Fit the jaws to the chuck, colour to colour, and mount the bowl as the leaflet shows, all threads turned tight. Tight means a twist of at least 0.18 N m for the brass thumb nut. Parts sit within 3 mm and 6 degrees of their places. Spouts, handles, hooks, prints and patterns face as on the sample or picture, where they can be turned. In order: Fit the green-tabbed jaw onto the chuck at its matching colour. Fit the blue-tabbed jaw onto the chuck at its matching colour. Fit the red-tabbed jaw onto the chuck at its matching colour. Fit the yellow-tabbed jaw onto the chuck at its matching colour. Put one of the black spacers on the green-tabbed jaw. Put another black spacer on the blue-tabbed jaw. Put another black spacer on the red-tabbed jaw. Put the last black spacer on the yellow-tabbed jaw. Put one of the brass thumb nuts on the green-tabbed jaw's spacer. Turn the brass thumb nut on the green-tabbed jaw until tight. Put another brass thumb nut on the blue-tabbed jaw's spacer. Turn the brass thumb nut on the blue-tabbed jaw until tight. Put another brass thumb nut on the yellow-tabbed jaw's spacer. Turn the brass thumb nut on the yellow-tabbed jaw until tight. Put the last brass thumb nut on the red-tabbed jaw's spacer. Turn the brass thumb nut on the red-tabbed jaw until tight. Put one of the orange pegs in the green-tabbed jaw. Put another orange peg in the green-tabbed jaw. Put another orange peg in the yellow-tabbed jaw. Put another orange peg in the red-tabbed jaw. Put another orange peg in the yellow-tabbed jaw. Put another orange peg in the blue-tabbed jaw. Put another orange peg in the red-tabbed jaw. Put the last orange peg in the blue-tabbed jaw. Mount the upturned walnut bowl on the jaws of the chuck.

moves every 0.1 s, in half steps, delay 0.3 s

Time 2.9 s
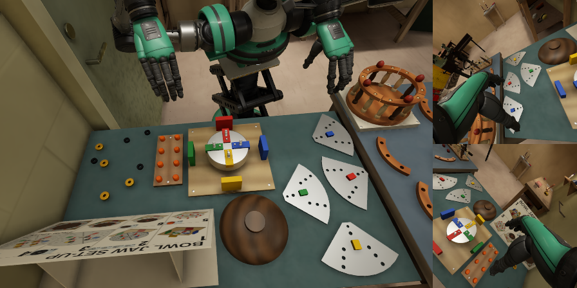C554 R469590365500600501538501407096t515488623i521606624m504606625r487607622l472604602e423599437 L567604379500600500463500593096t515512623i521394624m504394625r487393622l472396602e629577446

hold
R502504498
R512518490502496500500
R530544477502488498500
R553572465504480498500
R583590458504474498500
R611600464504466498500e527568425
R636598475500460498500e541570419
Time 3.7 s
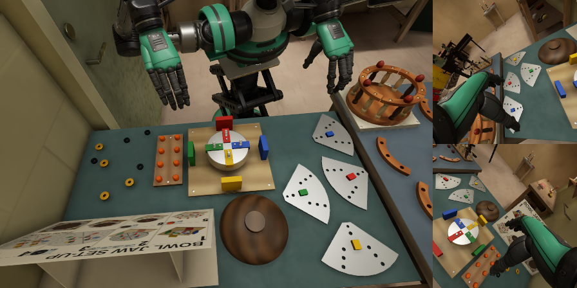C554 R475599361501600503545502411096t515488623i521606624m504606625r487607622l472604602e424604432 L566604379500600500463500593096t515512623i521394624m504394625r487393622l472396602e629577446

R650586493496458500500e549558425
R648572509494458500500e551548433
R632552522494462498500e547532447
R600538524494470500500e537522461
R560520517496482500500
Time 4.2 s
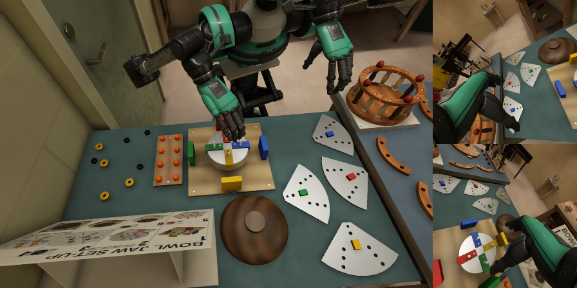C554 R511623357500600503574502432096t515488623i521606624m504606625r487607622l472604602e435621412 L567604379500600500463500593096t515512623i521394624m504394625r487393622l472396602e629577446

R524508508
R504502504500498498500
hold
hold
R498500500
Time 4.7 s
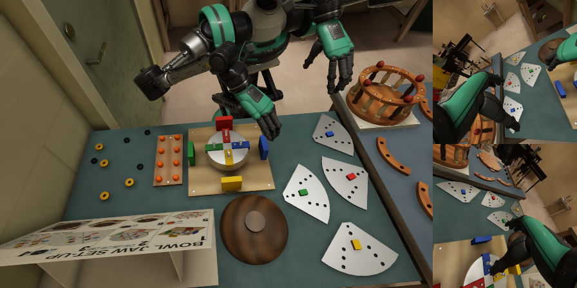C554 R526629360500600500583500444096t515488623i521606624m504606625r487607622l472604602e441624406 L567604379500600500463500593096t515512623i521394624m504394625r487393622l472396602e629577446

R500502500 L500500500
R500502500e496488508 L500502500e502492504
Re492478514 Le502484506
Re490468518 Le502476508
Re490468520 Le502476508
Re490464520 Le502472510
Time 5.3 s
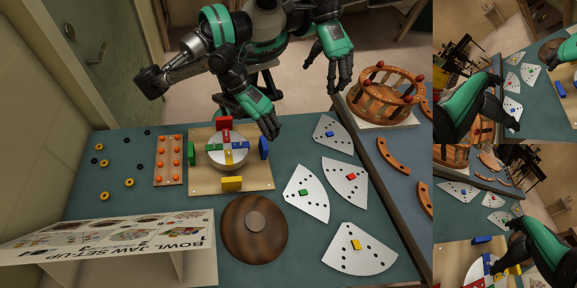C554 R525630360500600500583500445096t515488623i521606624m504606625r487607622l472604602e441624406 L567604379500600500463500593096t515512623i521394624m504394625r487393622l472396602e629577446

Re490462520 Le502472510
Re492464518 Le500474508
R500500500e494468516 L500500500e500474508
Re494472514 L500500502e500478506
R500498500e496478510 L500498502e500482506
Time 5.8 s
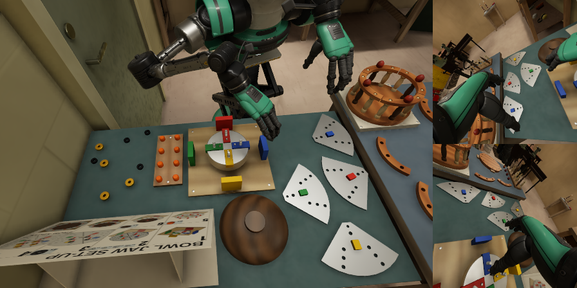C554 R525629360500600500583500444096t515488623i521606624m504606625r487607622l472604602e438613412 L566604379500600500463500593096t515512623i521394624m504394625r487393622l472396602e629568449

Re498486506 Le500488504
hold
hold
hold
hold
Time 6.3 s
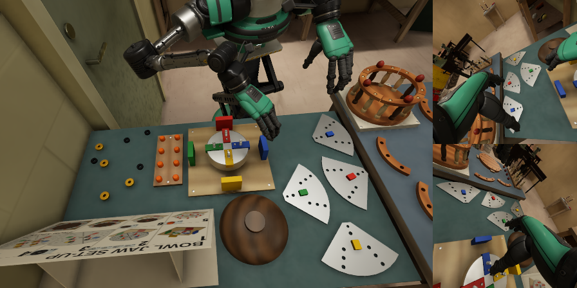C554 R525629360500600500583500444096t515488623i521606624m504606625r487607622l472604602e437608415 L566604379500600500463500593096t515512623i521394624m504394625r487393622l472396602e629564450

hold
hold
B500496502
B500488506
B500479511
B500470515
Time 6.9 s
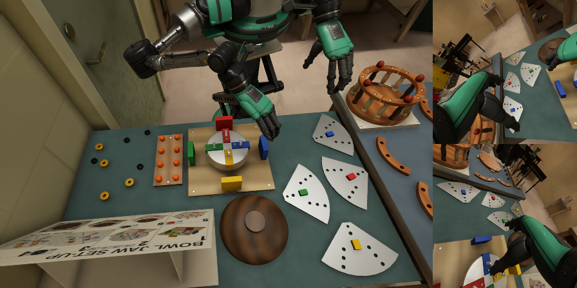C554 R525629360500600500583500444096t515488623i521606624m504606625r487607622l472604602e436608414 L567604379500600500463500593096t515512623i521394624m504394625r487393622l472396602e629564450

B501462519
B501456522
B501452525
B501448527
B502444529
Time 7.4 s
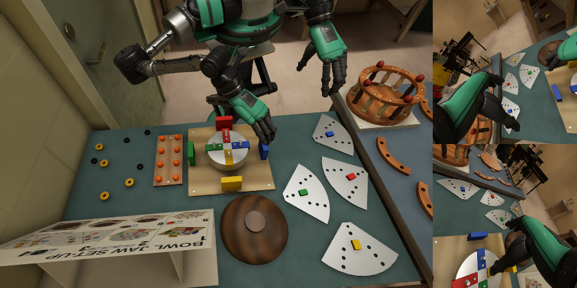C554 R519629354500600500586500449096t515488623i521606624m504606625r487607622l472604602e426608402 L559604375500600500458500591096t515512623i521394624m504394625r487393622l472396602e616564449

B502442529
B501442529
B501444529
B501446528
B501450526
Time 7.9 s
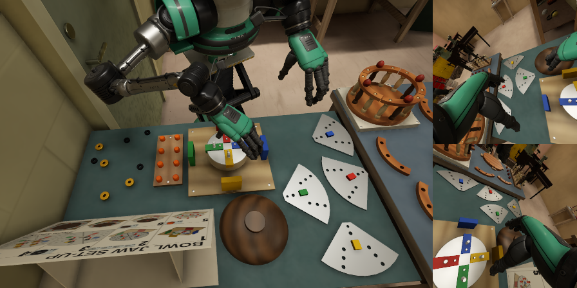C554 R509629343500600500590500457096t515488623i521606624m504606625r487607622l472604602e413608383 L547604367500600500450500587096t515512623i521394624m504394625r487393622l472396602e598564447

B501455523
B501461520
B501468516
B500476512
B500485508
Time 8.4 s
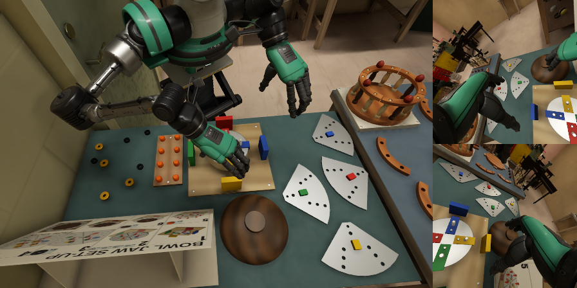C554 R498629328500600500594500467096t515488623i521606624m504606625r487607622l472604602e398608357 L533604356500600500441500581096t515512623i521394624m504394625r487393622l472396602e574564441

hold
hold
hold
hold
hold
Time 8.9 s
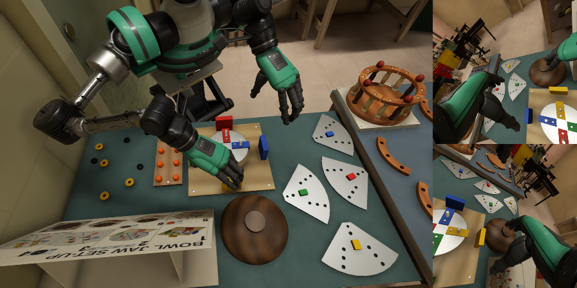C554 R495629323500600500595500470096t515488623i521606624m504606625r487607622l472604602e395608351 L529604353500600500438500579096t515512623i521394624m504394625r487393622l472396602e569564439

hold
hold
hold
hold
Ri499500500m500495500r500499500
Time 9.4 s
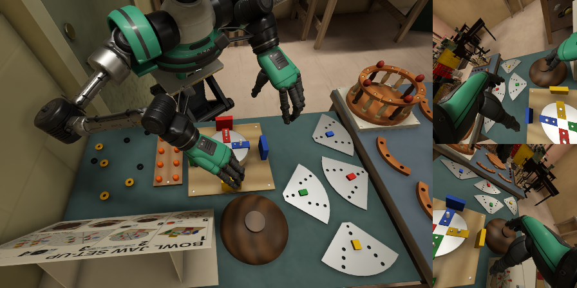C554 R495629323500600500595500470096t515488623i521606624m504606625r487607622l472604602e395608351 L529604353500600500438500579096t515512623i521394624m504394625r487393622l472396602e569564439

Ri497500500m500471496r500482501l500495503
Ri495500500m501446477r501452490l503467506
Ri495500500m502447460r502437461l507440489
Rm502468455r502456449l507442460
Rr501482461l502470454
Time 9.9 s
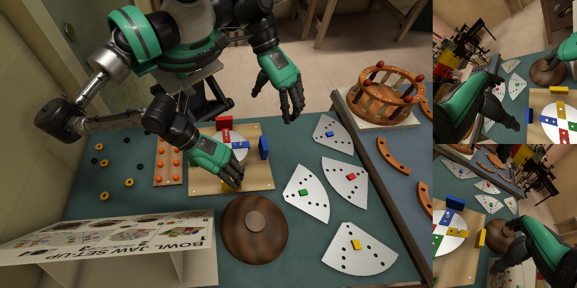C554 R495629323500600500595500470094t515488623i519606624m504588624r488596623l472601604e395608351 L530604353500600500438500579096t515512623i521394624m504394625r487393622l472396602e569564439

Rm500499489r501498480l500494469
Rm500500496l501501489
Rr500500495l501500496
Rr500500498
hold
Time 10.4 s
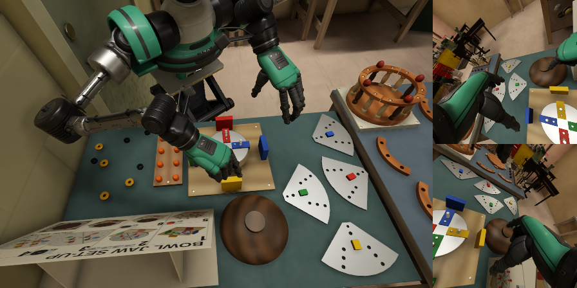C554 R495629323500600500595500470072t515488623i515605624m506544576r490540569l478539562e395608351 L530604353500600500438500579096t515512623i521394624m504394625r487393622l472396602e569564439

hold
Rt500503501i500491502 L509508515500504500500
Rt500509502i500486502 L520518532500508500500
Rt500511501i500484501 L534530552500516500500
R504500501t500512500i500488500 L540538567500522500500
R522506502500506500500t500510500i500489500 L545542572500528500500
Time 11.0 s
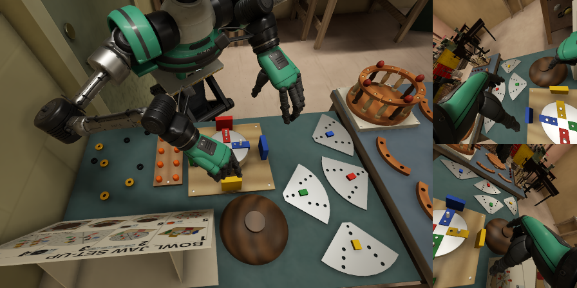C554 R495629323500600500595500470068t515489623i515600625m506544574r490540566l479539560e395608351 L531605355500600500440500580096t515512623i521394624m504394625r487393622l472396602e573565442

R543516501500514500500t500511500i500488500 L546542574500530500500e552538599
R568528501500524500500t500513500i500488500 L546542574502532501500e545540605
R587534500500534500500t500511500i500488500 L547542572502534501500e533542610
R595536500500542500500t500510500i500495500 L547544572502532501500e524546612
R599538501498546499500t500509500i500496500 L546544574500530500500e511542615
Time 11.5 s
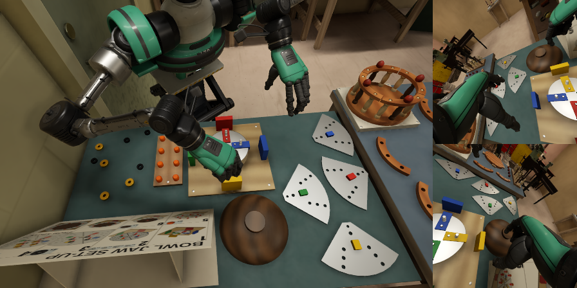C554 R502631323500600501593500463040t515507625i515579626m506544574r490540566l479539560e403612348 L542616373500600499460501592096t515512623i521394624m504394625r487393622l472396602e587575466

R599538501498548499500t500501499i500495499 L545542572500528500500
R599536501498550499500t501514497i502481495m500500498r500500498l500501498 L542538567500524500500
R599538501498552499500t500503500i500499500m500500501r500500499l501500500 L534532552502516501500
R599540499498552499500t499503501i499505501m500500501 L524520535502510501500
R598542499498548499500t499498501r500500501l500500501 L512510518
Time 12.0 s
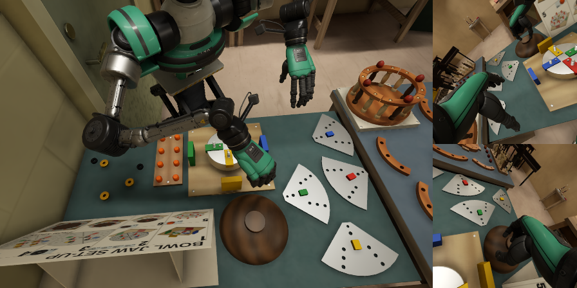C554 R527642323500600501572501430022t515520624i515569625m506544574r490540566l479539560e432620344 L555627392500600499488501599096t515512623i521394624m504394625r487393622l472396602e589587496

R595544500498546499500
R591548501498542499500
R582552501498536499500
R558546501499526498500
R531538500499514498500
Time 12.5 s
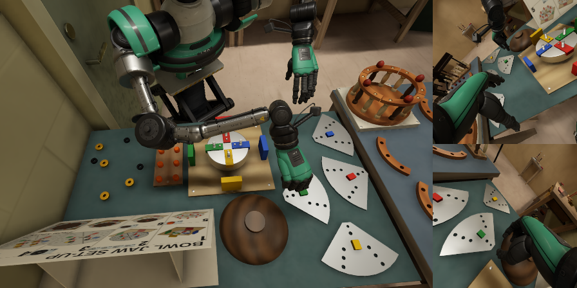C554 R553653323499600501534501406018t515524624i515570625m506544574r490540566l479539560e464621353 L559631399500600500494500600096t515512623i521394624m504394625r487393622l472396602e588589503

R509522498498506499500 L498498499
hold
R500502500
hold
R500500500
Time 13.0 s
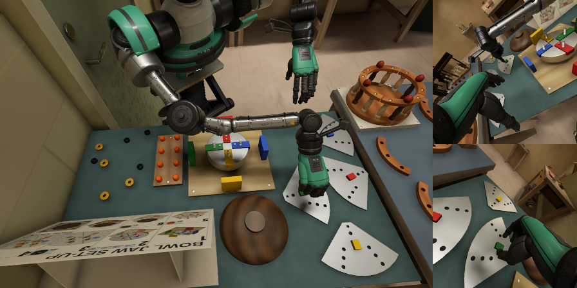C554 R564662323500600500518500402018t515524624i515570625m506544574r490540566l478539560e474621360 L559631399500600500494500600096t515512623i521394624m504394625r487393622l472396602e588589503

R498500499
R498510499
R500522500
R499524502502500499500
R499520502
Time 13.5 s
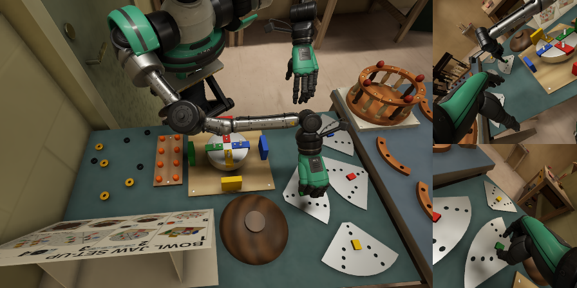C554 R564663323500600500519500402018t515524624i515570625m506544574r490540566l478539560e474621360 L559631399500600500494500600096t515512623i521394624m504394625r487393622l472396602e588589503

R500516500
R500514500e502498501
Re501496498
hold
hold
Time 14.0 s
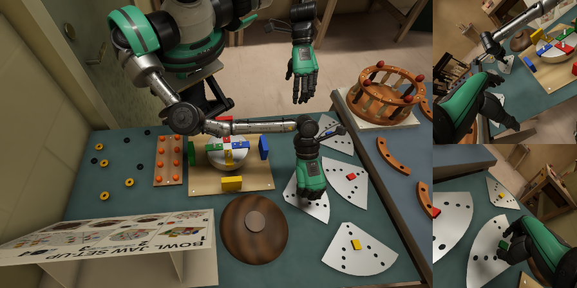C554 R564668324500600501518501402018t515524624i515570625m506544574r490540566l478539560e474623361 L559631399500600500494500600096t515512623i521394624m504394625r487393622l472396602e588589503

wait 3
Rt500505500i500495500
R500500500
Ri500495500
Rt500504500i500495500
Rt500503500i500495500
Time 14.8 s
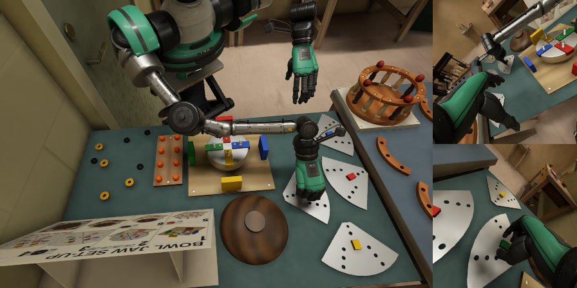C554 R564669324500600501518501402015t515526624i515568625m506544574r490540566l478539560e474622361 L559631399500600500494500600096t515512623i521394624m504394625r487393622l472396602e588589503

Rt500503500i501495500
Rt500504500i501494500
Rt500506498i501492497m500500499r500500499
Rt502519493i503480492m500500497r500500497l501500498
Rt504531486i506469484
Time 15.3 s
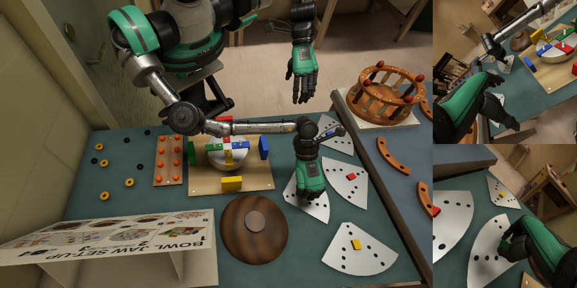C554 R564669323500600501518501402007t515531624i515562626m506544574r490540566l478539560e474622361 L559631399500600500494500600096t515512623i521394624m504394625r487393622l472396602e588589503

R499488502t504534484i507467482m500500497r500500497l501500497
R499472502500496500500i507467482m500500497r500500497
R498446501498482499500m500500497r500500497l501500497
R491420502500464500500m500500497r500500497
R482412506500452500500m500500497r500500497l500500498
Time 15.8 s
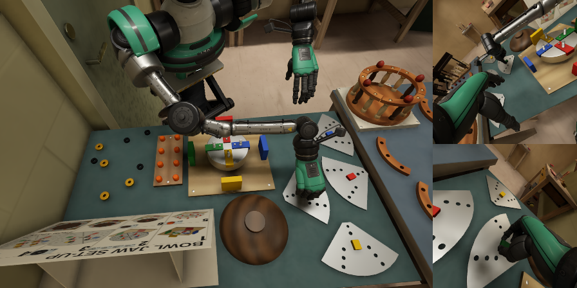C554 R564668324500600501519501402004t515533624i516560625m506544571r490540563l479539557e474622360 L559631399500600500494500600096t515512623i521394624m504394625r487393622l472396602e588589503

R474418512500446500500m500500497r500501497l500500498
R467430516500444500500e438486461
R460440518500444500500m500500497r500501498l500501498e433488464
R451452520502444501500
R448464523502442501500
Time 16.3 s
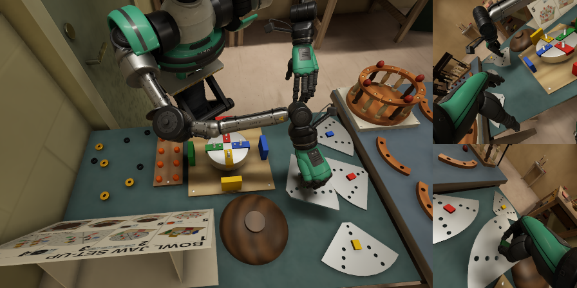C554 R561651325500600500550500413004t515533624i516560625m506544567r490540559l479539554e464619353 L559631399500600500494500600096t515512623i521394624m504394625r487393622l472396602e588589503

R446472523500442500500m500501498r499501499l500501499
R446480523500444500500
R444488524502444501500
R444492524502444501500r500502499l500501499
R446494525502444501500
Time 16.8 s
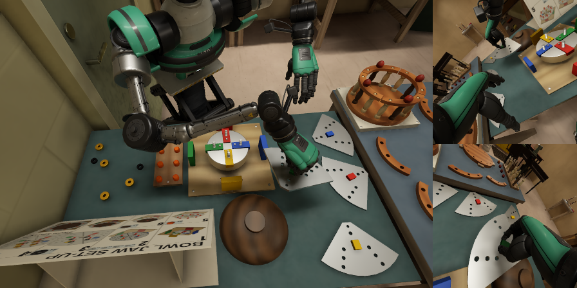C554 R547639331500600499589500455004t515533624i516560625m507545563r490541557l478541552e443619345 L559631399500600500494500600096t515512623i521394624m504394625r487393622l472396602e588589503

R446494523501444502500
R446496523501442502500
R446496523502442501500
R446498525502444501500
R446496525502444501500
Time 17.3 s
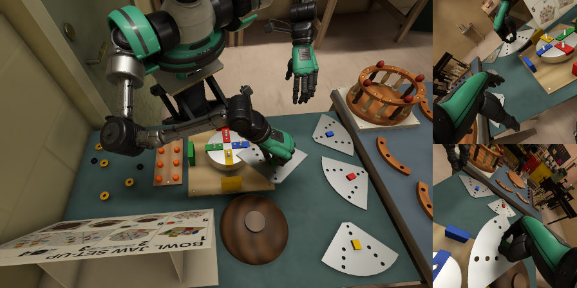C554 R532638337499600499600501505004t515533624i516560625m507546563r490543556l478542551e430619344 L559631399500600500494500600096t515512623i521394624m504394625r487393622l472396602e588589503

R446496523503444503500
R446496523503444503500e484494500
R444496524502444501500
R441496526502442501500
R439498525501442502500
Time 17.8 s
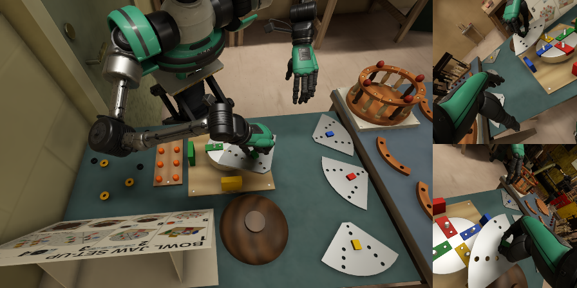C554 R519637343500600499586501550004t515533624i516560625m507546563r490543556l478542551e424620345 L559631399500600500494500600096t515512623i521394624m504394625r487393622l472396602e588589503

R439498527501444502500
R437498529501444502500
R432498530501444502500e481494501
R430502531501444502500e469480500
R425508532501444502500e457468499
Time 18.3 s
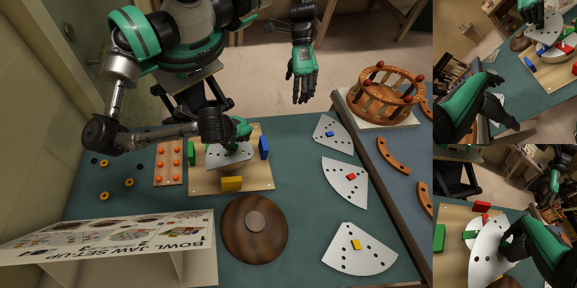C554 R502637351500600499545501589004t515533624i516560625m507546563r490543556l478542551e419619345 L559631399500600500494500600096t515512623i521394624m504394625r487393622l472396602e588589503

R435516528501452502500e460472502
R453524521501468502500e474490505
R477520510501482502500e486500505
R491512504t506533484
hold
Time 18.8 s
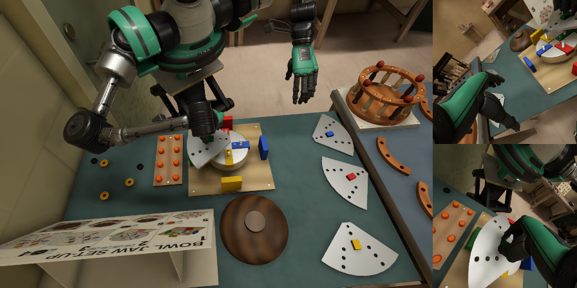C554 R484640358500600499499501600004t515533624i516560625m507546563r490543556l478542551e409614346 L559631399500600500494500600096t515512623i521394624m504394625r487393622l472396602e588589503

hold
hold
R500496500501500504500
R500498500502498509500e510494494
R500500500504498509500
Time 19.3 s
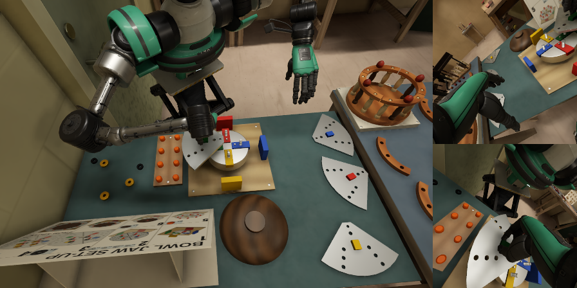C554 R482643359500600500494500600004t516533624i516560625m507546563r490543556l478542551e409614346 L559631399500600500494500600096t515512623i521394624m504394625r487393622l472396602e588589503

R500500500504500509500e510492494
R500502500
R500504500
R499506502
R498506501
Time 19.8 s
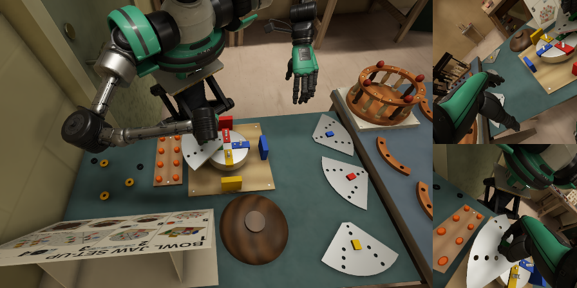C554 R482643359493600502493497600004t516533624i516560625m507546563r490543556l478542551e411613345 L559631399500600500494500600096t515512623i521394624m504394625r487393622l472396602e588589503

hold
hold
hold
hold
hold
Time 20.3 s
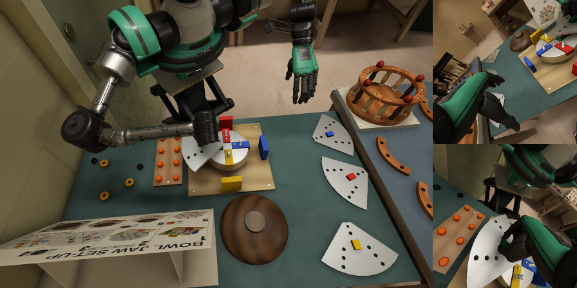C554 R481645359492600502493497600004t516533624i516560625m507546563r490543556l478542551e411613345 L559631399500600500494500600096t515512623i521394624m504394625r487393622l472396602e588589503

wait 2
R500498500500498500500
R502500501499496502500
R502504501
R501506502
R499508502
R500508500
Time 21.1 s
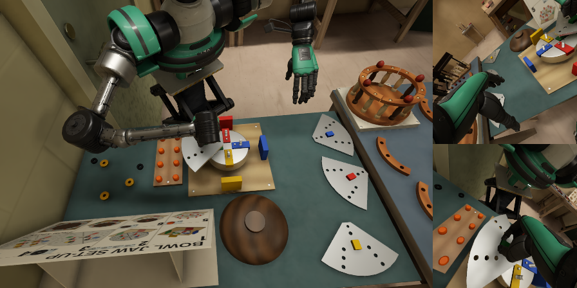C554 R482646359492600502491498600004t516533624i516560625m507546563r490543556l478542551e412614345 L559631399500600500494500600096t515512623i521394624m504394625r487393622l472396602e588589503

R500506500
R499506502
R499506502
R500506500t504533484
R500506500
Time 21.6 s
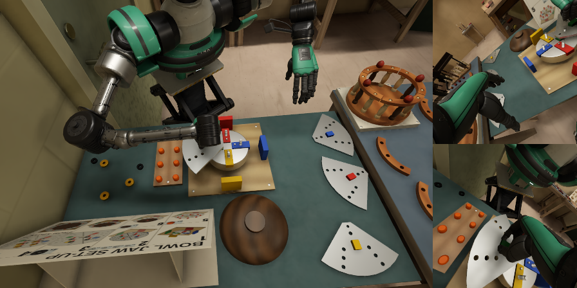C554 R482648359492600502491498600004t516533624i516560625m507546563r490543556l478542551e411615346 L559631399500600500494500600096t515512623i521394624m504394625r487393622l472396602e588589503

R500508500
hold
R500504500
hold
R500498500
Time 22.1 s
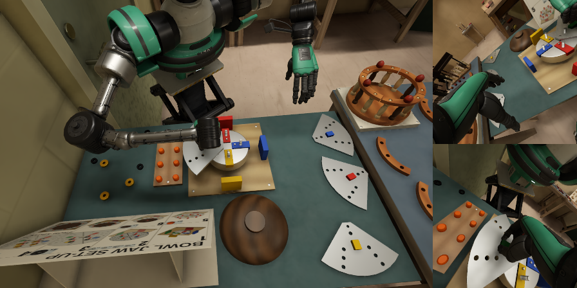C554 R482650359492600502491498600004t516534624i516560625m507546563r490543556l478542551e411615346 L559631399500600500494500600096t515512623i521394624m504394625r487393622l472396602e588589503

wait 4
R500498500
hold
Le501510498
Le502524499
Le502526499
Le502528494
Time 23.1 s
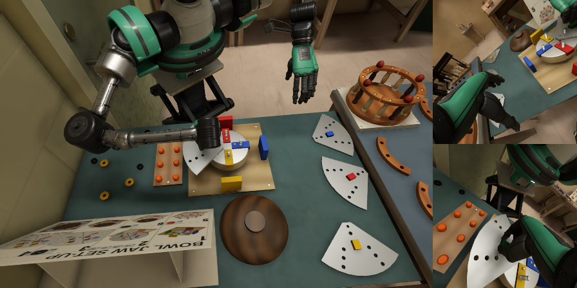C554 R482650359492600502491498600004t516534624i516560625m507546563r490543556l478542551e411615346 L559631399500600500494500600096t515512623i521394624m504394625r487393622l472396602e588590503

Le502530494
Le502534494
Le500534492
Le499536489
Le499540489
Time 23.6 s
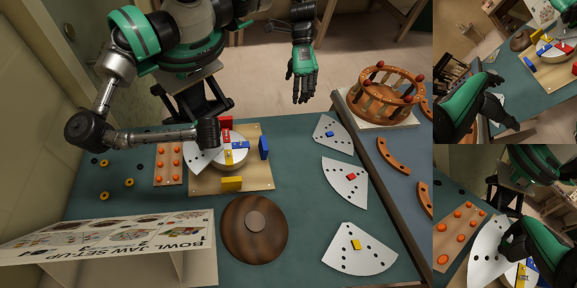C554 R482650359492600502491498600004t516534624i516560625m507546563r490543556l478542551e411615346 L559631399500600500494500600096t515512623i521394624m504394625r487393622l472396602e588596502

Le497544487
Le495548486
Le493552481
Le489558478
Le485566471
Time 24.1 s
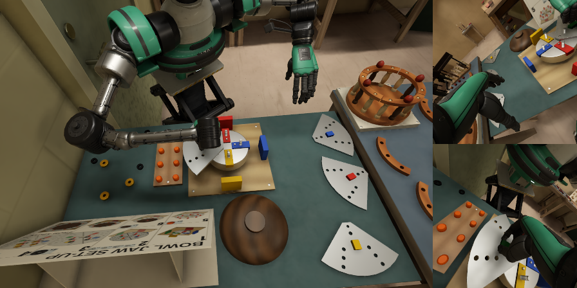C554 R482650359492600502491498600004t516534624i516560625m507546563r490543556l478542551e411616346 L559631399499600500494500600096t515512623i521394624m504394625r487393622l472396602e588606499

L498500499501500498500e480570466
Le473574460
Le468574456
Le461574452
Le459566452
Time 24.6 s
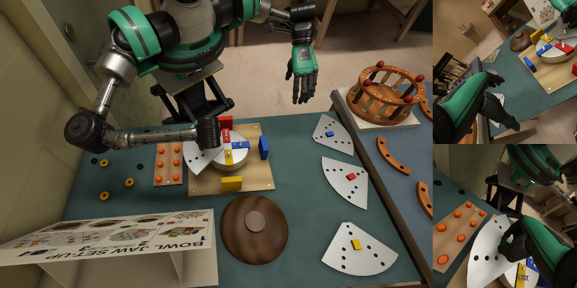C554 R482650359492600502491498600004t516534624i516560625m507546563r490543556l478542551e411615346 L559631399500600500494500600096t515512623i521394624m504394625r487393622l472396602e583627491

hold
Le491512487
hold
L499500502
hold
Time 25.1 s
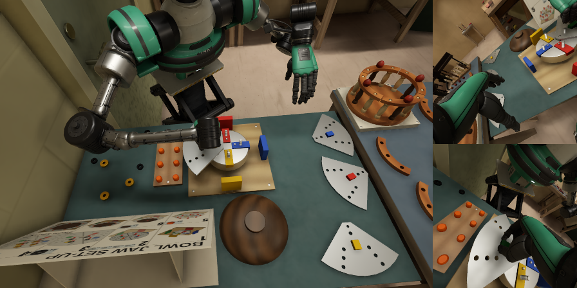C554 R482650359492600502491498600004t516534624i516560625m507546563r490543556l478542551e411615346 L559631399500600500494500600096t515512623i521394624m504394625r487393622l472396602e576640482

hold
Li499500500m500513500r500505501
Li497500500m500539491r500528499l501515506
Rt503532485i507466482 Li495500500m501556468r501560477l505546502
Li495500500m502547454r502559452l507563478
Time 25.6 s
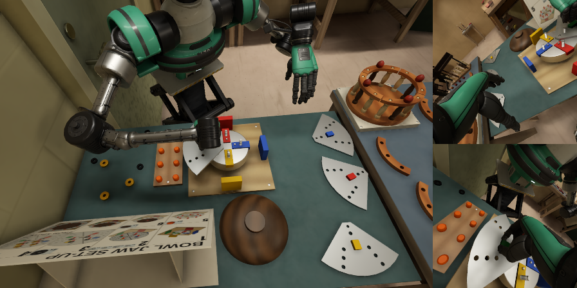C554 R482650359492600502491498600004t516534624i516560625m507546563r490543556l478542551e411615346 L559631399500600500494500600096t515512623i521394624m504394625r487393622l472396602e575640482

Lm502523460r504534448l506548454
Lr503508467l504520458
Lm501501492r500500488l501501479
Ll500499493
Lm500500499r499500499l500499497
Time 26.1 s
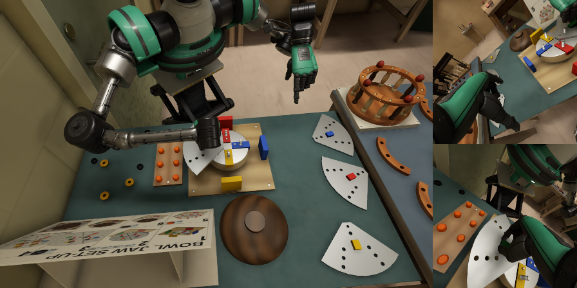C554 R482650359492600502491498600004t515533624i516560625m507546563r490543556l478542551e411615346 L559631399500600500494500600072t515512623i515395624m506456577r490460570l479463567e575640482

Lr500500499
R499500502t502524491i504475489 L502500499t500497501i500509502
Rt500507498i501492498 L512506495t500491502i500514502
R499498502t500499500i499501500 L523514490500498500500t500489501i500516501
R499496502t499499500 L530518487t500488500i500512500
R500492500t500499500i499502500 L535520485500496500500t500490500i500511500
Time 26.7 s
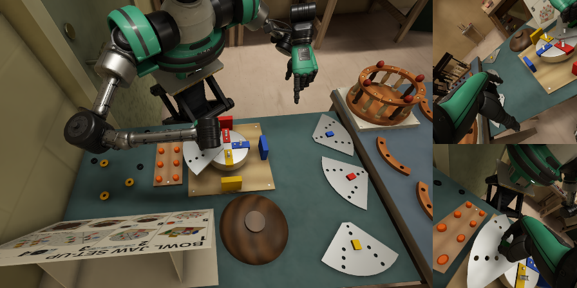C554 R482650359492600502492498600005t516533624i518560625m507546563r490543556l478542551e411615346 L559631399500600500494500600068t515511623i515400625m506456574r490460566l478461560e575640483

R500480500t500499499i500502499 L542524480500496500500t500489500i500512500
R501468498498506499500t500494500i500506500m500500502r500499502l500499501 L547528479500494500500t500487500i500512500
R505462489498526499500t500493500i500507500m500499503r500498504l500498504 L549530478500494500500t500489500i500512500
R508462477501544498500m500498507r500497505l501497504 L550530476498494499500t500490500i500505500
R508468469501552498500m500500506r500499506l501499505 L550530476498494499500t500491500i500504500
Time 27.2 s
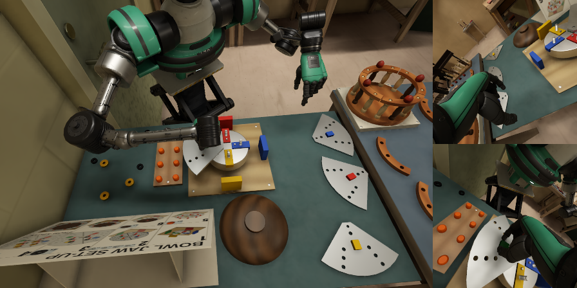C554 R482647359492600501492498600009t516530624i516563625m507546563r490543556l478542551e411614345 L569637394500600500491500600040t515493625i515421626m506456574r490460566l478461560e575640484

R511476466499554498500m500500506r500500503 L552530476500492500500t500501500i500503500
R513482466499556498500m500500502r500500502l501500502 L551530478500492500500t500491498i501515497m500500498r500500498l501500498
R513484466499556498500m500500502r500500502l500500502 L549530478498494499500t500498500i500501500m500501500r499500500l501500500
R511488468499556498500m500500502 L549532478499494498500t500495500m500500501r500500501
R511490468497556497500r500500502l500500502 L547534477499494498500r500500501
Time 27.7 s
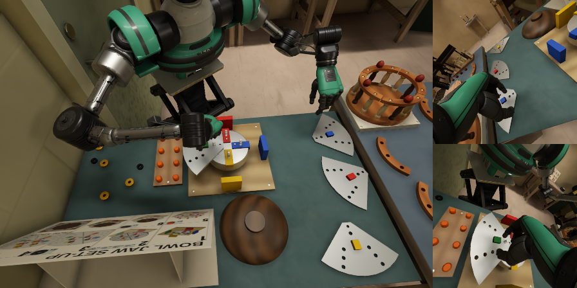C554 R484639353494600503528499596018t515524624i516570625m507544570r490541562l478540556e406611346 L581645388499600500485500599023t515480625i515430626m506456574r490460566l478461560e575641483

R510490470497556497500r500500502e465478514 L545534479500494500500
R510490470497554497500m500500501e465476514 L542536480500494500500
R512490470499554498500 L533532484
R513492468499556498500 L523530490498496499500
R513490468496556499500 L516526494
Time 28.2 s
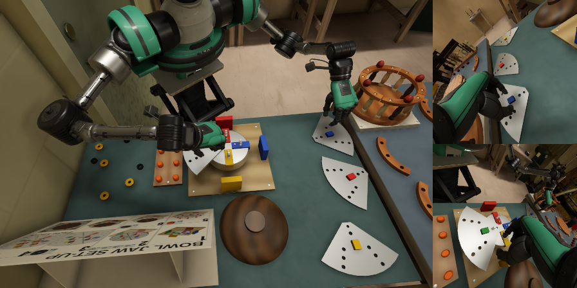C554 R488636343497600504576500564018t515524624i516570625m507544573r490541565l478539559e395605350 L596655382499600500479499598018t515476624i515431626m506456575r490460566l479461560e574641479

R511490468496556499500 L509522496
R513490468496556499500 L504512499
R514490464498556499500
R514490462498554499500
R515490460498550499500
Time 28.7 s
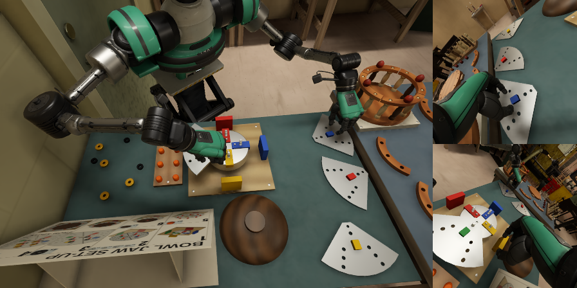C554 R491634335500600502598500518018t515524624i516570625m507544574r490541566l478539559e390602353 L601662379499600499477500597018t515476624i515431626m506456575r490460566l479461560e573643479

R515492467498540499500
R511494476498528499500
R505496489498514499500
hold
hold
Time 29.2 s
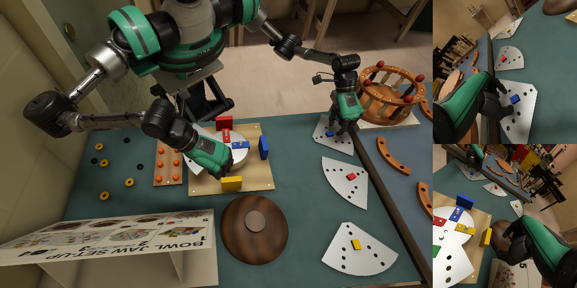C554 R495632325500600501597500474018t515524624i516570625m507544574r490541566l478539559e393603351 L601662379499600499477500597018t515476624i515431626m506456575r490460566l479461560e573643479

hold
L500500500
L501510498501500498500
L501520498
L501522498
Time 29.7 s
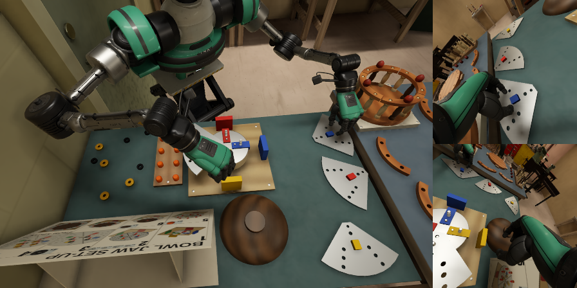C554 R496632324500600500596500471018t515524624i516570625m507544574r490541566l478539559e393603351 L601662379499600499477500597018t515476624i515431626m506456575r490460566l479461560e573643479

L500518500
L498514499
L498512499
L500508500
hold
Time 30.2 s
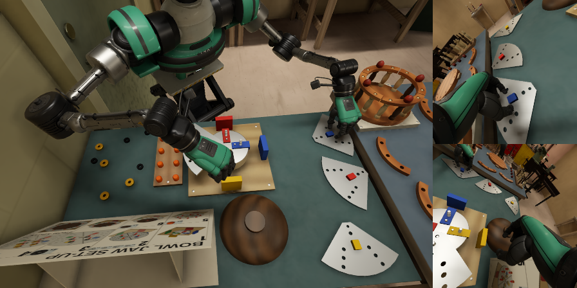C554 R496632324500600500596500471018t515524624i516570625m507544574r490541566l478539559e393603351 L601667379500600500477500597018t515476624i515431626m506456575r490460566l479461560e572644479

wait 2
Lt500494500i500505500
hold
Li500506500
Lt500495500i500506500
Li500506500
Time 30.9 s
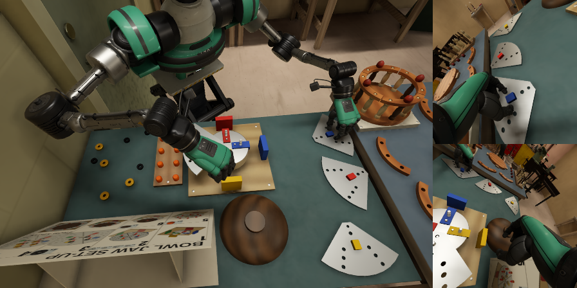C554 R496632324500600500596500471018t515524624i516570625m507544574r490541566l478539559e393603351 L601668379500600500477500597014t515474624i515433626m506456575r490460566l479461560e572644479

Lt500501500i501506500
Lt500498499i501503499
Lt501485495i503515494m500500498r500500498l500500498
Lt503471489i505527487m500500497r500500497l500500497
Lt504464483i506534481m500500497r500500497
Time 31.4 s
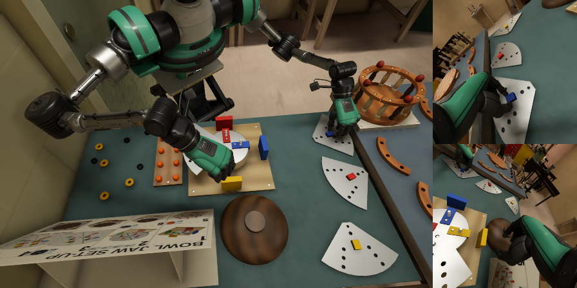C554 R496632324500600500596500471018t515524624i516570625m507544574r490541566l478539559e393603351 L601668379500600499477500597008t515470625i516440626m506456575r490460566l479461560e572644479

R498498499 L498488499i506533482m500500497r500500497l501500497
L496472499m500500497r500500497
L479452494t504466484m500500497r500500497l501499498
L449440489500502500500m500500497r500500497l500499498
L422440481500506500500
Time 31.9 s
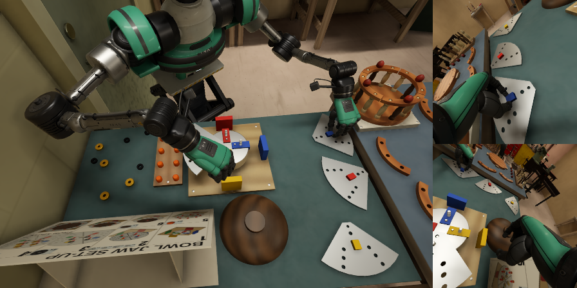C554 R496632324500600500596500471018t515524624i516570625m507544574r490541566l478539559e393603351 L600666379500600500477500597004t515467624i516441625m506456570r490460562l479461556e572644479

L409448478500506500500m500500497r500499497l500500498
L403456476500506500500
L399464475500506500500t505466484m500500497l500499498
L399466475500508500500
L398466477499508502500i506533482m500500497r499499499
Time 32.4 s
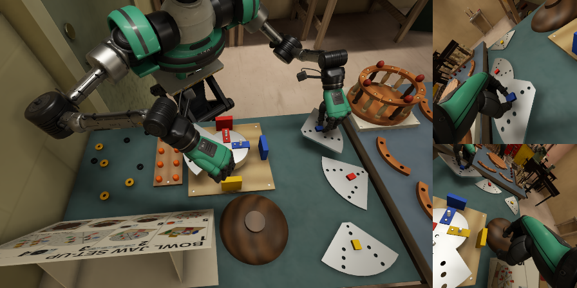C554 R495631324500600500596500471018t515524624i516570625m507544574r490541566l478539559e393603351 L581653374500600500481500598004t515467624i516441625m507456566r490459558l479460553e572644473

L398464477499508502500
L397466475500508500500m500499499r500499499l500499499
L397468475500508500500
L399468475500506500500
L398472477499506502500r500499499
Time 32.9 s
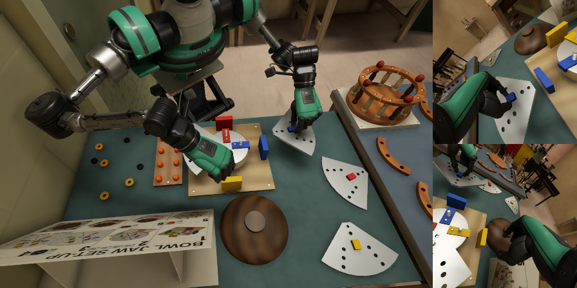C554 R496631324500600500596500471018t515524624i516570625m507544574r490541566l478539559e393603351 L553645367500600499488501599004t515467624i516441625m507456563r490458557l478459552e567644460

L398478477499506502500
L414490479498504499500e482486458
L443508487498504499500e498486483
L474516495e501496498
hold
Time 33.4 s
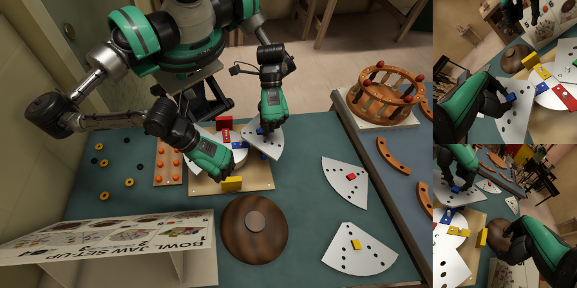C554 R495631324500600500596500471018t515524624i516570625m507544574r490541566l478539559e393603351 L527639361500600499493501600005t515467624i516441625m507455563r490457556l478458551e560642445

L500500500
hold
hold
L499498502501498496500
L499498502500496494500
L499498502500496492500
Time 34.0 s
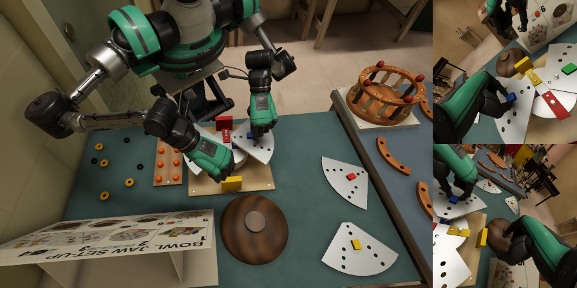C554 R495632324500600500596500471018t515524624i516570625m507544574r490541566l478539559e393603351 L523642360500600499494501600005t515467624i516441625m507455563r490457556l478458551e560642445

L499500504500498492500
L499504502
L499506502
L499508502t506466484
L499508502
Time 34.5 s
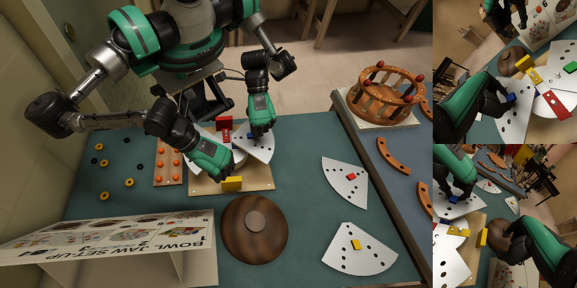C554 R495631324500600500596500471018t515524624i516570625m507544574r490541566l478539559e393603351 L524642361505600499492502600005t515467624i516441625m507455563r490457556l478458551e560641444

hold
hold
hold
hold
hold
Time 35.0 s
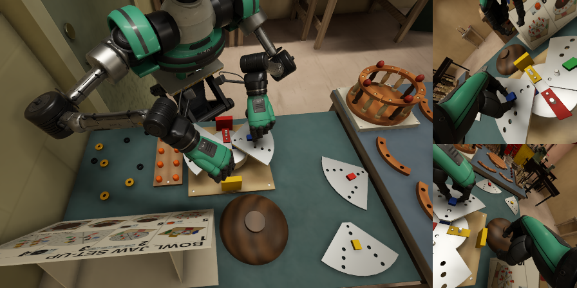C554 R495631324500600500596500471018t515524624i516570625m507544574r490541566l478539559e393603351 L524644361505600499492502600005t516467624i516441625m507455563r490457556l478458551e560642445

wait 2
L498498499501502498500
L498502499501504496500
L500504500501506496500
L500506500
L500506500
L499506502
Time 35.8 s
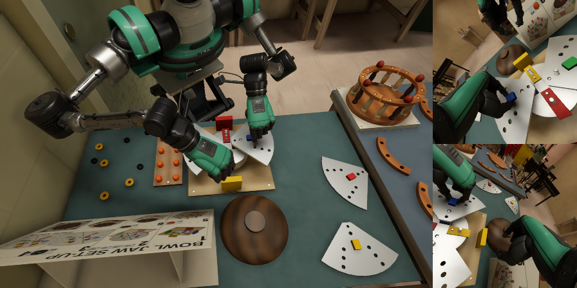C554 R495631324500600500596500471018t515524624i516570625m507544574r490541566l478539559e393603351 L524645361507600499494501600005t516467624i516441625m507455563r490457556l478458551e560642445

L499506502
L499508502
L500508500
L500508500
L500506500
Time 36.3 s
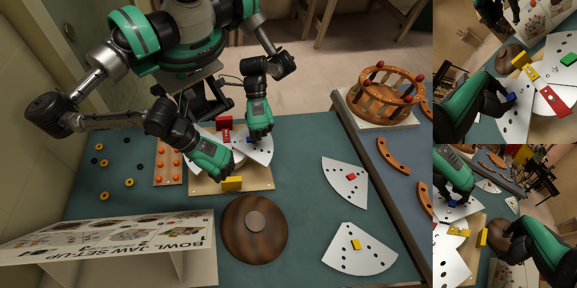C554 R495631324500600500596500471018t515524624i516570625m507544574r490541566l478539559e393603351 L524647361507600499495501600005t517467624i516441625m507455563r490457556l478458551e560643446

L499506502
L498508501
L500498500500500500500
hold
hold
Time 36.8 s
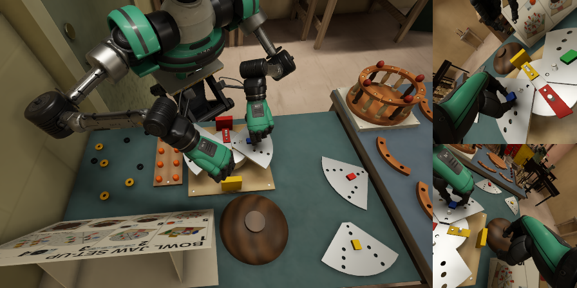C554 R495631324500600500596500471018t515524624i516570625m507544574r490541566l478539559e393603351 L524649361507600499495501600005t516467624i516441625m507455563r490457556l478458551e560643447

hold
hold
hold
L498494499t504469487i506530485
L498496499t501485496i502515495
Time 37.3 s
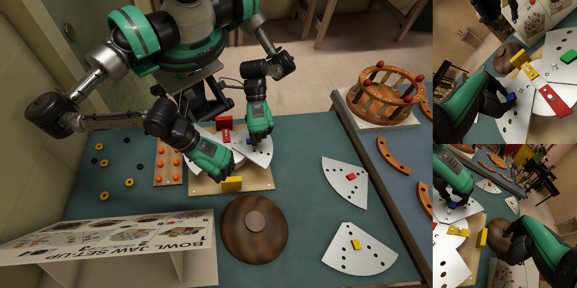C554 R495632324500600500596500471018t515524624i516570625m507544574r490541566l478539559e393603351 L524649361507600499495501600005t517467624i516441625m507455563r490457556l478458551e560643447

L499496502t500501500i500499500
L499492502
L500478500t500501500i500499500
L505468497500498500500t500502500i500498500
L536468489500496500500t500505500i500494500m500501503r500501502l500501502
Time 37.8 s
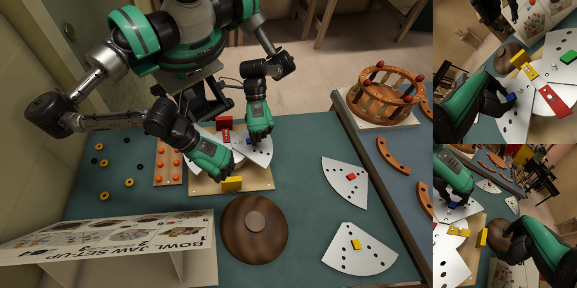C554 R495631324500600500596500471018t515524624i516570625m507544574r490541566l478539559e393603351 L524648361507600499495502600008t516469624i516439626m507455563r490457556l478458551e560643447

L570474477499494502500t499507500i499492500r500501503l500501503
L593490469501490502500i499493500m500501507r500502508l501502506
L600506465501488502500t499503500m500500505r500501506l500501504
L600516465499488504500l500500503
L602522465499486504500m500500502r500500502l500500502
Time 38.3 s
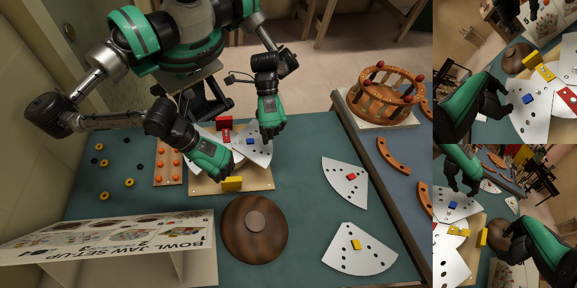C554 R495631324500600500596500471018t515524624i516570625m507544574r490541566l478539559e393603351 L536642356507600500490501600017t516475624i515432625m507456567r490459559l478459554e563639445

L602522465499486502500m499500502r500500502
L602522465498486501500
L602522465498486501500m500500502r500500502l500500501
L602522465498484501500m500500502
L600524465498486501500m500500502
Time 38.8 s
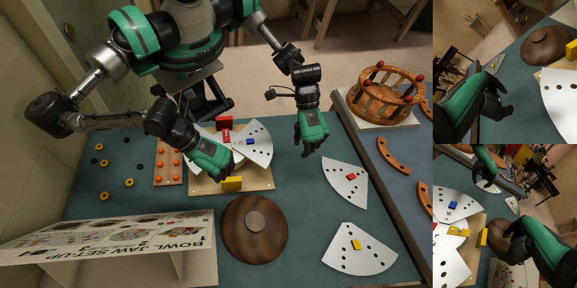C554 R495631324500600500596500471018t515524624i516570625m507544574r490541566l478539559e393603351 L564647346503600500478500598018t515476624i515430626m506456571r490459565l478460558e567636446

L600526467498486501500m500500502l501501501
L598530466498488501500
L589536468498490501500
L562538477498492499500
L534534488
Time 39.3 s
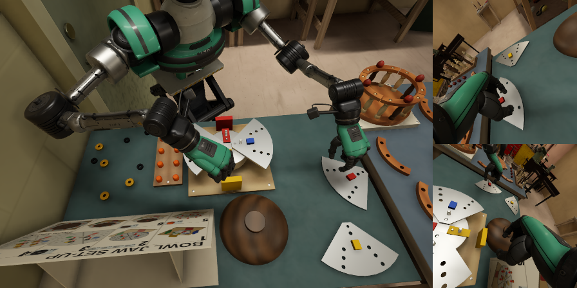C554 R495631324500600500596500471018t515524624i516570625m507544574r490541566l478539559e393603351 L591655337500600500466500594018t515476624i515430626m506457574r490460566l479461559e568629440

L514522495
hold
hold
hold
L500512500
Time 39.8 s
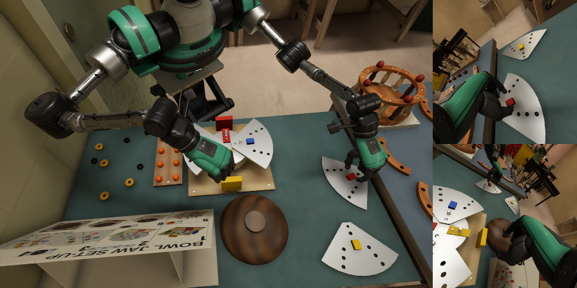C554 R495631324500600500596500471018t515524624i516570625m507544574r490541566l478539559e393603351 L600662333500600499463501593018t515476624i515430626m506456574r490460566l479461560e566626436

L501522498502498501500
L501524498
L499518498500500500500
L500516500
L500514500
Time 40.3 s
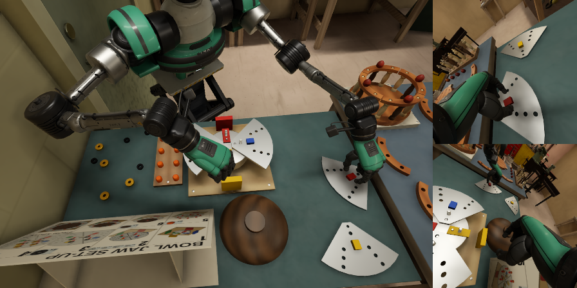C554 R495631324500600500596500471018t515524624i516570625m507544574r490541566l478539559e393603351 L600665333500600500462500593018t515476624i515430626m506456574r490460566l479461560e566626436

hold
L499502502
hold
hold
Lt500497500i500503500
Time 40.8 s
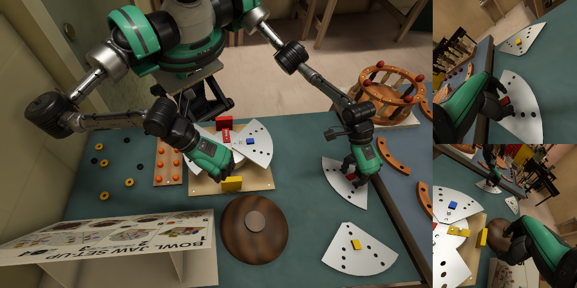C554 R495631324500600500596500471018t515524624i516570625m507544574r490541566l478539559e393603351 L600668333500600500462500593018t515476624i515430626m506456574r490460566l479461560e565627436

Lt500495500i500506500
hold
Lt500496500i500506500
Lt500496500i501506500
Lt500496500i501506500
Lt500496500i501506500
Lt500495499i501507498
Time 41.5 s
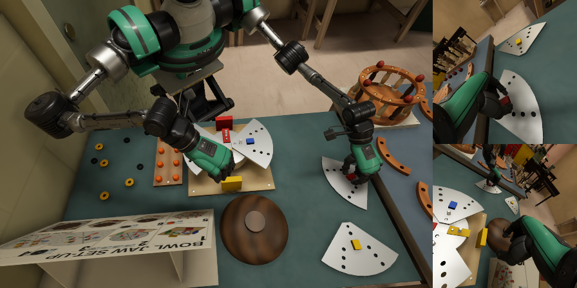C554 R495631324500600500596500471018t515524624i516570625m507544574r490541566l478539559e393603351 L600668333500600500462500593010t515471624i515437626m506456574r490460566l479461560e565627436

Lt501482494i503520492m500500497r500500498l500500498
Lt503470487i506531484r500500497
L500496500t502477491i504523489m500500497l501500497
L498480501500502500500t501485495i503516494m500500497r500500497
L496458501500506500500m500500497r500500497l501499497
L488428505498518499500t501482493i499520491m500500497
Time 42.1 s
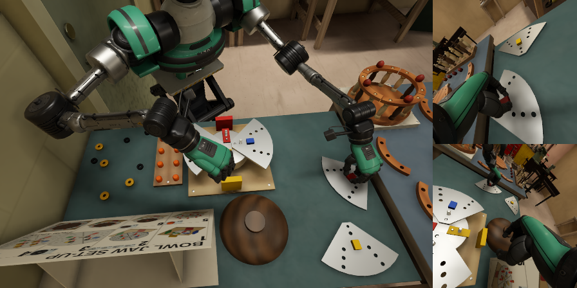C554 R495632324500600500596500471018t515524624i516570625m507544574r490541566l478539559e393603351 L600668333500600500462500593004t516468624i517441626m506456572r490460564l479461557e565627436

L472408513500528500500t506478492i502523490m500500497r499500497l500500498
L448410525500536500500t507474489i505526488m500500497l500500498e523492523
L429426535499542502500t506470487i506528486m500500497r500500497l500500498e523504529
L414448543499548502500t505468485i505531483m500500497r500499497l500499498e515516531
L405464545501552502500t505466484i507533482m500500497e507520529
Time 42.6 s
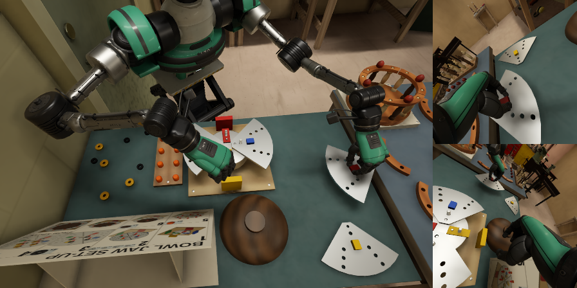C554 R496631324500600500596500471018t515524624i516570625m507544574r490541566l478539559e393603351 L594651336500600499481501598005t515468624i517441625m507456567r490460560l479460554e569625439

L401476546502554501500m500499498l500499499
L398484548502556501500t504467484r500499499l500499499
L398486548501558502500
L400488548501558502500
L402488549501558502500r499499499
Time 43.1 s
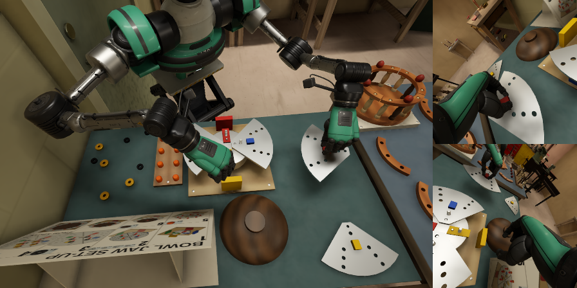C554 R495632324500600500596500471018t515524624i516570625m507544574r490541566l478539559e393603351 L569642348501600499527500596004t516467624i516441625m507455563r490459557l478459552e571630446

L400488548501558502500
L400486548501558502500
L398488548501558502500
L398488548501556502500
L398488548499554502500
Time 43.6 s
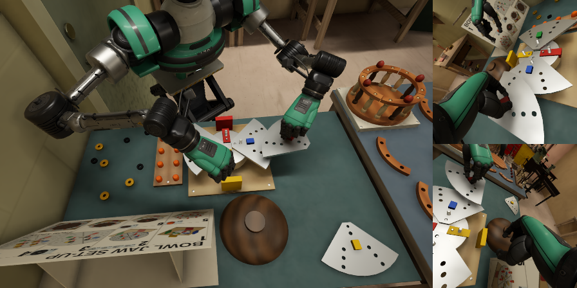C554 R495631324500600500596500471018t515524624i516570625m507544574r490541566l478539559e393603351 L546640359500600499569500573004t516467624i516441625m507455563r490458556l478459551e570633447

L398488548500550500500
L398490548502548501500e493492480
L399496546502544501500e497486481
L408504544501538502500e500484485
L431514533501526502500e498494493
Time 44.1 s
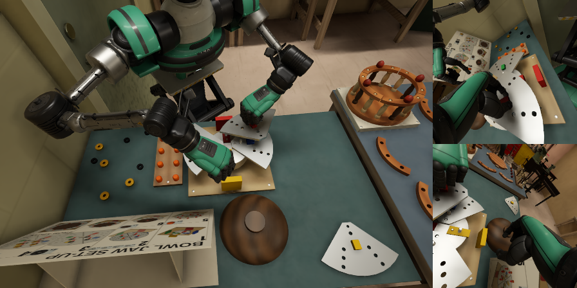C554 R495632324500600500596500471018t515524624i516570625m507544574r490541566l478539559e393603351 L516637374500600499596500527004t516467624i516441625m507455563r490458556l478459551e565635442

L459522520501514502500
L481516507501506502500
hold
L500498500500500500500t503467485r500499500
hold
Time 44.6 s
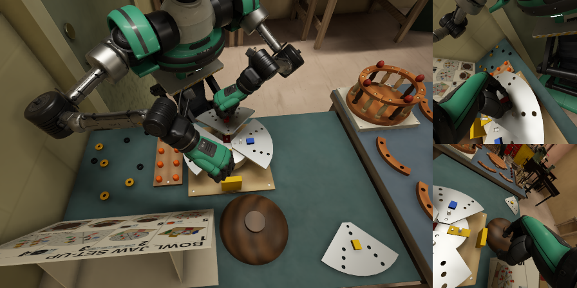C554 R495632324500600500596500471018t515524624i516570625m507544574r490541566l478539559e393603351 L501641381499600500600501506004t516467624i516441625m507455563r490458556l478459551e564634441

hold
L500498500504502501500e503494497
L500498500510502503500e506486493
L500498500512502503500e506484493
L500498500510502503500
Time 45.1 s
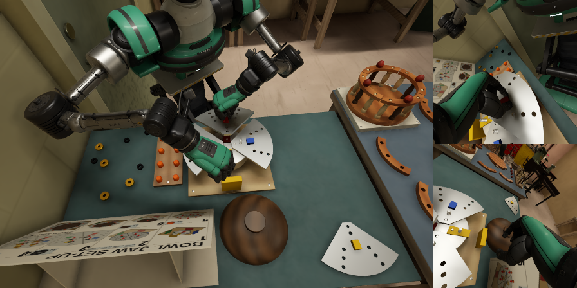C554 R495631324500600500596500471018t515524624i516570625m507544574r490541566l478539559e393603351 L501641381499600501600501505004t516467624i516441625m507455563r490457556l478459551e564634440

L498498499510502503500e502490492
L498500499510502503500
L500502500
L500506500
L500508500
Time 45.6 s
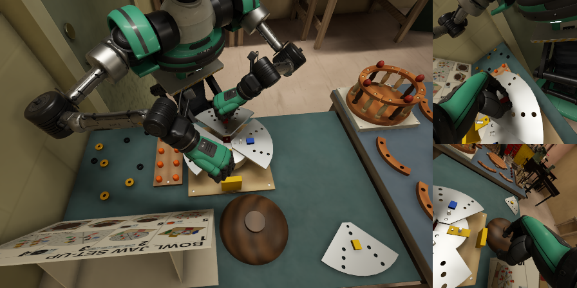C554 R495632324500600500596500471018t515524624i516570625m507544574r490541566l478539559e393603351 L501642381497599509600503504004t516467624i516441625m507455563r490457556l478459551e565631439

L499508502
L499504502
L500500500
hold
hold
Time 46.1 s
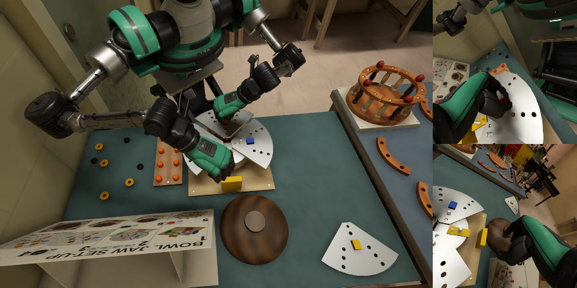C554 R495631324500600500596500471018t515524624i516570625m507544574r490541566l478539559e393603351 L501644381496599511600503503004t516467624i516441625m507455563r490457556l478459551e564632439

L499496502502500501500
L500500500502498501500
L500504500502496501500
L500508500
L498508499
L498506499502500501500
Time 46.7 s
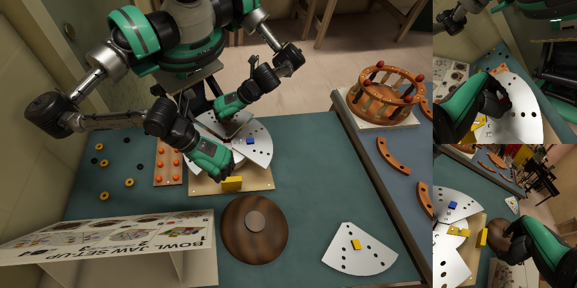C554 R495631324500600500596500471018t515524624i516570625m507544574r490541566l478539559e393603351 L501645381496599512600503504004t516467624i516441625m507455563r490457556l478459551e564632439

L499506502
L499506502
L500506500
L500506500
L500506500
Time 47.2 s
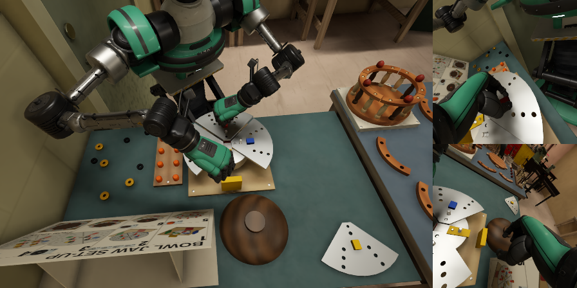C554 R495632324500600500596500471018t515524624i516570625m507544574r490541566l478539559e393603351 L501648381496599513600504505004t516467624i516441625m507455563r490457556l478459551e564633440

L499506502
L499506502
L499506502
hold
L500496500
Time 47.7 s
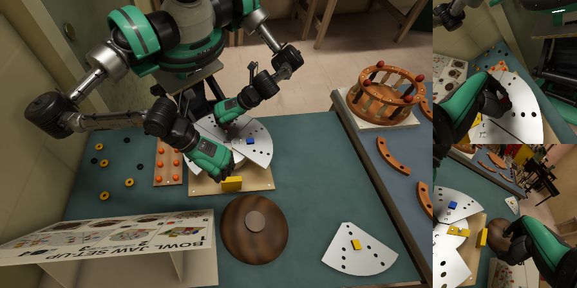C554 R495631324500600500596500471018t515524624i516570625m507544574r490541566l478539559e393603351 L501650381496599513600504505004t516467624i516441625m507455563r490457556l478459551e564634440

hold
hold
L499498502
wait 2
Lt501482494i503518493
Lt499500500i500501500
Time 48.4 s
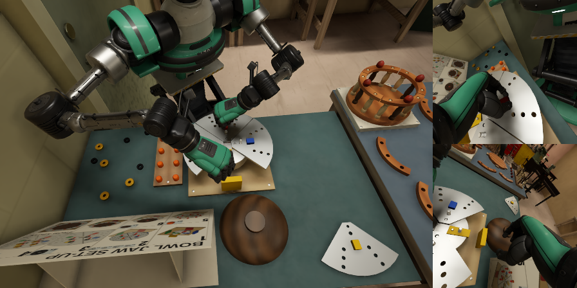C554 R495631324500600500596500471018t515524624i516570625m507544574r490541566l478539559e393603351 L501650381496599513600504505004t516467624i516441625m507455563r490457556l478459551e564634440

L500496500t500501500i500499500
L500492500t500501500i500499500
L500482500t500501499i500499499
L503468503498498499500t501502499i500498499
L515448512498484499500t500507500i499492500m500502503r500502503l500500502
L531432523498468499500m500502504r500503504l500501503
L546428531496456499500m500501508r500502506l501502506
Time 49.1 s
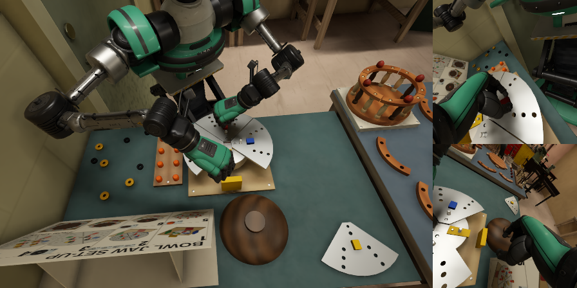C554 R495631324500600500596500471018t515524624i516570625m507544574r490541566l478539559e393603351 L501647381496599513600504505008t515470624i516439625m507455563r490457556l478459551e564633440

L552432537496450499500i500498500r500500504l501502505
L554440539497448497500r500500503l500500503
L552446537497446497500m500500502r500500502l500500502
L550448536499446498500m500500502r500500502l500500502
L548450536499448498500r500500502
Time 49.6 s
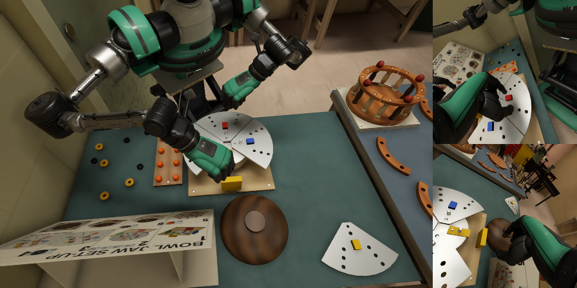C554 R495631324500600500596500471018t515524624i516570625m507544574r490541566l478539559e393603351 L511630388493599507592503540018t515476624i515431625m507457571r490459562l479461557e575629451

L549452534499448496500m499500502r500500502
L549454534499448496500
L549452534499448496500
L550450536499448496500m500499501
L552448537501448496500
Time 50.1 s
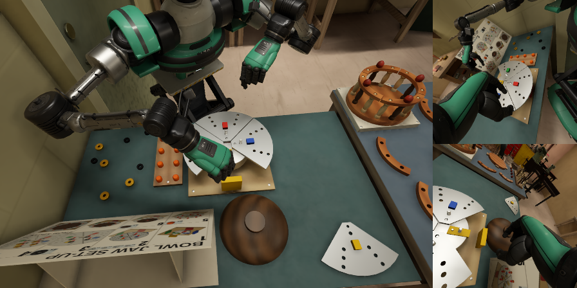C554 R495631324500600500596500471018t515524624i516570625m507544574r490541566l478539559e393603351 L525616397494600502562503579018t515477624i515430625m506457573r490460565l478461559e584622466

L554446537501448496500
L558444540501448496500e519434553
L558444540502452494500e517422567
L547454533501466496500e508436556
L531468523501480498500e501462533
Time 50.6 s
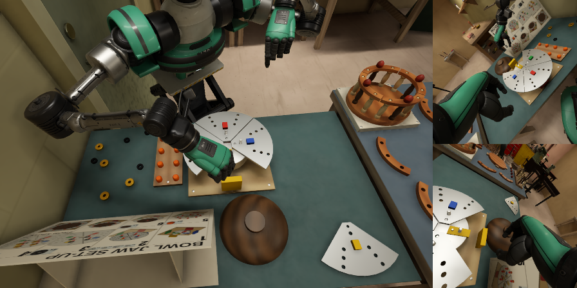C554 R495631324500600500596500471018t515524624i516570625m507544574r490541566l478539559e393603351 L538604406497600499522502598019t515477624i515430625m506456574r490460566l478461559e589613475

L516484510502490501500
hold
L500500500
hold
hold
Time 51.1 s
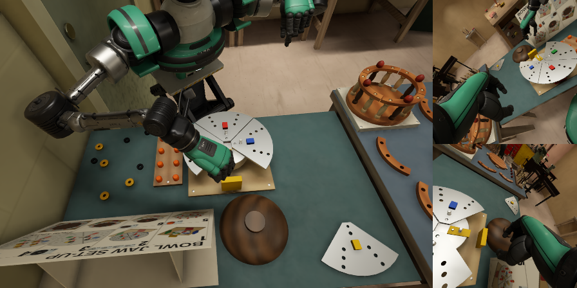C554 R495631324500600500596500471018t515524624i516570625m507544574r490541566l478539559e393603351 L548594413499600499494501600019t515477624i515430625m506456575r490460566l478461559e591600487

hold
B501502500
B505508500
B512516500
L508502502500500500500 B518525500
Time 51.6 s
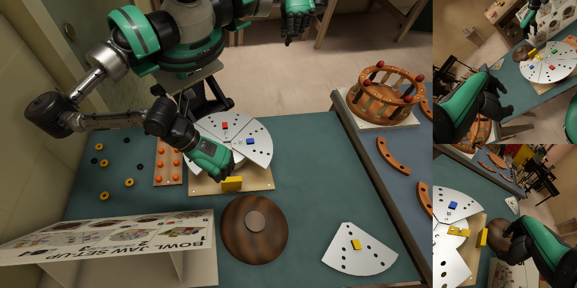C554 R495631324500600500596500471018t515524624i516570625m507544574r490541566l478539559e393603351 L548594413499600499494501600019t515477624i515430625m506456575r490460566l478461559e591600487

B523534500
B528541499
B532546499
B535550499
L502500499 B537554500
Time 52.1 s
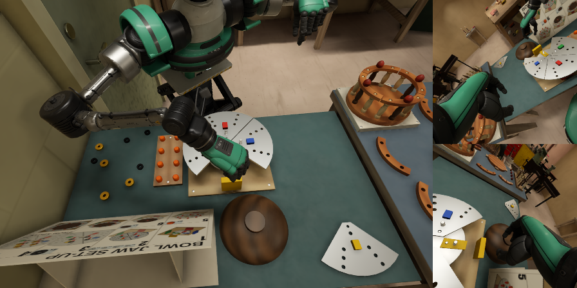C554 R510632325500600500596500471018t515524624i516570625m507544574r490541566l478539559e411603352 L563594414500600499494501600019t515477624i515430625m506456575r490460566l478461559e609600488

B538556500
B538556500
B538554499
B536552499
B533548499
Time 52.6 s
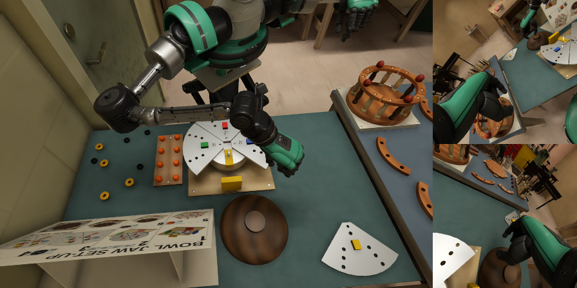C554 R541632327500600500596500471018t515524624i516570625m507544574r490541566l478539559e438603354 L594594416500600499494501600019t515477624i515430625m506456575r490460566l478461559e637600489

B530543500
B526537500
B520530500
B514522500
B509513500
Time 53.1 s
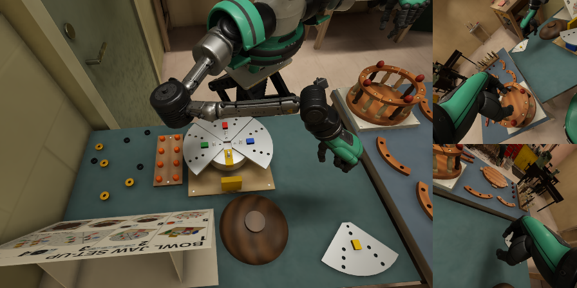C554 R576631329500600500596500470018t515524624i516570625m507544574r490541566l478539559e476603356 L630594418499600499494501600019t515477624i515430625m506456575r490460566l478461559e674600491

hold
hold
hold
hold
hold
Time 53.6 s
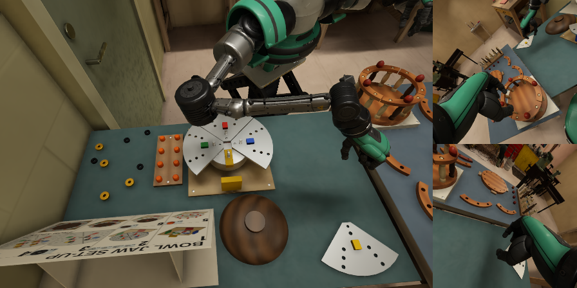C554 R586631329500600500596500470018t515524624i516570625m507544574r490541566l478539559e483603357 L640594418499600499494501600019t515477624i515430625m506456575r490460566l478461559e682600492

hold
hold
hold
hold
hold
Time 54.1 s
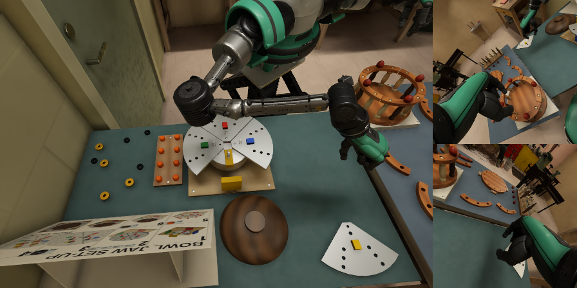C554 R586631329500600500596500470018t515524624i516570625m507544574r490541566l478539559e483603357 L639594418500600499494501600019t515477624i515430625m506456575r490460566l478461559e682600492

E496500
E476499
E447498
E420497
E411497
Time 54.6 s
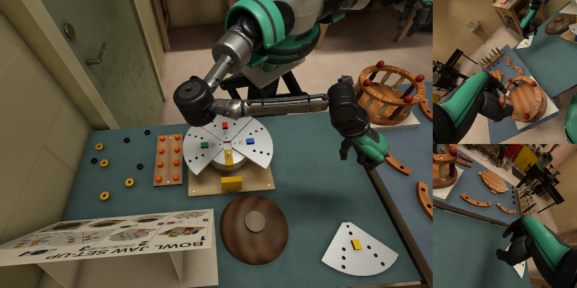C554 R586631329500600500596500470018t515524624i516570625m507544574r490541566l478539559e483603357 L639594418500600499494501600019t515477624i515430625m506456575r490460566l478461559e682600492

E425498
hold
hold
hold
hold
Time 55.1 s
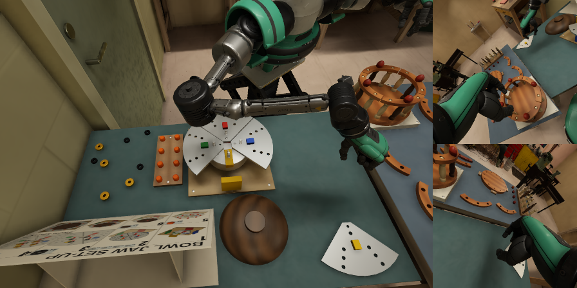C554 R586631329500600500596500470018t515524624i516570625m507544574r490541566l478539559e483603357 L639594418500600499494501600019t515477624i515430625m506456575r490460566l478461559e682600492

hold
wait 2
R500510480500496500500
R502524455500494500500
R506538430500488500500
R509546413500482500500
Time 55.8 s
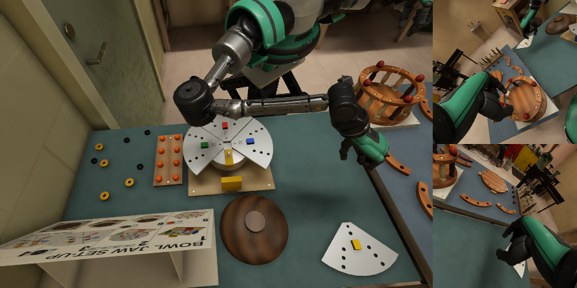C554 R586631329500600500596500470018t515524624i516570625m507544574r490541566l478539559e483603357 L639594418500600499494501600019t515477624i515430625m506456575r490460566l478461559e682600492

R508552407500480500500
R507552405500478500500
R507552403498478500500
R507552405498478500500
R506556411498480500500
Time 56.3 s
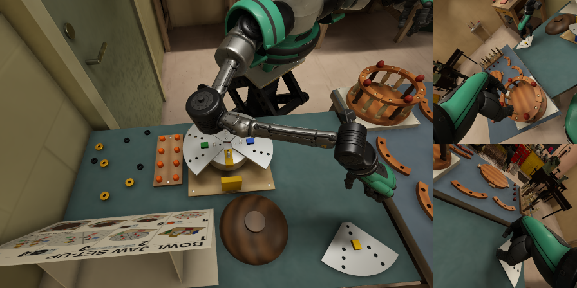C554 R587643308500600501599500485018t515524624i516570625m507544574r490541566l478539559e496610352 L639594418500600499494501600019t515477624i515430625m506456575r490460566l478461559e682600492

R508558419498482500500
R506552444498488500500
R503542469498492500500
R499524486
hold
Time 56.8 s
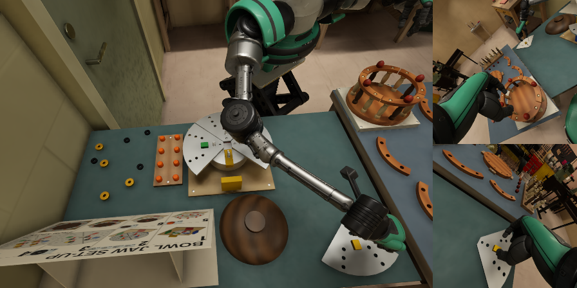C554 R590658284500600501600500503018t515524624i516570625m507544574r490541566l478539559e520613348 L639594418500600499494501600019t515477624i515430625m506456575r490460566l478461559e682600492

hold
hold
R500510498
R498522498
R498524500
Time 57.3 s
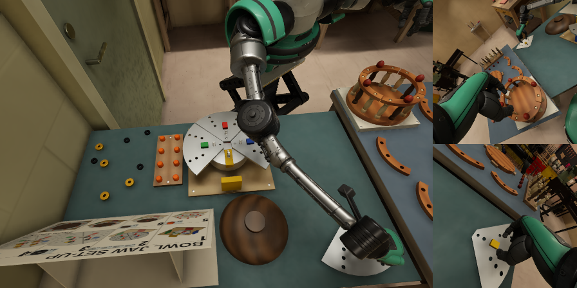C554 R590662282500600500600500506018t515524624i516570625m507544574r490541566l478539559e523613348 L639594418500600499494501600019t515477624i515430625m506456575r490460566l478461559e682600492

R498518500
R500514500
R500512500
hold
R498502500
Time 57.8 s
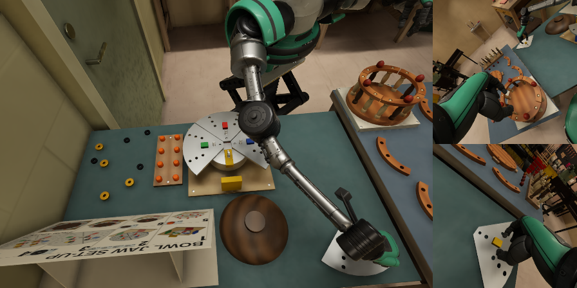C554 R589667281500600500600500506018t515524624i516570625m507544574r490541566l478539559e524615348 L639594418500600499494501600019t515477624i515430625m506456575r490460566l478461559e682600492

hold
hold
Rt500501501i500498500
Rt500504501i500495500
hold
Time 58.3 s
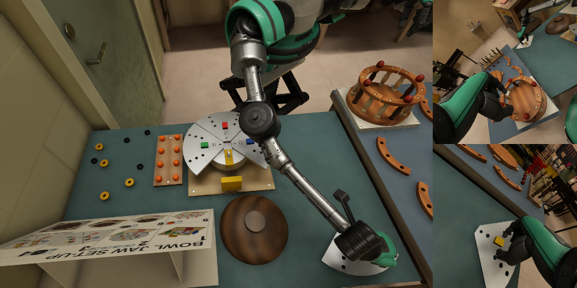C554 R589669281500600500600500506018t515524624i516570625m507544574r490541566l478539559e524615349 L639594418500600499494501600019t515477624i515430625m506456575r490460566l478461559e682600492

Rt500506500i500495500
Rt500506500i500495500
Rt500505500i500495500
Rt499505500i500495500
Rt500506498i501494498
R500500500t501520493i503481493m500499498r500500498l501500499
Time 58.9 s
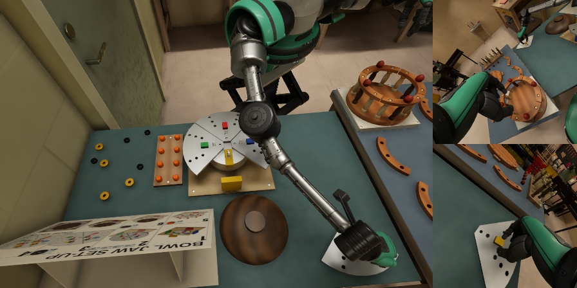C554 R589669281500600500600500506008t516531625i516563626m507544574r490541566l478539559e524615349 L639594418500600499494501600019t515477624i515430625m506456575r490460566l478461559e682600492

Rt504532485i506470485m500500497r500500497l501500497
R500496500t504535483i506467482
R500482502t504535483i507466482m500500497r500500497
R503462508500498500500m500500497r500500497l500500498
R508442531500494500500m500500497l501500498e463486497
R515432558500488500500m500500497r500500497l500501498
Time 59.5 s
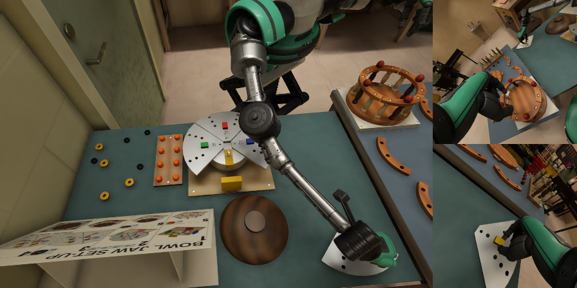C554 R589669281500600500600500506004t516534624i516560625m507544571r490540563l479539557e524615349 L639594418500600499494501600019t515477624i515430625m506456575r490460566l478461559e682600492

R518434578500484500500m500500497l500501498
R520442588500482500500
R523448593502480500500m500500497r500501497l500501498
R523450595502478500500
R523450595502478500500
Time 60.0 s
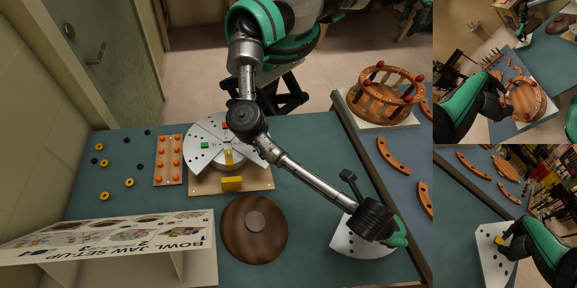C554 R592654294500600500599500515004t515534624i516560625m507544566r490540559l479540553e512613349 L639594418500600499494501600019t515477624i515430625m506456575r490460566l478461559e682600492

R523452595502478500500m500501498r499501499l500501499e486490501
R523454595502478500500e492492499
R523452595500478500500e498492498
R523452593500480498500e504494497
R522454589502484498500e508494497
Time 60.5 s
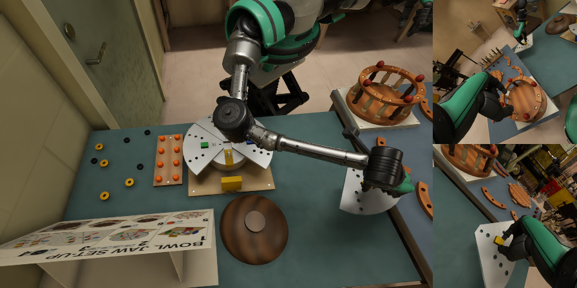C554 R598643317499600500595500532004t515534624i516560625m507544564r490541557l478541552e507612349 L639594418500600499494501600019t515477624i515430625m506456575r490460566l478461559e682600492

R517464570502488500500e509494496
R513474548502492500500
R506486523
R501494508
R500496500500500500500
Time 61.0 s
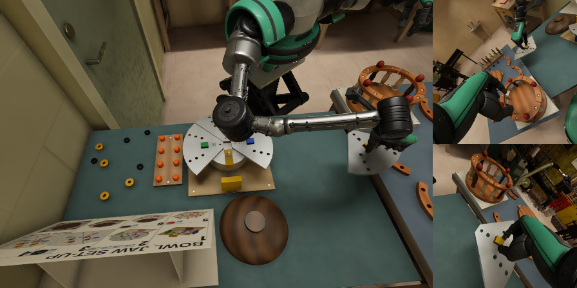C554 R603632342500600500588500548004t515534624i516560625m507545562r490542556l478542551e508610348 L639594418500600499494501600019t515477624i515430625m506456575r490460566l478461559e682600492

hold
B500500499
B497500492
B492501478
B487502462
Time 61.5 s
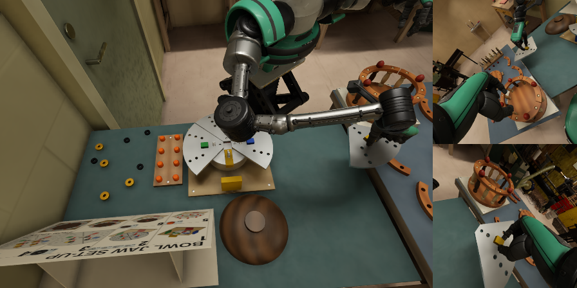C554 R604631344500600501587500549004t515534624i516560625m507545562r490542556l478542551e508610348 L639594418500600499494501600019t515477624i515430625m506456575r490460566l478461559e682600492

B482502449
B478502439
R497496503 B475503432
B475503429
B475503430
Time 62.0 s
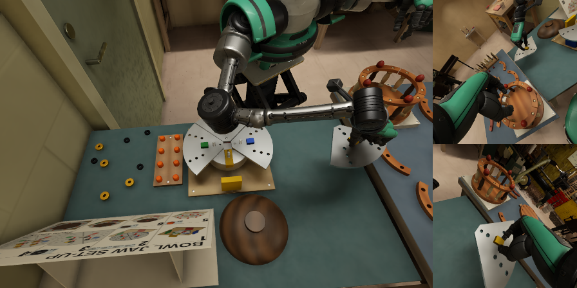C554 R586631344500600501593500537004t515534624i516560625m507545562r490542556l478542551e488610363 L630594413499600500507501600019t515477624i515430625m506456575r490460566l478461559e681600479

B477503435
B480503443
B484502455
B489501469
B495500484
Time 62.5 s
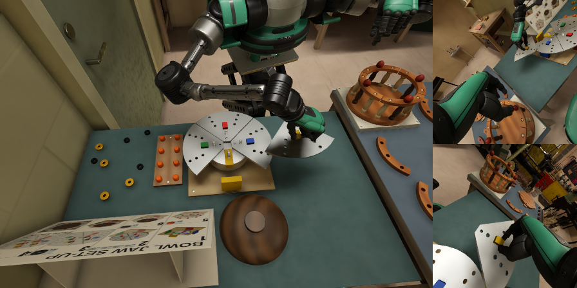C554 R548631352500600501599500513004t515534624i516560625m507545562r490542556l478542551e459610395 L608594408500600500532501595019t515477624i515430625m506456575r490460566l478461559e675600459

B500499490
B503498483
B504497467
B506495452
B507493441
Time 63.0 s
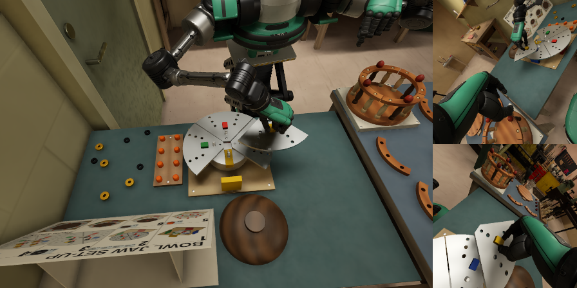C554 R536631357500600501600500504004t515534624i516560625m507545562r490542556l478542551e452610405 L601594407499600499540501592019t515477624i515430625m506456575r490460566l478461559e672600452

B508492434
B508491430
B508492430
B507493435
B506494443
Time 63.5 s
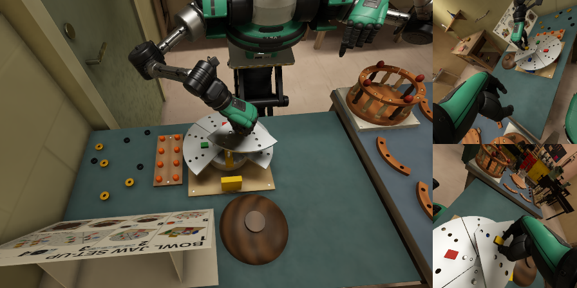C554 R507631357500600501599500484004t515534624i516560625m507545562r490542556l478542551e433610424 L581594394499600500558501581019t515477624i515430625m506456575r490460566l478461559e658600421

B505495455
B504496470
B502498486
hold
hold
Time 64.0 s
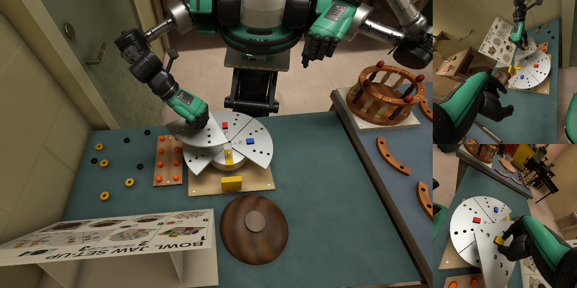C554 R479631365501600501593500464004t515534624i516560625m507545562r490542556l478542551e422610441 L559594385499600500573500568019t515477624i515430625m506456575r490460566l478461559e643600400

hold
hold
hold
E505499
E525498
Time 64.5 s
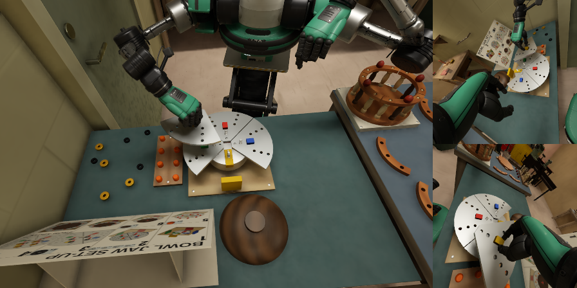C554 R476631366500600501593500462004t515534624i516560625m507545562r490542556l478542551e420610444 L556594385499600500575501567019t515477624i515430625m506456575r490460566l478461559e640600397

E557495
E590492
E615490
E624490
E615491
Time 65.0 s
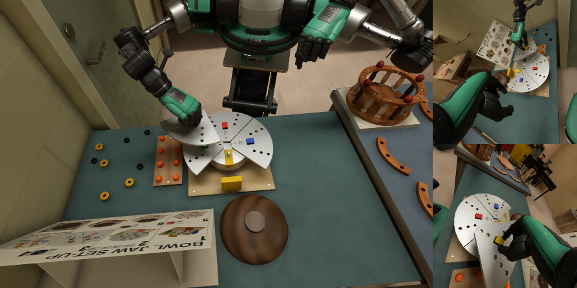C554 R476631366500600501593500462004t515534624i516560625m507545562r490542556l478542551e420610444 L556594385499600500575501567019t515477624i515430625m506456575r490460566l478461559e640600397

E590493
E554495
Rt505534484r500501499
hold
hold
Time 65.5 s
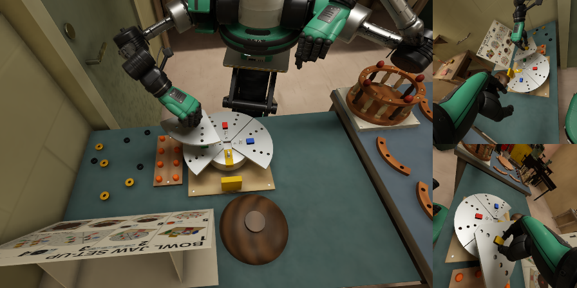C554 R476631366500600501593500462004t515534624i516560625m507545562r490542556l478542551e420610444 L556594385499600500575501566019t515477624i515430625m506456575r490460566l478461559e640600397

hold
hold
hold
R517500486500494500500
R534502470500488500500
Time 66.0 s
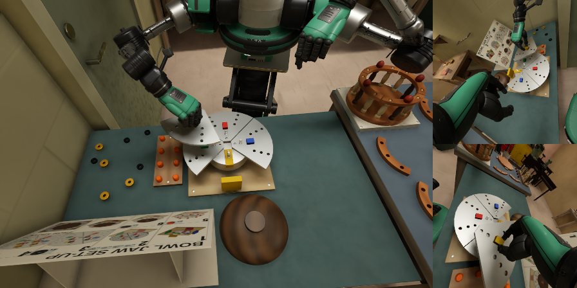C554 R476631366500600501593500462004t516534624i516560625m507545562r490543556l478542551e420610444 L556594385499600500575501566019t515477624i515430625m506456575r490460566l478461559e640600397

R556506451500480500500
R568508438500472500500
R577510431498466501500
R577512431498462501500
R573518434498464501500
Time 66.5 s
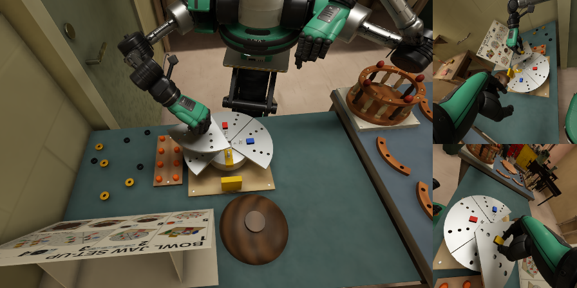C554 R486633356501600501597500476004t516534624i516560625m507545562r490543556l478542551e430611430 L556594385499600500575501567019t515477624i515430625m506456575r490460566l478461559e640600397

R568524443498470501500
R546528460498480501500
R523528480498488501500
R506518494
hold
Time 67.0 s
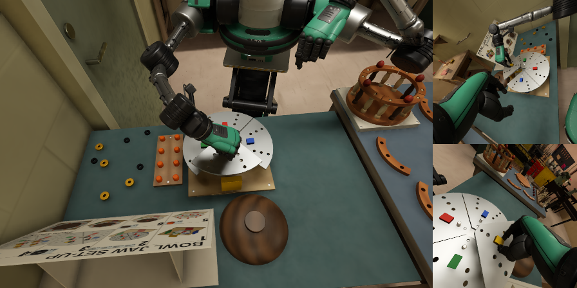C554 R504640340500600501600500504004t516534624i516560625m507545562r490543556l478542551e454608412 L556594384499600500575501567019t515477624i515430625m506456575r490460566l478461559e640600397

hold
hold
R500496500496498499500
R500498500491498499500
R498498501491498497500
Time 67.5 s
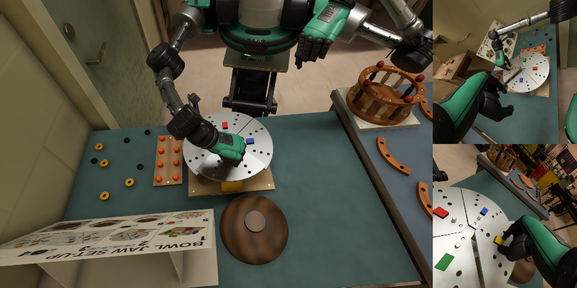C554 R505642339500600500600500506004t516534624i516560625m507545562r490543556l478542551e456609411 L556594385499600500575501566019t515477624i515430625m506456575r490460566l478461559e640600397

R498500501491498497500
R498502501
R501504502
R501506502
R501506502e496496501
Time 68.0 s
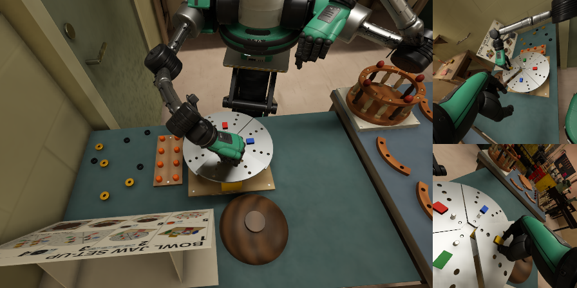C554 R505643338502600493600498508004t516534624i516560625m507545562r490543556l478542551e453611412 L556594385499600500575501567019t515477624i515430625m506456575r490460566l478461559e640600397

hold
hold
hold
R500498500
R499502503500498500500
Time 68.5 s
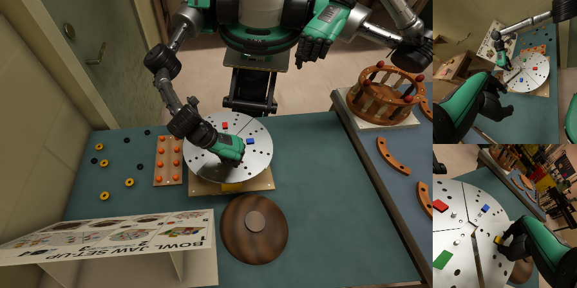C554 R505645339502600493600498508004t516534624i516560625m507545562r490543556l478542551e452611413 L556594385499600500575501566019t515477624i515430625m506456575r490460566l478461559e640600397

R499506503
R499506503
R501506502
R501506502
R501506502
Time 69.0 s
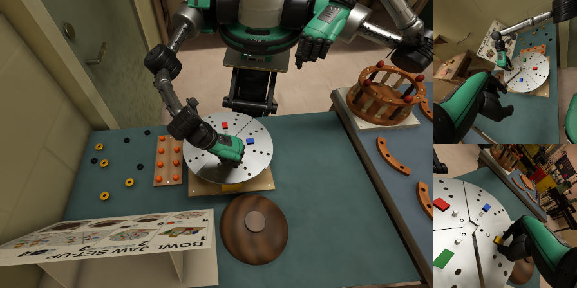C554 R505646339502600493600498509004t516534624i516560625m507545562r490543556l478542551e453612413 L556594385499600500575501567019t515477624i515430625m506456575r490460566l478461559e640600397

R500506500
R500506500
R501506502
R501506502
R500506500497500499500
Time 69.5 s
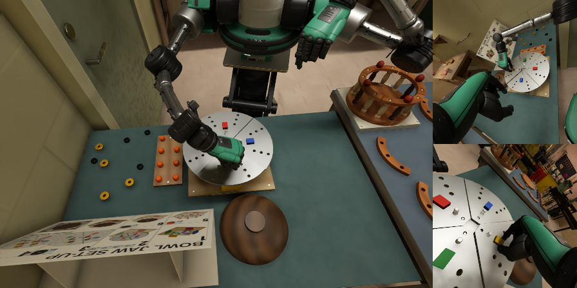C554 R505649339502600494600498509004t516534624i516560625m507545562r490543556l478542551e453613413 L556594385499600500575501567019t515477624i515430625m506456575r490460566l478461559e640600397

R500504500
R500504500500500500500
hold
hold
R498506501t501518494i503481493
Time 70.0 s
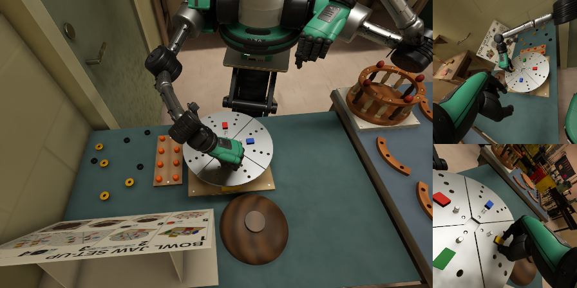C554 R505650339503600492600498509004t516534624i516560625m507545562r490543556l478542551e453614414 L556594385499600500575501566019t515477624i515430625m506456575r490460566l478461559e640600397

Rt499500500i500499500
R498504501t500499500i500501500
R500500500t500498500i500501500
R500490500t501498500i500501500
R500480500t501497500i500502500
R500468500t500491499i500508499m500499504r500499504l501498502
R501466502t499492500l500499503
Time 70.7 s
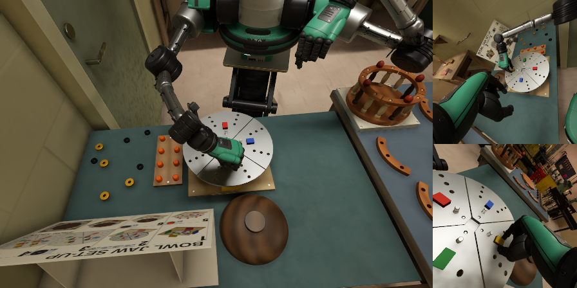C554 R505650339502600493600498509007t516532624i515563626m507545562r490543556l478542551e453614414 L556594385499600500575501567019t515477624i515430625m506456575r490460566l478461559e640600397

R501478502t499495500i500504500m499499508r500498507l501498506
Rm499499507l500499503
Rm500500506r500500504
Rm500500502r500500502l500500502
Ri499500500m500500502r500500502
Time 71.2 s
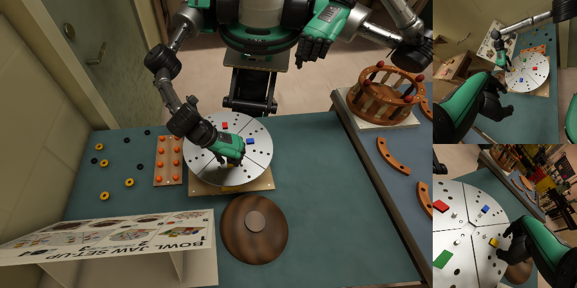C554 R505644339502600493600498509019t515523624i515570625m506544569r490541561l478540555e453611413 L556594385499600500575501566019t515477624i515430625m506456575r490460566l478461559e640600397

Rt499497501i499505501
Rt499486502i499517502
Rt500474501i500526500l501499501
Rt501470498i501528497m500500501r500500501
Rt501477496i501520496
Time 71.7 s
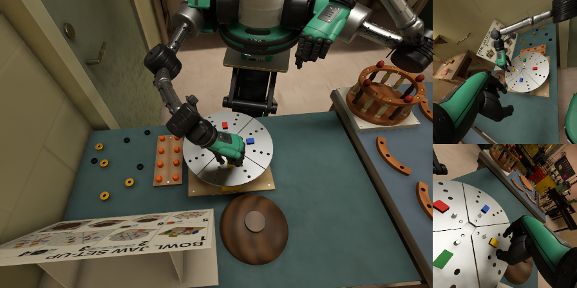C554 R505644339503600493600498509026t515519625i514576627m506543574r490541565l478540558e453611413 L556594385499600500575501566019t515477624i515430625m506456575r490460566l478461559e640600397

Rt500488497l500500501
hold
hold
hold
R476500504500504500500t500507502i500492502
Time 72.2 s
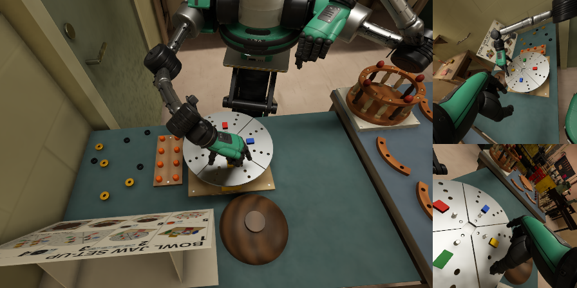C554 R505644339503600493600498509072t515488623i515606624m506543574r490541566l478539560e453611413 L556594385499600500575501567019t515477624i515430625m506456575r490460566l478461559e640600397

R448500508500510500500t500513502i500486502
R418500514502516499500t500515500i500483497
R399502518502520499500t500512497i500487493e438504541
R390502518504526499500t500509492i500489486e434502549
R390502518504528499500t500510486i501489486e440502549
R390502518504530499500t501510485i501490490e447502551
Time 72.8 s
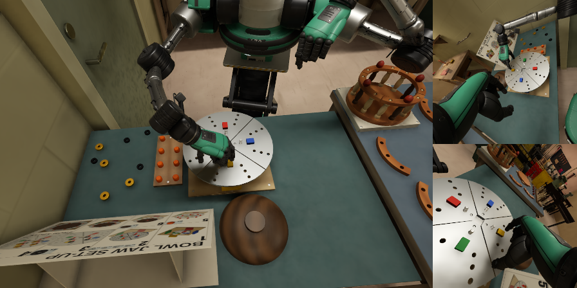C554 R489644341502600493600498498047t515504624i515587622m506543574r490541566l478539560e442613419 L556594385499600500575501566019t515477624i515430625m506456575r490460566l478461559e640600397

R390502518502530499500t501511489i501491495e451500551
R391504520504532499500t501510495i500498499e455498550
R391504520504532499500t499502500i500499500e461496548
R390510518504532499500t500503499i501493498m500500499r500500499l501500499
R394516515502532499500t500498500i500498500m500501500r500499500l501500500
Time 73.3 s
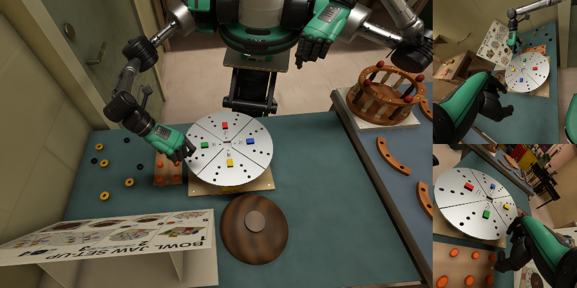C554 R460645346502600496596497471023t516520607i517572607m506543574r490541566l478539560e428613433 L556594385499600500575501566019t515477624i515430625m506456575r490460566l478461559e640600397

R401534517502530499500t501502499
R409550517502528499500t501507498i501495499m500500499r500500499l500500499
R428574512502526499500t500502500i500501501m500499500r500501500l500500501
R450586508501522497500t500503499i500497499m500500499r500500499l500501500
R472576505502516499500t500498501i499504501m500500501r500500501l500500501
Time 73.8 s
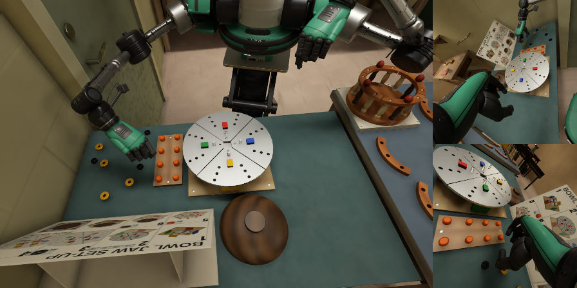C554 R432652351502600498583497444019t517523606i517569607m506544574r490540566l479539559e421614444 L556594385499600500575501566019t515477624i515430625m506456575r490460566l478461559e640600397

R490556501500510500500e501512508
R500530500
hold
hold
hold
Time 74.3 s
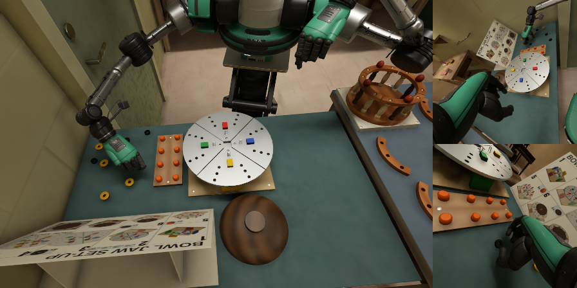C554 R425669352504600498575496434019t517524606i517571608m506543574r490540566l479539560e421618447 L556594385499600500575501567019t515477624i515430625m506456575r490460566l478461559e640600397

R500510500
R499522498
R499524498
R500518500
R501514502
R501512502
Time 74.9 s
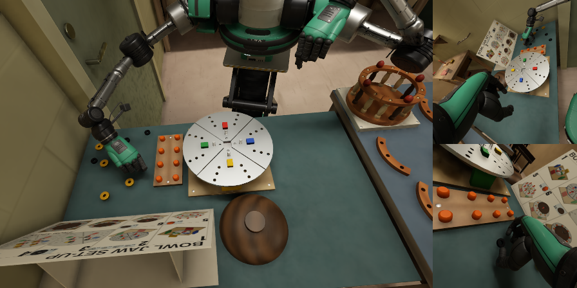C554 R425672352503600498575496434019t517523606i517571608m506543574r490540566l479539560e422619447 L556594385499600500575501566019t515477624i515430625m506456575r490460566l478461559e640600397

R502508499
hold
hold
R500500500
Rt500503500i500497500
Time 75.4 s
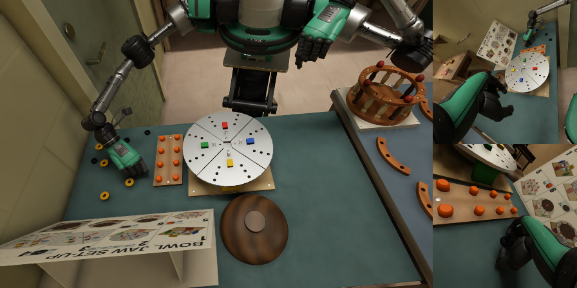C554 R425676352503600498575496434019t517523606i517571608m506543574r490540566l479539560e423621446 L556594385499600500575501566019t515477624i515430625m506456575r490460566l478461559e640600397

Rt501505500i501495500
Ri501495500
Ri501495500
Ri500495500
Rt500501500i500495500
Rt500502500i501495500
Rt499499500i500499500
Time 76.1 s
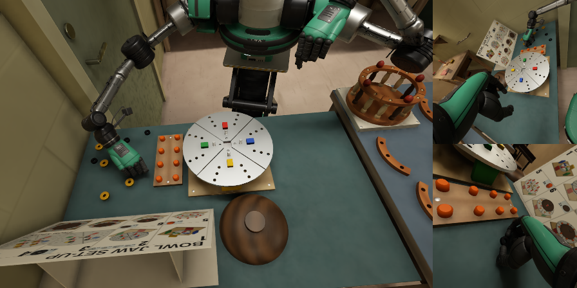C554 R425676352503600498575496434011t518528606i518565608m506543574r490540566l479539560e422621446 L556594385499600500575501567019t515477624i515430625m506456575r490460566l478461559e640600397

Rt500502499i501498498m500500499r500500499l500500499
Rt500505498i500496497m500500497r500500497l501500497
R500498500t501506498i501495497
R500484500t501506498i501494498m500500497r500500497l501501497
R503464501500502500500i501493498m500500497r500500497l501501497
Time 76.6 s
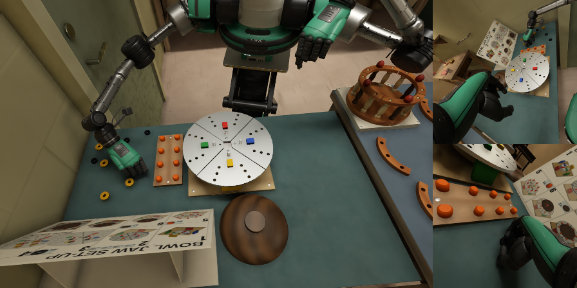C554 R425676352503600498575496434009t517529606i518562608m506544574r490540566l478539559e423621446 L556594385499600500575501567019t515477624i515430625m506456575r490460566l478461559e640600397

R513440502500508500500m500500497
R528426503500512500500i501493497m500500497r500500497l500500498
R552426506500514500500m500500497r500500497l500500498
R572436508500518500500
R587450508500520500500m500500497r500501497l500501498e485480526
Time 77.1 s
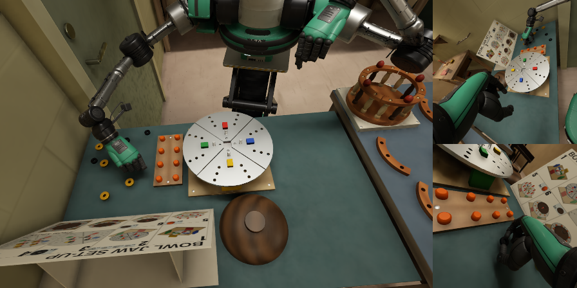C554 R427667352503600498573496431008t518530607i518562608m506544569r490540561l479540555e420617450 L556594385499600500575501566019t515477624i515430625m506456575r490460566l478461559e640600397

R594462510500522500500
R598472511500522500500
R600478510501522497500m500501498r500501499l500501499
R600480510501522497500
R600480510499522498500
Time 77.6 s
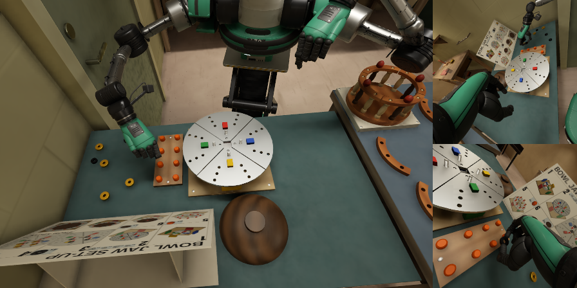C554 R448652354501600497559497420008t518530607i518562608m506544565r490541557l479541552e416613455 L556594385499600500575501566019t515477624i515430625m506456575r490460566l478461559e640600397

R600482512499522498500r499501499
R598484511499520498500
R598492511500518500500e521508455
R592500510500516500500
R565510506500512500500
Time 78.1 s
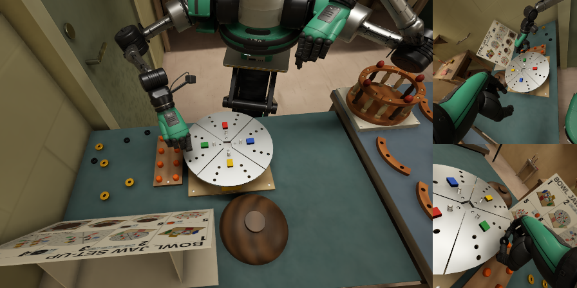C554 R475648357502600497542497409008t518530607i518562608m506545563r490542556l478542551e419615449 L556594385499600500575501566019t515477624i515430625m506456575r490460566l478461559e640600397

R537520505
R516516503
hold
hold
hold
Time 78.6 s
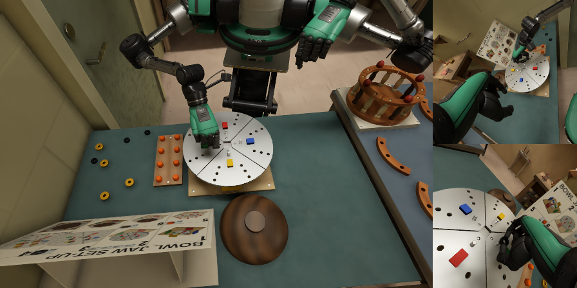C554 R492650359501600497533497405008t518530607i518562608m506545563r490542556l478542551e424618442 L556594385499600500575501566019t515477624i515430625m506456575r490460566l478461559e640600397

R497500499502502499500
R496500499506502498500
R498500501506500498500
R498504501
R500508500
R500510500
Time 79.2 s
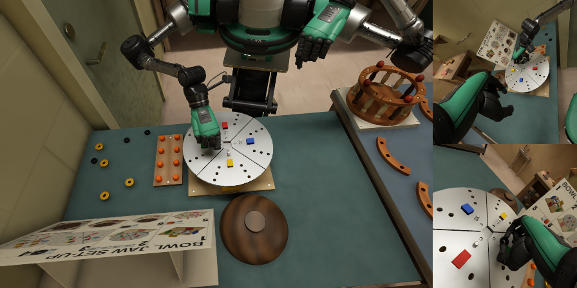C554 R492650359502600500532499405008t518530607i518562608m506545563r490542556l478542551e424618442 L556594385499600500575501567019t515477624i515430625m506456575r490460566l478461559e640600397

R500510500
R500510500
R500510500
R500508500
R501508502
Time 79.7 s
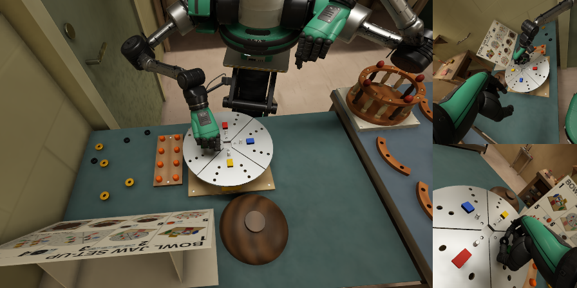C554 R492653359502600500532500405008t518530607i518562608m506545563r490542556l478542551e424619442 L556594385499600500575501567019t515477624i515430625m506456575r490460566l478461559e640600397

R501508502
R500510500
R500510500
R500498500
hold
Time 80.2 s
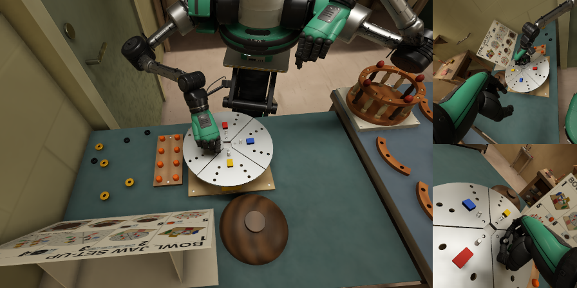C554 R492655359502600500532500405008t518530607i518562608m506545563r490542556l478542551e424620443 L556594385499600500575501567019t515477624i515430625m506456575r490460566l478461559e640600397

hold
hold
Rt499505497r500501500
hold
R500500500t499504498i501494497
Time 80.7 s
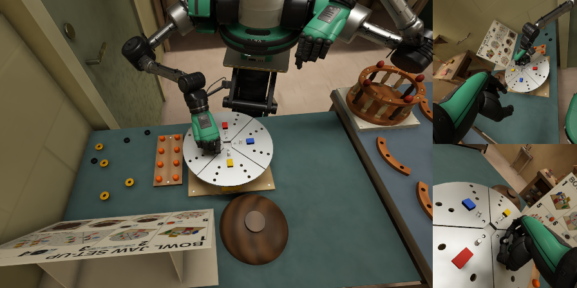C554 R492655359502600500532500405008t518530606i518562608m506545563r490542556l478542551e424620443 L556594385499600500575501567019t515477624i515430625m506456575r490460566l478461559e640600397

Rt500502499i501497499
Rt501500500i500501500r500499500
Rt501498500
Rt500497500i499502500
Rt500497501i500502500
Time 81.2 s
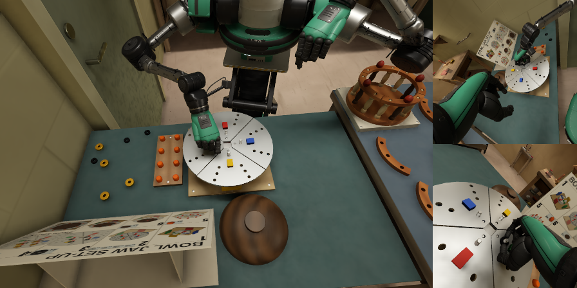C554 R492655359502600500532499405008t518531607i518562608m506545563r490543556l478542551e424620443 L556594385499600500575501566019t515477624i515430625m506456575r490460566l478461559e640600397

Rt499495501i499505500m500500501
Rt499495500i499508499m500499505r500498503l500500503
Rt499494501m500498507r500499506l500499504
Rt499496499i500503500m500499507r500499505l501497504
Rt499498499m500500506l501498504
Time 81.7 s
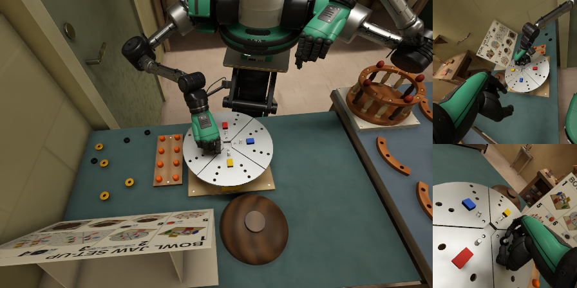C554 R492655359502600500532499405015t518526607i517567608m506545564r490542556l478542551e424620443 L556594385499600500575501566019t515477624i515430625m506456575r490460566l478461559e640600397

R501496502i500499500r500500502l500500503
R501492502t500501500i500499500r500500502l500500503
R500482500t500502500m500500501r500500502
R498472501r500500502
R473466500499506503500r500500502l501500501
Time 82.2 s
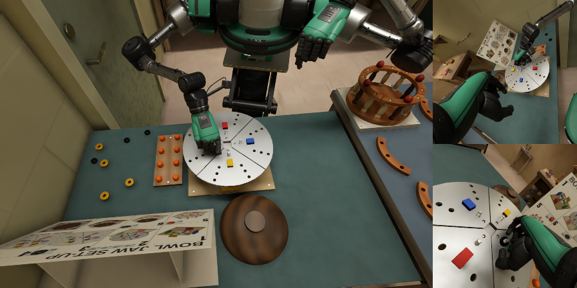C554 R492655359502600500532500405021t517521606i517571608m506543573r490540563l478540557e424620443 L556594385499600500575501566019t515477624i515430625m506456575r490460566l478461559e640600397

R438468503498514507500r500500502
R413480503498520507500
R401496505499522509500
R396508504499524509500
R398514503497528511500
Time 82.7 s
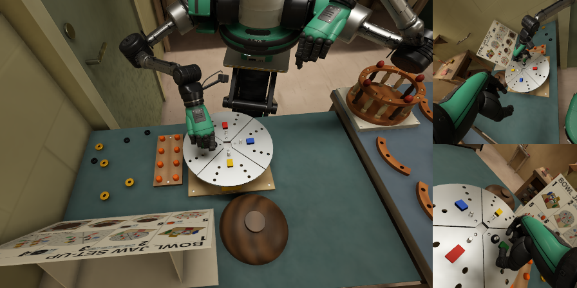C554 R483648359499600499526499403019t517524606i517571608m506543574r490540566l479539559e420616447 L556594385499600500575501566019t515477624i515430625m506456575r490460566l478461559e640600397

R398518503498530513500
R398516501500530513500e485482532
R398516501500530513500
R398516501500532513500
R398518501502532514500
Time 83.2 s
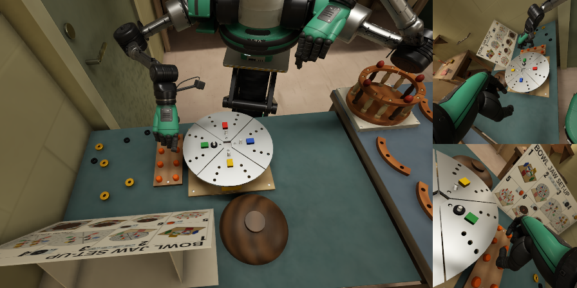C554 R455651360489599499501499400019t517524606i517571608m506543574r490540566l479539560e415612458 L556594385499600500575501567019t515477624i515430625m506456575r490460566l478461559e640600397

R398518501502532514500
R398516501502532514500
R398516501502532514500
R398516501504532513500
R398518501504530511500
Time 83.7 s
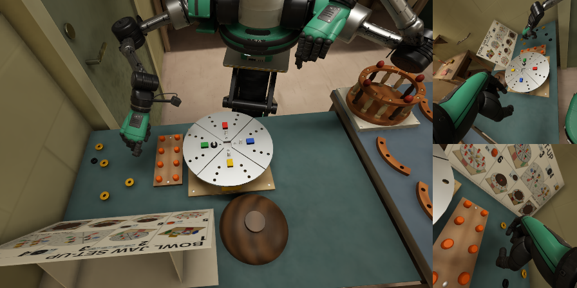C554 R430655360479598504475499403019t517524606i517571608m506543574r490540566l479539560e414611462 L556594385499600500575501567019t515477624i515430625m506456575r490460566l478461559e640600397

R398518501504528511500e504500486
R398520501506526511500e505500482
R401524500505522509500
R406532501504520507500
R430534499502516508500
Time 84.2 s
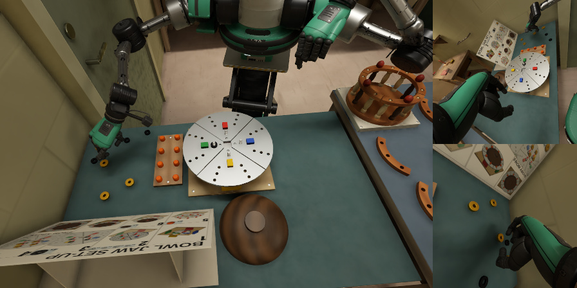C554 R401660361472595515449498414019t517524606i517571608m506543574r490540566l479539560e415612460 L556594385499600500575501566019t515477624i515430625m506456575r490460566l478461559e640600397

R460534500502510506500
R485524499
hold
hold
hold
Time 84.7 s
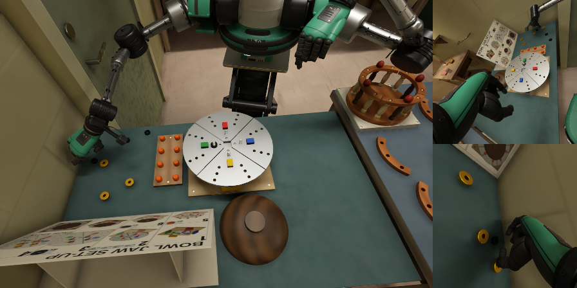C554 R380669362469592524435498424019t517524606i517571608m506543574r490540566l479539560e417615453 L556594385499600500575501567019t515477624i515430625m506456575r490460566l478461559e640600397

R500510500
R500522500
R500524500
R500520500497500499500
R502516499
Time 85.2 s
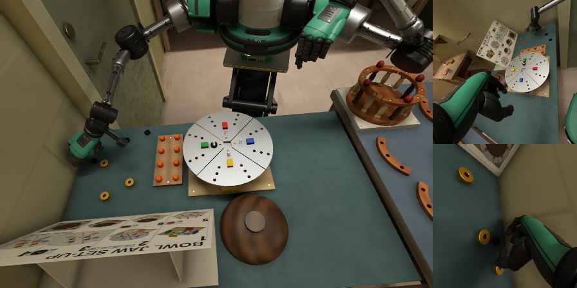C554 R380671361469592524435497424019t517524606i517571608m506543574r490540566l479539560e418616453 L556594385499600500575501566019t515477624i515430625m506456575r490460566l478461559e640600397

R500512500
R500508500
hold
hold
hold
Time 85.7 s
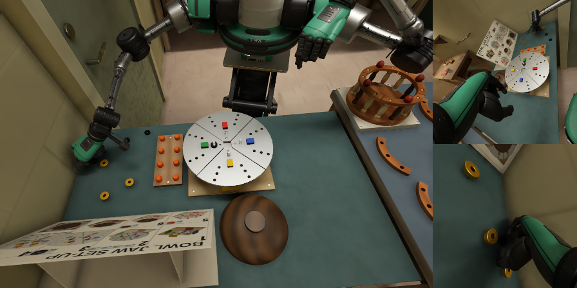C554 R380675361469592523435497424019t517524606i517571608m506543574r490540566l479539560e418617453 L556594385499600500575501566019t515477624i515430625m506456575r490460566l478461559e640600397

hold
Rt501504501i500495500
hold
Ri501495500
Rt501503500i501495500
Ri501495500
Rt501502500i500495500
Rt501503500i500495500
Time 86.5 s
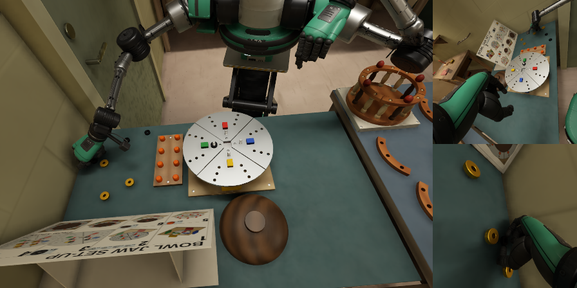C554 R380675361469592523435497424013t517527607i518565608m506543574r490540566l479539560e418617453 L556594385499600500575501566019t515477624i515430625m506456575r490460566l478461559e640600397

Rt500501499i500499499
Rt501503498i501497498m500500498r500500498l500500498
Rt501505498i501495497m500500497r500500497
R500490500t500502499i500497498m500500497l501500497
R502472499500498500500i500497499m500500497r500500497
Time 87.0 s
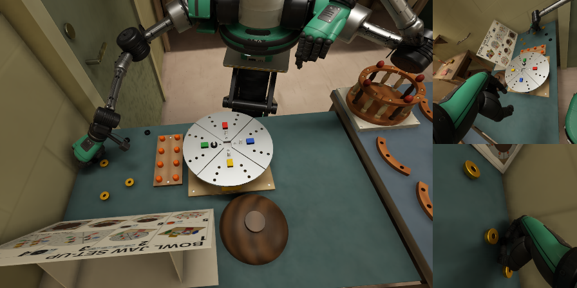C554 R380675361469592523435497424009t517528606i518562608m506543574r490540566l479539560e418617453 L556594385499600500575501567019t515477624i515430625m506456575r490460566l478461559e640600397

R511448503500494500500t499500499i500498499m500500497r500500497l500500498
R530426509500490500500m500500497l500500498
R554422516500486500500m500500497r500501498l500500498
R578436521500482500500t500501500m500501498r500501498l500501498e484470535
R594456524502480499500t501502499i501497498m500501498r500501498l500501498e486474534
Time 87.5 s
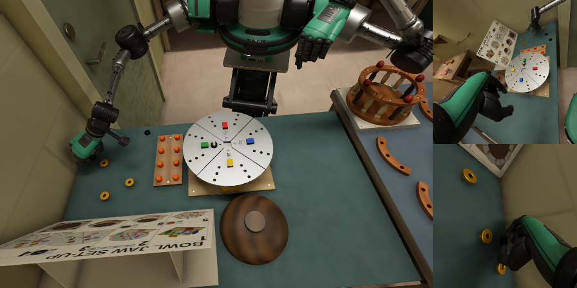C554 R383666362468592521438497421009t517529606i518562607m507543568r490540561l479539555e416614456 L556594385499600500575501566019t515477624i515430625m506456575r490460566l478461559e640600397

R603470526502480499500i501496498m500501498r500501498l500501498
R607482526502478499500t500503498m500500497r500501498l500501498
R608486528502476499500i501495498m500501498
R608488528502476499500m500501498r499501498
R610488528501474497500t500504499i501493498l500501499
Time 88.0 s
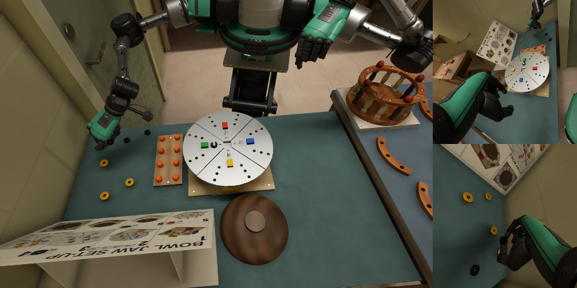C554 R404655367465592516452497412009t518530606i518562607m507544565r490541558l479541553e413609464 L556594385499600500575501566019t515477624i515430625m506456575r490460566l478461559e640600397

R610490521501474497500
R610490517502474499500
R612490510500472500500e506508473
R611490504499472498500
R608488497501474497500
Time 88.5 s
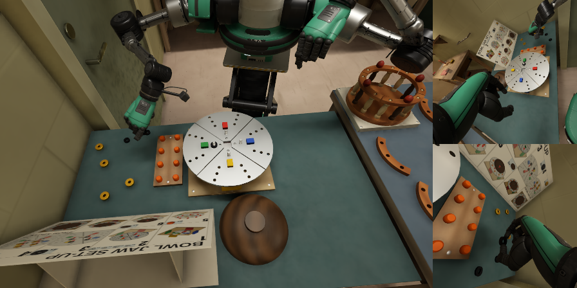C554 R436651374462592507476497403008t517530607i518561608m507545563r490542556l478542551e413609466 L556594385499600500575501566019t515477624i515430625m506456575r490460566l478461559e640600397

R609488492502474499500t500504497i501494497r500501499
R609490486500474500500t500502498i501496498r500501500
R607490480500474500500t499501498i500497498m500499502r500500501l501499501
R605490475502476499500m500499503r500499502l501499502e543516423
R605488473500476500500r500499502
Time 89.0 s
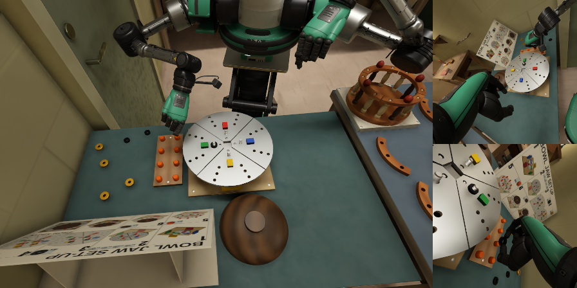C554 R466648373461592497501497400008t517530607i518561608m507545563r490543556l478542551e418615452 L556594385499600500575501567019t515477624i515430625m506456575r490460566l478461559e640600397

R605490473500476500500t500501499
R607492474499478498500
R605496473499480498500
R603502473499482498500t500502499i501496499m500500501r500500501e566504439
R586510479500486500500t500503498m500499500r500501500
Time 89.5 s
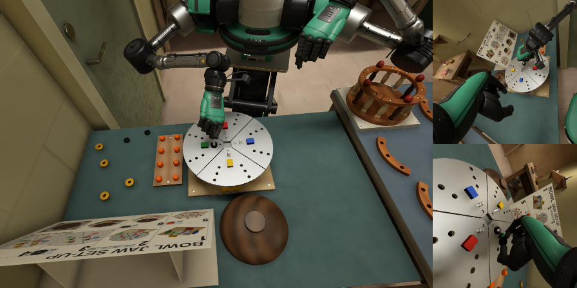C554 R494646366463592489523498403008t517530606i518561607m506544566r490542558l478541553e432619432 L556594385499600500575501567019t515477624i515430625m506456575r490460566l478461559e640600397

R555520487500492500500i501495498m500500499r500501499l500500499
R525522494499496498500t500504497i501494497m500501498r500501498
R508512498t500503498m500501498
Rt500500499i501496499
Ri501496498m500499501r500499501l501500501
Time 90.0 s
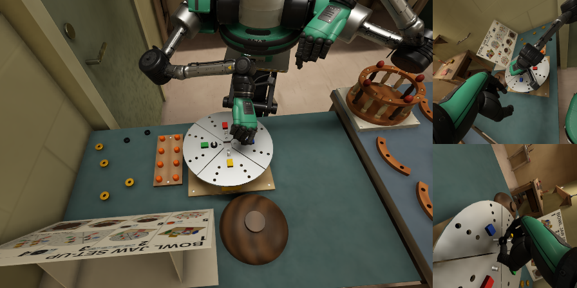C554 R513649361464592486533499406008t517531607i518562608m507544565r490543558l478541552e444621422 L556594385499600500575501566019t515477624i515430625m506456575r490460566l478461559e640600397

R501500502m500499502
Rr500499502
hold
R497498499504500501500
R499498498509498501500
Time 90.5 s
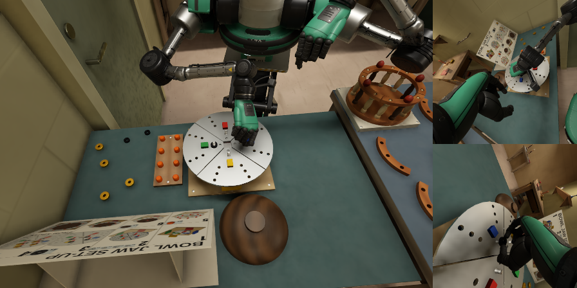C554 R513650361464592485533498406008t517529607i519561608m507544566r490542558l479541553e444622422 L556594385499600500575501566019t515477624i515430625m506456575r490460566l478461559e640600397

R501498497511498503500
R501500497511500503500
R499500498511500503500
R497500499511500503500
R499498498511500503500
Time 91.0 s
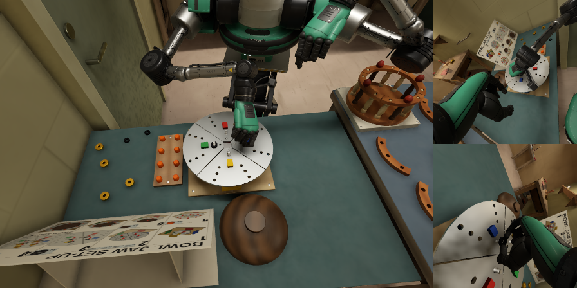C554 R513650360463593492534505406008t517529607i519561608m507544566r490542559l479541553e446621420 L556594385499600500575501567019t515477624i515430625m506456575r490460566l478461559e640600397

R501498497509500501500
R500504500504500501500
R500508500
R500510500
R500510500
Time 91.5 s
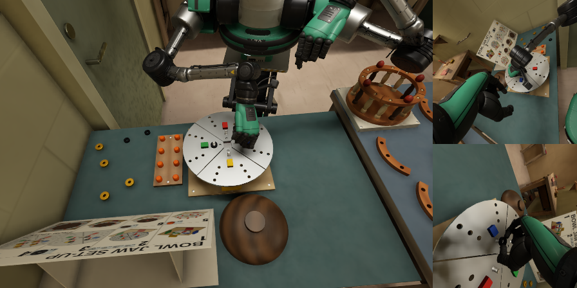C554 R513650360461592500534514407008t517529607i519561608m507544566r490542559l479541553e448620418 L556594385499600500575501567019t515477624i515430625m506456575r490460566l478461559e640600397

R498510501
R500510500
R500510500
R501510502
R501510502
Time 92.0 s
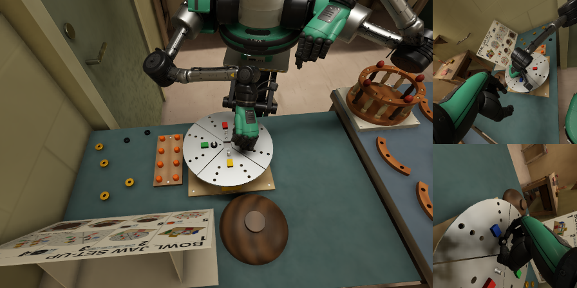C554 R513653360461592500534514407008t517529607i519561608m507544566r490542559l479541553e448621419 L556594385499600500575501566019t515477624i515430625m506456575r490460566l478461559e640600397

R500510500t500502498i500498499m500500501l500499501
R500498500t500503498i500497499
hold
Rt500502499m500500499r500500499l500500499
hold
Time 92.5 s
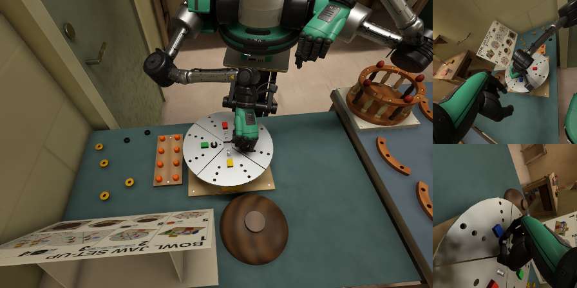C554 R513654360462592500534514407008t517530606i518561608m506544567r490542559l478540554e448622419 L556594385499600500575501566019t515477624i515430625m506456575r490460566l478461559e640600397

hold
hold
R500500500t500501499i500498499
Rt500500499i500499500
Rt500499500i500501500
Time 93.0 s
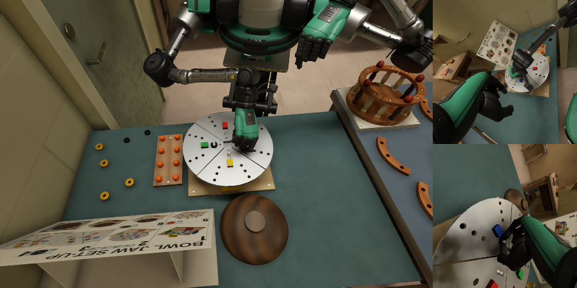C554 R513654360461592500534514407008t517530607i518561608m507544566r490541558l478540553e448622419 L556594385499600500575501567019t515477624i515430625m506456575r490460566l478461559e640600397

Rt500498500i500502500
Rt500497500i500503500
Rt500497500i500504500
Rt500494501i499509500m500500503r500500502l500500502
Rt500496500i499509500m500500506r500498503
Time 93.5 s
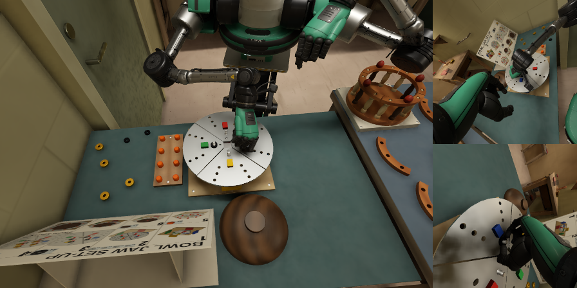C554 R513654360461592500534514407010t517528606i518563608m507544566r490541558l478540553e448622419 L556594385499600500575501566019t515477624i515430625m506456575r490460566l478461559e640600397

Ri499508500m500500506r500497504l501498503
Ri499505500m500500505r500498503l501498503
R500498500r500500502l501499503
R500494500i499501500m500500502r500500502
R498486501501502502500i500499500r500500502l500500502
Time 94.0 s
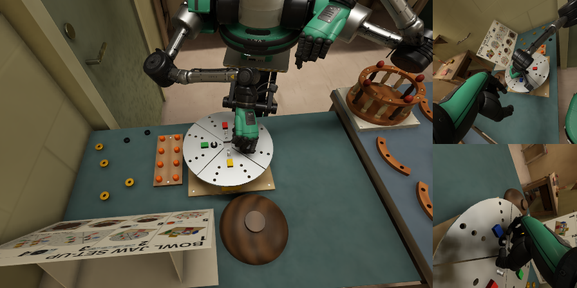C554 R513654360461592500534514407020t517523606i517572607m507544572r490539562l478539556e448622419 L556594385499600500575501566019t515477624i515430625m506456575r490460566l478461559e640600397

R496474501500502500500i500497500r500500502
R475466506501508497500r500501501l500500501
R439464513501516496500i500497500r500501501l500501501
R409472519498524492500
R395484521498528492500
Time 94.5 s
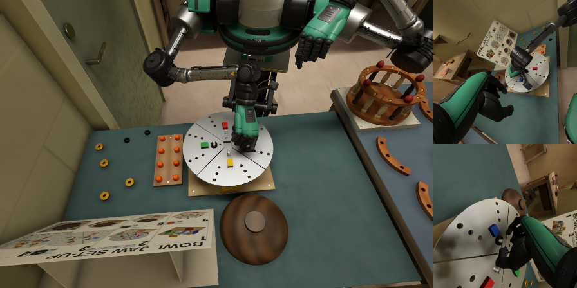C554 R512650360461592500533514407020t517523606i517572607m506544574r490539565l479538559e448621419 L556594385499600500575501567019t515477624i515430625m506456575r490460566l478461559e640600397

R390492523499532492500e432494562
R390496523497534490500e433492568
R392498522497536490500e439492572
R392500524497538490500
R390500525495540491500
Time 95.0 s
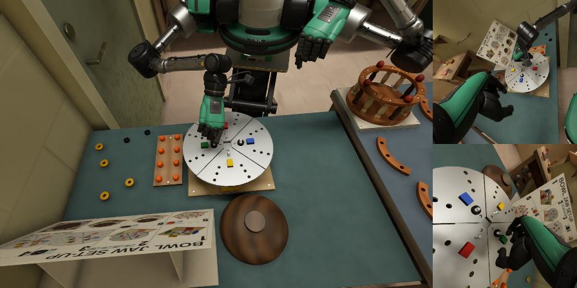C554 R484645366471595508506510401019t517523606i517570607m506544574r490540566l478539560e429619434 L556594385499600500575501566019t515477624i515430625m506456575r490460566l478461559e640600397

R390502525493542490500
R390500523493542490500
R390500525491540492500
R390500525491540492500
R390500525491540492500e477460572
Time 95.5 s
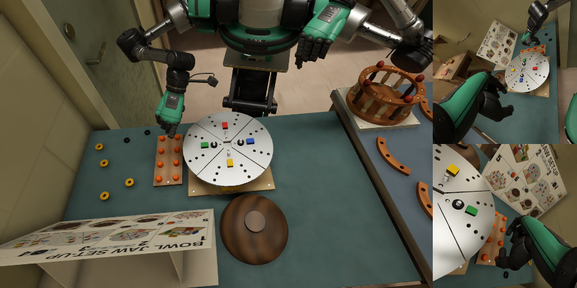C554 R458645372483598511474506404019t517523606i517570607m506544574r490540566l479539560e419617451 L556594385499600500575501566019t515477624i515430625m506456575r490460566l478461559e640600397

R390504525490540495500e482456569
R393510526491538497500
R397524525491536497500
R402542523491534497500
R418562520491532497500
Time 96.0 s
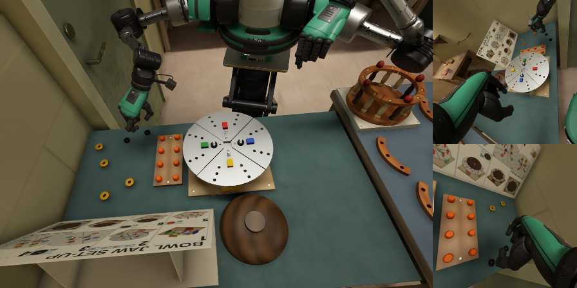C554 R426647379494600507438501422019t517523606i517570607m506544574r490540566l479539560e411605474 L556594385499600500575501566019t515477624i515430625m506456575r490460566l478461559e641600397

R440580515491528499500
R464582512494522500500
R485566505496514499500
R496542501498508501500
hold
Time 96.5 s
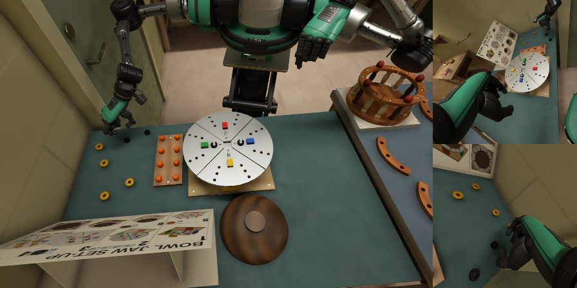C554 R407664383498600500419498442019t517523606i517570607m506544574r490540566l479539560e411603482 L556594385499600500575501567019t515477624i515430625m506456575r490460566l478461559e641600397

R501502502
hold
R500500500
R499506498
R499518498497500499500
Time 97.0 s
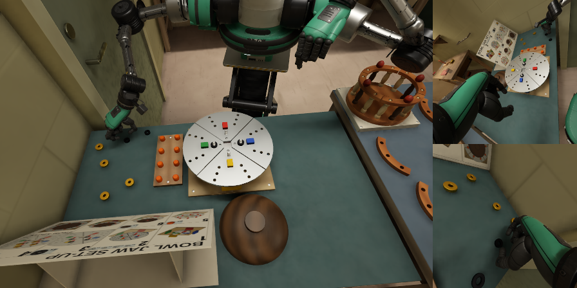C554 R406669384498600499417498445019t517523606i517570607m506544574r490540566l479539560e411605481 L556594385499600500575501566019t515477624i515430625m506456575r490460566l478461559e641600397

R502524499
R502522499
R499518498
R500516500
R500512500
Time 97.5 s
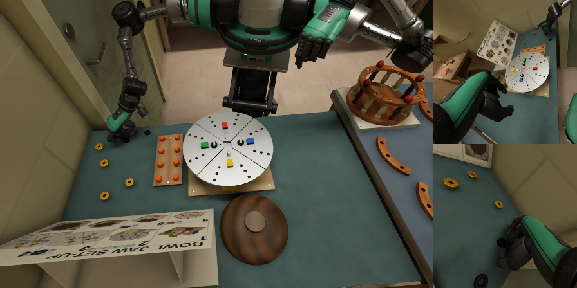C554 R406674383498600498417497445019t517523606i517570607m506544574r490540566l479539560e411606480 L556594385499600500575501566019t515477624i515430625m506456575r490460566l478461559e641600397

hold
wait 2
Rt500504500i500495500
hold
Ri501495500
Rt501503500i501495500
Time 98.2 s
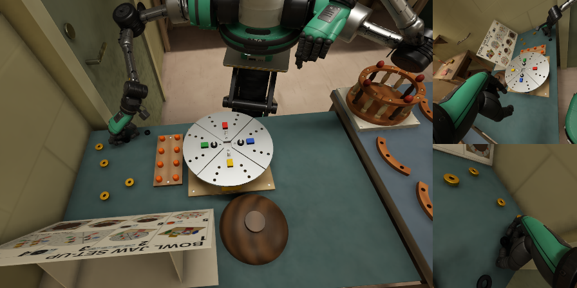C554 R406676383498600498417498445019t517523606i517570607m506544574r490540566l479539560e412608480 L556594385499600500575501566019t515477624i515430625m506456575r490460566l478461559e641600397

Ri501495500
Rt500503500i500495500
Rt500503500i500495500
Rt500501500i500499499
Rt501502499i501497498m500500498r500501498l500500498
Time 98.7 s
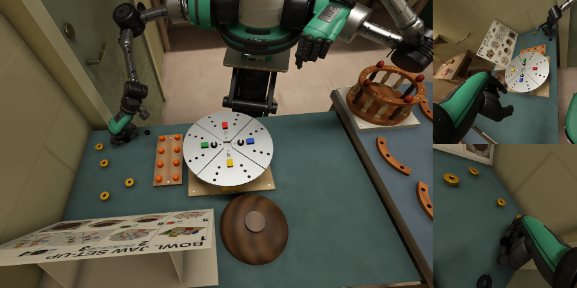C554 R406676383498600498417497445011t517528606i518562608m507544574r490540566l479539560e412608480 L556594385499600500575501567019t515477624i515430625m506456575r490460566l478461559e641600397

Rt501504498i501495497m500500497r500500497l501500497
R500490500500498500500m500500497
R500472500500496500500t500505498i501493497m500500497r500500497l501501497
R510448499500488500500m500500497r500500497
R528426497500472500500m500500497l500500498
R553422494500458500500m500500497r500500497l500500498
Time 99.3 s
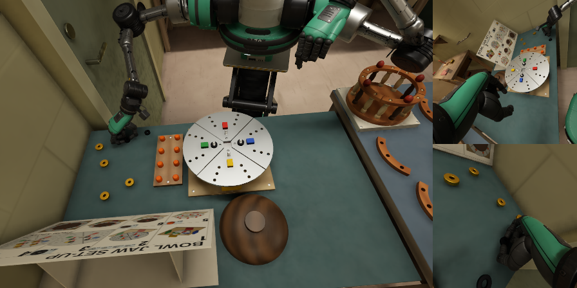C554 R406675383498600498417498444008t518530606i518562608m507544571r490540563l479539557e411606481 L556594385499600500575501567019t515477624i515430625m506456575r490460566l478461559e641600397

R573432491500450500500
R587450489500446500500m500500497r500501497l500501498
R591466488500444500500
R591478488499444498500m500500497l500501498
R589484488499444498500m500501498r499501499
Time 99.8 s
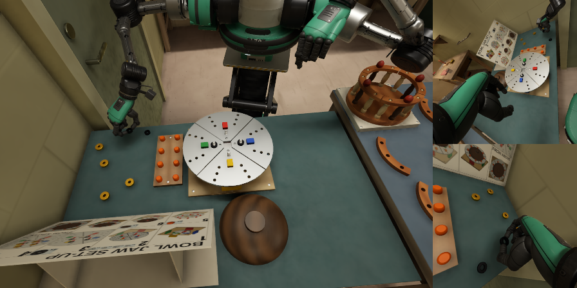C554 R419657382498600497440497420008t518530606i518562608m507544567r490540559l479540554e411598485 L556594385499600500575501566019t515477624i515430625m506456575r490460566l478461559e641600397

R587488489499442498500
R586488487500442500500
R584488488500444500500t499504498m500500499r500501499
R582488488502444499500e501524464
R582488488501444497500
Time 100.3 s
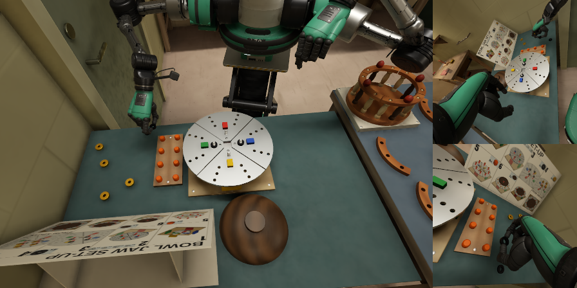C554 R443652379500600497489497401008t518530606i518562608m507545563r490542557l478541551e411602482 L556594385499600500575501566019t515477624i515430625m506456575r490460566l478461559e640600397

R584488488499444498500
R587490489500444500500
R589488488500442500500
R595488488500442500500
R599488487500444500500
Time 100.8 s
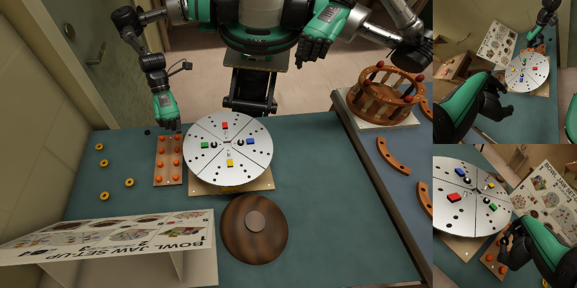C554 R466649375502600498540497409008t518530607i518562608m507545562r490542556l478541551e412610469 L556594385499600500575501567019t515477624i515430625m506456575r490460566l478461559e640600397

R601492487499446498500
R603498486499450498500
R587508489500460500500
R556520492500474500500
R528522497499488498500
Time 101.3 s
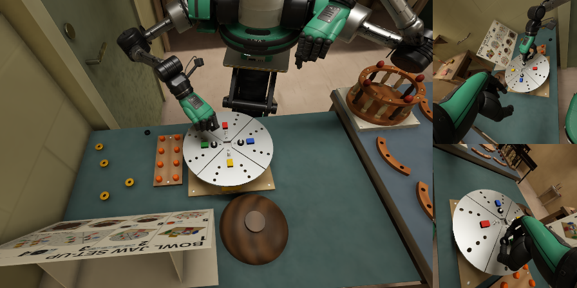C554 R489646372503600499578497438008t518530607i518562608m507545562r490542556l478541551e419618452 L556594385499600500575501567019t515477624i515430625m506456575r490460566l478461559e640600397

hold
hold
hold
R500500500
hold
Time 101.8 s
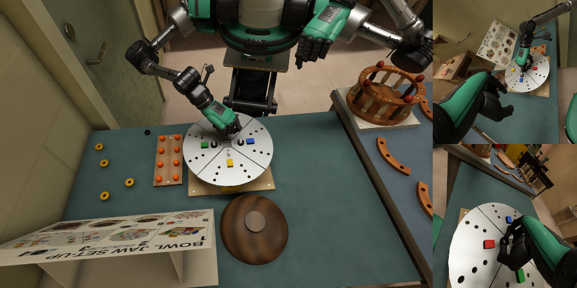C554 R503650371504600500590496456008t518530607i518562608m507545562r490542556l478541551e426623442 L556594385499600500575501566019t515477624i515430625m506456575r490460566l478461559e640600397

hold
R500500500
hold
R500500500
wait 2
R500500500503500501500
R500498500507500502500
R500500500508500499500
R500506500
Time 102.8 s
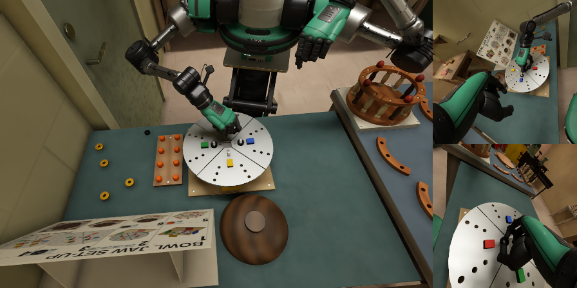C554 R503650371504600500589497455008t518530607i518562608m507545562r490542556l478541551e427623441 L556594385499600500575501567019t515477624i515430625m506456575r490460566l478461559e640600397

R500510500
R500512500
R498510501
R500510500
R500510500
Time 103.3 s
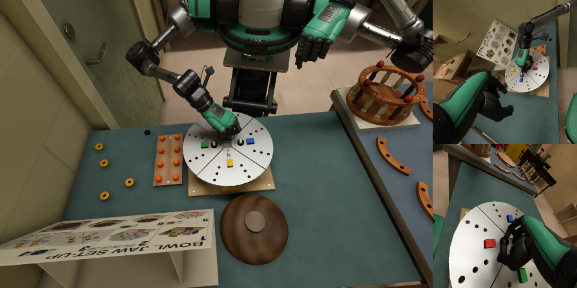C554 R503652371504600504589498455008t518530607i518562608m507545562r490542556l478541551e427624441 L556594385499600500575501566019t515477624i515430625m506456575r490460566l478461559e640600397

R500510500
R500510500
R501510502t498504497r500501499
R501508502
R500498500
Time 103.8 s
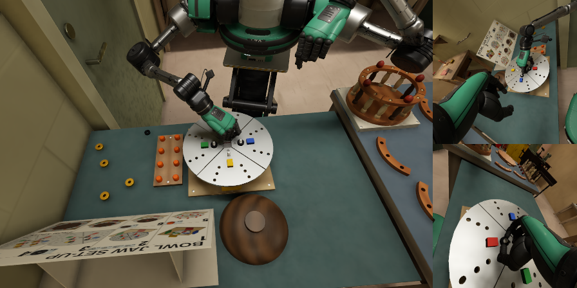C554 R503655371504600504589498455008t518530607i518562608m507545562r490542556l478541551e427625441 L556594385499600500575501566019t515477624i515430625m506456575r490460566l478461559e640600397

hold
hold
R500500500
hold
hold
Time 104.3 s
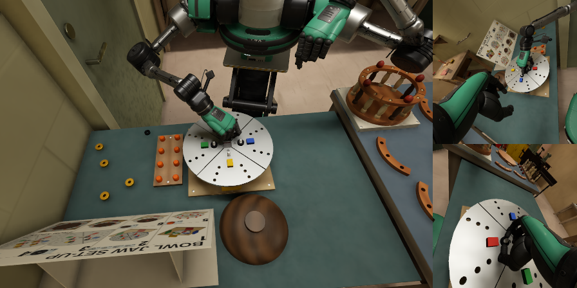C554 R503655371504600504589498455008t516531606i518562608m507545562r490543556l478541551e427625441 L556594385499600500575501567019t515477624i515430625m506456575r490460566l478461559e640600397

Rt500502498i501495498
Rt500501500i500499500
Rt500499500i500501500
Rt500498500i500502500
Rt500497500i500502500
Rt500497500i500502500
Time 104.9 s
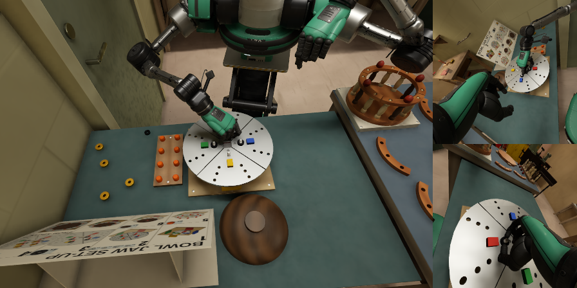C554 R503655371504600504589498455008t516531606i518563608m507545562r490543556l478541551e427625441 L556594385499600500575501566019t515477624i515430625m506456575r490460566l478461559e640600397

Rt500493501i499507500m500499503r500499502l500499502
Rt500496500i499508499m500499507r500497503l501497503
Rt500497500i498507499m500498507r500498506l500498505
Ri500502500m500500506r500499504l500499503
R498498501i500499500m500500505l500500502
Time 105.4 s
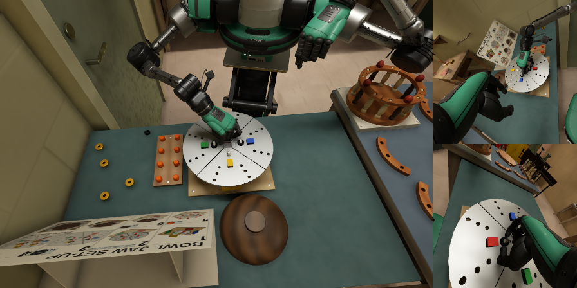C554 R503655371504600504589498455017t516525607i517568608m507544564r490542557l478541552e427625441 L556594385499600500575501566019t515477624i515430625m506456575r490460566l478461559e640600397

R499494503r500500502l501500502
R501488502t501500500m500500503
R500476500i500499500r500500502
R488468502500496500500r500500502l500500502
R454466513500492500500r500500502
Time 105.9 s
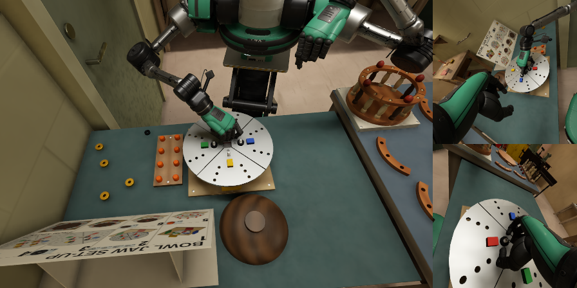C554 R503654371504600504589498455019t516523607i517571607m507543573r490540562l479539557e427625441 L556594385499600500575501566019t515477624i515430625m506456575r490460566l478461559e640600397

R421472521498488501500r500500502
R400488528498484501500r500500502
R393502528500482500500
R392512529500480500500
R393516526500478500500
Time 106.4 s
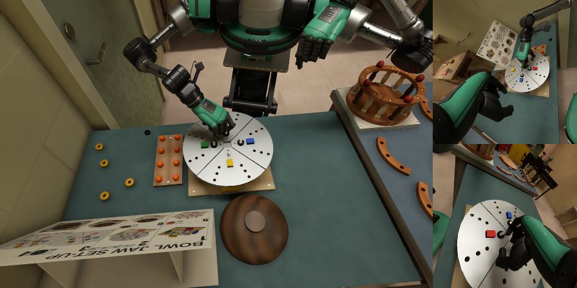C554 R491647374503600503592498462019t517523607i517570607m507543574r490540565l479539559e421620448 L556594385499600500575501566019t515477624i515430625m506456575r490460566l478461559e640600397

R393516526500476500500
R392516529498476501500e483478537
R392518529498478501500
R393520528500478500500
R395526527500478500500
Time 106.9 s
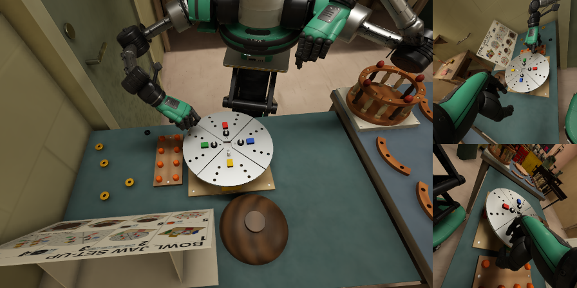C554 R465650380504600502598497478019t517523606i517570607m507543574r490540566l479539559e416617459 L556594385499600500575501567019t515477624i515430625m506456575r490460566l478461559e640600397

R397534527498480501500
R407550524499482503500
R425560520501484502500
R457560512501490502500
R484548503501494502500
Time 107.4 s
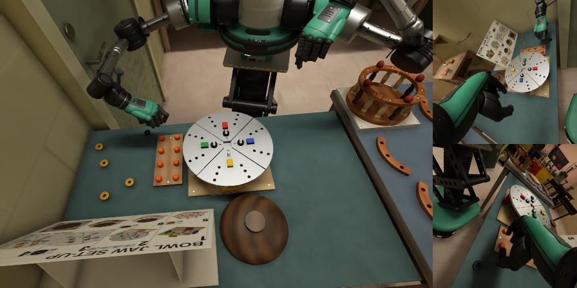C554 R434658388504600500600496500019t517523606i517570607m507543574r490540566l479539559e414614466 L556594385499600500575501566019t515477624i515430625m506456575r490460566l478461559e640600397

R496524501
hold
R500500500500500500500
hold
hold
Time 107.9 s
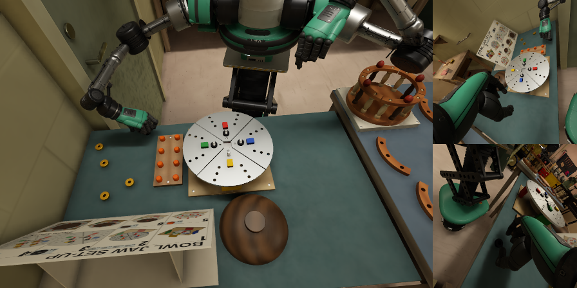C554 R425669390504600501600496507019t517523606i517570607m507543574r490540566l479539559e415617465 L556594385499600500575501567019t515477624i515430625m506456575r490460566l478461559e640600397

R503512501
R503522501
R503524501500502500500
R501520502
R501516502
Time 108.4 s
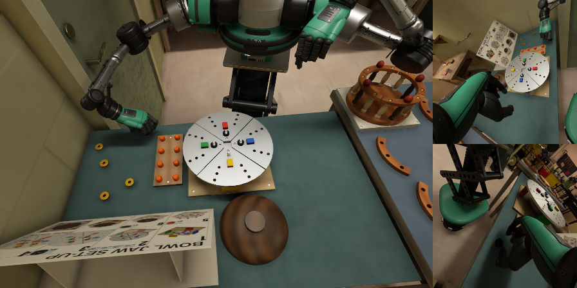C554 R425670390504600501600496507019t517523606i517570607m507543574r490540566l479539559e415617465 L556594385499600500575501566019t515477624i515430625m506456575r490460566l478461559e640600397

R500512500
R500508500
hold
hold
Rt500505500i500495500
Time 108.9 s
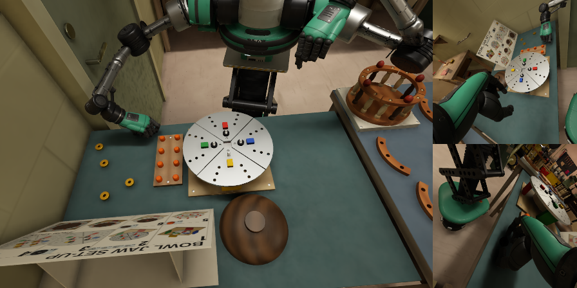C554 R426675390504600501600496506019t517523606i517570607m507543574r490540566l479539559e416619465 L556594385499600500575501566019t515477624i515430625m506456575r490460566l478461559e640600397

hold
hold
Ri500495500
hold
Rt501502500i501495500
Rt501503500i501495500
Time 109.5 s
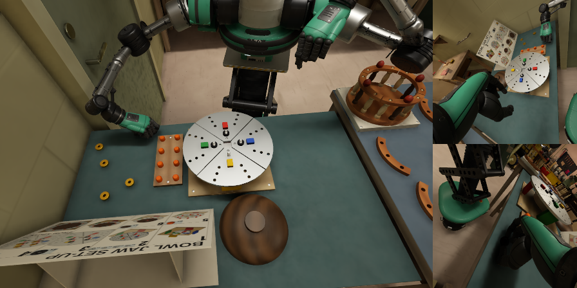C554 R426676390504600501600496506013t517527606i517566608m507543574r490540566l479539559e416619465 L556594385499600500575501566019t515477624i515430625m506456575r490460566l478461559e640600397

Rt500499500i500499500
Rt500501499i500498498m500500499r500500499
Rt500504498i500496497m500500497r500500497l501501498
R500490500t500506498i501495497
R500472500i501494498m500500497r500500497l501501497e494484502
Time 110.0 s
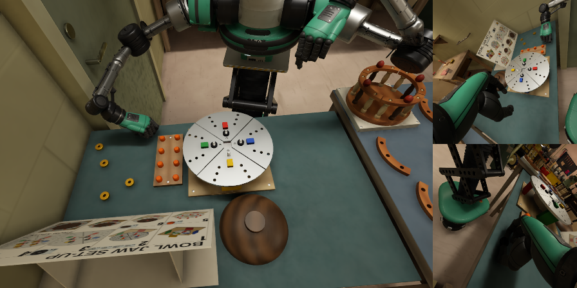C554 R426676390504600501600496506010t517528606i518561608m507543574r490540566l479539559e416619465 L556594385499600500575501567019t515477624i515430625m506456575r490460566l478461559e640600397

R509446495t500505498m500500497r500500497
R527424485m500500497l500500498
R548420474i501493497m500500497r500500497l500500498
R568430463
R585448456m500500497r500500497l500501498
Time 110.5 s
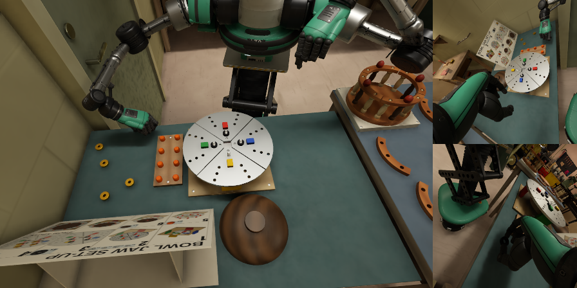C554 R428666389504600501600496506007t517531606i518562608m507543569r490540562l479540556e415616465 L556594385499600500575501566019t515477624i515430625m506456575r490460566l478461559e640600397

R592464452499500498500
R595474449m500500497r500501497l500501498
R597480448e527510441
R597484450e530506438
R597484448m500501499r499501499l500501499e534506436
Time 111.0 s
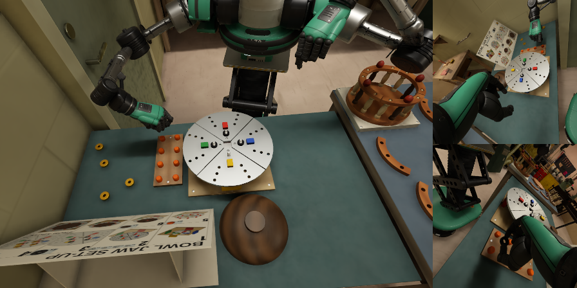C554 R450652377504600501600496506007t517531606i518562608m507543565r491541558l479541553e419618453 L556594385499600500575501567019t515477624i515430625m506456575r490460566l478461559e640600397

R597484448
R597482448
R597484450
R597484450
R595488449
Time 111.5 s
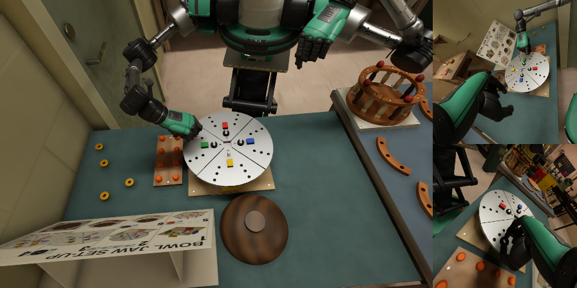C554 R476648363504600501600496506008t517531606i518562608m507544563r490542556l478542551e429620435 L556594385499600500575501567019t515477624i515430625m506456575r490460566l478461559e640600397

R595496449
R579506458
R552520473e536496476
R525522488
hold
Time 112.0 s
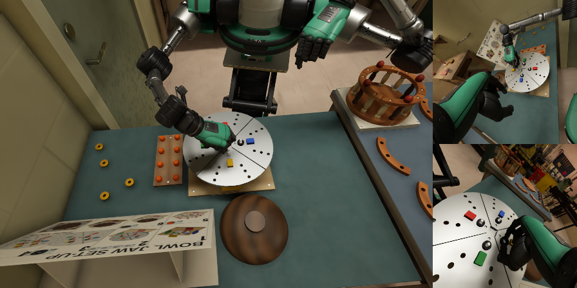C554 R499646351504600501600496506008t517531606i518562608m507544563r490542556l478542551e442619421 L556594385499600500575501567019t515477624i515430625m506456575r490460566l478461559e640600397

hold
hold
R500500500
R502500499503500501500
R501502497506500504500
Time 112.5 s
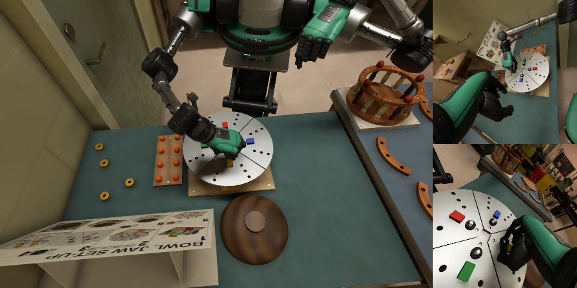C554 R504649349504600501600496506008t517531606i518562608m507544563r490542556l478542551e448618418 L556594385499600500575501566019t515477624i515430625m506456575r490460566l478461559e640600397

R501504497
R500506500
R501508502501500502500
R500508500
R500508500
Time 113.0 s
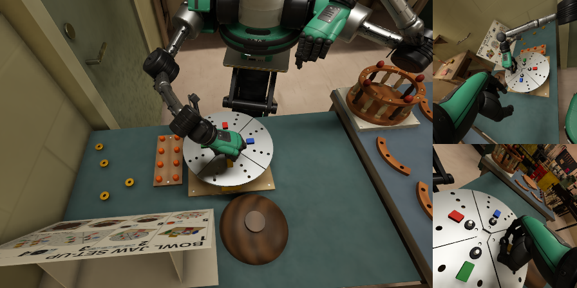C554 R505651348502600503600498506008t517531606i518562608m507544563r490542556l478542551e449618417 L556594385499600500575501567019t515477624i515430625m506456575r490460566l478461559e640600397

R500508500
R500508500
R500510500
R501510502
R501508502
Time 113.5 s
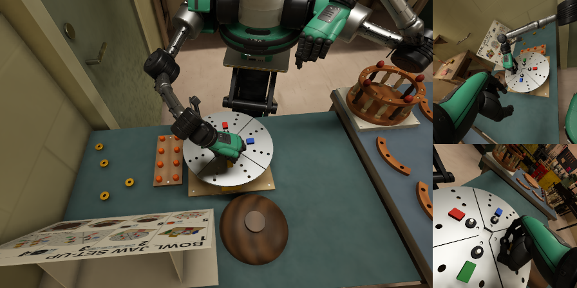C554 R504653348501600503600499506008t517531606i518562608m507544563r490542556l478542551e449619417 L556594385499600500575501566019t515477624i515430625m506456575r490460566l478461559e640600397

R500508500
R500510500
R500508500
R498498501
hold
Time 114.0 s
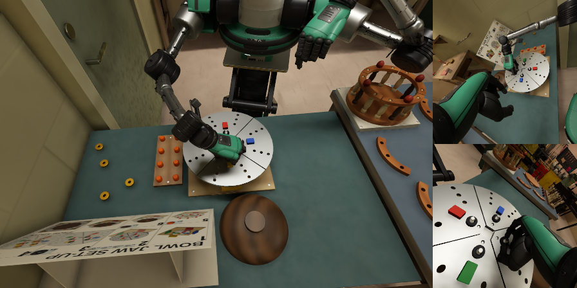C554 R505655348501600503600498506008t518531606i518562608m507544563r490542556l478542551e450620418 L556594385499600500575501566019t515477624i515430625m506456575r490460566l478461559e640600397

R500500500
hold
hold
hold
Rt500502499i501496499
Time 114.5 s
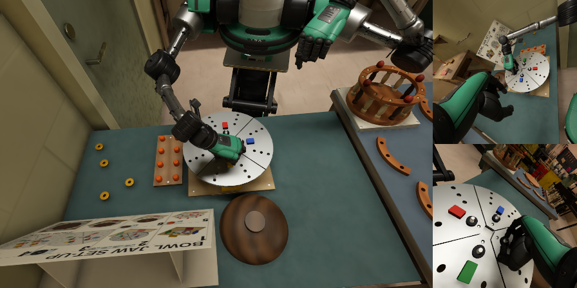C554 R504655348501600503600499506008t518531606i518562608m507544563r490542556l478542551e449620417 L556594385499600500575501567019t515477624i515430625m506456575r490460566l478461559e640600397

Rt500501500i500499500
Rt500499500i500501500
Rt500498500i500502500
R500500500t500497500i500502500
Rt500497500i500503500
Rt499493500i499508500m500499504r500499504l501498502
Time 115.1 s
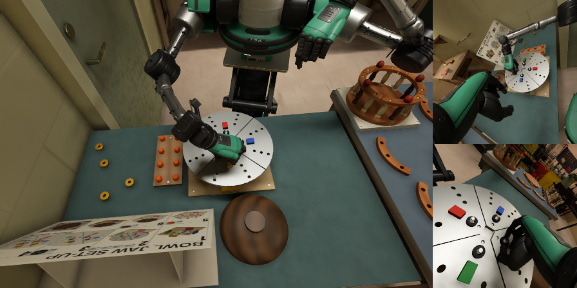C554 R504655348501600503600499506009t518530607i518563608m507544563r490542556l478542551e450620417 L556594385499600500575501566019t515477624i515430625m506456575r490460566l478461559e640600397

Ri498508500m500500506l500499503
Rt499497500i498507500m500500506r500497504l501498505
Rm499500506r500499505l500499504
R500498500t500501500m499500505
R500494500r500501503l500500502
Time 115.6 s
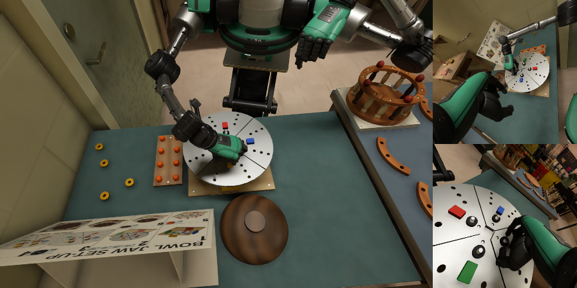C554 R504655348501600503600499506020t517522606i517571608m507544568r490541560l478541554e450620417 L556594385499600500575501566019t515477624i515430625m506456575r490460566l478461559e640600397

R500488500i500499500m500500502r500500502l500500502
R501482502i500497500r500500502
R501472502
R500458500i500498500l501500501
R500452500
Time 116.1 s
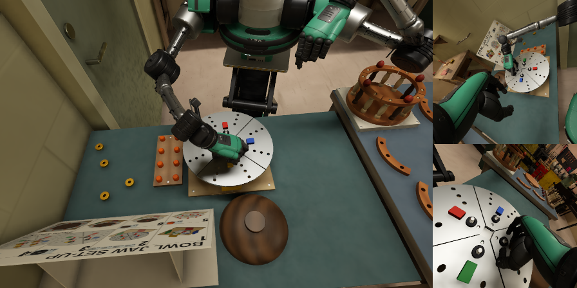C554 R504653348501600503600499506020t517523606i516573608m506544574r490540565l478540558e449619417 L556594385499600500575501566019t515477624i515430625m506456575r490460566l478461559e640600397

R500458500
R500472500
hold
hold
hold
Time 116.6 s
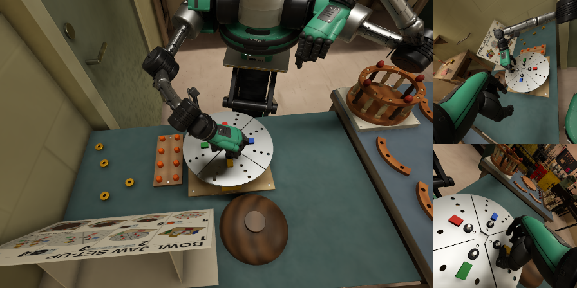C554 R504643348501600503600499506019t517523606i517571608m506544574r490540566l479540559e449615416 L556594385499600500575501566019t515477624i515430625m506456575r490460566l478461559e640600397

Rt501499501i500501502
Rt501495508i498508510
Rt502482516i498521516
Rt500472516i499528514
Rt499471508i500522506
Rt497482501i501512500
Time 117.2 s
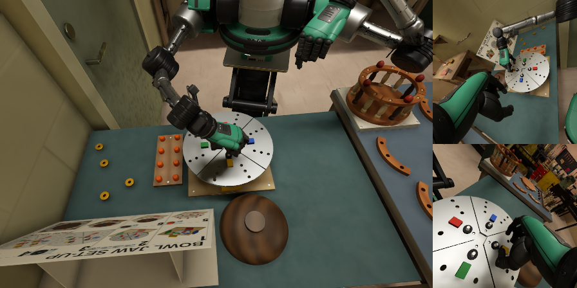C554 R504643348501600503600499506030t518517615i515580619m506544574r490540566l479540559e449615416 L556594385499600500575501567019t515477624i515430625m506456575r490460566l478461559e640600397

Rt498492498i501505498
Rt498497499
Ri500502499
hold
R490498503500504500500t500510502i500489502
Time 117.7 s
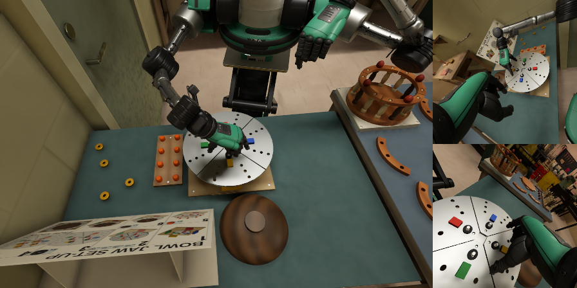C554 R504643348501600503600499506070t516489623i515604624m506544574r490540566l479540559e449615416 L556594385499600500575501566019t515477624i515430625m506456575r490460566l478461559e640600397

R469500508500514500500t500516502i500483502
R443502512500526500500t500516501i500483501
R418502518500540500500t500511500i500487500
R404502522499552498500t500509499i500488500e418510572
R404502522500556500500t500512500i500487500
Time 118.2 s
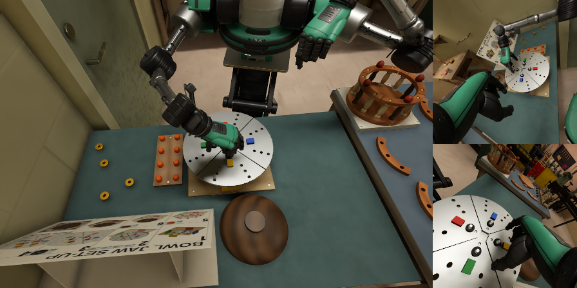C554 R498643349501600503600499496050t515502625i515590625m506544574r490540566l479540559e444617420 L556594385499600500575501566019t515477624i515430625m506456575r490460566l478461559e640600397

R410502521500556500500t500513500i500495500
R416502519500556500500i500495500
R420502519500558500500t500501500i500497500
R424502518500558500500i500499500
R426502518501556502500t500499500
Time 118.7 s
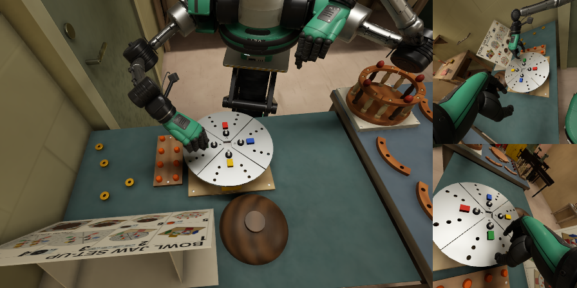C554 R474644355503600502585499448027t515518624i515576625m506544574r490540566l479540559e425618440 L556594385499600500575501566019t515477624i515430625m506456575r490460566l478461559e640600397

R427502515501556502500t500505499i500496499m500500499
R430502516500556500500t500501500i499499500m500500501
R430502516500556500500t500502500i500499500m500500501e477474554
R430502516501558502500t500506500i500495500m500500499r500501499l500500499e482472548
R432502516501558502500t500501500i500499500m500501500r500501500l500499500
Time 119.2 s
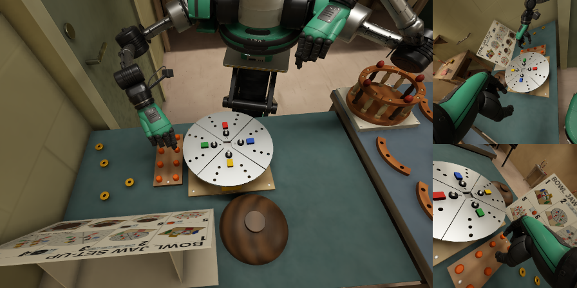C554 R454645359503600501547499412023t515520624i515572625m506543574r490540566l479540559e416615458 L556594385499600500575501566019t515477624i515430625m506456575r490460566l478461559e640600397

R432502516500556500500i500501500m500501500
R432502516502556499500m500500501r500500501
R432502516503558501500
R429500514501558502500
R429500514500556500500
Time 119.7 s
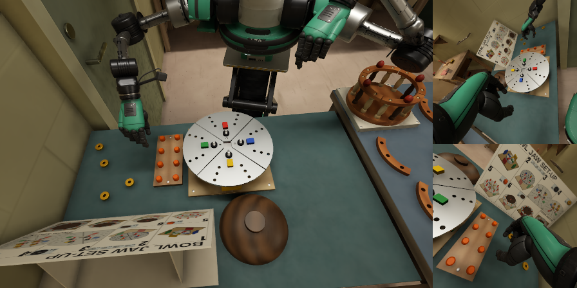C554 R435645363503600500495500400023t515521624i515573625m506544574r490541566l479539559e412609469 L556594385499600500575501566019t515477624i515430625m506456575r490460566l478461559e641600397

R430502516500556500500
R430502516501558502500
R427502515503558501500
R425504516503558501500
R421508517503556501500
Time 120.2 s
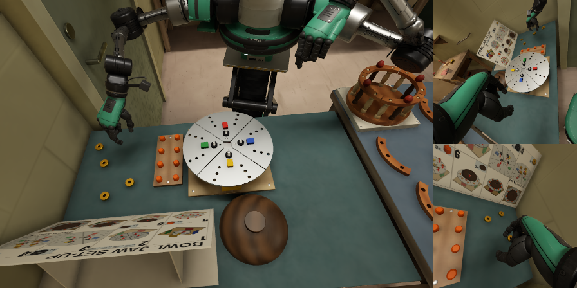C554 R416646367502600499445501417024t515520624i515573625m506544574r490540566l479539559e412607472 L556594385499600500575501567019t515477624i515430625m506456575r490460566l478461559e641600397

R419514517501556502500
R418522518501558502500e503506482
R422538519503556501500
R432558516503554501500
R449572512500548500500
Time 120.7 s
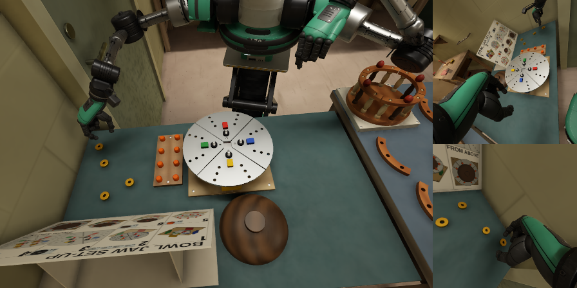C554 R394649372501600500410501457024t515520624i515573625m506544574r490540566l479539559e412609468 L556594385499600500575501566019t515477624i515430625m506456575r490460566l478461559e640600397

R471566507500534500500
R490546503501520502500
R500522500
hold
hold
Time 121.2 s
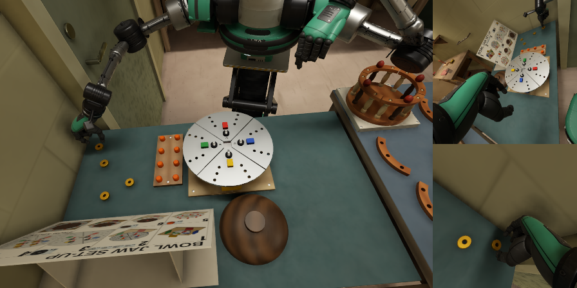C554 R382664375501600500400501493024t515520624i515573625m506544574r490540566l479539559e415615462 L556594385499600500575501567019t515477624i515430625m506456575r490460566l478461559e640600397

hold
hold
R500510500
R498518501
R498520501
R501518502
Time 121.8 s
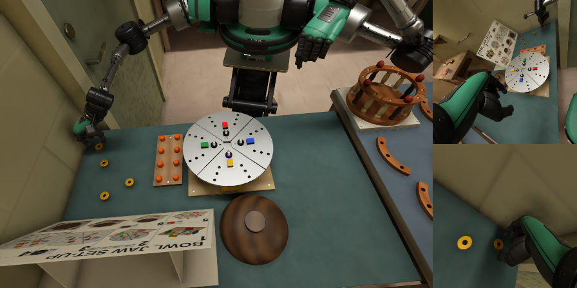C554 R382665374501600500400501493024t515520624i515573625m506544574r490540566l479539559e415615462 L556594385499600500575501566019t515477624i515430625m506456575r490460566l478461559e640600397

R503516501
R502512499
R500506500
hold
hold
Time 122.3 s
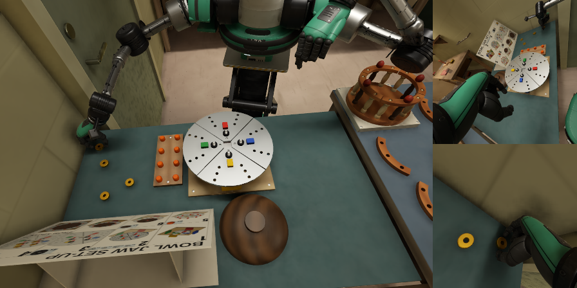C554 R382671375501600500400501493024t515520624i515573625m506544574r490540566l479539559e416617462 L556594385499600500575501567019t515477624i515430625m506456575r490460566l478461559e640600397

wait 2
Rt500503500i499498500
Rt500505500i499496500
Rt500505500i500496500
Rt500504500i500495500
Rt500504500i500495500
Rt500504500i500495500
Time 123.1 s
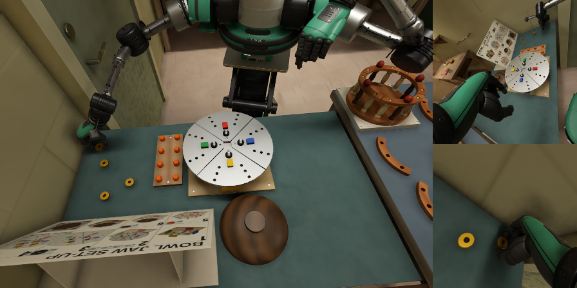C554 R382671375501600500400501493018t515524624i515571625m506543574r490540566l479539559e416617462 L556594385499600500575501566019t515477624i515430625m506456575r490460566l478461559e640600397

Rt501500500i500499500
Rt501504499i501495499m500500499r500500499
Rt501509498i502491498m500500497r500500497l501501498
Rt500511497i501489497
R500496500m500500497r500500497l501500497
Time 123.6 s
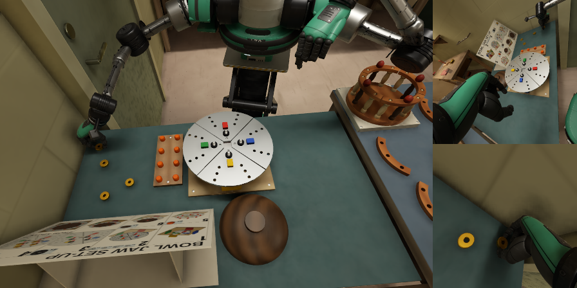C554 R382671375501600500400501493015t515526624i515568626m506543574r490540566l479539559e416617462 L556594385499600500575501566019t515477624i515430625m506456575r490460566l478461559e640600397

R502482499t500512497i501489497m500500497r500500497l500500497
R508466499500496500500m500500497
R534454495500490500500m500500497r500500497l500500498
R565448492500482500500m500500497r500500497l501501498
R586454487500476500500
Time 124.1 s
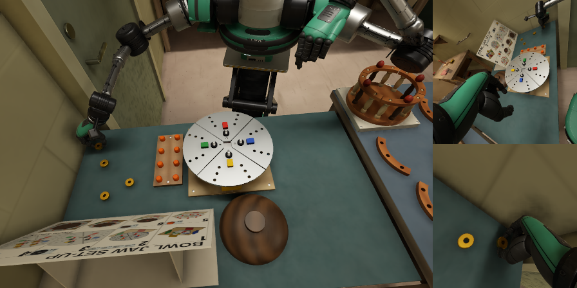C554 R383668374501600500400501492013t515527624i515566625m506544569r490540561l479539555e415616462 L556594385499600500575501567019t515477624i515430625m506456575r490460566l478461559e640600397

R596466486500472500500m500500497r500501497l500501498e497490503
R601474487499470498500
R603476486499468498500
R603478486502466499500t502511497m500501498r499501499l500501499
R602478484502464499500
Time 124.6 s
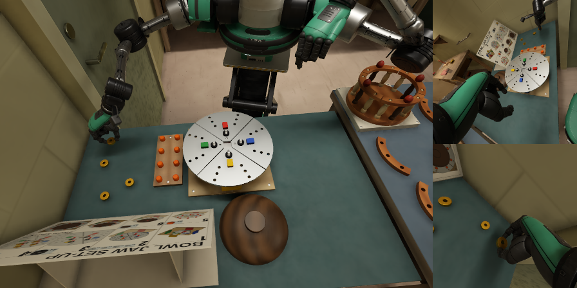C554 R403658372500600500404500473013t514527624i515566625m506544565r490541558l479541553e414614464 L556594385499600500575501566019t515477624i515430625m506456575r490460566l478461559e640600397

R602478484499464498500
R603478486499464498500r500501499
R603478486500462500500e510504472
R603478486500462500500e512504467
R603478486499464498500e515508462
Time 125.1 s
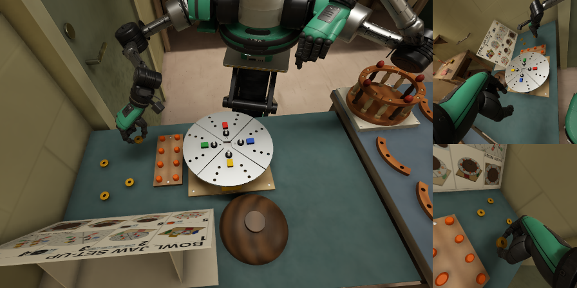C554 R433651368500600500419501441013t515528624i515567625m506545563r490542557l478542551e416616459 L556594385499600500575501566019t515477624i515430625m506456575r490460566l478461559e640600397

R603478486499464498500e520510458
R600478485500464500500e523510453
R602478484500466500500e528508449
R603482486499468498500
R603480486499470498500
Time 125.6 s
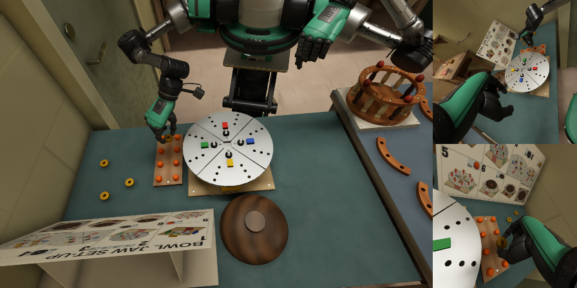C554 R460645364500600500444500417013t515528624i515567625m506545563r490542556l478542551e421618448 L556594385499600500575501566019t515477624i515430625m506456575r490460566l478461559e640600397

R601488487500474500500
R594496486500478500500
R568508491500484500500
R539518496499490498500
R515516500499494498500
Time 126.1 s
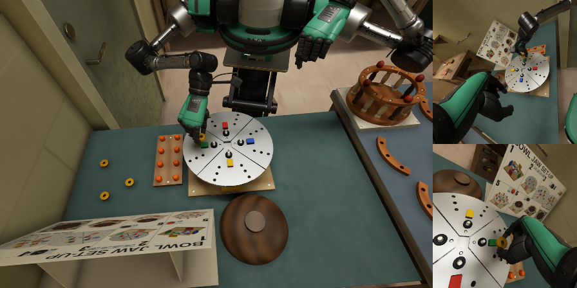C554 R487642360500600501467501406013t515528624i515567625m506545563r490542556l478542551e431621433 L556594385499600500575501567019t515477624i515430625m506456575r490460566l478461559e640600397

hold
R500500500
hold
hold
hold
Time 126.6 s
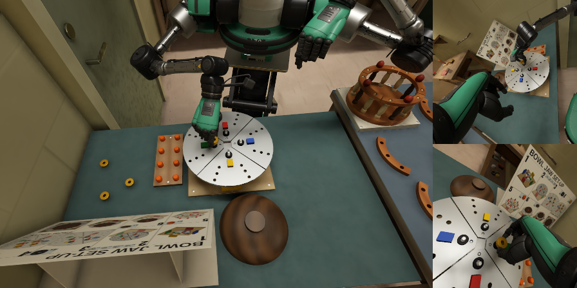C554 R493645359500600501472501404013t515528624i515567625m506545563r490542556l478542551e434622432 L556594385499600500575501566019t515477624i515430625m506456575r490460566l478461559e640600397

R498498501499500496500
R495498504496500493500
R495502504496500493500
R497508503
R500510500
R500510500
R500510500
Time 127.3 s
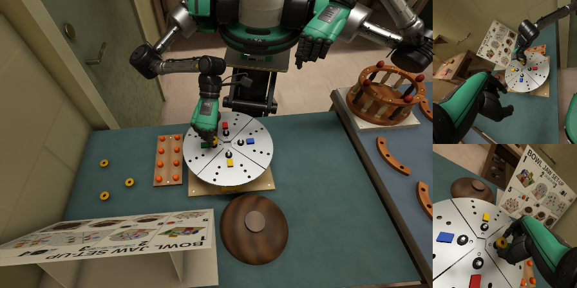C554 R492645360504600498472500404013t515528624i515567625m506545563r490542556l478542551e432624434 L556594385499600500575501566019t515477624i515430625m506456575r490460566l478461559e641600397

R501510502e496498501
R500508500
R500498500
hold
R500500500
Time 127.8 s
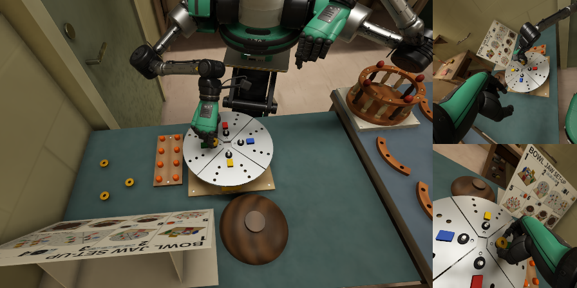C554 R492648360504600498472499404013t515527624i515566625m506545563r490542556l478542551e431624435 L556594385499600500575501566019t515477624i515430625m506456575r490460566l478461559e640600397

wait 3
Rt501510498m500500501r500500501
Rt500499500i500501500m500500502l500500501
Rt499495500i500505500m500500503r500499502l500499502
Rt495496500i505504500r500499502l500499502
Rt489500500i511500500m500500502r500499502l501499502
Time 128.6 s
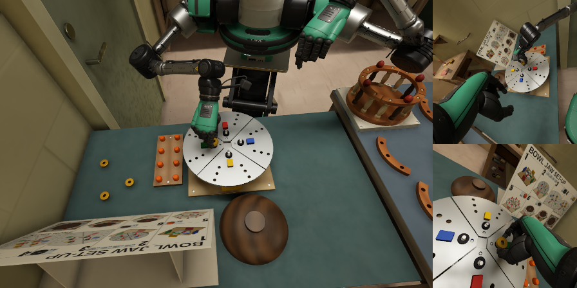C554 R492647360504600498472500404014t515527624i515567625m506545564r490542557l478542552e431624435 L556594385499600500575501566019t515477624i515430625m506456575r490460566l478461559e640600397

Rt484505500i515495500m500500502r500500502l501500502
Rt486508500i513492500r500500502
Rt494509500i506492500m500500502
Rt504511499i498490498r500500501l500500501
Rt510513499i493487497
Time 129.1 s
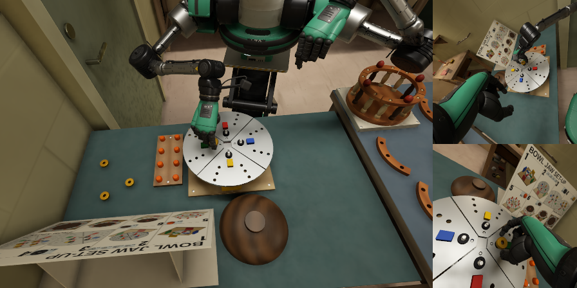C554 R492648360504600498472500404015t502526624i528567625m506545567r490541560l479541554e431624435 L556594385499600500575501566019t515477624i515430625m506456575r490460566l478461559e640600397

Rt511508499i493490497r500500501
Rm500500501
Rt511507499i494491497
Rt511507498i493491496l501500501
Rt512508498i492492496
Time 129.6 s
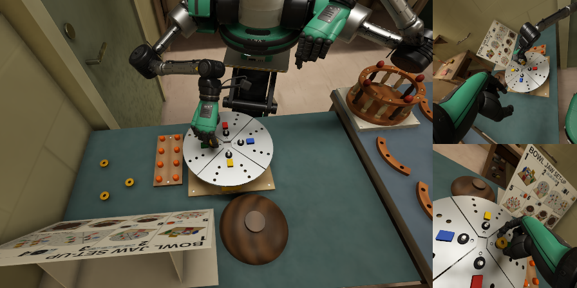C554 R492648360504600498472500404005t502533624i529561625m506545569r490541561l478541556e431624435 L556594385499600500575501567019t515477624i515430625m506456575r490460566l478461559e640600397

Rt513509497i492491496
Rt513511496i493490496
Rt511512496i494489496
Rt510513496
Rt504500500i497501500
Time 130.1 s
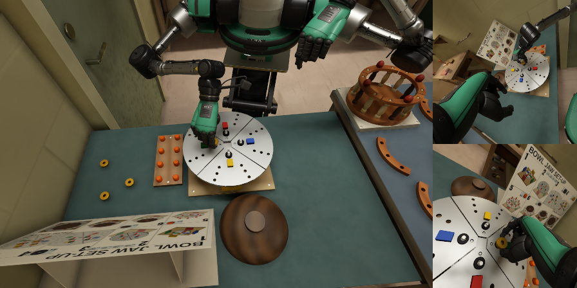C554 R492648360504600498472500404012t510528624i520565625m506545570r490541562l479541556e431624435 L556594385499600500575501566019t515477624i515430625m506456575r490460566l478461559e640600397

Rt502498499i499503500
Rt501496499i499505500
Rt498497500i501503500
Rt491499500i508501500r500500501
Rt484504500i515496500
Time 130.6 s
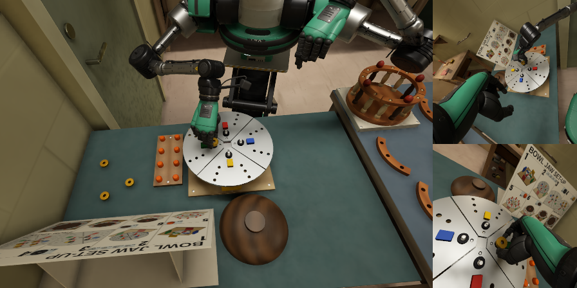C554 R492648360504600498472500404017t517525624i514569625m506545570r490541562l479541556e431624435 L556594385499600500575501566019t515477624i515430625m506456575r490460566l478461559e640600397

Rt483508500i516493500
Rt490509500i510492500
Rt499510500i501490499
Rt508512499i495488497
Rt510512498i493487496
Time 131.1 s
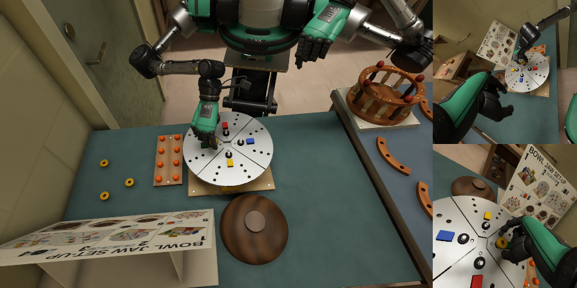C554 R492648360504600498472500404010t498529624i532564625m506545570r490541563l479541557e431624435 L556594385499600500575501567019t515477624i515430625m506456575r490460566l478461559e640600397

Rt511507499i494491497
Ri494491497
Rt511506499i493492497
Rt512507498i493492496
Rt513508497i492491496
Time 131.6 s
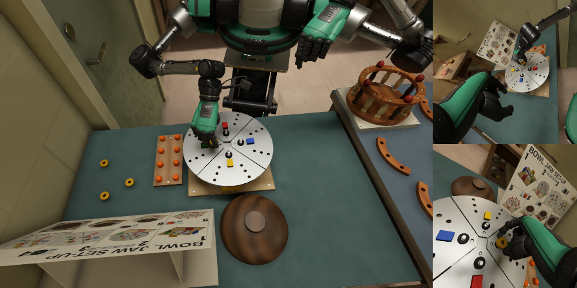C554 R492648360504600498472500404005t502533624i529561625m506545570r490541563l479541557e431624435 L556594385499600500575501567019t515477624i515430625m506456575r490460566l478461559e640600397

Rt512510497i492490496
Rt512511496i493489496
Rt510513496
Rt508514496i498488497
Rt503499499i498502500
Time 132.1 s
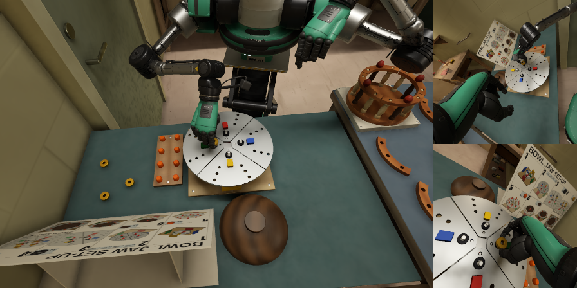C554 R492648360504600498472500404013t511527625i518565625m506545570r490541563l479541557e431624435 L556594385499600500575501566019t515477624i515430625m506456575r490460566l478461559e640600397

Rt502496499i499505500
Rt500496500
Rt494498500i505503500
Rt486502500i512499500
Rt482507500i516494500
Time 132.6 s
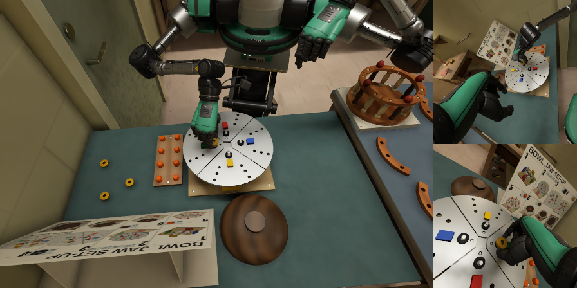C554 R492648360504600498472500404018t517524624i515570625m506545570r490541563l479541557e431624435 L556594385499600500575501567019t515477624i515430625m506456575r490460566l478461559e640600397

Rt487509500i513491500
Rt496510500i505491499
Rt505511499i497489498
Rt510512499i493487497
Rt511507500i494490498
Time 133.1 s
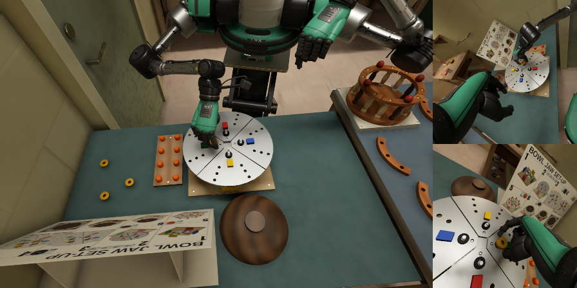C554 R492648360504600498472500404007t498531624i532562625m506545570r490541563l479541557e431624435 L556594385499600500575501567019t515477624i515430625m506456575r490460566l478461559e640600397

Ri493491497
Rt511507499
Rt511508498i493491496
Rt512509497i493491496
Rt512510497i492491496
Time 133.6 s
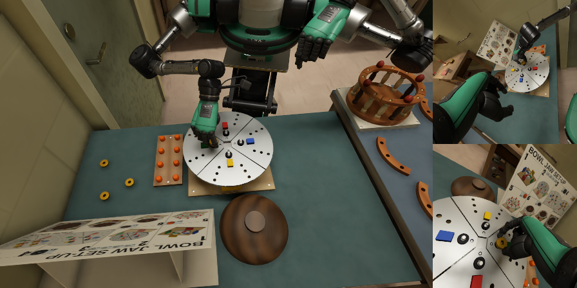C554 R492647360505600498472500404006t503532625i529561626m506545570r490541563l479541557e431624435 L556594385499600500575501566019t515477624i515430625m506456575r490460566l478461559e640600397

Rt512511496i492490496
Rt511512496i494489496
Rt509513495
Rt504500499i498501500
Rt502497499i499504500
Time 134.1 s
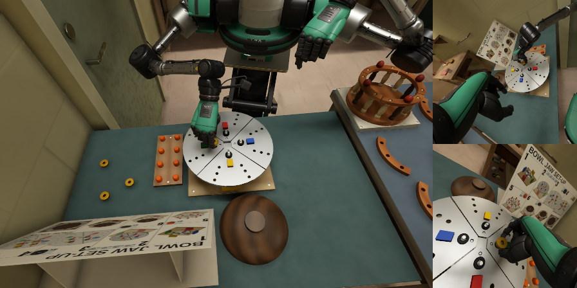C554 R492648360504600498472500404013t513527625i517566625m506545570r490541563l479541557e431624435 L556594385499600500575501566019t515477624i515430625m506456575r490460566l478461559e640600397

Rt501496500i499505500
Rt496497500i502503500
R500500500t489500500i509500500
Rt483505500i515495500
Rt484508500i515492500
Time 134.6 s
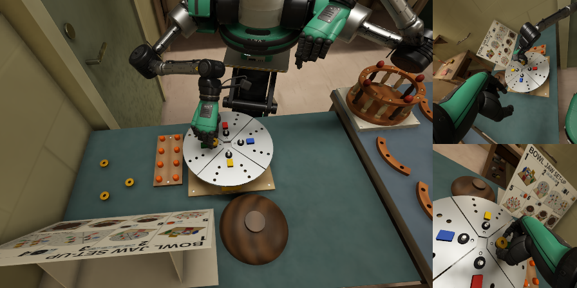C554 R492648360504600498472500404019t516523624i515570625m506545570r490541563l479541557e431624435 L556594385499600500575501567019t515477624i515430625m506456575r490460566l478461559e640600397

Rt491509500i508492499
Rt501511499i499490498
Rt509513499i494488497
Rt510512499i493488497
Rt510506500i494491498
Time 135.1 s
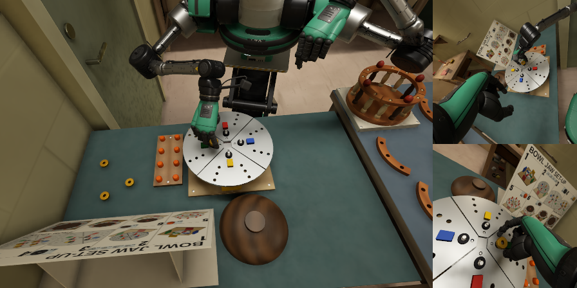C554 R492648360504600498472500404005t498533624i531561625m506545570r490541563l479541557e431624435 L556594385499600500575501566019t515477624i515430625m506456575r490460566l478461559e640600397

Rt510505499i494492497
Rt512505498i494492496
Rt512506498i493491496
Rt513508497i493490496
Rt513510497i493490496
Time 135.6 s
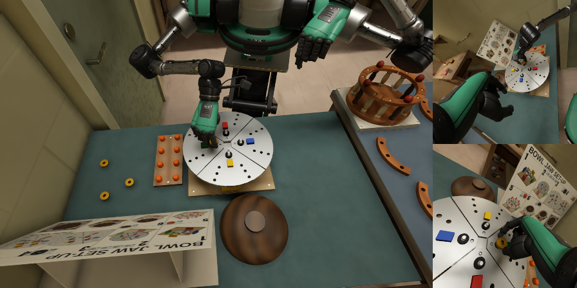C554 R492648360504600498472500404006t503532624i527562625m506545570r490541563l479541557e431624435 L556594385499600500575501566019t515477624i515430625m506456575r490460566l478461559e640600397

Rt512511496i493489496
Rt511513496
hold
Rt503498499i499502500
Rt501495500i499505501
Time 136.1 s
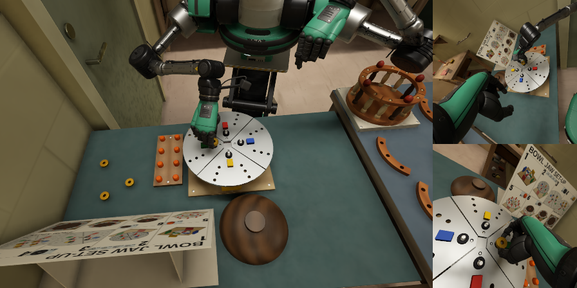C554 R492648360504600498472500404013t514527624i516566625m506545570r490541563l479541557e431624435 L556594385499600500575501566019t515477624i515430625m506456575r490460566l478461559e640600397

Rt499496500i501505500
Rt492498500i507502500
Rt485503500i513497500
Rt483507500i516493500
Rt488509500i511492500
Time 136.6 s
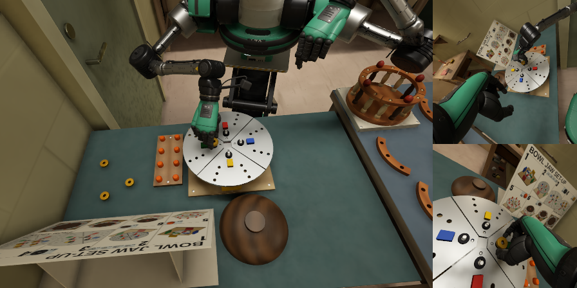C554 R492648360504600498472500404020t515523624i517571625m506545570r490541563l479541557e431624435 L556594385499600500575501567019t515477624i515430625m506456575r490460566l478461559e640600397

Rt497510500i503491499
Rt506512499i496488497
Rt510513498i493487496
Rt511507499i494491497
Ri494492497
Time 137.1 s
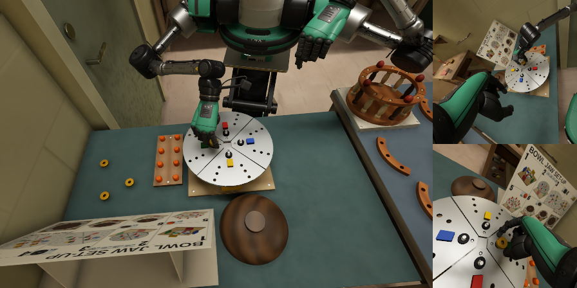C554 R492648360504600498472500404005t499533624i532561625m506545570r490541563l479541557e431624435 L556594385499600500575501567019t515477624i515430625m506456575r490460566l478461559e640600397

Rt511506499i493492497
Rt512507498i493492496
Rt513508497i492491496
Rt513510497i492490496
Rt512511496i493489496
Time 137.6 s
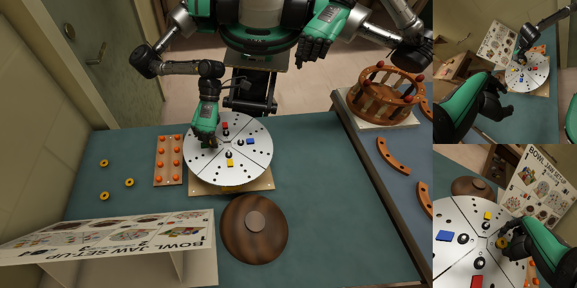C554 R492648360504600498472500404008t504531624i527562625m506545570r490541563l479541557e431624435 L556594385499600500575501566019t515477624i515430625m506456575r490460566l478461559e640600397

Rt511513496i495488496
Ri498488497
Rt504500499i498501500
Rt502497499i499504500
Rt500496500i499505500
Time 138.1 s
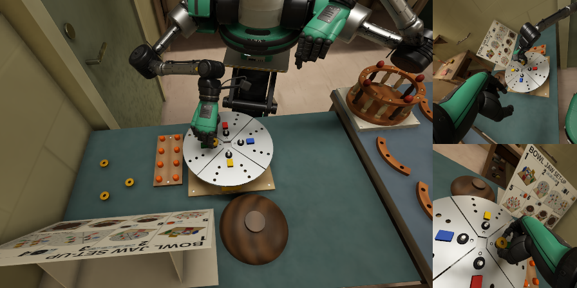C554 R492648360504600498472500404013t515527624i516566625m506545570r490541563l479541557e431624435 L556594385499600500575501566019t515477624i515430625m506456575r490460566l478461559e640600397

Rt495497500i504503500
Rt488500500i511499500
Rt483505500i516494500
Rt484508500i514492500
Rt493510500i506491499
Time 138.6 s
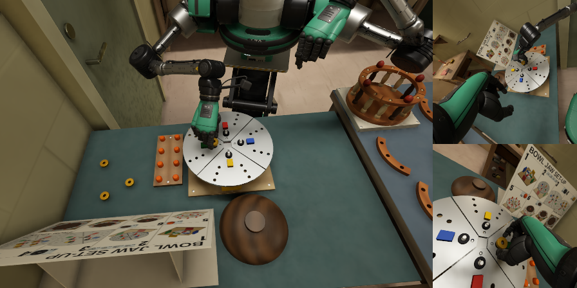C554 R492648360504600498472500404019t512523624i519570625m506545570r490541563l479541557e431624435 L556594385499600500575501567019t515477624i515430625m506456575r490460566l478461559e640600397

Rt503512499i498490498
Rt510513499i493487497
Rt511508500i493490498
hold
Rt511507499i494492497
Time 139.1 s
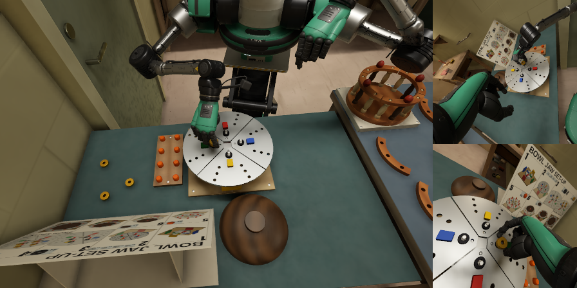C554 R492648360504600498472500404003t500534624i531560625m506545570r490541563l479541557e431624435 L556594385499600500575501567019t515477624i515430625m506456575r490460566l478461559e640600397

Rt511508498i493491496
Rt512508497i492491496
Rt513509497i493491496
Rt512511496i493490496
Rt511512496i494489496
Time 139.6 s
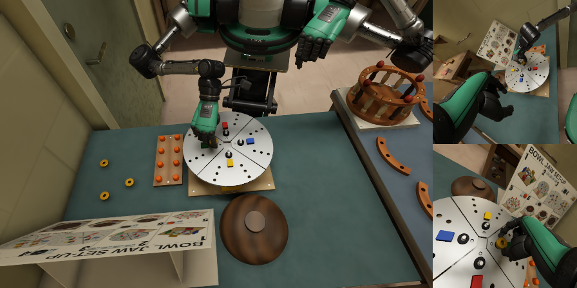C554 R492648360504600498472500404009t505530625i525563626m506545570r490541563l479541557e431624435 L556594385499600500575501566019t515477624i515430625m506456575r490460566l478461559e640600397

Rt510513496
Rt504500500i497500500
Rt502498499i499503500
Rt501496499i499505500
Rt499497500i502503500
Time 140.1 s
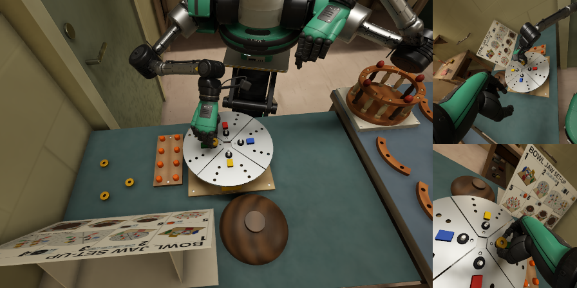C554 R492648360504600498472499404014t516527624i515566625m506545570r490541563l479541557e431624435 L556594385499600500575501566019t515477624i515430625m506456575r490460566l478461559e640600397

R500500500t491499500i508501500
Rt484504500i514496500
Rt483508500i516493500
Rt489509500i510492500
Rt499510500i501490499
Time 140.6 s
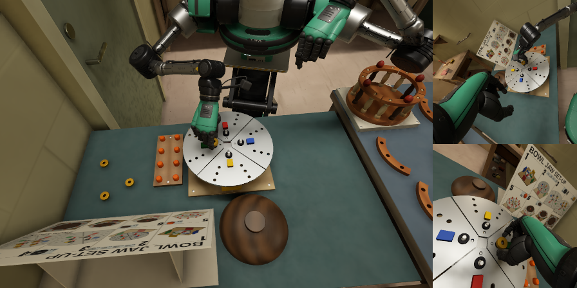C554 R492648360504600498472500404018t508524624i522570625m506545570r490541563l479541557e431624435 L556594385499600500575501567019t515477624i515430625m506456575r490460566l478461559e640600397

Rt507512499i494488497
Rt511512498i493487496
Rt511507499i494491497
hold
Rt511506499i493492497
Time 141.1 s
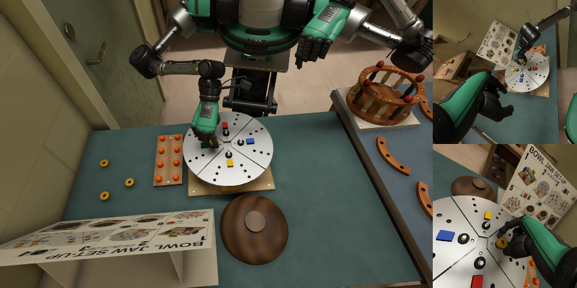C554 R492648360504600498472500404003t500535624i530560625m506545570r490541563l479541557e431624435 L556594385499600500575501567019t515477624i515430625m506456575r490460566l478461559e640600397

Rt512508498i493491496
Rt513508497i492491496
Rt513510497i493490496
Rt512511496i493489496
Rt510513496
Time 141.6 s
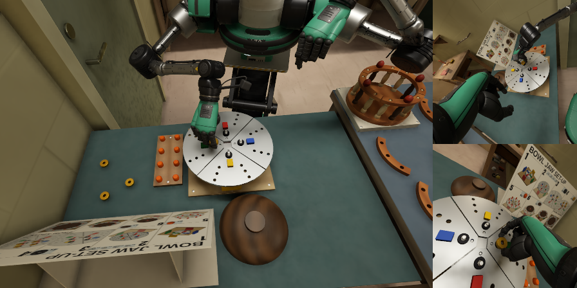C554 R492648360504600498472500404010t507530624i524564626m506545570r490541563l479541557e431624435 L556594385499600500575501566019t515477624i515430625m506456575r490460566l478461559e640600397

Rt508514496
Rt503499499i498502500
Rt502496499i499505500
Rt500496500
Rt494498500i505503500
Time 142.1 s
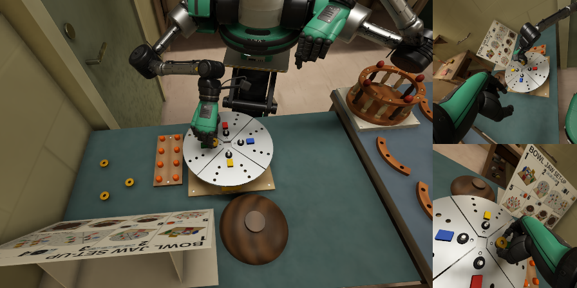C554 R492648360504600498472500404014t516526624i515566625m506545570r490541563l479541557e431624435 L556594385499600500575501566019t515477624i515430625m506456575r490460566l478461559e640600397

Rt486502500i512498500
Rt482507500i516494500
Rt486509500i513491500
Rt496509500i505491499
Rt505511499i497489498
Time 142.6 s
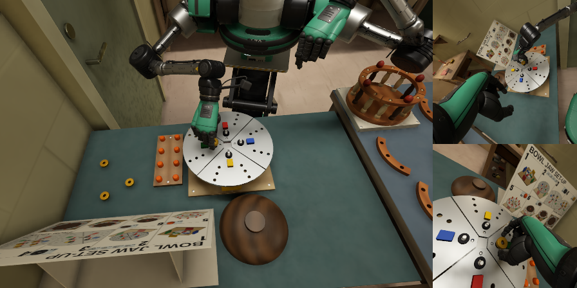C554 R492648360504600498472500404016t504525624i526568625m506545570r490541563l479541557e431624435 L556594385499600500575501567019t515477624i515430625m506456575r490460566l478461559e640600397

Rt510513499i493487497
Rt510508499i493490497
Rt511507499i494491497
Rt511507499i493492497
Rt512508498i493491496
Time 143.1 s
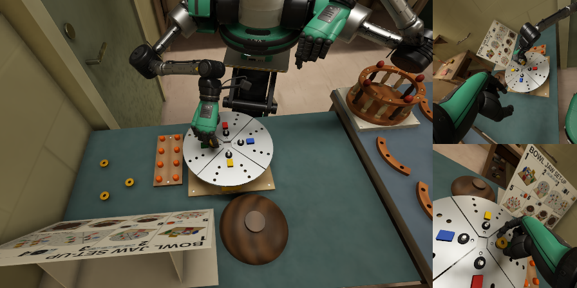C554 R492648360504600498472500404003t501534624i530560625m506545570r490541563l479541557e431624435 L556594385499600500575501567019t515477624i515430625m506456575r490460566l478461559e640600397

Rt512509497i492491496
Rt512510497i492490496
Rt512511496i493489496
Rt510512496i494488496
Rt508514495i497488496
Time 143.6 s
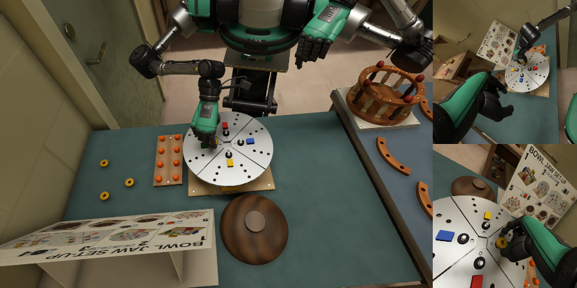C554 R492648360504600498472500404011t509529625i522565626m506545570r490541563l479541557e431624435 L556594385499600500575501566019t515477624i515430625m506456575r490460566l478461559e640600397

Rt503500500i498501500
Rt501497500i499504500
Rt501496500i500505500
Rt497497499i503503499
R500500500t489500500i509500500
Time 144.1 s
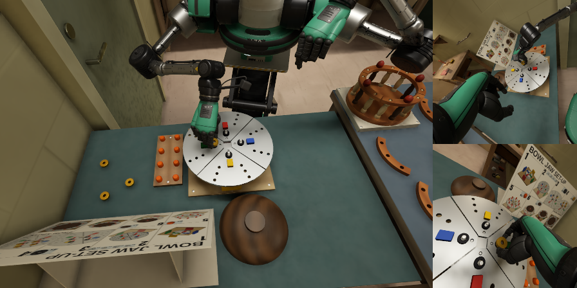C554 R492648360504600498472499404016t516526625i515568625m506545570r490541563l479541557e431624435 L556594385499600500575501566019t515477624i515430625m506456575r490460566l478461559e640600397

Rt483505500i515495500
Rt483508500i515492500
Rt491509499i508492499
Rt502511499i500490498
Rt509513499i494488498
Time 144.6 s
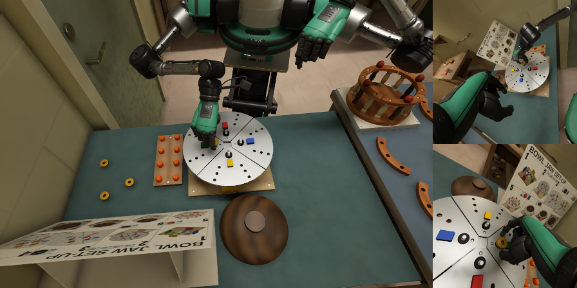C554 R492648360504600498472500404014t501527624i530566625m506545570r490541563l479541557e431624435 L556594385499600500575501566019t515477624i515430625m506456575r490460566l478461559e640600397

Rt510512499i493488497
Rt511507500i494491498
Rt511507499i493491497
Rt512507498i493492496
Rt512507498i492491496
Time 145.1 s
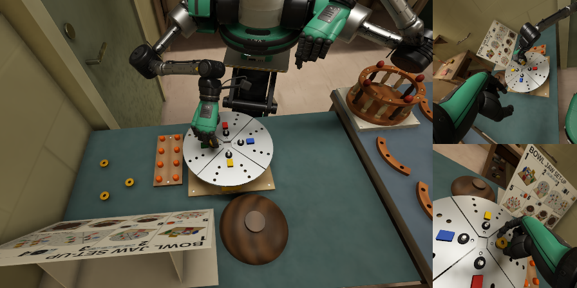C554 R492648360504600498472500404003t500534624i530560625m506545570r490541563l479541557e431624435 L556594385499600500575501566019t515477624i515430625m506456575r490460566l478461559e640600397

Rt513509497i492491496
Rt513510496i493490496
Rt512512496i494489496
Rt510513496
hold
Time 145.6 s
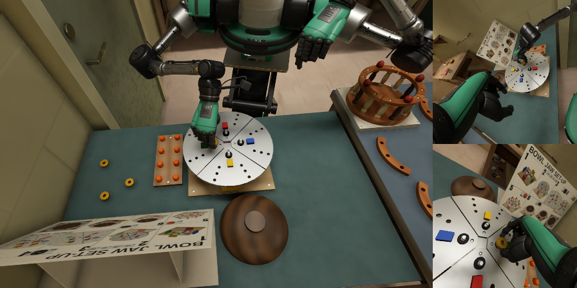C554 R492648360504600498472500404012t510528624i520565625m506545570r490541563l479541557e431624435 L556594385499600500575501566019t515477624i515430625m506456575r490460566l478461559e640600397

Rt502498499i498502500
Rt501495499i499505500
Rt498496500i500505500
Rt492498500i507502500
Rt485503500i513497500
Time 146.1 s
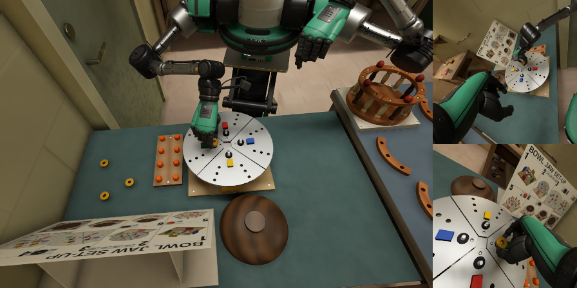C554 R492648360504600498472499404015t517526624i515567625m506545570r490541563l479541557e431624435 L556594385499600500575501566019t515477624i515430625m506456575r490460566l478461559e640600397

Rt483507500i516493500
Rt488509500i511492500
Rt497510500i503491499
Rt506512499i496488498
Rt510513499i493487497
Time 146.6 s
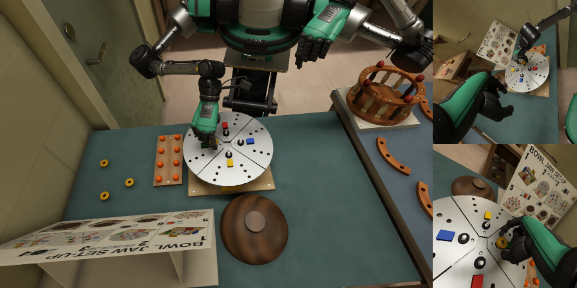C554 R492648360504600498472500404011t499528624i531565625m506545570r490541563l479541557e431624435 L556594385499600500575501567019t515477624i515430625m506456575r490460566l478461559e640600397

Rt511507499i494491497
Ri494491497
Rt511506499i493492497
Rt512507498i493491496
Rt512508497i492491496
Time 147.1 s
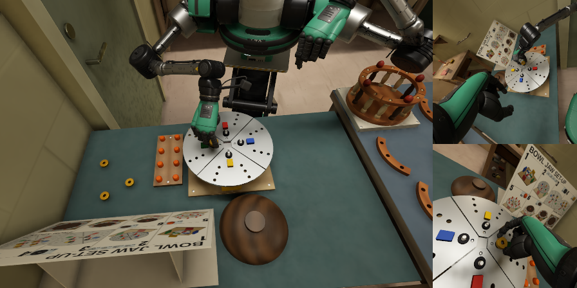C554 R492648360504600498472500404005t502533624i529561625m506545570r490541563l479541557e431624435 L556594385499600500575501566019t515477624i515430625m506456575r490460566l478461559e640600397

Rt513510497i493490496
Rt512511496i493489496
Rt511513496i495488496
Rt509514496
Rt504499500i498501500
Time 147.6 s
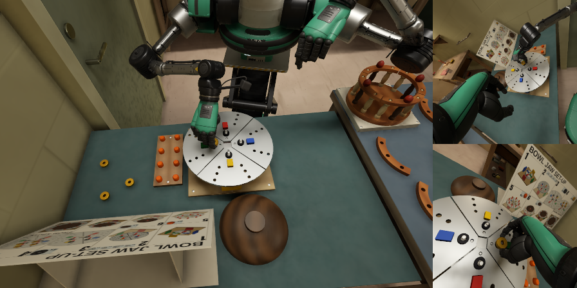C554 R492648360504600498472500404012t509528624i521565626m506545570r490541563l479541557e431624435 L556594385499600500575501566019t515477624i515430625m506456575r490460566l478461559e640600397

Rt502496500i498504500
Ri499505500
Rt496497500i504503500
Rt488501500i511499500
Rt483505500i516494500
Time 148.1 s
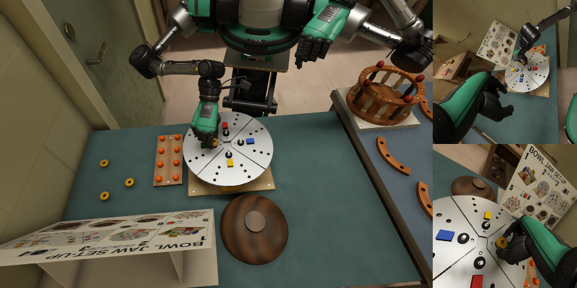C554 R492648360504600498472500404018t517524624i514569625m506545570r490541563l479541557e431624435 L556594385499600500575501567019t515477624i515430625m506456575r490460566l478461559e640600397

Rt484508499i514492499
Rt493509499i506491499
R500500500t503511499i498490498
Rt509513499i493488497
Rt511508500
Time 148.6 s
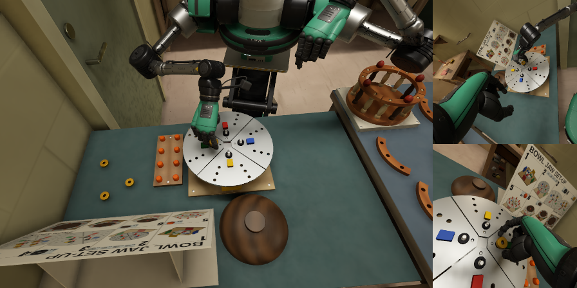C554 R492648360504600498472500404011t499529624i532564625m506545570r490541563l479541557e431624435 L556594385499600500575501567019t515477624i515430625m506456575r490460566l478461559e640600397

Ri494491498
Rt511507499i494492497
Rt511507498i493491496
Rt512508497i493491496
Rt512509497i492491496
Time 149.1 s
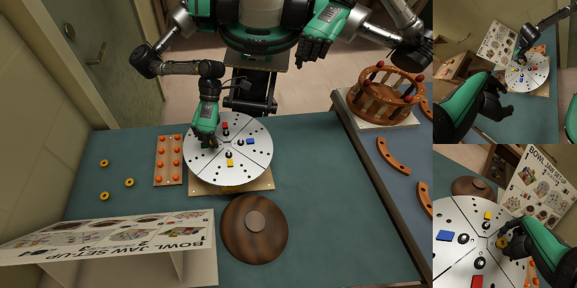C554 R492648360504600498472500404006t503532624i528561625m506545570r490541563l479541557e431624435 L556594385499600500575501566019t515477624i515430625m506456575r490460566l478461559e640600397

Rt512511496i493490496
Rt511512496i494489496
Rt510513496i497488497
Rt504500499i497500500
Rt502498499i499503500
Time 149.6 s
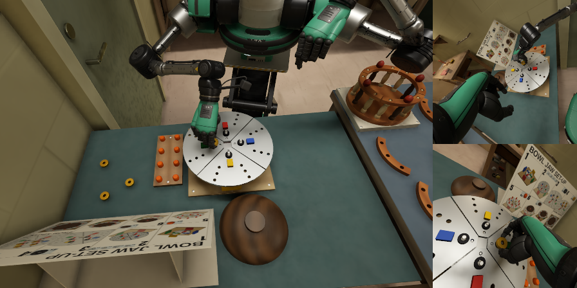C554 R492648360504600498472500404013t513527624i518566625m506545570r490541563l479541557e431624435 L556594385499600500575501567019t515477624i515430625m506456575r490460566l478461559e640600397

Rt501496500i499505500
Rt498497500i501503500
Rt491499500i508501500
Rt484504500i514496500
Rt483508500i516493500
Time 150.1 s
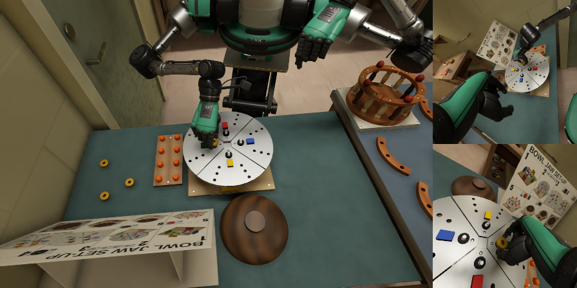C554 R492648360504600498472500404019t517524624i515570625m506545570r490541563l479541557e431624435 L556594385499600500575501567019t515477624i515430625m506456575r490460566l478461559e640600397

Rt489509500i510492500
Rt499510500i501490499
Rt508512499i495488497
Rt510512498i493487496
Rt511507499i494491497
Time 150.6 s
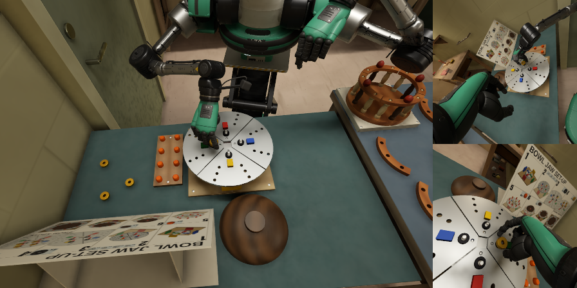C554 R492648360504600498472500404006t498532624i532562625m506545570r490541563l479541557e431624435 L556594385499600500575501566019t515477624i515430625m506456575r490460566l478461559e640600397

hold
Rt511506499i493492497
Rt512508498i493491496
Rt513508497i492491496
Rt513510497i493490496
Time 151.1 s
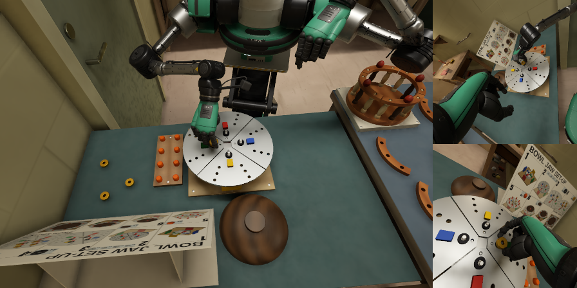C554 R492648360504600498472500404006t503532624i528561625m506545570r490541563l479541557e431624435 L556594385499600500575501566019t515477624i515430625m506456575r490460566l478461559e640600397

Rt512511496i493489496
Rt510513496
Rt508514496
Rt503499499i498502500
Rt502496499i499505500
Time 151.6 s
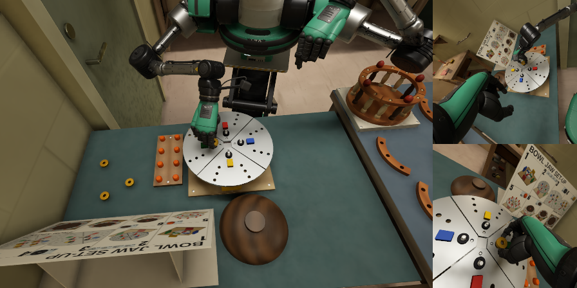C554 R492648360504600498472500404013t514527624i517566625m506545570r490541563l479541557e431624435 L556594385499600500575501566019t515477624i515430625m506456575r490460566l478461559e640600397

Rt500496500i499505500
Rt494498500i505503500
Rt486502500i512498500
Rt482507500i516494500
Rt486509500i512491500
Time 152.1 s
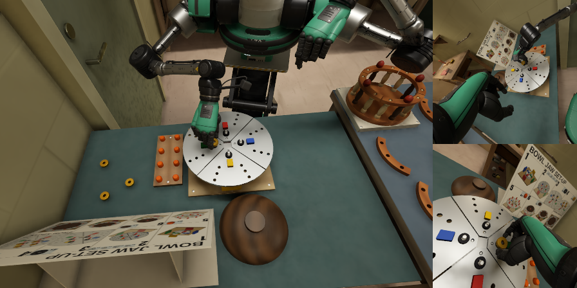C554 R492648360504600498472500404020t516523624i516571625m506545570r490541563l479541557e431624435 L556594385499600500575501567019t515477624i515430625m506456575r490460566l478461559e640600397

Rt496509500i505491499
Rt505511499i497489498
Rt510513499i493487497
Rt511508499i494490497
Ri494491497
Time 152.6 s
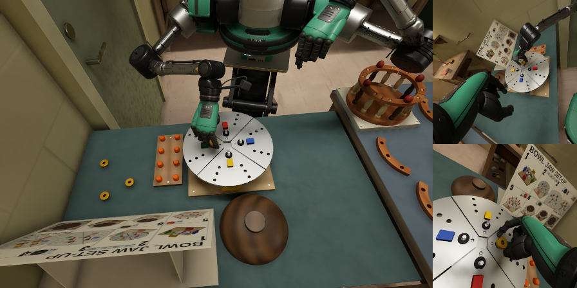C554 R492648360504600498472500404004t500533624i531560625m506545570r490541563l479541557e431624435 L556594385499600500575501567019t515477624i515430625m506456575r490460566l478461559e640600397

Rt511507499i493492497
Rt512507498i493492496
Rt512508497i492491496
Rt513510497i493490496
Rt512511496i493489496
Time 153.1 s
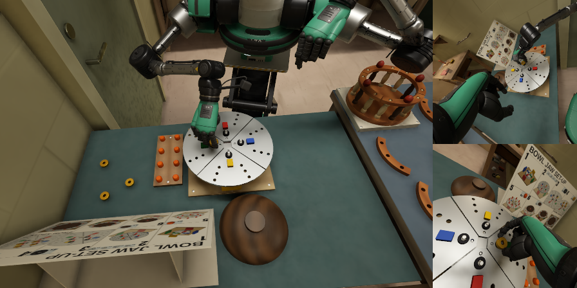C554 R492648360504600498472500404008t504531624i527563626m506545570r490541563l479541557e431624435 L556594385499600500575501567019t515477624i515430625m506456575r490460566l478461559e640600397

Rt511513496i494488496
Rt509514496
Rt503500500i497501500
Rt501497499i499504500
Rt500496499i499505500
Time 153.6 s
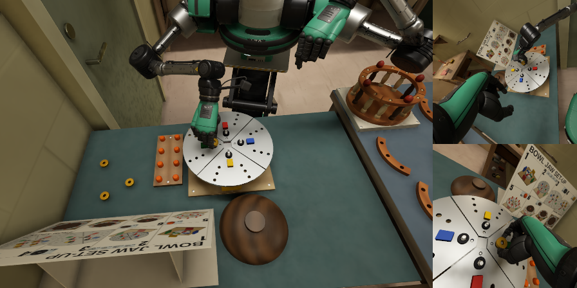C554 R492648360504600498472500404013t516527624i515566625m506545570r490541563l479541557e431624435 L556594385499600500575501566019t515477624i515430625m506456575r490460566l478461559e640600397

R500500500t497497500i503503500
Rt490500500i510500500
Rt483505500i515495500
Rt483508500i515492500
Rt491509500i508492499
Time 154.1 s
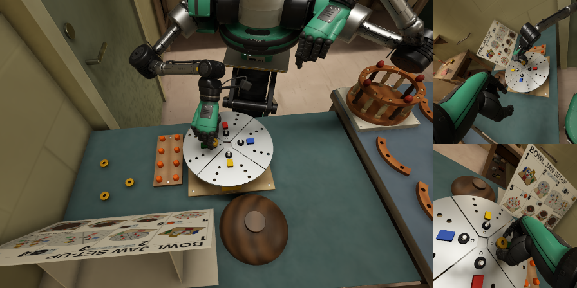C554 R492648360504600498472500404020t515523624i516571625m506545570r490541563l479541557e431624435 L556594385499600500575501567019t515477624i515430625m506456575r490460566l478461559e640600397

Rt502511499i500490498
Rt509513499i494488497
Rt510512499i493488497
Rt511507500i494491498
Rt511506499i494491497
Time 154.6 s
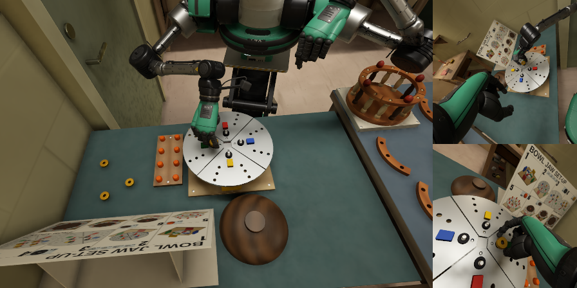C554 R492648360504600498472500404003t500534624i531560625m506545570r490541563l479541557e431624435 L556594385499600500575501566019t515477624i515430625m506456575r490460566l478461559e640600397

Rt512507498i493492496
Rt512508497i492491496
Rt513509497i492491496
Rt513510496i493490496
Rt512512496i494489496
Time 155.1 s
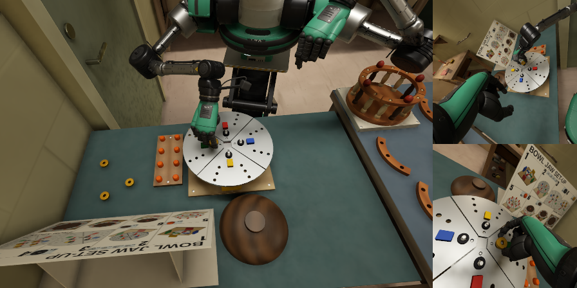C554 R492648360504600498472500404009t505530624i526563625m506545570r490541563l479541557e431624435 L556594385499600500575501566019t515477624i515430625m506456575r490460566l478461559e640600397

Rt510513496i496488496
Rt508514496i498488497
Rt503498499i498503500
Rt502496499i499505500
Rt499496500i500505500
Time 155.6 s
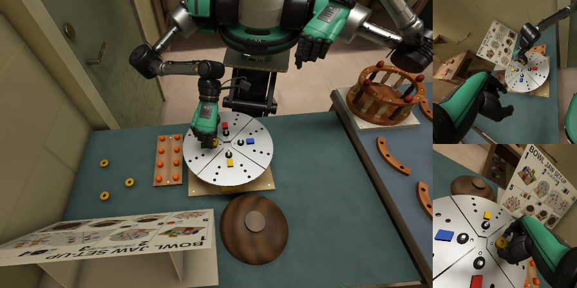C554 R492648360504600498472499404013t516527624i515566625m506545570r490541563l479541557e431624435 L556594385499600500575501566019t515477624i515430625m506456575r490460566l478461559e640600397

Rt492498500i506502500
Rt485502500i513497500
Rt482507500i516493500
Rt488509500i512492500
Rt497510500i503491499
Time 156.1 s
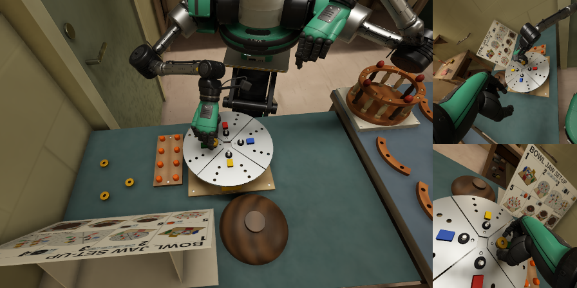C554 R492648360504600498472500404019t509523624i521570625m506545570r490541563l479541557e431624435 L556594385499600500575501567019t515477624i515430625m506456575r490460566l478461559e640600397

Rt507512499i496488497
Rt510513499i493487497
Rt511507500i494491498
Ri494491497
Rt511507498i493492496
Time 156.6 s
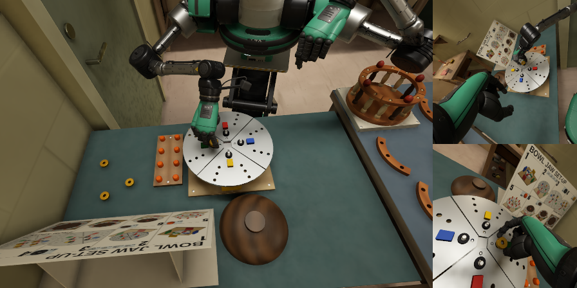C554 R492648360504600498472500404003t500534624i531560625m506545570r490541563l479541557e431624435 L556594385499600500575501566019t515477624i515430625m506456575r490460566l478461559e640600397

Rt512507498i493491496
Rt512508497i492491496
Rt513510497i493490496
Rt512511496i493490496
Rt511513496i495488496
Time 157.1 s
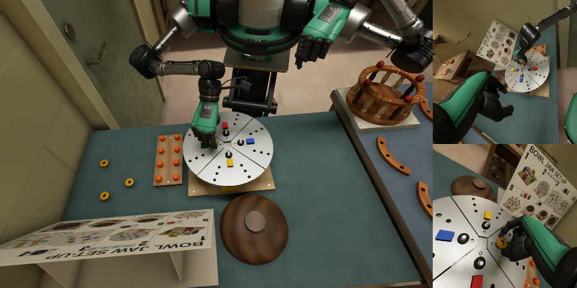C554 R492648360504600498472500404010t506530624i525563625m506545570r490541563l479541557e431624435 L556594385499600500575501566019t515477624i515430625m506456575r490460566l478461559e640600397

Rt509514496
Rt504499499i498501500
Rt502497499i499505500
Rt501496499i499505500
Rt495497500i503503500
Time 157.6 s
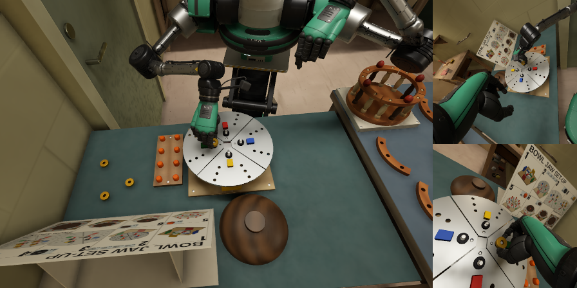C554 R492648360504600498472500404013t516527624i515566625m506545570r490541563l479541557e431624435 L556594385499600500575501566019t515477624i515430625m506456575r490460566l478461559e640600397

R500500500t488501500i511499500
Rt483506500i516494500
Rt485508500i515492500
Rt493509500i506491499
Rt503511500i498490498
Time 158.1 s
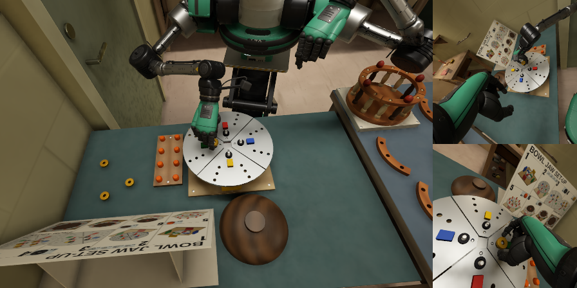C554 R492648360504600498472500404017t506525624i525569625m506545570r490541563l479541557e431624435 L556594385499600500575501567019t515477624i515430625m506456575r490460566l478461559e640600397

Rt509513499i493487497
Rt511508500i493490498
hold
Rt511507499i494492497
Rt511508498i493491496
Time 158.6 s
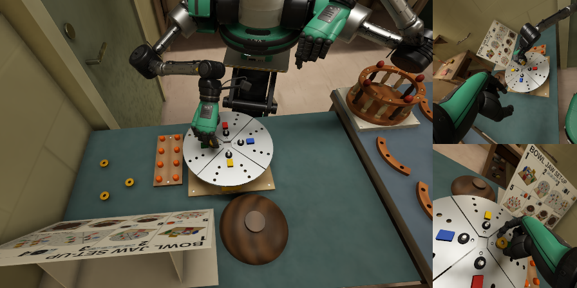C554 R492648360504600498472500404003t501534624i530560625m506545570r490541563l479541557e431624435 L556594385499600500575501567019t515477624i515430625m506456575r490460566l478461559e640600397

Rt512508497i493491496
Rt512509497i492491496
Rt512511496i493490496
Rt511512496i493489496
Rt509513496
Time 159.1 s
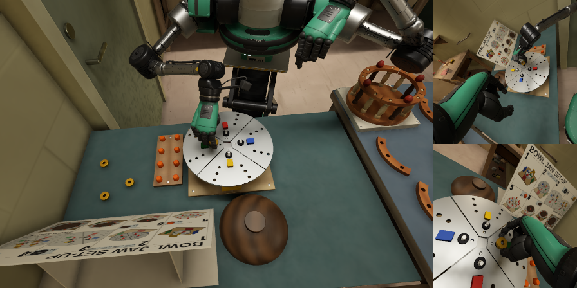C554 R492648360504600498472500404011t508529625i523564626m506545570r490541563l479541557e431624435 L556594385499600500575501566019t515477624i515430625m506456575r490460566l478461559e640600397

Rt504500499i497501500
Rt502498499i499503500
Rt501496499i499505500
Rt498497500i502504500
Rt490499500i508501500
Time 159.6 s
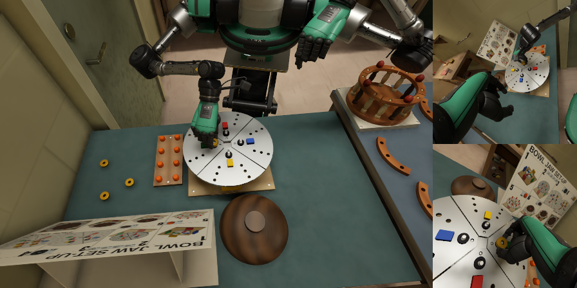C554 R492648360504600498472500404016t517526624i515567625m506545570r490541563l479541557e431624435 L556594385499600500575501566019t515477624i515430625m506456575r490460566l478461559e640600397

Rt484504500i515496500
Rt483508500i516492500
Rt490509500i510492499
Rt499510500i501490499
Rt507512499i494488497
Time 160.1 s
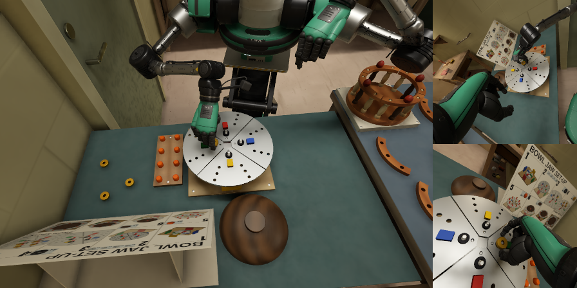C554 R492648360504600498472500404017t505525624i526568625m506545570r490541563l479541557e431624435 L556594385499600500575501566019t515477624i515430625m506456575r490460566l478461559e640600397

Rt510512499i492487497
Rt510507499i493491497
Rt510506499
Rt511506499i494492497
Rt512507498i493491496
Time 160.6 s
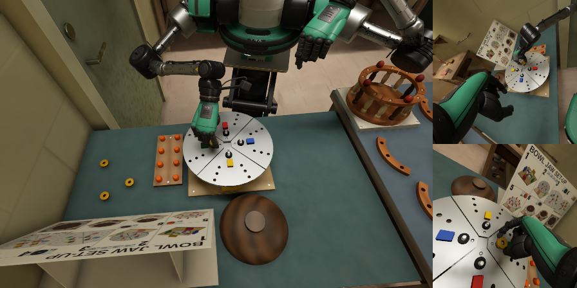C554 R492648360504600498472500404002t501535624i530560625m506545570r490541563l479541557e431624435 L556594385499600500575501567019t515477624i515430625m506456575r490460566l478461559e640600397

Rt512508497i492491496
Rt513509497i493490496
Rt512511496i494489496
Rt511513496i496488496
hold
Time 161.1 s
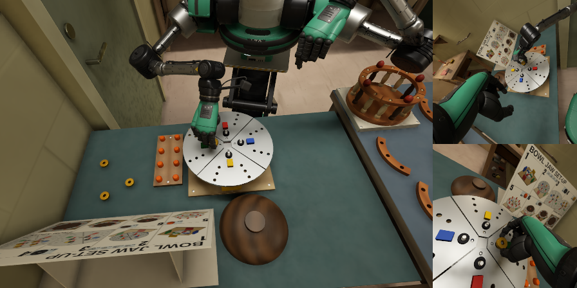C554 R492648360504600498472500404011t508529624i522565626m506545570r490541563l479541557e431624435 L556594385499600500575501566019t515477624i515430625m506456575r490460566l478461559e640600397

Rt503499500i497502500
Rt502496500i498505500
Rt500496500i499505500
R500500500500502500500t494497500i505502500
Rt487501500i513498500
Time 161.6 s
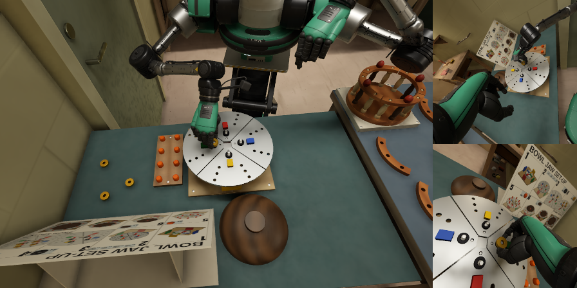C554 R492648360504600498472500404016t516526624i515568625m506545570r490541563l479541557e431624435 L556594385499600500575501566019t515477624i515430625m506456575r490460566l478461559e640600397

Rt483506500i517494500
Rt487509499i513492499
Rt495510499i504491499
Rt504512499i496489498
Rt509513499i493487497
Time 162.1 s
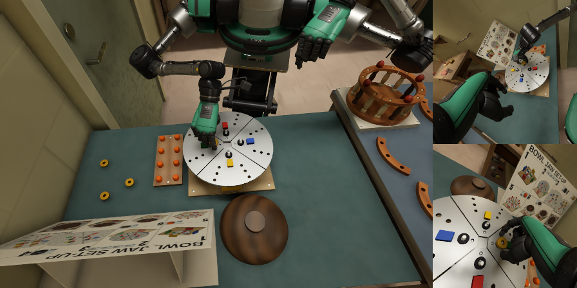C554 R492648360504600498472500404015t502526625i529567626m506545570r490541563l479541557e432624435 L556594385499600500575501567019t515477624i515430625m506456575r490460566l478461559e640600397

Rt511508500i494490498
Ri494491497
Rt511507499i493492497
Rt512507498i493492496
Rt513507497i492491496
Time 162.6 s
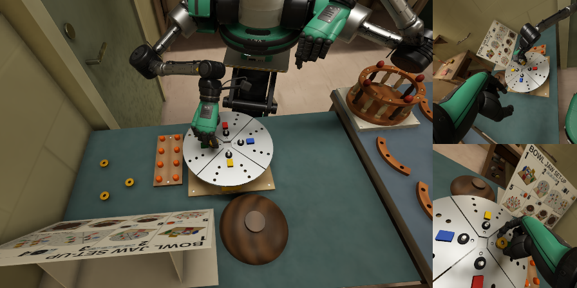C554 R492648360504600498472499404004t501534624i529560626m506545570r490541563l479541557e432624435 L556594385499600500575501566019t515477624i515430625m506456575r490460566l478461559e640600397

Rt514509497i493491496
Rt514510497i493490496
Rt513512496i494489496
Rt512512496
Rt508511497i499489497
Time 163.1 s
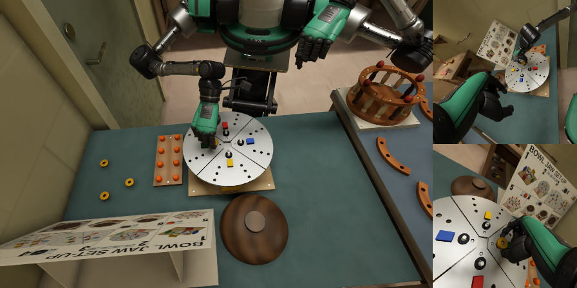C554 R492648360504600498472499404011t507529624i521565625m506545570r490541563l479541557e432624435 L556594385499600500575501567019t515477624i515430625m506456575r490460566l478461559e640600397

Rt506505499i500496499
Rt506497500i499504500
Rt506495500i499505500
hold
Rt501497500
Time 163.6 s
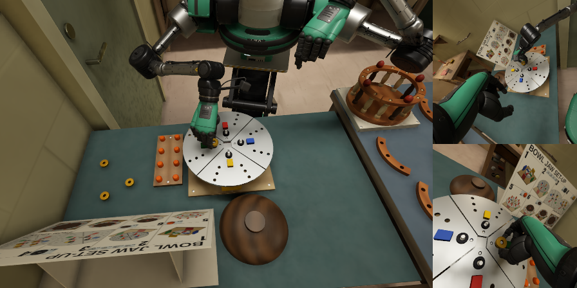C554 R492649360504600498472500404014t513527624i515567625m506545570r490541563l479541557e431624435 L556594385499600500575501566019t515477624i515430625m506456575r490460566l478461559e640600397

Rt499499500i500501500
hold
Rm500500501
Rm500500502r500500502l500499501
Rt499500501r500499503l500499503
R500500500500498500500m500500502r500499503l500499503
R500500500501488502500m500500502
R500500500501476502500
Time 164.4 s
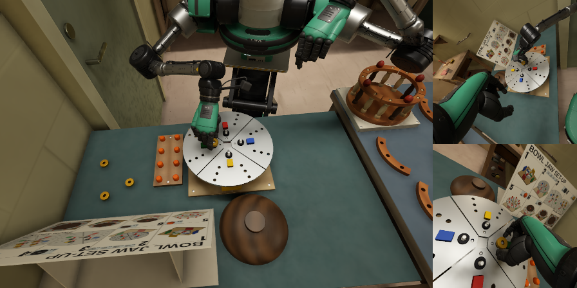C554 R492648360504600498472500404020t516523624i515571625m506544571r490541564l479540558e432624435 L556594385499600500575501566019t515477624i515430625m506456575r490460566l478461559e640600397

R500498500501470502500m500500502
R503500501501468502500
R502500499501468504500m500499501
R502500499501468504500
R500500500499468503500
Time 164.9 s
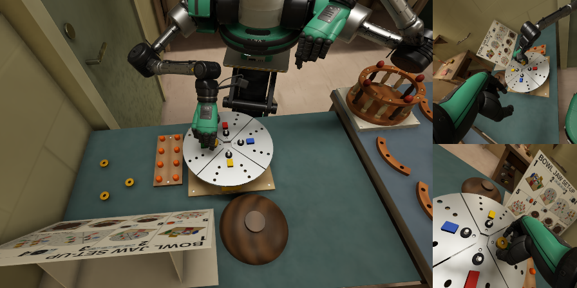C554 R492648360503600500492500400020t515523625i515571625m507544574r490540566l479539560e429623437 L556594385499600500575501566019t515477624i515430625m506456575r490460566l478461559e640600397

R500500500499470503500
R500500500501482502500
R500498500500494500500
hold
hold
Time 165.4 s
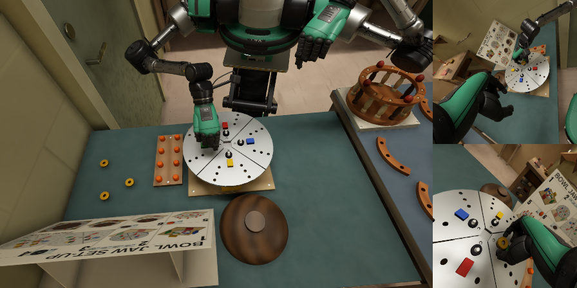C554 R493649360500600500518500402020t515523625i515571625m507543574r490540566l479539560e427622439 L556594385499600500575501567019t515477624i515430625m506456575r490460566l478461559e640600397

R500500500t500503500i500499500
Rt500506500i500496500
hold
Rt500502500i500496500
Rt500500499i500496500
Rt500507498i501496499
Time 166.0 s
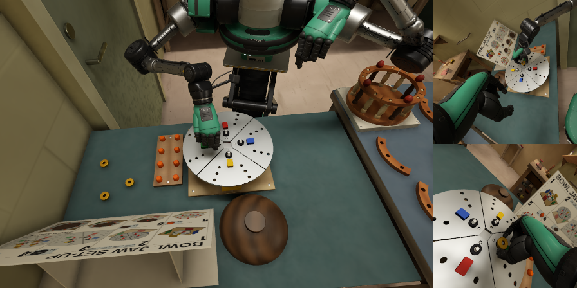C554 R493649360500600500518500402015t515526625i515569625m507543574r490540566l479539560e427622440 L556594385499600500575501566019t515477624i515430625m506456575r490460566l478461559e640600397

Rt502524493i503480494m500500498r500500498l500500498
Rt504538484i506467485m500500497r500500497
Rt505543480i507462481m500500497l501500497
R500500500500510500500m500500497r500500497
R500498500500520500500i508462480m500500497r500500497l501501497
R500498500500524500500m500500497
R500500500500522500500m500500497r500500497l500500498
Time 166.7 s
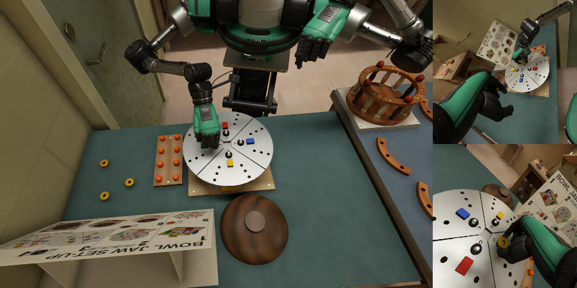C554 R493649360500600500518500402011t516528624i515566625m507543571r490540563l479539558e427622440 L556594385499600500575501566019t515477624i515430625m506456575r490460566l478461559e640600397

R500500500500520500500m500500497l500500498
R499498498500518500500t508541480i507462481m500500497r500501497l500500498
R497498499500516500500
R497498499500516500500t510541480m500501498l500501498
R498498501500516500500t511541480m500501498r499501498
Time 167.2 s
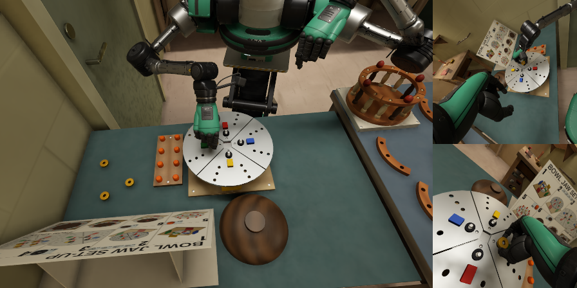C554 R493649360501600500499500400011t512529624i515566625m507543567r490540559l479540554e429623437 L556594385499600500575501567019t515477624i515430625m506456575r490460566l478461559e640600397

R498498501500516500500
R497500499501516502500
R498498501501518502500t513541480m500501499r500502499l500501499
R498498501500518500500
R498500501500516500500
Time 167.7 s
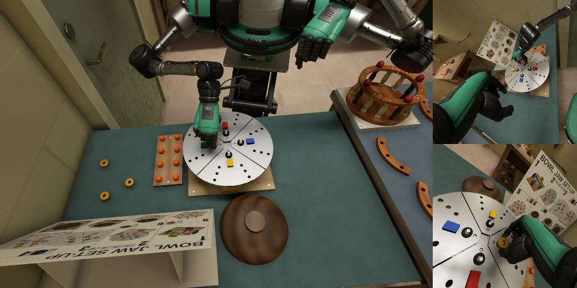C554 R493649360501600500483500401011t510529624i517565625m507544563r490542556l478541551e432624435 L556594385499600500575501567019t515477624i515430625m506456575r490460566l478461559e640600397

R498498501500516500500t515541479i506463481
R498498501500518500500
R498500501500514500500
R500500500500508500500
R500498500500506500500
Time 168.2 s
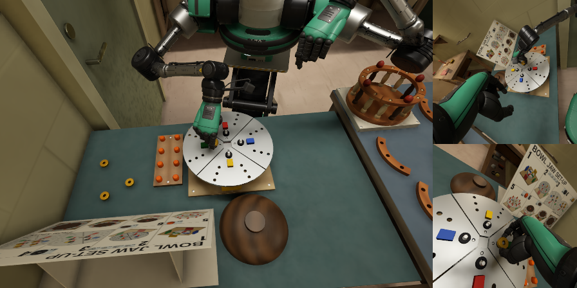C554 R493649360500600500469500405012t511529624i516565625m507545562r490543556l478542551e434625432 L556594385499600500575501566019t515477624i515430625m506456575r490460566l478461559e640600397

R500498500500506500500
R500500500500508500500
R500498500500508500500t515542479
R500498500502506499500
R500500500500506500500
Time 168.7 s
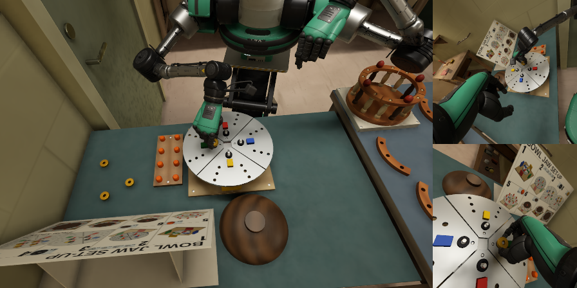C554 R493649360501600500463500407012t512529624i516565625m507545562r490543556l478542551e435625431 L556594385499600500575501566019t515477624i515430625m506456575r490460566l478461559e640600397

R500500500500506500500
R500498500500508500500
R500498500500508500500
R500500500500508500500
Re503494495
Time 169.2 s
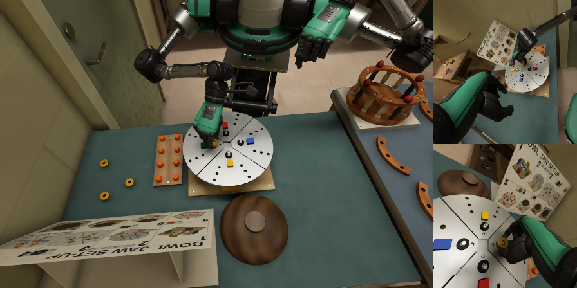C554 R493649360501600500458501409012t513529624i516565625m507545562r490543556l478542551e437626430 L556594385499600500575501566019t515477624i515430625m506456575r490460566l478461559e640600397

R500500500500506500500t515542478i507464482
R500500500500508500500
R500500500501508502500
R500498500501508502500
R500498500500508500500
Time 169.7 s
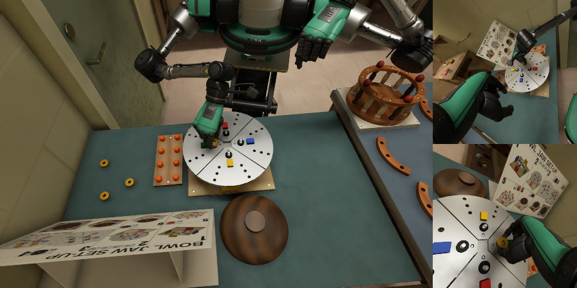C554 R493649360501600500454500411012t513529624i516565625m507545562r490543556l478542551e437625430 L556594385499600500575501566019t515477624i515430625m506456575r490460566l478461559e640600397

hold
R500500500500506500500
R500500500500508500500
R500500500500508500500
R500500500500508500500
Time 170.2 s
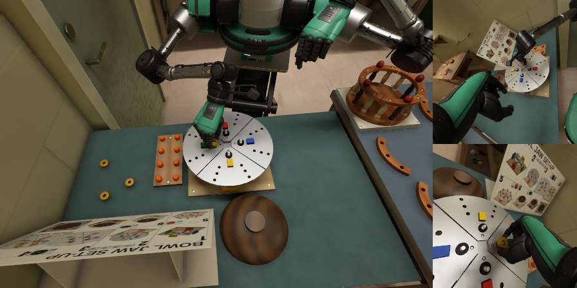C554 R493649360500600500450500414012t515528624i516565625m507545562r490543556l478542551e438625429 L556594385499600500575501567019t515477624i515430625m506456575r490460566l478461559e640600397

R500500500500498500500
hold
hold
hold
hold
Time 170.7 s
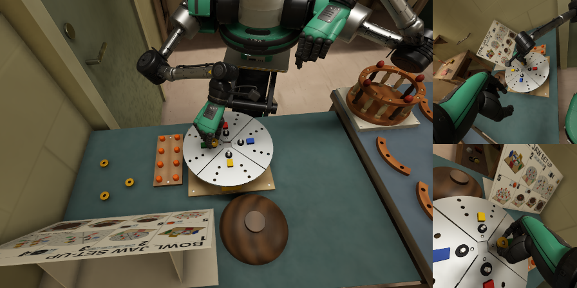C554 R493649360500600500448500415012t515528624i516565625m507545562r490543556l478542551e439625428 L556594385499600500575501566019t515477624i515430625m506456575r490460566l478461559e640600397

Rt508525491i503479492 L508500479
R500498500t501502500i500498500 L515500455
R500496500t500499500i500501500 L524498429
R500490500t500499500i500501500 L531498412
R500480500t501499500i500501500 L532500404
R494470502t500498500i500502500 L531500402
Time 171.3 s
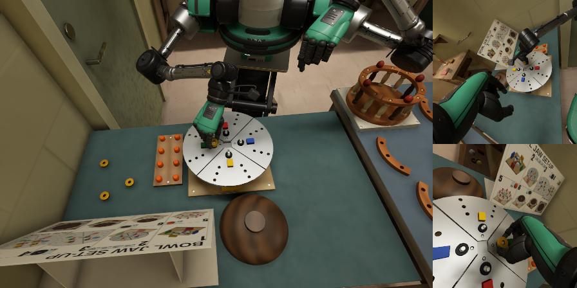C554 R493649360500600500449500414014t515527625i515567625m507545562r490543556l478542551e438625428 L558594378499600500575501566019t515477624i515430625m506456575r490460566l478461559e642601398

R469462502500504500500t500492499i500507500m500499504r500499502l500499501 L532498404
R439462499500506500500t500494499i500506500m500499506r500498506l501498505 L531498408
R413480498500510500500t500496500i500503500r500498504l500498504 L523498428
R399502499500512500500m499500506r500497504l501498504 L516498451
R394516498500512500500m499500506r500498504l500499504e451488556 L507498477
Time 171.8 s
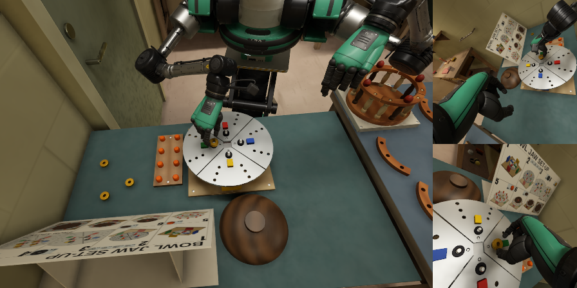C554 R488642360500600500447500415022t515522624i515572625m507545564r490543557l478541551e436622429 L567594352499600501575500566019t515477624i515430625m506456575r490460566l478461559e640603397

R394520498500512500500t500501500m500499505
R394520498500514500500m500500502l500501503 L500498500499498498500
R394522498500516500500m500500501r500500502l501500502
R394522498501516502500m500500501
R394522498501516502500r500501501
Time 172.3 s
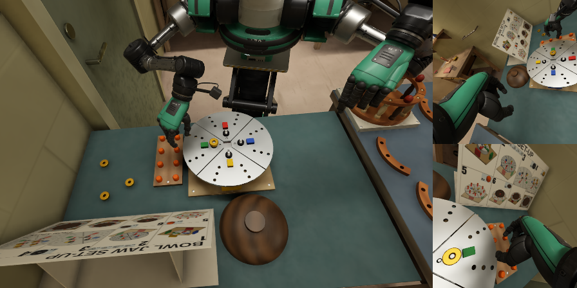C554 R461644359501600500438501422024t515520624i515573625m506543573r490539564l478539558e424620443 L570594343499600500575500567019t515477624i515430625m506456575r490460566l478461559e638602395

R396522498500516500500r500501501
R397524499500514500500e481486533 L501500502
R395522500498514501500
R394522498498514501500
R396524498501514502500
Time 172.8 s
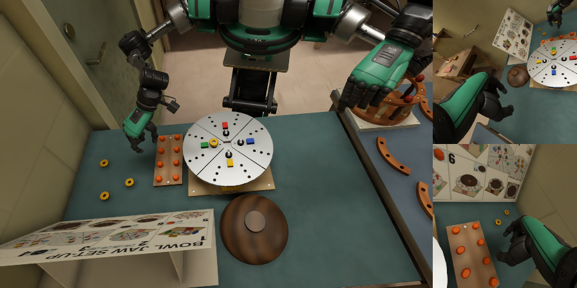C554 R436649358501600501428501431024t515520624i515573625m506543574r490540565l479539560e419619452 L570593343500600500574500567019t515477624i515430625m506456575r490460566l478461559e638602395

R397526500501514502500
R401532498498512501500
R409536498498510501500
R437538499
R466534500501504502500
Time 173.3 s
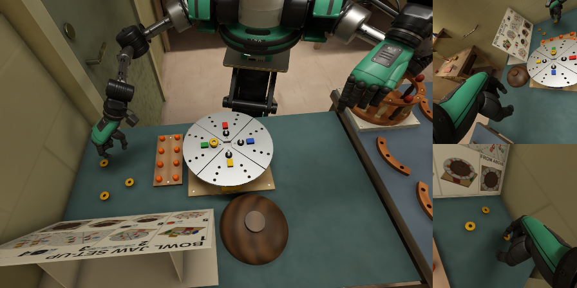C554 R405657357501600501419501442024t515520624i515573625m506543574r490540566l479539560e417617457 L570594343500600500574500567019t515477624i515430625m506456575r490460566l478461559e638602395

R489522499
hold
hold
hold
hold
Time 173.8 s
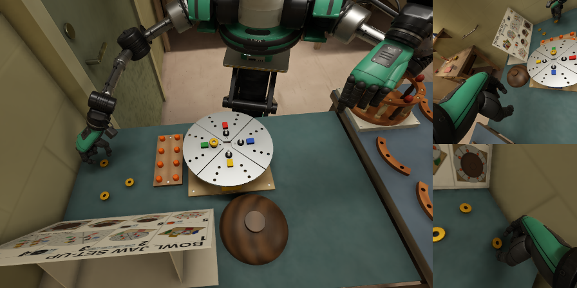C554 R393665357501600501416501445024t515520624i515573625m506543574r490540566l479539560e418618456 L570594343500600500574500567019t515477624i515430625m506456575r490460566l478461559e638602395

hold
R499510496498500501500
R498520492498498501500
R498524494
R499520498
R500516500e500498500
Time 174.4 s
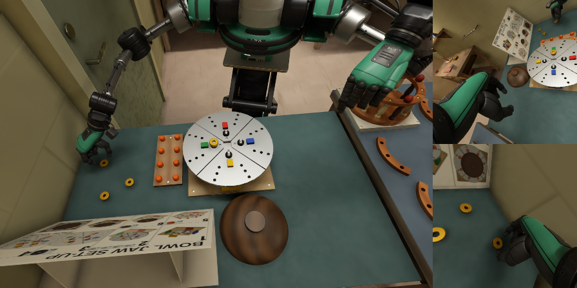C554 R393666357500600500416500445024t515520624i515573625m506543574r490540566l479539560e418619456 L570594343500600500574500567019t515477624i515430625m506456575r490460566l478461559e638602395

R501512502
R501506502
hold
hold
hold
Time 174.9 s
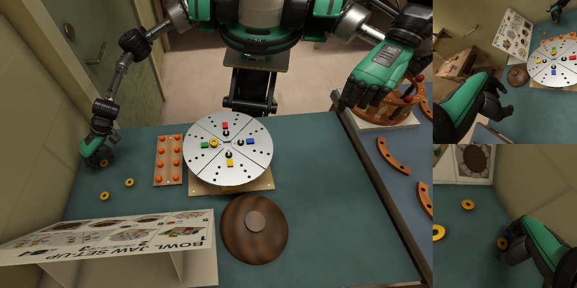C554 R392671356500600500417500445024t515520624i515573625m506543574r490540566l479539560e418620456 L570594343500600500574500567019t515477624i515430625m506456575r490460566l478461559e638602395

Rt500505500i500496500
hold
Ri500496500
Rt500504500i500496500
Rt500504500i500496500
Rt500504500i500496500
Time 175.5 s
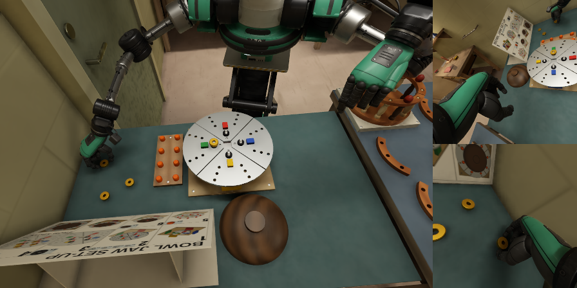C554 R392671356500600500417500445019t515523624i515571625m506543574r490540566l479539560e418620456 L570594343500600500574500567019t515477624i515430625m506456575r490460566l478461559e638602395

Rt500501500i500499500
Rt500505499i500494499m500500499r500500499l500500499
Rt501510497i501490497m500500497r500500497l500500497
Rt501511497i501489497l501500497
R500490500t501512497i502488497m500500497r500500497
R500472500m500500497r500500497l501501497
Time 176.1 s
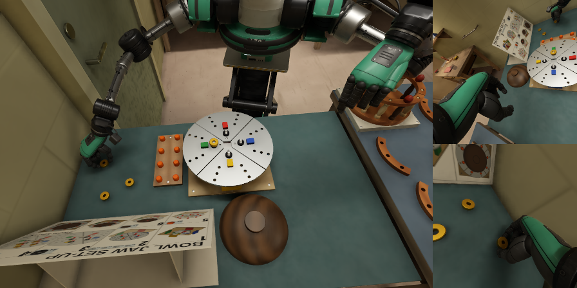C554 R392671356500600500417500445014t515527625i515568625m506543574r490540565l479539559e418620456 L570594343500600500574500567019t515477624i515430625m506456575r490460566l478461559e638602395

R502446499500496500500m500500497
R508420499500492500500i501489497m500500497r500500497
R521406501499490498500m500500497r500500497l500500498
R539404502499490498500
R558416503500488500500m500500497r500501498l500500498
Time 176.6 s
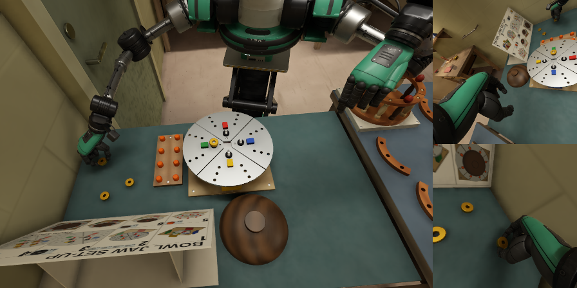C554 R393666356500600500417500444013t515527624i516567625m506544569r490540561l479540555e418618456 L570594343500600500574500567019t515477624i515430625m506456575r490460566l478461559e638602395

R577432503500486500500
R592452504502484499500e498488494
R600470504502484499500m500501498r499501499l500501499
R604486504500484500500
R608496503500482500500
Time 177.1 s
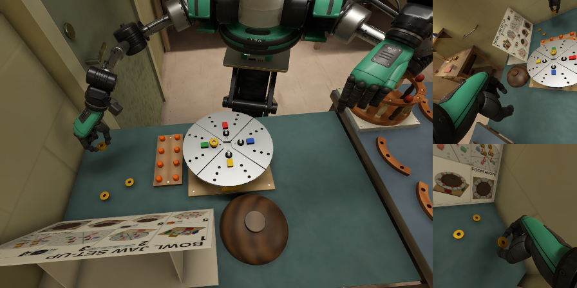C554 R407642356501600499425500434013t515527624i515567625m507544565r491541558l479540552e416612456 L570594343500600500574500567019t515477624i515430625m506456575r490460566l478461559e638602395

R608500503501482497500r500501499l500501499
R608498503501482497500
R606498504502482499500e516510470
R606498504500482500500e518508465
R606498504500482500500e521512462
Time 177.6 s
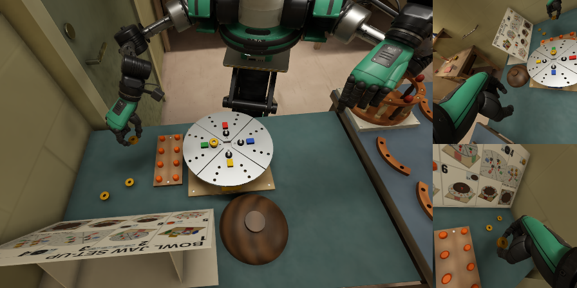C554 R436639358501600500436500423013t515527624i515567625m507545563r490542556l478541551e418615451 L570594343500600500574500567019t515477624i515430625m506456575r490460566l478461559e638602395

R606500504499482498500e526514458
R606498504501482497500e531514454
R608498503502482499500e537512450
R608498503500484500500
R606498504500484500500
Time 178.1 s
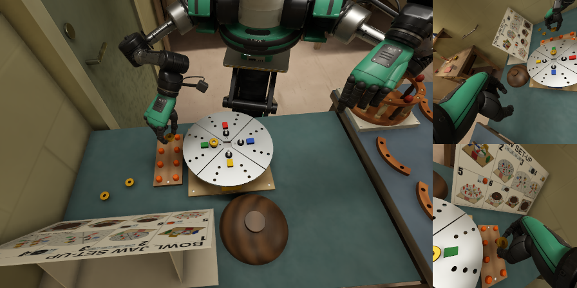C554 R464639359501600500450500413013t515527624i515567625m507545563r490542556l478542551e425618441 L570594343500600500574500567019t515477624i515430625m506456575r490460566l478461559e638602395

R607500506499484498500
R606500504499486498500
R604506504500488500500e557504450
R602512503500488500500e559502454
R583518503500490500500
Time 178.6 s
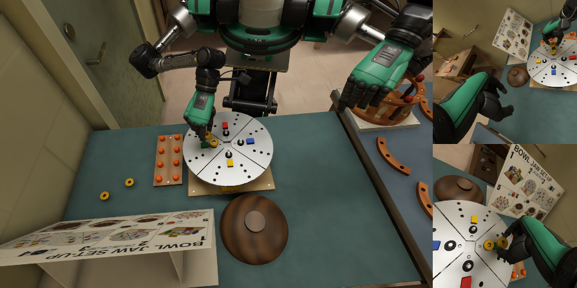C554 R493639360501600500464501407013t515527624i515567625m507545563r490542556l478542551e438622427 L570594343500600500574500567019t515477624i515430625m506456575r490460566l478461559e638602395

R553526502499494498500
R526524502499496498500
hold
hold
hold
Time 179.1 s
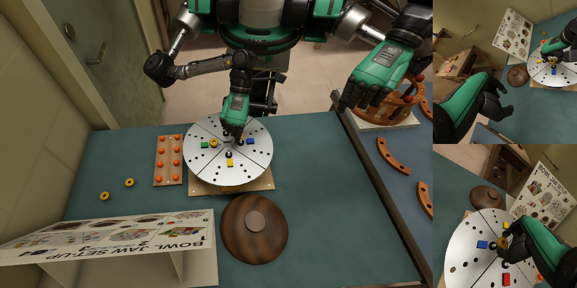C554 R514644361501600501472501404013t515527624i515567625m507545563r490542556l478542551e448624420 L570594343500600500574500567019t515477624i515430625m506456575r490460566l478461559e638602395

hold
R501500502502500499500
R499502503504500499500
R499506503
R498508501
R500508500
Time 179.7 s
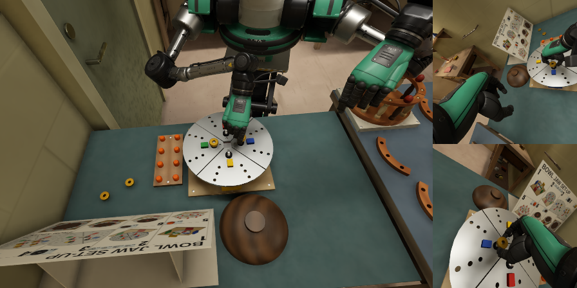C554 R515644361501600501472501404013t515527624i515567625m507545563r490542556l478542551e448624420 L570594343500600500574500567019t515477624i515430625m506456575r490460566l478461559e638602395

R500508500
R501508502
R501510502
R500510500
R500508500
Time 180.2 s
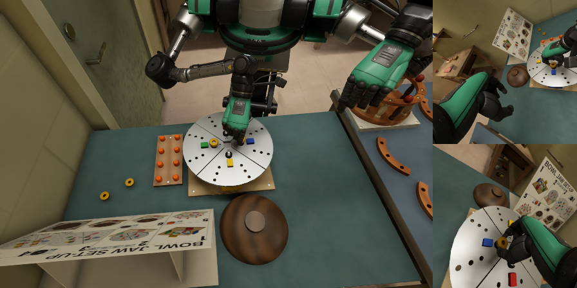C554 R515647361501600502472502404013t515527624i515567625m507545563r490542556l478542551e448625421 L570594343500600500574500567019t515477624i515430625m506456575r490460566l478461559e638602395

R500498500
R500498500
hold
hold
hold
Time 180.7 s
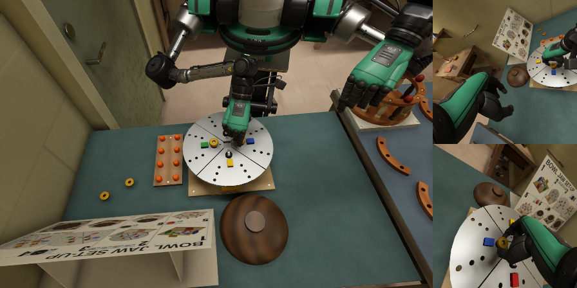C554 R515648361501600502472502404013t515527624i515566625m507545563r490542556l478542551e448626421 L570594343500600500574500567019t515477624i515430625m506456575r490460566l478461559e638602395

hold
Ri502488497
Rt500502499i500498499m500500502r500500501l500500501
Rt500495500i500505500r500499502l500499502
Rt497496500i503504500m500500503r500499503
Rt490499500i509502500m500500503l501499502
Rt485504500i514496500r500500502
Rt485508500i515492500m500500502r500500502l501500502
Rt492509500i508492500
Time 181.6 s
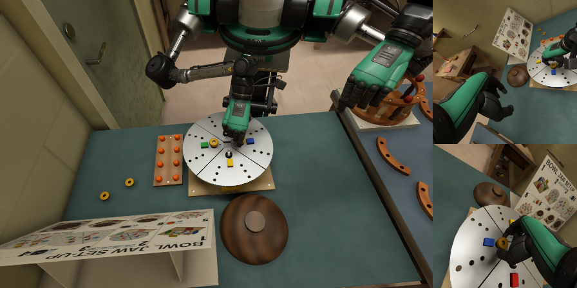C554 R515648361501600502472502404018t514524624i516570625m507545565r490541558l478541552e448626421 L570594343500600500574500567019t515477624i515430625m506456575r490460566l478461559e638602395

Rt501511500i500490499
Rt508513499i493488497m500500501r500500501
Rt510512499i493488497
Rt511507499i494492497
Rt511507499m500500501l500500501
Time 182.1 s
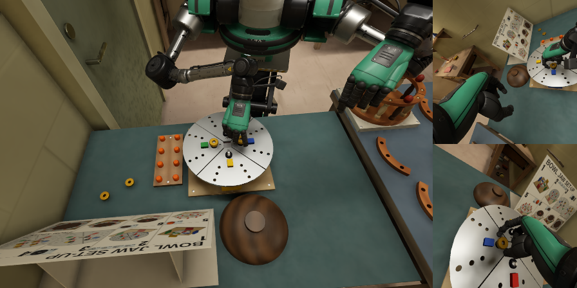C554 R515648361501600502472502404004t499534625i531560625m506544568r490541561l479541555e448626421 L570594343500600500574500567019t515477624i515430625m506456575r490460566l478461559e638602395

Rt512507499i493492497r500500501
Rt512508498i493492496
Rt513509497i492492496
R501500502t513511496i493490496
Rt512512496i494489496
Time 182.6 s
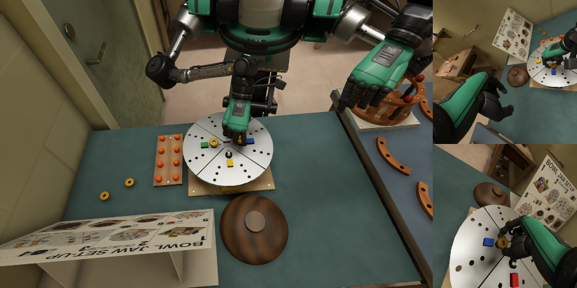C554 R515648361501600502472502404008t503531625i527562625m506544569r490541562l479541556e448626421 L570594343500600500574500567019t515477624i515430625m506456575r490460566l478461559e638602395

Rt510513496i496488497
hold
Rt502499500i499502500
Rt501495500i500505500
Rt499495500
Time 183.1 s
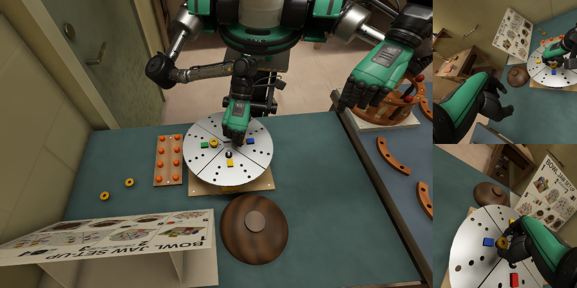C554 R514648361501600502472502404013t515527625i515566625m507544569r490541562l478541556e448626421 L570594343500600500574500567019t515477624i515430625m506456575r490460566l478461559e638602395

Rt493497500i506502500
Rt486502500i513497500
Rt482507500i516493500
Rt487510499i512491499
Rt496511499i503491499
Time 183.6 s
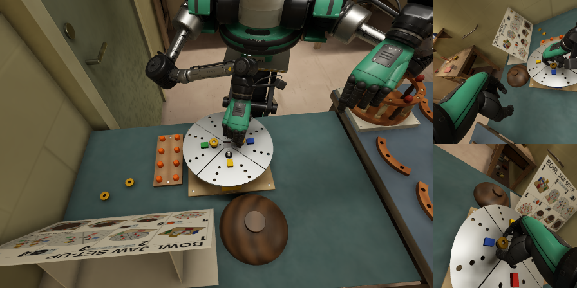C554 R515648361501600502472502404020t512523625i518571625m507544569r490541562l478541556e448626421 L570594343500600500574500567019t515477624i515430625m506456575r490460566l478461559e638602395

Rt506512499i496489498
Rt510512499i493488497
Rt511507500i494491497
Rt511507500
Rt511507499i493492497
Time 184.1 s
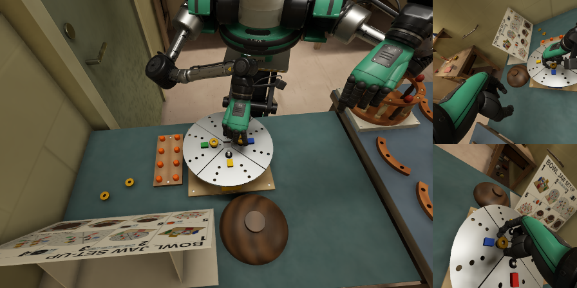C554 R515648361501600502472502404003t499534624i530560625m507544569r490541562l478541556e448626421 L570594343500600500574500567019t515477624i515430625m506456575r490460566l478461559e638602395

Rt512508498i493492496
Rt512508497i492492496
Rt513510497i493491496
Rt512511496i493489496
Rt511513496i495488496
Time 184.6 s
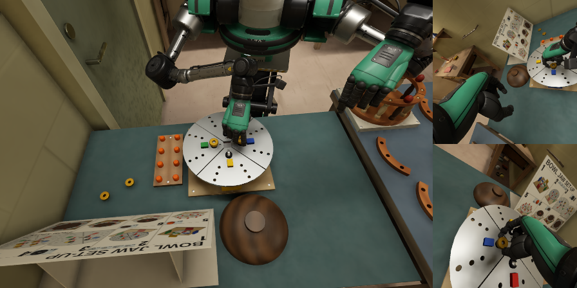C554 R515648361501600502472502404008t504531625i526563625m507544569r490541562l478541556e448626421 L570594343500600500574500567019t515477624i515430625m506456575r490460566l478461559e638602395

Ri497488497
Rt503499499i498501500
Rt501496499i499504500
Rt500495500i499505500
Rt495497500i503503500
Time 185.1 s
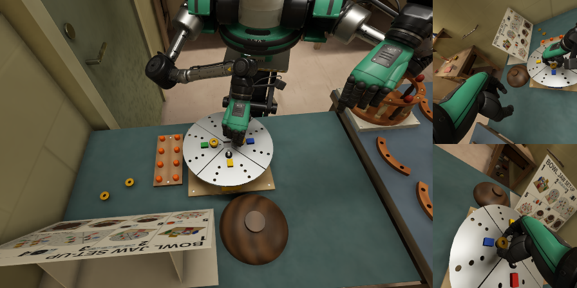C554 R514648361501600502472502404013t516527625i515566625m507544569r490541562l478541556e448626421 L570594343500600500574500567019t515477624i515430625m506456575r490460566l478461559e638602395

Rt488500500i510499500
Rt483506500i516494500
Rt484509500i515492500
Rt493510500i508491499
Rt503511499i499490498
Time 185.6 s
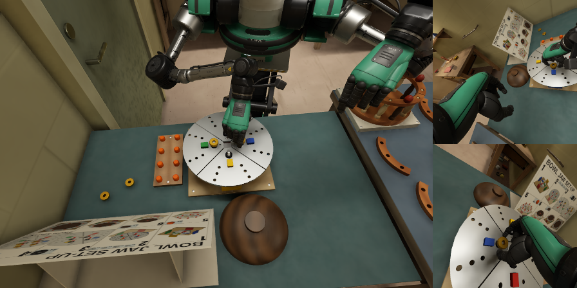C554 R515648361501600502472502404019t508523624i521570625m507544569r490541562l478541556e448626421 L570594343500600500574500567019t515477624i515430625m506456575r490460566l478461559e638602395

Rt510513499i493488497
Rt511508500
Rt511507500i494492498
Rt511507499i494492497
Rt511507498i493492496
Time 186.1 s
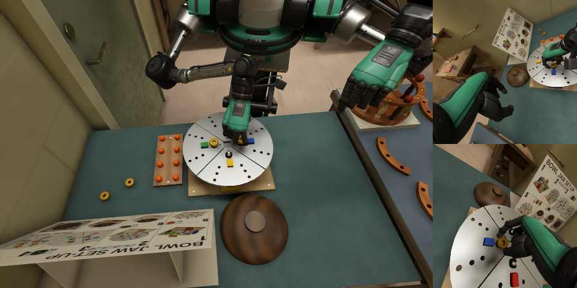C554 R515648361501600502472502404003t500535624i530560625m507544569r490541562l478541556e448626421 L570594343500600500574500567019t515477624i515430625m506456575r490460566l478461559e638602395

Rt512508497i493491496
Rt512509497i493491496
Rt512511497i493490497
Rt512512496i494489496
Ri496488497
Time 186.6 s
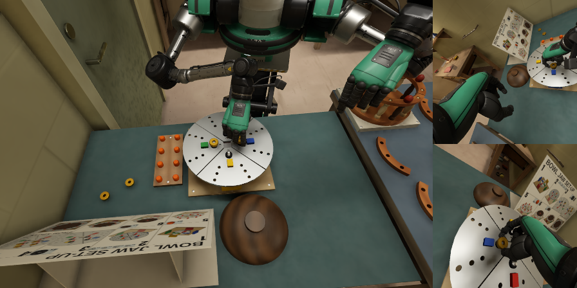C554 R515648361501600502472502404010t506529625i524564625m507544569r490541562l478541556e448626421 L570594343500600500574500567019t515477624i515430625m506456575r490460566l478461559e638602395

Rt504500499i497500500
Rt502498500i499503500
Rt500496500i499505500
Rt498497500i501503500
Rt491498500i507501500
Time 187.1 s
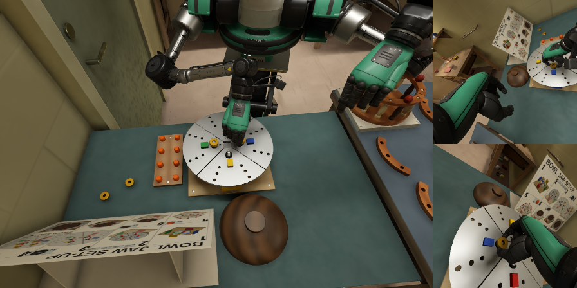C554 R514648361501600502472502404015t516526624i515567625m507544569r490541562l478541556e448626421 L570594343500600500574500567019t515477624i515430625m506456575r490460566l478461559e638602395

Rt484503500i514496500
Rt483508500i516493500
Rt489509499i511491499
Rt499511500i502490499
Rt507512499i495488497
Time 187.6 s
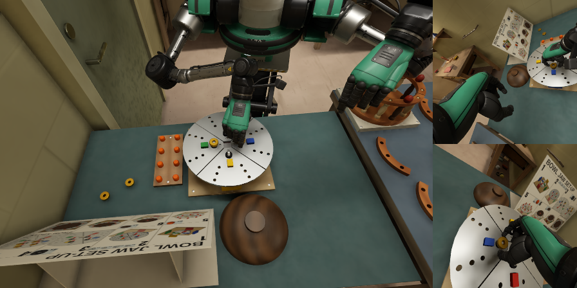C554 R515648361501600502472502404017t505524625i525569626m507544569r490541562l478541556e448626421 L570594343500600500574500567019t515477624i515430625m506456575r490460566l478461559e638602395

Rt510513499i492488497
Rt511507499i494491497
Ri494492497
Rt512507499i494492497
Rt512508498i493492496
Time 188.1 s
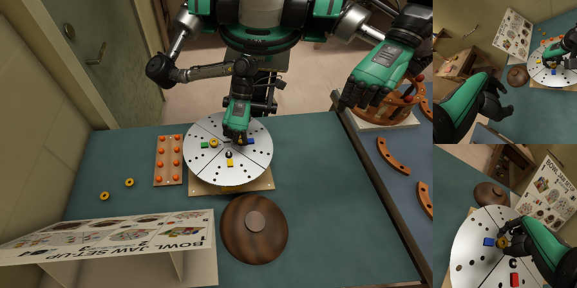C554 R515648361501600502472502404003t500535624i529560625m507544569r490541562l478541556e448626421 L570594343500600500574500567019t515477624i515430625m506456575r490460566l478461559e638602395

Rt513509497i493491496
Rt513510497i493491496
Rt512512496i494489496
Rt511513496i495488496
hold
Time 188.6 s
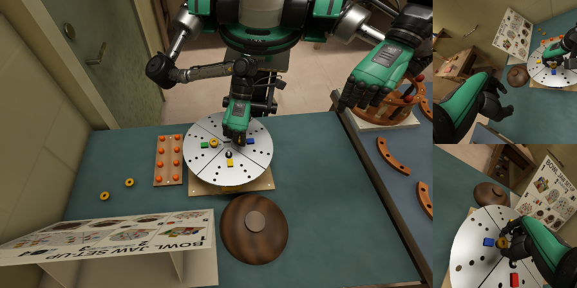C554 R515648361501600502472502404010t506530625i524564625m507544569r490541562l478541556e448626421 L570594343500600500574500567019t515477624i515430625m506456575r490460566l478461559e638602395

Rt503499499i498501500
Rt501496499i499505500
Rt499496500
R500500500t494497500i504503500
Rt487501500i512498500
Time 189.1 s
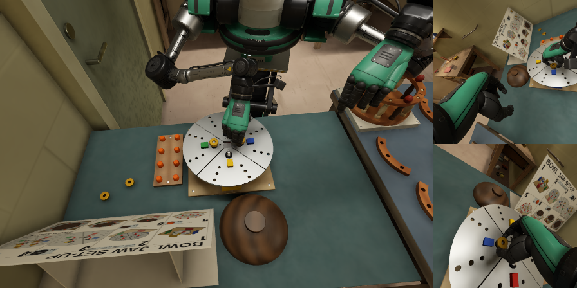C554 R514648361501600502472502404015t517526624i515567625m507544569r490541562l478541556e448626421 L570594343500600500574500567019t515477624i515430625m506456575r490460566l478461559e638602395

Rt482506500i516494500
Rt485509500i514492500
Rt494510500i505491499
Rt504512499i497489498
Rt510513499i492487497
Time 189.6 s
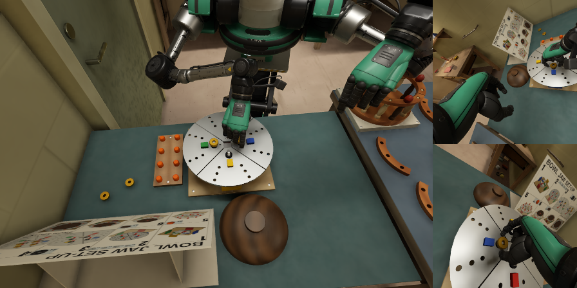C554 R515648361501600502472502404015t501526625i529567625m507544569r490541562l478541556e448626421 L570594343500600500574500567019t515477624i515430625m506456575r490460566l478461559e638602395

Rt512508500i494491498
hold
Rt511507499i494492497
Rt511508498i493492496
Rt512508497i492492496
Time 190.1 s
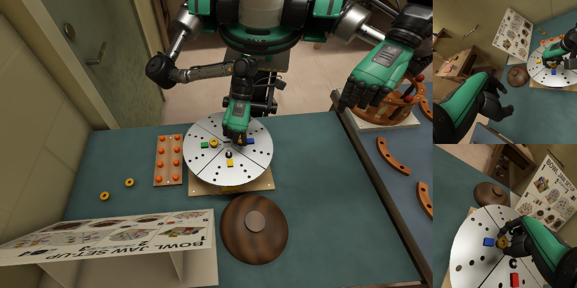C554 R515648361501600502472502404003t500534625i529560625m507544569r490541562l478541556e448626421 L570594343500600500574500567019t515477624i515430625m506456575r490460566l478461559e638602395

Rt513510497i493491496
Rt513511496i494490496
Rt512513496i495489496
hold
R503498501t504500499i497501500
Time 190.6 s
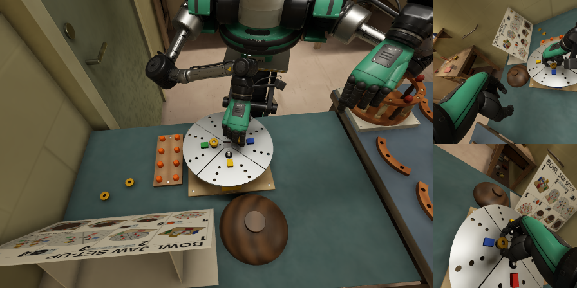C554 R514648361501600502472502404012t508528625i521565625m507544569r490541562l478541556e448626421 L570594343500600500574500567019t515477624i515430625m506456575r490460566l478461559e638602395

Rt502497499i498504500
Rt502496499i499505500
Rt498497500i502503500
Rt490499500i509500500
Rt483504500i515495500
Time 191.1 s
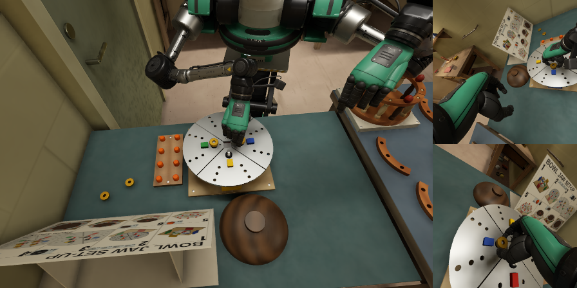C554 R514648361501600502472502404016t516526624i515568625m507544569r490541562l478541556e448626421 L570594343500600500574500567019t515477624i515430625m506456575r490460566l478461559e638602395

Rt483508500i516492500
Rt490510500i509491499
Rt501511500i500490499
Rt508513499i493488497
Rt510512499i492488497
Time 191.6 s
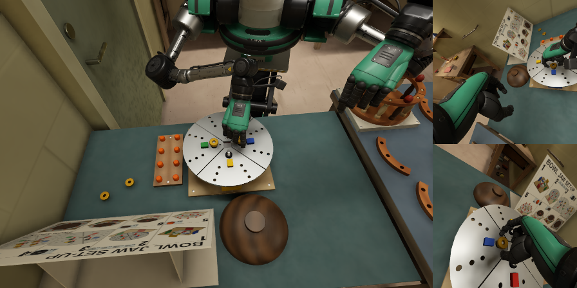C554 R515648361501600502472502404012t499528624i531565625m507544569r490541562l478541556e448626421 L570594343500600500574500567019t515477624i515430625m506456575r490460566l478461559e638602395

Rt510506500i494492498
Rt511506499i495492497
Rt512507499i494492497
Rt512508498i493492496
Rt512509497i492491496
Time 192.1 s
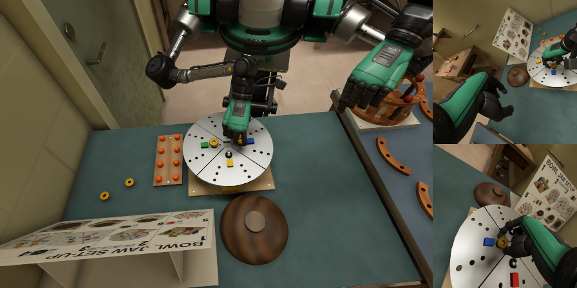C554 R515648361501600502472502404004t501533625i529561625m507544569r490541562l478541556e448626421 L570594343500600500574500567019t515477624i515430625m506456575r490460566l478461559e638602395

Rt512510496i493490496
Rt511512496i494489496
Rt510513496i496488496
Rt508514496
Rt502498500i498502500
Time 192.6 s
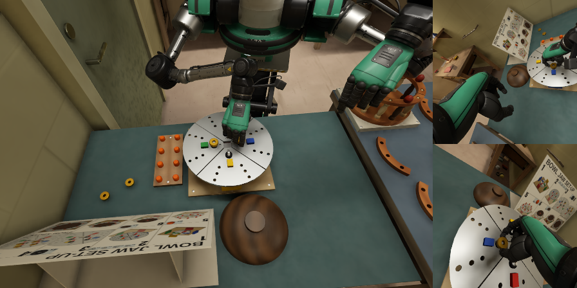C554 R514648361501600502472502404012t509528625i521565625m507544569r490541562l478541556e448626421 L570594343500600500574500567019t515477624i515430625m506456575r490460566l478461559e638602395

Rt501495499i499505500
Rt499496500i500505500
Rt493498500i506502500
R500500500t486502500i513497500
Rt482507500i516493500
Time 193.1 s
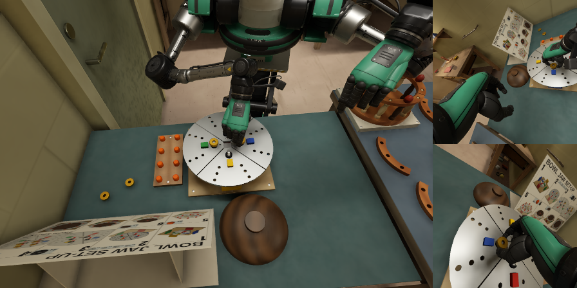C554 R515648361501600502472502404018t516525624i514569625m507544569r490541562l478541556e448626421 L570594343500600500574500567019t515477624i515430625m506456575r490460566l478461559e638602395

Rt487509500i512491500
Rt496510500i504491499
Rt506512499i496489498
Rt511513498i493488496
Rt511508499i494491497
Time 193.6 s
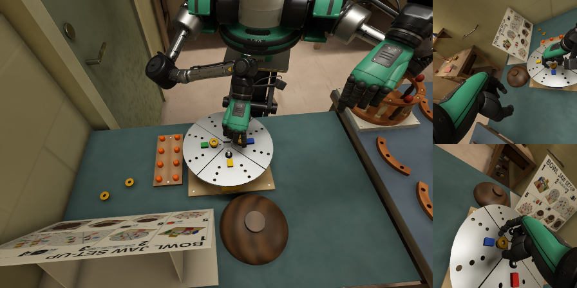C554 R515648361501600502472502404012t498528625i531565625m507544569r490541562l478541556e448626421 L570594343500600500574500567019t515477624i515430625m506456575r490460566l478461559e638602395

hold
Rt512507499i494492497
Rt512508498i493492496
Rt513508497i492492496
Rt512510497i492491496
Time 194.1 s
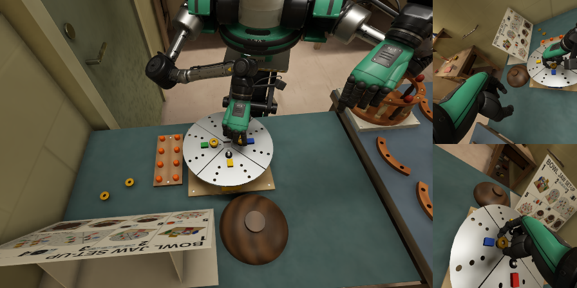C554 R515648361501600502472502404004t501533625i529560625m507544569r490541562l478541556e448626421 L570594343500600500574500567019t515477624i515430625m506456575r490460566l478461559e638602395

Rt512511496i493490496
Rt511513496i495489496
Ri498488497
Rt503499499i498501500
Rt501496499i498504500
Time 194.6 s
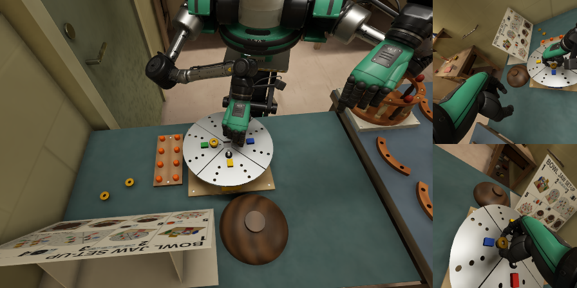C554 R514648361501600502472502404012t511528625i519565625m507544569r490541562l478541556e448626421 L570594343500600500574500567019t515477624i515430625m506456575r490460566l478461559e638602395

Rt501495500i499505500
Rt496497500i503503500
Rt488500500i510499500
Rt483506500i516494500
Rt484509500i515492500
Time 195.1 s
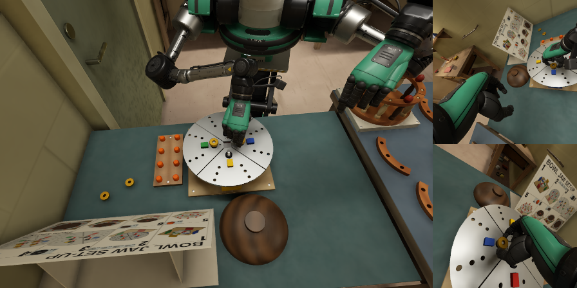C554 R515648361501600502472502404019t516524624i515570625m507544569r490541562l478541556e448626421 L570594343500600500574500567019t515477624i515430625m506456575r490460566l478461559e638602395

Rt492510500i507491499
Rt502511500i498490499
Rt509513499i493488497
Rt512508500
Ri495491497
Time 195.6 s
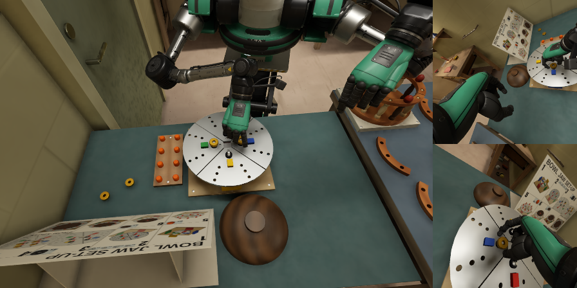C554 R515648361501600502472502404009t497530624i532563625m507544569r490541562l478541556e448626421 L570594343500600500574500567019t515477624i515430625m506456575r490460566l478461559e638602395

Rt511507499i494492497
Rt511507498i493492496
Rt513508497i493492496
Rt513509497i493491496
Rt513511497i493490497
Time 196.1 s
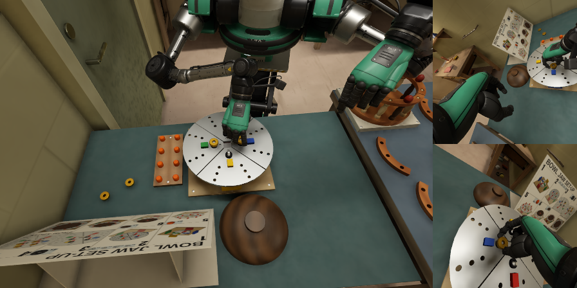C554 R515648361501600502472502404006t502532625i528561625m507544569r490541562l478541556e448626421 L570594343500600500574500567019t515477624i515430625m506456575r490460566l478461559e638602395

Rt512512496i494489496
Ri496488497
Rt504500499i497500500
Rt502498500i498503500
Rt501496500i499505500
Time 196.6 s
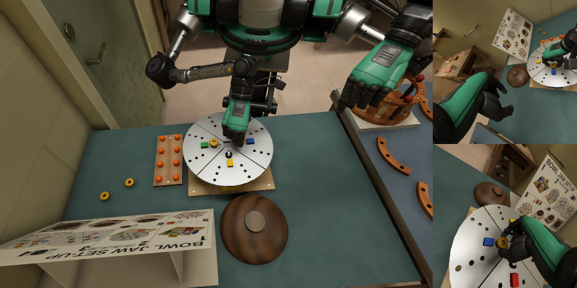C554 R514648361501600502472502404013t514527625i517566625m507544569r490541562l478541556e448626421 L570594343500600500574500567019t515477624i515430625m506456575r490460566l478461559e638602395

Rt499496500i501503500
Rt491498500i507501500
Rt485503500i514496500
Rt482508500i516492500
Rt489510499i511491499
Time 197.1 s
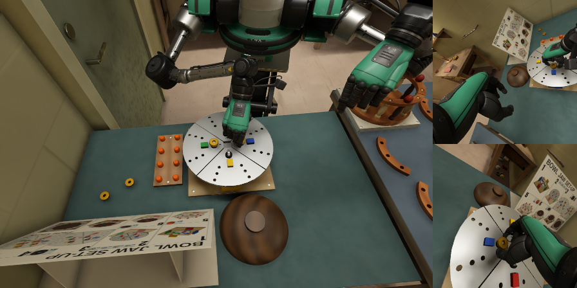C554 R515648361501600502472502404020t516523624i515571625m507544569r490541562l478541556e448626421 L570594343500600500574500567019t515477624i515430625m506456575r490460566l478461559e638602395

Rt499511499i502491498
Rt508512499i495489497
Rt510512499i492488497
Rt511507500i494491498
hold
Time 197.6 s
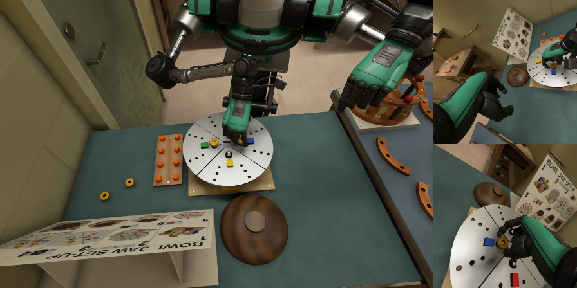C554 R515648361501600502472502404004t499534624i531560624m507544569r490541562l478541556e448626421 L570594343500600500574500567019t515477624i515430625m506456575r490460566l478461559e638602395

Rt511507499i494492497
Rt512508498i493492496
Rt513508497i492492496
Rt513510497i493491496
Rt512511496i493490496
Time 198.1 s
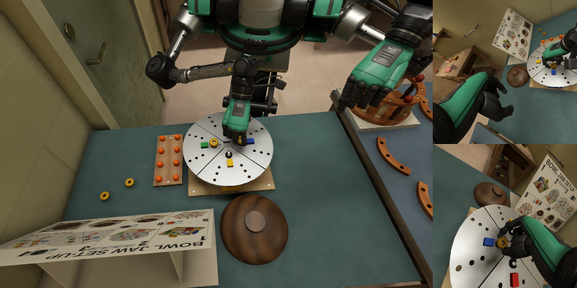C554 R515648361501600502472502404006t502532625i528561625m507544569r490541562l478541556e448626421 L570594343500600500574500567019t515477624i515430625m506456575r490460566l478461559e638602395

Rt511513496
Ri497488497
Rt503499499i498501500
Rt501496499i499504500
Rt499495500i499504500
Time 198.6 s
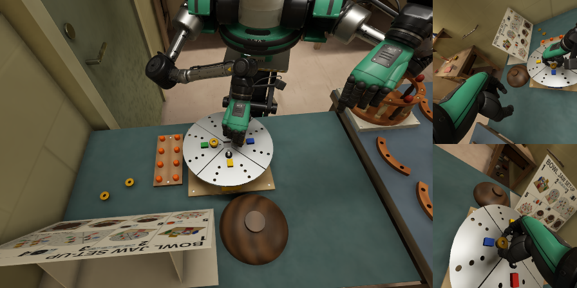C554 R514648361501600502472502404013t515527625i516566625m507544569r490541562l478541556e448626421 L570594343500600500574500567019t515477624i515430625m506456575r490460566l478461559e638602395

R500500500t494497500i505503500
Rt487501500i512499500
Rt482507500i516494500
Rt485509500i514492500
Rt494510500i505491499
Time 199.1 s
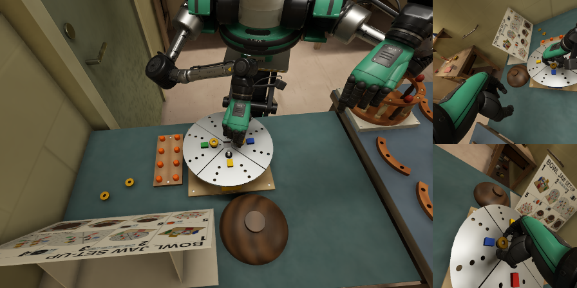C554 R515648361501600502472502404020t513523624i517571625m507544569r490541562l478541556e448626421 L570594343500600500574500567019t515477624i515430625m506456575r490460566l478461559e638602395

Rt505512500i497489498
Rt510513499i492487497
Rt512508500i494491498
hold
Rt511507499i494492497
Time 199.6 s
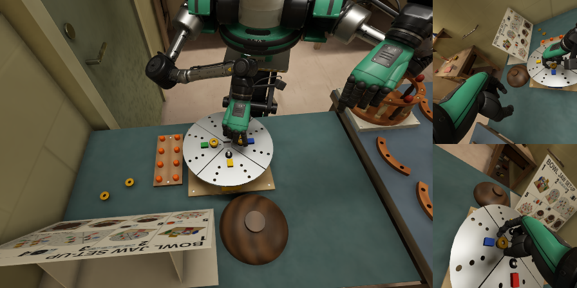C554 R515648361501600502472502404003t499534625i531560625m507544569r490541562l478541556e448626421 L570594343500600500574500567019t515477624i515430625m506456575r490460566l478461559e638602395

Rt511507498i493492496
Rt512508497i492492496
Rt513509497i493491496
Rt513511496i494490496
Rt512513496i495489496
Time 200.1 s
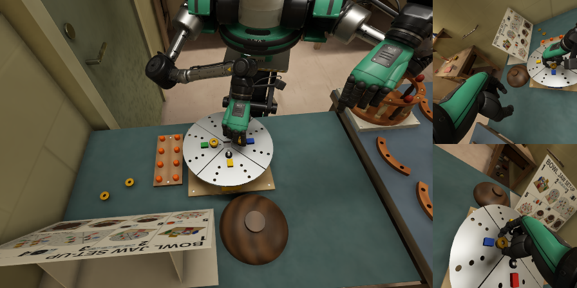C554 R514648361501600502472502404008t504531625i526563625m507544569r490541562l478541556e448626421 L570594343500600500574500567019t515477624i515430625m506456575r490460566l478461559e638602395

hold
Rt504500500i497501500
Rt502497499i498503500
Rt501496499i499505500
Rt498497500i502503500
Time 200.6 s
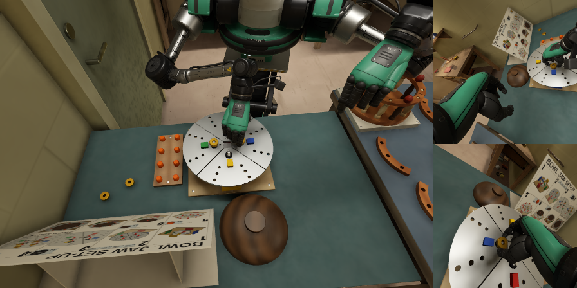C554 R514648361501600502472502404013t515527625i516566625m507544569r490541562l478541556e448626421 L570594343500600500574500567019t515477624i515430625m506456575r490460566l478461559e638602395

Rt490499500i509500500
Rt484504500i515495500
Rt483508500i515492500
Rt490509500i509492500
Rt500511500i500490499
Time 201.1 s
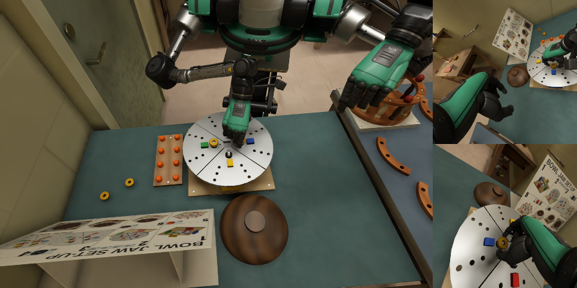C554 R515648361501600502472502404019t510523624i520570625m507544569r490541562l478541556e448626421 L570594343500600500574500567019t515477624i515430625m506456575r490460566l478461559e638602395

Rt509513499i494488497
Rt511513498i493488496
Rt511507499i494492497
Rt511506499
Rt512507499i494492497
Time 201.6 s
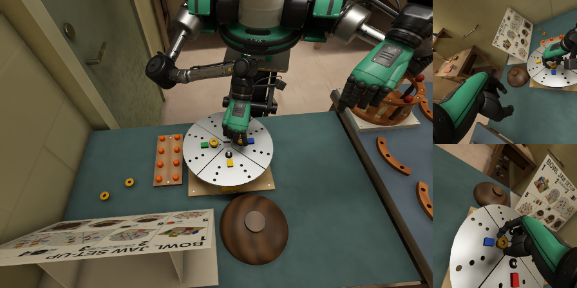C554 R515648361501600502472502404003t499535624i530559625m507544569r490541562l478541556e448626421 L570594343500600500574500567019t515477624i515430625m506456575r490460566l478461559e638602395

Rt512508498i493492496
Rt512509497i492492496
Rt512510497i492491496
Rt512512496i494489496
Rt510513496i496488497
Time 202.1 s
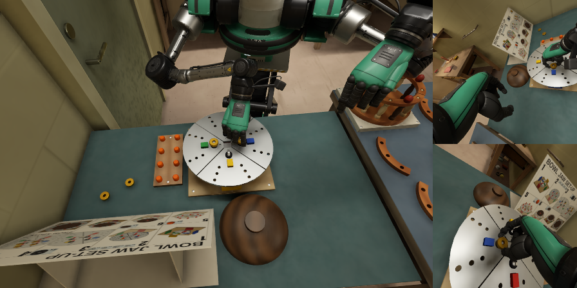C554 R514648361501600502472502404009t505530625i525563625m507544569r490541562l478541556e448626421 L570594343500600500574500567019t515477624i515430625m506456575r490460566l478461559e638602395

Rt508514496
Rt502499499i498502500
Rt501496500i499505500
Rt499496500
Rt493498500i506502500
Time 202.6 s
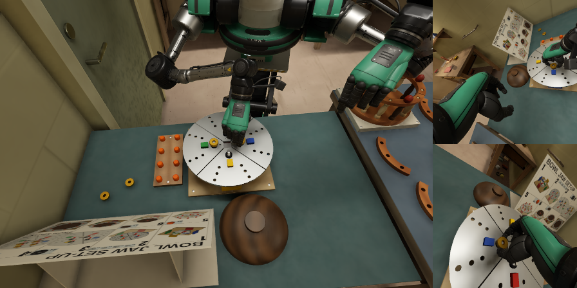C554 R514648361501600502472502404013t516527625i515566625m507544569r490541562l478541556e448626421 L570594343500600500574500567019t515477624i515430625m506456575r490460566l478461559e638602395

Rt486502500i513497500
Rt483507500i517493500
Rt487509500i512491500
Rt496510500i503491499
Rt506512499i496489497
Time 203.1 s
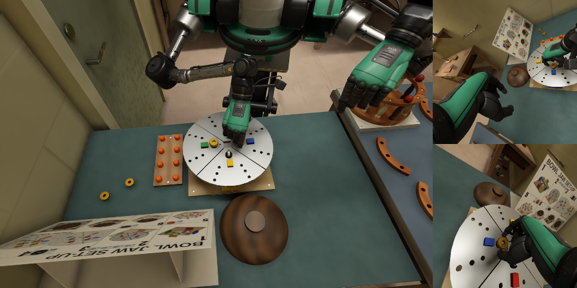C554 R515648361501600502472502404018t506524625i524569626m507544569r490541562l478541556e448626421 L570594343500600500574500567019t515477624i515430625m506456575r490460566l478461559e638602395

Rt511513498i493488496
Rt511508499i494491497
Rt511506499
Rt511506499i494492497
Rt511508498i493492496
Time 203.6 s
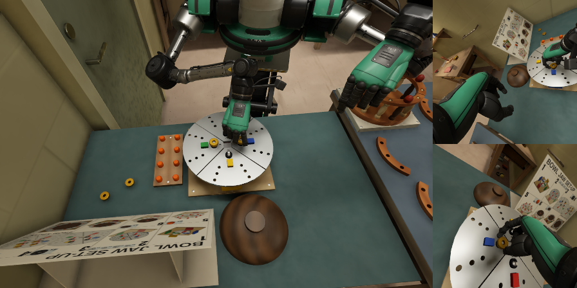C554 R515648361501600502472502404002t500535624i530560625m507544569r490541562l478541556e448626421 L570594343500600500574500567019t515477624i515430625m506456575r490460566l478461559e638602395

Rt512509497i492492496
Rt512510497i492491496
Rt512511497i493490497
Rt511512496
Rt509513496i498488497
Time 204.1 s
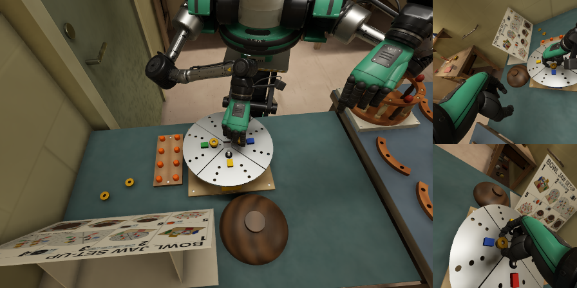C554 R514648361501600502472502404010t507529625i523564625m507544569r490541562l478541556e448626421 L570594343500600500574500567019t515477624i515430625m506456575r490460566l478461559e638602395

Rt504499499i498501500
Rt502496500i498504500
Rt501496500i499505500
Rt496497500i503503500
Rt488500500i510499500
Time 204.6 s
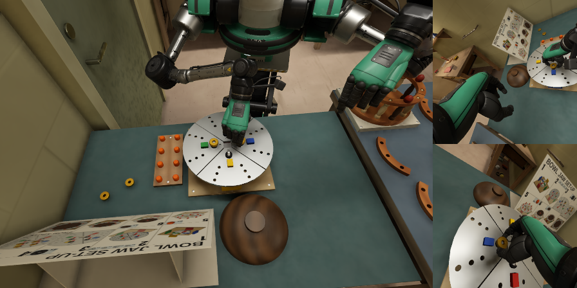C554 R514648361501600502472502404015t516526624i515567625m507544569r490541562l478541556e448626421 L570594343500600500574500567019t515477624i515430625m506456575r490460566l478461559e638602395

Rt483505500i516494500
Rt484509500i515492500
Rt492510500i507491499
Rt502512499i498490498
Rt509513499i493488497
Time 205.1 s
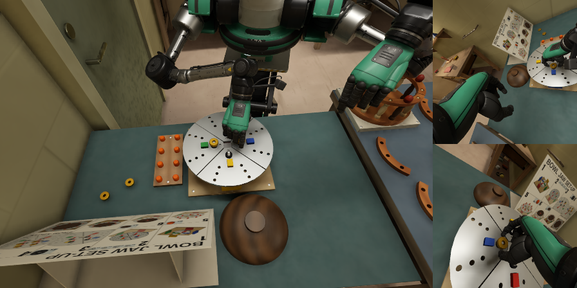C554 R515648361501600502472502404016t503525625i528567626m507544569r490541562l478541556e448626421 L570594343500600500574500567019t515477624i515430625m506456575r490460566l478461559e638602395

Rt512508500
R500500500i494491497
Rt511507499i494492497
Rt512508498i494492496
Rt512508497i493492496
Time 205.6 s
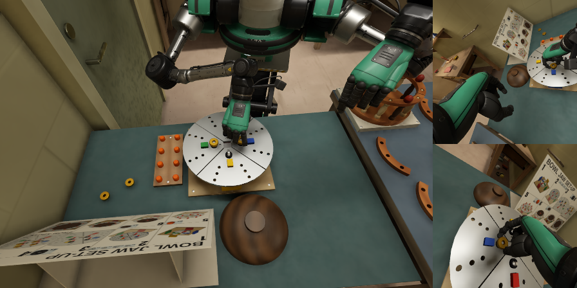C554 R515648361501600502472502404004t500534625i530560625m507544569r490541562l478541556e448626421 L570594343500600500574500567019t515477624i515430625m506456575r490460566l478461559e638602395

Rt513509497i493491496
Rt513511496i493490496
Rt512512496i494489496
Ri496489497
Rt504500499i496501500
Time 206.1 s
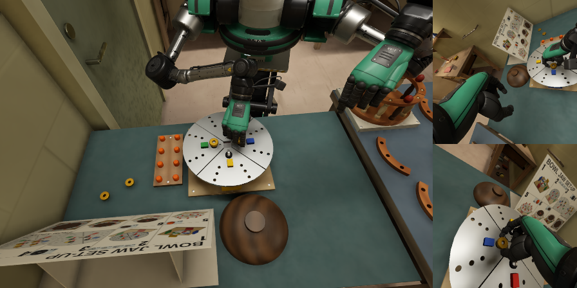C554 R514648361501600502472502404011t508528625i522565625m507544569r490541562l478541556e448626421 L570594343500600500574500567019t515477624i515430625m506456575r490460566l478461559e638602395

Rt502498499i498503500
Rt501496500i499505500
Rt499497500i501503500
Rt492499500i508501500
Rt485503500i514496500
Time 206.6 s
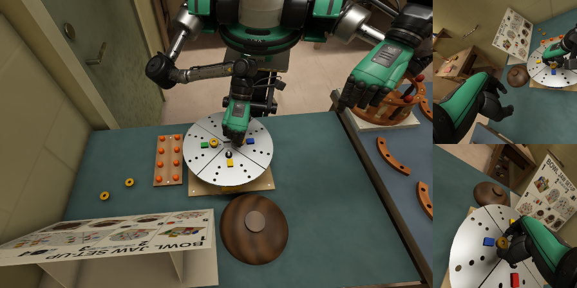C554 R515648361501600502472502404016t516525624i515568625m507544569r490541562l478541556e448626421 L570594343500600500574500567019t515477624i515430625m506456575r490460566l478461559e638602395

Rt483508500i516493500
Rt488509500i510492500
Rt498510500i502491499
Rt507512499i495488497
Rt511513499i493487497
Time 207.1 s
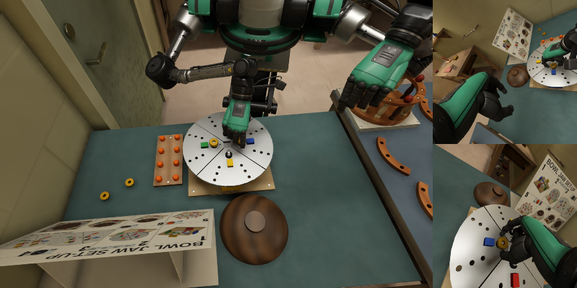C554 R515648361501600502472502404013t500528624i530566625m507544569r490541562l478541556e448626421 L570594343500600500574500567019t515477624i515430625m506456575r490460566l478461559e638602395

Rt511507500i494491498
Rt511507499i494492497
Rt512507499i494492497
Rt512508498i493492496
R501500502t513509497i493492496
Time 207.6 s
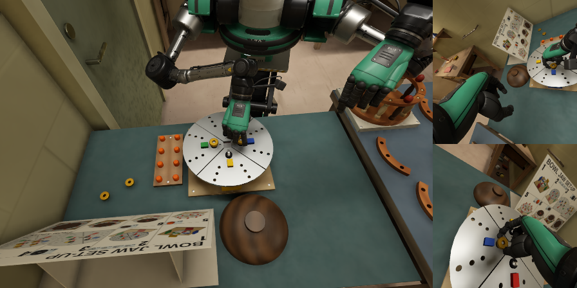C554 R515648361501600502472502404004t501533625i529560625m507544569r490541562l478541556e448626421 L570594343500600500574500567019t515477624i515430625m506456575r490460566l478461559e638602395

Rt513510497i492491496
Rt512511496i493490496
Rt511513496i495488496
hold
Rt503499500i498501500
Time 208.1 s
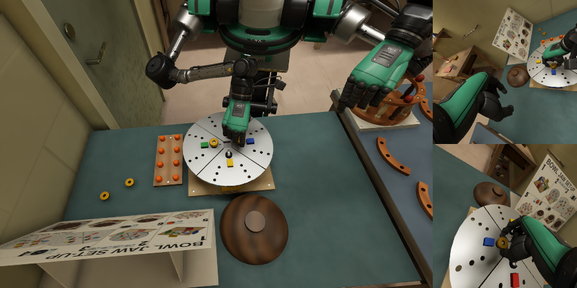C554 R514648361501600502472502404012t509528625i520565625m507544569r490541562l478541556e448626421 L570594343500600500574500567019t515477624i515430625m506456575r490460566l478461559e638602395

Rt501496499i499505500
Rt499496500
Rt494497500i505502500
Rt487501500i512498500
Rt483506500i516494500
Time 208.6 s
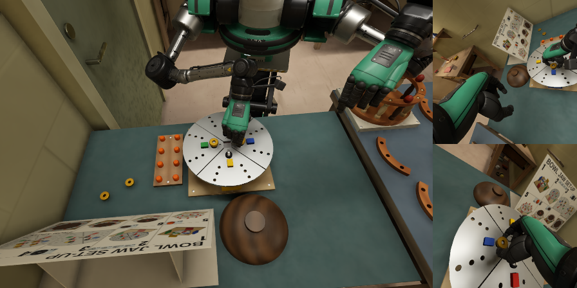C554 R515648361501600502472502404017t516525624i515569625m507544569r490541562l478541556e448626421 L570594343500600500574500567019t515477624i515430625m506456575r490460566l478461559e638602395

Rt485509500i513492500
R500500500t494510500i505491500
Rt504512499i497489498
Rt510513499i493487497
Rt512508500i494491497
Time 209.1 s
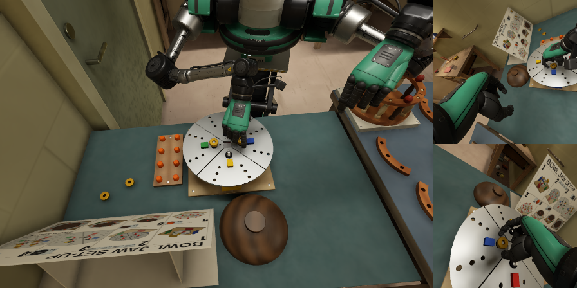C554 R515648361501600502472502404011t497529625i532564625m507544569r490541562l478541556e448626421 L570594343500600500574500567019t515477624i515430625m506456575r490460566l478461559e638602395

hold
Rt512507499i494492497
Rt512507498i493492496
Rt512508497i492492496
Rt513509497i493491496
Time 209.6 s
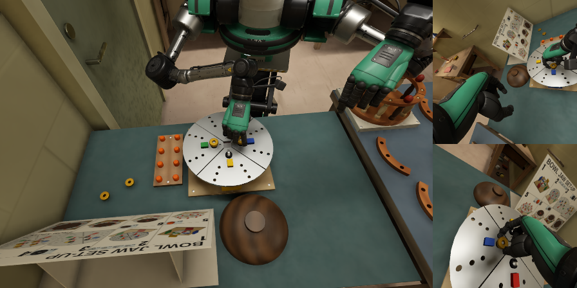C554 R514648361501600502472502404005t501533625i529560625m507544569r490541562l478541556e448626421 L570594343500600500574500567019t515477624i515430625m506456575r490460566l478461559e638602395

Rt512511496i493490496
Rt511512496i494489496
Rt510513496
Rt504500500i498501500
Rt502497499i499503500
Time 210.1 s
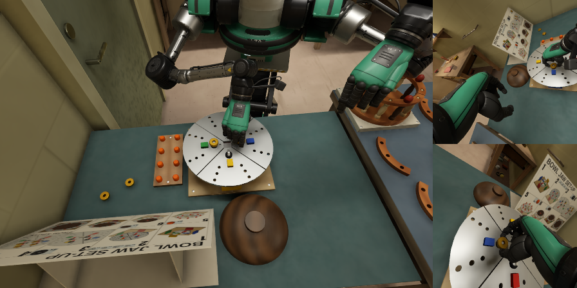C554 R514649361501600502472502404013t511528625i519566625m507544569r490541562l478541556e448626421 L570594343500600500574500567019t515477624i515430625m506456575r490460566l478461559e638602395

Rt501496499i499505500
Rt497497500i502503500
Rt490499500i509500500
Rt484504500i515495500
Rt484508500i516492500
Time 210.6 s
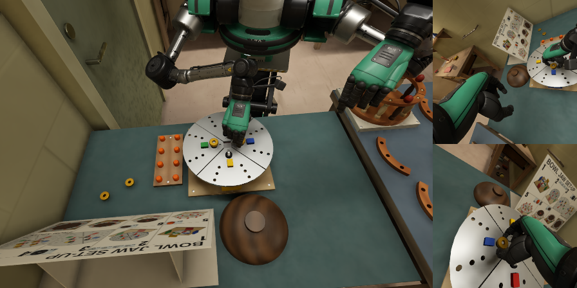C554 R515648361501600502472502404018t516524624i514570625m507544569r490541562l478541556e448626421 L570594343500600500574500567019t515477624i515430625m506456575r490460566l478461559e638602395

Rt490509500i509491499
Rt500511500i500490499
Rt508513499i494488497
Rt511513499i493488497
Rt511507500i494492498
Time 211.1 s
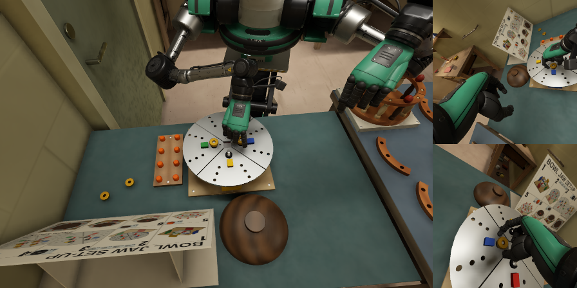C554 R515648361501600502472502404008t497531624i532562625m507544569r490541562l478541556e448626421 L570594343500600500574500567019t515477624i515430625m506456575r490460566l478461559e638602395

Rt511506499i494492497
Rt512507498i493492496
Rt512508498i493492496
Rt512509497i492491496
Rt512511496i493491496
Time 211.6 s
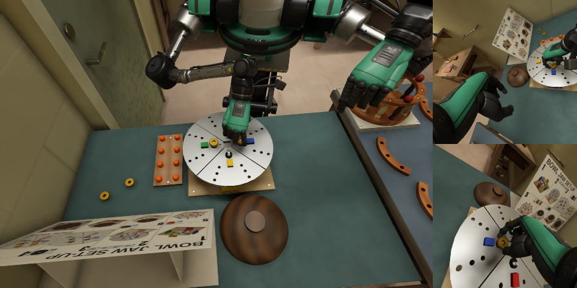C554 R515648361501600502472502404005t502533625i529561626m507544569r490541562l478541556e448626421 L570594343500600500574500567019t515477624i515430625m506456575r490460566l478461559e638602395

Rt512512496i494489496
Rt510513496
Rt508514496i498488497
Rt503499499i498502500
Rt502496500i499505500
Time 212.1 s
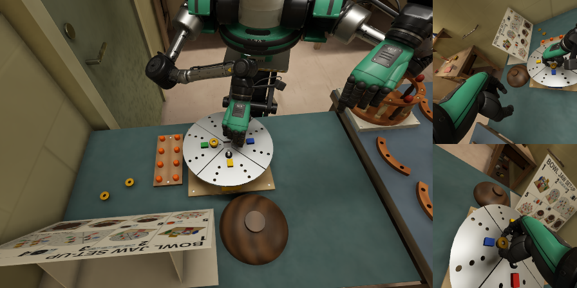C554 R514649361501600502472502404013t513527625i517566625m507544569r490541562l478541556e448626421 L570594343500600500574500567019t515477624i515430625m506456575r490460566l478461559e638602395

Rt499496500
Rt493498500i506502500
Rt486502500i513498500
Rt482507500i516493500
Rt487509500i512491500
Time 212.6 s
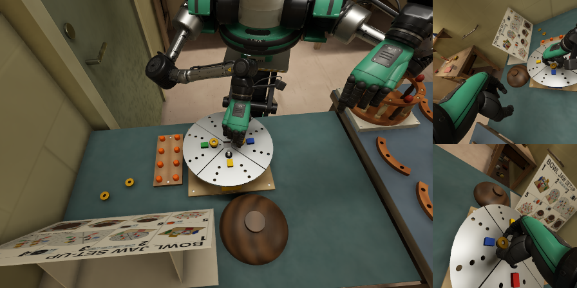C554 R515649361501600502472502404019t516524624i515570625m507544569r490541562l478541556e448626421 L570594343500600500574500567019t515477624i515430625m506456575r490460566l478461559e638602395

Rt496510500i504491499
Rt506512499i496489498
Rt510513499i493488497
Rt511508500i494491498
Rt511506499i494492497
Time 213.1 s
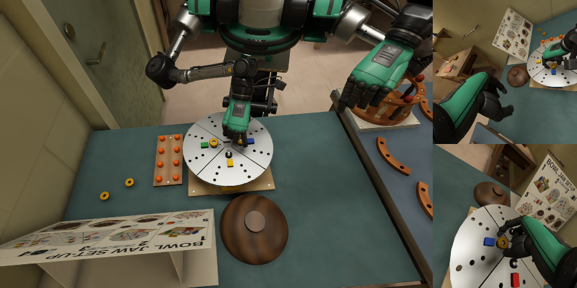C554 R515648361501600502472502404005t498533625i532561625m507544569r490541562l478541556e448626421 L570594343500600500574500567019t515477624i515430625m506456575r490460566l478461559e638602395

Rt512507499i494492497
Rt512507498i493492496
Rt513509497i493492496
Rt513510497i493491496
Rt512511496i493490496
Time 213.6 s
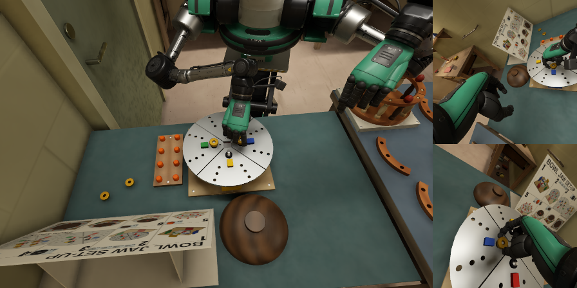C554 R515648361501600502472502404006t503532625i528561625m507544569r490541562l478541556e448626421 L570594343500600500574500567019t515477624i515430625m506456575r490460566l478461559e638602395

Rt511512496i494489496
Rt510513496
Rt504499500i497501500
Rt503496500i498504500
Rt502496500i499505500
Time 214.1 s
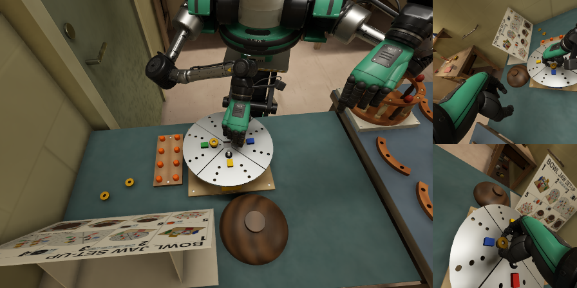C554 R515649361501600502472502404013t513527624i516566625m507544569r490541562l478541556e448626421 L570594343500600500574500567019t515477624i515430625m506456575r490460566l478461559e638602395

Rt497497500i504503500
Rt489501500i511500500
Rt483505500i515495500
Rt484508500i514492500
Rt492509500i507491500
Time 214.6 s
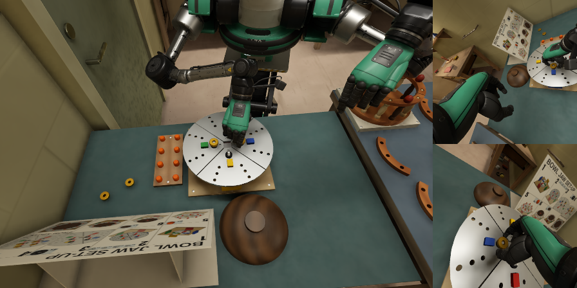C554 R515648361501600502472502404020t514523625i517571625m507544569r490541562l478541556e448626421 L570594343500600500574500567019t515477624i515430625m506456575r490460566l478461559e638602395

Rt503512499i499489498
Rt510514499i494487497
Rt512508499i494490497
R500500500i494492497
Rt511507499i493492497
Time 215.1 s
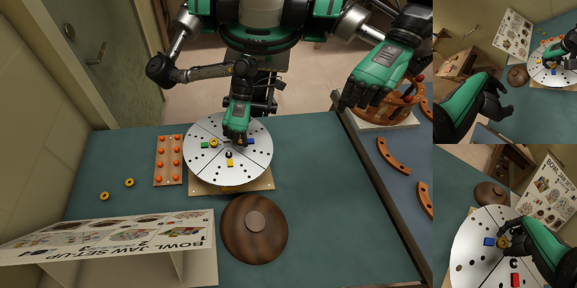C554 R515649361501600502472502404003t499534625i531559625m507544569r490541562l478541556e448626421 L570594343500600500574500567019t515477624i515430625m506456575r490460566l478461559e638602395

Rt512507499i493492497
Rt513507498i493492496
Rt514508497i492492496
Rt515509497i492491496
Rt515511497i493490497
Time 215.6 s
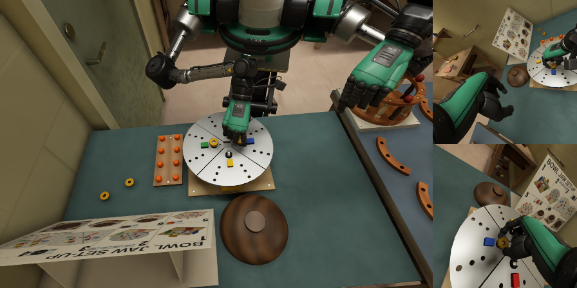C554 R515649361501600502472502404006t502532624i527561625m507544569r490541562l478541556e448626421 L570594343500600500574500567019t515477624i515430625m506456575r490460566l478461559e638602395

Rt514512497i496489497
Rt510512497
Rt508507498i500493498
Rt507498500i499501500
Rt507494501i499506500
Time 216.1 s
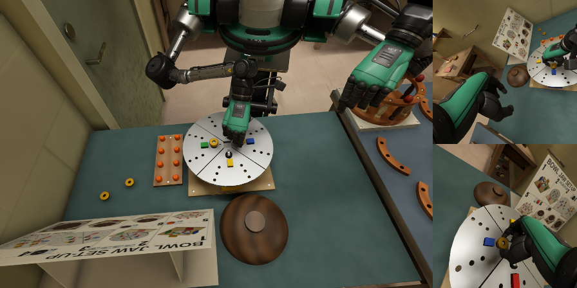C554 R514649361501600502472502404012t509528624i516566625m507544569r490541562l478541556e448626422 L570594343500600500574500567019t515477624i515430625m506456575r490460566l478461559e638602395

hold
Rt501497500
Rt499499500
hold
Rt501500500
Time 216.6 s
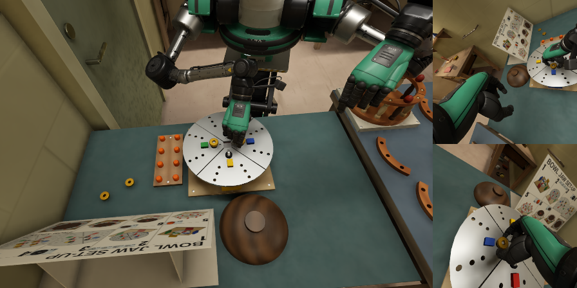C554 R515649361501600502472502404019t516524625i515570625m507544569r490541562l478541556e448626421 L570594343500600500574500567019t515477624i515430625m506456575r490460566l478461559e638602395

Rt499500500m500499503r500500502l500499501
Rm500499504r500499503l500498503
Rt499500500r500499503
R501500502500492500500i500499500m500500502l501499502
R501500502500480500500r500500501l501500501
R498498501498472501500
R498498501498468501500
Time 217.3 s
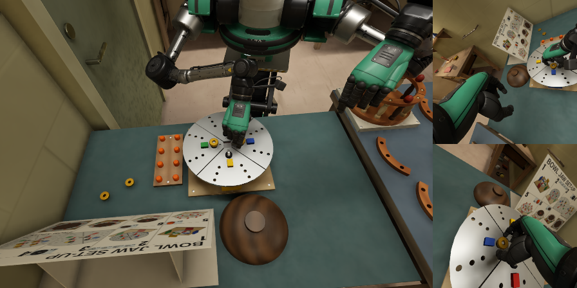C554 R515649361501600502473502404020t515522625i515572625m507543573r490540565l478539559e448626422 L570594343500600500574500567019t515477624i515430625m506456575r490460566l478461559e638602395

R500500500500468500500
R500500500499470498500
R500500500497470499500
R500498500498468501500
R500498500498476501500
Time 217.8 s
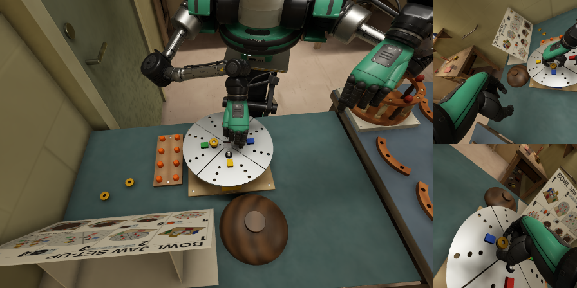C554 R515649361501600502499502400020t515522625i515571625m507543574r490540566l479539559e442625425 L570594343500600500574500567019t515477624i515430625m506456575r490460566l478461559e638602395

hold
hold
Rt500501500
Rt500506500i500495500
hold
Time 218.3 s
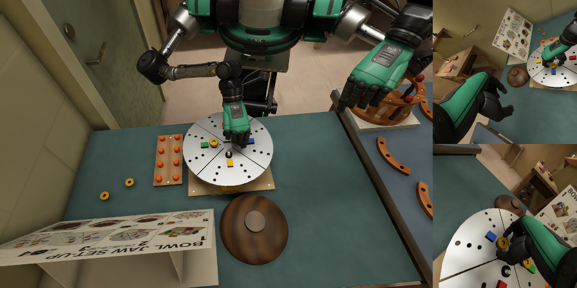C554 R515649361501600500518500402020t515522625i515571625m507543574r490540566l479539559e439625427 L570594343500600500574500567019t515477624i515430625m506456575r490460566l478461559e638602395

Rt500505500i500495500
Rt500500499i500495500
Rt501510497i502490497
Rt502527491i504475491m500500498r500500497l500501498
Rt505540482i507463482m500500497l500500497
Rt505542480i507462480m500500497
R501498502500506500500i508462480m500500497r500500497l501500498
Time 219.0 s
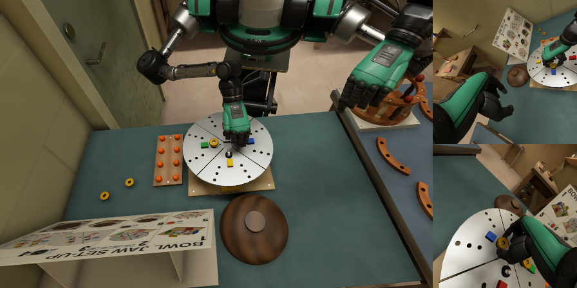C554 R515649361501600500518500402013t515527624i515565625m507543573r490540565l479539559e439625427 L570594343500600500574500567019t515477624i515430625m506456575r490460566l478461559e638602395

R500498500500518500500m500500497l501501498
R500498500502524499500m500500497r500500497l501501498
R500498500500524500500m500500497r500500497l500500498
R500498500500520500500e509496489
R498498501500518500500t509541480m500500497r499501497l500500498
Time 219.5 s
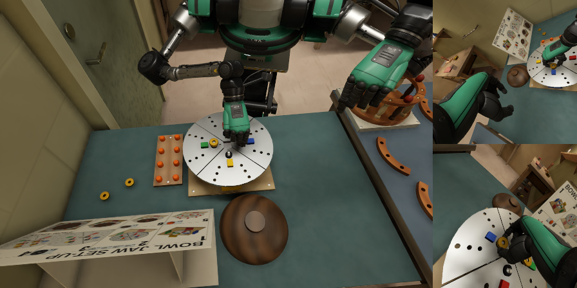C554 R515649361501600501508501400011t513529624i515566625m507544568r491540561l479540555e441626426 L570594343500600500574500567019t515477624i515430625m506456575r490460566l478461559e638602395

R498498501500516500500
R498498501501516502500
R498498501501518502500t512541480m500501498r500501499l500501499
R498498501500518500500
R496498501500516500500
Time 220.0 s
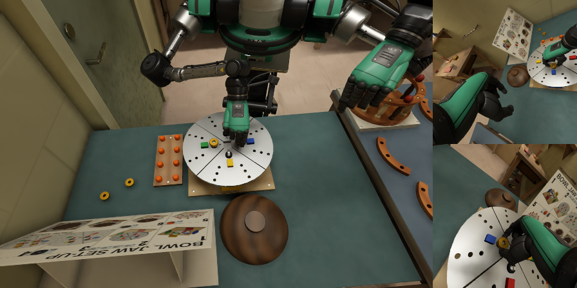C554 R515649361501600500492501400011t510529624i516565625m507544565r490541557l479540552e444626424 L570594343500600500574500567019t515477624i515430625m506456575r490460566l478461559e638602395

R496498501500516500500t514541480m500501499r500501499l500501499
R498498501500516500500
R498498501502512499500
R498498501503508501500
R496498501501506502500t516541479r499501500
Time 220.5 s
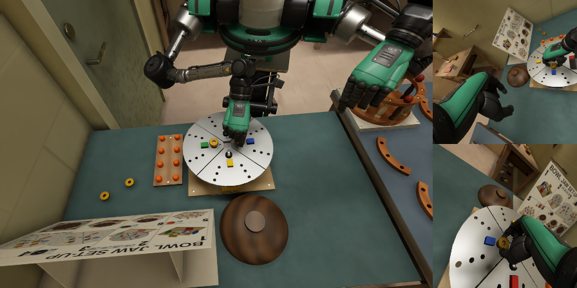C554 R515649361501600500477500403011t509529624i516565625m507545562r490542556l478541551e447626422 L570594343500600500574500567019t515477624i515430625m506456575r490460566l478461559e638602395

R496498501500506500500
R498498501500506500500
R499498503500508500500
R499498503500508500500
R498500501500506500500
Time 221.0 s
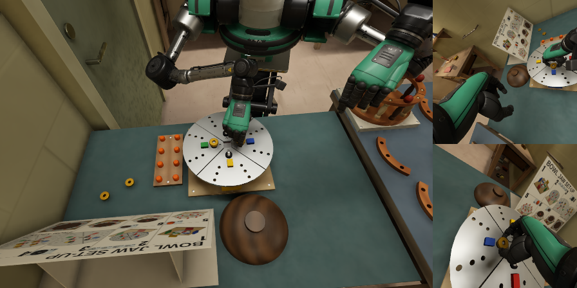C554 R515649361501600501472501404012t511529624i516565625m507545562r489543556l478542551e448626421 L570594343500600500574500567019t515477624i515430625m506456575r490460566l478461559e638602395

R498498501500506500500
R499498503500508500500t516541479
R498498501500508500500
R500498500500506500500
R501498502500506500500
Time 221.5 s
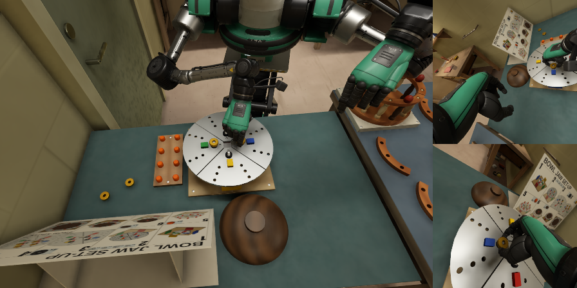C554 R515649361501600500467501405012t512529624i516565625m507545562r489543556l478542551e449627421 L570594343500600500574500567019t515477624i515430625m506456575r490460566l478461559e638602395

R501500502500508500500
R500500500502508499500
R500498500503508501500
R501498502501508502500
R501500502500508500500t516542479i507463481
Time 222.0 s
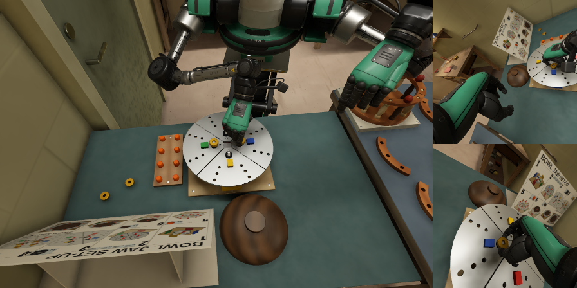C554 R515649361501600501463501407012t512529624i516565625m507545562r489543556l478542551e450627420 L570594343500600500574500567019t515477624i515430625m506456575r490460566l478461559e638602395

hold
R501498502500506500500
R501498502500508500500
R500500500500500500500
hold
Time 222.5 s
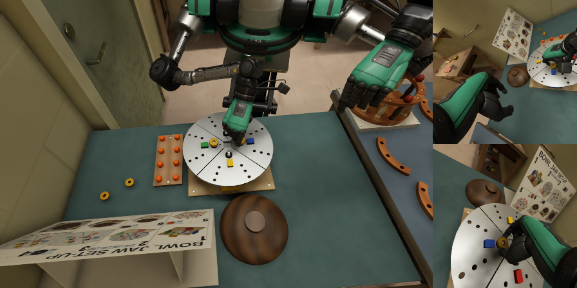C554 R515649361501600501459501409012t513529624i515565625m507545562r489543556l478542551e451627420 L570594343500600500574500567019t515477624i515430625m506456575r490460566l478461559e638602395

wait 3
R501498502t515539482i507466484
Rt507519494i502484495
Rt500499500i500499500
Rt500499500i500501500
Rt501498500i500501500
Rt501498500i500501500
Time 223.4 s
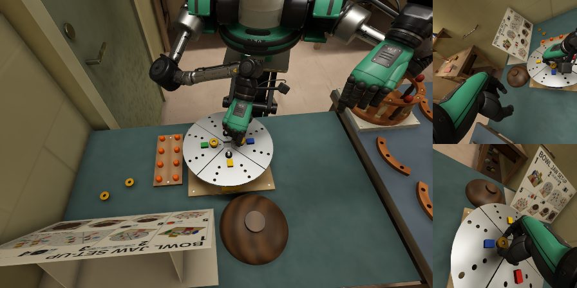C554 R515649361501600501460501408013t514528624i515566625m507545562r489543556l478542551e451627420 L570594343500600500574500567019t515477624i515430625m506456575r490460566l478461559e638602395

Rt501497500i500503500
Rt501493500i500507500m500499505r500498503l500499504
Rt501494500i500507500m500498507r500499503l500499503
Rt501497500i500503500m500499508r501498506l501498506
Ri500499500m499500506l501500503
R500496500m499500505l500500503
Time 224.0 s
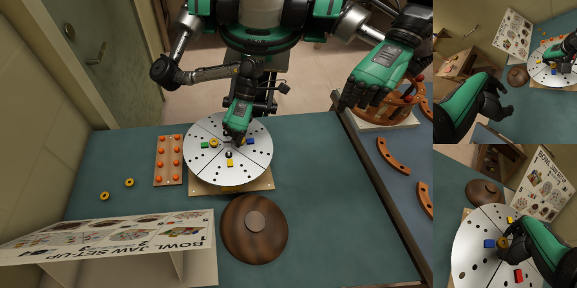C554 R515649361501600501459501409022t514522624i515573625m507544565r489542558l478541553e452627420 L570594343500600500574500567019t515477624i515430625m506456575r490460566l478461559e638602395

R500492500r500500502l500500502
R500484500m500500502r500500502
R498472501
R477460495500496500500r500500502l501500501
R446454488500490500500
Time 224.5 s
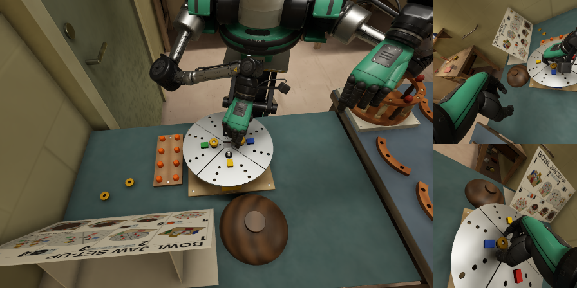C554 R515648361501600501459501409024t515520624i515574625m506543573r490541563l478540558e452626419 L570594343500600500574500567019t515477624i515430625m506456575r490460566l478461559e638602395

R416466481500486500500
R400486477500482500500l500499501
R393502475500480500500e424488558
R393508474500478500500
R393508474500478500500
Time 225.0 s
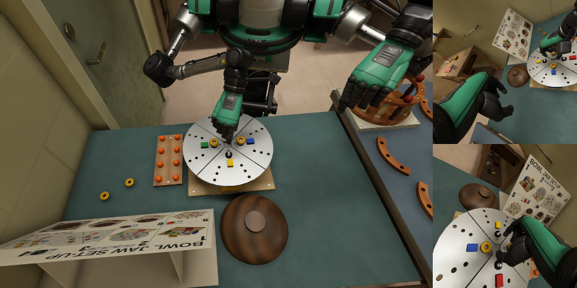C554 R502639358501600501466501406024t515520624i515574625m506544574r490541565l479540559e441623425 L570594343500600500574500567019t515477624i515430625m506456575r490460566l478461559e638602395

R393510475498476501500
R391510474498476501500
R391510474500476500500
R393510475500474500500
R393512475498474501500
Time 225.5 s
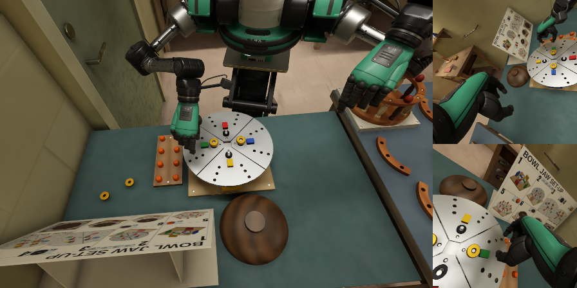C554 R473641351500600501487501401024t515520624i515574625m506544574r490541566l479539560e426620440 L570594343500600500574500567019t515477624i515430625m506456575r490460566l478461559e638602395

R393512474498476501500
R393514474500476500500
R396524477500476500500
R400536477498478501500
R414556479498480501500
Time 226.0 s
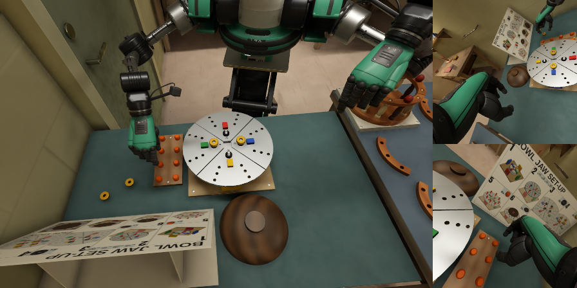C554 R444644343501600501510501401024t515520624i515574625m506544574r490541566l479539560e421617446 L570594343500600500574500567019t515477624i515430625m506456575r490460566l478461559e638602395

R431574482499482503500
R457574491499486503500
R480558496499492503500
R494534500
R500512500e498498501
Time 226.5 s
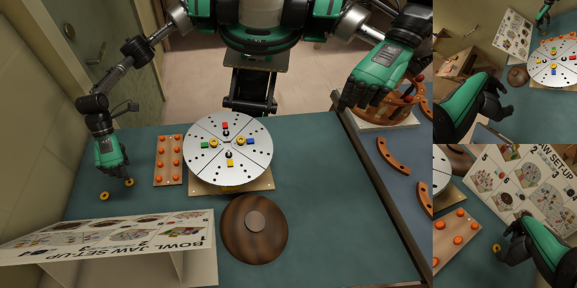C554 R422656338501600501527500404024t515520624i515574625m506544574r490541566l479539560e424619442 L570594343500600500574500567019t515477624i515430625m506456575r490460566l478461559e638602395

R501502502500500500500
hold
hold
R501506496500498500500
R502518493
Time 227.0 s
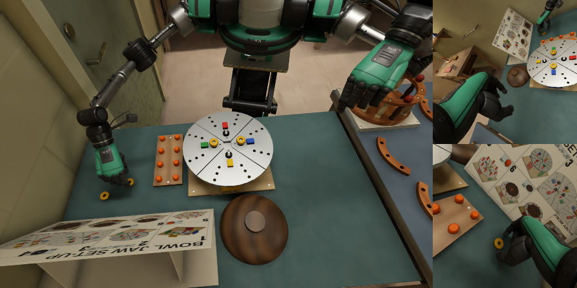C554 R420665337501600500531500405024t515520624i515574625m506544574r490541566l479539560e425621442 L570594343500600500574500567019t515477624i515430625m506456575r490460566l478461559e638602395

R502522493500498500500
R501520497
R500516500
R500514500
R500508500
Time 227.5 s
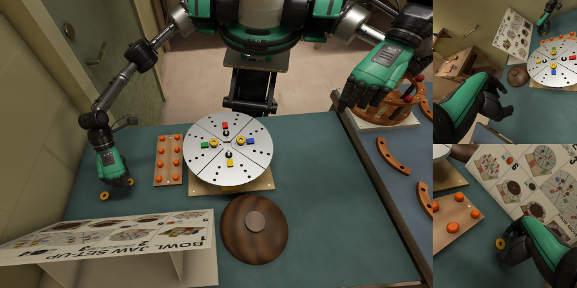C554 R420668336501600500532500405024t515520624i515574625m506544574r490541566l479539560e426621440 L570594343500600500574500567019t515477624i515430625m506456575r490460566l478461559e638602395

R500504500
hold
hold
hold
hold
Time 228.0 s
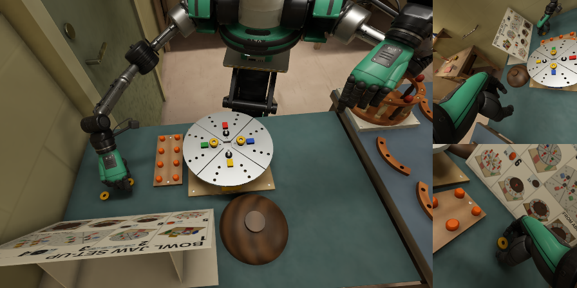C554 R420671336501600500532500405024t515520624i515574625m506544574r490541566l479539560e427622440 L570594343500600500574500567019t515477624i515430625m506456575r490460566l478461559e638602395

Rt500503500i500496500
Rt500505500i500495500
Ri500495500
Rt500504500i500495500
Rt500504500i500495500
Ri500494500
Rt499500500i500498500
Rt500504499i501494498m500500499l500500499
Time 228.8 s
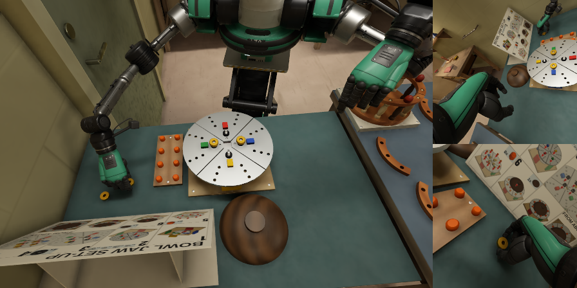C554 R420671336501600500532500405016t515525624i515568626m506544574r490541566l479539560e427622440 L570594343500600500574500567019t515477624i515430625m506456575r490460566l478461559e638602395

Rt501509498i502490497m500500497r500500497l501500497
Rt501512497i501489497
R500492500m500500497
R500476500500498500500t502512497m500500497r500500497l501500497
R504452501500494500500m500500497
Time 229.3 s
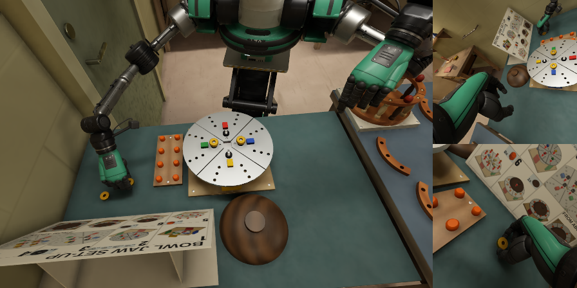C554 R420671336501600500532500405014t515526624i516566625m506544572r490541564l479539558e427622440 L570594343500600500574500567019t515477624i515430625m506456575r490460566l478461559e638602395

R516426503500488500500i502489497m500500497r500500497
R531412505500482500500t501511498m500500497r499500497l500500498
R555414508500476500500
R577428511500470500500m500500497r500501497l500501498
R593446514500468500500
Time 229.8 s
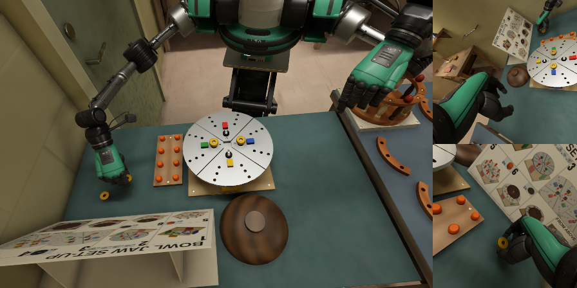C554 R422659337501600500538500408013t516527624i515566625m506544568r491540560l480539554e426618439 L570594343500600500574500567019t515477624i515430625m506456575r490460566l478461559e638602395

R602464516502466499500e504496492
R606478516502466499500m500501498r499501499l500501499e507500489
R608486516499464498500e512504486
R610490517499464498500
R610490517502464499500r500501499l500501499
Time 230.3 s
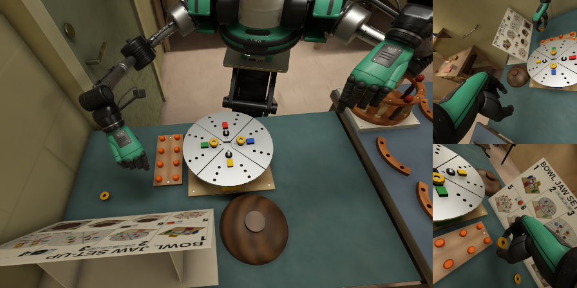C554 R442645340500600500560500420013t515527624i515566625m506544564r491541557l479540552e426617438 L570594343500600500574500567019t515477624i515430625m506456575r490460566l478461559e638603395

R610490517502464499500
R608488516499466498500
R608490516499468498500
R608494516500470500500
R609500518500472500500
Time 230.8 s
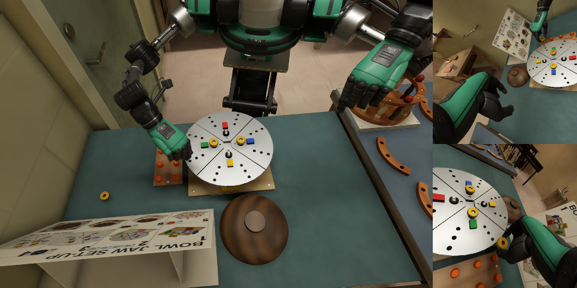C554 R474641345500600500585500447014t515527624i515566625m506545563r490542556l478541551e432619430 L570594343500600500574500567019t515477624i515430625m506456575r490460566l478461559e638602395

R597506515500478500500
R566518510502484499500
R535524505499492498500
R514516504499496498500
R503504501
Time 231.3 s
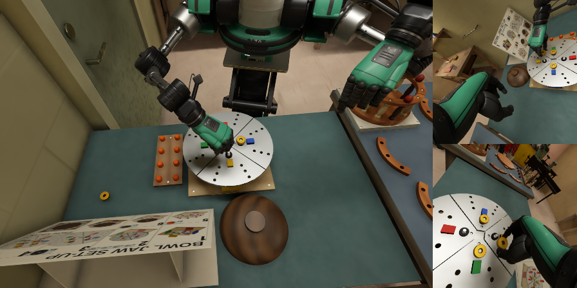C554 R502642349500600500595501470014t515527624i515566625m506545563r490542556l478542551e442621422 L570594343500600500574500567019t515477624i515430625m506456575r490460566l478461559e638602395

hold
hold
hold
R497502499503502501500
R497504499
R499506498503500501500
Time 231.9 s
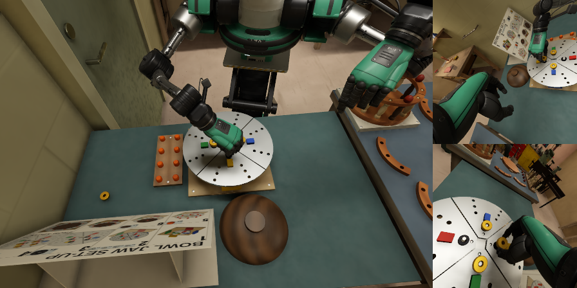C554 R505645349500600500596500473014t515527624i515566625m506545563r490542556l478542551e443622422 L570594343500600500574500567019t515477624i515430625m506456575r490460566l478461559e638602395

R500508500
R500510500
R500510500
R500510500
R500510500e496498501
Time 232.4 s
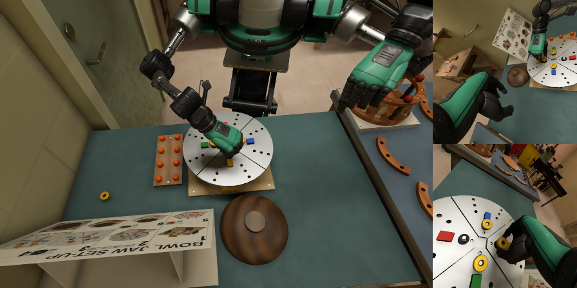C554 R504646349500600502596501472014t515527624i515566625m506545563r490542556l478542551e444622422 L570594343500600500574500567019t515477624i515430625m506456575r490460566l478461559e638602395

R500498500
hold
hold
hold
hold
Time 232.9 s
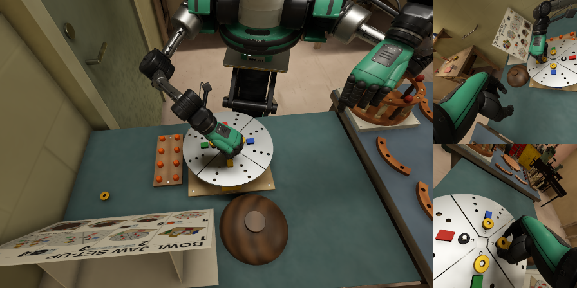C554 R504648349500600502596501472014t516527624i515566625m506545563r490542556l478542551e443622422 L570593344500600500574500567019t515477624i515430625m506456575r490460566l478461559e638602395

hold
Rm500500501r500500501
Rt500500499i500500499m500500502l500500501
Rt500495500i500505500m500500503r500499502l500499502
Rt495496500i504504500r500499502
Rt489499500i510501500m500500502r500499502l501499502
Rt484505500i515495500m500500502r500500502l501500502
Rt486508500i514492500r500500502
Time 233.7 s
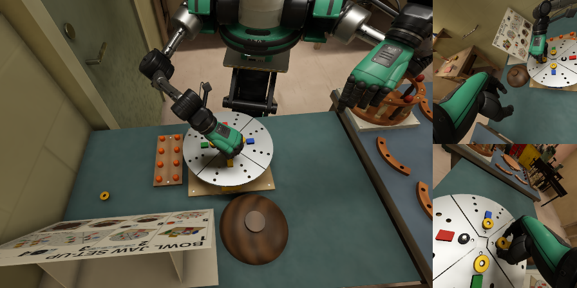C554 R504648349499600502596501472016t516525624i515568625m506545565r490542557l478541552e443622422 L570594343500600500574500567019t515477624i515430625m506456575r490460566l478461559e638602395

Rt494509500i507492500m500500502
Rt503511500i499490499r500500501l500500501
Rt509513499i493487497r500500501
Rt511508500i493490497
hold
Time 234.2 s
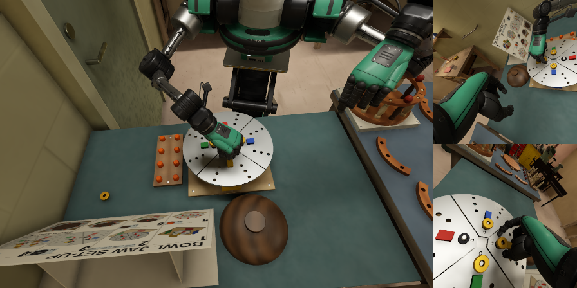C554 R504648349500600502596501472008t498531625i533562625m506545568r490541560l479541554e443622422 L570594343500600500574500567019t515477624i515430625m506456575r490460566l478461559e638602395

Rt511507499i494491497m500500501
Rt511508498i493491496r500500501
Rt512508497i492492496l501500501
Rt513509497i492491496
Rt512511497i492490496
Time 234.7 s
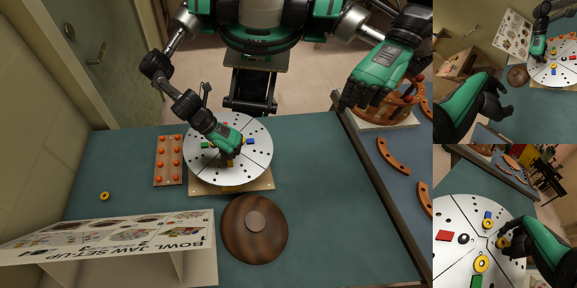C554 R504647349500600502596501472006t503531625i529560626m506545569r490541561l478540555e443622422 L570594343500600500574500567019t515477624i515430625m506456575r490460566l478461559e638602395

Rt511512496i493489496
Rt510513496
Rt504500499i497501500
Rt502498500i499503500
Rt501496500i500505500
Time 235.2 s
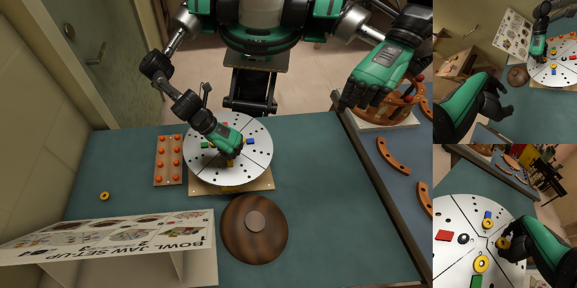C554 R504648349500600502596501472014t514527625i516565625m506545569r490541562l479540556e443622422 L570594343500600500574500567019t515477624i515430625m506456575r490460566l478461559e638602395

Rt498497500i501503500
Rt491498500i507501500
Rt484503500i514497500
Rt483507500i517493500
Rt489509500i511492500
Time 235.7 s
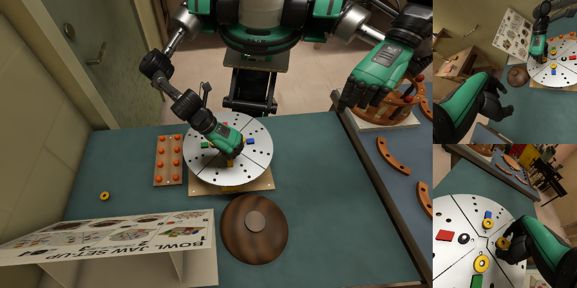C554 R504647349500600502596501472019t517523625i515570625m506545569r490541562l479540556e443622422 L570594343500600500574500567019t515477624i515430625m506456575r490460566l478461559e638602395

Rt499510500i502490499
Rt507513499i494488497
Rt510513498i492487496
Rt511507499i494491497
Ri494491497
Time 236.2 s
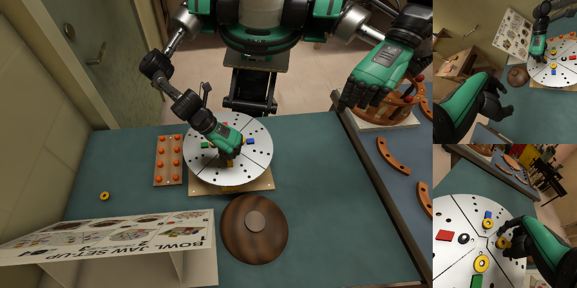C554 R504648349500600502596501472005t500532625i532560625m506545569r490541562l479540556e443622422 L570594343500600500574500567019t515477624i515430625m506456575r490460566l478461559e638602395

Rt511507499i493492497
Rt512508498i493492496
Rt512509497i492491496
R498500501t513510497i493490496
Rt512512496i493489496
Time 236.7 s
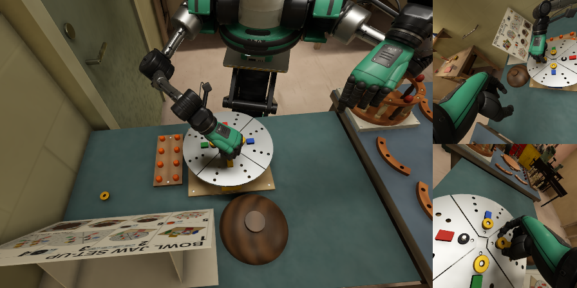C554 R504648349500600502596501472008t504530625i527562626m506545569r490541562l479540556e443622422 L570594343500600500574500567019t515477624i515430625m506456575r490460566l478461559e638602395

Rt511513496i495488496
hold
Rt502499499i498501500
Rt500496500i499504500
Rt499495500i499504500
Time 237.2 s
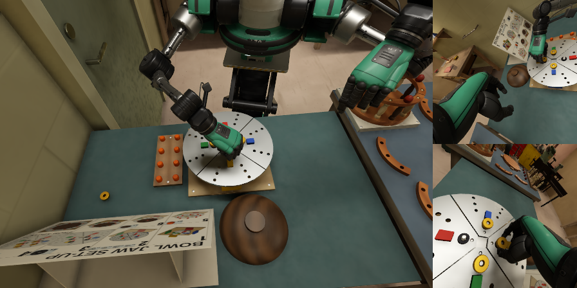C554 R504648349500600502596501472014t516527625i516566625m506545569r490541562l479540556e443622422 L570594343500600500574500567019t515477624i515430625m506456575r490460566l478461559e638602395

Rt494497500i505503500
Rt487501500i512499500
Rt483506500i517494500
Rt485508500i514492500
Rt494510500i505491499
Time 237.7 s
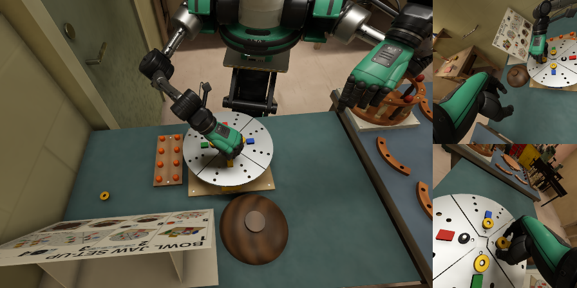C554 R504648349500600502596501472020t514522625i517570625m506545569r490541562l479540556e443622422 L570594343500600500574500567019t515477624i515430625m506456575r490460566l478461559e638602395

Rt504512499i497489498
Rt510513499i492487497
Rt511508500i493490498
Rt511506499i494491497
Rt511507499i494491497
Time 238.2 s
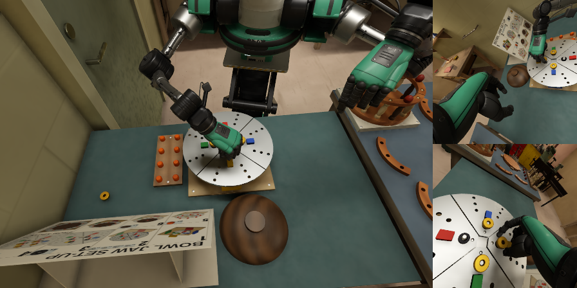C554 R504648349500600502596501472003t500534625i531560625m506545569r490541562l479540556e443622422 L570594343500600500574500567019t515477624i515430625m506456575r490460566l478461559e638602395

Rt511508498i493491496
Rt512508498i492491496
Rt512509497i492490496
Rt512511497i493489496
Rt511513496i494488496
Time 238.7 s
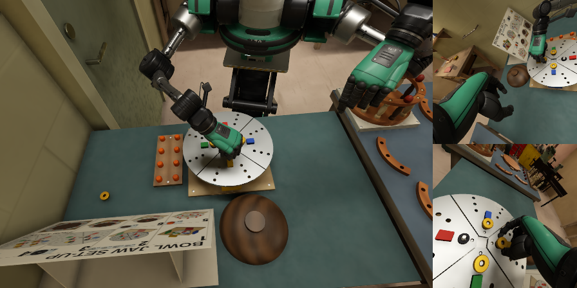C554 R504648349500600502596501472009t505530625i526562626m506545569r490541562l479540556e443622422 L570594343500600500574500567019t515477624i515430625m506456575r490460566l478461559e638602395

Rt510513496
Rt504500499i497500499
Rt502497500i500503500
Rt500495500i499504500
Rt497496500i502503500
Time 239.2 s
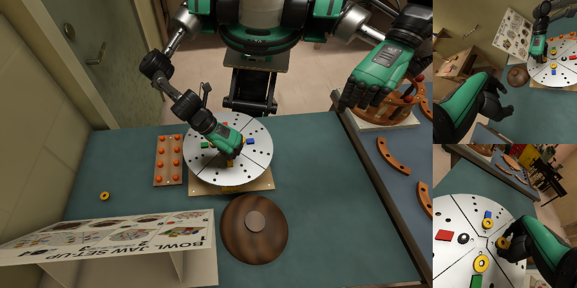C554 R504648349500600502596501472014t516527625i515566626m506545569r490541562l479540556e443622422 L570594343500600500574500567019t515477624i515430625m506456575r490460566l478461559e638602395

Rt490499500i509501500
Rt483504500i515496500
Rt483508500i516492500
Rt490509499i509491499
Rt501511499i501490498
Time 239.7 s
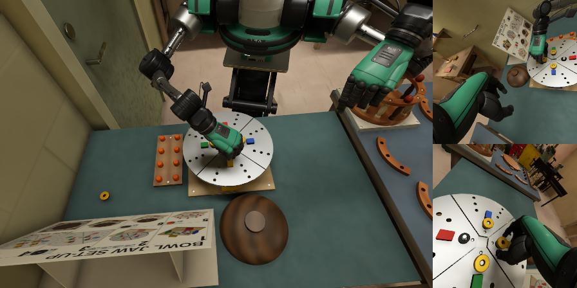C554 R504648349500600502596501472020t511522625i520570626m506545569r490541562l479540556e443622422 L570594343500600500574500567019t515477624i515430625m506456575r490460566l478461559e638602395

Rt509513499i494488497
Rt510512499i492488497
Rt510507500i493491498
Rt511507499i494491497
Rt512507498i494491496
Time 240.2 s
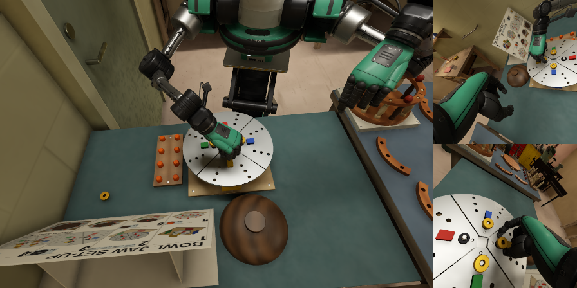C554 R504648349500600502596501472003t500534625i531559625m506545569r490541562l479540556e443622422 L570594343500600500574500567019t515477624i515430625m506456575r490460566l478461559e638602395

Rt512508498i493491496
Rt512509497i492491496
Rt512510497i492490496
Rt512512496i493489496
Rt510513496i495488496
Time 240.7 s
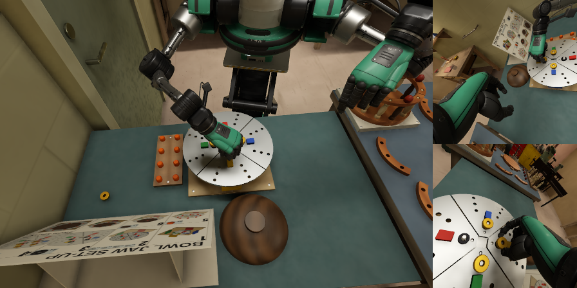C554 R504648349500600502596501472010t506530625i526563626m506545569r490541562l479540556e443622422 L570594343500600500574500567019t515477624i515430625m506456575r490460566l478461559e638602395

Rt508514496
Rt503498500i498502500
Rt501495500i499505500
R501500502t498495500i500504500
Rt493497500i507502500
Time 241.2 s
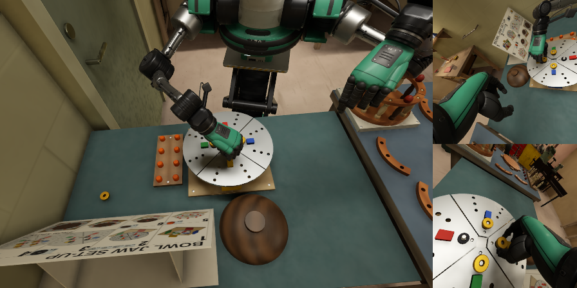C554 R504648349500600502596501472014t517527625i515566625m506545569r490541562l479540556e443622422 L570594343500600500574500567019t515477624i515430625m506456575r490460566l478461559e638602395

Rt485502500i513498500
Rt483507500i517493500
Rt487509500i512491500
Rt497510499i504491499
Rt506512499i496489498
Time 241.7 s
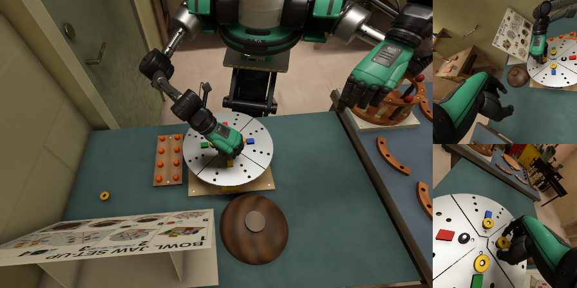C554 R504648349500600502596501472019t507523625i524569626m506545569r490541562l479540556e443622422 L570594343500600500574500567019t515477624i515430625m506456575r490460566l478461559e638602395

Rt510513498i492487496
Rt510507499i493491497
Rt511507500
Rt511507499i494492497
Rt511508498i493491496
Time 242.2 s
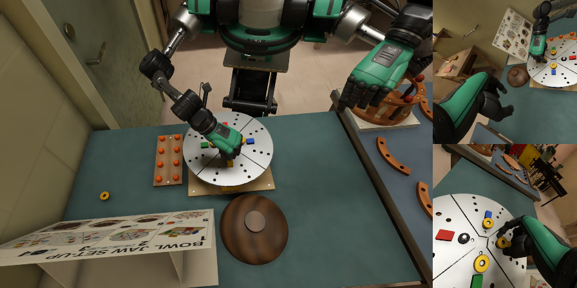C554 R504648349500600502596501472003t501534624i530559625m506545569r490541562l479540556e443622422 L570594343500600500574500567019t515477624i515430625m506456575r490460566l478461559e638602395

Rt512509497i492491496
Rt512510497i492490496
Rt512511496i493489496
Rt511513496i495488496
Rt509514496
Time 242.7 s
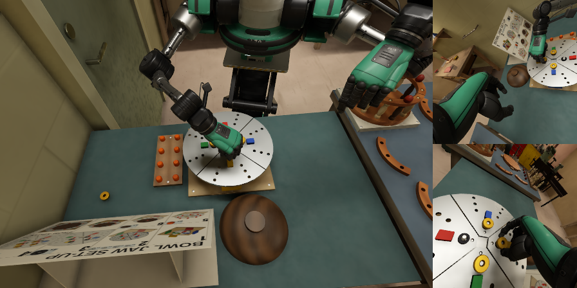C554 R504648349500600502596501472011t507529625i523564626m506545569r490541562l479540556e443622422 L570594343500600500574500567019t515477624i515430625m506456575r490460566l478461559e638602395

Rt504500500i498501500
Rt502497500i499504500
Rt501496500i499505500
Rt496497500i503503500
Rt488500500i510500500
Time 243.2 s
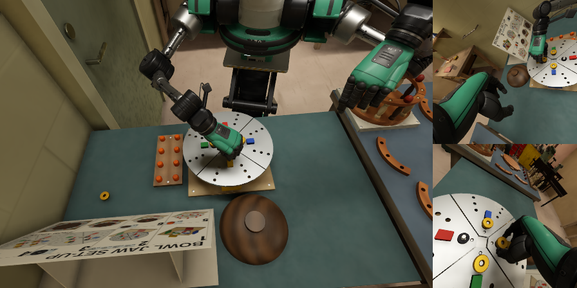C554 R504648349500600502596501472015t517526625i515567625m506545569r490541562l479540556e443622422 L570594343500600500574500567019t515477624i515430625m506456575r490460566l478461559e638602395

Rt483505500i516495500
Rt484508500i515492500
Rt492509499i507491499
Rt502511499i498489498
Rt509513499i493487497
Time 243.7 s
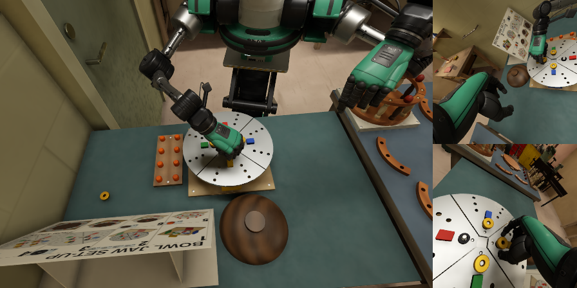C554 R504648349500600502596501472016t504525625i528568626m506545569r490541562l479540556e443622422 L570594343500600500574500567019t515477624i515430625m506456575r490460566l478461559e638602395

Rt511508500
Ri494491497
Rt511507499i494492497
Rt511507498i493492496
Rt512508497i492491496
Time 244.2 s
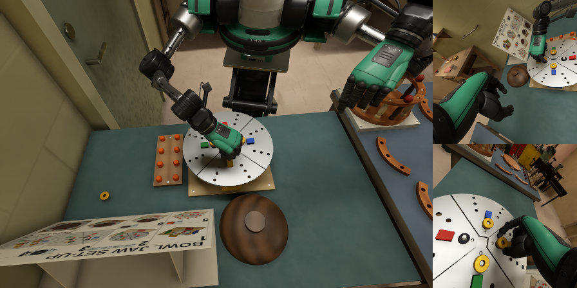C554 R504648349500600502596501472004t501533625i530559625m506545569r490541562l479540556e443622422 L570594343500600500574500567019t515477624i515430625m506456575r490460566l478461559e638602395

Rt512509497i492491496
Rt512511497i493490496
Rt511512496i494489496
Rt510513496
Rt505500499i497500500
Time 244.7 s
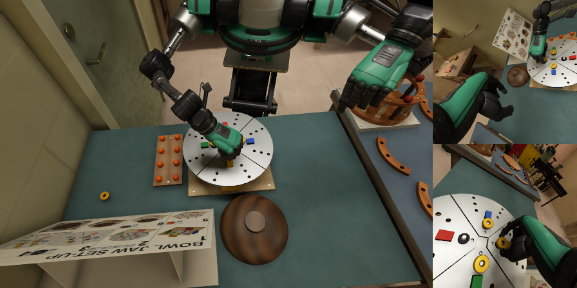C554 R504648349500600502596501472012t509528625i522564626m506545569r490541562l479540556e443622422 L570594343500600500574500567019t515477624i515430625m506456575r490460566l478461559e638602395

Rt502498500i498503500
Rt501496500i499505500
Rt498497500i501504500
Rt492498500i508501500
Rt484503500i514496500
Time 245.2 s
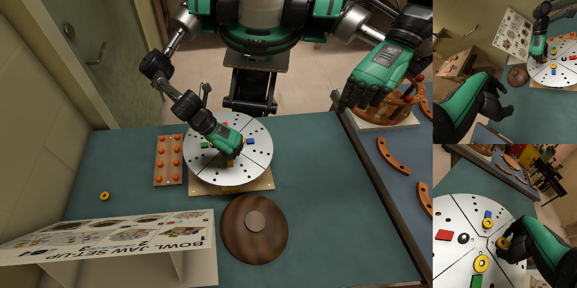C554 R504648349500600502596501472016t517525625i515568625m506545569r490541562l479540556e443622422 L570594343500600500574500567019t515477624i515430625m506456575r490460566l478461559e638602395

Rt483507500i516492500
Rt488509500i510492500
Rt499510500i502491499
Rt507513499i495488497
Rt511513498i493487496
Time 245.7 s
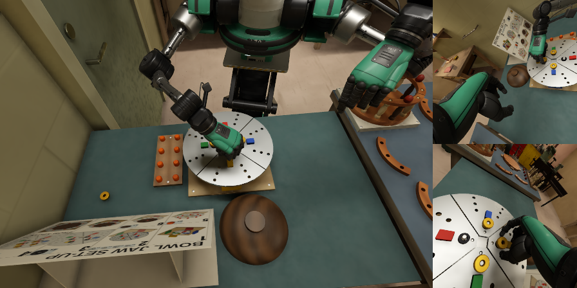C554 R504648349500600502596501472014t500527625i531565626m506545569r490541562l479540556e443622422 L570594343500600500574500567019t515477624i515430625m506456575r490460566l478461559e638602395

Rt511507499i494491497
Ri494491497
Rt511507499i493491497
Rt512508498i492492496
Rt513509497i492491496
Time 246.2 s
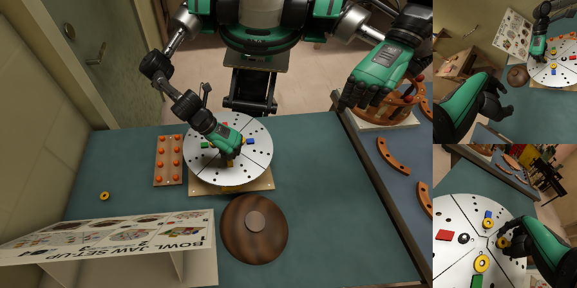C554 R504648349500600502596501472005t502533625i530560625m506545569r490541562l479540556e443622422 L570594343500600500574500567019t515477624i515430625m506456575r490460566l478461559e638602395

Rt513510497i492491496
Rt512512496i493489496
Rt510513496i494488496
Rt508514496
Rt502499499i498502500
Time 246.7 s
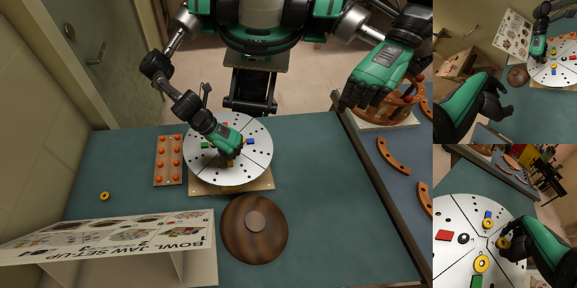C554 R504648349500600502596501472013t511527625i521565626m506545569r490541562l479540556e443622422 L570594343500600500574500567019t515477624i515430625m506456575r490460566l478461559e638602395

Rt501496499i500505500
Rt499495500
Rt494497500i504503500
Rt487501500i512499500
Rt483506500i516494500
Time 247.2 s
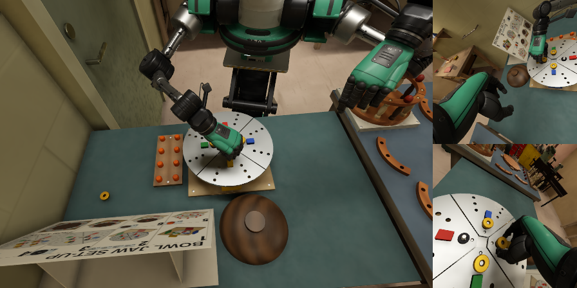C554 R504648349500600502596501472016t517525624i515568625m506545569r490541562l479540556e443622422 L570594343500600500574500567019t515477624i515430625m506456575r490460566l478461559e638602395

Rt485508500i514492500
Rt494510500i505491499
Rt504512499i497489498
Rt510513499i493487497
Rt511508500
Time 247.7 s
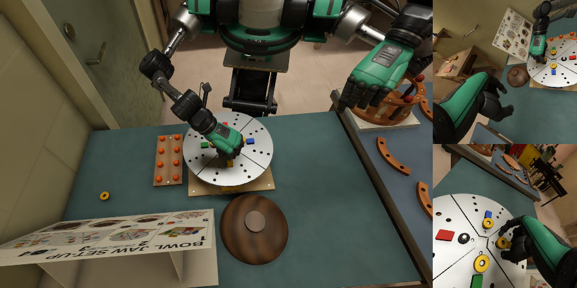C554 R504648349500600502596501472012t498528625i532564625m506545569r490541562l479540556e443622422 L570594343500600500574500567019t515477624i515430625m506456575r490460566l478461559e638602395

Rt511507500i494491497
Rt511507499i493492497
Rt511507498i492492496
Rt512508497i492491496
Rt513510497i493490496
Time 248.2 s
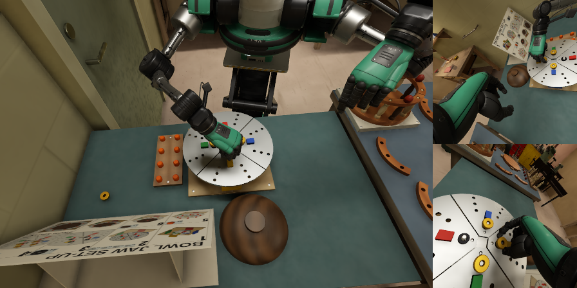C554 R504648349500600502596501472005t502533625i530560625m506545569r490541562l479540556e443622422 L570594343500600500574500567019t515477624i515430625m506456575r490460566l478461559e638602395

Rt513511497i493489496
Rt512512496i494488496
R499500503
Rt503500499i497501500
Rt501497500i499503500
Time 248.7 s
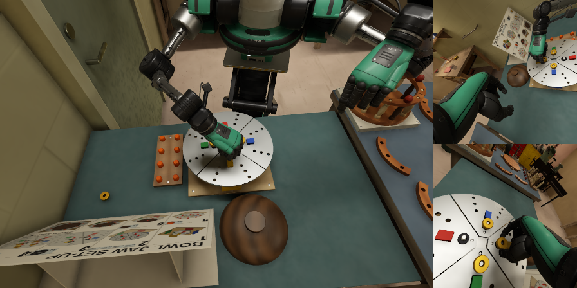C554 R504648349500600502596501472013t512527625i519565626m506545569r490541562l479540556e443622422 L570594343500600500574500567019t515477624i515430625m506456575r490460566l478461559e638602395

Rt501496500i499505500
Rt497497500i502503500
Rt490499500i509501500
Rt484504500i516496500
Rt483508500i516492500
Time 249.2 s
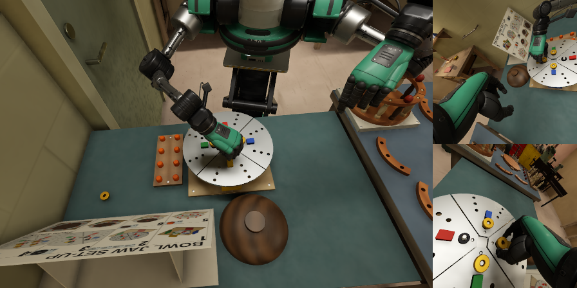C554 R504648349500600502596501472018t517524625i514569625m506545569r490541562l479540556e443622422 L570594343500600500574500567019t515477624i515430625m506456575r490460566l478461559e638602395

Rt490509500i509491500
Rt501511499i500490498
Rt509513499i494488497
Rt510512498i492488496
Rt511507500i494491498
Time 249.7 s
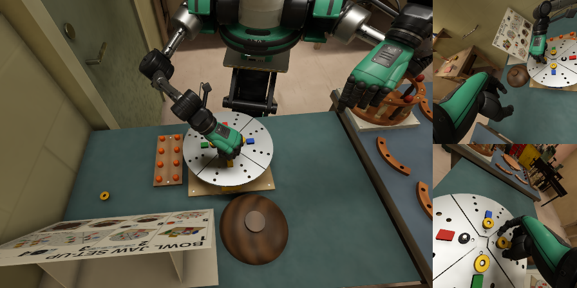C554 R504648349499600502596501472008t498530625i533562626m506545569r490541562l479540556e443622422 L570594343500600500574500567019t515477624i515430625m506456575r490460566l478461559e638602395

Rt511506499i494491497
Rt512507499i494491497
Rt512507498i492491496
Rt513509497i492491495
Rt513510497i492490496
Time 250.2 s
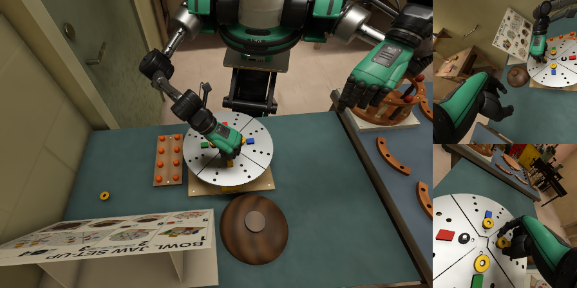C554 R504648349500600502596501472006t503532625i529561626m506545569r490541562l479540556e443622422 L570594343500600500574500567019t515477624i515430625m506456575r490460566l478461559e638602395

Rt512512496i494489496
Rt510513496i495488496
Rt508514496
Rt502498500i497502500
Rt501495500i499505500
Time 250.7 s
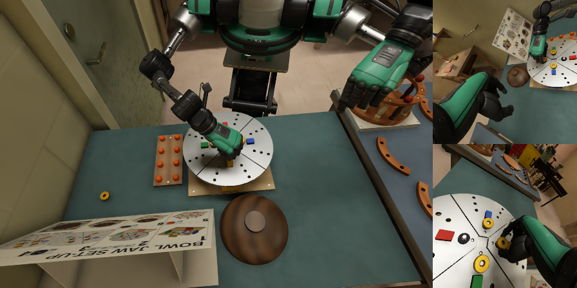C554 R504648349500600502596501472014t514527625i518566626m506545569r490541562l479540556e443622422 L570594343500600500574500567019t515477624i515430625m506456575r490460566l478461559e638602395

Rt498495500i500504500
Rt493497500i506502500
R500500500t485502500i513498500
Rt483507500i517493500
Rt487509500i512492500
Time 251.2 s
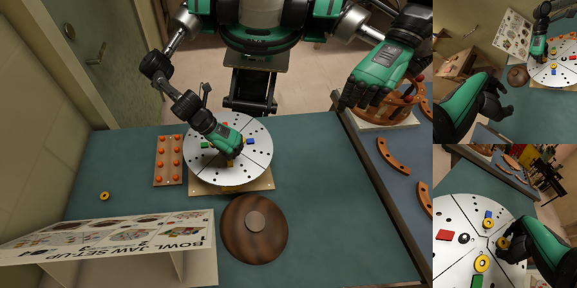C554 R504648349500600502596501472020t517523625i515570625m506545569r490541562l479540556e443622422 L570594343500600500574500567019t515477624i515430625m506456575r490460566l478461559e638602395

Rt497510499i504491499
Rt506512499i496489498
Rt510513498i493487496
Rt511507499i494490497
Ri494491497
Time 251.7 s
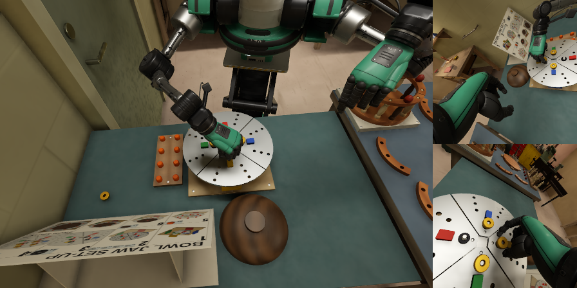C554 R504648349499600502596501472008t498530625i532562625m506545569r490541562l479540556e443622422 L570594343500600500574500567019t515477624i515430625m506456575r490460566l478461559e638602395

Rt511507499i493492497
Rt511508498i492492496
Rt512509498i492491496
Rt513510497i493490496
Rt512511496i493489496
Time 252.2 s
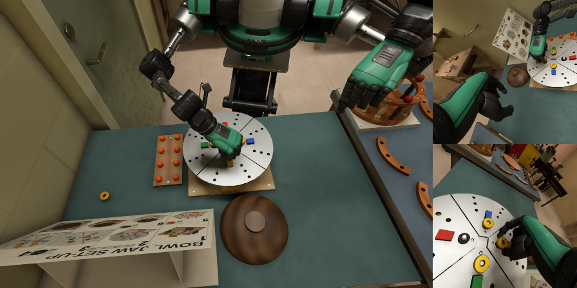C554 R504648349500600502596501472007t504531625i528561626m506545569r490541562l479540556e443622422 L570594343500600500574500567019t515477624i515430625m506456575r490460566l478461559e638602395

Rt511512496i494488496
Rt509514496
Rt504500500i498501500
Rt502497500i499504500
Rt501496500i500505500
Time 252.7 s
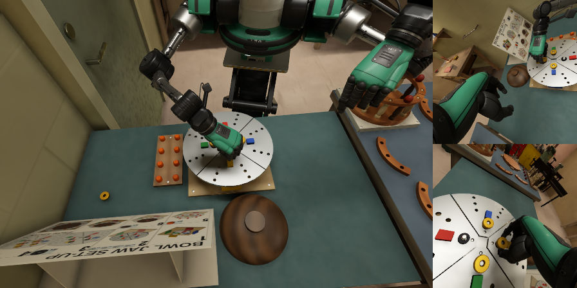C554 R504648349500600502596501472014t515527625i516566625m506545569r490541562l479540556e443622422 L570594343500600500574500567019t515477624i515430625m506456575r490460566l478461559e638602395

Rt496497500i503503500
Rt488500500i510499500
Rt483505500i516495500
Rt484508500i515492500
Rt492509499i507491499
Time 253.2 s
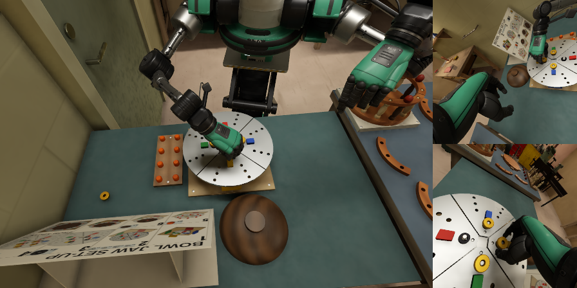C554 R504648349500600502596501472020t515523625i517571625m506545569r490541562l479540556e443622422 L570594343500600500574500567019t515477624i515430625m506456575r490460566l478461559e638602395

Rt502511499i498489498
Rt509513499i493487497
Rt512508500
hold
Rt511507499i494492497
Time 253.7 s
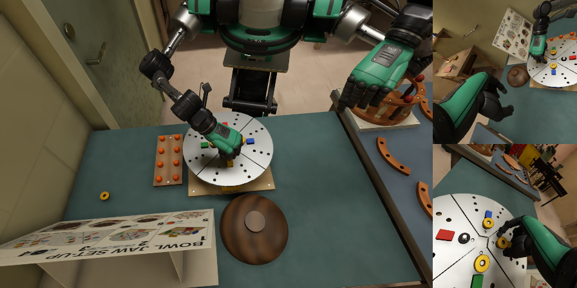C554 R504648349500600502596501472004t500534624i531560625m506545569r490541562l479540556e443622422 L570594343500600500574500567019t515477624i515430625m506456575r490460566l478461559e638602395

Rt511507498i492491496
Rt512508498i492491496
Rt512509497i492491496
Rt513511497i493490496
Rt512512496i494489496
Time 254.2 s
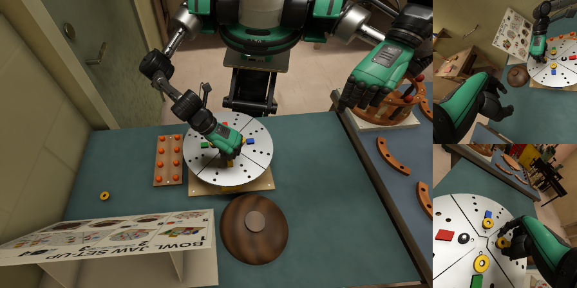C554 R504648349500600502596501472008t505530625i527562626m506545569r490541562l479540556e443622422 L570594343500600500574500567019t515477624i515430625m506456575r490460566l478461559e638602395

Rt510513496i496488496
Rt504500499i496500500
Rt502498500i498503500
Rt501496500i499505500
Rt499496500i501503500
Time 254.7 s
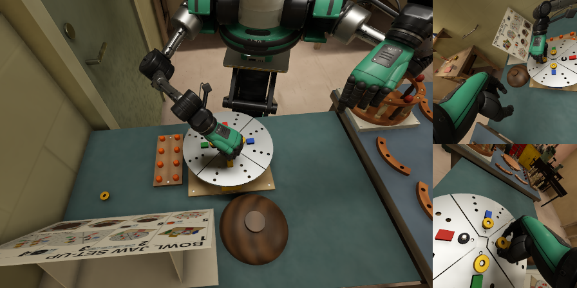C554 R504648349500600502596501472014t516527625i516566625m506545569r490541562l479540556e443622422 L570594343500600500574500567019t515477624i515430625m506456575r490460566l478461559e638602395

Rt492498500i508501500
Rt485503500i514497500
Rt482508500i516493500
Rt489509499i511492499
Rt498511499i502490498
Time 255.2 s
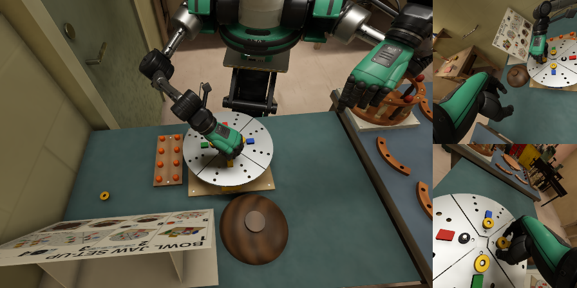C554 R504648349500600502596501472020t512522625i519570626m506545569r490541562l479540556e443622422 L570594343500600500574500567019t515477624i515430625m506456575r490460566l478461559e638602395

Rt507512499i495488497
Rt510512499i492487497
Rt511507500i494491498
Ri494491497
Rt511507499i493492497
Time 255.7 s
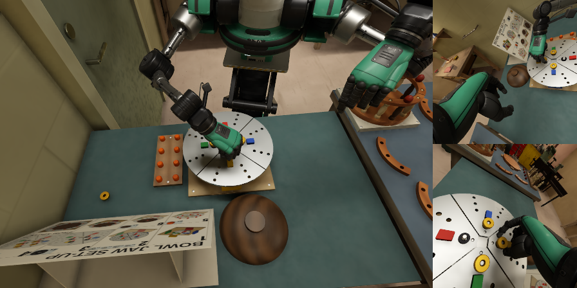C554 R504648349500600502596501472004t500534624i531559625m506545569r490541562l479540556e443622422 L570594343500600500574500567019t515477624i515430625m506456575r490460566l478461559e638602395

Rt512508498i492492496
Rt513509497i492491496
Rt513510497i493490496
Rt512512496i494489496
Rt510513496i495488496
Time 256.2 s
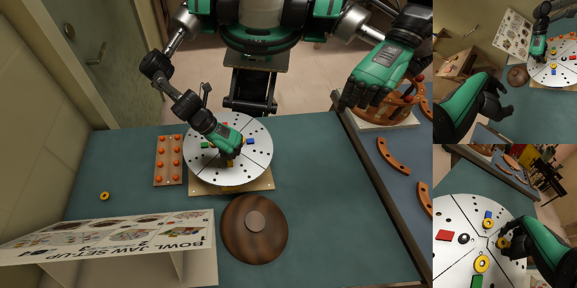C554 R504648349500600502596501472010t506529625i525563626m506545569r490541562l479540556e443622422 L570594343500600500574500567019t515477624i515430625m506456575r490460566l478461559e638602395

Rt508514496
Rt503499499i498501500
Rt501496499i499505500
Rt499495500
Rt494497500i505503500
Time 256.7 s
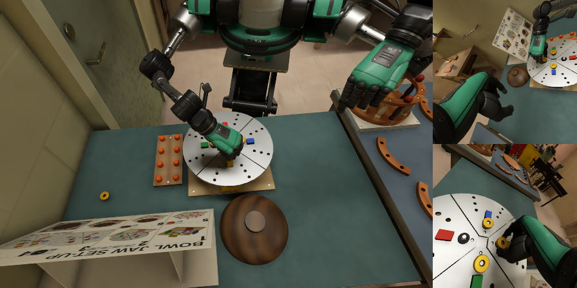C554 R504648349500600502596501472014t517527625i515566625m506545569r490541562l479540556e443622422 L570594343500600500574500567019t515477624i515430625m506456575r490460566l478461559e638602395

R500500500t487501500i512499500
Rt482506500i516494500
Rt485508500i514492500
Rt494510500i505491499
Rt504512499i497489498
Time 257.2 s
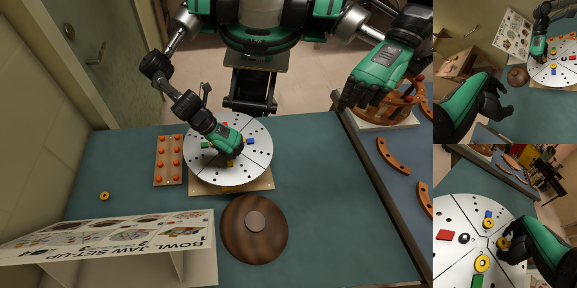C554 R504648349500600502596501472020t512523625i520570625m506545569r490541562l479540556e443622422 L570594343500600500574500567019t515477624i515430625m506456575r490460566l478461559e638602395

Rt510513499i492487497
Rt511508500
Rt510506499i494491497
Rt511507499i494491497
Rt512507498i493491496
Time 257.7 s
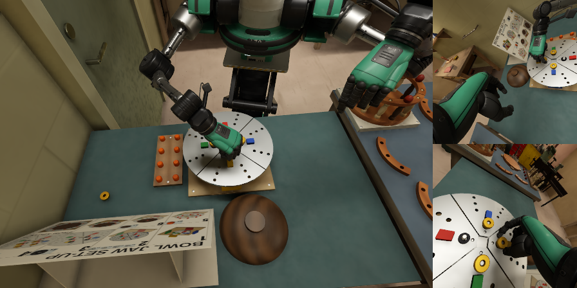C554 R504648349500600502596501472003t501534625i530560625m506545569r490541562l479540556e443622422 L570594343500600500574500567019t515477624i515430625m506456575r490460566l478461559e638602395

Rt513508498i493491496
Rt513510497i492491496
Rt513511497i493489496
Rt511512496i494488496
Rt509513496
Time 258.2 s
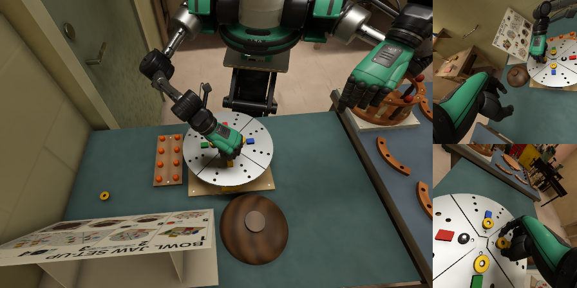C554 R504648349500600502596501472011t507529625i525564626m506545569r490541562l479540556e443622422 L570594343500600500574500567019t515477624i515430625m506456575r490460566l478461559e638602395

Rt503500500i497501500
Rt501497500i498503500
Rt501496500i499505500
Rt497496499i502503499
Rt490499500i509501500
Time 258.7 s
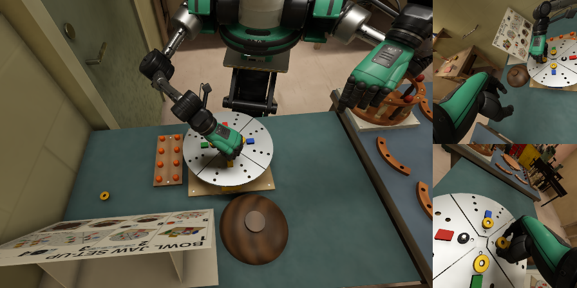C554 R504648349500600502596501472014t517526625i515566625m506545569r490541562l479540556e443622422 L570594343500600500574500567019t515477624i515430625m506456575r490460566l478461559e638602395

Rt484504500i515496500
Rt483508500i516492500
Rt490509499i509491499
Rt500511499i500490498
Rt509513499i494488497
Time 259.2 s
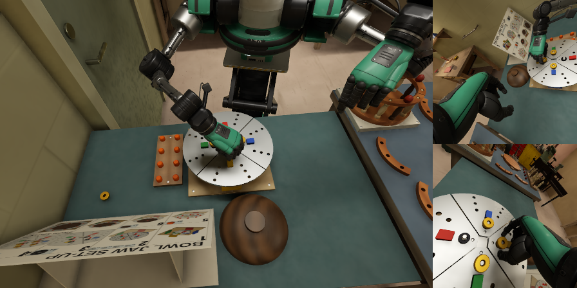C554 R504648349500600502596501472017t505524625i527568626m506545569r490541562l479540556e443622422 L570594343500600500574500567019t515477624i515430625m506456575r490460566l478461559e638602395

Rt510512499i492488497
Rt511507500i494491498
Ri494491497
Rt512507499i494492497
Rt512508498i492491496
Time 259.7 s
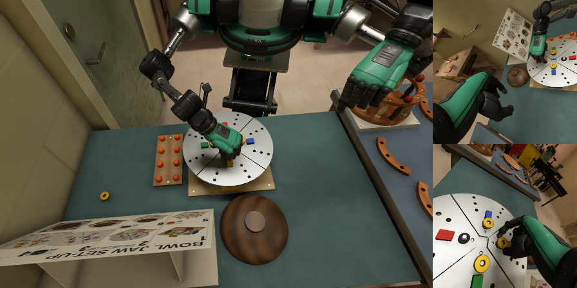C554 R504648349500600502596501472004t501534625i530560625m506545569r490541562l479540556e443622422 L570594343500600500574500567019t515477624i515430625m506456575r490460566l478461559e638602395

Rt513509497i492491496
Rt513510496i492490496
Rt512512496i494489496
Rt510513496i495488496
Rt508514496
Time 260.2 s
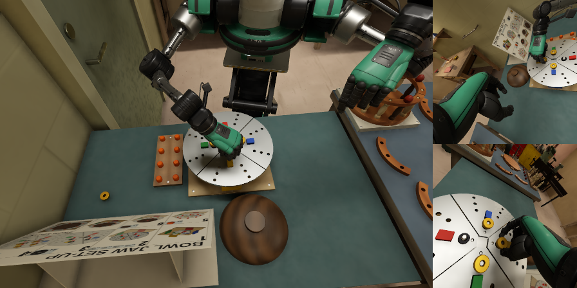C554 R504648349500600502596501472012t508528625i523564626m506545569r490541562l479540556e443622422 L570594343500600500574500567019t515477624i515430625m506456575r490460566l478461559e638602395

Rt502498500i498502500
Rt501495500i500505500
Rt498495500
R501500502t493498500i506502500
Rt486502500i513498500
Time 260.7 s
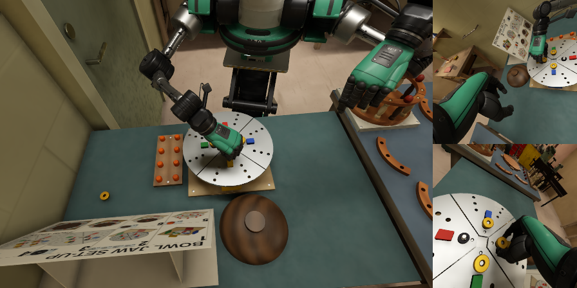C554 R504648349500600502596501472015t517526625i515567625m506545569r490541562l479540556e443622422 L570594343500600500574500567019t515477624i515430625m506456575r490460566l478461559e638602395

Rt483507500i517493500
Rt487509500i512492500
Rt496510499i504491499
Rt505512499i495489498
Rt510513498i492487496
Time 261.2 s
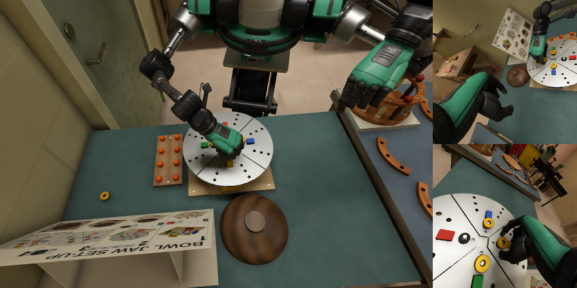C554 R504648349500600502596501472015t502526625i530566626m506545569r490541562l479540556e443622422 L570594343500600500574500567019t515477624i515430625m506456575r490460566l478461559e638602395

Rt511507500i494491498
hold
Rt511507499i494492497
Rt512508498i493491496
Rt513508497i492491496
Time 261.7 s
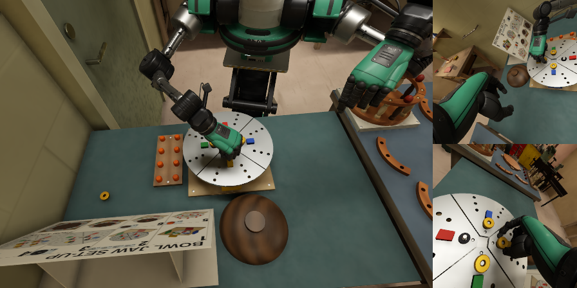C554 R504648349500600502596501472005t502533625i530560625m506545569r490541562l479540556e443622422 L570594343500600500574500567019t515477624i515430625m506456575r490460566l478461559e638602395

Rt513510497i492491496
Rt513511496i493490496
Rt511513496i494489496
Rt509514496
Rt504500500i497501500
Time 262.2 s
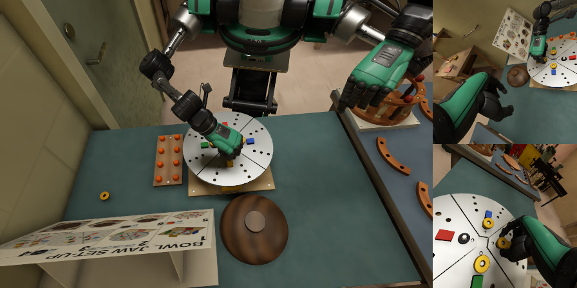C554 R504648349500600502596501472013t510527625i521565626m506545569r490541562l479540556e443622422 L570594343500600500574500567019t515477624i515430625m506456575r490460566l478461559e638602395

Rt502497500i499504500
Rt500496500i499505500
Rt496497500i504503500
Rt488500500i510500500
Rt483505500i516495500
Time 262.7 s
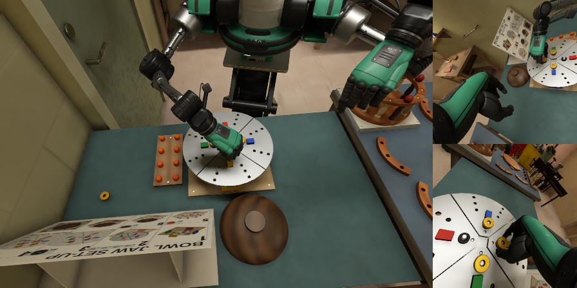C554 R504648349500600502596501472017t517525625i515568625m506545569r490541562l479540556e443622422 L570594343500600500574500567019t515477624i515430625m506456575r490460566l478461559e638602395

Rt484508500i515492500
Rt492509499i507491499
Rt502511499i498489498
Rt509513499i493487497
Rt512508500
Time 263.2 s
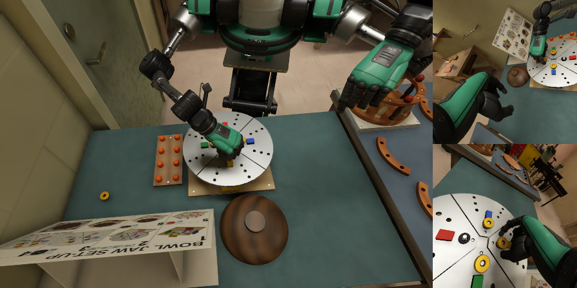C554 R504648349500600502596501472012t499528625i532565626m506545569r490541562l479540556e443622422 L570594343500600500574500567019t515477624i515430625m506456575r490460566l478461559e638602395

Ri494491497
Rt511507499i494492497
Rt511508498i493492496
Rt512508497i493492496
Rt512509497i492491496
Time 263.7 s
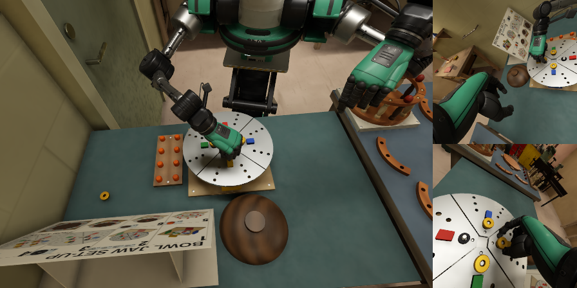C554 R504648349500600502596501472005t502532625i529560625m506545569r490541562l479540556e443622422 L570594343500600500574500567019t515477624i515430625m506456575r490460566l478461559e638602395

Rt513511496i493490496
Rt512512496i494489496
Rt510513496i496488496
Rt505500500i496501500
Rt504498500i498503500
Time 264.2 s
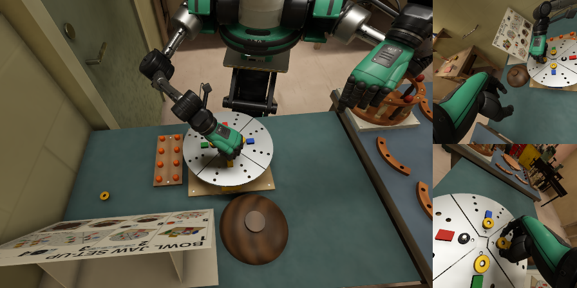C554 R504648349500600502596501472013t511527625i520565625m506545569r490541562l479540556e443622422 L570594343500600500574500567019t515477624i515430625m506456575r490460566l478461559e638602395

Rt502496500i498505500
Rt499496500i501503500
Rt491498500i507501500
Rt485503500i514497500
Rt483508500i516493500
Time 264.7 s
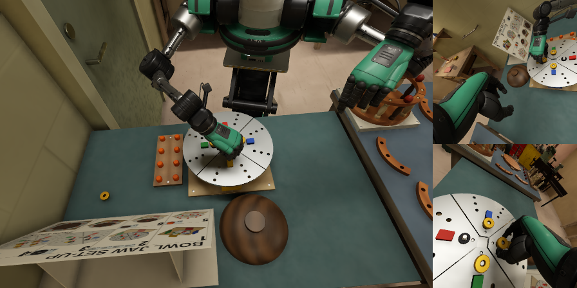C554 R504648349500600502596501472018t517524625i515569625m506545569r490541562l479540556e443622422 L570594343500600500574500567019t515477624i515430625m506456575r490460566l478461559e638602395

Rt489509500i511492500
Rt498511500i502490499
Rt507512499i495488497
Rt510513498i492487496
Rt511507499i494491497
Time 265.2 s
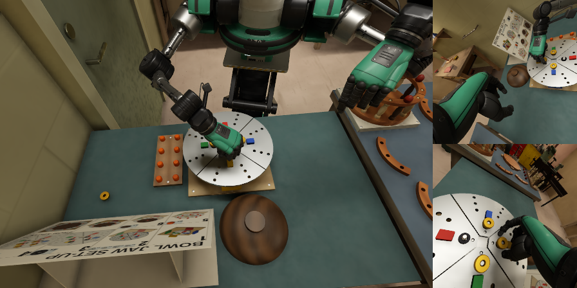C554 R504648349500600502596501472010t498529625i533563626m506545569r490541562l479540556e443622422 L570594343500600500574500567019t515477624i515430625m506456575r490460566l478461559e638602395

Rt511507499i494491497
Rt511507499i493492497
Rt512508498i492492496
Rt513509497i492492496
Rt514510497i493490496
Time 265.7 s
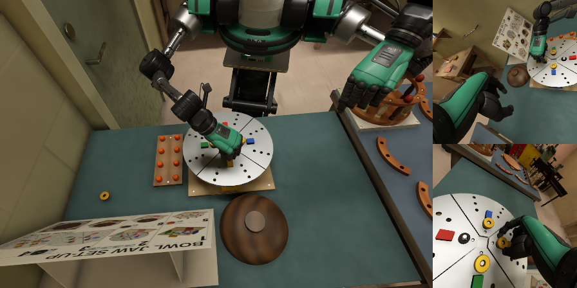C554 R504648349500600502596501472006t502532625i529560625m506545569r490541562l479540556e443622422 L570594343500600500574500567019t515477624i515430625m506456575r490460566l478461559e638602395

Rt513512496i494489496
Rt511513496i495488496
Ri497488497
Rt504499500i498502500
Rt503496500i499505500
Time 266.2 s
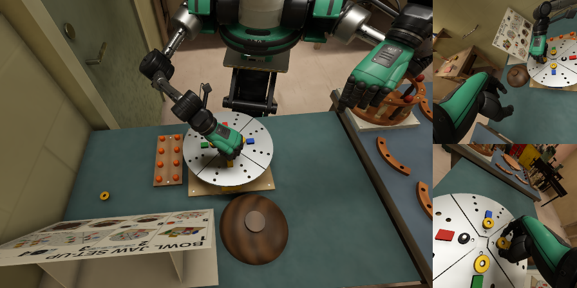C554 R504648349500600502596501472013t513527625i518565625m506545569r490541562l479540556e443622422 L570594343500600500574500567019t515477624i515430625m506456575r490460566l478461559e638602395

Rt501495500
Rt495497500i504502500
Rt487501500i512499500
Rt482506500i516494500
R500500500t485508500i514492500
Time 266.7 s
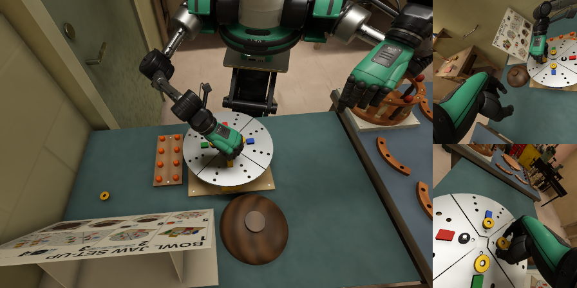C554 R504648349500600502596501472020t517523625i515570625m506545569r490541562l479540556e443622422 L570594343500600500574500567019t515477624i515430625m506456575r490460566l478461559e638602395

Rt494510499i505491499
Rt504512499i497489498
Rt510514499i493487497
Rt512508500i494490498
Ri494491497
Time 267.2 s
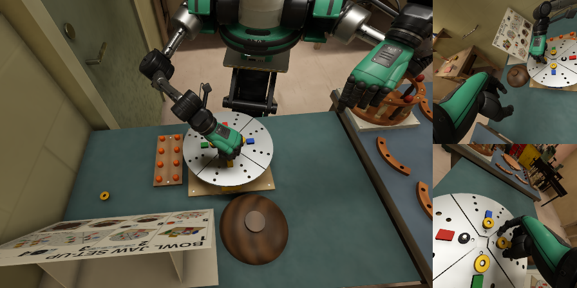C554 R504648349499600502596501472007t498531625i532561625m506545569r490541562l479540556e443622422 L570594343500600500574500567019t515477624i515430625m506456575r490460566l478461559e638602395

Rt511507499i493492497
Rt512507498i493492496
Rt513507498i492492496
Rt514508497i492491496
Rt515510497i492490496
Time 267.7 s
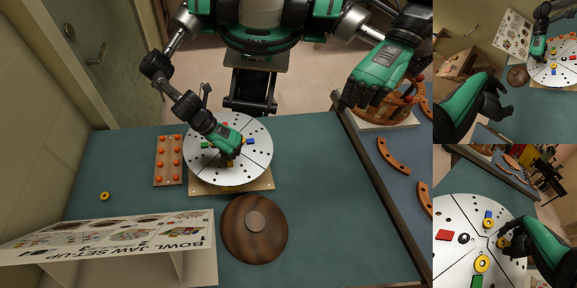C554 R504648349500600502596501472005t502532625i528561626m506545569r490541562l479540556e443622422 L570594343500600500574500567019t515477624i515430625m506456575r490460566l478461559e638602395

Rt515511497i494489496
hold
Rt509511497i499489497
Rt508505499i499495499
Rt508497500i498503500
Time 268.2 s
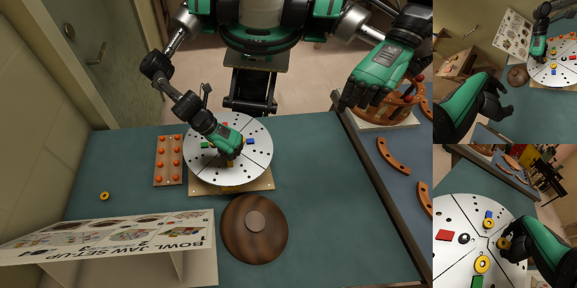C554 R505648349500600502596501472012t508528624i518565625m506545569r490541562l479540556e443622422 L570594343500600500574500567019t515477624i515430625m506456575r490460566l478461559e638602395

Rt508494501i498505500
hold
Rt501497500
Ri500501500
Rt499500500i501501500
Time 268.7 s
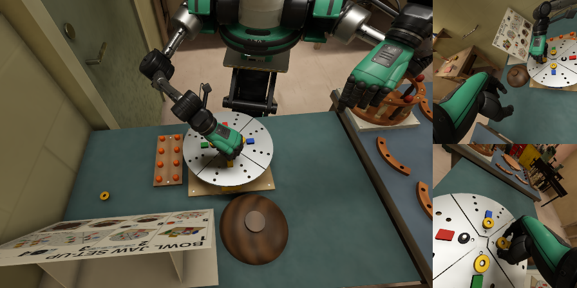C554 R504648349500600502596501472018t516524625i515569625m506545569r490541562l479540556e443622422 L570593343500600500574500567019t515477624i515430625m506456575r490460566l478461559e638602395

Ri500501500
Ri500501500m500500502r500500502l500500502
Rt499500500l500498503
Rm500500502
R500500500500490500500m500500502r500500502l500499502
R501500502500476500500
R501500502499470498500m500500502r500499501
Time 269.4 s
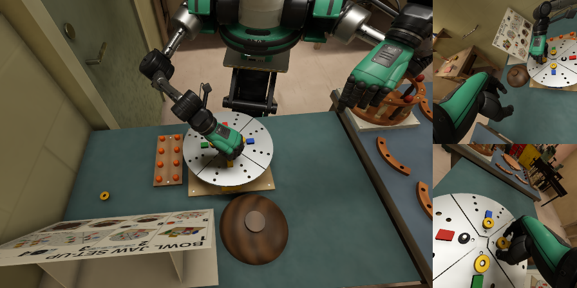C554 R504648349500600502596501472021t516522625i515571625m506545571r490541564l479539558e443622422 L570594343500600500574500567019t515477624i515430625m506456575r490460566l478461559e638602395

R500498500497468499500r500499501
R500498500497468499500m500499501
R501498502500468500500m500499501
R501500502500468500500
R500500500498470501500
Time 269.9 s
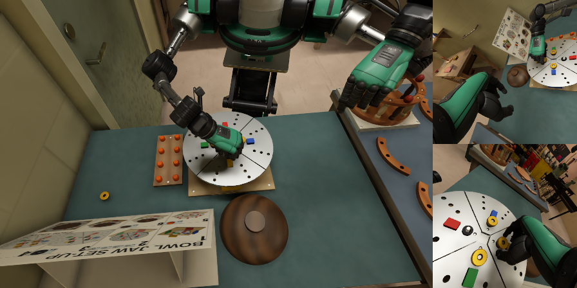C554 R504648349500600501600500495021t515522625i515572625m506544573r490540566l479539559e446621420 L570594343500600500574500567019t515477624i515430625m506456575r490460566l478461559e638602395

R500500500500480500500
hold
hold
Rt500503500i500498500
Rt500506500i500495500
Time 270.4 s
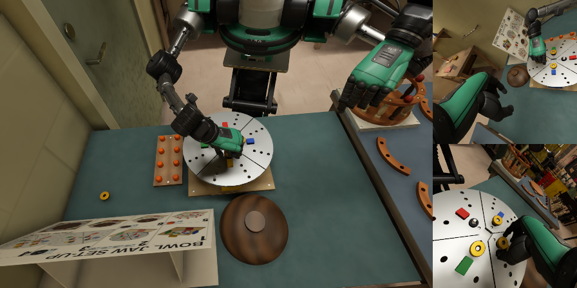C554 R504648349500600501598500519021t515522625i515572625m507543574r490540566l479539559e452618415 L570594343500600500574500567019t515477624i515430625m506456575r490460566l478461559e638602395

Rt500506500i500495500
Rt500506500i500494500
Rt499500500i500497500
Rt501514496i502487496m500500499r500500499l500500499
Rt503530489i505472489m500500497r500500497l501500498
Rt505543479i508460479l501500497
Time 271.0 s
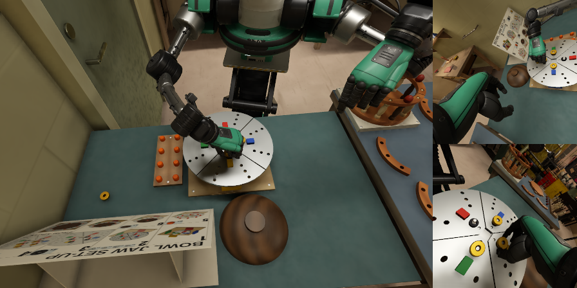C554 R504648349500600501598500518015t515526625i515567626m507543574r490540566l479539559e452618415 L570594343500600500574500567019t515477624i515430625m506456575r490460566l478461559e638602395

Rm500500497r500500497
R501498502500508500500m500500497r500500497l501500497
R501498502498520501500m500500497
R500498500498524501500m500500497r500500497l500501498
R500498500500522500500t507541479m500500497r499500497l500500498
R502498499500520500500
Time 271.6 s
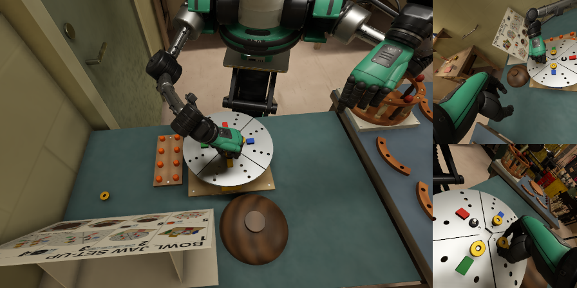C554 R504649349500600501599500514011t514529624i515566625m507544570r491540561l479539555e450619417 L570594343500600500574500567019t515477624i515430625m506456575r490460566l478461559e638602395

R501498497500518500500t510541479m500500497r500501497l500501498
R501498497500518500500
R501498497499518498500
R499498498497514499500t512541479m500501498r499501499l500501499
R499498498498510501500
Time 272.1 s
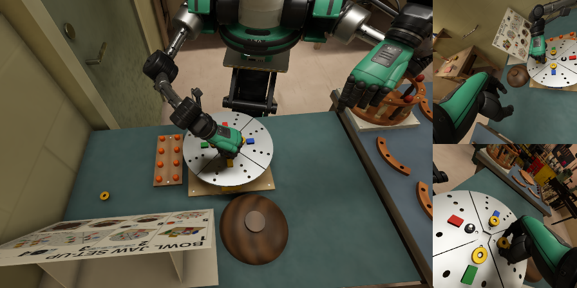C554 R504649349500600501600500497011t511529624i516566625m507544566r490540558l479539553e447621419 L570593343500600500574500567019t515477624i515430625m506456575r490460566l478461559e638602395

hold
R501498497500506500500t514541479r500502499l500501499
R501498497500506500500
R499498498500508500500
hold
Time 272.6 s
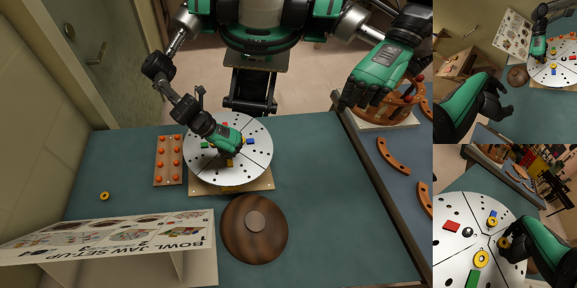C554 R504649349500600500599500487011t510529624i516565625m507545563r490542556l478541551e445623421 L570593343500600500574500567019t515477624i515430625m506456575r490460566l478461559e638602395

R499498498500506500500
R499498498500508500500
R499498498498508501500
R499498498498506501500t514542479
R499498498500506500500
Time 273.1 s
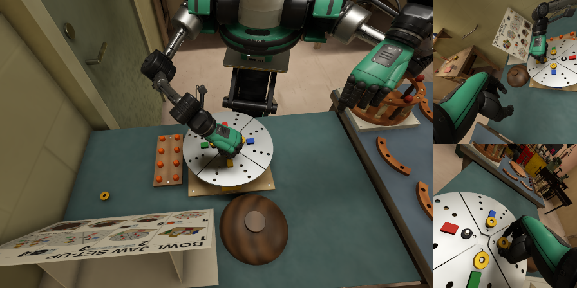C554 R504649349501600501598500482011t512529624i516566625m507545563r490543556l478542550e444623422 L570594343500600500574500567019t515477624i515430625m506456575r490460566l478461559e638602395

R499498498500508500500
R499498498500508500500
R500498500500508500500
hold
R499498498500506500500t514542478i507462480
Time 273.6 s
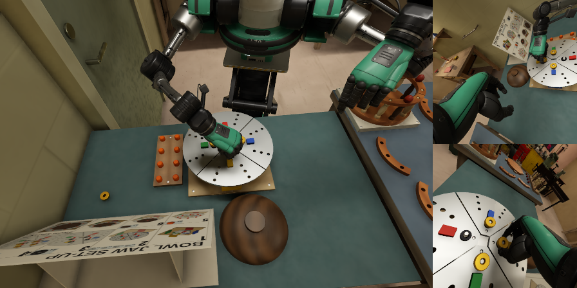C554 R504649349500600500597500477011t513529624i516566625m507545563r490543556l478542550e444623423 L570594343500600500574500567019t515477624i515430625m506456575r490460566l478461559e638602395

R499498498500508500500
R500498500500508500500
R500498500500508500500
R500498500500508500500
R500498500498508501500
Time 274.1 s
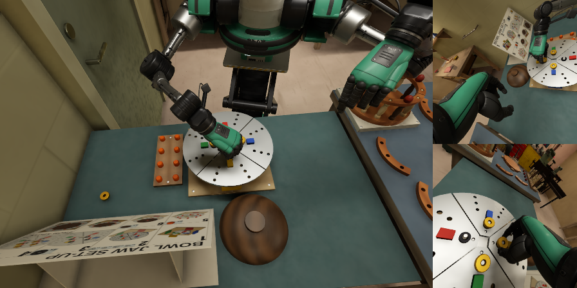C554 R504649349500600501596500472012t514529624i516566625m507545563r490543556l478542550e443624423 L570594343500600500574500567019t515477624i515430625m506456575r490460566l478461559e638602395

hold
R499498498500506500500t515542478i508462481
R499498498500508500500
R500498500500508500500
R500500500500498500500
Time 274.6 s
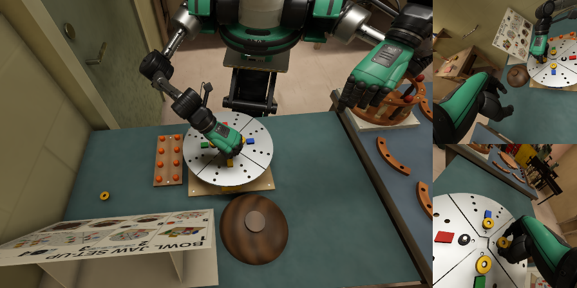C554 R504649349500600500595500468012t513529624i516566625m507545563r490543556l478542550e442624424 L570594343500600500574500567019t515477624i515430625m506456575r490460566l478461559e638602395

hold
hold
hold
hold
Rt508531487i505472489
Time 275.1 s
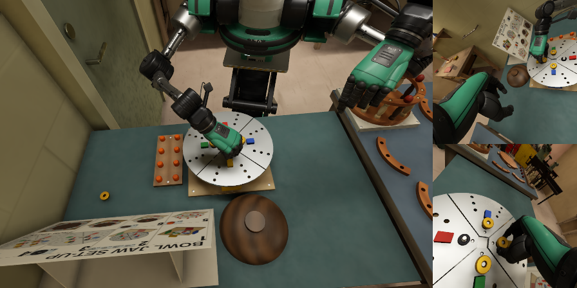C554 R504649349500600500595500468012t516529624i515566625m507545563r490543556l478542550e442624424 L570594343500600500574500567019t515477624i515430625m506456575r490460566l478461559e638602395

Rt503510498i501491498
Rt500499500i499500500
Rt500499500i498501500
Rt501499500i500502500
Rt501499500i500502500
Rt501493499i500506499m500499502r500499502l500499501
Rt500491499i500507499m500499506r500498504l500499503
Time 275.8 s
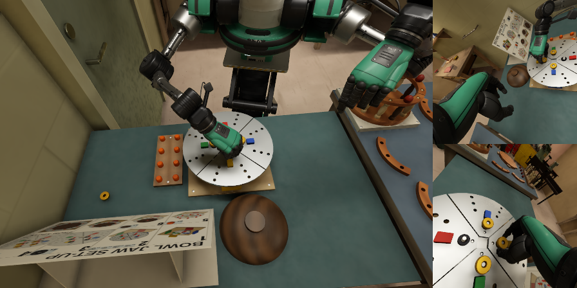C554 R504649349500600500594500467016t516526625i515568626m507545563r490543556l478542550e442624424 L570594343500600500574500567019t515477624i515430625m506456575r490460566l478461559e638602395

Rt499495500i500505500m500499508r500497505l501498506
Rt499499500i500501500m500499507r500499506l501499504
R500498500i500498500m500500505l501497504
R500494500i500498500m499501503r500500503l501499503
R501488502r500500502
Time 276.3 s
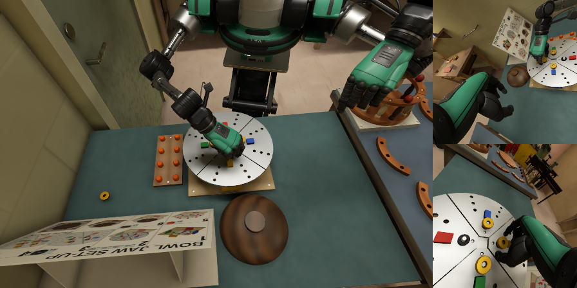C554 R504649349500600500594500467026t516519624i515575625m507543571r490540561l478540555e442624424 L570594343500600500574500567019t515477624i515430625m506456575r490460566l478461559e638602395

R501476502m500500501r500500502
R491466499500504500500m500500501r500500502l500500501
R462462491500514500500l500500501
R430466485500526500500l500500501
R408484481500536500500
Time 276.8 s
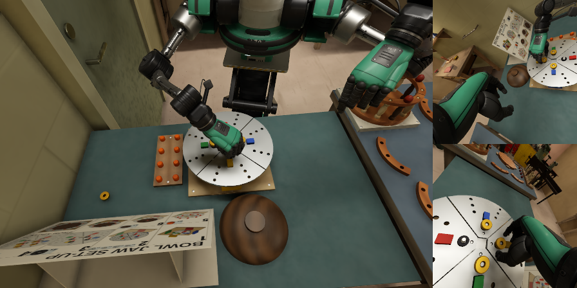C554 R504645349500600500594500467024t515519624i515574625m506543573r490541565l479539558e442623424 L570594343500600500574500567019t515477624i515430625m506456575r490460566l478461559e638602395

R397504479500542500500
R392518478500548500500t500501500
R392522478500552500500
R392522478500554500500
R393522475501556502500e472494532
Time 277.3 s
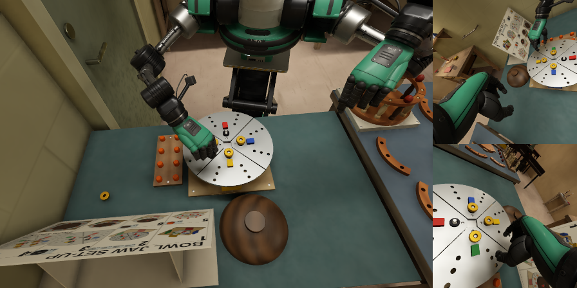C554 R480642344501600500577500436024t515520624i515574625m506543574r490541566l479539559e433621431 L570594343500600500574500567019t515477624i515430625m506456575r490460566l478461559e638602395

R394522477501558502500
R394520477498558501500
R394522477498558501500
R396522477501558502500
R394522477501556502500
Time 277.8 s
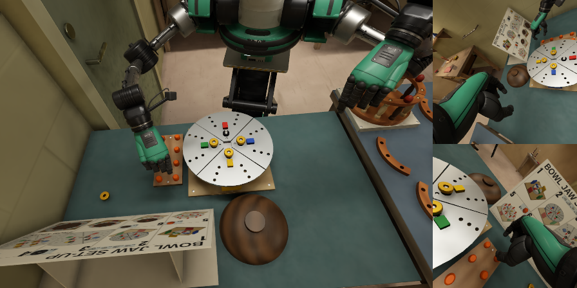C554 R451648337501600501535500406023t516520624i515574625m506543574r490541566l479539559e426620439 L570594343500600500574500567019t515477624i515430625m506456575r490460566l478461559e638603395

R394522477498554501500
R394524477499552503500
R396526477501550502500
R398532476501544502500
R407536479499538503500
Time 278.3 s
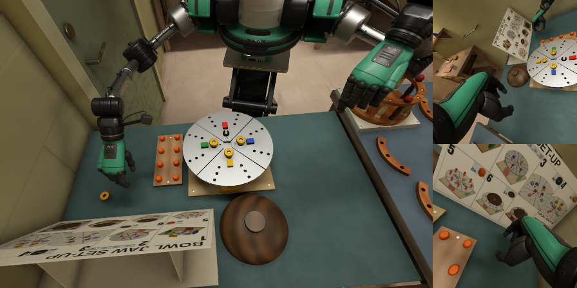C554 R422654331501600500484501401023t516520624i515574625m506543574r490541566l479539559e427620438 L570594343500600500574500567019t515477624i515430625m506456575r490460566l478461559e638603395

R437538487499526503500
R468534491499516503500
R488520495
R497506499
hold
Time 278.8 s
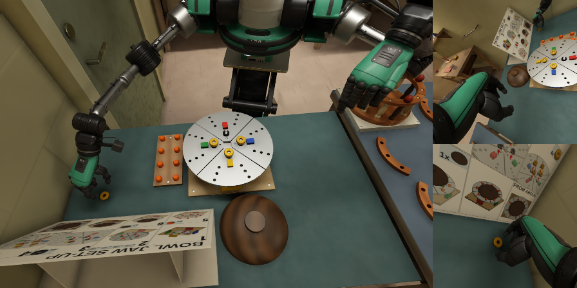C554 R402663327501600500456501410023t516520624i515574625m506543574r490541566l479539559e431618431 L570594343500600500574500567019t515477624i515430625m506456575r490460566l478461559e638603395

hold
hold
R502502499
R502510493
R503520489501498497500
R504520492
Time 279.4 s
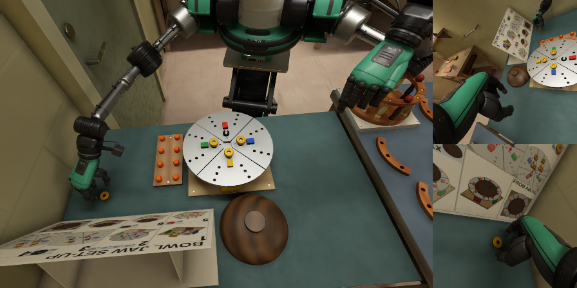C554 R401665326500600500455500411023t516520624i515574625m506543574r490541566l479539559e432618430 L570594343500600500574500567019t515477624i515430625m506456575r490460566l478461559e638603395

R501516497500498500500
R500516500
R500514500
hold
hold
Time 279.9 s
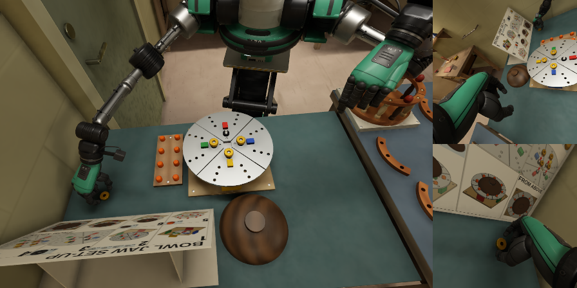C554 R402669324501600501456501410023t516520624i515574625m506543574r490541566l479539559e435619428 L570594343500600500574500567019t515477624i515430625m506456575r490460566l478461559e638603395

hold
hold
hold
R501498502
hold
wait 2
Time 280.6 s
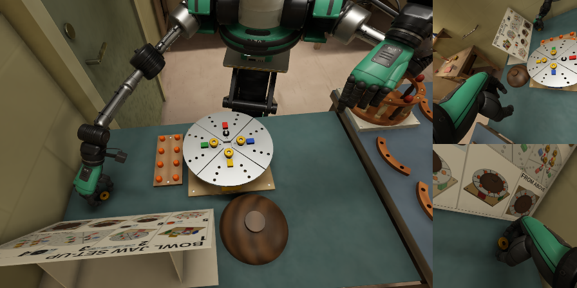C554 R402671324501600500456501410023t516520624i515574625m506543574r490541566l479539559e435619428 L570594343500600500574500567019t515477624i515430625m506456575r490460566l478461559e638603395

Rt499504500i500496500
hold
Rt500504500i500496500
Rt500504500i500496500
Ri500496500
Rt500503500i500496500
Rt500499500i500499500
Rt500504499i500496499m500500499r500500499
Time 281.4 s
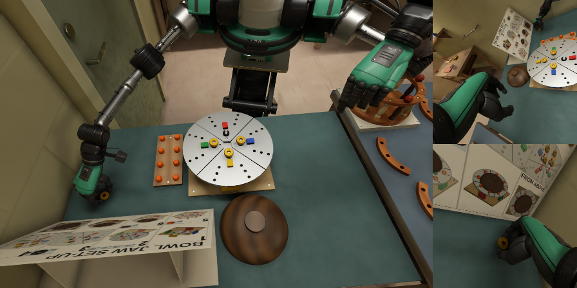C554 R402671325501600500456501410015t515526624i515568625m506543574r490541566l479539559e435619428 L570594343500600500574500567019t515477624i515430625m506456575r490460566l478461559e638603395

Rt501509498i501492498m500500497r500500497l500500498
Rt501511497i501490497l501500497
R500488500m500500497r500500497
R500470500500498500500t501510498i502490498m500500497r500500497l501501497
R506444504500490500500m500500497e481482512
R518418509500478500500i501490498m500500497r500500497l500500498e473476519
R537410517500470500500m500500497r500500497l500500498
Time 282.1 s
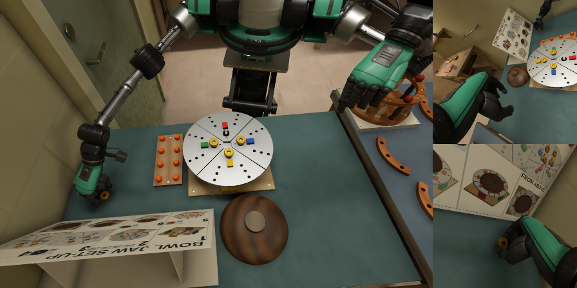C554 R402669325501600501456501410013t515527624i515567625m506544570r490541563l479539557e434618428 L570594343500600500574500567019t515477624i515430625m506456575r490460566l478461559e638603395

R561418527500464500500
R579438538500458500500m500500497r500501497l500501498
R591456542499454498500
R599474546501452497500
R603484547501450497500m500501498r499501499l500501499
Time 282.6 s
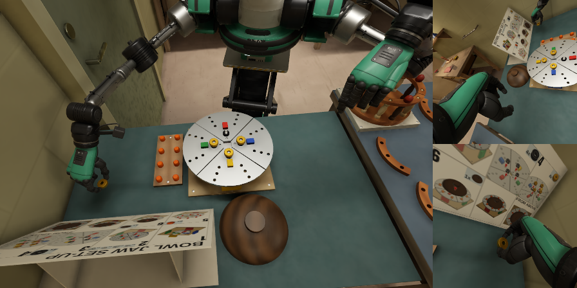C554 R412649329500600500479500402013t515527624i515567625m506544566r490541559l479540553e426616436 L570594343500600500574500567019t515477624i515430625m506456575r490460566l478461559e638602395

R603490547502448499500
R603492547502446499500e490504522
R603492547501446497500
R603492547501446497500
R603492547501446497500
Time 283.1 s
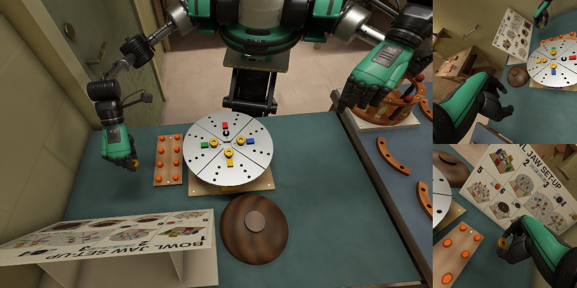C554 R435644340500600500519500402013t515527624i515566625m506544563r490542557l478541552e423618444 L570594343500600500574500567019t515477624i515430625m506456575r490460566l478461559e638602395

R603492547499446498500
R605492546499448498500
R605492546502450499500
R605494546502452499500
R603494547501454497500
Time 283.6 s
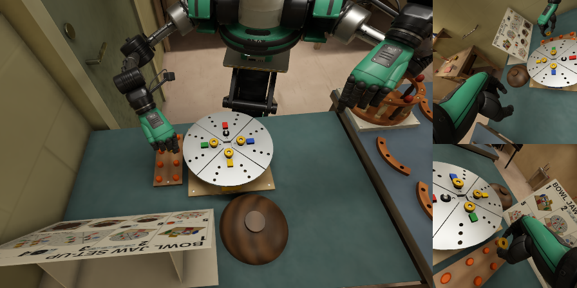C554 R465642354500600500567500426014t515527624i515566625m506545563r490542557l478541551e423621445 L570594343500600500574500567019t515477624i515430625m506456575r490460566l478461559e638602395

R601498547501458497500
R599502546500464500500
R584512538500472500500
R554522525501480497500
R527524512501490497500
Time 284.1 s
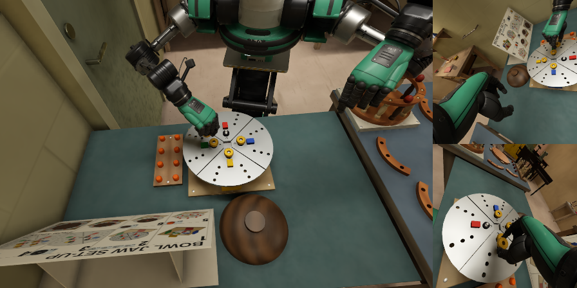C554 R493641367500600500592500460014t515527624i515566625m506545563r490542557l478541551e429624438 L570594343500600500574500567019t515477624i515430625m506456575r490460566l478461559e638602395

R508512504500496500500
hold
hold
hold
R501500502499500498500
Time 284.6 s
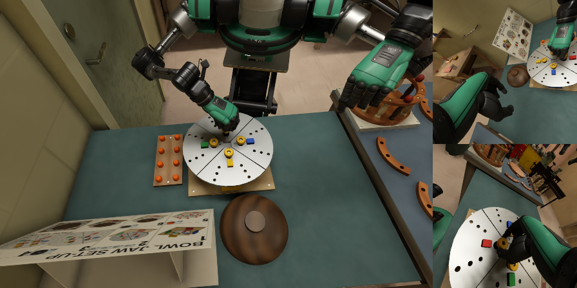C554 R503645371500600500596500472014t515527624i515566625m506545563r490542557l478541551e432627436 L570594343500600500574500567019t515477624i515430625m506456575r490460566l478461559e638602395

R501500502499500496500
R499502504497500497500
R499506503e492498509
R500510500
R500510500
R500510500
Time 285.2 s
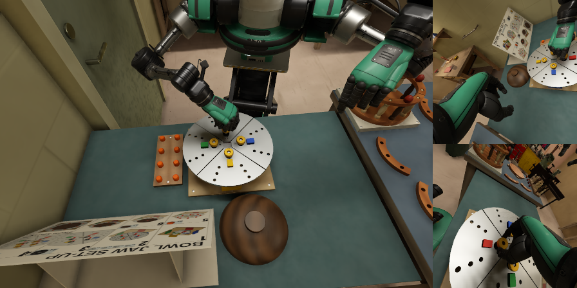C554 R503645372502600499596498472014t515527624i515566625m506545563r490542557l478541551e431627438 L570594343500600500574500567019t515477624i515430625m506456575r490460566l478461559e638602395

R500510500
R500508500
R500498500
hold
hold
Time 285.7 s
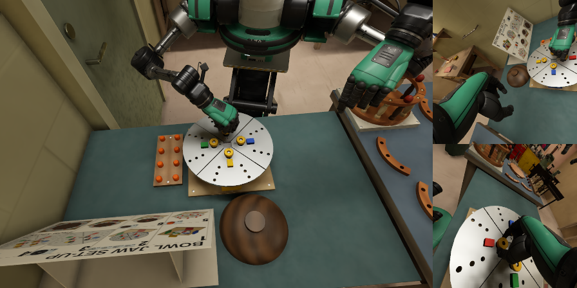C554 R503647372502600499596498472014t515527624i515566625m506545563r490542557l478541551e431628439 L570593343500600500574500567019t515477624i515430625m506456575r490460566l478461559e638602395

Rt500510497r500501499
hold
hold
Rt501507498i501493498m500500501r500499501l500500501
Rt500496500i500504500m500500502r500499502l500500502
Rt499495500i502505500m500500503r500499503l500499502
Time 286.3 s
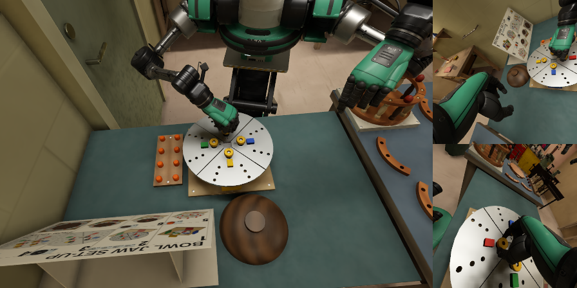C554 R503647372502600499596498472014t515527624i515566625m506545563r490542556l478541551e431628439 L570594343500600500574500567019t515477624i515430625m506456575r490460566l478461559e638602395

Rt493497500i507503500m500500503l501499502
Rt487502500i513498500r500500502l501499502
Rt484507500i515494500m500500502r500500502
Rt488509500i510492500
Rt497510500i503491499m500500502l500500501
Rt506512500i496489498r500500501
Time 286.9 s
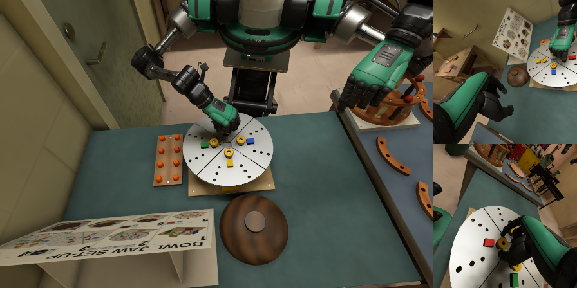C554 R503647372502600499596498472016t503526624i528568625m506545567r490541560l478540555e431628438 L570594343500600500574500567019t515477624i515430625m506456575r490460566l478461559e638602395

Rt510512499i493487497
Rt511508500i494492498
Rt511507499r500500501l501500501
Rt511508499i494493497
Rt512509498i494493497m500500501
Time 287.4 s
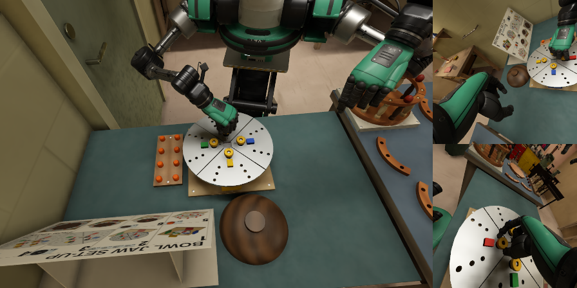C554 R503647372502600499596498472004t500533624i530559625m506545568r490541561l478540556e431628438 L570594343500600500574500567019t515477624i515430625m506456575r490460566l478461559e638602395

Rt512510497i493492496
Rt513510496i493492496
Rt512511496i493490496
Rt511513496i494489496
hold
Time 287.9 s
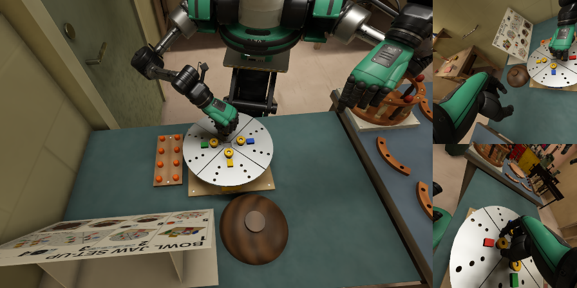C554 R503647372502600499596498472011t507528625i523564625m506545569r490541562l479540556e431628438 L570594343500600500574500567019t515477624i515430625m506456575r490460566l478461559e638602395

Rt503500500i498502500
Rt501497499i500504500
Rt500496500i500505500
Rt496497500i504503500
Rt489500500i510500500
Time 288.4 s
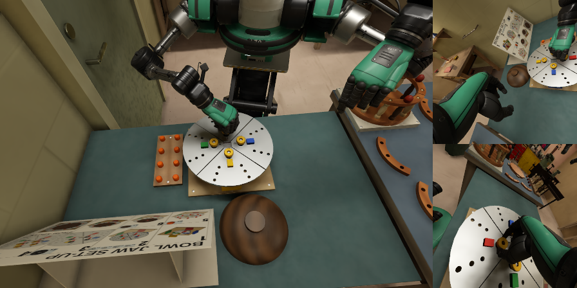C554 R503647372502600499596498472016t515525624i515568625m506545569r490541562l479540556e431628438 L570594343500600500574500567019t515477624i515430625m506456575r490460566l478461559e638602395

Rt485505500i515495500
Rt486508500i514492500
Rt493509500i506491500
Rt502511500i498490499
Rt509513499i493487497
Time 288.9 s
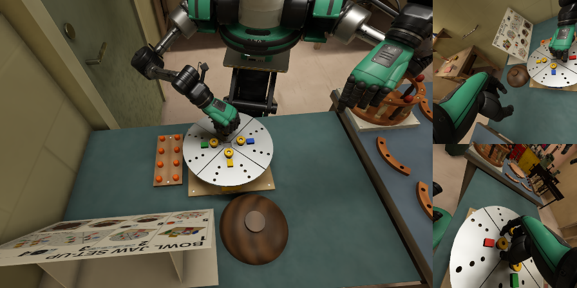C554 R503647372502600499596498472014t500527624i530566625m506545569r490541562l479540556e431628438 L570594343500600500574500567019t515477624i515430625m506456575r490460566l478461559e638602395

Rt512509499i494490497
Ri495492497
Rt511508499i494493497
Rt511508498
Rt512509498i493492497
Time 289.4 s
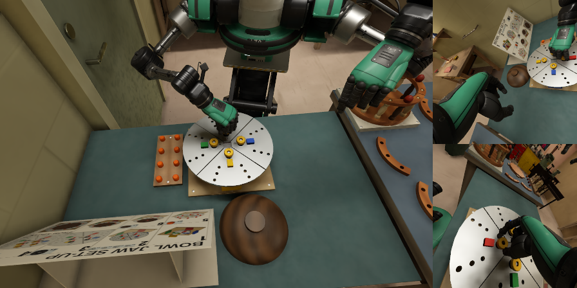C554 R503647372502600499596498472004t501533624i529559625m506545569r490541562l479540556e431628439 L570594343500600500574500567019t515477624i515430625m506456575r490460566l478461559e638602395

Rt512510497i493492496
Rt513511497i493491496
Rt512512496i494490496
hold
Rt504500499i496501500
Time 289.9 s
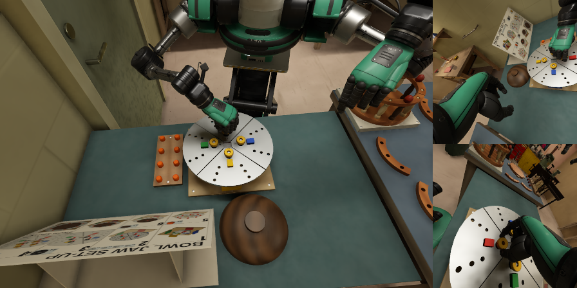C554 R503647372502600499596498472012t508528625i521565625m506545569r490541562l479540556e431628438 L570594343500600500574500567019t515477624i515430625m506456575r490460566l478461559e638602395

Rt501498500i498503500
Rt501496500i499505500
Rt498497500i502504500
Rt492499500i508501500
R500500500t486504500i514496500
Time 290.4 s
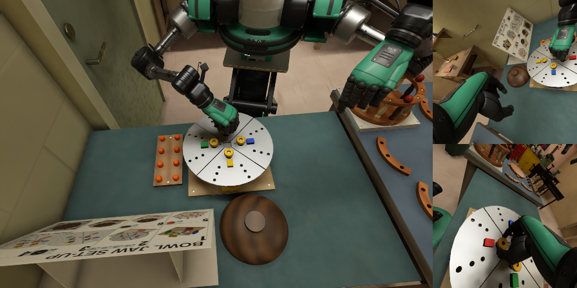C554 R503647372502600499596498472017t515525624i515569625m506545569r490541562l479540556e431628438 L570594343500600500574500567019t515477624i515430625m506456575r490460566l478461559e638602395

Rt485508500i515493500
Rt490509500i509492500
Rt499510500i501491499
Rt507512499i495488497
Rt510513498i493487496
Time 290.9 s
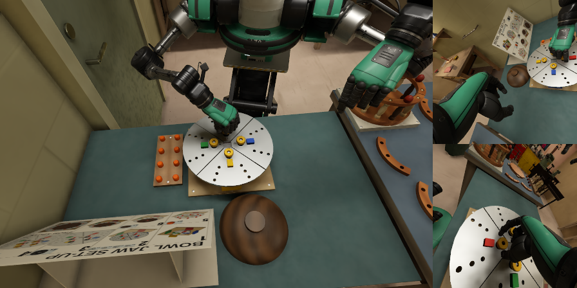C554 R503647372502600499596498472013t500528625i531566626m506545569r490541562l479540556e431628439 L570594343500600500574500567019t515477624i515430625m506456575r490460566l478461559e638602395

Rt511508499i494492498
Rt511508499
Rt512508499i494493497
Rt512509498i494492497
Rt512510497i493492496
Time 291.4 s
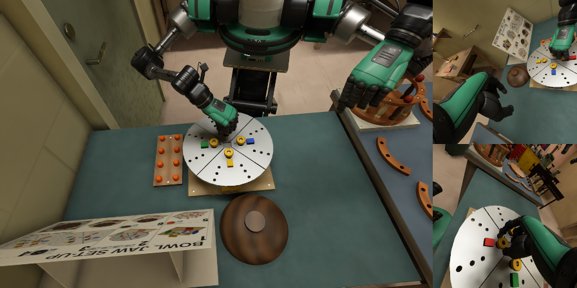C554 R503647372502600499596498472005t501532625i529560625m506545569r490541562l479540556e431628439 L570594343500600500574500567019t515477624i515430625m506456575r490460566l478461559e638602395

Rt512511496i493491496
Rt512512496i494490496
Ri495489496
Rt509514496
Rt502499500i497502500
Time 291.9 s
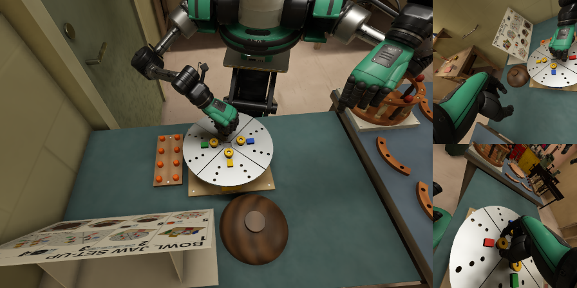C554 R503647372502600499596498472012t509527625i521564625m506545569r490541562l479540556e431628438 L570594343500600500574500567019t515477624i515430625m506456575r490460566l478461559e638602395

Rt501496499i499505500
Rt499496499i500505500
Rt495498500i506503500
Rt488502500i512499500
Rt484506500i515494500
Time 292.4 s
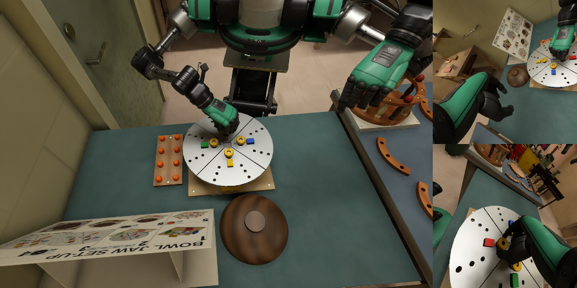C554 R503647372502600499596498472018t515524624i515569625m506545569r490541562l479540556e431628439 L570594343500600500574500567019t515477624i515430625m506456575r490460566l478461559e638602395

Rt486508500i512492500
Rt495509500i505491499
Rt504511499i497489498
Rt510513499i493487497
Rt512509500i494491498
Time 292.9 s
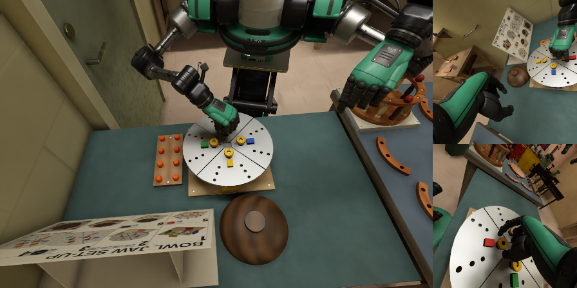C554 R503647372502600499596498472009t497530624i532563625m506545569r490541562l479540556e431628439 L570594343500600500574500567019t515477624i515430625m506456575r490460566l478461559e638602395

hold
Rt511508499i494493497
Rt511509498i493492497
Rt512509497i493492496
Rt513510496i493492496
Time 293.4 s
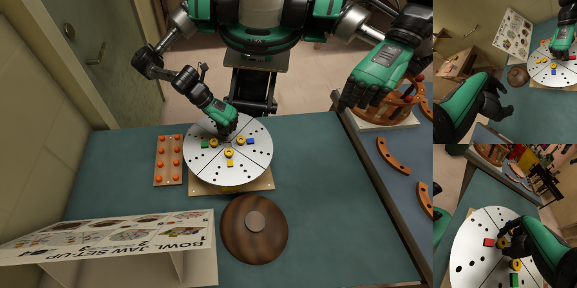C554 R503647372502600499596498472006t502532625i529560625m506545569r490541562l479540556e431628438 L570594343500600500574500567019t515477624i515430625m506456575r490460566l478461559e638602395

Rt513511496i494491496
Rt511513496i494490496
Rt509514496
Rt503500500i497501500
Rt501497499i499504500
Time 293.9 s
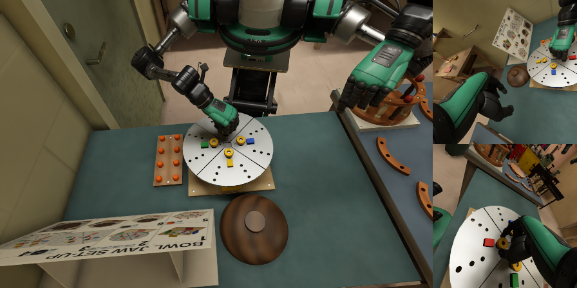C554 R503647371502600499596498472013t512527624i519565625m506545569r490541562l479540556e431628438 L570594343500600500574500567019t515477624i515430625m506456575r490460566l478461559e638602395

Rt500496499i499505500
Rt497497500i502503500
Rt491500500i509500500
R500500500t485504500i514496500
Rt485508500i515493500
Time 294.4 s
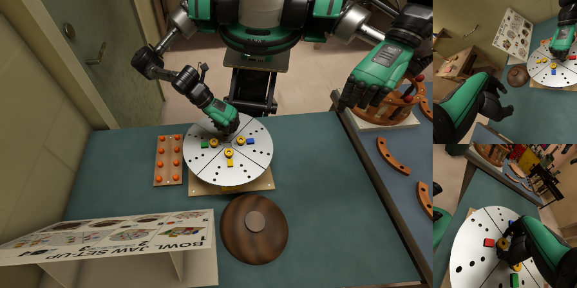C554 R503647372502600499596498472019t515523624i516570625m506545569r490541562l479540556e431628439 L570594343500600500574500567019t515477624i515430625m506456575r490460566l478461559e638602395

Rt491509500i508492500
Rt501511500i500490499
Rt508513499i494487497
Rt510513498i493488496
Rt512508499i495492497
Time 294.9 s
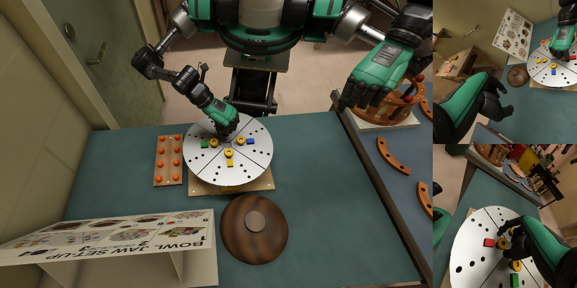C554 R503647372502600499596498472006t498532624i532561625m506545569r490541562l479540556e431628439 L570594343500600500574500567019t515477624i515430625m506456575r490460566l478461559e638602395

Ri495493497
Rt512507499i494493497
Rt512508498i493493497
Rt513509497i493492496
Rt513511497i493491497
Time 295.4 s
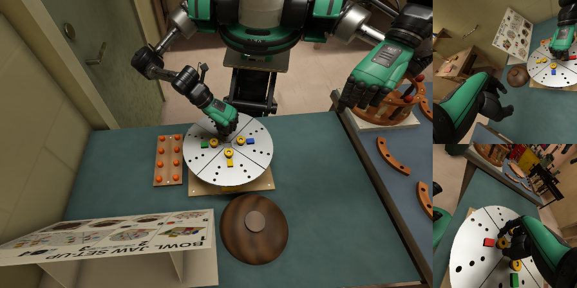C554 R503647372502600499596498472007t502531624i528561625m506545569r490541562l479540556e431628438 L570594343500600500574500567019t515477624i515430625m506456575r490460566l478461559e638602395

Rt512512496i494490496
Rt510513496i495489496
Rt509514496
Rt503499500i498502500
Rt501496500i500505500
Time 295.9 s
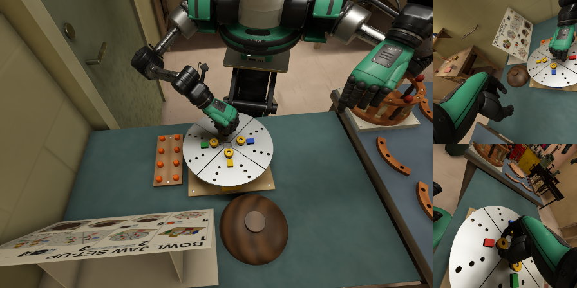C554 R503648372502600499596498472013t513527624i517565625m506545569r490541562l479540556e431628438 L570594343500600500574500567019t515477624i515430625m506456575r490460566l478461559e638602395

Rt499496500i502505500
Rt493498500i507502500
Rt487502500i512498500
Rt484507500i515493500
Rt488509500i511492500
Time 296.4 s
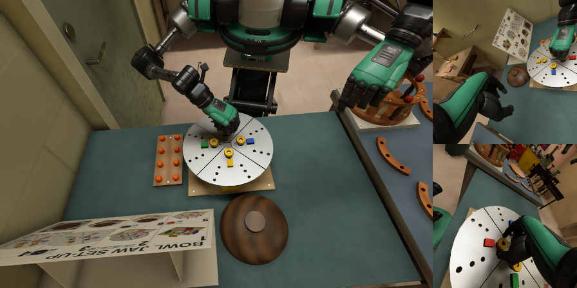C554 R503647372502600499596498472020t514523624i518571625m506545569r490541562l479540556e431628439 L570594343500600500574500567019t515477624i515430625m506456575r490460566l478461559e638602395

Rt497510499i503491499
Rt506512499i496489498
Rt510513499i492487497
Rt511508500i494492498
Rt511508499
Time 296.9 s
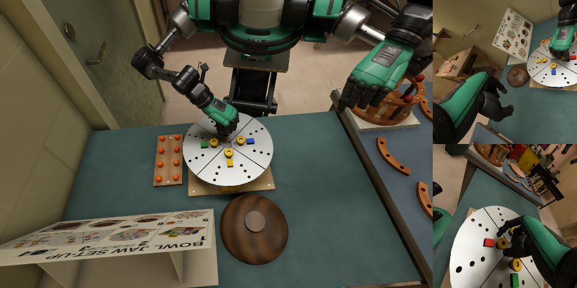C554 R503647372502600499596498472006t498532624i532561625m506545569r490541562l479540556e431628439 L570594343500600500574500567019t515477624i515430625m506456575r490460566l478461559e638602395

Rt512508498i495493497
Rt512509498i494493497
Rt512510497i493493496
Rt512511497i493492496
Rt512512496i494490496
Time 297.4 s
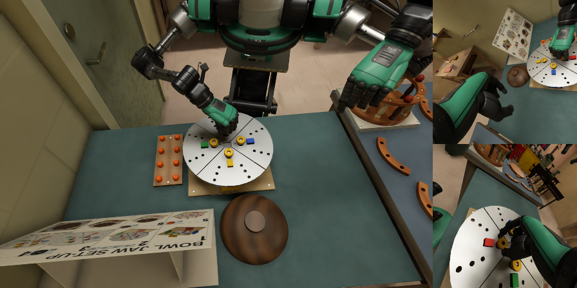C554 R503647372502600499596498472009t504530625i527561625m506545569r490541562l479540556e431628438 L570594343500600500574500567019t515477624i515430625m506456575r490460566l478461559e638602395

Rt511513496i495489497
hold
Rt503500499i497502500
Rt501497500i499504500
Rt500496500i500505500
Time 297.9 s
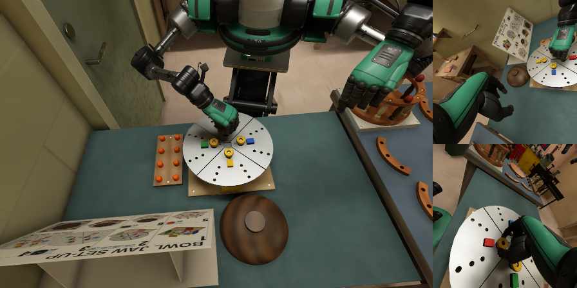C554 R503648371502600499596498472013t515527625i516566625m506545569r490541562l479540556e431628438 L570594343500600500574500567019t515477624i515430625m506456575r490460566l478461559e638602395

Rt496497500i504503500
R500500500t489501500i510500500
Rt485505500i515495500
Rt486508500i514492500
Rt493509499i506491499
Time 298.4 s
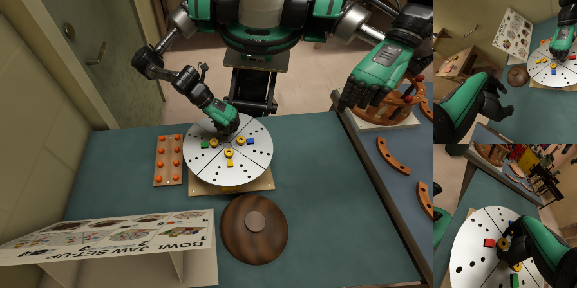C554 R503647372502600499596498472020t511523624i520570626m506545569r490541562l479540556e431628439 L570594343500600500574500567019t515477624i515430625m506456575r490460566l478461559e638602395

Rt502511499i498490498
Rt509513499i493488497
Rt512509500
Ri495492498
Rt511508499i495493497
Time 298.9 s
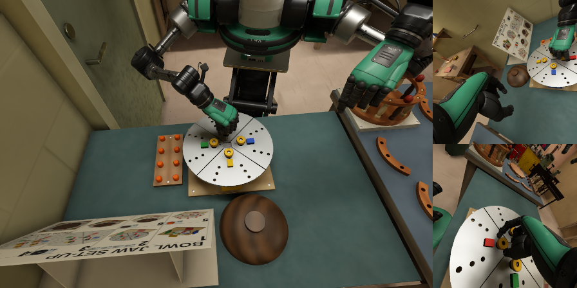C554 R503648372502600499596498472004t499533624i530559625m506545569r490541562l479540556e431628439 L570594343500600500574500567019t515477624i515430625m506456575r490460566l478461559e638602395

Rt511508498i494492497
Rt512509497i493492496
Rt513510497i493492496
Rt513511496i493491496
Rt512513496i494490496
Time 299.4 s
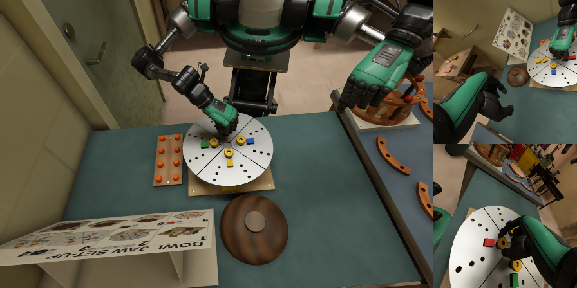C554 R503647372502600499596498472008t503530625i527561625m506545569r490541562l479540556e431628438 L570594343500600500574500567019t515477624i515430625m506456575r490460566l478461559e638602395

Ri496489497
Rt503501500i496501500
Rt501498499i498503500
Rt501496500i499505500
Rt499497500i502504500
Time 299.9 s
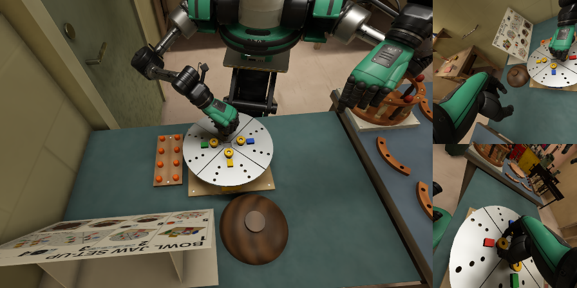C554 R503648371502600499596498472014t515526625i516566625m506545569r490541562l479540556e431628438 L570594343500600500574500567019t515477624i515430625m506456575r490460566l478461559e638602395

Rt493499500i508501500
Rt486504500i514497500
Rt484508500i515493500
Rt490509500i510492500
Rt499510500i501490499
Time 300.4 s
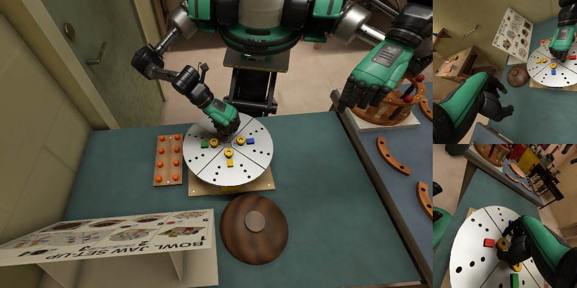C554 R503648372502600499596498472019t508523624i523570625m506545569r490541562l479540556e431628439 L570594343500600500574500567019t515477624i515430625m506456575r490460566l478461559e638602395

Rt507512499i494488497
Rt510513498i492487496
Rt511507499i495492497
Ri495493497
Rt512507499i495493497
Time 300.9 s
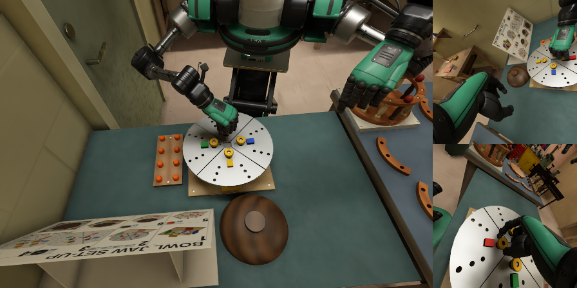C554 R503648372502600499596498472003t500534624i529559625m506545569r490541562l479540556e431628439 L570594343500600500574500567019t515477624i515430625m506456575r490460566l478461559e638602395

Rt512508498i494493497
Rt512510497i493492497
Rt513511497i493492497
Rt512512496i493491496
Rt511513496
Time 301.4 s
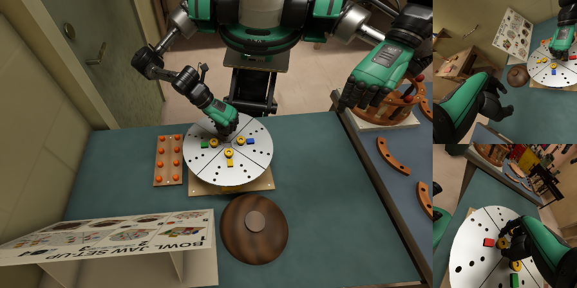C554 R503648371502600499596498472010t505529625i525563625m506545569r490541562l479540556e431628438 L570594343500600500574500567019t515477624i515430625m506456575r490460566l478461559e638602395

Rt509514496i497489497
Rt503499499i498502500
Rt502496499i499505500
Rt500496500
Rt495498500i505503500
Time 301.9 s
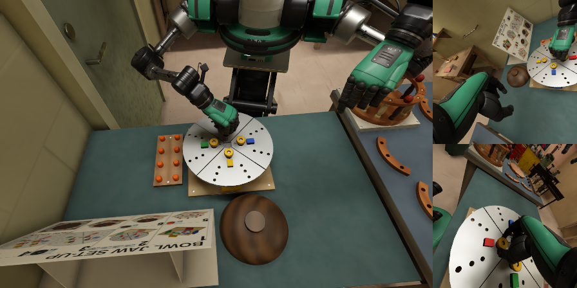C554 R503648371502600499596498472014t515526624i515566625m506545569r490541562l479540556e431628438 L570594343500600500574500567019t515477624i515430625m506456575r490460566l478461559e638602395

Rt488502500i512499500
Rt484506500i515494500
Rt486508500i513492500
Rt495509500i505491499
Rt504512499i497489498
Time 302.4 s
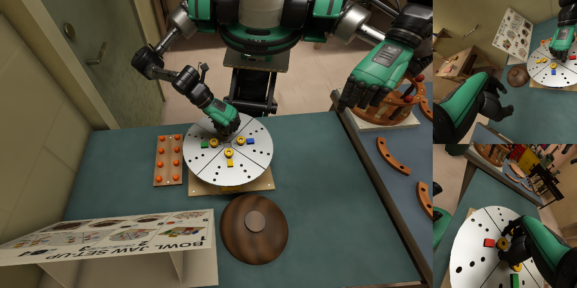C554 R503648372502600499596498472017t504525624i527569625m506545569r490541562l479540556e431628439 L570594343500600500574500567019t515477624i515430625m506456575r490460566l478461559e638602395

Rt510513499i493487497
Rt512509500i494491498
Ri494493498
Rt511508499i494493497
Rt512509498i494493497
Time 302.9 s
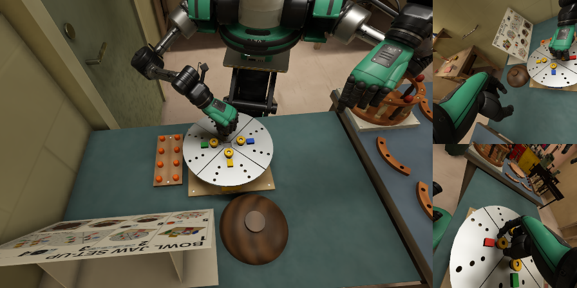C554 R503648372502600499596498472004t500533624i530558625m506545569r490541562l479540556e431628439 L570594343500600500574500567019t515477624i515430625m506456575r490460566l478461559e638602395

Rt512510497i493492496
Rt513510496i493492496
Rt512512496i493491496
Rt511513496
Rt509514496i496489497
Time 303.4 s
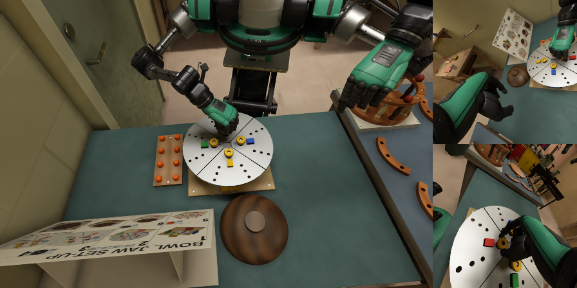C554 R503648372502600499596498472011t507528625i523564625m506545569r490541562l479540556e431628438 L570594343500600500574500567019t515477624i515430625m506456575r490460566l478461559e638602395

Rt503500499i497501500
Rt502497499i498504500
Rt501496500i500505500
Rt497497500i503504500
R500500500t490500500i509501500
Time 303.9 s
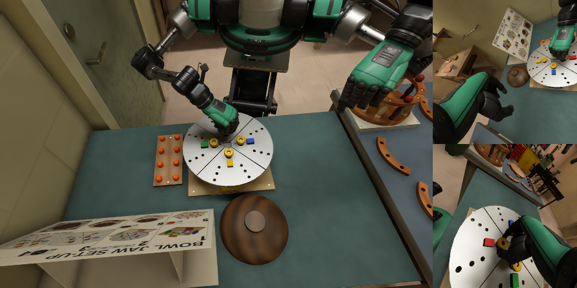C554 R503648372502600499596498472016t515525624i515567625m506545569r490541562l479540556e431628438 L570594343500600500574500567019t515477624i515430625m506456575r490460566l478461559e638602395

Rt485505500i514496500
Rt485508500i515492500
Rt492509500i509491500
Rt501510500i500490499
Rt508512499i493488497
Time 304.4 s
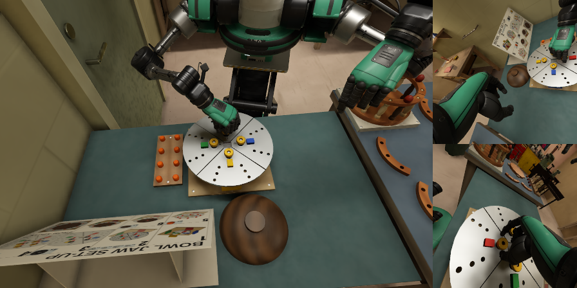C554 R503648372502600499596498472014t501527624i529567625m506545569r490541562l479540556e431628439 L570594343500600500574500567019t515477624i515430625m506456575r490460566l478461559e638602395

Rt510513498i492488496
Rt511508499i495492497
Rt511508499i495493497
Rt512508499i494493497
Rt512509498i493493497
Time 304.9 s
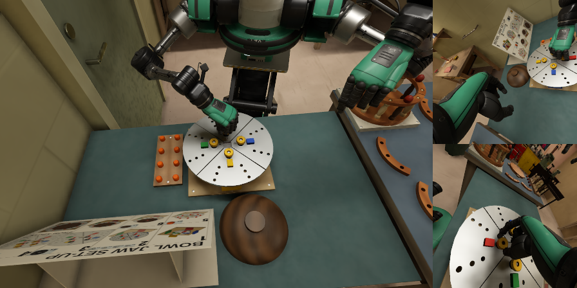C554 R503648372502600499596498472004t500533624i529559625m506545569r490541562l479540556e431628439 L570594343500600500574500567019t515477624i515430625m506456575r490460566l478461559e638602395

Rt513510497i494492496
Rt513511496i494491496
Rt512512496i494490496
Rt511513497i495489497
Rt509514496
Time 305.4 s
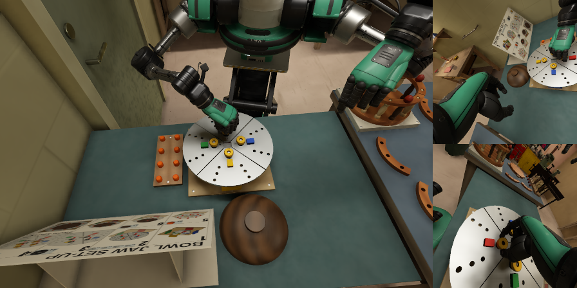C554 R503648371502600499596498472012t508528624i522564625m506545569r490541562l479540556e431628438 L570594343500600500574500567019t515477624i515430625m506456575r490460566l478461559e638602395

Rt502499499i498503500
Rt500496500i499505500
Rt498496500i501505500
Rt493499500i506502500
Rt487503500i513498500
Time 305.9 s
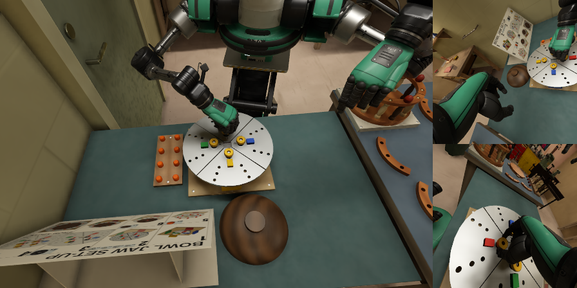C554 R503648372502600499596498472017t516525624i515568625m506545569r490541562l479540556e431628439 L570594343500600500574500567019t515477624i515430625m506456575r490460566l478461559e638602395

Rt484507500i515493500
Rt488508500i511492500
Rt497510500i503491499
Rt506512499i496489498
Rt510513498i493487496
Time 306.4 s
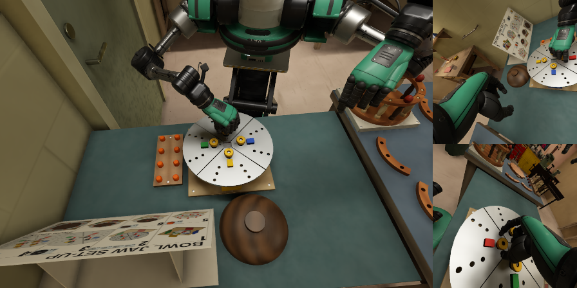C554 R503648372502600499596498472012t499528625i531565626m506545569r490541562l479540556e431628439 L570594343500600500574500567019t515477624i515430625m506456575r490460566l478461559e638602395

Rt510507499i494492497
Rt510506499
Rt511506499i494493497
Rt511507498i494493497
Rt512508498i493493497
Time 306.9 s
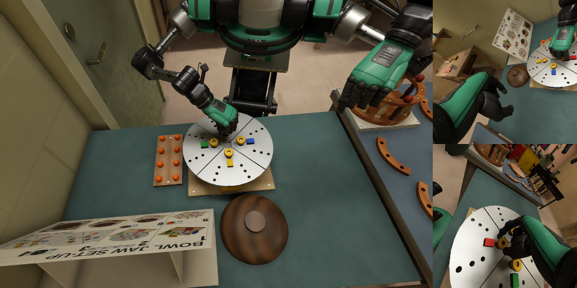C554 R503648372502600499596498472003t501534624i529559625m506545569r490541562l479540556e431628439 L570594343500600500574500567019t515477624i515430625m506456575r490460566l478461559e638602395

Rt512510497i493492497
Rt512511497i494491497
Rt511513496i495490496
Rt510514496
Rt504500500i498502500
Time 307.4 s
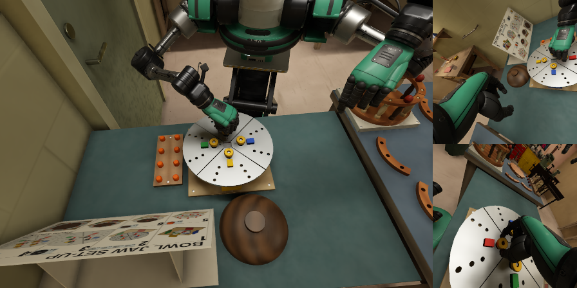C554 R503648372502600499596498472012t510527625i520565626m506545569r490541562l479540556e431628438 L570594343500600500574500567019t515477624i515430625m506456575r490460566l478461559e638602395

Rt501497499i499504500
Rt500496499i500505500
R501500502t496497500i504503500
Rt489501500i510500500
Rt485505500i515495500
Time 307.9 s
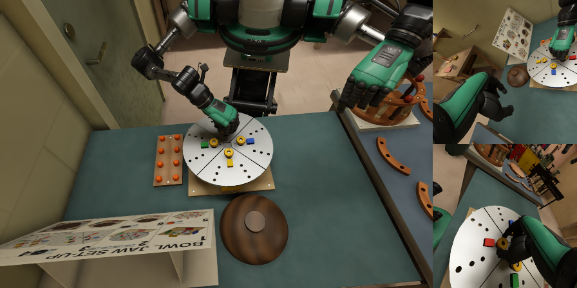C554 R503648372502600499596498472018t515524624i515569625m506545569r490541562l479540556e431628438 L570594343500600500574500567019t515477624i515430625m506456575r490460566l478461559e638602395

Rt486508500i514492500
Rt494509500i507491500
Rt502511499i498490498
Rt509513499i493487497
Rt512509499i493490497
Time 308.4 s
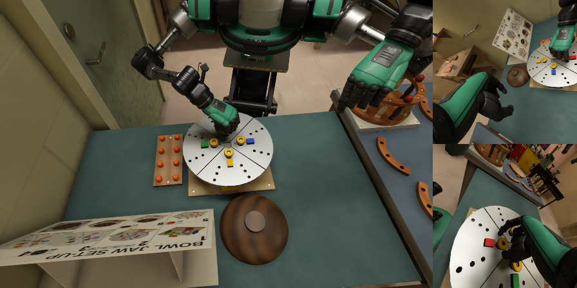C554 R503648372502600499596498472010t498530624i533563625m506545569r490541562l479540556e431628439 L570594343500600500574500567019t515477624i515430625m506456575r490460566l478461559e638602395

Ri495492498
Rt511508499i494493497
Rt511509498
Rt511510497i493493496
Rt512511497i493492496
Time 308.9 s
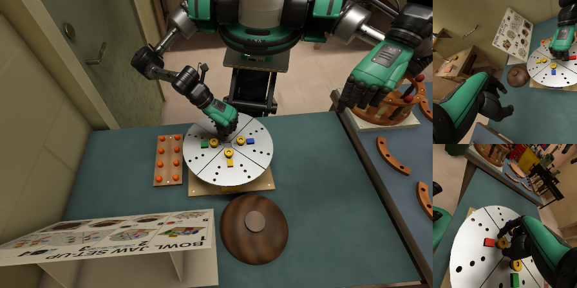C554 R503648372502600499596498472006t502531625i528559625m506545569r490541562l479540556e431628439 L570594343500600500574500567019t515477624i515430625m506456575r490460566l478461559e638602395

Rt513511497i493492497
Ri494490497
Rt510514496i496489497
Rt504501499i496501500
Rt502498499i498503500
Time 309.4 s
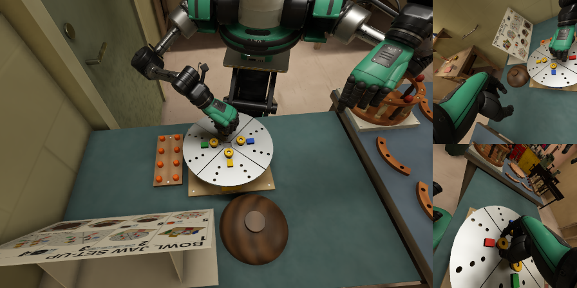C554 R503648372502600499596498472013t511527625i519565625m506545569r490541562l479540556e431628439 L570594343500600500574500567019t515477624i515430625m506456575r490460566l478461559e638602395

Rt501496499i499505499
Rt498497500i502504500
Rt492499500i508502500
Rt486504500i514497500
Rt485508500i515493500
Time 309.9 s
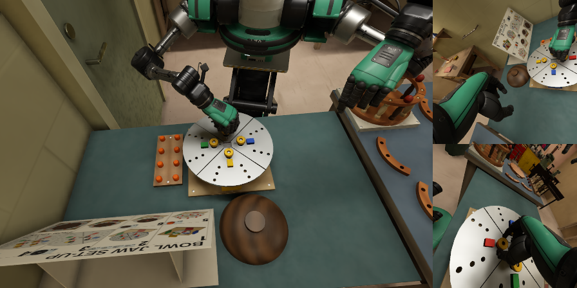C554 R503648372502600499596498472019t515523624i516570625m506545569r490541562l479540556e431628439 L570594343500600500574500567019t515477624i515430625m506456575r490460566l478461559e638602395

Rt490509500i510492500
Rt499510500i501490499
Rt507512499i495488497
Rt510513498i492487496
Rt511509500i494492498
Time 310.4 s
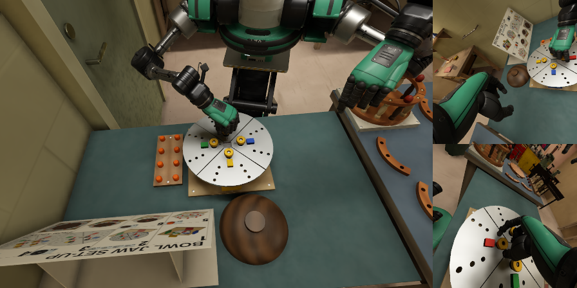C554 R503648372502600499596498472009t498530624i533563626m506545569r490541562l479540556e431628439 L570594343500600500574500567019t515477624i515430625m506456575r490460566l478461559e638602395

Rt511508499
Rt512508499i495493497
Rt512509497i494493496
Rt513510497i493492496
Rt513511497i493492497
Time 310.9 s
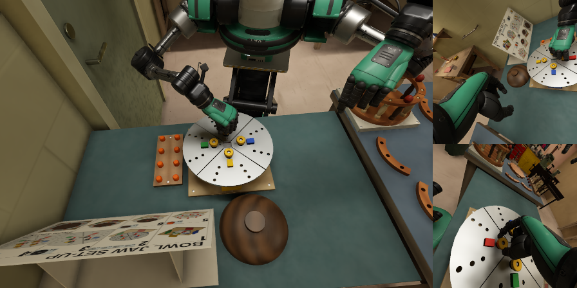C554 R503648372502600499596498472007t502531625i528560626m506545569r490541562l479540556e431628439 L570594343500600500574500567019t515477624i515430625m506456575r490460566l478461559e638602395

Rt512512497i494490497
Rt511513496i495490496
Rt509514496
Rt503499499i497502500
Rt501496499i499505500
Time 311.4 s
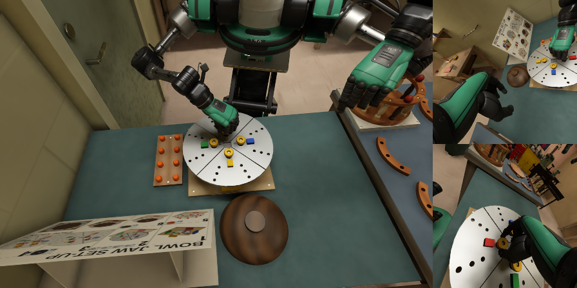C554 R503648372502600499596498472013t512527625i518565626m506545569r490541562l479540556e431628439 L570594343500600500574500567019t515477624i515430625m506456575r490460566l478461559e638602395

Rt499496499i500505500
Rt495498500i505503500
Rt488502500i511499500
Rt484506500i515494500
Rt486508500i513492500
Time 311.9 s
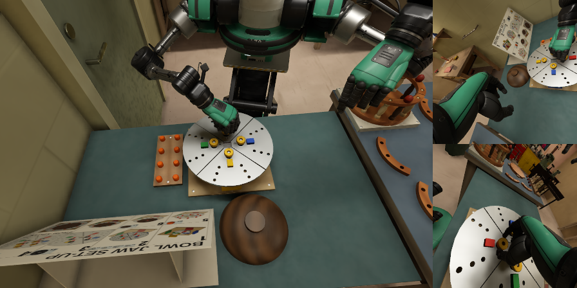C554 R503648372502600499596498472020t514523624i517571625m506545569r490541562l479540556e431628439 L570594343500600500574500567019t515477624i515430625m506456575r490460566l478461559e638602395

Rt495509500i505491499
Rt504512500i497489498
Rt510513499i492487497
Rt512509500i494491498
Rt511508499i495493498
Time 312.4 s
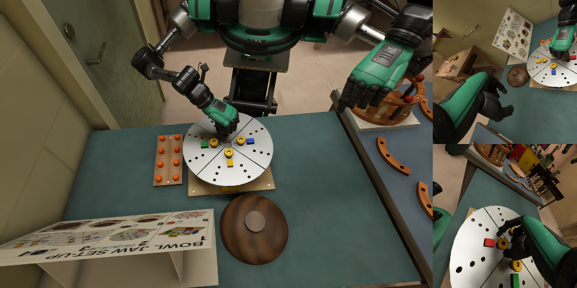C554 R503648372502600499596498472005t499532624i531560625m506545569r490541562l479540556e431628439 L570594343500600500574500567019t515477624i515430625m506456575r490460566l478461559e638602395

Rt512508499i495493497
Rt512509498i494493497
Rt512510497i493493496
Rt513511496i493492496
Rt512512496i493491496
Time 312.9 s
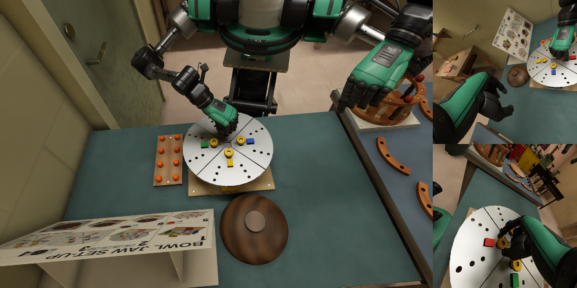C554 R503648372502600499596498472008t503530625i527561625m506545569r490541562l479540556e431628439 L570594343500600500574500567019t515477624i515430625m506456575r490460566l478461559e638602395

Rt511513496
Rt509514497i496489497
Rt504500500i497501500
Rt502497499i498504500
Rt501496499i499505500
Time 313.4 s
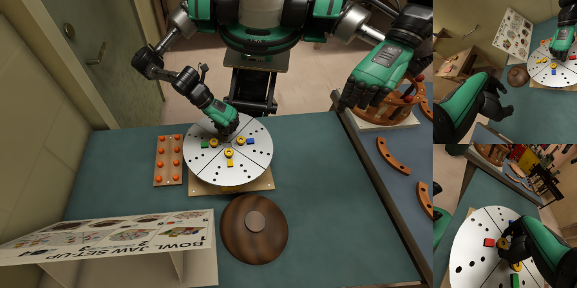C554 R503648372502600499596498472013t512527624i518565625m506545569r490541562l479540556e431628439 L570594343500600500574500567019t515477624i515430625m506456575r490460566l478461559e638602395

Rt498497500i503504500
Rt491500500i509501500
Rt485505500i514496500
Rt484508500i514492500
R500500500t491509500i508492500
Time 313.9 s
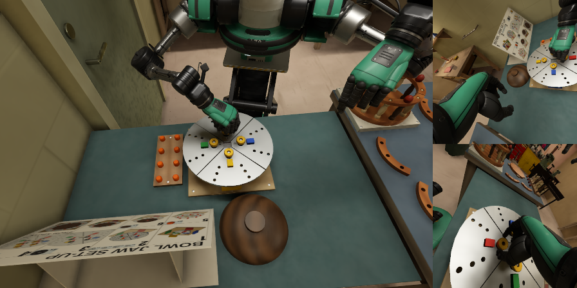C554 R503648372502600499596498472020t512523624i519571625m506545569r490541562l479540556e431628439 L570594343500600500574500567019t515477624i515430625m506456575r490460566l478461559e638602395

Rt501510500i500490499
Rt508513499i494488497
Rt510513498i493488496
Rt511508499i495492497
Rt512507499i495493497
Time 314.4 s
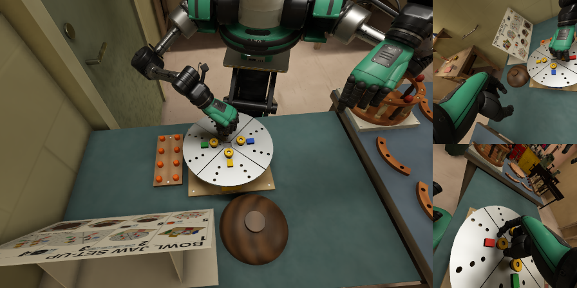C554 R503648372502600499596498472005t499532624i531560625m506545569r490541562l479540556e431628439 L570594343500600500574500567019t515477624i515430625m506456575r490460566l478461559e638602395

Rt512508499i494493497
Rt513509498i494493497
Rt513510497i493492496
Rt513511497i493491497
Rt513512496i494490496
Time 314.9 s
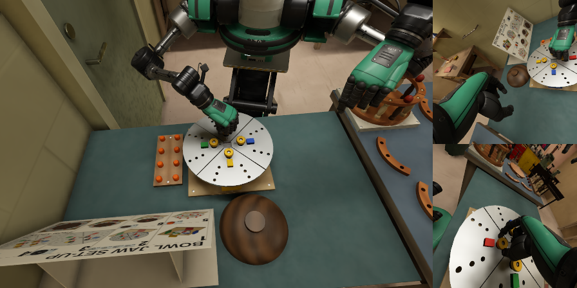C554 R503648372502600499596498472008t503530625i526561625m506545569r490541562l479540556e431628439 L570594343500600500574500567019t515477624i515430625m506456575r490460566l478461559e638602395

Ri496489497
Ri498489497
Rt503499500i498503500
Rt501496500i499505500
Rt499496500i501505500
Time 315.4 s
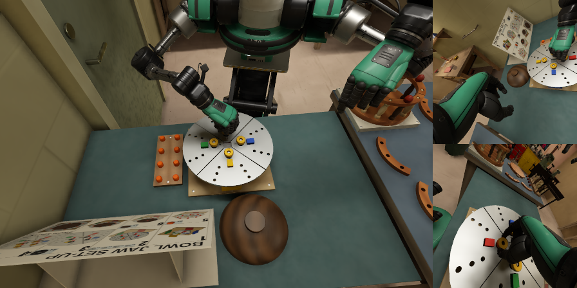C554 R503648371502600499596498472014t514527624i516566625m506545569r490541562l479540556e431628439 L570594343500600500574500567019t515477624i515430625m506456575r490460566l478461559e638602395

Rt493498500i506502500
Rt487503500i512498500
Rt484507500i515493500
Rt488509500i511492500
Rt497510499i503491499
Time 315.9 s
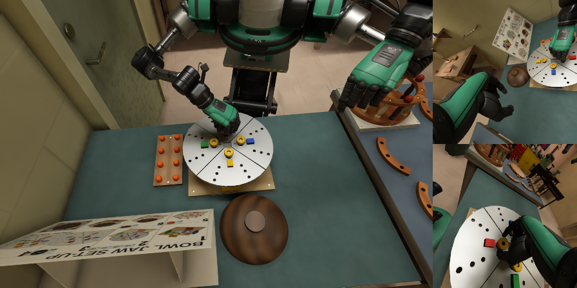C554 R503648372502600499596498472019t509523625i522570626m506545569r490541562l479540556e431628439 L570594343500600500574500567019t515477624i515430625m506456575r490460566l478461559e638602395

Rt506512499i496489498
Rt511513498i493487496
Rt512508499i495492497
Ri495493497
Rt511508499i494493497
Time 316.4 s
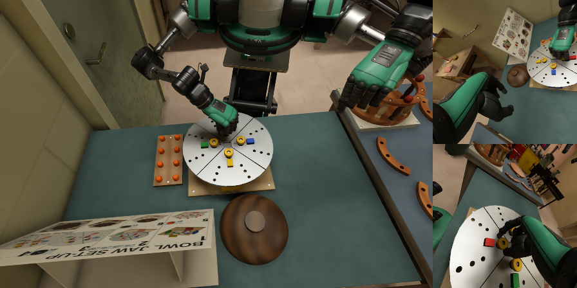C554 R503648372502600499596498472003t499534624i530559625m506545569r490541562l479540556e431628439 L570594343500600500574500567019t515477624i515430625m506456575r490460566l478461559e638602395

Rt512509498i494493497
Rt512509498i493492497
Rt513510497i493492497
Rt513511496i493491496
Rt512513496i495490496
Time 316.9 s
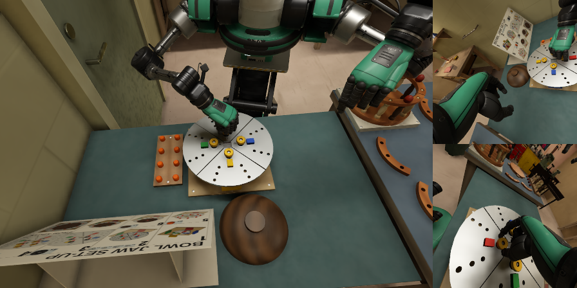C554 R503648372502600499596498472009t505529625i525562625m506545569r490541562l479540556e431628439 L570594343500600500574500567019t515477624i515430625m506456575r490460566l478461559e638602395

Rt510514496i497489496
Rt503500500i497502500
Rt502497499i499505500
Rt501496499i500505500
Rt496498500i504503500
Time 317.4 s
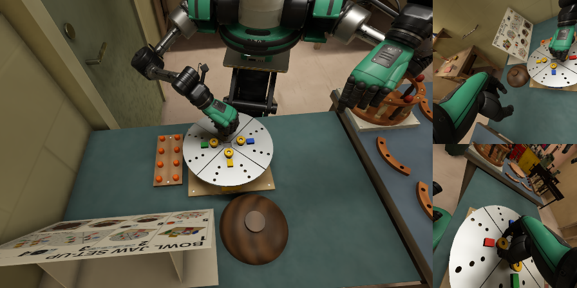C554 R503648371502600499596498472014t514527625i516566625m506545569r490541562l479540556e431628439 L570594343500600500574500567019t515477624i515430625m506456575r490460566l478461559e638602395

Rt489501500i510499500
Rt484505500i514495500
Rt486508500i514492500
Rt494509500i507492500
Rt503511500i499490499
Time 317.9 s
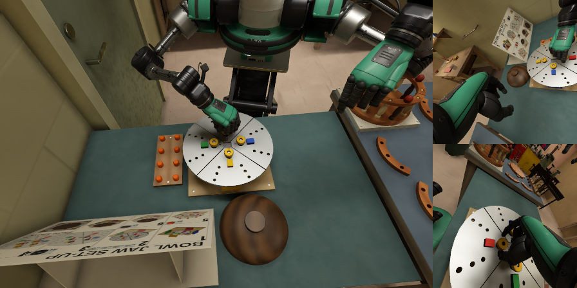C554 R503648372502600499596498472017t505525624i525569625m506545569r490541562l479540556e431628439 L570594343500600500574500567019t515477624i515430625m506456575r490460566l478461559e638602395

Rt509513499i493487497
Rt511509499i493490497
Rt511508499
Rt511508499i494493497
Rt511509499i494493497
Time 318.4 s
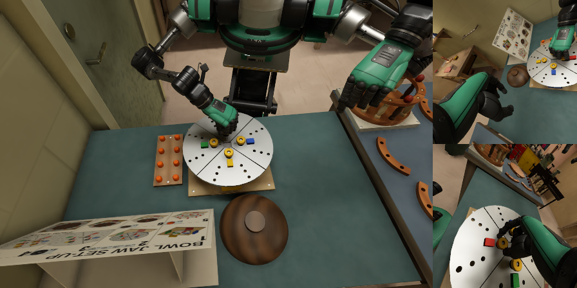C554 R503648372502600499596498472004t500533624i529559625m506545569r490541562l479540556e431628439 L570594343500600500574500567019t515477624i515430625m506456575r490460566l478461559e638602395

Rt512510497i494493496
Rt512511497i493492496
Rt512512496i493491496
Rt511513496
Rt510514496i496489497
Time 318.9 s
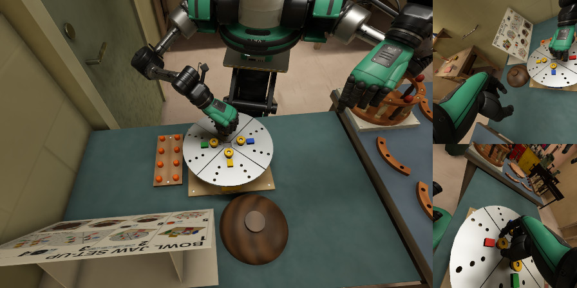C554 R503648372502600499596498472011t506528625i524563625m506545569r490541562l479540556e431628439 L570594343500600500574500567019t515477624i515430625m506456575r490460566l478461559e638602395

Rt504500499i497501500
Rt502498499i498503500
Rt501496500i499505500
Rt499497500i502504500
Rt493500500i508502500
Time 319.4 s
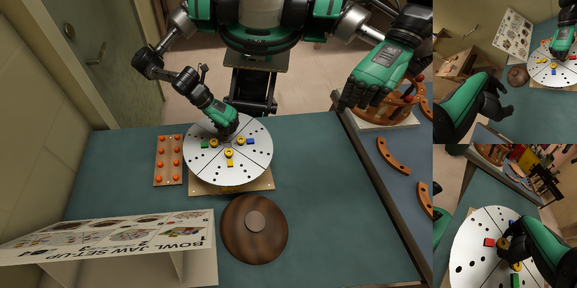C554 R503648372502600499596498472016t515525624i515567625m506545569r490541562l479540556e431628439 L570594343500600500574500567019t515477624i515430625m506456575r490460566l478461559e638602395

Rt486504500i514497500
Rt484508500i515493500
Rt489508500i509492500
Rt499510500i501490499
Rt507512499i495488497
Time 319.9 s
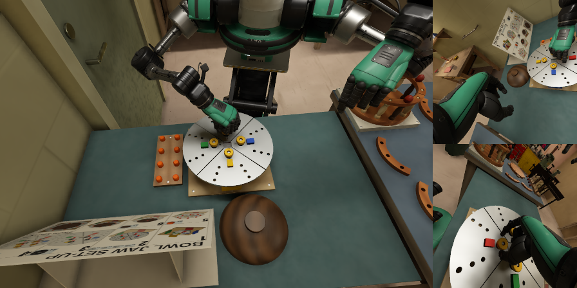C554 R503648372502600499596498472015t502526624i529568625m506545569r490541562l479540556e431628439 L570594343500600500574500567019t515477624i515430625m506456575r490460566l478461559e638602395

Rt510513498i493487496
Rt512508500i495492498
R501500502t511508499i494493497
Rt512508499i494493497
Rt513508498i494493497
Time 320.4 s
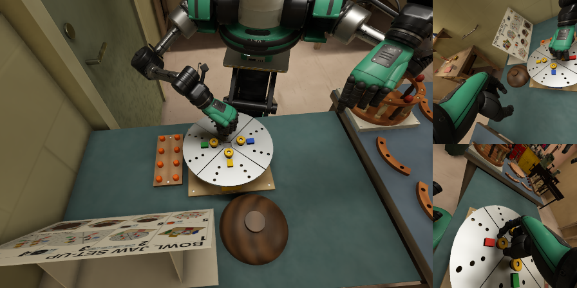C554 R503648372502600499596498472004t500533624i529559625m506545569r490541562l479540556e431628439 L570594343500600500574500567019t515477624i515430625m506456575r490460566l478461559e638602395

Rt514509498i493493497
Rt515510497i493492497
Rt513511496i493491496
Rt512513496
Ri497488496
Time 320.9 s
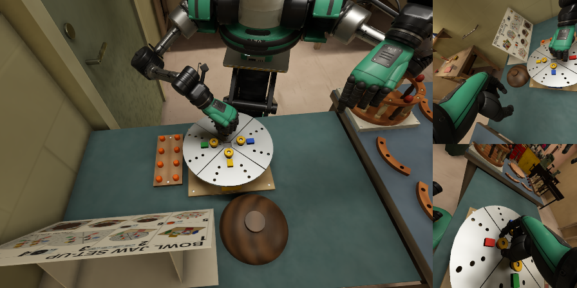C554 R503648372502600499596498472011t507528625i522564625m506545569r490541562l479540556e431628439 L570594343500600500574500567019t515477624i515430625m506456575r490460566l478461559e638602395

Rt504499500i497502500
Rt503496500i499505500
Rt501496500
Rt495498500i505503500
Rt488502500i511499500
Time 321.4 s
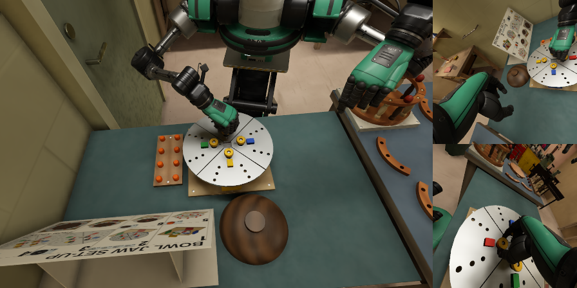C554 R503648372502600499596498472015t514526624i515567625m506545569r490541562l479540556e431628439 L570594343500600500574500567019t515477624i515430625m506456575r490460566l478461559e638602395

Rt484506500i515494500
Rt486508500i513492500
Rt495509500i505491500
Rt504511499i497489498
Rt511513498i493487497
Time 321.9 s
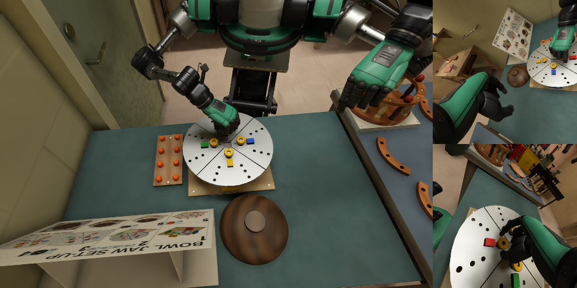C554 R503648372502600499596498472013t499528625i531566625m506545569r490541562l479540556e431628439 L570594343500600500574500567019t515477624i515430625m506456575r490460566l478461559e638602395

Rt512509499i494491497
hold
Rt511507499i494493497
Rt512508499i494493497
Rt513508498i493493497
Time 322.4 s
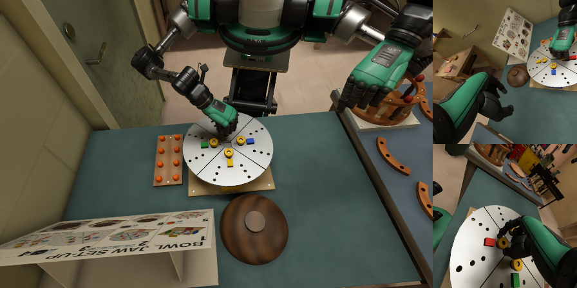C554 R503648372502600499596498472004t500533624i529559625m506545569r490541562l479540556e431628439 L570594343500600500574500567019t515477624i515430625m506456575r490460566l478461559e638602395

Rt514509497i493492496
Rt514510496i493491496
R500498500500502500500t514512496i494490496
Rt513513497i496489497
Rt507500500i496502500
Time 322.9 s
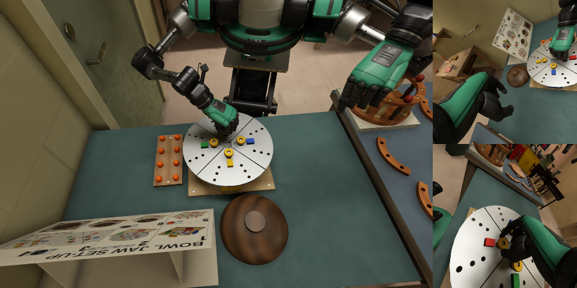C554 R503648372502600499596498473011t506528624i521564625m506545569r490541562l479540556e431628439 L570594343500600500574500567019t515477624i515430625m506456575r490460566l478461559e638602395

Rt506497500i498504500
Rt504496500i499505500
R500500500t499497500i503503500
Rt491500500i509501500
Rt485504500i514496500
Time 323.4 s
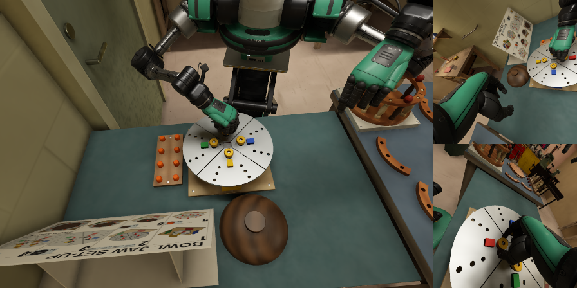C554 R503648372502600499596498472017t515524624i515569625m506545569r490541562l479540556e431628439 L570594343500600500574500567019t515477624i515430625m506456575r490460566l478461559e638602395

Rt484508500i514493500
Rt491509500i508492500
Rt501511500i500490499
Rt509513499i494488497
Rt511512498i493488496
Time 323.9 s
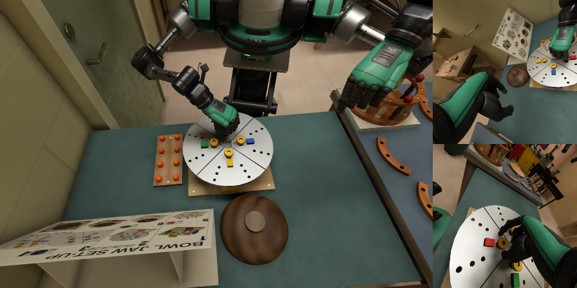C554 R503648372502600499596498472010t497529624i532564626m506545569r490541562l479540556e431628439 L570594343500600500574500567019t515477624i515430625m506456575r490460566l478461559e638602395

Rt512508499i495492497
Ri495492497
Rt512507499i494493497
Rt513508498i493493497
Rt514509498i492493497
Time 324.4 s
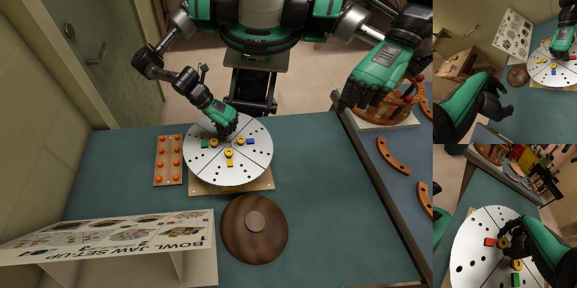C554 R503648372502600499596498472004t501533624i529559625m506545569r490541562l479540556e431628439 L570594343500600500574500567019t515477624i515430625m506456575r490460566l478461559e638602395

Rt515509497i493492496
Rt515510497i493491496
Rt515511497
Ri496489497
Rt509509498i498492498
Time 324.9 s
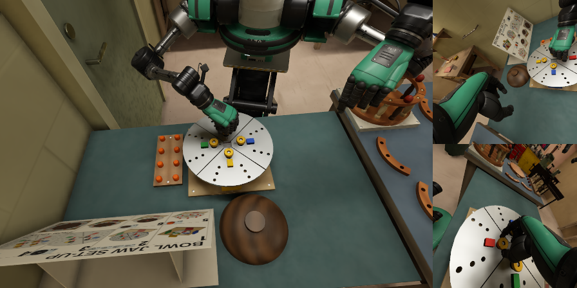C554 R503648372502600499596498472011t505529624i520564625m506545569r490541562l479540556e431628439 L570594343500600500574500567019t515477624i515430625m506456575r490460566l478461559e638602395

Rt508500500i499500500
Rt507495500i500505500
Ri500505500
Rt502497500
hold
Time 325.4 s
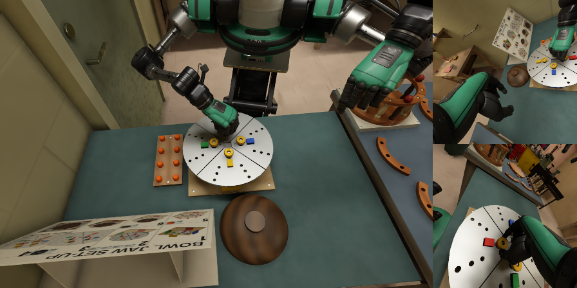C554 R503648372502600499596498472016t513525624i515567625m506545569r490541562l479540556e431628439 L570594343500600500574500567019t515477624i515430625m506456575r490460566l478461559e638602395

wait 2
Rm500500502r500500501
Rm500499504r500500502l500500502
hold
R500500500500494500500m500499503r500500502
R500500500500480500500m500500502l500500501
R502500499500472500500r500499501
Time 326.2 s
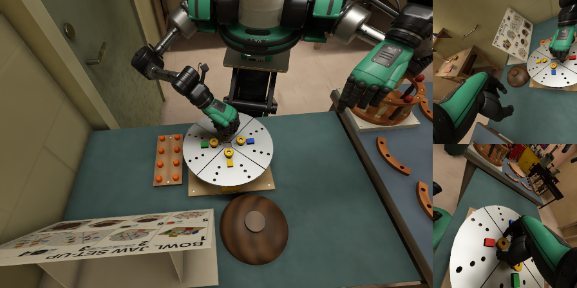C554 R503648372502600499596498472020t515522624i515571625m506544572r490541563l479540557e431628439 L570594343500600500574500567019t515477624i515430625m506456575r490460566l478461559e638602395

R500500500501468502500r500499501l500499501
R500500500501468502500
R500500500501468502500
R500500500501468502500
R499500498501468502500
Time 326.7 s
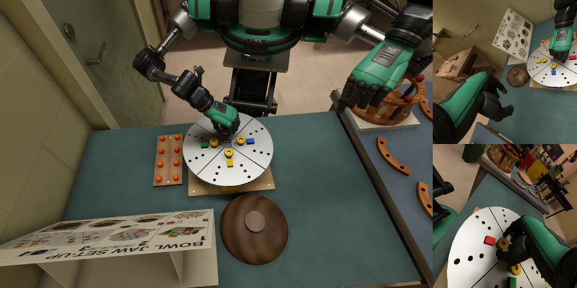C554 R503648372502600500600498493020t515522624i515571625m506543574r490541565l478539559e434627434 L570594343500600500574500567019t515477624i515430625m506456575r490460566l478461559e638602395

R502500499503476501500
R500498500500488500500
R500498500500496500500
hold
hold
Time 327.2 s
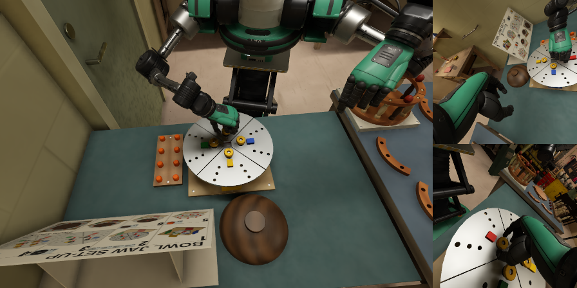C554 R503648371501600501598499518020t515522624i515571625m506543574r490540566l478539559e438626429 L570594343500600500574500567019t515477624i515430625m506456575r490460566l478461559e638602395

Rt500504500i500495500
hold
hold
Rt500500501i500495500
Rt500504499i500494499
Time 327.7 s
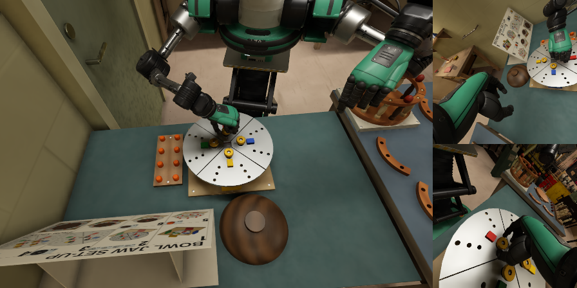C554 R503648371501600501598499519016t515525624i515568625m506543574r490540566l478539559e438626429 L570594343500600500574500567019t515477624i515430625m506456575r490460566l478461559e638602395

Rt502521494i503479493m500500497r500500498l501500498
Rt504536485i506466483r500500497
Rt505540481i508462479m500500497l501501497
R498500501500506500500t505540481i508461479m500500497r500500497
R498498501500516500500m500500497r500500497l501501498
R500498500500522500500m500500497l500500498
R500498500500524500500i508461479m500500497r500500497l500500498
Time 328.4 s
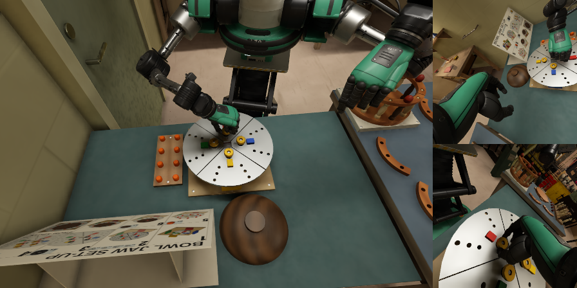C554 R503648371501600501598499519012t515528624i515564625m506544571r490540563l479540557e438626429 L570594343500600500574500567019t515477624i515430625m506456575r490460566l478461559e638602395

R500498500500522500500
R499498498500518500500m500500497r500501497l500501498
R499498498498518501500
R499498498498518501500t511539481m500500497l500501498
R499498498500516500500m500501498r500501498l500501498
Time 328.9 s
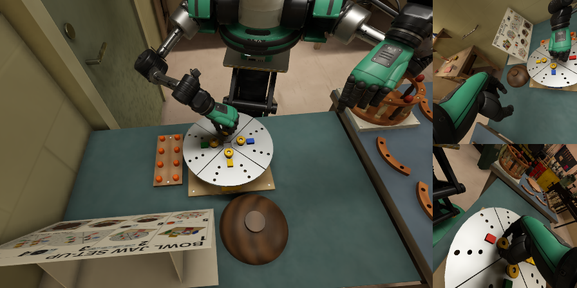C554 R503648372501600501600499500011t511528624i516564625m507544567r490540559l479540554e435627433 L570594343500600500574500567019t515477624i515430625m506456575r490460566l478461559e638602395

R499498498500516500500
R499498498500516500500
R499498498500512500500t513540481m500501499r499502499
R499498498498508501500
R499498496498506501500t515540481i507462480
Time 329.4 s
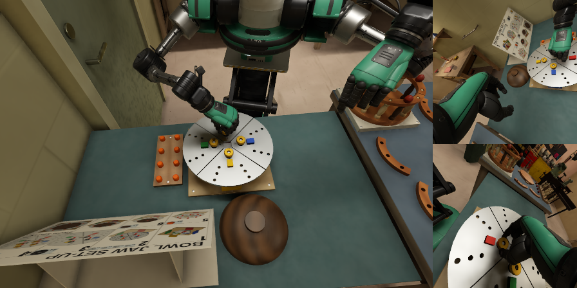C554 R503648372500600501599500484012t509528623i517564625m507545563r490542556l478542551e433628436 L570594343500600500574500567019t515477624i515430625m506456575r490460566l478461559e638602395

R499498496500506500500
R499498496500508500500
hold
R499498498498506501500
R499498498500508500500t515540480
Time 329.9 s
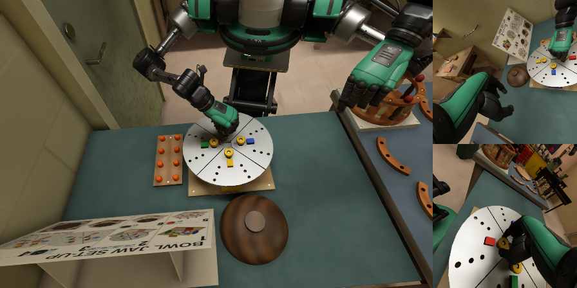C554 R503648372501600501598500479012t511528624i516564625m507545563r490543555l478542551e432628437 L570593343500600500574500567019t515477624i515430625m506456575r490460566l478461559e638602395

R499498498500508500500
R499498498500508500500
hold
R497498499500506500500
R499498498500508500500
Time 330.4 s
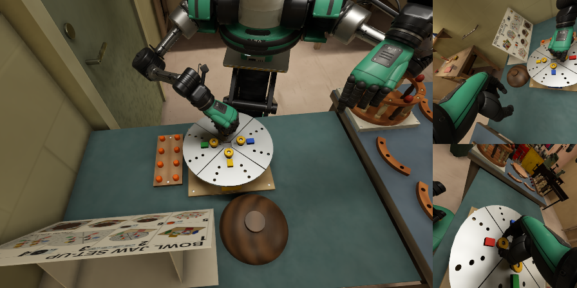C554 R503648371500600501597500474012t512528624i516564625m507545563r490543555l478542551e432628437 L570594343500600500574500567019t515477624i515430625m506456575r490460566l478461559e638602395

R499498498498508501500
R497498499498508501500
R497498499500508500500t515541480i507463481
R499498498500508500500
R499498498500510500500
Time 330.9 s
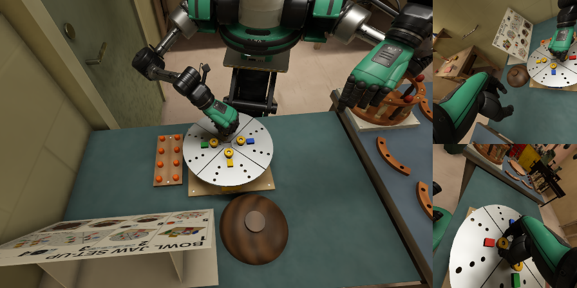C554 R503648371500600500595500470012t512528624i516565625m507545563r490543555l478542551e431628438 L570593343500600500574500567019t515477624i515430625m506456575r490460566l478461559e638602395

R498498501500514500500
R500498500500514500500e490494507
R500498500500512500500
R498498501500510500500t516541480i507463481
R498498501500508500500
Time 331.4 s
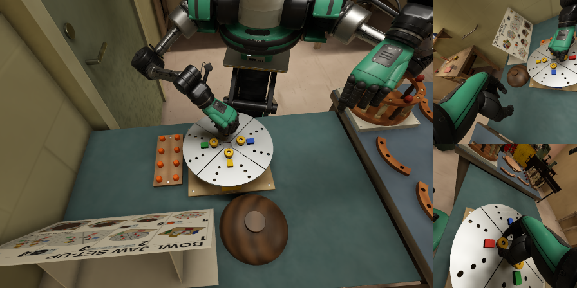C554 R503648371501600501592500462012t512528624i516564625m507545563r490543555l478542551e430628439 L570594343500600500574500567019t515477624i515430625m506456575r490460566l478461559e638602395

R500500500500500500500
hold
hold
hold
hold
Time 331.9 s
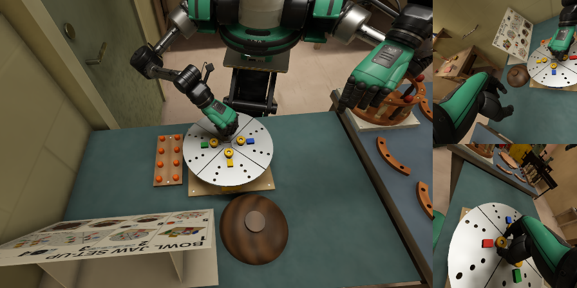C554 R503648370501600500591499459012t517528624i515564625m507545563r490543555l478542551e430627439 L570594343500600500574500567019t515477624i515430625m506456575r490460566l478461559e638602395

R501498502500500500500
hold
hold
Rt506538481
hold
hold
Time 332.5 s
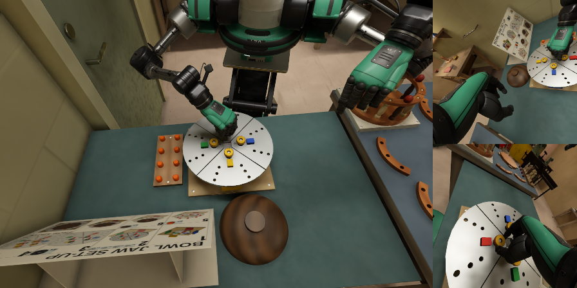C554 R502648369501600500591499459010t521530624i515563625m507545562r490543555l478542551e430627439 L569594343500600500574500567019t515477624i515430625m506456575r490460566l478461559e638603395

Rt503520493i504480493
Rt501500500i500499500
Rt501499500i500501500
Rt501499500i500501500
Rt501500499i500501499
Rt501500499i500501499
Rt498493500i500507500m500499504r500498504l500499503
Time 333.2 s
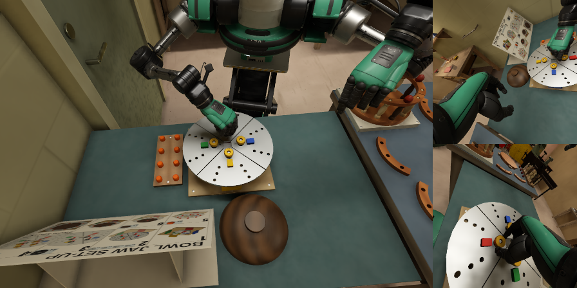C554 R502648370501600500591499459015t520526624i515567625m507545562r490543555l478542551e430627439 L570594343500600500574500567019t515477624i515430625m506456575r490460566l478461559e638602395

Rt496492500i500509500m500498507
Rt495494501i500506501m500498507r500498507l501498506
Rt496499500i500501500m500499507r500500504l501499503
R501500504500492500500r500500504l500500503
R504500507502480499500t499502500m500500504l500500502
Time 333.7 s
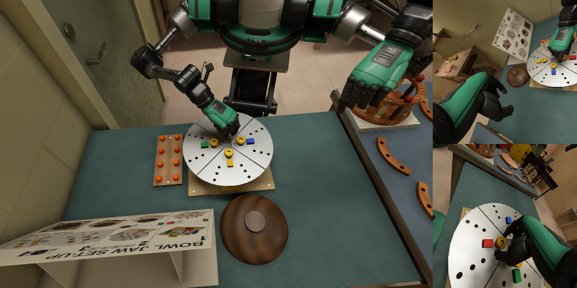C554 R503648371501600500591499459025t518519624i515574625m507544568r490541559l478541554e430627439 L570594343500600500574500567019t515477624i515430625m506456575r490460566l478461559e638602395

R504500507500470500500r500500502
R504500505500468500500r500500502
R501500502500468500500l501500501
R501498502500468500500r500499501
R501498504500468500500r500499501
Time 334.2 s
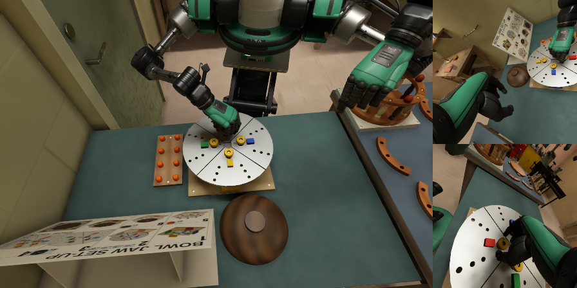C554 R503648372501600500597499475023t515520624i515574625m507543574r490541564l478540558e431628438 L570594343500600500574500567019t515477624i515430625m506456575r490460566l478461559e638602395

R501500504501468502500l500499501
R501500502501468502500
R501498502500468500500
R501498502502474499500
hold
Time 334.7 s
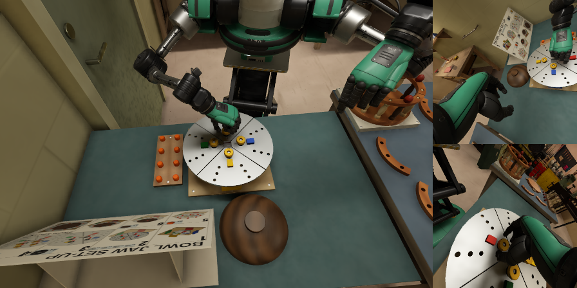C554 R503648372500600501600500507023t515520624i515574625m507543574r490540566l478539560e436627432 L570594343500600500574500567019t515477624i515430625m506456575r490460566l478461559e638602395

R502500499500498500500
R500500500
hold
Rt500505500i500496501
hold
Rt500505500i500495500
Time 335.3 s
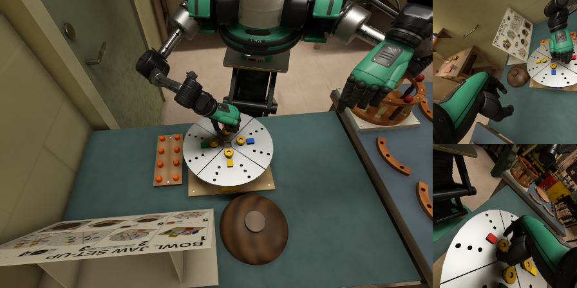C554 R504648372500600501598499519023t515520624i515574625m507543574r490540566l478539560e437626430 L570594343500600500574500567019t515477624i515430625m506456575r490460566l478461559e638602395

Rt500499500i500493500
Rt500499500i500493500
Ri500494500
Ri501493500
Rt500502499i500496499
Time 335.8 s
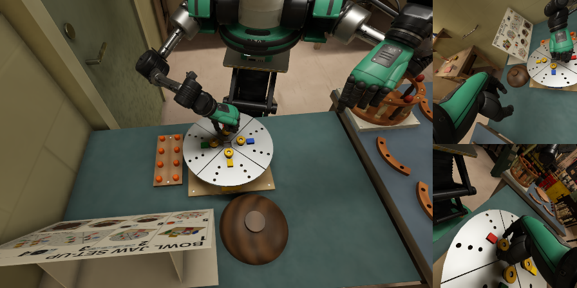C554 R503648372500600501598499518018t515522625i515566626m507543574r490540566l478539560e437626430 L570594343500600500574500567019t515477624i515430625m506456575r490460566l478461559e638602395

Rt501518496i503483494m500501499r500500499l501500499
Rt503532490i506472487m500500497r500500497l501500497
Rt504540484i507464481
Ri507465481m500500497r500500497l501500497
R499498498500506500500t504541482i508462478m500500497r500500497l501501497
R501498497500516500500m500500497
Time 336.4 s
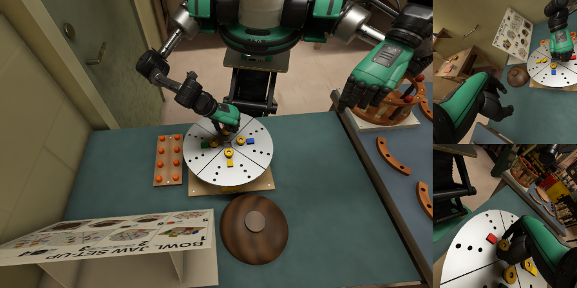C554 R504648373500600501598499519012t516525624i515561625m507543572r490540564l479539557e437626430 L570594343500600500574500567019t515477624i515430625m506456575r490460566l478461559e638602395

R501498496498524501500m500500497r500500497l500500498
R501498496498524501500i507463478m500500497r500501497l500500498
R500498494498522501500
R499498492497520499500m500500497r500501498l500501498
R496498482497520499500t501533483i506471481m500500497r500501498
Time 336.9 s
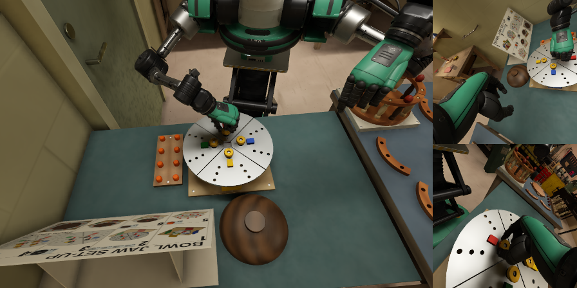C554 R504649374500600502600500505007t518529624i517558625m507544568r490540560l479539554e435627433 L570593344500600500574500567019t515477624i515430625m506456575r490460566l478461559e638602395

R498498482499518498500t502534482i506469480
R498498482497518499500m500501498r500501499l500501499
R496498482497518499500
R496498482497520499500
R496498482497520499500r499501499
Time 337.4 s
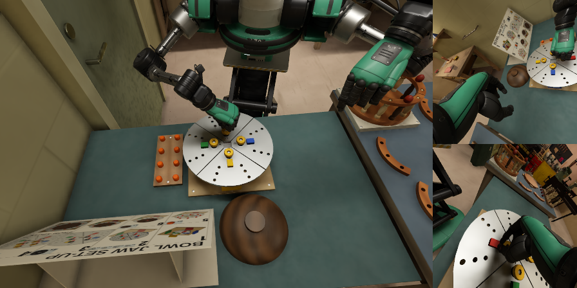C554 R504649375500600502600500491000t518535623i518550622m507544564r490541557l479540552e433628435 L570593344500600500574500567019t515477624i515430625m506456575r490460566l478461559e638602395

R496498482497518499500
R496498480497512499500
R496498480497510499500
R496498480497508499500
R496498480497508499500
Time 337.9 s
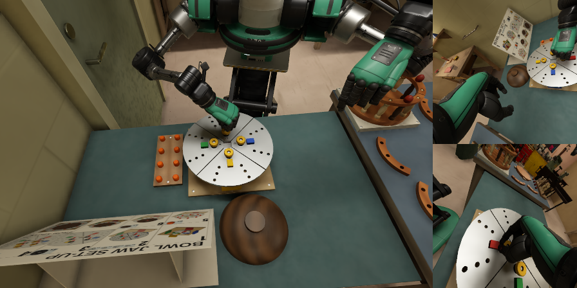C554 R504648375500600502597500478000t516534623i518549623m507545563r490542556l478541551e432628437 L570593344500600500574500567019t515477624i515430625m506456575r490460566l478461559e638602395

R496498480497510499500
R496498480497510499500
R496498480497508499500
R496498480496508499500
R496498480496508499500
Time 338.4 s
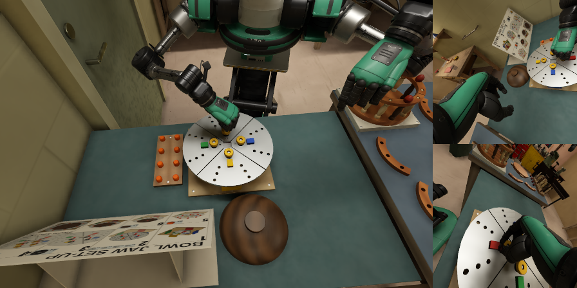C554 R504648375500600503596501472000t515534623i518549623m507545563r490542556l478541551e431628438 L570593344500600500574500567019t515477624i515430625m506456575r490460566l478461559e638602395

R496498480497508499500
R496498480497510499500
R496498480497512499500e494492502
R496498480497516499500
R496498480497518499500
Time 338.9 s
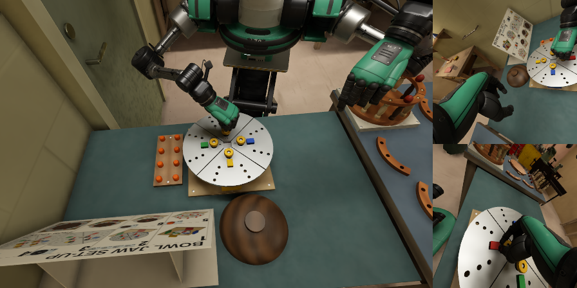C554 R504649375500600502595501468000t514534623i518548622m507545563r490542556l478541551e431628439 L570593344500600500574500567019t515477624i515430625m506456575r490460566l478461559e638602395

R494498481497518499500
R494498481496518499500
R496498480496520499500
R493496479497520499500
R493496479497520499500
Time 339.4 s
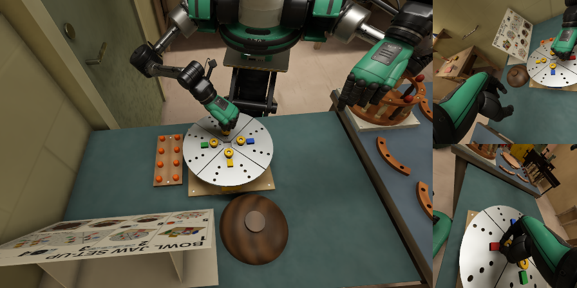C554 R504649375500600503590502457000t512534623i518547622m507545563r490542556l478541551e429627440 L570593344500600500574500567019t515477624i515430625m506456575r490460566l478461559e638602395

R494496481497520499500
R494496481496518499500
R496498482497514499500t509539480i505479486l500501500
R496496482497508499500
hold
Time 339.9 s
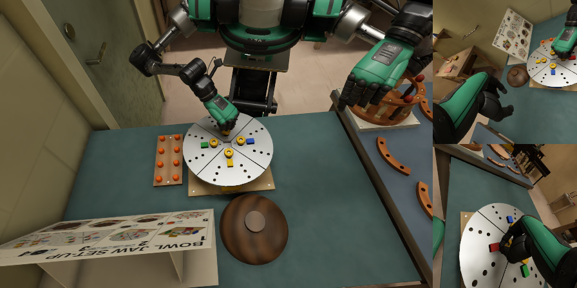C554 R504649375500600502582502443000t511534622i519539618m507545563r490542556l478541551e428627442 L570593344500600500574500567019t515477624i515430625m506456575r490460566l478461559e638602395

R499498484t510540480i505479484
hold
R501502496500500500500i505480485
Rt510541479i505479484
Ri505478483
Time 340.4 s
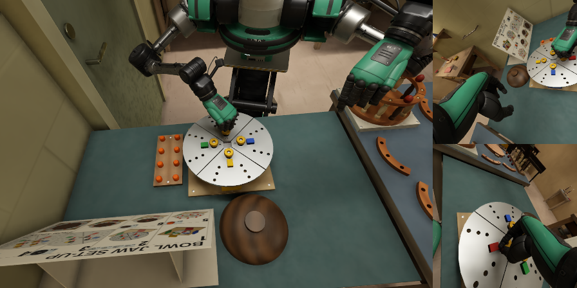C554 R503648374500600502579501439000t510534623i520536618m507545563r490543556l478542551e428628443 L570593344500600500574500567019t515477624i515430625m506456575r490460566l478461559e638602395

Rt511538480i504483487
Ri502489491
R509498489i502490492
Rt510537480i503488490
Rt509534481i503491493
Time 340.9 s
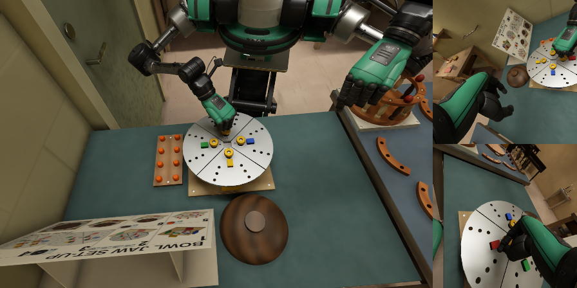C554 R502649375500600502579502439000t511541621i522526613m507545563r490543556l478542551e427627444 L569593344500600500574500567019t515477624i515430625m506456575r490460566l478461559e638602395

Rt506517491i499509505m500499504r500500502l501498502
Rt504490500i495536514m499500507r500498507l502496504
Rt504476501i495547515m499499510r500498509l501498507
Rt505474501i496542513l500499506
Rt505481501i497536508r500500504
Rt501494500i497540507m500500502
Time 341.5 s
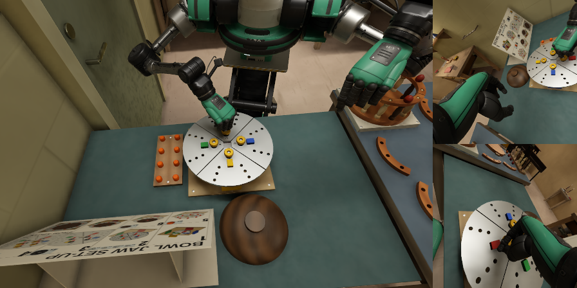C554 R503649375500600502579501439000t509537621i520534617m506544568r490541560l479539554e428628443 L570593344500600500574500567019t515477624i515430625m506456575r490460566l478461559e638602395

Rt500501501i496549506l501500501
Ri495553504
Ri494552505
Ri493552505
Ri493550504
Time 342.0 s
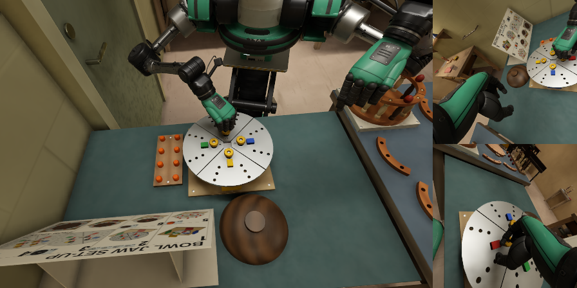C554 R502649376500600502579502439013t514516623i519545618m506543574r490541566l479539559e427627444 L569593344500600500574500567019t515477624i515430625m506456575r490460566l478461559e638602395

Ri493540500
Rt500501501i501492502
Ri501486501
Ri502482501
Ri502489500
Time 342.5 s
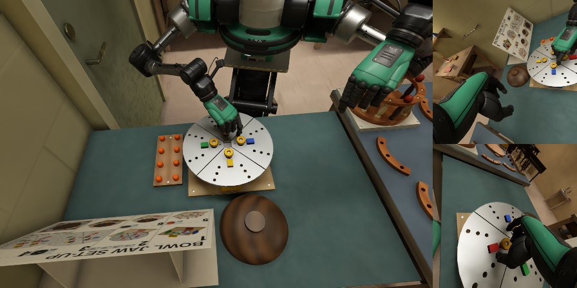C554 R504649374500600502580501440036t514517623i513592624m506543575r490541566l479539559e428628443 L570594343500600500574500567019t515477624i515430625m506456575r490460566l478461559e638602395

Ri501496500
hold
hold
hold
hold
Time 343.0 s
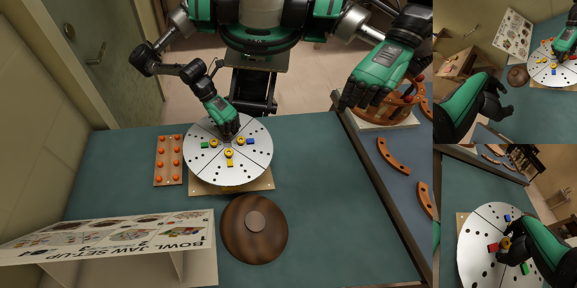C554 R504649374500600502579501439026t514518624i515576625m506543575r490541566l479539559e428628443 L570594343500600500574500567019t515477624i515430625m506456575r490460566l478461559e638602395

Rt501501500i500499500
Rt501504500i500495500m500500499
Rt501500500i500499500m500501500
Rt500505499i500495499
Rt500499500i499500500
R501498496498488501500
R501496489498472501500t500498501
R498496488498464501500
R498498492499462498500
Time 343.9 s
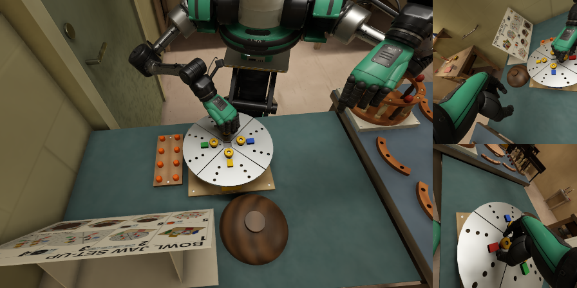C554 R504649374500600502580501440022t515521624i515572625m506544574r490541566l479539559e428628443 L570594343500600500574500567019t515477624i515430625m506456575r490460566l478461559e638602395

R499498496499462498500
R499498496500462500500
R499498496500464500500
R501500496500464500500
R501500497500462500500
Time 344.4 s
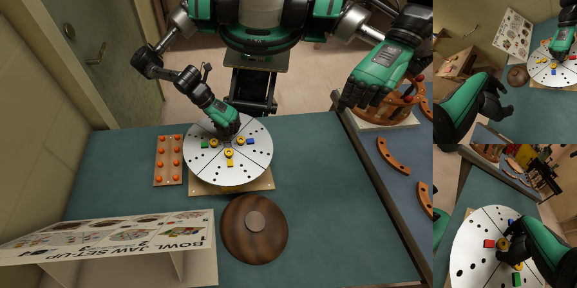C554 R503648371501600500595500470024t515520625i515573625m506544574r490541566l479539559e430627438 L570594343500600500574500567019t515477624i515430625m506456575r490460566l478461559e638602395

R499500498498462501500
R499498496498464501500
R499498496500464500500
R499498498500476500500
R500500500500490500500
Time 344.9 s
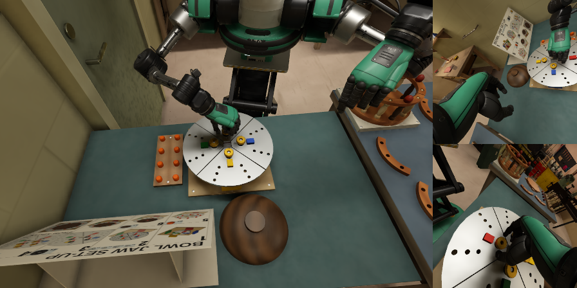C554 R503648370501600500600499504024t515520625i515573625m506544574r490541566l479539559e435626432 L570594343500600500574500567019t515477624i515430625m506456575r490460566l478461559e638602395

hold
hold
Rt500506500i500495500
Rt500507500
Ri500494500
Rt500506500i500494500
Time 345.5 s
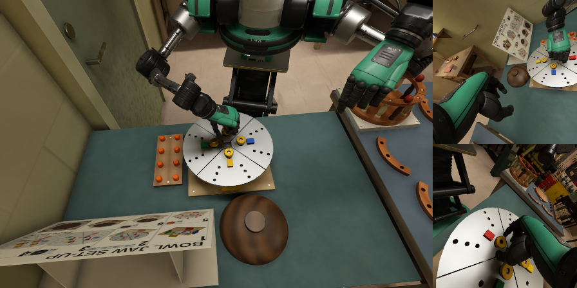C554 R503648370501600500598499519024t515520625i515573625m506544574r490541566l479539559e438625429 L570594343500600500574500567019t515477624i515430625m506456575r490460566l478461559e638602395

Rt500505500i500494500
Rt500500499i500496500
Rt501514496i502486496m500499499r500500499l500500499
Rt503529488i505472488m500500497r500500497l500500498
Rt505542479i508460478l501500497
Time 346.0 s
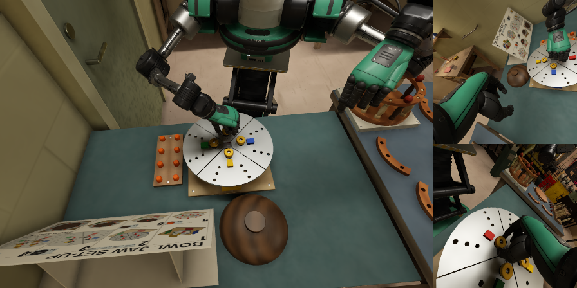C554 R503648370501600500598499519014t515527625i515567626m506544574r490541566l479539559e438625429 L570594343500600500574500567019t515477624i515430625m506456575r490460566l478461559e638602395

Rt506541480m500500497r500500497
R499498503501504502500m500500497r500500497l501501497
R498498507501514502500t514532484i508463479m500500497
R488498508500522500500t508514493i507467481m500500497r500500497l500500498
R488498508500524500500t508515492i507467481m500500497r500501497l500500498
R488498508501522502500t504481509i499507502m500499503r500500502l500500502
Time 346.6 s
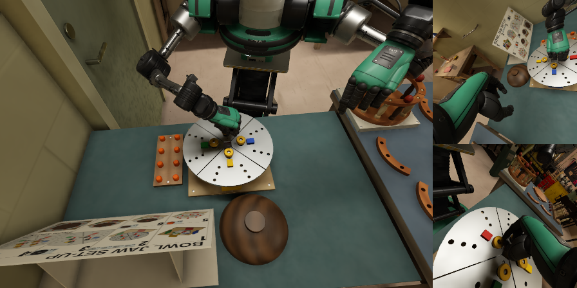C554 R505648369500600500599500516000t511553615i516557623m506544570r490541562l479540555e438626429 L571594343500600500574500567019t515477624i515430625m506456575r490460566l478461559e638602395

R487500506500518500500t504486509m500499506r500500506l500499506
R487500506500516500500t505487509
R489504506503518501500t505488508
R491506505503518501500t505489507r500500501
R491506505501516502500t506499500i502484495m500499500r500500499l500501499
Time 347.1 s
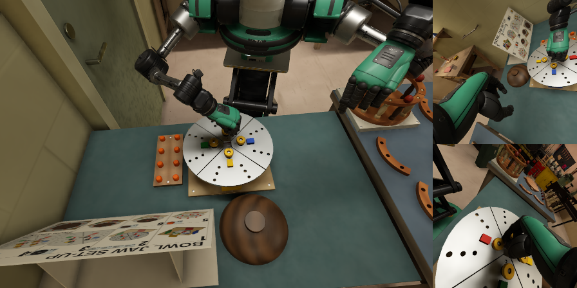C554 R504647369501600499600499497000t510554617i516563625m506543571r490540564l479539558e435626432 L570594343500600500574500567019t515477624i515430625m506456575r490460566l478461559e638602395

R491506505501510502500t508513492i506469487m500500497r500500497l501500497
Rt510523484i508461478l501500497
R493506504502502499500t510522485m500500497r500500497l501501497
Ri508465479m500500497r500500497l501501497
R491504505t505487507i499503501m500498504r500500503l500500503
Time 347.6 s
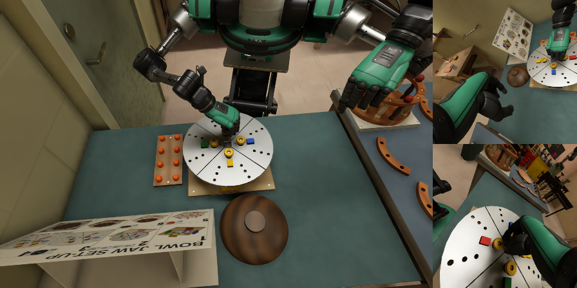C554 R504647369500600499599500485000t510556617i516560624m506545571r490541564l479539558e434627434 L570594343500600500574500567019t515477624i515430625m506456575r490460566l478461559e638602395

Rt506500501i502488496m500498502r500500503l500500503
R498500501500500500500t508513492i505473487m500498499r500501500l500500501
Rt510523484i508462478m500500497r500500497l500500497
Rm500500497r500500497l501500497
Rt510523485i507466479m500500497r500500497l501501498
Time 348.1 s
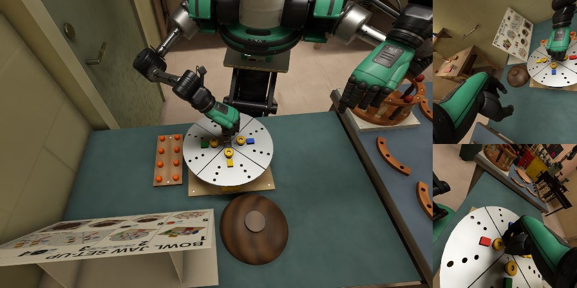C554 R504647369501600500599499484000t510556618i516561625m506545572r490540564l479539558e434627434 L570594343500600500574500567019t515477624i515430625m506456575r490460566l478461559e638602395

Rm500500497r500500497l501501498
R493500504t506487507i499506502m500498505r500499505l500499504
R498498501500500500500t506495504i500495499m500497504r500499505l500499504
R498498501t508509494i504480491m500498501r500500502l500500502
Rt510525482i508464479m500500497r500500497l500500498
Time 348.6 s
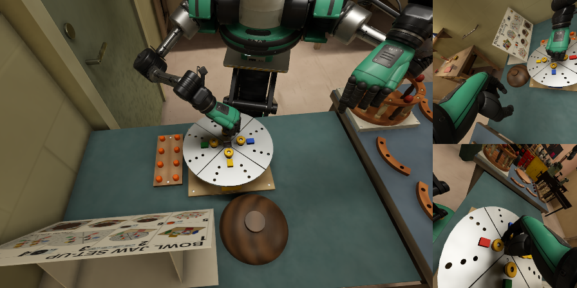C554 R505647369501600499599499484000t509556618i517556624m506547569r490541560l479540554e434627434 L570594343500600500574500567019t515477624i515430625m506456575r490460566l478461559e638602395

Rt510526481i509466479m500500497l501500497
Rt510524483m500500497r500500497l501500498
Rt509521485i508471483m500500497r500500497l501501498
R495502504t509516488i507478488m500500497l500500498
Rt508514490i506482491m500500497r499501498l500500498
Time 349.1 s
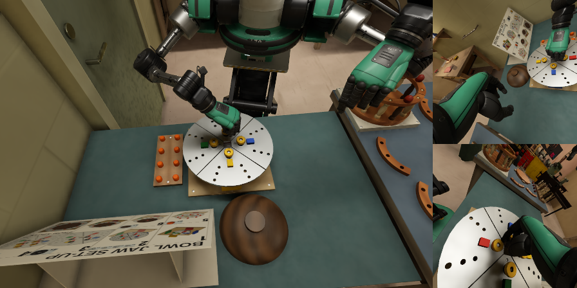C554 R505647369502600499599498484000t508555617i517554623m506545570r491540562l479539556e434627434 L570594343500600500574500567019t515477624i515430625m506456575r490460566l478461559e638602395

Rt507510492i505484493m500500498l500500499
Rt505493500i503500501m500499501r500500502l500500501
Rt502470505i501520506m500497505r500501505l500500505
Rt502461505i501529506m500498504r500500506l500499505
Rt501468504i500530505m500499505
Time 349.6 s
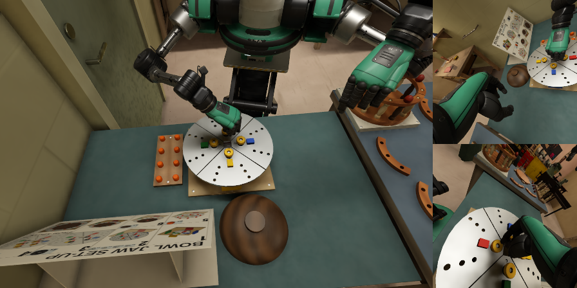C554 R505647369502600499599498484000t508554616i517550622m506547567r490540559l479540553e434627434 L570594343500600500574500567019t515477624i515430625m506456575r490460566l478461559e638602395

Rt503473505i499514501m500499503l500500502
Rt505478505i499502499r500500502
Rt504493503i498497499
R500498500t502502501i499497498r500500501
Rt500506501i499498499
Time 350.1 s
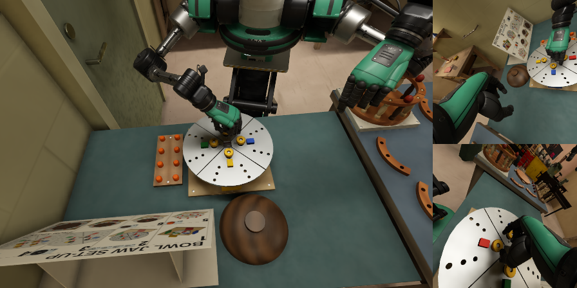C554 R505647369501600499599499484031t511516621i518581628m506544574r490540565l478539559e434627434 L570594343500600500574500567019t515477624i515430625m506456575r490460566l478461559e638603395

Rt500505500
Ri499499499
hold
Rt500501500
Rt501501501
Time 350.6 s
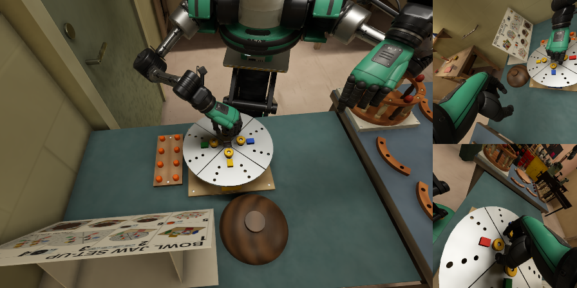C554 R505647369501600499599499484029t514516624i516577627m506543574r490540566l478539559e434627434 L570593343500600500574500567019t515477624i515430625m506456575r490460566l478461559e638602395

Rt501503501i500498500
Rt501505500i500492499r500500499
Rt500501500i499498499r499500500
Rt500505499i500495499r500500499
R499500503500494500500t500501500i500502500r500500501
R494502506500482500500
R492502509501472502500t500500501
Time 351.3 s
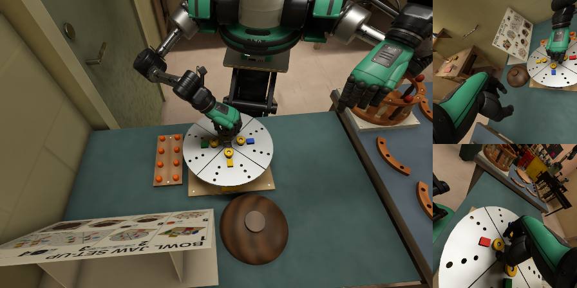C554 R504647369501600499599499484023t515519624i515571625m506543574r490540566l478539559e434627434 L570594343500600500574500567019t515477624i515430625m506456575r490460566l478461559e638602395

R494502508501470502500
R494504506501470502500
R494504508503468501500
R498502507503474501500
R499500503
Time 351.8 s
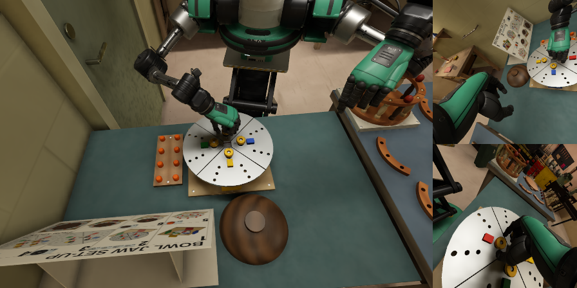C554 R503648371501600500600499504023t515520625i516573625m506543574r490540567l478539559e436627432 L570594343500600500574500567019t515477624i515430625m506456575r490460566l478461559e638602395

hold
R498498501500500500500
hold
R500500500t500507499i499497500
hold
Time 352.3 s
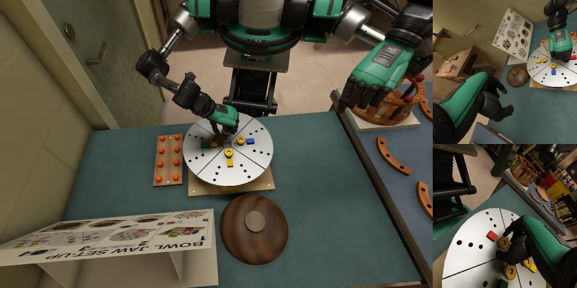C554 R502648372500600501598500518023t515521625i516573625m506543574r490540567l478539559e437626430 L570594343500600500574500567019t515477624i515430625m506456575r490460566l478461559e638602395

Ri499496500
Rt500504500i500496500
Ri500496500
Rt500503500i500501500
Rt501505499i501493499r500500499
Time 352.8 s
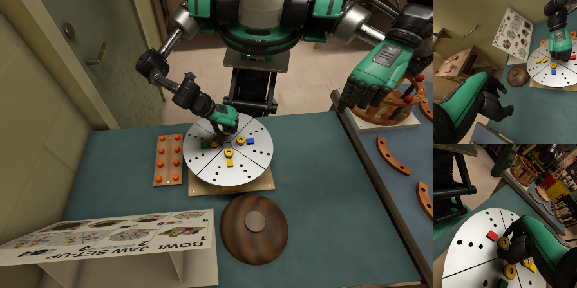C554 R502648372500600501598500518015t515527624i515570625m506543574r490540567l478539559e437626430 L570594343500600500574500567019t515477624i515430625m506456575r490460566l478461559e638602395

Rt502521493i503477493m500500498r500500497l501500498
Rt504534485i506463484m500500497
Rt505538481i507460480m500500497r500500497l501500497
R500498500500504500500t505539481i508460480m500500497r500500497
R501498502500514500500m500500497r500500497l501500498
R501498502500522500500m500500497r500500497l500500498
R500498500500524500500m500500497r500500497l500500498
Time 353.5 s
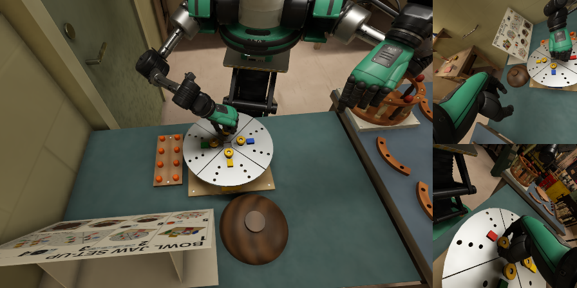C554 R502649371500600501598500518010t515530624i516567625m506543571r490540563l479539557e437626430 L570594343500600500574500567019t515477624i515430625m506456575r490460566l478461559e638602395

R499498498498522501500
R499498498498520501500t509539480m500500497r500501497l500501498
R499498498500518500500
R499498496500518500500
R501498496498518501500t509538481m500501498r500501499l500501499
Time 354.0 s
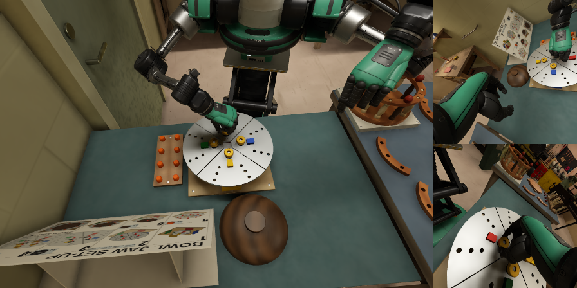C554 R502649372500600501600500502010t511531624i516567625m506543567r490540559l479539554e435627433 L570593343500600500574500567019t515477624i515430625m506456575r490460566l478461559e638602395

R501498496498516501500
R498498494499514498500
R498498494499512498500t511539480m500501499r499501499l500501499
R498498494498510501500
R498498494498508501500
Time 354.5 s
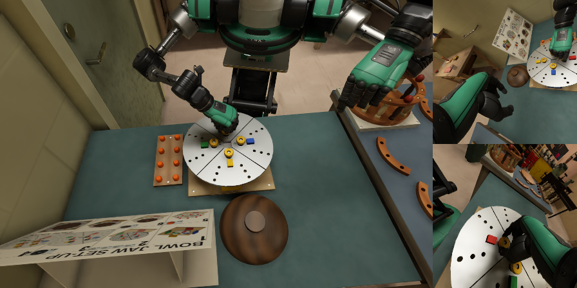C554 R502649372500600501599500487010t512531624i516567625m506544563r490541557l478541552e433628436 L570593344500600500574500567019t515477624i515430625m506456575r490460566l478461559e638602395

R498498494500508500500
R498498492500508500500
hold
R498498492498508501500t513539480i506461481r500501499
R498498492498508501500
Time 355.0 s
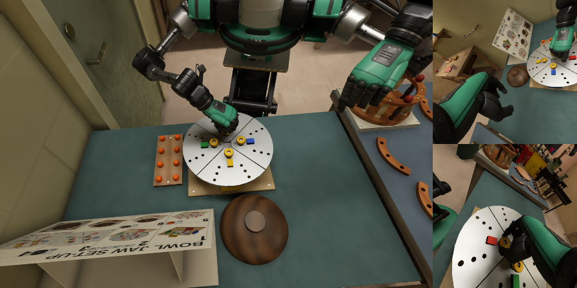C554 R503649373501600501598500480010t511531623i517567625m506545562r490542556l478542551e432628437 L570593344500600500574500567019t515477624i515430625m506456575r490460566l478461559e638602395

R498498492498508501500
R498498492500508500500
R499500498500500500500
hold
Rt514539480
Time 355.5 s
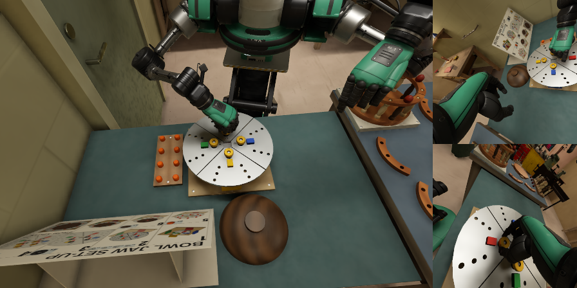C554 R503649373500600501597500475010t512531624i517567625m506545562r490543556l478542551e431628438 L570593344500600500574500567019t515477624i515430625m506456575r490460566l478461559e638602395

hold
hold
R499500498500500500500t502533482
hold
hold
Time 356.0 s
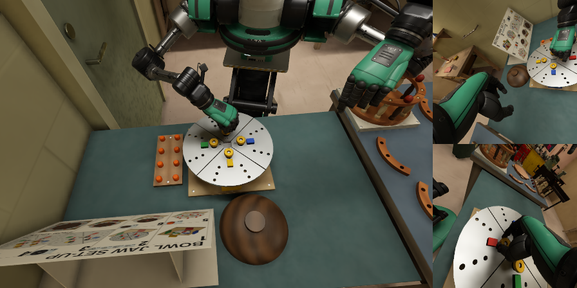C554 R503649373501600501597500476004t522535623i516564625m506545562r490543556l478542551e431628438 L570593344500600500574500567019t515477624i515430625m506456575r490460566l478461559e638602395

hold
Rt502530485i506468484
Rt501515495i502485495
Rt501500500i500501500
Rt500499500i500501500
Rt499498500i500501500
Rt499498500i500501500
Rt499496500i500503500
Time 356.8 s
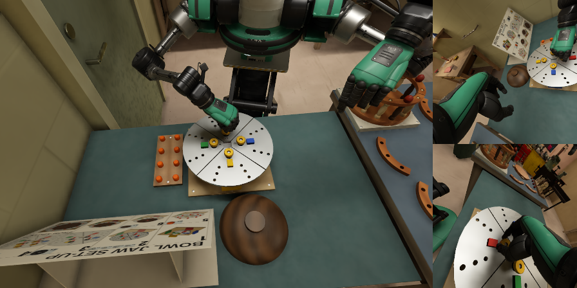C554 R503648373501600501597500477006t522534623i516565625m506545562r490543556l478542551e432628438 L570593343500600500574500567019t515477624i515430625m506456575r490460566l478461559e638602395

Rt496487501i500509500m500499505r500498504l501498504
Rt493485501i499511500m500498507r500499504l500499503
Rt493489501i499507500m500499509r500498507l501498506
Rt496497500i499500500m500500506l500499503
Rt499501500i500496500m500500505r500500504l500500503
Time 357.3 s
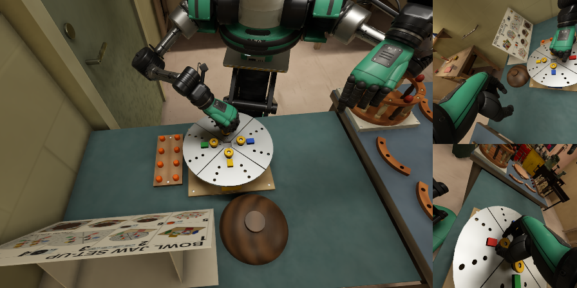C554 R503649373501600501597500476017t520526624i516572625m506544565r490542558l478541553e432628438 L570594343500600500574500567019t515477624i515430625m506456575r490460566l478461559e638602395

Rr500500502l500500502
Rm500500502r500500502
Rr500500502
Rr500500502l501500501
R499500498500492500500
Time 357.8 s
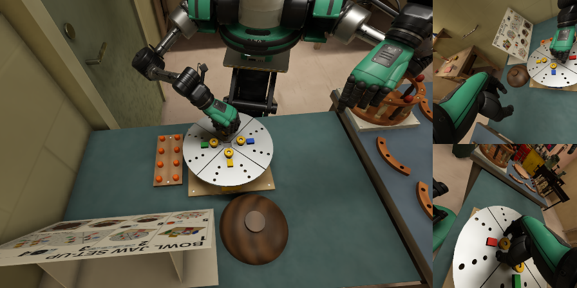C554 R503649373501600501597500476023t515520624i515573625m506543574r490541565l478540558e432628438 L570594343500600500574500567019t515477624i515430625m506456575r490460566l478461559e638602395

R498500494500480500500
R498498492500472500500l500499501
R498498494498470501500
R499498498498472501500
R501500497500472500500
R501500497500470500500
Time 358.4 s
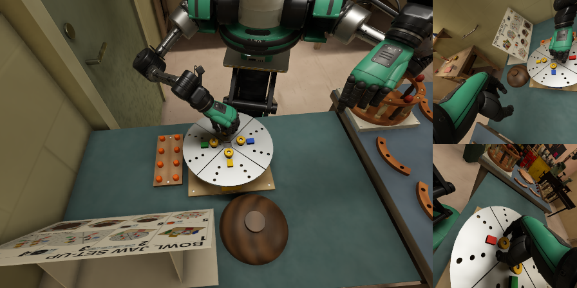C554 R503649372500600501600500491023t515520624i515573625m506543574r490541566l479539559e434628434 L570594343500600500574500567019t515477624i515430625m506456575r490460566l478461559e638602395

R501500497500470500500
R499498498500480500500
R499498498500492500500
hold
hold
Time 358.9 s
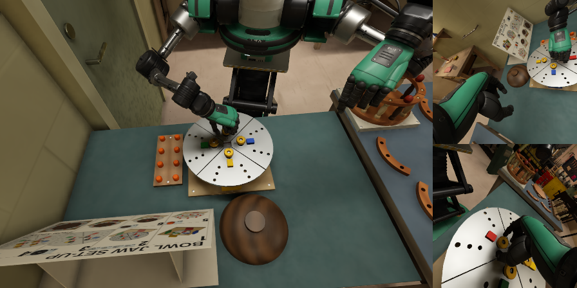C554 R503649371501600500598499518023t515520624i515573625m506543574r490541566l478539560e438626429 L570594343500600500574500567019t515477624i515430625m506456575r490460566l478461559e638602395

R501498504
R504498505
hold
hold
R501500502
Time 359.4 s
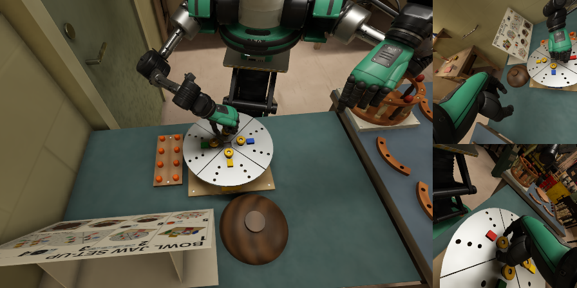C554 R503648371500600500598499520023t515520624i515573625m506543574r490541566l478539560e438627429 L570594343500600500574500567019t515477624i515430625m506456575r490460566l478461559e638602395

hold
Rt500502500i500498500
Rt500504500i500496500
hold
Rt500504500i500496500
Rt500503500i500496500
Rt500503500i500496500
Rt500503500i500496500
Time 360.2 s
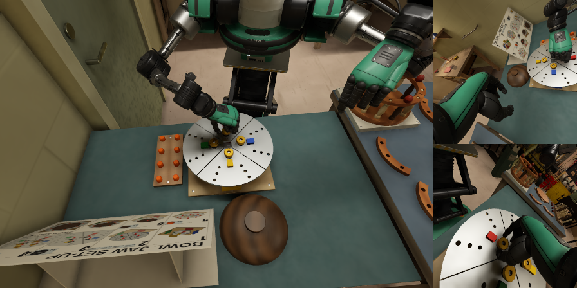C554 R503648372500600501598499520018t515523624i515570625m506543574r490541566l478539560e438627429 L570594343500600500574500567019t515477624i515430625m506456575r490460566l478461559e638602395

Rt500499500i499500500
Rt501515496i502486496m500500499r500500498l501501499
Rt503530489i505471488m500500497r500500497l501500497
Rt505541481i508461480
R500498500500510500500m500500497r500500497l501500497
R500498500500522500500m500500497r500500497l501500497
R500498500500524500500t505540481m500500497
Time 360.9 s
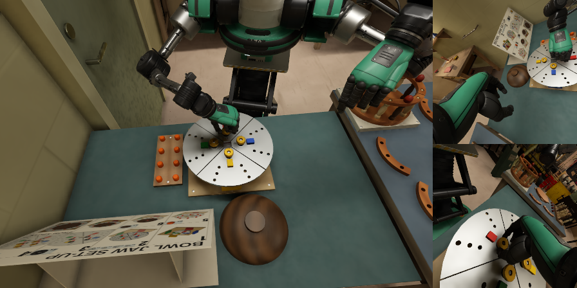C554 R503649372500600501598499520012t515527624i515565625m506543572r490541564l479539558e438627429 L570594343500600500574500567019t515477624i515430625m506456575r490460566l478461559e638602395

R500498500498522501500m500500497r500500497l500500498
R501498497500520500500
R501498497500518500500t510540481m500500497r500501497l500500498
R501498497500514500500
R499498496498508501500m500500497r500501498l500501498
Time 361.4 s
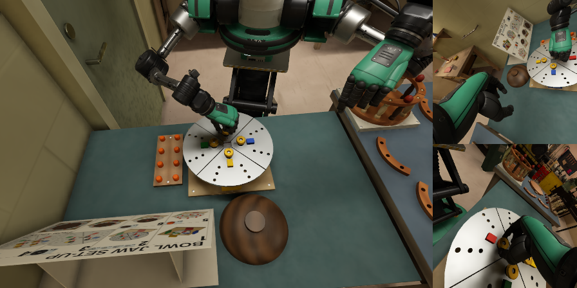C554 R503649372500600500600500503011t511528623i515565625m507543568r490540560l479539554e435628433 L570593343500600500574500567019t515477624i515430625m506456575r490460566l478461559e638602395

R499498496498506501500
R501498496500506500500m500501498r500501498
R501498496500508500500
Rt509540481m500501499r499501499l500501499
R499498496498506501500
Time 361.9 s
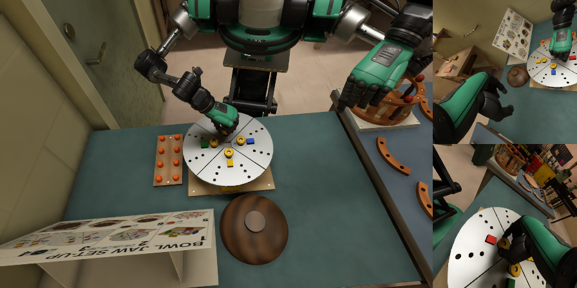C554 R503649372500600501600500494011t513528624i516564625m507543564r490541557l479540552e434628434 L570593344500600500574500567019t515477624i515430625m506456575r490460566l478461559e638602395

R498498494500508500500
R498498494500508500500
R498498494497506499500
R498498494497506499500
R500498494500508500500t511540481r500501500l500501500
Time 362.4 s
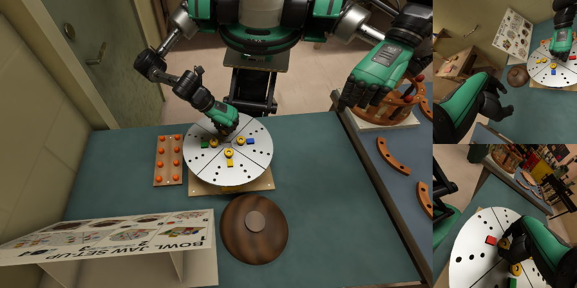C554 R503649372500600501599500489012t513528624i516564625m507545563r490542556l478541551e434628435 L570593344500600500574500567019t515477624i515430625m506456575r490460566l478461559e638602395

R500498494500508500500
R498498494498508501500
R498498494498508501500
hold
R498498494500506500500
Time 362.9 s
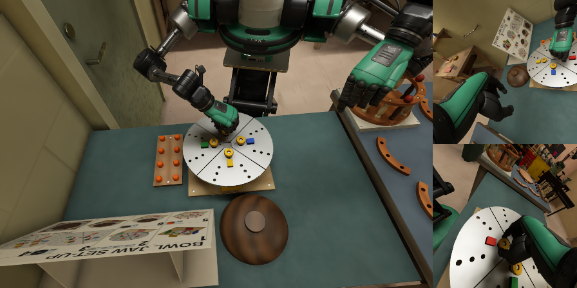C554 R503649372501600501599500484012t512528624i516564625m507545563r490543556l478542551e433628436 L570593344500600500574500567019t515477624i515430625m506456575r490460566l478461559e638602395

R498498494500508500500
R498498492498508501500t512540480i507464481
R498498492498508501500
R500500500500500500500
hold
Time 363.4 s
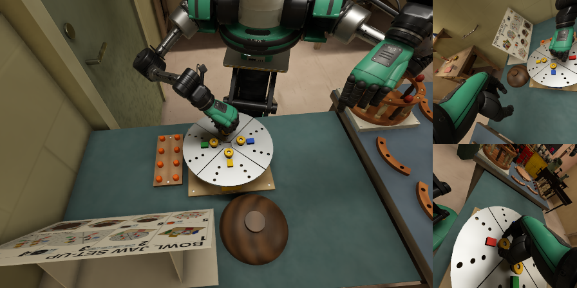C554 R503649372500600501598500479012t512528624i516564625m507545563r490543556l478542551e433629437 L570593343500600500574500567019t515477624i515430625m506456575r490460566l478461559e638602395

hold
Rt501533484
hold
R499500498500500500500
hold
hold
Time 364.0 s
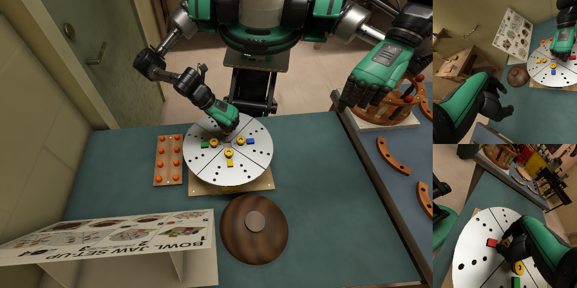C554 R504649373500600501598500480005t522534623i516562624m507545563r490543556l478542551e432629437 L570593344500600500574500567019t515477624i515430625m506456575r490460566l478461559e638602395

hold
R500500500500500500500t500532484
hold
hold
Rt504533483i505473485
Rt504532483i506473484
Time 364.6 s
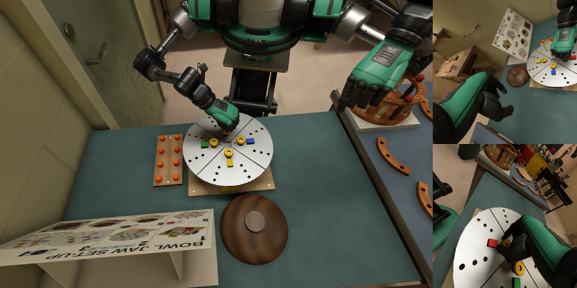C554 R504648375500600502598500482001t517534622i517556622m507545563r490543556l478542551e432629437 L570593344500600500574500567019t515477624i515430625m506456575r490460566l478461559e638602395

hold
Rt503528486i504478487m500500501
Rt501512495i501493496m500500502r500498504l501498503
Rt499493501i498512502m500499506r501496506l501498506
Rt499485502i498519503m500499510r500498505l501498507
Rt498483503i497521504r500500503
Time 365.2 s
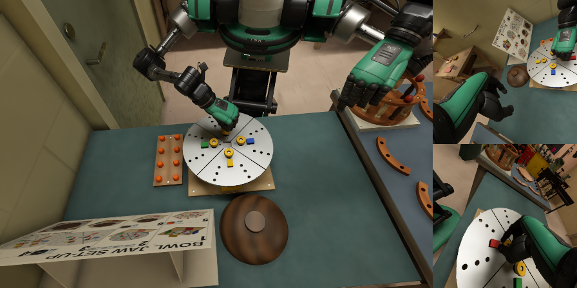C554 R504649375500600502598501481000t516535622i517554622m507544564r490542557l478541551e432629437 L570593344500600500574500567019t515477624i515430625m506456575r490460566l478461559e638602395

Rt497486502i498515502r500500502l501499503
Rt499495501i499504501r500500502l500500502
Rt500501500i500498500r500500502l500500501
R499498498500494500500r500500502
R498500492500480500500r500500502
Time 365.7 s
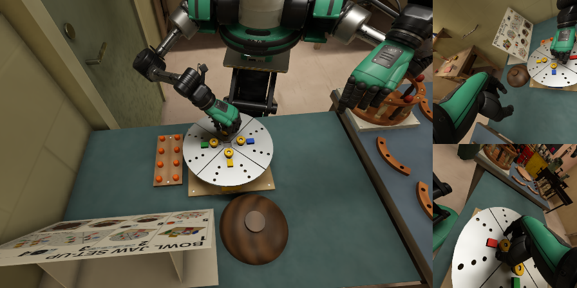C554 R504649373500600501598500481028t515517625i515577626m507543574r490540563l479539559e433629437 L570594343500600500574500567019t515477624i515430625m506456575r490460566l478461559e638602395

R497500490500468500500t500501500
R498500492500464500500
R499498496500462500500
R497498499500462500500
R497500499500464500500
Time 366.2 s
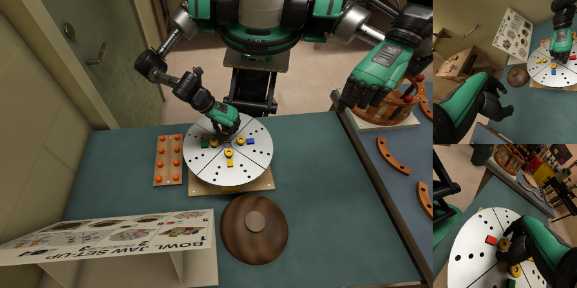C554 R503649372500600501600500500024t515520625i515574626m507543574r490540566l479539559e436628433 L570594343500600500574500567019t515477624i515430625m506456575r490460566l478461559e638602395

R499500498500464500500
R501498497500464500500
R499498498500464500500
R500500500500472500500
R500500500500486500500
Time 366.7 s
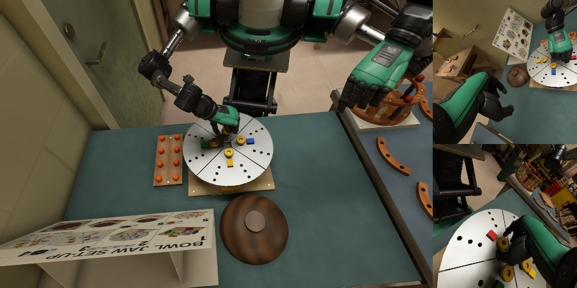C554 R503649371500600501594499534024t515520625i515574626m507543574r490540566l479539559e441626426 L570594343500600500574500567019t515477624i515430625m506456575r490460566l478461559e638602395

hold
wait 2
R501500502
hold
R501498502
hold
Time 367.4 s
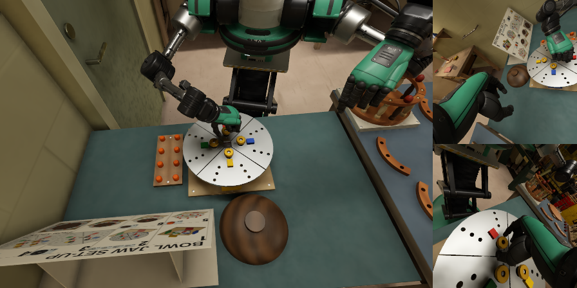C554 R503648371500600501589499546024t515520625i515574626m507543574r490540566l479539559e443625424 L570594343500600500574500567019t515477624i515430625m506456575r490460566l478461559e638602395

hold
hold
Rt500505500i500493500
hold
Rt500505500i500493500
Rt500505500i501493500
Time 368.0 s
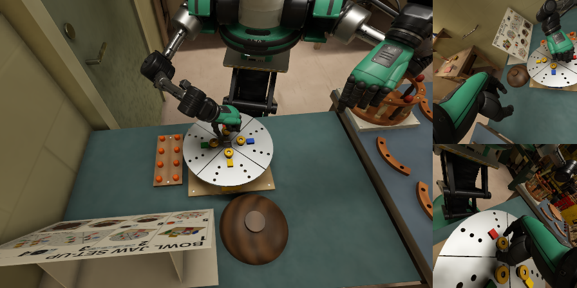C554 R503648371500600501589499546022t515521625i515572626m507543574r490540566l479539559e443625424 L570594343500600500574500567019t515477624i515430625m506456575r490460566l478461559e638602395

Rt500505500i500498500
Rt500505499i501492498
Rt501516495i502481494m500500498r500500498l500500498
Rt503527490i505471488m500500497r500500497l501500497
R500500500500504500500t503530488i506468486m500500497
R500500500500508500500t503531488i506468486m500500497r500500497l501501497
R498498501498512501500m500500497r500500497
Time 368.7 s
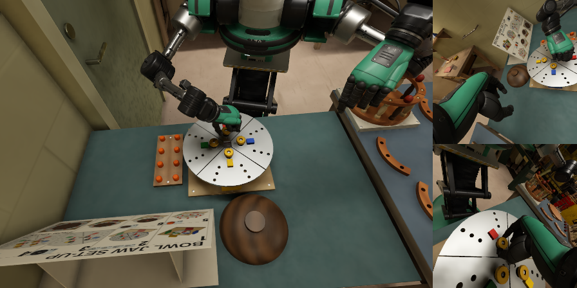C554 R503648371500600501589499546013t515527624i515566626m507544573r490540565l478539558e443625424 L570594343500600500574500567019t515477624i515430625m506456575r490460566l478461559e638602395

R499498503498514501500t503523493i505475491m500500497l500500498
R499500503500514500500t503518495i503479493m500500497r500500497l500500498
R499500503502512499500t504522493i502476491m500500497l500500498
R499500503500512500500t505525491i501473489m500500497r500501497l500501498
R498500501500514500500t506528490i505471488m500500497l500501498
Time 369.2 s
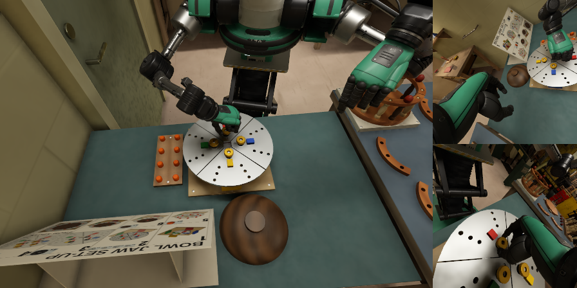C554 R503648371500600500593500537012t514527624i519565626m507544567r490540560l479540554e441626426 L570594343500600500574500567019t515477624i515430625m506456575r490460566l478461559e638602395

R500498500500514500500t507531488i506468486m500501498
R499498498500514500500m500501498r500501499l500501499
R499500498500514500500t508531488i506469487l500501499
R498500501500514500500r499501499
R498498501500514500500
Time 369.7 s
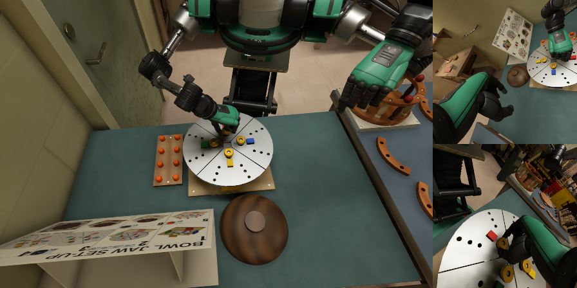C554 R503648371500600501596499527012t513527624i515565626m507544564r490541557l478541552e440627428 L570594343500600500574500567019t515477624i515430625m506456575r490460566l478461559e638602395

R500498500500514500500
R499498498498512501500t510531488r500502499
R498500501498508501500
R498500501500506500500
R498498501500506500500
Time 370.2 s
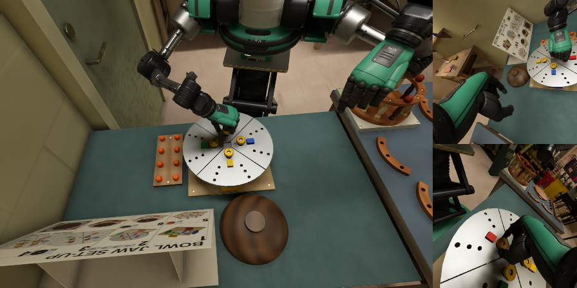C554 R503648371500600501599499514012t511528624i515565626m507545563r490542556l478542551e438628430 L570594343500600500574500567019t515477624i515430625m506456575r490460566l478461559e638602395

R498498501500506500500
R498500501500506500500t512531488
R499500498500506500500
R499498498500506500500
R498498501500506500500
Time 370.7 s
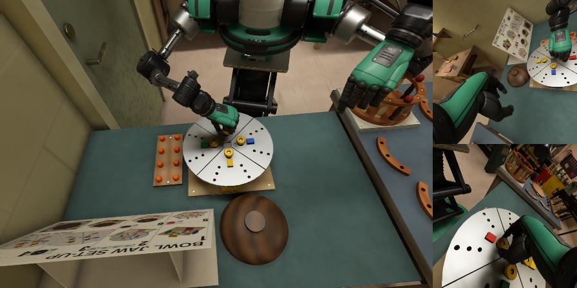C554 R503648371501600501600499510012t511528624i515565626m507545563r490543556l478542551e437628431 L570594343500600500574500567019t515477624i515430625m506456575r490460566l478461559e638602395

R498500501500506500500
Re493494504
R500498506501504502500
R500498506501504502500
hold
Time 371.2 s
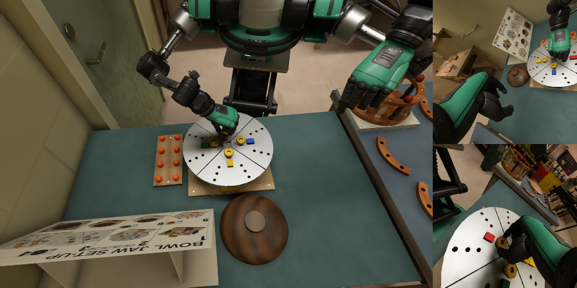C554 R503648370501600500600499505012t514528624i515564626m507545563r490543556l478542551e437628432 L570594343500600500574500567019t515477624i515430625m506456575r490460566l478461559e638602395

hold
R499498503500500500500
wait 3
Rt509526491i505474490
R500498506t504511497i502489497
R499500509t499500500i499500500
Rt498499500i495501500
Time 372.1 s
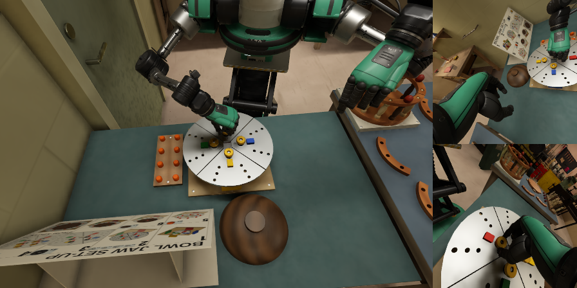C554 R503648370501600500600499504012t514528624i515564626m507545563r490543556l478542551e436627432 L570594343500600500574500567019t515477624i515430625m506456575r490460566l478461559e638602395

Rt500498500i498501500
Rt501498500i499501499
Rt501496500i500503499m500500501
Rt501494500i500506499m500499505r500499502l500499501
Rt501495500m500499506r500498506l501498505
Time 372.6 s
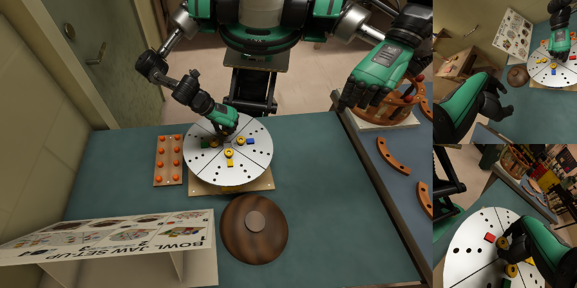C554 R503648371500600500600500503016t514525624i515568626m507545563r490543556l478542551e436627432 L570593343500600500574500567019t515477624i515430625m506456575r490460566l478461559e638602395

Ri500503500m499500506r500498504l500498504
Rm499500506r500498507l501498506
R500496500t500501500m499500505
R500492500m500500502r500499505l501500504
R500480500i500499500m500500502r500500502l500500502
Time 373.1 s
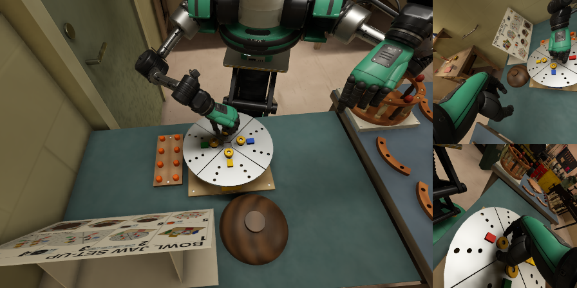C554 R503648371500600501600500504024t515520624i515574625m506544569r490541560l478540555e436627432 L570594343500600500574500567019t515477624i515430625m506456575r490460566l478461559e638602395

R496470501500502500500
R475462500500516500500
R445460499500532500500
R423474497499544498500t500499500
R415494496499552498500
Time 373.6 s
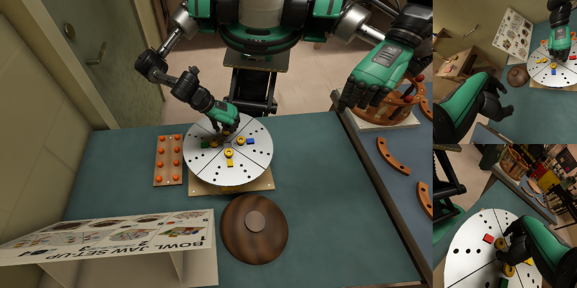C554 R502644371500600501600500502023t515521624i515574625m506543574r490540566l478539559e434625432 L570594343500600500574500567019t515477624i515430625m506456575r490460566l478461559e638602395

R417508495499556498500
R421514496500558500500
R423516497500558500500
R425518497499556498500
R425522497499556498500
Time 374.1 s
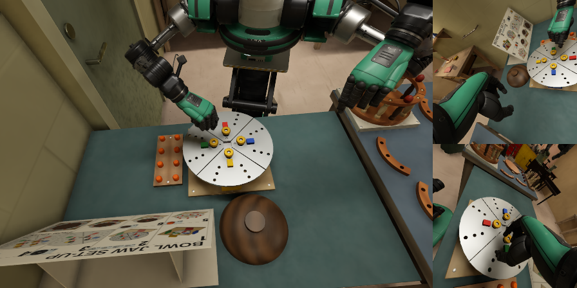C554 R482641370502600500591498458024t515520624i515574625m506543574r490540566l478539559e422623449 L570594343500600500574500567019t515477624i515430625m506456575r490460566l478461559e638602395

R427528496500556500500
R442546496498556501500e481482552
R458568494498554501500
R480568496500540500500
R493554498500526500500
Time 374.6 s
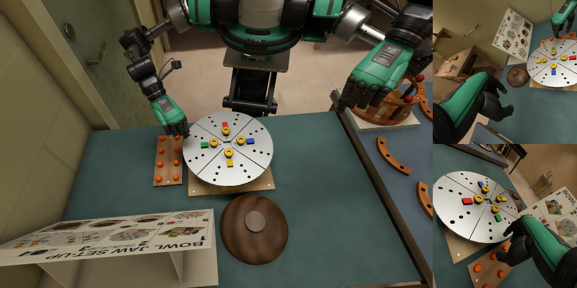C554 R462647369502600499556498417024t515520624i515574625m506543574r490540566l478539559e416619465 L570594343500600500574500567019t515477624i515430625m506456575r490460566l478461559e638602395

R502534499
R503512501498504501500
hold
hold
R499510496501500502500t500501500i500498500
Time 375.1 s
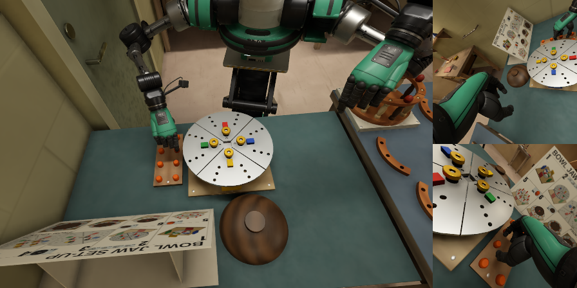C554 R458661368502600498532498405024t515520624i515574625m506543574r490540566l478539559e416621469 L570594343500600500574500567019t515477624i515430625m506456575r490460566l478461559e638602395

R498522494503498501500t500503500i500496500
R499524496t501513498i502487498m500500498r500500498l501500498
R499518498t500502500i500498500m500500501r500500501l501500500
R500514500t501511498i501489498m500500499r500500499l500500499
R500512500t500495501i499505501m500500502r500500501l500500501
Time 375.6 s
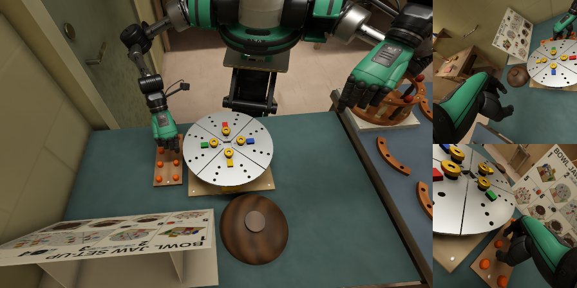C554 R458663367501600499532498405022t515521624i515572625m506543574r490540566l478539559e416622468 L570594343500600500574500567019t515477624i515430625m506456575r490460566l478461559e638602395

R500508500
Rt499493501i499507501
hold
Rt500499500
Rt500504500i500497500
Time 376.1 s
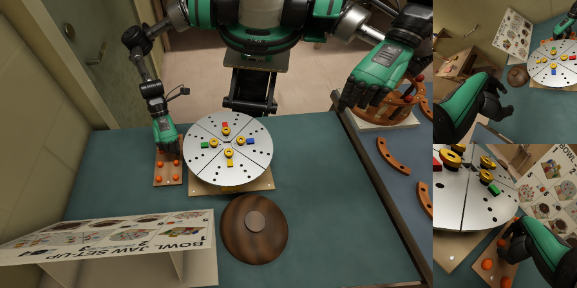C554 R458667367501600499532498405017t515525624i515569625m506543574r490540566l479539559e417623468 L570594343500600500574500567019t515477624i515430625m506456575r490460566l478461559e638602395

Rt500505500i500495500
Rt500505500i500495500
Rt500504500i500495500
Rt500504500i500495500
Ri500495500
Rt500504500i501494500
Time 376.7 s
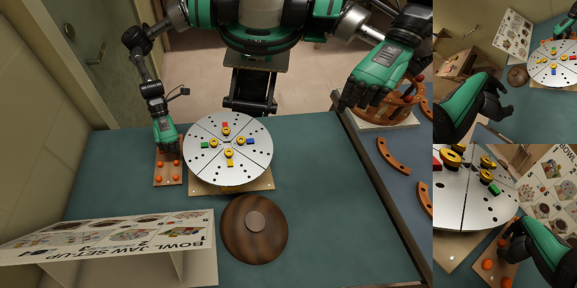C554 R458667367501600499532498405012t515528624i515566626m506543575r490540566l479539559e417623468 L570594343500600500574500567019t515477624i515430625m506456575r490460566l478461559e638602395

Rt500503499i500495498m500500499
Rt501509497i502490496m500500497r500501498l500501498
Rt501516495i502484494r500500497l501500497
R501498502t502517495m500500497l501500497
R501484502m500500497r500500497l501500498
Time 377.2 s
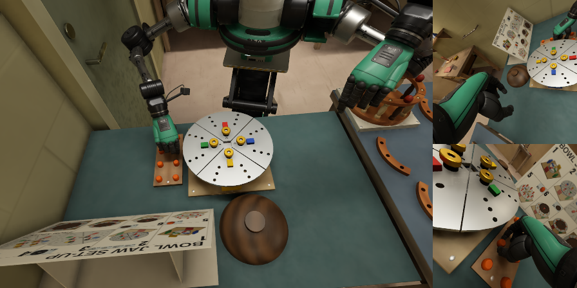C554 R458667367501600499532498405008t515530624i515562626m506543574r490540566l479539559e417623468 L570594343500600500574500567019t515477624i515430625m506456575r490460566l478461559e638602395

R500466500i503484495m500500497r500500497l500500498
R504440501i503484494m500500497l500500498
R511420501m500500497r500500497l500500498
R530416503
R551424507500502500500m500500497r500501497l500501498
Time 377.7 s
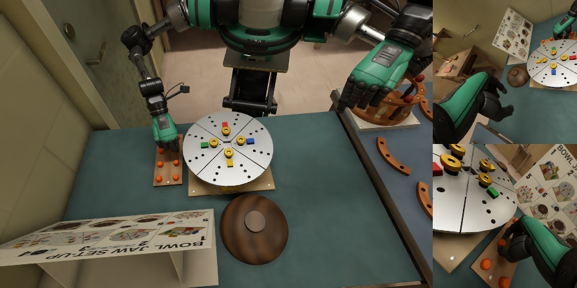C554 R458663367501600499532498405006t515531624i516561625m506544569r490540561l479539555e416621468 L570594343500600500574500567019t515477624i515430625m506456575r490460566l478461559e638603395

R573450510
R581476510m500500497l500501498
R563502507r499501499
R535516504
R516516503i502485495m500501498r499501499l500501499
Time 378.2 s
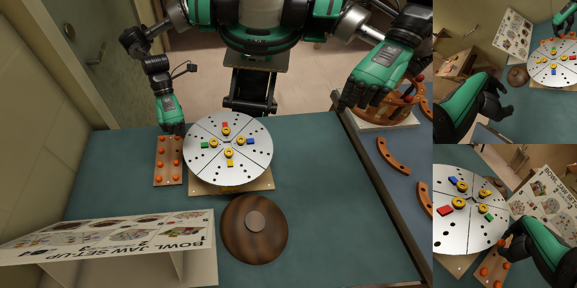C554 R470645369501600499532498405006t515531624i516561625m506544565r491541558l479540552e418622459 L570594343500600500574500567019t515477624i515430625m506456575r490460566l478461559e638602395

R505506503
hold
Rr500502499
R499500498
R497502497502500499500
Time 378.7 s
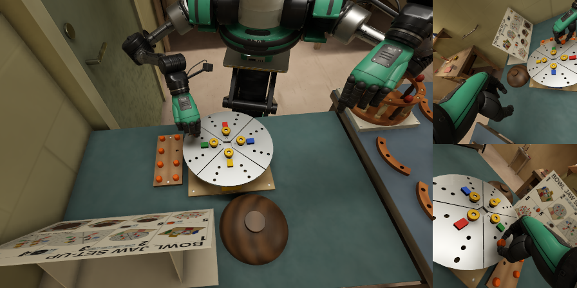C554 R477647370501600499532498405007t515531624i516561625m506545562r490542556l478541551e419624457 L570594343500600500574500567019t515477624i515430625m506456575r490460566l478461559e638602395

R495504497504500499500
R497506497504500499500
R499508498
R500508500
R499508503
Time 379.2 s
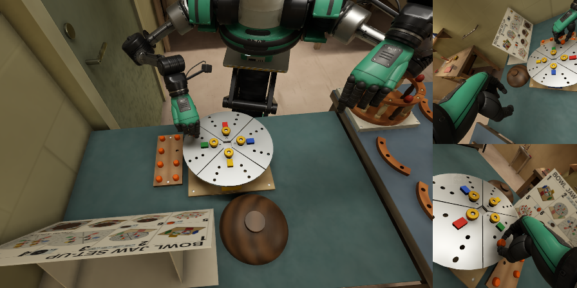C554 R477648369502600501532500405007t515531624i516561625m506545562r490543556l478542551e420624457 L570594343500600500574500567019t515477624i515430625m506456575r490460566l478461559e638602395

R498506501
R500506500
hold
hold
Rt503527489i504475489m500500501r500499501l500500501
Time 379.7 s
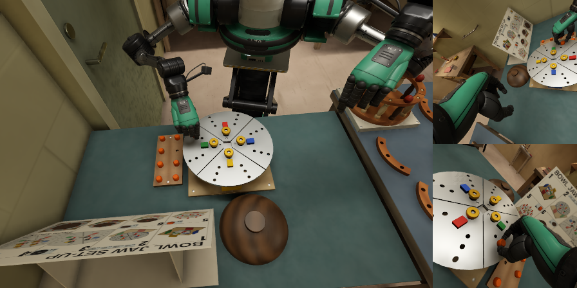C554 R477649369502600501532500405007t515531624i516561625m506545562r490543556l478542551e420625457 L570594343500600500574500567019t515477624i515430625m506456575r490460566l478461559e638602395

R503502501499500504500t505539480i507464479
R503504501t506539479i507463478
R503508501499500504500t506539480i506461477r500501499
R500512500t507539480l501500499
R500516500
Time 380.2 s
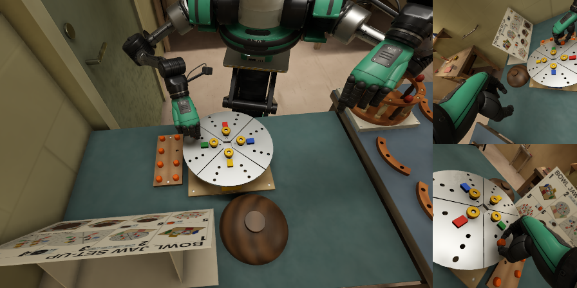C554 R477650369500600500532500405005t514533623i517561625m506545563r490542557l478542551e420625457 L570594343500600500574500567019t515477624i515430625m506456575r490460566l478461559e638603395

R498518501
R498520501
R500524500
R500528500
R498532501
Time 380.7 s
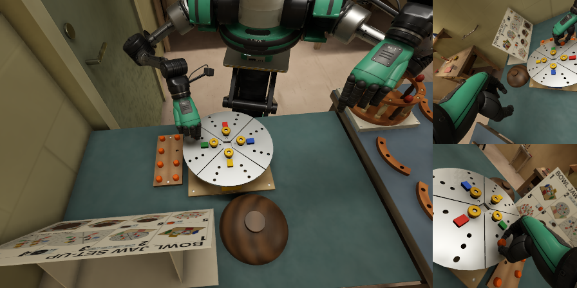C554 R477651369499600499532499405005t514533624i516561625m506545563r490543556l478542551e420625457 L570593344500600500574500567019t515477624i515430625m506456575r490460566l478461559e638602395

R499502496502500499500
R499502498 L498502494
hold
hold
R499504498
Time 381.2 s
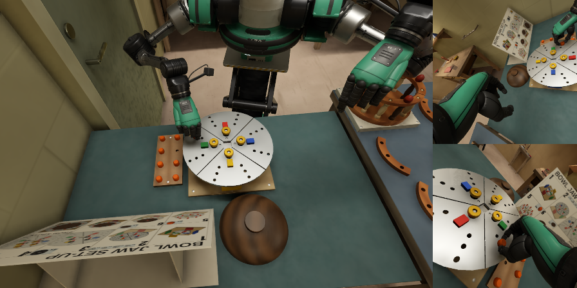C554 R477650369499600499532500405005t514532624i516560625m506545563r490543556l478542551e420625457 L570594343500600500574500567019t515477624i515430625m506456575r490460566l478461559e638603395

hold
R499504498502500499500
R500500500
R498498501
R498496501
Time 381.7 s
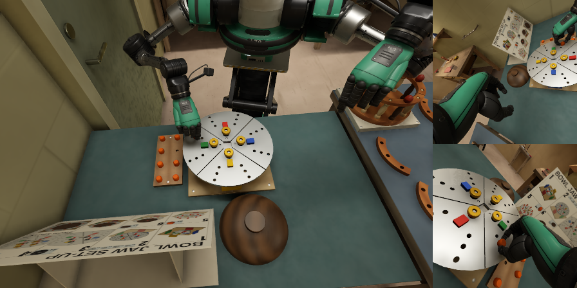C554 R477650369499600500532500405005t514532624i516560625m506545563r490543556l478542551e420625457 L570593343500600500574500567019t515477624i515430625m506456575r490460566l478461559e638603395

hold
hold
R500498500t503523491i504476490
R500500500t500502499i500498499
Rt500499500i500501500
Rt500499500i500502500
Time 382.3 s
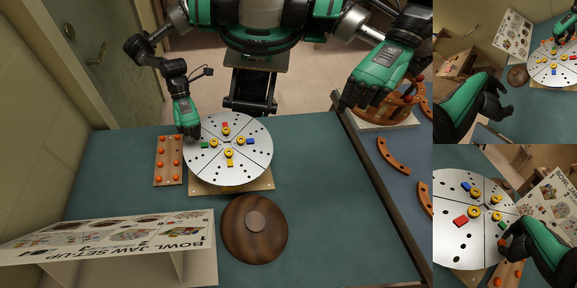C554 R477650369500600500532500405005t514533624i516561625m506545563r490543556l478542551e420625457 L570594343500600500574500567019t515477624i515430625m506456575r490460566l478461559e638603395

R498498501t500499500i500501500
R498494501t500498500i500502500
R501480502t500492500i500508500m500499503r500499502l500499501
R497468505t501493500i500508500m500500504r500498506l500498505
R476462516i500505500m500498507r500498504l500499504
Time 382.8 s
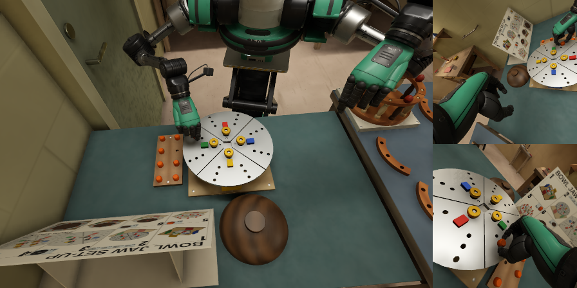C554 R477650369499600500532500405010t514530624i515564625m506545563r490543556l478542551e420625457 L570594343500600500574500567019t515477624i515430625m506456575r490460566l478461559e638603395

R451468530500498500500i500501500m500499507r500497504l501499506
R429496542m500500506r500498504
R422530546499500498500m500501504l501499504
R435560540l500500502
R455576529499500498500r500500502
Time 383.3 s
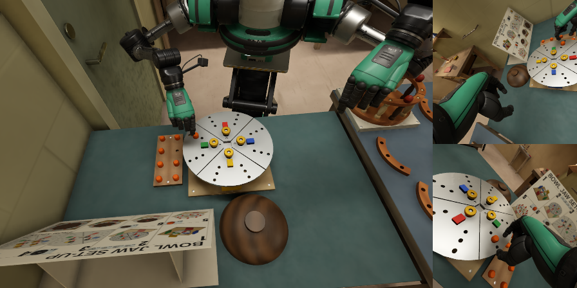C554 R472643372499600500532500405019t515523624i515571625m507543570r490541561l478540555e417621461 L570594343500600500574500567019t515477624i515430625m506456575r490460566l478461559e638603395

R476570516l500500501
R491552505r500501501
R498528501r500501501
hold
hold
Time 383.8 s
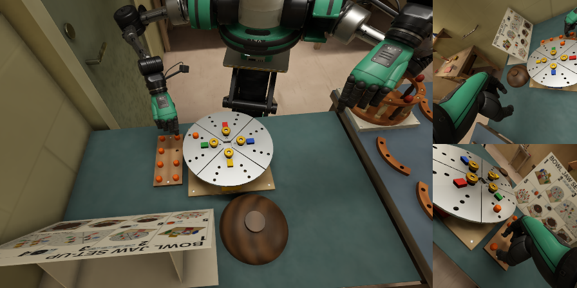C554 R457659381501600499532499405020t515523624i515571625m507544574r490539565l479539559e412609481 L570594343500600500574500567019t515477624i515430625m506456575r490460566l478461559e638603395

hold
R500510500497500499500
R502522499
R501524502
R500520500
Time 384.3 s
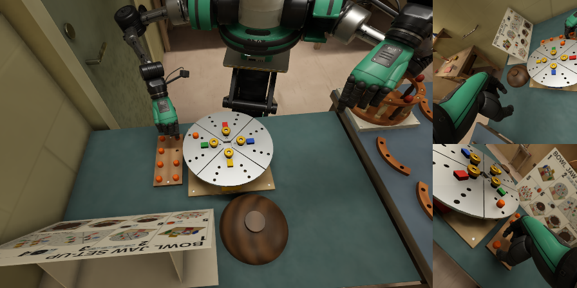C554 R457662381501600498532498405020t515523624i515571625m507544574r490540566l479539560e412610481 L570594343500600500574500567019t515477624i515430625m506456575r490460566l478461559e638602395

R500516500
R500514500
R500508500
hold
hold
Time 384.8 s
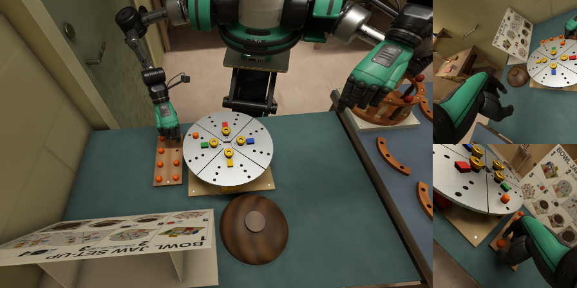C554 R457667381502600498532498405020t515523624i515571625m507544574r490540566l479539560e412611481 L570594343500600500574500567019t515477624i515430625m506456575r490460566l478461559e638603395

Rt500502501i499497500
Rt500504501i499495500
Ri500495500
Rt500505500i500494500
Rt500506500i501494500
Rt500506500i500494500
Rt500505500i501494500
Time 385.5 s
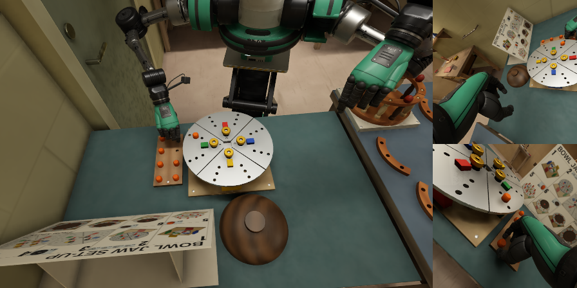C554 R457667381502600498532498405014t515526625i515567626m507544574r490540566l479539560e412612481 L570594343500600500574500567019t515477624i515430625m506456575r490460566l478461559e638603395

Rt500504499i500496499
Rt501510496i502490496m500500498r500500498l500500498
Rt502517494i503484494m500500497r500500497l501500497
R500496500t502518494i503483494
R500480500m500500497r500500497l501501497
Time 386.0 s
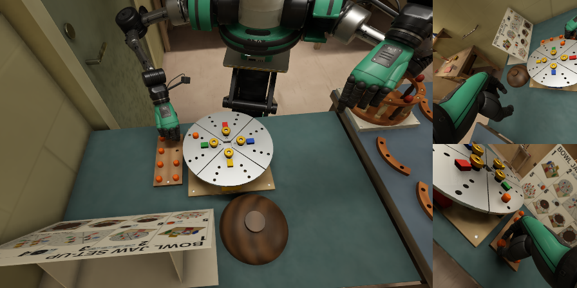C554 R457667381502600498532498405008t515530625i515562626m507544574r490540566l479539560e412612481 L570594343500600500574500567019t515477624i515430625m506456575r490460566l478461559e638603395

R502458499m500500497r500500497
R507432489m500500497l500500498
R515416476m500500497r500500497l500500498
R531418452e512544433
R543434432m500500497r500501497l500501498
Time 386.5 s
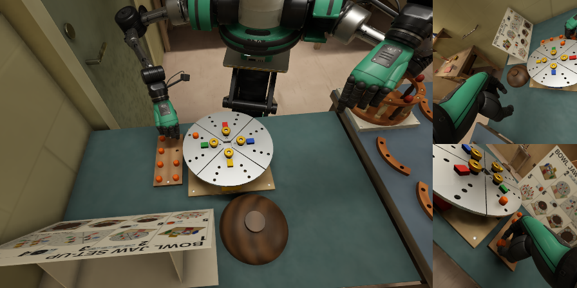C554 R457663381502600498532497405007t515531624i516561625m507544570r490540562l479540556e412610481 L570594343500600500574500567019t515477624i515430625m506456575r490460566l478461559e638603395

R553456418
R560474411m500500497l500501498
R561486409m500500497r499501498
R558498414
R543516438
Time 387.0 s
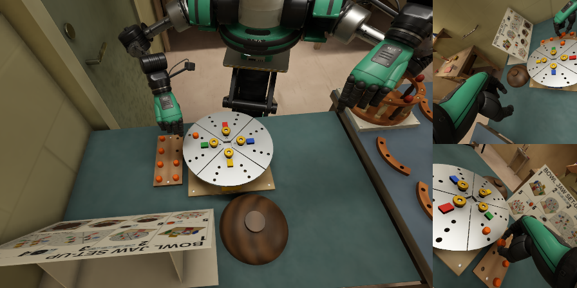C554 R466645367502600498532498405007t515531624i516561625m507544566r490541558l479540553e417621461 L570594343500600500574500567019t515477624i515430625m506456575r490460566l478461559e638602395

R523526465m500501499r500502499l500501499
R506520486
hold
R500502500
hold
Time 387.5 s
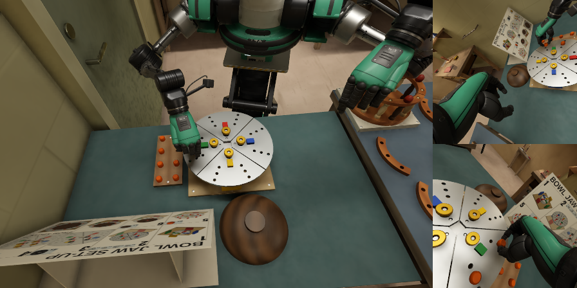C554 R479646348501600499532498405007t515531624i516561625m507545562r490542556l478542551e429627440 L570594343500600500574500567019t515477624i515430625m506456575r490460566l478461559e638602395

hold
hold
R498500501499498498500
R496504501
R496506501499500498500
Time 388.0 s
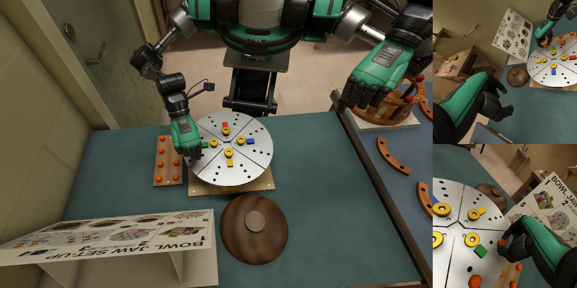C554 R479647348501600498532498405007t515531624i516561625m507545562r490543556l478542551e429627440 L570594343500600500574500567019t515477624i515430625m506456575r490460566l478461559e638602395

R500508500
R502510499
R500510500
R500506500
hold
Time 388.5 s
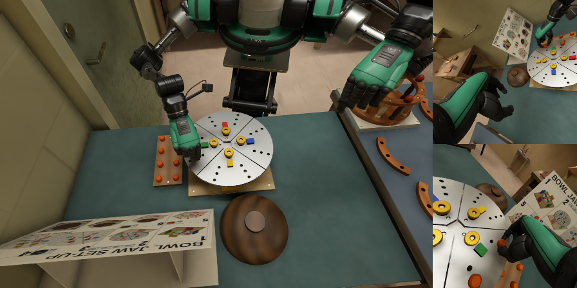C554 R478649348503600497533497406007t515531624i516561625m507545562r490543556l478542551e429628441 L570594343500600500574500567019t515477624i515430625m506456575r490460566l478461559e638602395

hold
hold
Rt504527489i504474488m500500501r500500501l501499501
Rt506539480i508463478
R499506503t506540479i507462477
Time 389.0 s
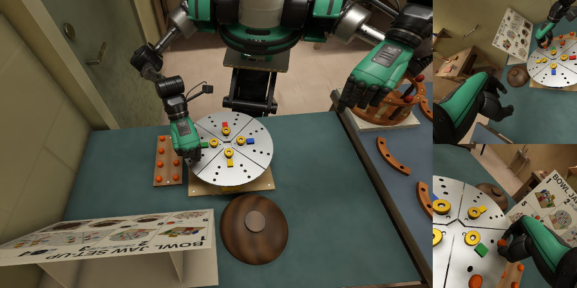C554 R478649347503600497533497406007t515531624i516561625m507545562r490543556l478542551e429628441 L570594343500600500574500567019t515477624i515430625m506456575r490460566l478461559e638602395

R501508502i506461477
R500512500t507539480r500500499l500501499
R498516501
R498518501
R500520500
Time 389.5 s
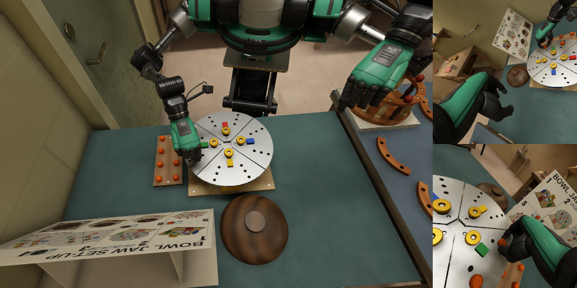C554 R479650348503600497533496406005t515533624i516561625m507545563r490543556l478541551e429629442 L570594343500600500574500567019t515477624i515430625m506456575r490460566l478461559e638602395

R500524500
R500528500
R498534501t506539479
R500538500
R499502496502500499500 L498502494
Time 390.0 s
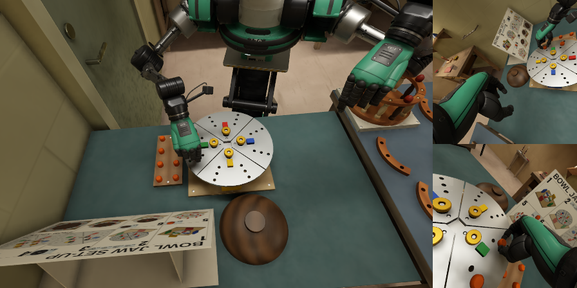C554 R478651348503600496533496406005t515533624i516561625m507545563r490543556l478542551e429629442 L570593344500600500574500567019t515477624i515430625m506456575r490460566l478461559e638602395

R499502496
hold
hold
hold
hold
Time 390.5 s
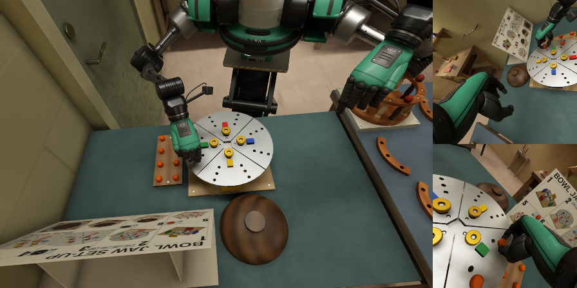C554 R478650348503600497533496406005t514533623i516561625m507545563r490543556l478542551e429629442 L570594343500600500574500567019t515477624i515430625m506456575r490460566l478461559e638603395

R500500500501500502500
R498498501
hold
hold
hold
hold
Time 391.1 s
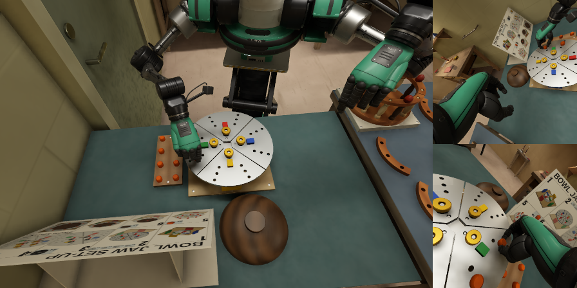C554 R478650348502600497533497406005t514533623i516561625m507545563r490543556l478542551e429629442 L570594343500600500574500567019t515477624i515430625m506456575r490460566l478461559e638602395

R500498500
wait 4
Rt503521492i504478491
R500500500t500501500i500499500
Rt500499500i499501500
R503500501t500499500i497502500
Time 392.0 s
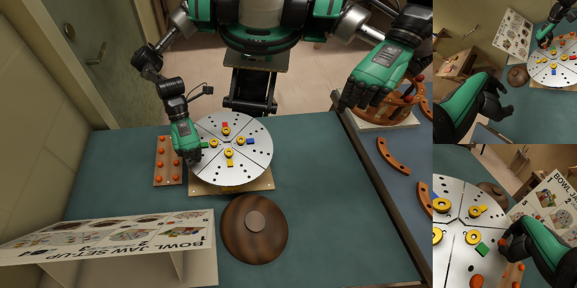C554 R478650348502600497533497406005t514533623i516561625m507545563r490543556l478542551e429629442 L570594343500600500574500567019t515477624i515430625m506456575r490460566l478461559e638602395

Rt501499499i499502499
R500496500t501498500i499502500
R498482501t501491500i499508499m500499504r500499504l500498503
R495468504t501492501i499506500m500500506
R483460518500496500500t501494501m499500506r500498507l501498506
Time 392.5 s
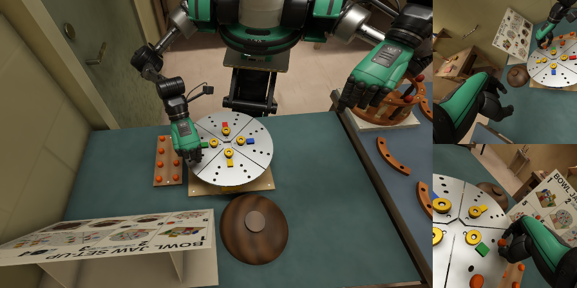C554 R479650348502600497533497406010t514530623i516565625m507545563r490543556l478542551e429629442 L570594343500600500574500567019t515477624i515430625m506456575r490460566l478461559e638602395

R463464535500494500500m499500506l500500504
R443486552502490499500m500499505r500500503l500500502
R432510564502486499500t500501500m500499504r500500502l500500502
R429526567501484502500i500499500m500500502r500500502
R430532564501484502500m500500501
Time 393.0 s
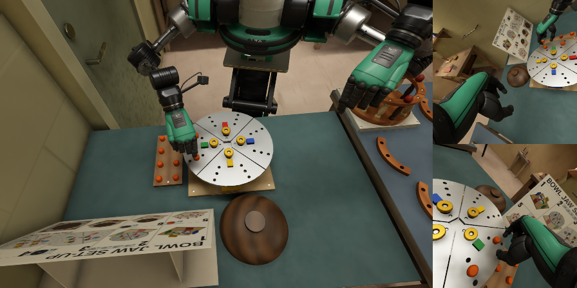C554 R473642353502600497536496407021t515522624i515571625m506544571r490541563l478540556e424625448 L570594343500600500574500567019t515477624i515430625m506456575r490460566l478461559e638602395

R432534564502484499500r500500502l500500501
R432536562502486499500r500499501
R435542559502486499500l501500501
R442546554501488502500
R460542538501492502500
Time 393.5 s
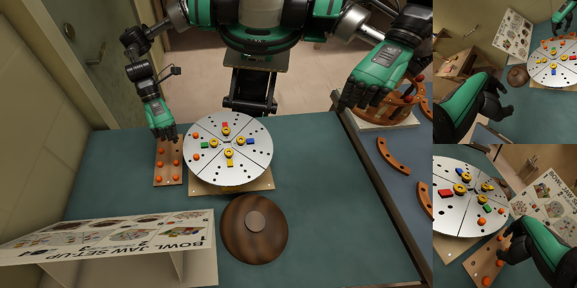C554 R456649368502600498547497412019t515523624i515571625m506544574r490541565l478540558e416620467 L570594343500600500574500567019t515477624i515430625m506456575r490460566l478461559e638602395

R479536519l500499501
R492522507502498499500
hold
hold
hold
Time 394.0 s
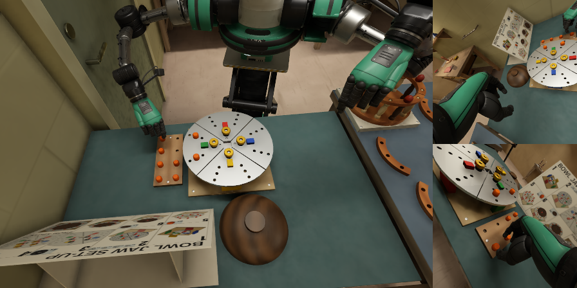C554 R443661380502600498555497417019t515523624i515571625m506544574r490540566l479539560e412610482 L570594343500600500574500567019t515477624i515430625m506456575r490460566l478461559e638602395

R500510500
R498522501
R498524501
R500518500
R502516499
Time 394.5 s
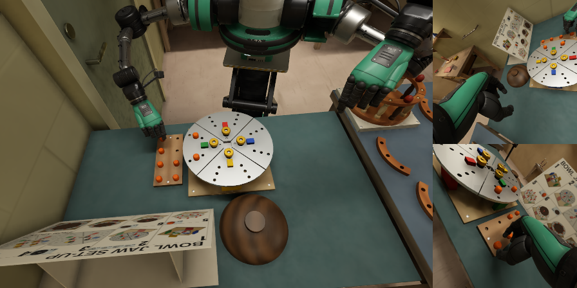C554 R443663380502600499555498417019t515523624i515571625m506544574r490540566l479539560e412611482 L570594343500600500574500567019t515477624i515430625m506456575r490460566l478461559e638602395

R500514500
hold
hold
hold
Rt500505500i500496500
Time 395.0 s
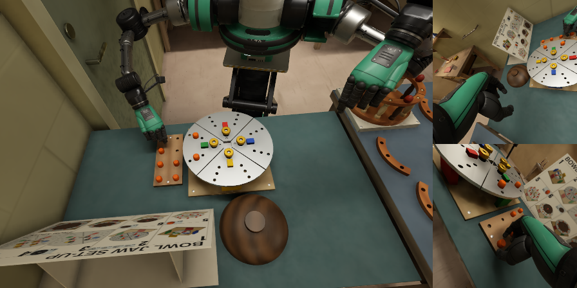C554 R443667380502600499555498417019t515523624i515571625m506544574r490540566l479539560e413612482 L570594343500600500574500567019t515477624i515430625m506456575r490460566l478461559e638602395

hold
Rt500505500i500495500
Rt500504500i500495500
Rt500504500i500495500
Rt500504500i500495500
Rt500504500i500495500
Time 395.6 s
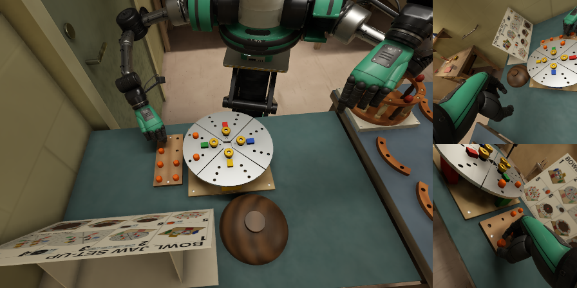C554 R443667380502600499555498417011t515529624i515565625m506544574r490540566l479539560e413612482 L570594343500600500574500567019t515477624i515430625m506456575r490460566l478461559e638602395

Rt500505498i501494498l500500499
Rt501511496i502488496m500500497r500500498l501500498
Rt502517494i503484494r500500497l501500497
R500490500m500500497
R501472502m500500497r500500497l501500497
R504446499i502484494m500500497r500500497
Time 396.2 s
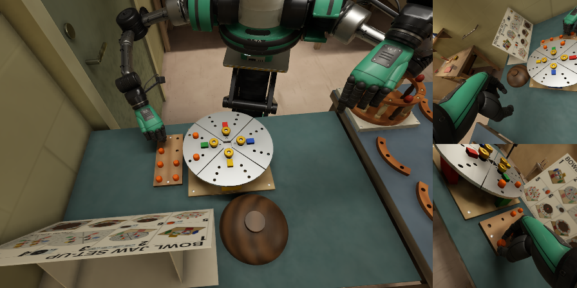C554 R443667380502600499555498417007t515531624i516561625m506544572r490540565l479539559e413612482 L570594343500600500574500567019t515477624i515430625m506456575r490460566l478461559e638602395

R510420493m500500497l500500497e496480493
R523408480m500500497r500500497e500502473
R539410464
R557430450500500500500m500500497r500501497l500501498
R568448438
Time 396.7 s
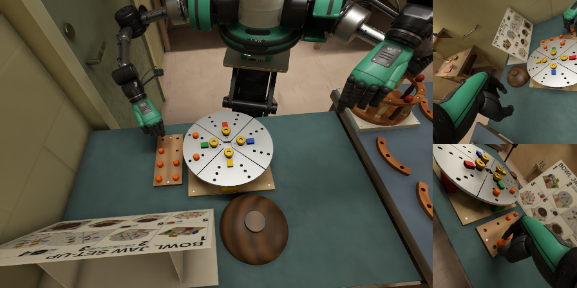C554 R444654379502600499555498417006t515531624i515561625m507544568r491539560l479539554e412610479 L570594343500600500574500567019t515477624i515430625m506456575r490460566l478461559e638602395

R577468431m500500497
R582484428m500501498r499501499l500501499
R583494425
R581498426
R582502428r500502499l500501499
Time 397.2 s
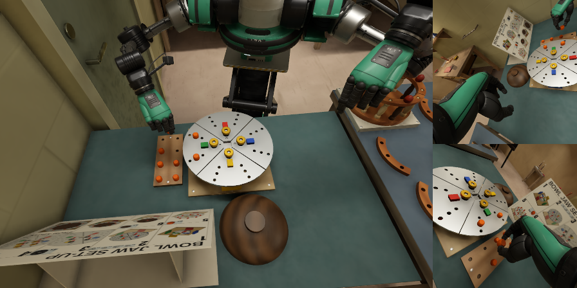C554 R461639364502600499556498417006t515531624i515561625m507544564r491540557l479540552e420621454 L570594343500600500574500567019t515477624i515430625m506456575r490460566l478461559e638602395

R582504428
R580510428
R578520429
R562530444
R538538467
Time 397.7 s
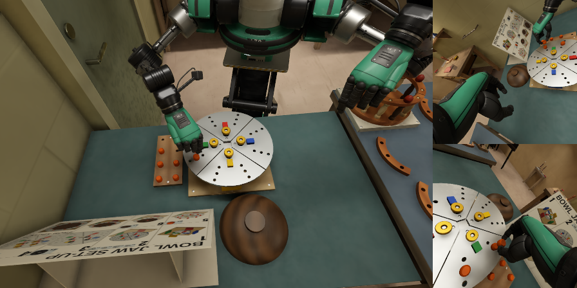C554 R483639344501600499556499417007t515531624i515561625m507545563r490543556l478541551e435624431 L570594343500600500574500567019t515477624i515430625m506456575r490460566l478461559e638602395

R514532485
R503518497
hold
R498500501
hold
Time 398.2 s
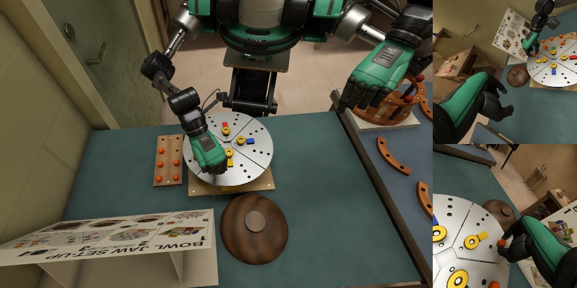C554 R495647333501600499556498417007t515531624i515561625m507545563r490543556l478541551e443625424 L570594343500600500574500567019t515477624i515430625m506456575r490460566l478461559e638602395

hold
hold
R498500501
hold
hold
R500500500
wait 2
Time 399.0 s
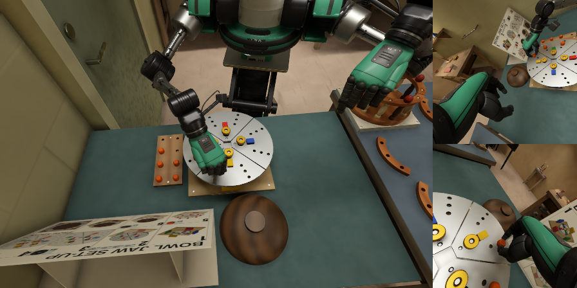C554 R495647333502600498555498417007t515531624i515561625m507545563r490543556l478541551e443625424 L570594343500600500574500567019t515477624i515430625m506456575r490460566l478461559e638602395

R500502500498500501500
R499504498497500499500
R500506500
R500506500
R500508500
R500508500
hold
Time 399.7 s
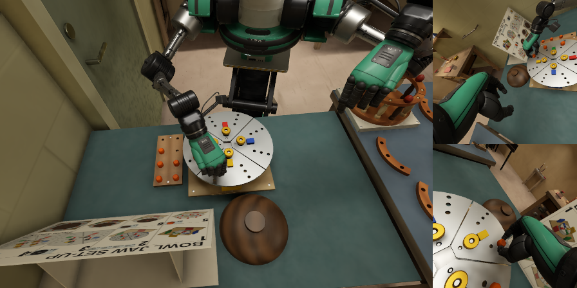C554 R495648333502600497555497417007t515531624i515561625m507545563r490543556l478541551e443626425 L570594343500600500574500567019t515477624i515430625m506456575r490460566l478461559e638602395

hold
R498504501
hold
Rt502521493i503481493
R500504500503500501500t504533485i506469485m500500501r500500501l500500501
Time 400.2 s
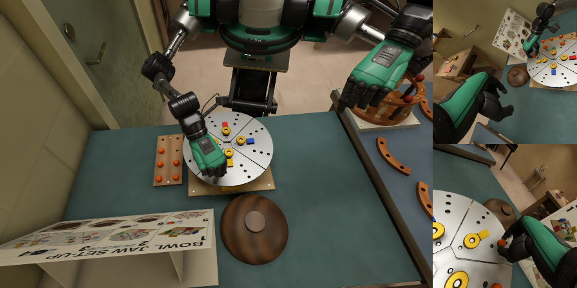C554 R495649333502600497555496417007t515531624i515561625m507545563r490543556l478541551e443626425 L570594343500600500574500567019t515477624i515430625m506456575r490460566l478461559e638602395

Rt505540480i508463479
R498508501t505540479m499500500r499500500
R499512503i508462478m500500499
R501516502l500500499
R500518500r500501499
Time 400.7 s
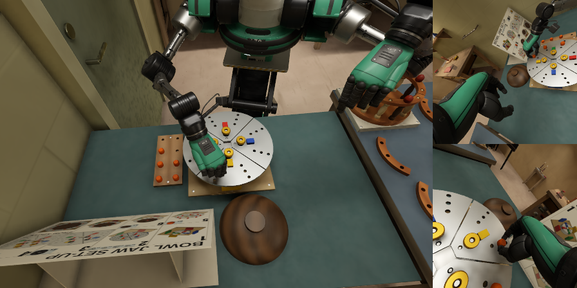C554 R495649333502600498555497417005t515533624i516561625m507545564r490543557l478542552e443626425 L570594343500600500574500567019t515477624i515430625m506456575r490460566l478461559e638602395

R500520500
R498522501
R498526501
R500530500
R500534500
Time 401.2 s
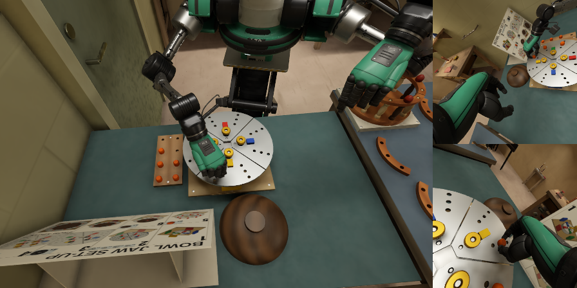C554 R495650333502600497555496417005t515533623i516561625m507545563r490543556l478542551e443627426 L570593344500600500574500567019t515477624i515430625m506456575r490460566l478461559e638602395

R498538501
hold
R499504496503500501500
hold
hold
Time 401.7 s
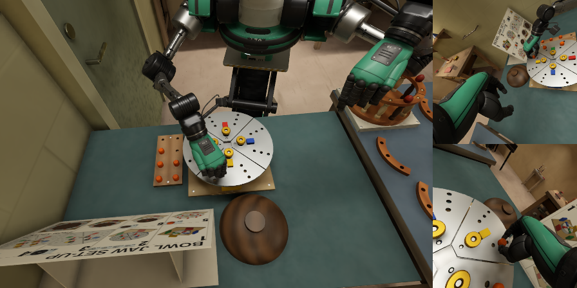C554 R495651333502600496555496417005t515534623i516562625m507545563r490543556l478542551e443627426 L570593344500600500574500567019t515477624i515430625m506456575r490460566l478461559e638602395

hold
hold
R499506498
R500504500503500501500
R501500502 L499502498
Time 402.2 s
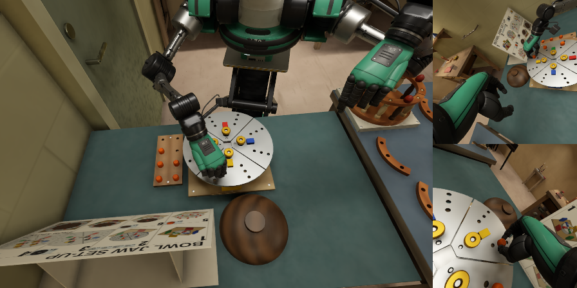C554 R495650333502600497555496417005t515533623i516561625m507545563r490543556l478542551e443627425 L570593344500600500574500567019t515477624i515430625m506456575r490460566l478461559e638602395

R501500502502500499500
hold
hold
hold
hold
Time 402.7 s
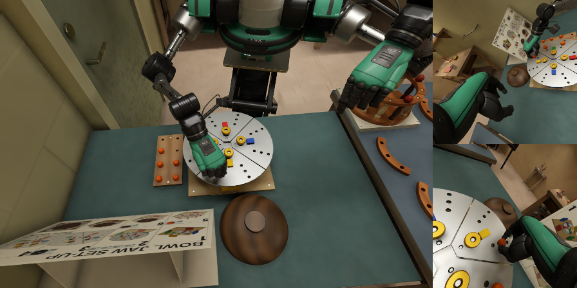C554 R495650333502600498555497417005t515534623i516562625m507545563r490543556l478542551e443627425 L570594343500600500574500567019t515477624i515430625m506456575r490460566l478461559e638602395

R500498500
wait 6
R500496500
hold
hold
R501498502t502521492i503479492
Rt500501500i500499500
R500500500t500499500i500501500
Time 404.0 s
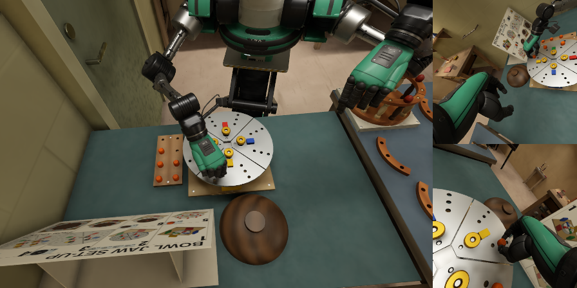C554 R495650333502600498555498417006t515533623i515562625m507545563r490543556l478542551e443627425 L570594343500600500574500567019t515477624i515430625m506456575r490460566l478461559e638602395

R500500500t500499500i500501500
Rt500499499i500501499
R500494500t500498500i500502500
R498480501t500491500i500508500m500499504r500498503l501499503
R495466504500498500500m500499506r500499503
R473462519500494500500t501494501i500504500m499500507r500498507l501498506
R445464537500488500500t501499501m499500506r500499504
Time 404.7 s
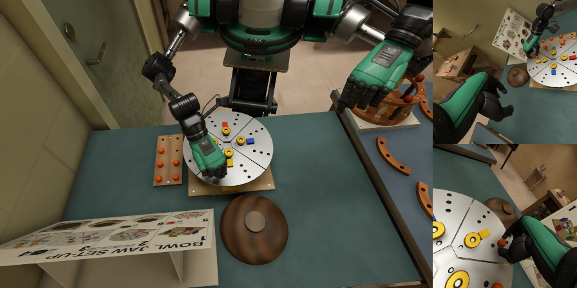C554 R495649333502600498555498417011t514530623i515565625m507545563r490543556l478542551e443626425 L570594343500600500574500567019t515477624i515430625m506456575r490460566l478461559e638602395

R425478549500482500500i500499500m500500505l500500503
R415494555500478500500m500499504r500500502l500500502
R411506558502474499500m500500502
R413510557502474499500m500500501r500500502l501500502
R413514557503474501500r500500502
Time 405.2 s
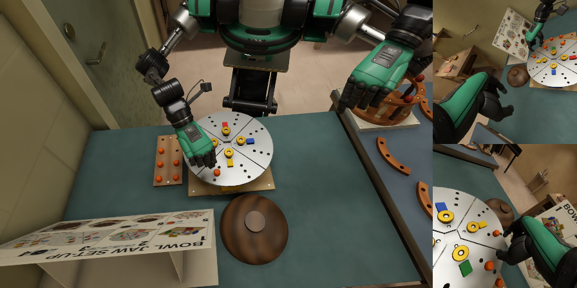C554 R482641341502600498564497423020t515523625i515571625m506544572r490541562l478540557e434625433 L570594343500600500574500567019t515477624i515430625m506456575r490460566l478461559e638602395

R413518557503472501500m500500501l501500501
R413524557502472499500
R417534554500474500500r500499501
R429552546500478500500
R443564537502482499500
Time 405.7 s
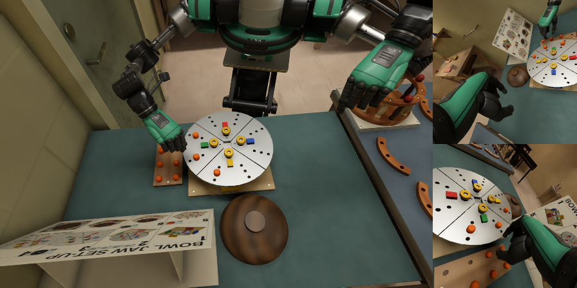C554 R459645356502600498580497441019t515523625i515571625m506543574r490541565l479539559e423624448 L570594343500600500574500567019t515477624i515430625m506456575r490460566l478461559e638602395

R465560522502486499500e496504520
R486546509
R497524503501498502500
hold
R500500500
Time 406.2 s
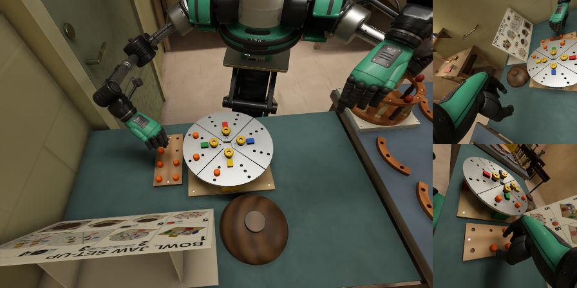C554 R444658366503600499589496455019t515523625i515571625m506543574r490540566l479539559e421625456 L570594343500600500574500567019t515477624i515430625m506456575r490460566l478461559e638602395

hold
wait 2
R500510500
R500522500
R500524500
R499518498
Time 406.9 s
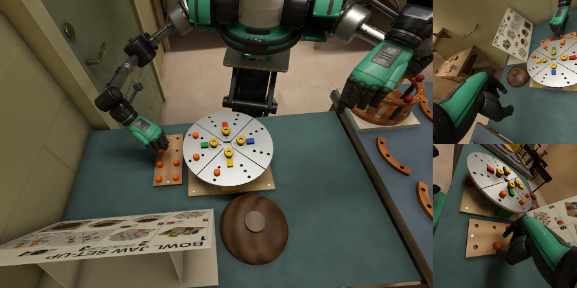C554 R444661366503600499590497455019t515523625i515571625m506543574r490540566l479539559e421626456 L570594343500600500574500567019t515477624i515430625m506456575r490460566l478461559e638602395

R500516500
R501514502
R500508500
R500502500
R500498500500498500500
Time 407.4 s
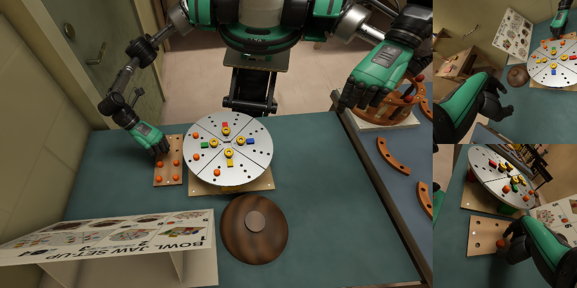C554 R444667366503600499589497455019t515523625i515571625m506543574r490540566l479539559e422628456 L570594343500600500574500567019t515477624i515430625m506456575r490460566l478461559e638602395

hold
hold
Rt500504500i500497500
Rt500506500i500495500
hold
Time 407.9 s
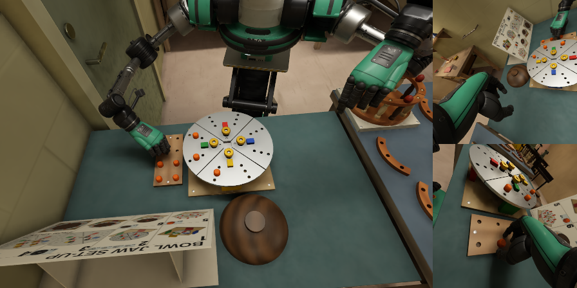C554 R444667366503600499590497456019t515523625i515571625m506543574r490540566l479539559e422628456 L570594343500600500574500567019t515477624i515430625m506456575r490460566l478461559e638602395

Rt500505500i500495500
Rt500505500i500495500
Rt500505500i500495500
Rt499505500i500495500
Rt500506498i501494498m500500499r500500499
Rt501512496i502488496m500500497r500500497l500500498
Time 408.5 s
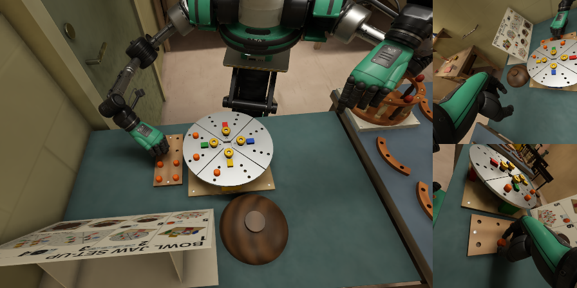C554 R444667366503600499590497456008t515531625i515564626m506543574r490540566l479539559e422628456 L570594343500600500574500567019t515477624i515430625m506456575r490460566l478461559e638602395

Rt502517493i503483493
R500498500m500500497r500500497l501500497
R500482500t502518494i503483494m500500497r500500497
R503460501i502484495m500500497l501501498
R514434506500496500500m500500497r500500497l500500498
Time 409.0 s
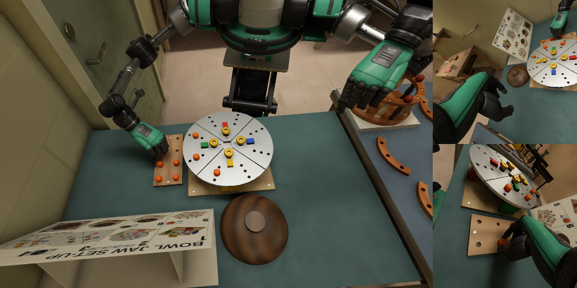C554 R444667366503600499590497456006t515532624i516562625m506543572r490540564l479539558e422628456 L570594343500600500574500567019t515477624i515430625m506456575r490460566l478461559e638602395

R531416513502492499500
R554422523502490499500i503483494m500500497r500501497l500500498
R575438531500488500500
R589456536499484498500t502517495m500500497r500501498l500501498
R597470540499484498500
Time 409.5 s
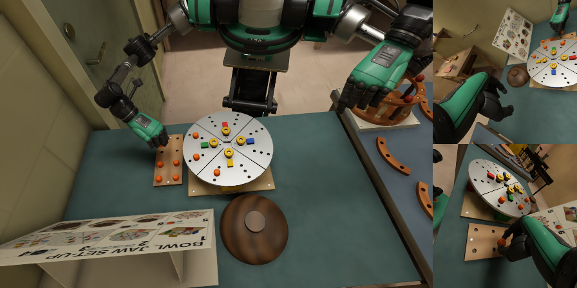C554 R448652368503600500591497460005t515533624i515563625m507544568r490540560l479539554e421624455 L570594343500600500574500567019t515477624i515430625m506456575r490460566l478461559e638602395

R599482542502486499500m500501498r500501498l500501498e503504495
R601490541502486499500
R601498541501486497500
R594504539499488498500t502517494m500501499r499502499l500501499
R568516529499492498500
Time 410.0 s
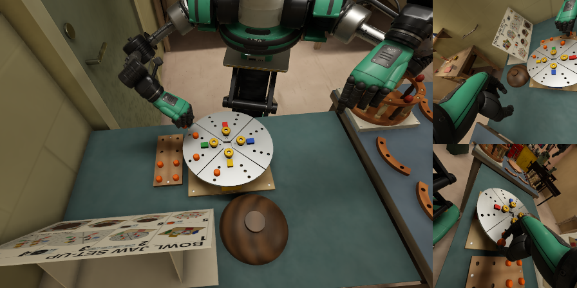C554 R470643377502600500596498471005t515533624i515563625m507544564r490541557l478541552e421624455 L570594343500600500574500567019t515477624i515430625m506456575r490460566l478461559e638602395

R539524517
R514518506502498499500
R503506501
hold
hold
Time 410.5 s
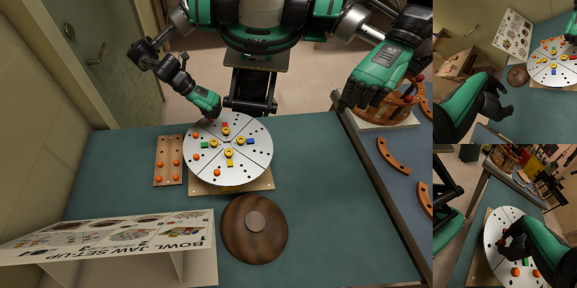C554 R491646386503600500598497480006t515533624i515563625m507545563r490543556l478542550e424629453 L570594343500600500574500567019t515477624i515430625m506456575r490460566l478461559e638602395

R498502501497500499500
R496504501
R496506501
R499508498
R499510498
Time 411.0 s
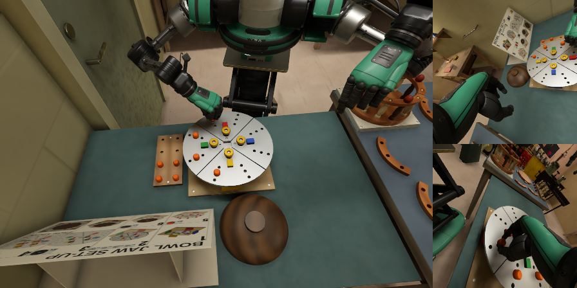C554 R491647386503600500598497480006t515533624i515563625m507545563r490543556l478542550e424629453 L570594343500600500574500567019t515477624i515430625m506456575r490460566l478461559e638602395

R500508500
hold
R501504502
hold
hold
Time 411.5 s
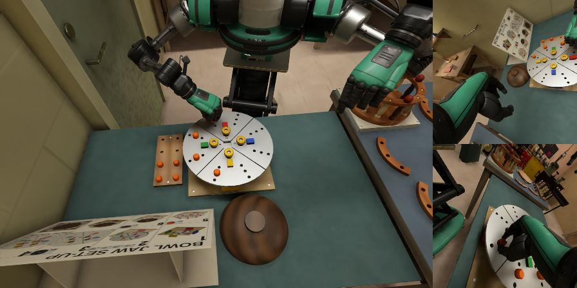C554 R491649385504600500598496480006t516533624i515563625m507545563r490543556l478542550e424629454 L570594343500600500574500567019t515477624i515430625m506456575r490460566l478461559e638602395

Rt502521492i503479492l501500501
R498502501502500499500t504533484i506467484m500499501r500500501
Rt505540479i508461478
R500506500
R500512500i508460477m500500499r500500499
R500516500
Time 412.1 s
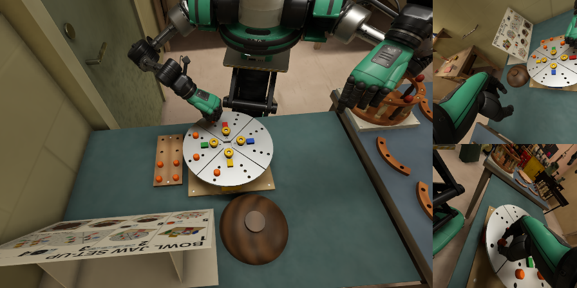C554 R491649386504600500598496480005t515534624i515562625m507545563r490543556l478542551e424630454 L570594343500600500574500567019t515477624i515430625m506456575r490460566l478461559e638602395

R500516500
R500518500502500499500
R500520500
R500526500
R500530500
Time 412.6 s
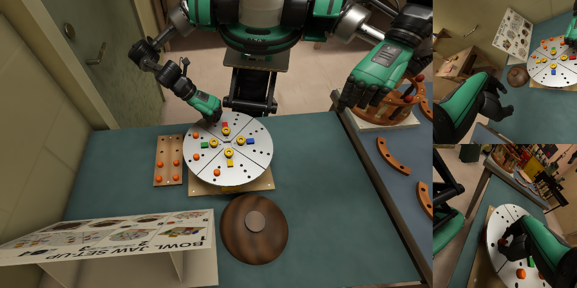C554 R491650386504600500598496480004t515535624i516563625m507545563r490543556l478542551e424630454 L570594344500600500574500567019t515477624i515430625m506456575r490460566l478461559e638602395

R499500498500500500500
R500500500502500499500
hold
R500502500
hold
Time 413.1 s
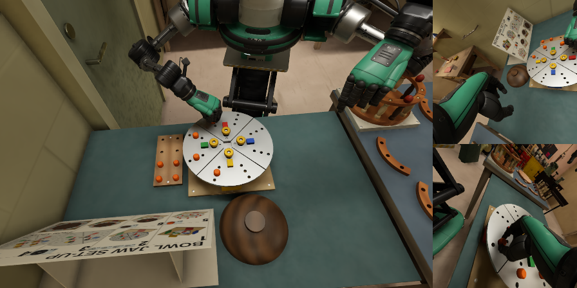C554 R491650386504600500598496480004t515535624i516563625m507545563r490543556l478542551e424630454 L570594344500600500574500567019t515477624i515430625m506456575r490460566l478461559e638602395

hold
R501500502
R501498502
hold
hold
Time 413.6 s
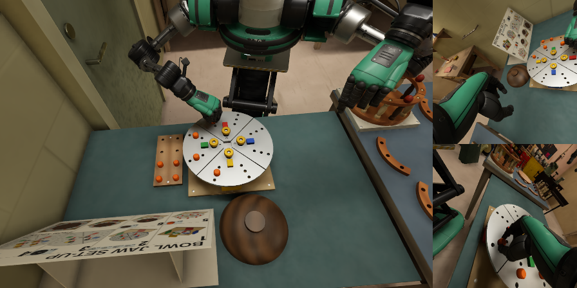C554 R491650386505600500598495480004t515535624i516563625m507545563r490543556l478542551e424630455 L570594343500600500574500567019t515477624i515430625m506456575r490460566l478461559e638602395

hold
hold
R500498500
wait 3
Rt502521492i503478492
Rt499500500i500499500
R500500500t500499500i500501500
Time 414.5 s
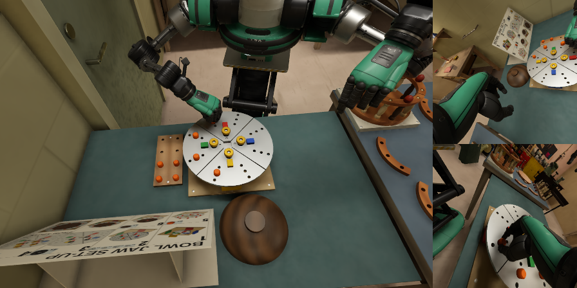C554 R491650386505600501598495480004t515535624i516563625m507545563r490543556l478542551e424630455 L570594343500600500574500567019t515477624i515430625m506456575r490460566l478461559e638602395

Rt500499500i500502500
R500500500t500499500
R500494500t500498500i500502500
R498480501t500490500i500508500m500499504r500498503l500498502
R497464497m500498507r500497504l500499503
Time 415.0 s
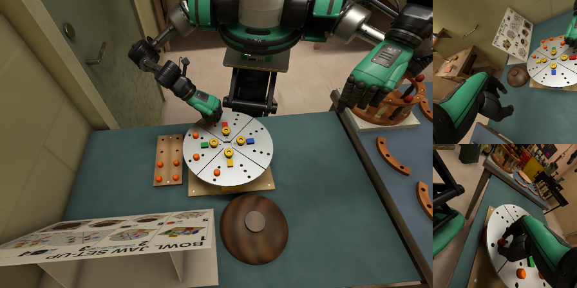C554 R491650386505600500598495480008t515532624i515566626m507544563r490543556l478542551e424630454 L570594343500600500574500567019t515477624i515430625m506456575r490460566l478461559e638602395

R484452478501502502500t500493500i500504500m500499509r500498506l501498506
R470450453501506502500t500498500i500499500
R455464431500508500500m500501504l500500503
R447480418500510500500m499501503r500500502l500500502
R443492413501512502500r500500502l500500502
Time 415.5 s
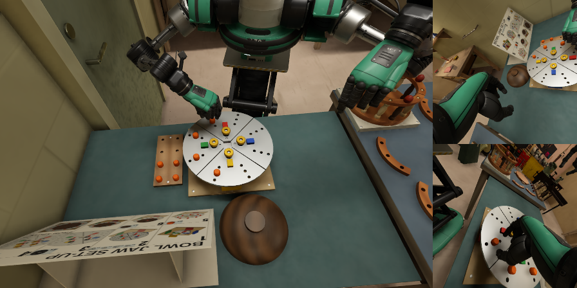C554 R487641381504600501597496478020t515523624i515572626m507543571r490540562l479540557e424627449 L570594343500600500574500567019t515477624i515430625m506456575r490460566l478461559e638602395

R442500411499512503500r500500502
R442506411498512501500r500500502
R443516413499514503500
R446532417499514503500
R450550424497512503500
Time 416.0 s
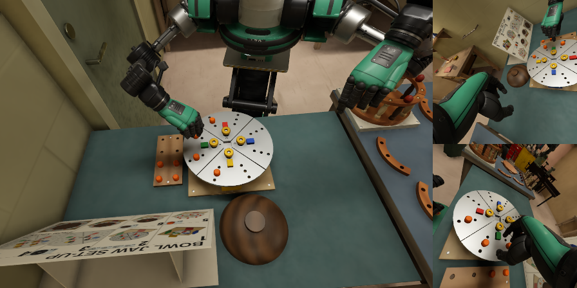C554 R474638360504600501595496469020t515523624i515571626m506544574r490540565l478540559e428624439 L570594343500600500574500567019t515477624i515430625m506456575r490460566l478461559e638602395

R460572441497512503500l501499500
R472582459499510503500
R484574478499506503500
R493554492499504503500
R500530500
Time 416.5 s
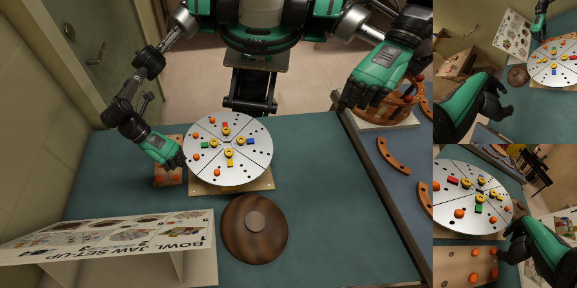C554 R461653339503600500591497458020t515523624i515571626m506544574r490540566l479539559e437621428 L570594343500600500574500567019t515477624i515430625m506456575r490460566l478461559e638602395

R501510502498502501500
hold
hold
R497512499
R497524499
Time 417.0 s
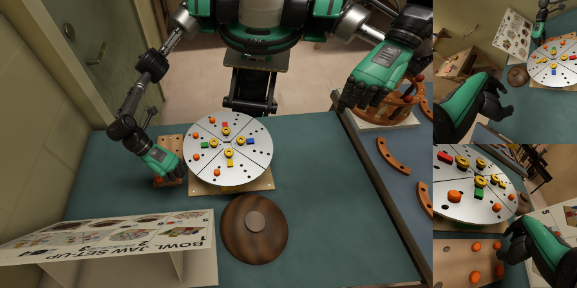C554 R460660338502600500590498456020t515523624i515571626m506544574r490540566l479539559e438624428 L570594343500600500574500567019t515477624i515430625m506456575r490460566l478461559e638602395

R500524500
R500520500497500499500
R498516501
R499514503500500500500
hold
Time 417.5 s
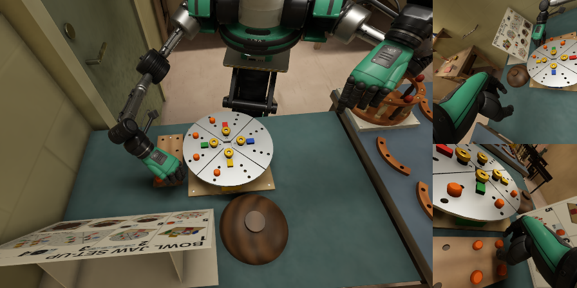C554 R460665338502600499590498456020t515523624i515571626m506544574r490540566l479539559e438625428 L570594343500600500574500567019t515477624i515430625m506456575r490460566l478461559e638602395

R502502499
hold
hold
Rt500503500i500496500
Rt500505500i500494500
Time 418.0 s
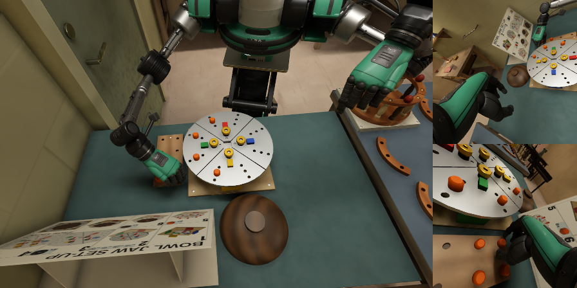C554 R460667338503600499590497456020t515523624i515571626m506544574r490540566l479539559e439626429 L570594343500600500574500567019t515477624i515430625m506456575r490460566l478461559e638602395

Ri500494500
Rt500504500i500494500
Rt500504500i500494500
Rt500504500i500493500
Rt500504500i501493500
Rt500503499i501495498
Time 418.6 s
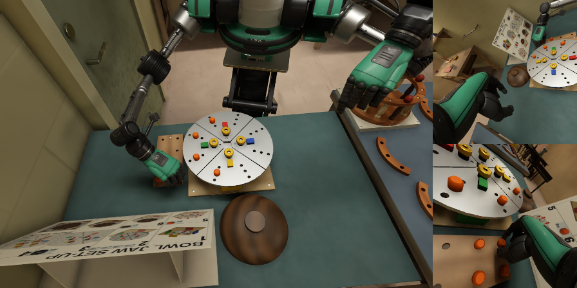C554 R460667338503600499590497456010t515529624i515563626m506544574r490540566l479539559e439626429 L570594343500600500574500567019t515477624i515430625m506456575r490460566l478461559e638602395

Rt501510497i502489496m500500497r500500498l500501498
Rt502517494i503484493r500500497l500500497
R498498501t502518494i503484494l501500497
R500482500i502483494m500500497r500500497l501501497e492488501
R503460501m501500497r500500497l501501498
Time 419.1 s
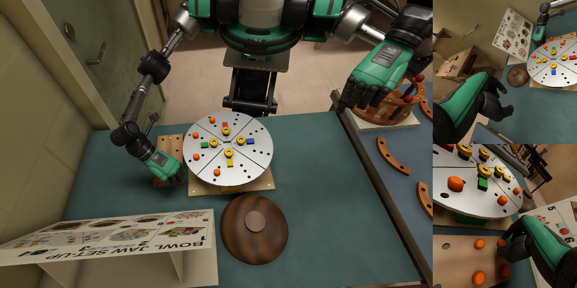C554 R460667338503600499590497456008t515530624i516560626m506544573r490540565l479539558e439626429 L570594343500600500574500567019t515477624i515430625m506456575r490460566l478461559e638602395

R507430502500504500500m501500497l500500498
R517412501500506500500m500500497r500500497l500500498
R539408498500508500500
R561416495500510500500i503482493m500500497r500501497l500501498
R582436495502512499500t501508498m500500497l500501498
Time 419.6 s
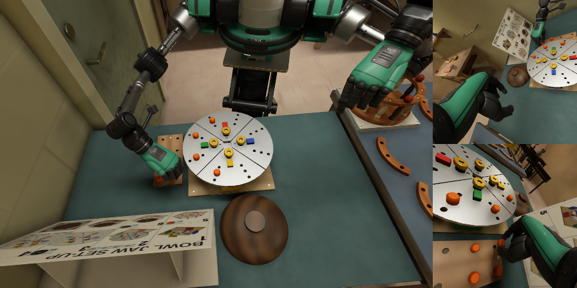C554 R461654338502600499589497454007t515531624i515560626m507544568r490540560l479540554e436622428 L570594343500600500574500567019t515477624i515430625m506456575r490460566l478461559e638602395

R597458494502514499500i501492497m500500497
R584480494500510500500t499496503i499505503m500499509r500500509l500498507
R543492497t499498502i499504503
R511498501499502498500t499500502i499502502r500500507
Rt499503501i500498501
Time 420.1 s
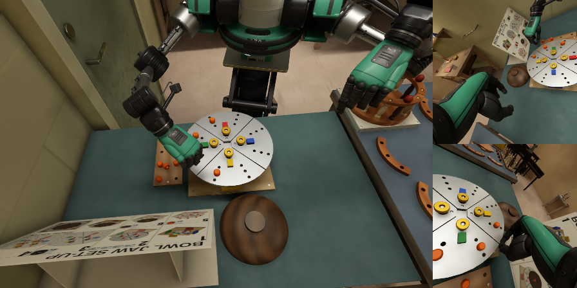C554 R480639337502600499584498445000t516540622i517550623m506544564r490541557l478541552e439620425 L570594343500600500574500567019t515477624i515430625m506456575r490460566l478461559e638602395

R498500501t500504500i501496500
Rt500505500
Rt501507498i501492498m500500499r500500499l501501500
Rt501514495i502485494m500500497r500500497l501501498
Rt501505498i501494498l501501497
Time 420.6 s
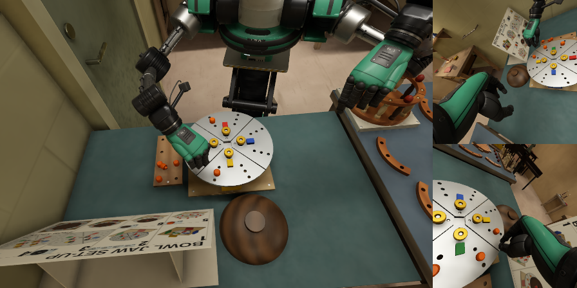C554 R483639337502600499583497444000t515540625i517552626m506543574r490540566l478539559e440620424 L570594343500600500574500567019t515477624i515430625m506456575r490460566l478461559e638602395

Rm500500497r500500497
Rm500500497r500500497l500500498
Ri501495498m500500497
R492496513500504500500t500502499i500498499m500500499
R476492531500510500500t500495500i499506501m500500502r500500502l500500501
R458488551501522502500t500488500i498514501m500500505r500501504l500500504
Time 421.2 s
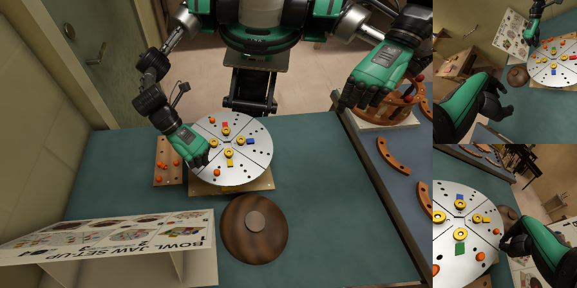C554 R483639337502600499583497444000t515540624i517551626m507543570r490540562l479540556e440620424 L570594343500600500574500567019t515477624i515430625m506456575r490460566l478461559e638602395

R442484569501534502500t500486500i498515500
R435482580502542499500t500490500r500500502l500499502
R432480583502546499500r500499501l500500501
R432480583503546501500r500499501
R433482580504544501500
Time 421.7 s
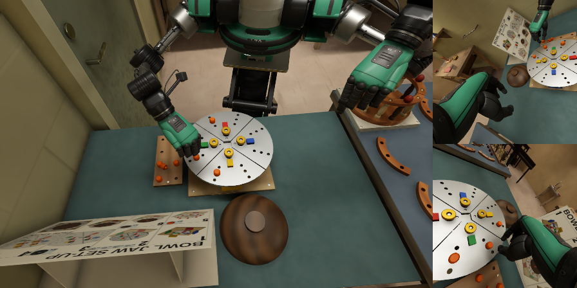C554 R473636349501600499570498429010t515529624i515564626m507543574r490541565l479539559e427623440 L570594343500600500574500567019t515477624i515430625m506456575r490460566l478461559e638602395

R444484568504534501500
R460488551503522501500
R476492529502512499500
hold
R498500501t500501500
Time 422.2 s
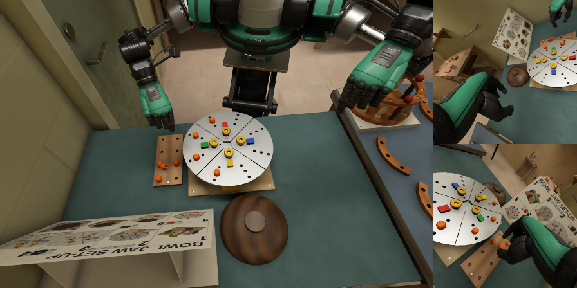C554 R457632369500600500540500408015t515526624i515567626m507543574r491540566l479539560e415617463 L570594343500600500574500567019t515477624i515430625m506456575r490460566l478461559e638602395

R500500500
Rt501500500i500501500
R501512491500504500500t500496500i500504500
R505532477500508500500
R508556460498516501500
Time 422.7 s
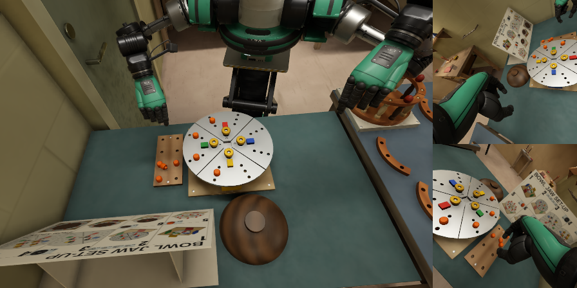C554 R455632372501600501537500407014t515527624i515567626m507543574r491540566l479539560e415616465 L570594343500600500574500567019t515477624i515430625m506456575r490460566l478461559e638602395

R511574444498526501500t500499500
R514586439497530499500
R514590439496530499500
R512580452496526501500
R508562472496516501500
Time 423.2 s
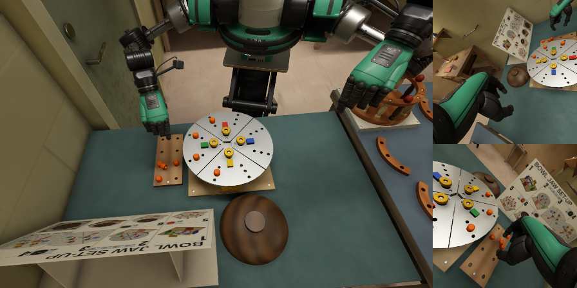C554 R456642364501600500525500403020t515523624i515571626m507543574r491540566l479539560e418622460 L570594343500600500574500567019t515477624i515430625m506456575r490460566l478461559e638602395

R505538488498508501500
R501516496
hold
hold
R501500502
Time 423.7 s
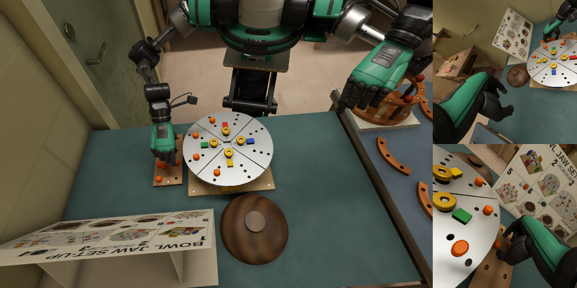C554 R459661353501600498507498400020t515523624i515571626m507543574r491540566l479539560e424631455 L570594343500600500574500567019t515477624i515430625m506456575r490460566l478461559e638602395

R501510502e497496503
R500520500
R500520500
R500518500
R500514500
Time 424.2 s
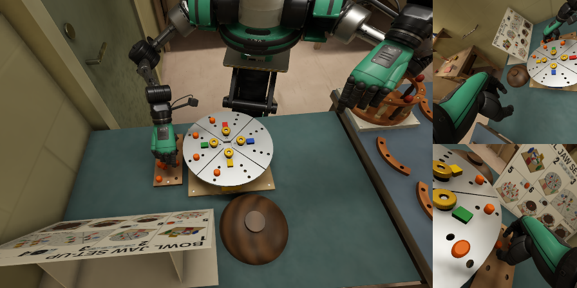C554 R459663353501600498506498400020t515523624i515571626m507543574r491540566l479539560e424631455 L570594343500600500574500567019t515477624i515430625m506456575r490460566l478461559e638602395

R500512500
R500508500
hold
hold
hold
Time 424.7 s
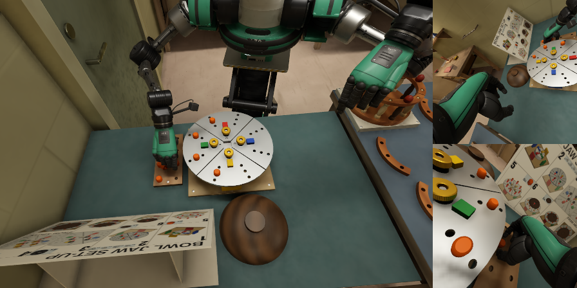C554 R459667353501600498506498400020t515523624i515571626m507543574r491540566l479539560e424632456 L570594343500600500574500567019t515477624i515430625m506456575r490460566l478461559e638602395

Rt500505500i500495500
hold
Rt500505500i500495500
Rt500504500i500494500
Rt500504500i500495500
Rt500504500i501494500
Rt500501500
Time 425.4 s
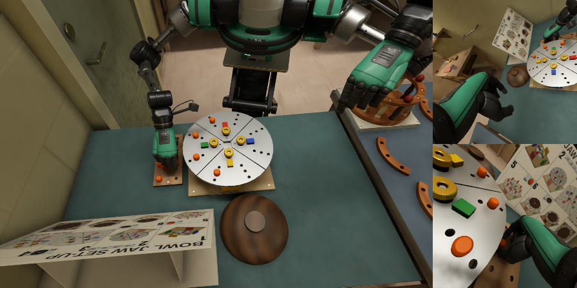C554 R459667353501600498506498400012t515528624i515566626m507543574r491540566l479539560e424632456 L570594343500600500574500567019t515477624i515430625m506456575r490460566l478461559e638602395

Rt500505499i501492498
Rt501512496i502487495m500500497r500500497l500500497
Rt502518494i503483493l501500497
R501490502m500500497
R501470502t502518494i502483494m500500497r500500497l501501498
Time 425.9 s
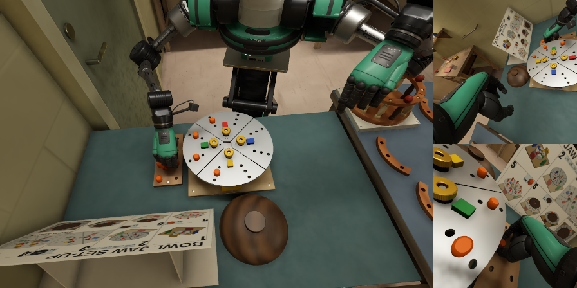C554 R459667353501600498506498400008t515530625i516561626m507543574r491540566l478539559e424632456 L570594343500600500574500567019t515477624i515430625m506456575r490460566l478461559e638602395

R506442500t502517495m500500497l500500498
R515416495m500500497r500500497l500500498
R532404490m500500497r499500497l500500498
R554410485
R577428477m500500497r500501497l500501498
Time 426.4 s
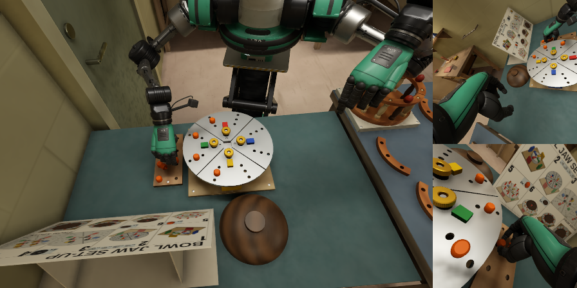C554 R460659353501600498506498400006t515531624i515561625m507544569r491540561l479540555e424629453 L570594343500600500574500567019t515477624i515430625m506456575r490460566l478461559e638602395

R593452470
R603472467499500503500
R607488466m500501498r499501499l500501498
R609496467
R609502467e565494441
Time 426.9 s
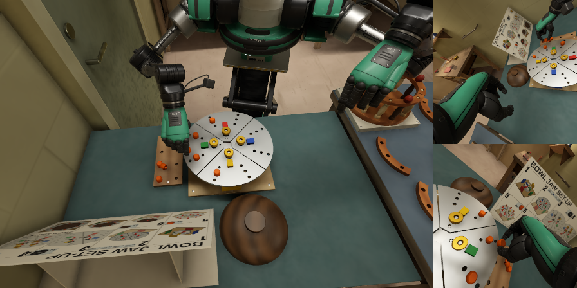C554 R478640347500600498507498400006t515531624i515561625m507544565r490541557l479541552e434627434 L570594343500600500574500567019t515477624i515430625m506456575r490460566l478461559e638602395

R605510468r500502499e567492447
R603518467e569496455
R584528473
R551536483
R522532495
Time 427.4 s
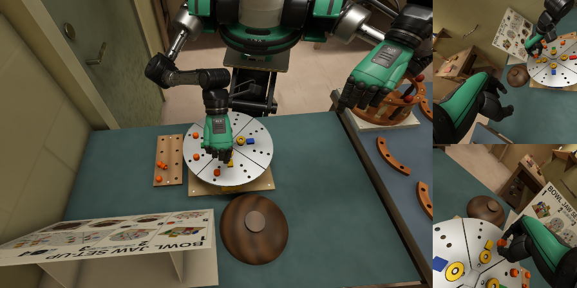C554 R507641338499600498506498400007t515531624i515561625m507545563r490542556l478542551e453626419 L570594343500600500574500567019t515477624i515430625m506456575r490460566l478461559e638602395

R506516500
hold
hold
hold
R495500497501500497500
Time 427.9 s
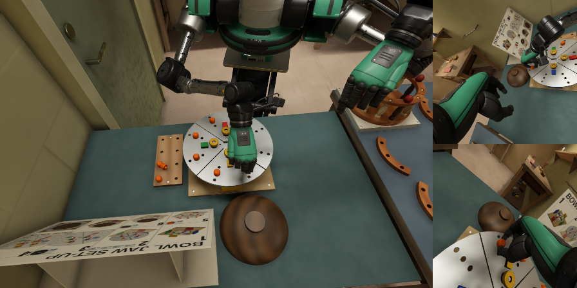C554 R517647335499600498507498400007t515531624i515561625m507545563r490543556l478542551e458628417 L570594343500600500574500567019t515477624i515430625m506456575r490460566l478461559e638602395

R492502496504500494500
R495504497
R498508501
R501508502
R500508500
R500506500
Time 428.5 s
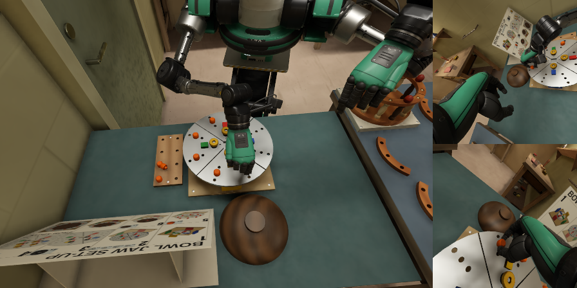C554 R516648334502600500506499400007t515531624i515561625m507545563r490543556l478542551e457628418 L570594343500600500574500567019t515477624i515430625m506456575r490460566l478461559e638602395

hold
hold
Rt504528489i505474489r500500501l500500501
R501502502501500502500t506540480i508462479
R503504501t506541479i508461478
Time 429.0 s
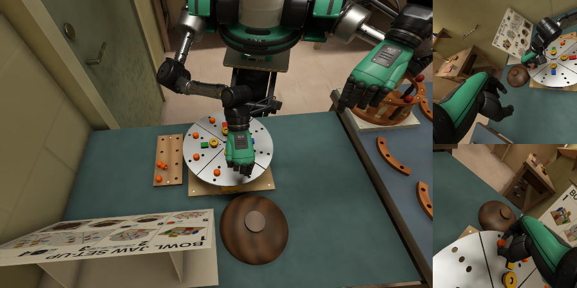C554 R516649334502600499506499400007t515531624i515561625m507545563r490543556l478542551e457628418 L570594343500600500574500567019t515477624i515430625m506456575r490460566l478461559e638602395

R503508501501500502500i509461477r500500499
R501512502
R500516500l501500499
R500518500
R500518500
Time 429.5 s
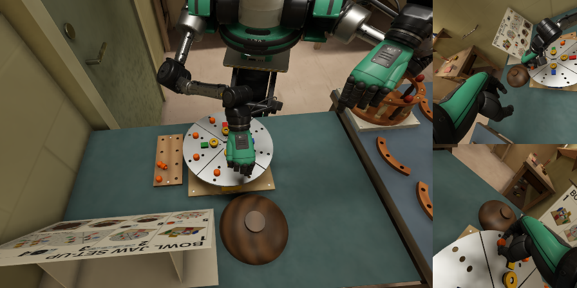C554 R516650334501600499506499400005t515533624i515561625m507545563r490543556l478542551e458629418 L570594343500600500574500567019t515477624i515430625m506456575r490460566l478461559e638602395

R500522500
R500528500
R500532500
R500536500
R499538498
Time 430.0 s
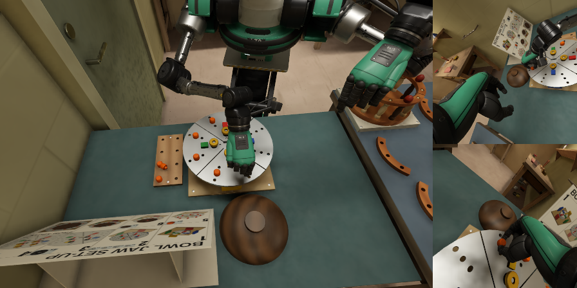C554 R516651334501600498506498400005t515533624i515561625m507545563r490543556l478542551e458629418 L570594344500600500574500567019t515477624i515430625m506456575r490460566l478461559e638602395

R499502498503500501500
hold
R501504496t505538480i509459476
hold
hold
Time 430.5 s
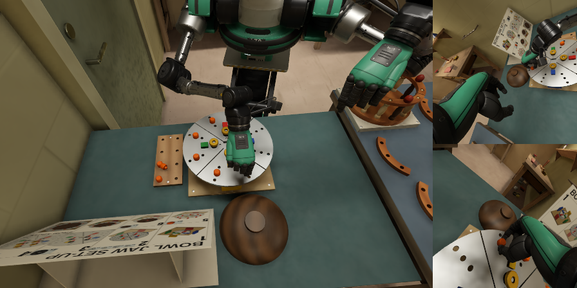C554 R516650334501600499507499400005t515533624i515561625m507545563r490543556l478542551e458629418 L570594343500600500574500567019t515477624i515430625m506456575r490460566l478461559e638603395

hold
R500502500503500501500
R500500500 L499502498
R500498500
hold
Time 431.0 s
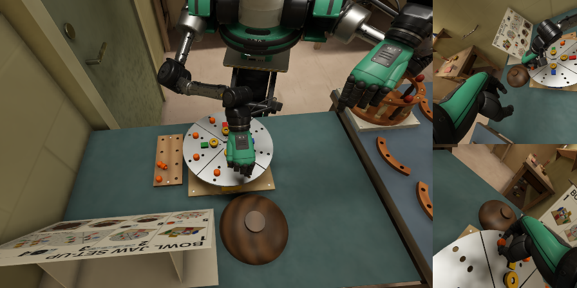C554 R516650334501600499506499400005t515533624i515561625m507545563r490543556l478542551e458629418 L570594343500600500574500567019t515477624i515430625m506456575r490460566l478461559e638602395

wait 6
Rt502521492i504478491
R500500500t499500500i500499500
Rt500499500i500501500
Rt500499500i500502500
Rt500499500i500502500
R498496501t500498500i500502500
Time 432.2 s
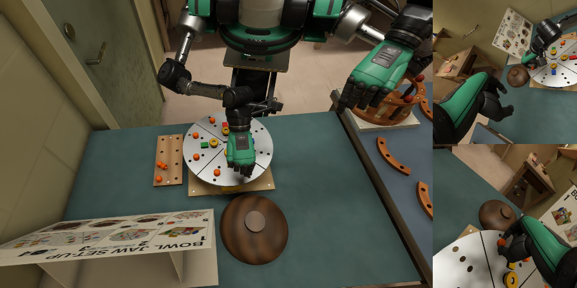C554 R516650334500600500506500400008t515531624i515563626m507545563r490543556l478542551e458629418 L570594343500600500574500567019t515477624i515430625m506456575r490460566l478461559e638602395

R498482501t501492500i500508500m500500502r500499504l500499503
R494466502500498500500i500506500m500499507
R473456502500494500500t500495500m500498508r500498507l501498506
R444454503500490500500m499499507l500499503
R417470504499486498500m499500505r500500504
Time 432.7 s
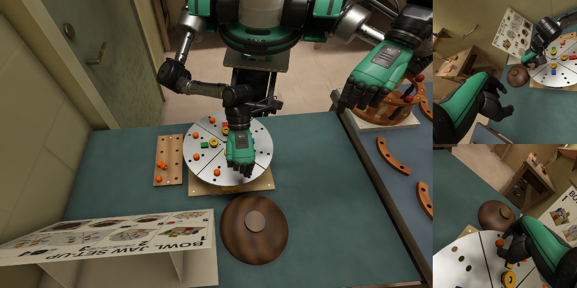C554 R515647334500600500507500400018t515524624i515570626m507544566r490542559l478541553e458627417 L570594343500600500574500567019t515477624i515430625m506456575r490460566l478461559e638602395

R403490504499484498500m500500502r500500502l500500502
R397504506500480500500m500501502r500500502
R395508506500478500500
R395512506500478500500r500500502l500500502
R396512504500476500500r500499501e450492541
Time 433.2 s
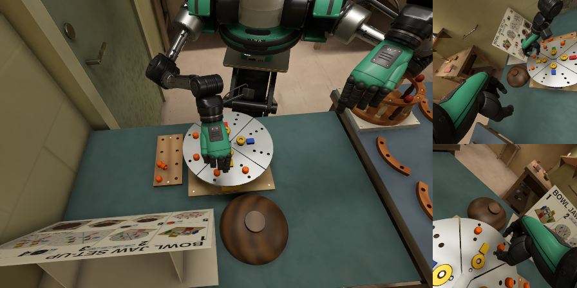C554 R494641335501600499520499402020t515523624i515571626m506543573r490541564l478539557e445626424 L570594343500600500574500567019t515477624i515430625m506456575r490460566l478461559e638602395

R396514504499476498500
R396516504497478499500l501500501
R399526505500478500500
R403534506500478500500
R415550504500480500500
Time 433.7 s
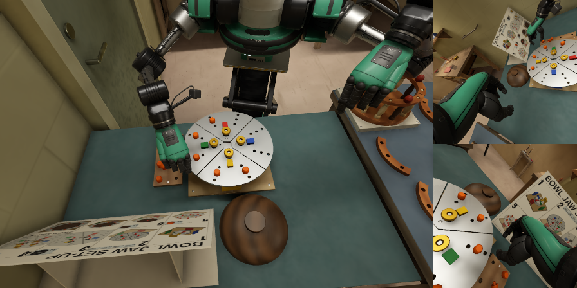C554 R466644336502600498541498409020t515523624i515571626m506544574r490540566l478539559e432625434 L570594343500600500574500567019t515477624i515430625m506456575r490460566l478461559e638603395

R432562503498484501500
R459560503498490501500
R484546501500494500500
R498526501
hold
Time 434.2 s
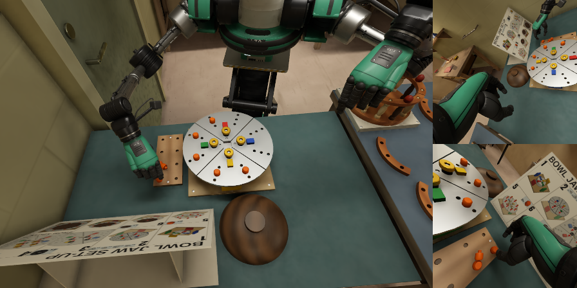C554 R446658337503600498555497416020t515523624i515571626m506544574r490540566l479539560e430627439 L570594343500600500574500567019t515477624i515430625m506456575r490460566l478461559e638603395

hold
hold
R498510501499500503500
R499520503
R499522503
R500516500
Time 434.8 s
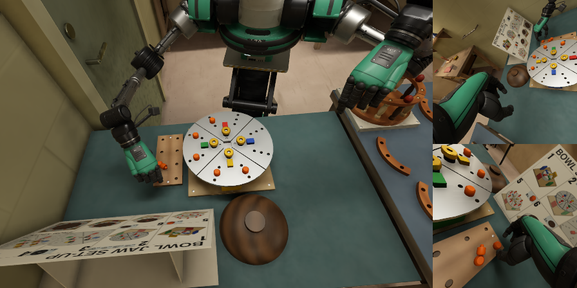C554 R446661337503600498556497417020t515523624i515571626m506544574r490540566l479539560e431628439 L570594343500600500574500567019t515477624i515430625m506456575r490460566l478461559e638603395

R500514500
R500512500
R500508500
hold
hold
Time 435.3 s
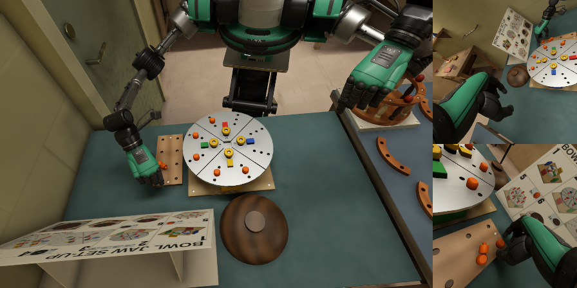C554 R445666337502600498556497417020t515523624i515571626m506544574r490540566l479539560e431629440 L570594343500600500574500567019t515477624i515430625m506456575r490460566l478461559e638603395

hold
Rt500504500i500494500
hold
Rt500504500i500494499
Rt500504500i500494499
Ri500495500
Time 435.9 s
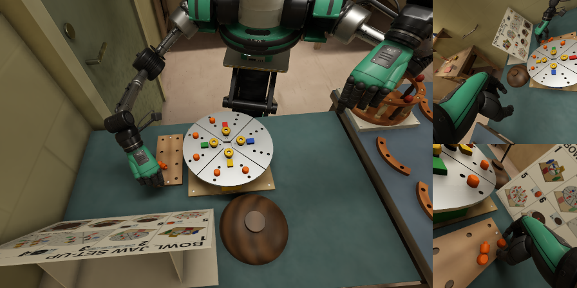C554 R445667337502600498556497417015t515525624i515567626m506544574r490540566l479539560e431630440 L570594343500600500574500567019t515477624i515430625m506456575r490460566l478461559e638603395

Rt500504500
Rt500504500i500501500
Rt500502500i500497499
Rt500507498i501490497m500500498r500501498l500500498
Rt501513496i503483495m500500497r500500497
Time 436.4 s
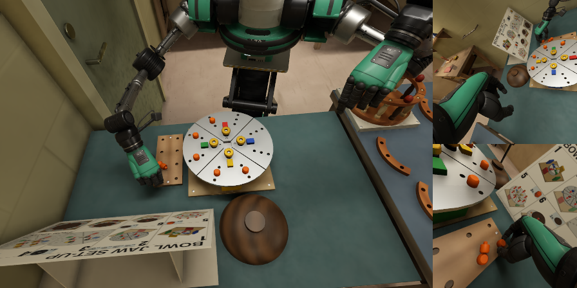C554 R445667337502600498556497417009t515529624i515562626m506544574r490540566l479539560e431629440 L570594343500600500574500567019t515477624i515430625m506456575r490460566l478461559e638603395

R501490502t501516495i503483494m500500497l500500497
R501474502t502517495i503483494m500500497r500500497
R503448501m500500497r500500497l501500498
R509424501500498500500m500500497r500500497l501501498
R524412503500496500500m500500497r500500497l501501498
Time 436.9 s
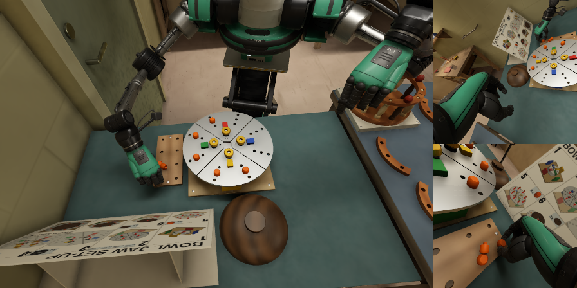C554 R445665337502600498556497417007t515530624i516560625m506544571r490540563l479539557e431629439 L570594343500600500574500567019t515477624i515430625m506456575r490460566l478461559e638603395

R544412507500494500500
R566426510500492500500m500500497r500501497l500500498
R584444513502492499500e506486486
R593464514502492499500m500500497l500500498
R599480514500492500500
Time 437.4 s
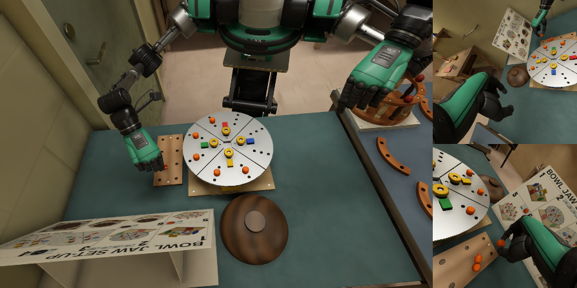C554 R454644339501600498559497420007t515530624i516560625m506544567r491540559l479540554e430623436 L570594343500600500574500567019t515477624i515430625m506456575r490460566l478461559e638603395

R604494515500490500500m500501498r499501499l500501498
R604498515501490497500
R602500516501492497500
R602500518500492500500m500500499r500501499
R602500518500492500500
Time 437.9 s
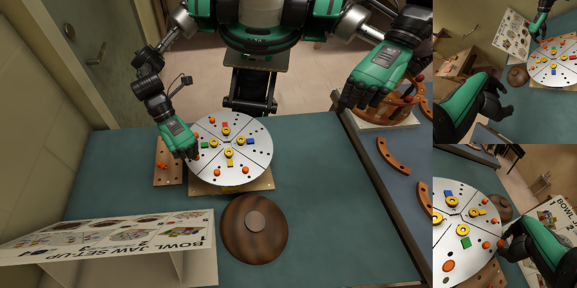C554 R481639343502600499566498425008t515530624i516560625m506545563r490541557l479541551e435624432 L570594343500600500574500567019t515477624i515430625m506456575r490460566l478461559e638602395

R604498515500490500500
R604500515499490498500
R602504516499492498500
R600512516500494500500
R597520515500494500500t503517494r500501500
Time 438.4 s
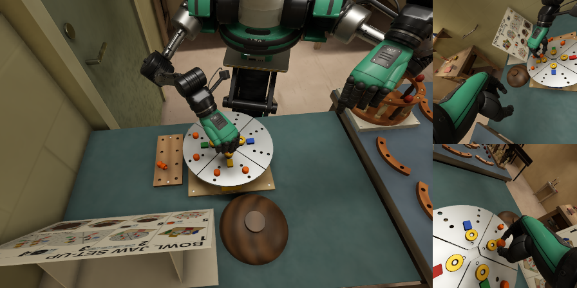C554 R509639347502600499572498430008t515530624i516560625m507545562r490542556l478541551e444627425 L570594343500600500574500567019t515477624i515430625m506456575r490460566l478461559e638602395

R578528513
R544534507499498498500
R518528503499498498500
hold
R500502500
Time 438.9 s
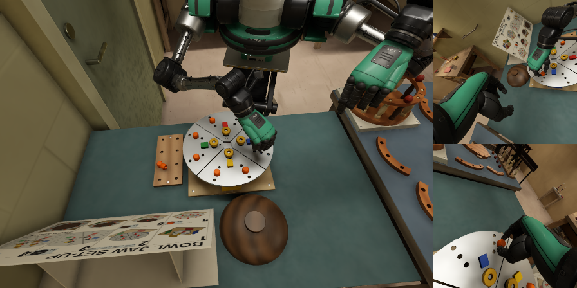C554 R530644351502600499574498433007t516530624i516560625m507545562r490543556l478541551e454629420 L570594343500600500574500567019t515477624i515430625m506456575r490460566l478461559e638602395

hold
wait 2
R498500501
R498502501498500501500
R498506501
R498508501e494498502
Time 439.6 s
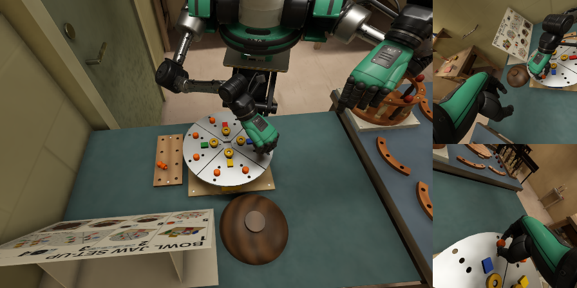C554 R531647351503600499575497434007t516530624i516560625m507545562r490543556l478541551e455631421 L570594343500600500574500567019t515477624i515430625m506456575r490460566l478461559e638602395

R500508500
R500508500
hold
hold
hold
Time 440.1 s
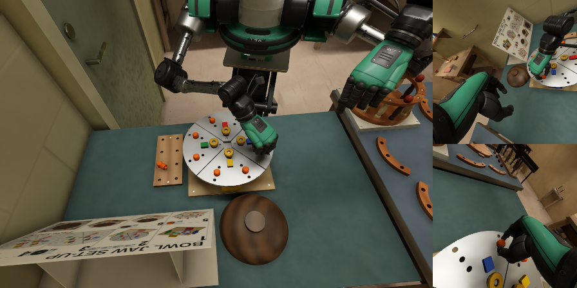C554 R531649351502600498575497434007t516530624i516560625m507545562r490543556l478541551e454631421 L570594343500600500574500567019t515477624i515430625m506456575r490460566l478461559e638602395

Rt504527490i504474489m500500501l500500501
R499502498502500499500t506539481i508463479
R499504498t506540480i508462478
R500510500t506540479i508462477
R500514500l500500499
R498516501m500500499
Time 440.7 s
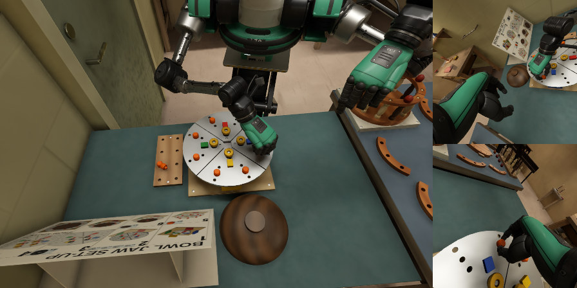C554 R531649351503600499575497434006t516531624i516559625m507545563r490543556l478541552e454631421 L570594343500600500574500567019t515477624i515430625m506456575r490460566l478461559e638602395

R498516501
R498518501
R500524500
R500528500
R500532500t504539480i508461476
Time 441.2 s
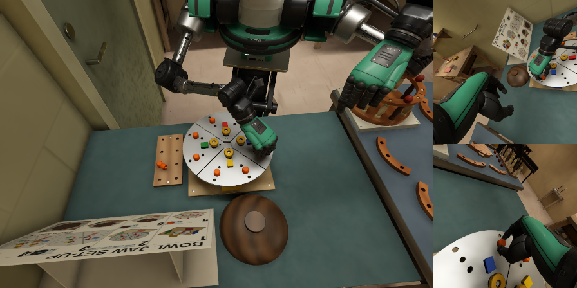C554 R531650351503600498575496434006t516532623i516560625m507545562r490543556l478541551e454632422 L570594344500600500574500567019t515477624i515430625m506456575r490460566l478461559e638602395

R500536500
R501502496500500500500
R499502498503500501500
hold
hold
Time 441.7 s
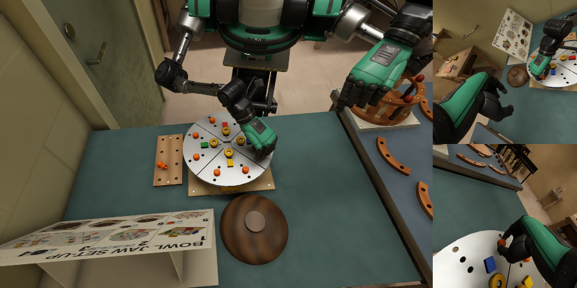C554 R531650351503600497575496434006t516532623i516560625m507545562r490543556l478541551e454632422 L570594344500600500574500567019t515477624i515430625m506456575r490460566l478461559e638602395

hold
hold
R498502501
R498498501
hold
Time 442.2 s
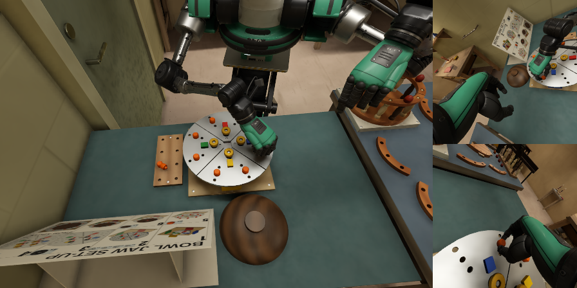C554 R531650351503600498575496434006t516532623i516560625m507545562r490543556l478541551e454632422 L570594343500600500574500567019t515477624i515430625m506456575r490460566l478461559e638602395

hold
hold
hold
R500498500
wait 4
Rt502521492i503478491
R500500500t500501500i500499500
Rt500499500i501501500
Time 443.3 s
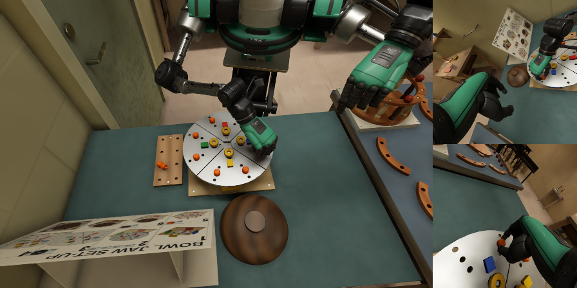C554 R531650351503600498575497434006t516532623i516560625m507545562r490543556l478541551e454632422 L570594343500600500574500567019t515477624i515430625m506456575r490460566l478461559e638602395

Rt500499500i501502500
R500500500t500499499i500502499
R500494500502500499500t500498500i500502500
R501478502t500493500i500508500m500499504r500498503l501499503 L500500500
R494462502i500507500m500498507r500497504l500499503
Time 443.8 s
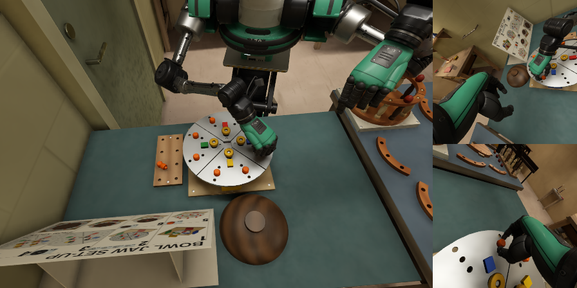C554 R531650351503600498575497434010t516529624i516563625m507545562r490543556l478541551e454632422 L570594343500600500574500567019t515477624i515430625m506456575r490460566l478461559e638602395

R467452502500496500500i499505500m500499508r500498507l501498506
R433450501501490502500t500499500m500499507l500499504
R408464502500486500500m500500505r500500504
R394480503500484500500t500500501m500500502l500500502
R387492503500484500500m500501502r500500502
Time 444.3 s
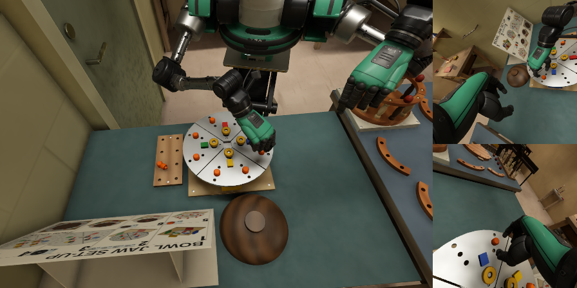C554 R524640351503600499577497436020t516523624i515570625m507543571r490540563l478539556e451628421 L570594343500600500574500567019t515477624i515430625m506456575r490460566l478461559e638602395

R387498501500482500500r500500502l501500502
R387502501503480501500
R387500503503480501500
R387500503500480500500l500500501
R387502503500480500500
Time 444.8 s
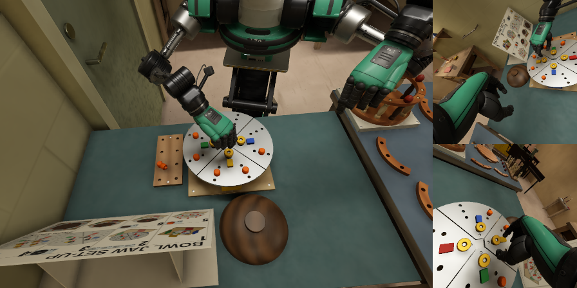C554 R494638351503600499586497450020t515523625i515571625m507544574r490540566l479539559e438626429 L570594343500600500574500567019t515477624i515430625m506456575r490460566l478461559e638602395

R387506503501480502500
R389510502501480502500
R393526501501482502500
R399544501501482502500
R421568502501484502500
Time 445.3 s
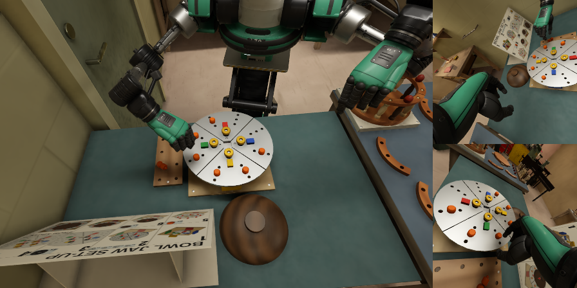C554 R466639351503600500594497465020t515523625i515571625m507544574r490540566l479539560e432622433 L570594343500600500574500567019t515477624i515430625m506456575r490460566l478461559e638602395

R446584503501486502500
R471578501501490502500
R487556500499494503500
R498528501
hold
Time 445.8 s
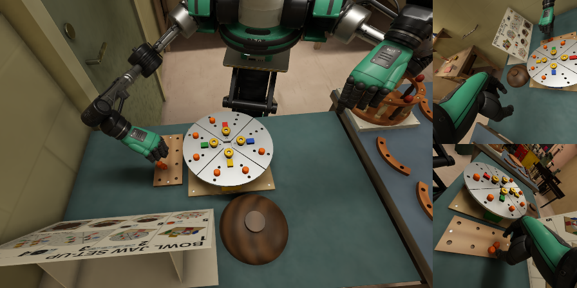C554 R445657352503600501598497479020t515523625i515571625m507544574r490540566l479539560e432622433 L570594343500600500574500567019t515477624i515430625m506456575r490460566l478461559e638602395

R501500502500500500500
R500500500
hold
R502500499
R500510500
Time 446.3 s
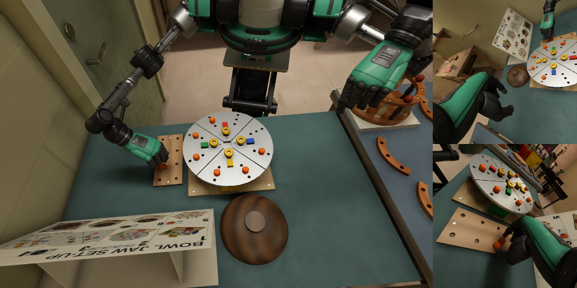C554 R444661352503600500598498480020t515523625i515571625m507544574r490540566l479539560e433623433 L570594343500600500574500567019t515477624i515430625m506456575r490460566l478461559e638602395

R498522501
R498524501
R500520500
R500516500
R500514500
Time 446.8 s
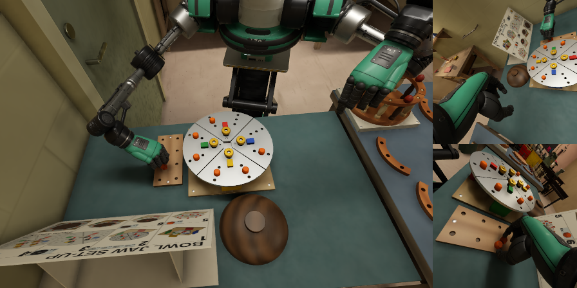C554 R444664352503600500598498480020t515523625i515571625m507544574r490540566l479539560e433624433 L570594343500600500574500567019t515477624i515430625m506456575r490460566l478461559e638602395

hold
hold
hold
Rt500502500i500499500
Rt500506500i500496500
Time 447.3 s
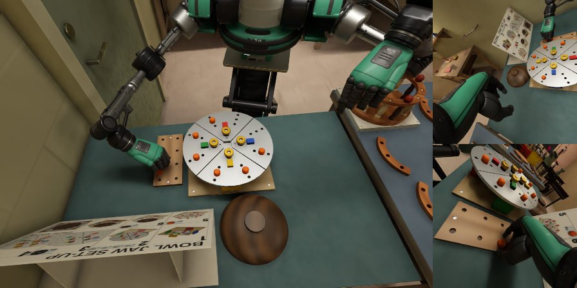C554 R444667351503600500598498480020t515523625i515571625m507544574r490540566l479539560e434625433 L570594343500600500574500567019t515477624i515430625m506456575r490460566l478461559e638602395

R500500500499500498500
Rt500505500i500495500
Rt500505500i500495500
Rt499505500i500495500
Rt499505500i500495500
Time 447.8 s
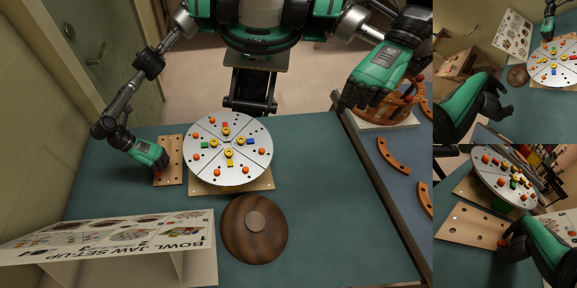C554 R444667351503600500598497480012t516528625i515567625m507544574r490540566l479539560e434625433 L570594343500600500574500567019t515477624i515430625m506456575r490460566l478461559e638602395

Rt500502499i500498499
Rt501508497i501492497m500500498r500500499l500500499
Rt502515495i503486495m500500497r500500497l501500497
R501498502t502517494i503484494
R501484502m500500497r500500497e492490502
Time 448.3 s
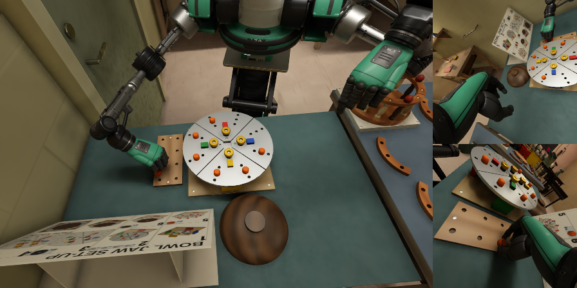C554 R444667351503600500598497480007t515531624i515563625m507544574r490540566l479539560e434625433 L570594343500600500574500567019t515477624i515430625m506456575r490460566l478461559e638602395

R500466500i502484495m500500497r500500497l501500498
R503440503m500500497l500500498
R511418507i502485495m500500497r500500497l500500498
R528410516t502515495i502484495m500500497r500500497l500500498
R546414525
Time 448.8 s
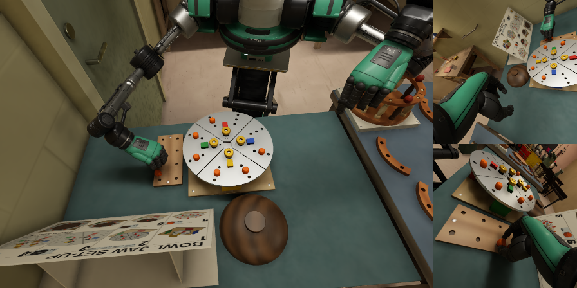C554 R445660352503600500598497480006t515533624i516562625m507544569r490540561l479539556e432622434 L570594343500600500574500567019t515477624i515430625m506456575r490460566l478461559e638602395

R565432534500500500500m500500497r500501497l500501498
R579450542
R588472545m500500497l500501498
R591484548e491516524
R596494549m500501498r499501499l500501499
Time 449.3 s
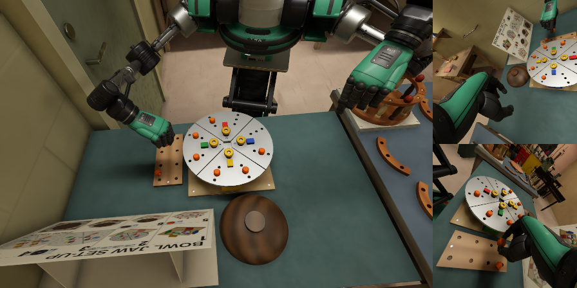C554 R456642358503600499598497481006t516533624i515562625m507544565r491541558l479540553e429621436 L570594343500600500574500567019t515477624i515430625m506456575r490460566l478461559e638602395

R596498549
R595500547
R593502548r500502499
R593504548499500498500
R593504548
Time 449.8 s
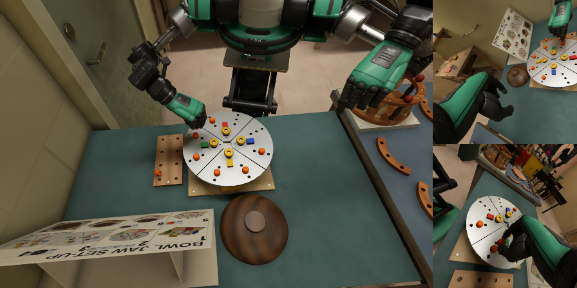C554 R484638372502600500598498481006t516533624i515562625m507545562r490542556l478541551e428627442 L570594343500600500574500567019t515477624i515430625m506456575r490460566l478461559e638602395

R593512548
R587522543
R563532532
R533534517
R511524507
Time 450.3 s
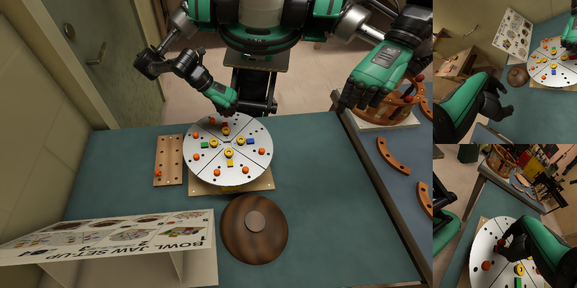C554 R508642385503600499598497481006t516533624i515562625m507545562r490543556l478541551e432632441 L570594343500600500574500567019t515477624i515430625m506456575r490460566l478461559e638602395

R503510503
hold
hold
R497502497501500497500
R496504495502500493500
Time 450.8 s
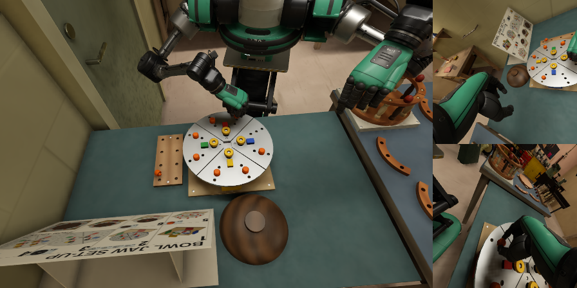C554 R513647388503600500598497481006t516533624i515562625m507545562r490543556l478541551e434635442 L570594343500600500574500567019t515477624i515430625m506456575r490460566l478461559e638602395

R497506497503500495500
R497506499
R500506500
R500508500
R500508500
R500506500
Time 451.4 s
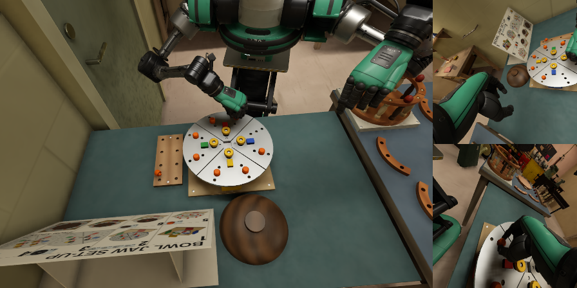C554 R512648387506600501598494480006t516533624i515562625m507545562r490543556l478541551e433636444 L570594343500600500574500567019t515477624i515430625m506456575r490460566l478461559e638602395

R501506502
hold
R500502500
hold
Rt501511497i502488496
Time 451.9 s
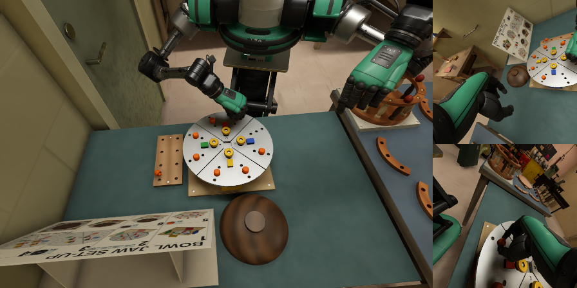C554 R512649387506600501598494480006t516533624i515562625m507545562r490543556l478541551e433636444 L570594343500600500574500567019t515477624i515430625m506456575r490460566l478461559e638602395

R500500500t500504499i501496499
R500498500t500499500i500501500
R501496502499500503500t500499500i500501500
R501496504498500507500t500498500i500502500
Rt500498500i500502500
Rt500494500i500505500m500499502r500499501l500499501
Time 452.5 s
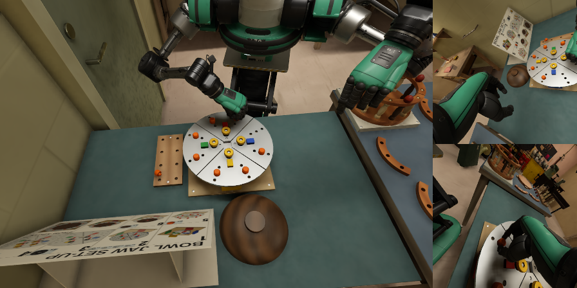C554 R512649387506600501598494480009t516531624i515564625m507545562r490543556l478541551e433636444 L570594343500600500574500567019t515477624i515430625m506456575r490460566l478461559e638602395

Rt500494500m500499506r500499502l501498503
R500498500i500504500m499500507r500498506l501498505
Rt500497500m499500506r500499504l500499503
Rt500505500i500495500m499499507r500498508l500500506
Rt500505500i500495500
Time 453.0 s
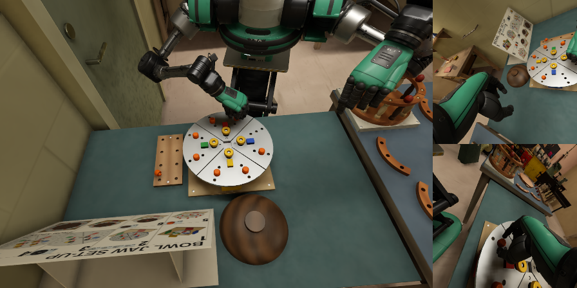C554 R512649387503600500598497481017t515525624i515569625m507544566r490542557l479540553e434635443 L570594343500600500574500567019t515477624i515430625m506456575r490460566l478461559e638602395

Ri500495500
Rt500504500i500495500
Ri500495500
Rt499503500i500494500
Rt500503500i500499499
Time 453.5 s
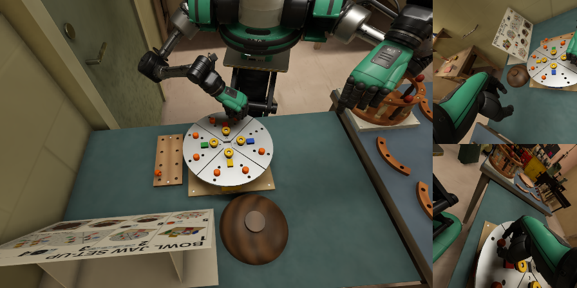C554 R512649387503600500598497481011t516529624i515566626m506543574r490540566l478539559e434635443 L570594343500600500574500567019t515477624i515430625m506456575r490460566l478461559e638602395

Rt500504499i501493498r500500499l500500499
Rt501511497i502487496m500500497r500500497l500500497
Rt502516495i503482494l501500497
Rr500500497
Rt502517494i503483494m500500497r500500497l501501498
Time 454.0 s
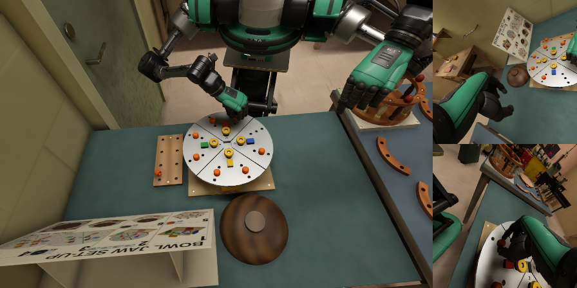C554 R512649387503600500598497481007t515531624i516562625m506543574r490540565l478539559e434635443 L570594343500600500574500567019t515477624i515430625m506456575r490460566l478461559e638602395

Ri502483494m500500497r500500497l501500498
Rm500500497r500500497l500500498
Rm500500497r500500497l500500498
R501500502501500502500t503525490i505474489m500500497l500500498
R503500501501500504500t505537481i508462479m500500497r500501498l500501498
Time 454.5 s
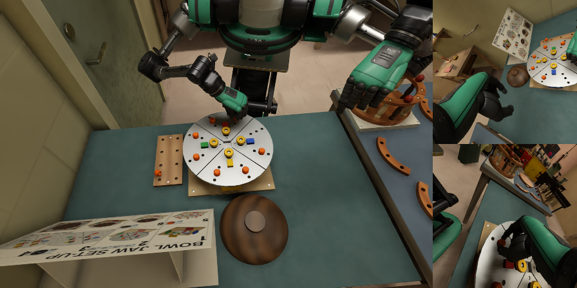C554 R512649387503600500598497481006t516532624i516562625m506543569r490540561l479540555e434635443 L570594343500600500574500567019t515477624i515430625m506456575r490460566l478461559e638602395

R502500499502500506500t505539480i508461478m500500497l500501498
R502504499t505539479r499501499
R502510499i508461477m500501498r499501499l500501499
R501514502l500501499
R500514500
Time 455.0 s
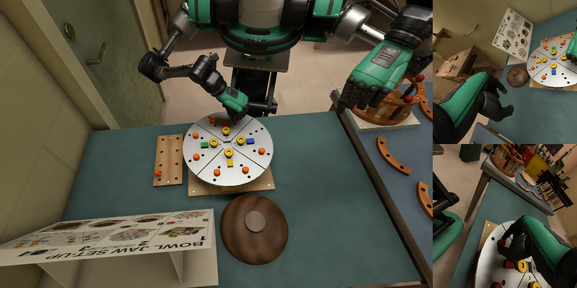C554 R513649387500600501598500481005t516533624i516561625m506544564r490541558l479541552e434635441 L570594343500600500574500567019t515477624i515430625m506456575r490460566l478461559e638602395

R500516500t505538480i508460477m500501499r500501499
R500520500
R500524500
R500528500
R500532500
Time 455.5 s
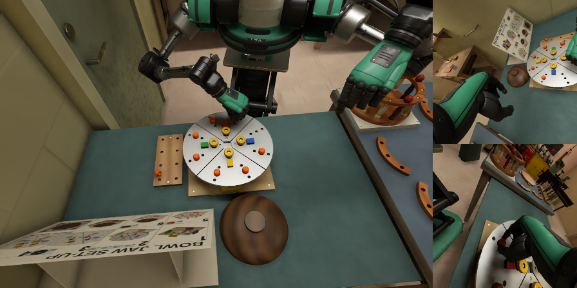C554 R513650387501600501598500480005t516533623i516561625m506545563r490542557l478542551e434635442 L570594343500600500574500567019t515477624i515430625m506456575r490460566l478461559e638602395

R499500498500500500500
R499500498503500501500
hold
hold
hold
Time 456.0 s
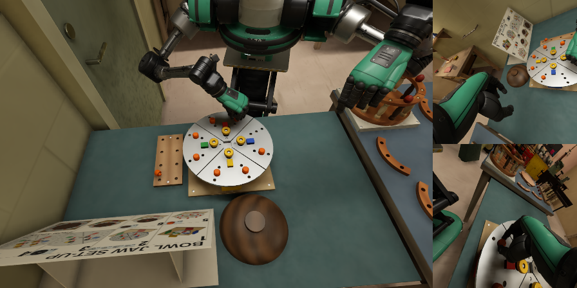C554 R513650387501600500598499481006t515532624i516561625m506545563r490542556l478542551e434636442 L570594343500600500574500567019t515477624i515430625m506456575r490460566l478461559e638603395

hold
R499500503
R499498503
R498496501
hold
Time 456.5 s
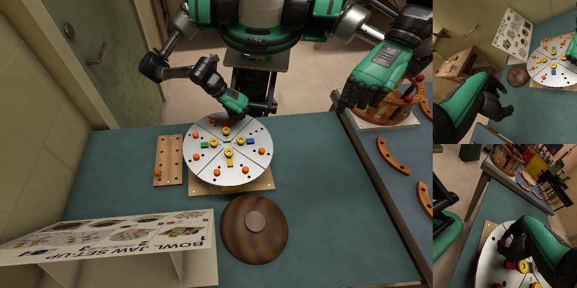C554 R513650387501600501598500481006t516533624i516561625m506545563r490542556l478542551e434635442 L570594343500600500574500567019t515477624i515430625m506456575r490460566l478461559e638602395

hold
hold
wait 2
R501496502
hold
hold
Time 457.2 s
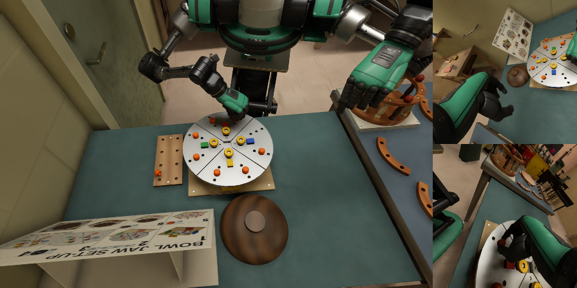C554 R513650387501600501598500480006t515533624i516561625m506545563r490542556l478542551e434635442 L570594343500600500574500567019t515477624i515430625m506456575r490460566l478461559e638602395

R500498500
hold
hold
hold
R500496500
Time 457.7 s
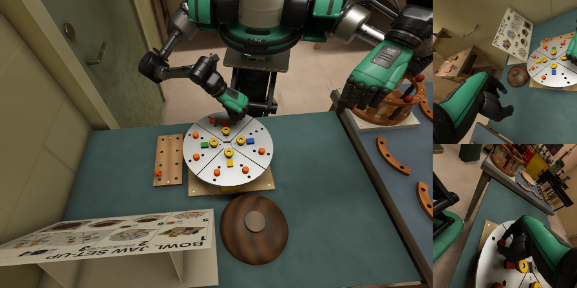C554 R513650387500600501598500480006t515533624i516561625m506545563r490542556l478542551e434635442 L570594343500600500574500567019t515477624i515430625m506456575r490460566l478461559e638602395

hold
hold
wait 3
R501496502
hold
hold
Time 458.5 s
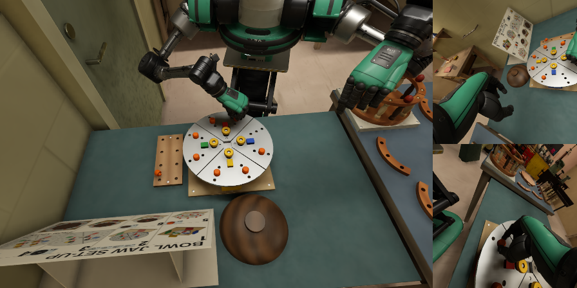C554 R513650387500600501598500480006t515533624i516561625m506545563r490542556l478542551e434635442 L570594343500600500574500567019t515477624i515430625m506456575r490460566l478461559e638602395

hold
hold
hold
R500496500
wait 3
R501496502499500498500t504536482i507463479r500501499
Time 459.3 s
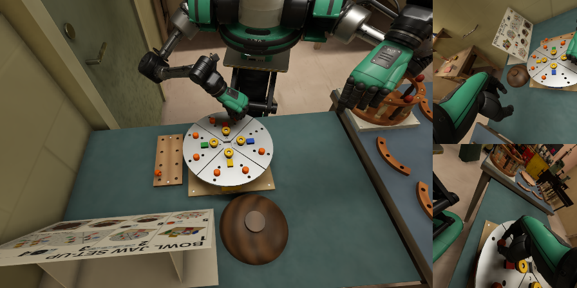C554 R513649387500600501598500480006t515533624i516561625m506545563r490542556l478542551e434635442 L570594343500600500574500567019t515477624i515430625m506456575r490460566l478461559e638602395

R503494501499500496500t503530487i506468485
R501494502t502526489i505472487
R501494502t502524491i504475489
R501492502t502522492i504477490
R500488500t502520493i503478491 L500500500
R500492500t502519494i502480492
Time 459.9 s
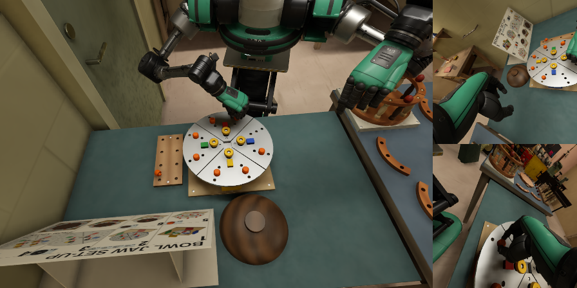C554 R513648387502600500598498480006t515532624i516561625m506545563r490543556l478542551e434635442 L570594343500600500574500567019t515477624i515430625m506456575r490460566l478461559e638602395

Rt502519494i503481493
Rt502518494i503482493
hold
Ri503483494
R500502500499500498500
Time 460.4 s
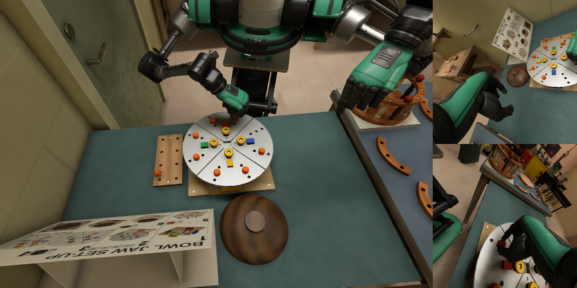C554 R513647387502600501598498480007t515531624i515561625m506545562r490543556l478542551e434635441 L570594343500600500574500567019t515477624i515430625m506456575r490460566l478461559e638602395

R498504501t502517495
R498506501
R500508500
R500510500
R500508500
R500506500
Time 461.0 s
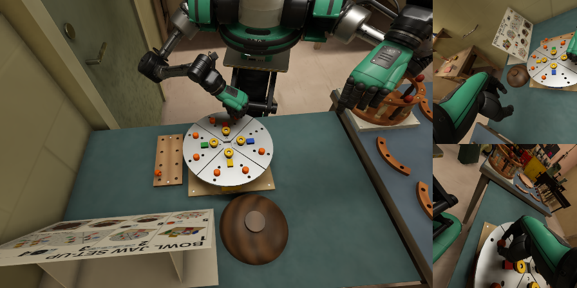C554 R513648387503600500598497480007t515531624i516561625m506545562r490543556l478542551e434635442 L570594343500600500574500567019t515477624i515430625m506456575r490460566l478461559e638602395

hold
hold
Rt503527489i505473488m500500501r500500501
R501502502499500498500t505539480i508462478
R501506502t505540479i508461477
R501510502t505540479r500501500
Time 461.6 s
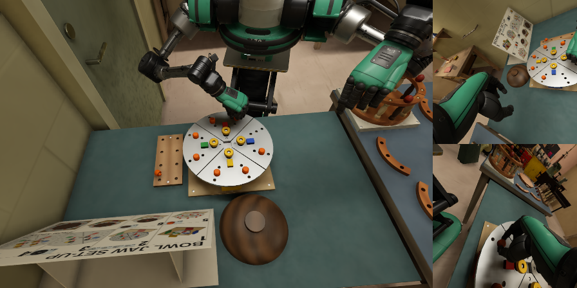C554 R513649387503600500598497480007t515531624i516561625m506545563r490543556l478542551e434636443 L570594343500600500574500567019t515477624i515430625m506456575r490460566l478461559e638602395

R500512500
R500514500r500500499
R502516499
R503518501
R501524502
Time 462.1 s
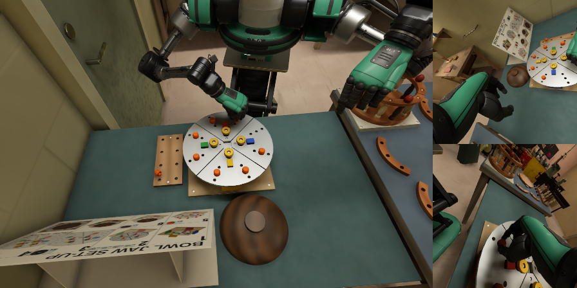C554 R513650387504600500598496480005t515533624i516561625m506545563r490543556l478542551e434636444 L570594343500600500574500567019t515477624i515430625m506456575r490460566l478461559e638602395

R502528499
R501500497500500500500
hold
R502502499
hold
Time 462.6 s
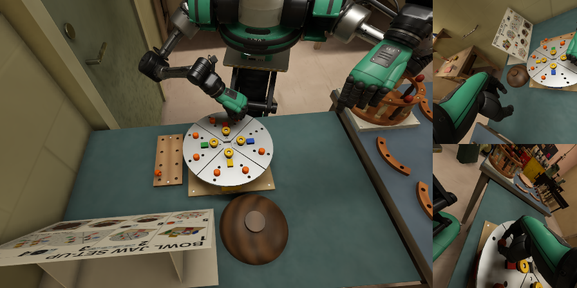C554 R513650387504600499598496480005t515533623i516561625m506545563r490543556l478542551e434636444 L570594344500600500574500567019t515477624i515430625m506456575r490460566l478461559e638603395

hold
hold
R500500500503498501500
R500498500
hold
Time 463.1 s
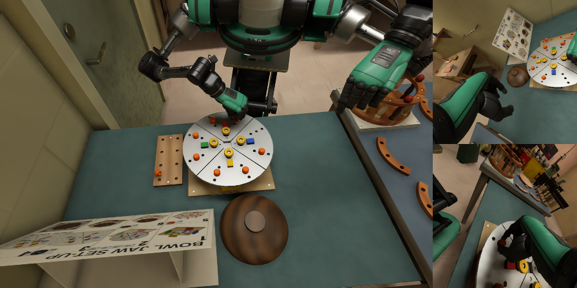C554 R513650387504600499598496480005t515533623i516561625m506545563r490543556l478542551e433636444 L570594343500600500574500567019t515477624i515430625m506456575r490460566l478461559e638602395

R501498502
hold
hold
Rt504530487i506468485m500500499
R500500500t501511497i501488497m500500499
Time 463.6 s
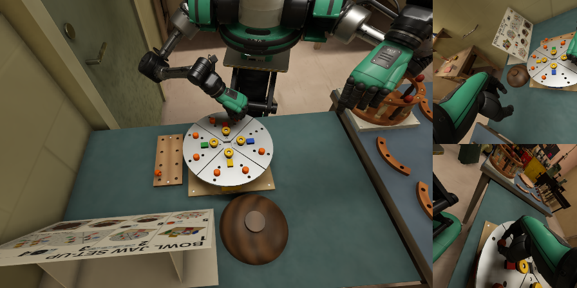C554 R513650387504600500598496481005t515533623i516561625m506545563r490543556l478542551e434636444 L570594343500600500574500567019t515477624i515430625m506456575r490460566l478461559e638602395

Rt500499500i500501500m500500501
Rt500499500m500500501
R500500500t500499499i500502499
R500494500t500498500i500502500
R500478500t500495500i500505500m500500501r500499501l500499501
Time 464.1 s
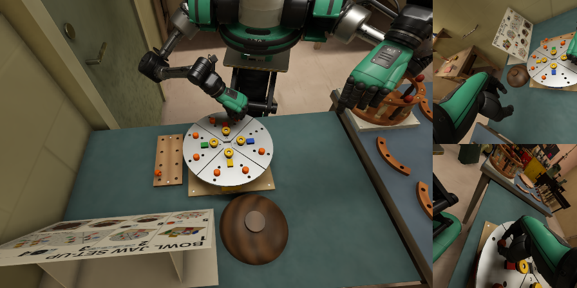C554 R513650387504600500598496481008t514531624i515563626m506545563r490543556l478542551e434636444 L570594343500600500574500567019t515477624i515430625m506456575r490460566l478461559e638602395

R495464497500504500500t501492501i500507500m500498504r500497503
R474454485506518498500t501494501i500505500m500499503r500498506l501498505
R448454468511532496500m500499508r500499504l501499504
R430472457515544495500r500500503
R421490452517550493500m500500506r500500502l500499504
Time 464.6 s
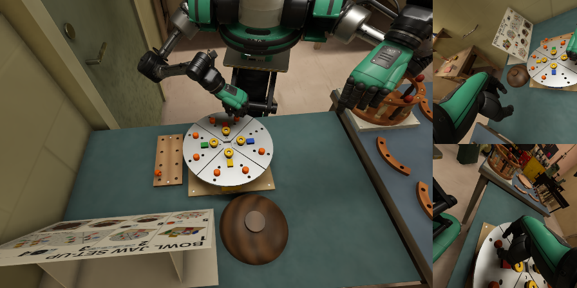C554 R511643386504600501597496476019t515524624i516570625m506544567r490540559l478540553e433634442 L570594343500600500574500567019t515477624i515430625m506456575r490460566l478461559e638602395

R424502453516552491500r500500502l500499504
R429506456516552491500i499500500r500500502
R430508459515554489500m500500501r500500502
R433506461513554487500r500500502
R434508464511552488500r500500502
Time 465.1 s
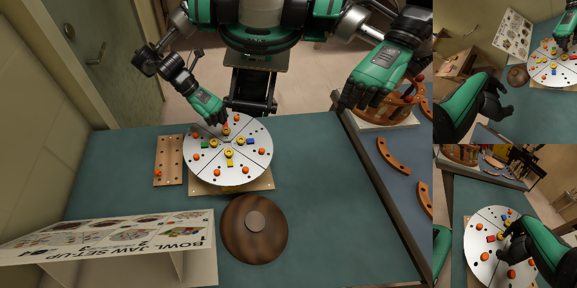C554 R492640374514598513576497435020t515523625i515571626m506544574r490540563l478539559e427630447 L570594343500600500574500567019t515477624i515430625m506456575r490460566l478461559e638602395

R436508464510552486500
R436508464507552483500
R436508466507554483500
R436508466505554484500
R436510466503552482500
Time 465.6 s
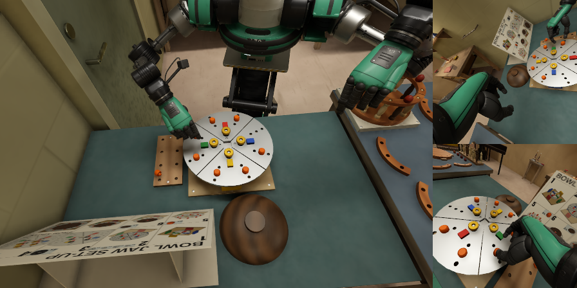C554 R475642364534593511536498407020t515523625i515571626m506543574r490540566l478539559e424630454 L570594343500600500574500567019t515477624i515430625m506456575r490460566l478461559e638602395

R436512466500552481500
R435514466500554481500
R432520465498554482500
R432530465496552482500
R437548468493552485500
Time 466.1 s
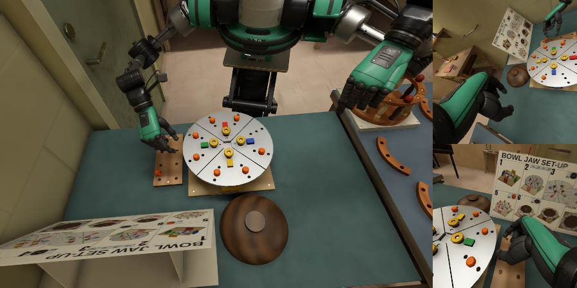C554 R458645353551586493486500401020t515523625i515571626m506543574r490540566l478539559e422631461 L570594343500600500574500567019t515477624i515430625m506456575r490460566l478461559e638602395

R445562472493548485500
R465560482494536489500
R487550494496522495500
R500528500497510499500
R503510501
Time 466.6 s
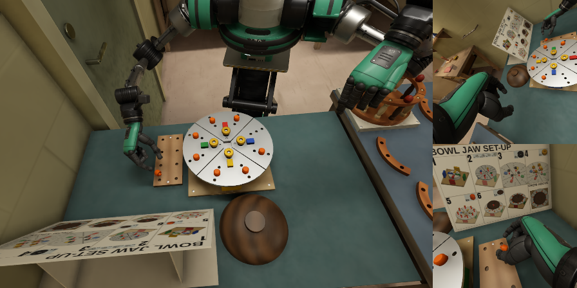C554 R443657344554577466446501416020t515523625i515571626m506543574r490540566l478539559e425637465 L570594343500600500574500567019t515477624i515430625m506456575r490460566l478461559e638602395

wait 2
R500498500500500500500
hold
R502506499
R501518497e500500500
R501524497
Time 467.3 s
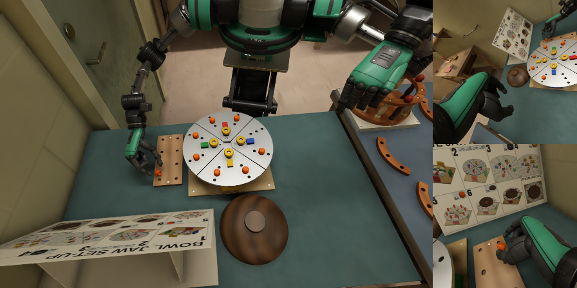C554 R443661344553576463442501419020t515523625i515571626m506543574r490540566l478539559e427639467 L570594343500600500574500567019t515477624i515430625m506456575r490460566l478461559e638602395

R502520499
R500518500
R500516500
R500510500
R501504502
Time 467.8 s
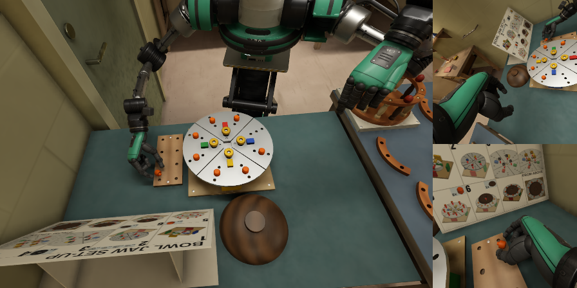C554 R443666344553576463442501419020t515523625i515571626m506543574r490540566l478539559e427640467 L570594343500600500574500567019t515477624i515430625m506456575r490460566l478461559e638602395

hold
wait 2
R500500500t500506500i500494500
hold
Rt500506500i500494500
Rt500505500i501494500
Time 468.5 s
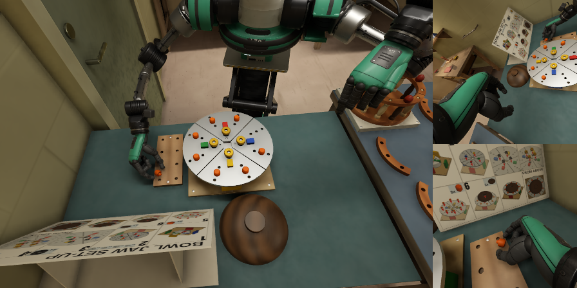C554 R443668344553576463442501419018t515524625i515570626m506543574r490540566l478539559e428640467 L570594343500600500574500567019t515477624i515430625m506456575r490460566l478461559e638602395

Rt500505500i501494500
Rt500505500i501494500
Rt500504498i500495498
Rt500511496i501489496m500500498r500500498l500500498
Rt501517494i502483493m500500497r500500497l501500497
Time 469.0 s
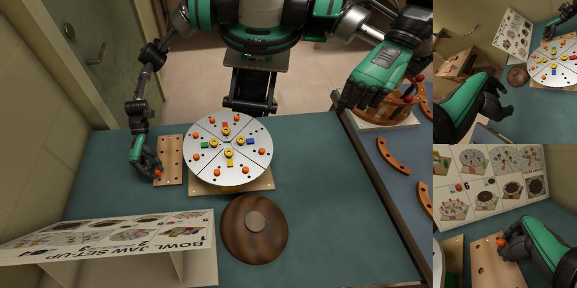C554 R443668344553576463442501419008t515530625i516563626m506543574r490540566l478539559e428640467 L570594343500600500574500567019t515477624i515430625m506456575r490460566l478461559e638602395

Rt502518494i503483494
R500488500m500500497r500500497l501501497
R500470500m500500497r500500497
R504444501504494507500m500500497l500501498
R513418500512482517500m500500497r500500497l500500498
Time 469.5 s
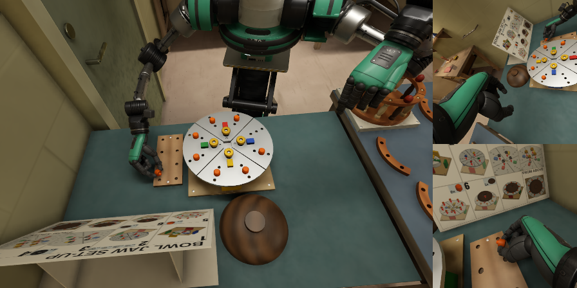C554 R443667344553576463442501419006t515531624i516561625m506544571r490540563l479539556e427640467 L570594343500600500574500567019t515477624i515430625m506456575r490460566l478461559e638602395

R528404503517472526500
R552408511517466534500m500500497r500501497l500501498
R571424519517464539500
R585446523517464539500m500500497l500501498
R590466524513462540500m500500497r499501499l500501499
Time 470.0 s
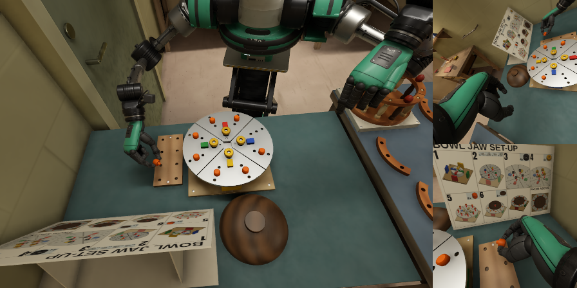C554 R449647345543588480457500410006t515531624i516561625m507544567r491540558l479540553e424632458 L570594343500600500574500567019t515477624i515430625m506456575r490460566l478461559e638602395

R592482525511462541500
R592492525507462542500
R590496526505462542500m500501499r500501499
R589498528501462542500
R589500528498462540500
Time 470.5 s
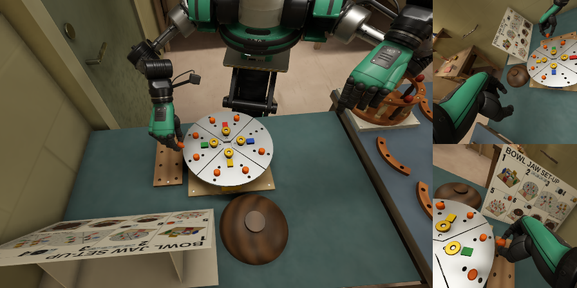C554 R471639353510600499491500400006t515531624i516561625m507544563r490542557l478542551e427626443 L570594343500600500574500567019t515477624i515430625m506456575r490460566l478461559e638602395

R589502528494462542500
R588502531492462540500
R590502532489462539500
R593502533486462540500e538486456
R596504536483462539500
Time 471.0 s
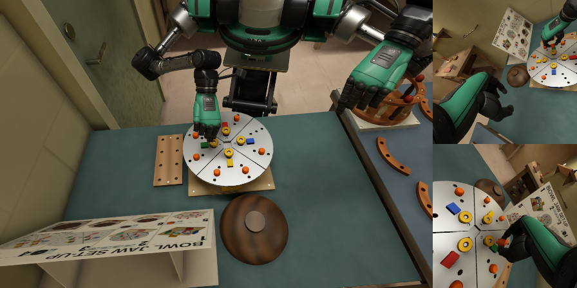C554 R493639360471595493526501404007t515531624i516561625m507545562r490542556l478542551e435625431 L570594343500600500574500567019t515477624i515430625m506456575r490460566l478461559e638602395

R598506538480462536500
R601514539479464534500
R599524540479466532500
R580532533482472523500
R548538518488482514500
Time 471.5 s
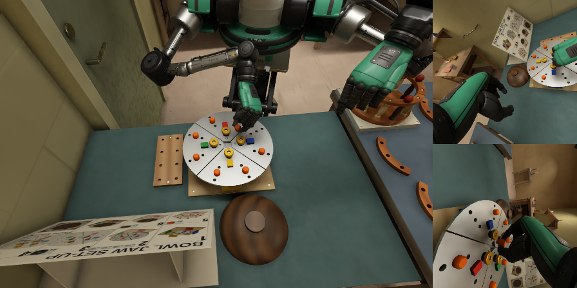C554 R518640369447576463558501418007t515531624i516561625m507545562r490542556l478542551e448622420 L570594343500600500574500567019t515477624i515430625m506456575r490460566l478461559e638602395

R520532508494490506500e510502497
R506516504
hold
R500500500500500500500
hold
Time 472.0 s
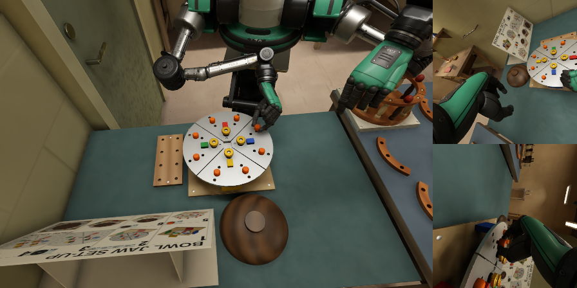C554 R530648373445565447570501428007t515531624i516561625m507545562r490542556l478542551e455623416 L570594343500600500574500567019t515477624i515430625m506456575r490460566l478461559e638602395

hold
R498502501497500497500
R497504503496500495500
R499506503497500497500
R500508500
R499512498
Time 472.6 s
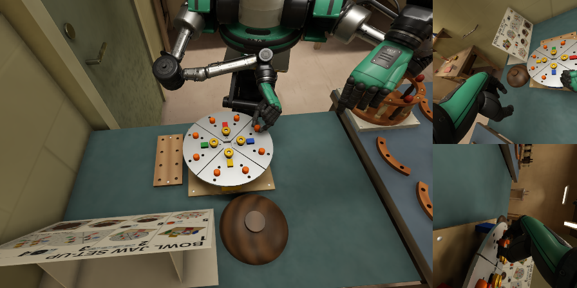C554 R530648373446565446570499428007t515531624i516561625m507545562r490542556l478542551e454624417 L570594343500600500574500567019t515477624i515430625m506456575r490460566l478461559e638602395

R498512501
Rt503517495r500501499
hold
hold
R500502500t502509498i501491498
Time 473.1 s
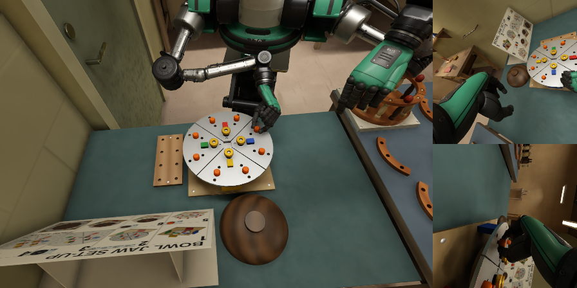C554 R530650373446565446570497428007t514532624i516561625m507545562r490542556l478542551e454625418 L570594343500600500574500567019t515477624i515430625m506456575r490460566l478461559e638602395

R499500498503500497500t499500500i500500501r500499500
R497496497514500485500t500499500i500501500
R494494496525500473500t500499500i500502500
R492494496531498467500t501498500i500502499
R494492496533498466500t500498499i500503499
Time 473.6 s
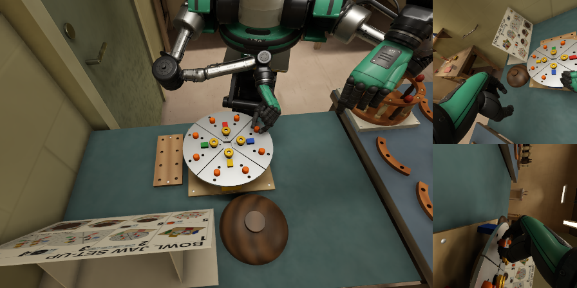C554 R530650373449569449569497428009t514530624i515563626m507545562r490542556l478542551e453625418 L570594343500600500574500567019t515477624i515430625m506456575r490460566l478461559e638602395

R494492496533498466500t501493500i500507500m500499504r500498502l500498502
R494494496533500466500t501495500i500506500r500498506l501498503
R494494494531500467500m500500507l501498505e475504521
R494496494531498467500t500499500m500500506l500500504
R492496494533498466500m499500506r500500502l500500502
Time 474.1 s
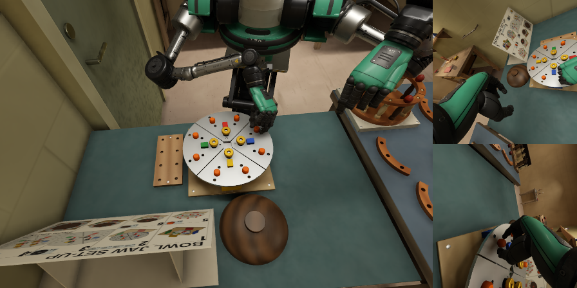C554 R529649373475593474569498428017t515524624i515569626m507544565r490540558l478540553e445628425 L570594343500600500574500567019t515477624i515430625m506456575r490460566l478461559e638602395

R494496496529498467500m499499505r500500502l500500502
R497498497519500479500m500500502r500500502
Rm500500502r500500502l500500502
Rr500500502l500500502
Rr500500502
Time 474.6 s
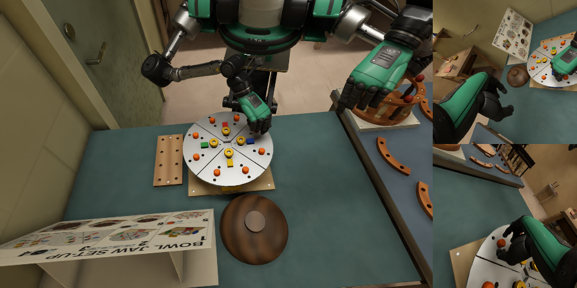C554 R529649373502600499569498428019t515524624i515571625m506543573r490540563l478539557e441630429 L570594343500600500574500567019t515477624i515430625m506456575r490460566l478461559e638602395

R500498500
hold
Rt500504500i500495500
hold
Rt500504500i500495500
Rt500504500i500495500
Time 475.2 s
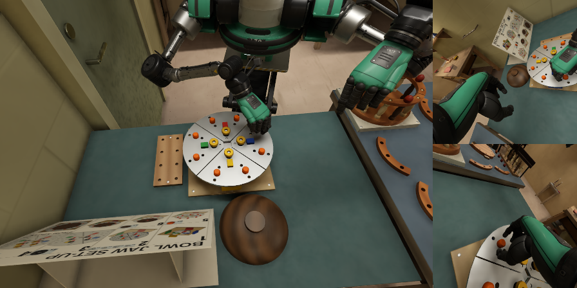C554 R529649373502600499569498428019t515524624i515571625m506543574r490540566l478539559e441630429 L570594343500600500574500567019t515477624i515430625m506456575r490460566l478461559e638602395

Ri500495500
Rt500503500i500495500
Rt500503500i500494500
Rt499500500i500498499
Rt500506498i501492497m500500499r500500499l501500499
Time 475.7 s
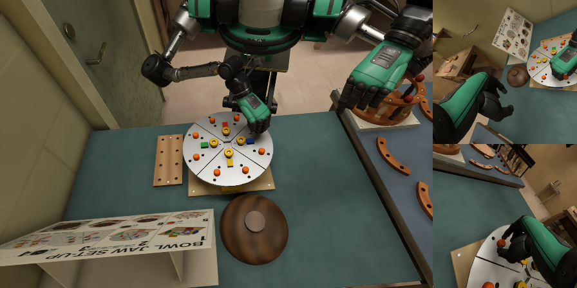C554 R529648373502600499569498428009t515530624i516563626m506543574r490540566l478539559e441630429 L570594343500600500574500567019t515477624i515430625m506456575r490460566l478461559e638602395

Rt501513496i502486495m500500497r500500497l501500497
Rt502517495i503483494
Rm500500497r500500497
Rm500500497r500500497l500500498
Rm500500497l500500498
Rm500500497r500500497l501501498
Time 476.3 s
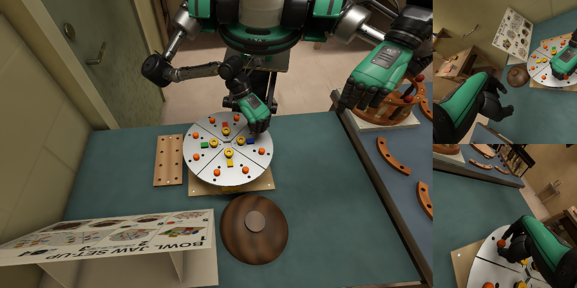C554 R529649373502600499569498428007t515531624i516561625m506544572r490540563l479539557e441630429 L570594343500600500574500567019t515477624i515430625m506456575r490460566l478461559e638602395

Rm500500497r500500497l501501498
hold
Rt503526490i504474489m500500497r499501498l500500498
R501500502497500499500t505539481i507463479m500500497l499501498
R501502504496500499500t505539480i507462478
R501506504t505540479i507461477m500501498r500501499
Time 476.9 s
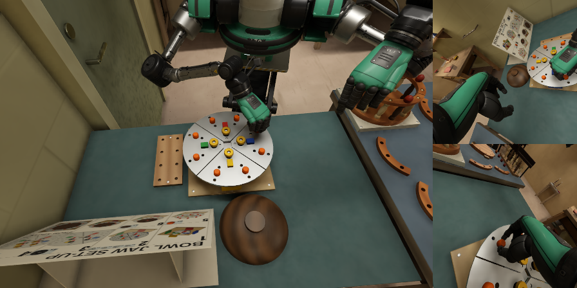C554 R529649373502600499569498428007t515531624i516561625m506544567r491540559l479540553e441630429 L570594343500600500574500567019t515477624i515430625m506456575r490460566l478461559e638602395

R500512500t506540479m500501498r500501499
R498516501i508461477
R498518501
R500520500r500501499
R499520498
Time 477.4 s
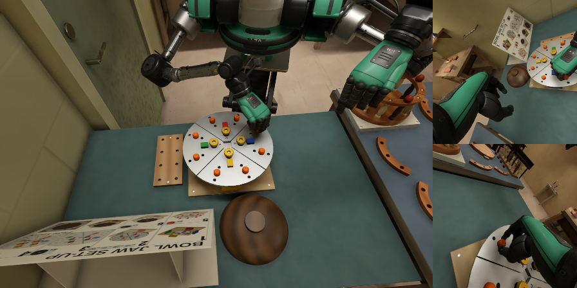C554 R529649373503600497569496428005t514533623i516560625m506545563r490542557l478541552e441631430 L570594343500600500574500567019t515477624i515430625m506456575r490460566l478461559e638602395

R500524500
R500528500
R499532498
R499534498
R499500498503500501500 L501502496
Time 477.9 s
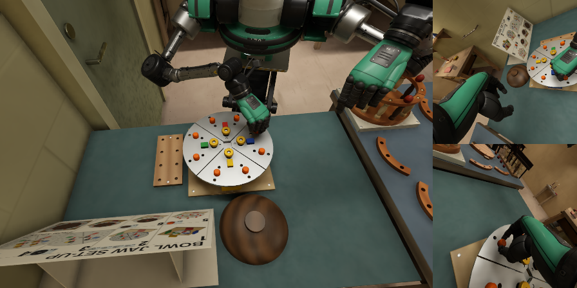C554 R529650373503600496569495428005t514533623i516561625m506545563r490542556l478541551e441631431 L570594344500600500574500567019t515477624i515430625m506456575r490460566l478461559e638602395

hold
hold
hold
hold
hold
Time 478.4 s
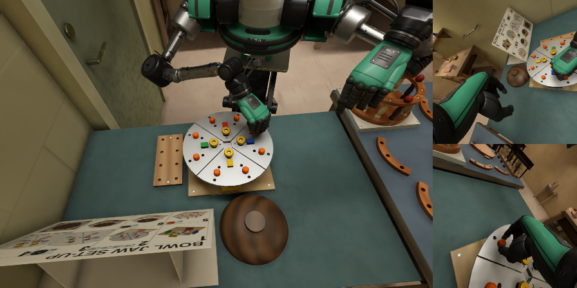C554 R529650373503600497569496428005t514533623i516561625m506545563r490542556l478541551e441631431 L570594343500600500574500567019t515477624i515430625m506456575r490460566l478461559e638603395

R500502500503500501500
R500500500
R500498500
hold
hold
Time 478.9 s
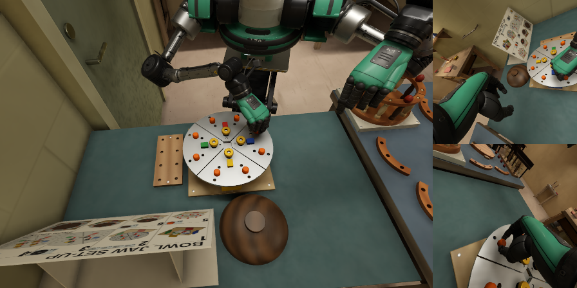C554 R529650373502600498569497428005t514533623i516561625m506545563r490542556l478541551e441631430 L570594343500600500574500567019t515477624i515430625m506456575r490460566l478461559e638602395

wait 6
R500496500
hold
hold
hold
hold
hold
R500496500
hold
hold
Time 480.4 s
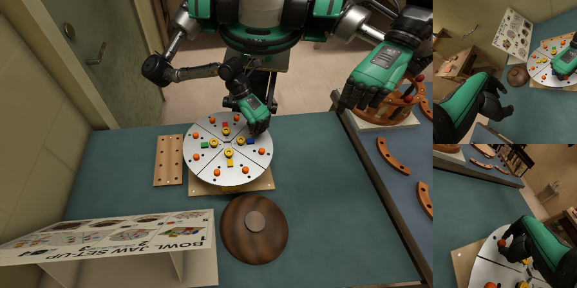C554 R529650373502600498569497428005t514533623i516561625m506545563r490542556l478541551e441631430 L570594343500600500574500567019t515477624i515430625m506456575r490460566l478461559e638602395

hold
R500494500
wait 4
R501496502
hold
hold
hold
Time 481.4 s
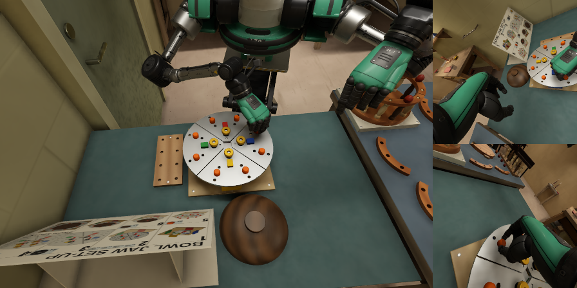C554 R529650373502600498569497428005t514533623i516561625m506545563r490542556l478541551e441631430 L570594343500600500574500567019t515477624i515430625m506456575r490460566l478461559e638602395

hold
R499494503
hold
R500496500
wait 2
Rt505538480
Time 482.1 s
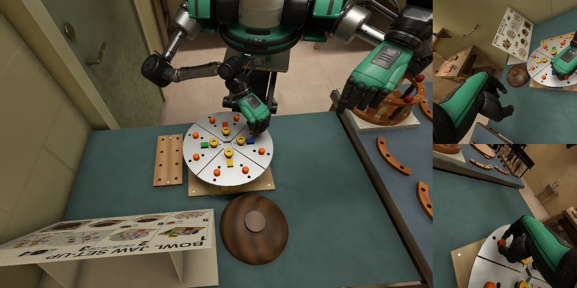C554 R529649373502600498569497428005t514533623i516561625m506545563r490542556l478541551e441631430 L570594343500600500574500567019t515477624i515430625m506456575r490460566l478461559e638602395

hold
Rt505536482i508462479r500501499l500501499
R501494502497500497500t504530487i506468484
R499492503494500496500t503526489i505472487
R499492503495500497500t503523491i504475489
R501490502t503521493i504477491
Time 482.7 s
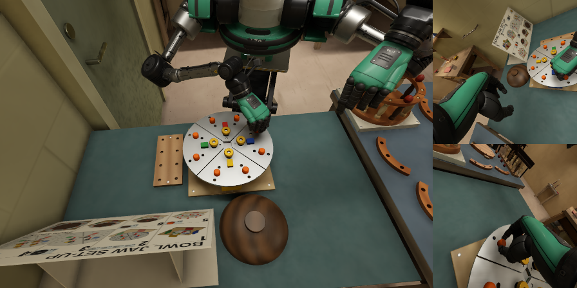C554 R529649373502600498569497428005t514533623i516561625m506545563r490543556l478542551e441631430 L570594343500600500574500567019t515477624i515430625m506456575r490460566l478461559e638602395

R501488502t503520493i502478491
R501490502t505518494i496480492
R500494500t511515495
Rt513514496i498485494
Rt510513497i501489496
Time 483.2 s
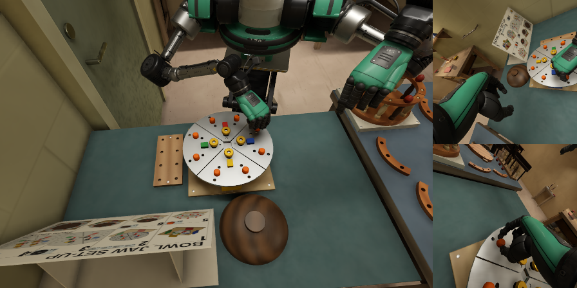C554 R529647373504600495569493428002t507535622i524558625m506545563r490543555l478542550e440631431 L570594343500600500574500567019t515477624i515430625m506456575r490460566l478461559e638602395

Rt504514496
Rt500515495
Rt499514496i502487496
hold
R501502502
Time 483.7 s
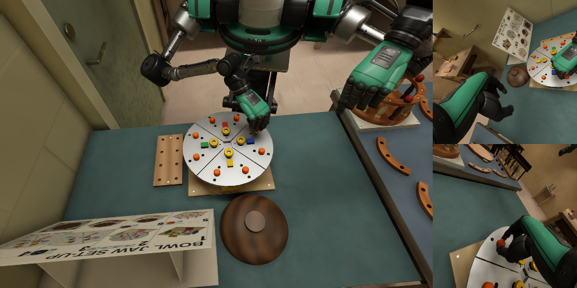C554 R529647373504600495569493428007t518531624i515561625m506545563r490543555l478542550e440630430 L570594343500600500574500567019t515477624i515430625m506456575r490460566l478461559e638602395

hold
Rt500514496i502485495
hold
Rt500515495i503484495
R499500498
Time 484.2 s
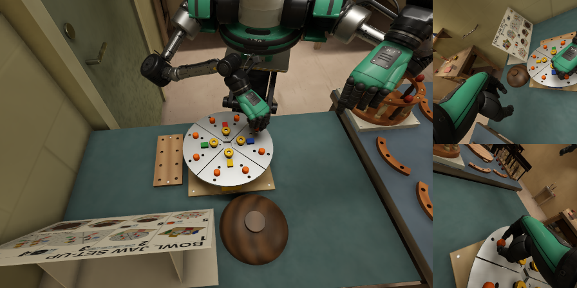C554 R529647373504600495569493428007t516531624i515561626m506545563r490543555l478542550e440631431 L570594343500600500574500567019t515477624i515430625m506456575r490460566l478461559e638602395

R497502499499500504500t500516495i503484494
R499504498i502483494
R499506498t501516495
R500508500t502517495
R501510502
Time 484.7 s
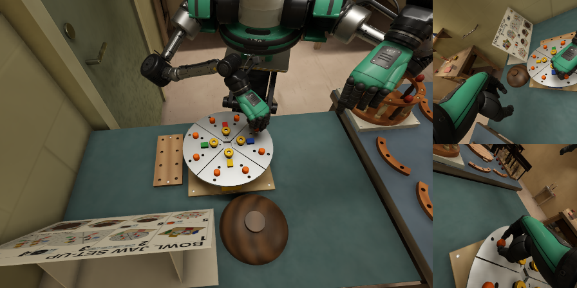C554 R529647373502600495569494428007t515532624i516561626m506545563r490543555l478542550e441630430 L570594343500600500574500567019t515477624i515430625m506456575r490460566l478461559e638602395

R501508502
hold
hold
Rt502521492i504478491r500500501l501499501
Rt504533485i507467483m500500501
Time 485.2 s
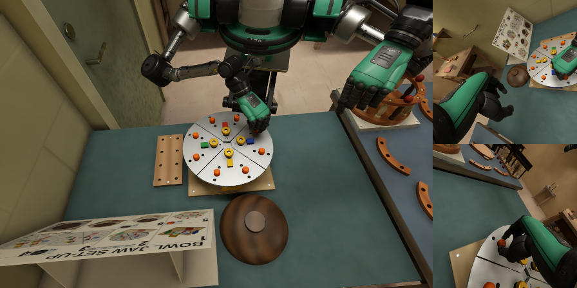C554 R529649373503600494569494428007t514532624i515561626m506545563r490543555l478542550e441631431 L570594343500600500574500567019t515477624i515430625m506456575r490460566l478461559e638602395

R498504501502500499500t505540479i508461477
R498508501t505540479i508460477
R500512500i509460476
R500516500m500500499
R499520498
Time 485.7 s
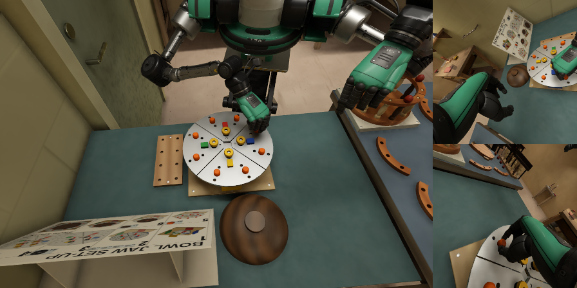C554 R529649373503600495569494428005t514533623i516561626m506545563r490543556l478541551e441631431 L570594343500600500574500567019t515477624i515430625m506456575r490460566l478461559e638602395

R497520499
R497522499
R497526499
R497530499
R499534496
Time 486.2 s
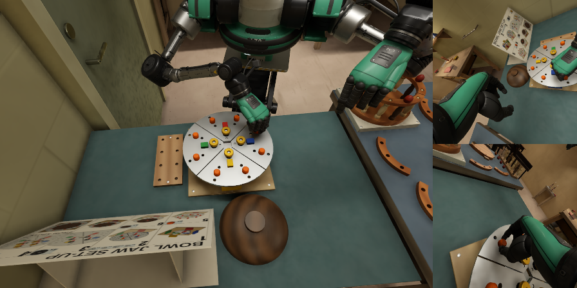C554 R529650373503600494569493428005t512533623i516561625m506545562r490543556l478541551e440632432 L570594344500600500574500567019t515477624i515430625m506456575r490460566l478461559e638602395

R499502496503500501500
hold
hold
hold
hold
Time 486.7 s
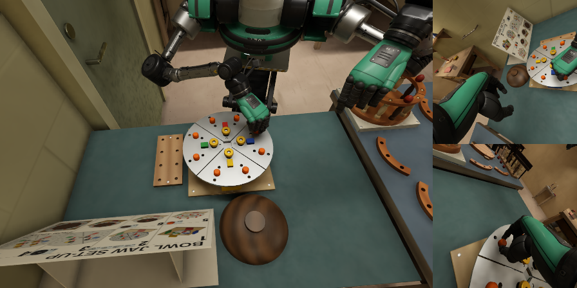C554 R529650373503600495569494428005t512533623i516561625m506545562r490543556l478541551e441632431 L570594343500600500574500567019t515477624i515430625m506456575r490460566l478461559e638603395

hold
R499500498
R499498498
R499496498501500502500
hold
L500500500
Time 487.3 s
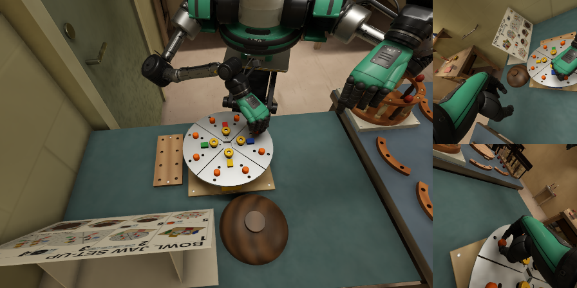C554 R529650373503600495569494428005t512533623i516561625m506545562r490543556l478541551e441632431 L570594343500600500574500567019t515477624i515430625m506456575r490460566l478461559e638602395

hold
R500498500
R500502500
R500506500
R498508501
R498512501
hold
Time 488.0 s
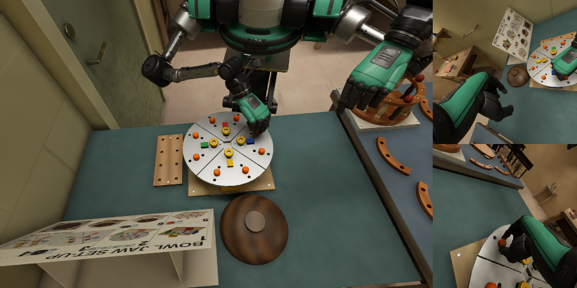C554 R529650373502600495569495428005t512533623i516561625m506545562r490543556l478541551e441632431 L570594343500600500574500567019t515477624i515430625m506456575r490460566l478461559e638602395

hold
R499512498
Le511482507
Le524464517
Le528458522
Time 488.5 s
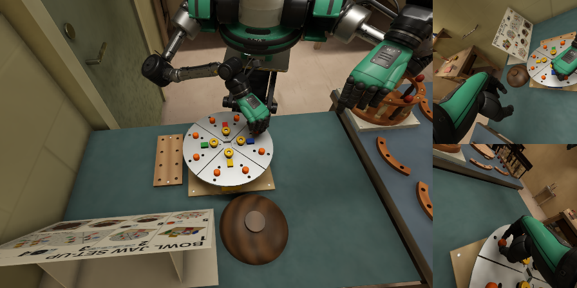C554 R529650373503600495569494428005t512534623i516561625m506545562r490543556l478541551e441632431 L570594343500600500574500567019t515477624i515430625m506456575r490460566l478461559e638602395

Le524462522
Le519462519
Le516466518
Le514470517
Le511470515
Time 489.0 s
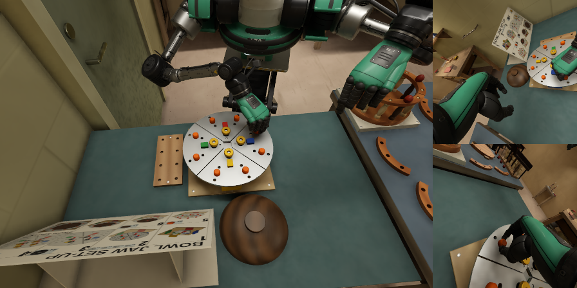C554 R529650373503600495569494428005t512533623i516561625m506545562r490543556l478541551e441632431 L570594343500600500574500567019t515477624i515430625m506456575r490460566l478461559e643595399

Le511472515
hold
Le504492505
hold
hold
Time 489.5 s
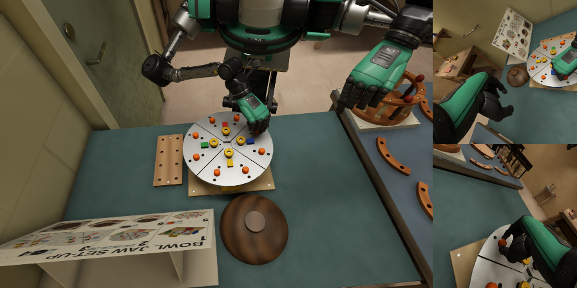C554 R529650373503600494569494428005t512533623i516561625m506545562r490543556l478541551e441632431 L570594343500600500574500567019t515477624i515430625m506456575r490460566l478461559e647586404

hold
R499508498t505525490i505474489 L487514485500498500500t500505500i500495500
R499506498t501504499i501495499 L472530471500496500500t500510500i500489500
Rt500499500i500501500 L454548456500494500500t500515500i500484500
R497506499t500499500i500502500 L443560447500490500500t500515500i500485500
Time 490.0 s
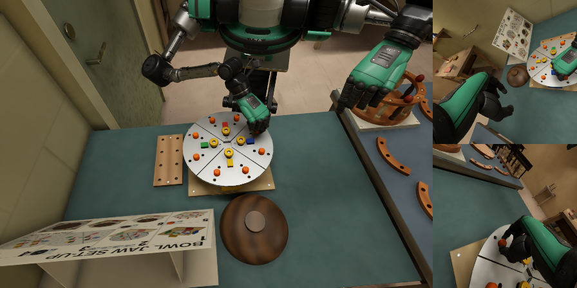C554 R529650373503600494569494428005t512533623i516561625m506545562r490543556l478541551e441632431 L570594343500600500574500567019t515477624i515430625m506456575r490460566l478461559e647585404

R498504501t500499500i500502500 L438564444500488500500
R498500501t500498500i500502500 L435566443498488501500e456506462
R500488500t501492500i500507499m500499503r500499502l500499501 L435566443498486501500
R496470499500502500500t502490501i500508500m500499504r500498504l501497503 L435564443498484501500
R476448491502510499500t502493501i499505500m500500507r500497504l500498505 L436564445498484501500
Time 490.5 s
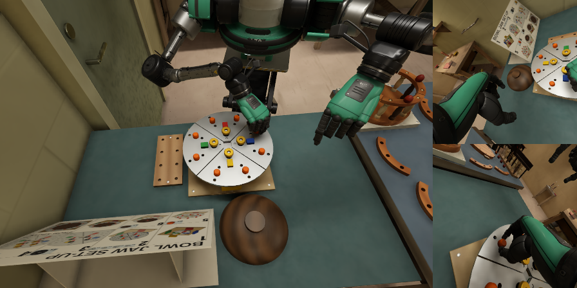C554 R529650373502600495569495428009t512531623i515564626m506545562r490543556l478541551e441632431 L556609331500600501569499573046t515495624i515411626m506456575r490460566l478461559e636588394

R450438482504520501500t502498501m500500506r500499505l500500504 L436566445498484501500
R422448474504528501500i500499500m500500506r500499504l500500503 L435566443498486501500
R406464469507534502500m500499504r500500504 L437566442498486501500
R399474465507536502500m500499503l500500502 L438566444498486501500
R401478467504534501500m500500502r500500502l501500502 L439568446498486501500e415518477
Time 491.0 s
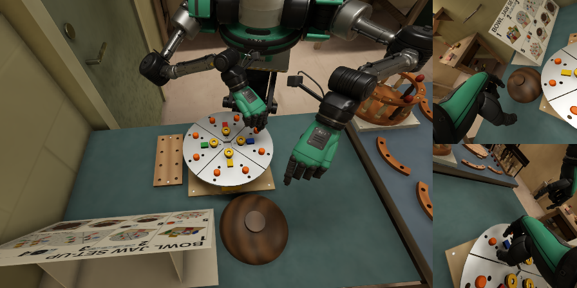C554 R524641371502600496564496423021t514522624i515571625m507544569r490540561l478539556e439628429 L540624317500600501559500581048t515496624i515411625m506456575r490460566l478461559e623591385

R421484475504524501500 L441572447498488501500e413520484
R446490484503514501500 L447568454498490501500
R474494491l500500501 L465562469498492501500
R493498498 L482546483
R500498500500502500500 L493524492
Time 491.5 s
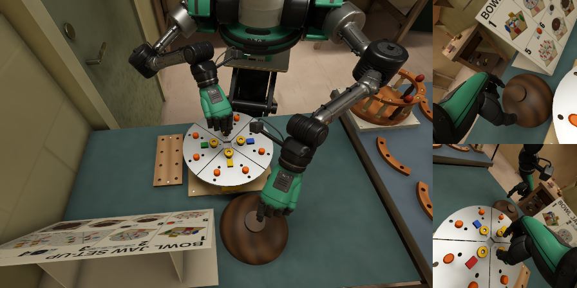C554 R498633362501600502538501408019t515523625i515571625m507543574r490540566l479539559e430622435 L522645301500600501548499588048t515496624i515411625m506456575r490460566l478461559e596598378

L499506498498498501500
R501500502
hold
L500502500
L501512502
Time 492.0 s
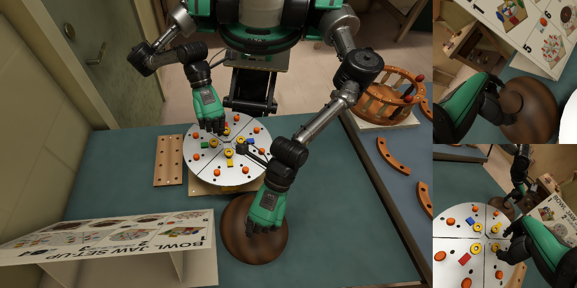C554 R495633362501600502536501407019t515523625i515571625m507543574r490540566l479539560e430621435 L518653298499600500545500589048t515496624i515411625m506456575r490460566l478461559e592601378

L499520504499500498500
L499520504
L501516502
L500514500
L500512500
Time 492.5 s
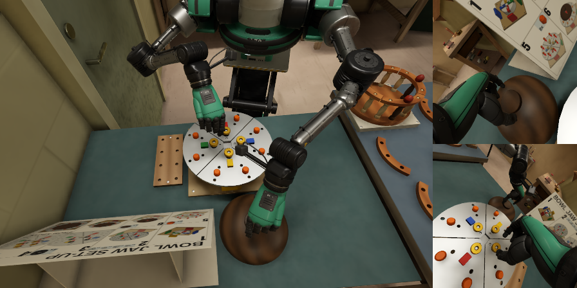C554 R495633362501600502536501407019t515523625i515571625m507543574r490540566l479539560e430622435 L518656298500600500545500589048t515496624i515411625m506456575r490460566l478461559e592602378

L501508502
hold
hold
L500498500
Lt500496500i500502500
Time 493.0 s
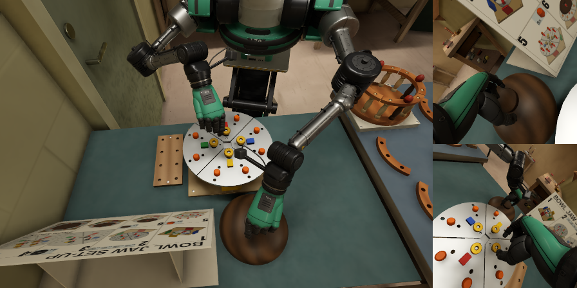C554 R495633362501600502536501407019t515523625i515571625m507543574r490540566l479539560e430622435 L519659298500600500545500589048t515496624i515411625m506456575r490460566l478461559e592603378

Lt500493500i500505500
hold
Lt500495500i500505500
Lt500495500i500505500
Lt500501500i500505500
Li500501500
Lt501490499i501510499m500500498r500500499
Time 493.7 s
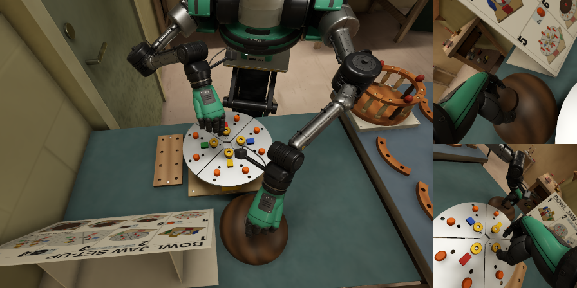C554 R495633362501600502536501407019t515523625i515571625m507543574r490540566l479539560e430622435 L519659298500600500545500589038t515490624i515417625m506456575r490460566l478461559e592603378

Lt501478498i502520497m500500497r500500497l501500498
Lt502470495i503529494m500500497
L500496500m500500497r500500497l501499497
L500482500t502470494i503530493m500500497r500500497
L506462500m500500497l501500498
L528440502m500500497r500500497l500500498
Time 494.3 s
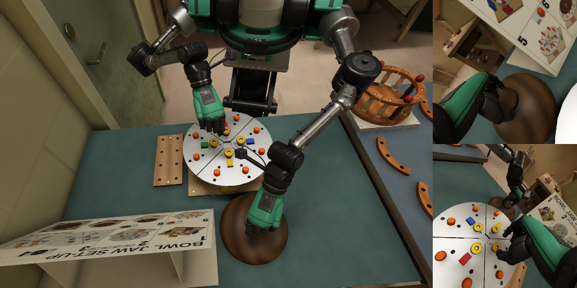C554 R496633362501600502536501407019t515523625i515571625m507543574r490540566l479539560e430622435 L519659298500600500545500589034t515487624i516420625m506456571r490460563l479460557e592603378

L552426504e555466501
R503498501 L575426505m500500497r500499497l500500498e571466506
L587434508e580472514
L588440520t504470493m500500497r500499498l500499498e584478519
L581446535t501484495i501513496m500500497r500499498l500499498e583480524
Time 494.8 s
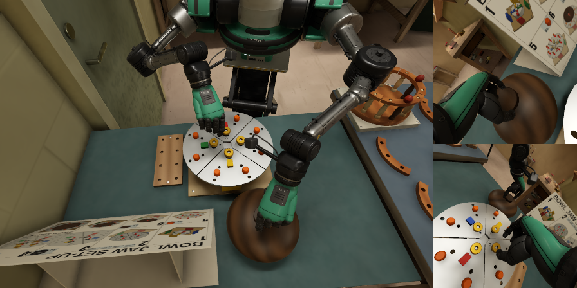C554 R495633362501600502536501407019t515523625i515571625m507543574r490540566l479539560e430622435 L526646298500600499545501589034t515487624i516420625m506456567r490460559l479460554e598599378

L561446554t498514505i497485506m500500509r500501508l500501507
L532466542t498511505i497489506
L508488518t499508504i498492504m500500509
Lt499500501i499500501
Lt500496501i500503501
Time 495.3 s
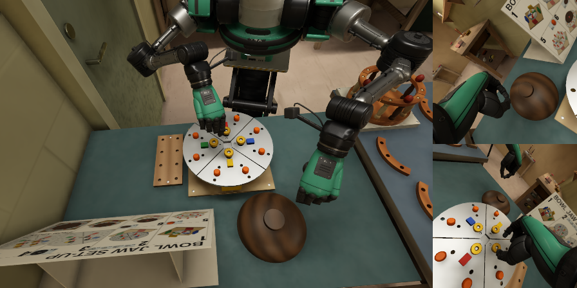C554 R496633362501600502536501407019t515523625i515571625m507543574r490540566l479539560e430622435 L546630307500600499545501589005t515467623i516438624m506457571r490460563l478461558e622592385

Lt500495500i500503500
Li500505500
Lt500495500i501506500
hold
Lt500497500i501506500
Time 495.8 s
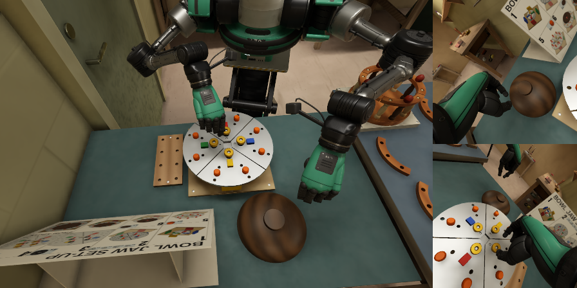C554 R496633362501600502536501407019t515523625i515571625m507543574r490540566l479539560e430622435 L546631308500600500545500589001t515465624i516441625m506457574r490460566l478461560e622592385

R490496503 L495506497500496500500t500506500i499494499
R471486507 L482520491500486500500t500513500i499487499
R445474513 L470536484500474500500t500518500i499481499
R420464519 L459550477500460500500t500519500i499480500
R407458524 L454558475498452501500t500519500i499481500
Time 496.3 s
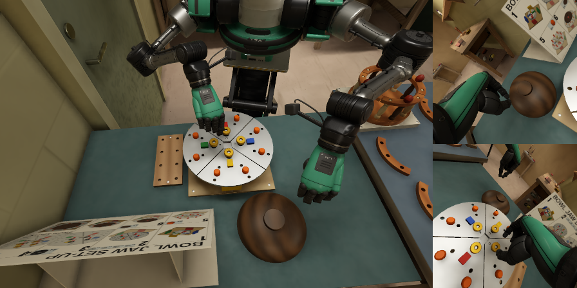C554 R493632362500600501536501407019t515523625i515571625m507543574r490540566l479539560e429621437 L545633307500600500541500591003t515467624i516441625m506456574r490460566l478461560e620593384

R403454525 L454560475498450501500t500517500i500483500
R403454525 L462558481500456500500t500512500
R405454524 L475550487500470500500i500494500
R417460522498498501500 L487534494497484499500
R438470518 L497514499
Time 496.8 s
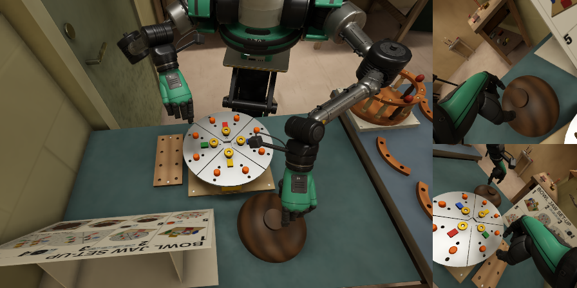C554 R469621368501600501536501407019t515523625i515571625m507543574r490540566l479539560e419615450 L534647301500600501502499600044t515494625i515413625m506456574r490460566l478461560e602597379

R461480510
R482490504 L500500500
hold
L500500500
hold
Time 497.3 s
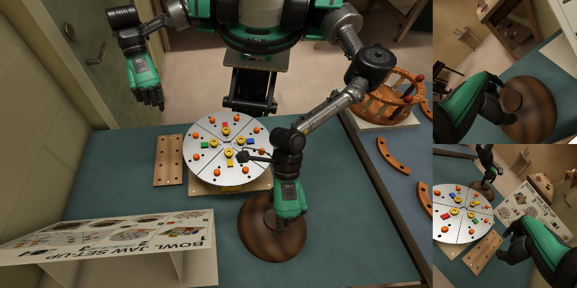C554 R455614372501600500537500407019t515523625i515571625m507543574r490540566l479539560e415611458 L532652300500600499495501600048t515496624i515411625m506456574r490460566l478461560e598599378

L500502500
L499512498501500502500e496498499
L499520498
L499520498
L500518500
L500512500500498500500
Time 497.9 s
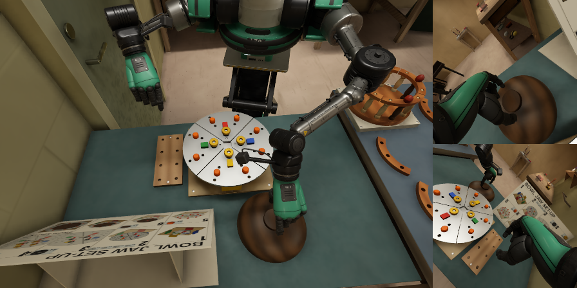C554 R455614372501600500537500407019t515523625i515571625m507543574r490540566l479539560e415611458 L532654300500600500495500600048t515496624i515411625m506456574r490460566l478461560e598599378

L501510502
hold
hold
hold
Lt500496500i500505500
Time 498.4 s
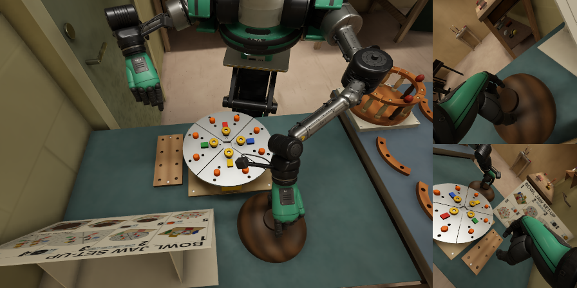C554 R455614371501600500537500407019t515523625i515571625m507543574r490540566l479539560e415611458 L532658300499600500494500600048t515496624i515411625m506456574r490460566l478461560e597601379

hold
Lt500496500i500505500
Lt500496500i500505500
Lt500496500i500505500
Li500505500
L500500500t500496500i500499500
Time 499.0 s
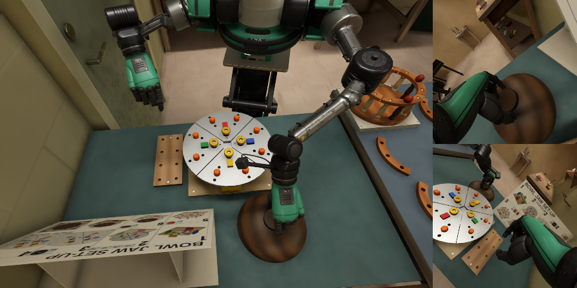C554 R455614371501600500537500407019t515523625i515571625m507543574r490540566l479539560e415611458 L532658300499600500494500600041t515492625i515416625m506456574r490460566l478461560e597601379

Lt500498500i500504500
Lt500486499i501515499m500500498r500500498l501500498
Lt502476496i503526495m500500497r500500497
L500492500t502471495i503529494m500500497l501500497
L500474500500502500500t502469494i503530493m500500497r500500497
L501448502500504500500m500500497r500500497l501500497
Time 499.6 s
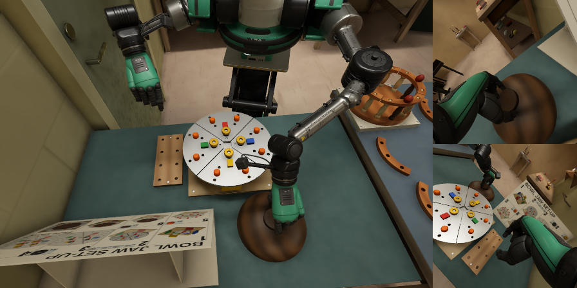C554 R455614371501600500537500407019t515523625i515571625m507543574r490540566l479539560e415611458 L532658299499600500494500600035t515488624i515421625m506456573r490460564l479461558e597601379

L499420504500506500500m500500497
L496402508500510500500m500500497r500500497l500500498
L492394515500512500500m500500497l500500498e513454502
L489396525500514500500e511452501
L484398535500516500500m500500497r500499498l500499498e509456501
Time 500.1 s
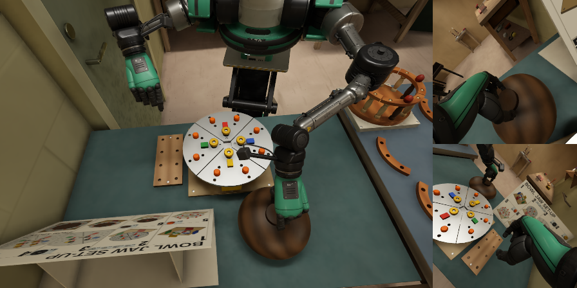C554 R455614371501600500537500407019t515523625i515571625m507543574r490540566l479539560e415611458 L531643300499600500499500600034t515488625i514421625m506456568r490460560l479461555e599596378

L475408548502516499500e508466504
L470422562502516499500e510470505
L464442577500518500500m500499498r499499499l500499499e512476505
L459462587500518500500e512484505
L454480592500518500500e508488504
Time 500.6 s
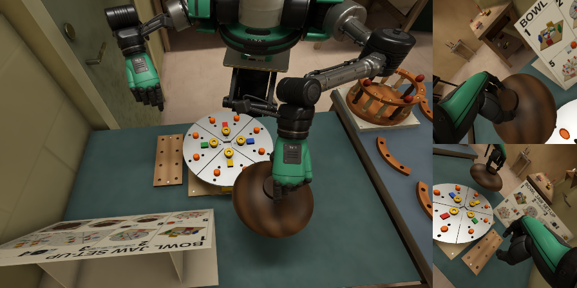C554 R455614371501600500537500407019t515523625i515571625m507543574r490540566l479539560e415611458 L526618311500600500513500599034t515488625i514421625m506456564r491459557l479460552e602585379

L453494595502518499500r500499499l500499499
L453498597502518499500
L453504597502518499500
L455514594502516499500
L455528590500514500500e484504497
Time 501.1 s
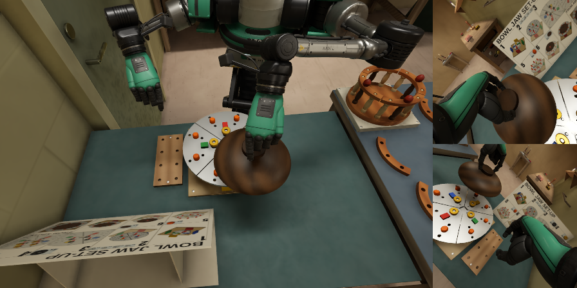C554 R455614371501600500537500407019t515523625i515571625m507543574r490540566l479539560e415611458 L514614336500600500530500595035t515488625i514421625m506455563r490458556l478458551e604582380

L462546579500514500500e484508497
L471566562502514499500
L480572542503510501500
L492560520501506502500
L497538505500504500500
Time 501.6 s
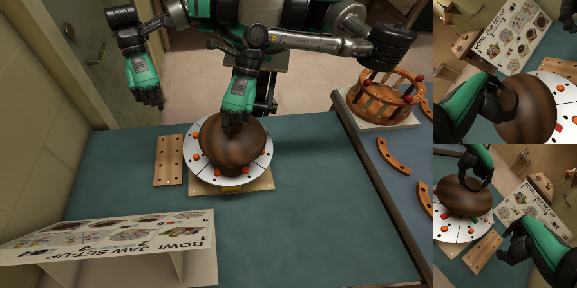C554 R454614372501600500537500407019t515523625i515571625m507543574r490540566l479539560e415611458 L504624358501600500543500590035t515488625i514421625m506455563r490458556l478458551e600585379

L500516500
L501502502
hold
hold
L500498500
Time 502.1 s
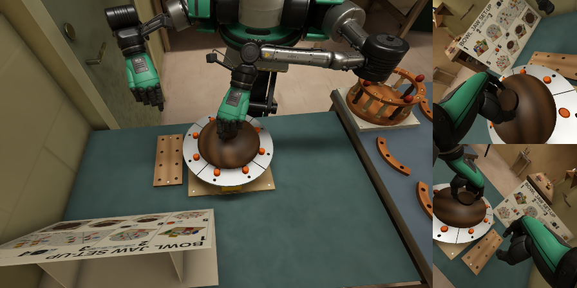C554 R455614371501600500537500407019t515523625i515571625m507543574r490540566l479539560e415611458 L503633360500600500546500589035t515488625i514421625m506455563r490458556l478458551e600590378

L496498501
L496500501
L498502501
L500506500
L500508500
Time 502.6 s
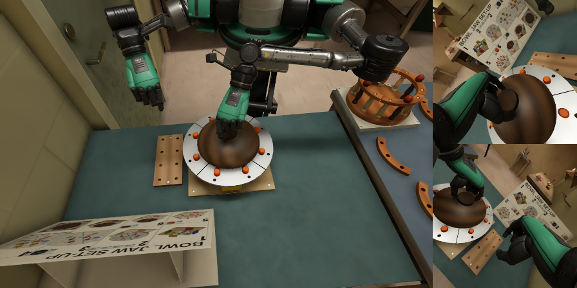C554 R455614371501600500537500407019t515523625i515571625m507543574r490540566l479539560e415611458 L502634360500600500546500589035t515488625i514421625m506455563r490458556l478458551e600590378

L500508500
L500508500
L501508502
L501508502
L500508500
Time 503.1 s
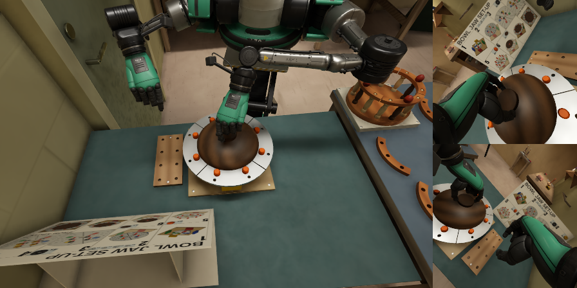C554 R455614371501600500537500407019t515523625i515571625m507543574r490540566l479539560e415611458 L502636360500600500546500589035t515488625i514421625m506455563r490458556l478458551e600591378

L500508500
L503508501t501469493r500499500
L500498500
hold
hold
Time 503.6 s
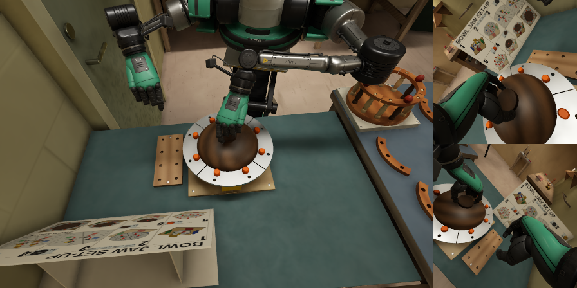C554 R455614372501600500537500407019t515523625i515571625m507543574r490540566l479539560e415611458 L502638360500600500546500589035t515488625i514421625m506455563r490458556l478458551e600592378

hold
hold
hold
hold
hold
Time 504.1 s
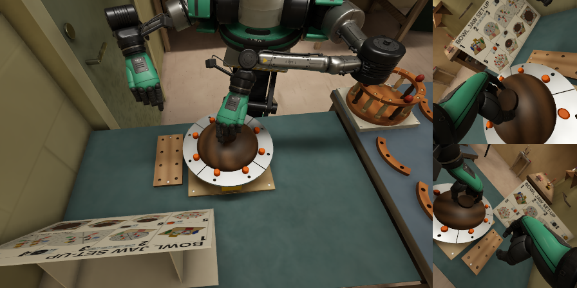C554 R455614372501600500537500407019t515523625i515571625m507543574r490540566l479539560e415611458 L502638360500600500546500589035t515487624i514421625m506455563r490457556l478458551e599592378

hold
hold
hold
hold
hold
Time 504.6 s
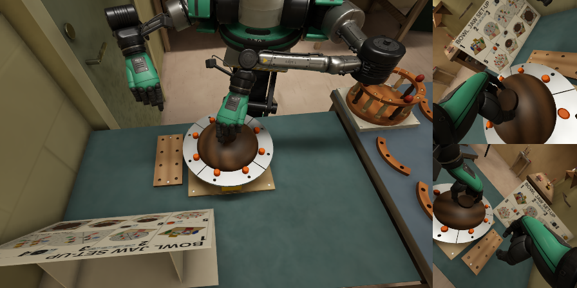C554 R455614371501600500537500407019t515523625i515571625m507543574r490540566l479539560e415611458 L502638360500600500546500589035t515487624i514421625m506455563r490457556l478458551e600592378

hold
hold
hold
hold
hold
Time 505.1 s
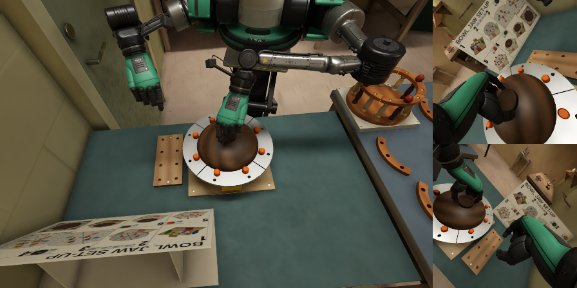C554 R455614371501600500537500407019t515523625i515571625m507543574r490540566l479539560e415611458 L502638360500600500546500589035t514487624i514421625m506455563r490457556l478458551e600592378

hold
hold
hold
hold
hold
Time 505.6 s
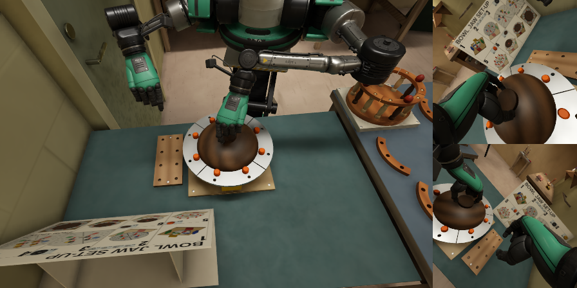C554 R455614371501600500537500407019t515523625i515571625m507543574r490540566l479539560e415611458 L502638360500600500546500589035t514487624i514421625m506455563r490457556l478458551e600592378

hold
L503498501t500483498i502517498
Lt500498500i500502500
L500496500t500501500i500499500
L500492500t500502500i500499500
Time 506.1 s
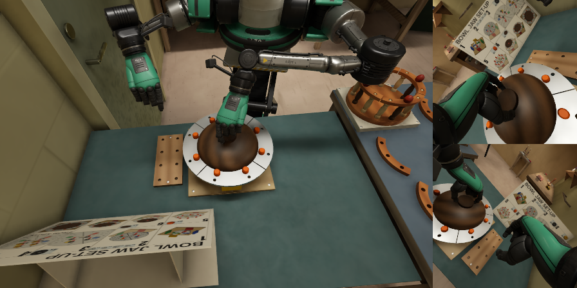C554 R455614371501600500537500407019t515523625i515571625m507543574r490540566l479539560e415611458 L502638360500600500546500589035t514488624i514421625m506455563r490457556l478458551e600592378

L500484500i500498500
L503474503t500502500i500498500
L520458510t500506500i500493500m500501504r500502502l500501501
L542450518t500507500i500493500m500501506r500501504l501502505
L564460528t501505500m500500506r500503505l500501503
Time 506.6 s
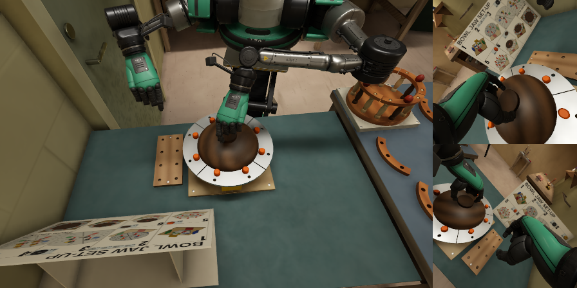C554 R455614371501600500537500407019t515523625i515571625m507543574r490540566l479539560e415611458 L502634360500600500546500589039t514490624i514418626m506455563r490457556l478458551e600591378

L579476536t501501500i501498500m500500506r500501506l501502505
L586486538m500500506l501501504e578492526
L581492537r500499503e579494529
L564496530r500500502l500500502e559498527
L542498520r500500502l500500502
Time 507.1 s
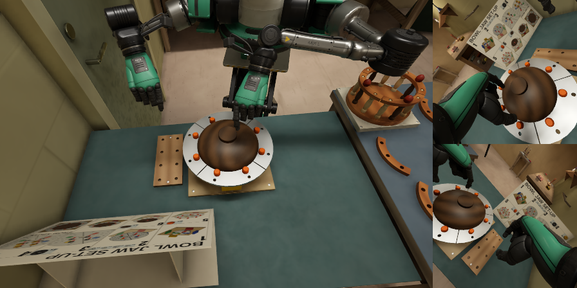C554 R455614371501600500537500407019t515523625i515571625m507543574r490540566l479539560e415611458 L519626368500600500546500589048t515496625i515411626m506456572r490460563l479461557e616588382

L522500510
hold
hold
hold
hold
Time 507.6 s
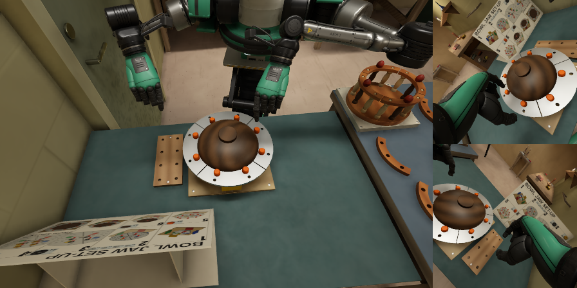C554 R455614372501600500537500407019t515523625i515571625m507543574r490540566l479539560e415611458 L529625372500600500546500589047t515496625i515411626m506456574r490460566l479461560e626588387

hold
hold
hold
hold
hold
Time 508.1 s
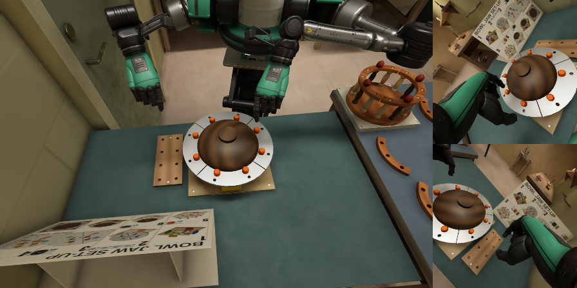C554 R455614372501600500537500407019t515523625i515571625m507543574r490540566l479539560e415611458 L529625372500600500546500589047t515496625i515411626m506456574r490460566l479461560e626588387

hold
hold
hold
hold
hold
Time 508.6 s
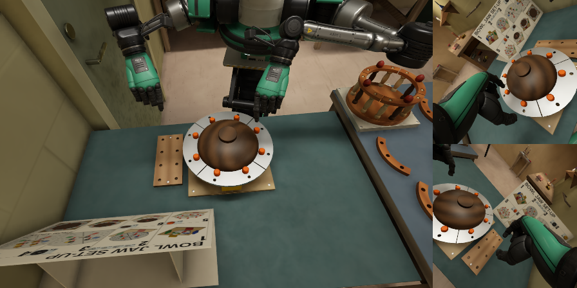C554 R455614372501600500537500407019t515523625i515571625m507543574r490540566l479539560e415611458 L529625372500600500546500589047t515496625i515411626m506456574r490460566l479461560e626588387

done
